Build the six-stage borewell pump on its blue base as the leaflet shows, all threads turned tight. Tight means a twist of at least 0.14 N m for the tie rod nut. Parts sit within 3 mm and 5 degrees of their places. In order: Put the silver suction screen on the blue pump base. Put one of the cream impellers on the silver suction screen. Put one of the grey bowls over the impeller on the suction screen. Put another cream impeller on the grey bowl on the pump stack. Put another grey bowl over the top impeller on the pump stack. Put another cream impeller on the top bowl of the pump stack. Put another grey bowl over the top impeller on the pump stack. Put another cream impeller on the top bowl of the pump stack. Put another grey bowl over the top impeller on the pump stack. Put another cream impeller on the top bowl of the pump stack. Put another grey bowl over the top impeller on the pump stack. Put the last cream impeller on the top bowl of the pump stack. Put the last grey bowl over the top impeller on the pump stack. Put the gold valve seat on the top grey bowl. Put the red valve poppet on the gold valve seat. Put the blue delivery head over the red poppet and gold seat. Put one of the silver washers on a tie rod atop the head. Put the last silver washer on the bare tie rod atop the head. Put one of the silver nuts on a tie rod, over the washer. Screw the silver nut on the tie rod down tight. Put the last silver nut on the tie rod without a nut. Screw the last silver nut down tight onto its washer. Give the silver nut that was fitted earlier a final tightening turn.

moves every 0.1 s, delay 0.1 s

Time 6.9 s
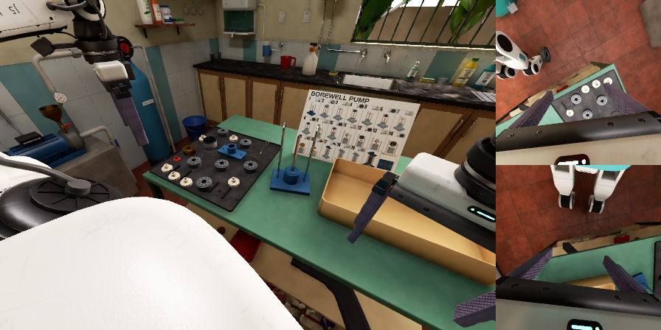C539 R555575279500600500436500577128e597522219 L422563361500600500436500577128e389507294 E551539

hold
R500497500 L500497500
R500490500e500491500 L500490500e500491500
R500482500e500482500 L500482500e500482500
R500479500e500478500 L500479500e500478500
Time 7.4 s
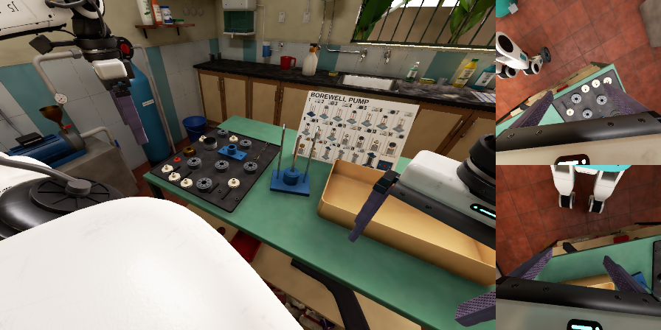C539 R555574279500600500436500577128e597523219 L422562361500600500436500577128e389508294 E551539

R500481500e500480500 L500480500e500479500
R500485500e500484500 L500485500e500483500
R500493500e500492500 L500493500e499491500
hold
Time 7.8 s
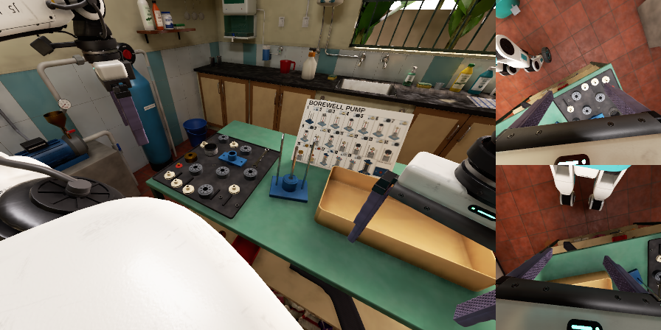C539 R555575279500600500436500577128e597523219 L422563361500600500436500577128e389508295 E551539

hold
hold
hold
R508497496 L506500498500503500500
R518494491 L513500495500507500500
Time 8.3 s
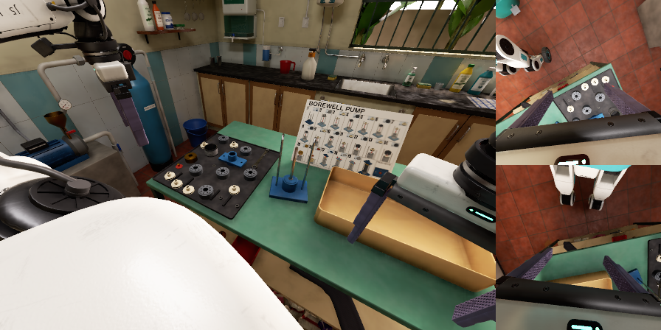C539 R555576279500600500436500577128e597522219 L422563361500600500436500577128e389507295 E551539

R530492486e511489473 L521499491500511500500
R539490482e512487467 L527499489500514500500
R543488480e513495465 L531500488500516500500
R545488479e510493465 L533500487500517500500e507491505
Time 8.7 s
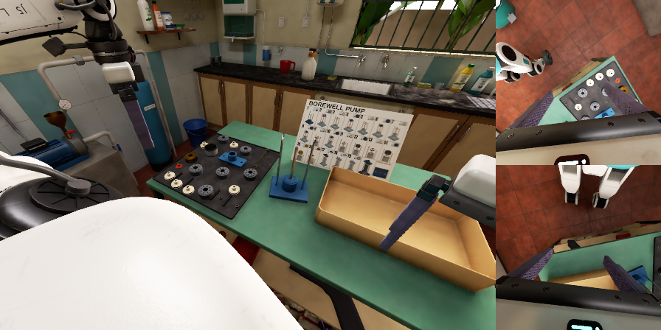C539 R567572274500600500436500577128e602519209 L430563358500600500449500586128e389508296 E551539

R546487479e507489465 L533500487500517500500e508489506
R546487479e505493470 L532500487500517499500
R542488481e504498474 L533500487499518499500e507498513
R537490483e501493478 L533500487499518500500e511490511
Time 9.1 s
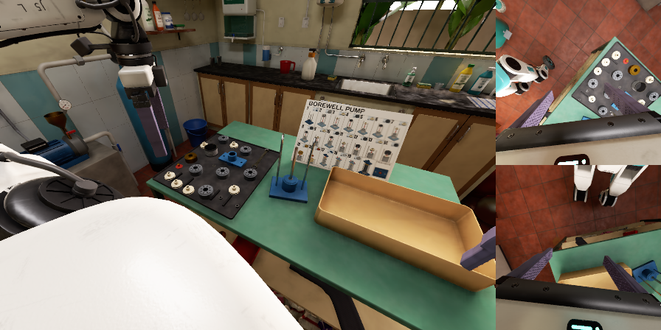C539 R588566264499600500436499577128e606516193 L445563352500600501474499596128e392506300 E551539

R527493487e499491484 L533500487500517500500e511492513
R517495492500504499500 L533500487500517499500e510499518
R508498497500522499500 L533501487499517499500
R502499500499541500500 L533501488499517499500
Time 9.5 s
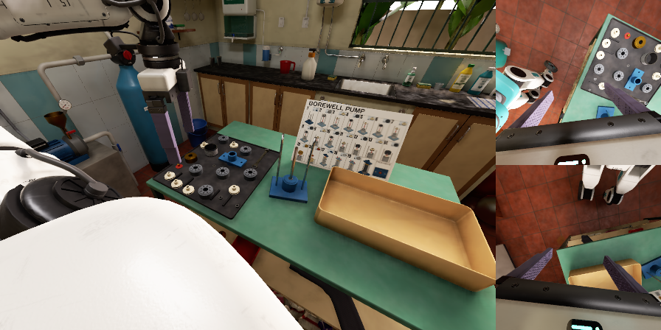C539 R600563259500600500438500578128e606514186 L460563346499600500501500600128e397503307 E551539

R500500500499549500500 L533500488500517499500
R499500500500551500500e497492498 L533500487500517499500
R499500500501551500500 L530500488500516499500
R500500500500550500500 L526500490500514499500
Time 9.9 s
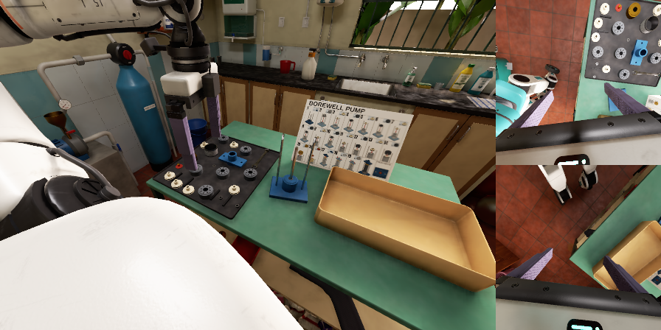C539 R601563258500600500503500600128e605512185 L475563340499600500527500596128e404502316 E551539

R500500500500550500500 L519500492499510499500
R500500500500551500500e496490498 L512500495499506499500
R500500500500551500500 L506499498
R500499500500551500500
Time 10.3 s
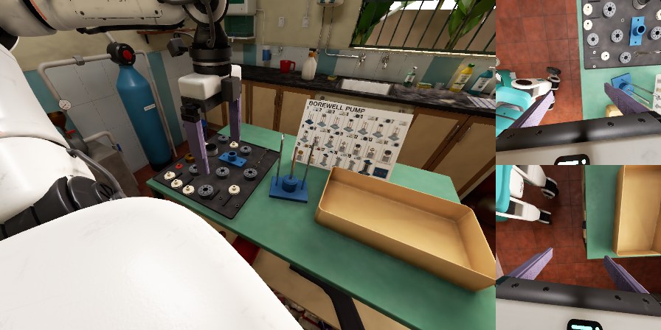C539 R601563258500600500573500568128e604508185 L483563337499600500543500590128e410499320 E551539

R500500500500551500500
R500500500500550500500e496491498
R500500500500550500500
R500500500501551499500
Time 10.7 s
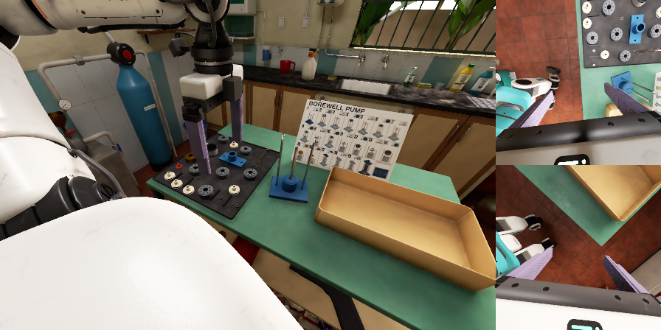C539 R601563258500600499600500497128e602505184 L484563337500600500543500590128e410499320 E551539

R500500500500551500500
R500500500500547500500e494490499
R500500500500529500500
hold
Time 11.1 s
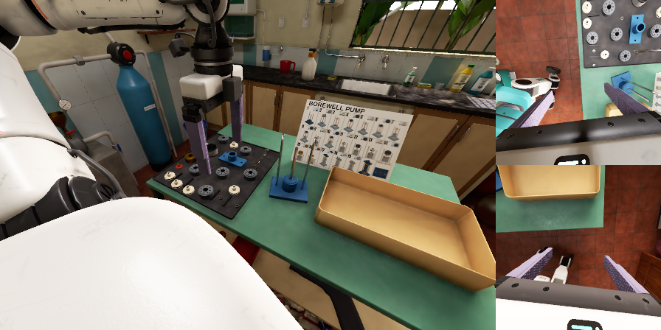C539 R601563258500600500570500428128e600501184 L484563337500600500543500590128e410499320 E551539

hold
hold
B500500501
B500500506
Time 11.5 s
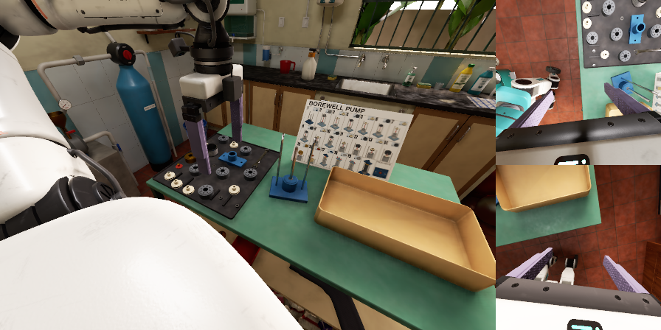C539 R601563258500600500564500423128e600500183 L484563337500600500543500590128e410499320 E551539

B500500512
B500500518
B500500524
B500500530
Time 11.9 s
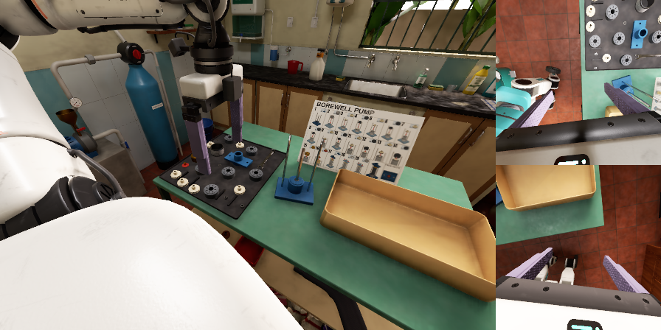C539 R601563258500600500564500423128e600500182 L484563337500600500543500590128e411499321 E551539

R500500501 L499500500 B500500535
B500500541
B500500547
B500500551
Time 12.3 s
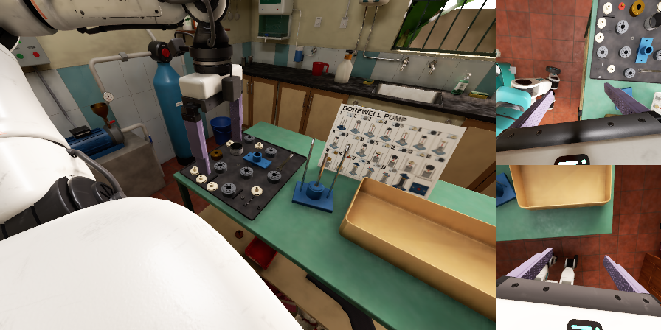C539 R601563259500600500564500423128e599500182 L483563337500600500543500590128e412499322 E551539

B500500556
R499500500 B500500560
B500500564
L499500500 B500500568
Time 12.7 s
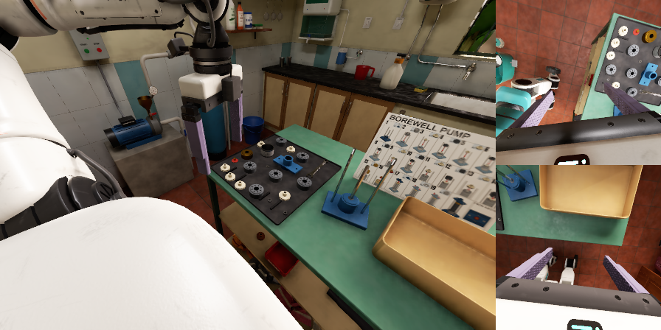C539 R600563259500600500564500423128e599500181 L483563337500600500543500590128e413500322 E551539

R500500501 B500500572
B500500575
B500500577
B500500579
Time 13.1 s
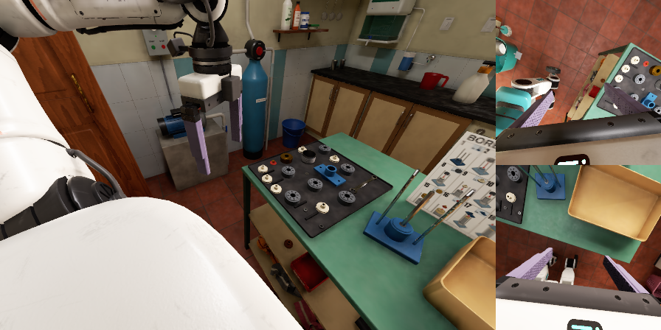C539 R600563259500600500564500423128e599500181 L483563337500600500543500590128e413500322 E551539

B500500581
B500500582
B500500582
B500500583
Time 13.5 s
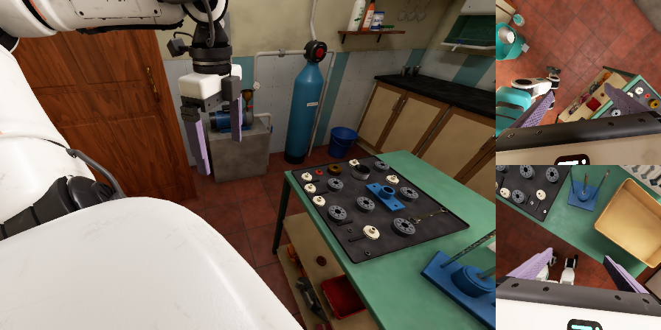C539 R600563259500600500564500423128e599500180 L483563337501600500543500590128e413500323 E551539

B500500583
B500500582
B500500581
B500500580
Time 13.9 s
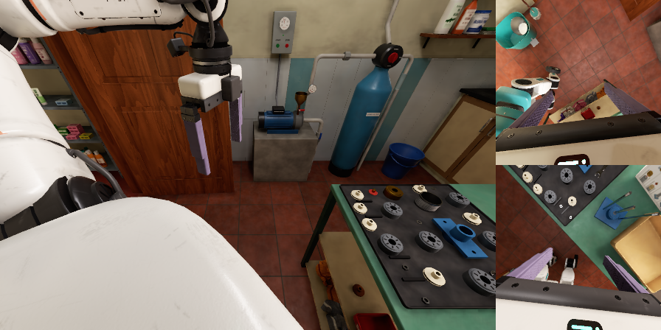C539 R600563259500600500564500423128e599500180 L483563337501600500543500590128e413500323 E551539

B500500577
B500500575
B500500572
B500500569
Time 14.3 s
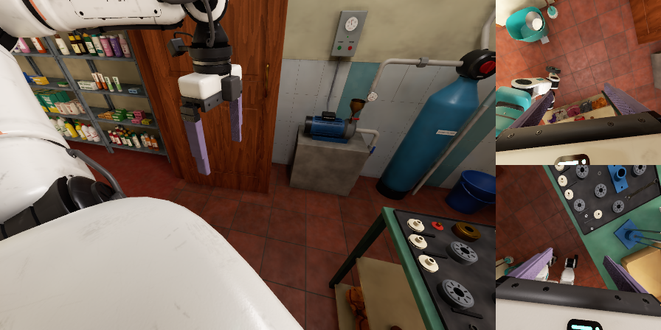C539 R600563259500600500564500423128e599500181 L483563337501600500543500590128e413500322 E551539

B500500565
B500500562
B500500557
B500500552
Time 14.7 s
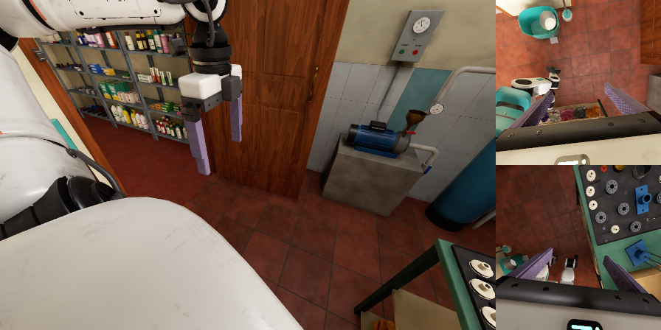C539 R600563259500600500564500423128e599500181 L483563337501600500543500590128e412500322 E551539

R500500499 B500500547
L501500500 B500500543
B500500537
B500500531
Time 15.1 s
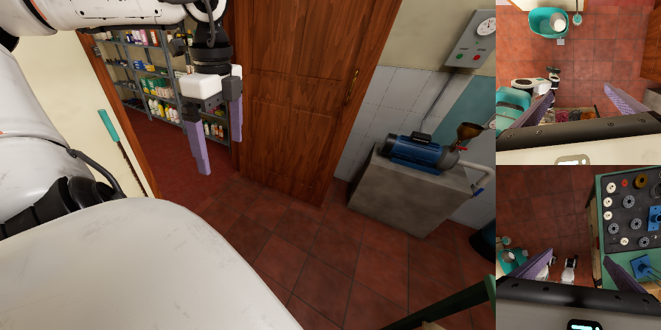C539 R600563259500600500564500423128e599500182 L483563337500600500543500590128e412500321 E551539

B500500525
R501500499 B500500520
B500500514
L501500500 B500500507
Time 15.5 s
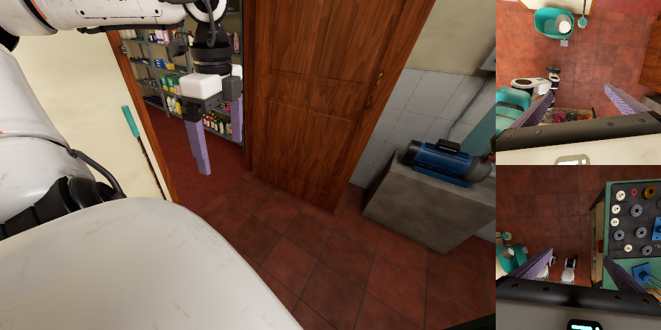C539 R601563258500600500564500423128e600500183 L484563337500600500543500590128e411499321 E551539

B501500502
B506500500
R500500500 B513500500
B520500500
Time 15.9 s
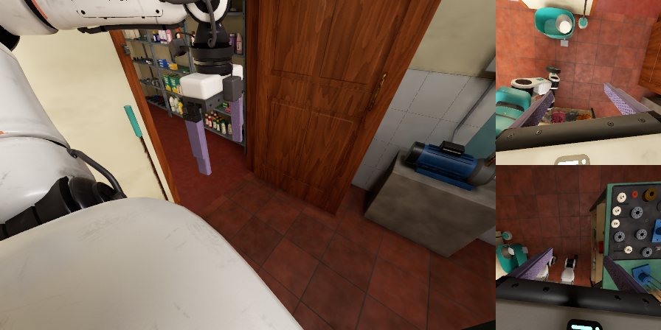C539 R601563258500600500564500423128e600500183 L484563337500600500543500590128e410499320 E551539

B527500500
B534500500
B540500499
B545500499
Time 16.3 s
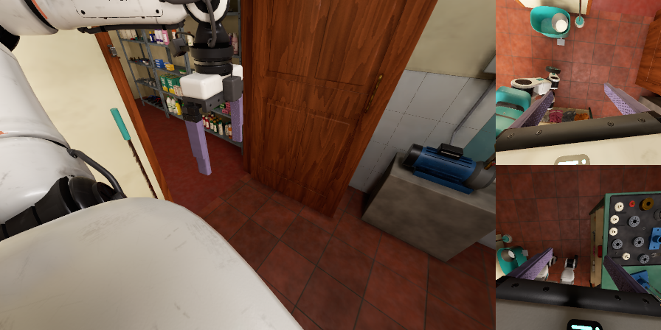C539 R601563258500600500564500423128e598500182 L484563337500600500543500590128e409499319 E551539

B550500500
B555500500
B560500500
B563500500
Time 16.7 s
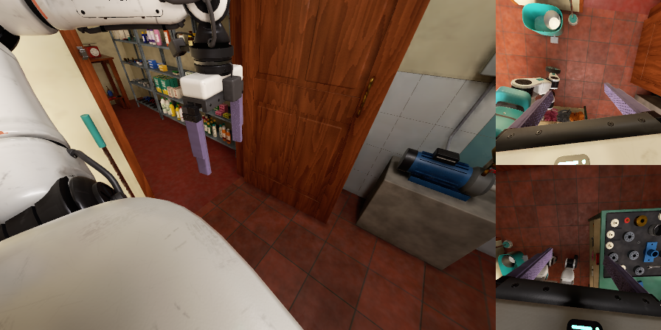C539 R601563258500600500564500423128e598500181 L484563337500600500543500590128e408499318 E551539

B566500499
B568500499
B569500500
B570500500
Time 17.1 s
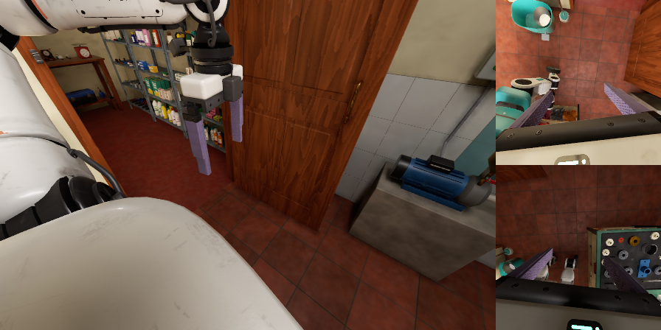C539 R601563258500600500564500423128e597500181 L484563337500600500543500590128e407499318 E551539

B570500499
B570500499
B568500500
B566500500
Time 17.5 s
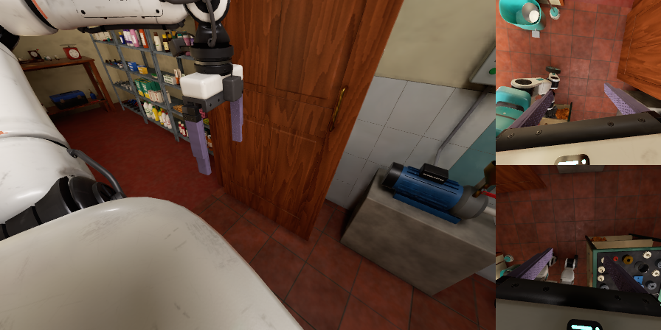C539 R601563258500600500564500423128e597500181 L484563337500600500543500590128e407499318 E551539

B563500500
B560500499
B556500499
B551500500
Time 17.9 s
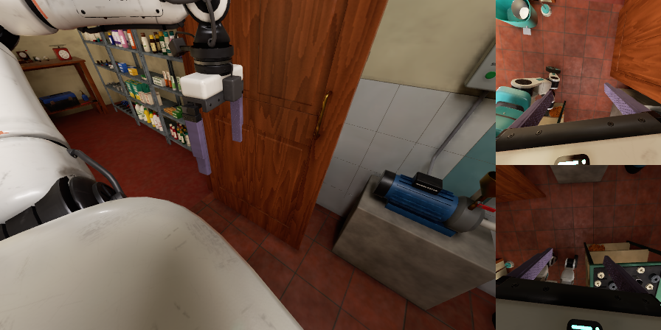C539 R601563258500600500564500423128e597500181 L484563337500600500543500590128e408499318 E551539

B545500500
B540500500
B534500500
B528500500
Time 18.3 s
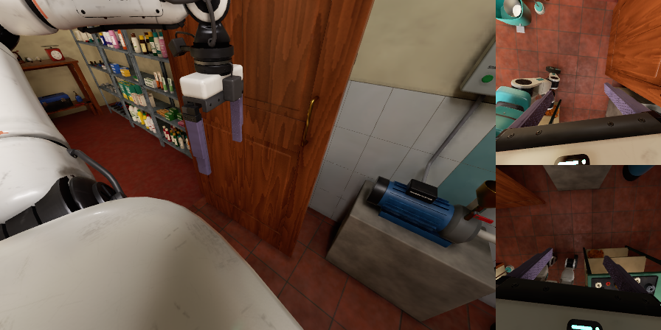C539 R601563258500600500564500423128e598500182 L484563337500600500543500590128e409499319 E551539

B521500500
B514500500
B507500500
B502500498
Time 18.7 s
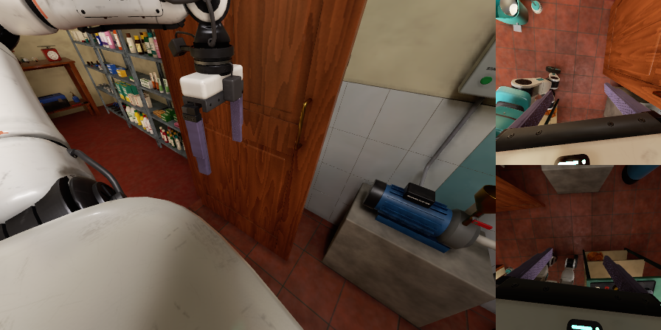C539 R601563258500600500564500423128e599500183 L484563337500600500543500590128e410499320 E551539

B499500492
B499500485
B500500477
L501500500 B501500470
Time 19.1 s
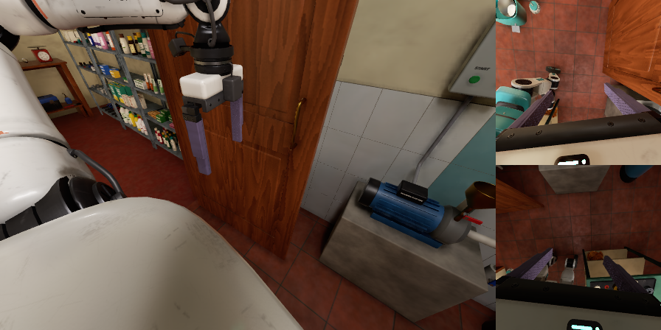C539 R601563258500600500564500423128e600500185 L484563337500600500543500590128e410499320 E551539

R501500499 B501500463
L501500500 B500500457
R500500499500501500500 B500500451
B500500445
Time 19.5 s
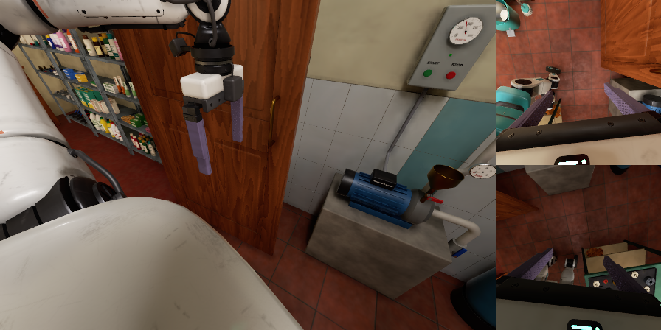C539 R601563258500600500564500423128e601500185 L484563337500600500543500590128e409499319 E551539

B500500439
B500500434
B500500430
B500500427
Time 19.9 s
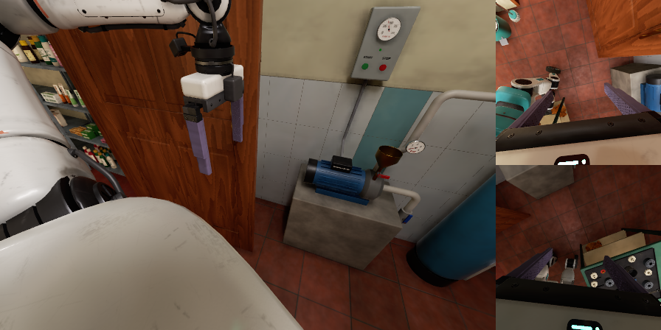C539 R601563258500600500563500423128e601500186 L484563337500600500543500590128e408499318 E551539

R500500499 L501500500 B500500424
B500500422
B500500420
B500500419
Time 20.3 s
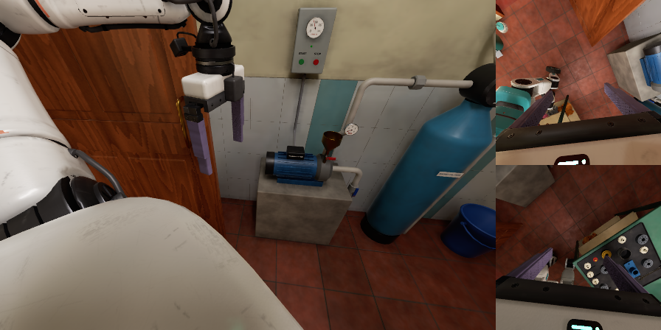C539 R601563258500600500563500423128e601500186 L484563337500600499543500590128e408499318 E551539

B500500419
B500500419
B500500420
B500500422
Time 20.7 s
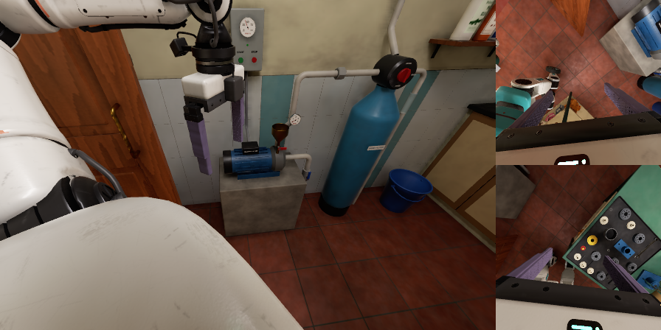C539 R601563258500600500563500423128e601500186 L484563337500600499543501590128e408499318 E551539

B500500425
B500500428
B500500431
B500500436
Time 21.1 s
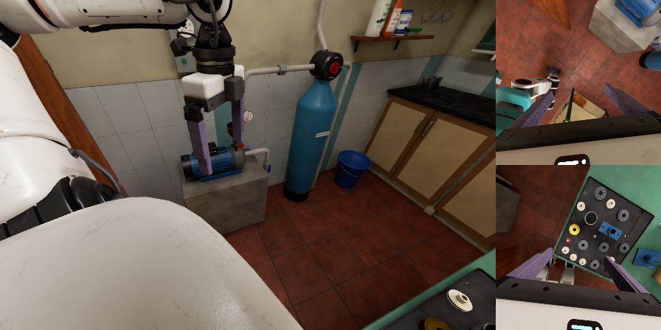C539 R601563258500600500563500423128e601500186 L484563337500600500543500590128e408499318 E551539

B500500441
R500500501 L499500500 B500500446
B500500452
B500500459
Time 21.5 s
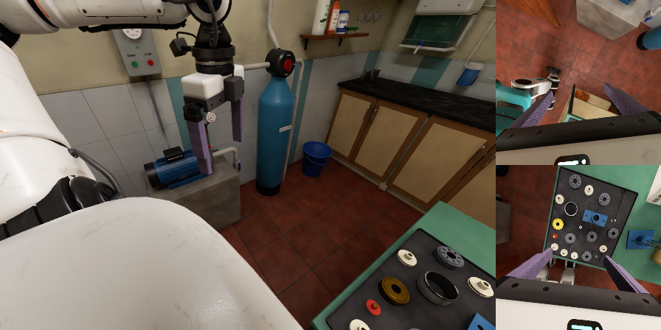C539 R601563258500600500563500423128e601500185 L484563337500600500543500590128e409499319 E551539

B500500465
B500500472
B500500479
L499500500 B500500487
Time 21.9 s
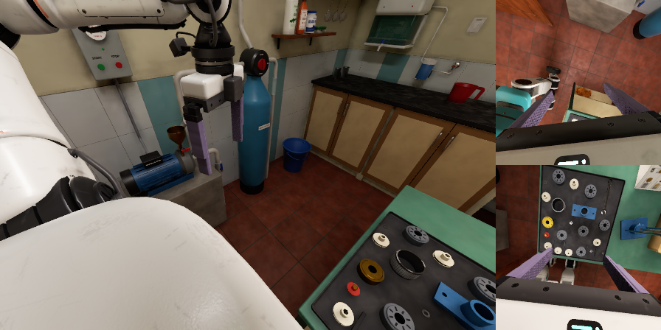C539 R601563258500600500563500423128e600500184 L484563337500600500543500590128e410499320 E551539

R499500501 B500500494
hold
hold
L500500500
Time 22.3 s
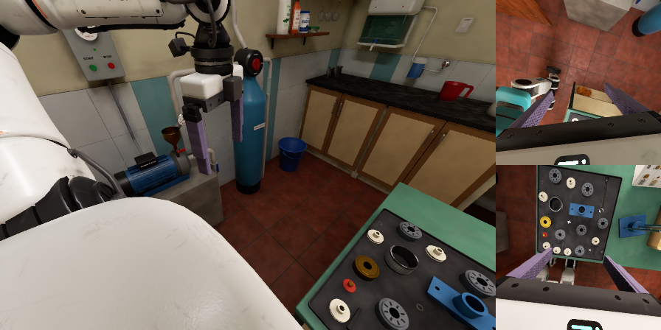C539 R601563258500600500563500423128e600500183 L484563337500600500543500590128e411499320 E551539

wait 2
E496500
E480501
E454502
E423504
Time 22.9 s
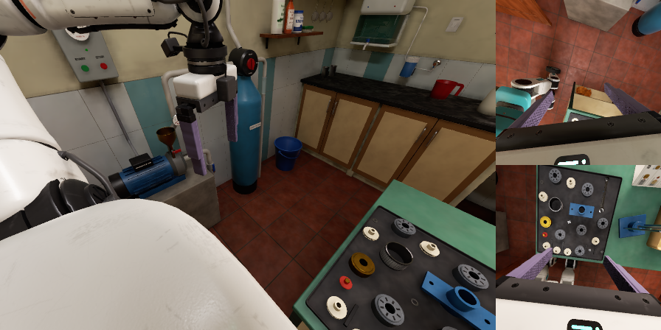C539 R599563263500600500567500426128e602500188 L479563336500600500539500592128e406499316 E548539

E394505
E369506
E353507
E344507
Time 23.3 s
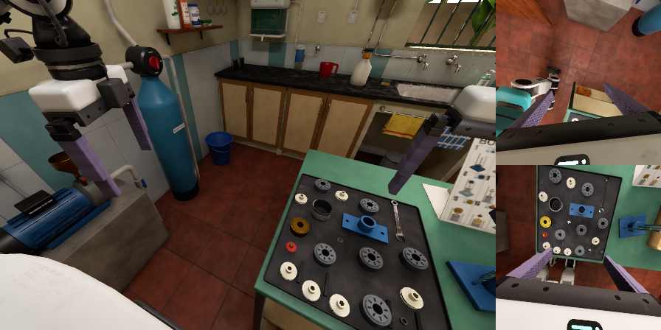C541 R573562305500600500593500464128e609500240 L432562316500600500492500600128e377499265 E521540

E345507
E354507
E372506
E397505
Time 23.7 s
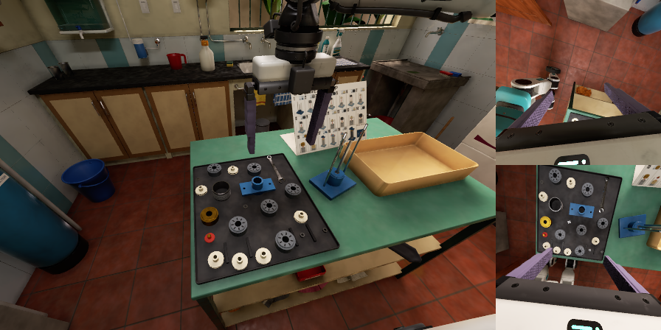C542 R509562335500600500595500530128e578499307 L393562256500600500432500573128e381498181 E482542

E428504
E459502
hold
hold
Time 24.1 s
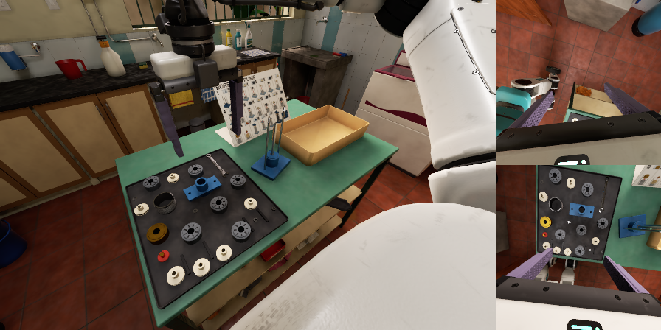C543 R476561334500600500581500558128e551499328 L390561222500600500413500549128e401498148 E464543

hold
hold
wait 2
R494507501502499502460
R487515503503498503460
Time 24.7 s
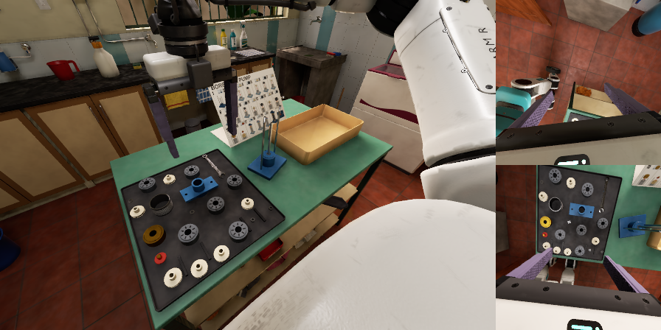C543 R475561333500600500581500559128e549499329 L390561221500600500412500548128e402498147 E464543

R479523505505497505460
R472530506507496507500
R469535507508495509500
R467537507509495510466
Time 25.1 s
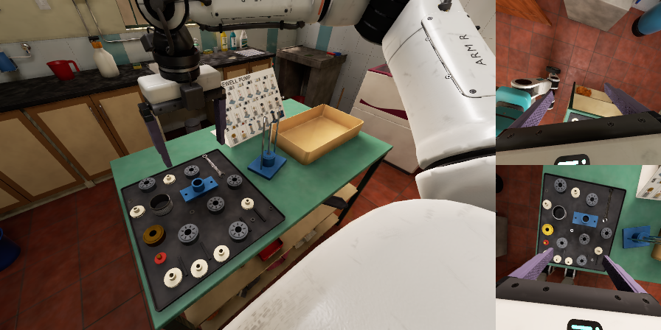C543 R466571335493599507578501563112e546502330 L390561221500600500412500548128e403498147 E464543

R466537507509494510500
R466537507509494509500
R466537507509495509500e481512502
R465536506509495510500
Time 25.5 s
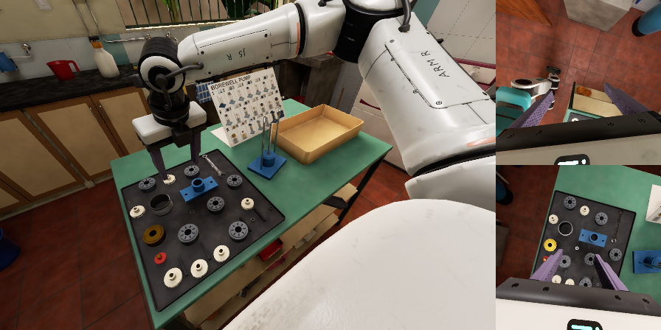C543 R451588338479596519572502569078e539509333 L390561221500600500412500548128e402498147 E464543

R465536506509495510500
R466536507509495510500
R466536507509494510500
R466535506509494510500
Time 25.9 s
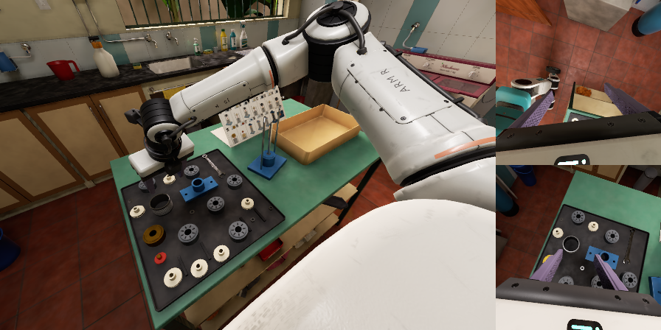C543 R436604341464589529566502575078e529516333 L390561221500600500412500548128e403498147 E464543

R469532506509495509500
R474528505508496508500
R481519504505497506500e488520498
R488512503503498504500e492512498
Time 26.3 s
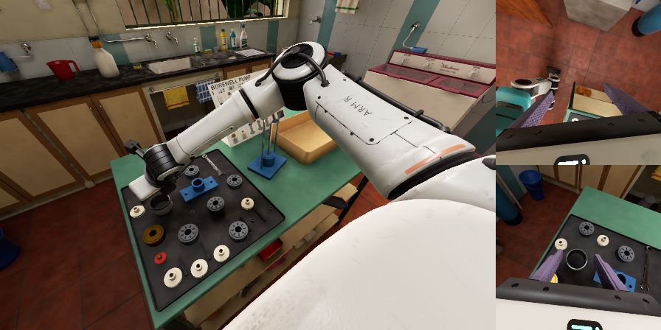C543 R422618343451579536560500580078e520528333 L390561221500600500412500548128e403498147 E464543

R494505502
hold
hold
hold
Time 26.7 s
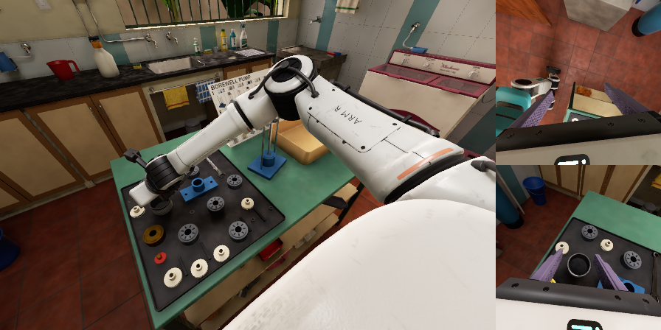C543 R419621344448577537558500581078e518531332 L390561221500600500412500548128e403498147 E464543

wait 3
R502508502
R505516503
R504522502501500500500
R502525501
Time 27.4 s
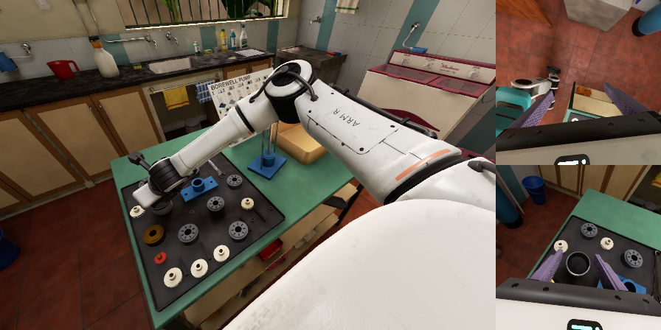C543 R420625345448577537558500581078e518534332 L390561221500600500412500548128e403498147 E464543

R501521500e495514498
R500514500
R500507500
hold
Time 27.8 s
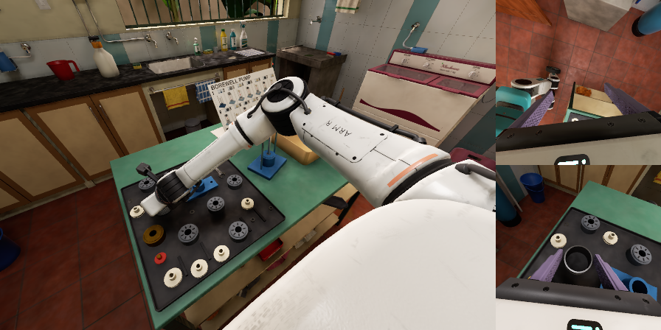C543 R421634345448576538558500581078e517540332 L390561221500600500412500548128e403498147 E464543

hold
R500500500500500500483
hold
hold
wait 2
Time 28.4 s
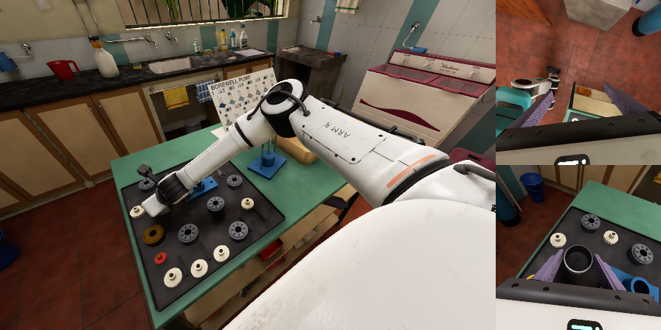C543 R421634345448576538558500581065e517541332 L390561221500600500412500548128e402498147 E464543

hold
R500498499500500500495
R500490500
R501480501
R508469504e510475504
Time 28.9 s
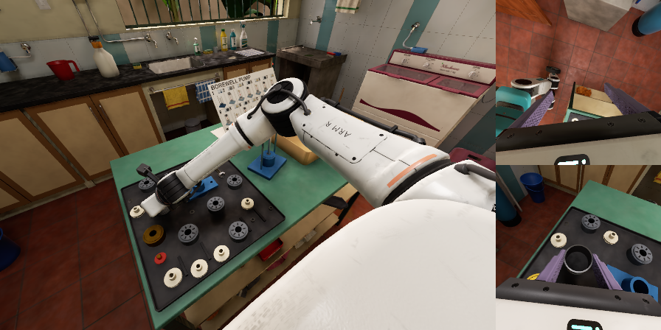C543 R421633345448576538558500581065e517540332 L390561221500600500412500548128e403498147 E464543

R516462508
R526463513
R535467516
R538470518
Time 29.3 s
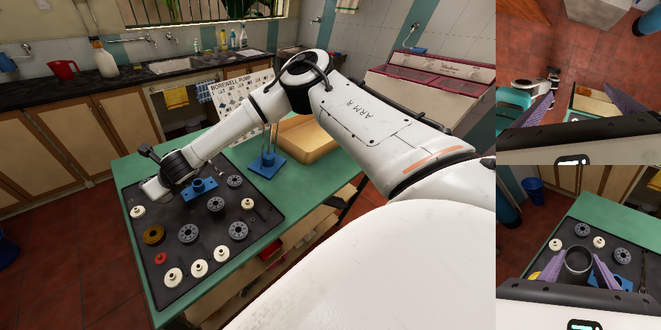C543 R428618348448576538558500581065e527528335 L390562221500600500412500548128e402498147 E464543

R539470518e549487505
R539470518e548486501
R539470518e547485497
R538470518e549495496
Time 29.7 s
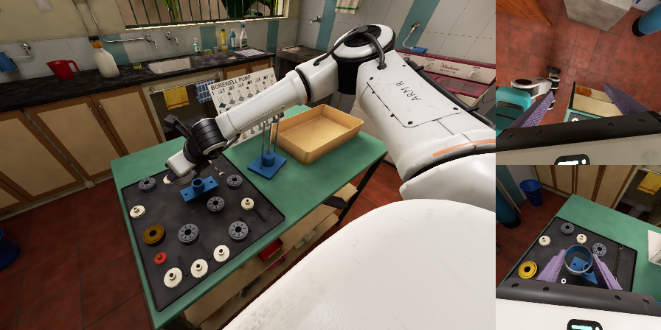C543 R445604356447576538558500581065e548521337 L390561221501600500412500548128e402498147 E464543

R538470519
R539470519
R539470519
R539470518
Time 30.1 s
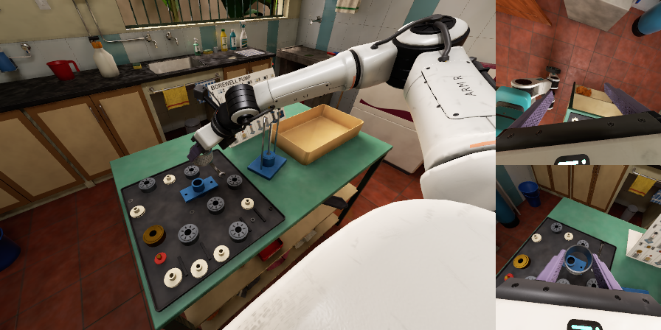C543 R462591364447576538558500581065e569518334 L390561221500600500412500548128e402498147 E464543

R539470519
R539470519
R539471519
R540473520e527506484
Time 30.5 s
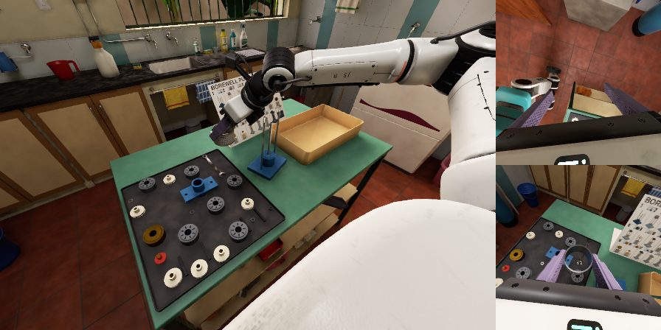C543 R479577372447576538558500581065e587520327 L390561221500600500412500548128e402498147 E464543

R542477521
R544483521
R546489521499501499500
R547494522
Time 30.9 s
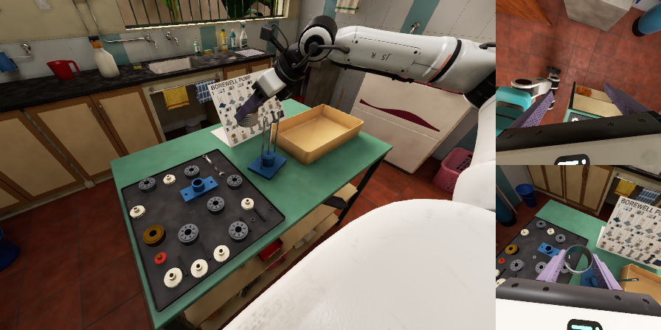C543 R498567381447576538558500581065e599525320 L390561221500600500412500548128e402498147 E464543

R546498522
R543501521
R538502518
R528502513
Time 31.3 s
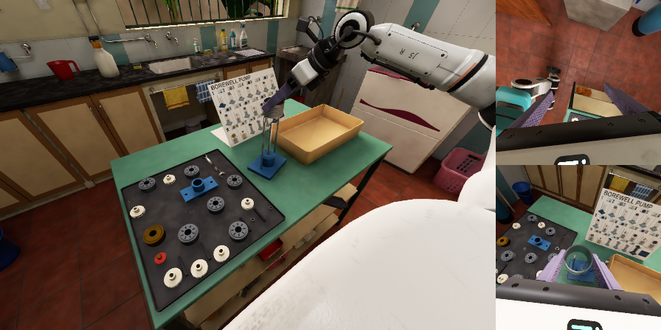C543 R518566391448577537558501581065e606532315 L390561221500600500412500548128e402498147 E464543

R517501508
R508500504
hold
hold
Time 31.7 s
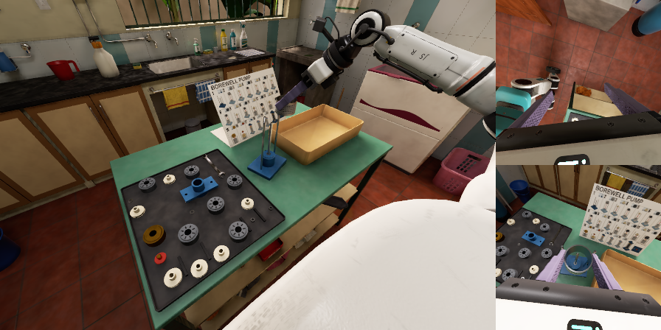C543 R527566395448577537559500581065e608535313 L390561221500600500412500548128e402498147 E464543

hold
hold
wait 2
R495507505501500501500
R488516510
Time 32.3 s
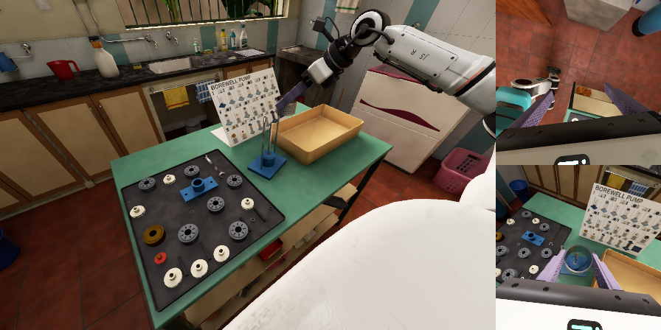C543 R526567395448577538559500581065e607534314 L390561221500600500412500548128e402498147 E464543

R482526514501500500500
R479535515
R484544510
R493551505
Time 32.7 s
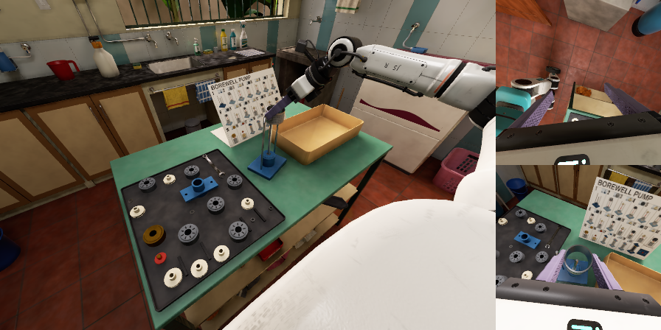C543 R519580401448577538558500581065e603532318 L390561221500600500412500548128e403498147 E464543

R499553502
R500553500
R500552499
R501548500
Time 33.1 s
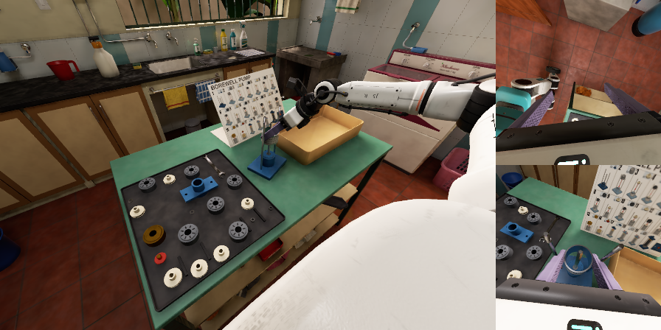C543 R517604401448576538559499581065e601534320 L390561221500600500412500548128e402498147 E464543

R501538500
R500528499
R501520500
R500518500
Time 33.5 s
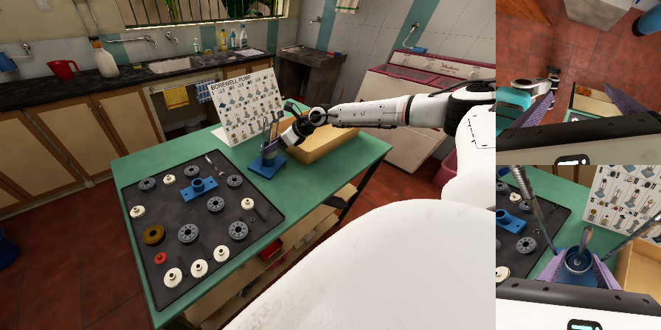C543 R518620401448576538559499581065e597537323 L390561221500600500412500548128e403498147 E464543

R500521500
R500525500
R500521500
R500514500
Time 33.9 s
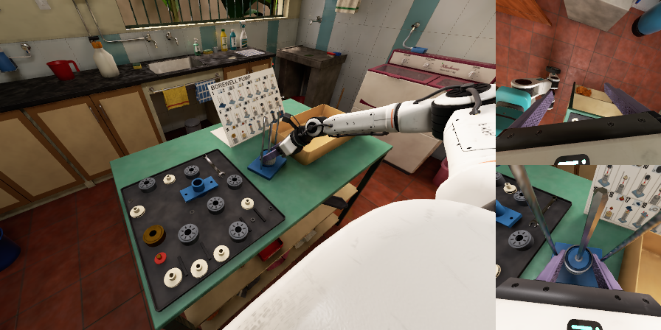C543 R517629401448576538559499581065e594539325 L390561221500600500412500548128e402498147 E464543

R500506500
hold
hold
hold
R500506500500500500510
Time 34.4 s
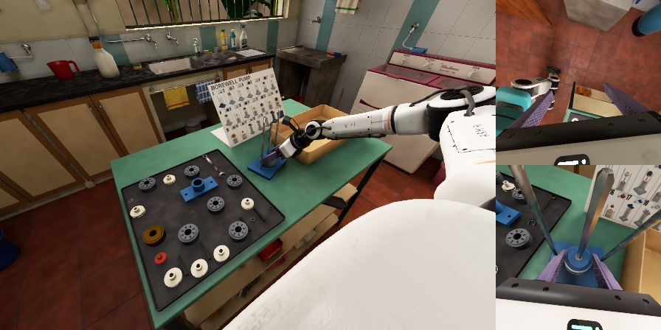C543 R517631402448576538559500581065e593541326 L390561221500600500412500548128e402498147 E464543

R500506500500500500506
hold
hold
hold
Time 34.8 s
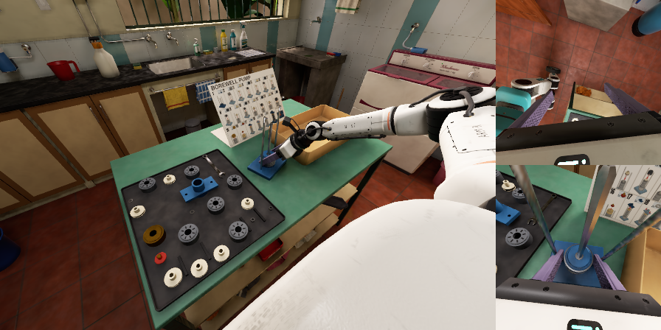C543 R518631402447576538559500581071e593541326 L390561221500600500412500548128e402498147 E464543

R500499500
hold
hold
hold
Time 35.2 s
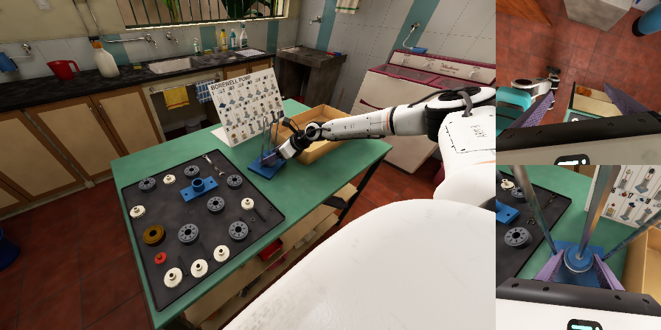C543 R517632401448576538559500581071e593541326 L390561221500600500412500548128e403498147 E464543

R505492496
R511483492
R518475487
R521469481500499500500
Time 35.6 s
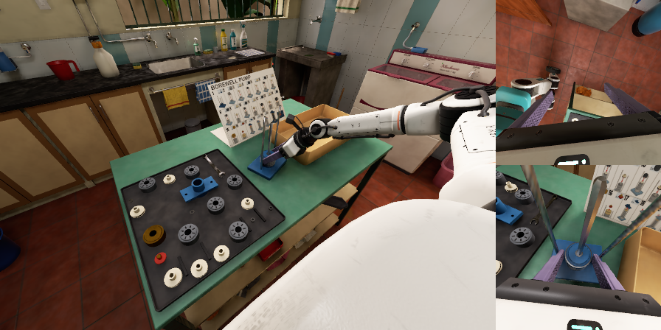C543 R521627399448576539559499581071e597540323 L390561221500600500412500548128e403498147 E464543

R515469471500495500500
R506475461499492499500
R491488455499488499500
R478501453499485500500
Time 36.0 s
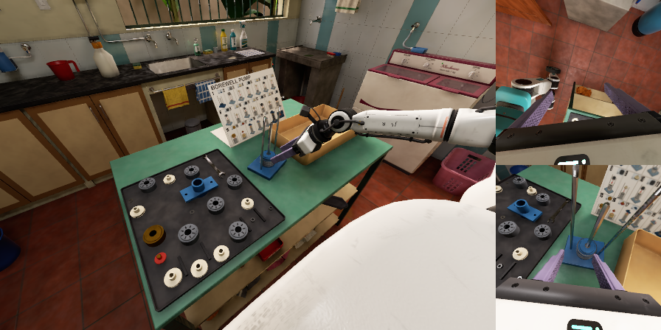C543 R526615385445576534552499585071e610540311 L390561221500600500412500548128e402498147 E464543

R471508453499483500500
R467509455499483500500
R464509458499483500500
R463509461499484500500
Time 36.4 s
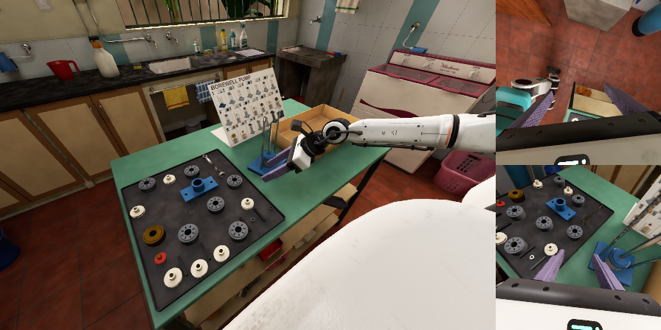C543 R513618365439577519529499596071e611540309 L390561221500600500412500548128e402498147 E464543

R465508465499485500500
R468507470500487500500
R475504479500491500500
R485503487499494500500
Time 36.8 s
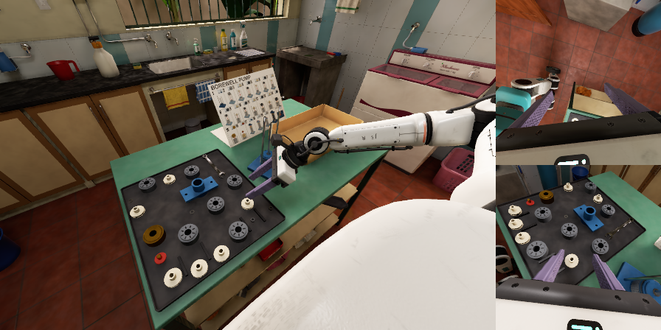C543 R498621350436577506508499600071e604540317 L390561221500600500412500548128e403498147 E464543

R493501495e495497506
Re498497503
hold
hold
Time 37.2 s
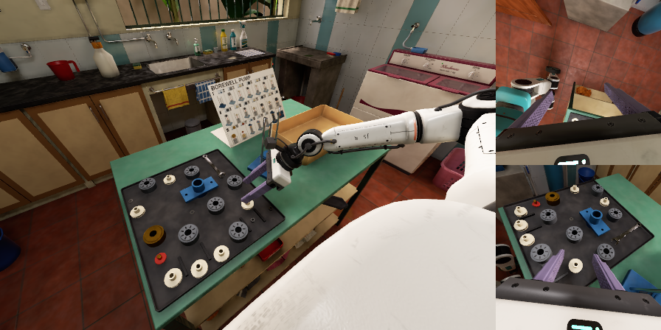C543 R495622348436577503505500600071e601539320 L390562221500600500412500548128e402498147 E464543

hold
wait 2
R500508499500500500461
R501517499
R501525499
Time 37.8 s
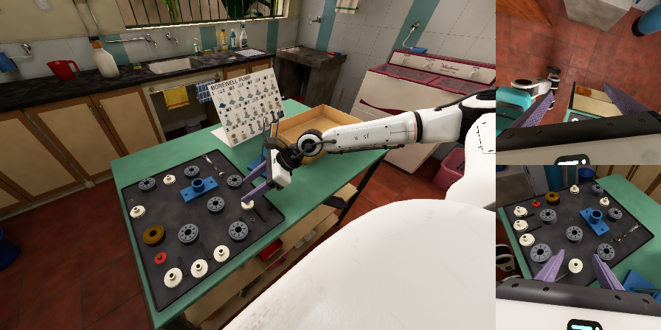C543 R495623348436577503505500600071e601539320 L390562221500600500412500548128e402498147 E464543

R500528499
R500523499
R501515500501500500500
R501508500
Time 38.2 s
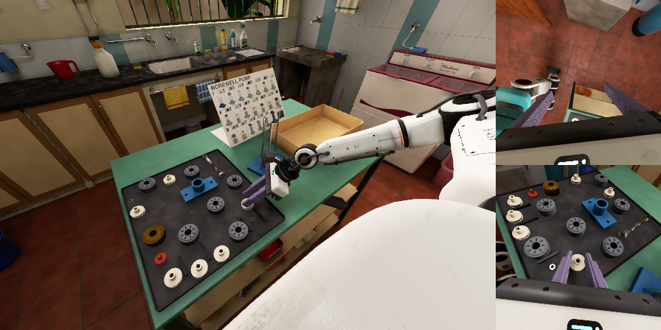C543 R495634348436577503505500600032e597541323 L390562221500600500412500548128e402498147 E464543

hold
hold
hold
R500500500500500500481
hold
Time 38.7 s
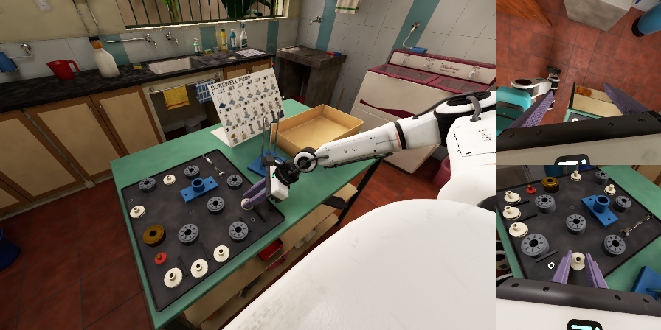C543 R495636348436577503505500600032e597542324 L390562221500600500412500548128e402498147 E464543

hold
hold
hold
hold
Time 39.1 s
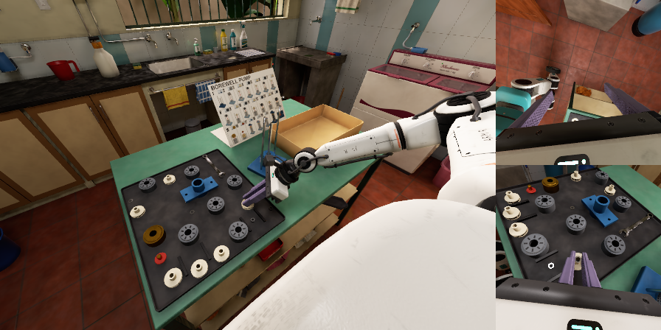C543 R495636348436577503505500600015e597542324 L390562221500600500412500548128e402498147 E464543

R500495500500500500497
R500486500
R500473501
R501461501500501500500
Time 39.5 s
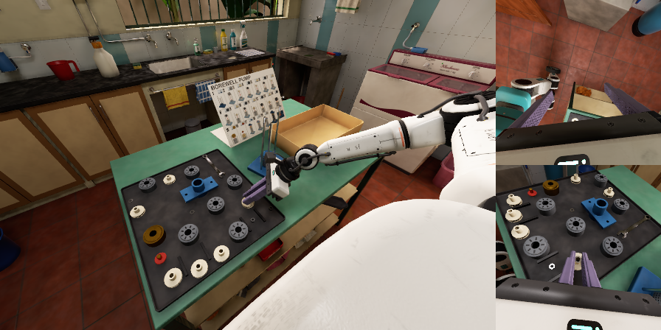C543 R495632348436577503505500600015e598541322 L390562221500600500412500548128e402498147 E464543

R506455506499503500500
R514455512499505500500
R521458518500508500500
R527463524500512500500
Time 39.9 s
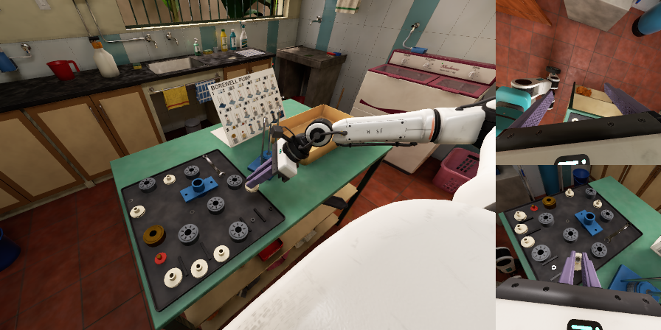C543 R500612352436577507511500599015e606539315 L390562221500600500412500548128e402498147 E464543

R531468528500513501500
R532470529500513501500
R530469530500514500500
R527468533500515499500
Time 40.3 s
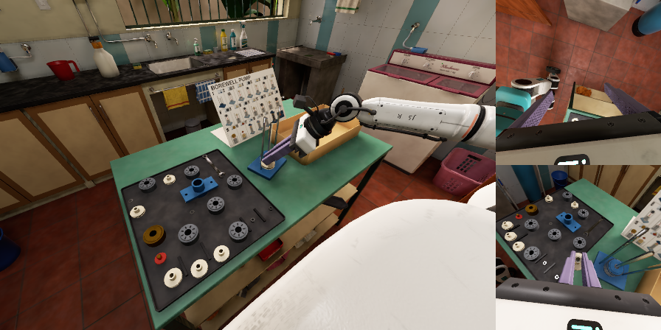C543 R514598364439576520531500595015e614540306 L390562221500600500412500548128e402498147 E464543

R521468536500515499500
R513467540500515500500
R505467541500515500500
R498468542500515500500
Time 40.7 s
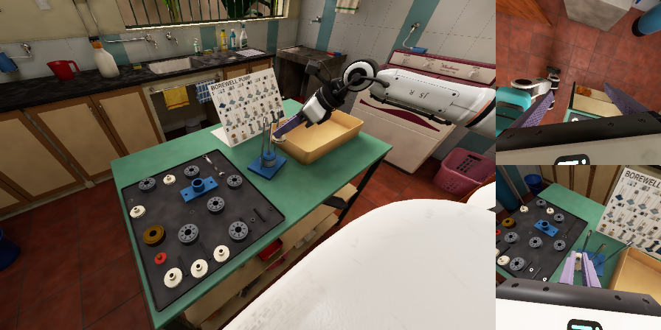C543 R522583381445577533552501586015e614539306 L390562221500600500412500548128e402498147 E464543

R493471541500514500500
R492474538500513500500
R494479530501510500500
R496485520501507500500
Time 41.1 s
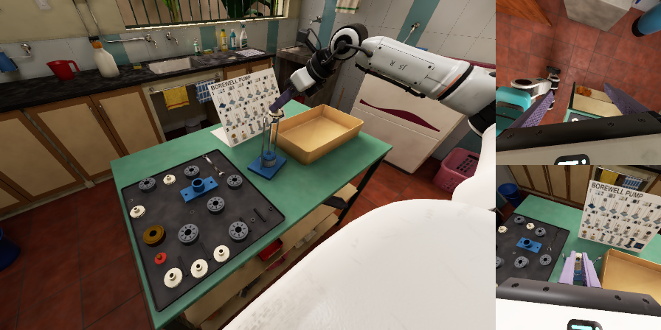C543 R519570398453577543568501573015e605535317 L390562221500600500412500548128e403498147 E464543

R498491511e492494506
Re498495501
R499499501501501500500
hold
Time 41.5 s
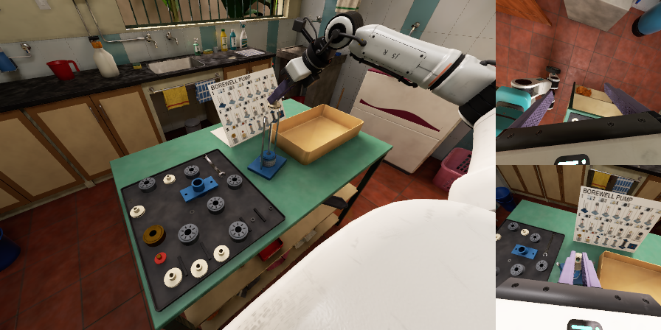C543 R518567402455577545571501570015e601532320 L390561221500600500412500548128e403498147 E464543

R500501500
hold
hold
hold
R500506499500496500500
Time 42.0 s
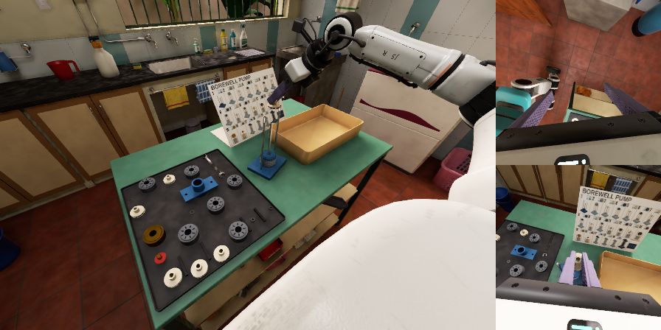C543 R518567402455577546572501570015e601532320 L390561221500600500412500548128e402498147 E464543

R499513499500492500500
R499520499501489500500
R499525499501487500500
R500525499501490500500
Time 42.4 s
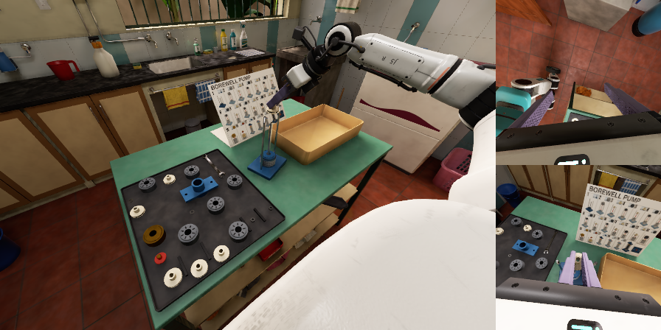C543 R518572402450576541564500577015e601533319 L390561221500600500412500548128e402498147 E464543

R500522499501494500500
R500517499
R500513500
R500515500
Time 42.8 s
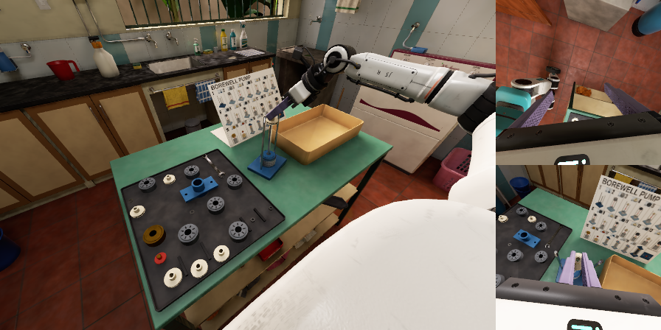C543 R518582401446576536555499583015e602535319 L390561221500600500412500548128e402498147 E464543

R500520500
R500526500
R501531500
R501533499
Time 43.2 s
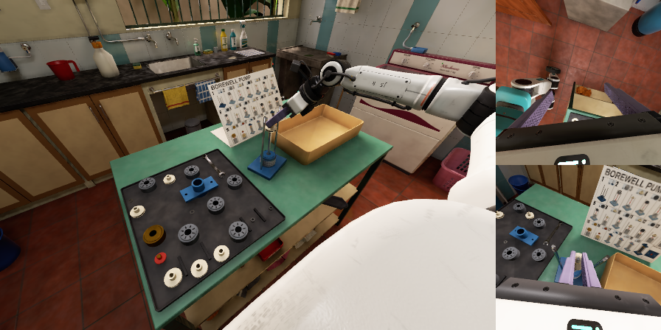C543 R517591401446576536555499583015e602537319 L390561221500600500412500548128e402498147 E464543

R501533499
R501533499
R501533499
R501533499
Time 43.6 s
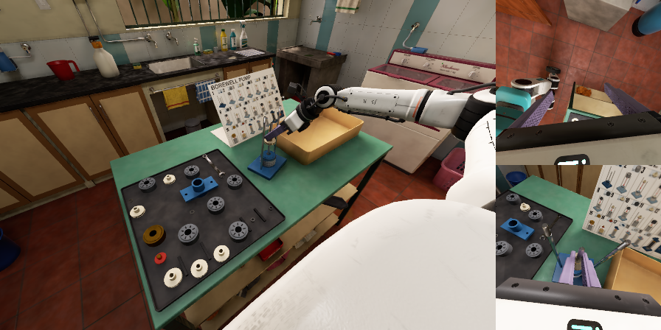C543 R518606401446576537555499583015e601539320 L390561221500600500412500548128e403498147 E464543

R501530499
R501522499e495501505
R501514499
R501507499
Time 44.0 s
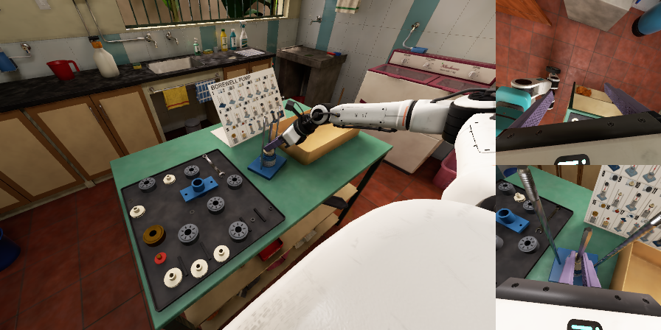C543 R518618401446576537555499583015e599540322 L390561221500600500412500548128e403498147 E464543

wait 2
R502503499499500499540
R502503499499500499540
R501503499499500499540
R501503499499500499540
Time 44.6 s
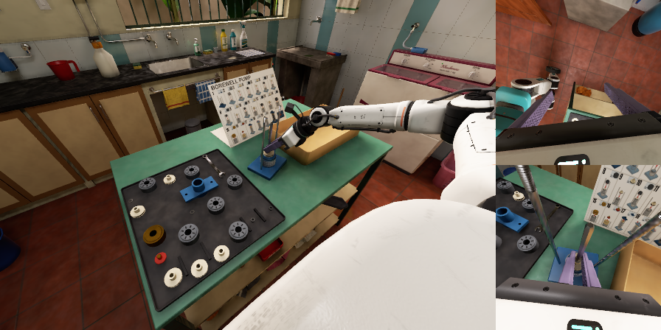C543 R518619401446576537556499583015e598541322 L390562221500600500412500548128e403498147 E464543

R501503499499500499540
R500502500500499500527
hold
R500499500500500500500
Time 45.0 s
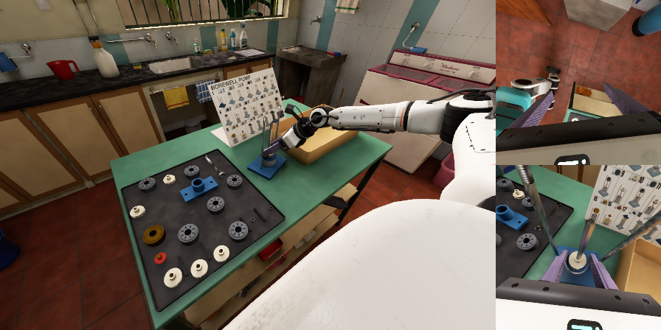C543 R518620401446576536555499584055e598541322 L390561221500600500412500548128e403498147 E464543

hold
R500499500
R501498500
R505492497
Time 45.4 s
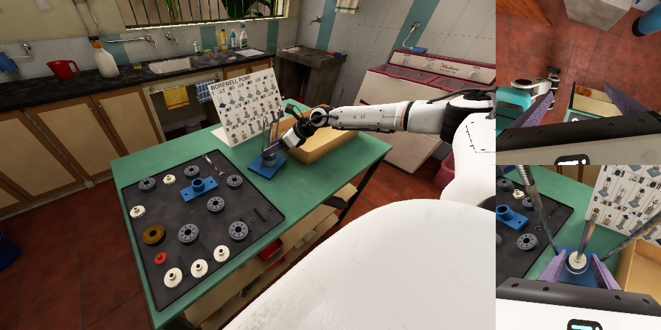C543 R518620401446576536555499583062e598541322 L390561221500600500412500548128e402498147 E464543

R509486492
R514480483
R517479474
R510489463499501500500
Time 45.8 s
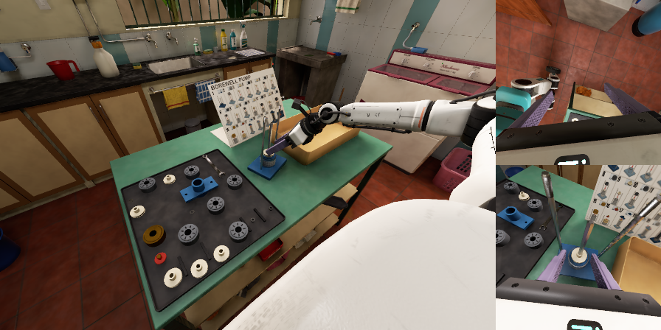C543 R523613396446576537555499583062e604540317 L390561221500600500412500548128e403498147 E464543

R498502456
R483510458499501500500
R471513464
R460513477499501500500
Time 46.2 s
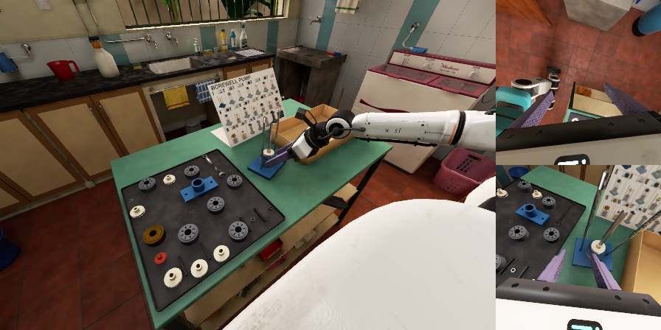C543 R520614378447576537557499582062e612540308 L390561221500600500412500548128e402498147 E464543

R454513489
R451512496499501500500
R452510500499502500500e463500534
R455509500e461499530
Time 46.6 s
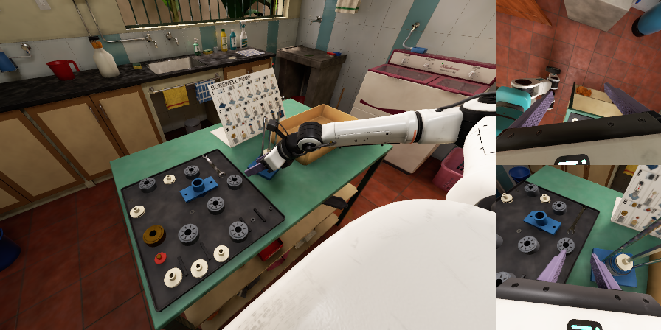C543 R499620373448577537558500581062e602541319 L390561221500600500412500548128e402498147 E464543

R461507501500501500500e465502523
R472506500e474506515
R483504500
R492501500500500500500
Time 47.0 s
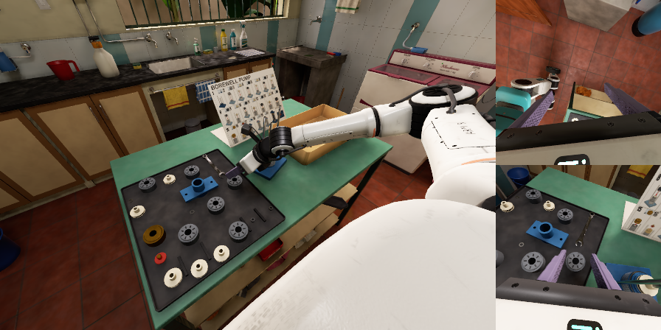C543 R484623373449577537559500581062e587541330 L390561221500600500412500548128e403498147 E464543

hold
hold
hold
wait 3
R500504500500500500510
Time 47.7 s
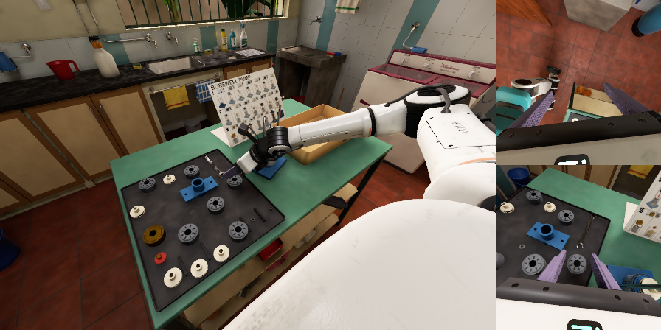C543 R483623373449577537559500581062e585542331 L390561221500600500412500548128e403498147 E464543

R500508500
R500511501
R500513501
R500516500
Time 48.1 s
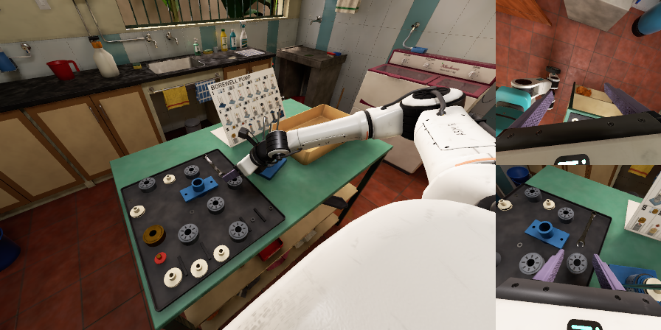C543 R483626373449577537559500581072e584543331 L390561221500600500412500548128e403498147 E464543

R500517500501500501500
R501516500
R501513500
R499508500
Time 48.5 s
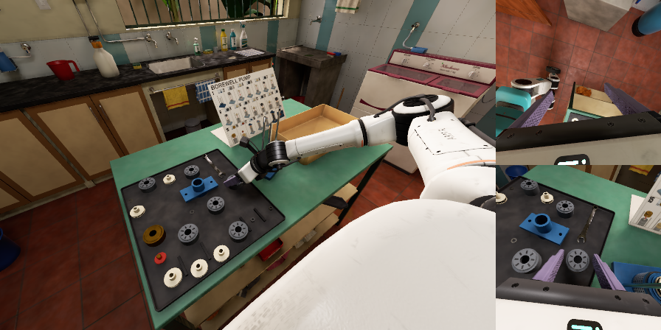C543 R483634373448577538559500581072e583547331 L390561221500600500412500548128e403498147 E464543

R499505500
hold
hold
hold
R501500500500501500483
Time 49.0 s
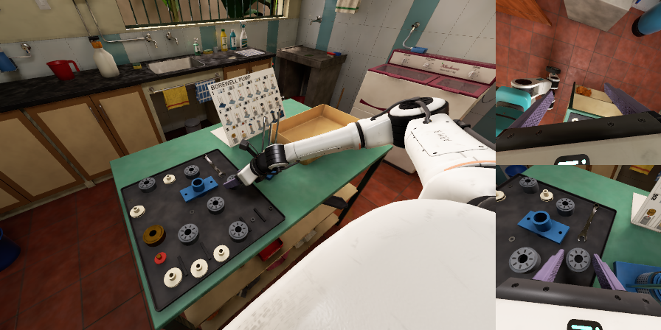C543 R483635373448577538559500581072e582548332 L390561221500600500412500548128e403498147 E464543

hold
hold
hold
hold
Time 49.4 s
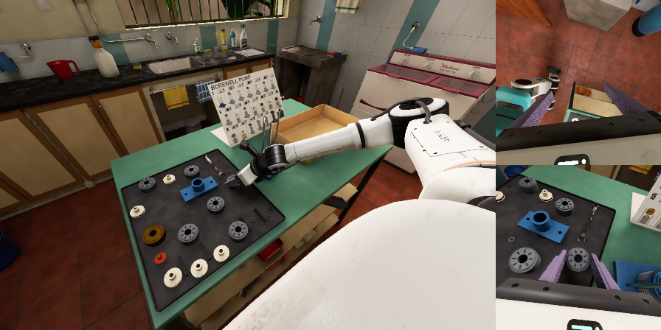C543 R483635373448577538560500580059e582548331 L390561221500600500412500548128e403498147 E464543

hold
R500495500500500500495
R500487500
R503476501
R508466500e516481494
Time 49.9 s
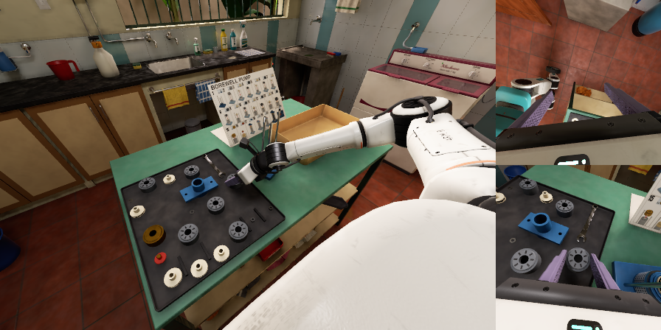C543 R483633373449577538560500580059e583547331 L390561221500600500412500548128e403498147 E464543

R518462500
R528463500
R535466500
R537467500
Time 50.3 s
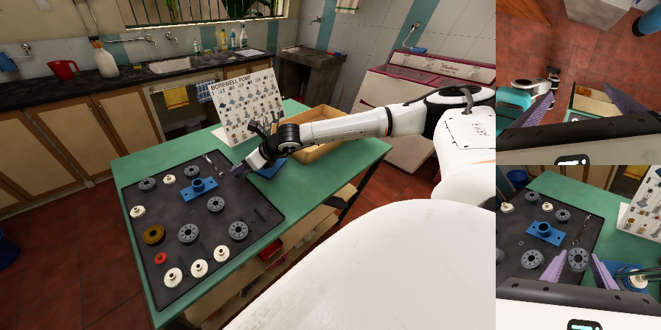C543 R491617373449577539560500580059e593540326 L390562221500600500412500548128e403498147 E464543

R536467499
R536467499
R536466501
R535465504
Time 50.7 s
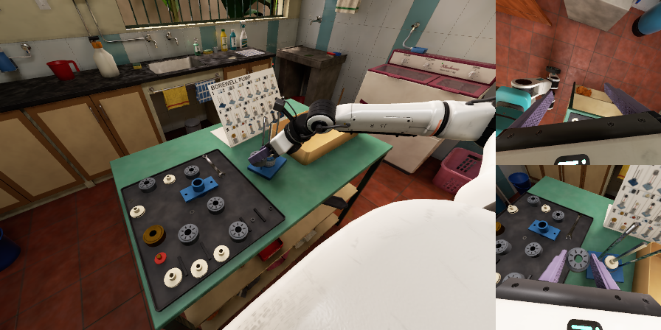C543 R507602373448576539560500580059e608539313 L390561221500600500412500548128e402498147 E464543

R532464509
R528463516
R522463524
R514464531
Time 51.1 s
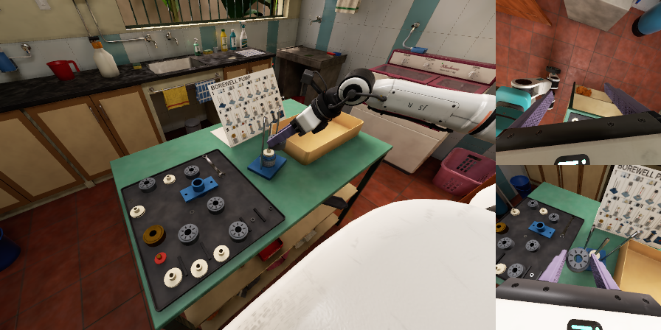C543 R522586377448577538560500580059e615540304 L390561221500600500412500548128e402498147 E464543

R508467532
R505471531
R503477525
R501485517
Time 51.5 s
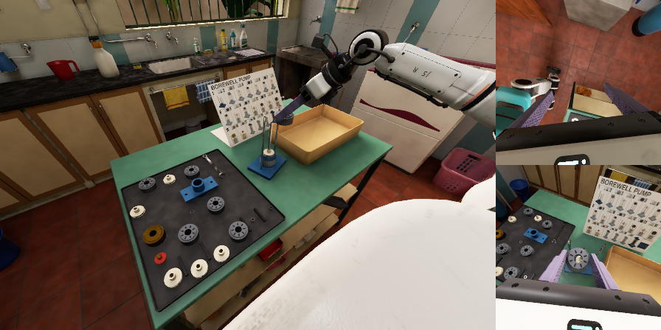C543 R526572390448577537559501580059e610537311 L390561221500600500412500548128e403498147 E464543

R501492510
hold
R500499500
hold
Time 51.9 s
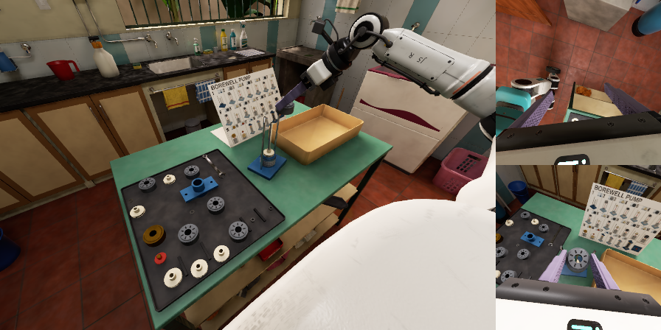C543 R526567395448577538560500580059e607536314 L390561221500600500412500548128e402498147 E464543

R500500500
hold
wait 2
R494507504
R488516509
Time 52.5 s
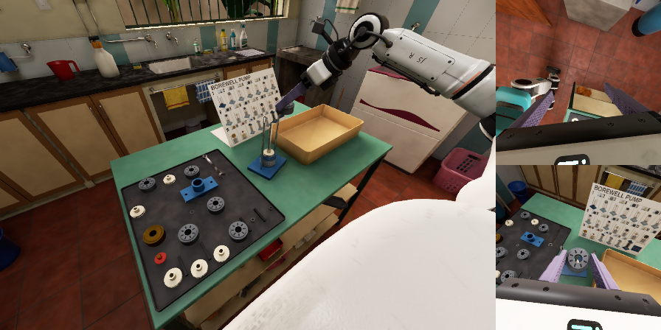C543 R526567395448577538560500580059e607536314 L390561221500600500412500548128e402498147 E464543

R482527514
R479535516
R487544511
R496551504e498503502
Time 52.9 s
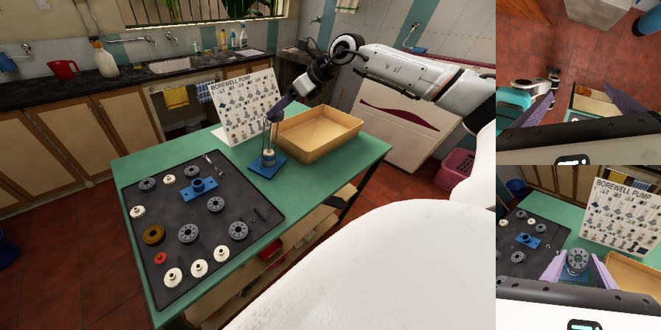C543 R519578400448577538560501580059e603536319 L390561221500600500412500548128e402498147 E464543

R500554500501500500500
R501553499
R501549499
R501541499
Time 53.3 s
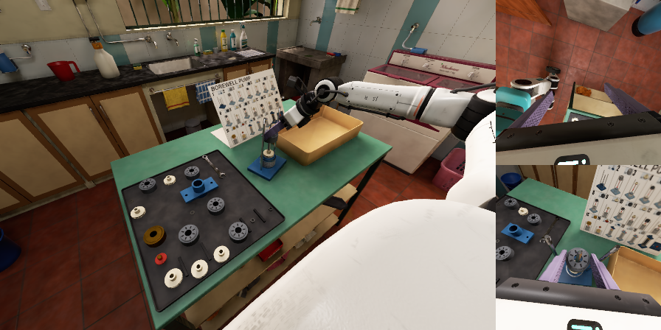C543 R518603401449577538560500580059e601539320 L390562221500600500412500548128e402498147 E464543

R501533500
R500526500
R500519500
R501513500
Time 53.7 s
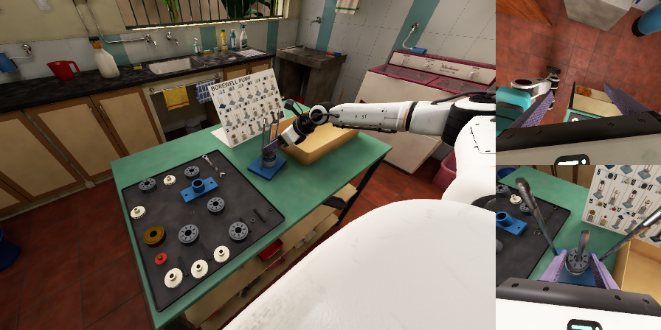C543 R518618401449577538560500580059e599542322 L390562221500600500412500548128e402498147 E464543

Re498498503
R501502500
hold
hold
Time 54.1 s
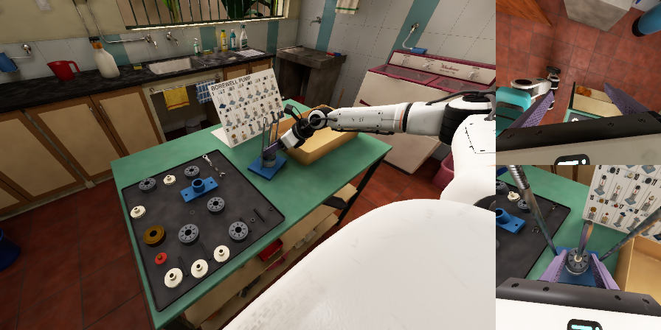C543 R518621402448577538560500580059e598541323 L390562221500600500412500548128e402498147 E464543

R501502500500500499510
R501502500500500499507
hold
hold
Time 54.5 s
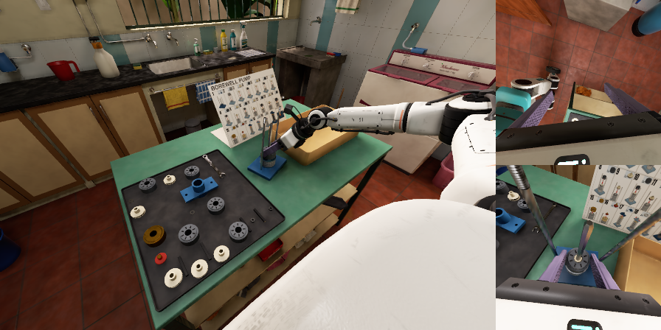C543 R518621401449577538560500580059e598541323 L390562221500600500412500548128e402498147 E464543

hold
hold
R503496498
R507489494
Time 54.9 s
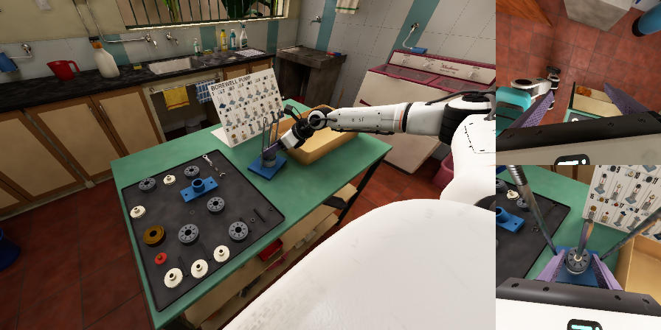C543 R518621401449577538560500580066e598541322 L390562221500600500412500548128e402498147 E464543

R512480489
R518471483
R513472473499499500500
R501484460499497500500
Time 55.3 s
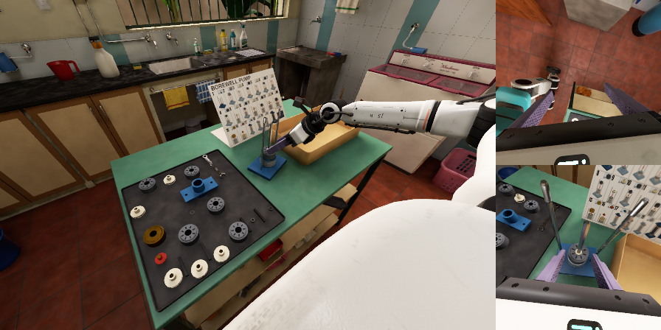C543 R525611395449577539560499580066e605540316 L390562221500600500412500548128e402498147 E464543

R488495454500496500500
R479503453500495500500e509502487
R471506458499494500500e500503498
R462508466499494500500
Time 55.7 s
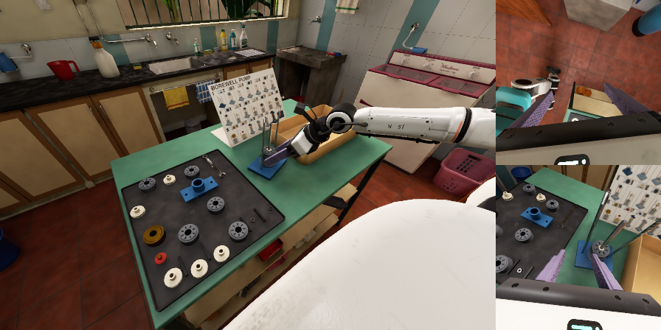C543 R518609375447577536555499584066e612539308 L390561221500600500412500548128e402498147 E464543

R455509477499494500500
R451508489499494501500
R449507498500495501500e465500535
R449507504500495500500
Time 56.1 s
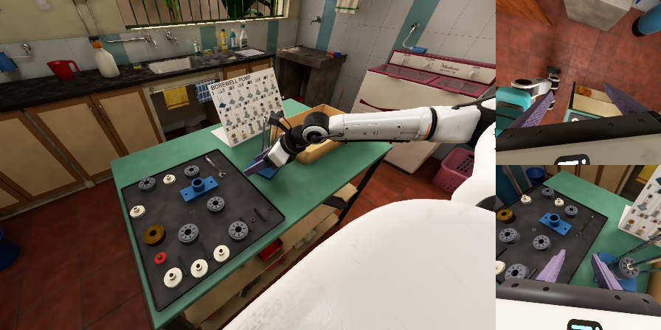C543 R498612367444577530547500588066e605540317 L390561221500600500412500548128e403498147 E464543

R449506507500495500500
R449507506500495500500
R449506507500495500500
R450506507500496500500e453502520
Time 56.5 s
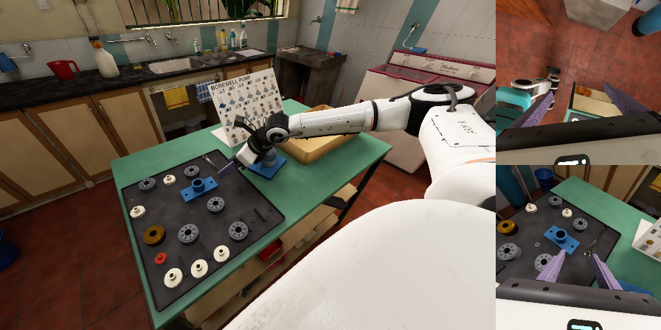C543 R475616370442577525540500592066e586541330 L390562221500600500412500548128e402498147 E464543

R450507507500496500500e453501516
R449506508501496501500
R449506508501495501500
R450506507500495500500
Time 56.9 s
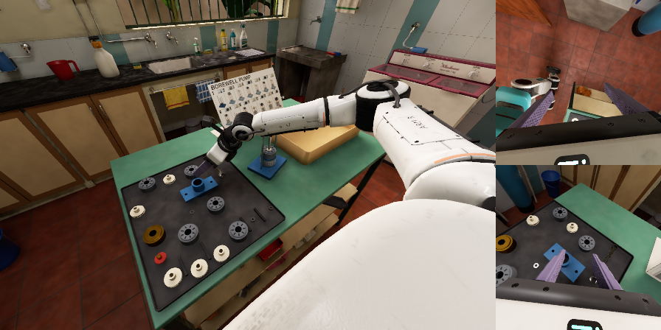C543 R452618373440577521534500594066e564542338 L390561221500600500412500548128e403498147 E464543

R450506507500496500500
R450506508501496500500
R452507508501496500500
R456506508501496501500
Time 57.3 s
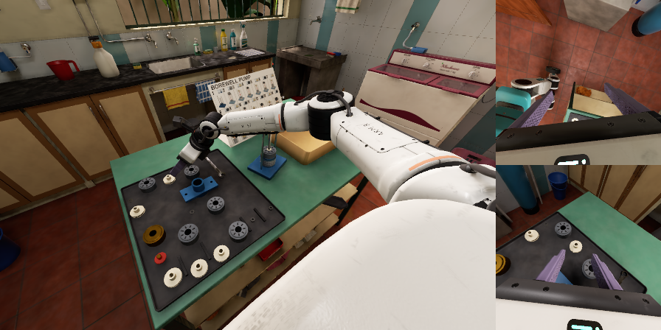C543 R430621376439578517527500596066e541547338 L390561221500600500412500548128e403498147 E464543

R465505506501497501500
R477503504500498500500
R488502503
hold
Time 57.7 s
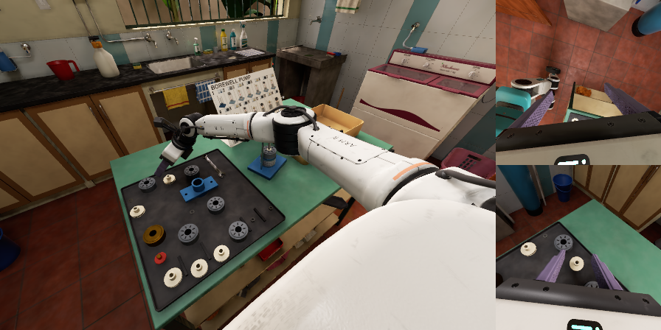C543 R416623377438578513522501597066e522553333 L390561221500600500412500548128e403498147 E464543

hold
hold
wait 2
R500500500
hold
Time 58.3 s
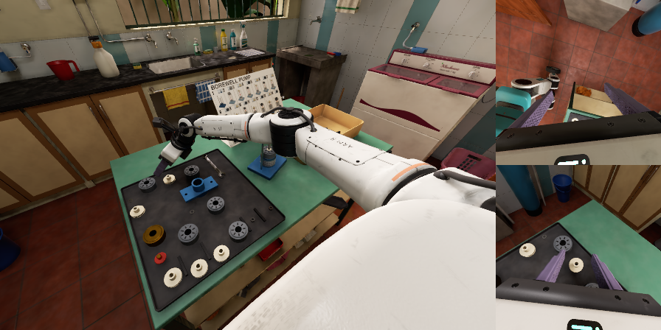C543 R416623378438577514523501597066e521554332 L390561221500600500412500548128e403498147 E464543

hold
R500507500501500500466
R500515500501500501500
R499522500
R500525500
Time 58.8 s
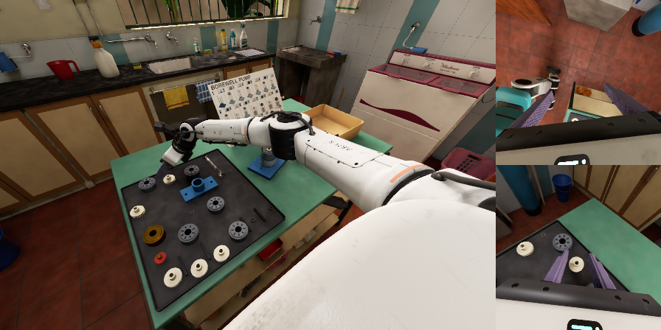C543 R416628378438577515523500597039e520555331 L390561221500600500412500548128e403498147 E464543

R500521500
R500514500
hold
R500502500
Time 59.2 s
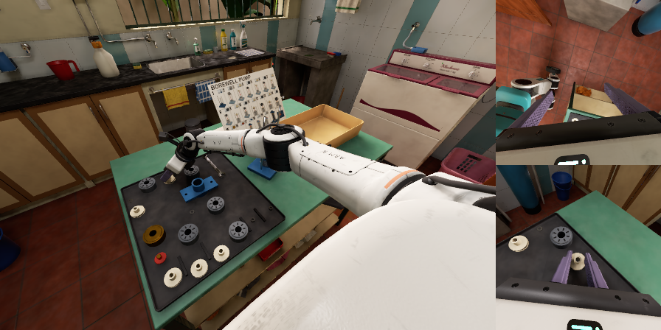C543 R415636377437577514522500597032e518561328 L390561221500600500412500548128e403498147 E464543

hold
hold
R500500500500500500481
hold
hold
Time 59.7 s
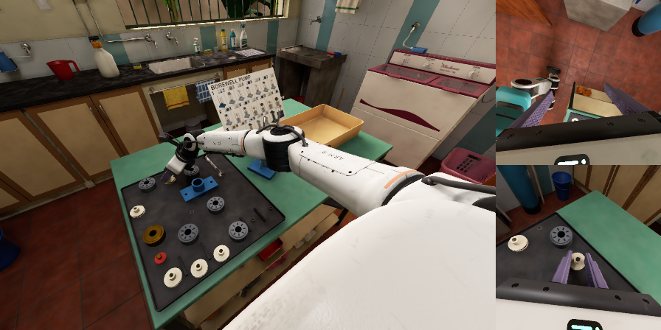C543 R416636378437577515523500597027e517561328 L390561221500600500412500548128e403498147 E464543

hold
R500498500
R500490500500500500497
R501481500
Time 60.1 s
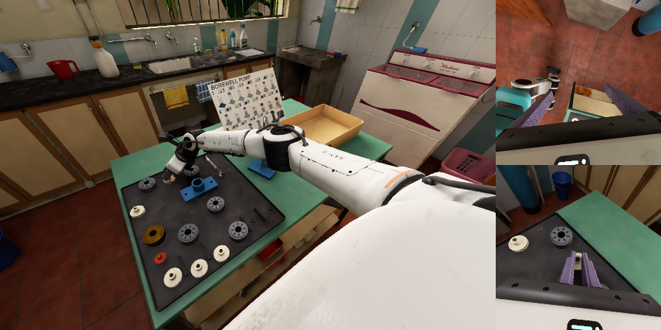C543 R416635378437577515523500597015e518561328 L390561221500600500412500548128e403498147 E464543

R508470502
R517463504500501500500
R528464507500503500500
R537469508499504500500
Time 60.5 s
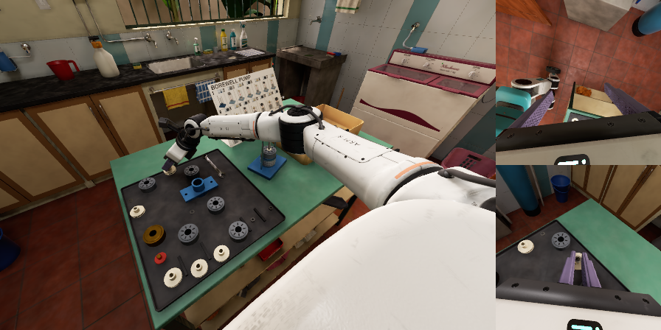C543 R421621379438576516524499597015e526553334 L390561221500600500412500548128e403498147 E464543

R542471509499505500500e545475511
R542472510499505500500
R542472510500504500500
R542472510500504500500
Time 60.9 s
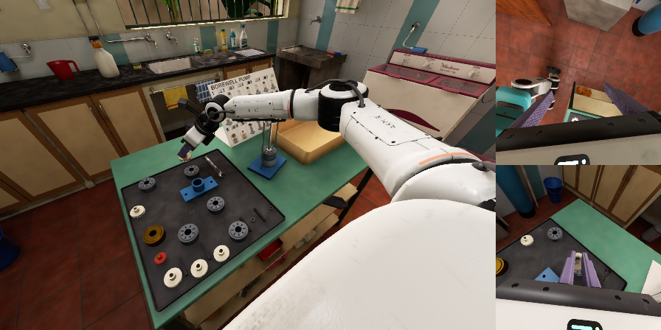C543 R439608383439576521532500595015e545543339 L390561221500600500412500548128e402498147 E464543

R542471510499505500500
R542471510499505499500
R541471510500504499500
R541472510500504500500
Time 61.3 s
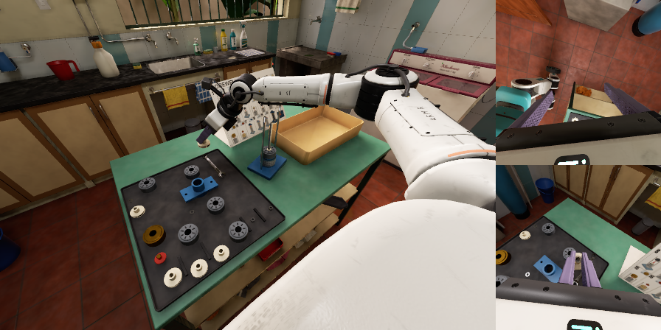C543 R458595388441577525539500592015e563536338 L390561221500600500412500548128e402498147 E464543

R542472510499505500500
R542471510499505500500
R541471510500504500500e527491489
R542472510500505500500
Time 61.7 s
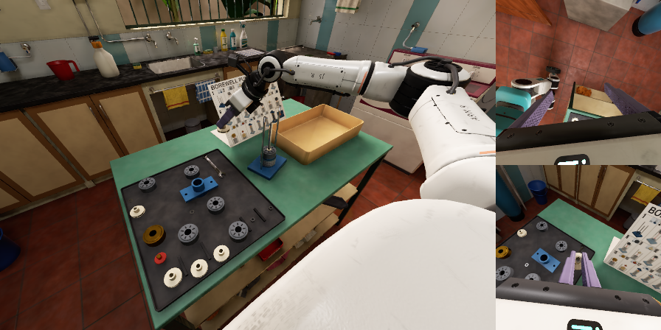C543 R476583392442576529545500589015e578533334 L390561221500600500412500548128e402498147 E464543

R542474510500505500500
R543476510499505499500
R545479511499505499500
R547484511500505500500
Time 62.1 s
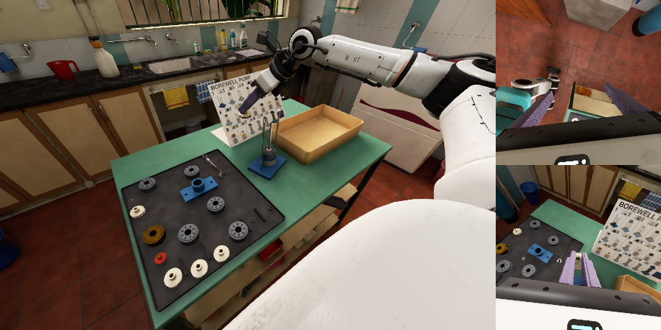C543 R496571397445577533552500585015e589531328 L390562221500600500412500548128e402498147 E464543

R545490511500505500500
R540494510500505500500
R528497507500504500500
R517500504
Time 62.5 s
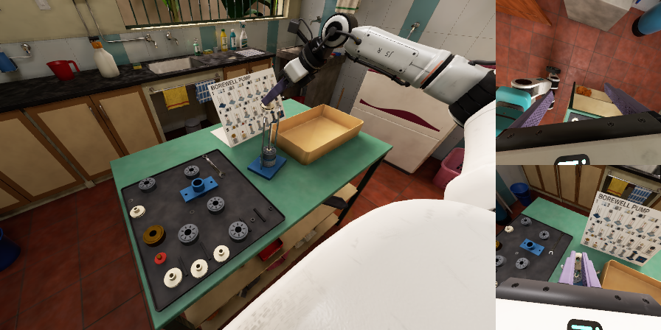C543 R514567401447576538558500581015e598533322 L390562221500600500412500548128e402498147 E464543

R508501502500501499500
hold
hold
hold
hold
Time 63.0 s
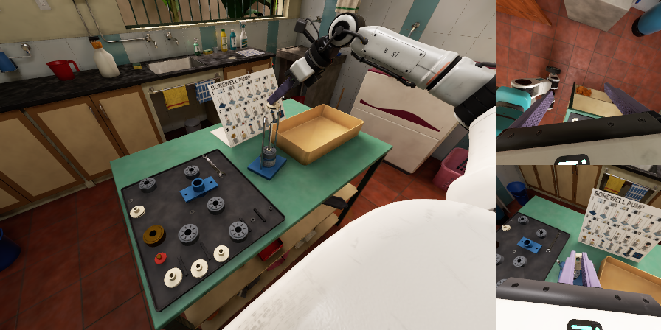C543 R518568402448577538559500580015e600533321 L390562221500600500412500548128e402498147 E464543

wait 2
R500509500
R500519499
R500527499501500501500
R500529499
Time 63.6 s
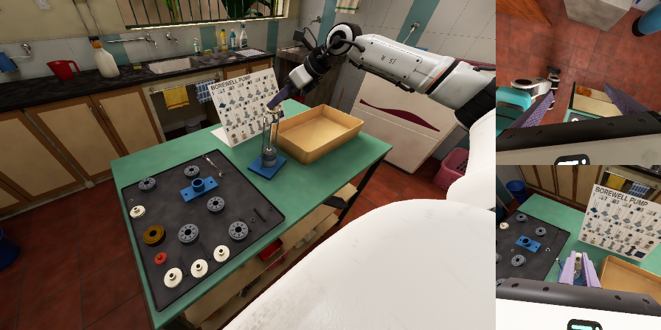C543 R517573402448577538559500580015e601534320 L390562221500600500412500548128e402498147 E464543

R500524499
R500517499
R500512500
R500512500
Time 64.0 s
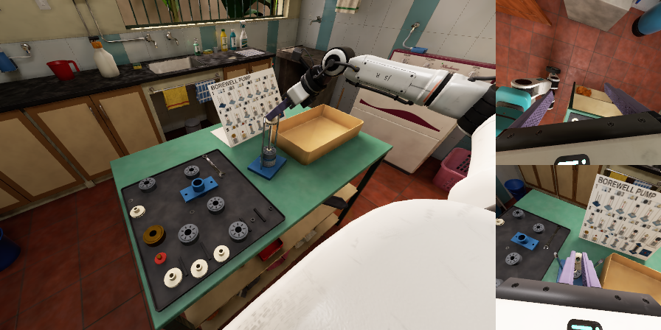C543 R517583401448576539559500580015e602536319 L390562221500600500412500548128e402498147 E464543

R500519500
R500526500
R500529500
R500530500
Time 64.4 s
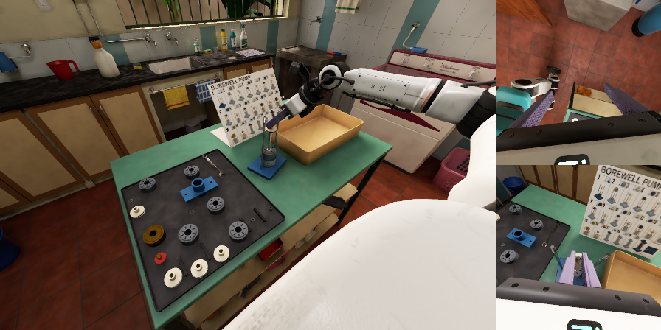C543 R518592401448576539559500580015e602537319 L390562221500600500412500548128e402498147 E464543

R500531500
R500531499
R500530499e497501504
R500527500
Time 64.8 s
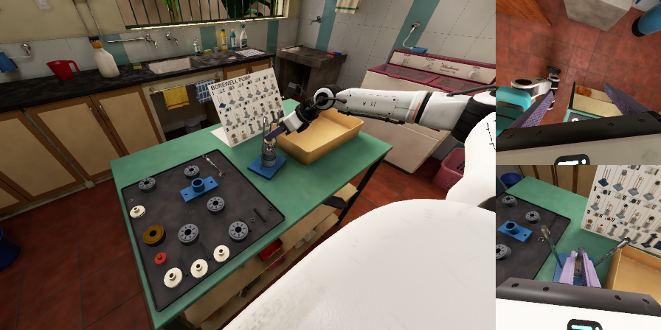C543 R518606401448576539559500580015e601539320 L390562221500600500412500548128e402498147 E464543

R500520500
R500513499
R500506499
hold
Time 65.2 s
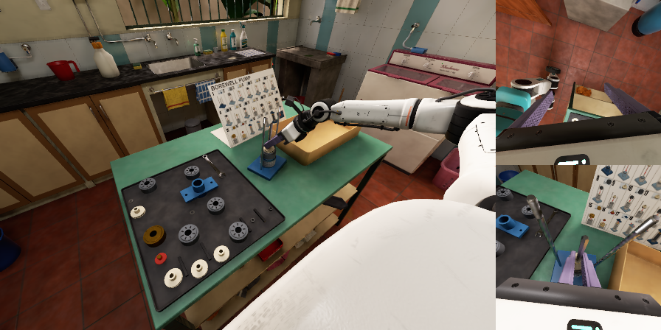C543 R517614401448576539559500580015e600541321 L390562221500600500412500548128e402498147 E464543

hold
R500503499499500499540
R500503499499500499540
R500503499500500500540
R500503499500500500540
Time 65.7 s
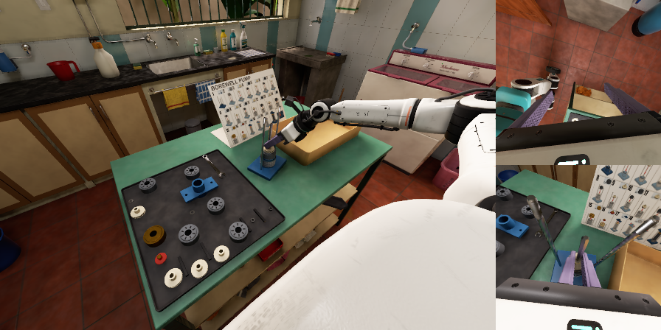C543 R517614402448576539560499580015e600540321 L390562221500600500412500548128e402498147 E464543

R500502500499500499540
R500500500499500499520
hold
hold
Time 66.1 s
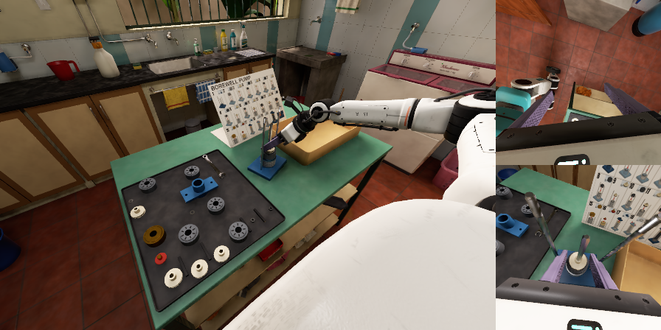C543 R517614401448577539560500580055e600541321 L390562221500600500412500548128e402498147 E464543

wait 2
R501499500
R505493496
R510485492
R516475485
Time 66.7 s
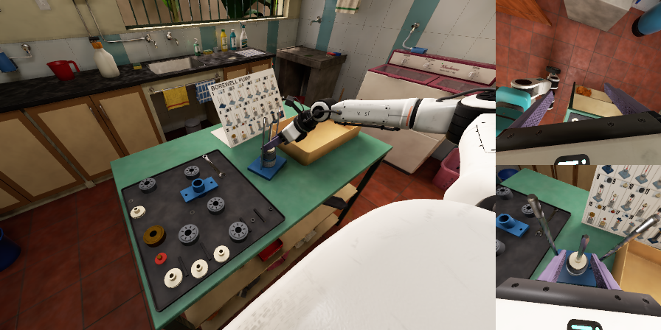C543 R518613400448576539560500580062e601540320 L390562221500600500412500548128e402498147 E464543

R518471477
R508482465
R494497456e518503478
R484507453e511504484
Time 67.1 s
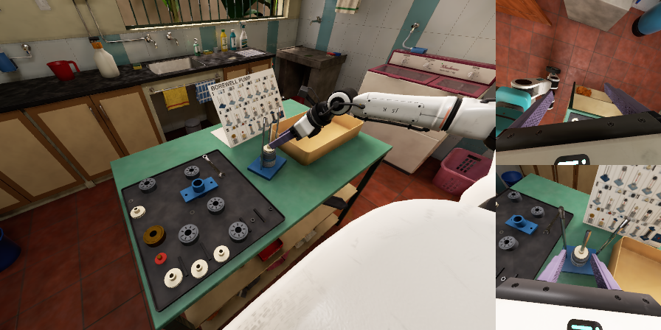C543 R524603390449576539560499580062e610539310 L390562221500600500412500548128e402498147 E464543

R478512455e505502492
R472515458e498500502
R467516461
R462516467
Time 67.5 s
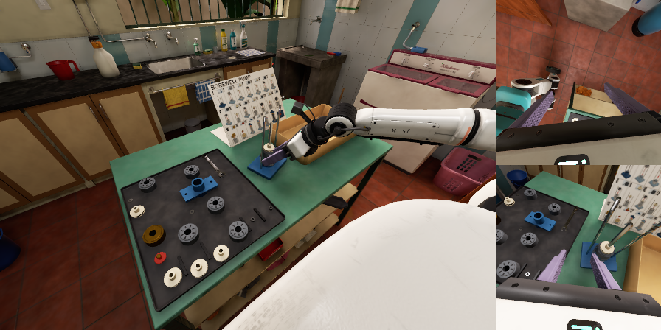C543 R515607370449576539560499580062e613539307 L390561221500600500412500548128e403498147 E464543

R458515473499500500500
R455515477e467502536
R454515480499500500500e458501537
R453513482
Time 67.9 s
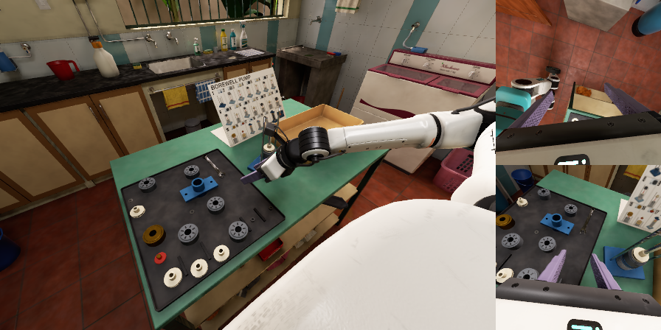C543 R497614357449577539560500580062e602540319 L390561221500600500412500548128e402498147 E464543

R454514482
R457513483
R462511485
R472508489
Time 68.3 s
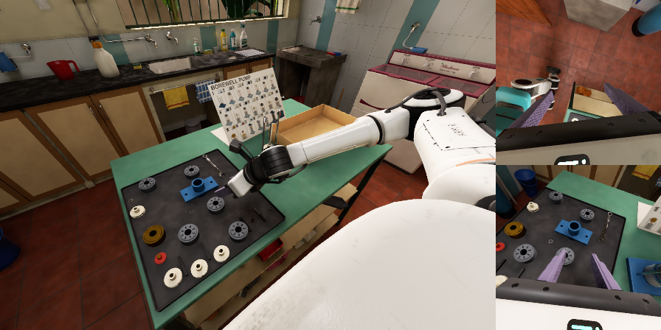C543 R477620349449577538560500580062e582544332 L390561221500600500412500548128e403498147 E464543

R483505493
R492502497
R498500499
Re499495501
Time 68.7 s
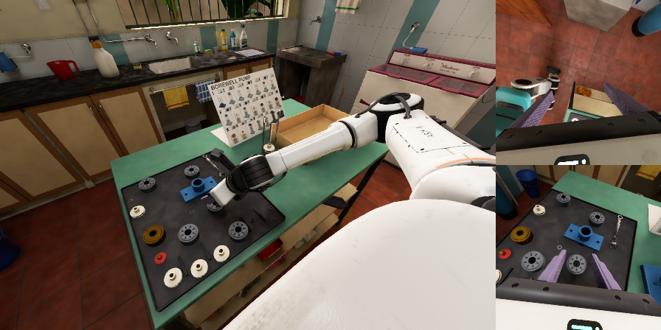C543 R468623346449577538560500580062e572547335 L390561221500600500412500548128e403498147 E464543

hold
hold
hold
hold
R500504500499500500510
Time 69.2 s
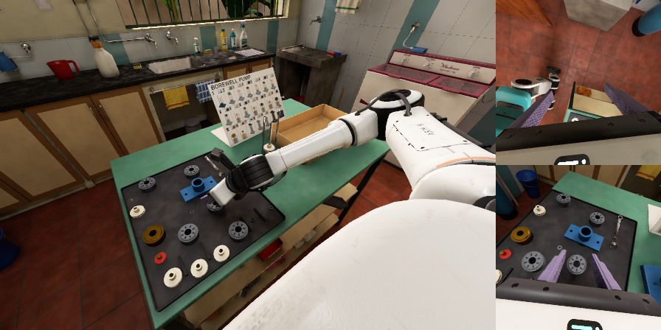C543 R468622346449577538560500580062e572546336 L390561221500600500412500548128e403498147 E464543

R500508500
R500512500
R500515500
R500516500
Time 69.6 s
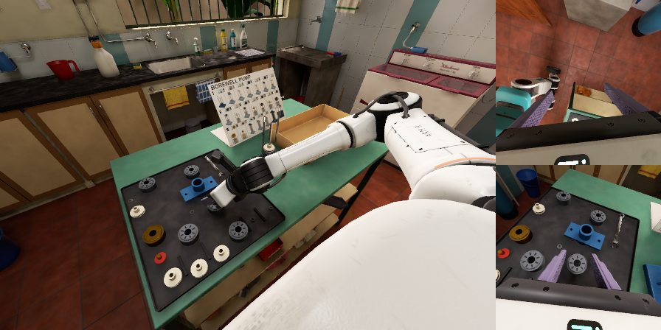C543 R468625346449577537560501580071e571547336 L390561221500600500412500548128e403498147 E464543

R500517499
R500516500
R501513500
R501508500
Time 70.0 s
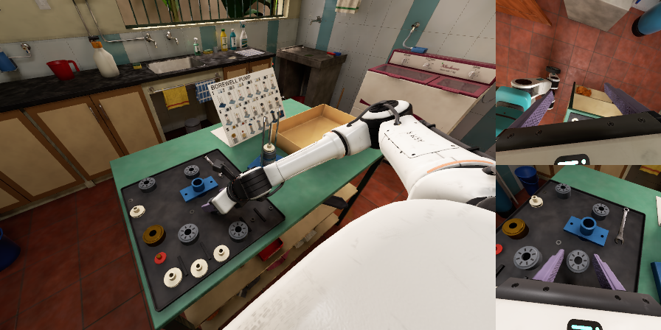C543 R468633346449577538560501580072e570552335 L390561221500600500412500548128e403498147 E464543

R500505500
hold
hold
hold
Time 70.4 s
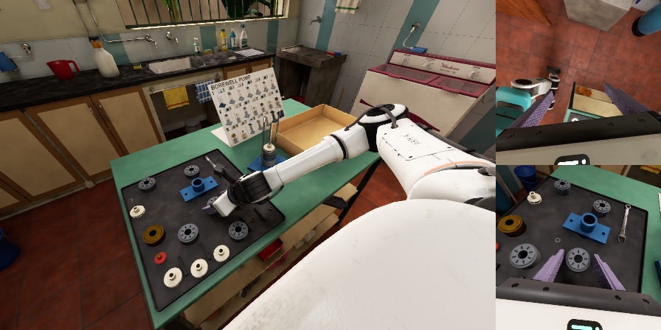C543 R468635346449577538560501580072e570553335 L390561221500600500412500548128e403498147 E464543

R500500500501500500483
hold
hold
hold
hold
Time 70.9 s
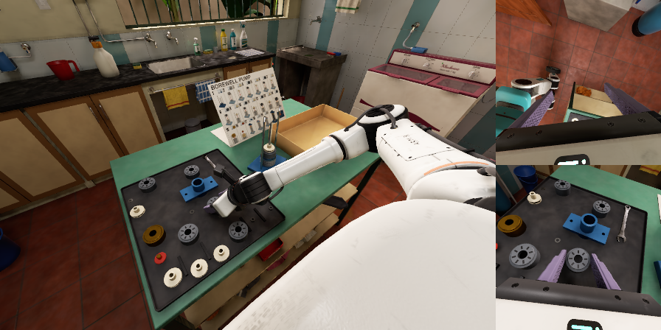C543 R468635346449577538560500580059e570553335 L390561221500600500412500548128e403498147 E464543

hold
R500495500500500500495
R500486500
R504475502e509482501
R512465505e518476498
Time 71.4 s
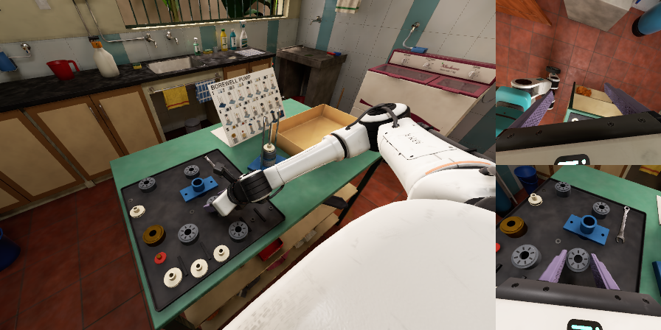C543 R468633346449577538560500580058e570552335 L390561221500600500412500548128e403498147 E464543

R522462509
R532466513
R538469515
R539470516
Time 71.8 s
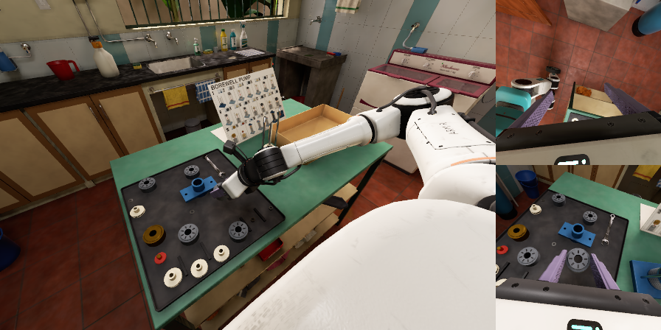C543 R477617349449577538560500580058e583543332 L390561221500600500412500548128e403498147 E464543

R539471516
R540471516
R539471517
R538470518
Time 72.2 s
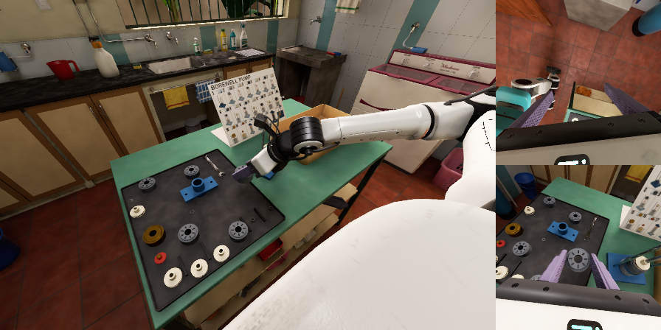C543 R495604356448577538560500580058e603539318 L390561221501600500412500548128e403498147 E464543

R536470520
R534470524
R530470529
R525470533
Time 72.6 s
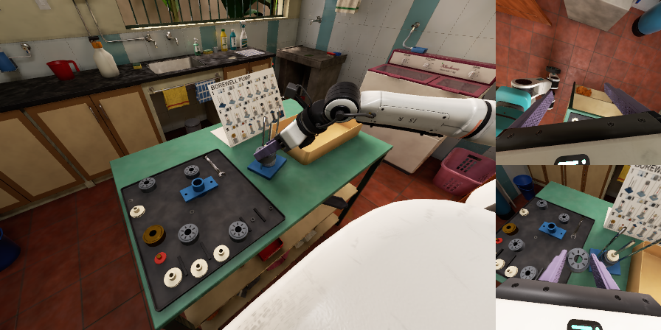C543 R511590366448577538560500580058e613539306 L390561221500600500412500548128e402498147 E464543

R520470537
R517470539501500499500
R514471538
R513474535501500500500
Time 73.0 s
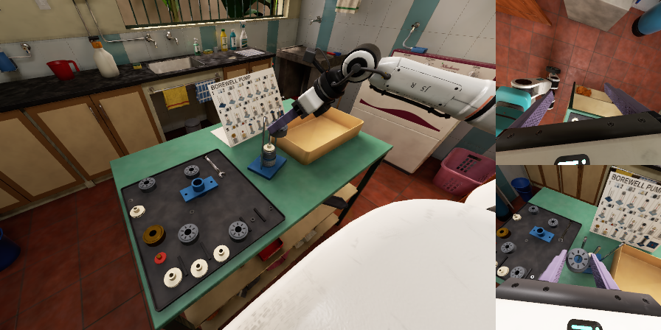C543 R521577381448577538559500581058e612538308 L390561221500600500412500548128e402498147 E464543

R511479528
R507486519
R504493511
hold
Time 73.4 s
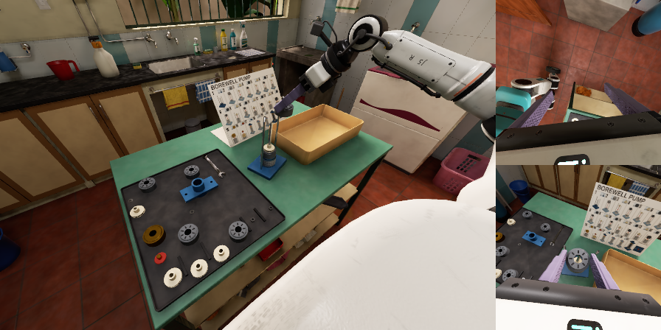C543 R525567394448577538559500581058e608536313 L390561221500600500412500548128e402498147 E464543

R500499501
R500500500
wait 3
R500500500
hold
hold
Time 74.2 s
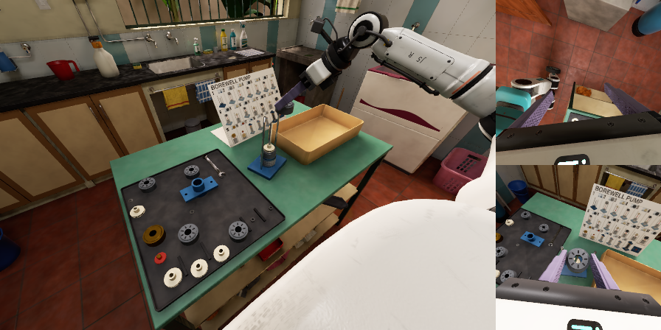C543 R526567395448577538559500581058e607536314 L390561221500600500412500548128e403498147 E464543

R495506504
R489514509
R483523514
R480531515500500500500e486497512
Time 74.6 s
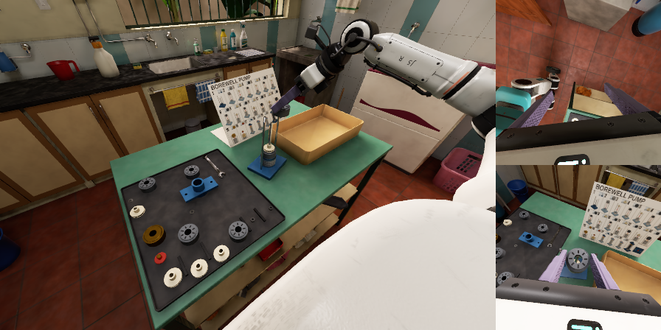C543 R523571398448577538559500581058e606536316 L390561221500600500412500548128e403498147 E464543

R487540511e491500508
R495545505e497504502
R499549501e500506500
R500549499
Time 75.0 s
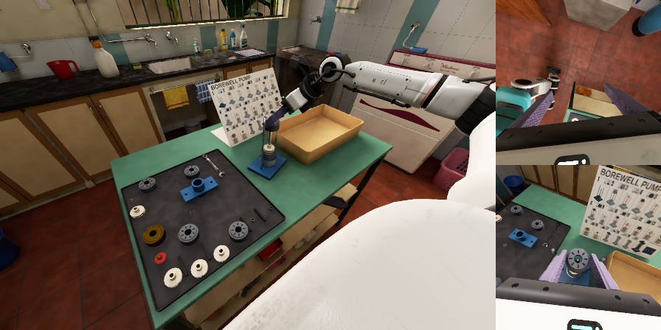C543 R518590402449577538559500581058e602536319 L390561221500600500412500548128e402498147 E464543

R500543499
R501535500
R501527500
R500523499
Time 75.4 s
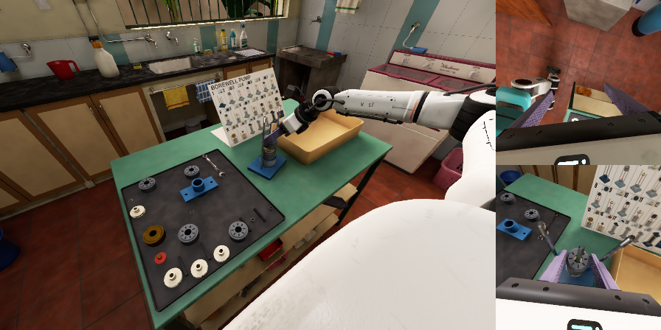C543 R518608401449577538559500581058e601539320 L390561221500600500412500548128e402498147 E464543

R500517499
R500511500
R500505500
hold
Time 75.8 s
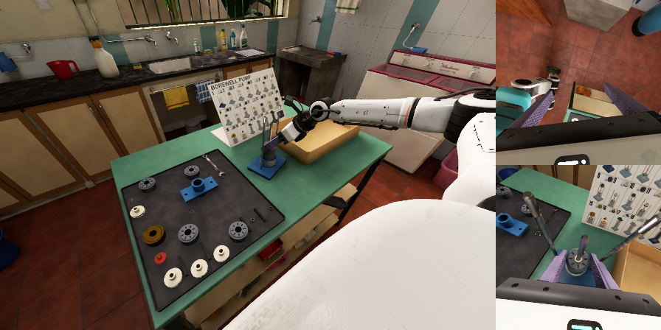C543 R517614401448577538559500581058e599540321 L390561221500600500412500548128e402498147 E464543

R501502500
hold
R501502500500500499510
R501502500500500499508
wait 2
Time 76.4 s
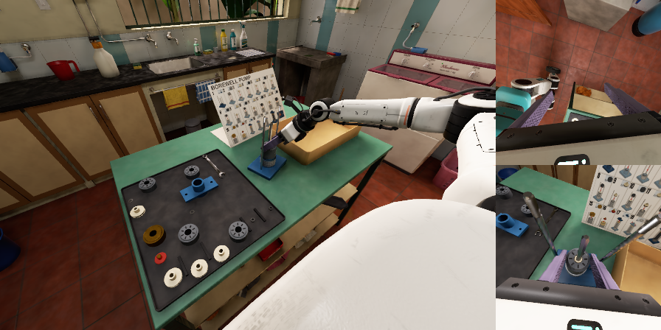C543 R517614402448577538559500581058e599540322 L390561221500600500412500548128e402498147 E464543

hold
R500500500500500500500
R500499499
R504493496
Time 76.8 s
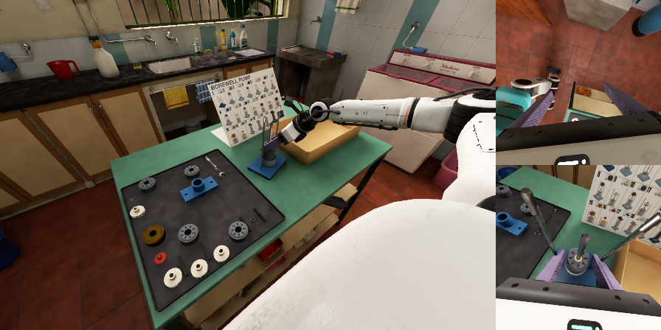C543 R518615401449577538559500581066e599540321 L390561221500600500412500548128e402498147 E464543

R510485493
R516475487
R516471479500499500500
R505480468499496499500
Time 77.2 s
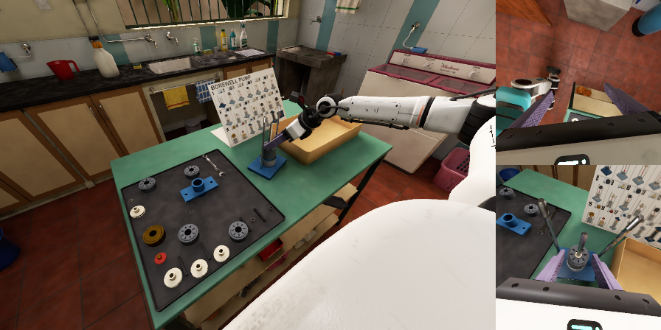C543 R522608398449577538559500580066e604539317 L390561221500600500412500548128e402498147 E464543

R491492459499494498500
R481503455499492498500
R476509455498492498500
R474512455498492498500
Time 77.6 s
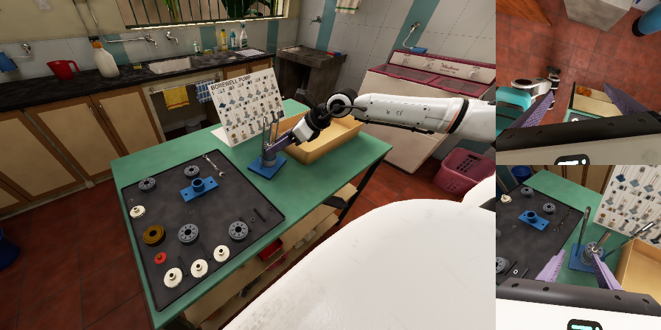C543 R520603381448578534553498585066e611539310 L390561221500600500412500548128e402498147 E464543

R474512455498491498500
R474512455498491497500
R474511456499492497500
R475511456499492498500
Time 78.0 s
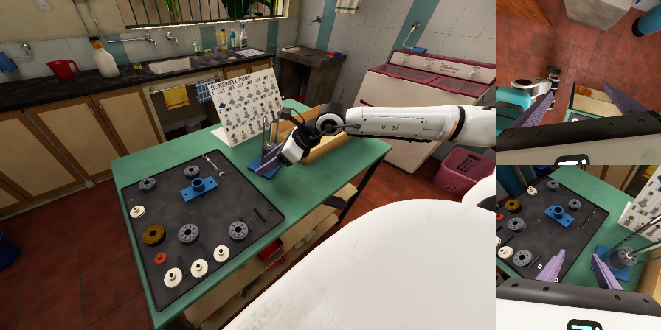C543 R508609361447581525542499591066e610539311 L390561221500600500412500548128e402498147 E464543

R475511456498492498500
R475511456498492498500
R474511456499492498500e481500519 Le500500501
R475511455499492498500
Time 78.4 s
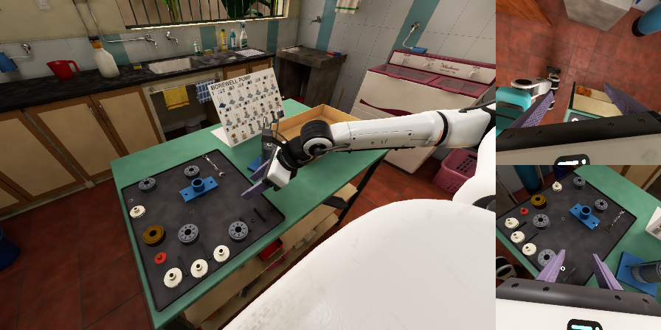C543 R497613342447583518530499595066e605540316 L390561221500600500412500548128e402498147 E464543

R475510456499492498500
R475512455498491497500
R475511457498492498500
R477510460499493498500e463508521
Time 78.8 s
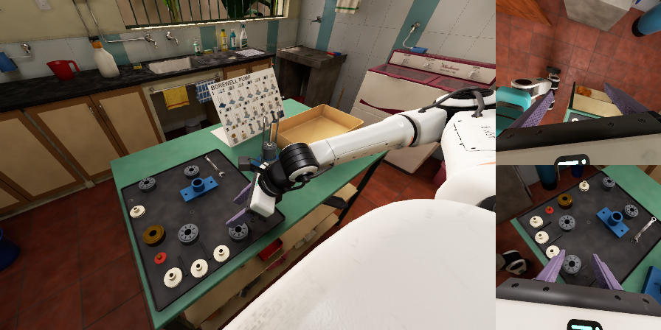C543 R486618322449585510518499598066e592542327 L390561221500600500412500548128e402498147 E464543

R481508465499493498500e464506517
R486506475499495499500e474505511
R492504484499497500500
R496502492
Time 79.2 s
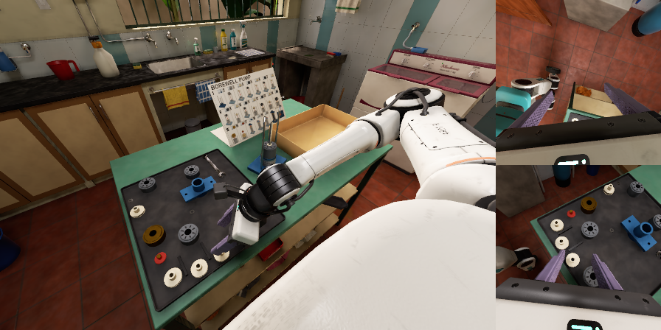C543 R478622307451587504509500600066e577545334 L390561221500600500412500548128e403498147 E464543

hold
hold
hold
hold
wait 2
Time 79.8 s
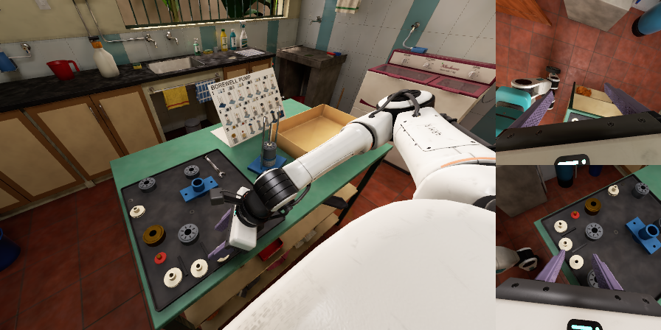C543 R476623305450587503508501600066e575546334 L390561221500600500412500548128e403498147 E464543

R500508500500500499466
R500517500
R500524499
R500527499501500501500
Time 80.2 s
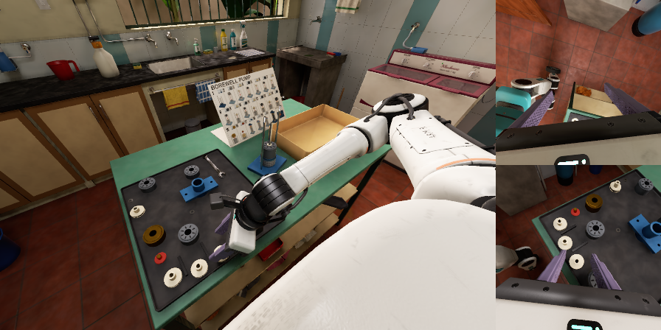C543 R476628305451587503508501600051e574547335 L390561221500600500412500548128e403498147 E464543

R500522500
R500515500
R500507500
R500502500
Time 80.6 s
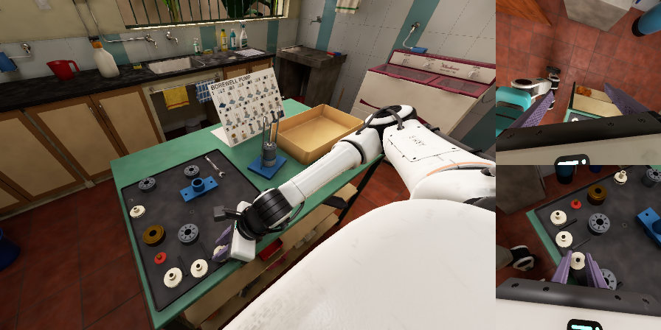C543 R476636304450587504508500600032e573553334 L390561221500600500412500548128e403498147 E464543

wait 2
R501500500500499500481
hold
R500500500
hold
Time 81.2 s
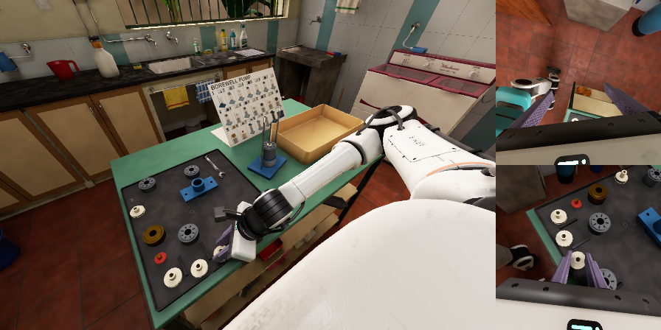C543 R477636304450587504507500600032e574553334 L390561221500600500412500548128e403498147 E464543

hold
R500500500500500500497
Re497497501
hold
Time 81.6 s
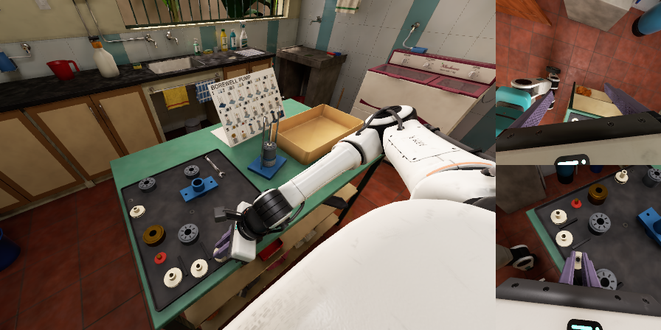C543 R476636304450587503507500600015e574553334 L390561221500600500412500548128e403498147 E464543

R500495500
R500486500
R501474505500501500500
R504464512500502499500
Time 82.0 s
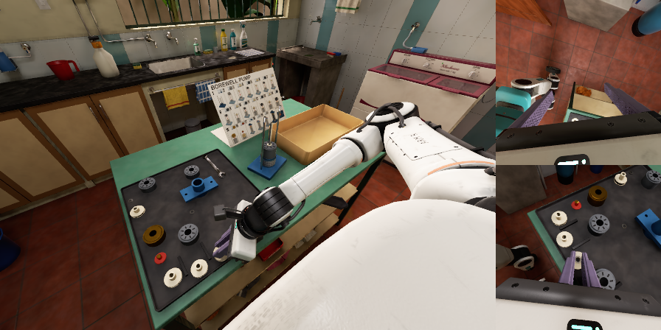C543 R476634304450587503507500600015e574551334 L390561221500600500412500548128e403498147 E464543

R508461521500504499500
R512463530500505500500
R515466536500506500500
R515467538500506500500e528482486 Le500500499
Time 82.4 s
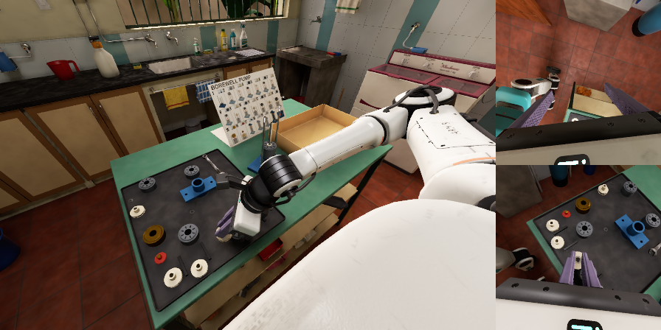C543 R480617313451587506512500599015e583542332 L390561221500600500412500548128e403498147 E464543

R515467538500506500500
R515468538500506500500
R515468538500507500500
R516467538500507499500
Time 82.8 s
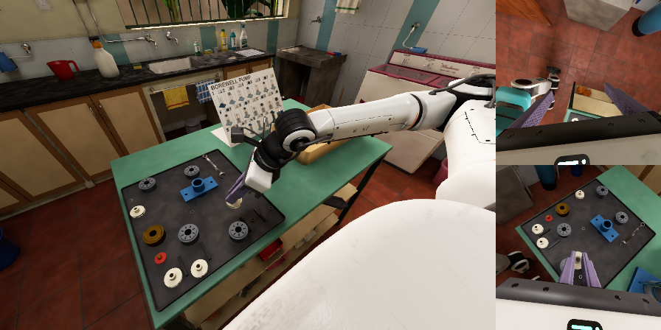C543 R487602330451587511521500598015e594536325 L390561221500600500412500548128e402498147 E464543

R516467538500506499500
R515467538500506500500
R515467539501507500500
R515467539501507500500
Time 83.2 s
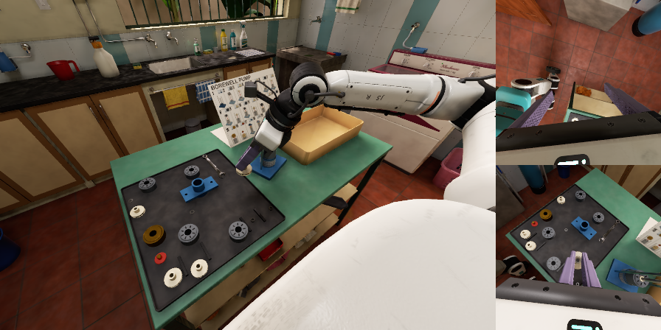C543 R494588347453587515531501595015e599534322 L390561221500600500412500548128e402498147 E464543

R516469539500507500500
R517472540500507499500
R517476542501507499500
R518481545501508500500e493491504
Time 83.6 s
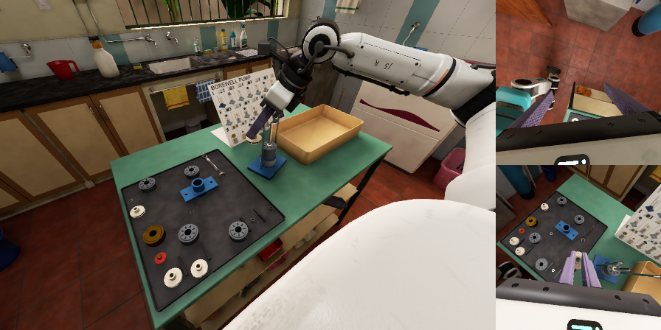C543 R501574365455587520541501591015e598532322 L390561221500600500412500548128e402498147 E464543

R520487547500508500500
R521493549501508500500
R520499547501508500500
R519501543501508500500
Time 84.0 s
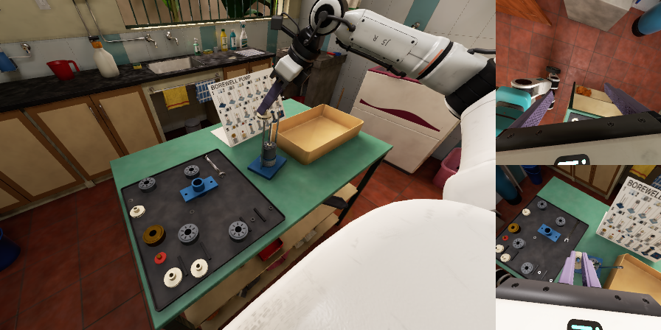C543 R510567386457587525551501586015e595529324 L390561221500600500412500548128e403498147 E464543

R515501534501506500500
R510502523501504499500
R505501514501503499500
R502500506
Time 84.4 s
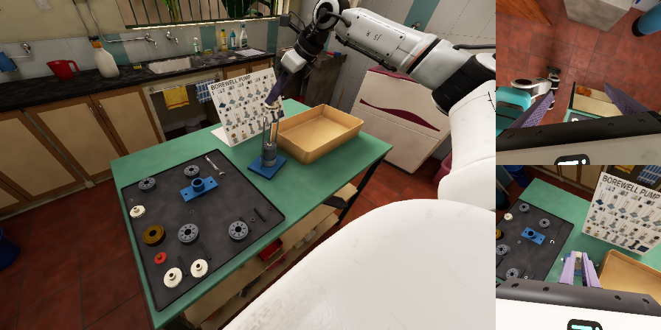C543 R516567401460587528558501581015e591529327 L390561221500600500412500548128e403498147 E464543

hold
hold
hold
hold
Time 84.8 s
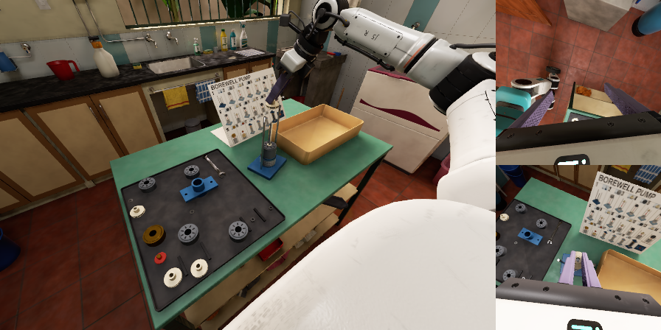C543 R517567402461587530559500580015e590529327 L390561221500600500412500548128e403498147 E464543

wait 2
R501510499
R502520498500501501500
R502528498500502501500
R502529498
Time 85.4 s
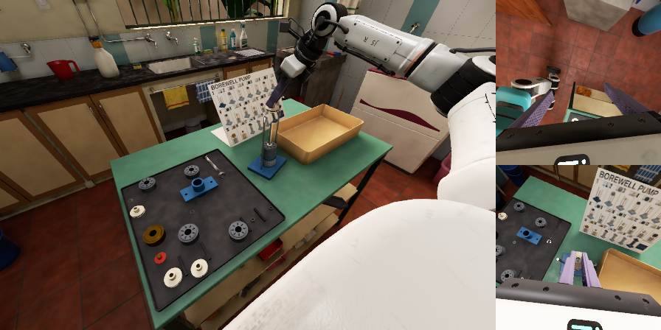C543 R517572402460587530560500580015e592530326 L390561221500600500412500548128e403498147 E464543

R501524499
R500516499
R500513500
R501513500
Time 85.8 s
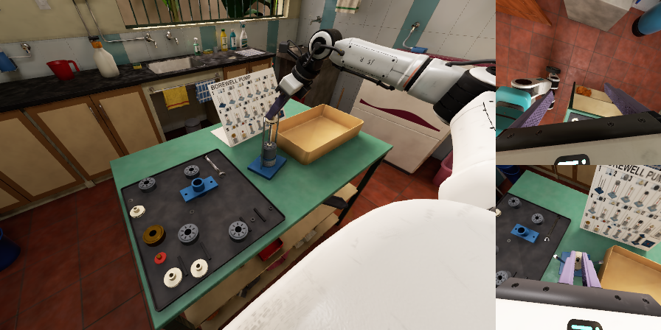C543 R517582401460587530561500579015e594533325 L390561221500600500412500548128e403498147 E464543

R500520499
R500527500
R500530500
R500531499
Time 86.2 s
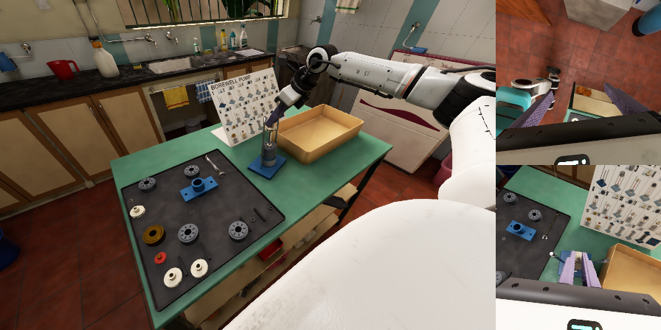C543 R518591401460587530561500579015e595535325 L390561221500600500412500548128e403498147 E464543

R500530499
R500528499e499503501
R500521499e499501501
R500513499e500501501
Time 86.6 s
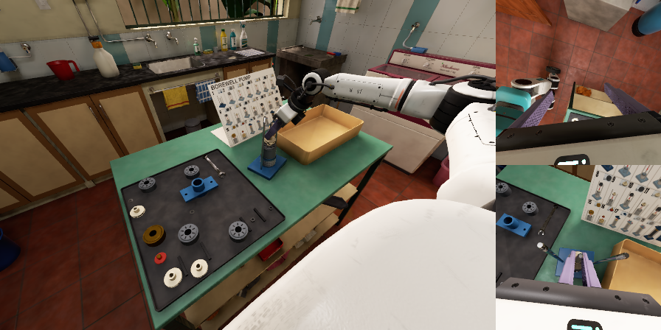C543 R518605401460586531561500579015e594538325 L390562221500600500412500548128e402498147 E464543

R500506499e500501500
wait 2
R500502499499500500540
R500502499499500500540
R500502499500500499540
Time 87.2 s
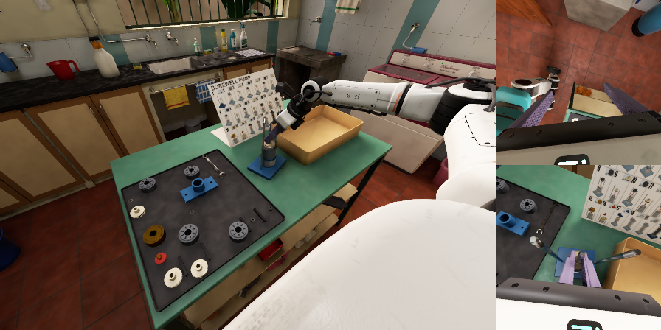C543 R518608401460586531561500579015e594538325 L390562221500600500412500548128e402498147 E464543

R500502499500500499540
R500501500499500500540
R500500500499500500520
hold
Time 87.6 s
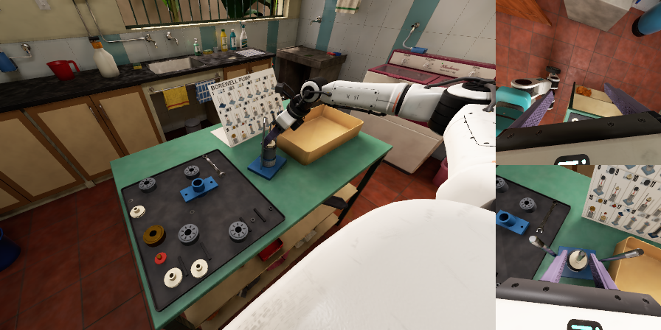C543 R518608401460587530561500579055e594538325 L390562221500600500412500548128e402498147 E464543

hold
hold
hold
R502495498
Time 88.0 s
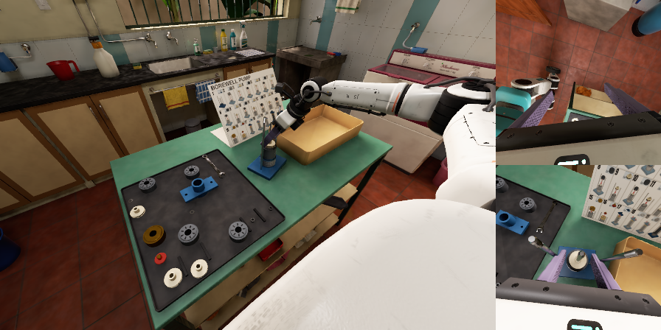C543 R518608401461587530561500579062e594538325 L390562221500600500412500548128e402498147 E464543

R505487495
R510477492
R515467489
R515465480
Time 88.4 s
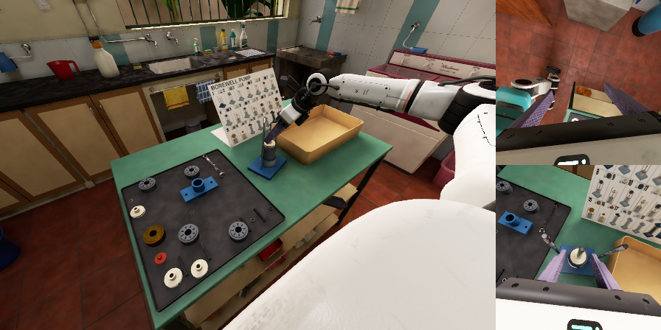C543 R521601398460587530561500579062e597537323 L390562221500600500412500548128e402498147 E464543

R510469469500500501500
R500482461501500501500
R488500457501500501500
R478512458501499502500
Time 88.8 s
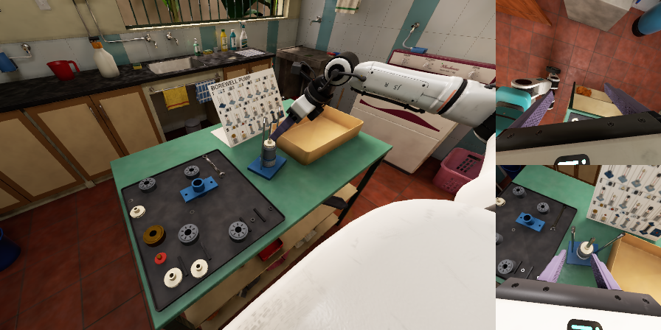C543 R523590384460586532561499579062e607537315 L390562221500600500412500548128e402498147 E464543

R471518461501499502500
R465520470500500502500
R457520483500499503500
R453519496501499502500
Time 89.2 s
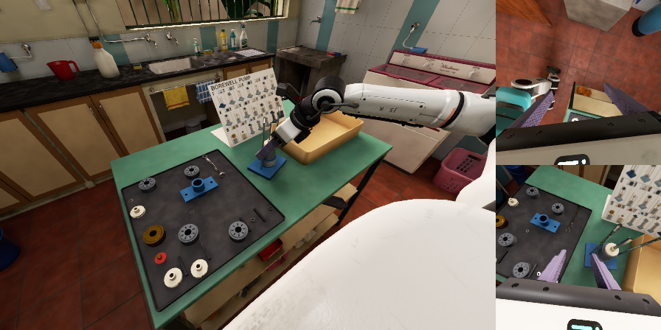C543 R509598369457584533561500579062e607538314 L390562221500600500412500548128e402498147 E464543

R452518506501500502500e464497531 Le500501500
R452516512501500502500
R453514515502499502500
R453516514502500502500
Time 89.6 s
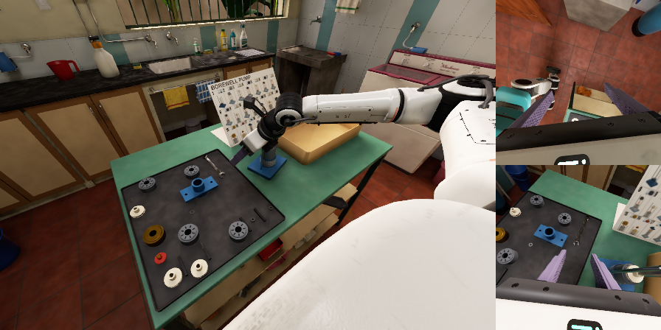C543 R488605372454582534561500580062e592537327 L390561221500600500412500548128e402498147 E464543

R452516515502500502500
R452516515501500502500
R453515515501500502500e456508513
R453515515502500502500e454507510
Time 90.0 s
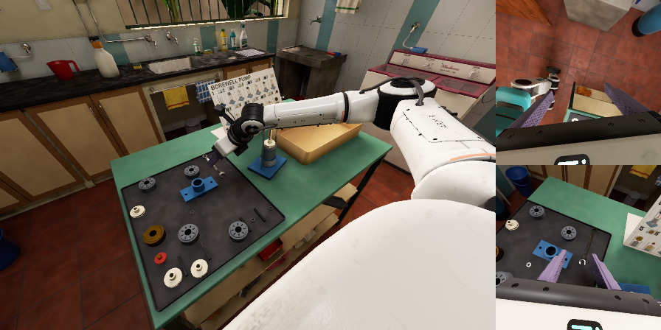C543 R467613378452581535560501580062e572540336 L390561221500600500412500548128e403498147 E464543

R453515516502500502500e452509507
R455515515502500502500
R459513514502500502500
R467510512502500502500
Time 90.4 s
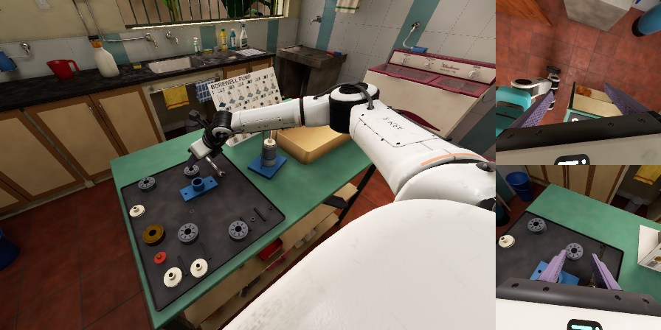C543 R446619384450579537560501580062e551544339 L390561221500600500412500548128e403497147 E464543

R478507508
R489503505
R496500503
hold
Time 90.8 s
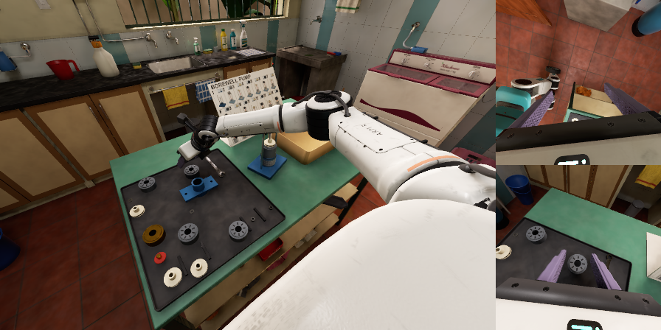C543 R437622387449578538560500580062e540547338 L390561221500600500412500548128e403497147 E464543

hold
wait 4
R501504501500500500510
R501508501501500501500
R500511500
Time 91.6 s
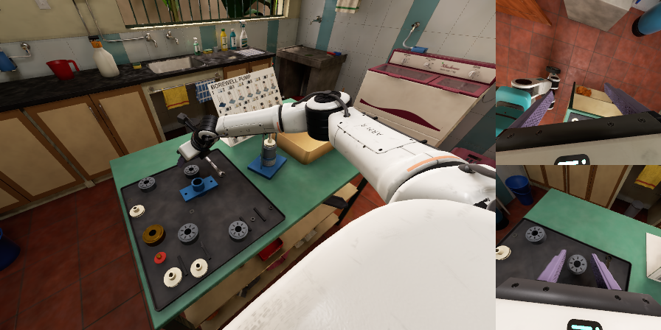C543 R437622387449577538560500580062e540548338 L390561221500600500412500548128e403497147 E464543

R500514500
R501517501
R501518501
R500515500
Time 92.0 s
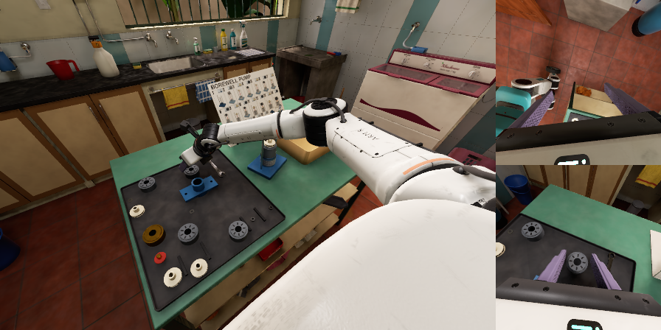C543 R438629387448577538560500580062e539551337 L390561221500600500412500548128e403497147 E464543

R500513500
R500508500
R500505500
R500503500
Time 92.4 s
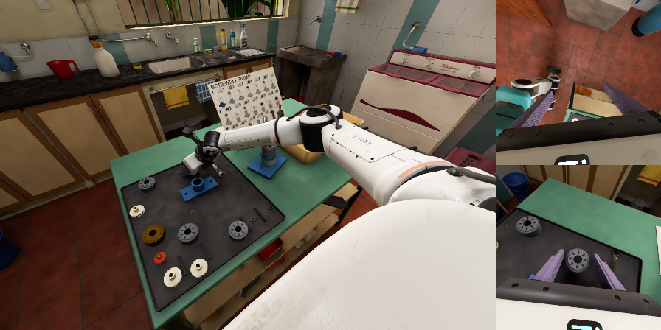C543 R438634387448577538560500580072e538554337 L390561221500600500412500548128e403497147 E464543

hold
hold
hold
R500499500500500500483
hold
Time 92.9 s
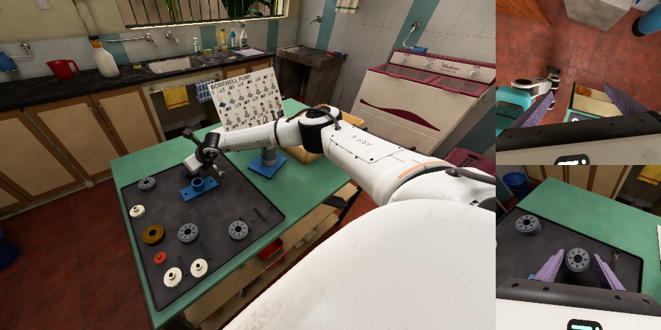C543 R438635387448577538560500580072e537555336 L390561221500600500412500548128e403497147 E464543

hold
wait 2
R500500500500500500494
R500495500
R500486500e502489502
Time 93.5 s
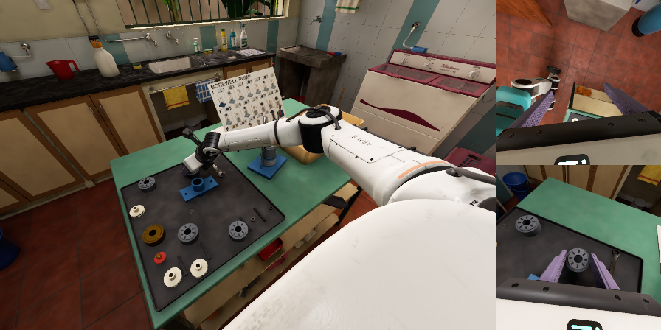C543 R438635387448577538560500580059e538555336 L390561221500600500412500548128e403497147 E464543

R504473500
R511463501
R520458502
R528459502
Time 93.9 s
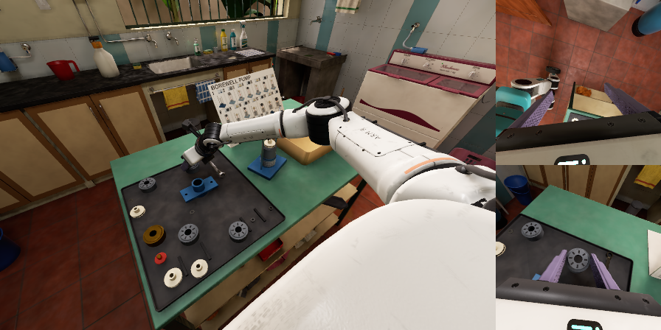C543 R440625387448576539560500580059e542549338 L390562221500600500412500548128e402498147 E464543

R533461503
R535461503
R536461503
R536461503e536481493
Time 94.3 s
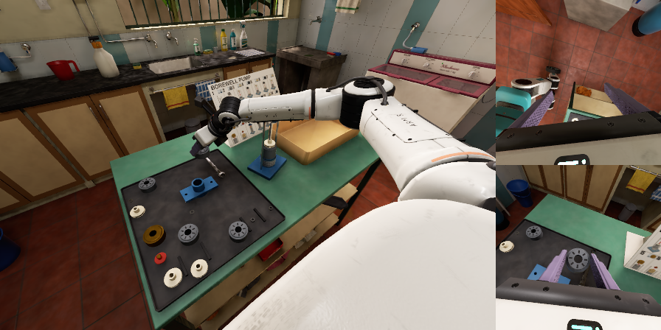C543 R454607389448576539560500580059e558540339 L390561221500600500412500548128e402498147 E464543

R535461503
R535461503
R536461503
R536461503
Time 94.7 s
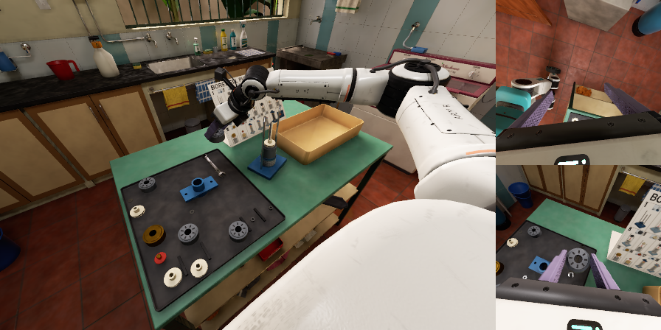C543 R470589390448576539560500580059e574533335 L390561221500600500412500548128e403498147 E464543

R537463504
R540466504
R544472504
R547479505
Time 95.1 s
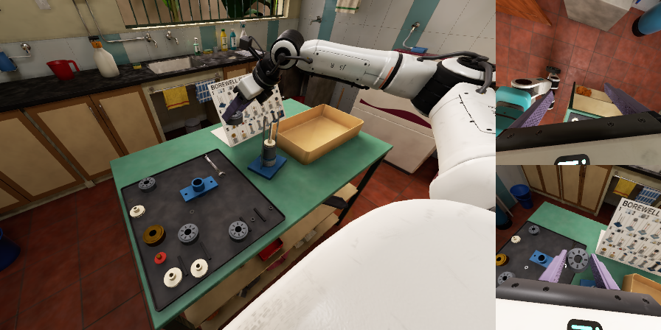C543 R487573391448576539560500580059e587531329 L390561221500600500412500548128e403498147 E464543

R550487505
R552494505
R550499504
R546501504
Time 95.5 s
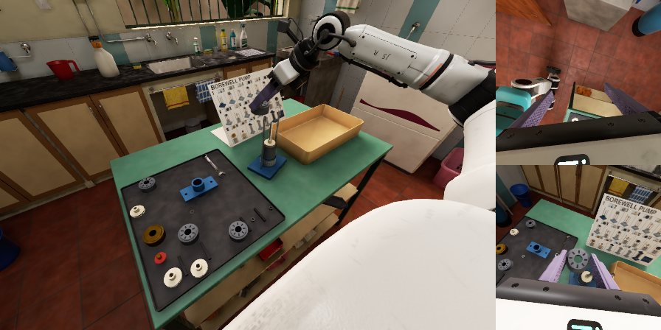C543 R509566393448576538560500580059e600533321 L390561221500600500412500548128e403498147 E464543

R537502504
R525502503
R513501501500500499500
hold
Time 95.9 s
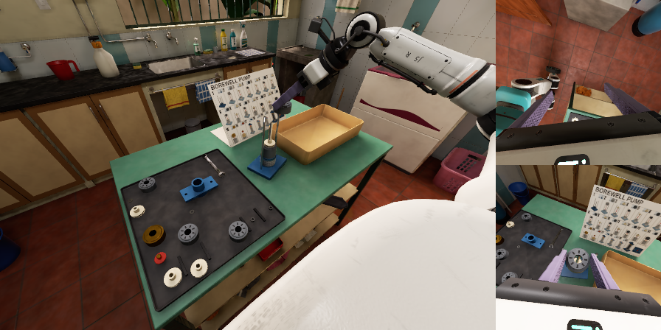C543 R525567395448576538560500580059e607536314 L390561221500600500412500548128e402498147 E464543

R501500500
hold
hold
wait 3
R494507505
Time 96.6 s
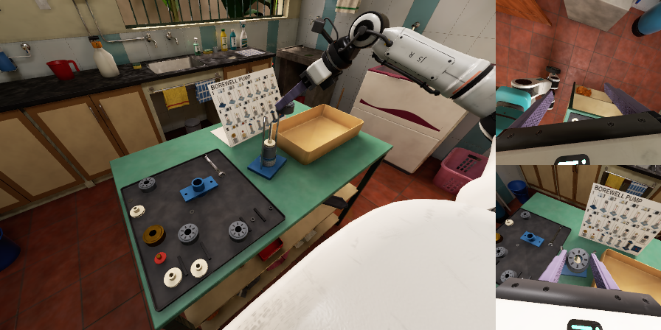C543 R526567395449577538560500580059e607536314 L390561221500600500412500548128e403498147 E464543

R487516510
R481526514
R479535516e486498512
R486544511e493501507
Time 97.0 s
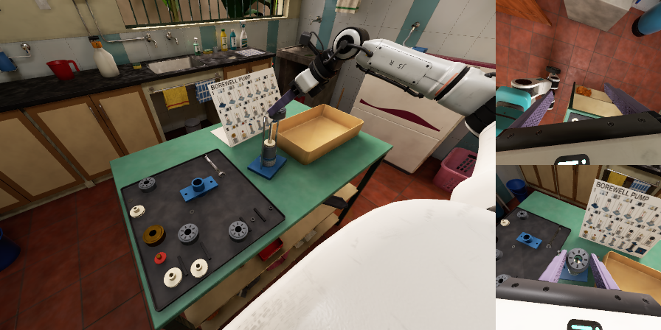C543 R520576400449577538560500580059e604536317 L390561221500600500412500548128e403498147 E464543

R495549504501500501500e499505500
R500548500e501506499
R501542499
R501534499
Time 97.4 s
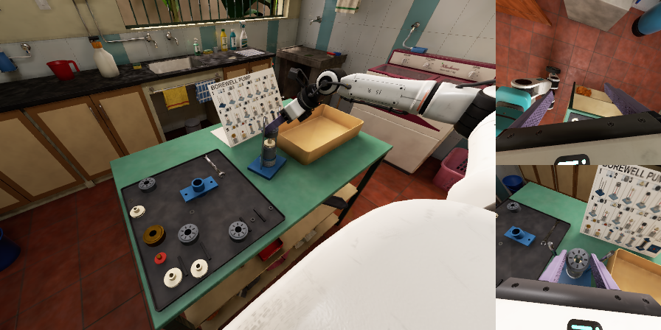C543 R517597402448576538559500580059e602537319 L390561221500600500412500548128e402498147 E464543

R500527500
R500519500
R500513499
R500506500
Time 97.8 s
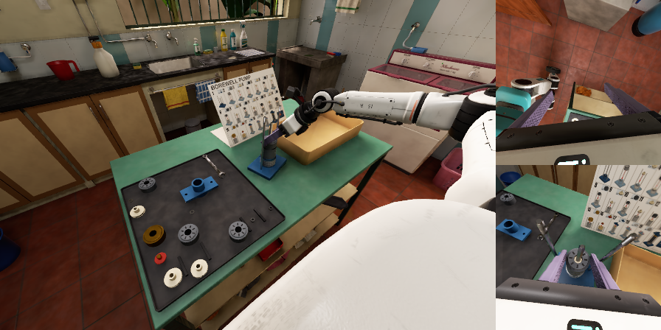C543 R517608402448576538560500580059e601539320 L390561221500600500412500548128e402498147 E464543

R501502500
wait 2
R501502500500500499510
R501502500500500499507
hold
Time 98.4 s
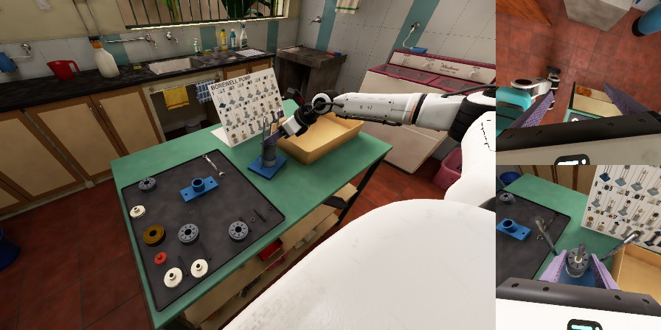C543 R517608402448576539560500580059e600539321 L390561221500600500412500548128e402498147 E464543

hold
hold
hold
R502496498
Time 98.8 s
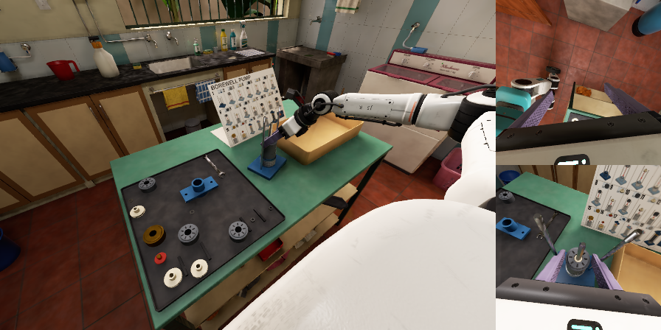C543 R518609401448577538560500580066e600539320 L390561221500600500412500548128e402498147 E464543

R507489494
R513480489
R519471483
R518473474500503500500
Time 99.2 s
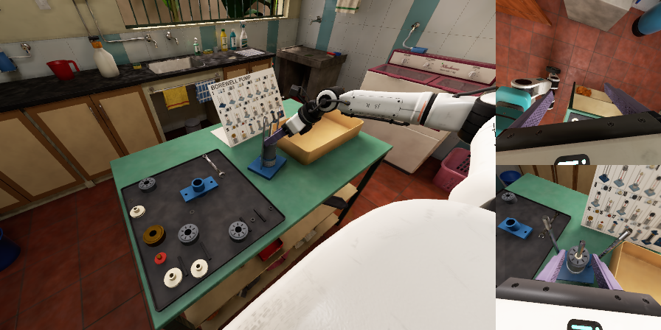C543 R521604399449577539560500580066e604539317 L390561221500600500412500548128e402498147 E464543

R510486462499507500500
R498499455499510500500
R488508454500512500500
R479512457500513500500
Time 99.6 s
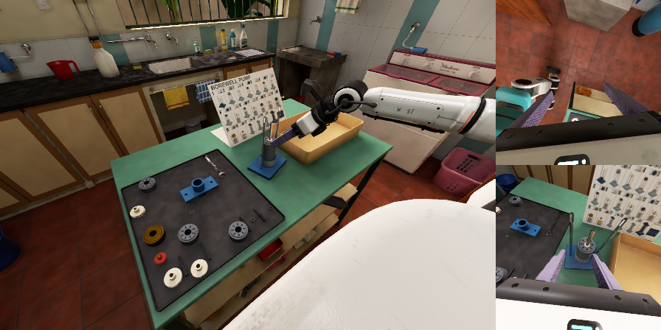C543 R525597383453577543567500574066e614539305 L390561221500600500412500548128e402498147 E464543

R472513461499513500500
R466512466499513500500
R463512470499512501500
R461512472500512501500e457501545
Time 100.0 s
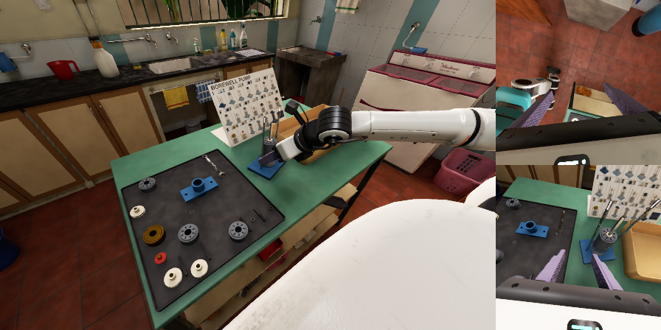C543 R513602366463577552581499559066e610539310 L390561221500600500412500548128e402498147 E464543

R460511473500513500500e443499549
R459510473500513500500e433502546
R460511472499512500500
R462512470499512500500
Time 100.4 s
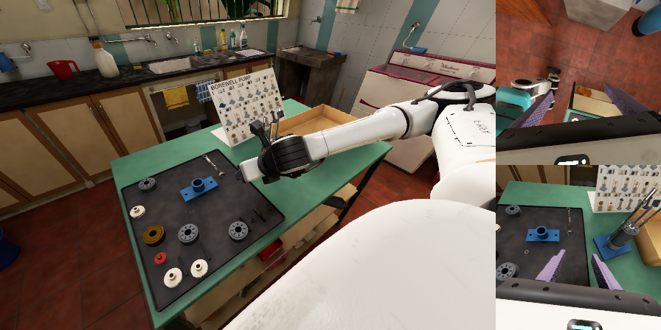C543 R496607353473576559590499543066e586540330 L390561221500600500412500548128e402498147 E464543

R465512467500513500500
R468512463500513500500
R471512459500513500500e423514500
R477512456499512500500e423501491
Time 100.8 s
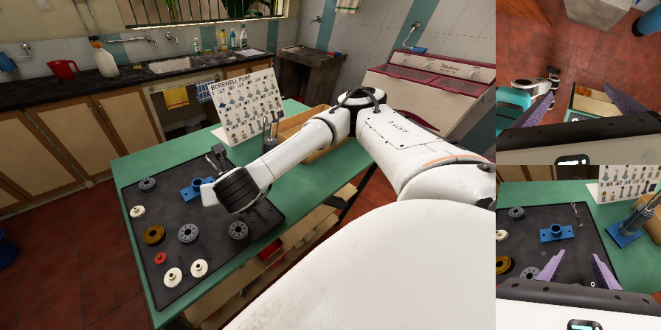C543 R480612339485577563597500525066e551547339 L390561221500600500412500548128e403498147 E464543

R481511454500512500500e426493485
R484511453500513500500e430493478
R486511452499513500500e435492471
R487511453499512500500e442491467
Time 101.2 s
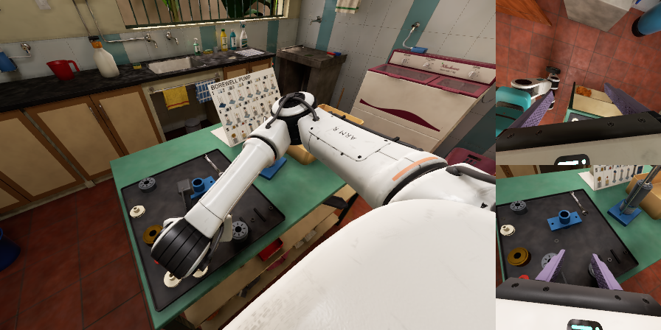C543 R471617319497576565600499505066e518546332 L390561221500600500412500548128e403498147 E464543

R488510457500510500500e450488466
R490508465499508500500e461487468
R494505477499506500500e476489478
R497503487499503500500e487492487
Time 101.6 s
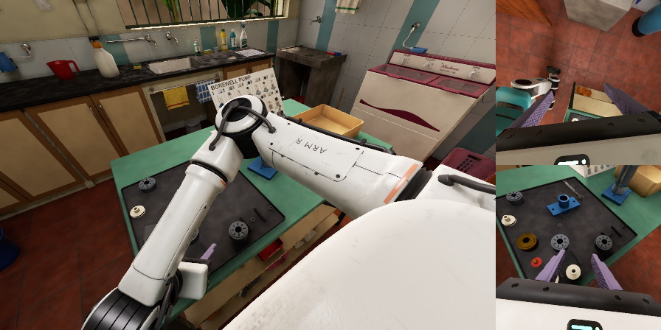C543 R466622300508576564599499489066e496542317 L390562221500600500412500548128e402498147 E464543

hold
hold
hold
hold
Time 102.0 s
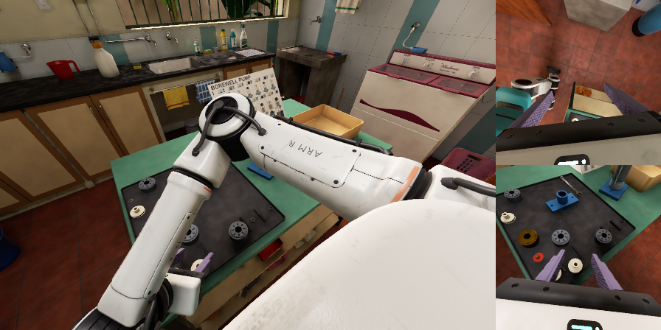C543 R465623297510576564599499486066e492540313 L390562221500600500412500548128e402498147 E464543

hold
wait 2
R499508500500500500466
R499517500500501501500
R499524499
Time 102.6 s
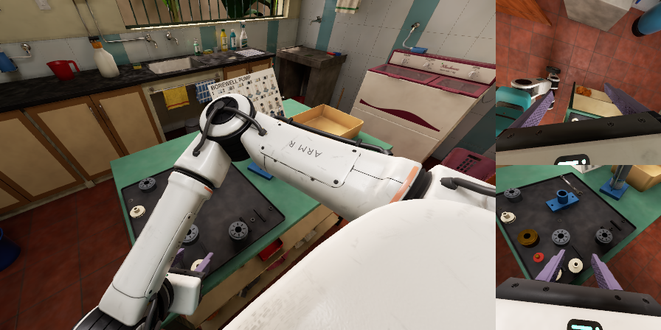C543 R465624297509577563599499486066e492541313 L390561221500600500412500548128e402498147 E464543

R499527499
R499522499
R500514500
R500507500
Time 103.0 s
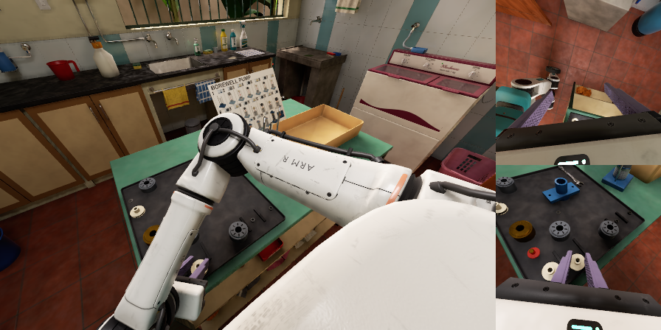C543 R465634297510577564599500485032e491547311 L390562221500600500412500548128e402498147 E464543

hold
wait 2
R500500500500500500481
hold
hold
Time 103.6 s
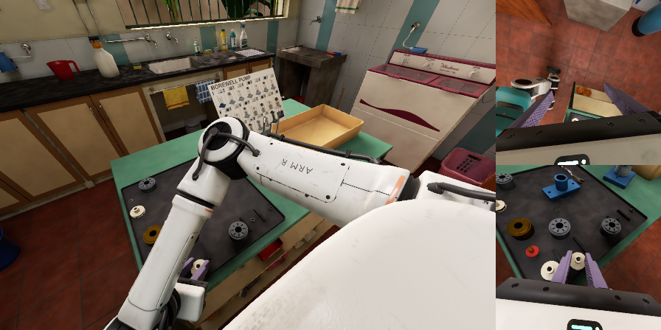C543 R465636297509577563599500485032e491548311 L390562221500600500412500548128e402498147 E464543

hold
hold
hold
R500495500
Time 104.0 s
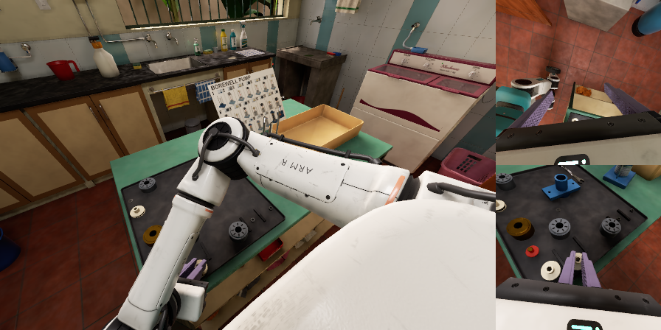C543 R465636297509577563599500485015e491548311 L390562221500600500412500548128e402498147 E464543

R500485500500500500497
R502474505500499500500
R507465513500497500500
R512463523500494500500
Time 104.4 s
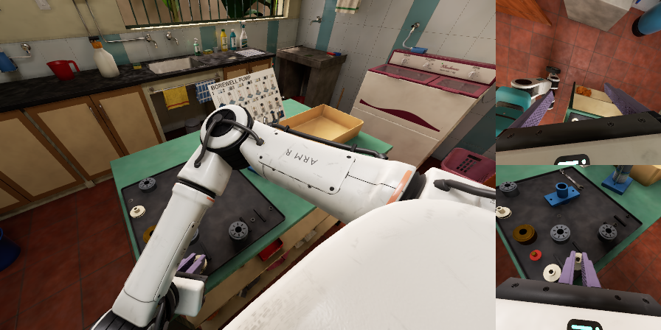C543 R466628298508577563599500487015e492544313 L390562221500600500412500548128e402498147 E464543

R517466532500492500500
R519469537500491500500
R520470538501491500500e545465525
R520471538501491499500e550465521
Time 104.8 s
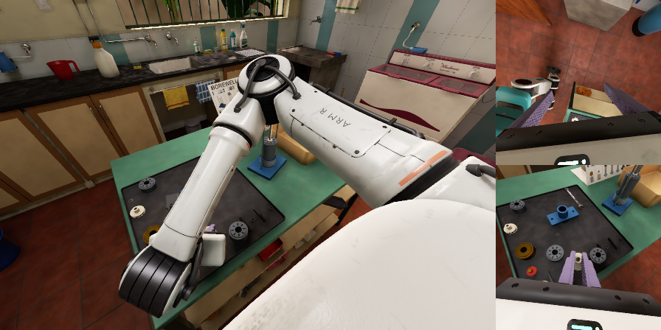C543 R473613312499577564600501500015e506530325 L390562221500600500412500548128e402498147 E464543

R520471538500491499500
R520471538500491499500
R520470538501491500500
R520470538501491500500e573482503
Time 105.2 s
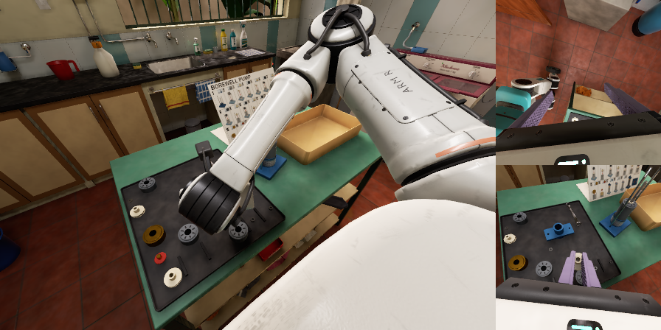C543 R482599329490577563599500515015e532516334 L390561221501600500412500548128e402498147 E464543

R520471538500491500500e575488496
R520470538501491500500e575497490
R521470538501491499500e571507486
R520471538501490499500e565512482
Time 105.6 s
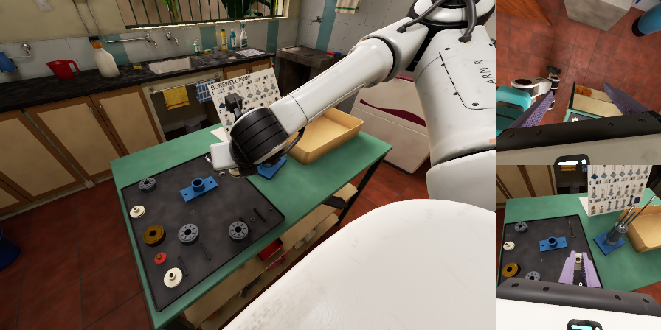C543 R491586346481577561596501529015e566511333 L390561221501600500412500548128e402498147 E464543

R520471538501490500500
R521472539500490500500
R521474540500490499500
R521479542501490499500
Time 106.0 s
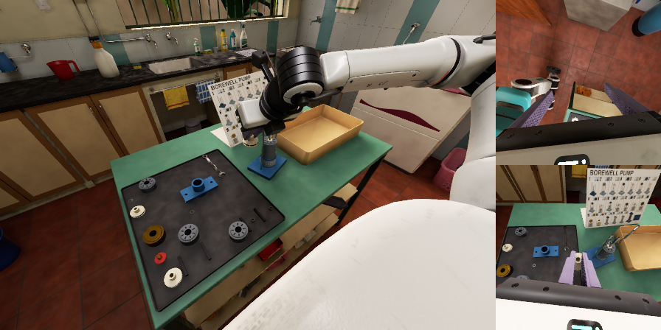C543 R500574364472577557590501543015e592519324 L390561221500600500412500548128e402498147 E464543

R521485544501489500500
R521490545501489500500
R521495546501489500500
R520499545501489500500
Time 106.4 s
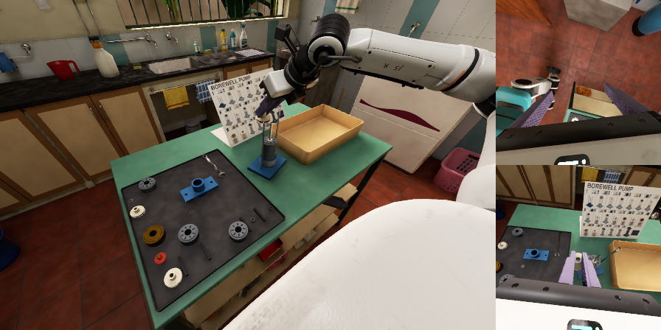C543 R509567383463577552582501558015e602527318 L390561221500600500412500548128e402498147 E464543

R519500541501489499500
R516500533501492499500
R510500522501495500500e497496502
R505500512501497500500e498495501
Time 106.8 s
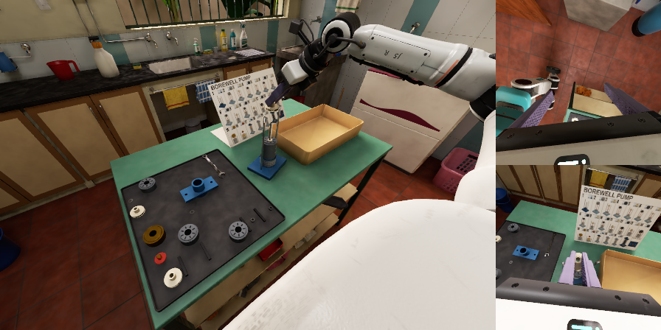C543 R517568400456577546573501568015e602529319 L390561221500600500412500548128e402498147 E464543

hold
hold
R500500500
hold
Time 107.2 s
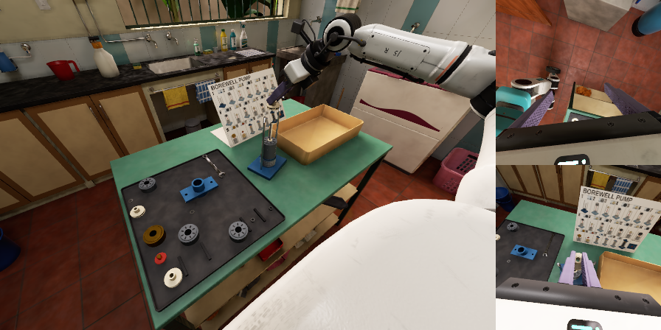C543 R518568402455576546572500570015e601528319 L390562221500600500412500548128e402498147 E464543

hold
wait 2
R500507500500497500500
R500515499500493500500
R500523499500491500500
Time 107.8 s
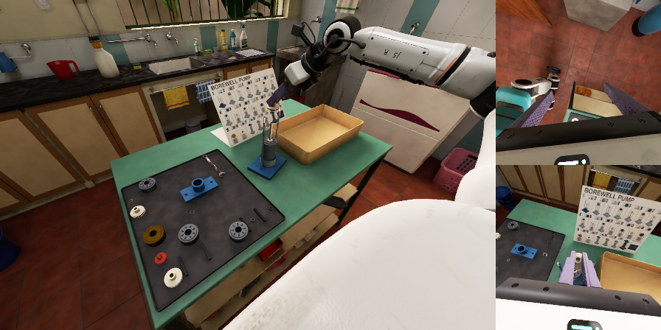C543 R517570402453576545569500572015e601528319 L390562221500600500412500548128e402498147 E464543

R500526500500490500500
R500525500500493500500
R500520499500497500500
R500514499
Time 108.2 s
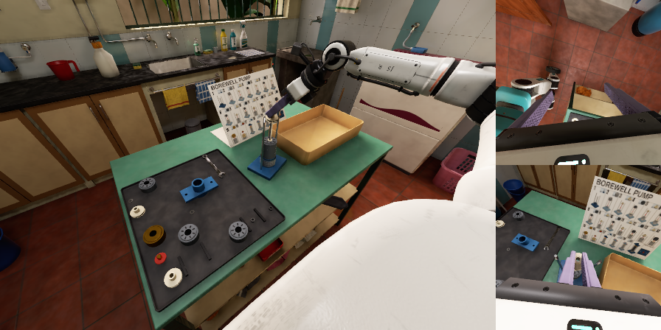C543 R517581401449577539560500580015e602530319 L390562221500600500412500548128e402498147 E464543

R500510500
R500513500
R500517500
R501523499
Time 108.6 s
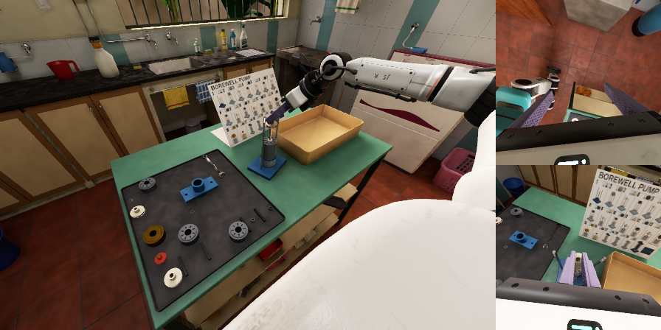C543 R517586401449577539560500580015e602532319 L390562221500600500412500548128e402498147 E464543

R500527499
R500528499
R501524499e498506503
R501518499e500507501
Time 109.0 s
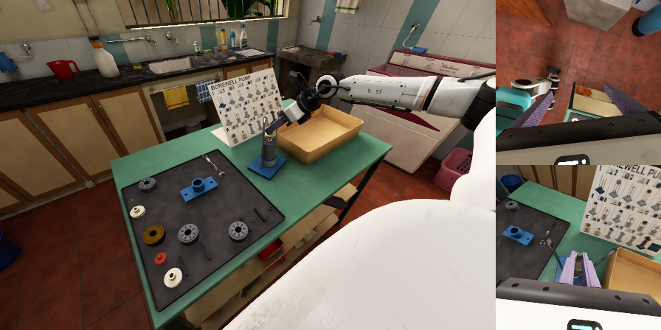C543 R517598401449576539560500580015e601533319 L390562221500600500412500548128e402498147 E464543

R501512499e499503501
R500506499
R500503499499500500500
hold
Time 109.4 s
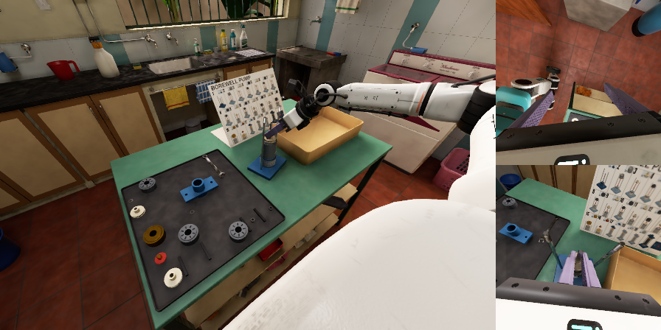C543 R517601402448576539560500580015e601535320 L390562221500600500412500548128e402498147 E464543

hold
R501503499499500499540
R501503499499500499540
R500503499500500500540
R500503499500500500540
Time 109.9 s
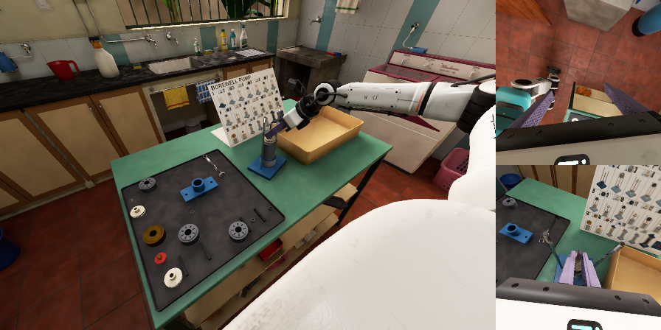C543 R518601402448576539560500580015e601535320 L390562221500600500412500548128e402498147 E464543

R501502500499500500525
hold
hold
hold
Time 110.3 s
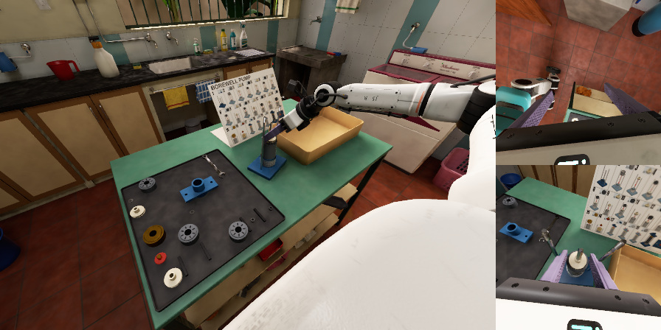C543 R518603401448577538560501580055e601535320 L390562221500600500412500548128e402498147 E464543

hold
hold
R500498500
R505492496
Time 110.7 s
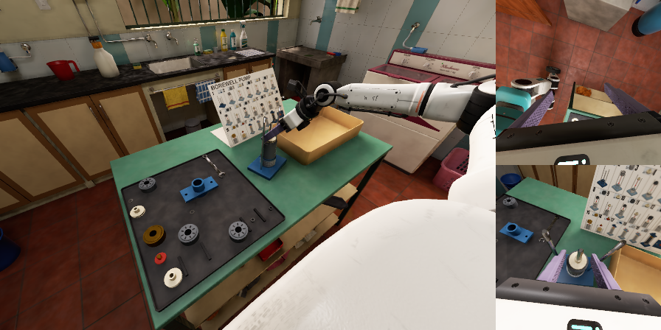C543 R518602401448577538560501580062e601535320 L390562221500600500412500548128e402498147 E464543

R511484491
R517475484500499500500
R517472476500497500500
R504486465500493500500
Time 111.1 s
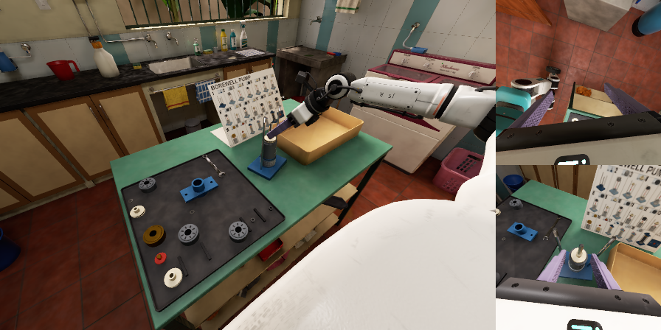C543 R523594396448576538559501580062e606537315 L390562221500600500412500548128e402498147 E464543

R488504455500489499500
R479516452500488499500
R476521453499488500500
R476522454499487501500
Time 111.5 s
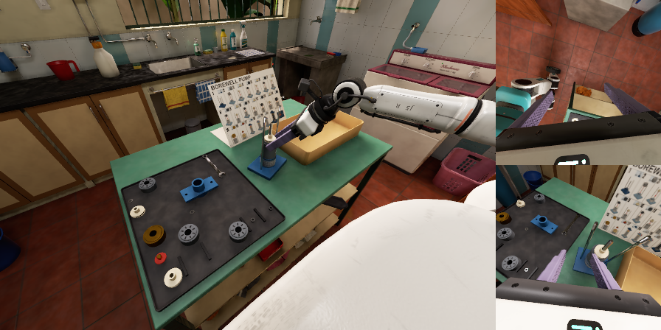C543 R518596376443577530546500589062e613541307 L390562221500600500412500548128e402498147 E464543

R476521454499487500500
R476521454499487500500
R476522454499487500500
R476522454500487500500
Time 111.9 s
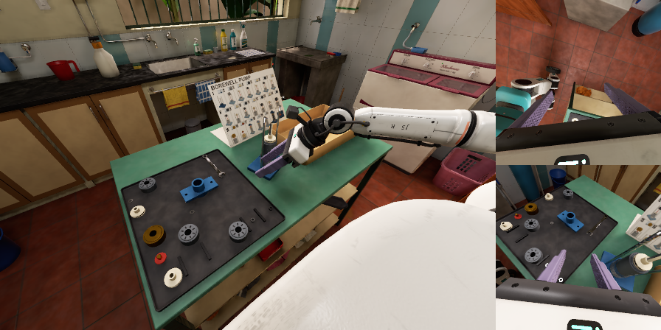C543 R507606356439577518528500596062e613541307 L390562221500600500412500548128e402498147 E464543

R476521454500487500500
R477521454499487500500
R477521454499488500500
R478520457499488500500
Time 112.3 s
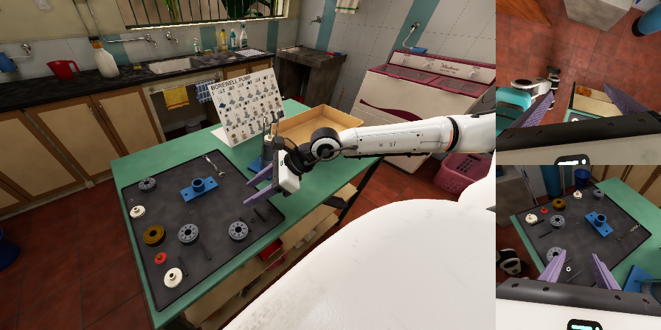C543 R497615336437577505509500600062e609540312 L390562221500600500412500548128e402498147 E464543

R481517462500489500500
R487512472500492500500
R492507483499496500500
R496503492499498500500
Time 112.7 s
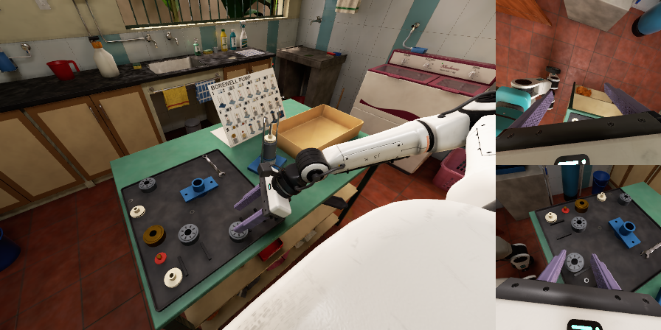C543 R490622321437577496495501600062e602540319 L390562221500600500412500548128e402498147 E464543

hold
R500500500
hold
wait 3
R500504500501500501510
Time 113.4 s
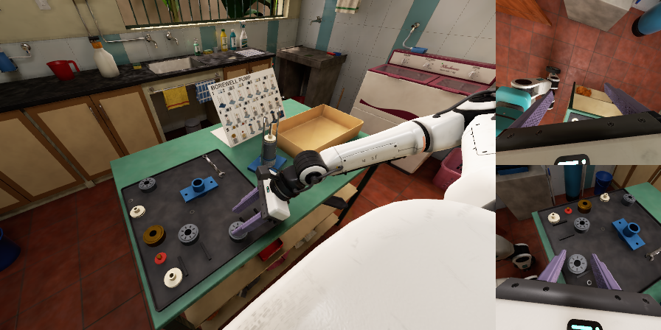C543 R489622320437577495494501600062e600540321 L390562221500600500412500548128e402498147 E464543

R499508500
R499512501
R499515501
R499517500
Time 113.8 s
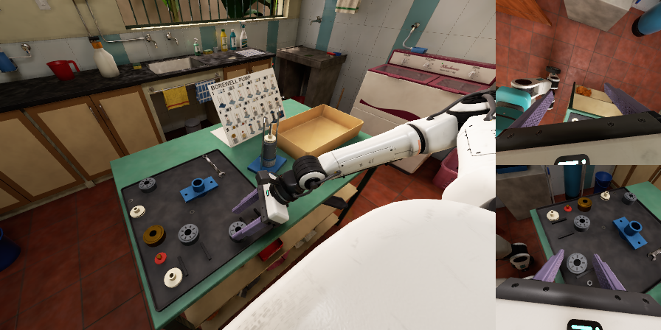C543 R489626320436577496494500600072e599541321 L390562221500600500412500548128e402498147 E464543

R500518500
R500516501
R500513500
R500509500501501500500
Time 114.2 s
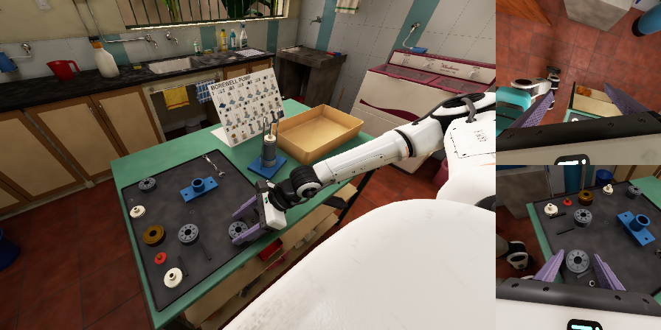C543 R488634320436577496494500600072e596543324 L390562221500600500412500548128e402498147 E464543

R500505500
R500502500500500500500
hold
hold
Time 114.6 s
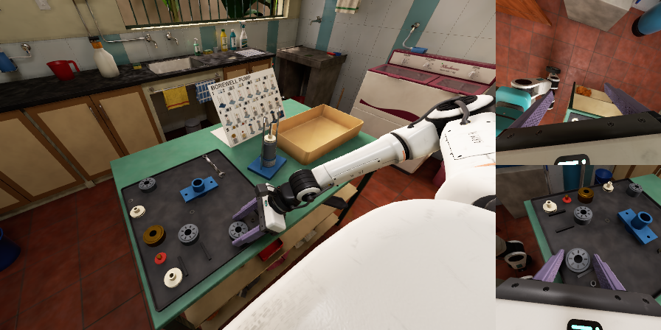C543 R488636320436577496494500600072e595544324 L390562221500600500412500548128e402498147 E464543

R500500500500500500483
hold
hold
hold
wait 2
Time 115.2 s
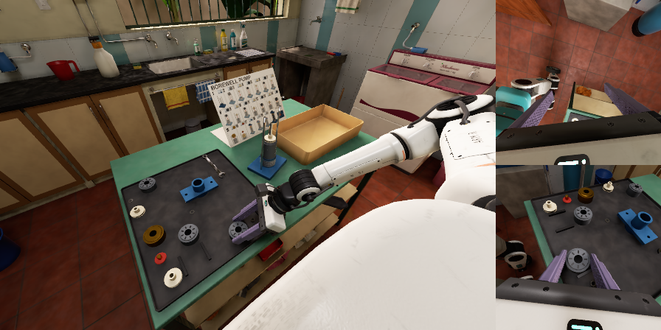C543 R488636320436577496494500600059e595544324 L390562221500600500412500548128e402498147 E464543

R500499500
R501491500500500500495
R501480502
R503469508500502500500
R508463516500504500500
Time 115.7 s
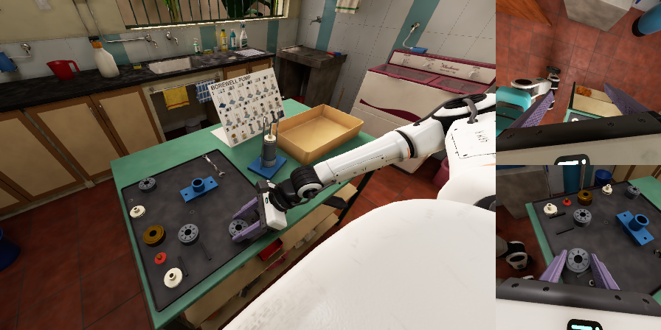C543 R489631320436577497494500600059e597543323 L390562221500600500412500548128e402498147 E464543

R513464526500507500500
R517468535500509500500
R519470539500510500500
R519470540500511500500
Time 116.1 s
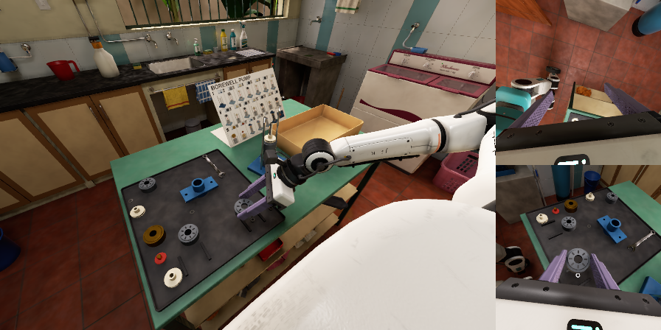C543 R494616332436577503505500600059e607540314 L390562221500600500412500548128e402498147 E464543

R519470540500511500500
R520471540500511500500
R520471540500511500500
R520470540501510500500
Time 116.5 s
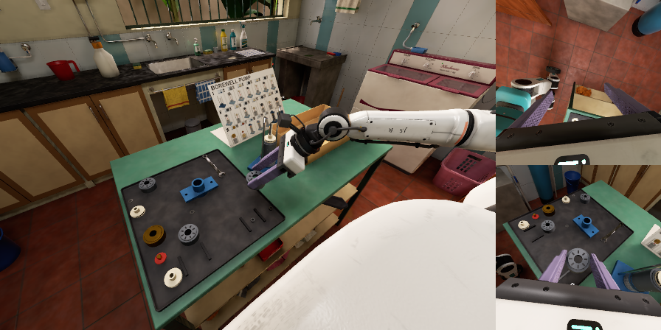C543 R503602349437577513521500598059e612540308 L390562221500600500412500548128e402498147 E464543

R520470540501510500500
R520471540500511500500
R520471539500511500500
R520470539500511499500
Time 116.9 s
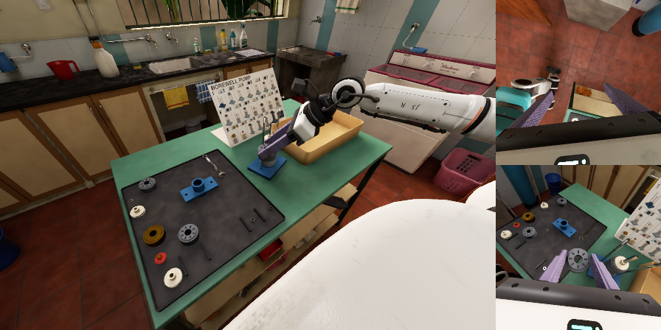C543 R512589367440576523536500593059e613539307 L390562221500600500412500548128e402498147 E464543

R520470540500511499500
R519470539501511500500
R518473536501510500500
R516476531501509500500
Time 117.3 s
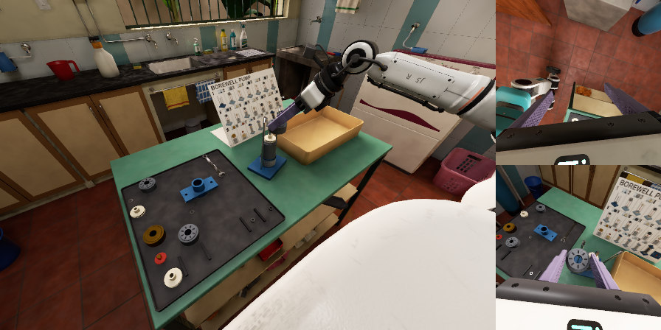C543 R521576384445577532551501586059e610538310 L390562221500600500412500548128e402498147 E464543

R512483523501506500500
R508489515500504500500
R504495507
hold
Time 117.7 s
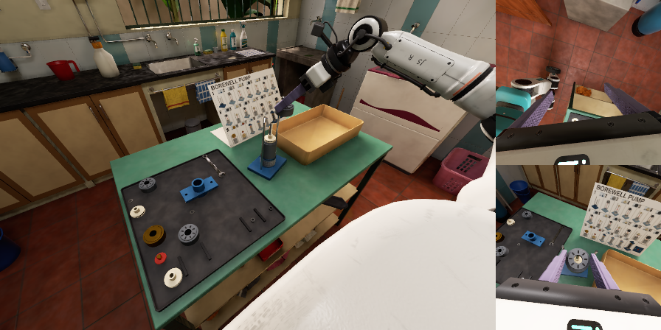C543 R526568395448577538559501581059e607536314 L390562221500600500412500548128e402498147 E464543

hold
hold
hold
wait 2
R495506504
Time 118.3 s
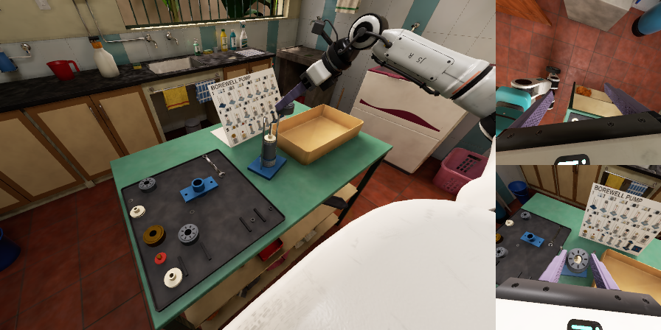C543 R526567395448577538560501580059e607536314 L390562221500600500412500548128e402498147 E464543

R489513508501500499500
R482522513
R479530515
R485539511
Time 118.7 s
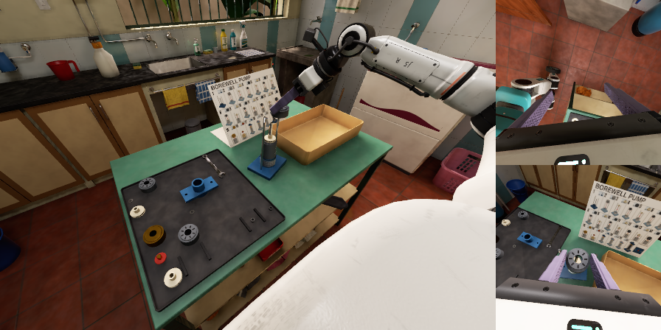C543 R522573399449577538559500580059e604535317 L390562221500600500412500548128e402498147 E464543

R494544505
R499540501
R501534500
R501528500
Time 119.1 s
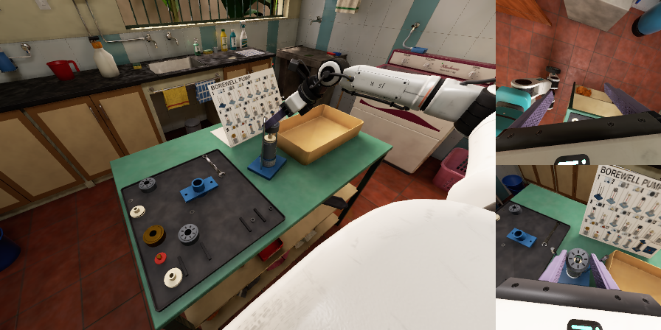C543 R517591402449577539560499580059e602537319 L390562221500600500412500548128e402498147 E464543

R500522500
R500516499
R500511499
R500506500
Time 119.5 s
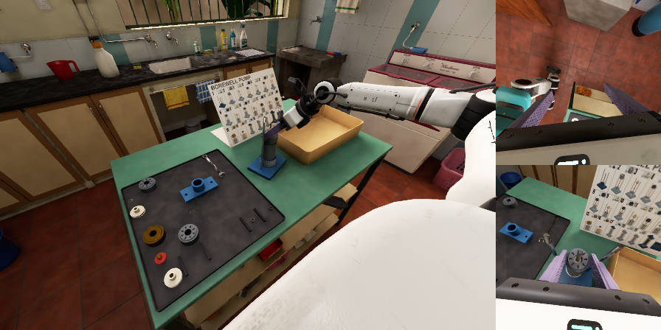C543 R518601402449577539560499580059e601539320 L390562221500600500412500548128e402498147 E464543

hold
R501502500
hold
R501502500500500499510
R501502500500500499508
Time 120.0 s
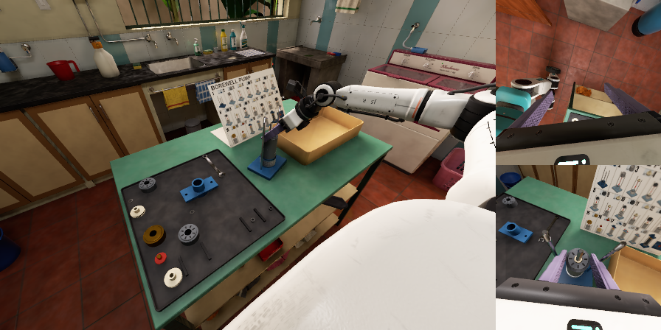C543 R517602402448576539560500580059e601539320 L390562221500600500412500548128e402498147 E464543

hold
hold
R500498499
R504492496
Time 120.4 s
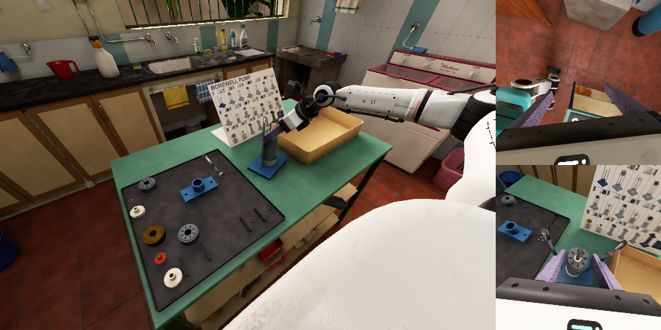C543 R518603402449577539560499580067e601539320 L390562221500600500412500548128e402498147 E464543

R510485493
R517476487
R520471479500499500500
R513479467500497500500
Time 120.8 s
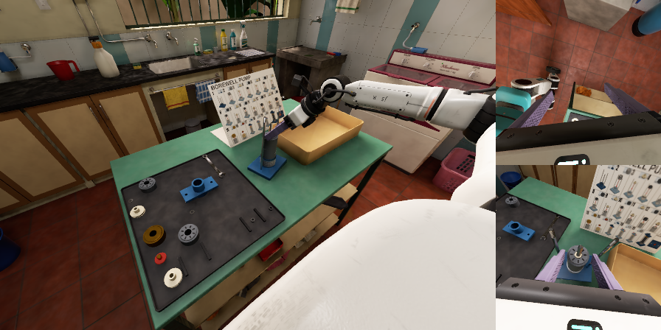C543 R522596398449577539560499580067e606538315 L390562221500600500412500548128e402498147 E464543

R503493457500494500500
R490504454499492500500
R478511456499491500500
R466514464499491500500
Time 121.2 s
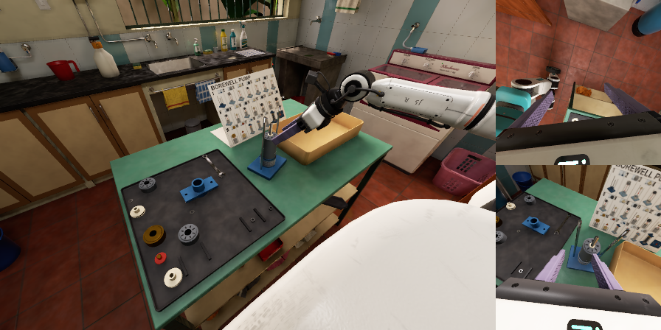C543 R524592381446577535554499584067e614538305 L390562221500600500412500548128e402498147 E464543

R458514473499491500500
R453514481499491500500
R451513485500492500500
R451512487500492501500e472499530 Le500500500
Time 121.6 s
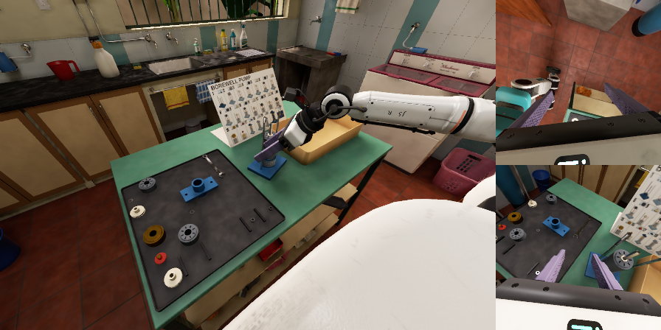C543 R506598368442577527542499591067e609539311 L390562221500600500412500548128e402498147 E464543

R451511487500492501500
R451510488500493500500
R451512486499493500500
R451512486500492500500
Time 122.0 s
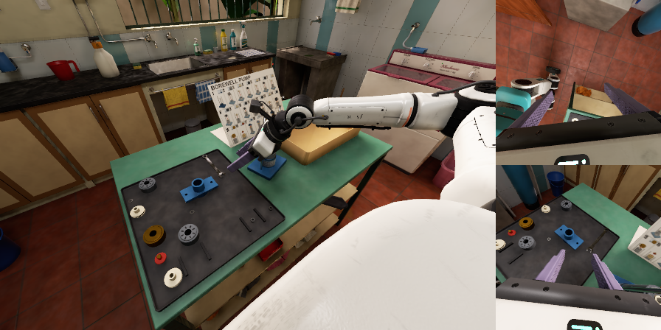C543 R484603362439577520531500595067e595538325 L390562221500600500412500548128e402498147 E464543

R452512486500492500500e459501522
R452511487500493501500
R451510487501493501500
R452512487500492500500
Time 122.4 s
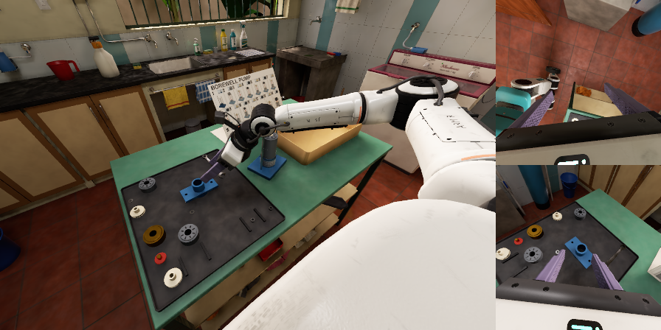C543 R462608356437577512519500598067e577539334 L390562221500600500412500548128e402498147 E464543

R452511487500492500500
R452511487500493500500
R452512487500493501500e454507503
R452512487501493501500
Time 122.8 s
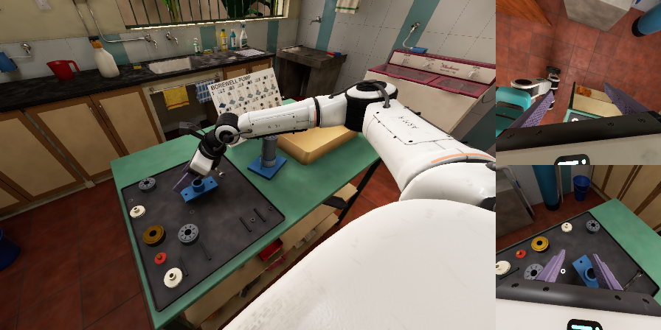C543 R441613350437577504507500600067e556543339 L390561221500600500412500548128e402498147 E464543

R452511487501493500500
R452511487500492500500
R452511488500492501500
R456511489500493501500
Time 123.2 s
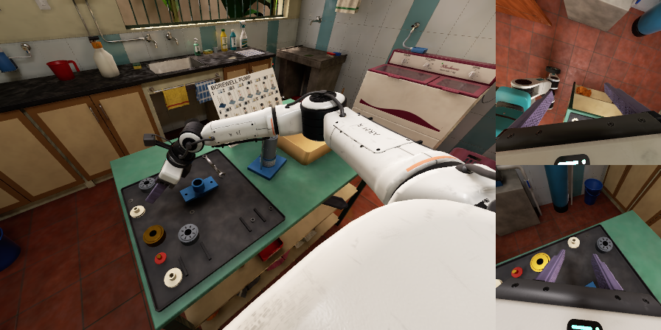C543 R419619344437577497495500600067e534548337 L390561221500600500412500548128e402498147 E464543

R462509490501495500500
R472506493501497500500
R483504496500498500500
R492502499500499501500
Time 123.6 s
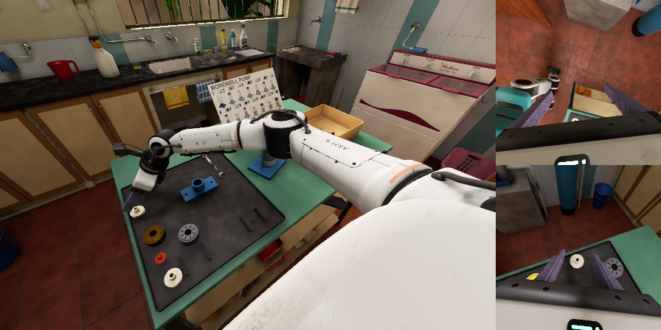C543 R402623339437577491486500599067e516554330 L390562221500600500412500548128e403498147 E464543

hold
hold
hold
hold
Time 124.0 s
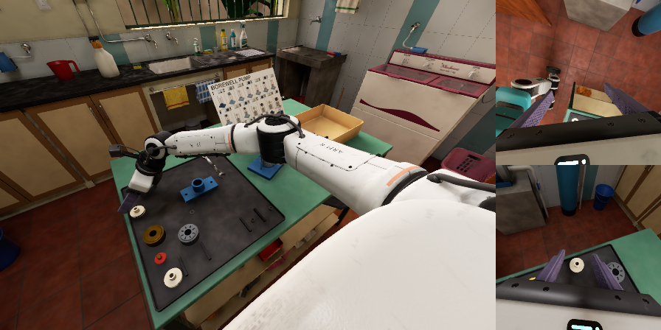C543 R400623338437577491486500599067e514555328 L390561221500600500412500548128e402498147 E464543

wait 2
R500507501500500500465
R500515501
R499523501
R499525501
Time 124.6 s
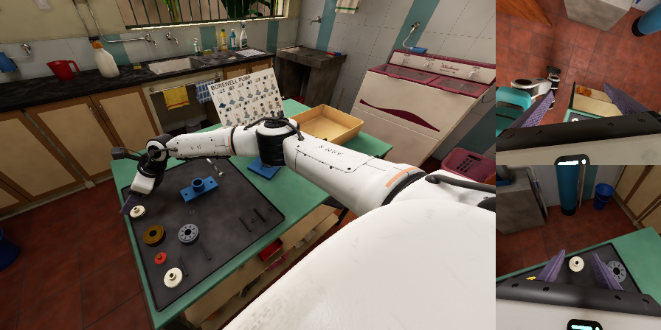C543 R400627339437577491486500599067e514557328 L390561221500600500412500548128e402498147 E464543

R499521500
R500514500
R500506500
hold
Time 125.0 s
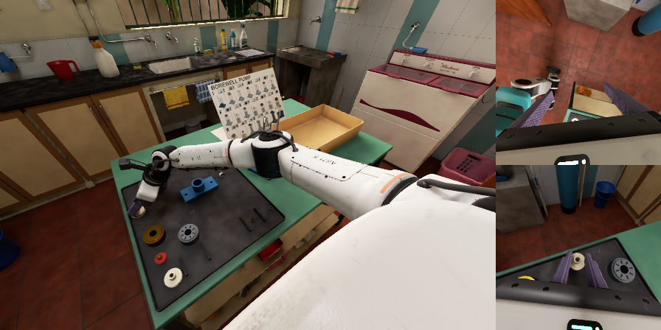C543 R400636339437577490485500599032e512563325 L390561221500600500412500548128e402498147 E464543

R500500500
hold
R500500500500500500482
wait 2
R500500500
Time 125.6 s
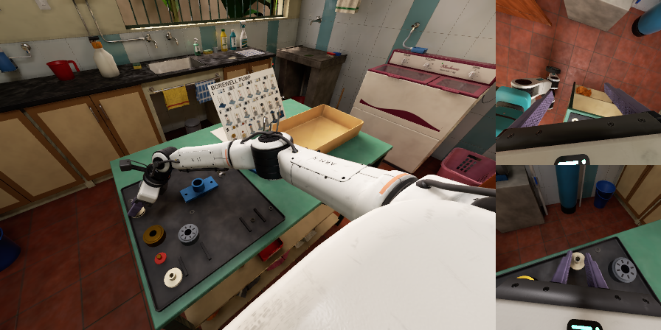C543 R400636339437577491486500599025e511563324 L390561221500600500412500548128e402498147 E464543

hold
R500500500500500500497
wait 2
R500499500
R500491500
R502481501
R509470505500501500500
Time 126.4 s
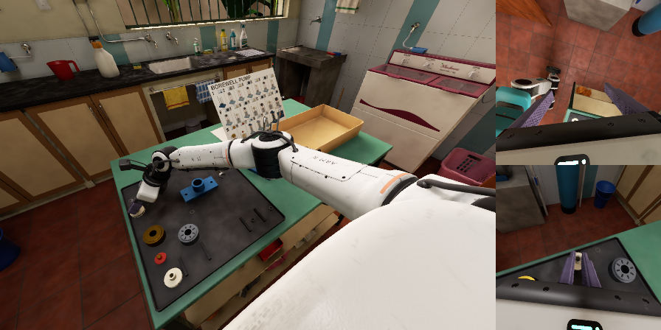C543 R400634339437577491486500599015e512562325 L390562221500600500412500548128e402498147 E464543

R517464510500503500500
R528466515500505500500
R536472519500507500500
R540475521500507500500
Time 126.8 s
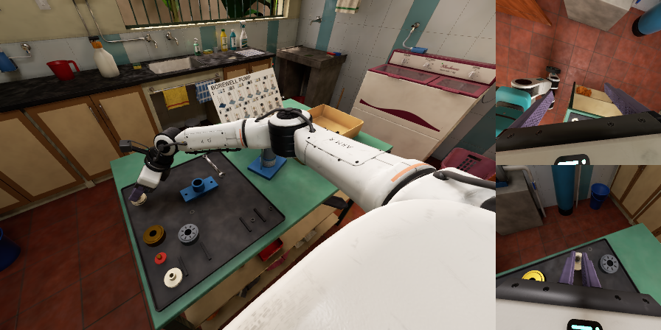C543 R407620343436577494490499600015e522552333 L390562221500600500412500548128e402498147 E464543

R541476521499507500500e542479512
R540475521499508499500
R540475521499508499500
R541475522500507500500
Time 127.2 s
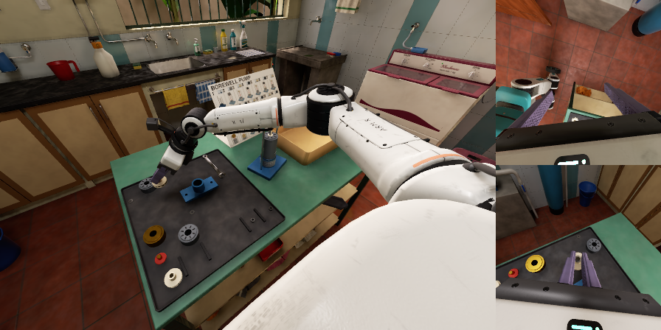C543 R425609353436577502503500600015e541543339 L390562221500600500412500548128e402498147 E464543

R541475522500507500500
R540475522499508500500
R540475522500508500500
R540476521500507499500
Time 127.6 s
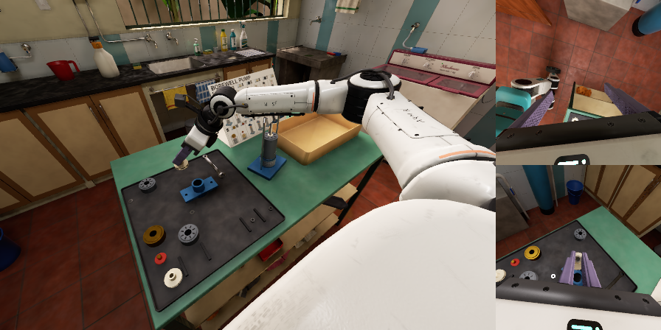C543 R443598363436576510515500599015e559538339 L390562221500600500412500548128e402498147 E464543

R540476521500507499500
R540475521500508500500e530491491
R541475522499508500500e528490490
R541475522499507500500
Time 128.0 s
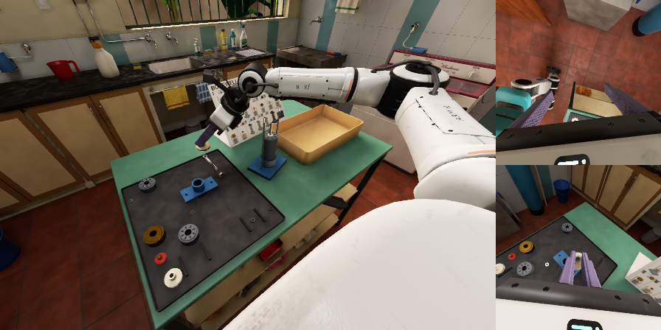C543 R461587372438576518526499596015e574534335 L390562221500600500412500548128e402498147 E464543

R540476522500507500500
R540476522500508499500
R541476522500508499500
R543480522500508500500
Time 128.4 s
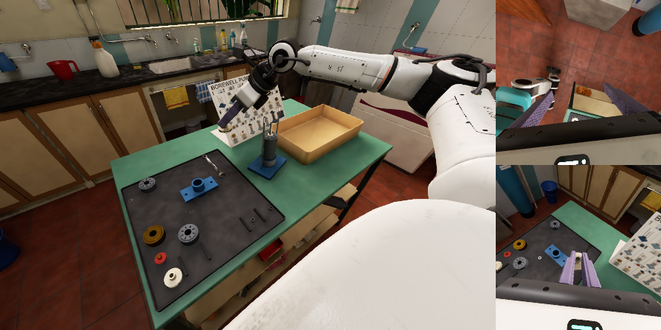C543 R480575382440577524537500593015e586531330 L390561221500600500412500548128e402498147 E464543

R544484523500509500500
R545488524500509500500
R545492524500509499500
R542497523500508499500
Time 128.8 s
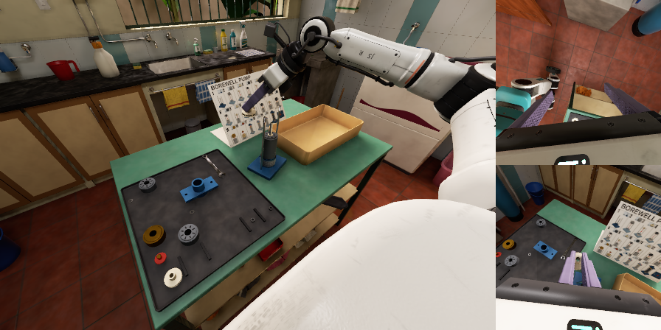C543 R499568392444576532549500587015e594532325 L390562221500600500412500548128e402498147 E464543

R537499520500507500500
R527501515500505500500
R517501509501504500500
R507500504
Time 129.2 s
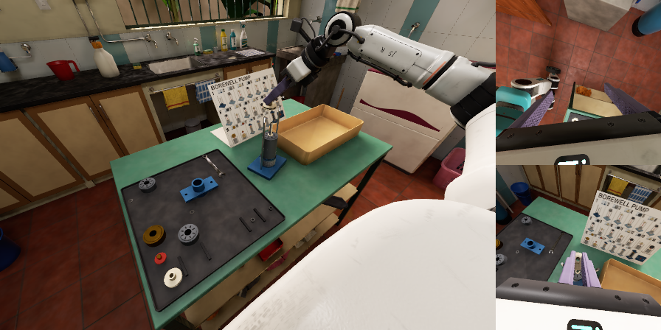C543 R515567401447577537558500582015e599534321 L390561221500600500412500548128e402498147 E464543

R502500501
R500500500500500499500
hold
hold
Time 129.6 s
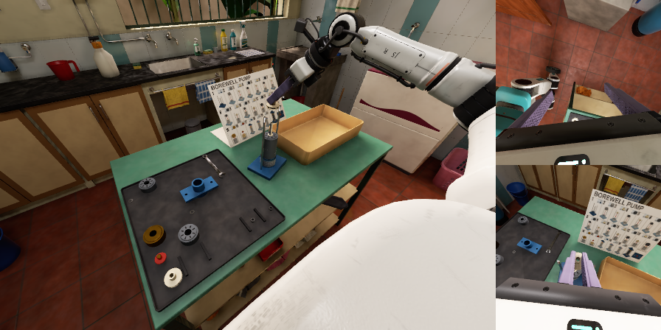C543 R517567402449577539559499580015e600534321 L390561221500600500412500548128e402498147 E464543

hold
hold
R500508500
R500517499499500501500
R501525499
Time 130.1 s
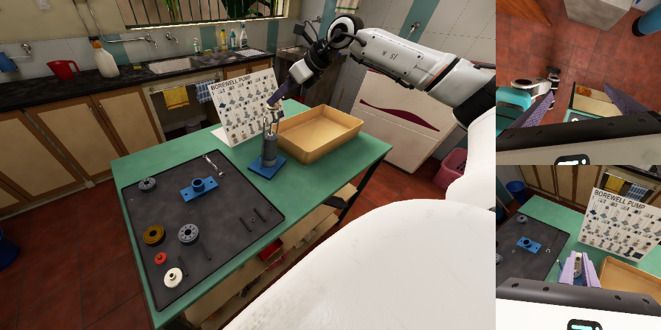C543 R517570402449577538559500580015e600534321 L390562221500600500412500548128e402498147 E464543

R501529499499500501500
R501525499
R501518499
R500512500
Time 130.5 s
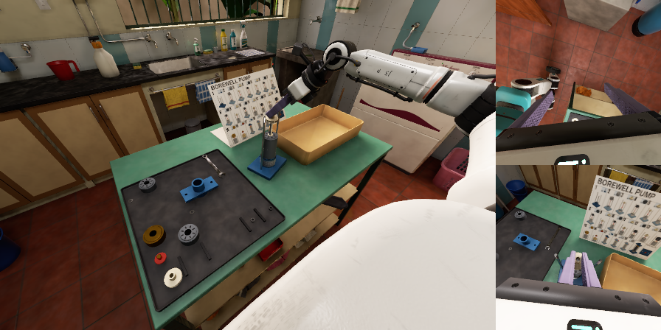C543 R518581401448577537560501580015e602536319 L390561221500600500412500548128e402498147 E464543

R500510500
R500514500
R500521500
R500522500
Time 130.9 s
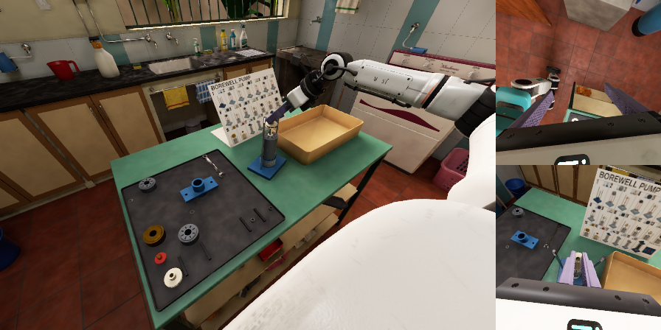C543 R518587401448577537560501580015e602537319 L390562221500600500412500548128e402498147 E464543

R500521499
R500517499
R500511500
R500505500
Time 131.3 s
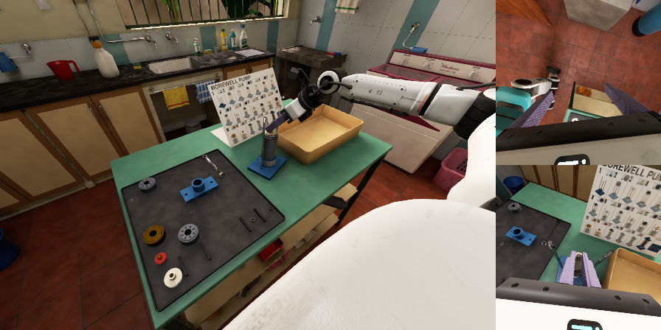C543 R518595401448576538560501580015e602538319 L390561221500600500412500548128e402498147 E464543

hold
hold
R500502499500500500540
R500502499500500500540
R500502500499500500540
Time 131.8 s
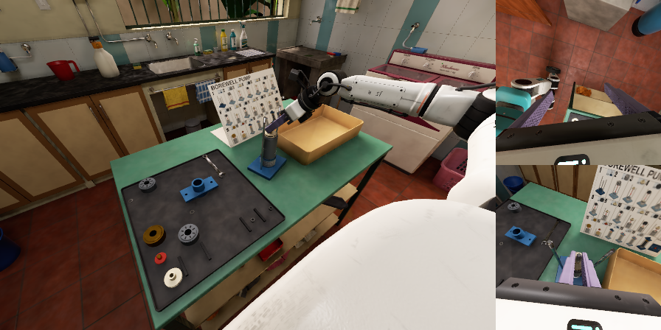C543 R518595401447576538560501580015e602538319 L390562221500600500412500548128e402498147 E464543

R500502500499500500540e499496501 Le500500500
hold
R500498500501500500500
R500500500
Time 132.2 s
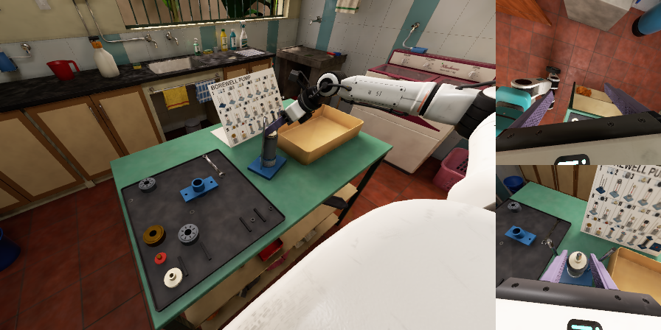C543 R518596401447576537560502580055e602537319 L390562221500600500412500548128e402498147 E464543

hold
R501499500
R505493496
R510485492
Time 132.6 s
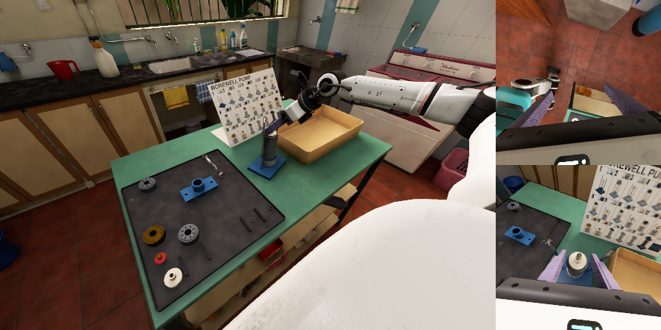C543 R518596401448576538560501580062e602537319 L390562221500600500412500548128e402498147 E464543

R516475486
R518471479500499500500
R508483467499498500500
R495499457499496500500
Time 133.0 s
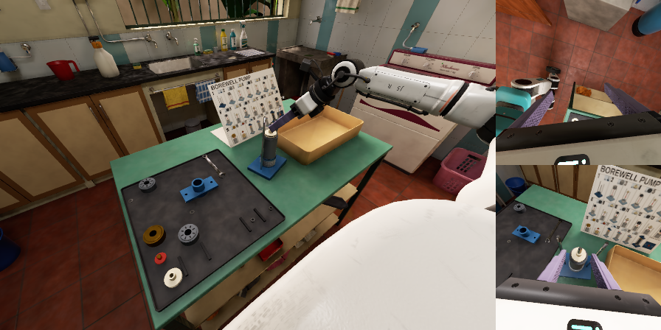C543 R524586395447576538559501581062e609538312 L390562221500600500412500548128e402498147 E464543

R486511454500495500500
R481517455500496500500
R476519457499496500500
R472519459499495500500
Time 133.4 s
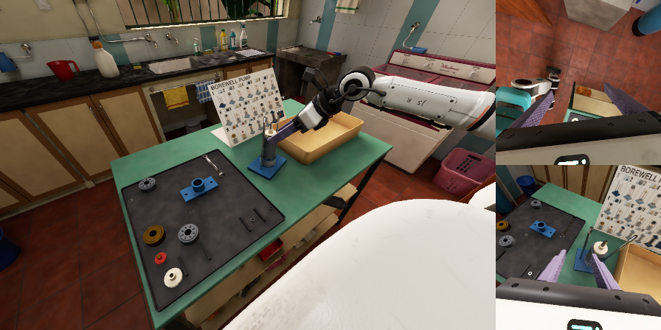C543 R519589375446576535555501584062e614539305 L390561221500600500412500548128e402498147 E464543

R468518462500494500500
R466518465500495500500
R463519468499495500500
R461519470499495500500
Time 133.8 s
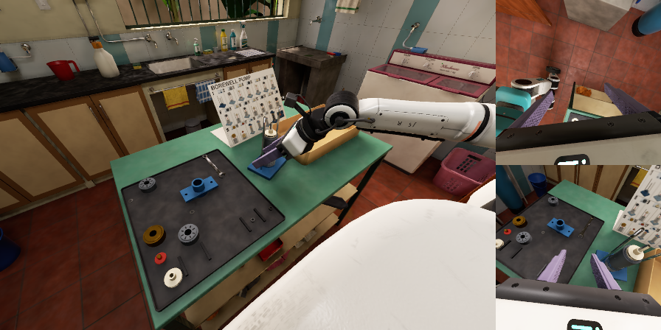C543 R506597358444576531549500587062e612539308 L390562221500600500412500548128e402498147 E464543

R460518471500495500500
R460517471500496500500e470501531
R460518472500496500500e464501531
R460517472500495500500e460504529
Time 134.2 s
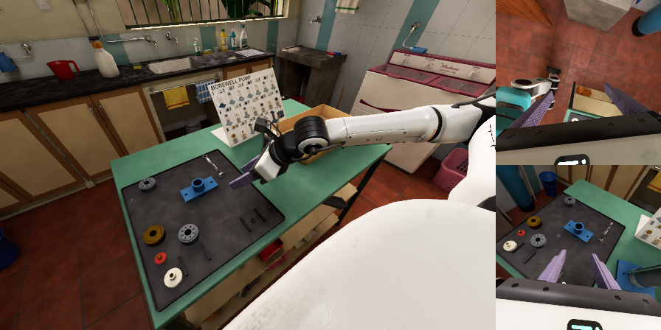C543 R488606345442577527542501591062e601540320 L390562221500600500412500548128e402498147 E464543

R461518472500495500500e459508526
R461518472500496500500e456510524
R460518471500496500500
R461517472500496500500
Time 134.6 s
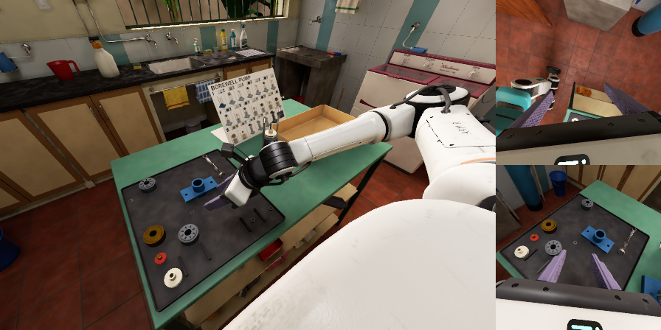C543 R470613333440577523536500593062e581542332 L390561221500600500412500548128e402498147 E464543

R464516475500496501500
R469514478500496501500
R477510483500497500500e471507504
R486506489500498500500e481502502
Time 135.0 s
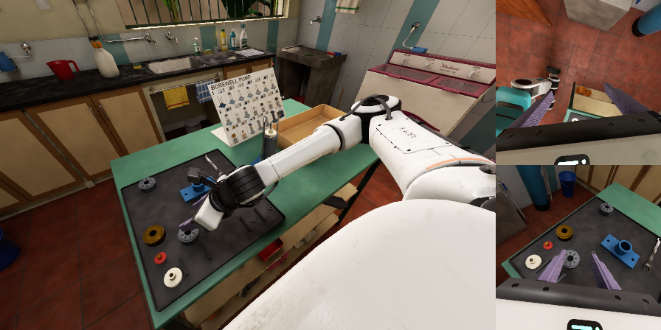C543 R454621321439577519530500595062e562550337 L390561221500600500412500548128e402498147 E464543

R494502496e492502500
R499501499
hold
hold
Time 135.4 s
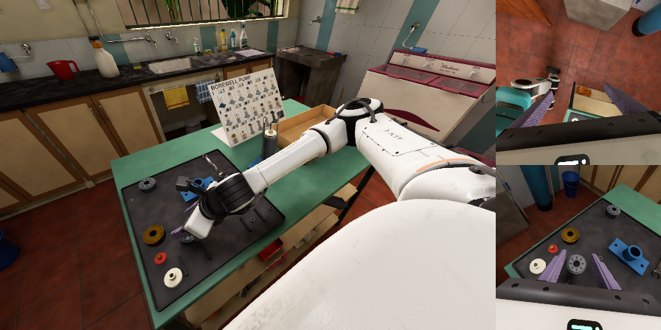C543 R450622318439577518529500596062e557551338 L390562221500600500412500548128e402498147 E464543

hold
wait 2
R500504500500500500510
R500508500
R500512500
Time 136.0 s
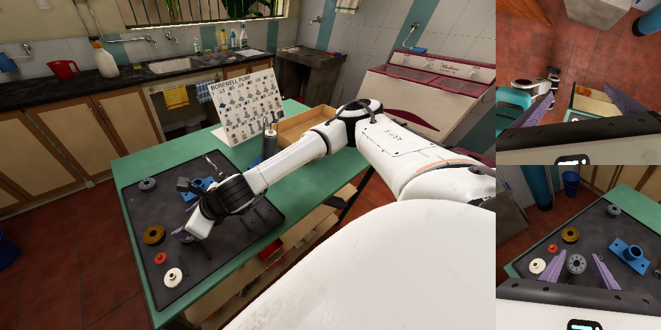C543 R450624318439577518529500596062e557552338 L390562221500600500412500548128e402498147 E464543

R500514500
R500516500
R500518499
R500516500
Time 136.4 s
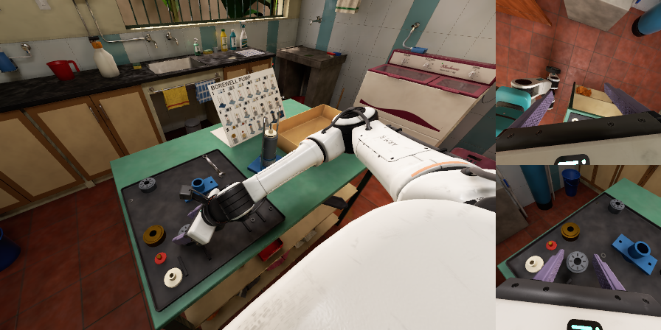C543 R450630318439577518529500596072e557555337 L390562221500600500412500548128e402498147 E464543

R500513500
R500509500
R500505500
hold
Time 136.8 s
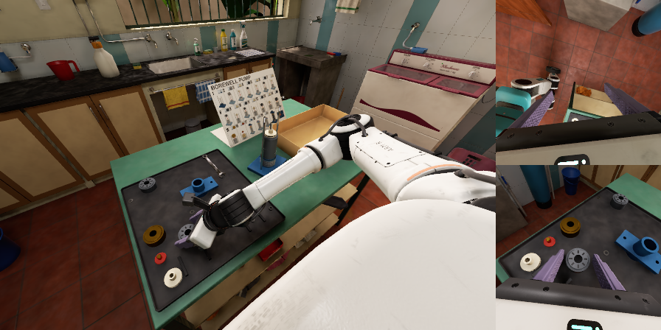C543 R450635318438577518529500596072e556559336 L390562221500600500412500548128e402498147 E464543

hold
hold
R500500500500500500483
hold
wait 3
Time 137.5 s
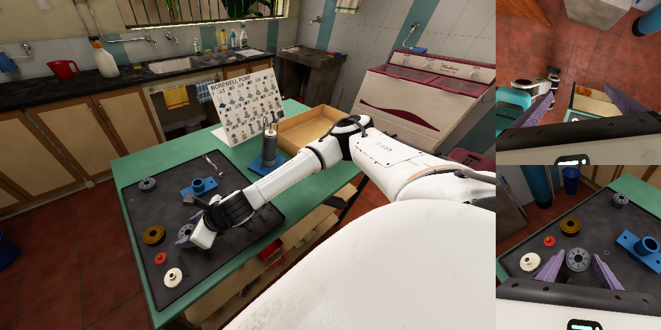C543 R450636318438577518529500596059e556560336 L390562221500600500412500548128e402498147 E464543

hold
R500495500500500500495e498493502
R500486500
R504475503
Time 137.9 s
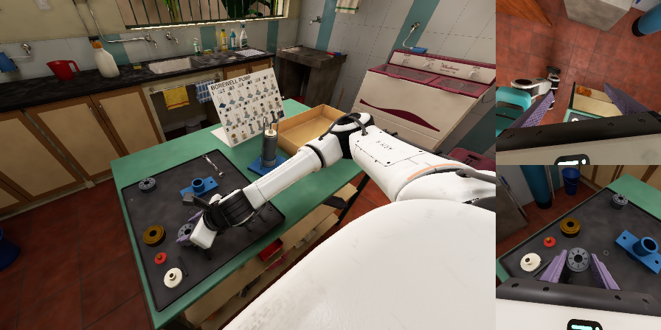C543 R450634318438577518529500596059e556559336 L390562221500600500412500548128e402498147 E464543

R512466509500502500500
R521465516500503500500
R531471522500503499500e538476496
R536475526500504500500e545477491
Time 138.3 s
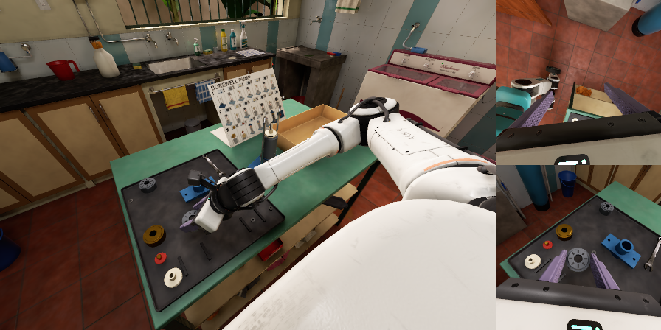C543 R457620323439577520531500595058e564550337 L390562221500600500412500548128e402498147 E464543

R538476527500504500500e548479486
R538476527500504500500e546484481
R538476528500504500500e544486478
R538476528500504500500
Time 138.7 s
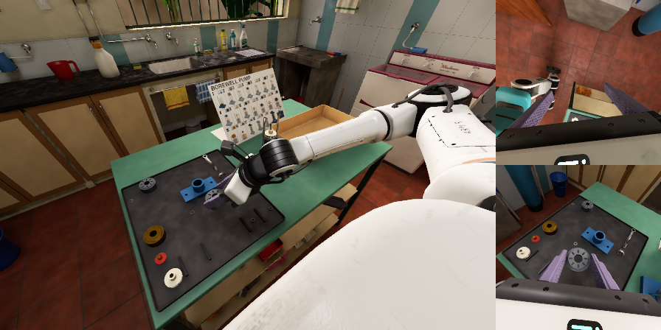C543 R474610335440577524537500593058e585542331 L390562221500600500412500548128e402498147 E464543

R538476527500505499500
R538476527500505499500
R538476528501504500500
R538477528501504500500
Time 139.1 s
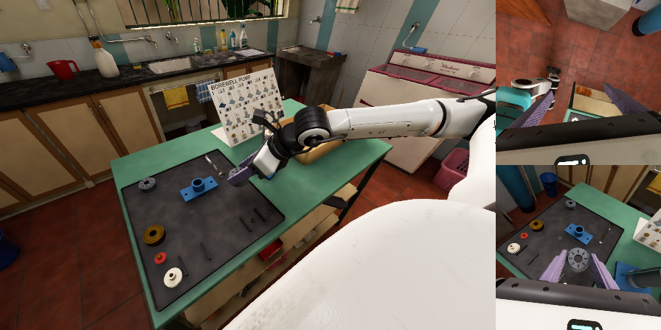C543 R491598348442577528543500590058e602538319 L390561221500600500412500548128e402498147 E464543

R538477528500505499500
R536476529500505499500
R534476532500504500500
R531476535500504500500
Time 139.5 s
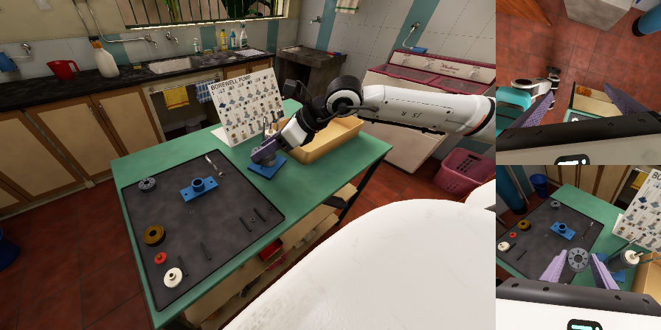C543 R508587360444577532549500587058e613539307 L390561221500600500412500548128e402498147 E464543

R527475537500505500500
R523475540501505499500
R520476543501504499500
R517477542500504500500
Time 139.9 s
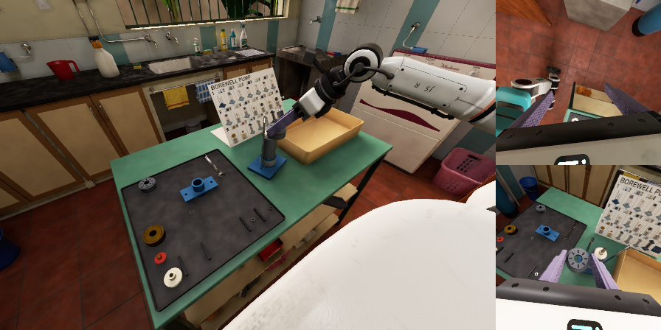C543 R519576378446577535555500584058e613538306 L390561221500600500412500548128e402498147 E464543

R515479538500505500500
R512483531
R508489521501503500500
R504494512501502500500
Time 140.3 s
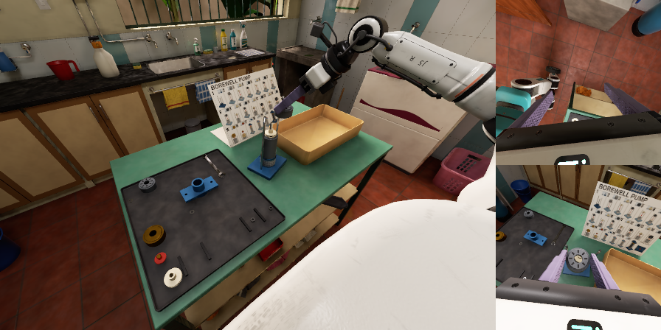C543 R525568393448577537559501581058e608536313 L390561221500600500412500548128e402498147 E464543

hold
hold
hold
hold
hold
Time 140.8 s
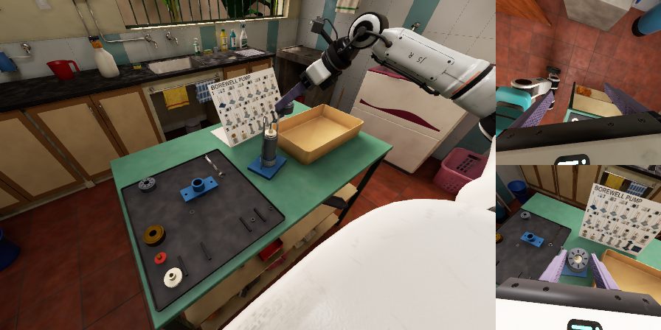C543 R526567395449577538560500580058e607536314 L390561221500600500412500548128e402498147 E464543

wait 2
R495507504
R488516509
R482527515
R480535516e487497513 Le500499500
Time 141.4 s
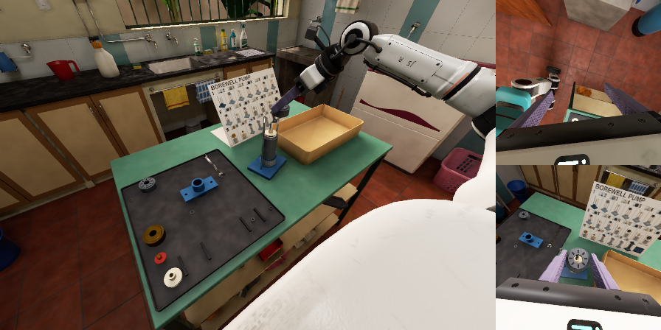C543 R522572398449577538560500580058e606536315 L390561221500600500412500548128e402498147 E464543

R487539510
R496538504
R501534500
R501526500
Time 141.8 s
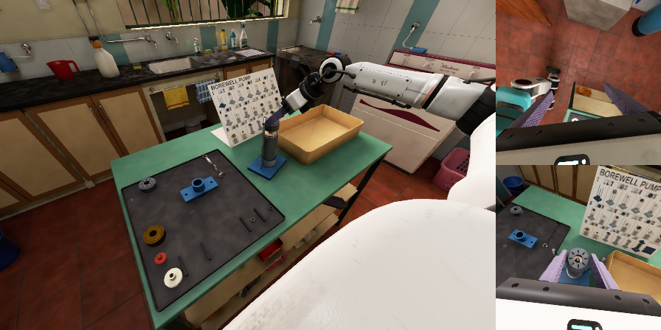C543 R518589401449577538560500580058e602536319 L390562221500600500412500548128e402498147 E464543

R500519500
R500513499
R501506499
R501502500
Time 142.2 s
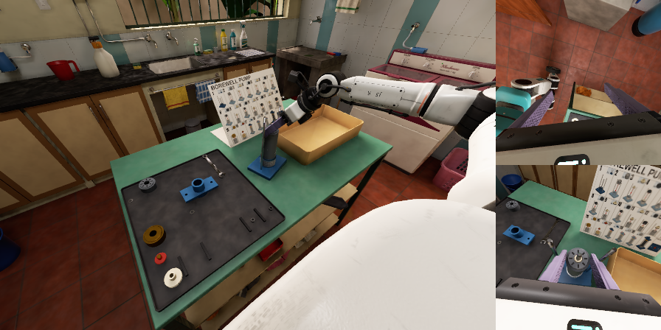C543 R518596401448576539560500580058e602538319 L390562221500600500412500548128e402498147 E464543

hold
hold
R500502500500500499510
R500502500500500499508
hold
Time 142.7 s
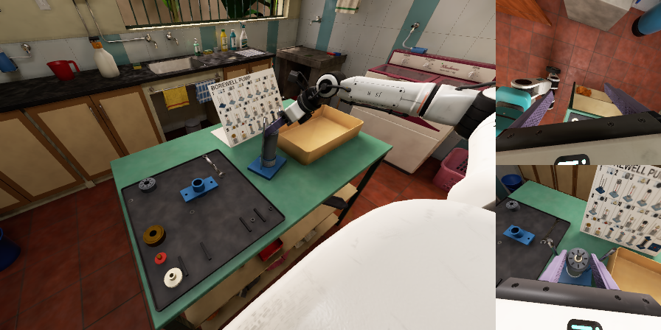C543 R518596401449577538560500580058e602538319 L390562221500600500412500548128e402498147 E464543

hold
hold
hold
R503495498
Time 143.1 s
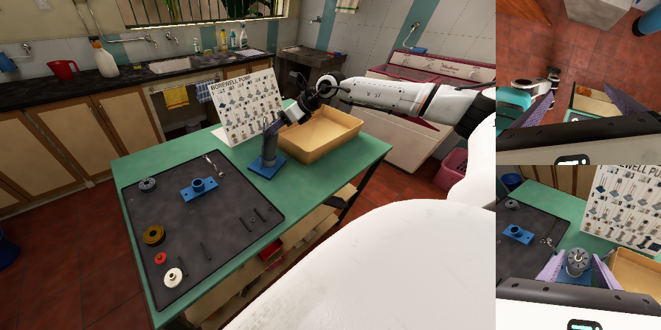C543 R518597401449577538560500580066e602538319 L390562221500600500412500548128e402498147 E464543

R508488494
R513479488
R517470480500499500500
R509476471500497500500
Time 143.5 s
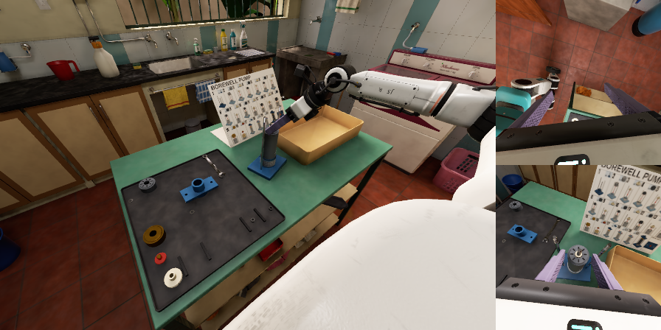C543 R522590397449577539560500580066e605538316 L390562221500600500412500548128e402498147 E464543

R490492462499495500500
R475506457499493500500
R469514457499492500500
R467516458500492500500
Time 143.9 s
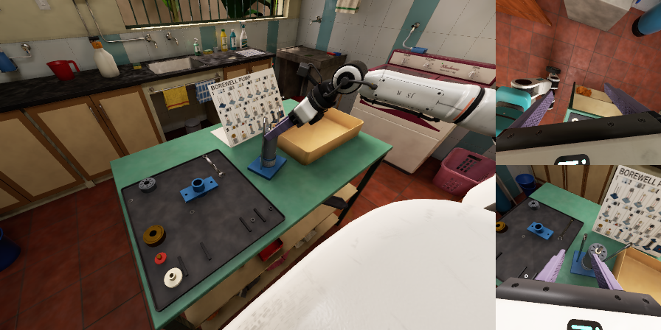C543 R517588380446577534553500585066e611538309 L390562221500600500412500548128e402498147 E464543

R467516458500493500500
R467516458499493500500
R467516458499492501500
R468516458499492501500
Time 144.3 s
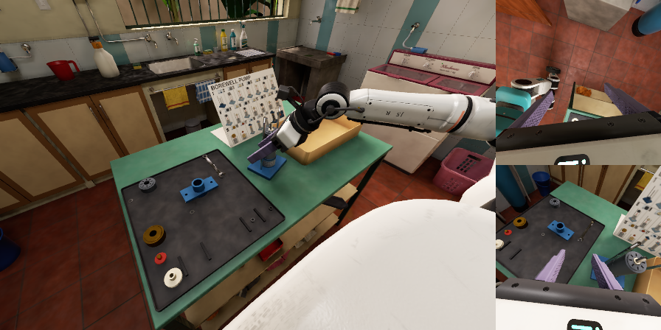C543 R502595362443577528544500590066e610538311 L390562221500600500412500548128e402498147 E464543

R468516458500492500500
R467516458500492500500e482499519 Le500500500
R467516458499493500500
R468515459500493500500
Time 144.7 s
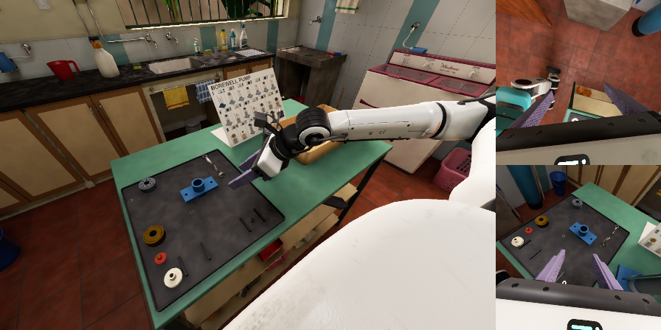C543 R488602343440577521533500595066e603539318 L390562221500600500412500548128e402498147 E464543

R468516458500492500500
R468516458499492500500
R468516458499493500500e461509523
R468515458500493501500e457509521
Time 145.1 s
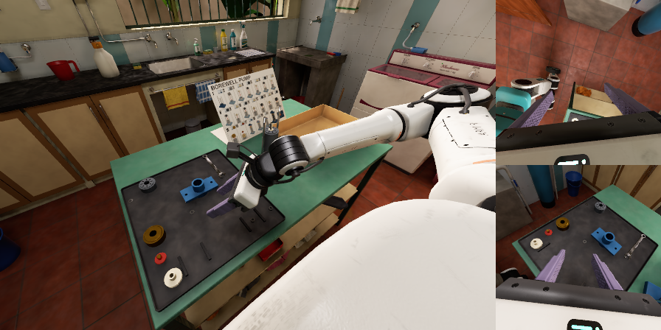C543 R473609324438577514522500598066e589541328 L390562221500600500412500548128e402498147 E464543

R468515458500492501500
R469516459500492500500
R468516459500493500500
R469515460500493500500e451519506
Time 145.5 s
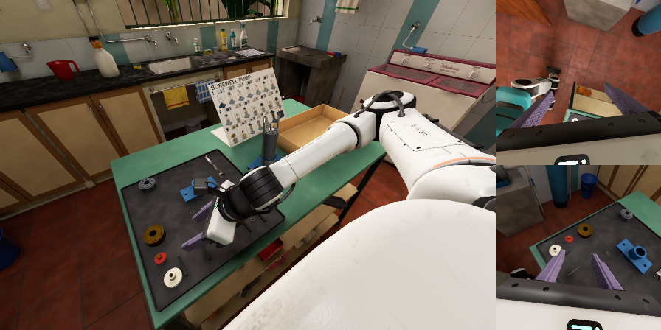C543 R459616305437577507510500599066e569547336 L390561221500600500412500548128e402498147 E464543

R472513462500494500500e453516502
R478511470499495500500
R485508480499496500500
R492504489
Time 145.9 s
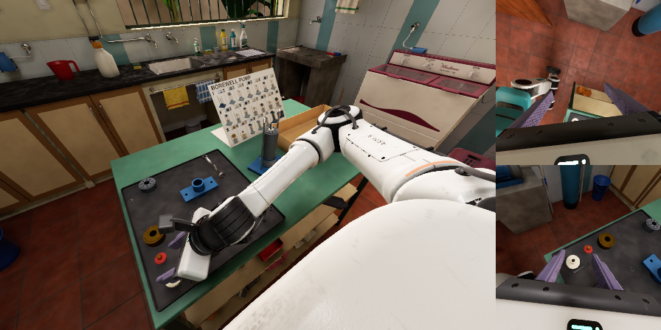C543 R448622291437577501502501600066e549555337 L390562221500600500412500548128e403498147 E464543

hold
hold
hold
hold
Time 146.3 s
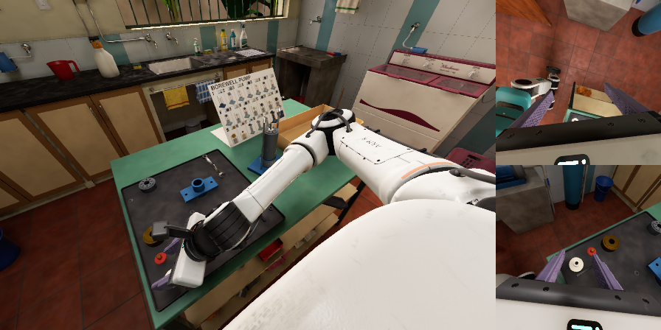C543 R447623289437577500501501600066e545557337 L390562221500600500412500548128e402498147 E464543

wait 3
R499508500501500501466
R499516500
R499524499
R498527499e498514496
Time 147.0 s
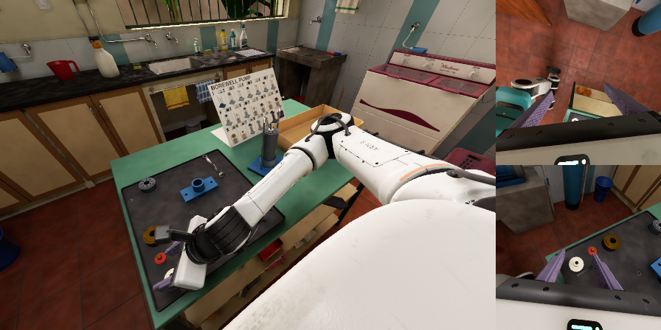C543 R446626289436577501501500600066e546559336 L390562221500600500412500548128e402498147 E464543

R499522500
R500514500
R501507500500499500500
R500502500
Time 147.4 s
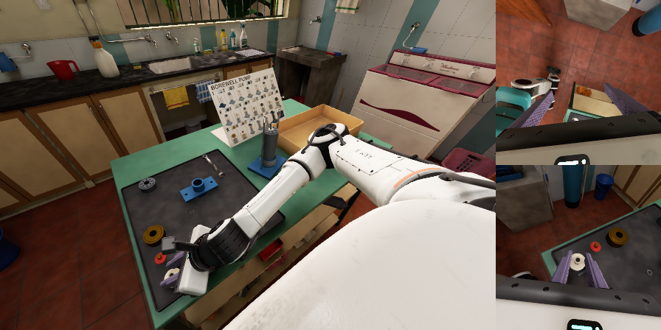C543 R446635289436577501501500600032e545565334 L390561221500600500412500548128e402498147 E464543

hold
R500500500
R500500500500500500481
hold
hold
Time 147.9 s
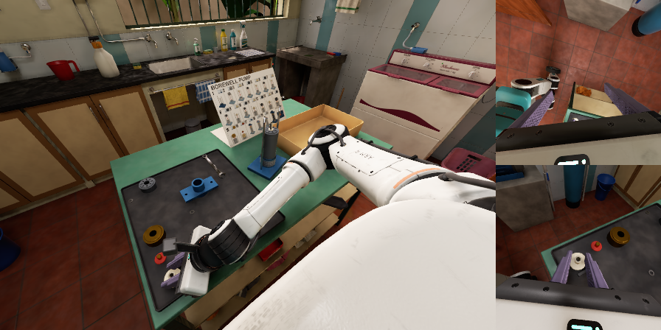C543 R446636289436577500500500600032e546565334 L390561221500600500412500548128e402498147 E464543

hold
R500498500500500500497
R500490500
R501480502500501500500
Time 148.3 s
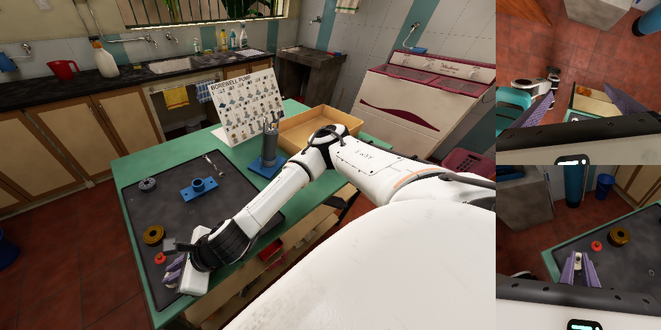C543 R446636288436577500500500600015e546565334 L390561221500600500412500548128e402498147 E464543

R506470508
R511465516500502500500e517472508
R518466525500503500500e527469506
R524471533500504500500e540470503
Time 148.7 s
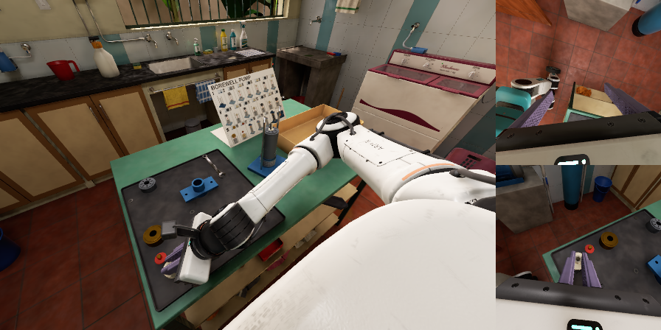C543 R449624292436576501502500600015e550557337 L390562221500600500412500548128e402498147 E464543

R526474537500505500500e546472499
R526474537500505500500
R526474537500505500500
R526474537500505500500
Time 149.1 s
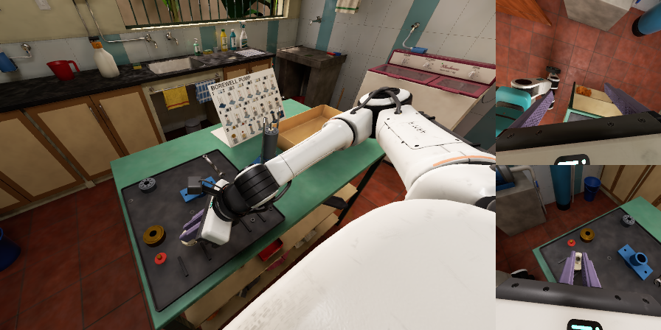C543 R460611308436576506509500600015e569544337 L390562221500600500412500548128e402498147 E464543

R526474537500505500500
R526474537500505499500
R526474538500505499500
R526475538500504500500
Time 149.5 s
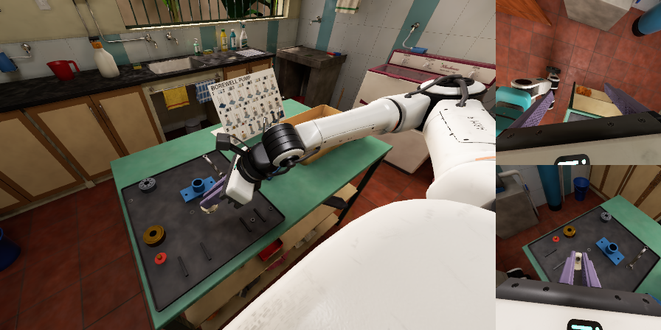C543 R471599324436576511516500599015e588538329 L390562221500600500412500548128e402498147 E464543

R527475537500504500500
R527474537500505499500
R526474537501505499500
R526474537501505500500
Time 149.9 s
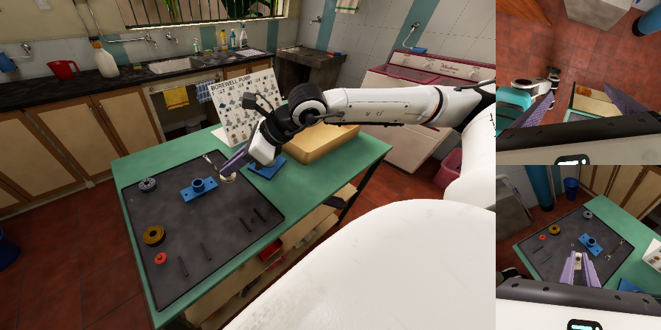C543 R483588341437577515523500597015e600536321 L390562221500600500412500548128e402498147 E464543

R527474538500505500500
R527474538500505500500
R526477538500505500500
R526480540500505499500
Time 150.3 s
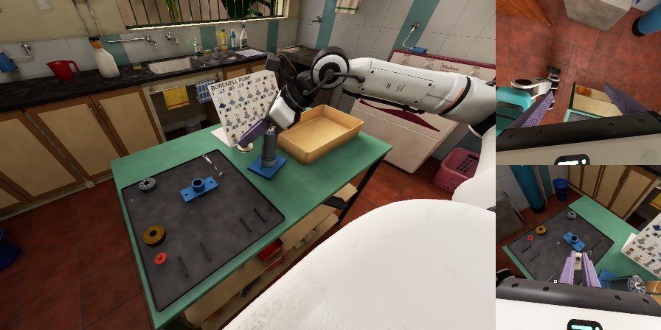C543 R495576358438576519530500595015e605536316 L390562221500600500412500548128e402498147 E464543

R525483543500506499500
R524487545501506500500
R524493546501506500500
R523497547500506500500e492494507 Le500500501
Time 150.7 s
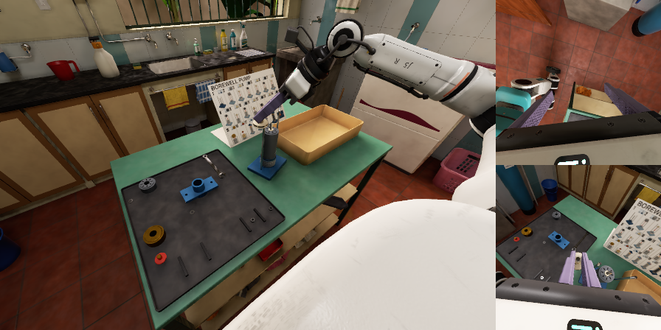C543 R507568377440576524538500593015e605535316 L390562221500600500412500548128e402498147 E464543

R520499545500505500500
R518499539501505500500
R513502528501504499500
R508501518501503499500
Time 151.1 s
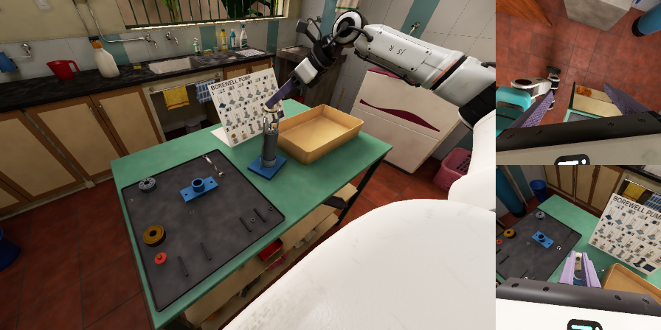C543 R516567396442576528545501590015e601533320 L390562221500600500412500548128e402498147 E464543

R504500508
R501500502
hold
hold
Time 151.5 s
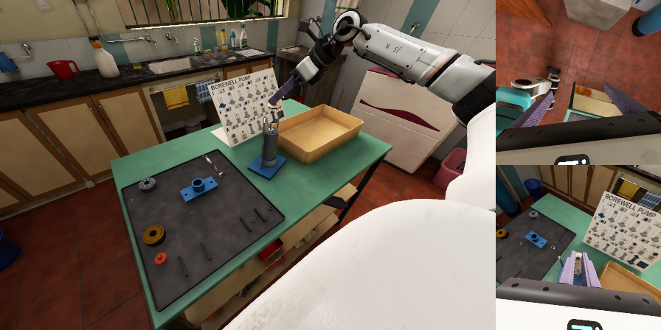C543 R518567401443577530547500588015e599533321 L390562221500600500412500548128e402498147 E464543

hold
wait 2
R500508500500502501500
R499517500500505501500
R499525501500507501500
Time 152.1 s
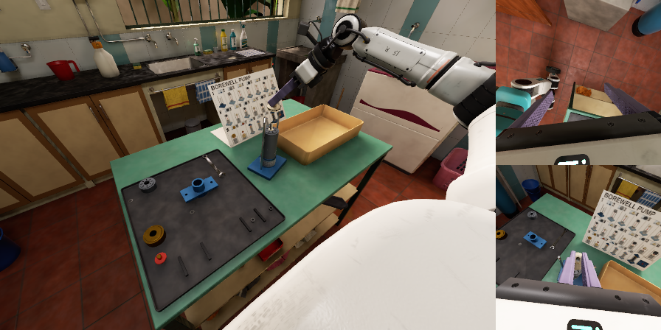C543 R518570401444576532549500587015e600533321 L390562221500600500412500548128e402498147 E464543

R499528501500507501500
R500525500500505500500
R500518500
R500512500
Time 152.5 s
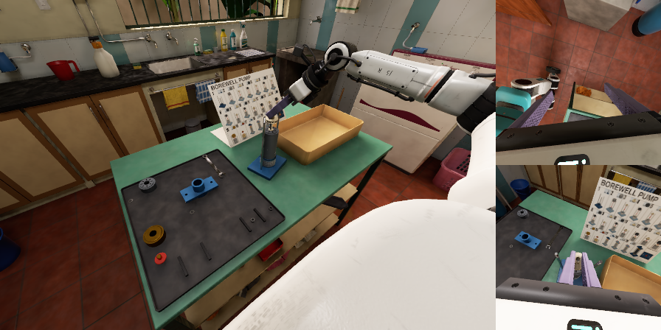C543 R517581401446576536556500583015e602535319 L390562221500600500412500548128e402498147 E464543

R500510500
R501512499
R500516500
R500514500
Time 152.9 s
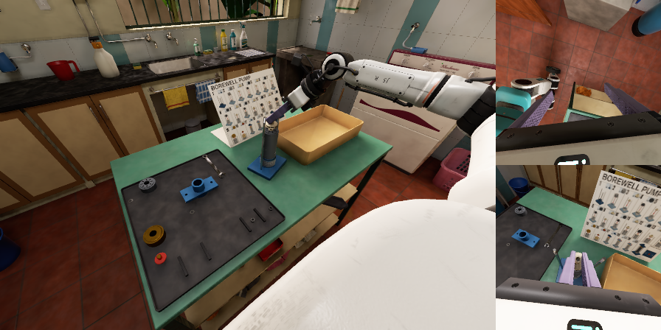C543 R518586401446576537556500583015e602536319 L390562221500600500412500548128e402498147 E464543

R500509500
R500505499
hold
hold
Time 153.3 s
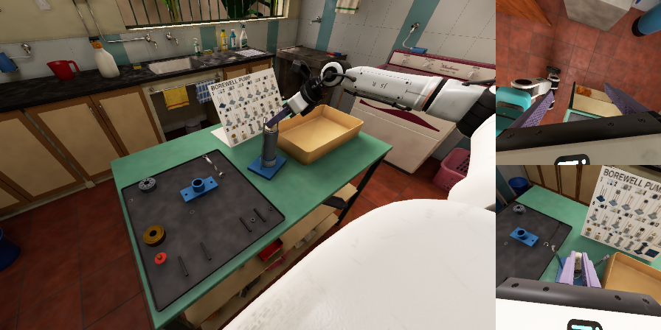C543 R518589401446576537556500583015e602537319 L390562221500600500412500548128e402498147 E464543

R500503500500500500540
R500503500500500500540
R500503500499500500540
R500503500499500499540
R500501500500500500536
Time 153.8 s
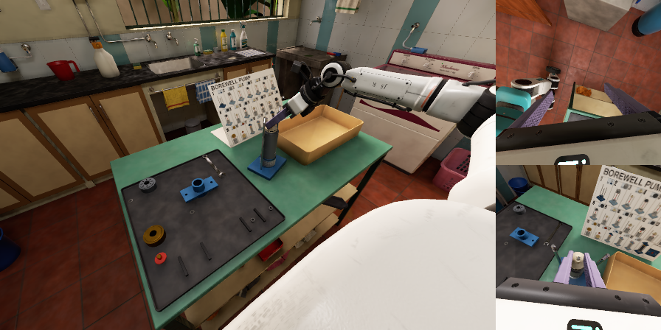C543 R518590401446576536557501582037e602537319 L390562221500600500412500548128e402498147 E464543

hold
hold
hold
hold
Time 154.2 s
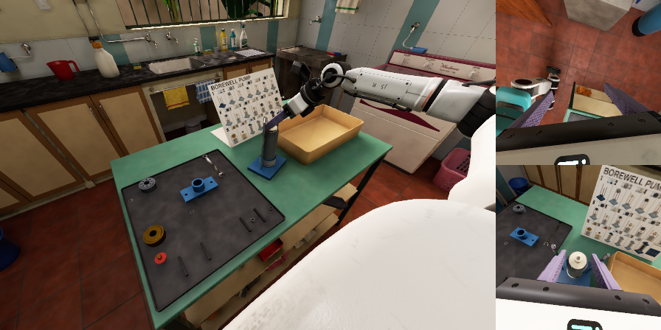C543 R518590401446576537557501582062e602537319 L390562221500600500412500548128e402498147 E464543

hold
R503495498
R508488495
R513482486
R517480474
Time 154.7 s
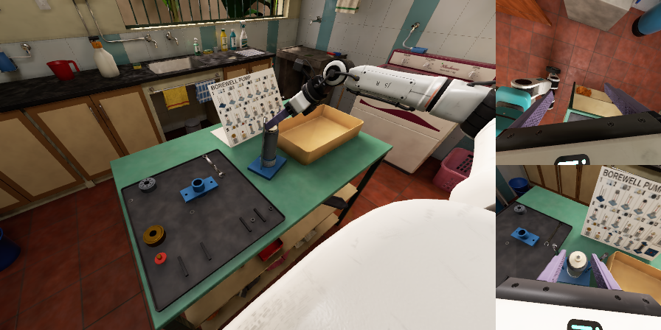C543 R519587400446576537557500582062e604537317 L390562221500600500412500548128e402498147 E464543

R512487464
R502503456
R487514456
R472519462499500499500
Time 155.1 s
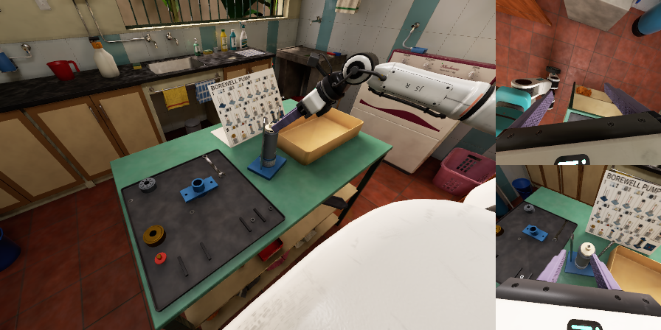C543 R524583385446575537557500582062e613539307 L390562221500600500412500548128e402498147 E464543

R461519473
R453517485
R450516493
R449516497e466494535 Le500500501
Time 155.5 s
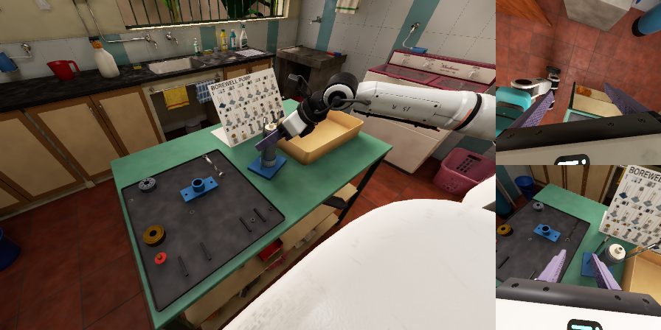C543 R508591373447576537557500582062e609538311 L390562221500600500412500548128e402498147 E464543

R449515498500501500500
R449513499
R449515498
R449515499
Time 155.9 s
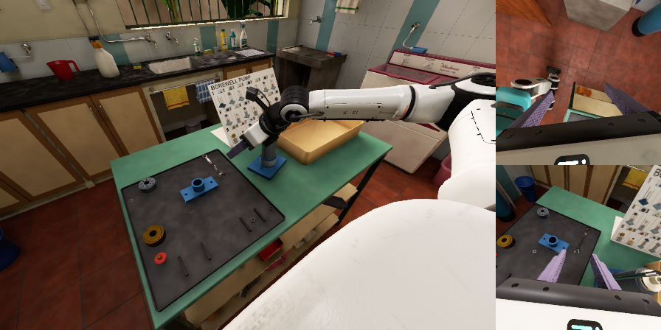C543 R485598371448577537558500582062e592536327 L390561221500600500412500548128e403498147 E464543

R449515499
R449514499
R449514499500501500500e449504514
R449515499e447504510
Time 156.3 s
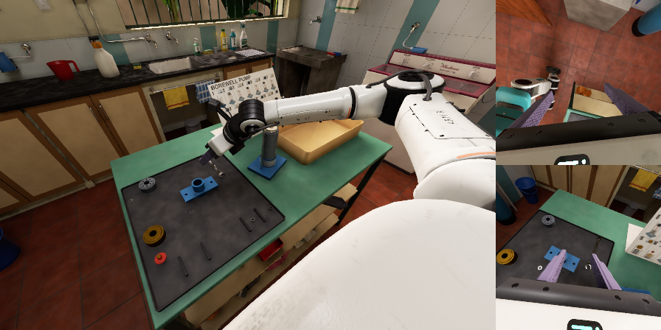C543 R462604371448577537558500582062e570538336 L390561221500600500412500548128e403498147 E464543

R449514499
R449514499
R449514499
R449515499
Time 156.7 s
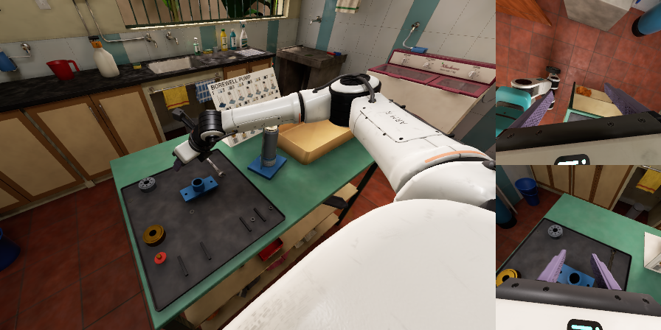C543 R439611370448577537558500581062e547541339 L390561221500600500412500548128e403497147 E464543

R449515499500501500500
R449514500
R451513500e448512479
R455513500e452511474
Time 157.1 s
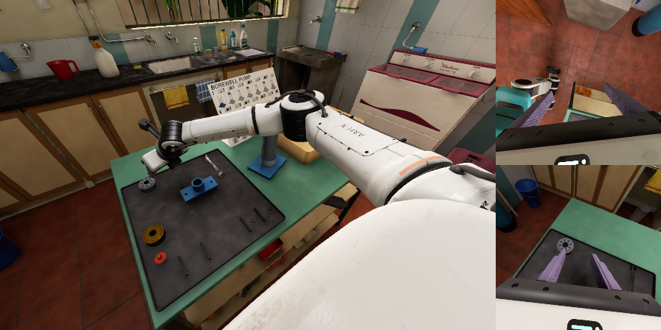C543 R416617369449577537559500581062e523547334 L390561221500600500412500548128e403497147 E464543

R464510500501501501500
R476508500
R487504501
R496501502
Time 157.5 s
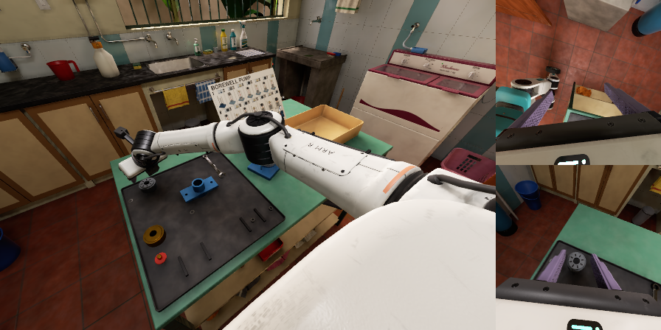C543 R400623368449577538559500580062e505552323 L390562221500600500412500548128e403498147 E464543

hold
hold
hold
hold
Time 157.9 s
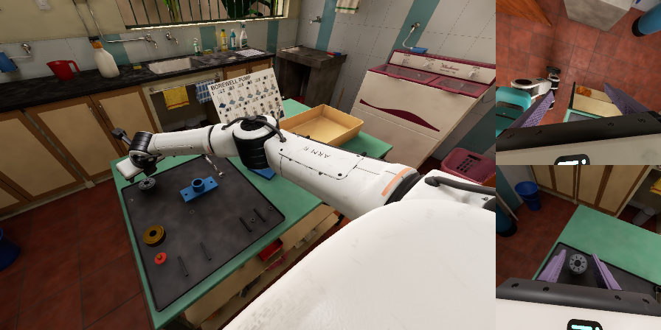C543 R399623368448577538560500580062e503552322 L390562221500600500412500548128e402498147 E464543

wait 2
R500503501500500500509
R500507501
R500512501
R500515501
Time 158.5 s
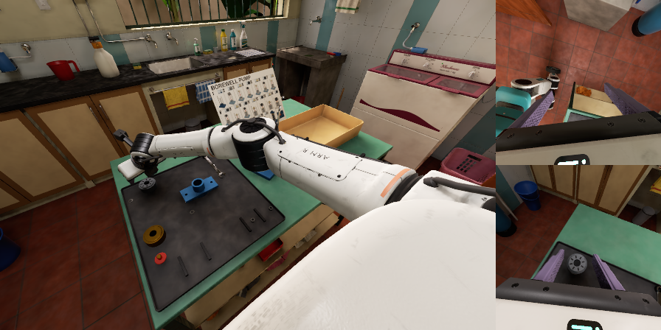C543 R399625369448577538560500580071e503553321 L390562221500600500412500548128e402498147 E464543

R500516501
R499517501
R500515501
R500512500
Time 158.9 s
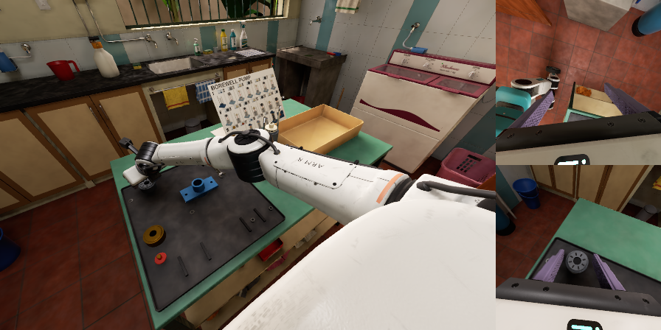C543 R398632369448577538560500580071e501558318 L390562221500600500412500548128e402498147 E464543

R500509500
R500506499
hold
hold
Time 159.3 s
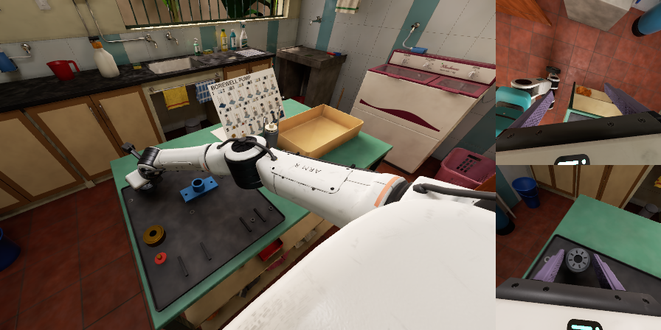C543 R399636369448577538560500580071e499560316 L390562221500600500412500548128e402498147 E464543

hold
R500500501500500500484
hold
hold
hold
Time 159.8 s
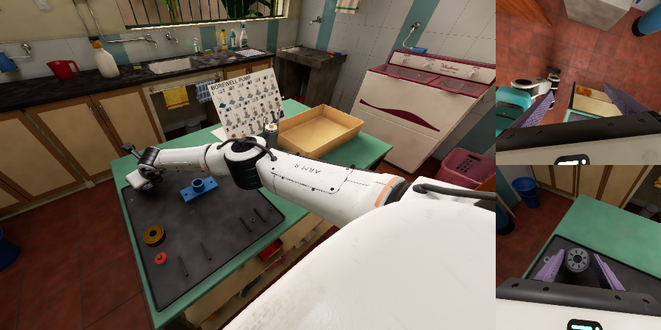C543 R399636369448577538560500580071e499560316 L390562221500600500412500548128e402498147 E464543

hold
R500500499500500500495
R500495499
R500486501
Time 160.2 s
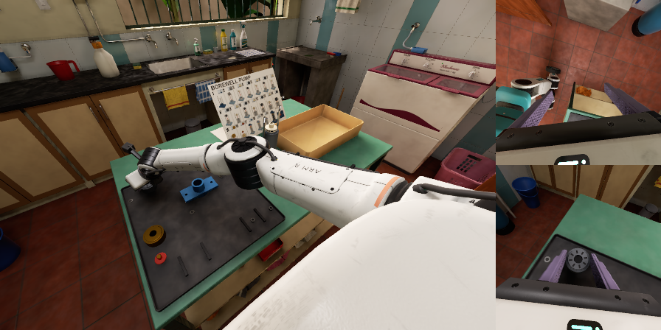C543 R399636369448577538560500580058e499560316 L390562221500600500412500548128e402498147 E464543

R504474502
R513465503
R525463505
R536467507
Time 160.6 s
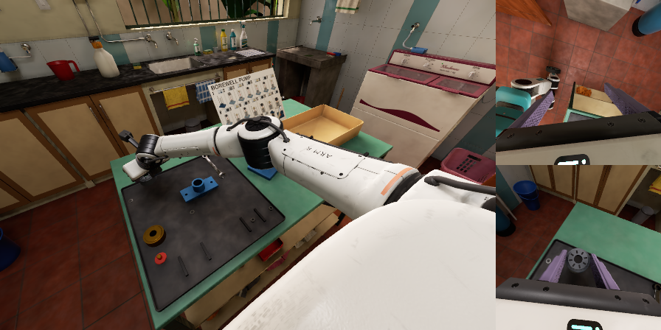C543 R403623370448576539560500580058e505554323 L390562221500600500412500548128e403498147 E464543

R542471508
R544473509
R544473509
R544473508e545480512
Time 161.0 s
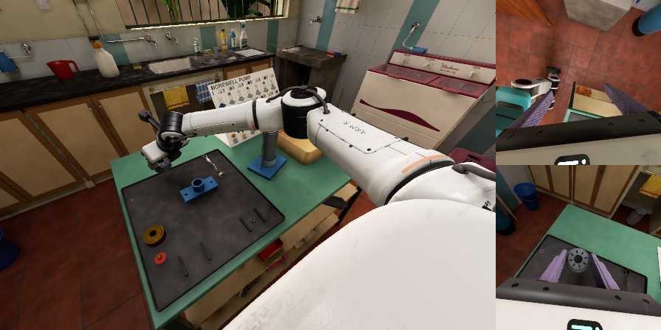C543 R421610374448576539560500580058e526544335 L390562221501600500412500548128e402498147 E464543

R543473508
R543473509
R544473509
R544472509500500499500
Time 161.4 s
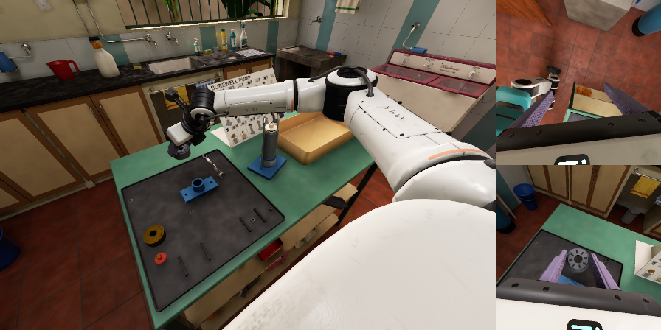C543 R440598378448576538560500580058e546537339 L390562221501600500412500548128e402498147 E464543

R543472509
R543473509
R544472509e539490491
R544472509e538491489
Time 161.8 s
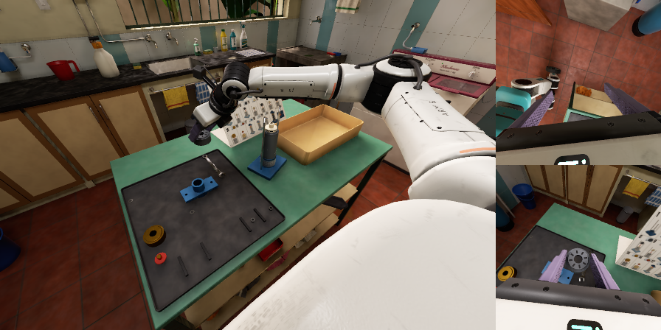C543 R459586381449577539560500580058e565532338 L390562221501600500412500548128e402498147 E464543

R544473509e535495488
R544473510e532496487
R544475510
R545477510
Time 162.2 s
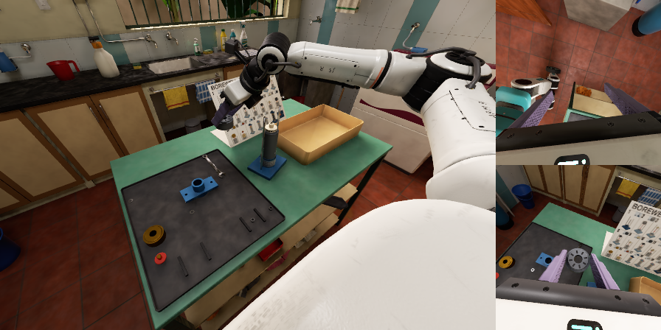C543 R479574385449577539560500580058e581529332 L390562221500600500412500548128e402498147 E464543

R548482510
R549487510
R550492510
R550497510
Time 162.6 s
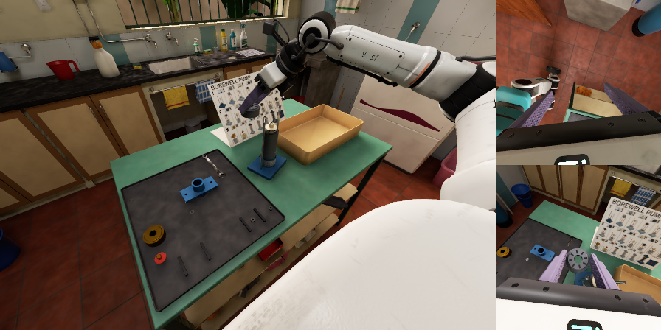C543 R500566390448577538560500580058e595531325 L390561221500600500412500548128e402498147 E464543

R548500510
R545502509
R536502507
R524501505
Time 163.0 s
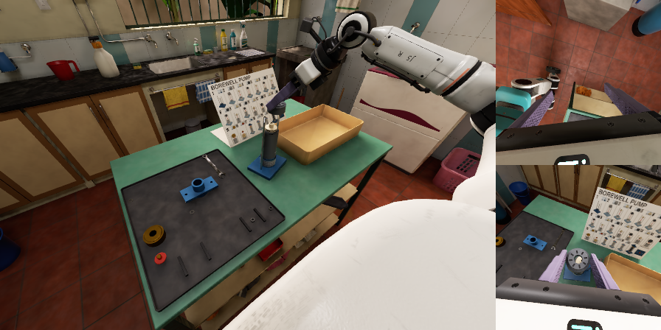C543 R521566394448577538560500580058e605535316 L390561221500600500412500548128e402498147 E464543

R513500503
hold
hold
hold
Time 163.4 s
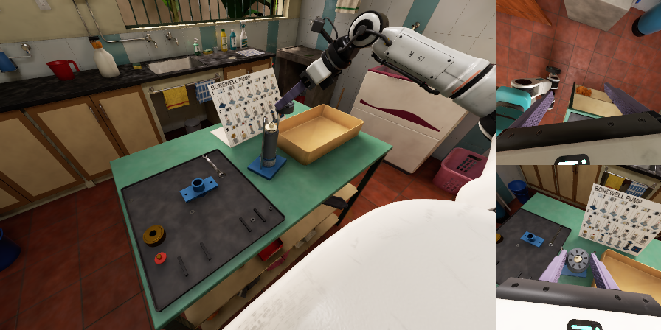C543 R526567395449577538560500580058e607536314 L390561221500600500412500548128e402498147 E464543

hold
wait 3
R495506504
R490514508
R484523513
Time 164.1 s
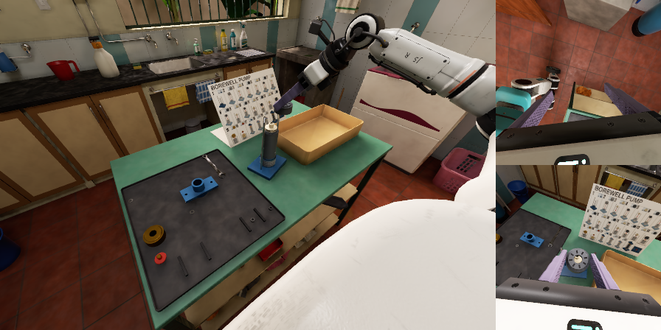C543 R524568396449577538560500580058e606536315 L390561221500600500412500548128e402498147 E464543

R481528515
R486530511
R493530505
R498526501
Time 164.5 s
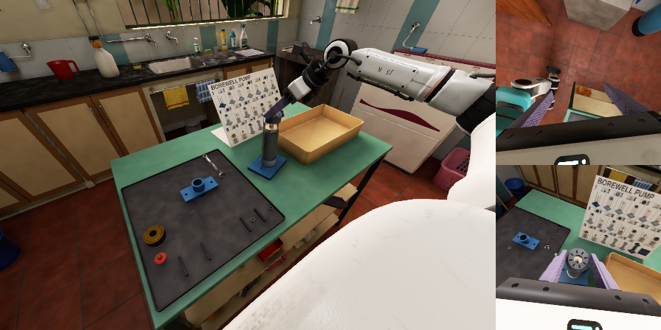C543 R518581401449577538560500580058e602536319 L390561221500600500412500548128e403498147 E464543

R500521500
R501516500
R500512500
R500506500
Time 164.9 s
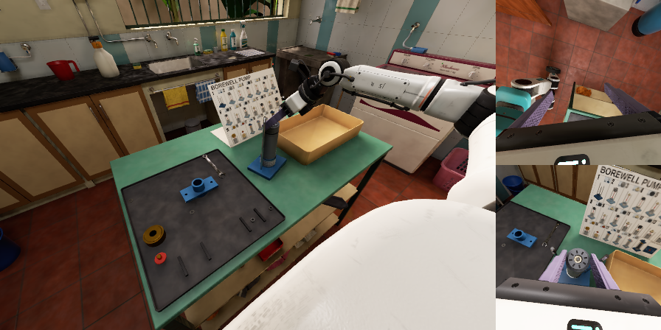C543 R518590402449577538560500580058e602537319 L390561221500600500412500548128e403498147 E464543

hold
hold
R500502500500500499510
R500502500500500499508
hold
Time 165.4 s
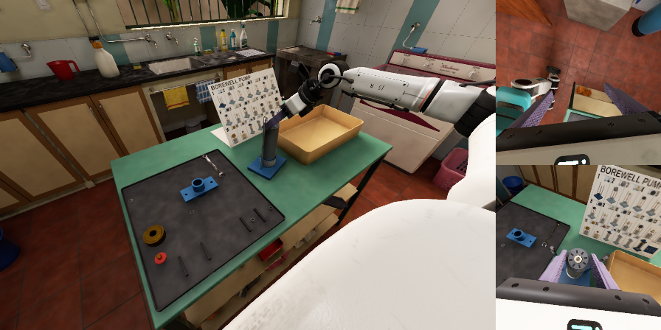C543 R517590402449577539560500580058e602537319 L390561221500600500412500548128e402498147 E464543

hold
R501498499
R505492496
R510484492
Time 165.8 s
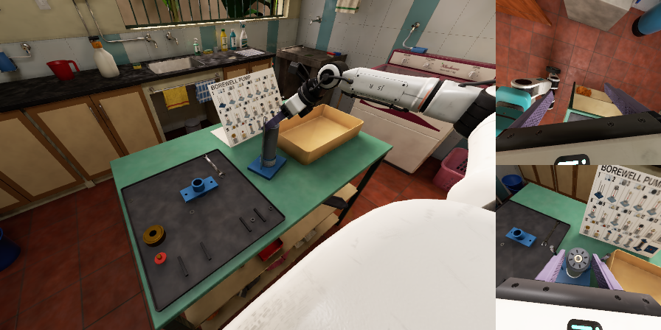C543 R518591401449577538560500580066e602537319 L390561221500600500412500548128e402498147 E464543

R516476486
R518471479
R508482466499499500500
R495498457499498500500
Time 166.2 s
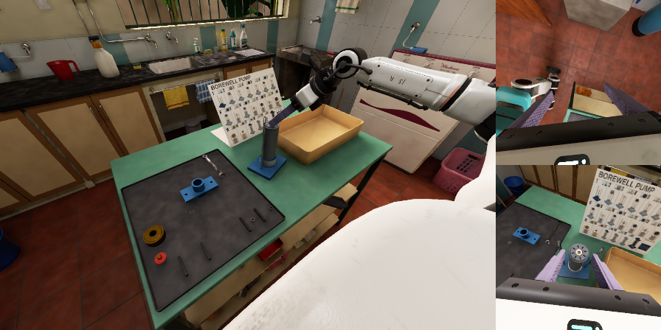C543 R524581395449577539560499580066e608537313 L390561221500600500412500548128e402498147 E464543

R486510454500498500500
R480515455500498500500
R475517457499497500500e504505494 Le500500499
R471518460
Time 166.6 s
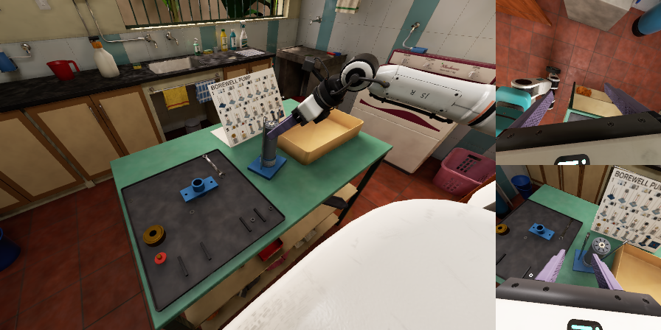C543 R519583376448577538558499581066e614538305 L390561221500600500412500548128e402498147 E464543

R466517465500498501500
R463520468499497500500
R460518472
R457517476499498500500
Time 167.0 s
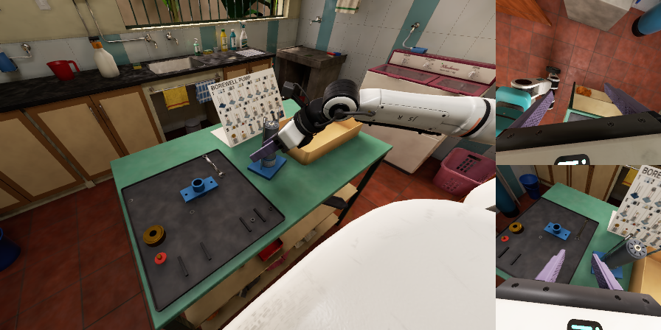C543 R505591360447577536555499583066e611539310 L390562221500600500412500548128e402498147 E464543

R456517477500498501500
R456517477500498501500
R457517477500498500500e458500530
R457517478500498500500e454500529
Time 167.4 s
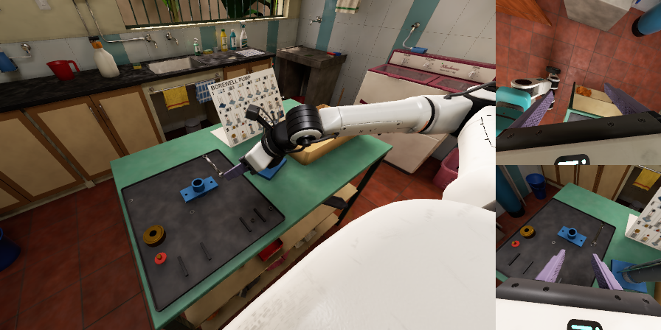C543 R485599349446577534553500585066e596538324 L390562221500600500412500548128e402498147 E464543

R456516478500498500500
R457517478500498500500
R457517478500498501500
R457516477500498501500e448510512
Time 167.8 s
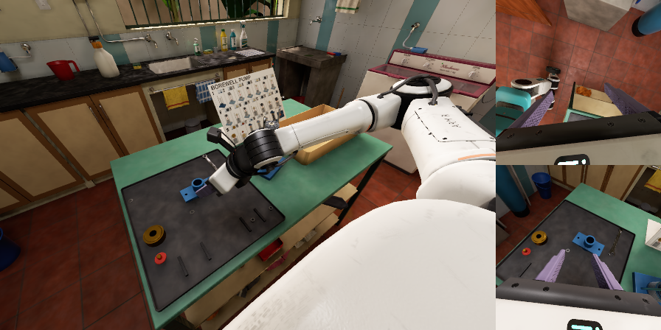C543 R466607339445577532550499586066e574540335 L390562221500600500412500548128e403498147 E464543

R457516477500498500500
R456517477500498500500
R456517478500498500500
R458516478500498500500e452514495
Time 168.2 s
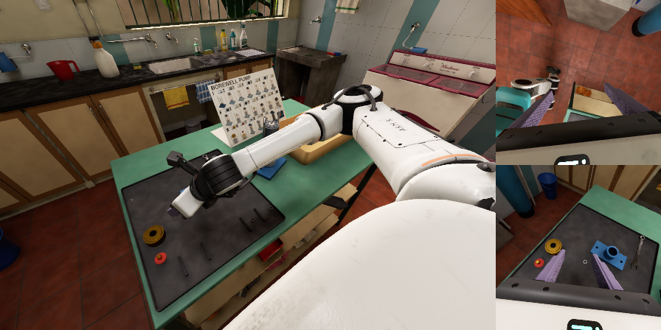C543 R446614329444577531548499588066e550546339 L390562221500600500412500548128e403498147 E464543

R461515479500498501500e458511493
R465513482500498501500
R475510487
R485505492
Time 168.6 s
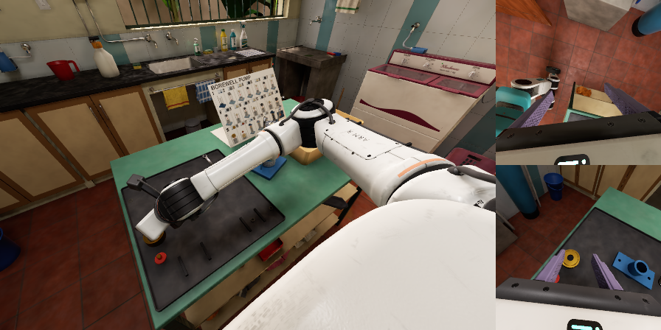C543 R429621320443577529545500589066e530551336 L390562221500600500412500548128e403498147 E464543

R493502497
hold
R500500500
hold
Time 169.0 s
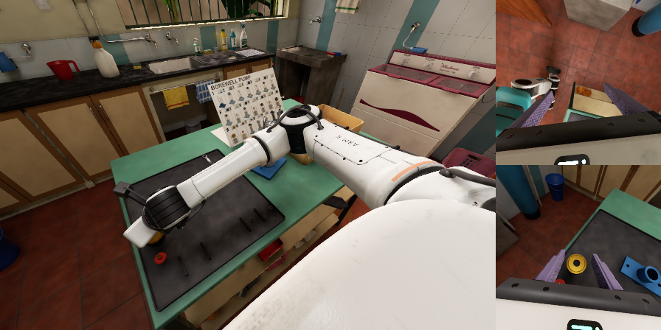C543 R424623317443577529545500589066e526553334 L390561221500600500412500548128e402498147 E464543

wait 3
R500508500499499500505
R499516500
R500523501500500500500
R500526500e498513496
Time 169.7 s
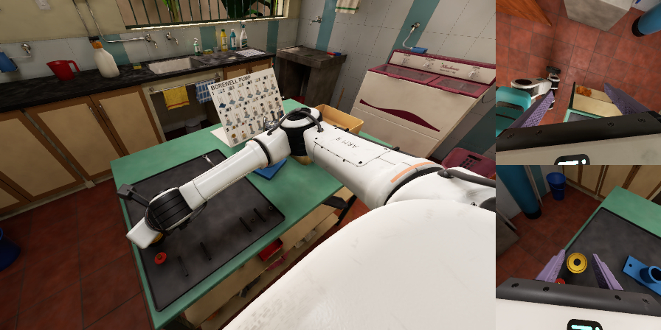C543 R424626318443577528544501590068e527555334 L390561221500600500412500548128e402498147 E464543

R500521500e497510496
R499513499e498507497
R500507500
hold
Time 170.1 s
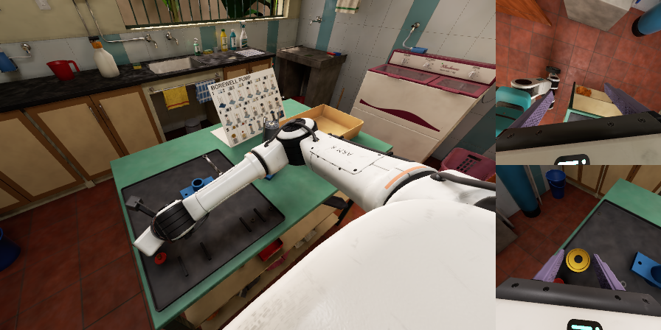C543 R424635318443577528545500590071e526560332 L390562221500600500412500548128e402498147 E464543

hold
hold
R500500500500500500484
hold
hold
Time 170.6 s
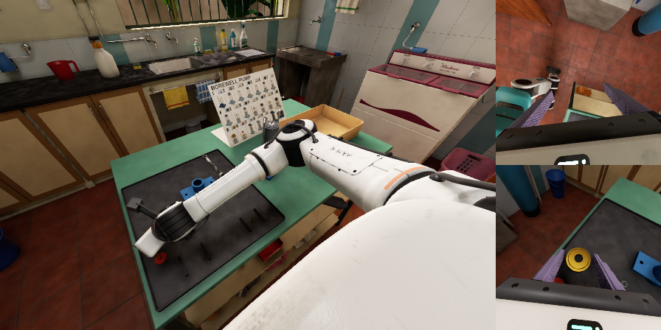C543 R424636317443577528544500590067e526560332 L390562221500600500412500548128e402498147 E464543

R500500500
R500500500500500500494
R500500500500500500493
R500494500500500500504
R500484500
R505472504
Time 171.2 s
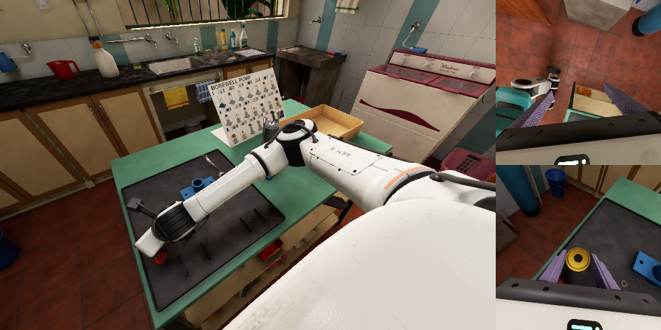C543 R424635317443577528545500590059e526560332 L390562221500600500412500548128e402498147 E464543

R514462510e517476511
R523460516500501501500e526473512
R533466522500502500500e538474512
R538470526500502500500e545478509
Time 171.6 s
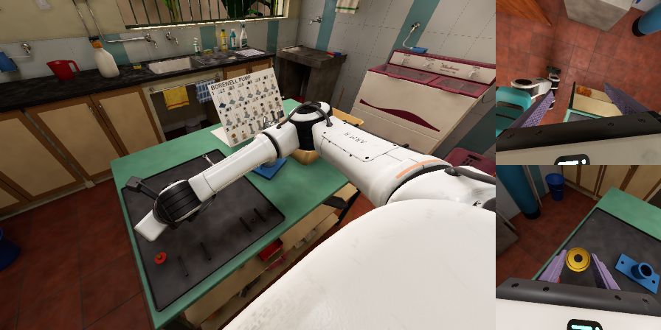C543 R430621321443577529545500589059e533551336 L390562221500600500412500548128e403498147 E464543

R539471527500502500500e549479506
R540471526500502500500e548481501
R540471526500502500500e549482497
R539470527501502500500e549482493 Le500499500
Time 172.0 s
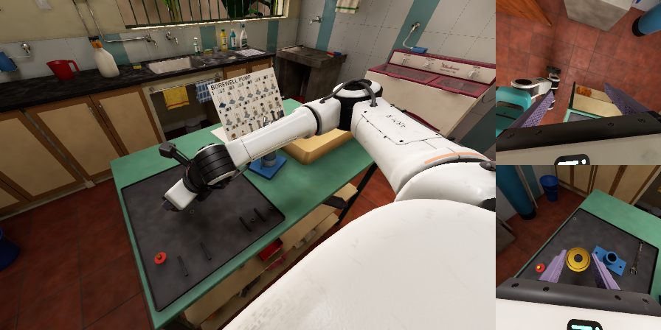C543 R447608333444577530548501588059e554541339 L390561221501600500412500548128e403498147 E464543

R539471527501502500500e548485489
R540471527500503500500e549489486
R540471527e546491483 Le499499500
R540471527500502500500e542492480
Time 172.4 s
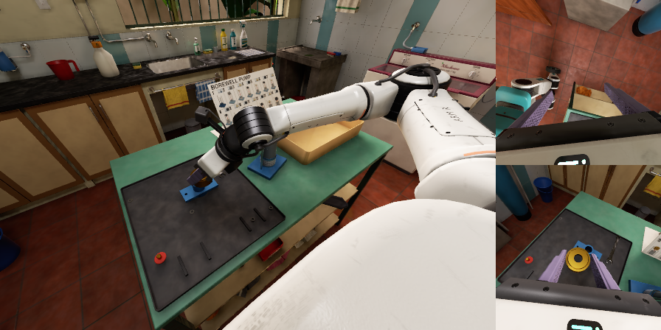C543 R465595345445577532550501586059e576536334 L390562221501600500412500548128e402498147 E464543

R539472526500502500500e538498479
R539470527501502500500e534497478
R539471527501502500500
R539472527500502500500
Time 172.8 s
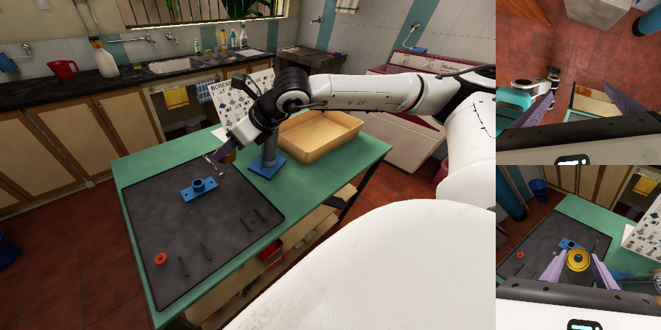C543 R482583356445577533553500585059e594533325 L390562221500600500412500548128e402498147 E464543

R540473528500503500500
R540476530
R540481533501502500500
R540487536501503500500
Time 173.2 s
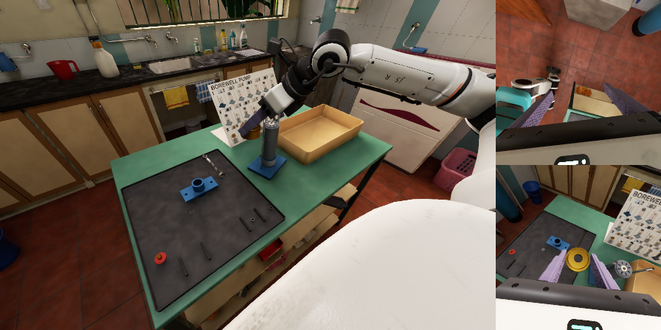C543 R500571369446577535555501584059e604535317 L390561221500600500412500548128e402498147 E464543

R539492538500503500500
R537496537500503500500
R534499536
R528500529501502499500
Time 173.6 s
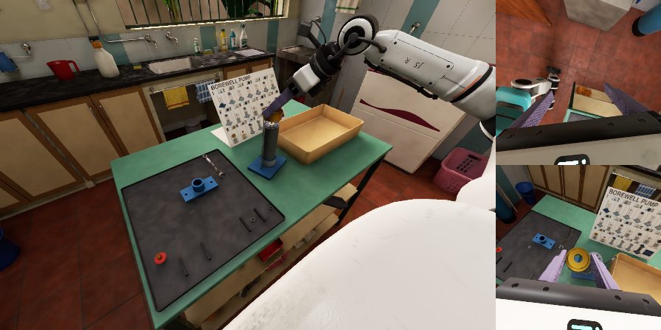C543 R517567385447577537558501581059e608536313 L390561221500600500412500548128e402498147 E464543

R518500520
R509499511
hold
R501499500
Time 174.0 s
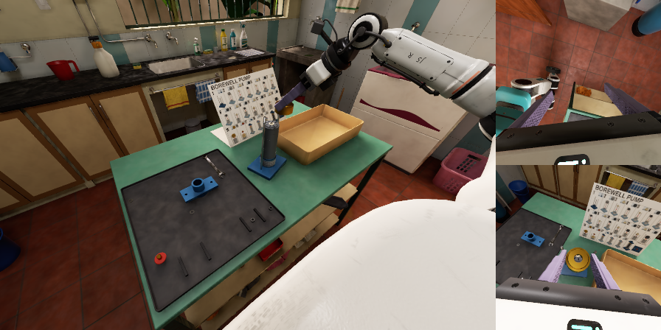C543 R526567395448577538559500581059e607536314 L390561221500600500412500548128e402498147 E464543

hold
hold
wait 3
R494505504
R487512509
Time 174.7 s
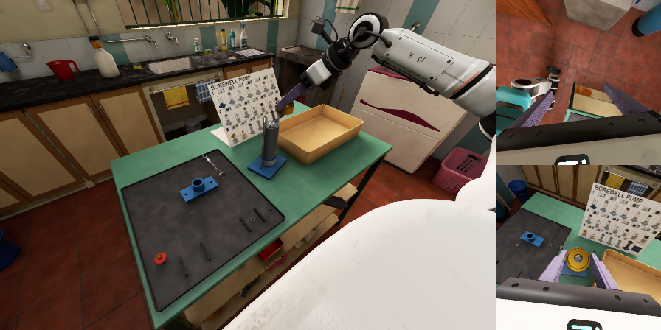C543 R526567395448577538559500580059e607536314 L390561221500600500412500548128e402498147 E464543

R482520513
R480525514
R487526509
R496522503
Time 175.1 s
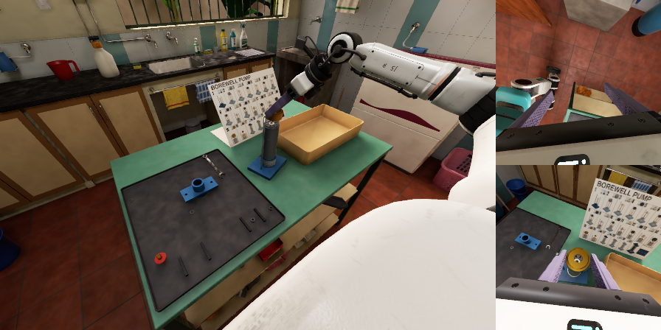C543 R518578401449577538559500581059e602535319 L390561221500600500412500548128e402498147 E464543

R500517500
R500512499
hold
hold
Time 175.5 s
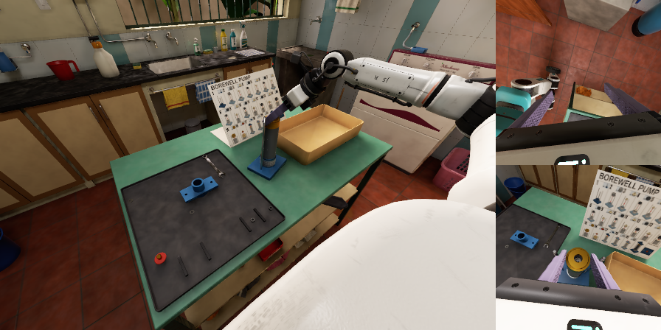C543 R518584401448577538559500580059e602537319 L390561221500600500412500548128e402498147 E464543

R501502500500500500510
R500502500500500500507
hold
hold
R501499499
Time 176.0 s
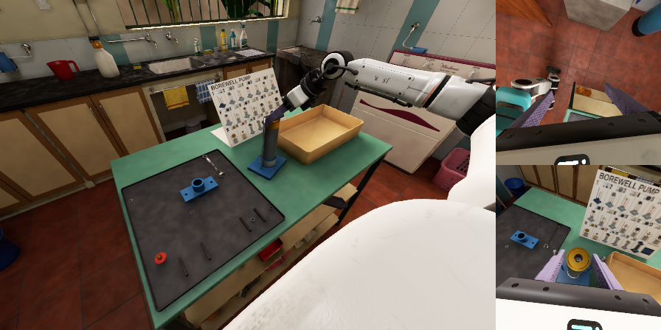C543 R518585401448577538559500580066e602537319 L390561221500600500412500548128e402498147 E464543

R505492496
R511484492
R516475485
R518471477499500500500
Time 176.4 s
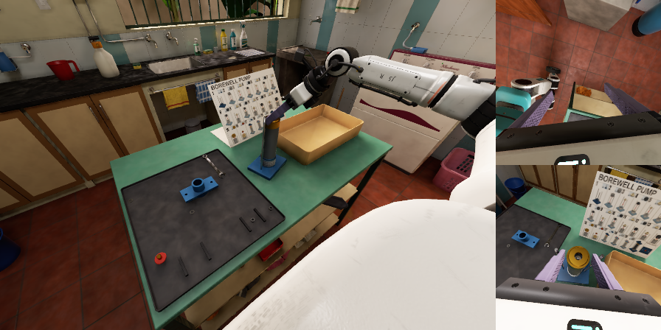C543 R520581399448576538559500580066e604537317 L390561221500600500412500548128e402498147 E464543

R507484466498500499500
R494501457498500498500
R484513454498500497500
R479518454498500497500
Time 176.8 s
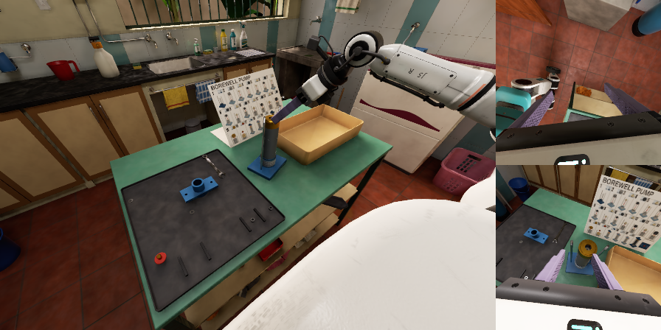C543 R523575385450578538560500580066e611537309 L390561221500600500412500548128e402498147 E464543

R476520457498500498500
R473520459497499498500
R469520462497499498500
R465520465498500498500
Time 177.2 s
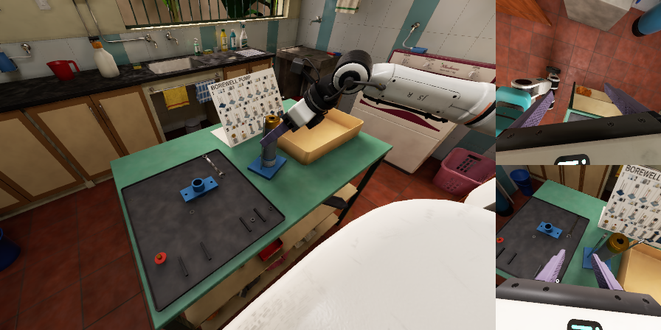C543 R513583366453581536560500580066e612538309 L390561221500600500412500548128e402498147 E464543

R463519467498500498500e477494526 Le500500500
R462519469498500498500
R461518471498500498500
R461521469497500498500
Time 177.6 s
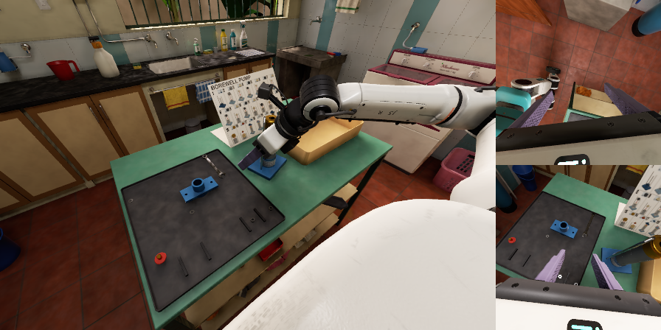C543 R497591351456583534560500580066e601535320 L390561221500600500412500548128e402498147 E464543

R461519470498499498500
R461519470498499498500
R461519471498500498500
R461519470498500498500e443502519
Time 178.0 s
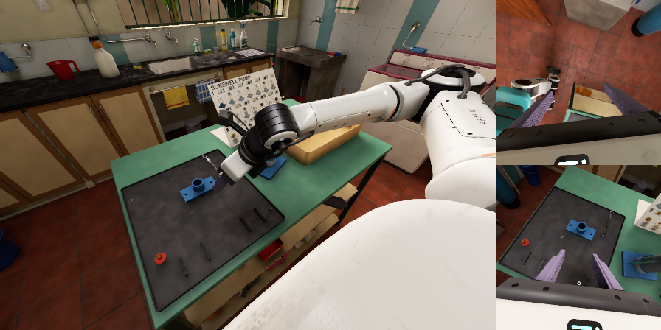C543 R479600337459586531560500580066e580535333 L390561221500600500412500548128e402498147 E464543

R461518470e441502513
R461518470499500498500
R462519470498500498500
R461519470498500498500
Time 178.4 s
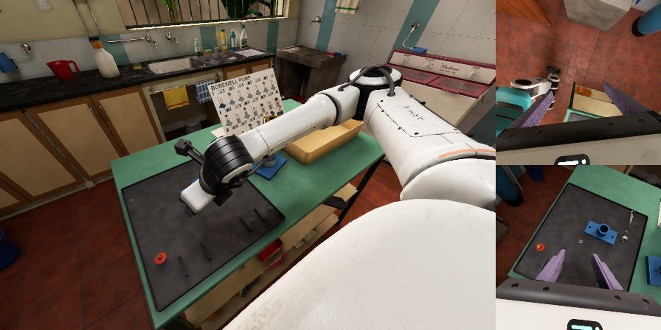C543 R462609324462588529560500580066e553537339 L390562221500600500412500548128e402498147 E464543

R461519471498500498500
R462518471498500499500e448511488
R465517472498499499500e454508486
R469515476499499499500e461510485
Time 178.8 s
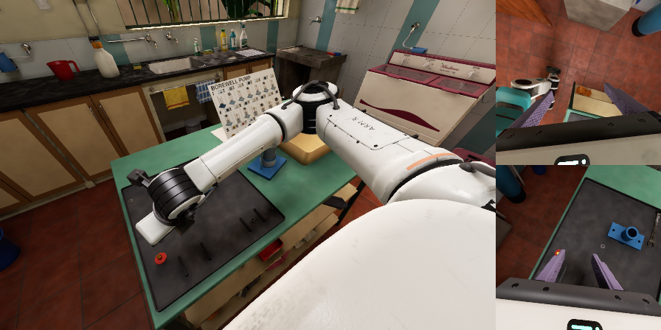C543 R445618311465590527561500580066e528543336 L390562221500600500412500548128e402498147 E464543

R477511482499500499500
R485506489
R494503495
hold
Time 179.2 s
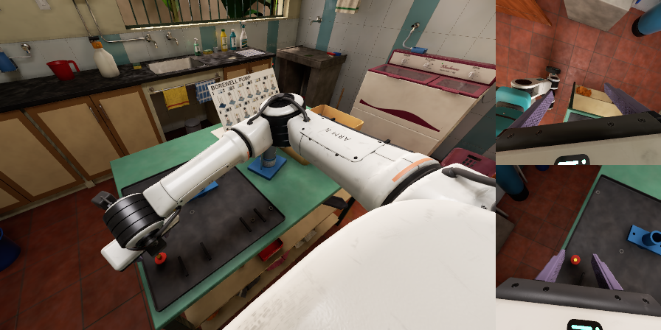C543 R434623303467591525560500580066e515546330 L390562221500600500412500548128e402498147 E464543

R500500500
hold
hold
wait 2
R500507500500500500460
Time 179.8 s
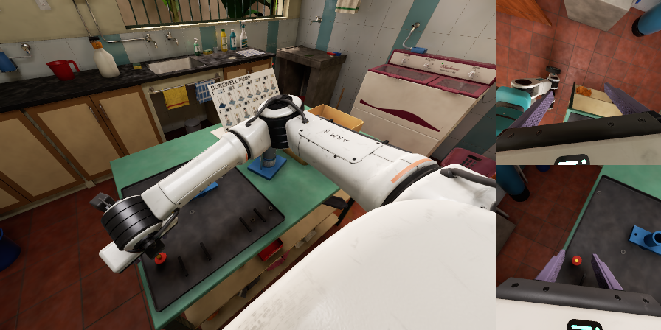C543 R434623302466591525560500580066e514546330 L390562221500600500412500548128e402498147 E464543

R500516500500499500500
R499524500
R500527500
R500521500
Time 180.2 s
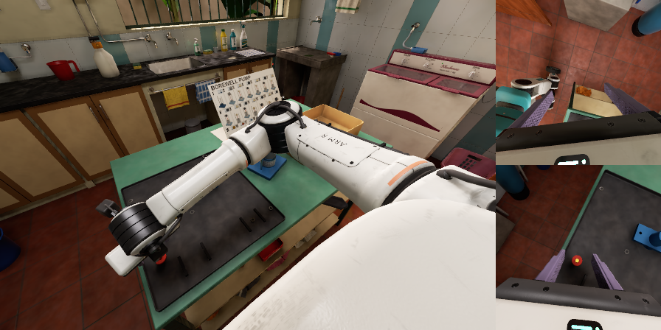C543 R434629302466591525560500580060e514550330 L390562221500600500412500548128e402498147 E464543

R500514500
R500507500
hold
hold
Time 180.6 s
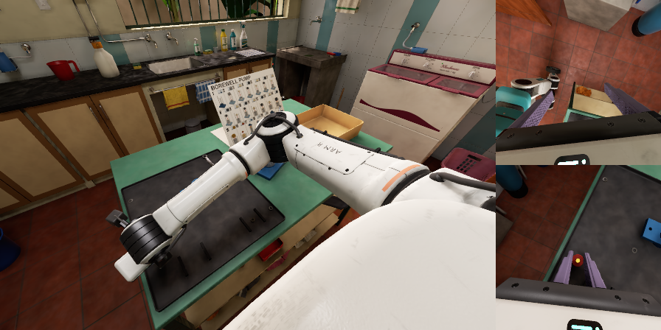C543 R434636302466591525559500580026e514554329 L390562221500600500412500548128e402498147 E464543

R500500500500500500482
hold
hold
hold
hold
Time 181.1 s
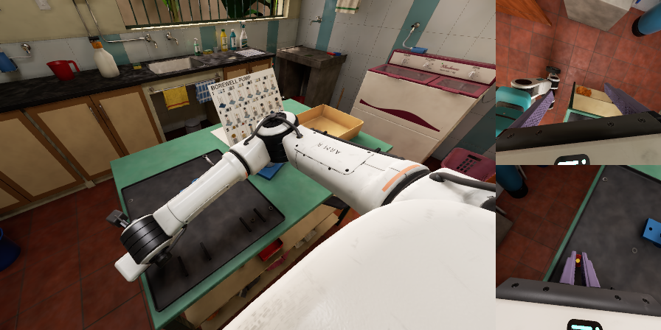C543 R434636302466591525559500580011e514554329 L390562221500600500412500548128e402498147 E464543

hold
R500498500
R500490500500500500497
R501480502
R506470507e508479508
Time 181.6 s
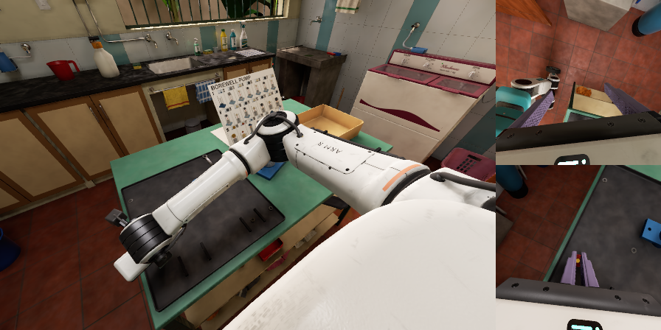C543 R434635302466591525559500580011e514553329 L390562221500600500412500548128e402498147 E464543

R512464514
R520465523
R526470531
R528473534
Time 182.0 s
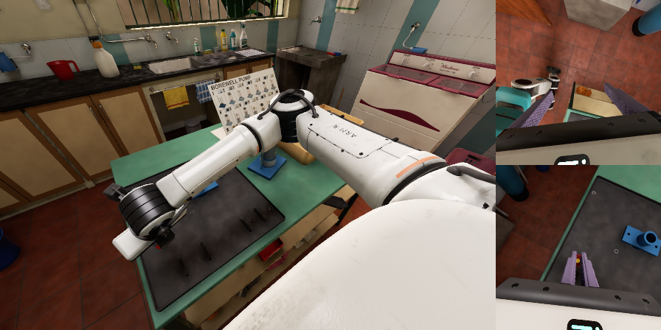C543 R439620308466591525559500580011e522544334 L390562221500600500412500548128e402498147 E464543

R528473534
R528473533e543480507
R528473533
R528473534
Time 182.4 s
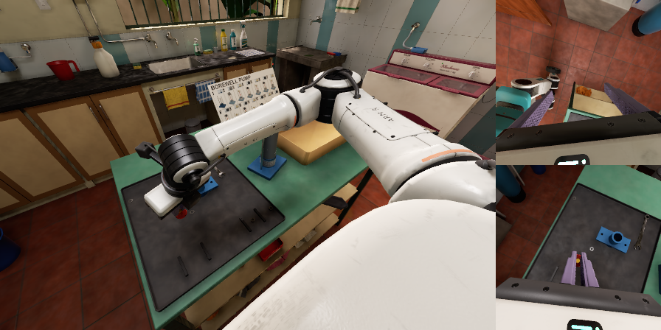C543 R451608323466591525559500581011e542536339 L390562221500600500412500548128e402498147 E464543

R529474534
R529473534
R528473534
R528473534
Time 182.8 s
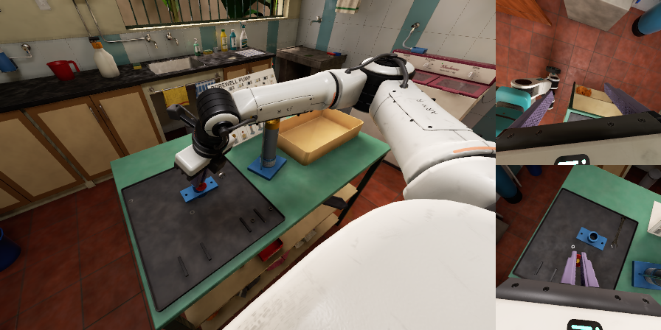C543 R464596338466591525559500581011e561532338 L390562221500600500412500548128e402498147 E464543

R528473534
R529473534
R529473534
R528474534
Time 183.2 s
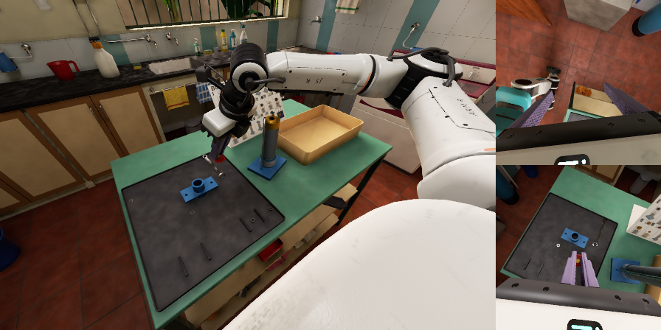C543 R477584354466591525559500581011e575530335 L390562221500600500412500548128e402498147 E464543

R528474534e517495492
R530476535e515494492
R531479536
R532486538
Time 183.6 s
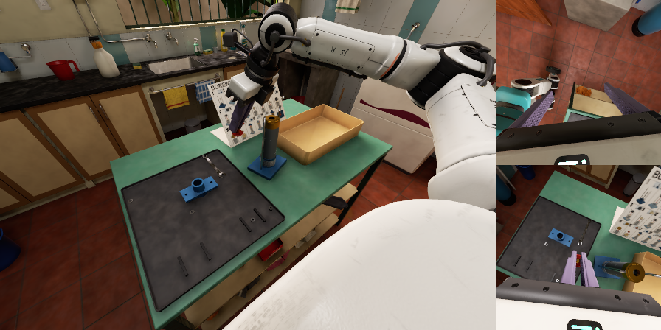C543 R490572369466591524559501581011e583527331 L390562221500600500412500548128e402498147 E464543

R532490539
R533496539
R533499539
R531501537
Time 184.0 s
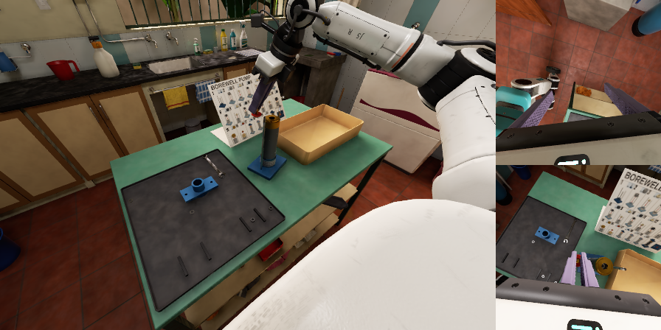C543 R504567386466591524559501581011e586528329 L390561221500600500412500548128e402498147 E464543

R527502532
R519502523
R512501514
R505500507
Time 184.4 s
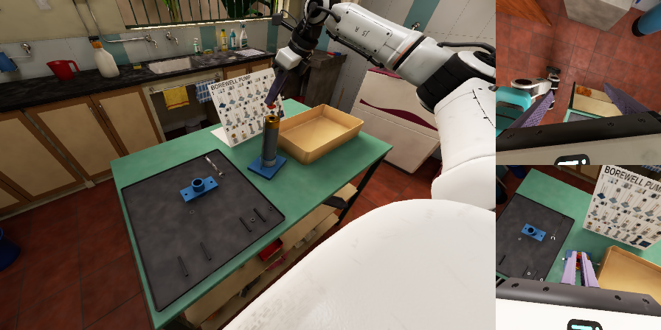C543 R516568400466591524559501581011e586529330 L390561221500600500412500548128e402498147 E464543

hold
hold
hold
hold
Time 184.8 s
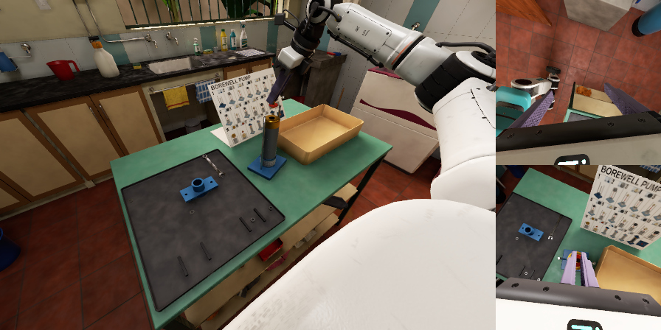C543 R517568402466591525559500581011e586529330 L390561221500600500412500548128e402498147 E464543

hold
hold
R500509499
R500518499
R501522499e506503497
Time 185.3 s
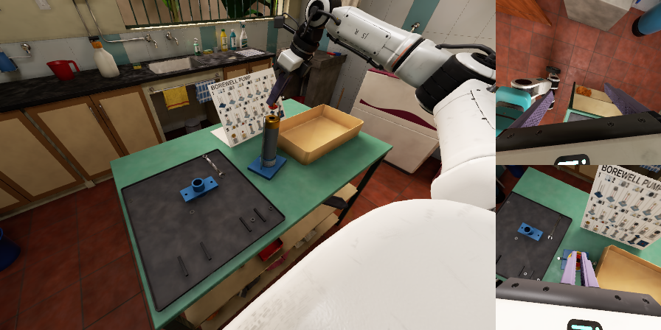C543 R517570402466591525559500580011e586529330 L390561221500600500412500548128e402498147 E464543

R500520500
R500516500501500500500
R501512500
R500506500
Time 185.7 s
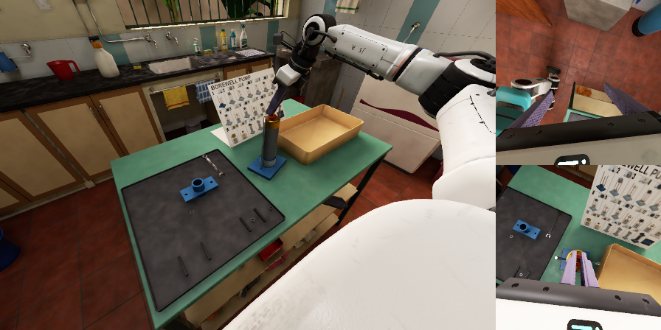C543 R517579402466591526560499580011e588531329 L390561221500600500412500548128e402498147 E464543

R500502500
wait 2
R500501500500500500540
R500501500500500500540
R500501500500500500540
R500501500500500500540
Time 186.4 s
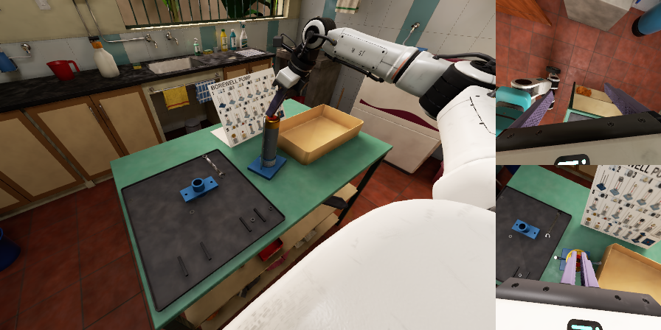C543 R517579402466591526560500580020e589532329 L390561221500600500412500548128e402498147 E464543

R500500500500500500525
hold
hold
hold
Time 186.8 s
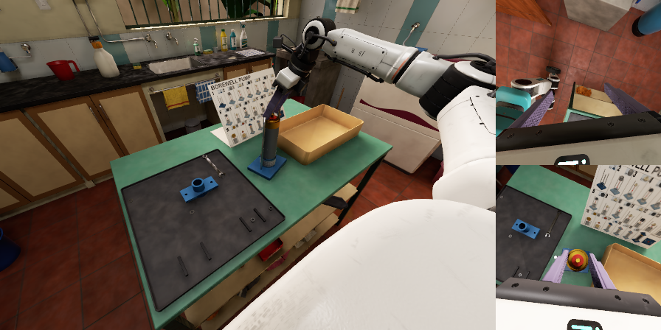C543 R517580402466591525560500580056e589532329 L390561221500600500412500548128e402498147 E464543

hold
hold
R501495499
R504487496
R506478490
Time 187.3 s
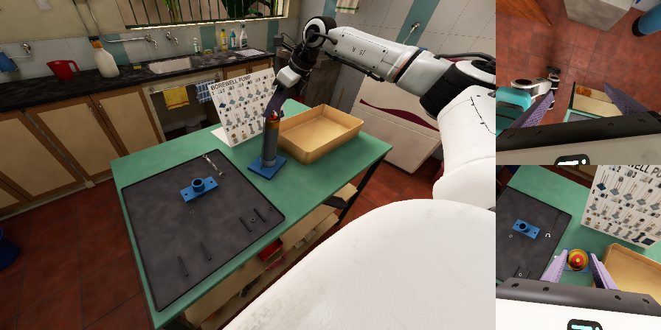C543 R518578401466591525560500580056e589532328 L390561221500600500412500548128e402498147 E464543

R505471482500501500500
R496474473500503500500
R483486464499504500500
R474497460499505500500
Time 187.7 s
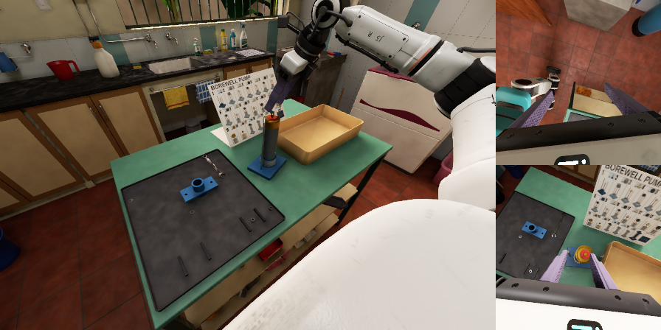C543 R517567391467590527562499578056e592530326 L390561221500600500412500548128e402498147 E464543

R470504460499505500500
R467510465499504500500
R464517471499504500500e487496508
R463525478499505500500
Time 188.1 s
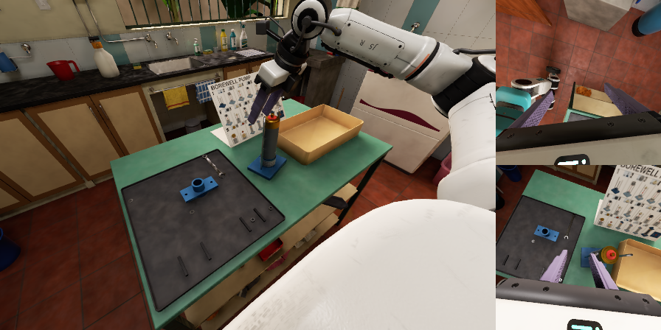C543 R504570375469591529568500574056e592530327 L390561221500600500412500548128e402498147 E464543

R463530486500504500500
R464534492500503501500
R464536495500503501500
R465536496500503500500
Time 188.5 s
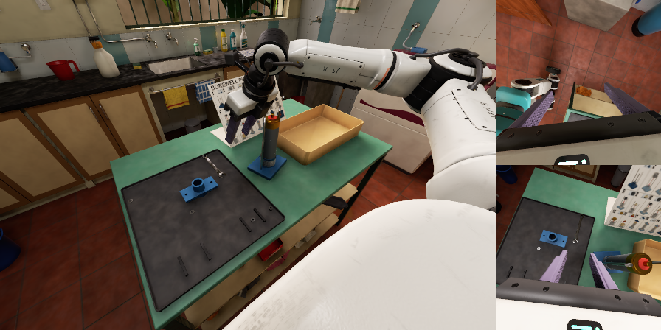C543 R487584369471591531572500569056e582530332 L390562221500600500412500548128e402498147 E464543

R465536496500503500500
R464536496500504501500e466508510
R464536497500504501500e465507508
R465535497500503500500e463512506 Le500502500
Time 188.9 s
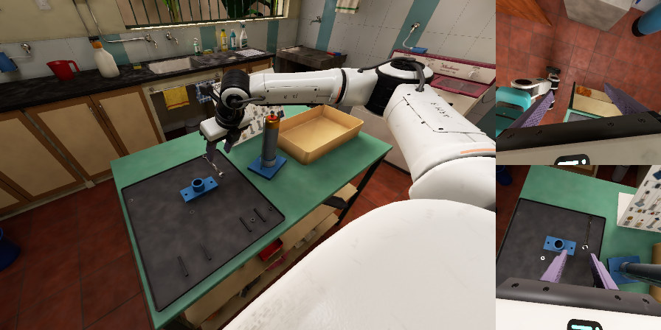C543 R471600367473591532576500565056e566533337 L390561221500600500412500548128e402498147 E464543

R465535496500503500500e462515505
R467534497500503501500
R470532497501503501500
R476525498
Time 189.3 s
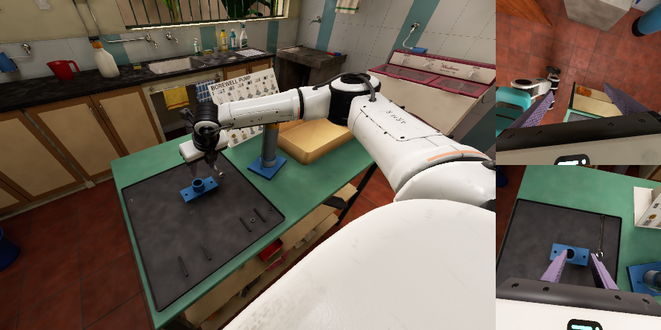C543 R456616365475591533579500561056e549539339 L390562221500600500412500548128e402498147 E464543

R483516499500502500500
R491508500
R497503500
hold
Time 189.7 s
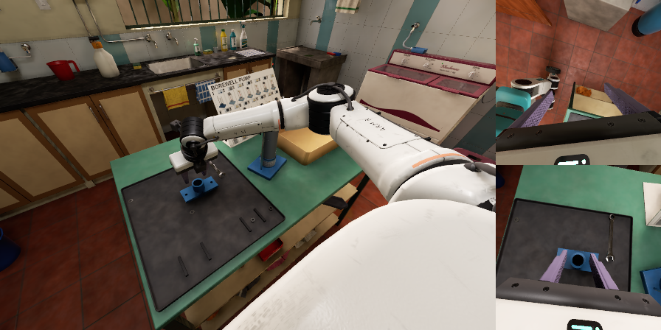C543 R450622365476591533581500559056e539544338 L390562221500600500412500548128e402498147 E464543

hold
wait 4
R500506501501500501503
R500513501
R501519500500499500500
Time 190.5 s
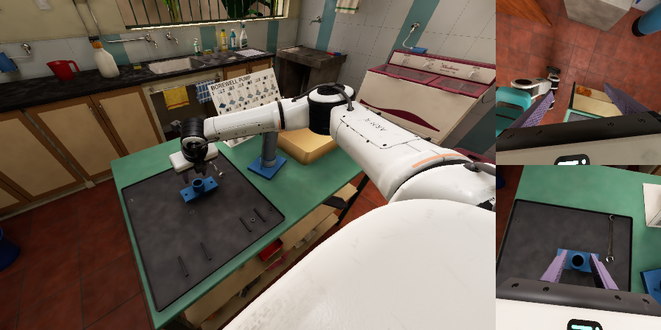C543 R450623365475591534581500559056e540545338 L390562221500600500412500548128e402498147 E464543

R500522500
R500518500
R500511500
R500505501
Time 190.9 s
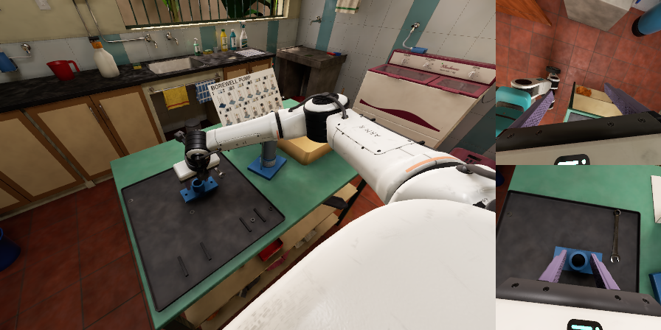C543 R450632365475591534580500560059e539549338 L390562221500600500412500548128e402498147 E464543

hold
hold
hold
R500499499500500500480
hold
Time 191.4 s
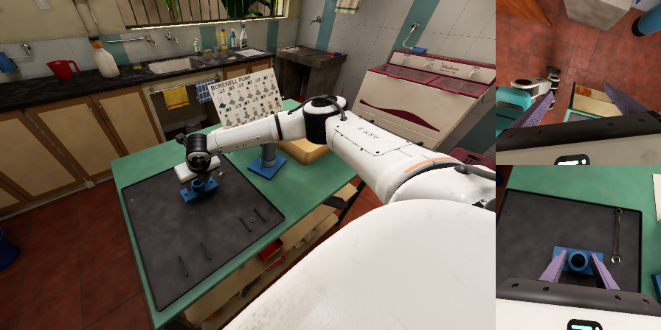C543 R450633365474591534580500560059e539550338 L390562221500600500412500548128e402498147 E464543

R500500500
hold
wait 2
R500495500500500500493
R500486500500500500504
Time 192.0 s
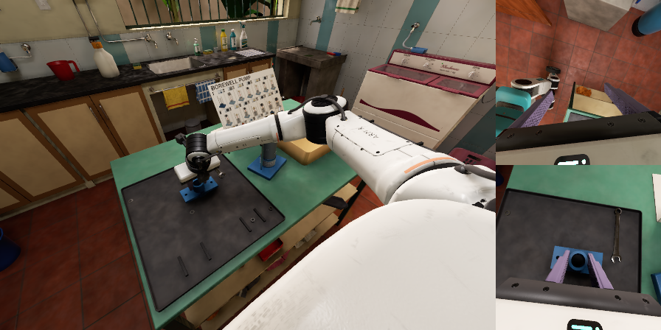C543 R450633365475591534580500560044e539549338 L390562221500600500412500548128e402498147 E464543

R502471502
R506457504e511475504
R513450505500499501500e518472504
R521449508500497500500
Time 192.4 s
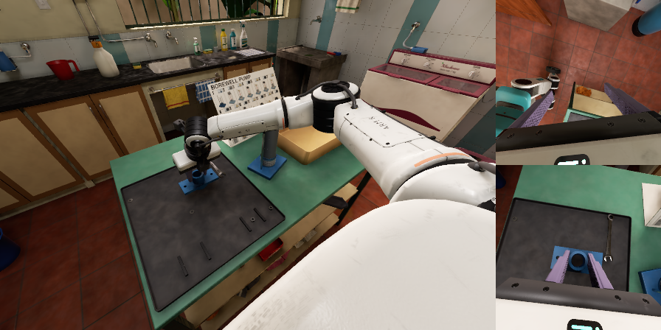C543 R452619366474591534580500560044e542543339 L390561221500600500412500548128e402497147 E464543

R525451510501497500500
R526453510501497500500
R526453510500497500500
R526452511500497500500
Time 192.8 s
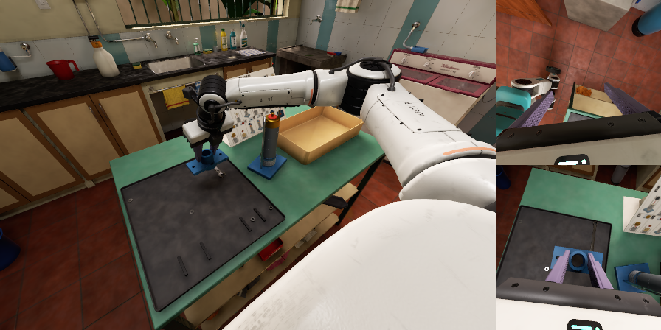C543 R463599370473591532577500564044e554534339 L390561221500600500412500548128e402498147 E464543

R527452511
R526452510501498500500
R527454510500497500500
R530456511500496501500e522487493
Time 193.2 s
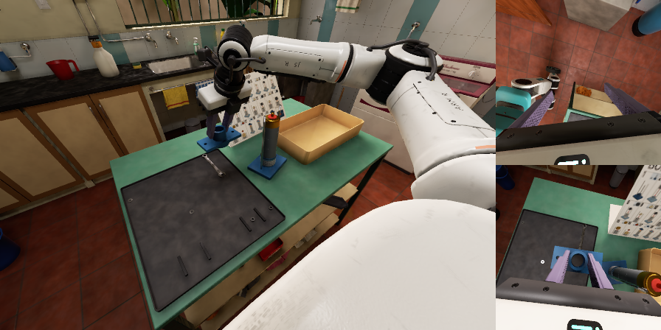C543 R475579375472591531574500567044e565528337 L390561221500600500412500548128e402498147 E464543

R534461513501496501500e524490492
R539468515501496500500e525495491
R544478517500496500500e527501490
R546487518500495500500e529504488
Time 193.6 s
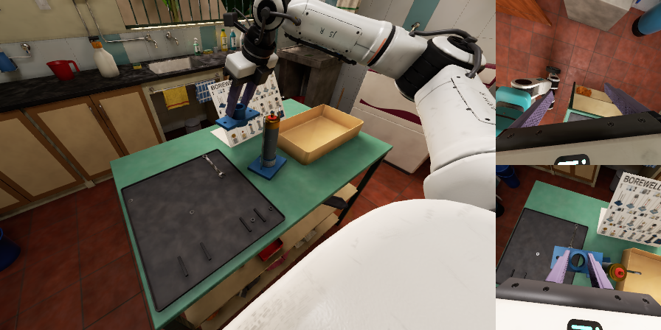C543 R491565381470591529570500572044e576525333 L390562221500600500412500548128e402498147 E464543

R548495518500495500500
R549498518501495500500
R547499518501496500500
R543500516500496499500
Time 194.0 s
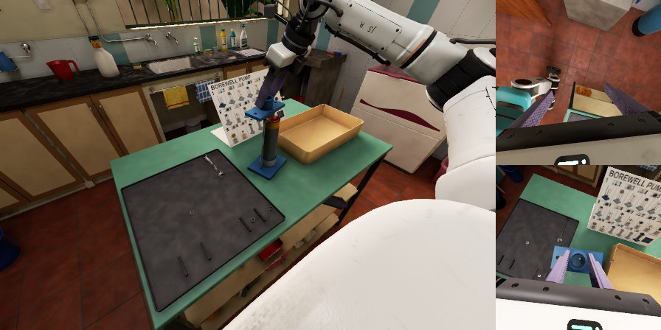C543 R512563389467590527564500577044e589528328 L390561221500600500412500548128e402498146 E464543

R533500512500496499500
R522499508
R513499504500499500500
hold
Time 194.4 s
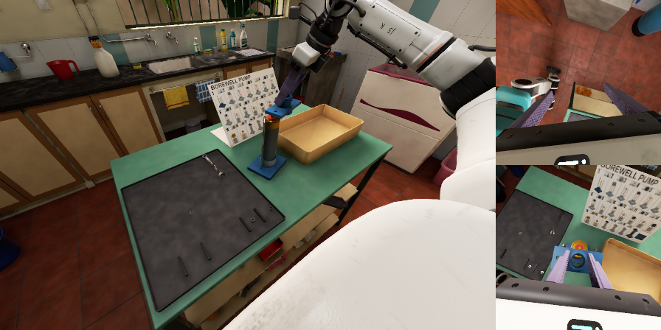C543 R525564395466591525560500580044e594530325 L390561221500600500412500548128e402498146 E464543

hold
hold
R500497499
hold
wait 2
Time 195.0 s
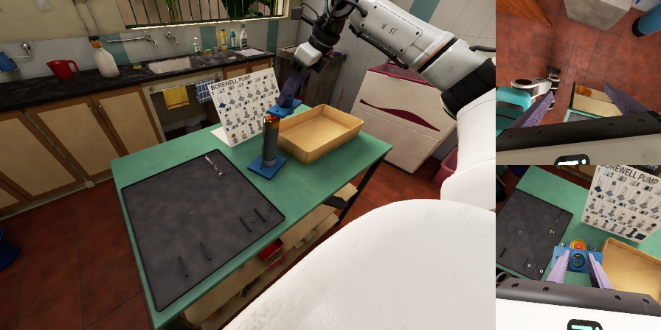C543 R526564395466591525560500580044e594530324 L390561221500600500412500548128e402498146 E464543

hold
hold
R500497498
hold
R500497499
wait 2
R492498505
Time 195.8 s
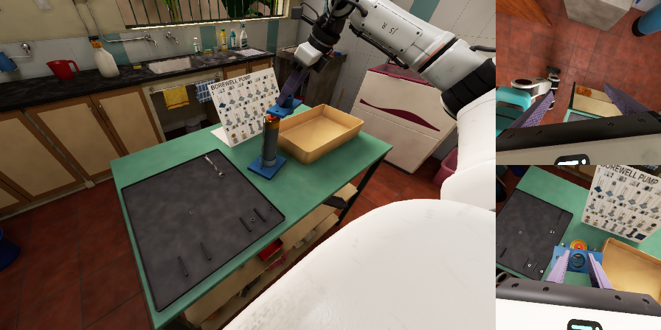C543 R526564394466591525560500580044e594530324 L390561221500600500412500548128e402498146 E464543

R483499512500499500500
R479502515
R481505514501499501500
R490508508501499501500
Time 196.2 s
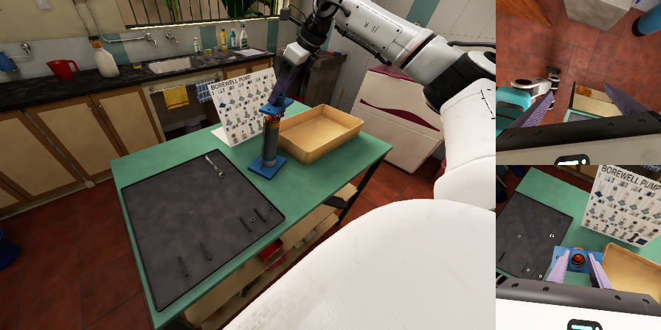C543 R519566400466591524559501581044e588529328 L390561221500600500412500548128e402498146 E464543

R498508502
R501506499
R500505499
R500506499
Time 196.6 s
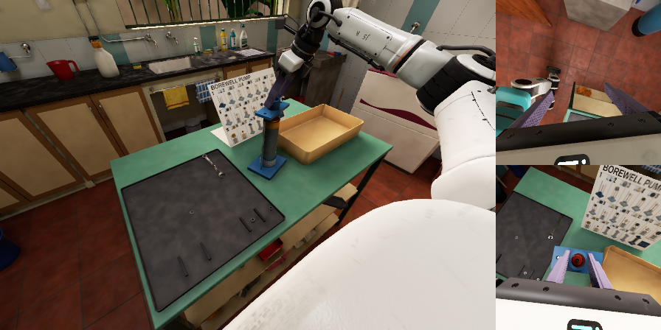C543 R517570401465591524558501581044e587530329 L390561221500600500412500548128e402498146 E464543

R500507499
R501508499e503499498
R500508499
R500503499
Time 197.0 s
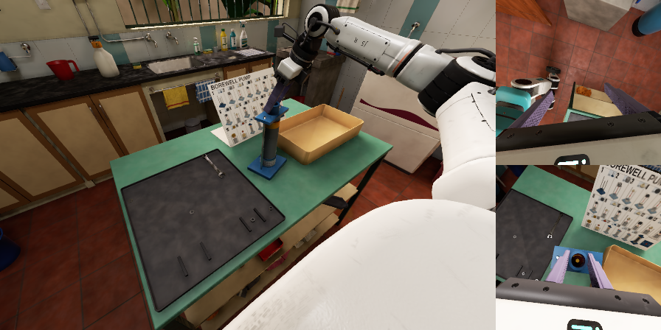C543 R517574401465591524558501581044e588530329 L390561221500600500412500548128e402498146 E464543

hold
R501499499
hold
R500501499500500500510
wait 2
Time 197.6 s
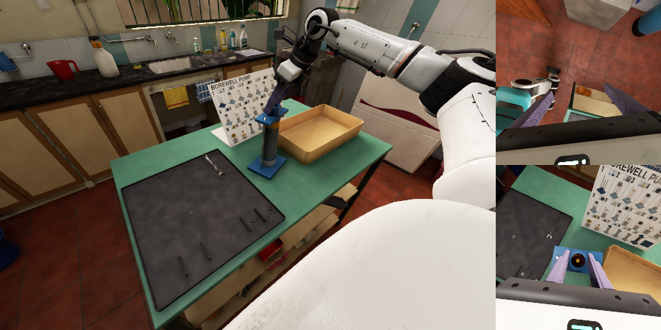C543 R517575401465590525558500581044e588531329 L390561221500600500412500548128e402498147 E464543

hold
R501499500
R504491498
R508482495
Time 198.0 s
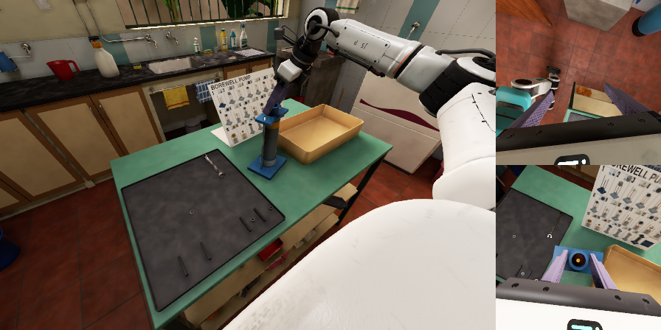C543 R517575401465591525558500581054e588531329 L390561221500600500412500548128e402498147 E464543

R513471489499501500500
R517468484498504499500
R516488479496509498500
R512514475494514497500
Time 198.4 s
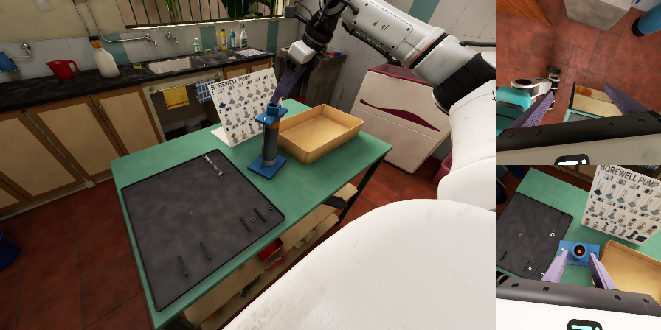C543 R523563396467591525562501578054e591529327 L390561221500600500412500548128e402498147 E464543

R509528474493516497500
R509532475493517497500
R508533475493517497500
R508533475493516497500
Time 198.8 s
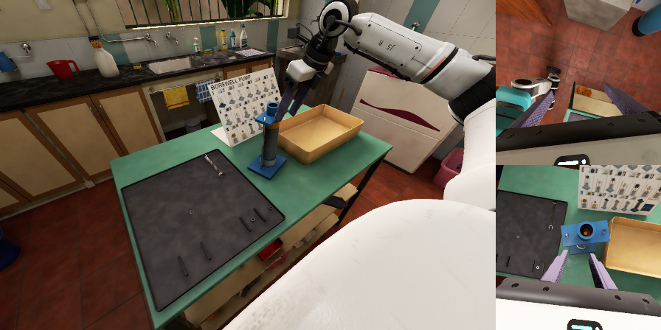C543 R528575384477595523580505560054e598532323 L390561221500600500412500548128e402498147 E464543

R508533475493516497500
R508532475493517498500
R507532474493517498500
R507533474493516497500
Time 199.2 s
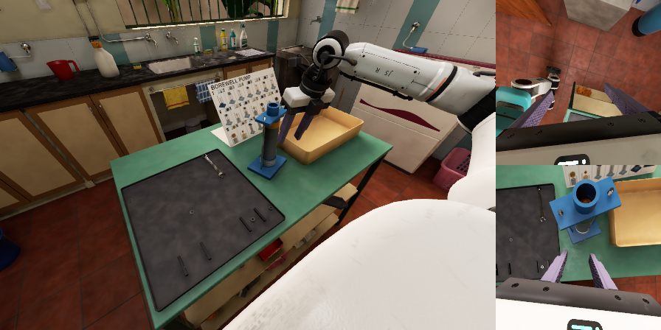C543 R531590373486597518593506537054e602535319 L390561221500600500412500548128e402498147 E464543

R508533475493516497500
R508532475493517497500
R507532474493517497500
R507531474493516498500
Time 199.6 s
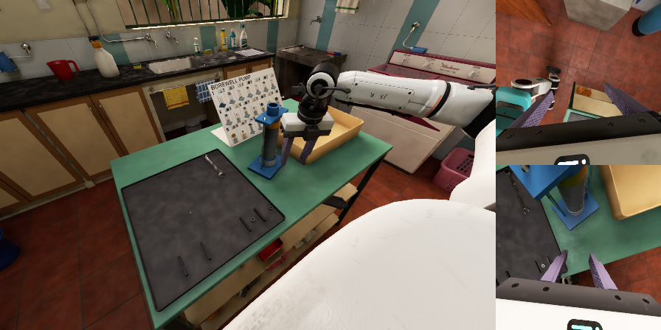C543 R535604362495599510599504511054e604537318 L390561221500600500412500548128e402498147 E464543

R507530475493515498500
R506526479494513498500
R504519485496510498500
R502511490498506499500
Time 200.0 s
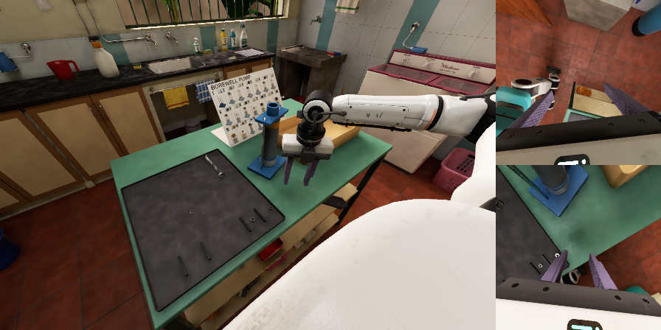C543 R538617352499600501599501489054e604539317 L390561221500600500412500548128e402498147 E464543

R501505495499503499500
R501502499499501500500
hold
hold
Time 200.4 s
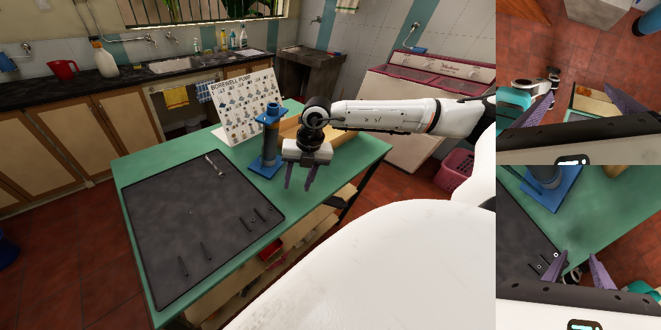C543 R538619350500600500599500485054e604539317 L390561221500600500412500548128e402498147 E464543

hold
hold
hold
R500500501
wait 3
B500500503
B500500512
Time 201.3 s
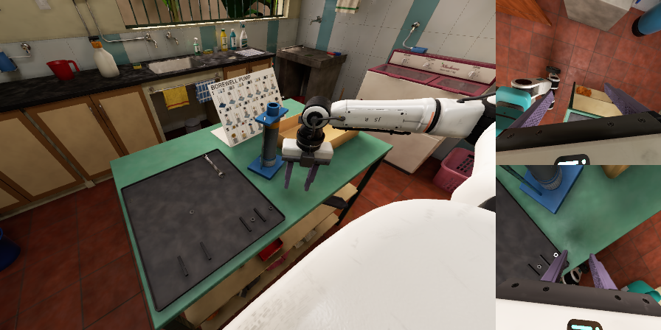C543 R538619350500600500599500485054e604539317 L390561221500600500412500548128e402498147 E464543

B500500524
R499500500 B500500537
L500500499 B500500548
R499500500 B500500557
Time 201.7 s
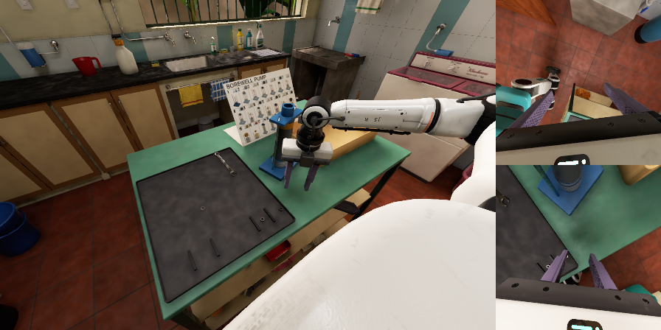C543 R538619350500600500599500485054e606539315 L390561221500600500412500548128e401498149 E464543

L500500499 B500500564
R499500500 B500500570
B500500573
B500500574
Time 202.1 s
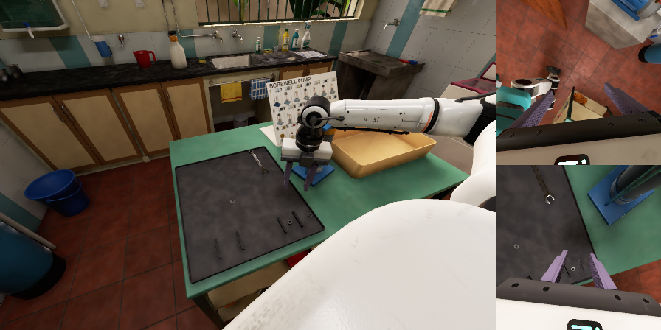C543 R538619350500600500599500485054e607539314 L390561220500600500412500548128e400498149 E464543

B500500573
B500500570
B500500564
B500500556
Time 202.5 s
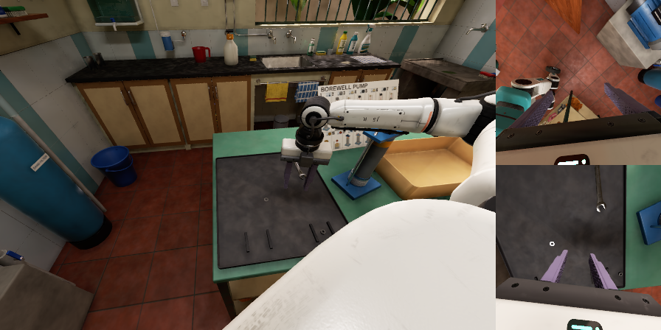C543 R538619350500600500599500485054e606539315 L390561220500600500412500548128e401498149 E464543

L500500500 B500500546
R501500500 B500500536
B500500524
R501500500 L500500501 B500500511
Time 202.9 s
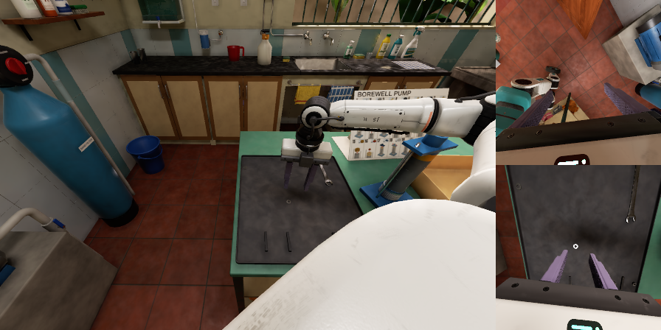C543 R538619350500600500599500485054e605539316 L390561221500600501412500548128e402498147 E464543

R501500500
hold
hold
L500500500
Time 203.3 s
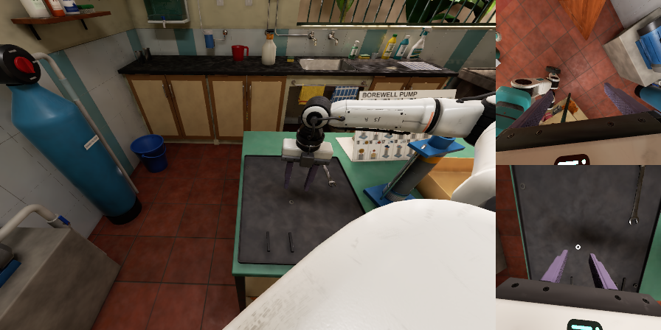C543 R538619350500600500599500485054e604539317 L390561221500600500412500548128e402498147 E464543

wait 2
R500508500500500500472
R500517501
R501524502
R501527501
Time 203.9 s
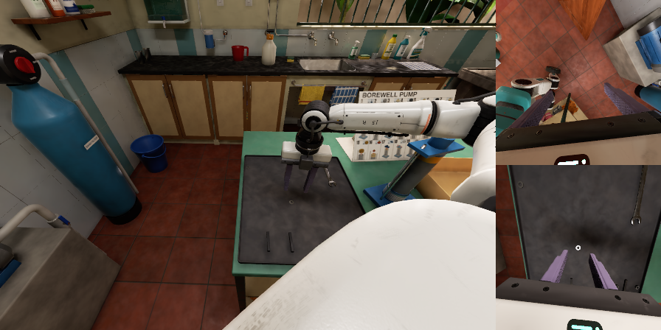C543 R538623350500600500599500485054e604540318 L390561221500600500412500548128e402498147 E464543

R500523501
R500515501
R500507500
hold
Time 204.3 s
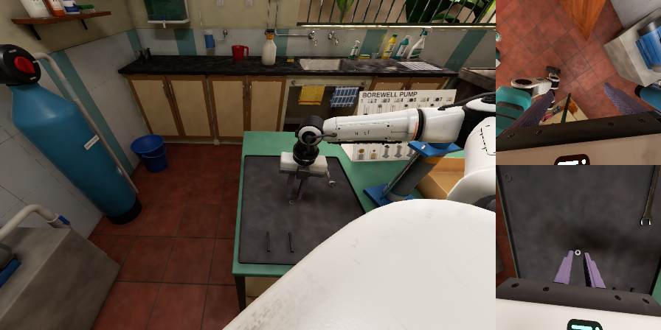C543 R538633351500600499599500485026e602541319 L390561221500600500412500548128e402498147 E464543

hold
hold
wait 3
R500506500
R499512500
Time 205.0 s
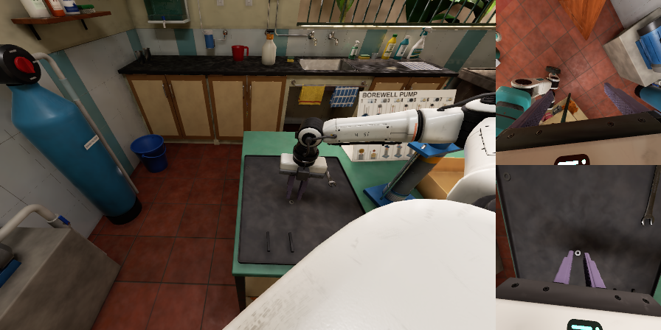C543 R538633351500600500599500485026e602541319 L390561221500600500412500548128e402498147 E464543

R499514500
R500513499
R500511499
R500508500
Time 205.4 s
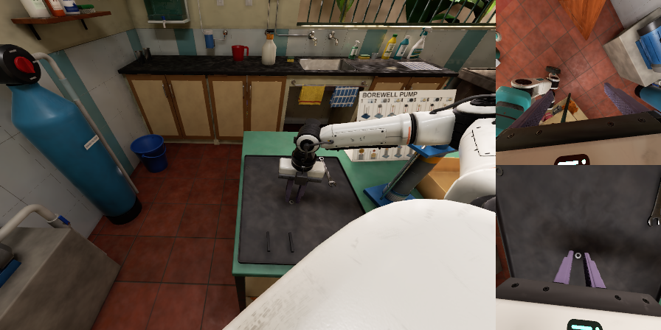C543 R538638350500600500599500485026e601542320 L390561221500600500412500548128e402498147 E464543

hold
hold
R500502500
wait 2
R500502500500500500500
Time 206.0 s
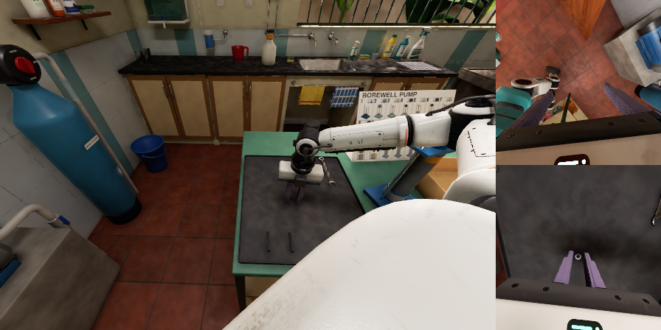C543 R538640351500600500599500485026e600543321 L390561221500600500412500548128e402498147 E464543

hold
hold
R500502501500500500486
hold
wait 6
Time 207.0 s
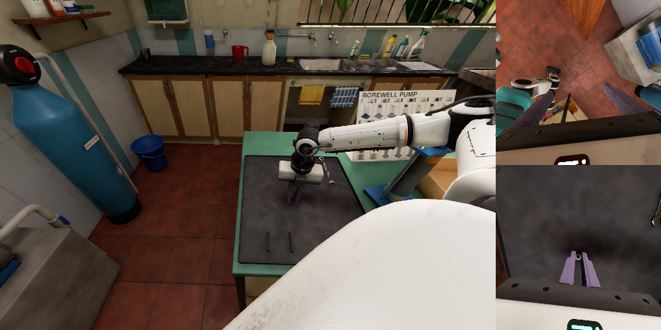C543 R538640351500600500599500485014e600543321 L390561221500600500412500548128e402498147 E464543

R500496499
R501485499500500500497
R506472500
R517463500
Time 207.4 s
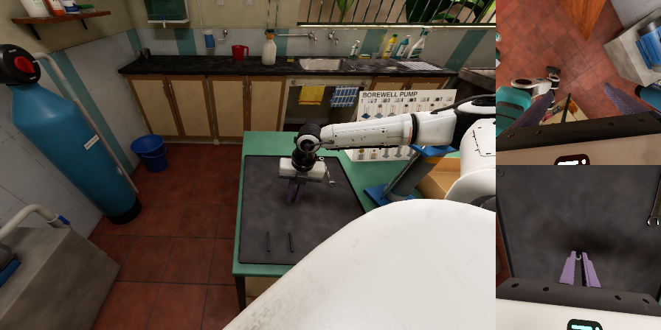C543 R538636350500600500599500485014e601542320 L390561221500600500412500548128e402498147 E464543

R528460500
R536463499
R541465499
R542466499
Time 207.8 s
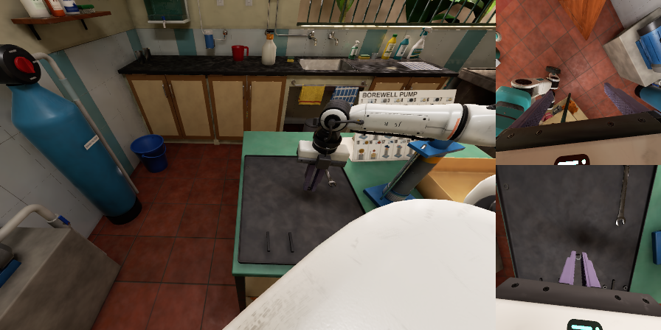C543 R552619350500600501599500485014e611539309 L390561221500600500412500548128e402498147 E464543

R543466499e519501470
R543466499500500499500e514504471
R542466499e512505473
R542466499
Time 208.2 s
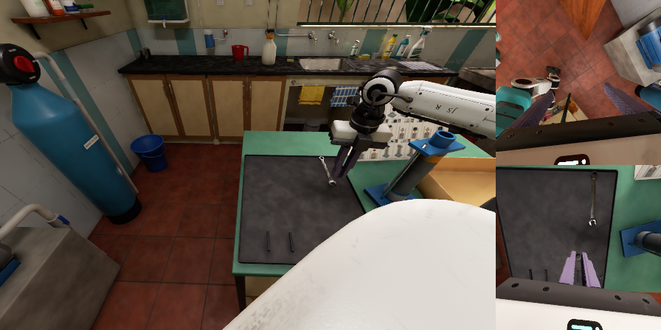C543 R571603350500600501599500485014e620538295 L390561221500600500412500548128e402498147 E464543

R542466499
R543466499
R542466499e504489487 Le500500500
R542466499e503480487
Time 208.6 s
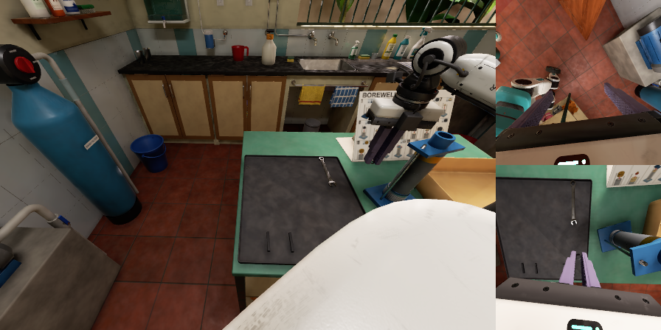C543 R589588350499600501599501485014e624540286 L390561221500600500412500548128e402498147 E464543

R542466499e502475488
R542466500e500473491
R540471500e499474492
R537479500e498475493
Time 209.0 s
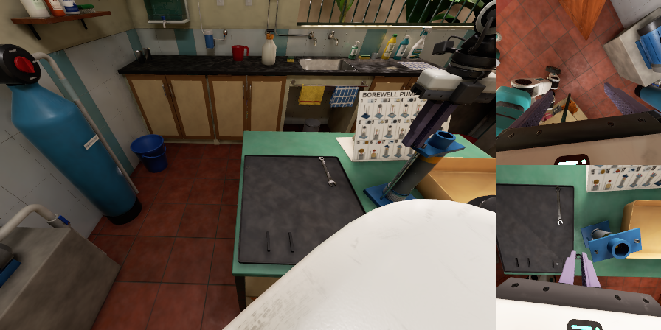C543 R608572349500600500599500485014e625529280 L390561221500600500412500548128e402498147 E464543

R527492500e498479492
R512507500e498484494
R502511500e499491494
R500506500
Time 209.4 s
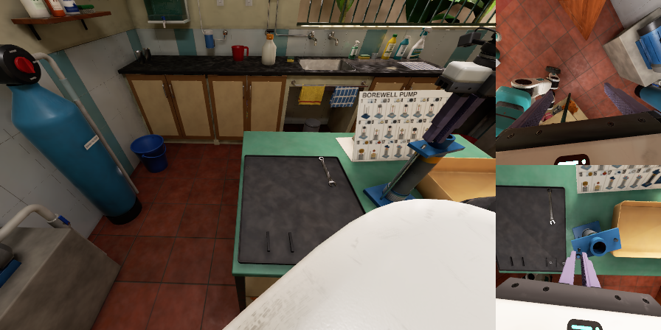C543 R617571349500600500599500485014e624520276 L390561221500600500412500548128e402498147 E464543

R500501500
hold
hold
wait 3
R501506504
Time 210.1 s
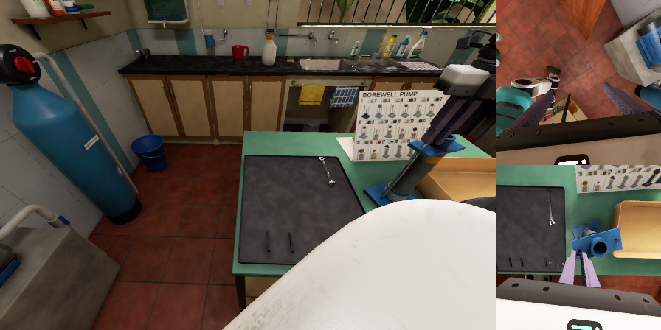C543 R617572349500600500599500485014e624520276 L390561221500600500412500548128e402498147 E464543

R502511507
R502511505
R500509502
R500508500
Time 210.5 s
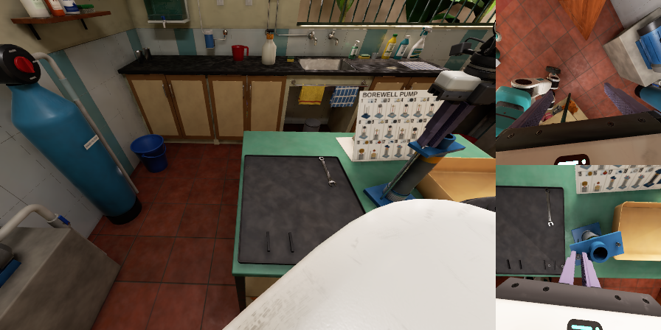C543 R618576351500600500599500485014e624520277 L390561221500600500412500548128e402498147 E464543

R500508500
R500505500
hold
hold
R500502500499500500508
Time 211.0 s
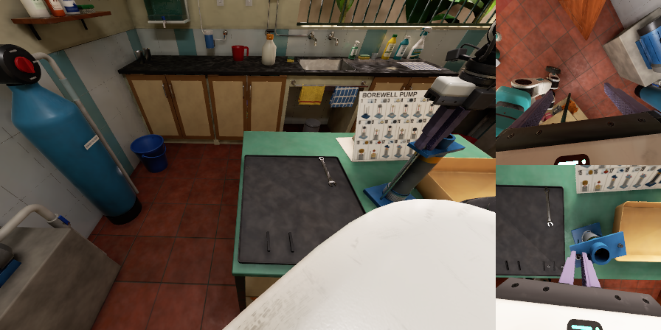C543 R618578351500600501599500485014e624521277 L390561221500600500412500548128e402498147 E464543

hold
R500502500500500500500
hold
hold
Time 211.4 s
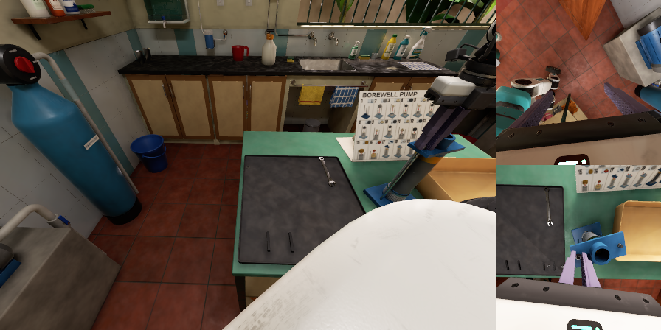C543 R618578351500600500599500485014e624521277 L390561221500600500412500548128e402498147 E464543

hold
R500501500
R500493500
R498483501
R490476504500504500500
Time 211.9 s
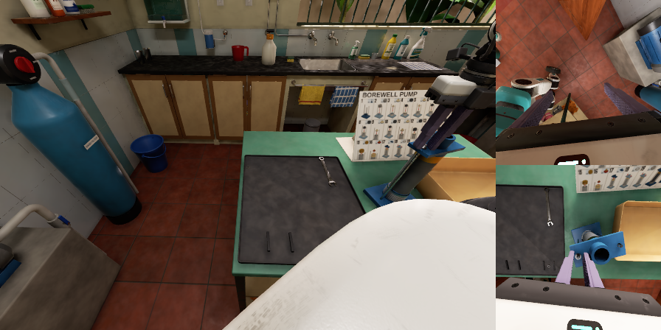C543 R618577351500600500599500485022e624520277 L390561221500600500412500548128e402498147 E464543

R479478507500507500500e495492513
R469496512500511500500e495496516
R461515515500514500500e496504519
R458524517500514500500
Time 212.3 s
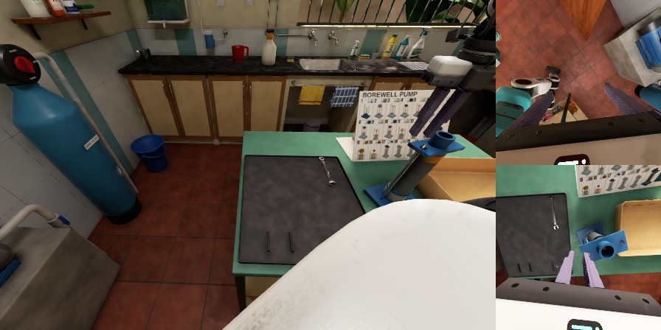C543 R610570354500600500597500475022e622518282 L390561221500600500412500548128e402498147 E464543

R458525516500514500500
R458524515500515500500
R458524516500515501500
R458525516500515501500
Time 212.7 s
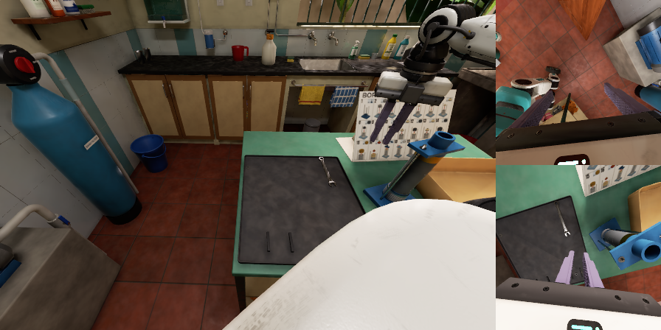C543 R591581361501600500589499454022e619522293 L390561221500600500412500548128e402498147 E464543

R458525516501515500500
R458524516501515500500
R458524516500515500500
R458524516500514500500
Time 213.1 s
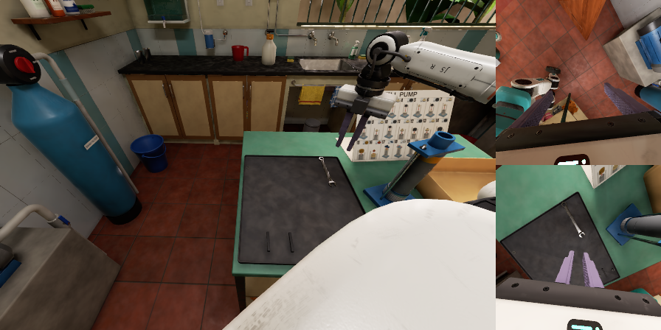C543 R572592368501600500576499435022e613532307 L390561221500600500412500548128e402498147 E464543

R458525516501514500500
R458524517501515500500
R458524516500515500500
R458525516500515500500
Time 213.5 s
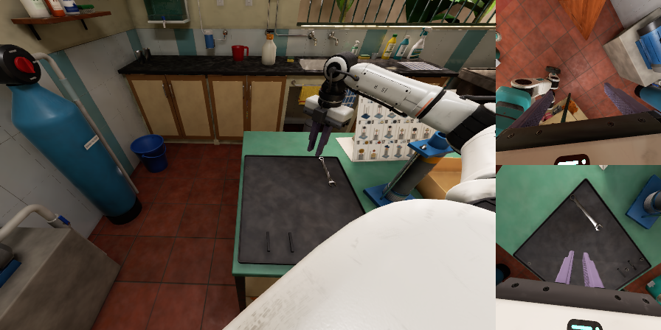C543 R553603376501600499559499419022e601547320 L390561221500600500412500548128e402498147 E464543

R458524516501514500500e466519519
R458524516501514500500
R458524516501515500500
R458525516501515500500
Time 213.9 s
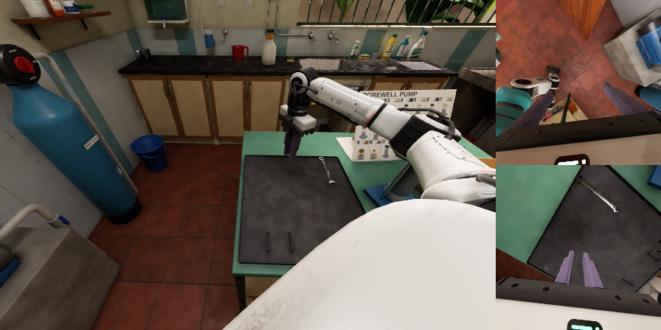C543 R534613383501600499539499408022e584556329 L390561221500600500412500548128e402498147 E464543

R458525516501514501500
R459525516501514501500
R459524516501514500500
R462522515501513500500
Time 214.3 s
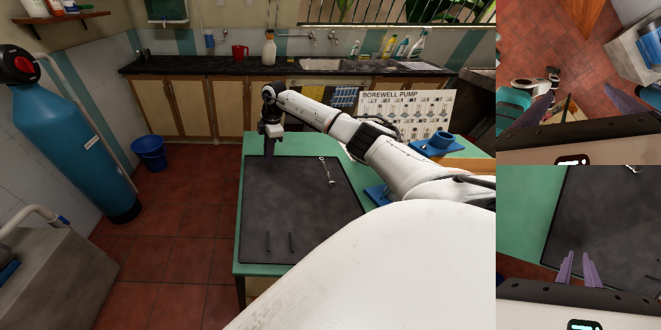C543 R515624389500600499517499402022e564562334 L390561221500600500412500548128e402498147 E464543

R466519513501512500500
R476514510501509500500
R485509507501505500500
R494504504
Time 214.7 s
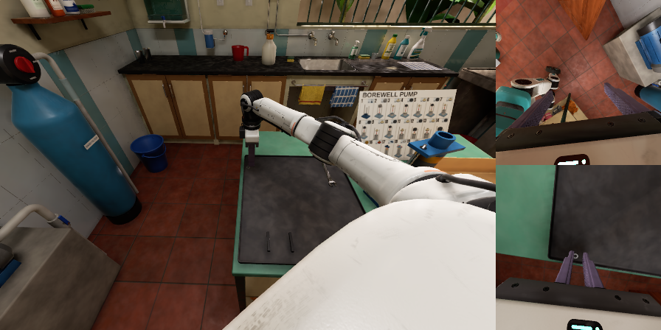C543 R501633395501600498500498400022e545563335 L390561221500600500412500548128e402498147 E464543

hold
hold
hold
R500501500
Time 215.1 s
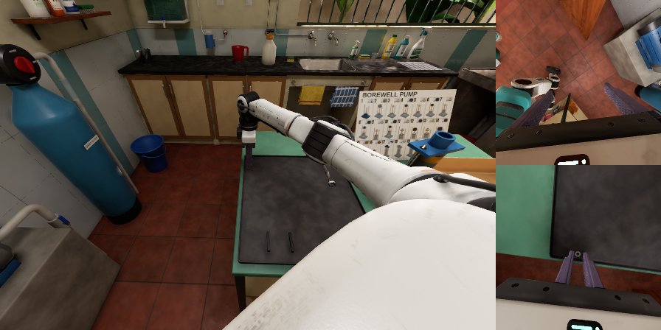C543 R499634396501600499498499400022e542562335 L390561221500600500412500548128e402498147 E464543

hold
hold
hold
R500508501501501501504
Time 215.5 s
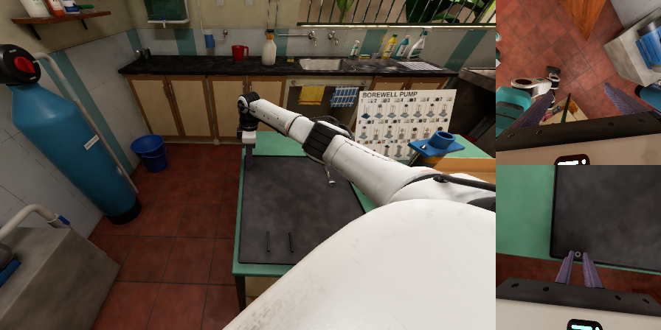C543 R499634396500600499498499400022e542562335 L390561221500600500412500548128e402498147 E464543

R500517501
R500517501
R499512500
R500506500
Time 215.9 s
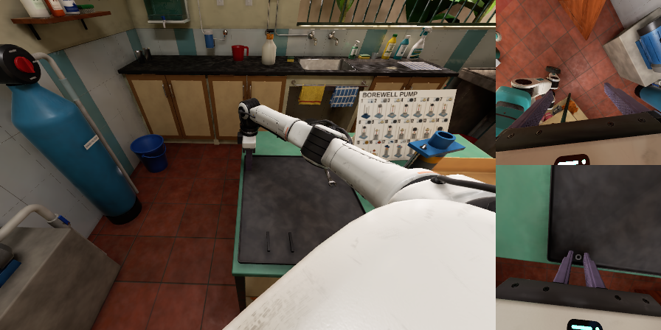C543 R499640396500600500497500400026e541564334 L390561221500600500412500548128e402498147 E464543

hold
hold
hold
hold
R500502500500500500486
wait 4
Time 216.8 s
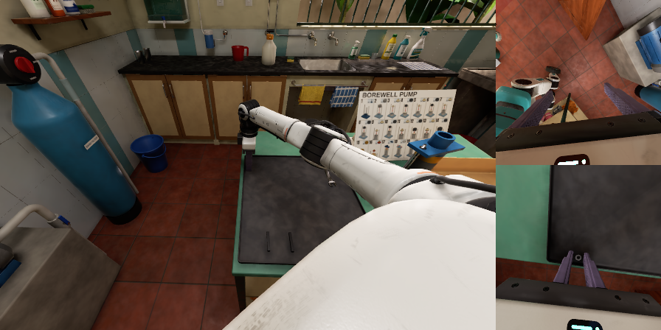C543 R499640396500600500497500400022e541565334 L390561221500600500412500548128e402498147 E464543

hold
R501497500
R500486500500500500497
R505474499
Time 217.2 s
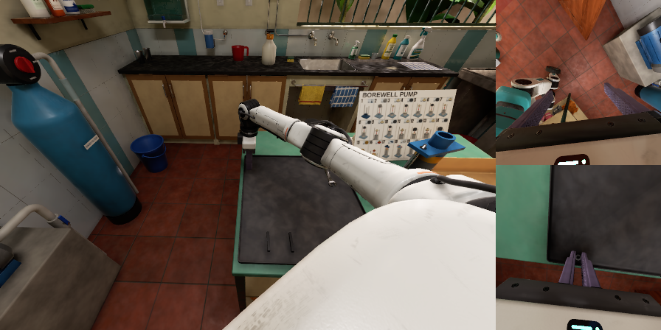C543 R499639396500600500497500400014e541564334 L390561221500600500412500548128e402498147 E464543

R516466496
R528466492
R537471489
R542474488
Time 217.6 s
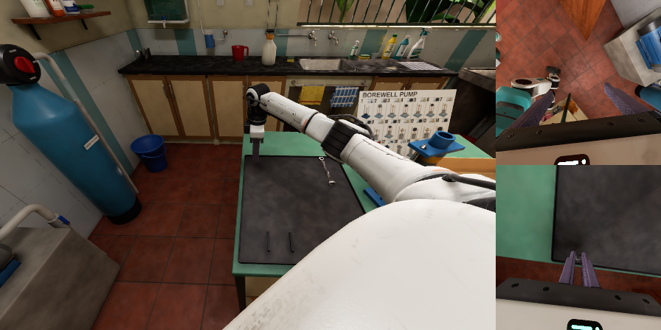C543 R508625394500600501497501400014e553562335 L390561221500600500412500548128e402498147 E464543

R543474488
R544474488
R544475487
R544475487
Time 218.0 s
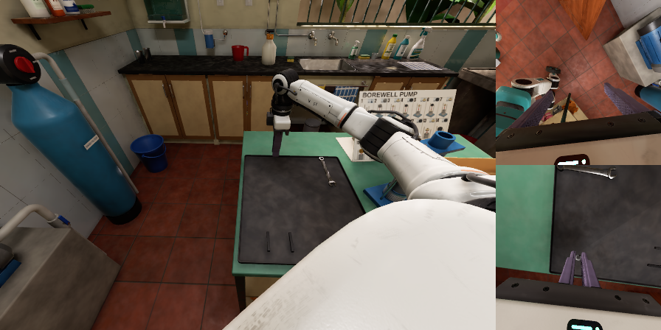C543 R527614389500600501497501400014e574559333 L390561221500600500412500548128e402498147 E464543

R544475487
R544474488
R544474488
R544474488
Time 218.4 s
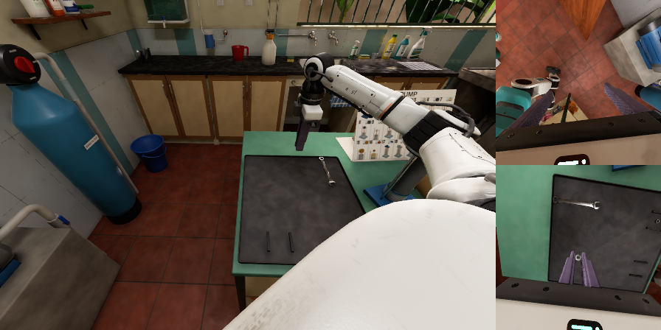C543 R546602383499600501497501400014e591552326 L390561221500600500412500548128e402498147 E464543

R543475488
R543475488
R543474488
R543474488
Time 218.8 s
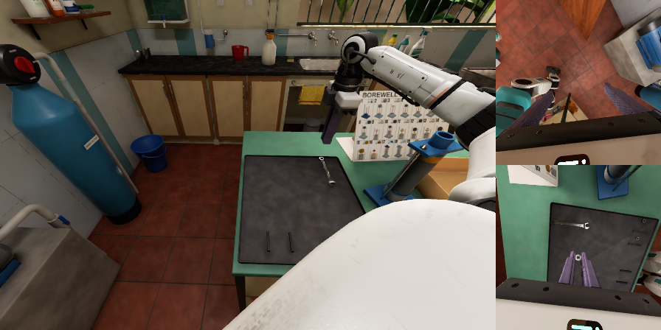C543 R566591378499600501497501400014e604542317 L390561221500600500412500548128e402498147 E464543

R543475488
R544475488
R544474488
R544475488
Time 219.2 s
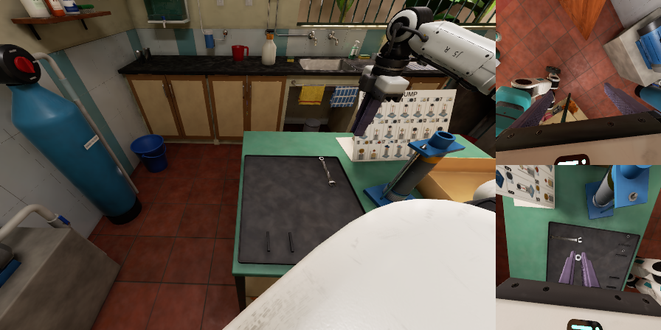C543 R585579373499600500497500400014e613532306 L390561221500600500412500548128e402498147 E464543

R544477487
R545480487e508476477
R546483487e505468475
R548486487e502470479
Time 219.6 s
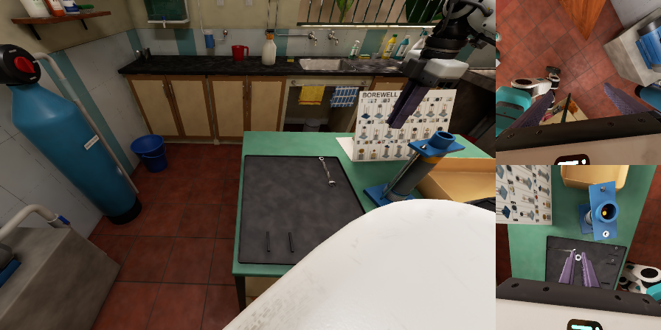C543 R605570367499600500497500400014e618523296 L390561221500600500412500548128e402498147 E464543

R549490487
R550495487
R550498487
R545503487
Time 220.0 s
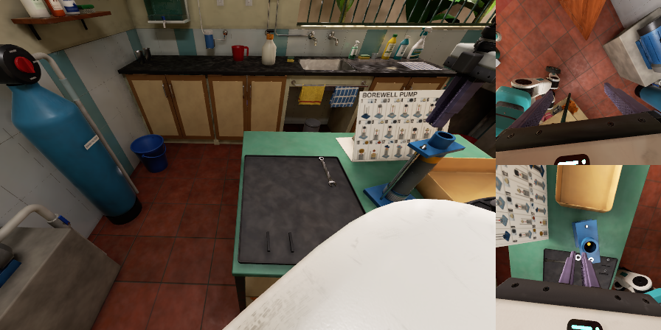C543 R627566361499600500497500400014e619515289 L390561221500600500412500548128e402498147 E464543

R537510489
R525515493
R511516497
R502511500
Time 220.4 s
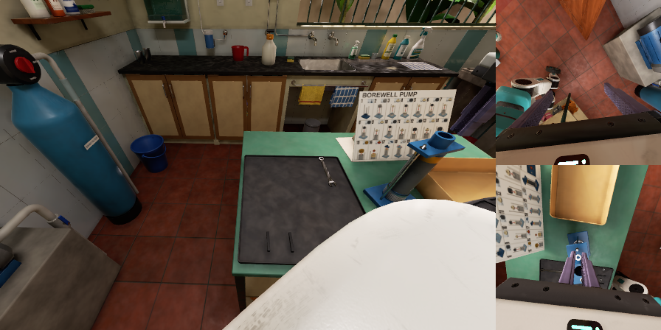C543 R641571357499600500497500400014e620516286 L390561221500600500412500548128e402498147 E464543

hold
R500501500500500499500
hold
hold
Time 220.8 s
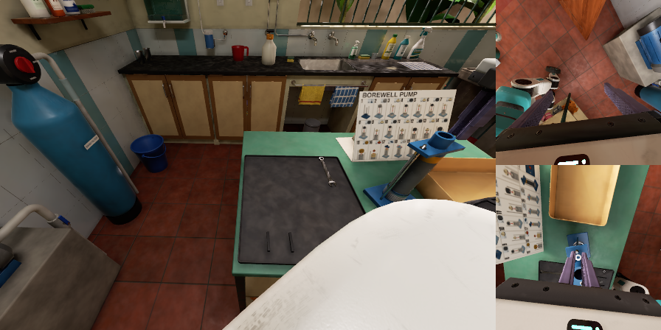C543 R642573357500600500497500400014e620516286 L390561221500600500412500548128e402498147 E464543

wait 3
R503505503
R506509504
R505509503
R502507501
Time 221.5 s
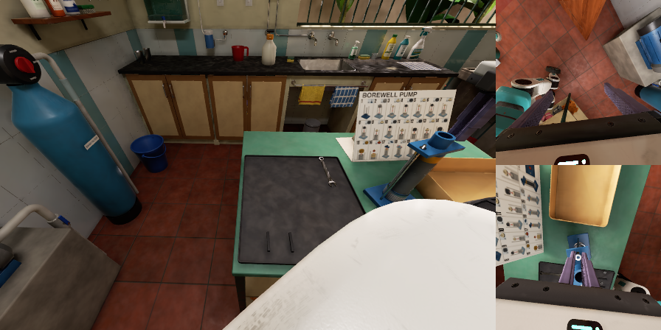C543 R643575358500600500497500400014e620517287 L390561221500600500412500548128e402498147 E464543

R501508500
R500511500
R500510500
hold
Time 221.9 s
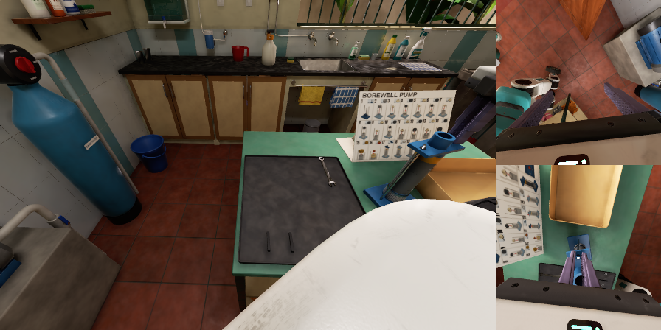C543 R644577358500600501497501400014e621518287 L390561221500600500412500548128e402498147 E464543

hold
hold
hold
hold
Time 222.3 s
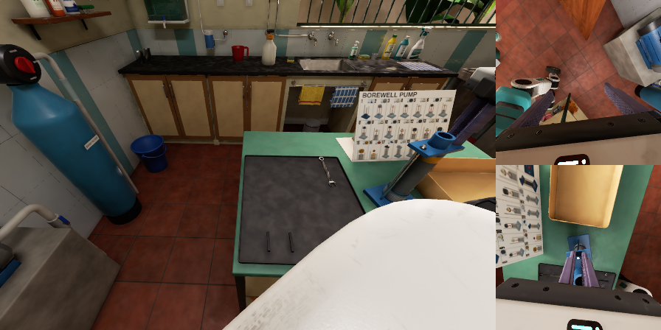C543 R644578358500600501497501400014e621518287 L390561221500600500412500548128e402498147 E464543

hold
hold
R500502500
R500499500
R500497500
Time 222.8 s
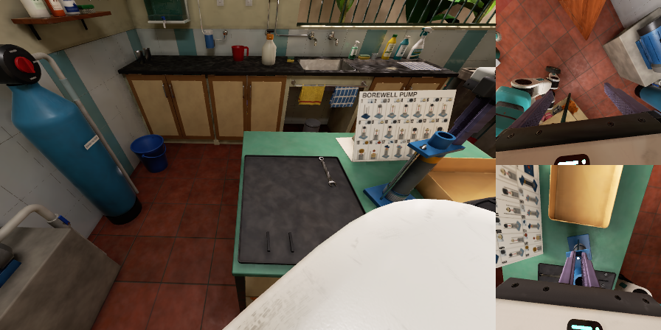C543 R643577358500600500497500400014e620518287 L390561221500600500412500548128e402498147 E464543

R500494500
R500494500
R500496500
R502498500
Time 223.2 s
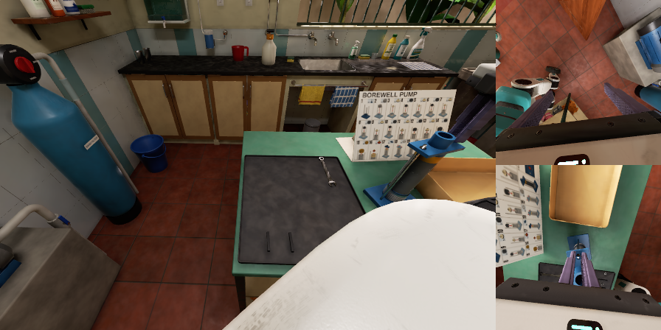C543 R643575358500600500497500400014e620517287 L390561221500600500412500548128e402498147 E464543

R504499500
R503500500
hold
hold
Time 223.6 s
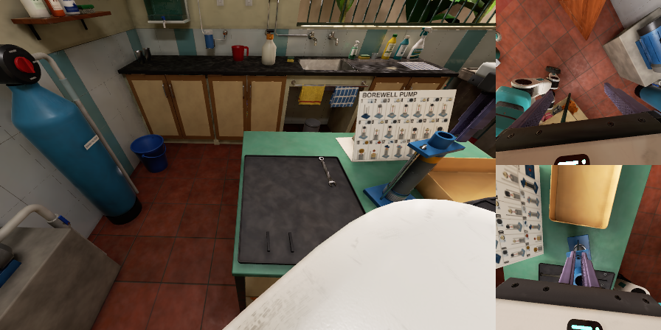C543 R644575358500600500497500400014e620517288 L390561221500600500412500548128e402498147 E464543

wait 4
R500501500
R500503500
R500503500
R500503500
hold
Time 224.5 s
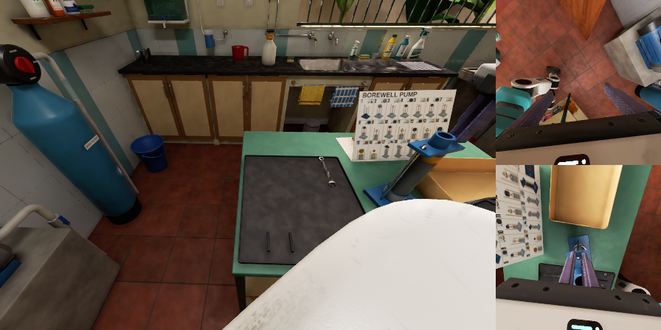C543 R644576358500600500497500400014e620517288 L390561221500600500412500548128e402498147 E464543

R501504500
hold
hold
hold
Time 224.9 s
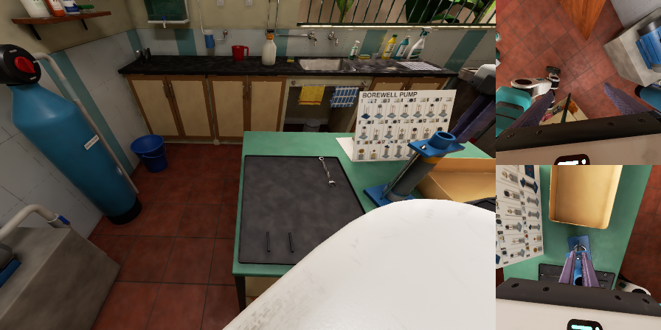C543 R645576358500600500497500400014e620517288 L390561221500600500412500548128e402498147 E464543

hold
hold
hold
hold
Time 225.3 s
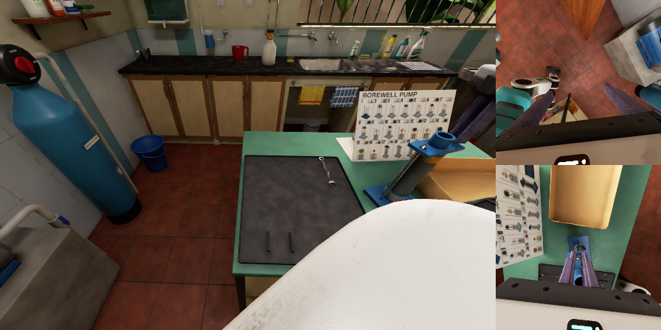C543 R645576358500600500497500400014e620517288 L390561221500600500412500548128e402498147 E464543

R500503500
R500504500
R500504500
R500504500
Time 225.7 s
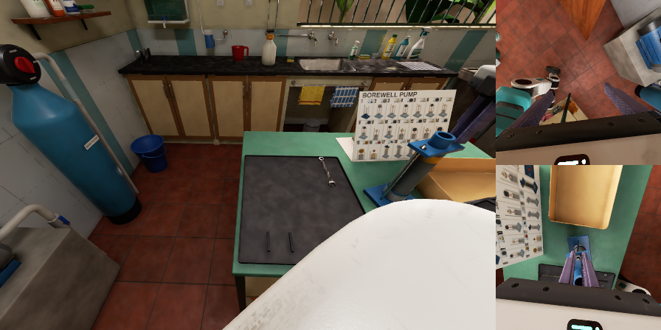C543 R645577358500600500497500400014e620518288 L390561221500600500412500548128e402498147 E464543

hold
hold
hold
hold
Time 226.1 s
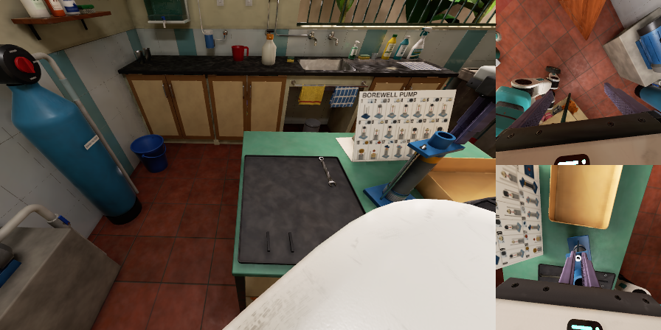C543 R645577358500600500497500400014e620518288 L390561221500600500412500548128e402498147 E464543

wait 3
R500501500
R499499500e501504501
R498499501
R497499501
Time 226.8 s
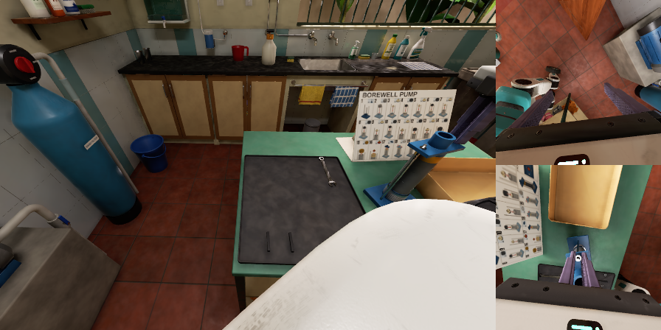C543 R644577358500600500497500400014e620518287 L390561221500600500412500548128e402498147 E464543

R498500500
R498500500
hold
hold
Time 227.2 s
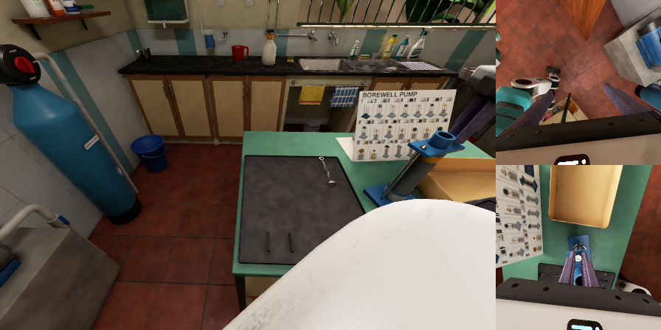C543 R643577358500600500497500400014e620518287 L390561221500600500412500548128e402498147 E464543

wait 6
R500501499
hold
R500502500
hold
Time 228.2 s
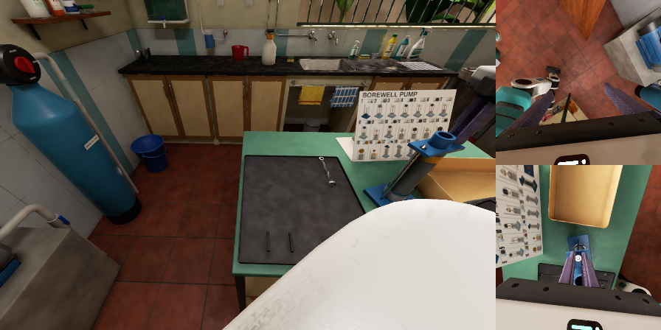C543 R643577358500600500497500400014e621518287 L390561221500600500412500548128e402498147 E464543

R499502500
R500502500
R500502500
hold
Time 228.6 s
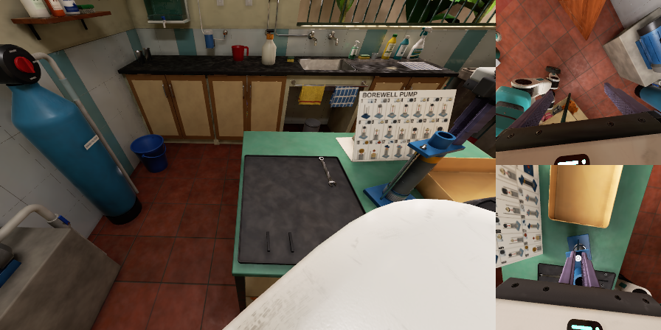C543 R643578358500600500497500400014e621519287 L390561221500600500412500548128e402498147 E464543

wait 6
R500500500500500500508
hold
hold
hold
hold
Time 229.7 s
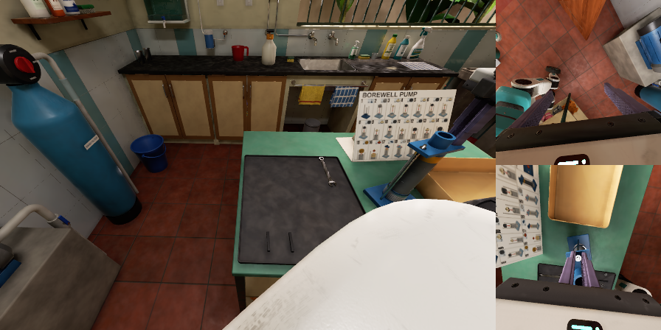C543 R643578358500600500497500400021e621519287 L390561221500600500412500548128e402498147 E464543

hold
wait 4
R500491500
R499480499
R492471496500502500500
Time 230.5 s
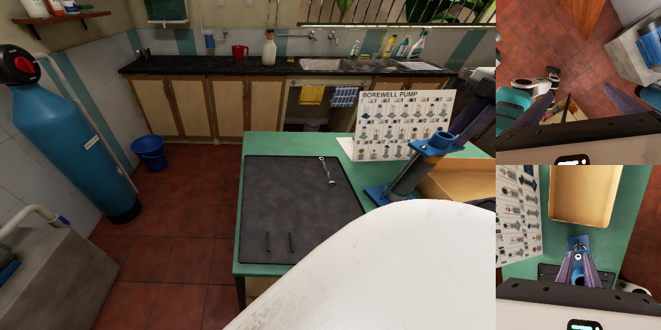C543 R643576358500600500497500400022e620518287 L390561221500600500412500548128e402498147 E464543

R483468493500504500500
R469478488500505500500
R457493484500507500500
R452501481500509501500e505496475
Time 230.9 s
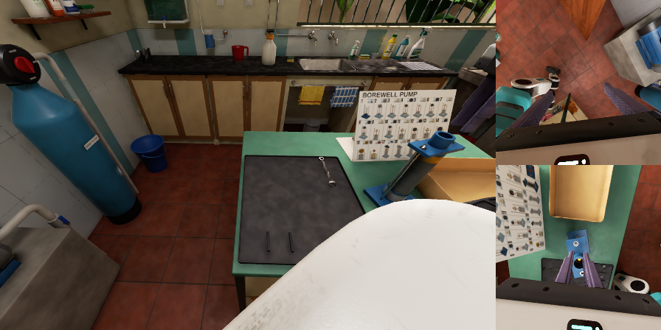C543 R635565355500600500492500400022e620513283 L390561221500600500412500548128e402498147 E464543

R451503480500509501500e504498479
R452506481499508501500
R453509480499508502500
R457516479500508502500
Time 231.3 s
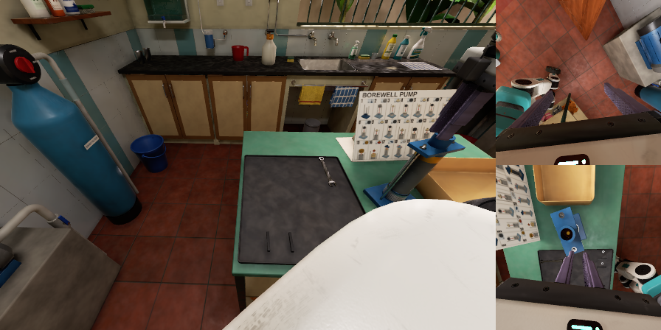C543 R614566347501600500480501402022e622511273 L390561221500600500412500548128e402498147 E464543

R461525478500508501500
R467533479499507501500
R474539480499505502500e503506490
R479543480500504502500e503508491
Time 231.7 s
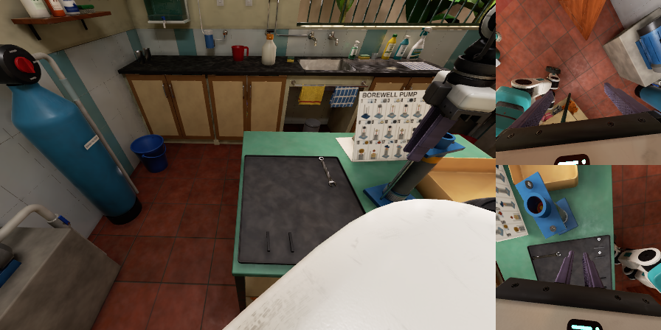C543 R597576337501600500468501405022e622510266 L390561221500600500412500548128e402498147 E464543

R481544480500504501500
R482544480500504500500
R482544481500504500500
R483543481500504501500e501503504
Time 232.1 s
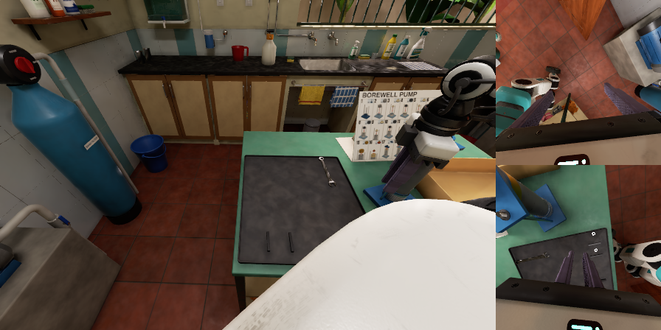C543 R589596328500600500462500407022e623511263 L390561221500600500412500548128e402498147 E464543

R483543480500504501500e501505509
R482543481500505500500e501505516
R483541482500504500500e500506520
R489529487500502500500
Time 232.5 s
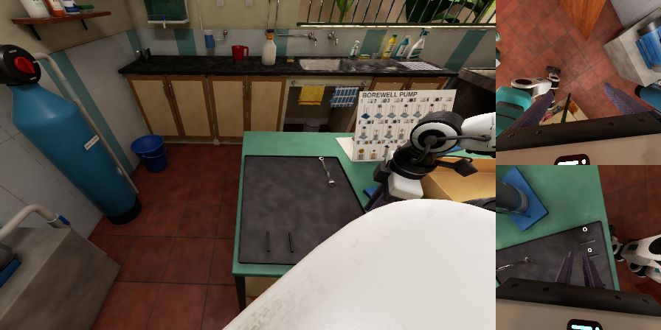C543 R581616320500600500456500410022e623513268 L390561221500600500412500548128e402498147 E464543

R494516492500502500500
R496510495
R496509496
R497509495500501501500e503512499
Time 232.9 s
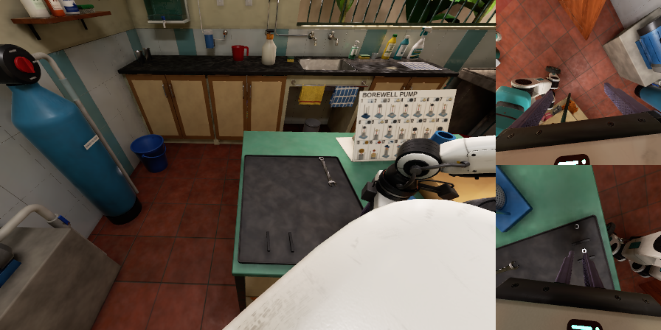C543 R577625315500600500453500412022e623515274 L390561221500600500412500548128e402498147 E464543

R498509495e510533485
R496510496500501500500e512547482
R495512496e508544486
R495512496500501500500e503537490
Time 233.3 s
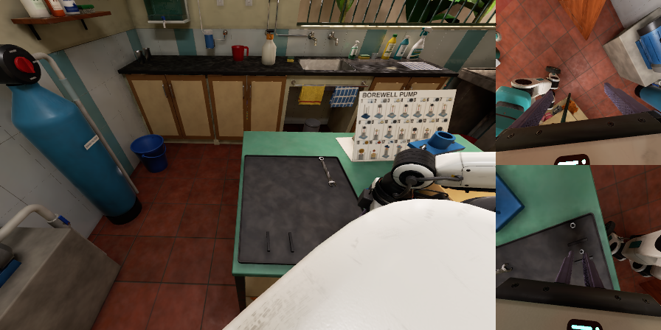C543 R576629313499600500452500412022e626527270 L390561221500600500412500548128e402498147 E464543

R497507497e500523494
Re500507497
hold
hold
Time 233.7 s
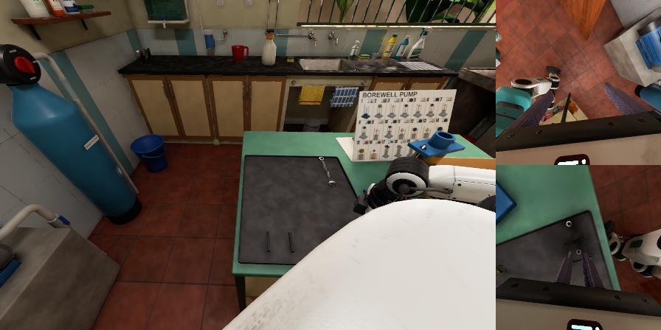C543 R574633312500600500451500413022e627537266 L390561221500600500412500548128e402498147 E464543

hold
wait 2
R501509499500501499503e500511500 Le500500501
R502517498e500518497
R501517499e500515498
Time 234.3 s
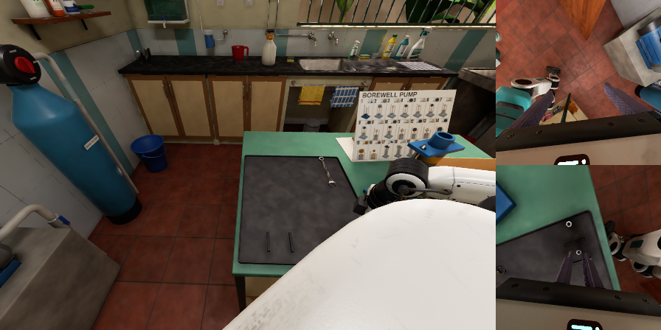C543 R575634312500600500450500413022e627539266 L390561221500600500412500548128e402498147 E464543

R501513499e499510500
R500507500e499508500
R500502500e500502499
hold
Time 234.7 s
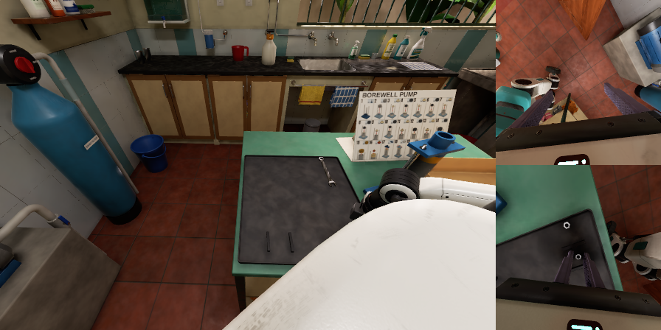C543 R575640311500600500450500413025e627544266 L390561221500600500412500548128e402498147 E464543

hold
hold
hold
R500500500499500500483
hold
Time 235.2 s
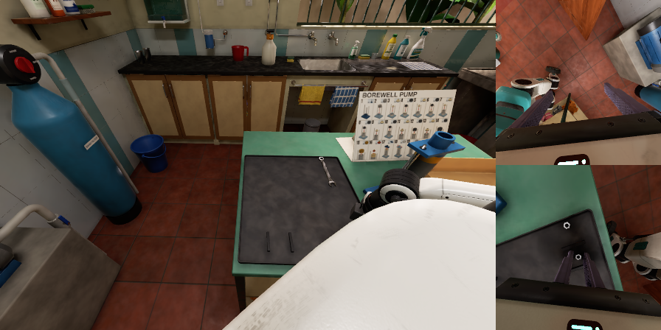C543 R575640311500600500450500413025e627544266 L390561221500600500412500548128e402498147 E464543

hold
hold
hold
hold
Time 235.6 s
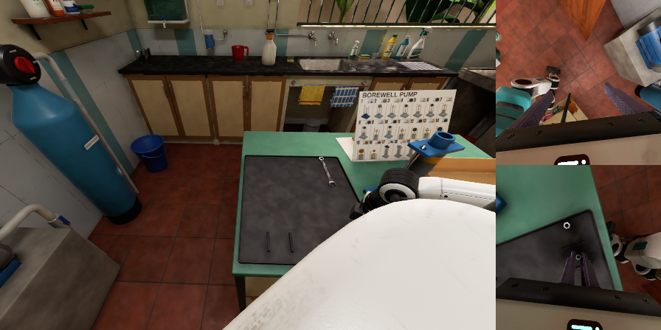C543 R575640311500600499450500413012e627544266 L390561221500600500412500548128e402498147 E464543

R500494500501500500495
R500484500
R502473501500497500504
R507464506500492500500e499496488
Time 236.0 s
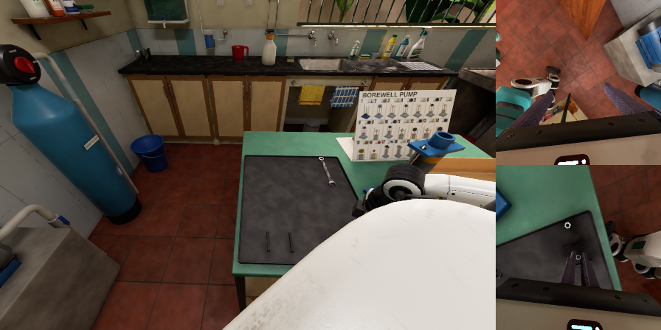C543 R575635311500600500451500413012e627543264 L390561221500600500412500548128e402498147 E464543

R511460510499488500500e500496489
R514462513499484500500e500498493
R516464514500482499500
R516465515500481499500
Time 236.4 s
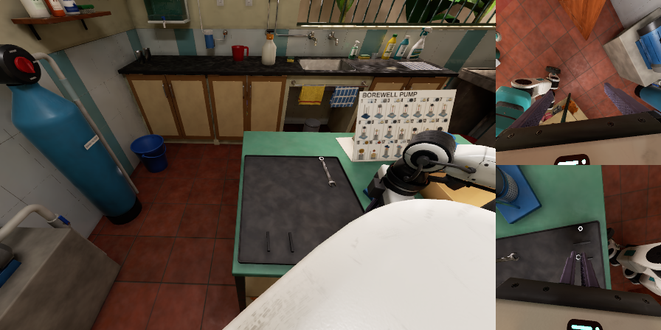C543 R580618316500600500470500405012e627541259 L390561221500600500412500548128e402498147 E464543

R516465515500481500500
R516465516500481500500e500501505
R517464515500481500500
R517464515499481500500
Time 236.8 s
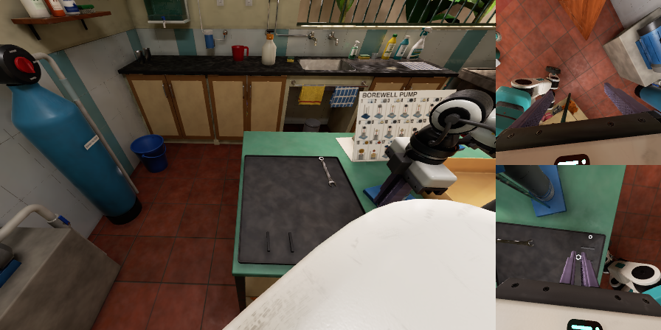C543 R587602323500600500498500400012e627541259 L390561221500600500412500548128e402498147 E464543

R516465515499481500500e500485511 Le500501500
R516465516500481500500e499476510
R516465515500482499500e499473507
R516464515500482499500e498474508
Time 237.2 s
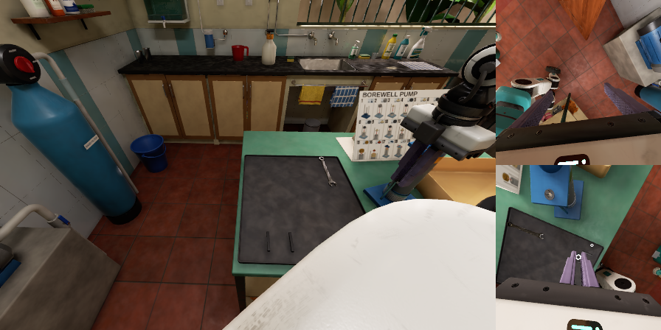C543 R595586329500600500527500404012e627534263 L390561221500600500412500548128e402498147 E464543

R516466515500481500500e497475507
R516470515500481500500e496477507
R516476515500482500500e495477507
R516481516500482500500e494477507
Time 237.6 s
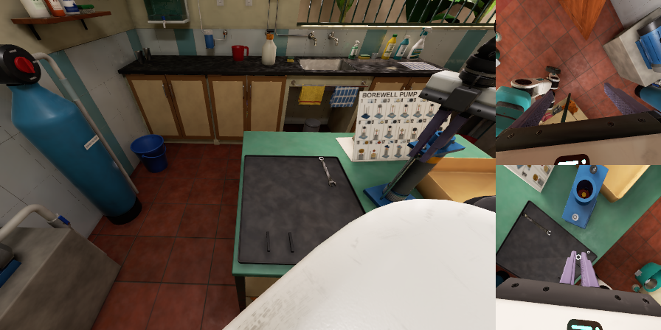C543 R602572336500600499553499415012e626523267 L390561221500600500412500548128e402498147 E464543

R517487516501481500500e494479505
R517494515501481500500e493479505
R517498515501482500500e495487507
R516500515500482500500
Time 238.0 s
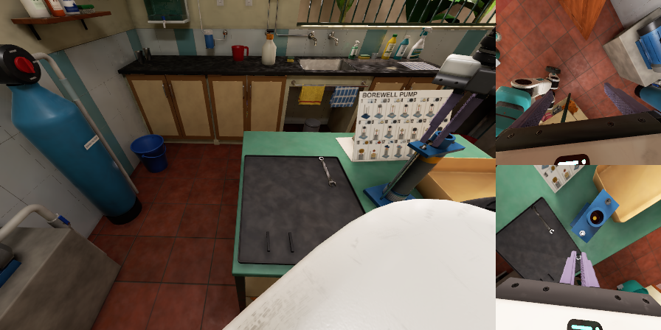C543 R609567343500600499575500434012e623513270 L390561221500600500412500548128e402498147 E464543

R515502514500482499500
R515505513501483499500
R511508509501488499500
R506512505500494500500
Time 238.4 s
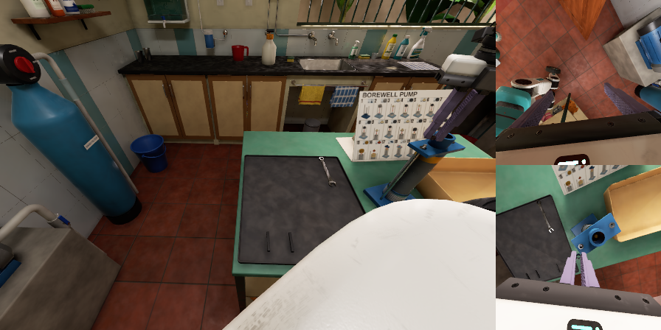C543 R616568349500600500590500455012e622514275 L390561221500600500412500548128e402498147 E464543

R502511502500497500500
R500506500
R500501500
hold
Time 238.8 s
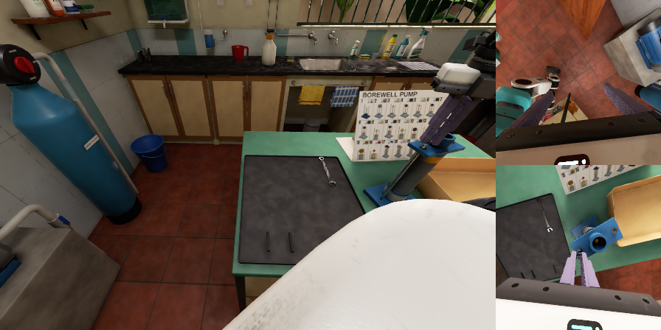C543 R616572349500600500591500459012e623515276 L390561221500600500412500548128e402498147 E464543

hold
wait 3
R502503502
R504506504
R504507503
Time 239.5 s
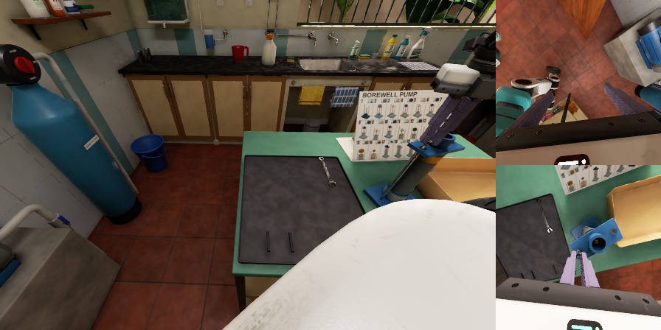C543 R617573350500600500591500459012e623515276 L390561221500600500412500548128e402498147 E464543

R502506502
hold
R500501501
hold
hold
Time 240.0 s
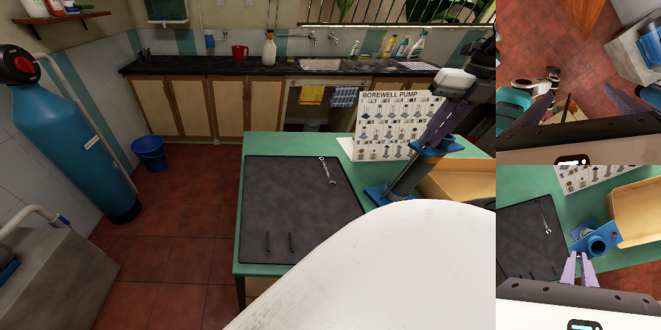C543 R618575351500600500591500459012e623516277 L390561221500600500412500548128e402498147 E464543

hold
R500501500
R500503501
R500504501
R500503500
hold
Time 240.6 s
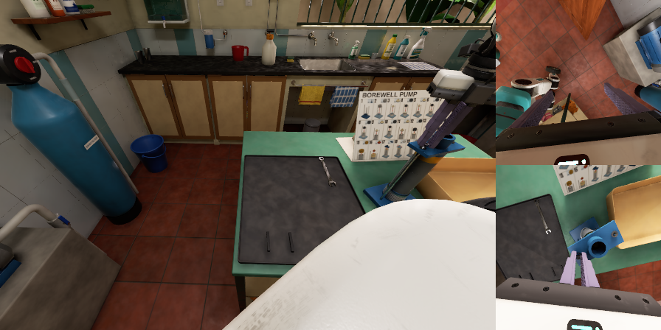C543 R618576351500600500591500459012e623516277 L390561221500600500412500548128e402498147 E464543

hold
R500503500500522500500
R500503500500543500500
R500503500500549500500e499496499
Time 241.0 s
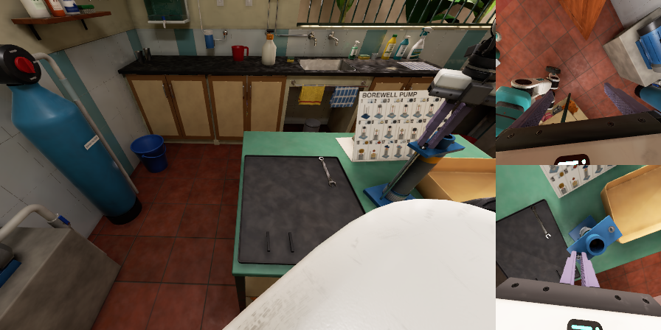C543 R618576351500600500580500439012e623515277 L390561221500600500412500548128e402498147 E464543

R500503500500550500500
R500502500500551500500
R500502501500551500500
R500502501500550500500e497493501
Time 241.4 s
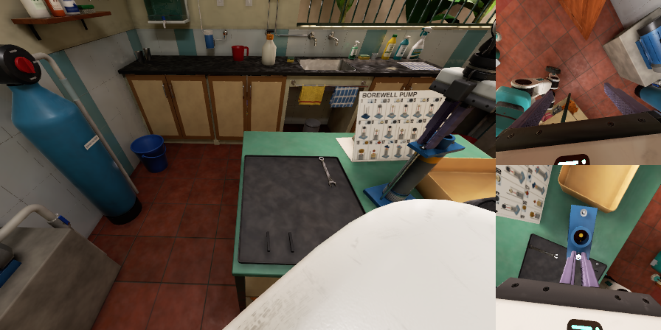C543 R618576351500600500515500401012e622512276 L390561221500600500412500548128e402498147 E464543

R500502501500550500500
R500502501500551500500
R500502501500551500500e496491501
R500502501500550500500
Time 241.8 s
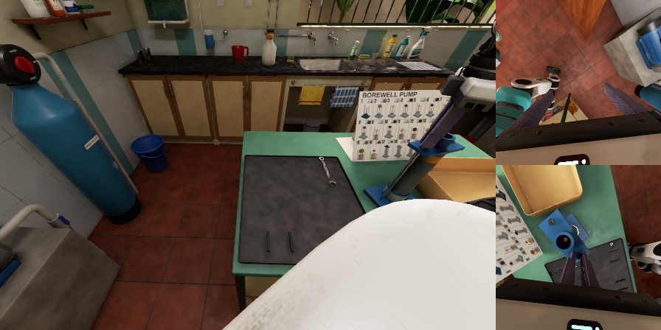C543 R618576351500600500442500418012e620508276 L390561221500600500412500548128e402498147 E464543

R500502501500547500500
R500502501500529500500
R500502501500510500500
hold
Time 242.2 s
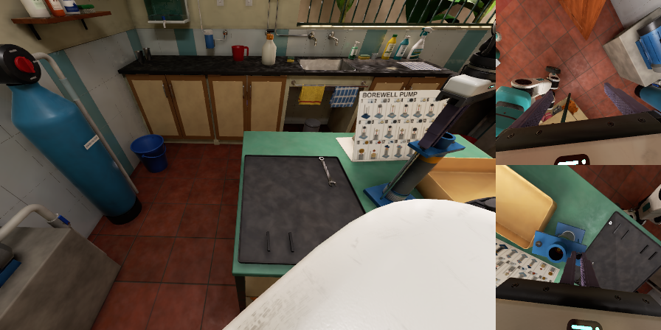C543 R618576351500600500409500460012e618504276 L390561221500600500412500548128e402498147 E464543

hold
R500502502500500500510
R500502501500500500508
hold
hold
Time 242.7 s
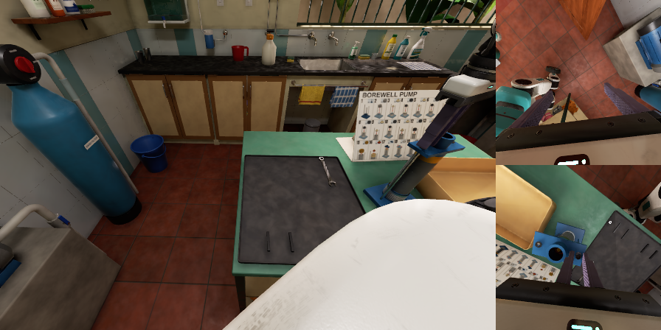C543 R618576351500600500408500460022e618504276 L390561221500600500412500548128e402498147 E464543

R500500500500497500500
R500499500500478500500
R500500501500458500500e506512500
R500500501500449500500
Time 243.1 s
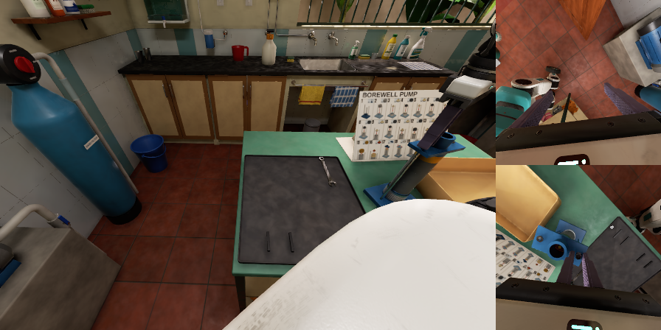C543 R618576351500600500420500440020e618505276 L390561221500600500412500548128e402498147 E464543

R500500500500448500500
R500500499500448500500
R500500500500448500500e504511500
R500500500500448500500
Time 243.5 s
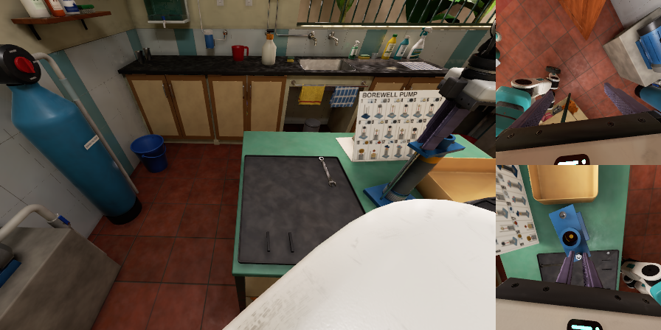C543 R618576351500600500488500401020e621510276 L390561221500600500412500548128e402498147 E464543

R500500500500447500500
R500501500500447500500
R500501500500448500500e503510501
R500500500500448500500
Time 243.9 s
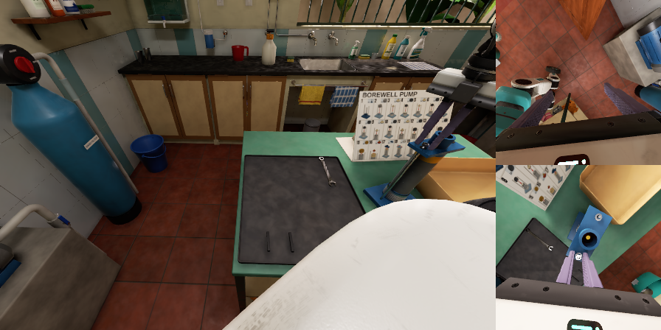C543 R618576351500600500563500423020e622513277 L390561221500600500412500548128e402498147 E464543

R500500500500448500500
R500500500500448500500
R500500500500448500500e502507502
R500500500500448500500
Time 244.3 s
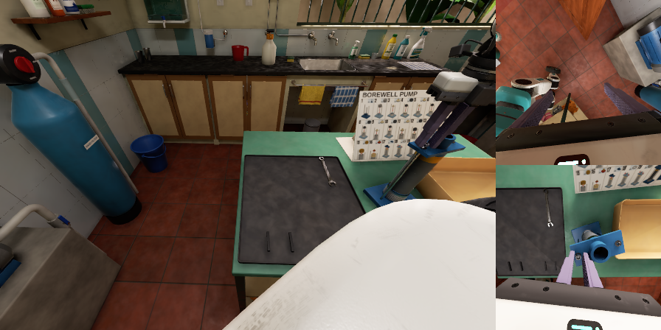C543 R618576351500600500600500492020e623517277 L390561221500600500412500548128e402498147 E464543

R500500500500448500500
R500500500500448500500e502509501
R500500500500448500500
R500500500499447500500
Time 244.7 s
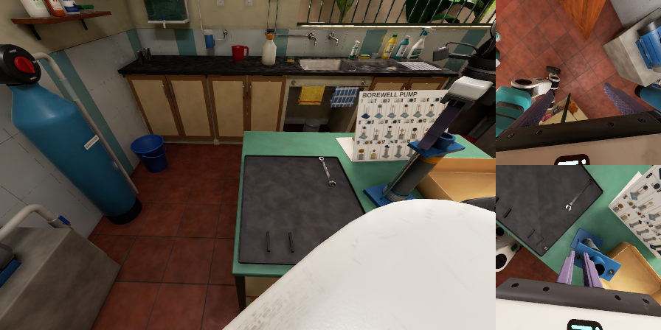C543 R618576351500600500575500566020e624520277 L390561221500600500412500548128e402498147 E464543

R500500500499447500500
R500500500500448500500
R500500500500448500500e501506501
R500500500500448500500
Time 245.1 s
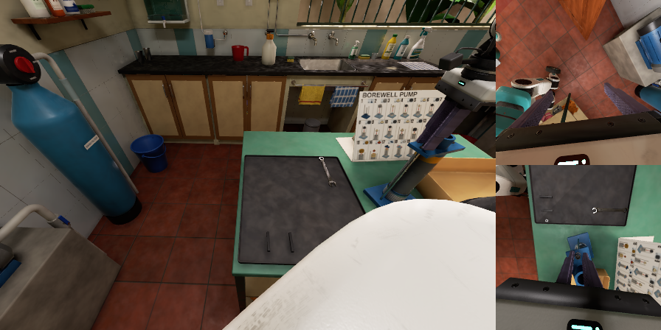C543 R618576351500600500504500600020e624522278 L390561221500600500412500548128e402498147 E464543

R500500500500448500500
R500500500500448500500
R500500500499451500500e499496500
R500500500499470500500
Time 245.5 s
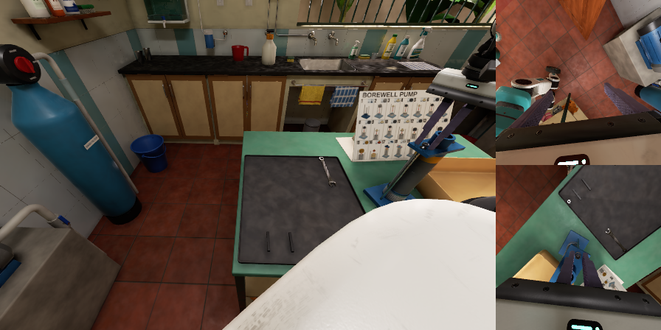C543 R618576351500600500431500573020e624523278 L390561221500600500412500548128e402498147 E464543

R500500500500490500500
R500500500
hold
R500500500500501500489
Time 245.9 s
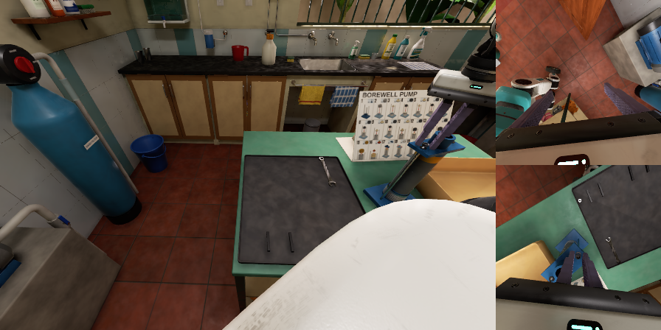C543 R618576351500600500419500559020e624522278 L390561221500600500412500548128e402498147 E464543

hold
hold
hold
R500500500500500500495
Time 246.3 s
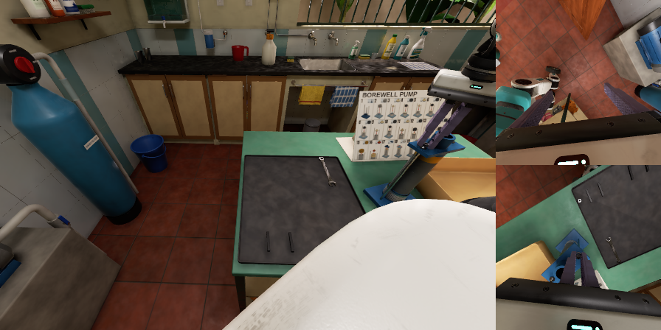C543 R618576351500600500420500560012e624522278 L390561221500600500412500548128e402498147 E464543

hold
R500500500500503500500
R500500500500522500504
R500500500500542500500
R500500500500550500500
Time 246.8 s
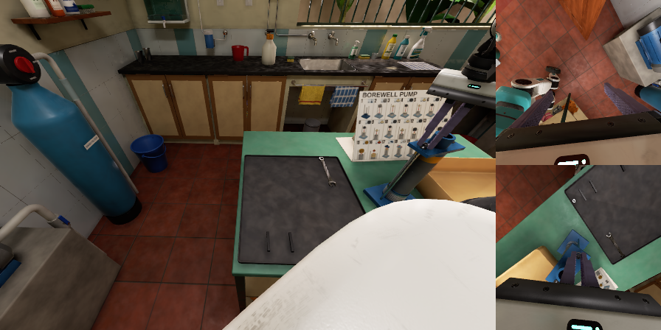C543 R618576351500600500436500577012e624522278 L390561221500600500412500548128e402498147 E464543

R500500500500552500500
R499500501500552500500e499496499
R499500501501552499500
R500500501501552499500
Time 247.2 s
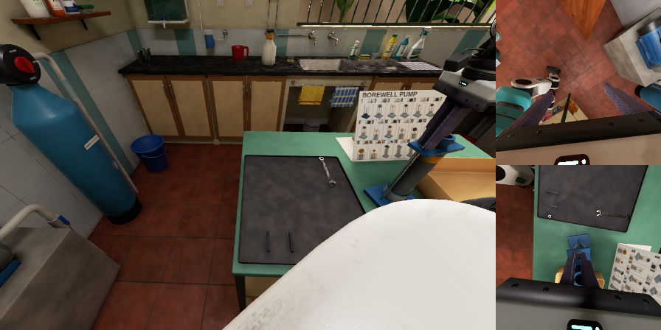C543 R618576351500600499510501599012e623519277 L390561221500600500412500548128e402498147 E464543

R500500501500552500500e499495499
R500500501501552500500
R500500501501552500500
R500500501501552500500
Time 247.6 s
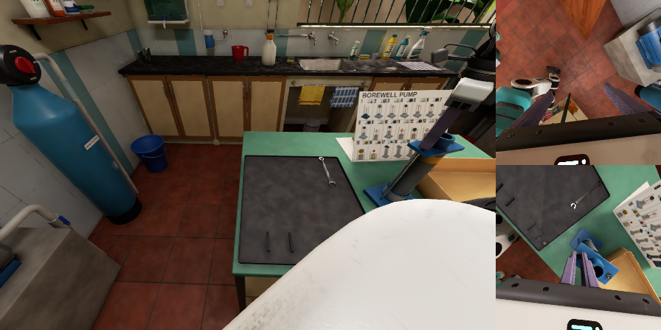C543 R618577351500600499579500562012e623516277 L390561221500600500412500548128e402498147 E464543

R500500502500552499500e498495500
R500499502500552499500
R500499502501552499500
R500499502501552499500
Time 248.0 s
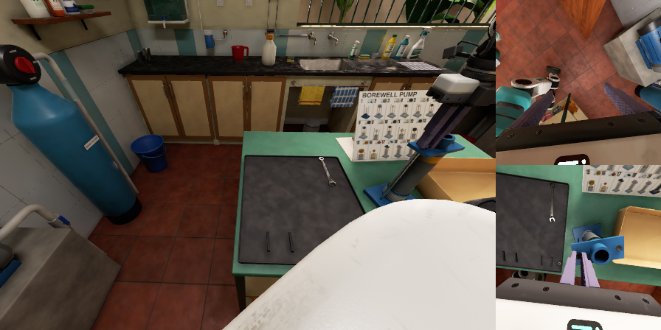C543 R618576351500600499599500486012e622513277 L390561221500600500412500548128e402498147 E464543

R500499502501552499500
R501499501501552499500e497492498
R501499501501552499500
R501499501501552499500
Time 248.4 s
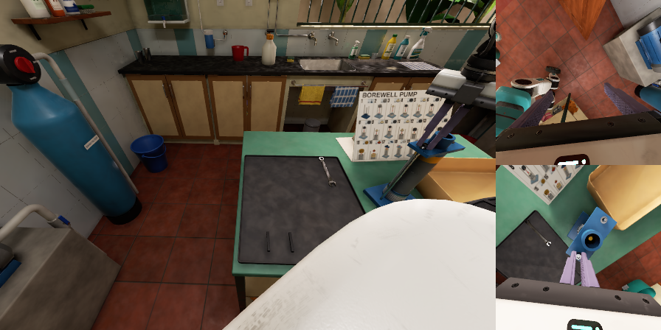C543 R618576351500600499559499419012e620509277 L390561221500600500412500548128e402498147 E464543

R501499501501552499500
R501499501500552499500e495489500
R501499501500552499500
R501499501500553499500
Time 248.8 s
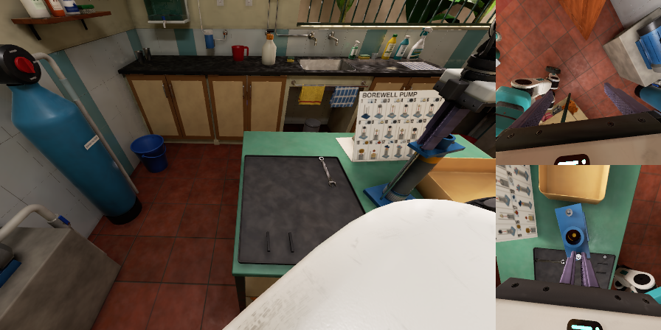C543 R618577351500600499483499401012e618504277 L390561221500600500412500548128e402498147 E464543

R501499501500553499500
R501499500500552499500e492487501
R501499500501548499500
R501499500500530500500
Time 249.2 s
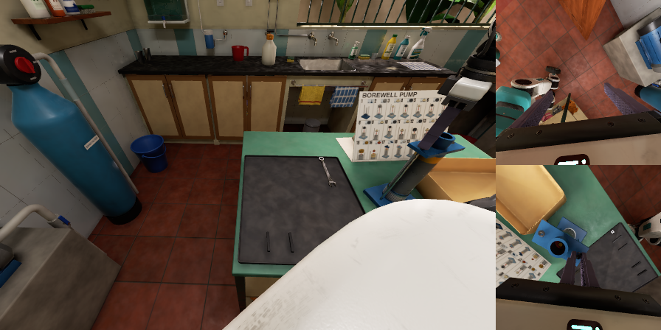C543 R618577351500600500417500444012e615498277 L390561221500600500412500548128e402498147 E464543

R501499500500510500500
hold
hold
R500499500500500499510
R500499500500500499508
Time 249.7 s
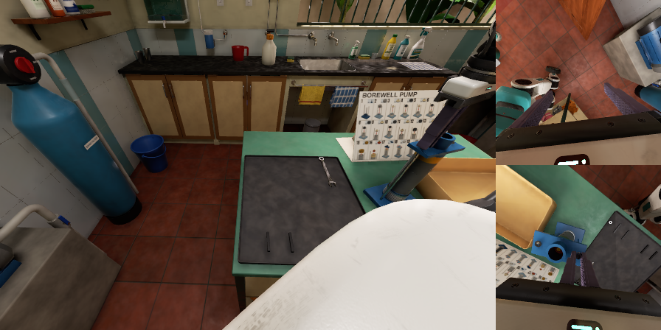C543 R618577351500600500409500459012e613496278 L390561221500600500412500548128e402498147 E464543

hold
hold
hold
R500500500
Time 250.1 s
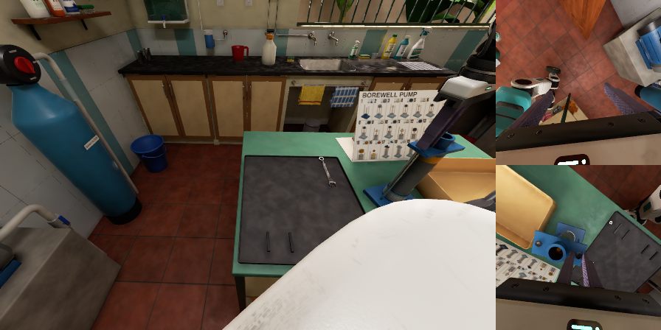C543 R618576351501600500409500459020e613496278 L390561221500600500412500548128e402498147 E464543

R500500500500488500500
R500500500500466501500
R500501500500452501500
R500501500500448500500e509516498
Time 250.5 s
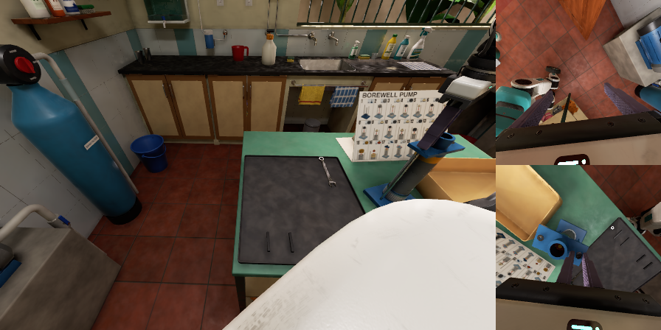C543 R618576351500600500421500438020e614497277 L390561221500600500412500548128e402498147 E464543

R500500500500448500500
R500500500500448500500
R500500500500448500500
R500500500499448499500e507514500
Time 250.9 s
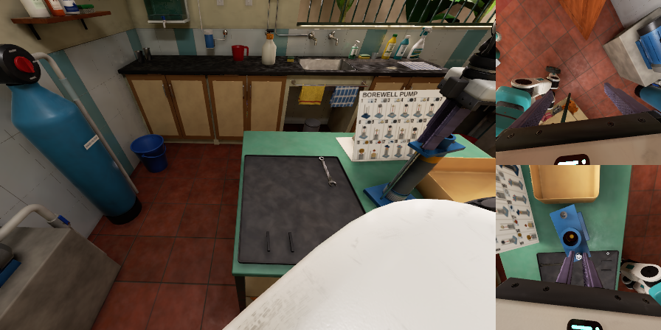C543 R618576351500600500490500401020e618503276 L390561221500600500412500548128e402498147 E464543

R499500500500448500500
R499500500500448500500
R500500500500448500500
R500500500500448500500
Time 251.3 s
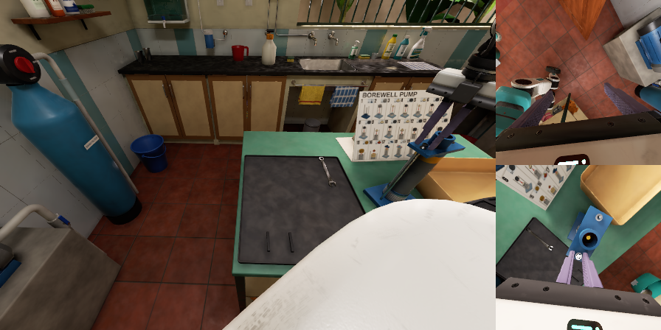C543 R618576351500600500564500423020e620509276 L390561221500600500412500548128e402498147 E464543

R500501500499448500500
R500500500499447500500e504512500
R500500500500447500500
R500500500500448500500
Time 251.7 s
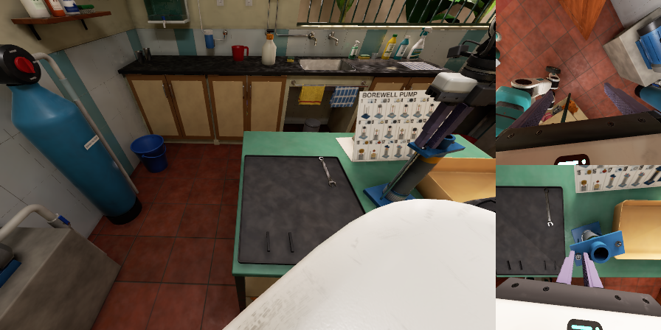C543 R618576351500600499600500494020e622513277 L390561221500600500412500548128e402498147 E464543

R500500500500448500500
R500500500500448500500
R500500500499448500500e502509502
R500500500499448500500
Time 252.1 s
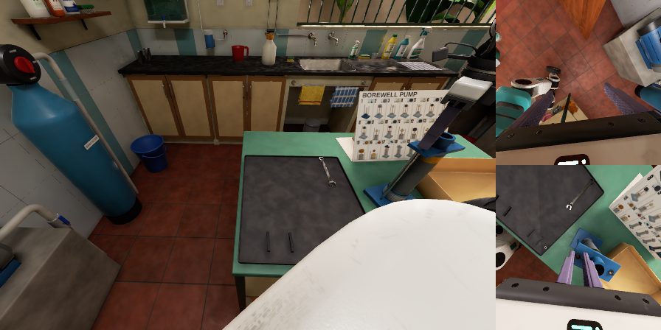C543 R618576351501600500574500568020e623516277 L390561221500600500412500548128e402498147 E464543

R500500500500448500500
R500500500500448500500
R501500500499448500500
R500500500499448500500e502509503
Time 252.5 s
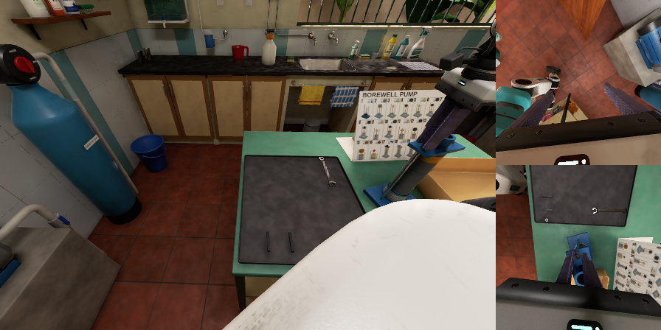C543 R618576351501600500503500600020e623519277 L390561221500600500412500548128e402498147 E464543

R500500500500448500500
R500500500500447500500
R500500500499459500500
R500500500499481500500
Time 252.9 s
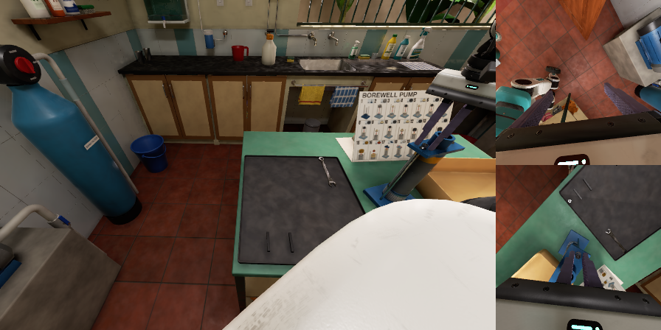C543 R618576351500600500429500571020e624522277 L390561221500600500412500548128e402498147 E464543

R500500500
hold
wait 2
R500500500500500500489
hold
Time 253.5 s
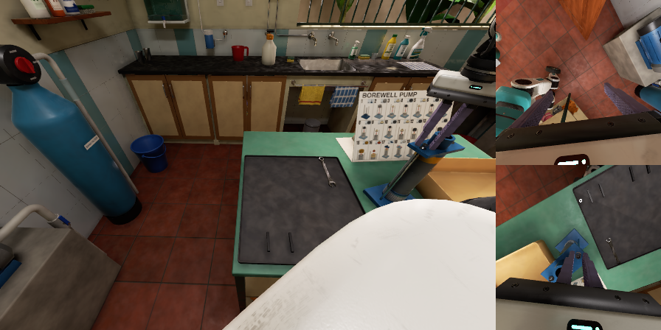C543 R618576351500600499419501558020e624522278 L390561221500600500412500548128e402498147 E464543

hold
hold
R500500500500500500496
hold
R500500500500504500496
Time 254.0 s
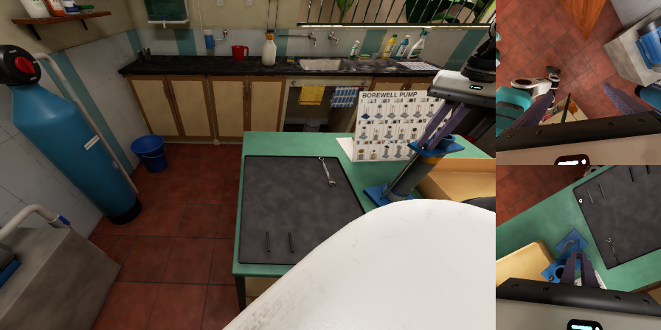C543 R618576351500600499419501558012e624522278 L390561221500600500412500548128e402498147 E464543

R500500500500523500500
R500500500500542500500e499497499
R500500500501550500500
R500500500501552500500
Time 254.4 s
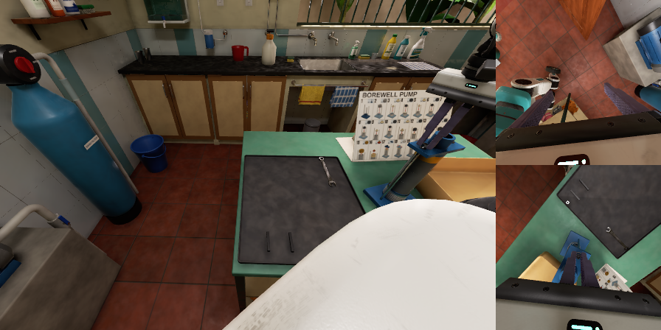C543 R618576351500600499451501587012e624521278 L390561221500600500412500548128e402498147 E464543

R500500501500552500500e499496501
R500500501500552500500
R500500501500552500500
R500500501501552499500e499495499
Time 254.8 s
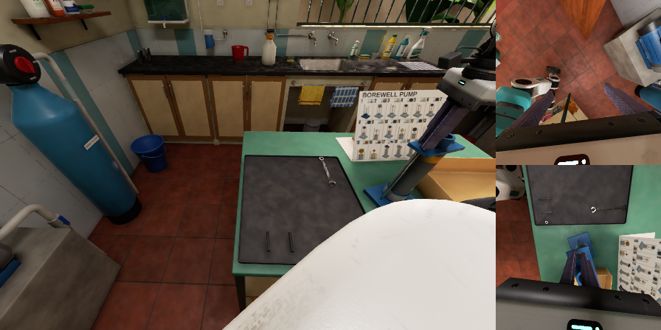C543 R618576351500600499529501596012e623518277 L390561221500600500412500548128e402498147 E464543

R500500501501553499500
R500500501501553500500
R500500501501552500500
R500500501500552500500e498494501
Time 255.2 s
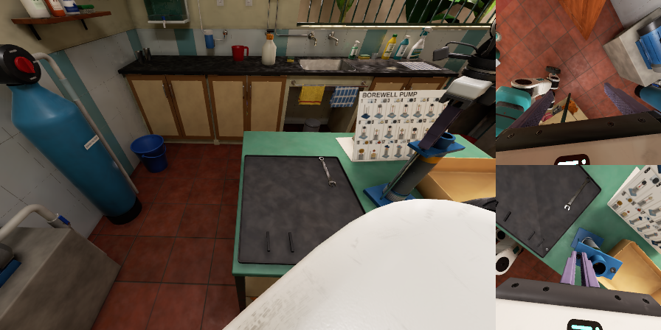C543 R618576351500600499589500545012e623515277 L390561221500600500412500548128e402498147 E464543

R500500502500552500500
R500500502501552499500
R500500502501552499500e498493497
R500500501501552499500
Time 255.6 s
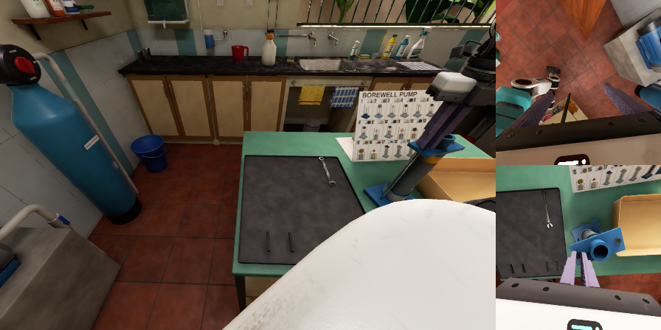C543 R618576351500600499595500467012e621512277 L390561221500600500412500548128e402498147 E464543

R501500501500552499500
R501500501500552500500
R501500501501553499500
R501500501501553499500e496490500
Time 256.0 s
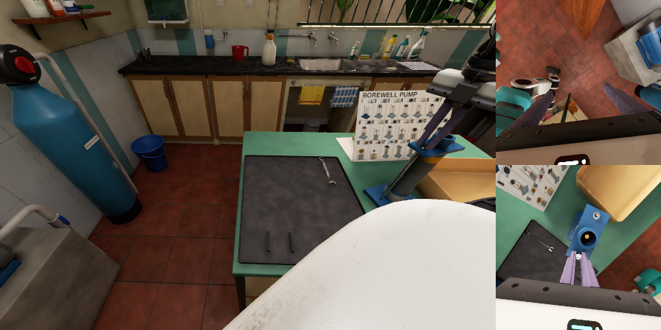C543 R618576351500600499542500409012e620508276 L390561221500600500412500548128e402498147 E464543

R501500501500552499500
R501500501500552500500
R501500501500552500500
R501500501500552499500e493488501
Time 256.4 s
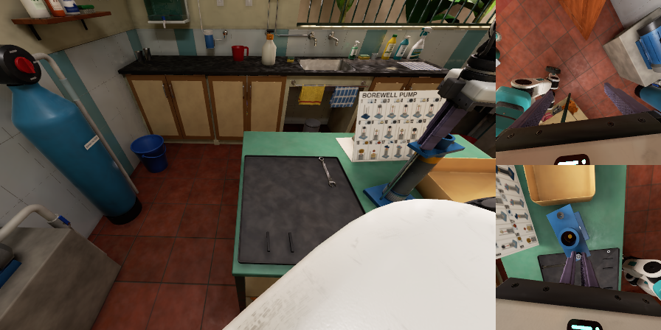C543 R618577351500600500464499407012e618503277 L390561221500600500412500548128e402498147 E464543

R501500500500552499500
R501499500500549499500
R501499500500530500500
R501499500500510500500
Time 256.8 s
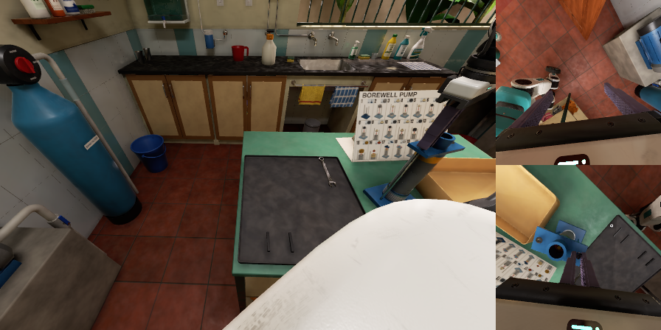C543 R618577351500600499411500455012e614497277 L390561221500600500412500548128e402498147 E464543

hold
hold
R500499500500500500510
R500499500500500499508
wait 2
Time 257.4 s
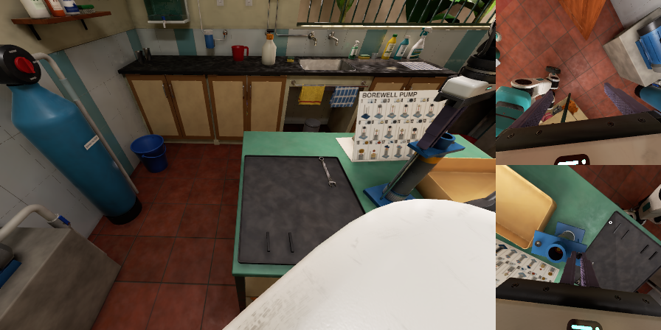C543 R618577351500600499409500459012e613496278 L390561221500600500412500548128e402498147 E464543

R500500500500496501500
R500501500500477501500
R500501500500458500500e509514497
R500501500500450500500
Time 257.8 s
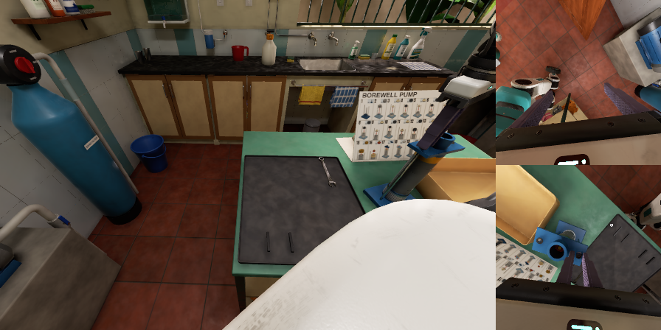C543 R618576351500600500416500445020e614497277 L390561221500600500412500548128e402498147 E464543

R500500500500448500500
R500500500500447500500
R499500500500447500500
R500500500500448500500e507515500
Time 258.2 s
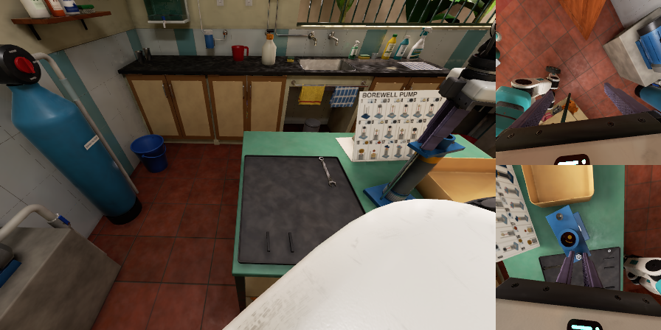C543 R618576351500600500480500402020e618503276 L390561221500600500412500548128e402498147 E464543

R500500500499448500500
R500500500500448500500
R500500500500448500500
R500500500500448500500
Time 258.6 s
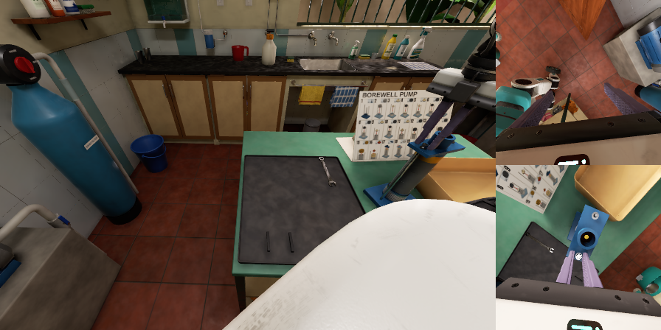C543 R618576351500600500557500418020e620509276 L390561221500600500412500548128e402498147 E464543

R500500500500448500500
R500500500500448500500e504511500
R500500500500448500500
R500501500500448500500
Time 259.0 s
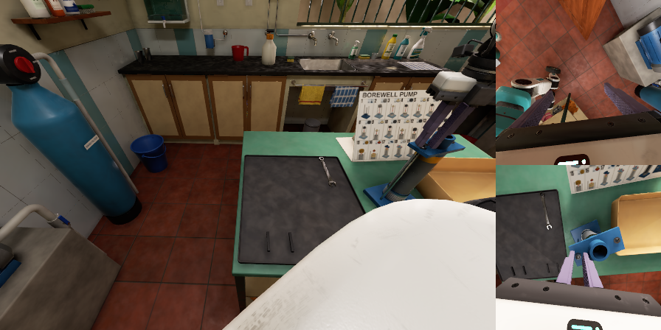C543 R618576351500600500599500484020e622513276 L390561221500600500412500548128e402498147 E464543

R500500500500448500500
R500500500499448500500
R500500500499448500500e502509503
R500500500500447500500
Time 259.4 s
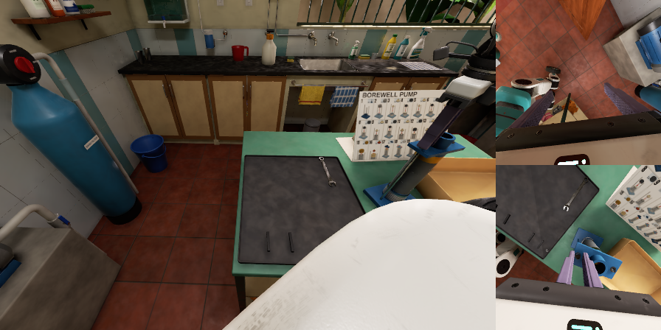C543 R618576351500600500580500560020e623516277 L390561221500600500412500548128e402498147 E464543

R500500500500447500500
R500500500500448500500
R500500500500448500500e502508501
R500500500499448500500
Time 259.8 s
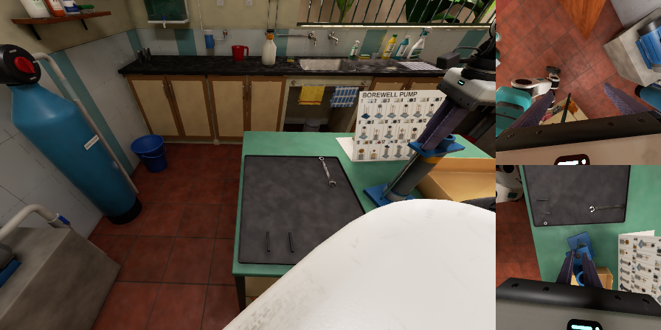C543 R618576351500600500512500599020e623519277 L390561221500600500412500548128e402498147 E464543

R500500500499448500500
R500500500500448500500
R500500499500451500500
R500500500500470500500e501505501
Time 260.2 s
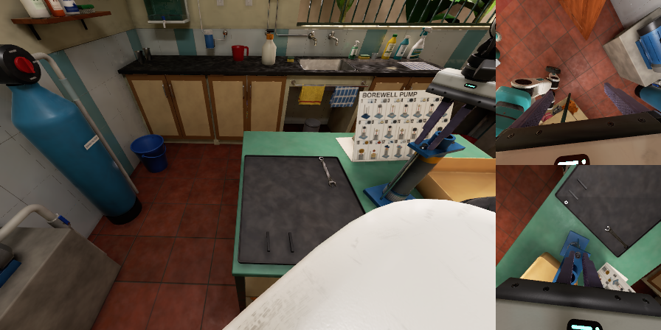C543 R618576351500600500437500578020e624521277 L390561221500600500412500548128e402498147 E464543

R500500500500490500500
hold
R500500500
R500500500500501500489
hold
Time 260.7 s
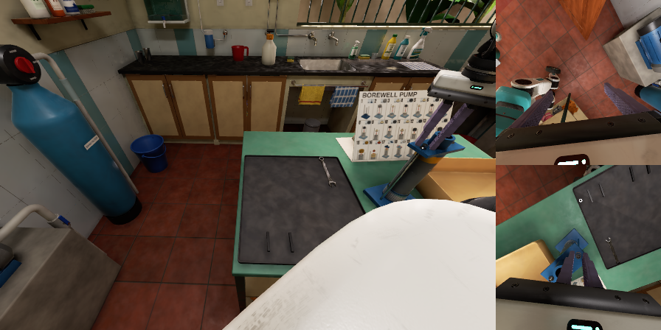C543 R618576351500600500418500558020e624523278 L390561221500600500412500548128e402498147 E464543

hold
hold
R500500500500500500496
hold
R500500500500503500496
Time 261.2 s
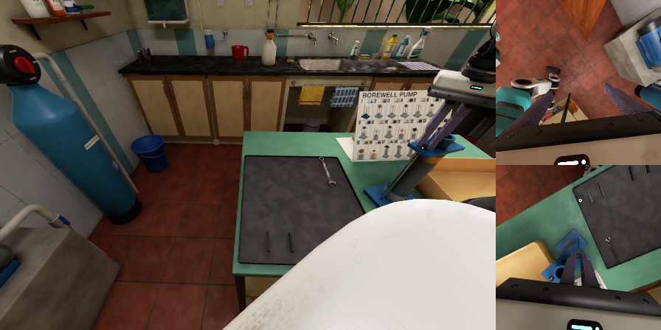C543 R618576351500600500419500558012e624522277 L390561221500600500412500548128e402498147 E464543

R500500500500522500500
R500500500500542500500
R500500500500551500500
R500500500500552500500e499497501
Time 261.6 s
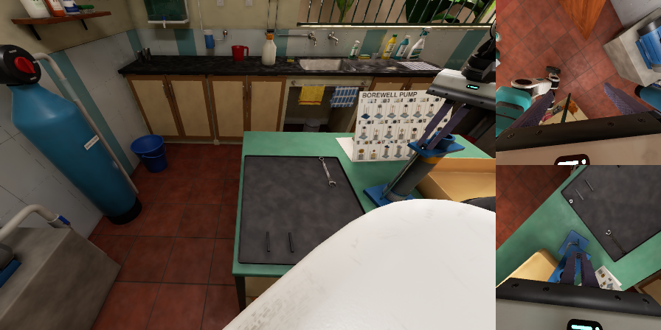C543 R618576351500600500442500582012e624521277 L390561221500600500412500548128e402498147 E464543

R500500501500552500500
R499500501500552500500
R499500501500552500500
R500500501500552500500e499496499
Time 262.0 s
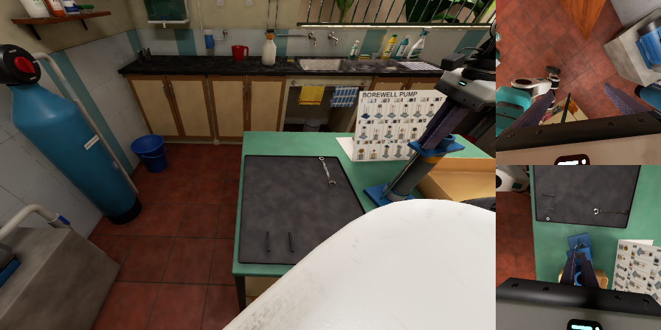C543 R618576351500600499519500598012e623519277 L390561221500600500412500548128e402498147 E464543

R500500501501552500500
R500500501501553499500
R500500501500553499500e498494500
R500500502500552500500
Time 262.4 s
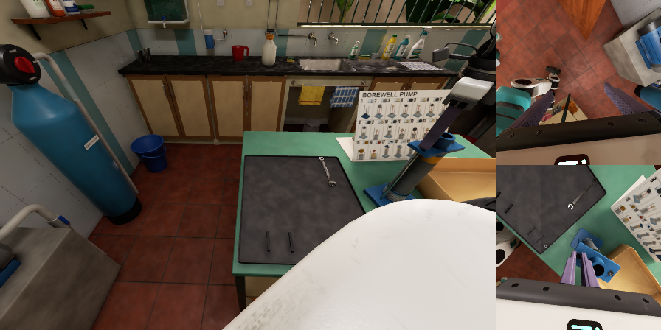C543 R618576351500600499584500554012e623516277 L390561221500600500412500548128e402498147 E464543

R500500502501552500500
R500500502501552499500
R500500502501552499500e498493499
R500500502501552499500
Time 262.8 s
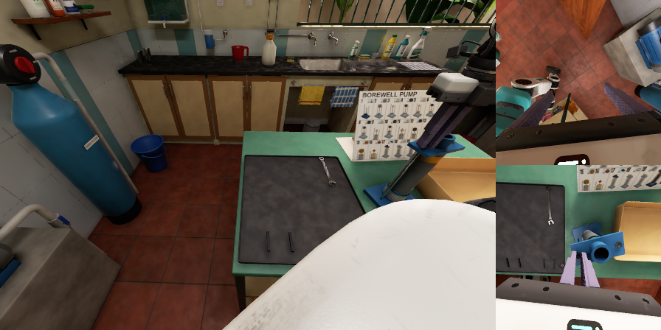C543 R618576351500600499597500477012e621512277 L390561221500600500412500548128e402498147 E464543

R501500502501552500500
R501500501501553500500
R501500501501553499500e496490499
R501500501500552499500
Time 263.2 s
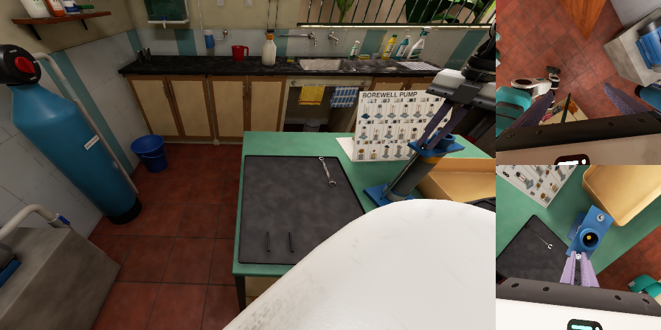C543 R618576351500600499551500414012e620508276 L390561221500600500412500548128e402498147 E464543

R501499501500552499500
R501499501500552499500
R501499501500552499500e494489501
R501499501501553499500
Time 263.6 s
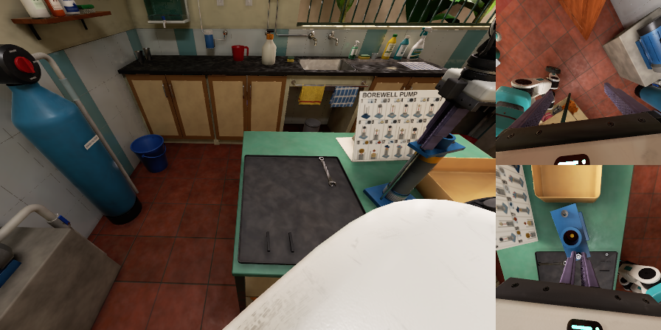C543 R618576351500600499473499404012e618503277 L390561221500600500412500548128e402498147 E464543

R501499500501553499500
R501499500500548499500
R501499500500530500500
hold
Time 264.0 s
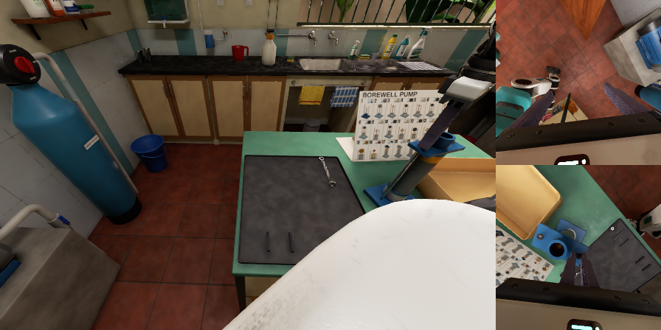C543 R618576351500600500413500451012e614497277 L390561221500600500412500548128e402498147 E464543

hold
hold
R501499500500500500510
R501499500500500500508
hold
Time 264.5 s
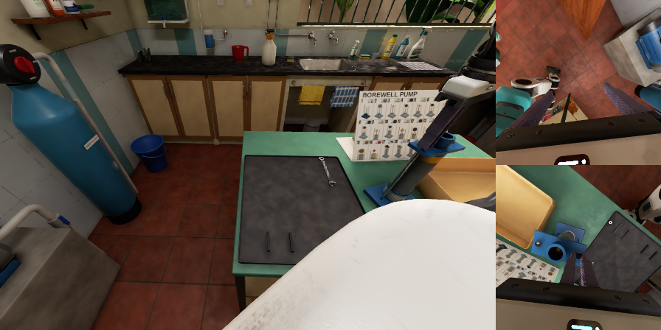C543 R618576351500600500409500459012e614497277 L390561221500600500412500548128e402498147 E464543

hold
R499501500500488500500e504506499
R499501500500466500500
R500500500500452500500
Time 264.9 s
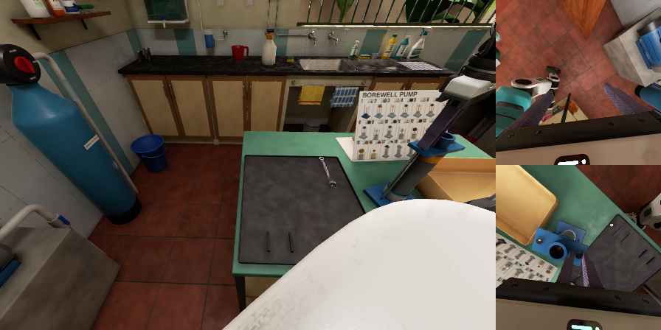C543 R618576351500600500416500446020e614498277 L390561221500600500412500548128e402498147 E464543

R500500500500448500500
R499500500500448500500e508514499
R500500500499448500500
R500500500500448500500
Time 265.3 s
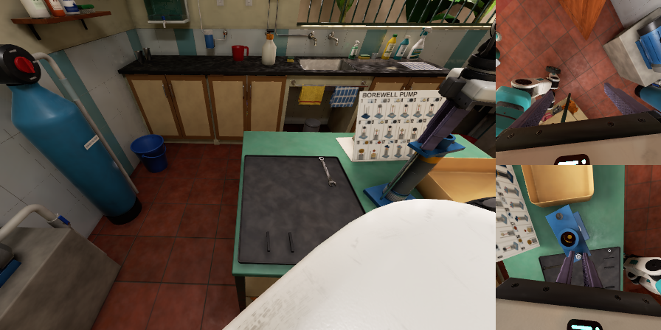C543 R618576351500600500480500402020e618503276 L390561221500600500412500548128e402498147 E464543

R500501500500448500500
R500500500500448500500e506514500
R500500500500448500500
R500500500500448500500
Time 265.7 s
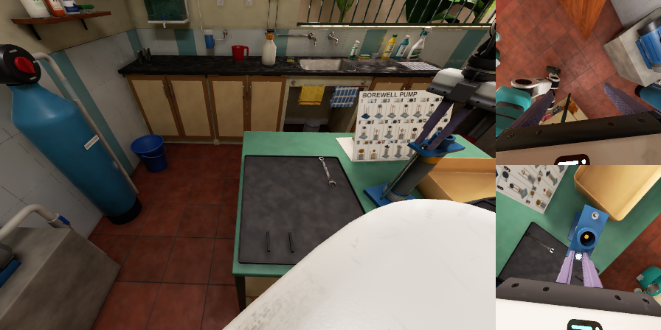C543 R618576351500600500556500417020e620509276 L390561221500600500412500548128e402498147 E464543

R500500500500448500500
R500500500500448500500
R500500500500447500500
R500500500500447500500e503510501
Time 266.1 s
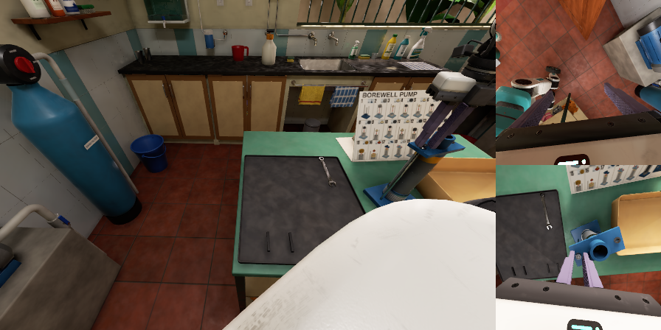C543 R618576351500600500599500484020e622512276 L390561221500600500412500548128e402498147 E464543

R500500500500448500500
R500500500500448500500
R500500500499448500500
R500500500499448500500e502509502
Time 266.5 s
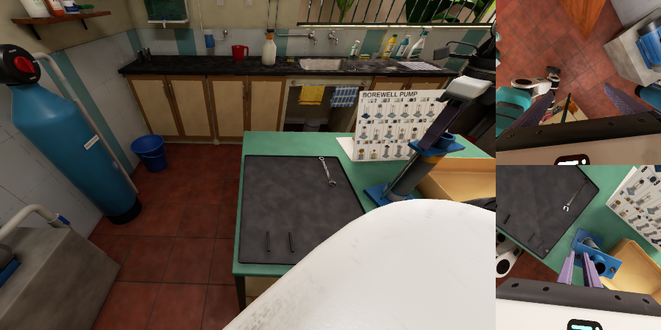C543 R618576351500600500580500560020e623516277 L390561221500600500412500548128e402498147 E464543

R500500500500448500500
R500500500500448500500
R500500500500448500500
R500500500500448500500
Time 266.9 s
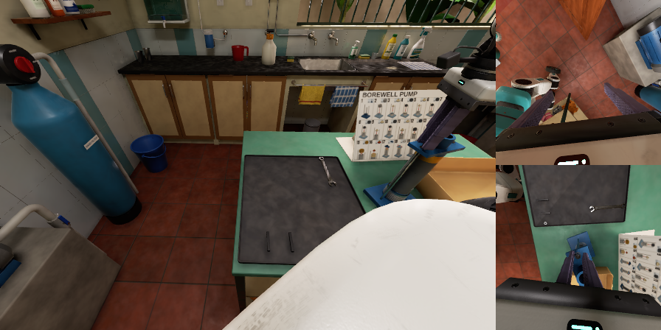C543 R618576351500600500512500599020e623519277 L390561221500600500412500548128e402498147 E464543

R500500500499448500500e501506502
R500501500499447500500
R500501500500447500500
R500500499500460500500e501505502
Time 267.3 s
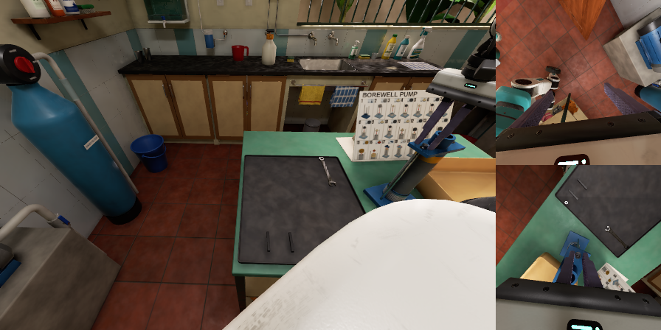C543 R618576351500600500437500577020e624521278 L390561221500600500412500548128e402498147 E464543

R500499500500482500500
R500500501500496500500
hold
hold
R500500500500500500489
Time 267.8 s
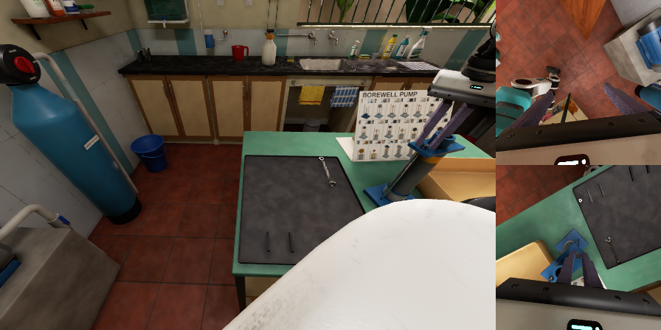C543 R618576351500600500419500558020e624523278 L390561221500600500412500548128e402498147 E464543

hold
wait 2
R499500500500500500496
hold
R500500500500512500496
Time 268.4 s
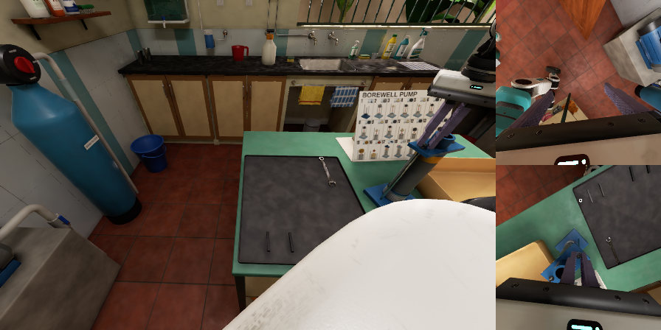C543 R618576351500600500419500558012e624522278 L390561221500600500412500548128e402498147 E464543

R500500500500533500500
R499500500500548500500
R499500500500552500500e499496501
R499500500500552500500
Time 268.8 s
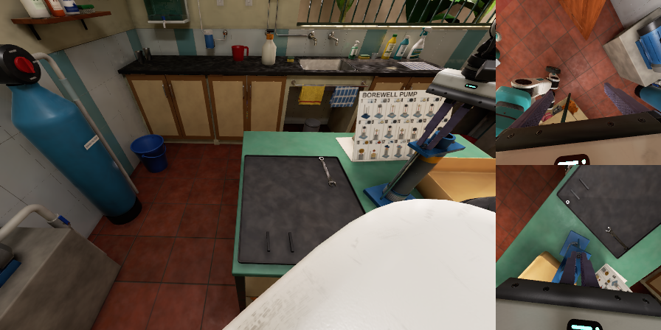C543 R618576351500600500451500587012e624521278 L390561221500600500412500548128e402498147 E464543

R499500500500552500500
R499500501500552500500e499496499
R499500501501552500500
R499500501501552500500
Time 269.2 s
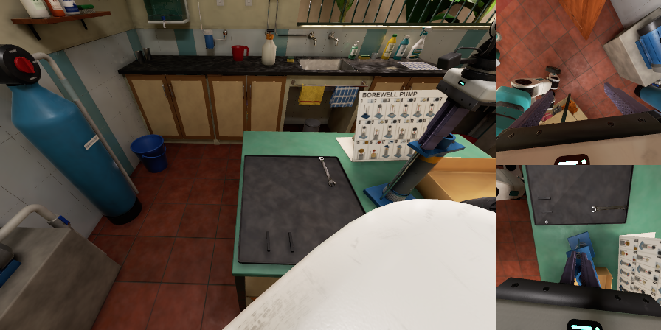C543 R618576351500600499529501596012e623519277 L390561221500600500412500548128e402498147 E464543

R499500501501552500500e499495500
R499500502500552500500
R499500502500552500500
R500500502501552499500
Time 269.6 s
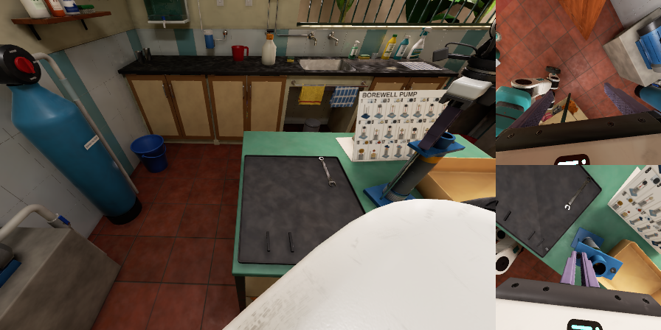C543 R618576351500600499589500546012e623516277 L390561221500600500412500548128e402498147 E464543

R500500502501552499500e498493498
R500500502501553499500
R500500502501553499500
R501500502501552499500e498493499
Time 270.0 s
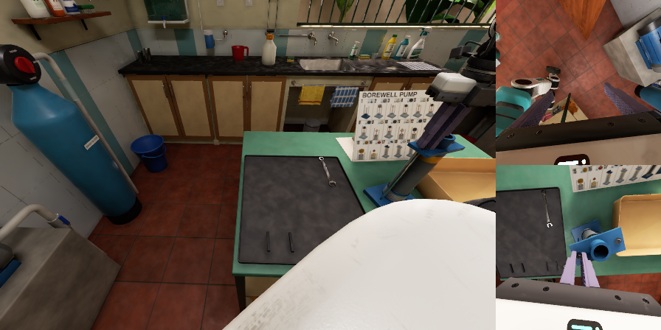C543 R618576351500600499595500467012e622512277 L390561221500600500412500548128e402498147 E464543

R501500502501552499500
R501500502501552499500
R501500502501552499500
R501500501501552499500
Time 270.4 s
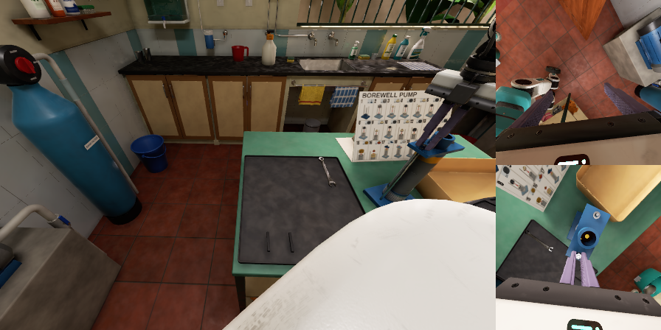C543 R618577351500600499542499409012e620509277 L390561221500600500412500548128e402498147 E464543

R501500501501552499500e495490500
R501500501500553500500
R501500501500553500500
R501500500500552499500
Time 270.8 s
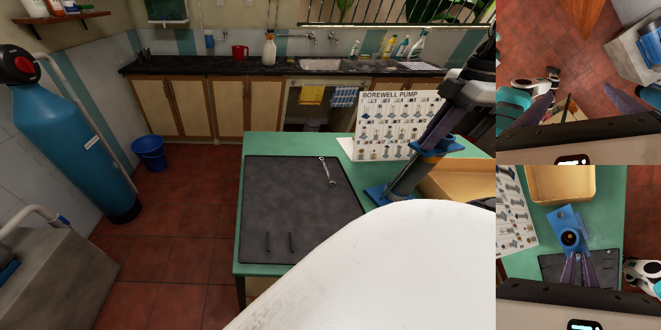C543 R618577351500600500464500407012e618503277 L390561221500600500412500548128e402498147 E464543

R501500500500552499500e493488501
R501500500500540500500
R501500500500519500500
hold
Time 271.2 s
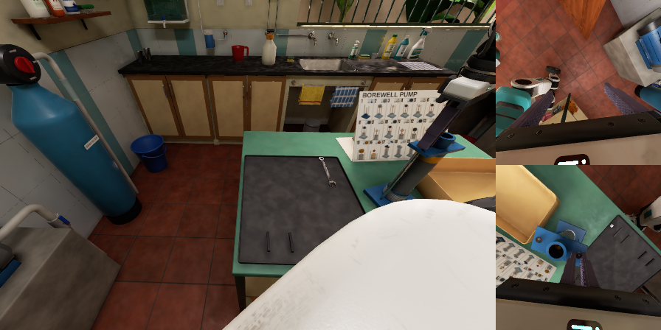C543 R618577351500600500411500455012e615498277 L390561221500600500412500548128e402498147 E464543

hold
R501500500500500500510
R501500500500500500508
hold
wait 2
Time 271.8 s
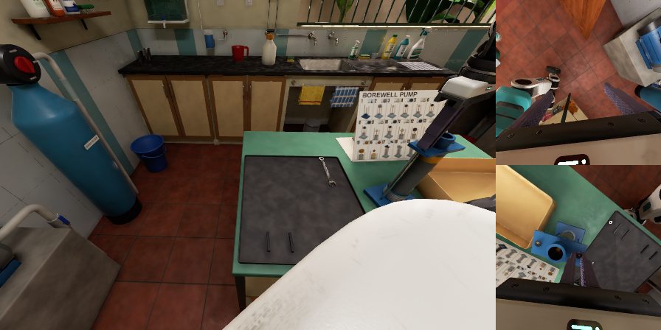C543 R618577351500600500409500459012e615498277 L390561221500600500412500548128e402498147 E464543

hold
R499500500500496500500
R499500500500477500500
R500500500500457500500
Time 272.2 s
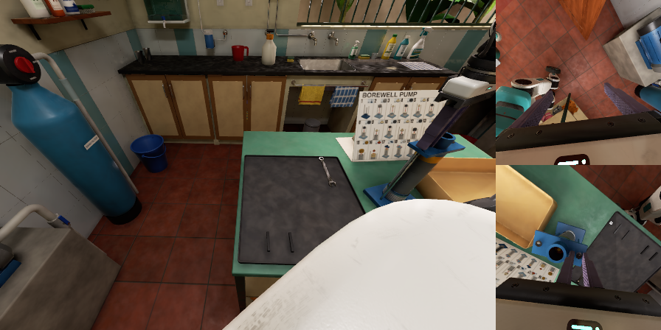C543 R618577351500600500410500457020e615498277 L390561221500600500412500548128e402498147 E464543

R500500500500449500500
R500500500500448500500e508515499
R500500500500448500500
R500500500500448500500
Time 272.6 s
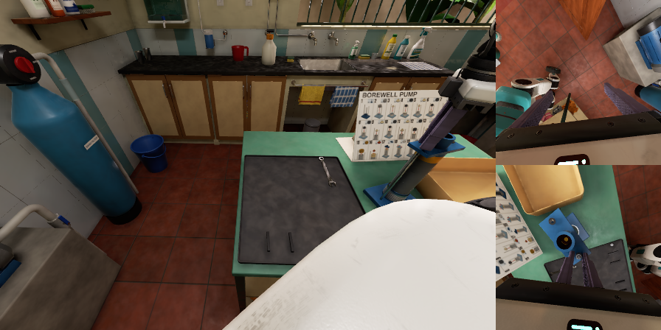C543 R618577351500600500461500408020e618503276 L390561221500600500412500548128e402498147 E464543

R500500500500448500500
R500500500500448500500
R500500500500448500500e505512501
R500500500500448500500
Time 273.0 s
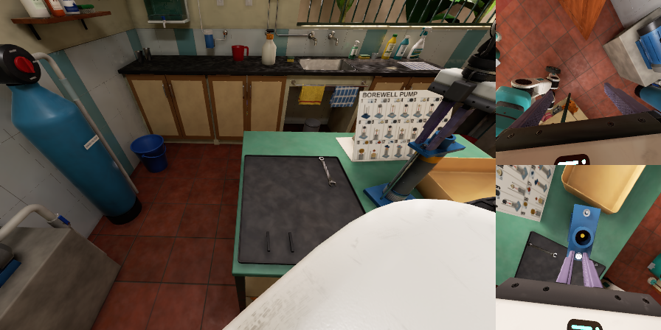C543 R618576351500600500539500408020e620508276 L390561221500600500412500548128e402498147 E464543

R500500500500448500500
R500500499500448499500
R500500500500448500500e504511501
R500500500499448500500
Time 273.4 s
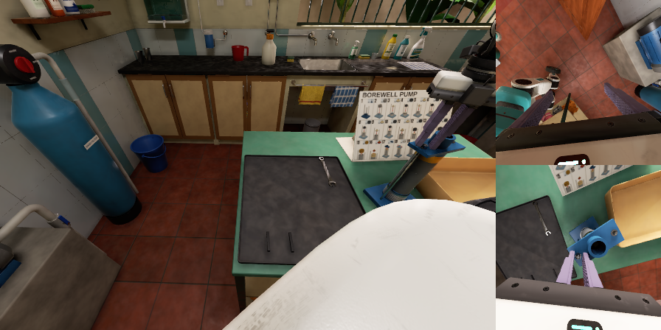C543 R618576351500600500593500464020e622512276 L390561221500600500412500548128e402498147 E464543

R500501501500447500500
R500500500500447500500
R500500500500448500500
R500500500500448500500e502509502
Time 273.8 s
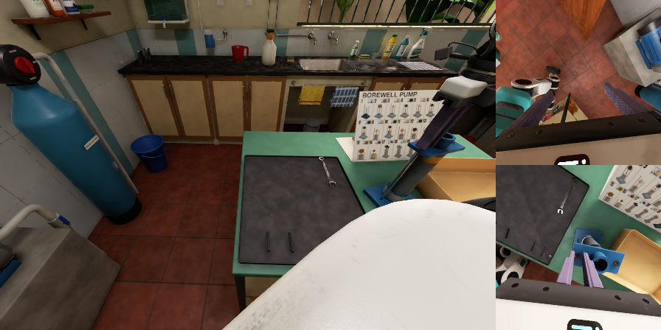C543 R618577351500600500590500543020e623516277 L390561221500600500412500548128e402498147 E464543

R500500500499448500500
R499500500499448500500
R500500500500448500500
R500500500500448500500
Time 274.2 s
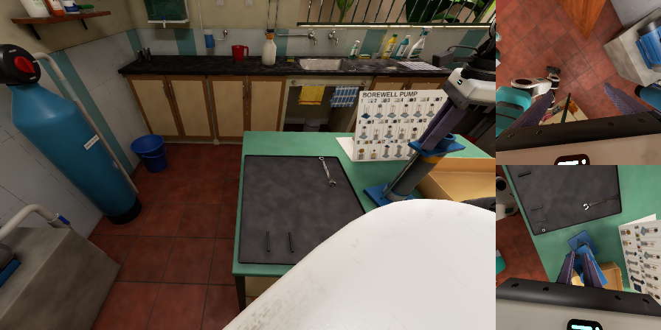C543 R618576351500600500532500595020e623519277 L390561221500600500412500548128e402498147 E464543

R500500500499448500500e502509501
R500500500499448500500
R500500500500448500500
R500500500500451500500
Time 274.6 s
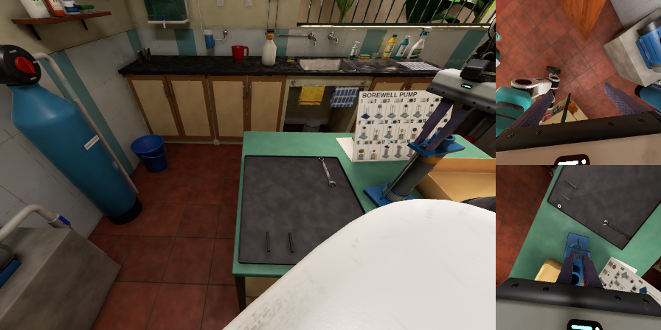C543 R618577351500600500454500589020e624522278 L390561221500600500412500548128e402498147 E464543

R500500500500470500500
R500500500500490500500
hold
hold
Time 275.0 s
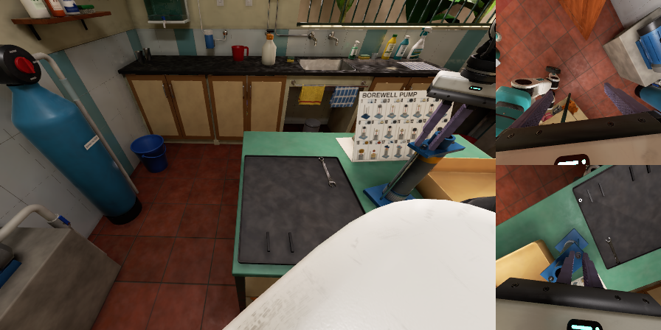C543 R618577351500600500418500558020e624522278 L390561221500600500412500548128e402498147 E464543

R500500500500500500489
hold
hold
hold
R500500500500500500496
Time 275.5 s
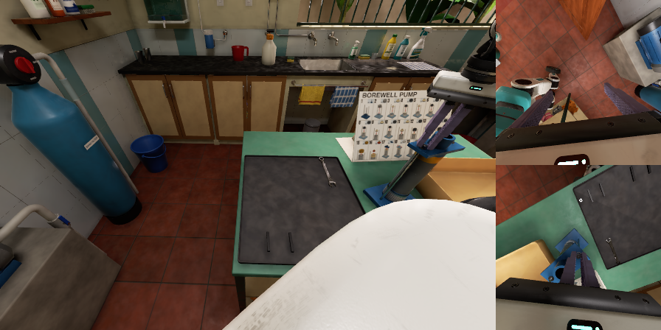C543 R618577351500600500418500558012e624522278 L390561221500600500412500548128e402498147 E464543

hold
R500500500500504500496
R500500500500523500500
R500500500500542500500e499498502
R500500500500550500500
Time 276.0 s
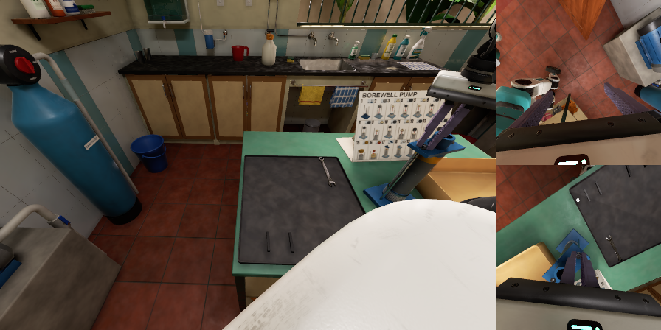C543 R618577351500600500428500570012e624522277 L390561221500600500412500548128e402498147 E464543

R500500500500552500500
R499500501500553500500e499496500
R499500501500552500500
R499500501501552500500
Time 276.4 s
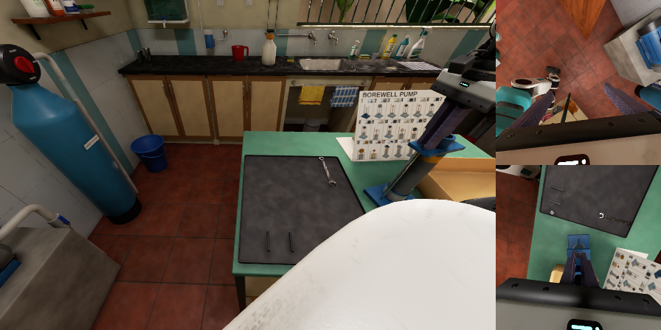C543 R618576351500600499499501600012e624520277 L390561221500600500412500548128e402498147 E464543

R500500501501552500500e500497499
R500500501500552500500
R500500501500552500500
R500500501501552499500
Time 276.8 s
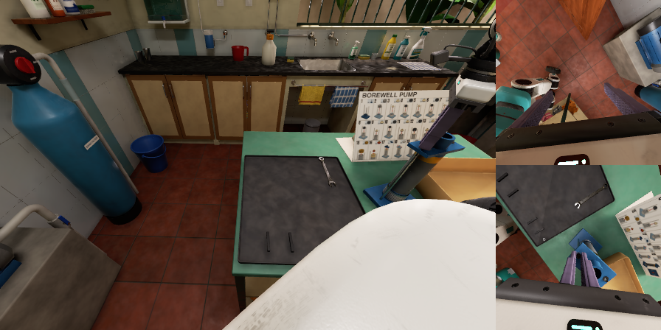C543 R618577351500600499571501570012e623518277 L390561221500600500412500548128e402498147 E464543

R500500502501553499500
R500500502501553500500e498494499
R500500502501552500500
R500500502501552499500
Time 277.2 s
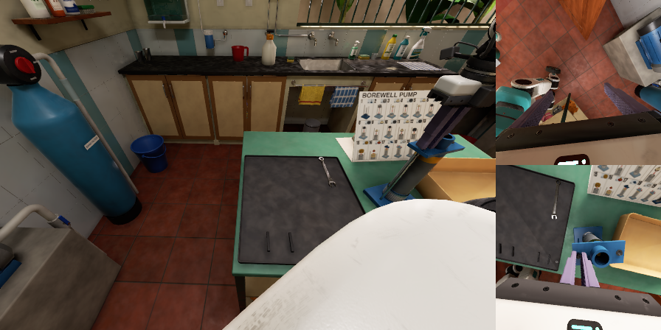C543 R618577351500600499600500497012e622514277 L390561221500600500412500548128e402498147 E464543

R500500502501552499500
R501500502501552499500e498494500
R501500501500552500500
R501500501501552500500
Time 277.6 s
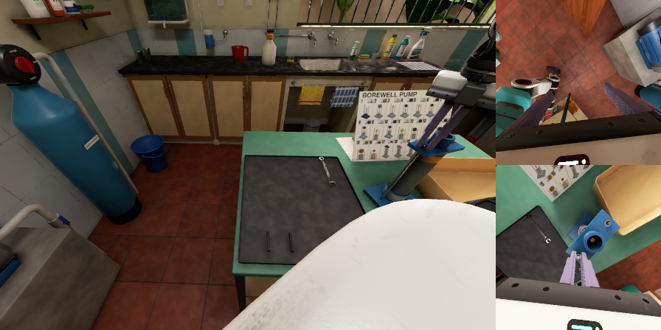C543 R618577351500600499567499426012e621511277 L390561221500600500412500548128e402498147 E464543

R501500501501553499500
R501501501500553499500
R501501501500552499500e495490502
R501501501500552499500
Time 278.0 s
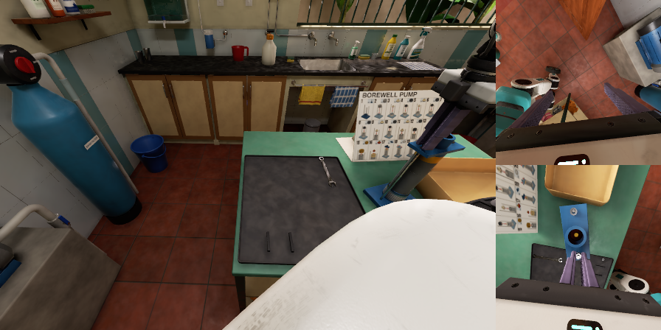C543 R618577351500600500493500400012e619506276 L390561221500600500412500548128e402498147 E464543

R501501501500552500500
R501501500500552500500
R501501500500549499500e493489501
R501501500500530499500
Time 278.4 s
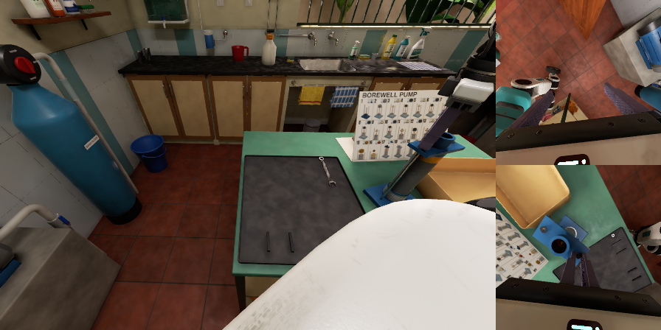C543 R618577351500600500423500436012e616500277 L390561221500600500412500548128e402498147 E464543

R501500500500510500500
hold
hold
R500500500500500500510
R501500500500500500508
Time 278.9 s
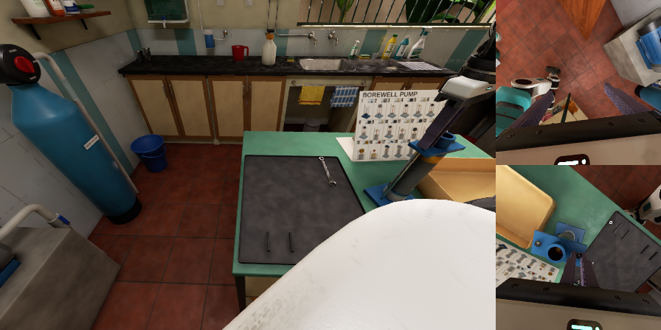C543 R618577351500600500409500459012e615499277 L390561221500600500412500548128e402498147 E464543

hold
hold
R499500500500488500500
R499500500500467500500
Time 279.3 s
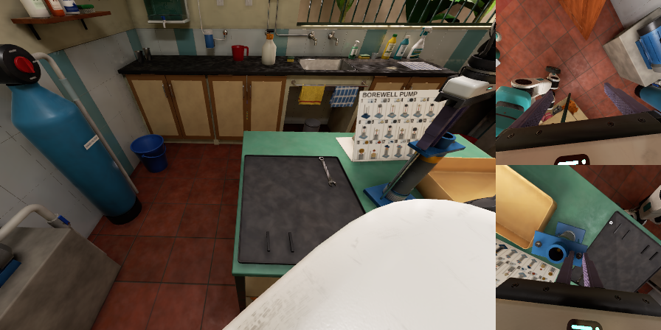C543 R618577351500600500409500459020e615499277 L390561221500600500412500548128e402498147 E464543

R500501500500453500500
R500501500500449500500
R500500500500449500500e508514500
R500500500500449500500
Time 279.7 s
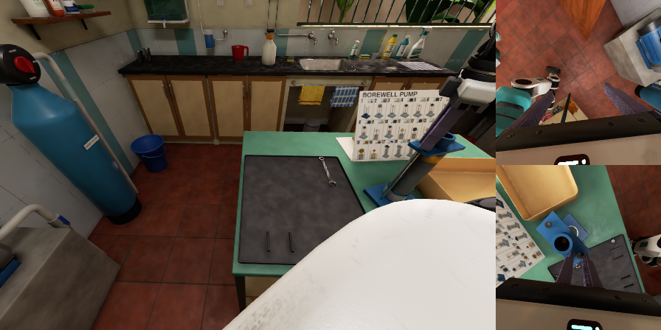C543 R618577351500600500451500413020e617503276 L390561221500600500412500548128e402498147 E464543

R500500500500449500500
R500500500499450499500
R500500500500450499500e504511501
R499500500500449500500
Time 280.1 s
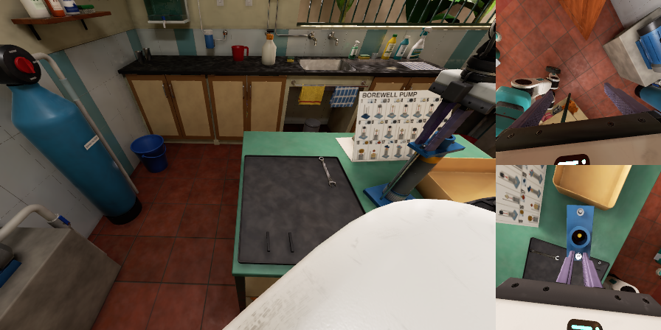C543 R618577351500600500526499404020e620508276 L390561221500600500412500548128e402498147 E464543

R500500500500449500500
R500500500500449500500
R500500500499449500500
R500500500499449500500e504512501
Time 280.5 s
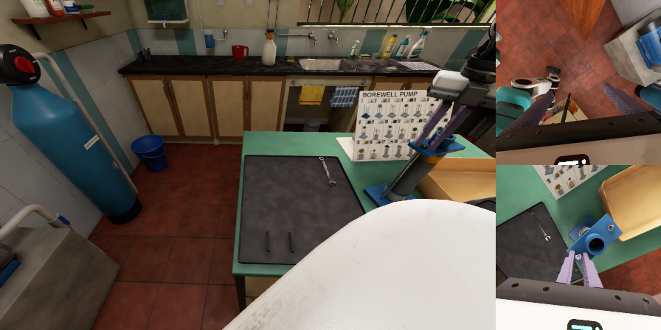C543 R618577351501600500587500450020e621512276 L390561221500600500412500548128e402498147 E464543

R500500500500449500500
R500501500500449501500
R500500500499461500500
R500500500500482500500
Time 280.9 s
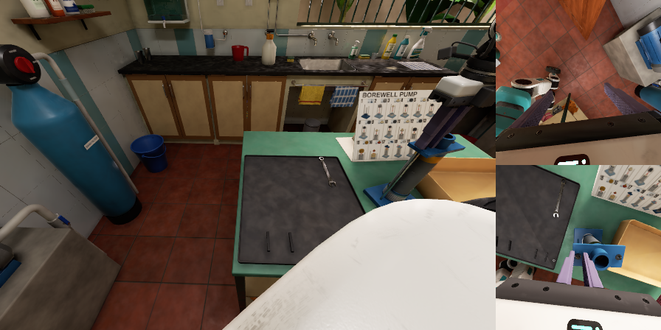C543 R618577351500600500596500527020e623516277 L390561221500600500412500548128e402498147 E464543

R500500500
R500500500500500500500
hold
R500500500500500500489
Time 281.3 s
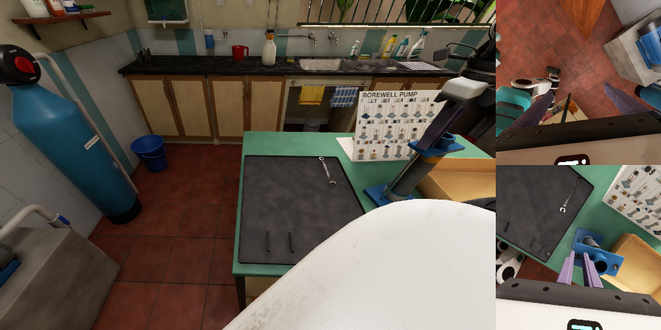C543 R618577351500600500591500542020e623516277 L390561221500600500412500548128e402498147 E464543

hold
hold
hold
R500500501500500500496
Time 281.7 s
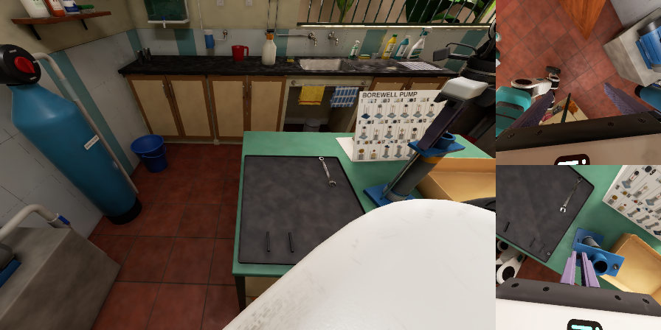C543 R618577351500600500591500542012e623516277 L390561221500600500412500548128e402498147 E464543

hold
R500500500500512500496
R500500500500533500500
R500500500500547500500e499496499
R500500500500551500500
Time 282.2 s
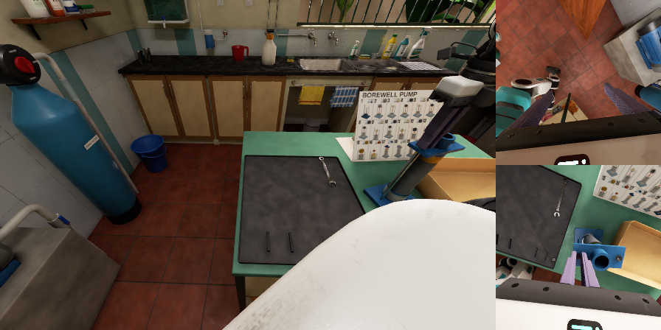C543 R618577351500600500600500510012e622515277 L390561221500600500412500548128e402498147 E464543

R500500500500551499500
R500500500500551499500
R500500500500551500500
R500500501500551500500e497493500
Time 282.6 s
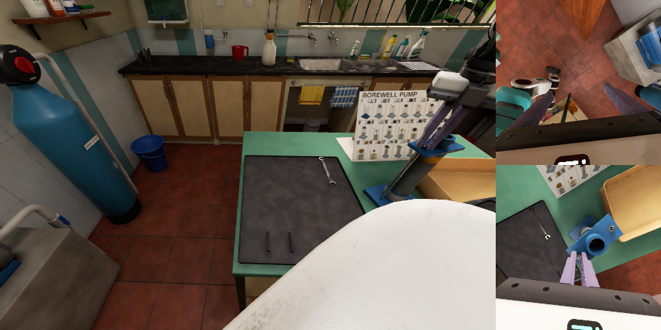C543 R618577351500600500577500436012e621512276 L390561221500600500412500548128e402498147 E464543

R500500501500551499500
R500500501500551499500
R500500501500551500500e496491499
R500500501501551500500
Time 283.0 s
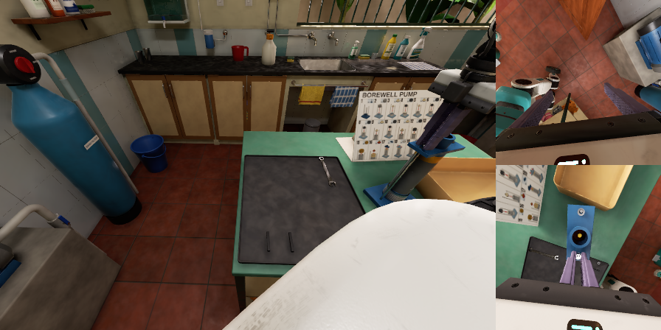C543 R618577351500600499509499400012e620508277 L390561221500600500412500548128e402498147 E464543

R500500501501551499500
R500500501500551499500e495489501
R500500501500540500500
R500500501500519500500
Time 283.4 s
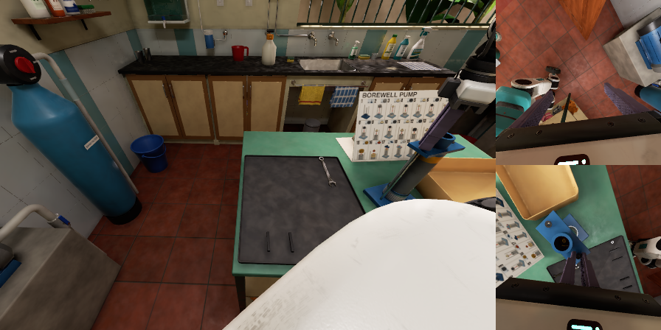C543 R618577351501600499438500422012e618503277 L390561221500600500412500548128e402498147 E464543

hold
hold
R500500501501500500510
R500500501501499500509
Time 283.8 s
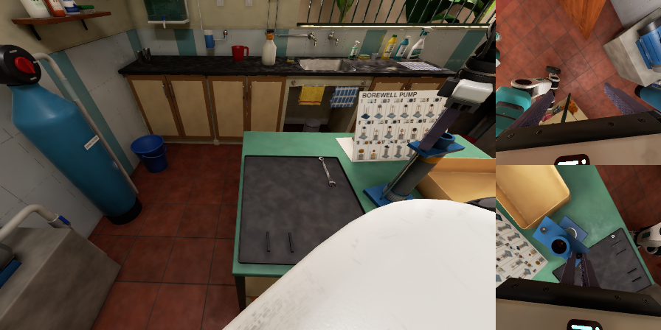C543 R618577351501600499431500428012e617502277 L390561221500600500412500548128e402498147 E464543

R500500501500499500500
hold
hold
hold
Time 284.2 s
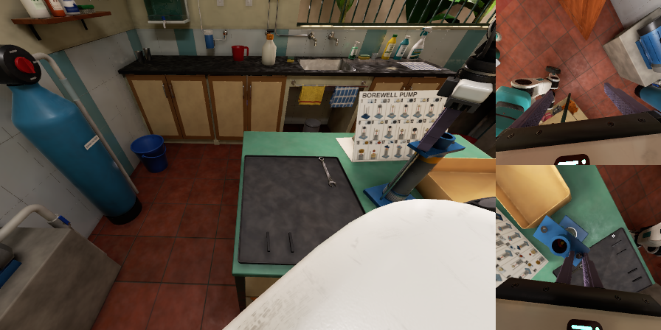C543 R618577351501600500431500428021e617502277 L390561221500600500412500548128e402498147 E464543

R500498499
R500490499
R498481499500499500500
R487477494500494500500
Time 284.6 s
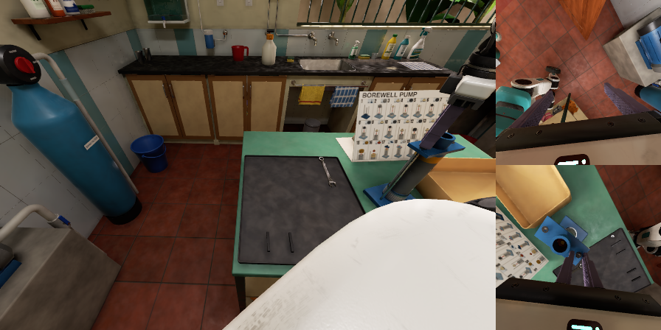C543 R618574351501600500431500428021e617501276 L390561221500600500412500548128e402498147 E464543

R476479487500489500500
R470491481500485500500
R468507477500483501500
R472523475500483501500e506508481
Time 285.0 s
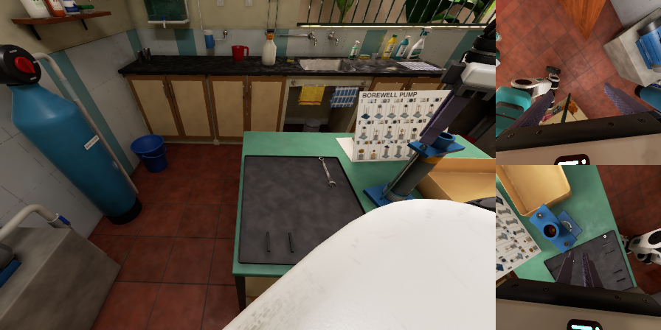C543 R607568345501600500446501416021e616498271 L390561221500600500412500548128e402498147 E464543

R477535475500484501500
R485542476500486501500
R491546477500489501500
R494548478499491500500
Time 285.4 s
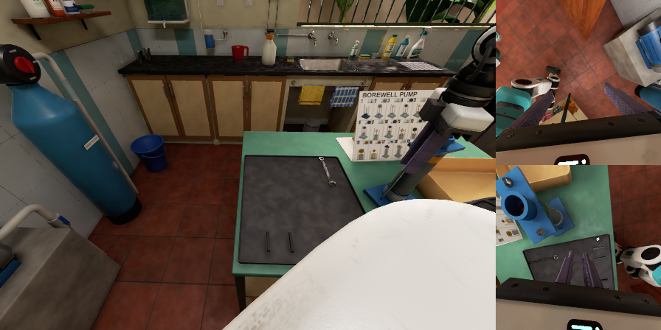C543 R598584334500600501466501406021e618501263 L390561221500600500412500548128e402498147 E464543

R495548478499491500500e504508495
R495547478500490500500e505510496
R495547479500491500500
R495547479500491500500
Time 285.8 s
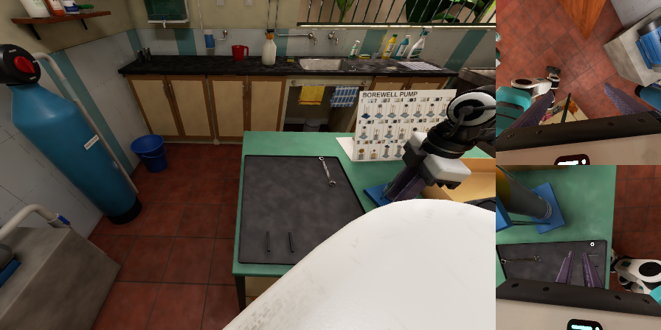C543 R596606324500600500480500402021e620505261 L390561221500600500412500548128e402498147 E464543

R495547479500491500500
R495544480500492500500e504509512
R496538482500492500500
R497527487501494500500
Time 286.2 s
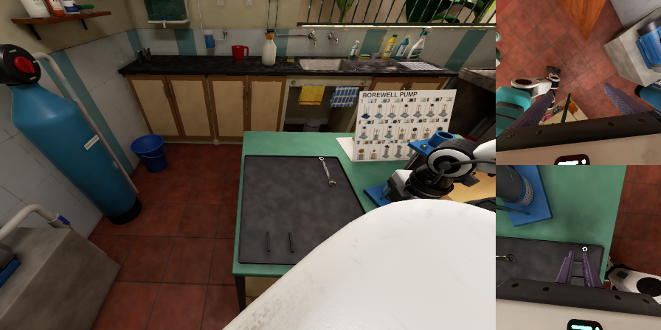C543 R594626315500600500493500400021e621508265 L390561221500600500412500548128e402498147 E464543

R498517492500497500500
R499508496
R500502499500500500500
hold
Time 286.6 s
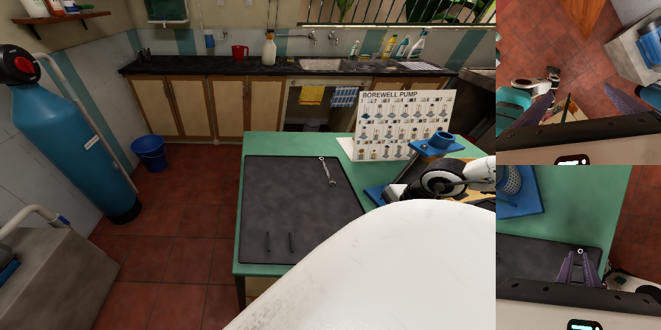C543 R593633312500600500498500400021e622510269 L390561221500600500412500548128e402498147 E464543

hold
hold
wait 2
R503509498500500500503
R505517497
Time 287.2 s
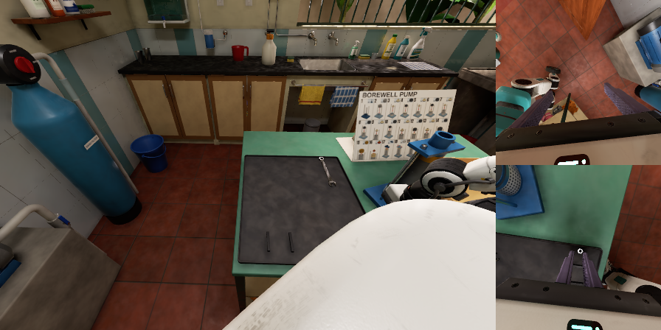C543 R593633312500600501498501400021e622510269 L390561221500600500412500548128e402498147 E464543

R504516498
R502512499
R500507499
hold
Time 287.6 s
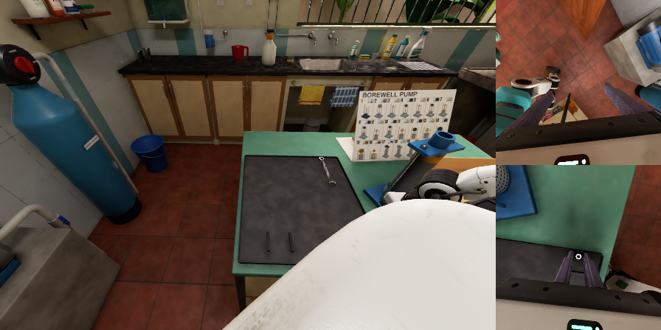C543 R595640311500600500498500400024e622513273 L390561221500600500412500548128e402498147 E464543

hold
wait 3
R500500500499500500485
hold
hold
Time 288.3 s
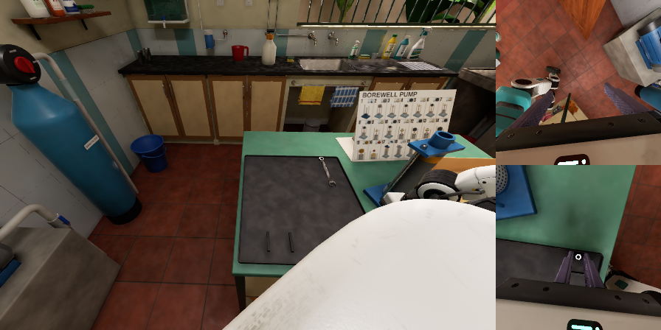C543 R595640311500600500498500400024e622513273 L390561221500600500412500548128e402498147 E464543

hold
hold
hold
R500494500
R501485500501500500490
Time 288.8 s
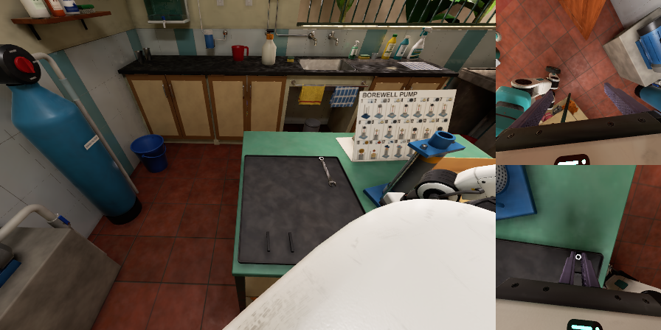C543 R595640311500600499498499400014e622513274 L390561221500600500412500548128e402498147 E464543

R504474502501497500500
R509463506500492500500e495482473
R515459509500488500500e494484471
R519462512500484500500e495488476
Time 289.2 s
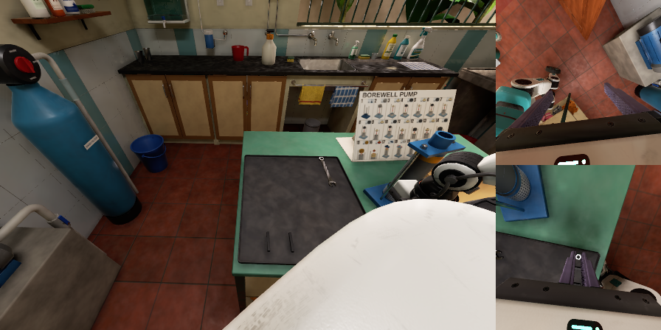C543 R598626312500600501506501400013e621507265 L390561221500600500412500548128e402498147 E464543

R522464515500482500500e496493481
R523464515500482500500e497497484
R523464514500481500500e498499487
R523464515500481500500e500501491
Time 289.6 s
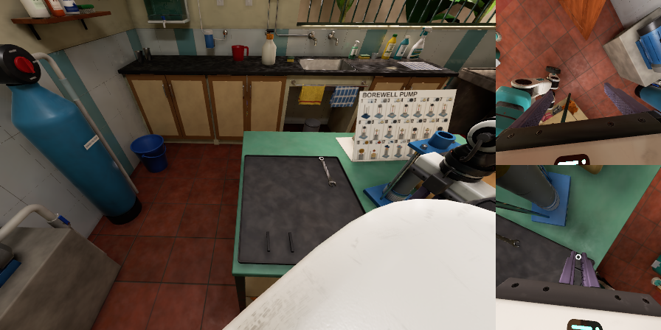C543 R607610318500600501533501405013e619503256 L390561221500600500412500548128e402498147 E464543

R523464515500482500500e501503495
R523464515500482500500e500501498
R523464515500481500500e501502502
R523465514499481499500e502502505
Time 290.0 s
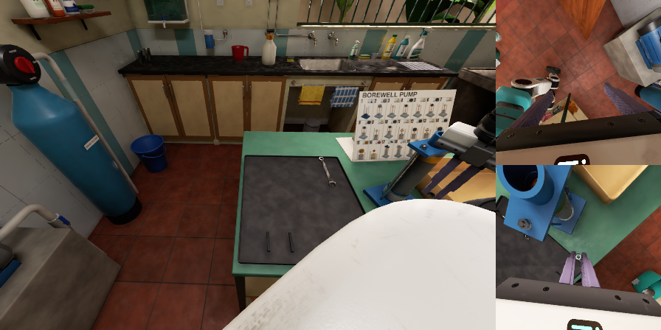C543 R617593325499600501558501419013e619504253 L390561221500600500412500548128e402498147 E464543

R523465514500482499500
R522465515500482500500
R522466515500482500500
R521470516500481500500
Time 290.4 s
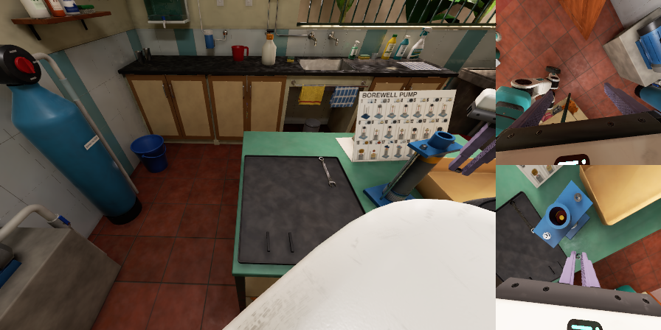C543 R627578332499600500579501438013e620505256 L390561221500600500412500548128e402498147 E464543

R520475517500481499500
R518481519500482499500
R515488521500482499500
R513495522500482499500
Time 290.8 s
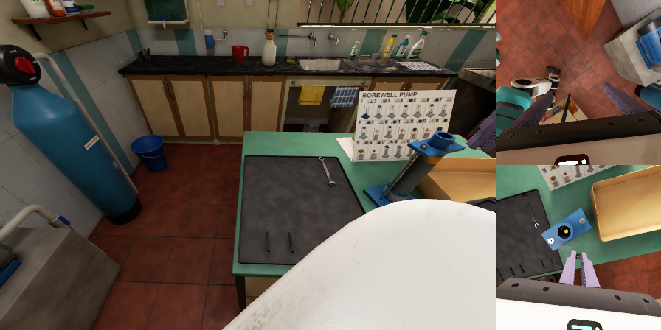C543 R636567339499600500593501463013e620505265 L390561221500600500412500548128e402498147 E464543

R511499523500481499500
R511502524500481499500
R510504524500483500500
R509506523501484500500
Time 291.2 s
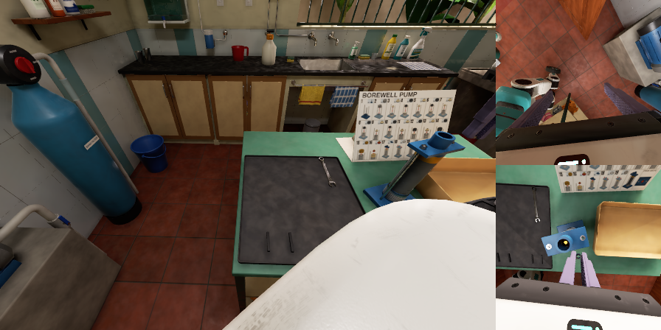C543 R640567350500600499600500491013e620508277 L390561221500600500412500548128e402498147 E464543

R506509517501487499500
R504513508
R502511503500498499500
R500505501500499500500
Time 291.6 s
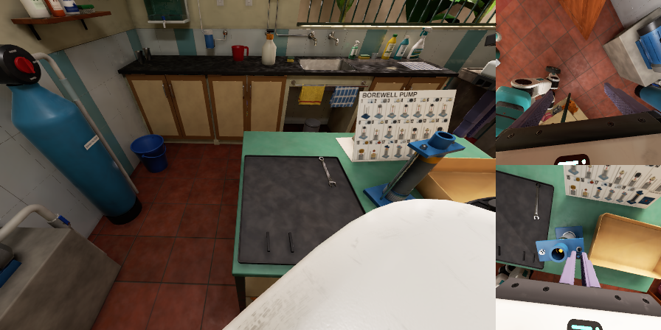C543 R643572356500600500600500506013e619512285 L390561221500600500412500548128e402498147 E464543

hold
hold
R500500500
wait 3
R500503503
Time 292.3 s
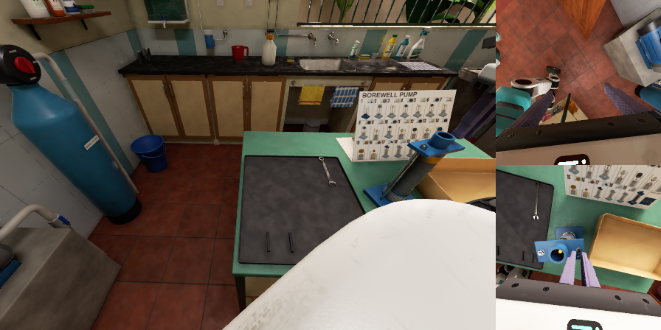C543 R643572356500600500600500507013e619513285 L390561221500600500412500548128e402498147 E464543

R500505505
R501506505
R501505503
R500503502
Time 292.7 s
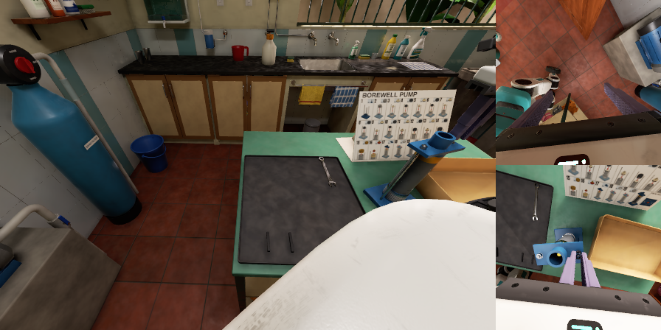C543 R643574358500600499600500507013e619514287 L390561221500600500412500548128e402498147 E464543

hold
R500500500
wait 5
R501500500
hold
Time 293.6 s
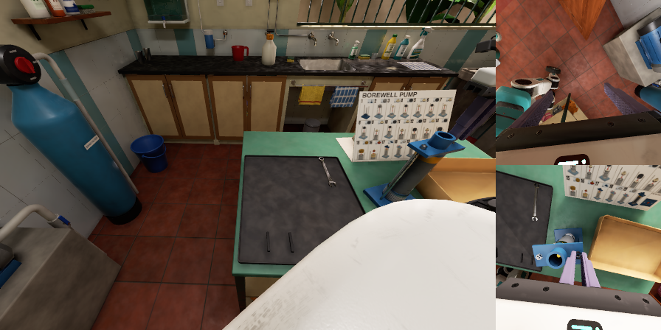C543 R643575358500600500600500507013e619514287 L390561221500600500412500548128e402498147 E464543

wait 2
R500501500
R499503500
R499504500
R501503499
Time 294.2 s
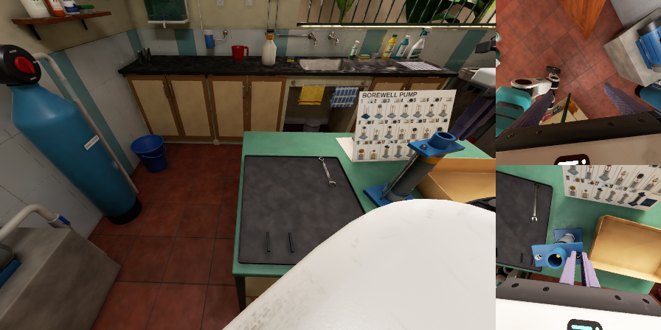C543 R643575358500600500600500507013e619514287 L390561221500600500412500548128e402498147 E464543

hold
hold
R500502500
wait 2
R501502499500522500500e501502499
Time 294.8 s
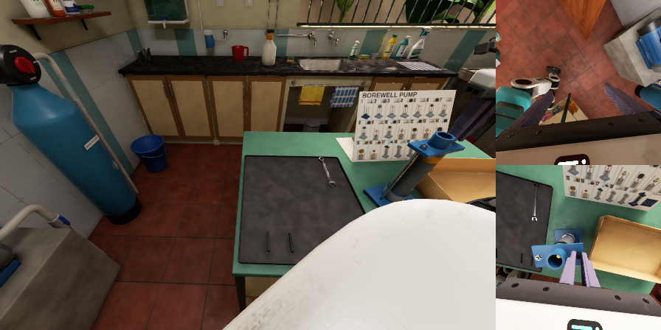C543 R643576358500600500600500507013e619514287 L390561221500600500412500548128e402498147 E464543

R501502499500544500500
R501502499500552500500
R501502499499553500500
R501502499499552500500
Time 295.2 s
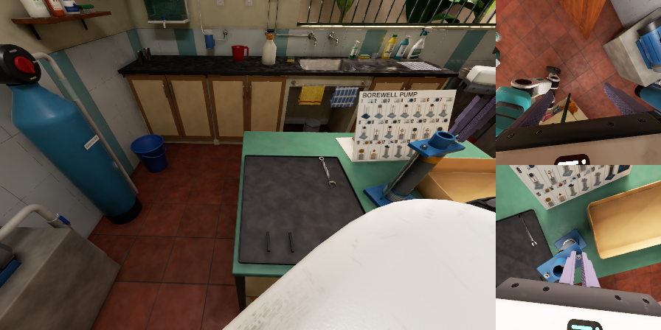C543 R643576358500600500585500447013e619513287 L390561221500600500412500548128e402498147 E464543

R501502499500552500500
R501502499500552500500
R500502499499552500500e498496501
R500502499499553500500
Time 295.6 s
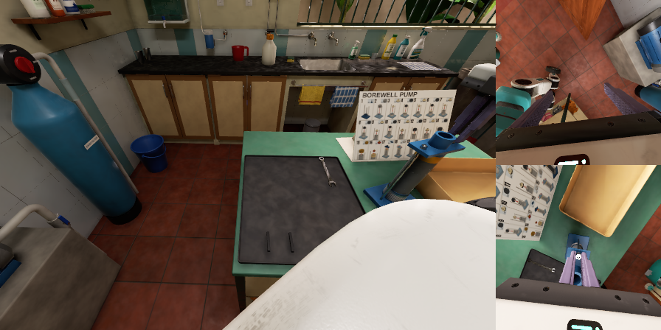C543 R643576358500600500521500402013e618510287 L390561221500600500412500548128e402498147 E464543

R500502499500553500500
R501502499499552500500
R501502499499552500500
R500502500500552499500
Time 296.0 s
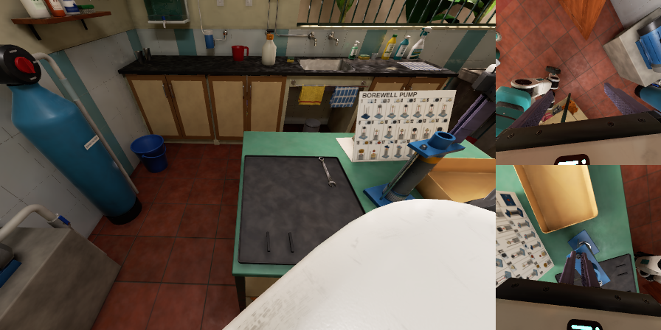C543 R643576358500600500445500417013e616508288 L390562221500600500412500548128e402498147 E464543

R501502500500552500500e496494502
R501502500500552500500
R501501500499549500500
R501501500499531500500
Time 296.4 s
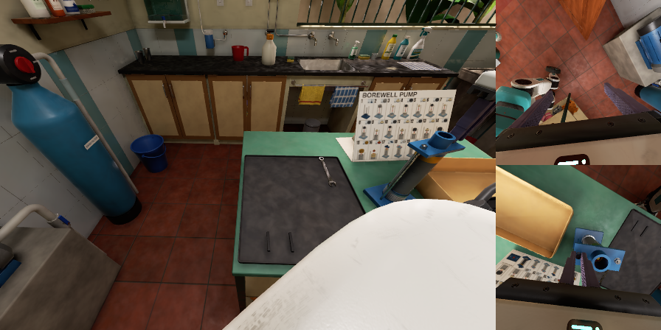C543 R643576358500600500402500481013e614504289 L390561221500600500412500548128e402498147 E464543

hold
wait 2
R501501500500500500510
R501501500500500500507
hold
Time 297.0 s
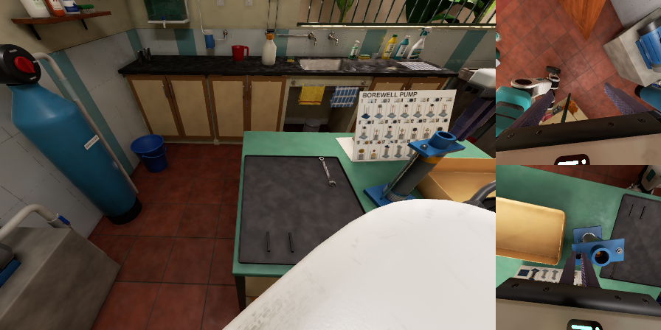C543 R643576358500600500400500498013e613503290 L390561221500600500412500548128e402498147 E464543

hold
R500501500
hold
R499500500500488500500
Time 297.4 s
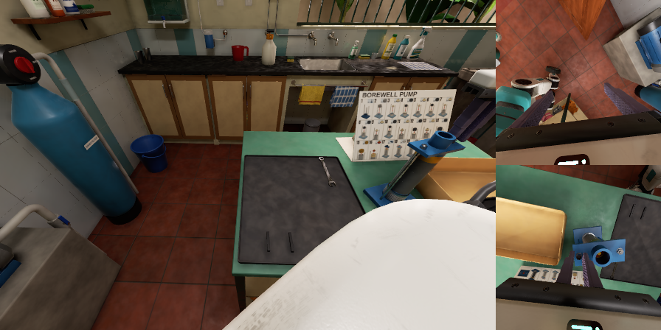C543 R643576358500600500400500498020e613503290 L390561221500600500412500548128e402498147 E464543

R500500500500467500500e505507496
R500500500500453500500
R500500500500449500500
R500500500500449500500
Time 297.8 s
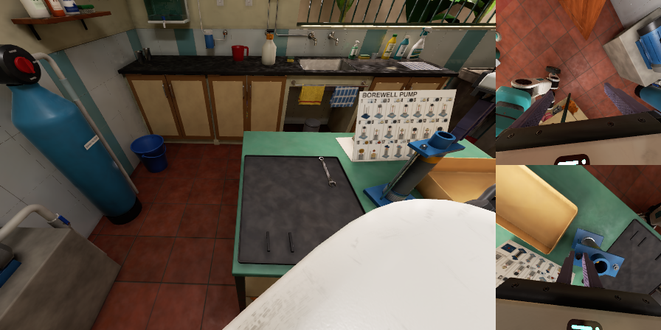C543 R643576358500600500415500448020e615505289 L390561221500600500412500548128e402498147 E464543

R500500500500449500500
R500500500500449500500
R500500500500449500500
R500500500500449500500e505510498
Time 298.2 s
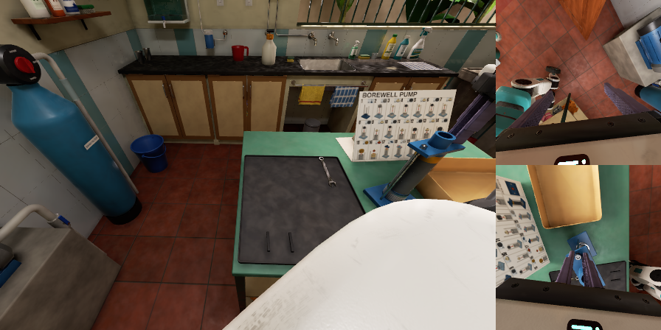C543 R643576358500600500477500403020e616508288 L390561221500600500412500548128e402498147 E464543

R500500500500449500500
R500500500500449500500
R500500500500449500500
R500500501500449500500
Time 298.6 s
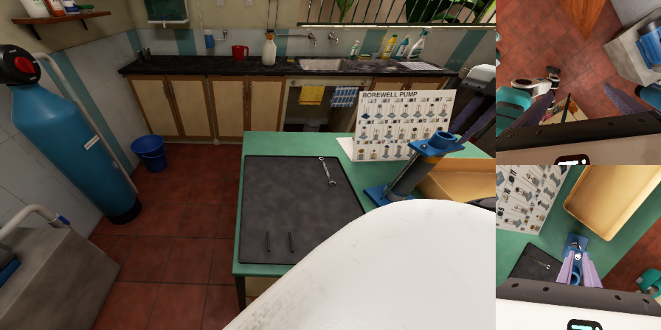C543 R643576358500600500552500415020e618511287 L390561221500600500412500548128e402498147 E464543

R500500501500449500500
R500500500500449500500
R499500500500448500500
R500500500500448500500e503508499
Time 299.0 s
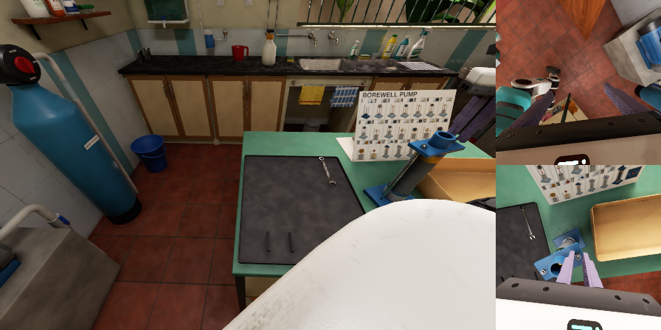C543 R643576358500600500597500477020e619513287 L390561221500600500412500548128e402498147 E464543

R500500500500449500500
R500501500500449500500
R500501500500449500500
R500500500500449500500
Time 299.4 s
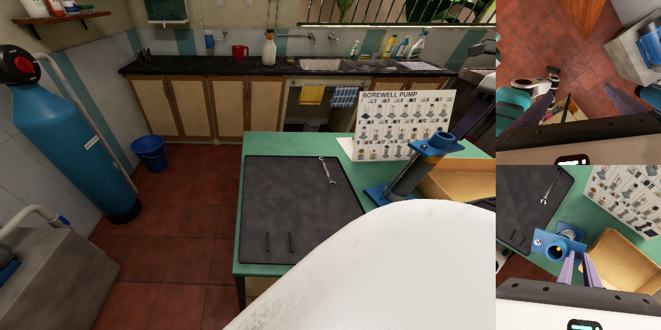C543 R643576358500600500584500553020e620516287 L390561221500600500412500548128e402498147 E464543

R500500500500449500500
R500500500499449500500
R500500499499449500500
R500500500500461500500e502507500
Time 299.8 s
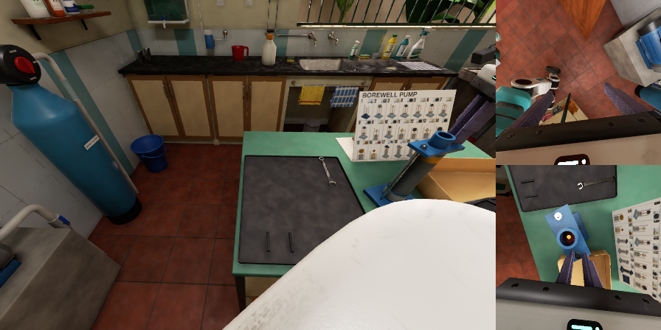C543 R643576358500600500522500598020e620517287 L390561221500600500412500548128e402498147 E464543

R500500500500481500500
hold
hold
R500500500500501500489
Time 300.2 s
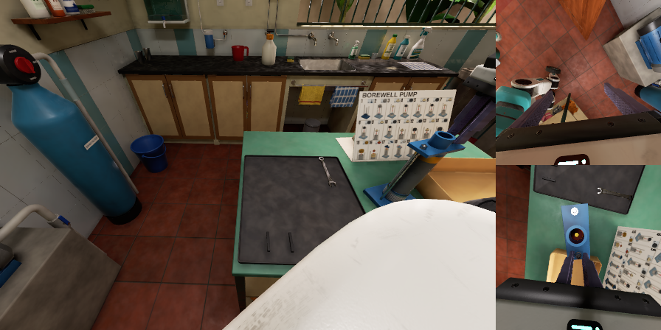C543 R643576358500600500495500600020e621519287 L390561221500600500412500548128e402498147 E464543

hold
hold
hold
R500500500500500500495
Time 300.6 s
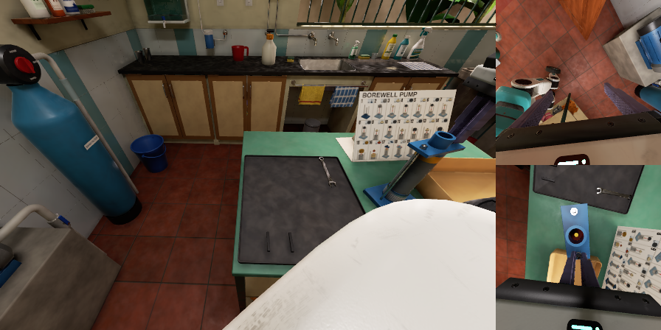C543 R643576358500600500496500600012e621519287 L390561221500600500412500548128e402498147 E464543

hold
R500500500500503500500
R500500500500522500504
R500500500500542500500
R500500500500549500500
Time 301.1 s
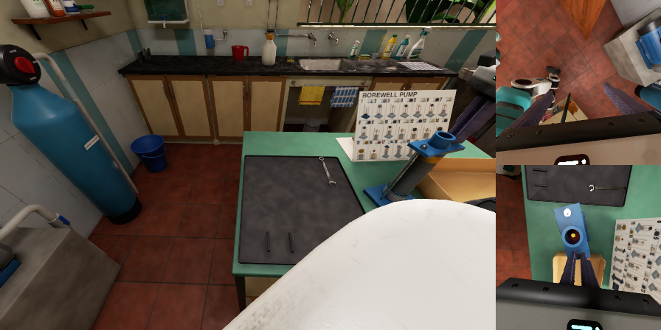C543 R643576358500600500519500598012e621519287 L390561221500600500412500548128e402498147 E464543

R500500500500550500500
R500500500500551500500
R500500500500551500500
R500500500500551500500
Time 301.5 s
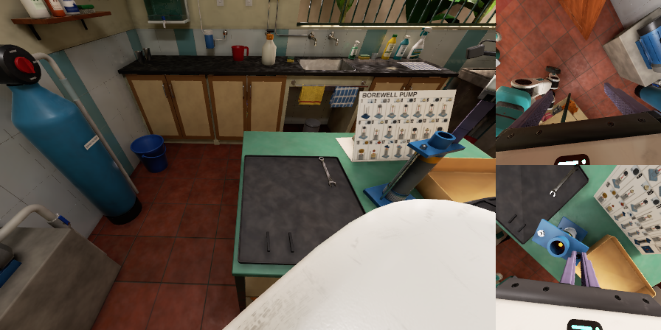C543 R643576358500600500583500556012e620516287 L390561221500600500412500548128e402498147 E464543

R500499500500551500500e499498500
R500499500500551500500
R501499500500551499500
R501499500500551499500
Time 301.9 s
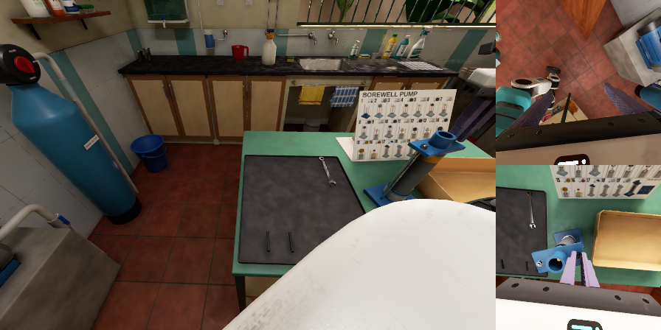C543 R643576358500600500598500481012e619515287 L390561221500600500412500548128e402498147 E464543

R501499500500551500500
R501499500500551500500
R501499500500551499500e499496500
R501499500500551499500
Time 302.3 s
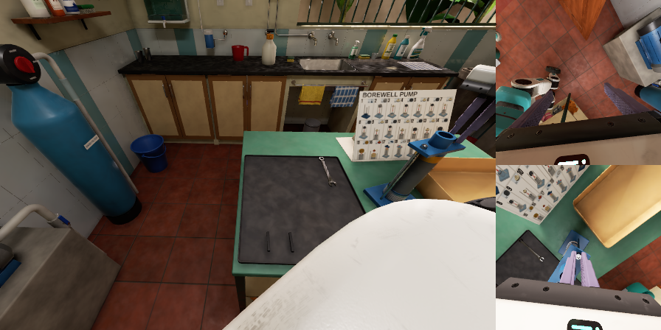C543 R643576358499600500556500417012e618512287 L390561221500600500412500548128e402498147 E464543

R501499500500552499500
R501499500500552499500
R501499500500551500500
R501499500500551500500
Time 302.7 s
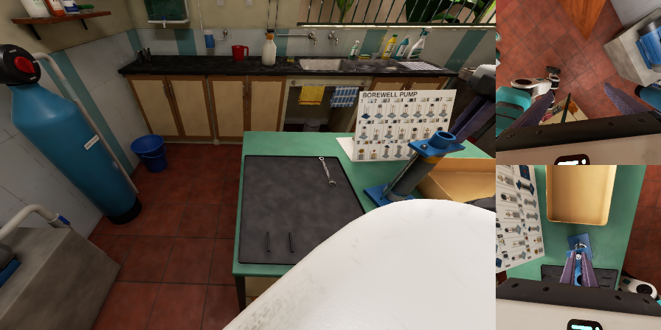C543 R643576358500600500480500402012e617509287 L390561221500600500412500548128e402498147 E464543

R501499499499551500500e496494502
R501499499499551499500
R501499499499551499500
R501499499500551500500
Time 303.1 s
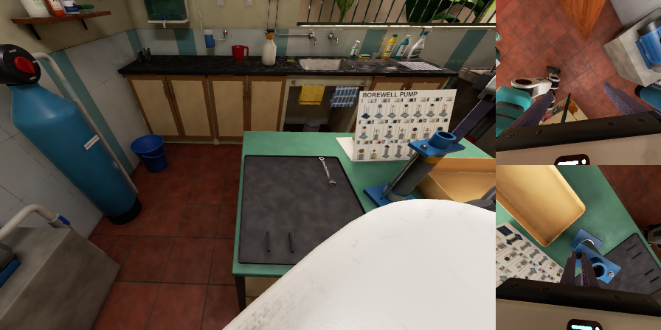C543 R643576358500600500417500445012e615506288 L390561221500600500412500548128e402498147 E464543

R501499499500547500500e496494501
R501499499500529500500
R501499499499510500500
hold
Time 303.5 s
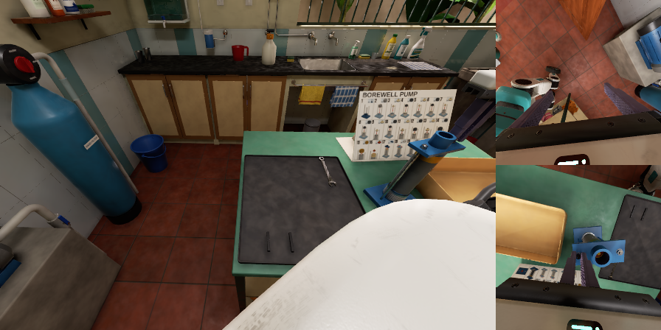C543 R643576358500600500400500497012e614503289 L390561221500600500412500548128e402498147 E464543

hold
R501499499500500499510
R501499499500500499508
R501499499500499500500
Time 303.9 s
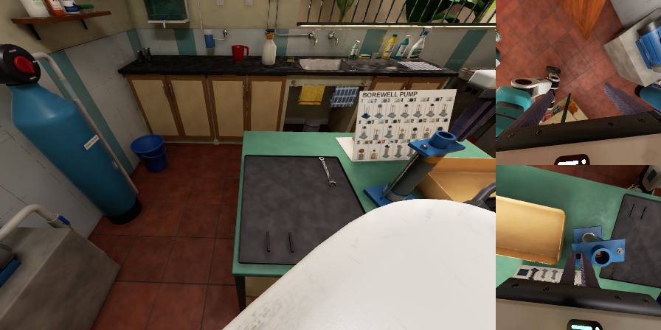C543 R643576358500600500400500498012e614503289 L390561221500600500412500548128e402498147 E464543

hold
R499500500500496500500
R499501500500477500500
R499500500500457500500
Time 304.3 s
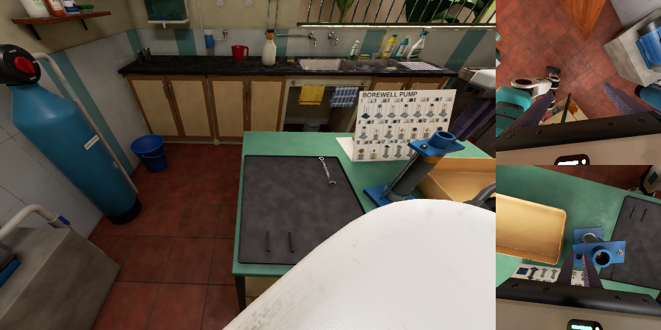C543 R643576358500600500401500490020e614503289 L390561221500600500412500548128e402498147 E464543

R500500500500449500500
R500500500500448500500
R500500500500448500500
R500500500500448500500e505510498
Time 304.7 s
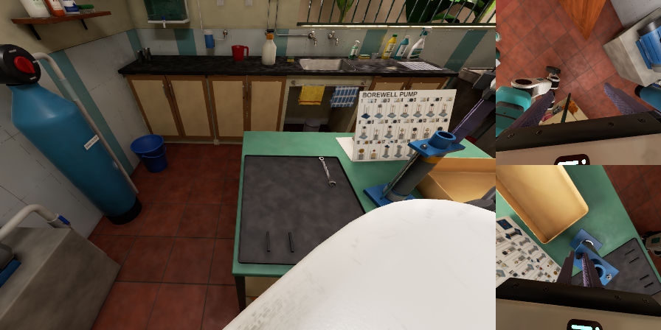C543 R643576358500600500436500423020e615506288 L390561221500600500412500548128e402498147 E464543

R500500500500448500500
R500501500500448499500
R500500500500448499500
R500500500500448500500
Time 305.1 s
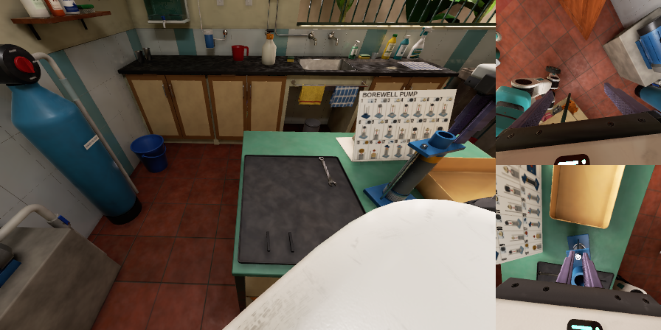C543 R643576358500600500511500401020e617510287 L390561221500600500412500548128e402498147 E464543

R500500500500448500500
R500500500500448500500
R500500500500447500500e504509500
R500500500500447500500
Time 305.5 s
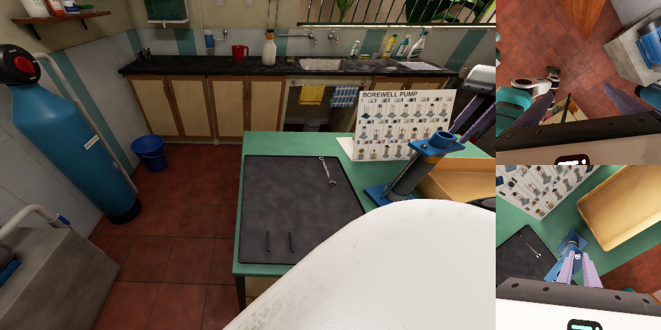C543 R643576358500600500579500439020e618512287 L390561221500600500412500548128e402498147 E464543

R500500500500448500500
R500500500500448500500
R500500500500448500500
R500500500499448500500
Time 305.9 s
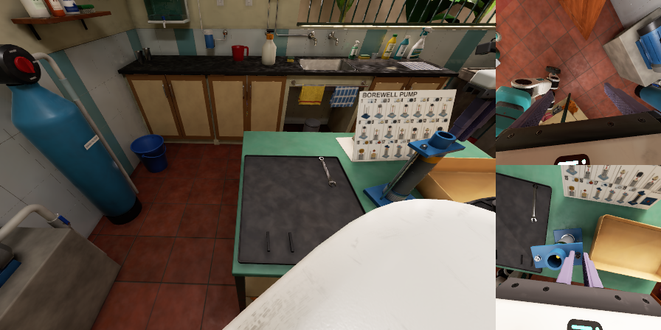C543 R643576358500600500599500515020e620515287 L390561221500600500412500548128e402498147 E464543

R499500500499448500500
R500500501500448500500
R500500500500448500500e502507500
R500500499500448500500
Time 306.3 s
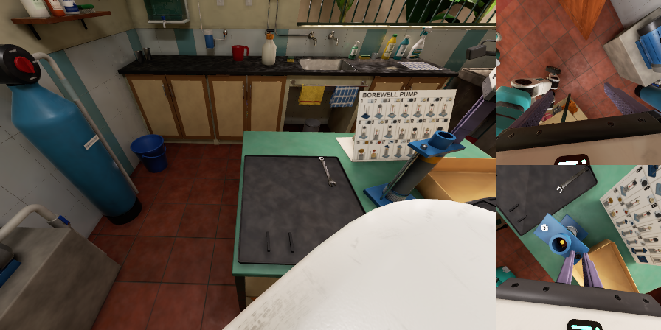C543 R643576358500600500558500581020e620516287 L390561221500600500412500548128e402498147 E464543

R500500500500447500500
R500500500500448500500
R500500500500448500500
R500501500499451500500
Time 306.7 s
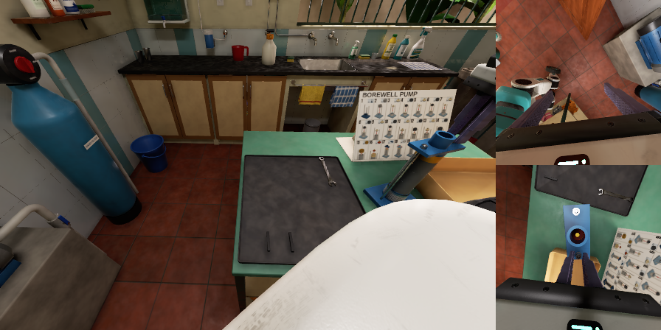C543 R643576358500600500482500598020e621518287 L390561221500600500412500548128e402498147 E464543

R500501500499470500500
R500500500500490500500
hold
hold
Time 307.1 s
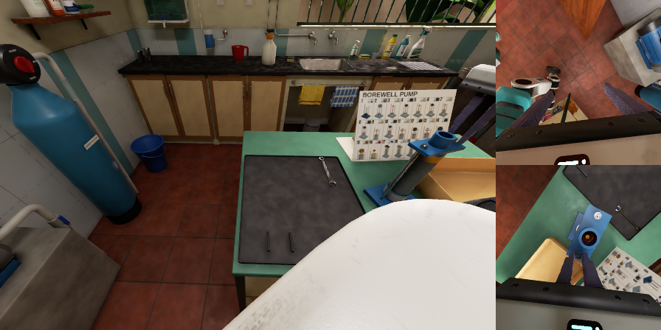C543 R643576358500600500447500585020e621519287 L390561221500600500412500548128e402498147 E464543

R500500500500500500489
hold
hold
hold
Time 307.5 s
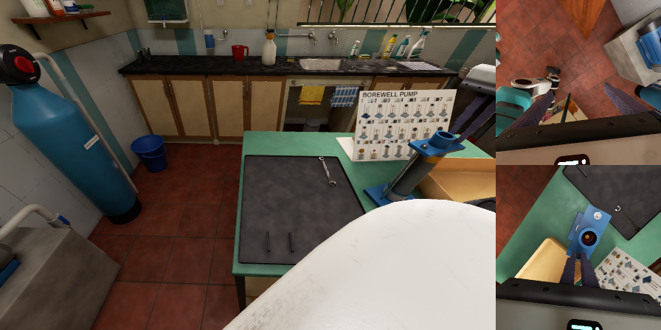C543 R643576358500600500447500585012e621519287 L390561221500600500412500548128e402498147 E464543

R500500500500504500496
R500500500500523500496
R500500500500543500500e500500500
R500500499500551500500
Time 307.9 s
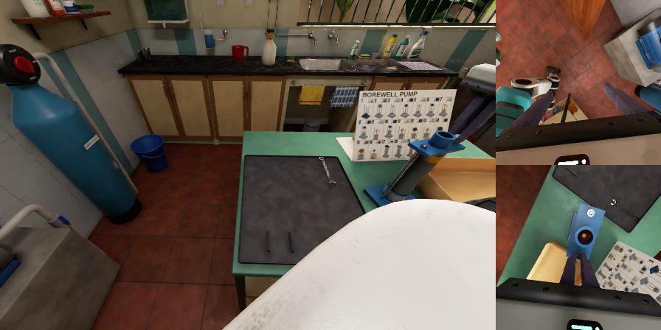C543 R643576358500600500469500595012e620518287 L390561221500600500412500548128e402498147 E464543

R500500500500552500500
R500500500500552500500
R500500500500552500500
R500500500500552500500e500499500
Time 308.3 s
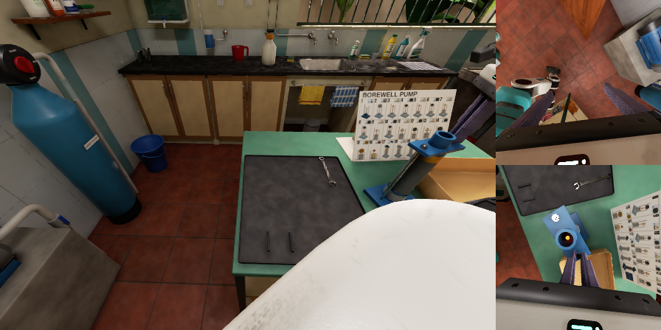C543 R643576358500600500547500588012e620517287 L390561221500600500412500548128e402498147 E464543

R500500500500552500500
R500500500500552500500
R500500500500552500500
R501500500500552500500
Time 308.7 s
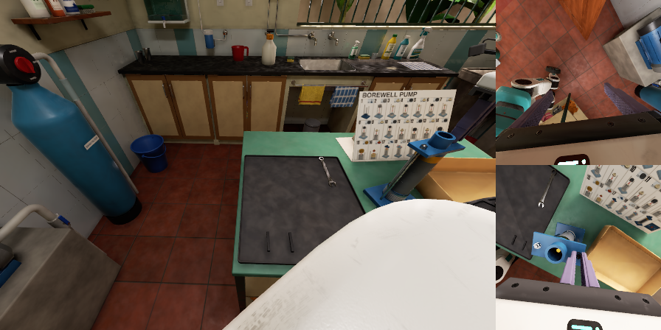C543 R643576358500600500596500528012e620516287 L390561221500600500412500548128e402498147 E464543

R501500500500552500500
R501500500500553500500e499497500
R501500500500553500500
R501499500500552499500
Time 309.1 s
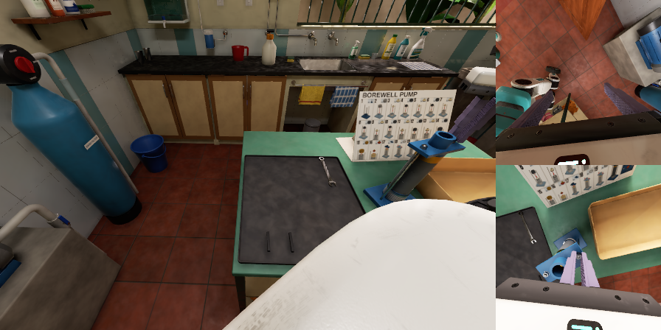C543 R643576358499600500586501450012e619514287 L390561221500600500412500548128e402498147 E464543

R501499500500552499500
R501499500500552500500
R501499500500552500500e498496501
R501499500500552499500
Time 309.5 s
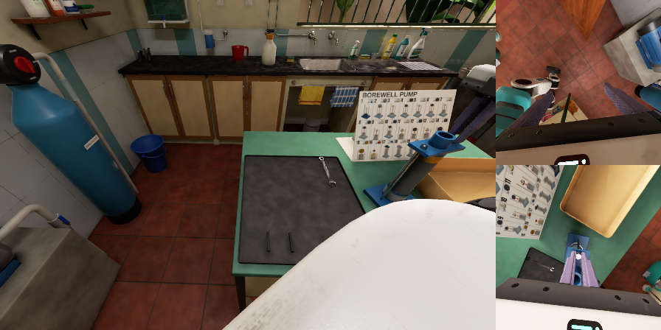C543 R643576358499600500524500403012e618511287 L390561221500600500412500548128e402498147 E464543

R501499500500552499500
R501499500500553500500
R501499499500553500500
R501499499499552500500e497495502
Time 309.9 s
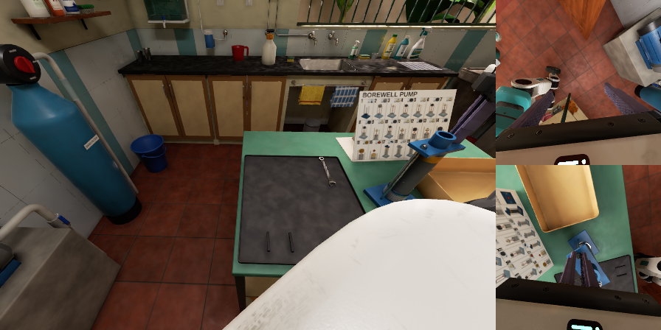C543 R643576358500600500446500416012e617508288 L390561221500600500412500548128e402498147 E464543

R501499499499552500500
R501499499500552499500
R501499499500549499500
R501499499499530500500
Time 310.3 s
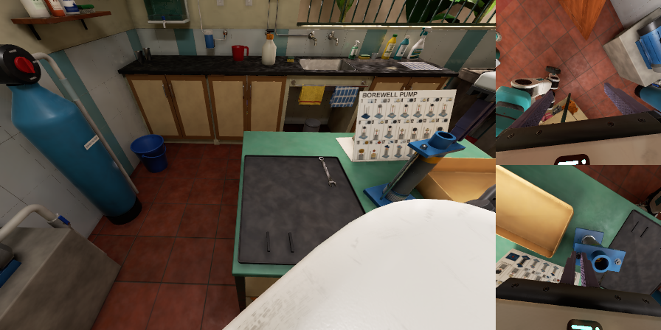C543 R643576358500600501402500479012e615505288 L390561221500600500412500548128e402498147 E464543

R501499499499510500500
hold
hold
R501499499500499500510
R501499499500499500508
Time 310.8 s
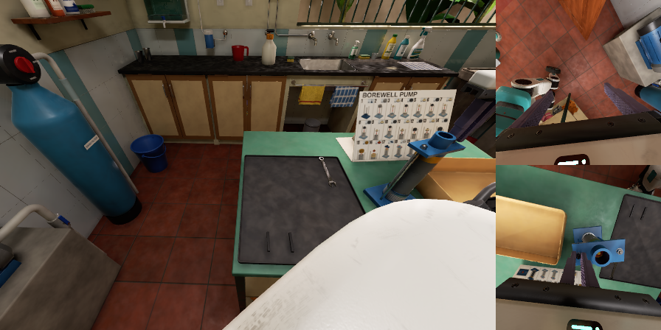C543 R643576358500600500400500497012e614504289 L390561221500600500412500548128e402498147 E464543

hold
hold
R499500500500496500500
R499501500500478500500
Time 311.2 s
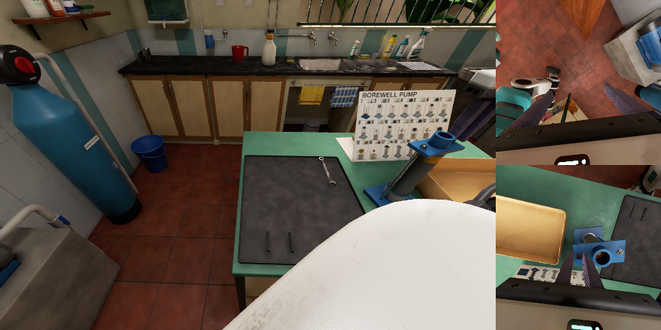C543 R643576358500600500400500496020e614504289 L390561221500600500412500548128e402498147 E464543

R500500500500458500500
R500500500500449500500
R500500500500448500500e506510498
R499500500500448500500
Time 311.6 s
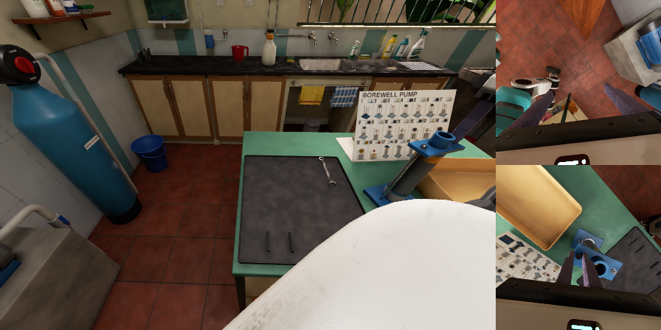C543 R643576358500600500422500438020e615506288 L390561221500600500412500548128e402498147 E464543

R500500501500447500500
R500500500500447500500
R500500500500448500500
R500500500500448499500
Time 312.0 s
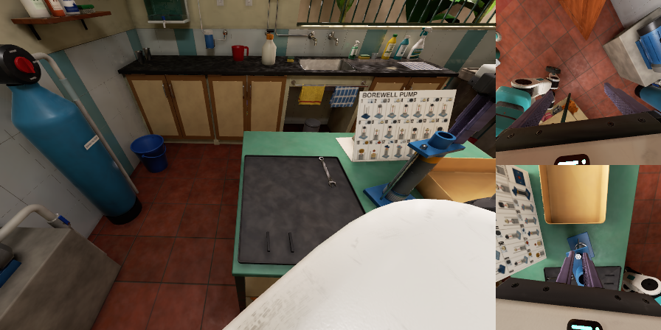C543 R643576358500600500491500400020e617509288 L390561221500600500412500548128e402498147 E464543

R500501500500448500500
R500501500500448500500e504509499
R500500500500448500500
R500499500500448500500
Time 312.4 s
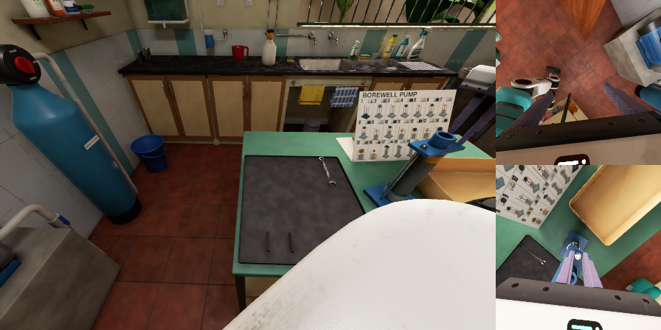C543 R643576358500600500565500424020e618512287 L390561221500600500412500548128e402498147 E464543

R500500500500448500500
R500500500500448500500
R500500500500447500500
R500500500500447500500
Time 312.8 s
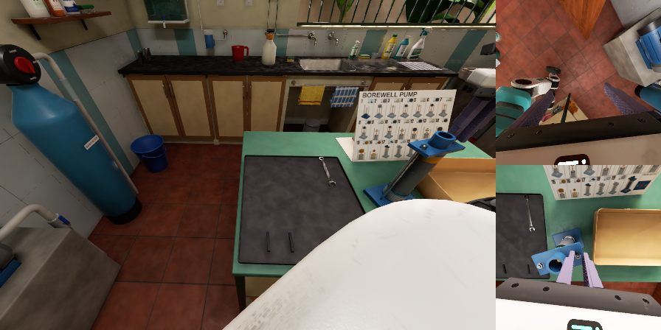C543 R643576358500600500600500495020e619514287 L390561221500600500412500548128e402498147 E464543

R500500500500448500500e503509501
R499500500500448500500
R500500500500448500500
R501500500499448500500
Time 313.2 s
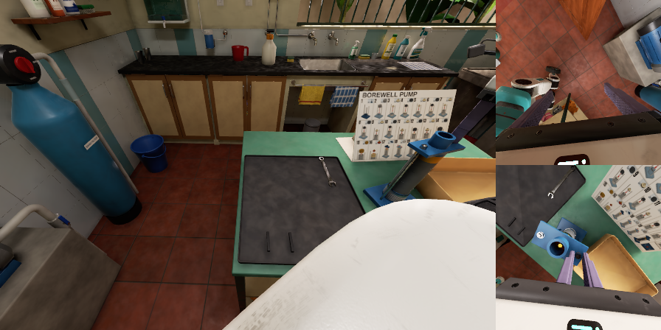C543 R643576358500600500573500569020e620517287 L390561221500600500412500548128e402498147 E464543

R500500500499448500500
R500501500500448500500
R500500500500448500500
R500500500500448500500
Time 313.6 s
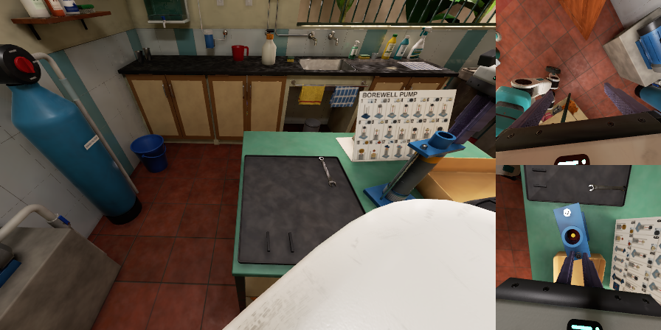C543 R643576358500600500501500600020e620518287 L390561221500600500412500548128e402498147 E464543

R500500500500451500500
R500500500500470500500
R499500500500490500500e501504501
hold
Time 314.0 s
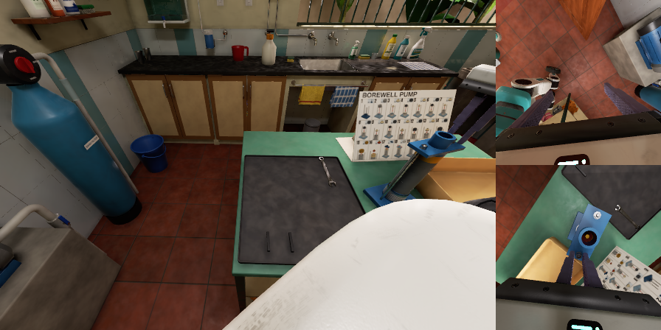C543 R643576358500600500447500585020e621519287 L390561221500600500412500548128e402498147 E464543

R500500500
R501500500500500500489
hold
hold
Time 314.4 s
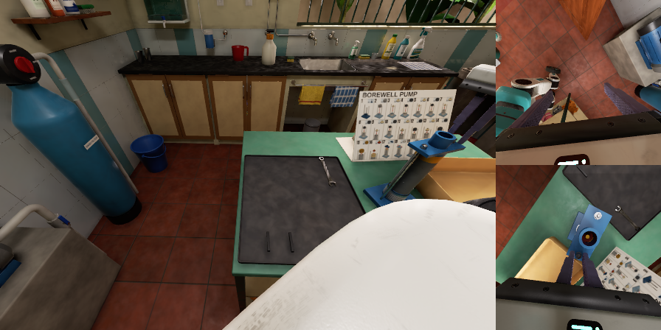C543 R643576358500600500447500585020e621520287 L390561221500600500412500548128e402498147 E464543

hold
R500500499500501500495
hold
R500500499499504500500
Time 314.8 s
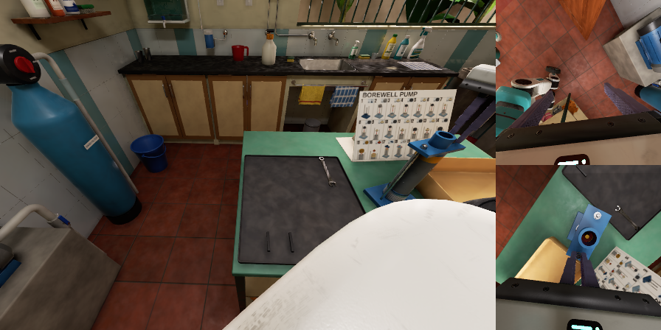C543 R643576358500600500447499585012e621520287 L390561221500600500412500548128e402498147 E464543

R500500499499522500504
R500500499500542500500
R500500499500550500500
R500500500500552500500
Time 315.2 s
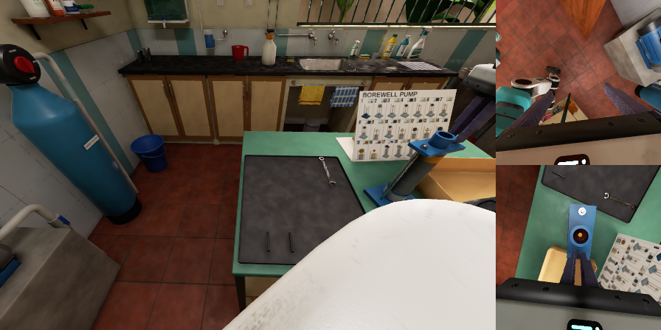C543 R643576358500600500488500599012e621519287 L390561221500600500412500548128e402498147 E464543

R500500500500552500500e500499501
R500500500500552500500
R500500500500552500500
R500500500500552500500
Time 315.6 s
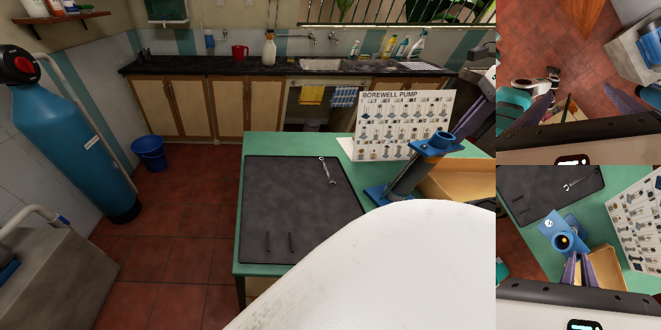C543 R643576358500600500563500578012e620518287 L390561221500600500412500548128e402498147 E464543

R500500500500552500500
R500500500500552500500
R500500500500553500500e499497500
R501500500500553500500
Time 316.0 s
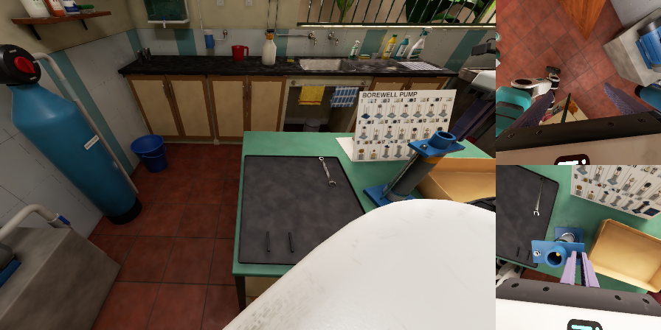C543 R643576358500600500600500509012e620515287 L390561221500600500412500548128e402498147 E464543

R501500500500552500500
R501500500500552500500
R501500500500552500500e499496500
R501500500500552500500
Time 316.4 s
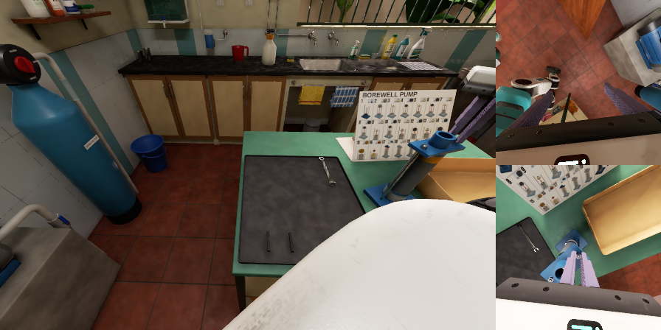C543 R643576358500600500575500434012e619513287 L390561221500600500412500548128e402498147 E464543

R501500500500552499500
R501500500500552499500
R501500500500553500500
R501500500500553500500e497495501
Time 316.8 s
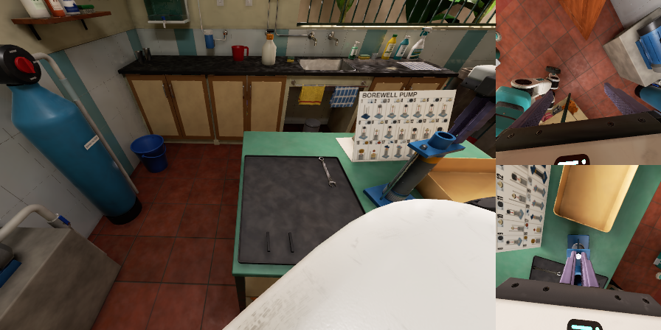C543 R643576358500600500505500400012e618511287 L390561221500600500412500548128e402498147 E464543

R501500500500552500500
R501500499500552500500
R501500499499552500500
R501500499499552500500e496494503
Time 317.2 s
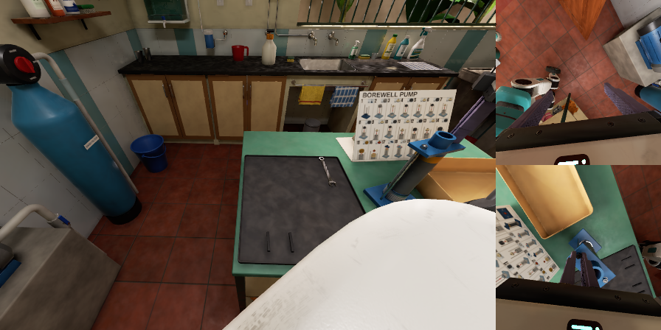C543 R643576358499600500431500428012e616508288 L390561221500600500412500548128e402498147 E464543

R501500499499552499500
R501500499500549499500
R501500499500530500500
R501500499499510500500
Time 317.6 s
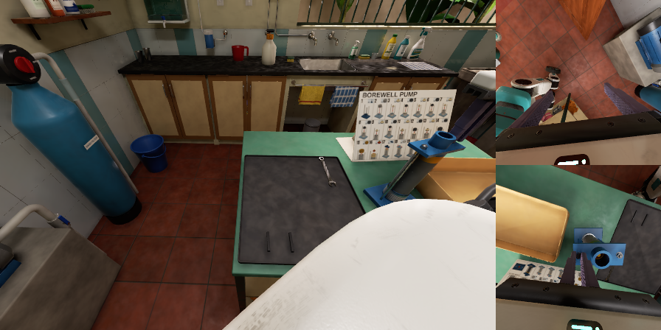C543 R643576358500600501400500493012e614504289 L390561221500600500412500548128e402498147 E464543

hold
hold
R501500499500499500510
R501500499500499500508
hold
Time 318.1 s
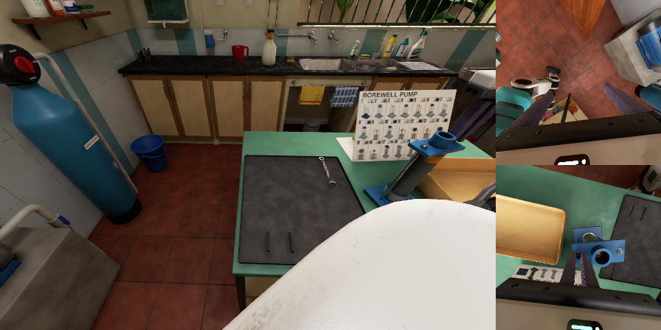C543 R643576358500600500400500496012e614504289 L390561221500600500412500548128e402498147 E464543

hold
R499500500500496500500
R499500500500478500500
R500500500500458500500e506509497
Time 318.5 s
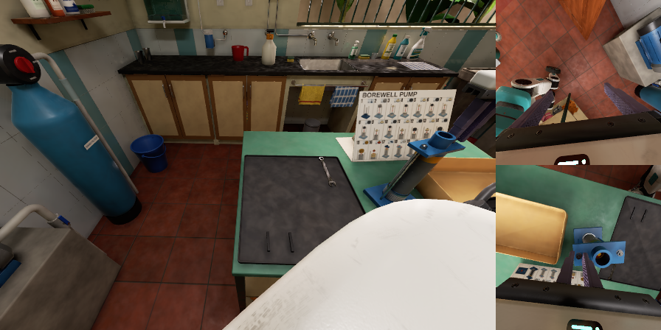C543 R643576358500600500401500489020e614504289 L390561221500600500412500548128e402498147 E464543

R500500500500449500500
R500500500500448500500
R499500500500448500500
R499500501500447500500
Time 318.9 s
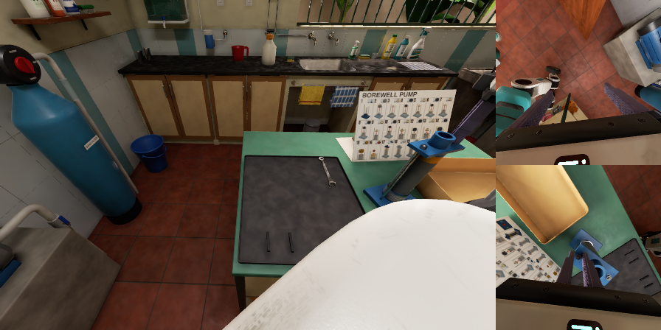C543 R643576358500600500436500423020e616508288 L390561221500600500412500548128e402498147 E464543

R500500500500447500500
R501500500500448500500
R501500500500448500500e504510500
R500500500500448500500
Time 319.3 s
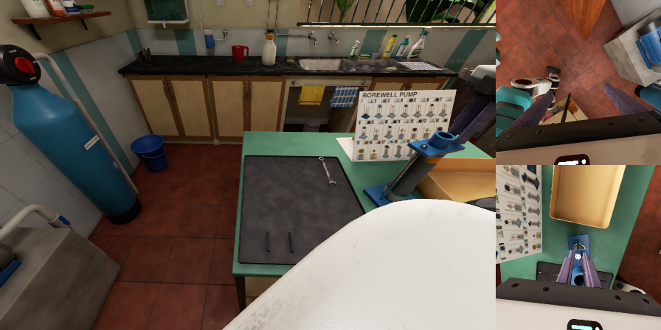C543 R643576358500600500512500401020e617510288 L390561221500600500412500548128e402498147 E464543

R500500500500448500500
R500500500500448500500
R500500500500448500500
R500500500500448500500
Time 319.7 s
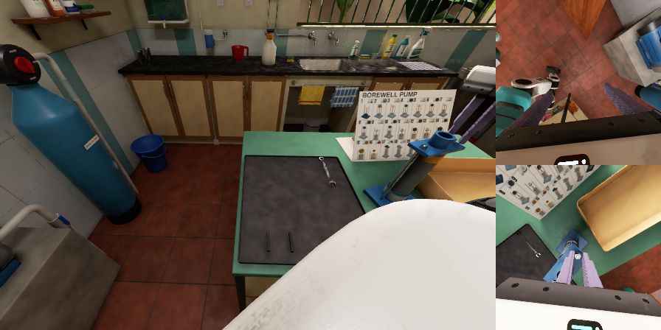C543 R643576358500600499579500439020e619513287 L390561221500600500412500548128e402498147 E464543

R500500500500448500500
R499500500500447500500
R499500500500447500500e503508499
R500501500500448500500
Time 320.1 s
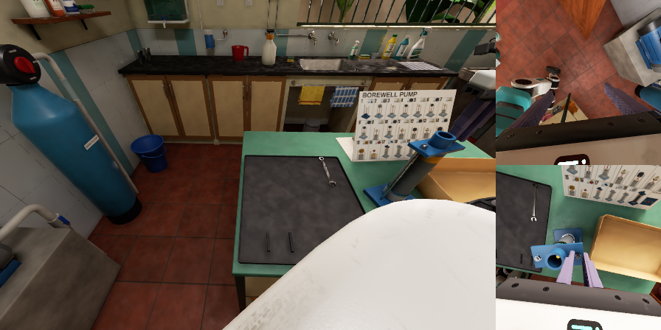C543 R643576358500600500599500516020e619515287 L390561221500600500412500548128e402498147 E464543

R500501501500448501500
R500500500500448500500
R500499500500448500500
R501499499500448500500
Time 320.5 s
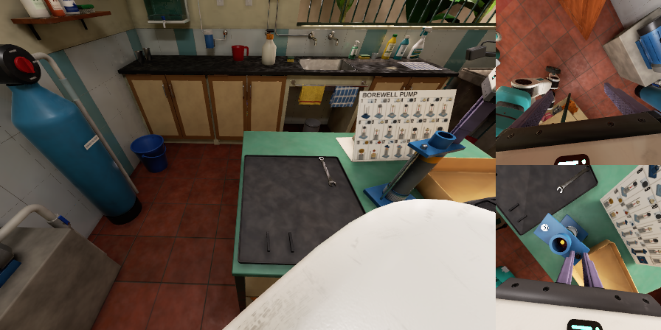C543 R643576358500600500557500582020e620517287 L390561221500600500412500548128e402498147 E464543

R500500500500448500500
R500501500500448500500
R500500500499448500500e501507503
R500500500499451500500
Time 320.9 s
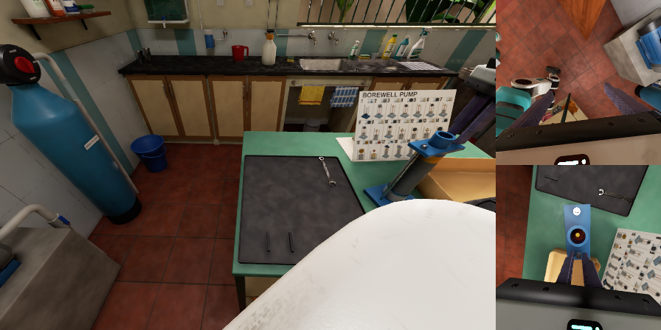C543 R643576358500600500481500598020e621518287 L390561221500600500412500548128e402498147 E464543

R500501501500470500500
R500500500500490500500
hold
hold
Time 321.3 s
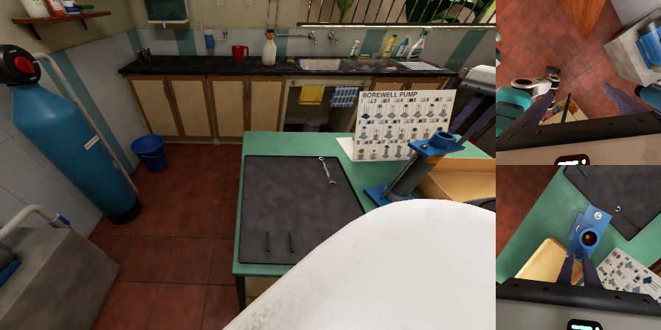C543 R643576358500600500446500584020e621520287 L390561221500600500412500548128e402498147 E464543

R500500500500501500489
hold
hold
hold
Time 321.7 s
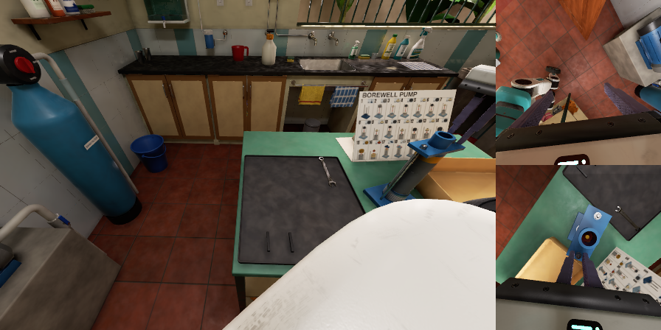C543 R643576358500600500447500585019e621520287 L390561221500600500412500548128e402498147 E464543

hold
hold
R501500500500503500496
R501500500500522500500
R501500500500542499500
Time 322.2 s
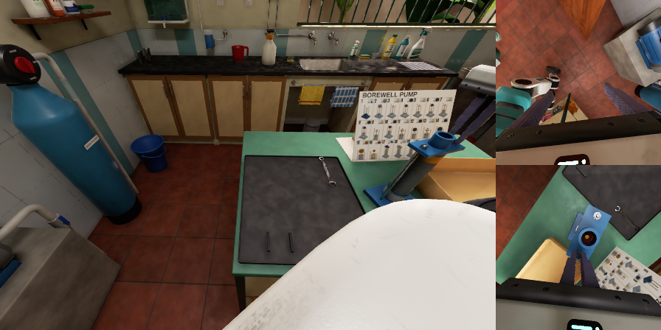C543 R643576358500600500448500586012e621520287 L390561221500600500412500548128e402498147 E464543

R501500500500551499500
R501500500500552500500
R501500500500552500500e499498499
R501500500500552500500
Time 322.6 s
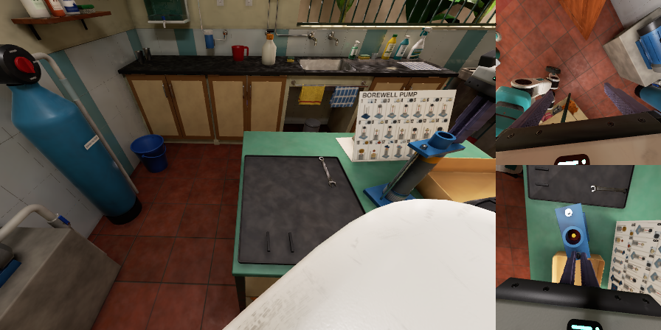C543 R643576358500600500517500598012e620518287 L390561221500600500412500548128e402498147 E464543

R501500500500552500500
R501500500500553499500
R501500500500553499500e500498499
R501500500500552500500
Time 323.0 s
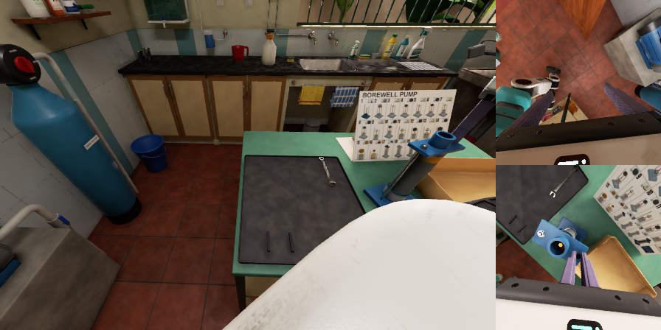C543 R643576358500600500583500556012e620516287 L390561221500600500412500548128e402498147 E464543

R501500500500552500500
R501500500500552500500
R501500500500552499500
R501500500500553499500
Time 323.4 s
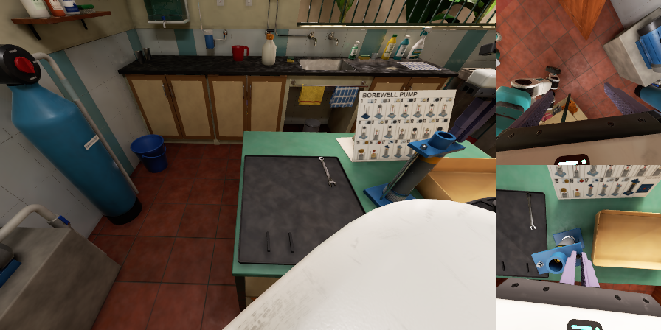C543 R643576358499600500598501479012e620515287 L390561221500600500412500548128e402498147 E464543

R501501500500553500500
R501501500500552500500e499497500
R501501500500552500500
R501501500500552500500
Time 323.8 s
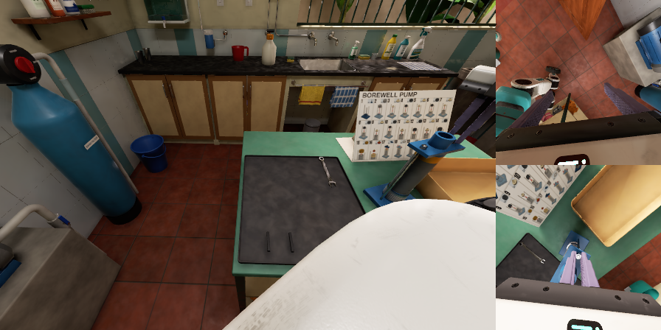C543 R643576358500600500552500415012e619513287 L390561221500600500412500548128e402498147 E464543

R501501500499552500500
R501501500499552500500
R501501500500552499500e498495501
R501501500500553499500
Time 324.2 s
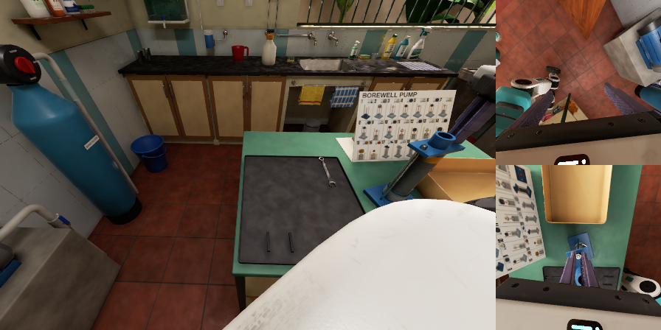C543 R643577358499600500475500403012e617510288 L390561221500600500412500548128e402498147 E464543

R501501500499553500500
R501501500499552500500
R501501500500552500500
R501501500500549499500
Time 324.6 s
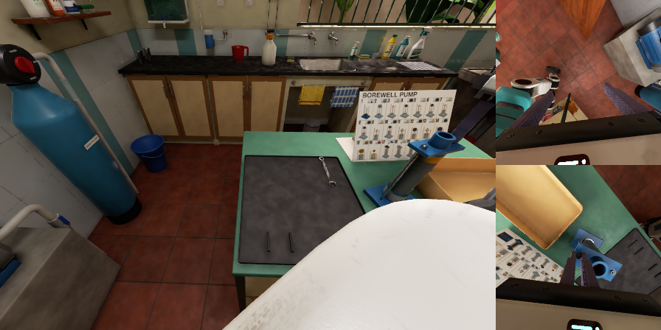C543 R643576358500600500413499452012e616507289 L390561221500600500412500548128e402498147 E464543

R501501500500530499500
R501501500500510500500
hold
hold
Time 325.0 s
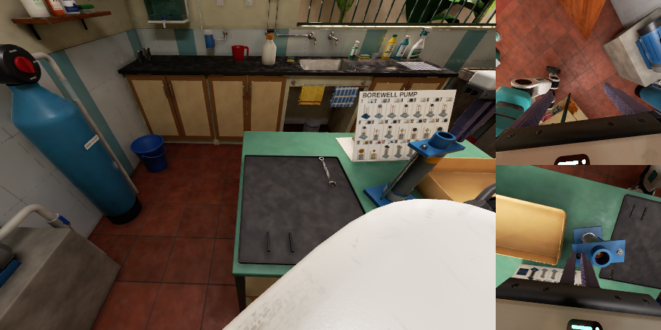C543 R643576358500600500400500497012e614504289 L390561221500600500412500548128e402498147 E464543

R501500500500499500510
R501500500500499500508
hold
hold
hold
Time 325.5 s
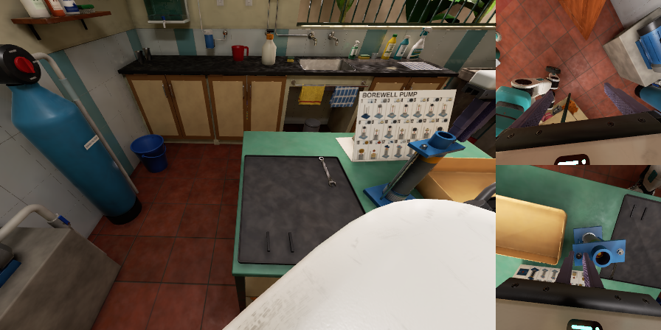C543 R643576358500600500400500497022e614504289 L390561221500600500412500548128e402498147 E464543

R499501500
R499501500500488500500e503504498
R500500500500467500500
R500500500500452500500
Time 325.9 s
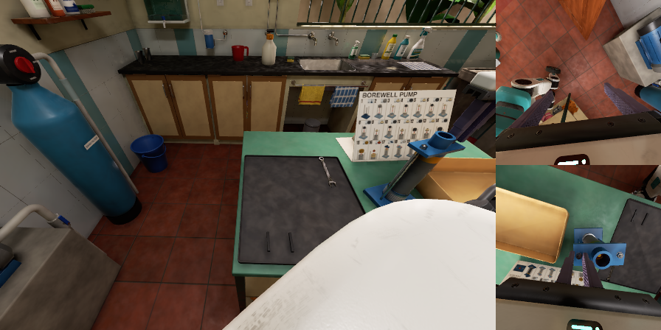C543 R643577358500600500402500482020e615505289 L390561221500600500412500548128e402498147 E464543

R500500500500448500500
R499500500500448500500
R500500500500448500500e504509498
R500500500500448500500
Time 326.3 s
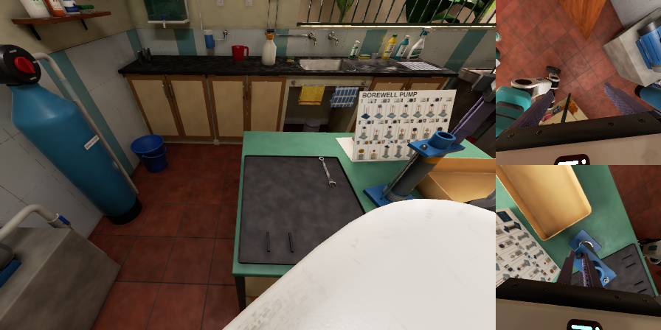C543 R643577358499600500444500417020e616508288 L390561221500600500412500548128e402498147 E464543

R500500500500448500500
R500500500500448499500
R500500500500447499500
R500500500500447500500
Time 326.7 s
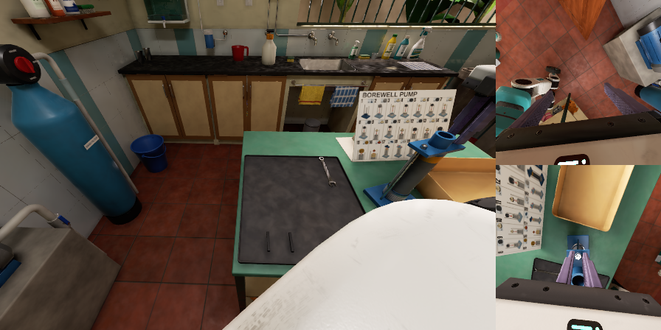C543 R643576358500600500521500402020e618511287 L390561221500600500412500548128e402498147 E464543

R500500500500448501500e503508499
R500500500500448500500
R500500500500448500500
R500500500500448500500
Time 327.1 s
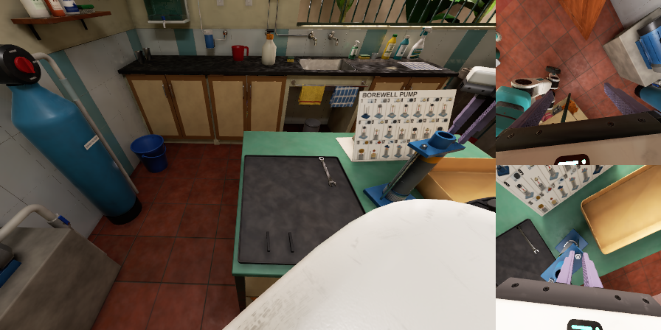C543 R643577358500600500585500448020e619514287 L390561221500600500412500548128e402498147 E464543

R500500500500448500500
R500501500500448500500e503509500
R500500500500448500500
R500500500500448500500
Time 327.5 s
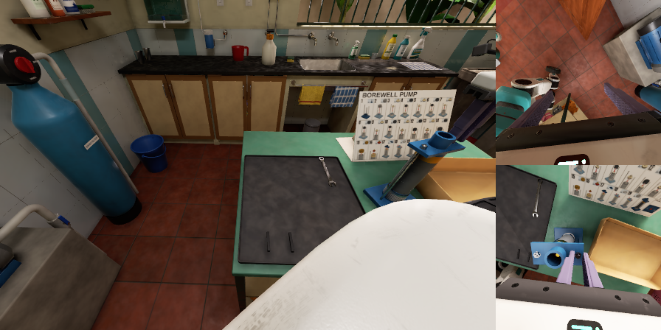C543 R643577358500600500597500525020e620516287 L390561221500600500412500548128e402498147 E464543

R500500500500448500500
R500500500500447500500
R500500500500447500500
R500500500500448500500
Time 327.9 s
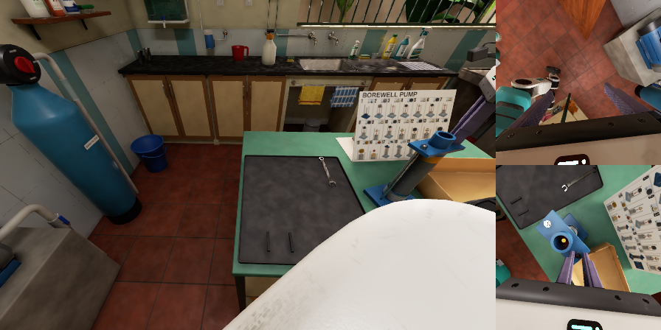C543 R643576358500600500549500587020e620518287 L390561221500600500412500548128e402498147 E464543

R500500500499448500500
R500500500500448500500e501505501
R500500500500448500500
R500500500500460500500
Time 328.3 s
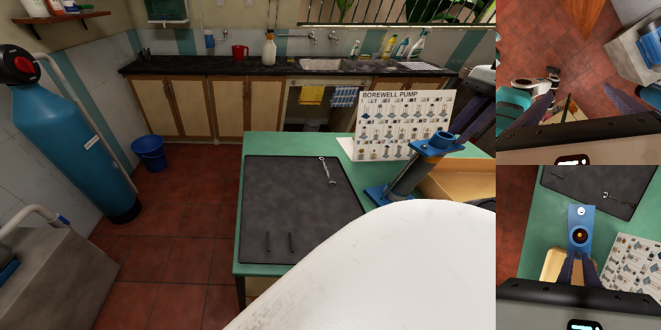C543 R643576358500600500471500596020e621519287 L390561221500600500412500548128e402498147 E464543

R500500500500481500500
hold
hold
R500500500500501500489
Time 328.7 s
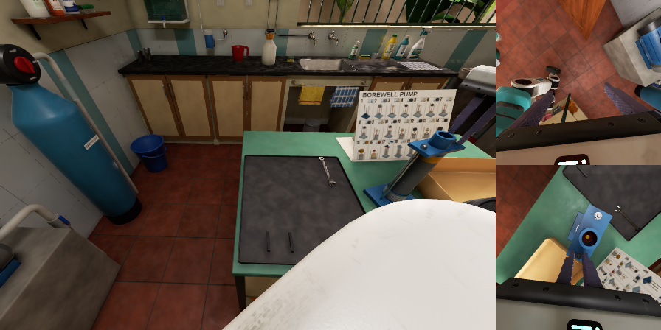C543 R643576358500600500447500585020e621520287 L390561221500600500412500548128e402498147 E464543

hold
hold
hold
hold
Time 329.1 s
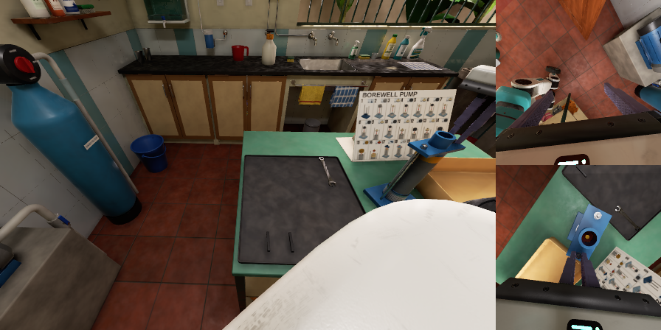C543 R643576358499600500447500585012e621520287 L390561221500600500412500548128e402498147 E464543

R500500500500500499496
R500500500500503499500
R500500500500522500496
R500500499500542500500
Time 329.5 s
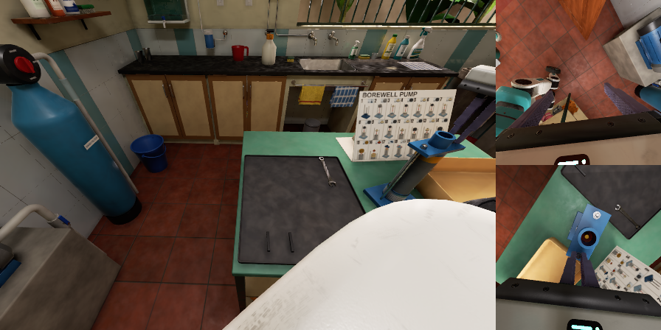C543 R643576358500600500453500588012e621519287 L390561221500600500412500548128e402498147 E464543

R500500499500551500500e501501501
R500500500500552500500
R500500500500552500500
R500500500500552500500
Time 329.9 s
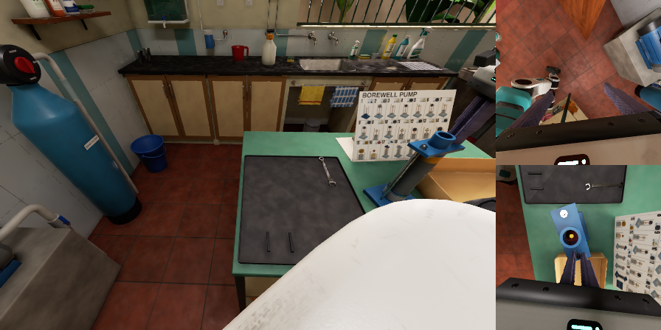C543 R643577358500600500528500596012e621519287 L390561221500600500412500548128e402498147 E464543

R500500500500552500500
R500500500500552500500
R500500500500553500500
R501500500500553500500
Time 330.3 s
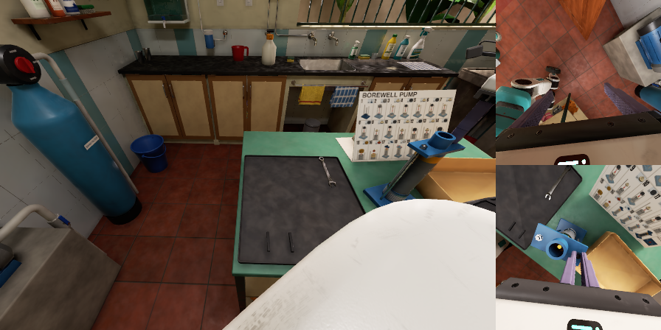C543 R643577358500600500588500547012e620517287 L390561221500600500412500548128e402498147 E464543

R501500500500552500500e499498500
R501500500500552500500
R501500500500552499500
R501500500500552499500
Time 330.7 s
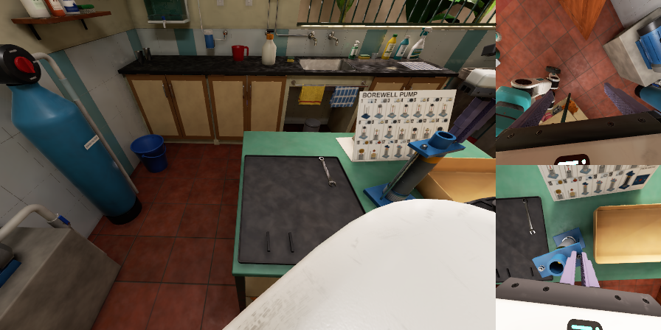C543 R643577358499600500595501468012e619515287 L390561221500600500412500548128e402498147 E464543

R501500500500552499500
R501500500500552499500e499496499
R501500500500553499500
R501500500500553500500
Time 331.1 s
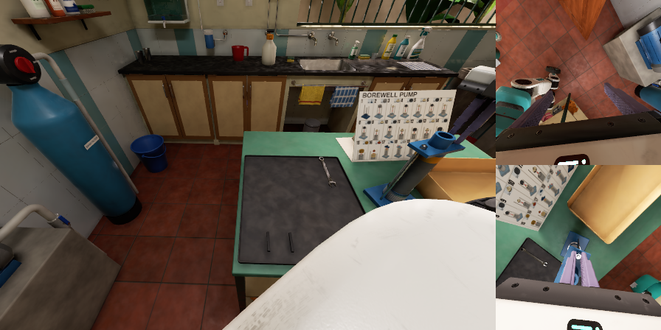C543 R643577358500600500543500410012e619513287 L390561221500600500412500548128e402498147 E464543

R501500500500552500500
R501500500500552499500
R501500500500552499500
R501500499500552500500e497494500
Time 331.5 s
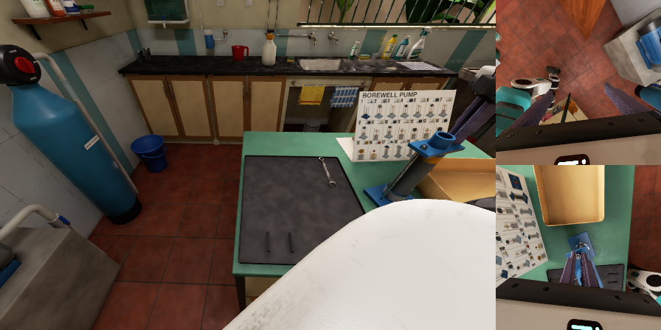C543 R643577358500600500465500406012e618510287 L390561221500600500412500548128e402498147 E464543

R501500499499552500500
R501500499499553500500
R501500499500553500500
R501500499500548499500e498495501
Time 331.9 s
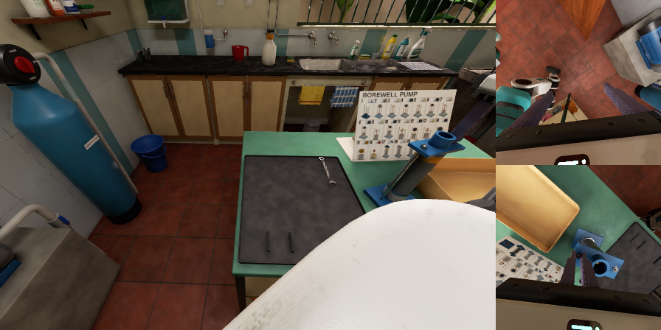C543 R643577358499600500408500461012e616507288 L390561221500600500412500548128e402498147 E464543

R501500499499530500500
hold
hold
hold
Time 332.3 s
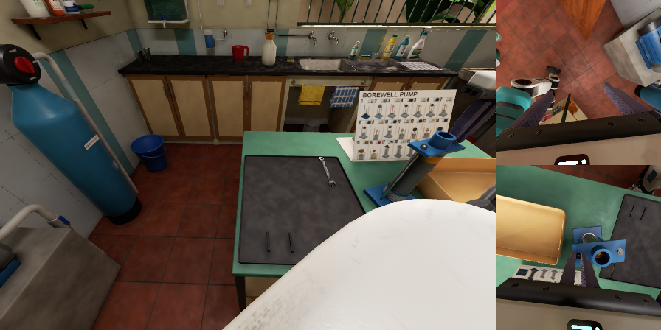C543 R643577358499600500400499497012e615506289 L390561221500600500412500548128e402498147 E464543

R501500499500500499510
R501500499500500499508
hold
hold
hold
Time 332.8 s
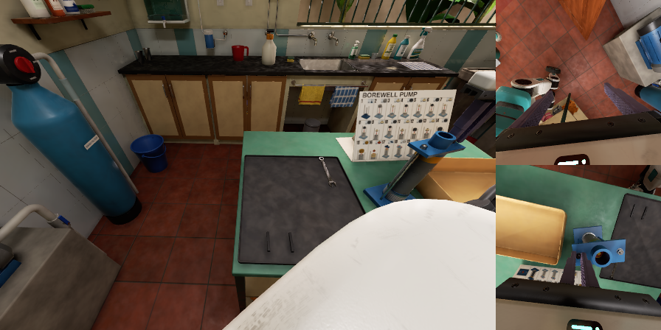C543 R643577358500600500400500497014e615505288 L390561221500600500412500548128e402498147 E464543

hold
R499500500500488500500
R499500500500468500500
R500500501500455500500
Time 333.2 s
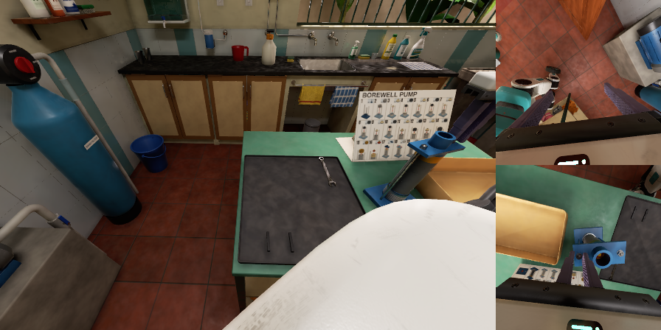C543 R643577358500600500401500490020e615505288 L390561221500600500412500548128e402498147 E464543

R500500501500451500500
R500501500499450500500
R500501500499450500500
R500500500500451500500
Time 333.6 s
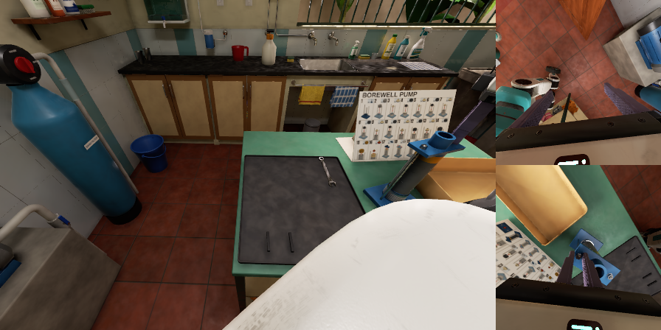C543 R643577358500600500433500426020e617508288 L390561221500600500412500548128e402498147 E464543

R500499500500451500500
R500500500500451500500e504509498
R499500500500451500500
R500501500500450500500
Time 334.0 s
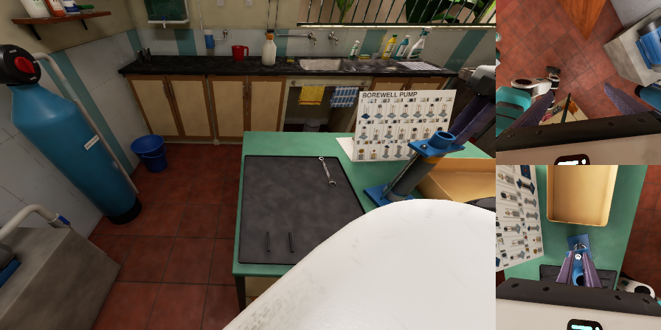C543 R643577358500600500502500400020e618511288 L390561221500600500412500548128e402498147 E464543

R500500500500450500500
R500500500500451500500
R500500500500451500500
R500500500500451500500
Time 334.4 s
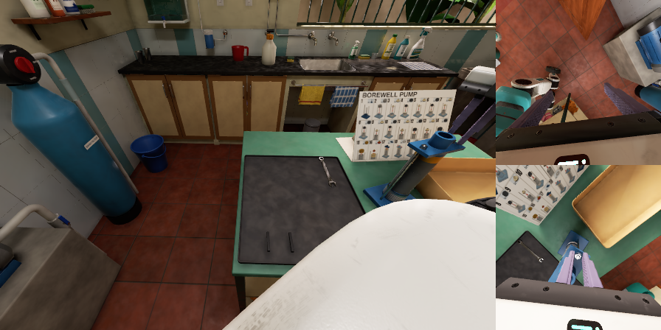C543 R643577358500600500571500429020e619513287 L390561221500600500412500548128e402498147 E464543

R500500500500451500500e503508501
R500500500500451500500
R500500500500450500500
R500500500500450500500
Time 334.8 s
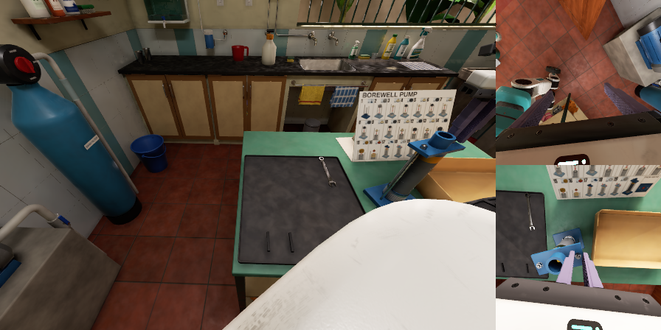C543 R643577358500600500600500497020e620516287 L390561221500600500412500548128e402498147 E464543

R500500500500451500500
R500500500500451500500
R500500500499451500500
R500500500499462500500
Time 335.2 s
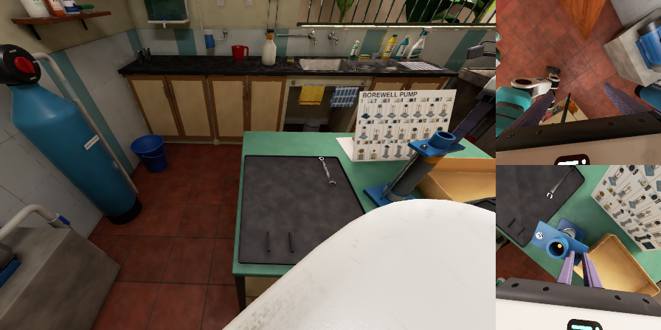C543 R643577358500600500574500567020e620517287 L390561221500600500412500548128e402498147 E464543

R500500500500482500500
hold
hold
R500500500500500500487
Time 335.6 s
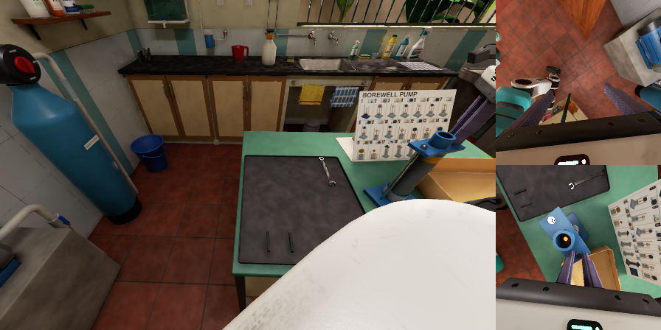C543 R643577358500600500547500588020e620518287 L390561221500600500412500548128e402498147 E464543

hold
hold
hold
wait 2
R500500500500504500500
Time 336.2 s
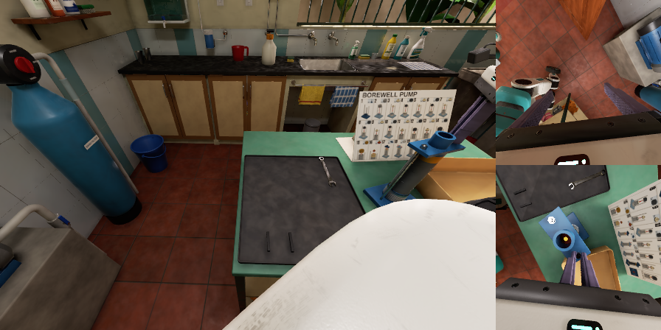C543 R643577358500600500546500589012e620518287 L390561221500600500412500548128e402498147 E464543

R500500500500523500500e500501499
R500500500500543500500
R500500500500551500500
R500500500500553500500
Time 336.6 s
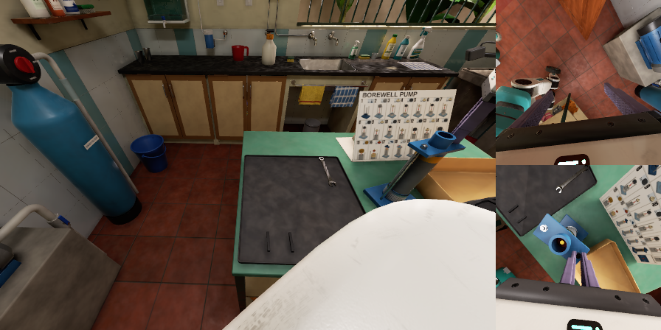C543 R643577358500600500574500567012e620517287 L390561221500600500412500548128e402498147 E464543

R500500500500553500500e500499501
R500500500500553500500
R501500500500553500500
R501500500500553500500
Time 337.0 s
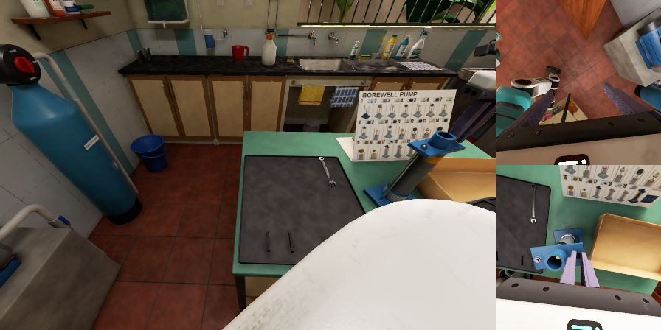C543 R643577358500600500600500492012e620516287 L390561221500600500412500548128e402498147 E464543

R501500500500553499500
R501500500500553499500
R501500500500553500500
R501500500500553500500e499497500
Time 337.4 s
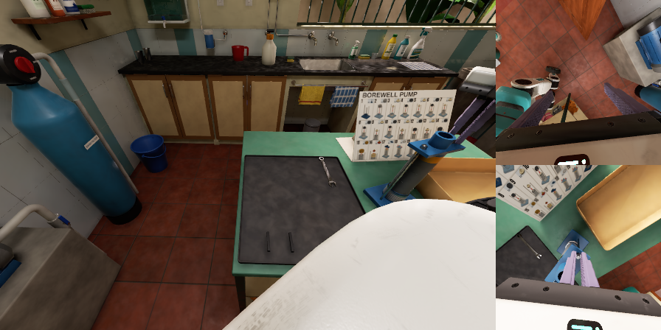C543 R643577358500600500563500422012e619513287 L390561221500600500412500548128e402498147 E464543

R501500500500553499500
R501500500500553499500
R501501500500553500500
R501501499500550500500
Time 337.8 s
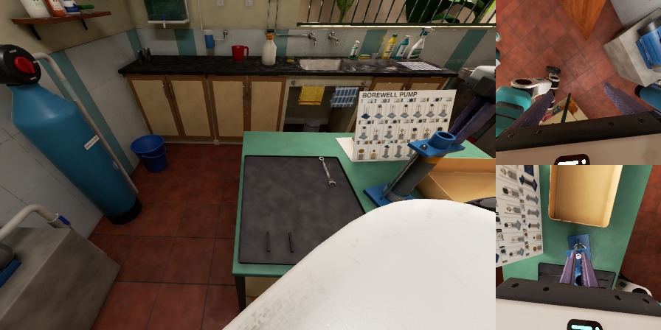C543 R643577358500600500487500401012e618511287 L390561221500600500412500548128e402498147 E464543

R501500499499532500500
hold
hold
hold
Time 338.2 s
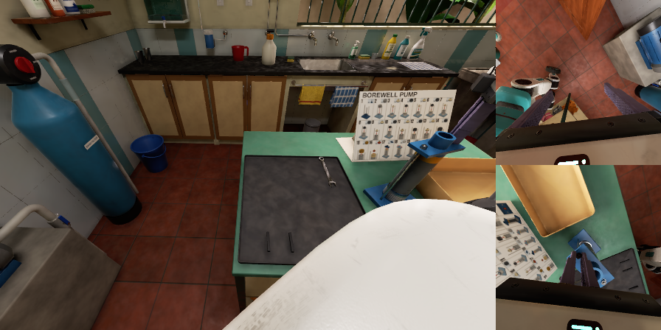C543 R643577358500600500443500418012e617509288 L390561221500600500412500548128e402498147 E464543

R501500499500514499500
R501500499500524499500
R501500499500517500500
R501500499500507500500
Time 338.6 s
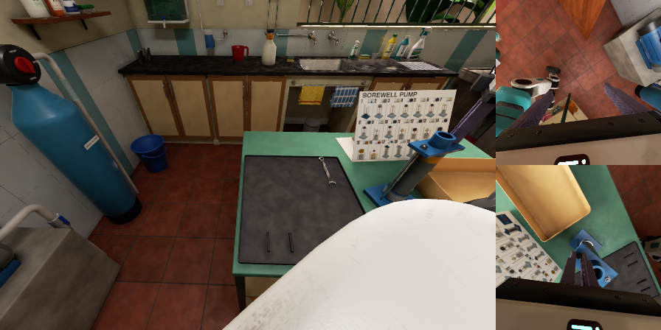C543 R643577358500600500430500429012e617508288 L390561221500600500412500548128e402498147 E464543

hold
hold
R501500499499514500500e500502501
R501500499499524500500
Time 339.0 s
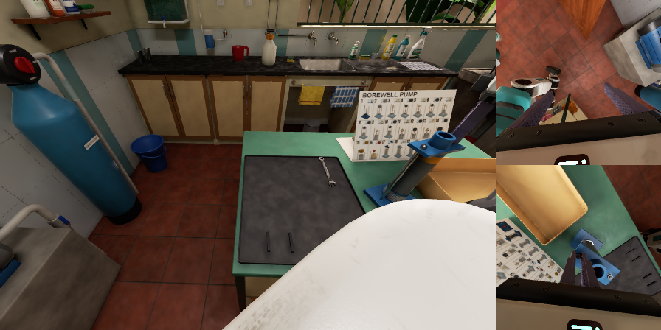C543 R643577358500600501426500432012e616508288 L390561221500600500412500548128e402498147 E464543

R500500500500518500500
hold
hold
hold
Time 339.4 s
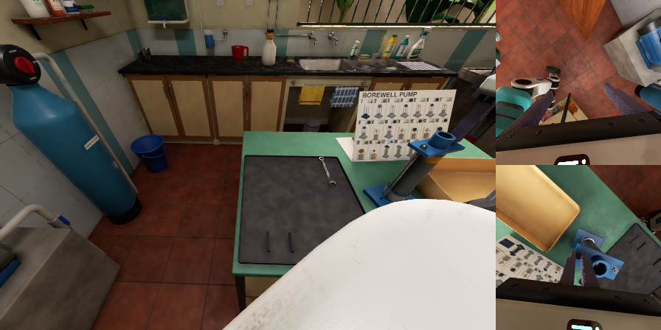C543 R643577358500600500413500451013e616508288 L390561221500600500412500548128e402498147 E464543

hold
hold
R500500501500501500500
hold
hold
R500501501500501500510
R500501501500501500508
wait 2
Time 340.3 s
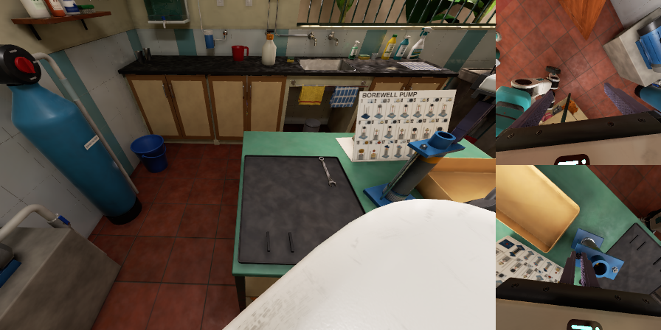C543 R643577358500600500413500451017e616508288 L390561221500600500412500548128e402498147 E464543

hold
hold
R500498500500498500500
R500495500500495500500
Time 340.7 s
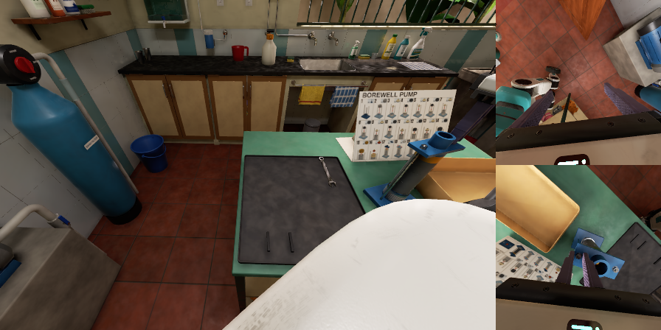C543 R643577358500600500413500451021e616508288 L390561221500600500412500548128e402498147 E464543

R500491500500491500500
R500487500500487500500
R500485500500484500500
R500485500500482500500
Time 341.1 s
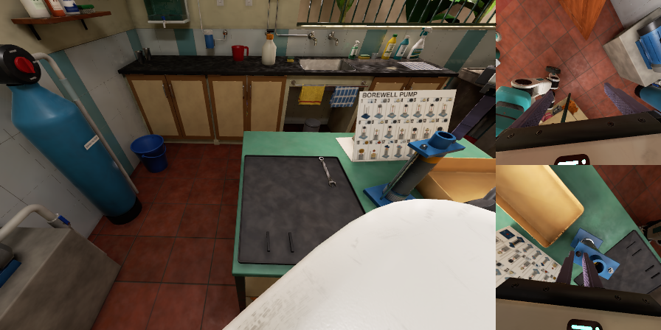C543 R643572358500600500422500438021e616507288 L390561221500600500412500548128e402498147 E464543

R496487499500482500500
R490492498500482500500
R484496496500482500500
R480499495500482500500
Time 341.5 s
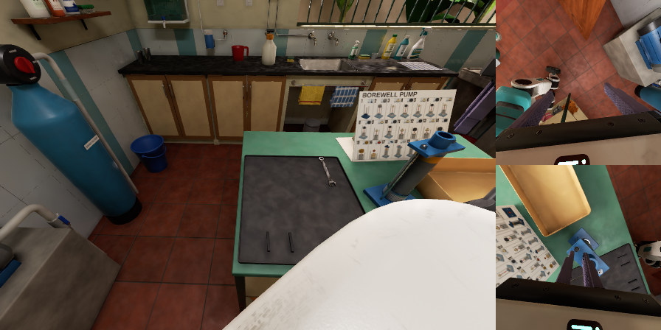C543 R640568358500600500442500418021e615506287 L390561221500600500412500548128e402498147 E464543

R479500495500482500500
R479500496500482500500
R479500496500482501500
R479500495500482501500e504502492
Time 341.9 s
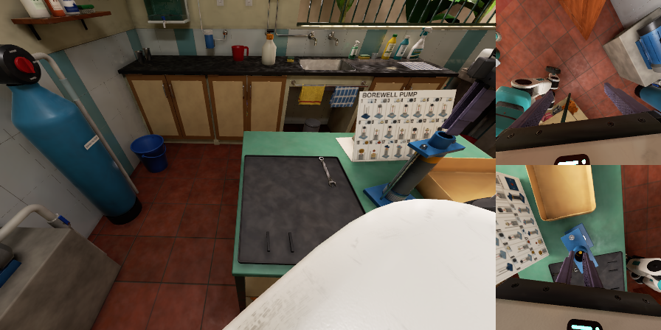C543 R630568356501600500468500405021e616503282 L390561221500600500412500548128e402498147 E464543

R479500495500482500500
R480500496500482500500
R481502496500482501500
R483504496499482501500
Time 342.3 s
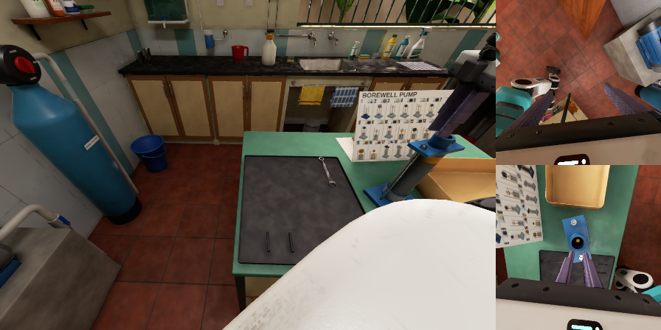C543 R621568354501600500495500400021e617504279 L390561221500600500412500548128e402498147 E464543

R488509497499483500500
R495514499500484500500
R499514500500487501500
R500510500500491501500
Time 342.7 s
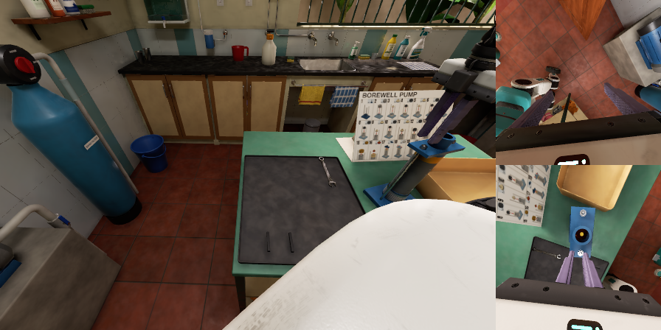C543 R617572352500600500521500402021e618505277 L390561221500600500412500548128e402498147 E464543

R500506500500495500500
hold
hold
hold
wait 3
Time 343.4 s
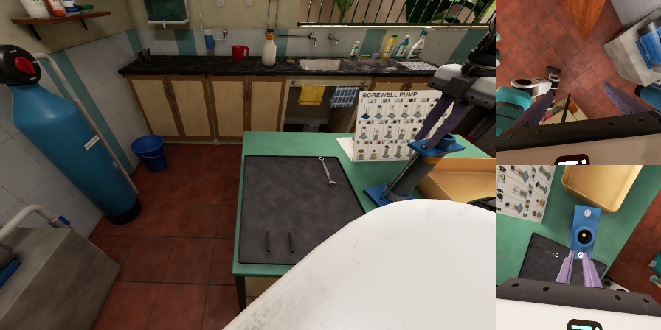C543 R617575353500600500527500404021e619506277 L390561221500600500412500548128e402498147 E464543

hold
hold
hold
R501500499
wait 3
R499504499
R499507498
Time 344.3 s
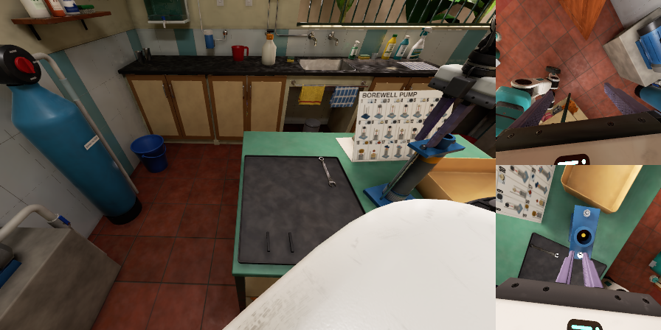C543 R618575352500600500527500404021e619506277 L390561221500600500412500548128e402498147 E464543

R500506498500499500500
R500504499
R500503500
hold
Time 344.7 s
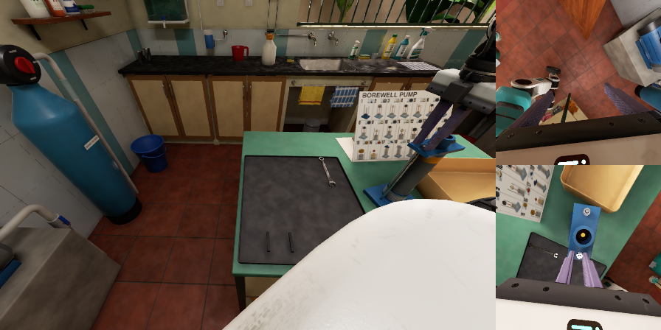C543 R617577352500600500528500404021e619507277 L390561221500600500412500548128e402498147 E464543

hold
hold
R500500500500500500486
hold
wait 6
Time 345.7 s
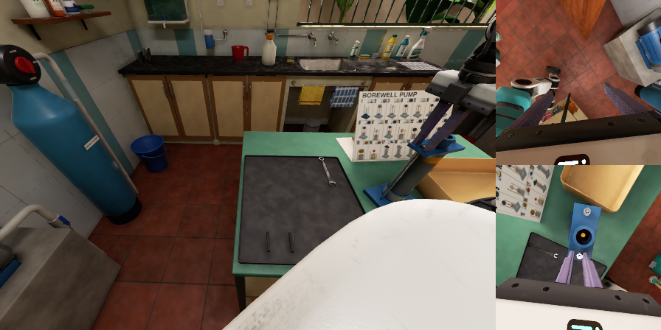C543 R618578351500600499528499404013e619507277 L390561221500600500412500548128e402498147 E464543

hold
hold
R499499503501512500500
R499500503501533500500e498496501
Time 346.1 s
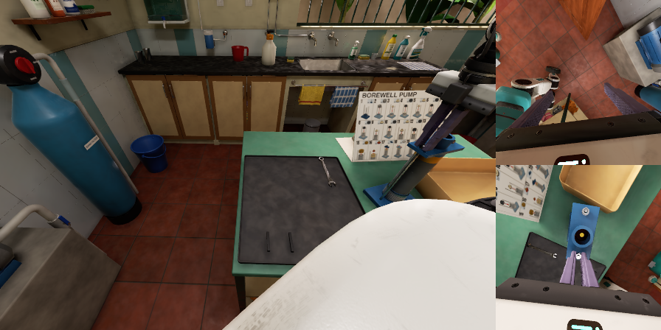C543 R617578351500600499526499403012e619507277 L390561221500600500412500548128e402498147 E464543

R499500503501547500500
R499500502501552500500
R499500502501541500500
R499500502500521500500
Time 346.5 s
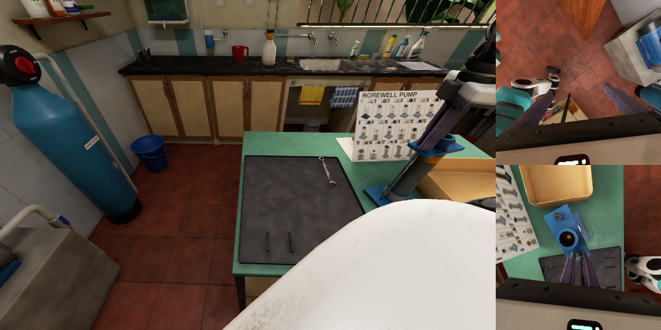C543 R617578351500600500461500408012e617503277 L390561221500600500412500548128e402498147 E464543

hold
hold
R500500502501514501500
R500500502501525501500
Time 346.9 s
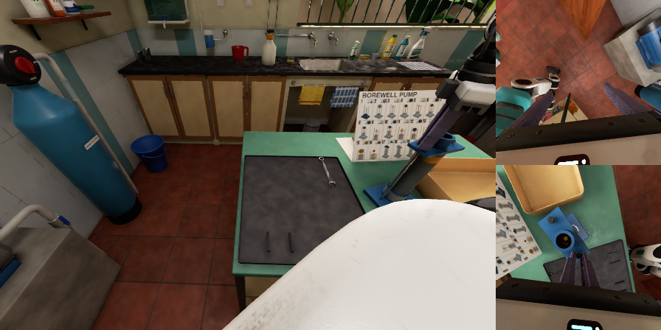C543 R617578351500600499450500413012e617502277 L390561221500600500412500548128e402498147 E464543

R500500501500519500500
hold
hold
hold
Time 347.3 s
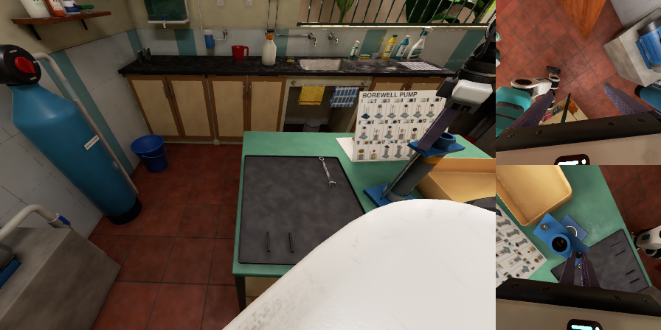C543 R617578352500600500434500425013e616500277 L390561221500600500412500548128e402498147 E464543

R500500501500501500510
R500500501500501500509
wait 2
R500495499e501502498
R500486499
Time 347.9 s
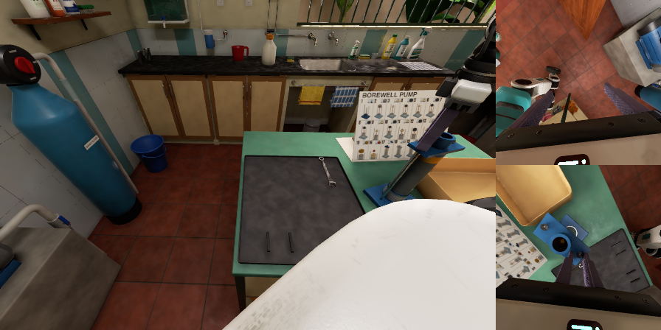C543 R617578352500600500433500426022e616500278 L390561221500600500412500548128e402498147 E464543

R496477499
R489469497
R476473494
R461486490
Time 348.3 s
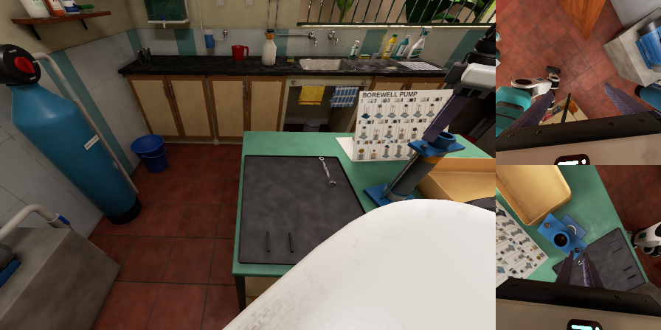C543 R615568351500600500433500426022e614497276 L390561221500600500412500548128e402498147 E464543

R456496488
R458498489e497494494
R466499492
R477499495
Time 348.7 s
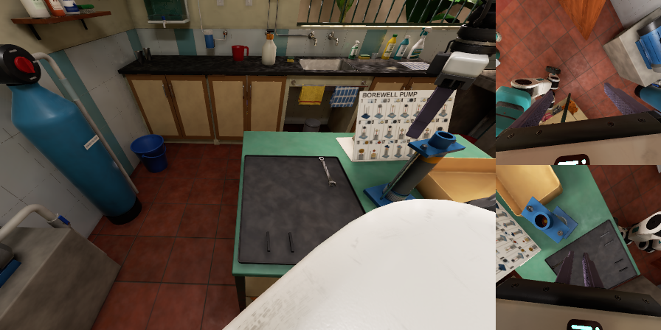C543 R597564346501600500433500426022e612492273 L390561221500600500412500548128e402498147 E464543

R488500497500500501500
R495500498
hold
hold
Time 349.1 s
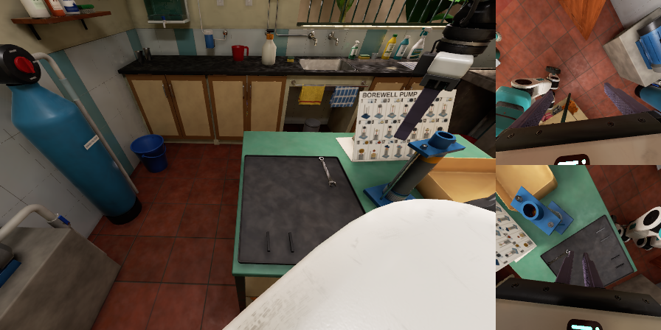C543 R591563345500600500433500426022e611491273 L390561221500600500412500548128e402498147 E464543

hold
hold
hold
hold
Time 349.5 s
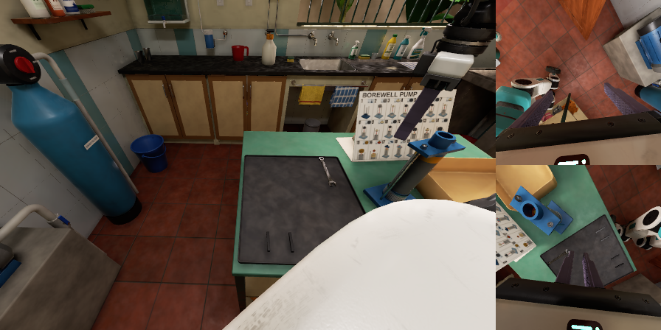C543 R591563345500600500433500426022e611491273 L390561221500600500412500548128e402498147 E464543

hold
hold
hold
hold
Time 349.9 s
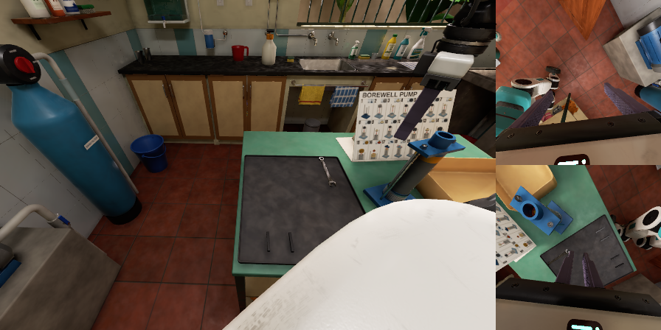C543 R591563345500600500433500426022e611491273 L390561221500600500412500548128e402498147 E464543

done
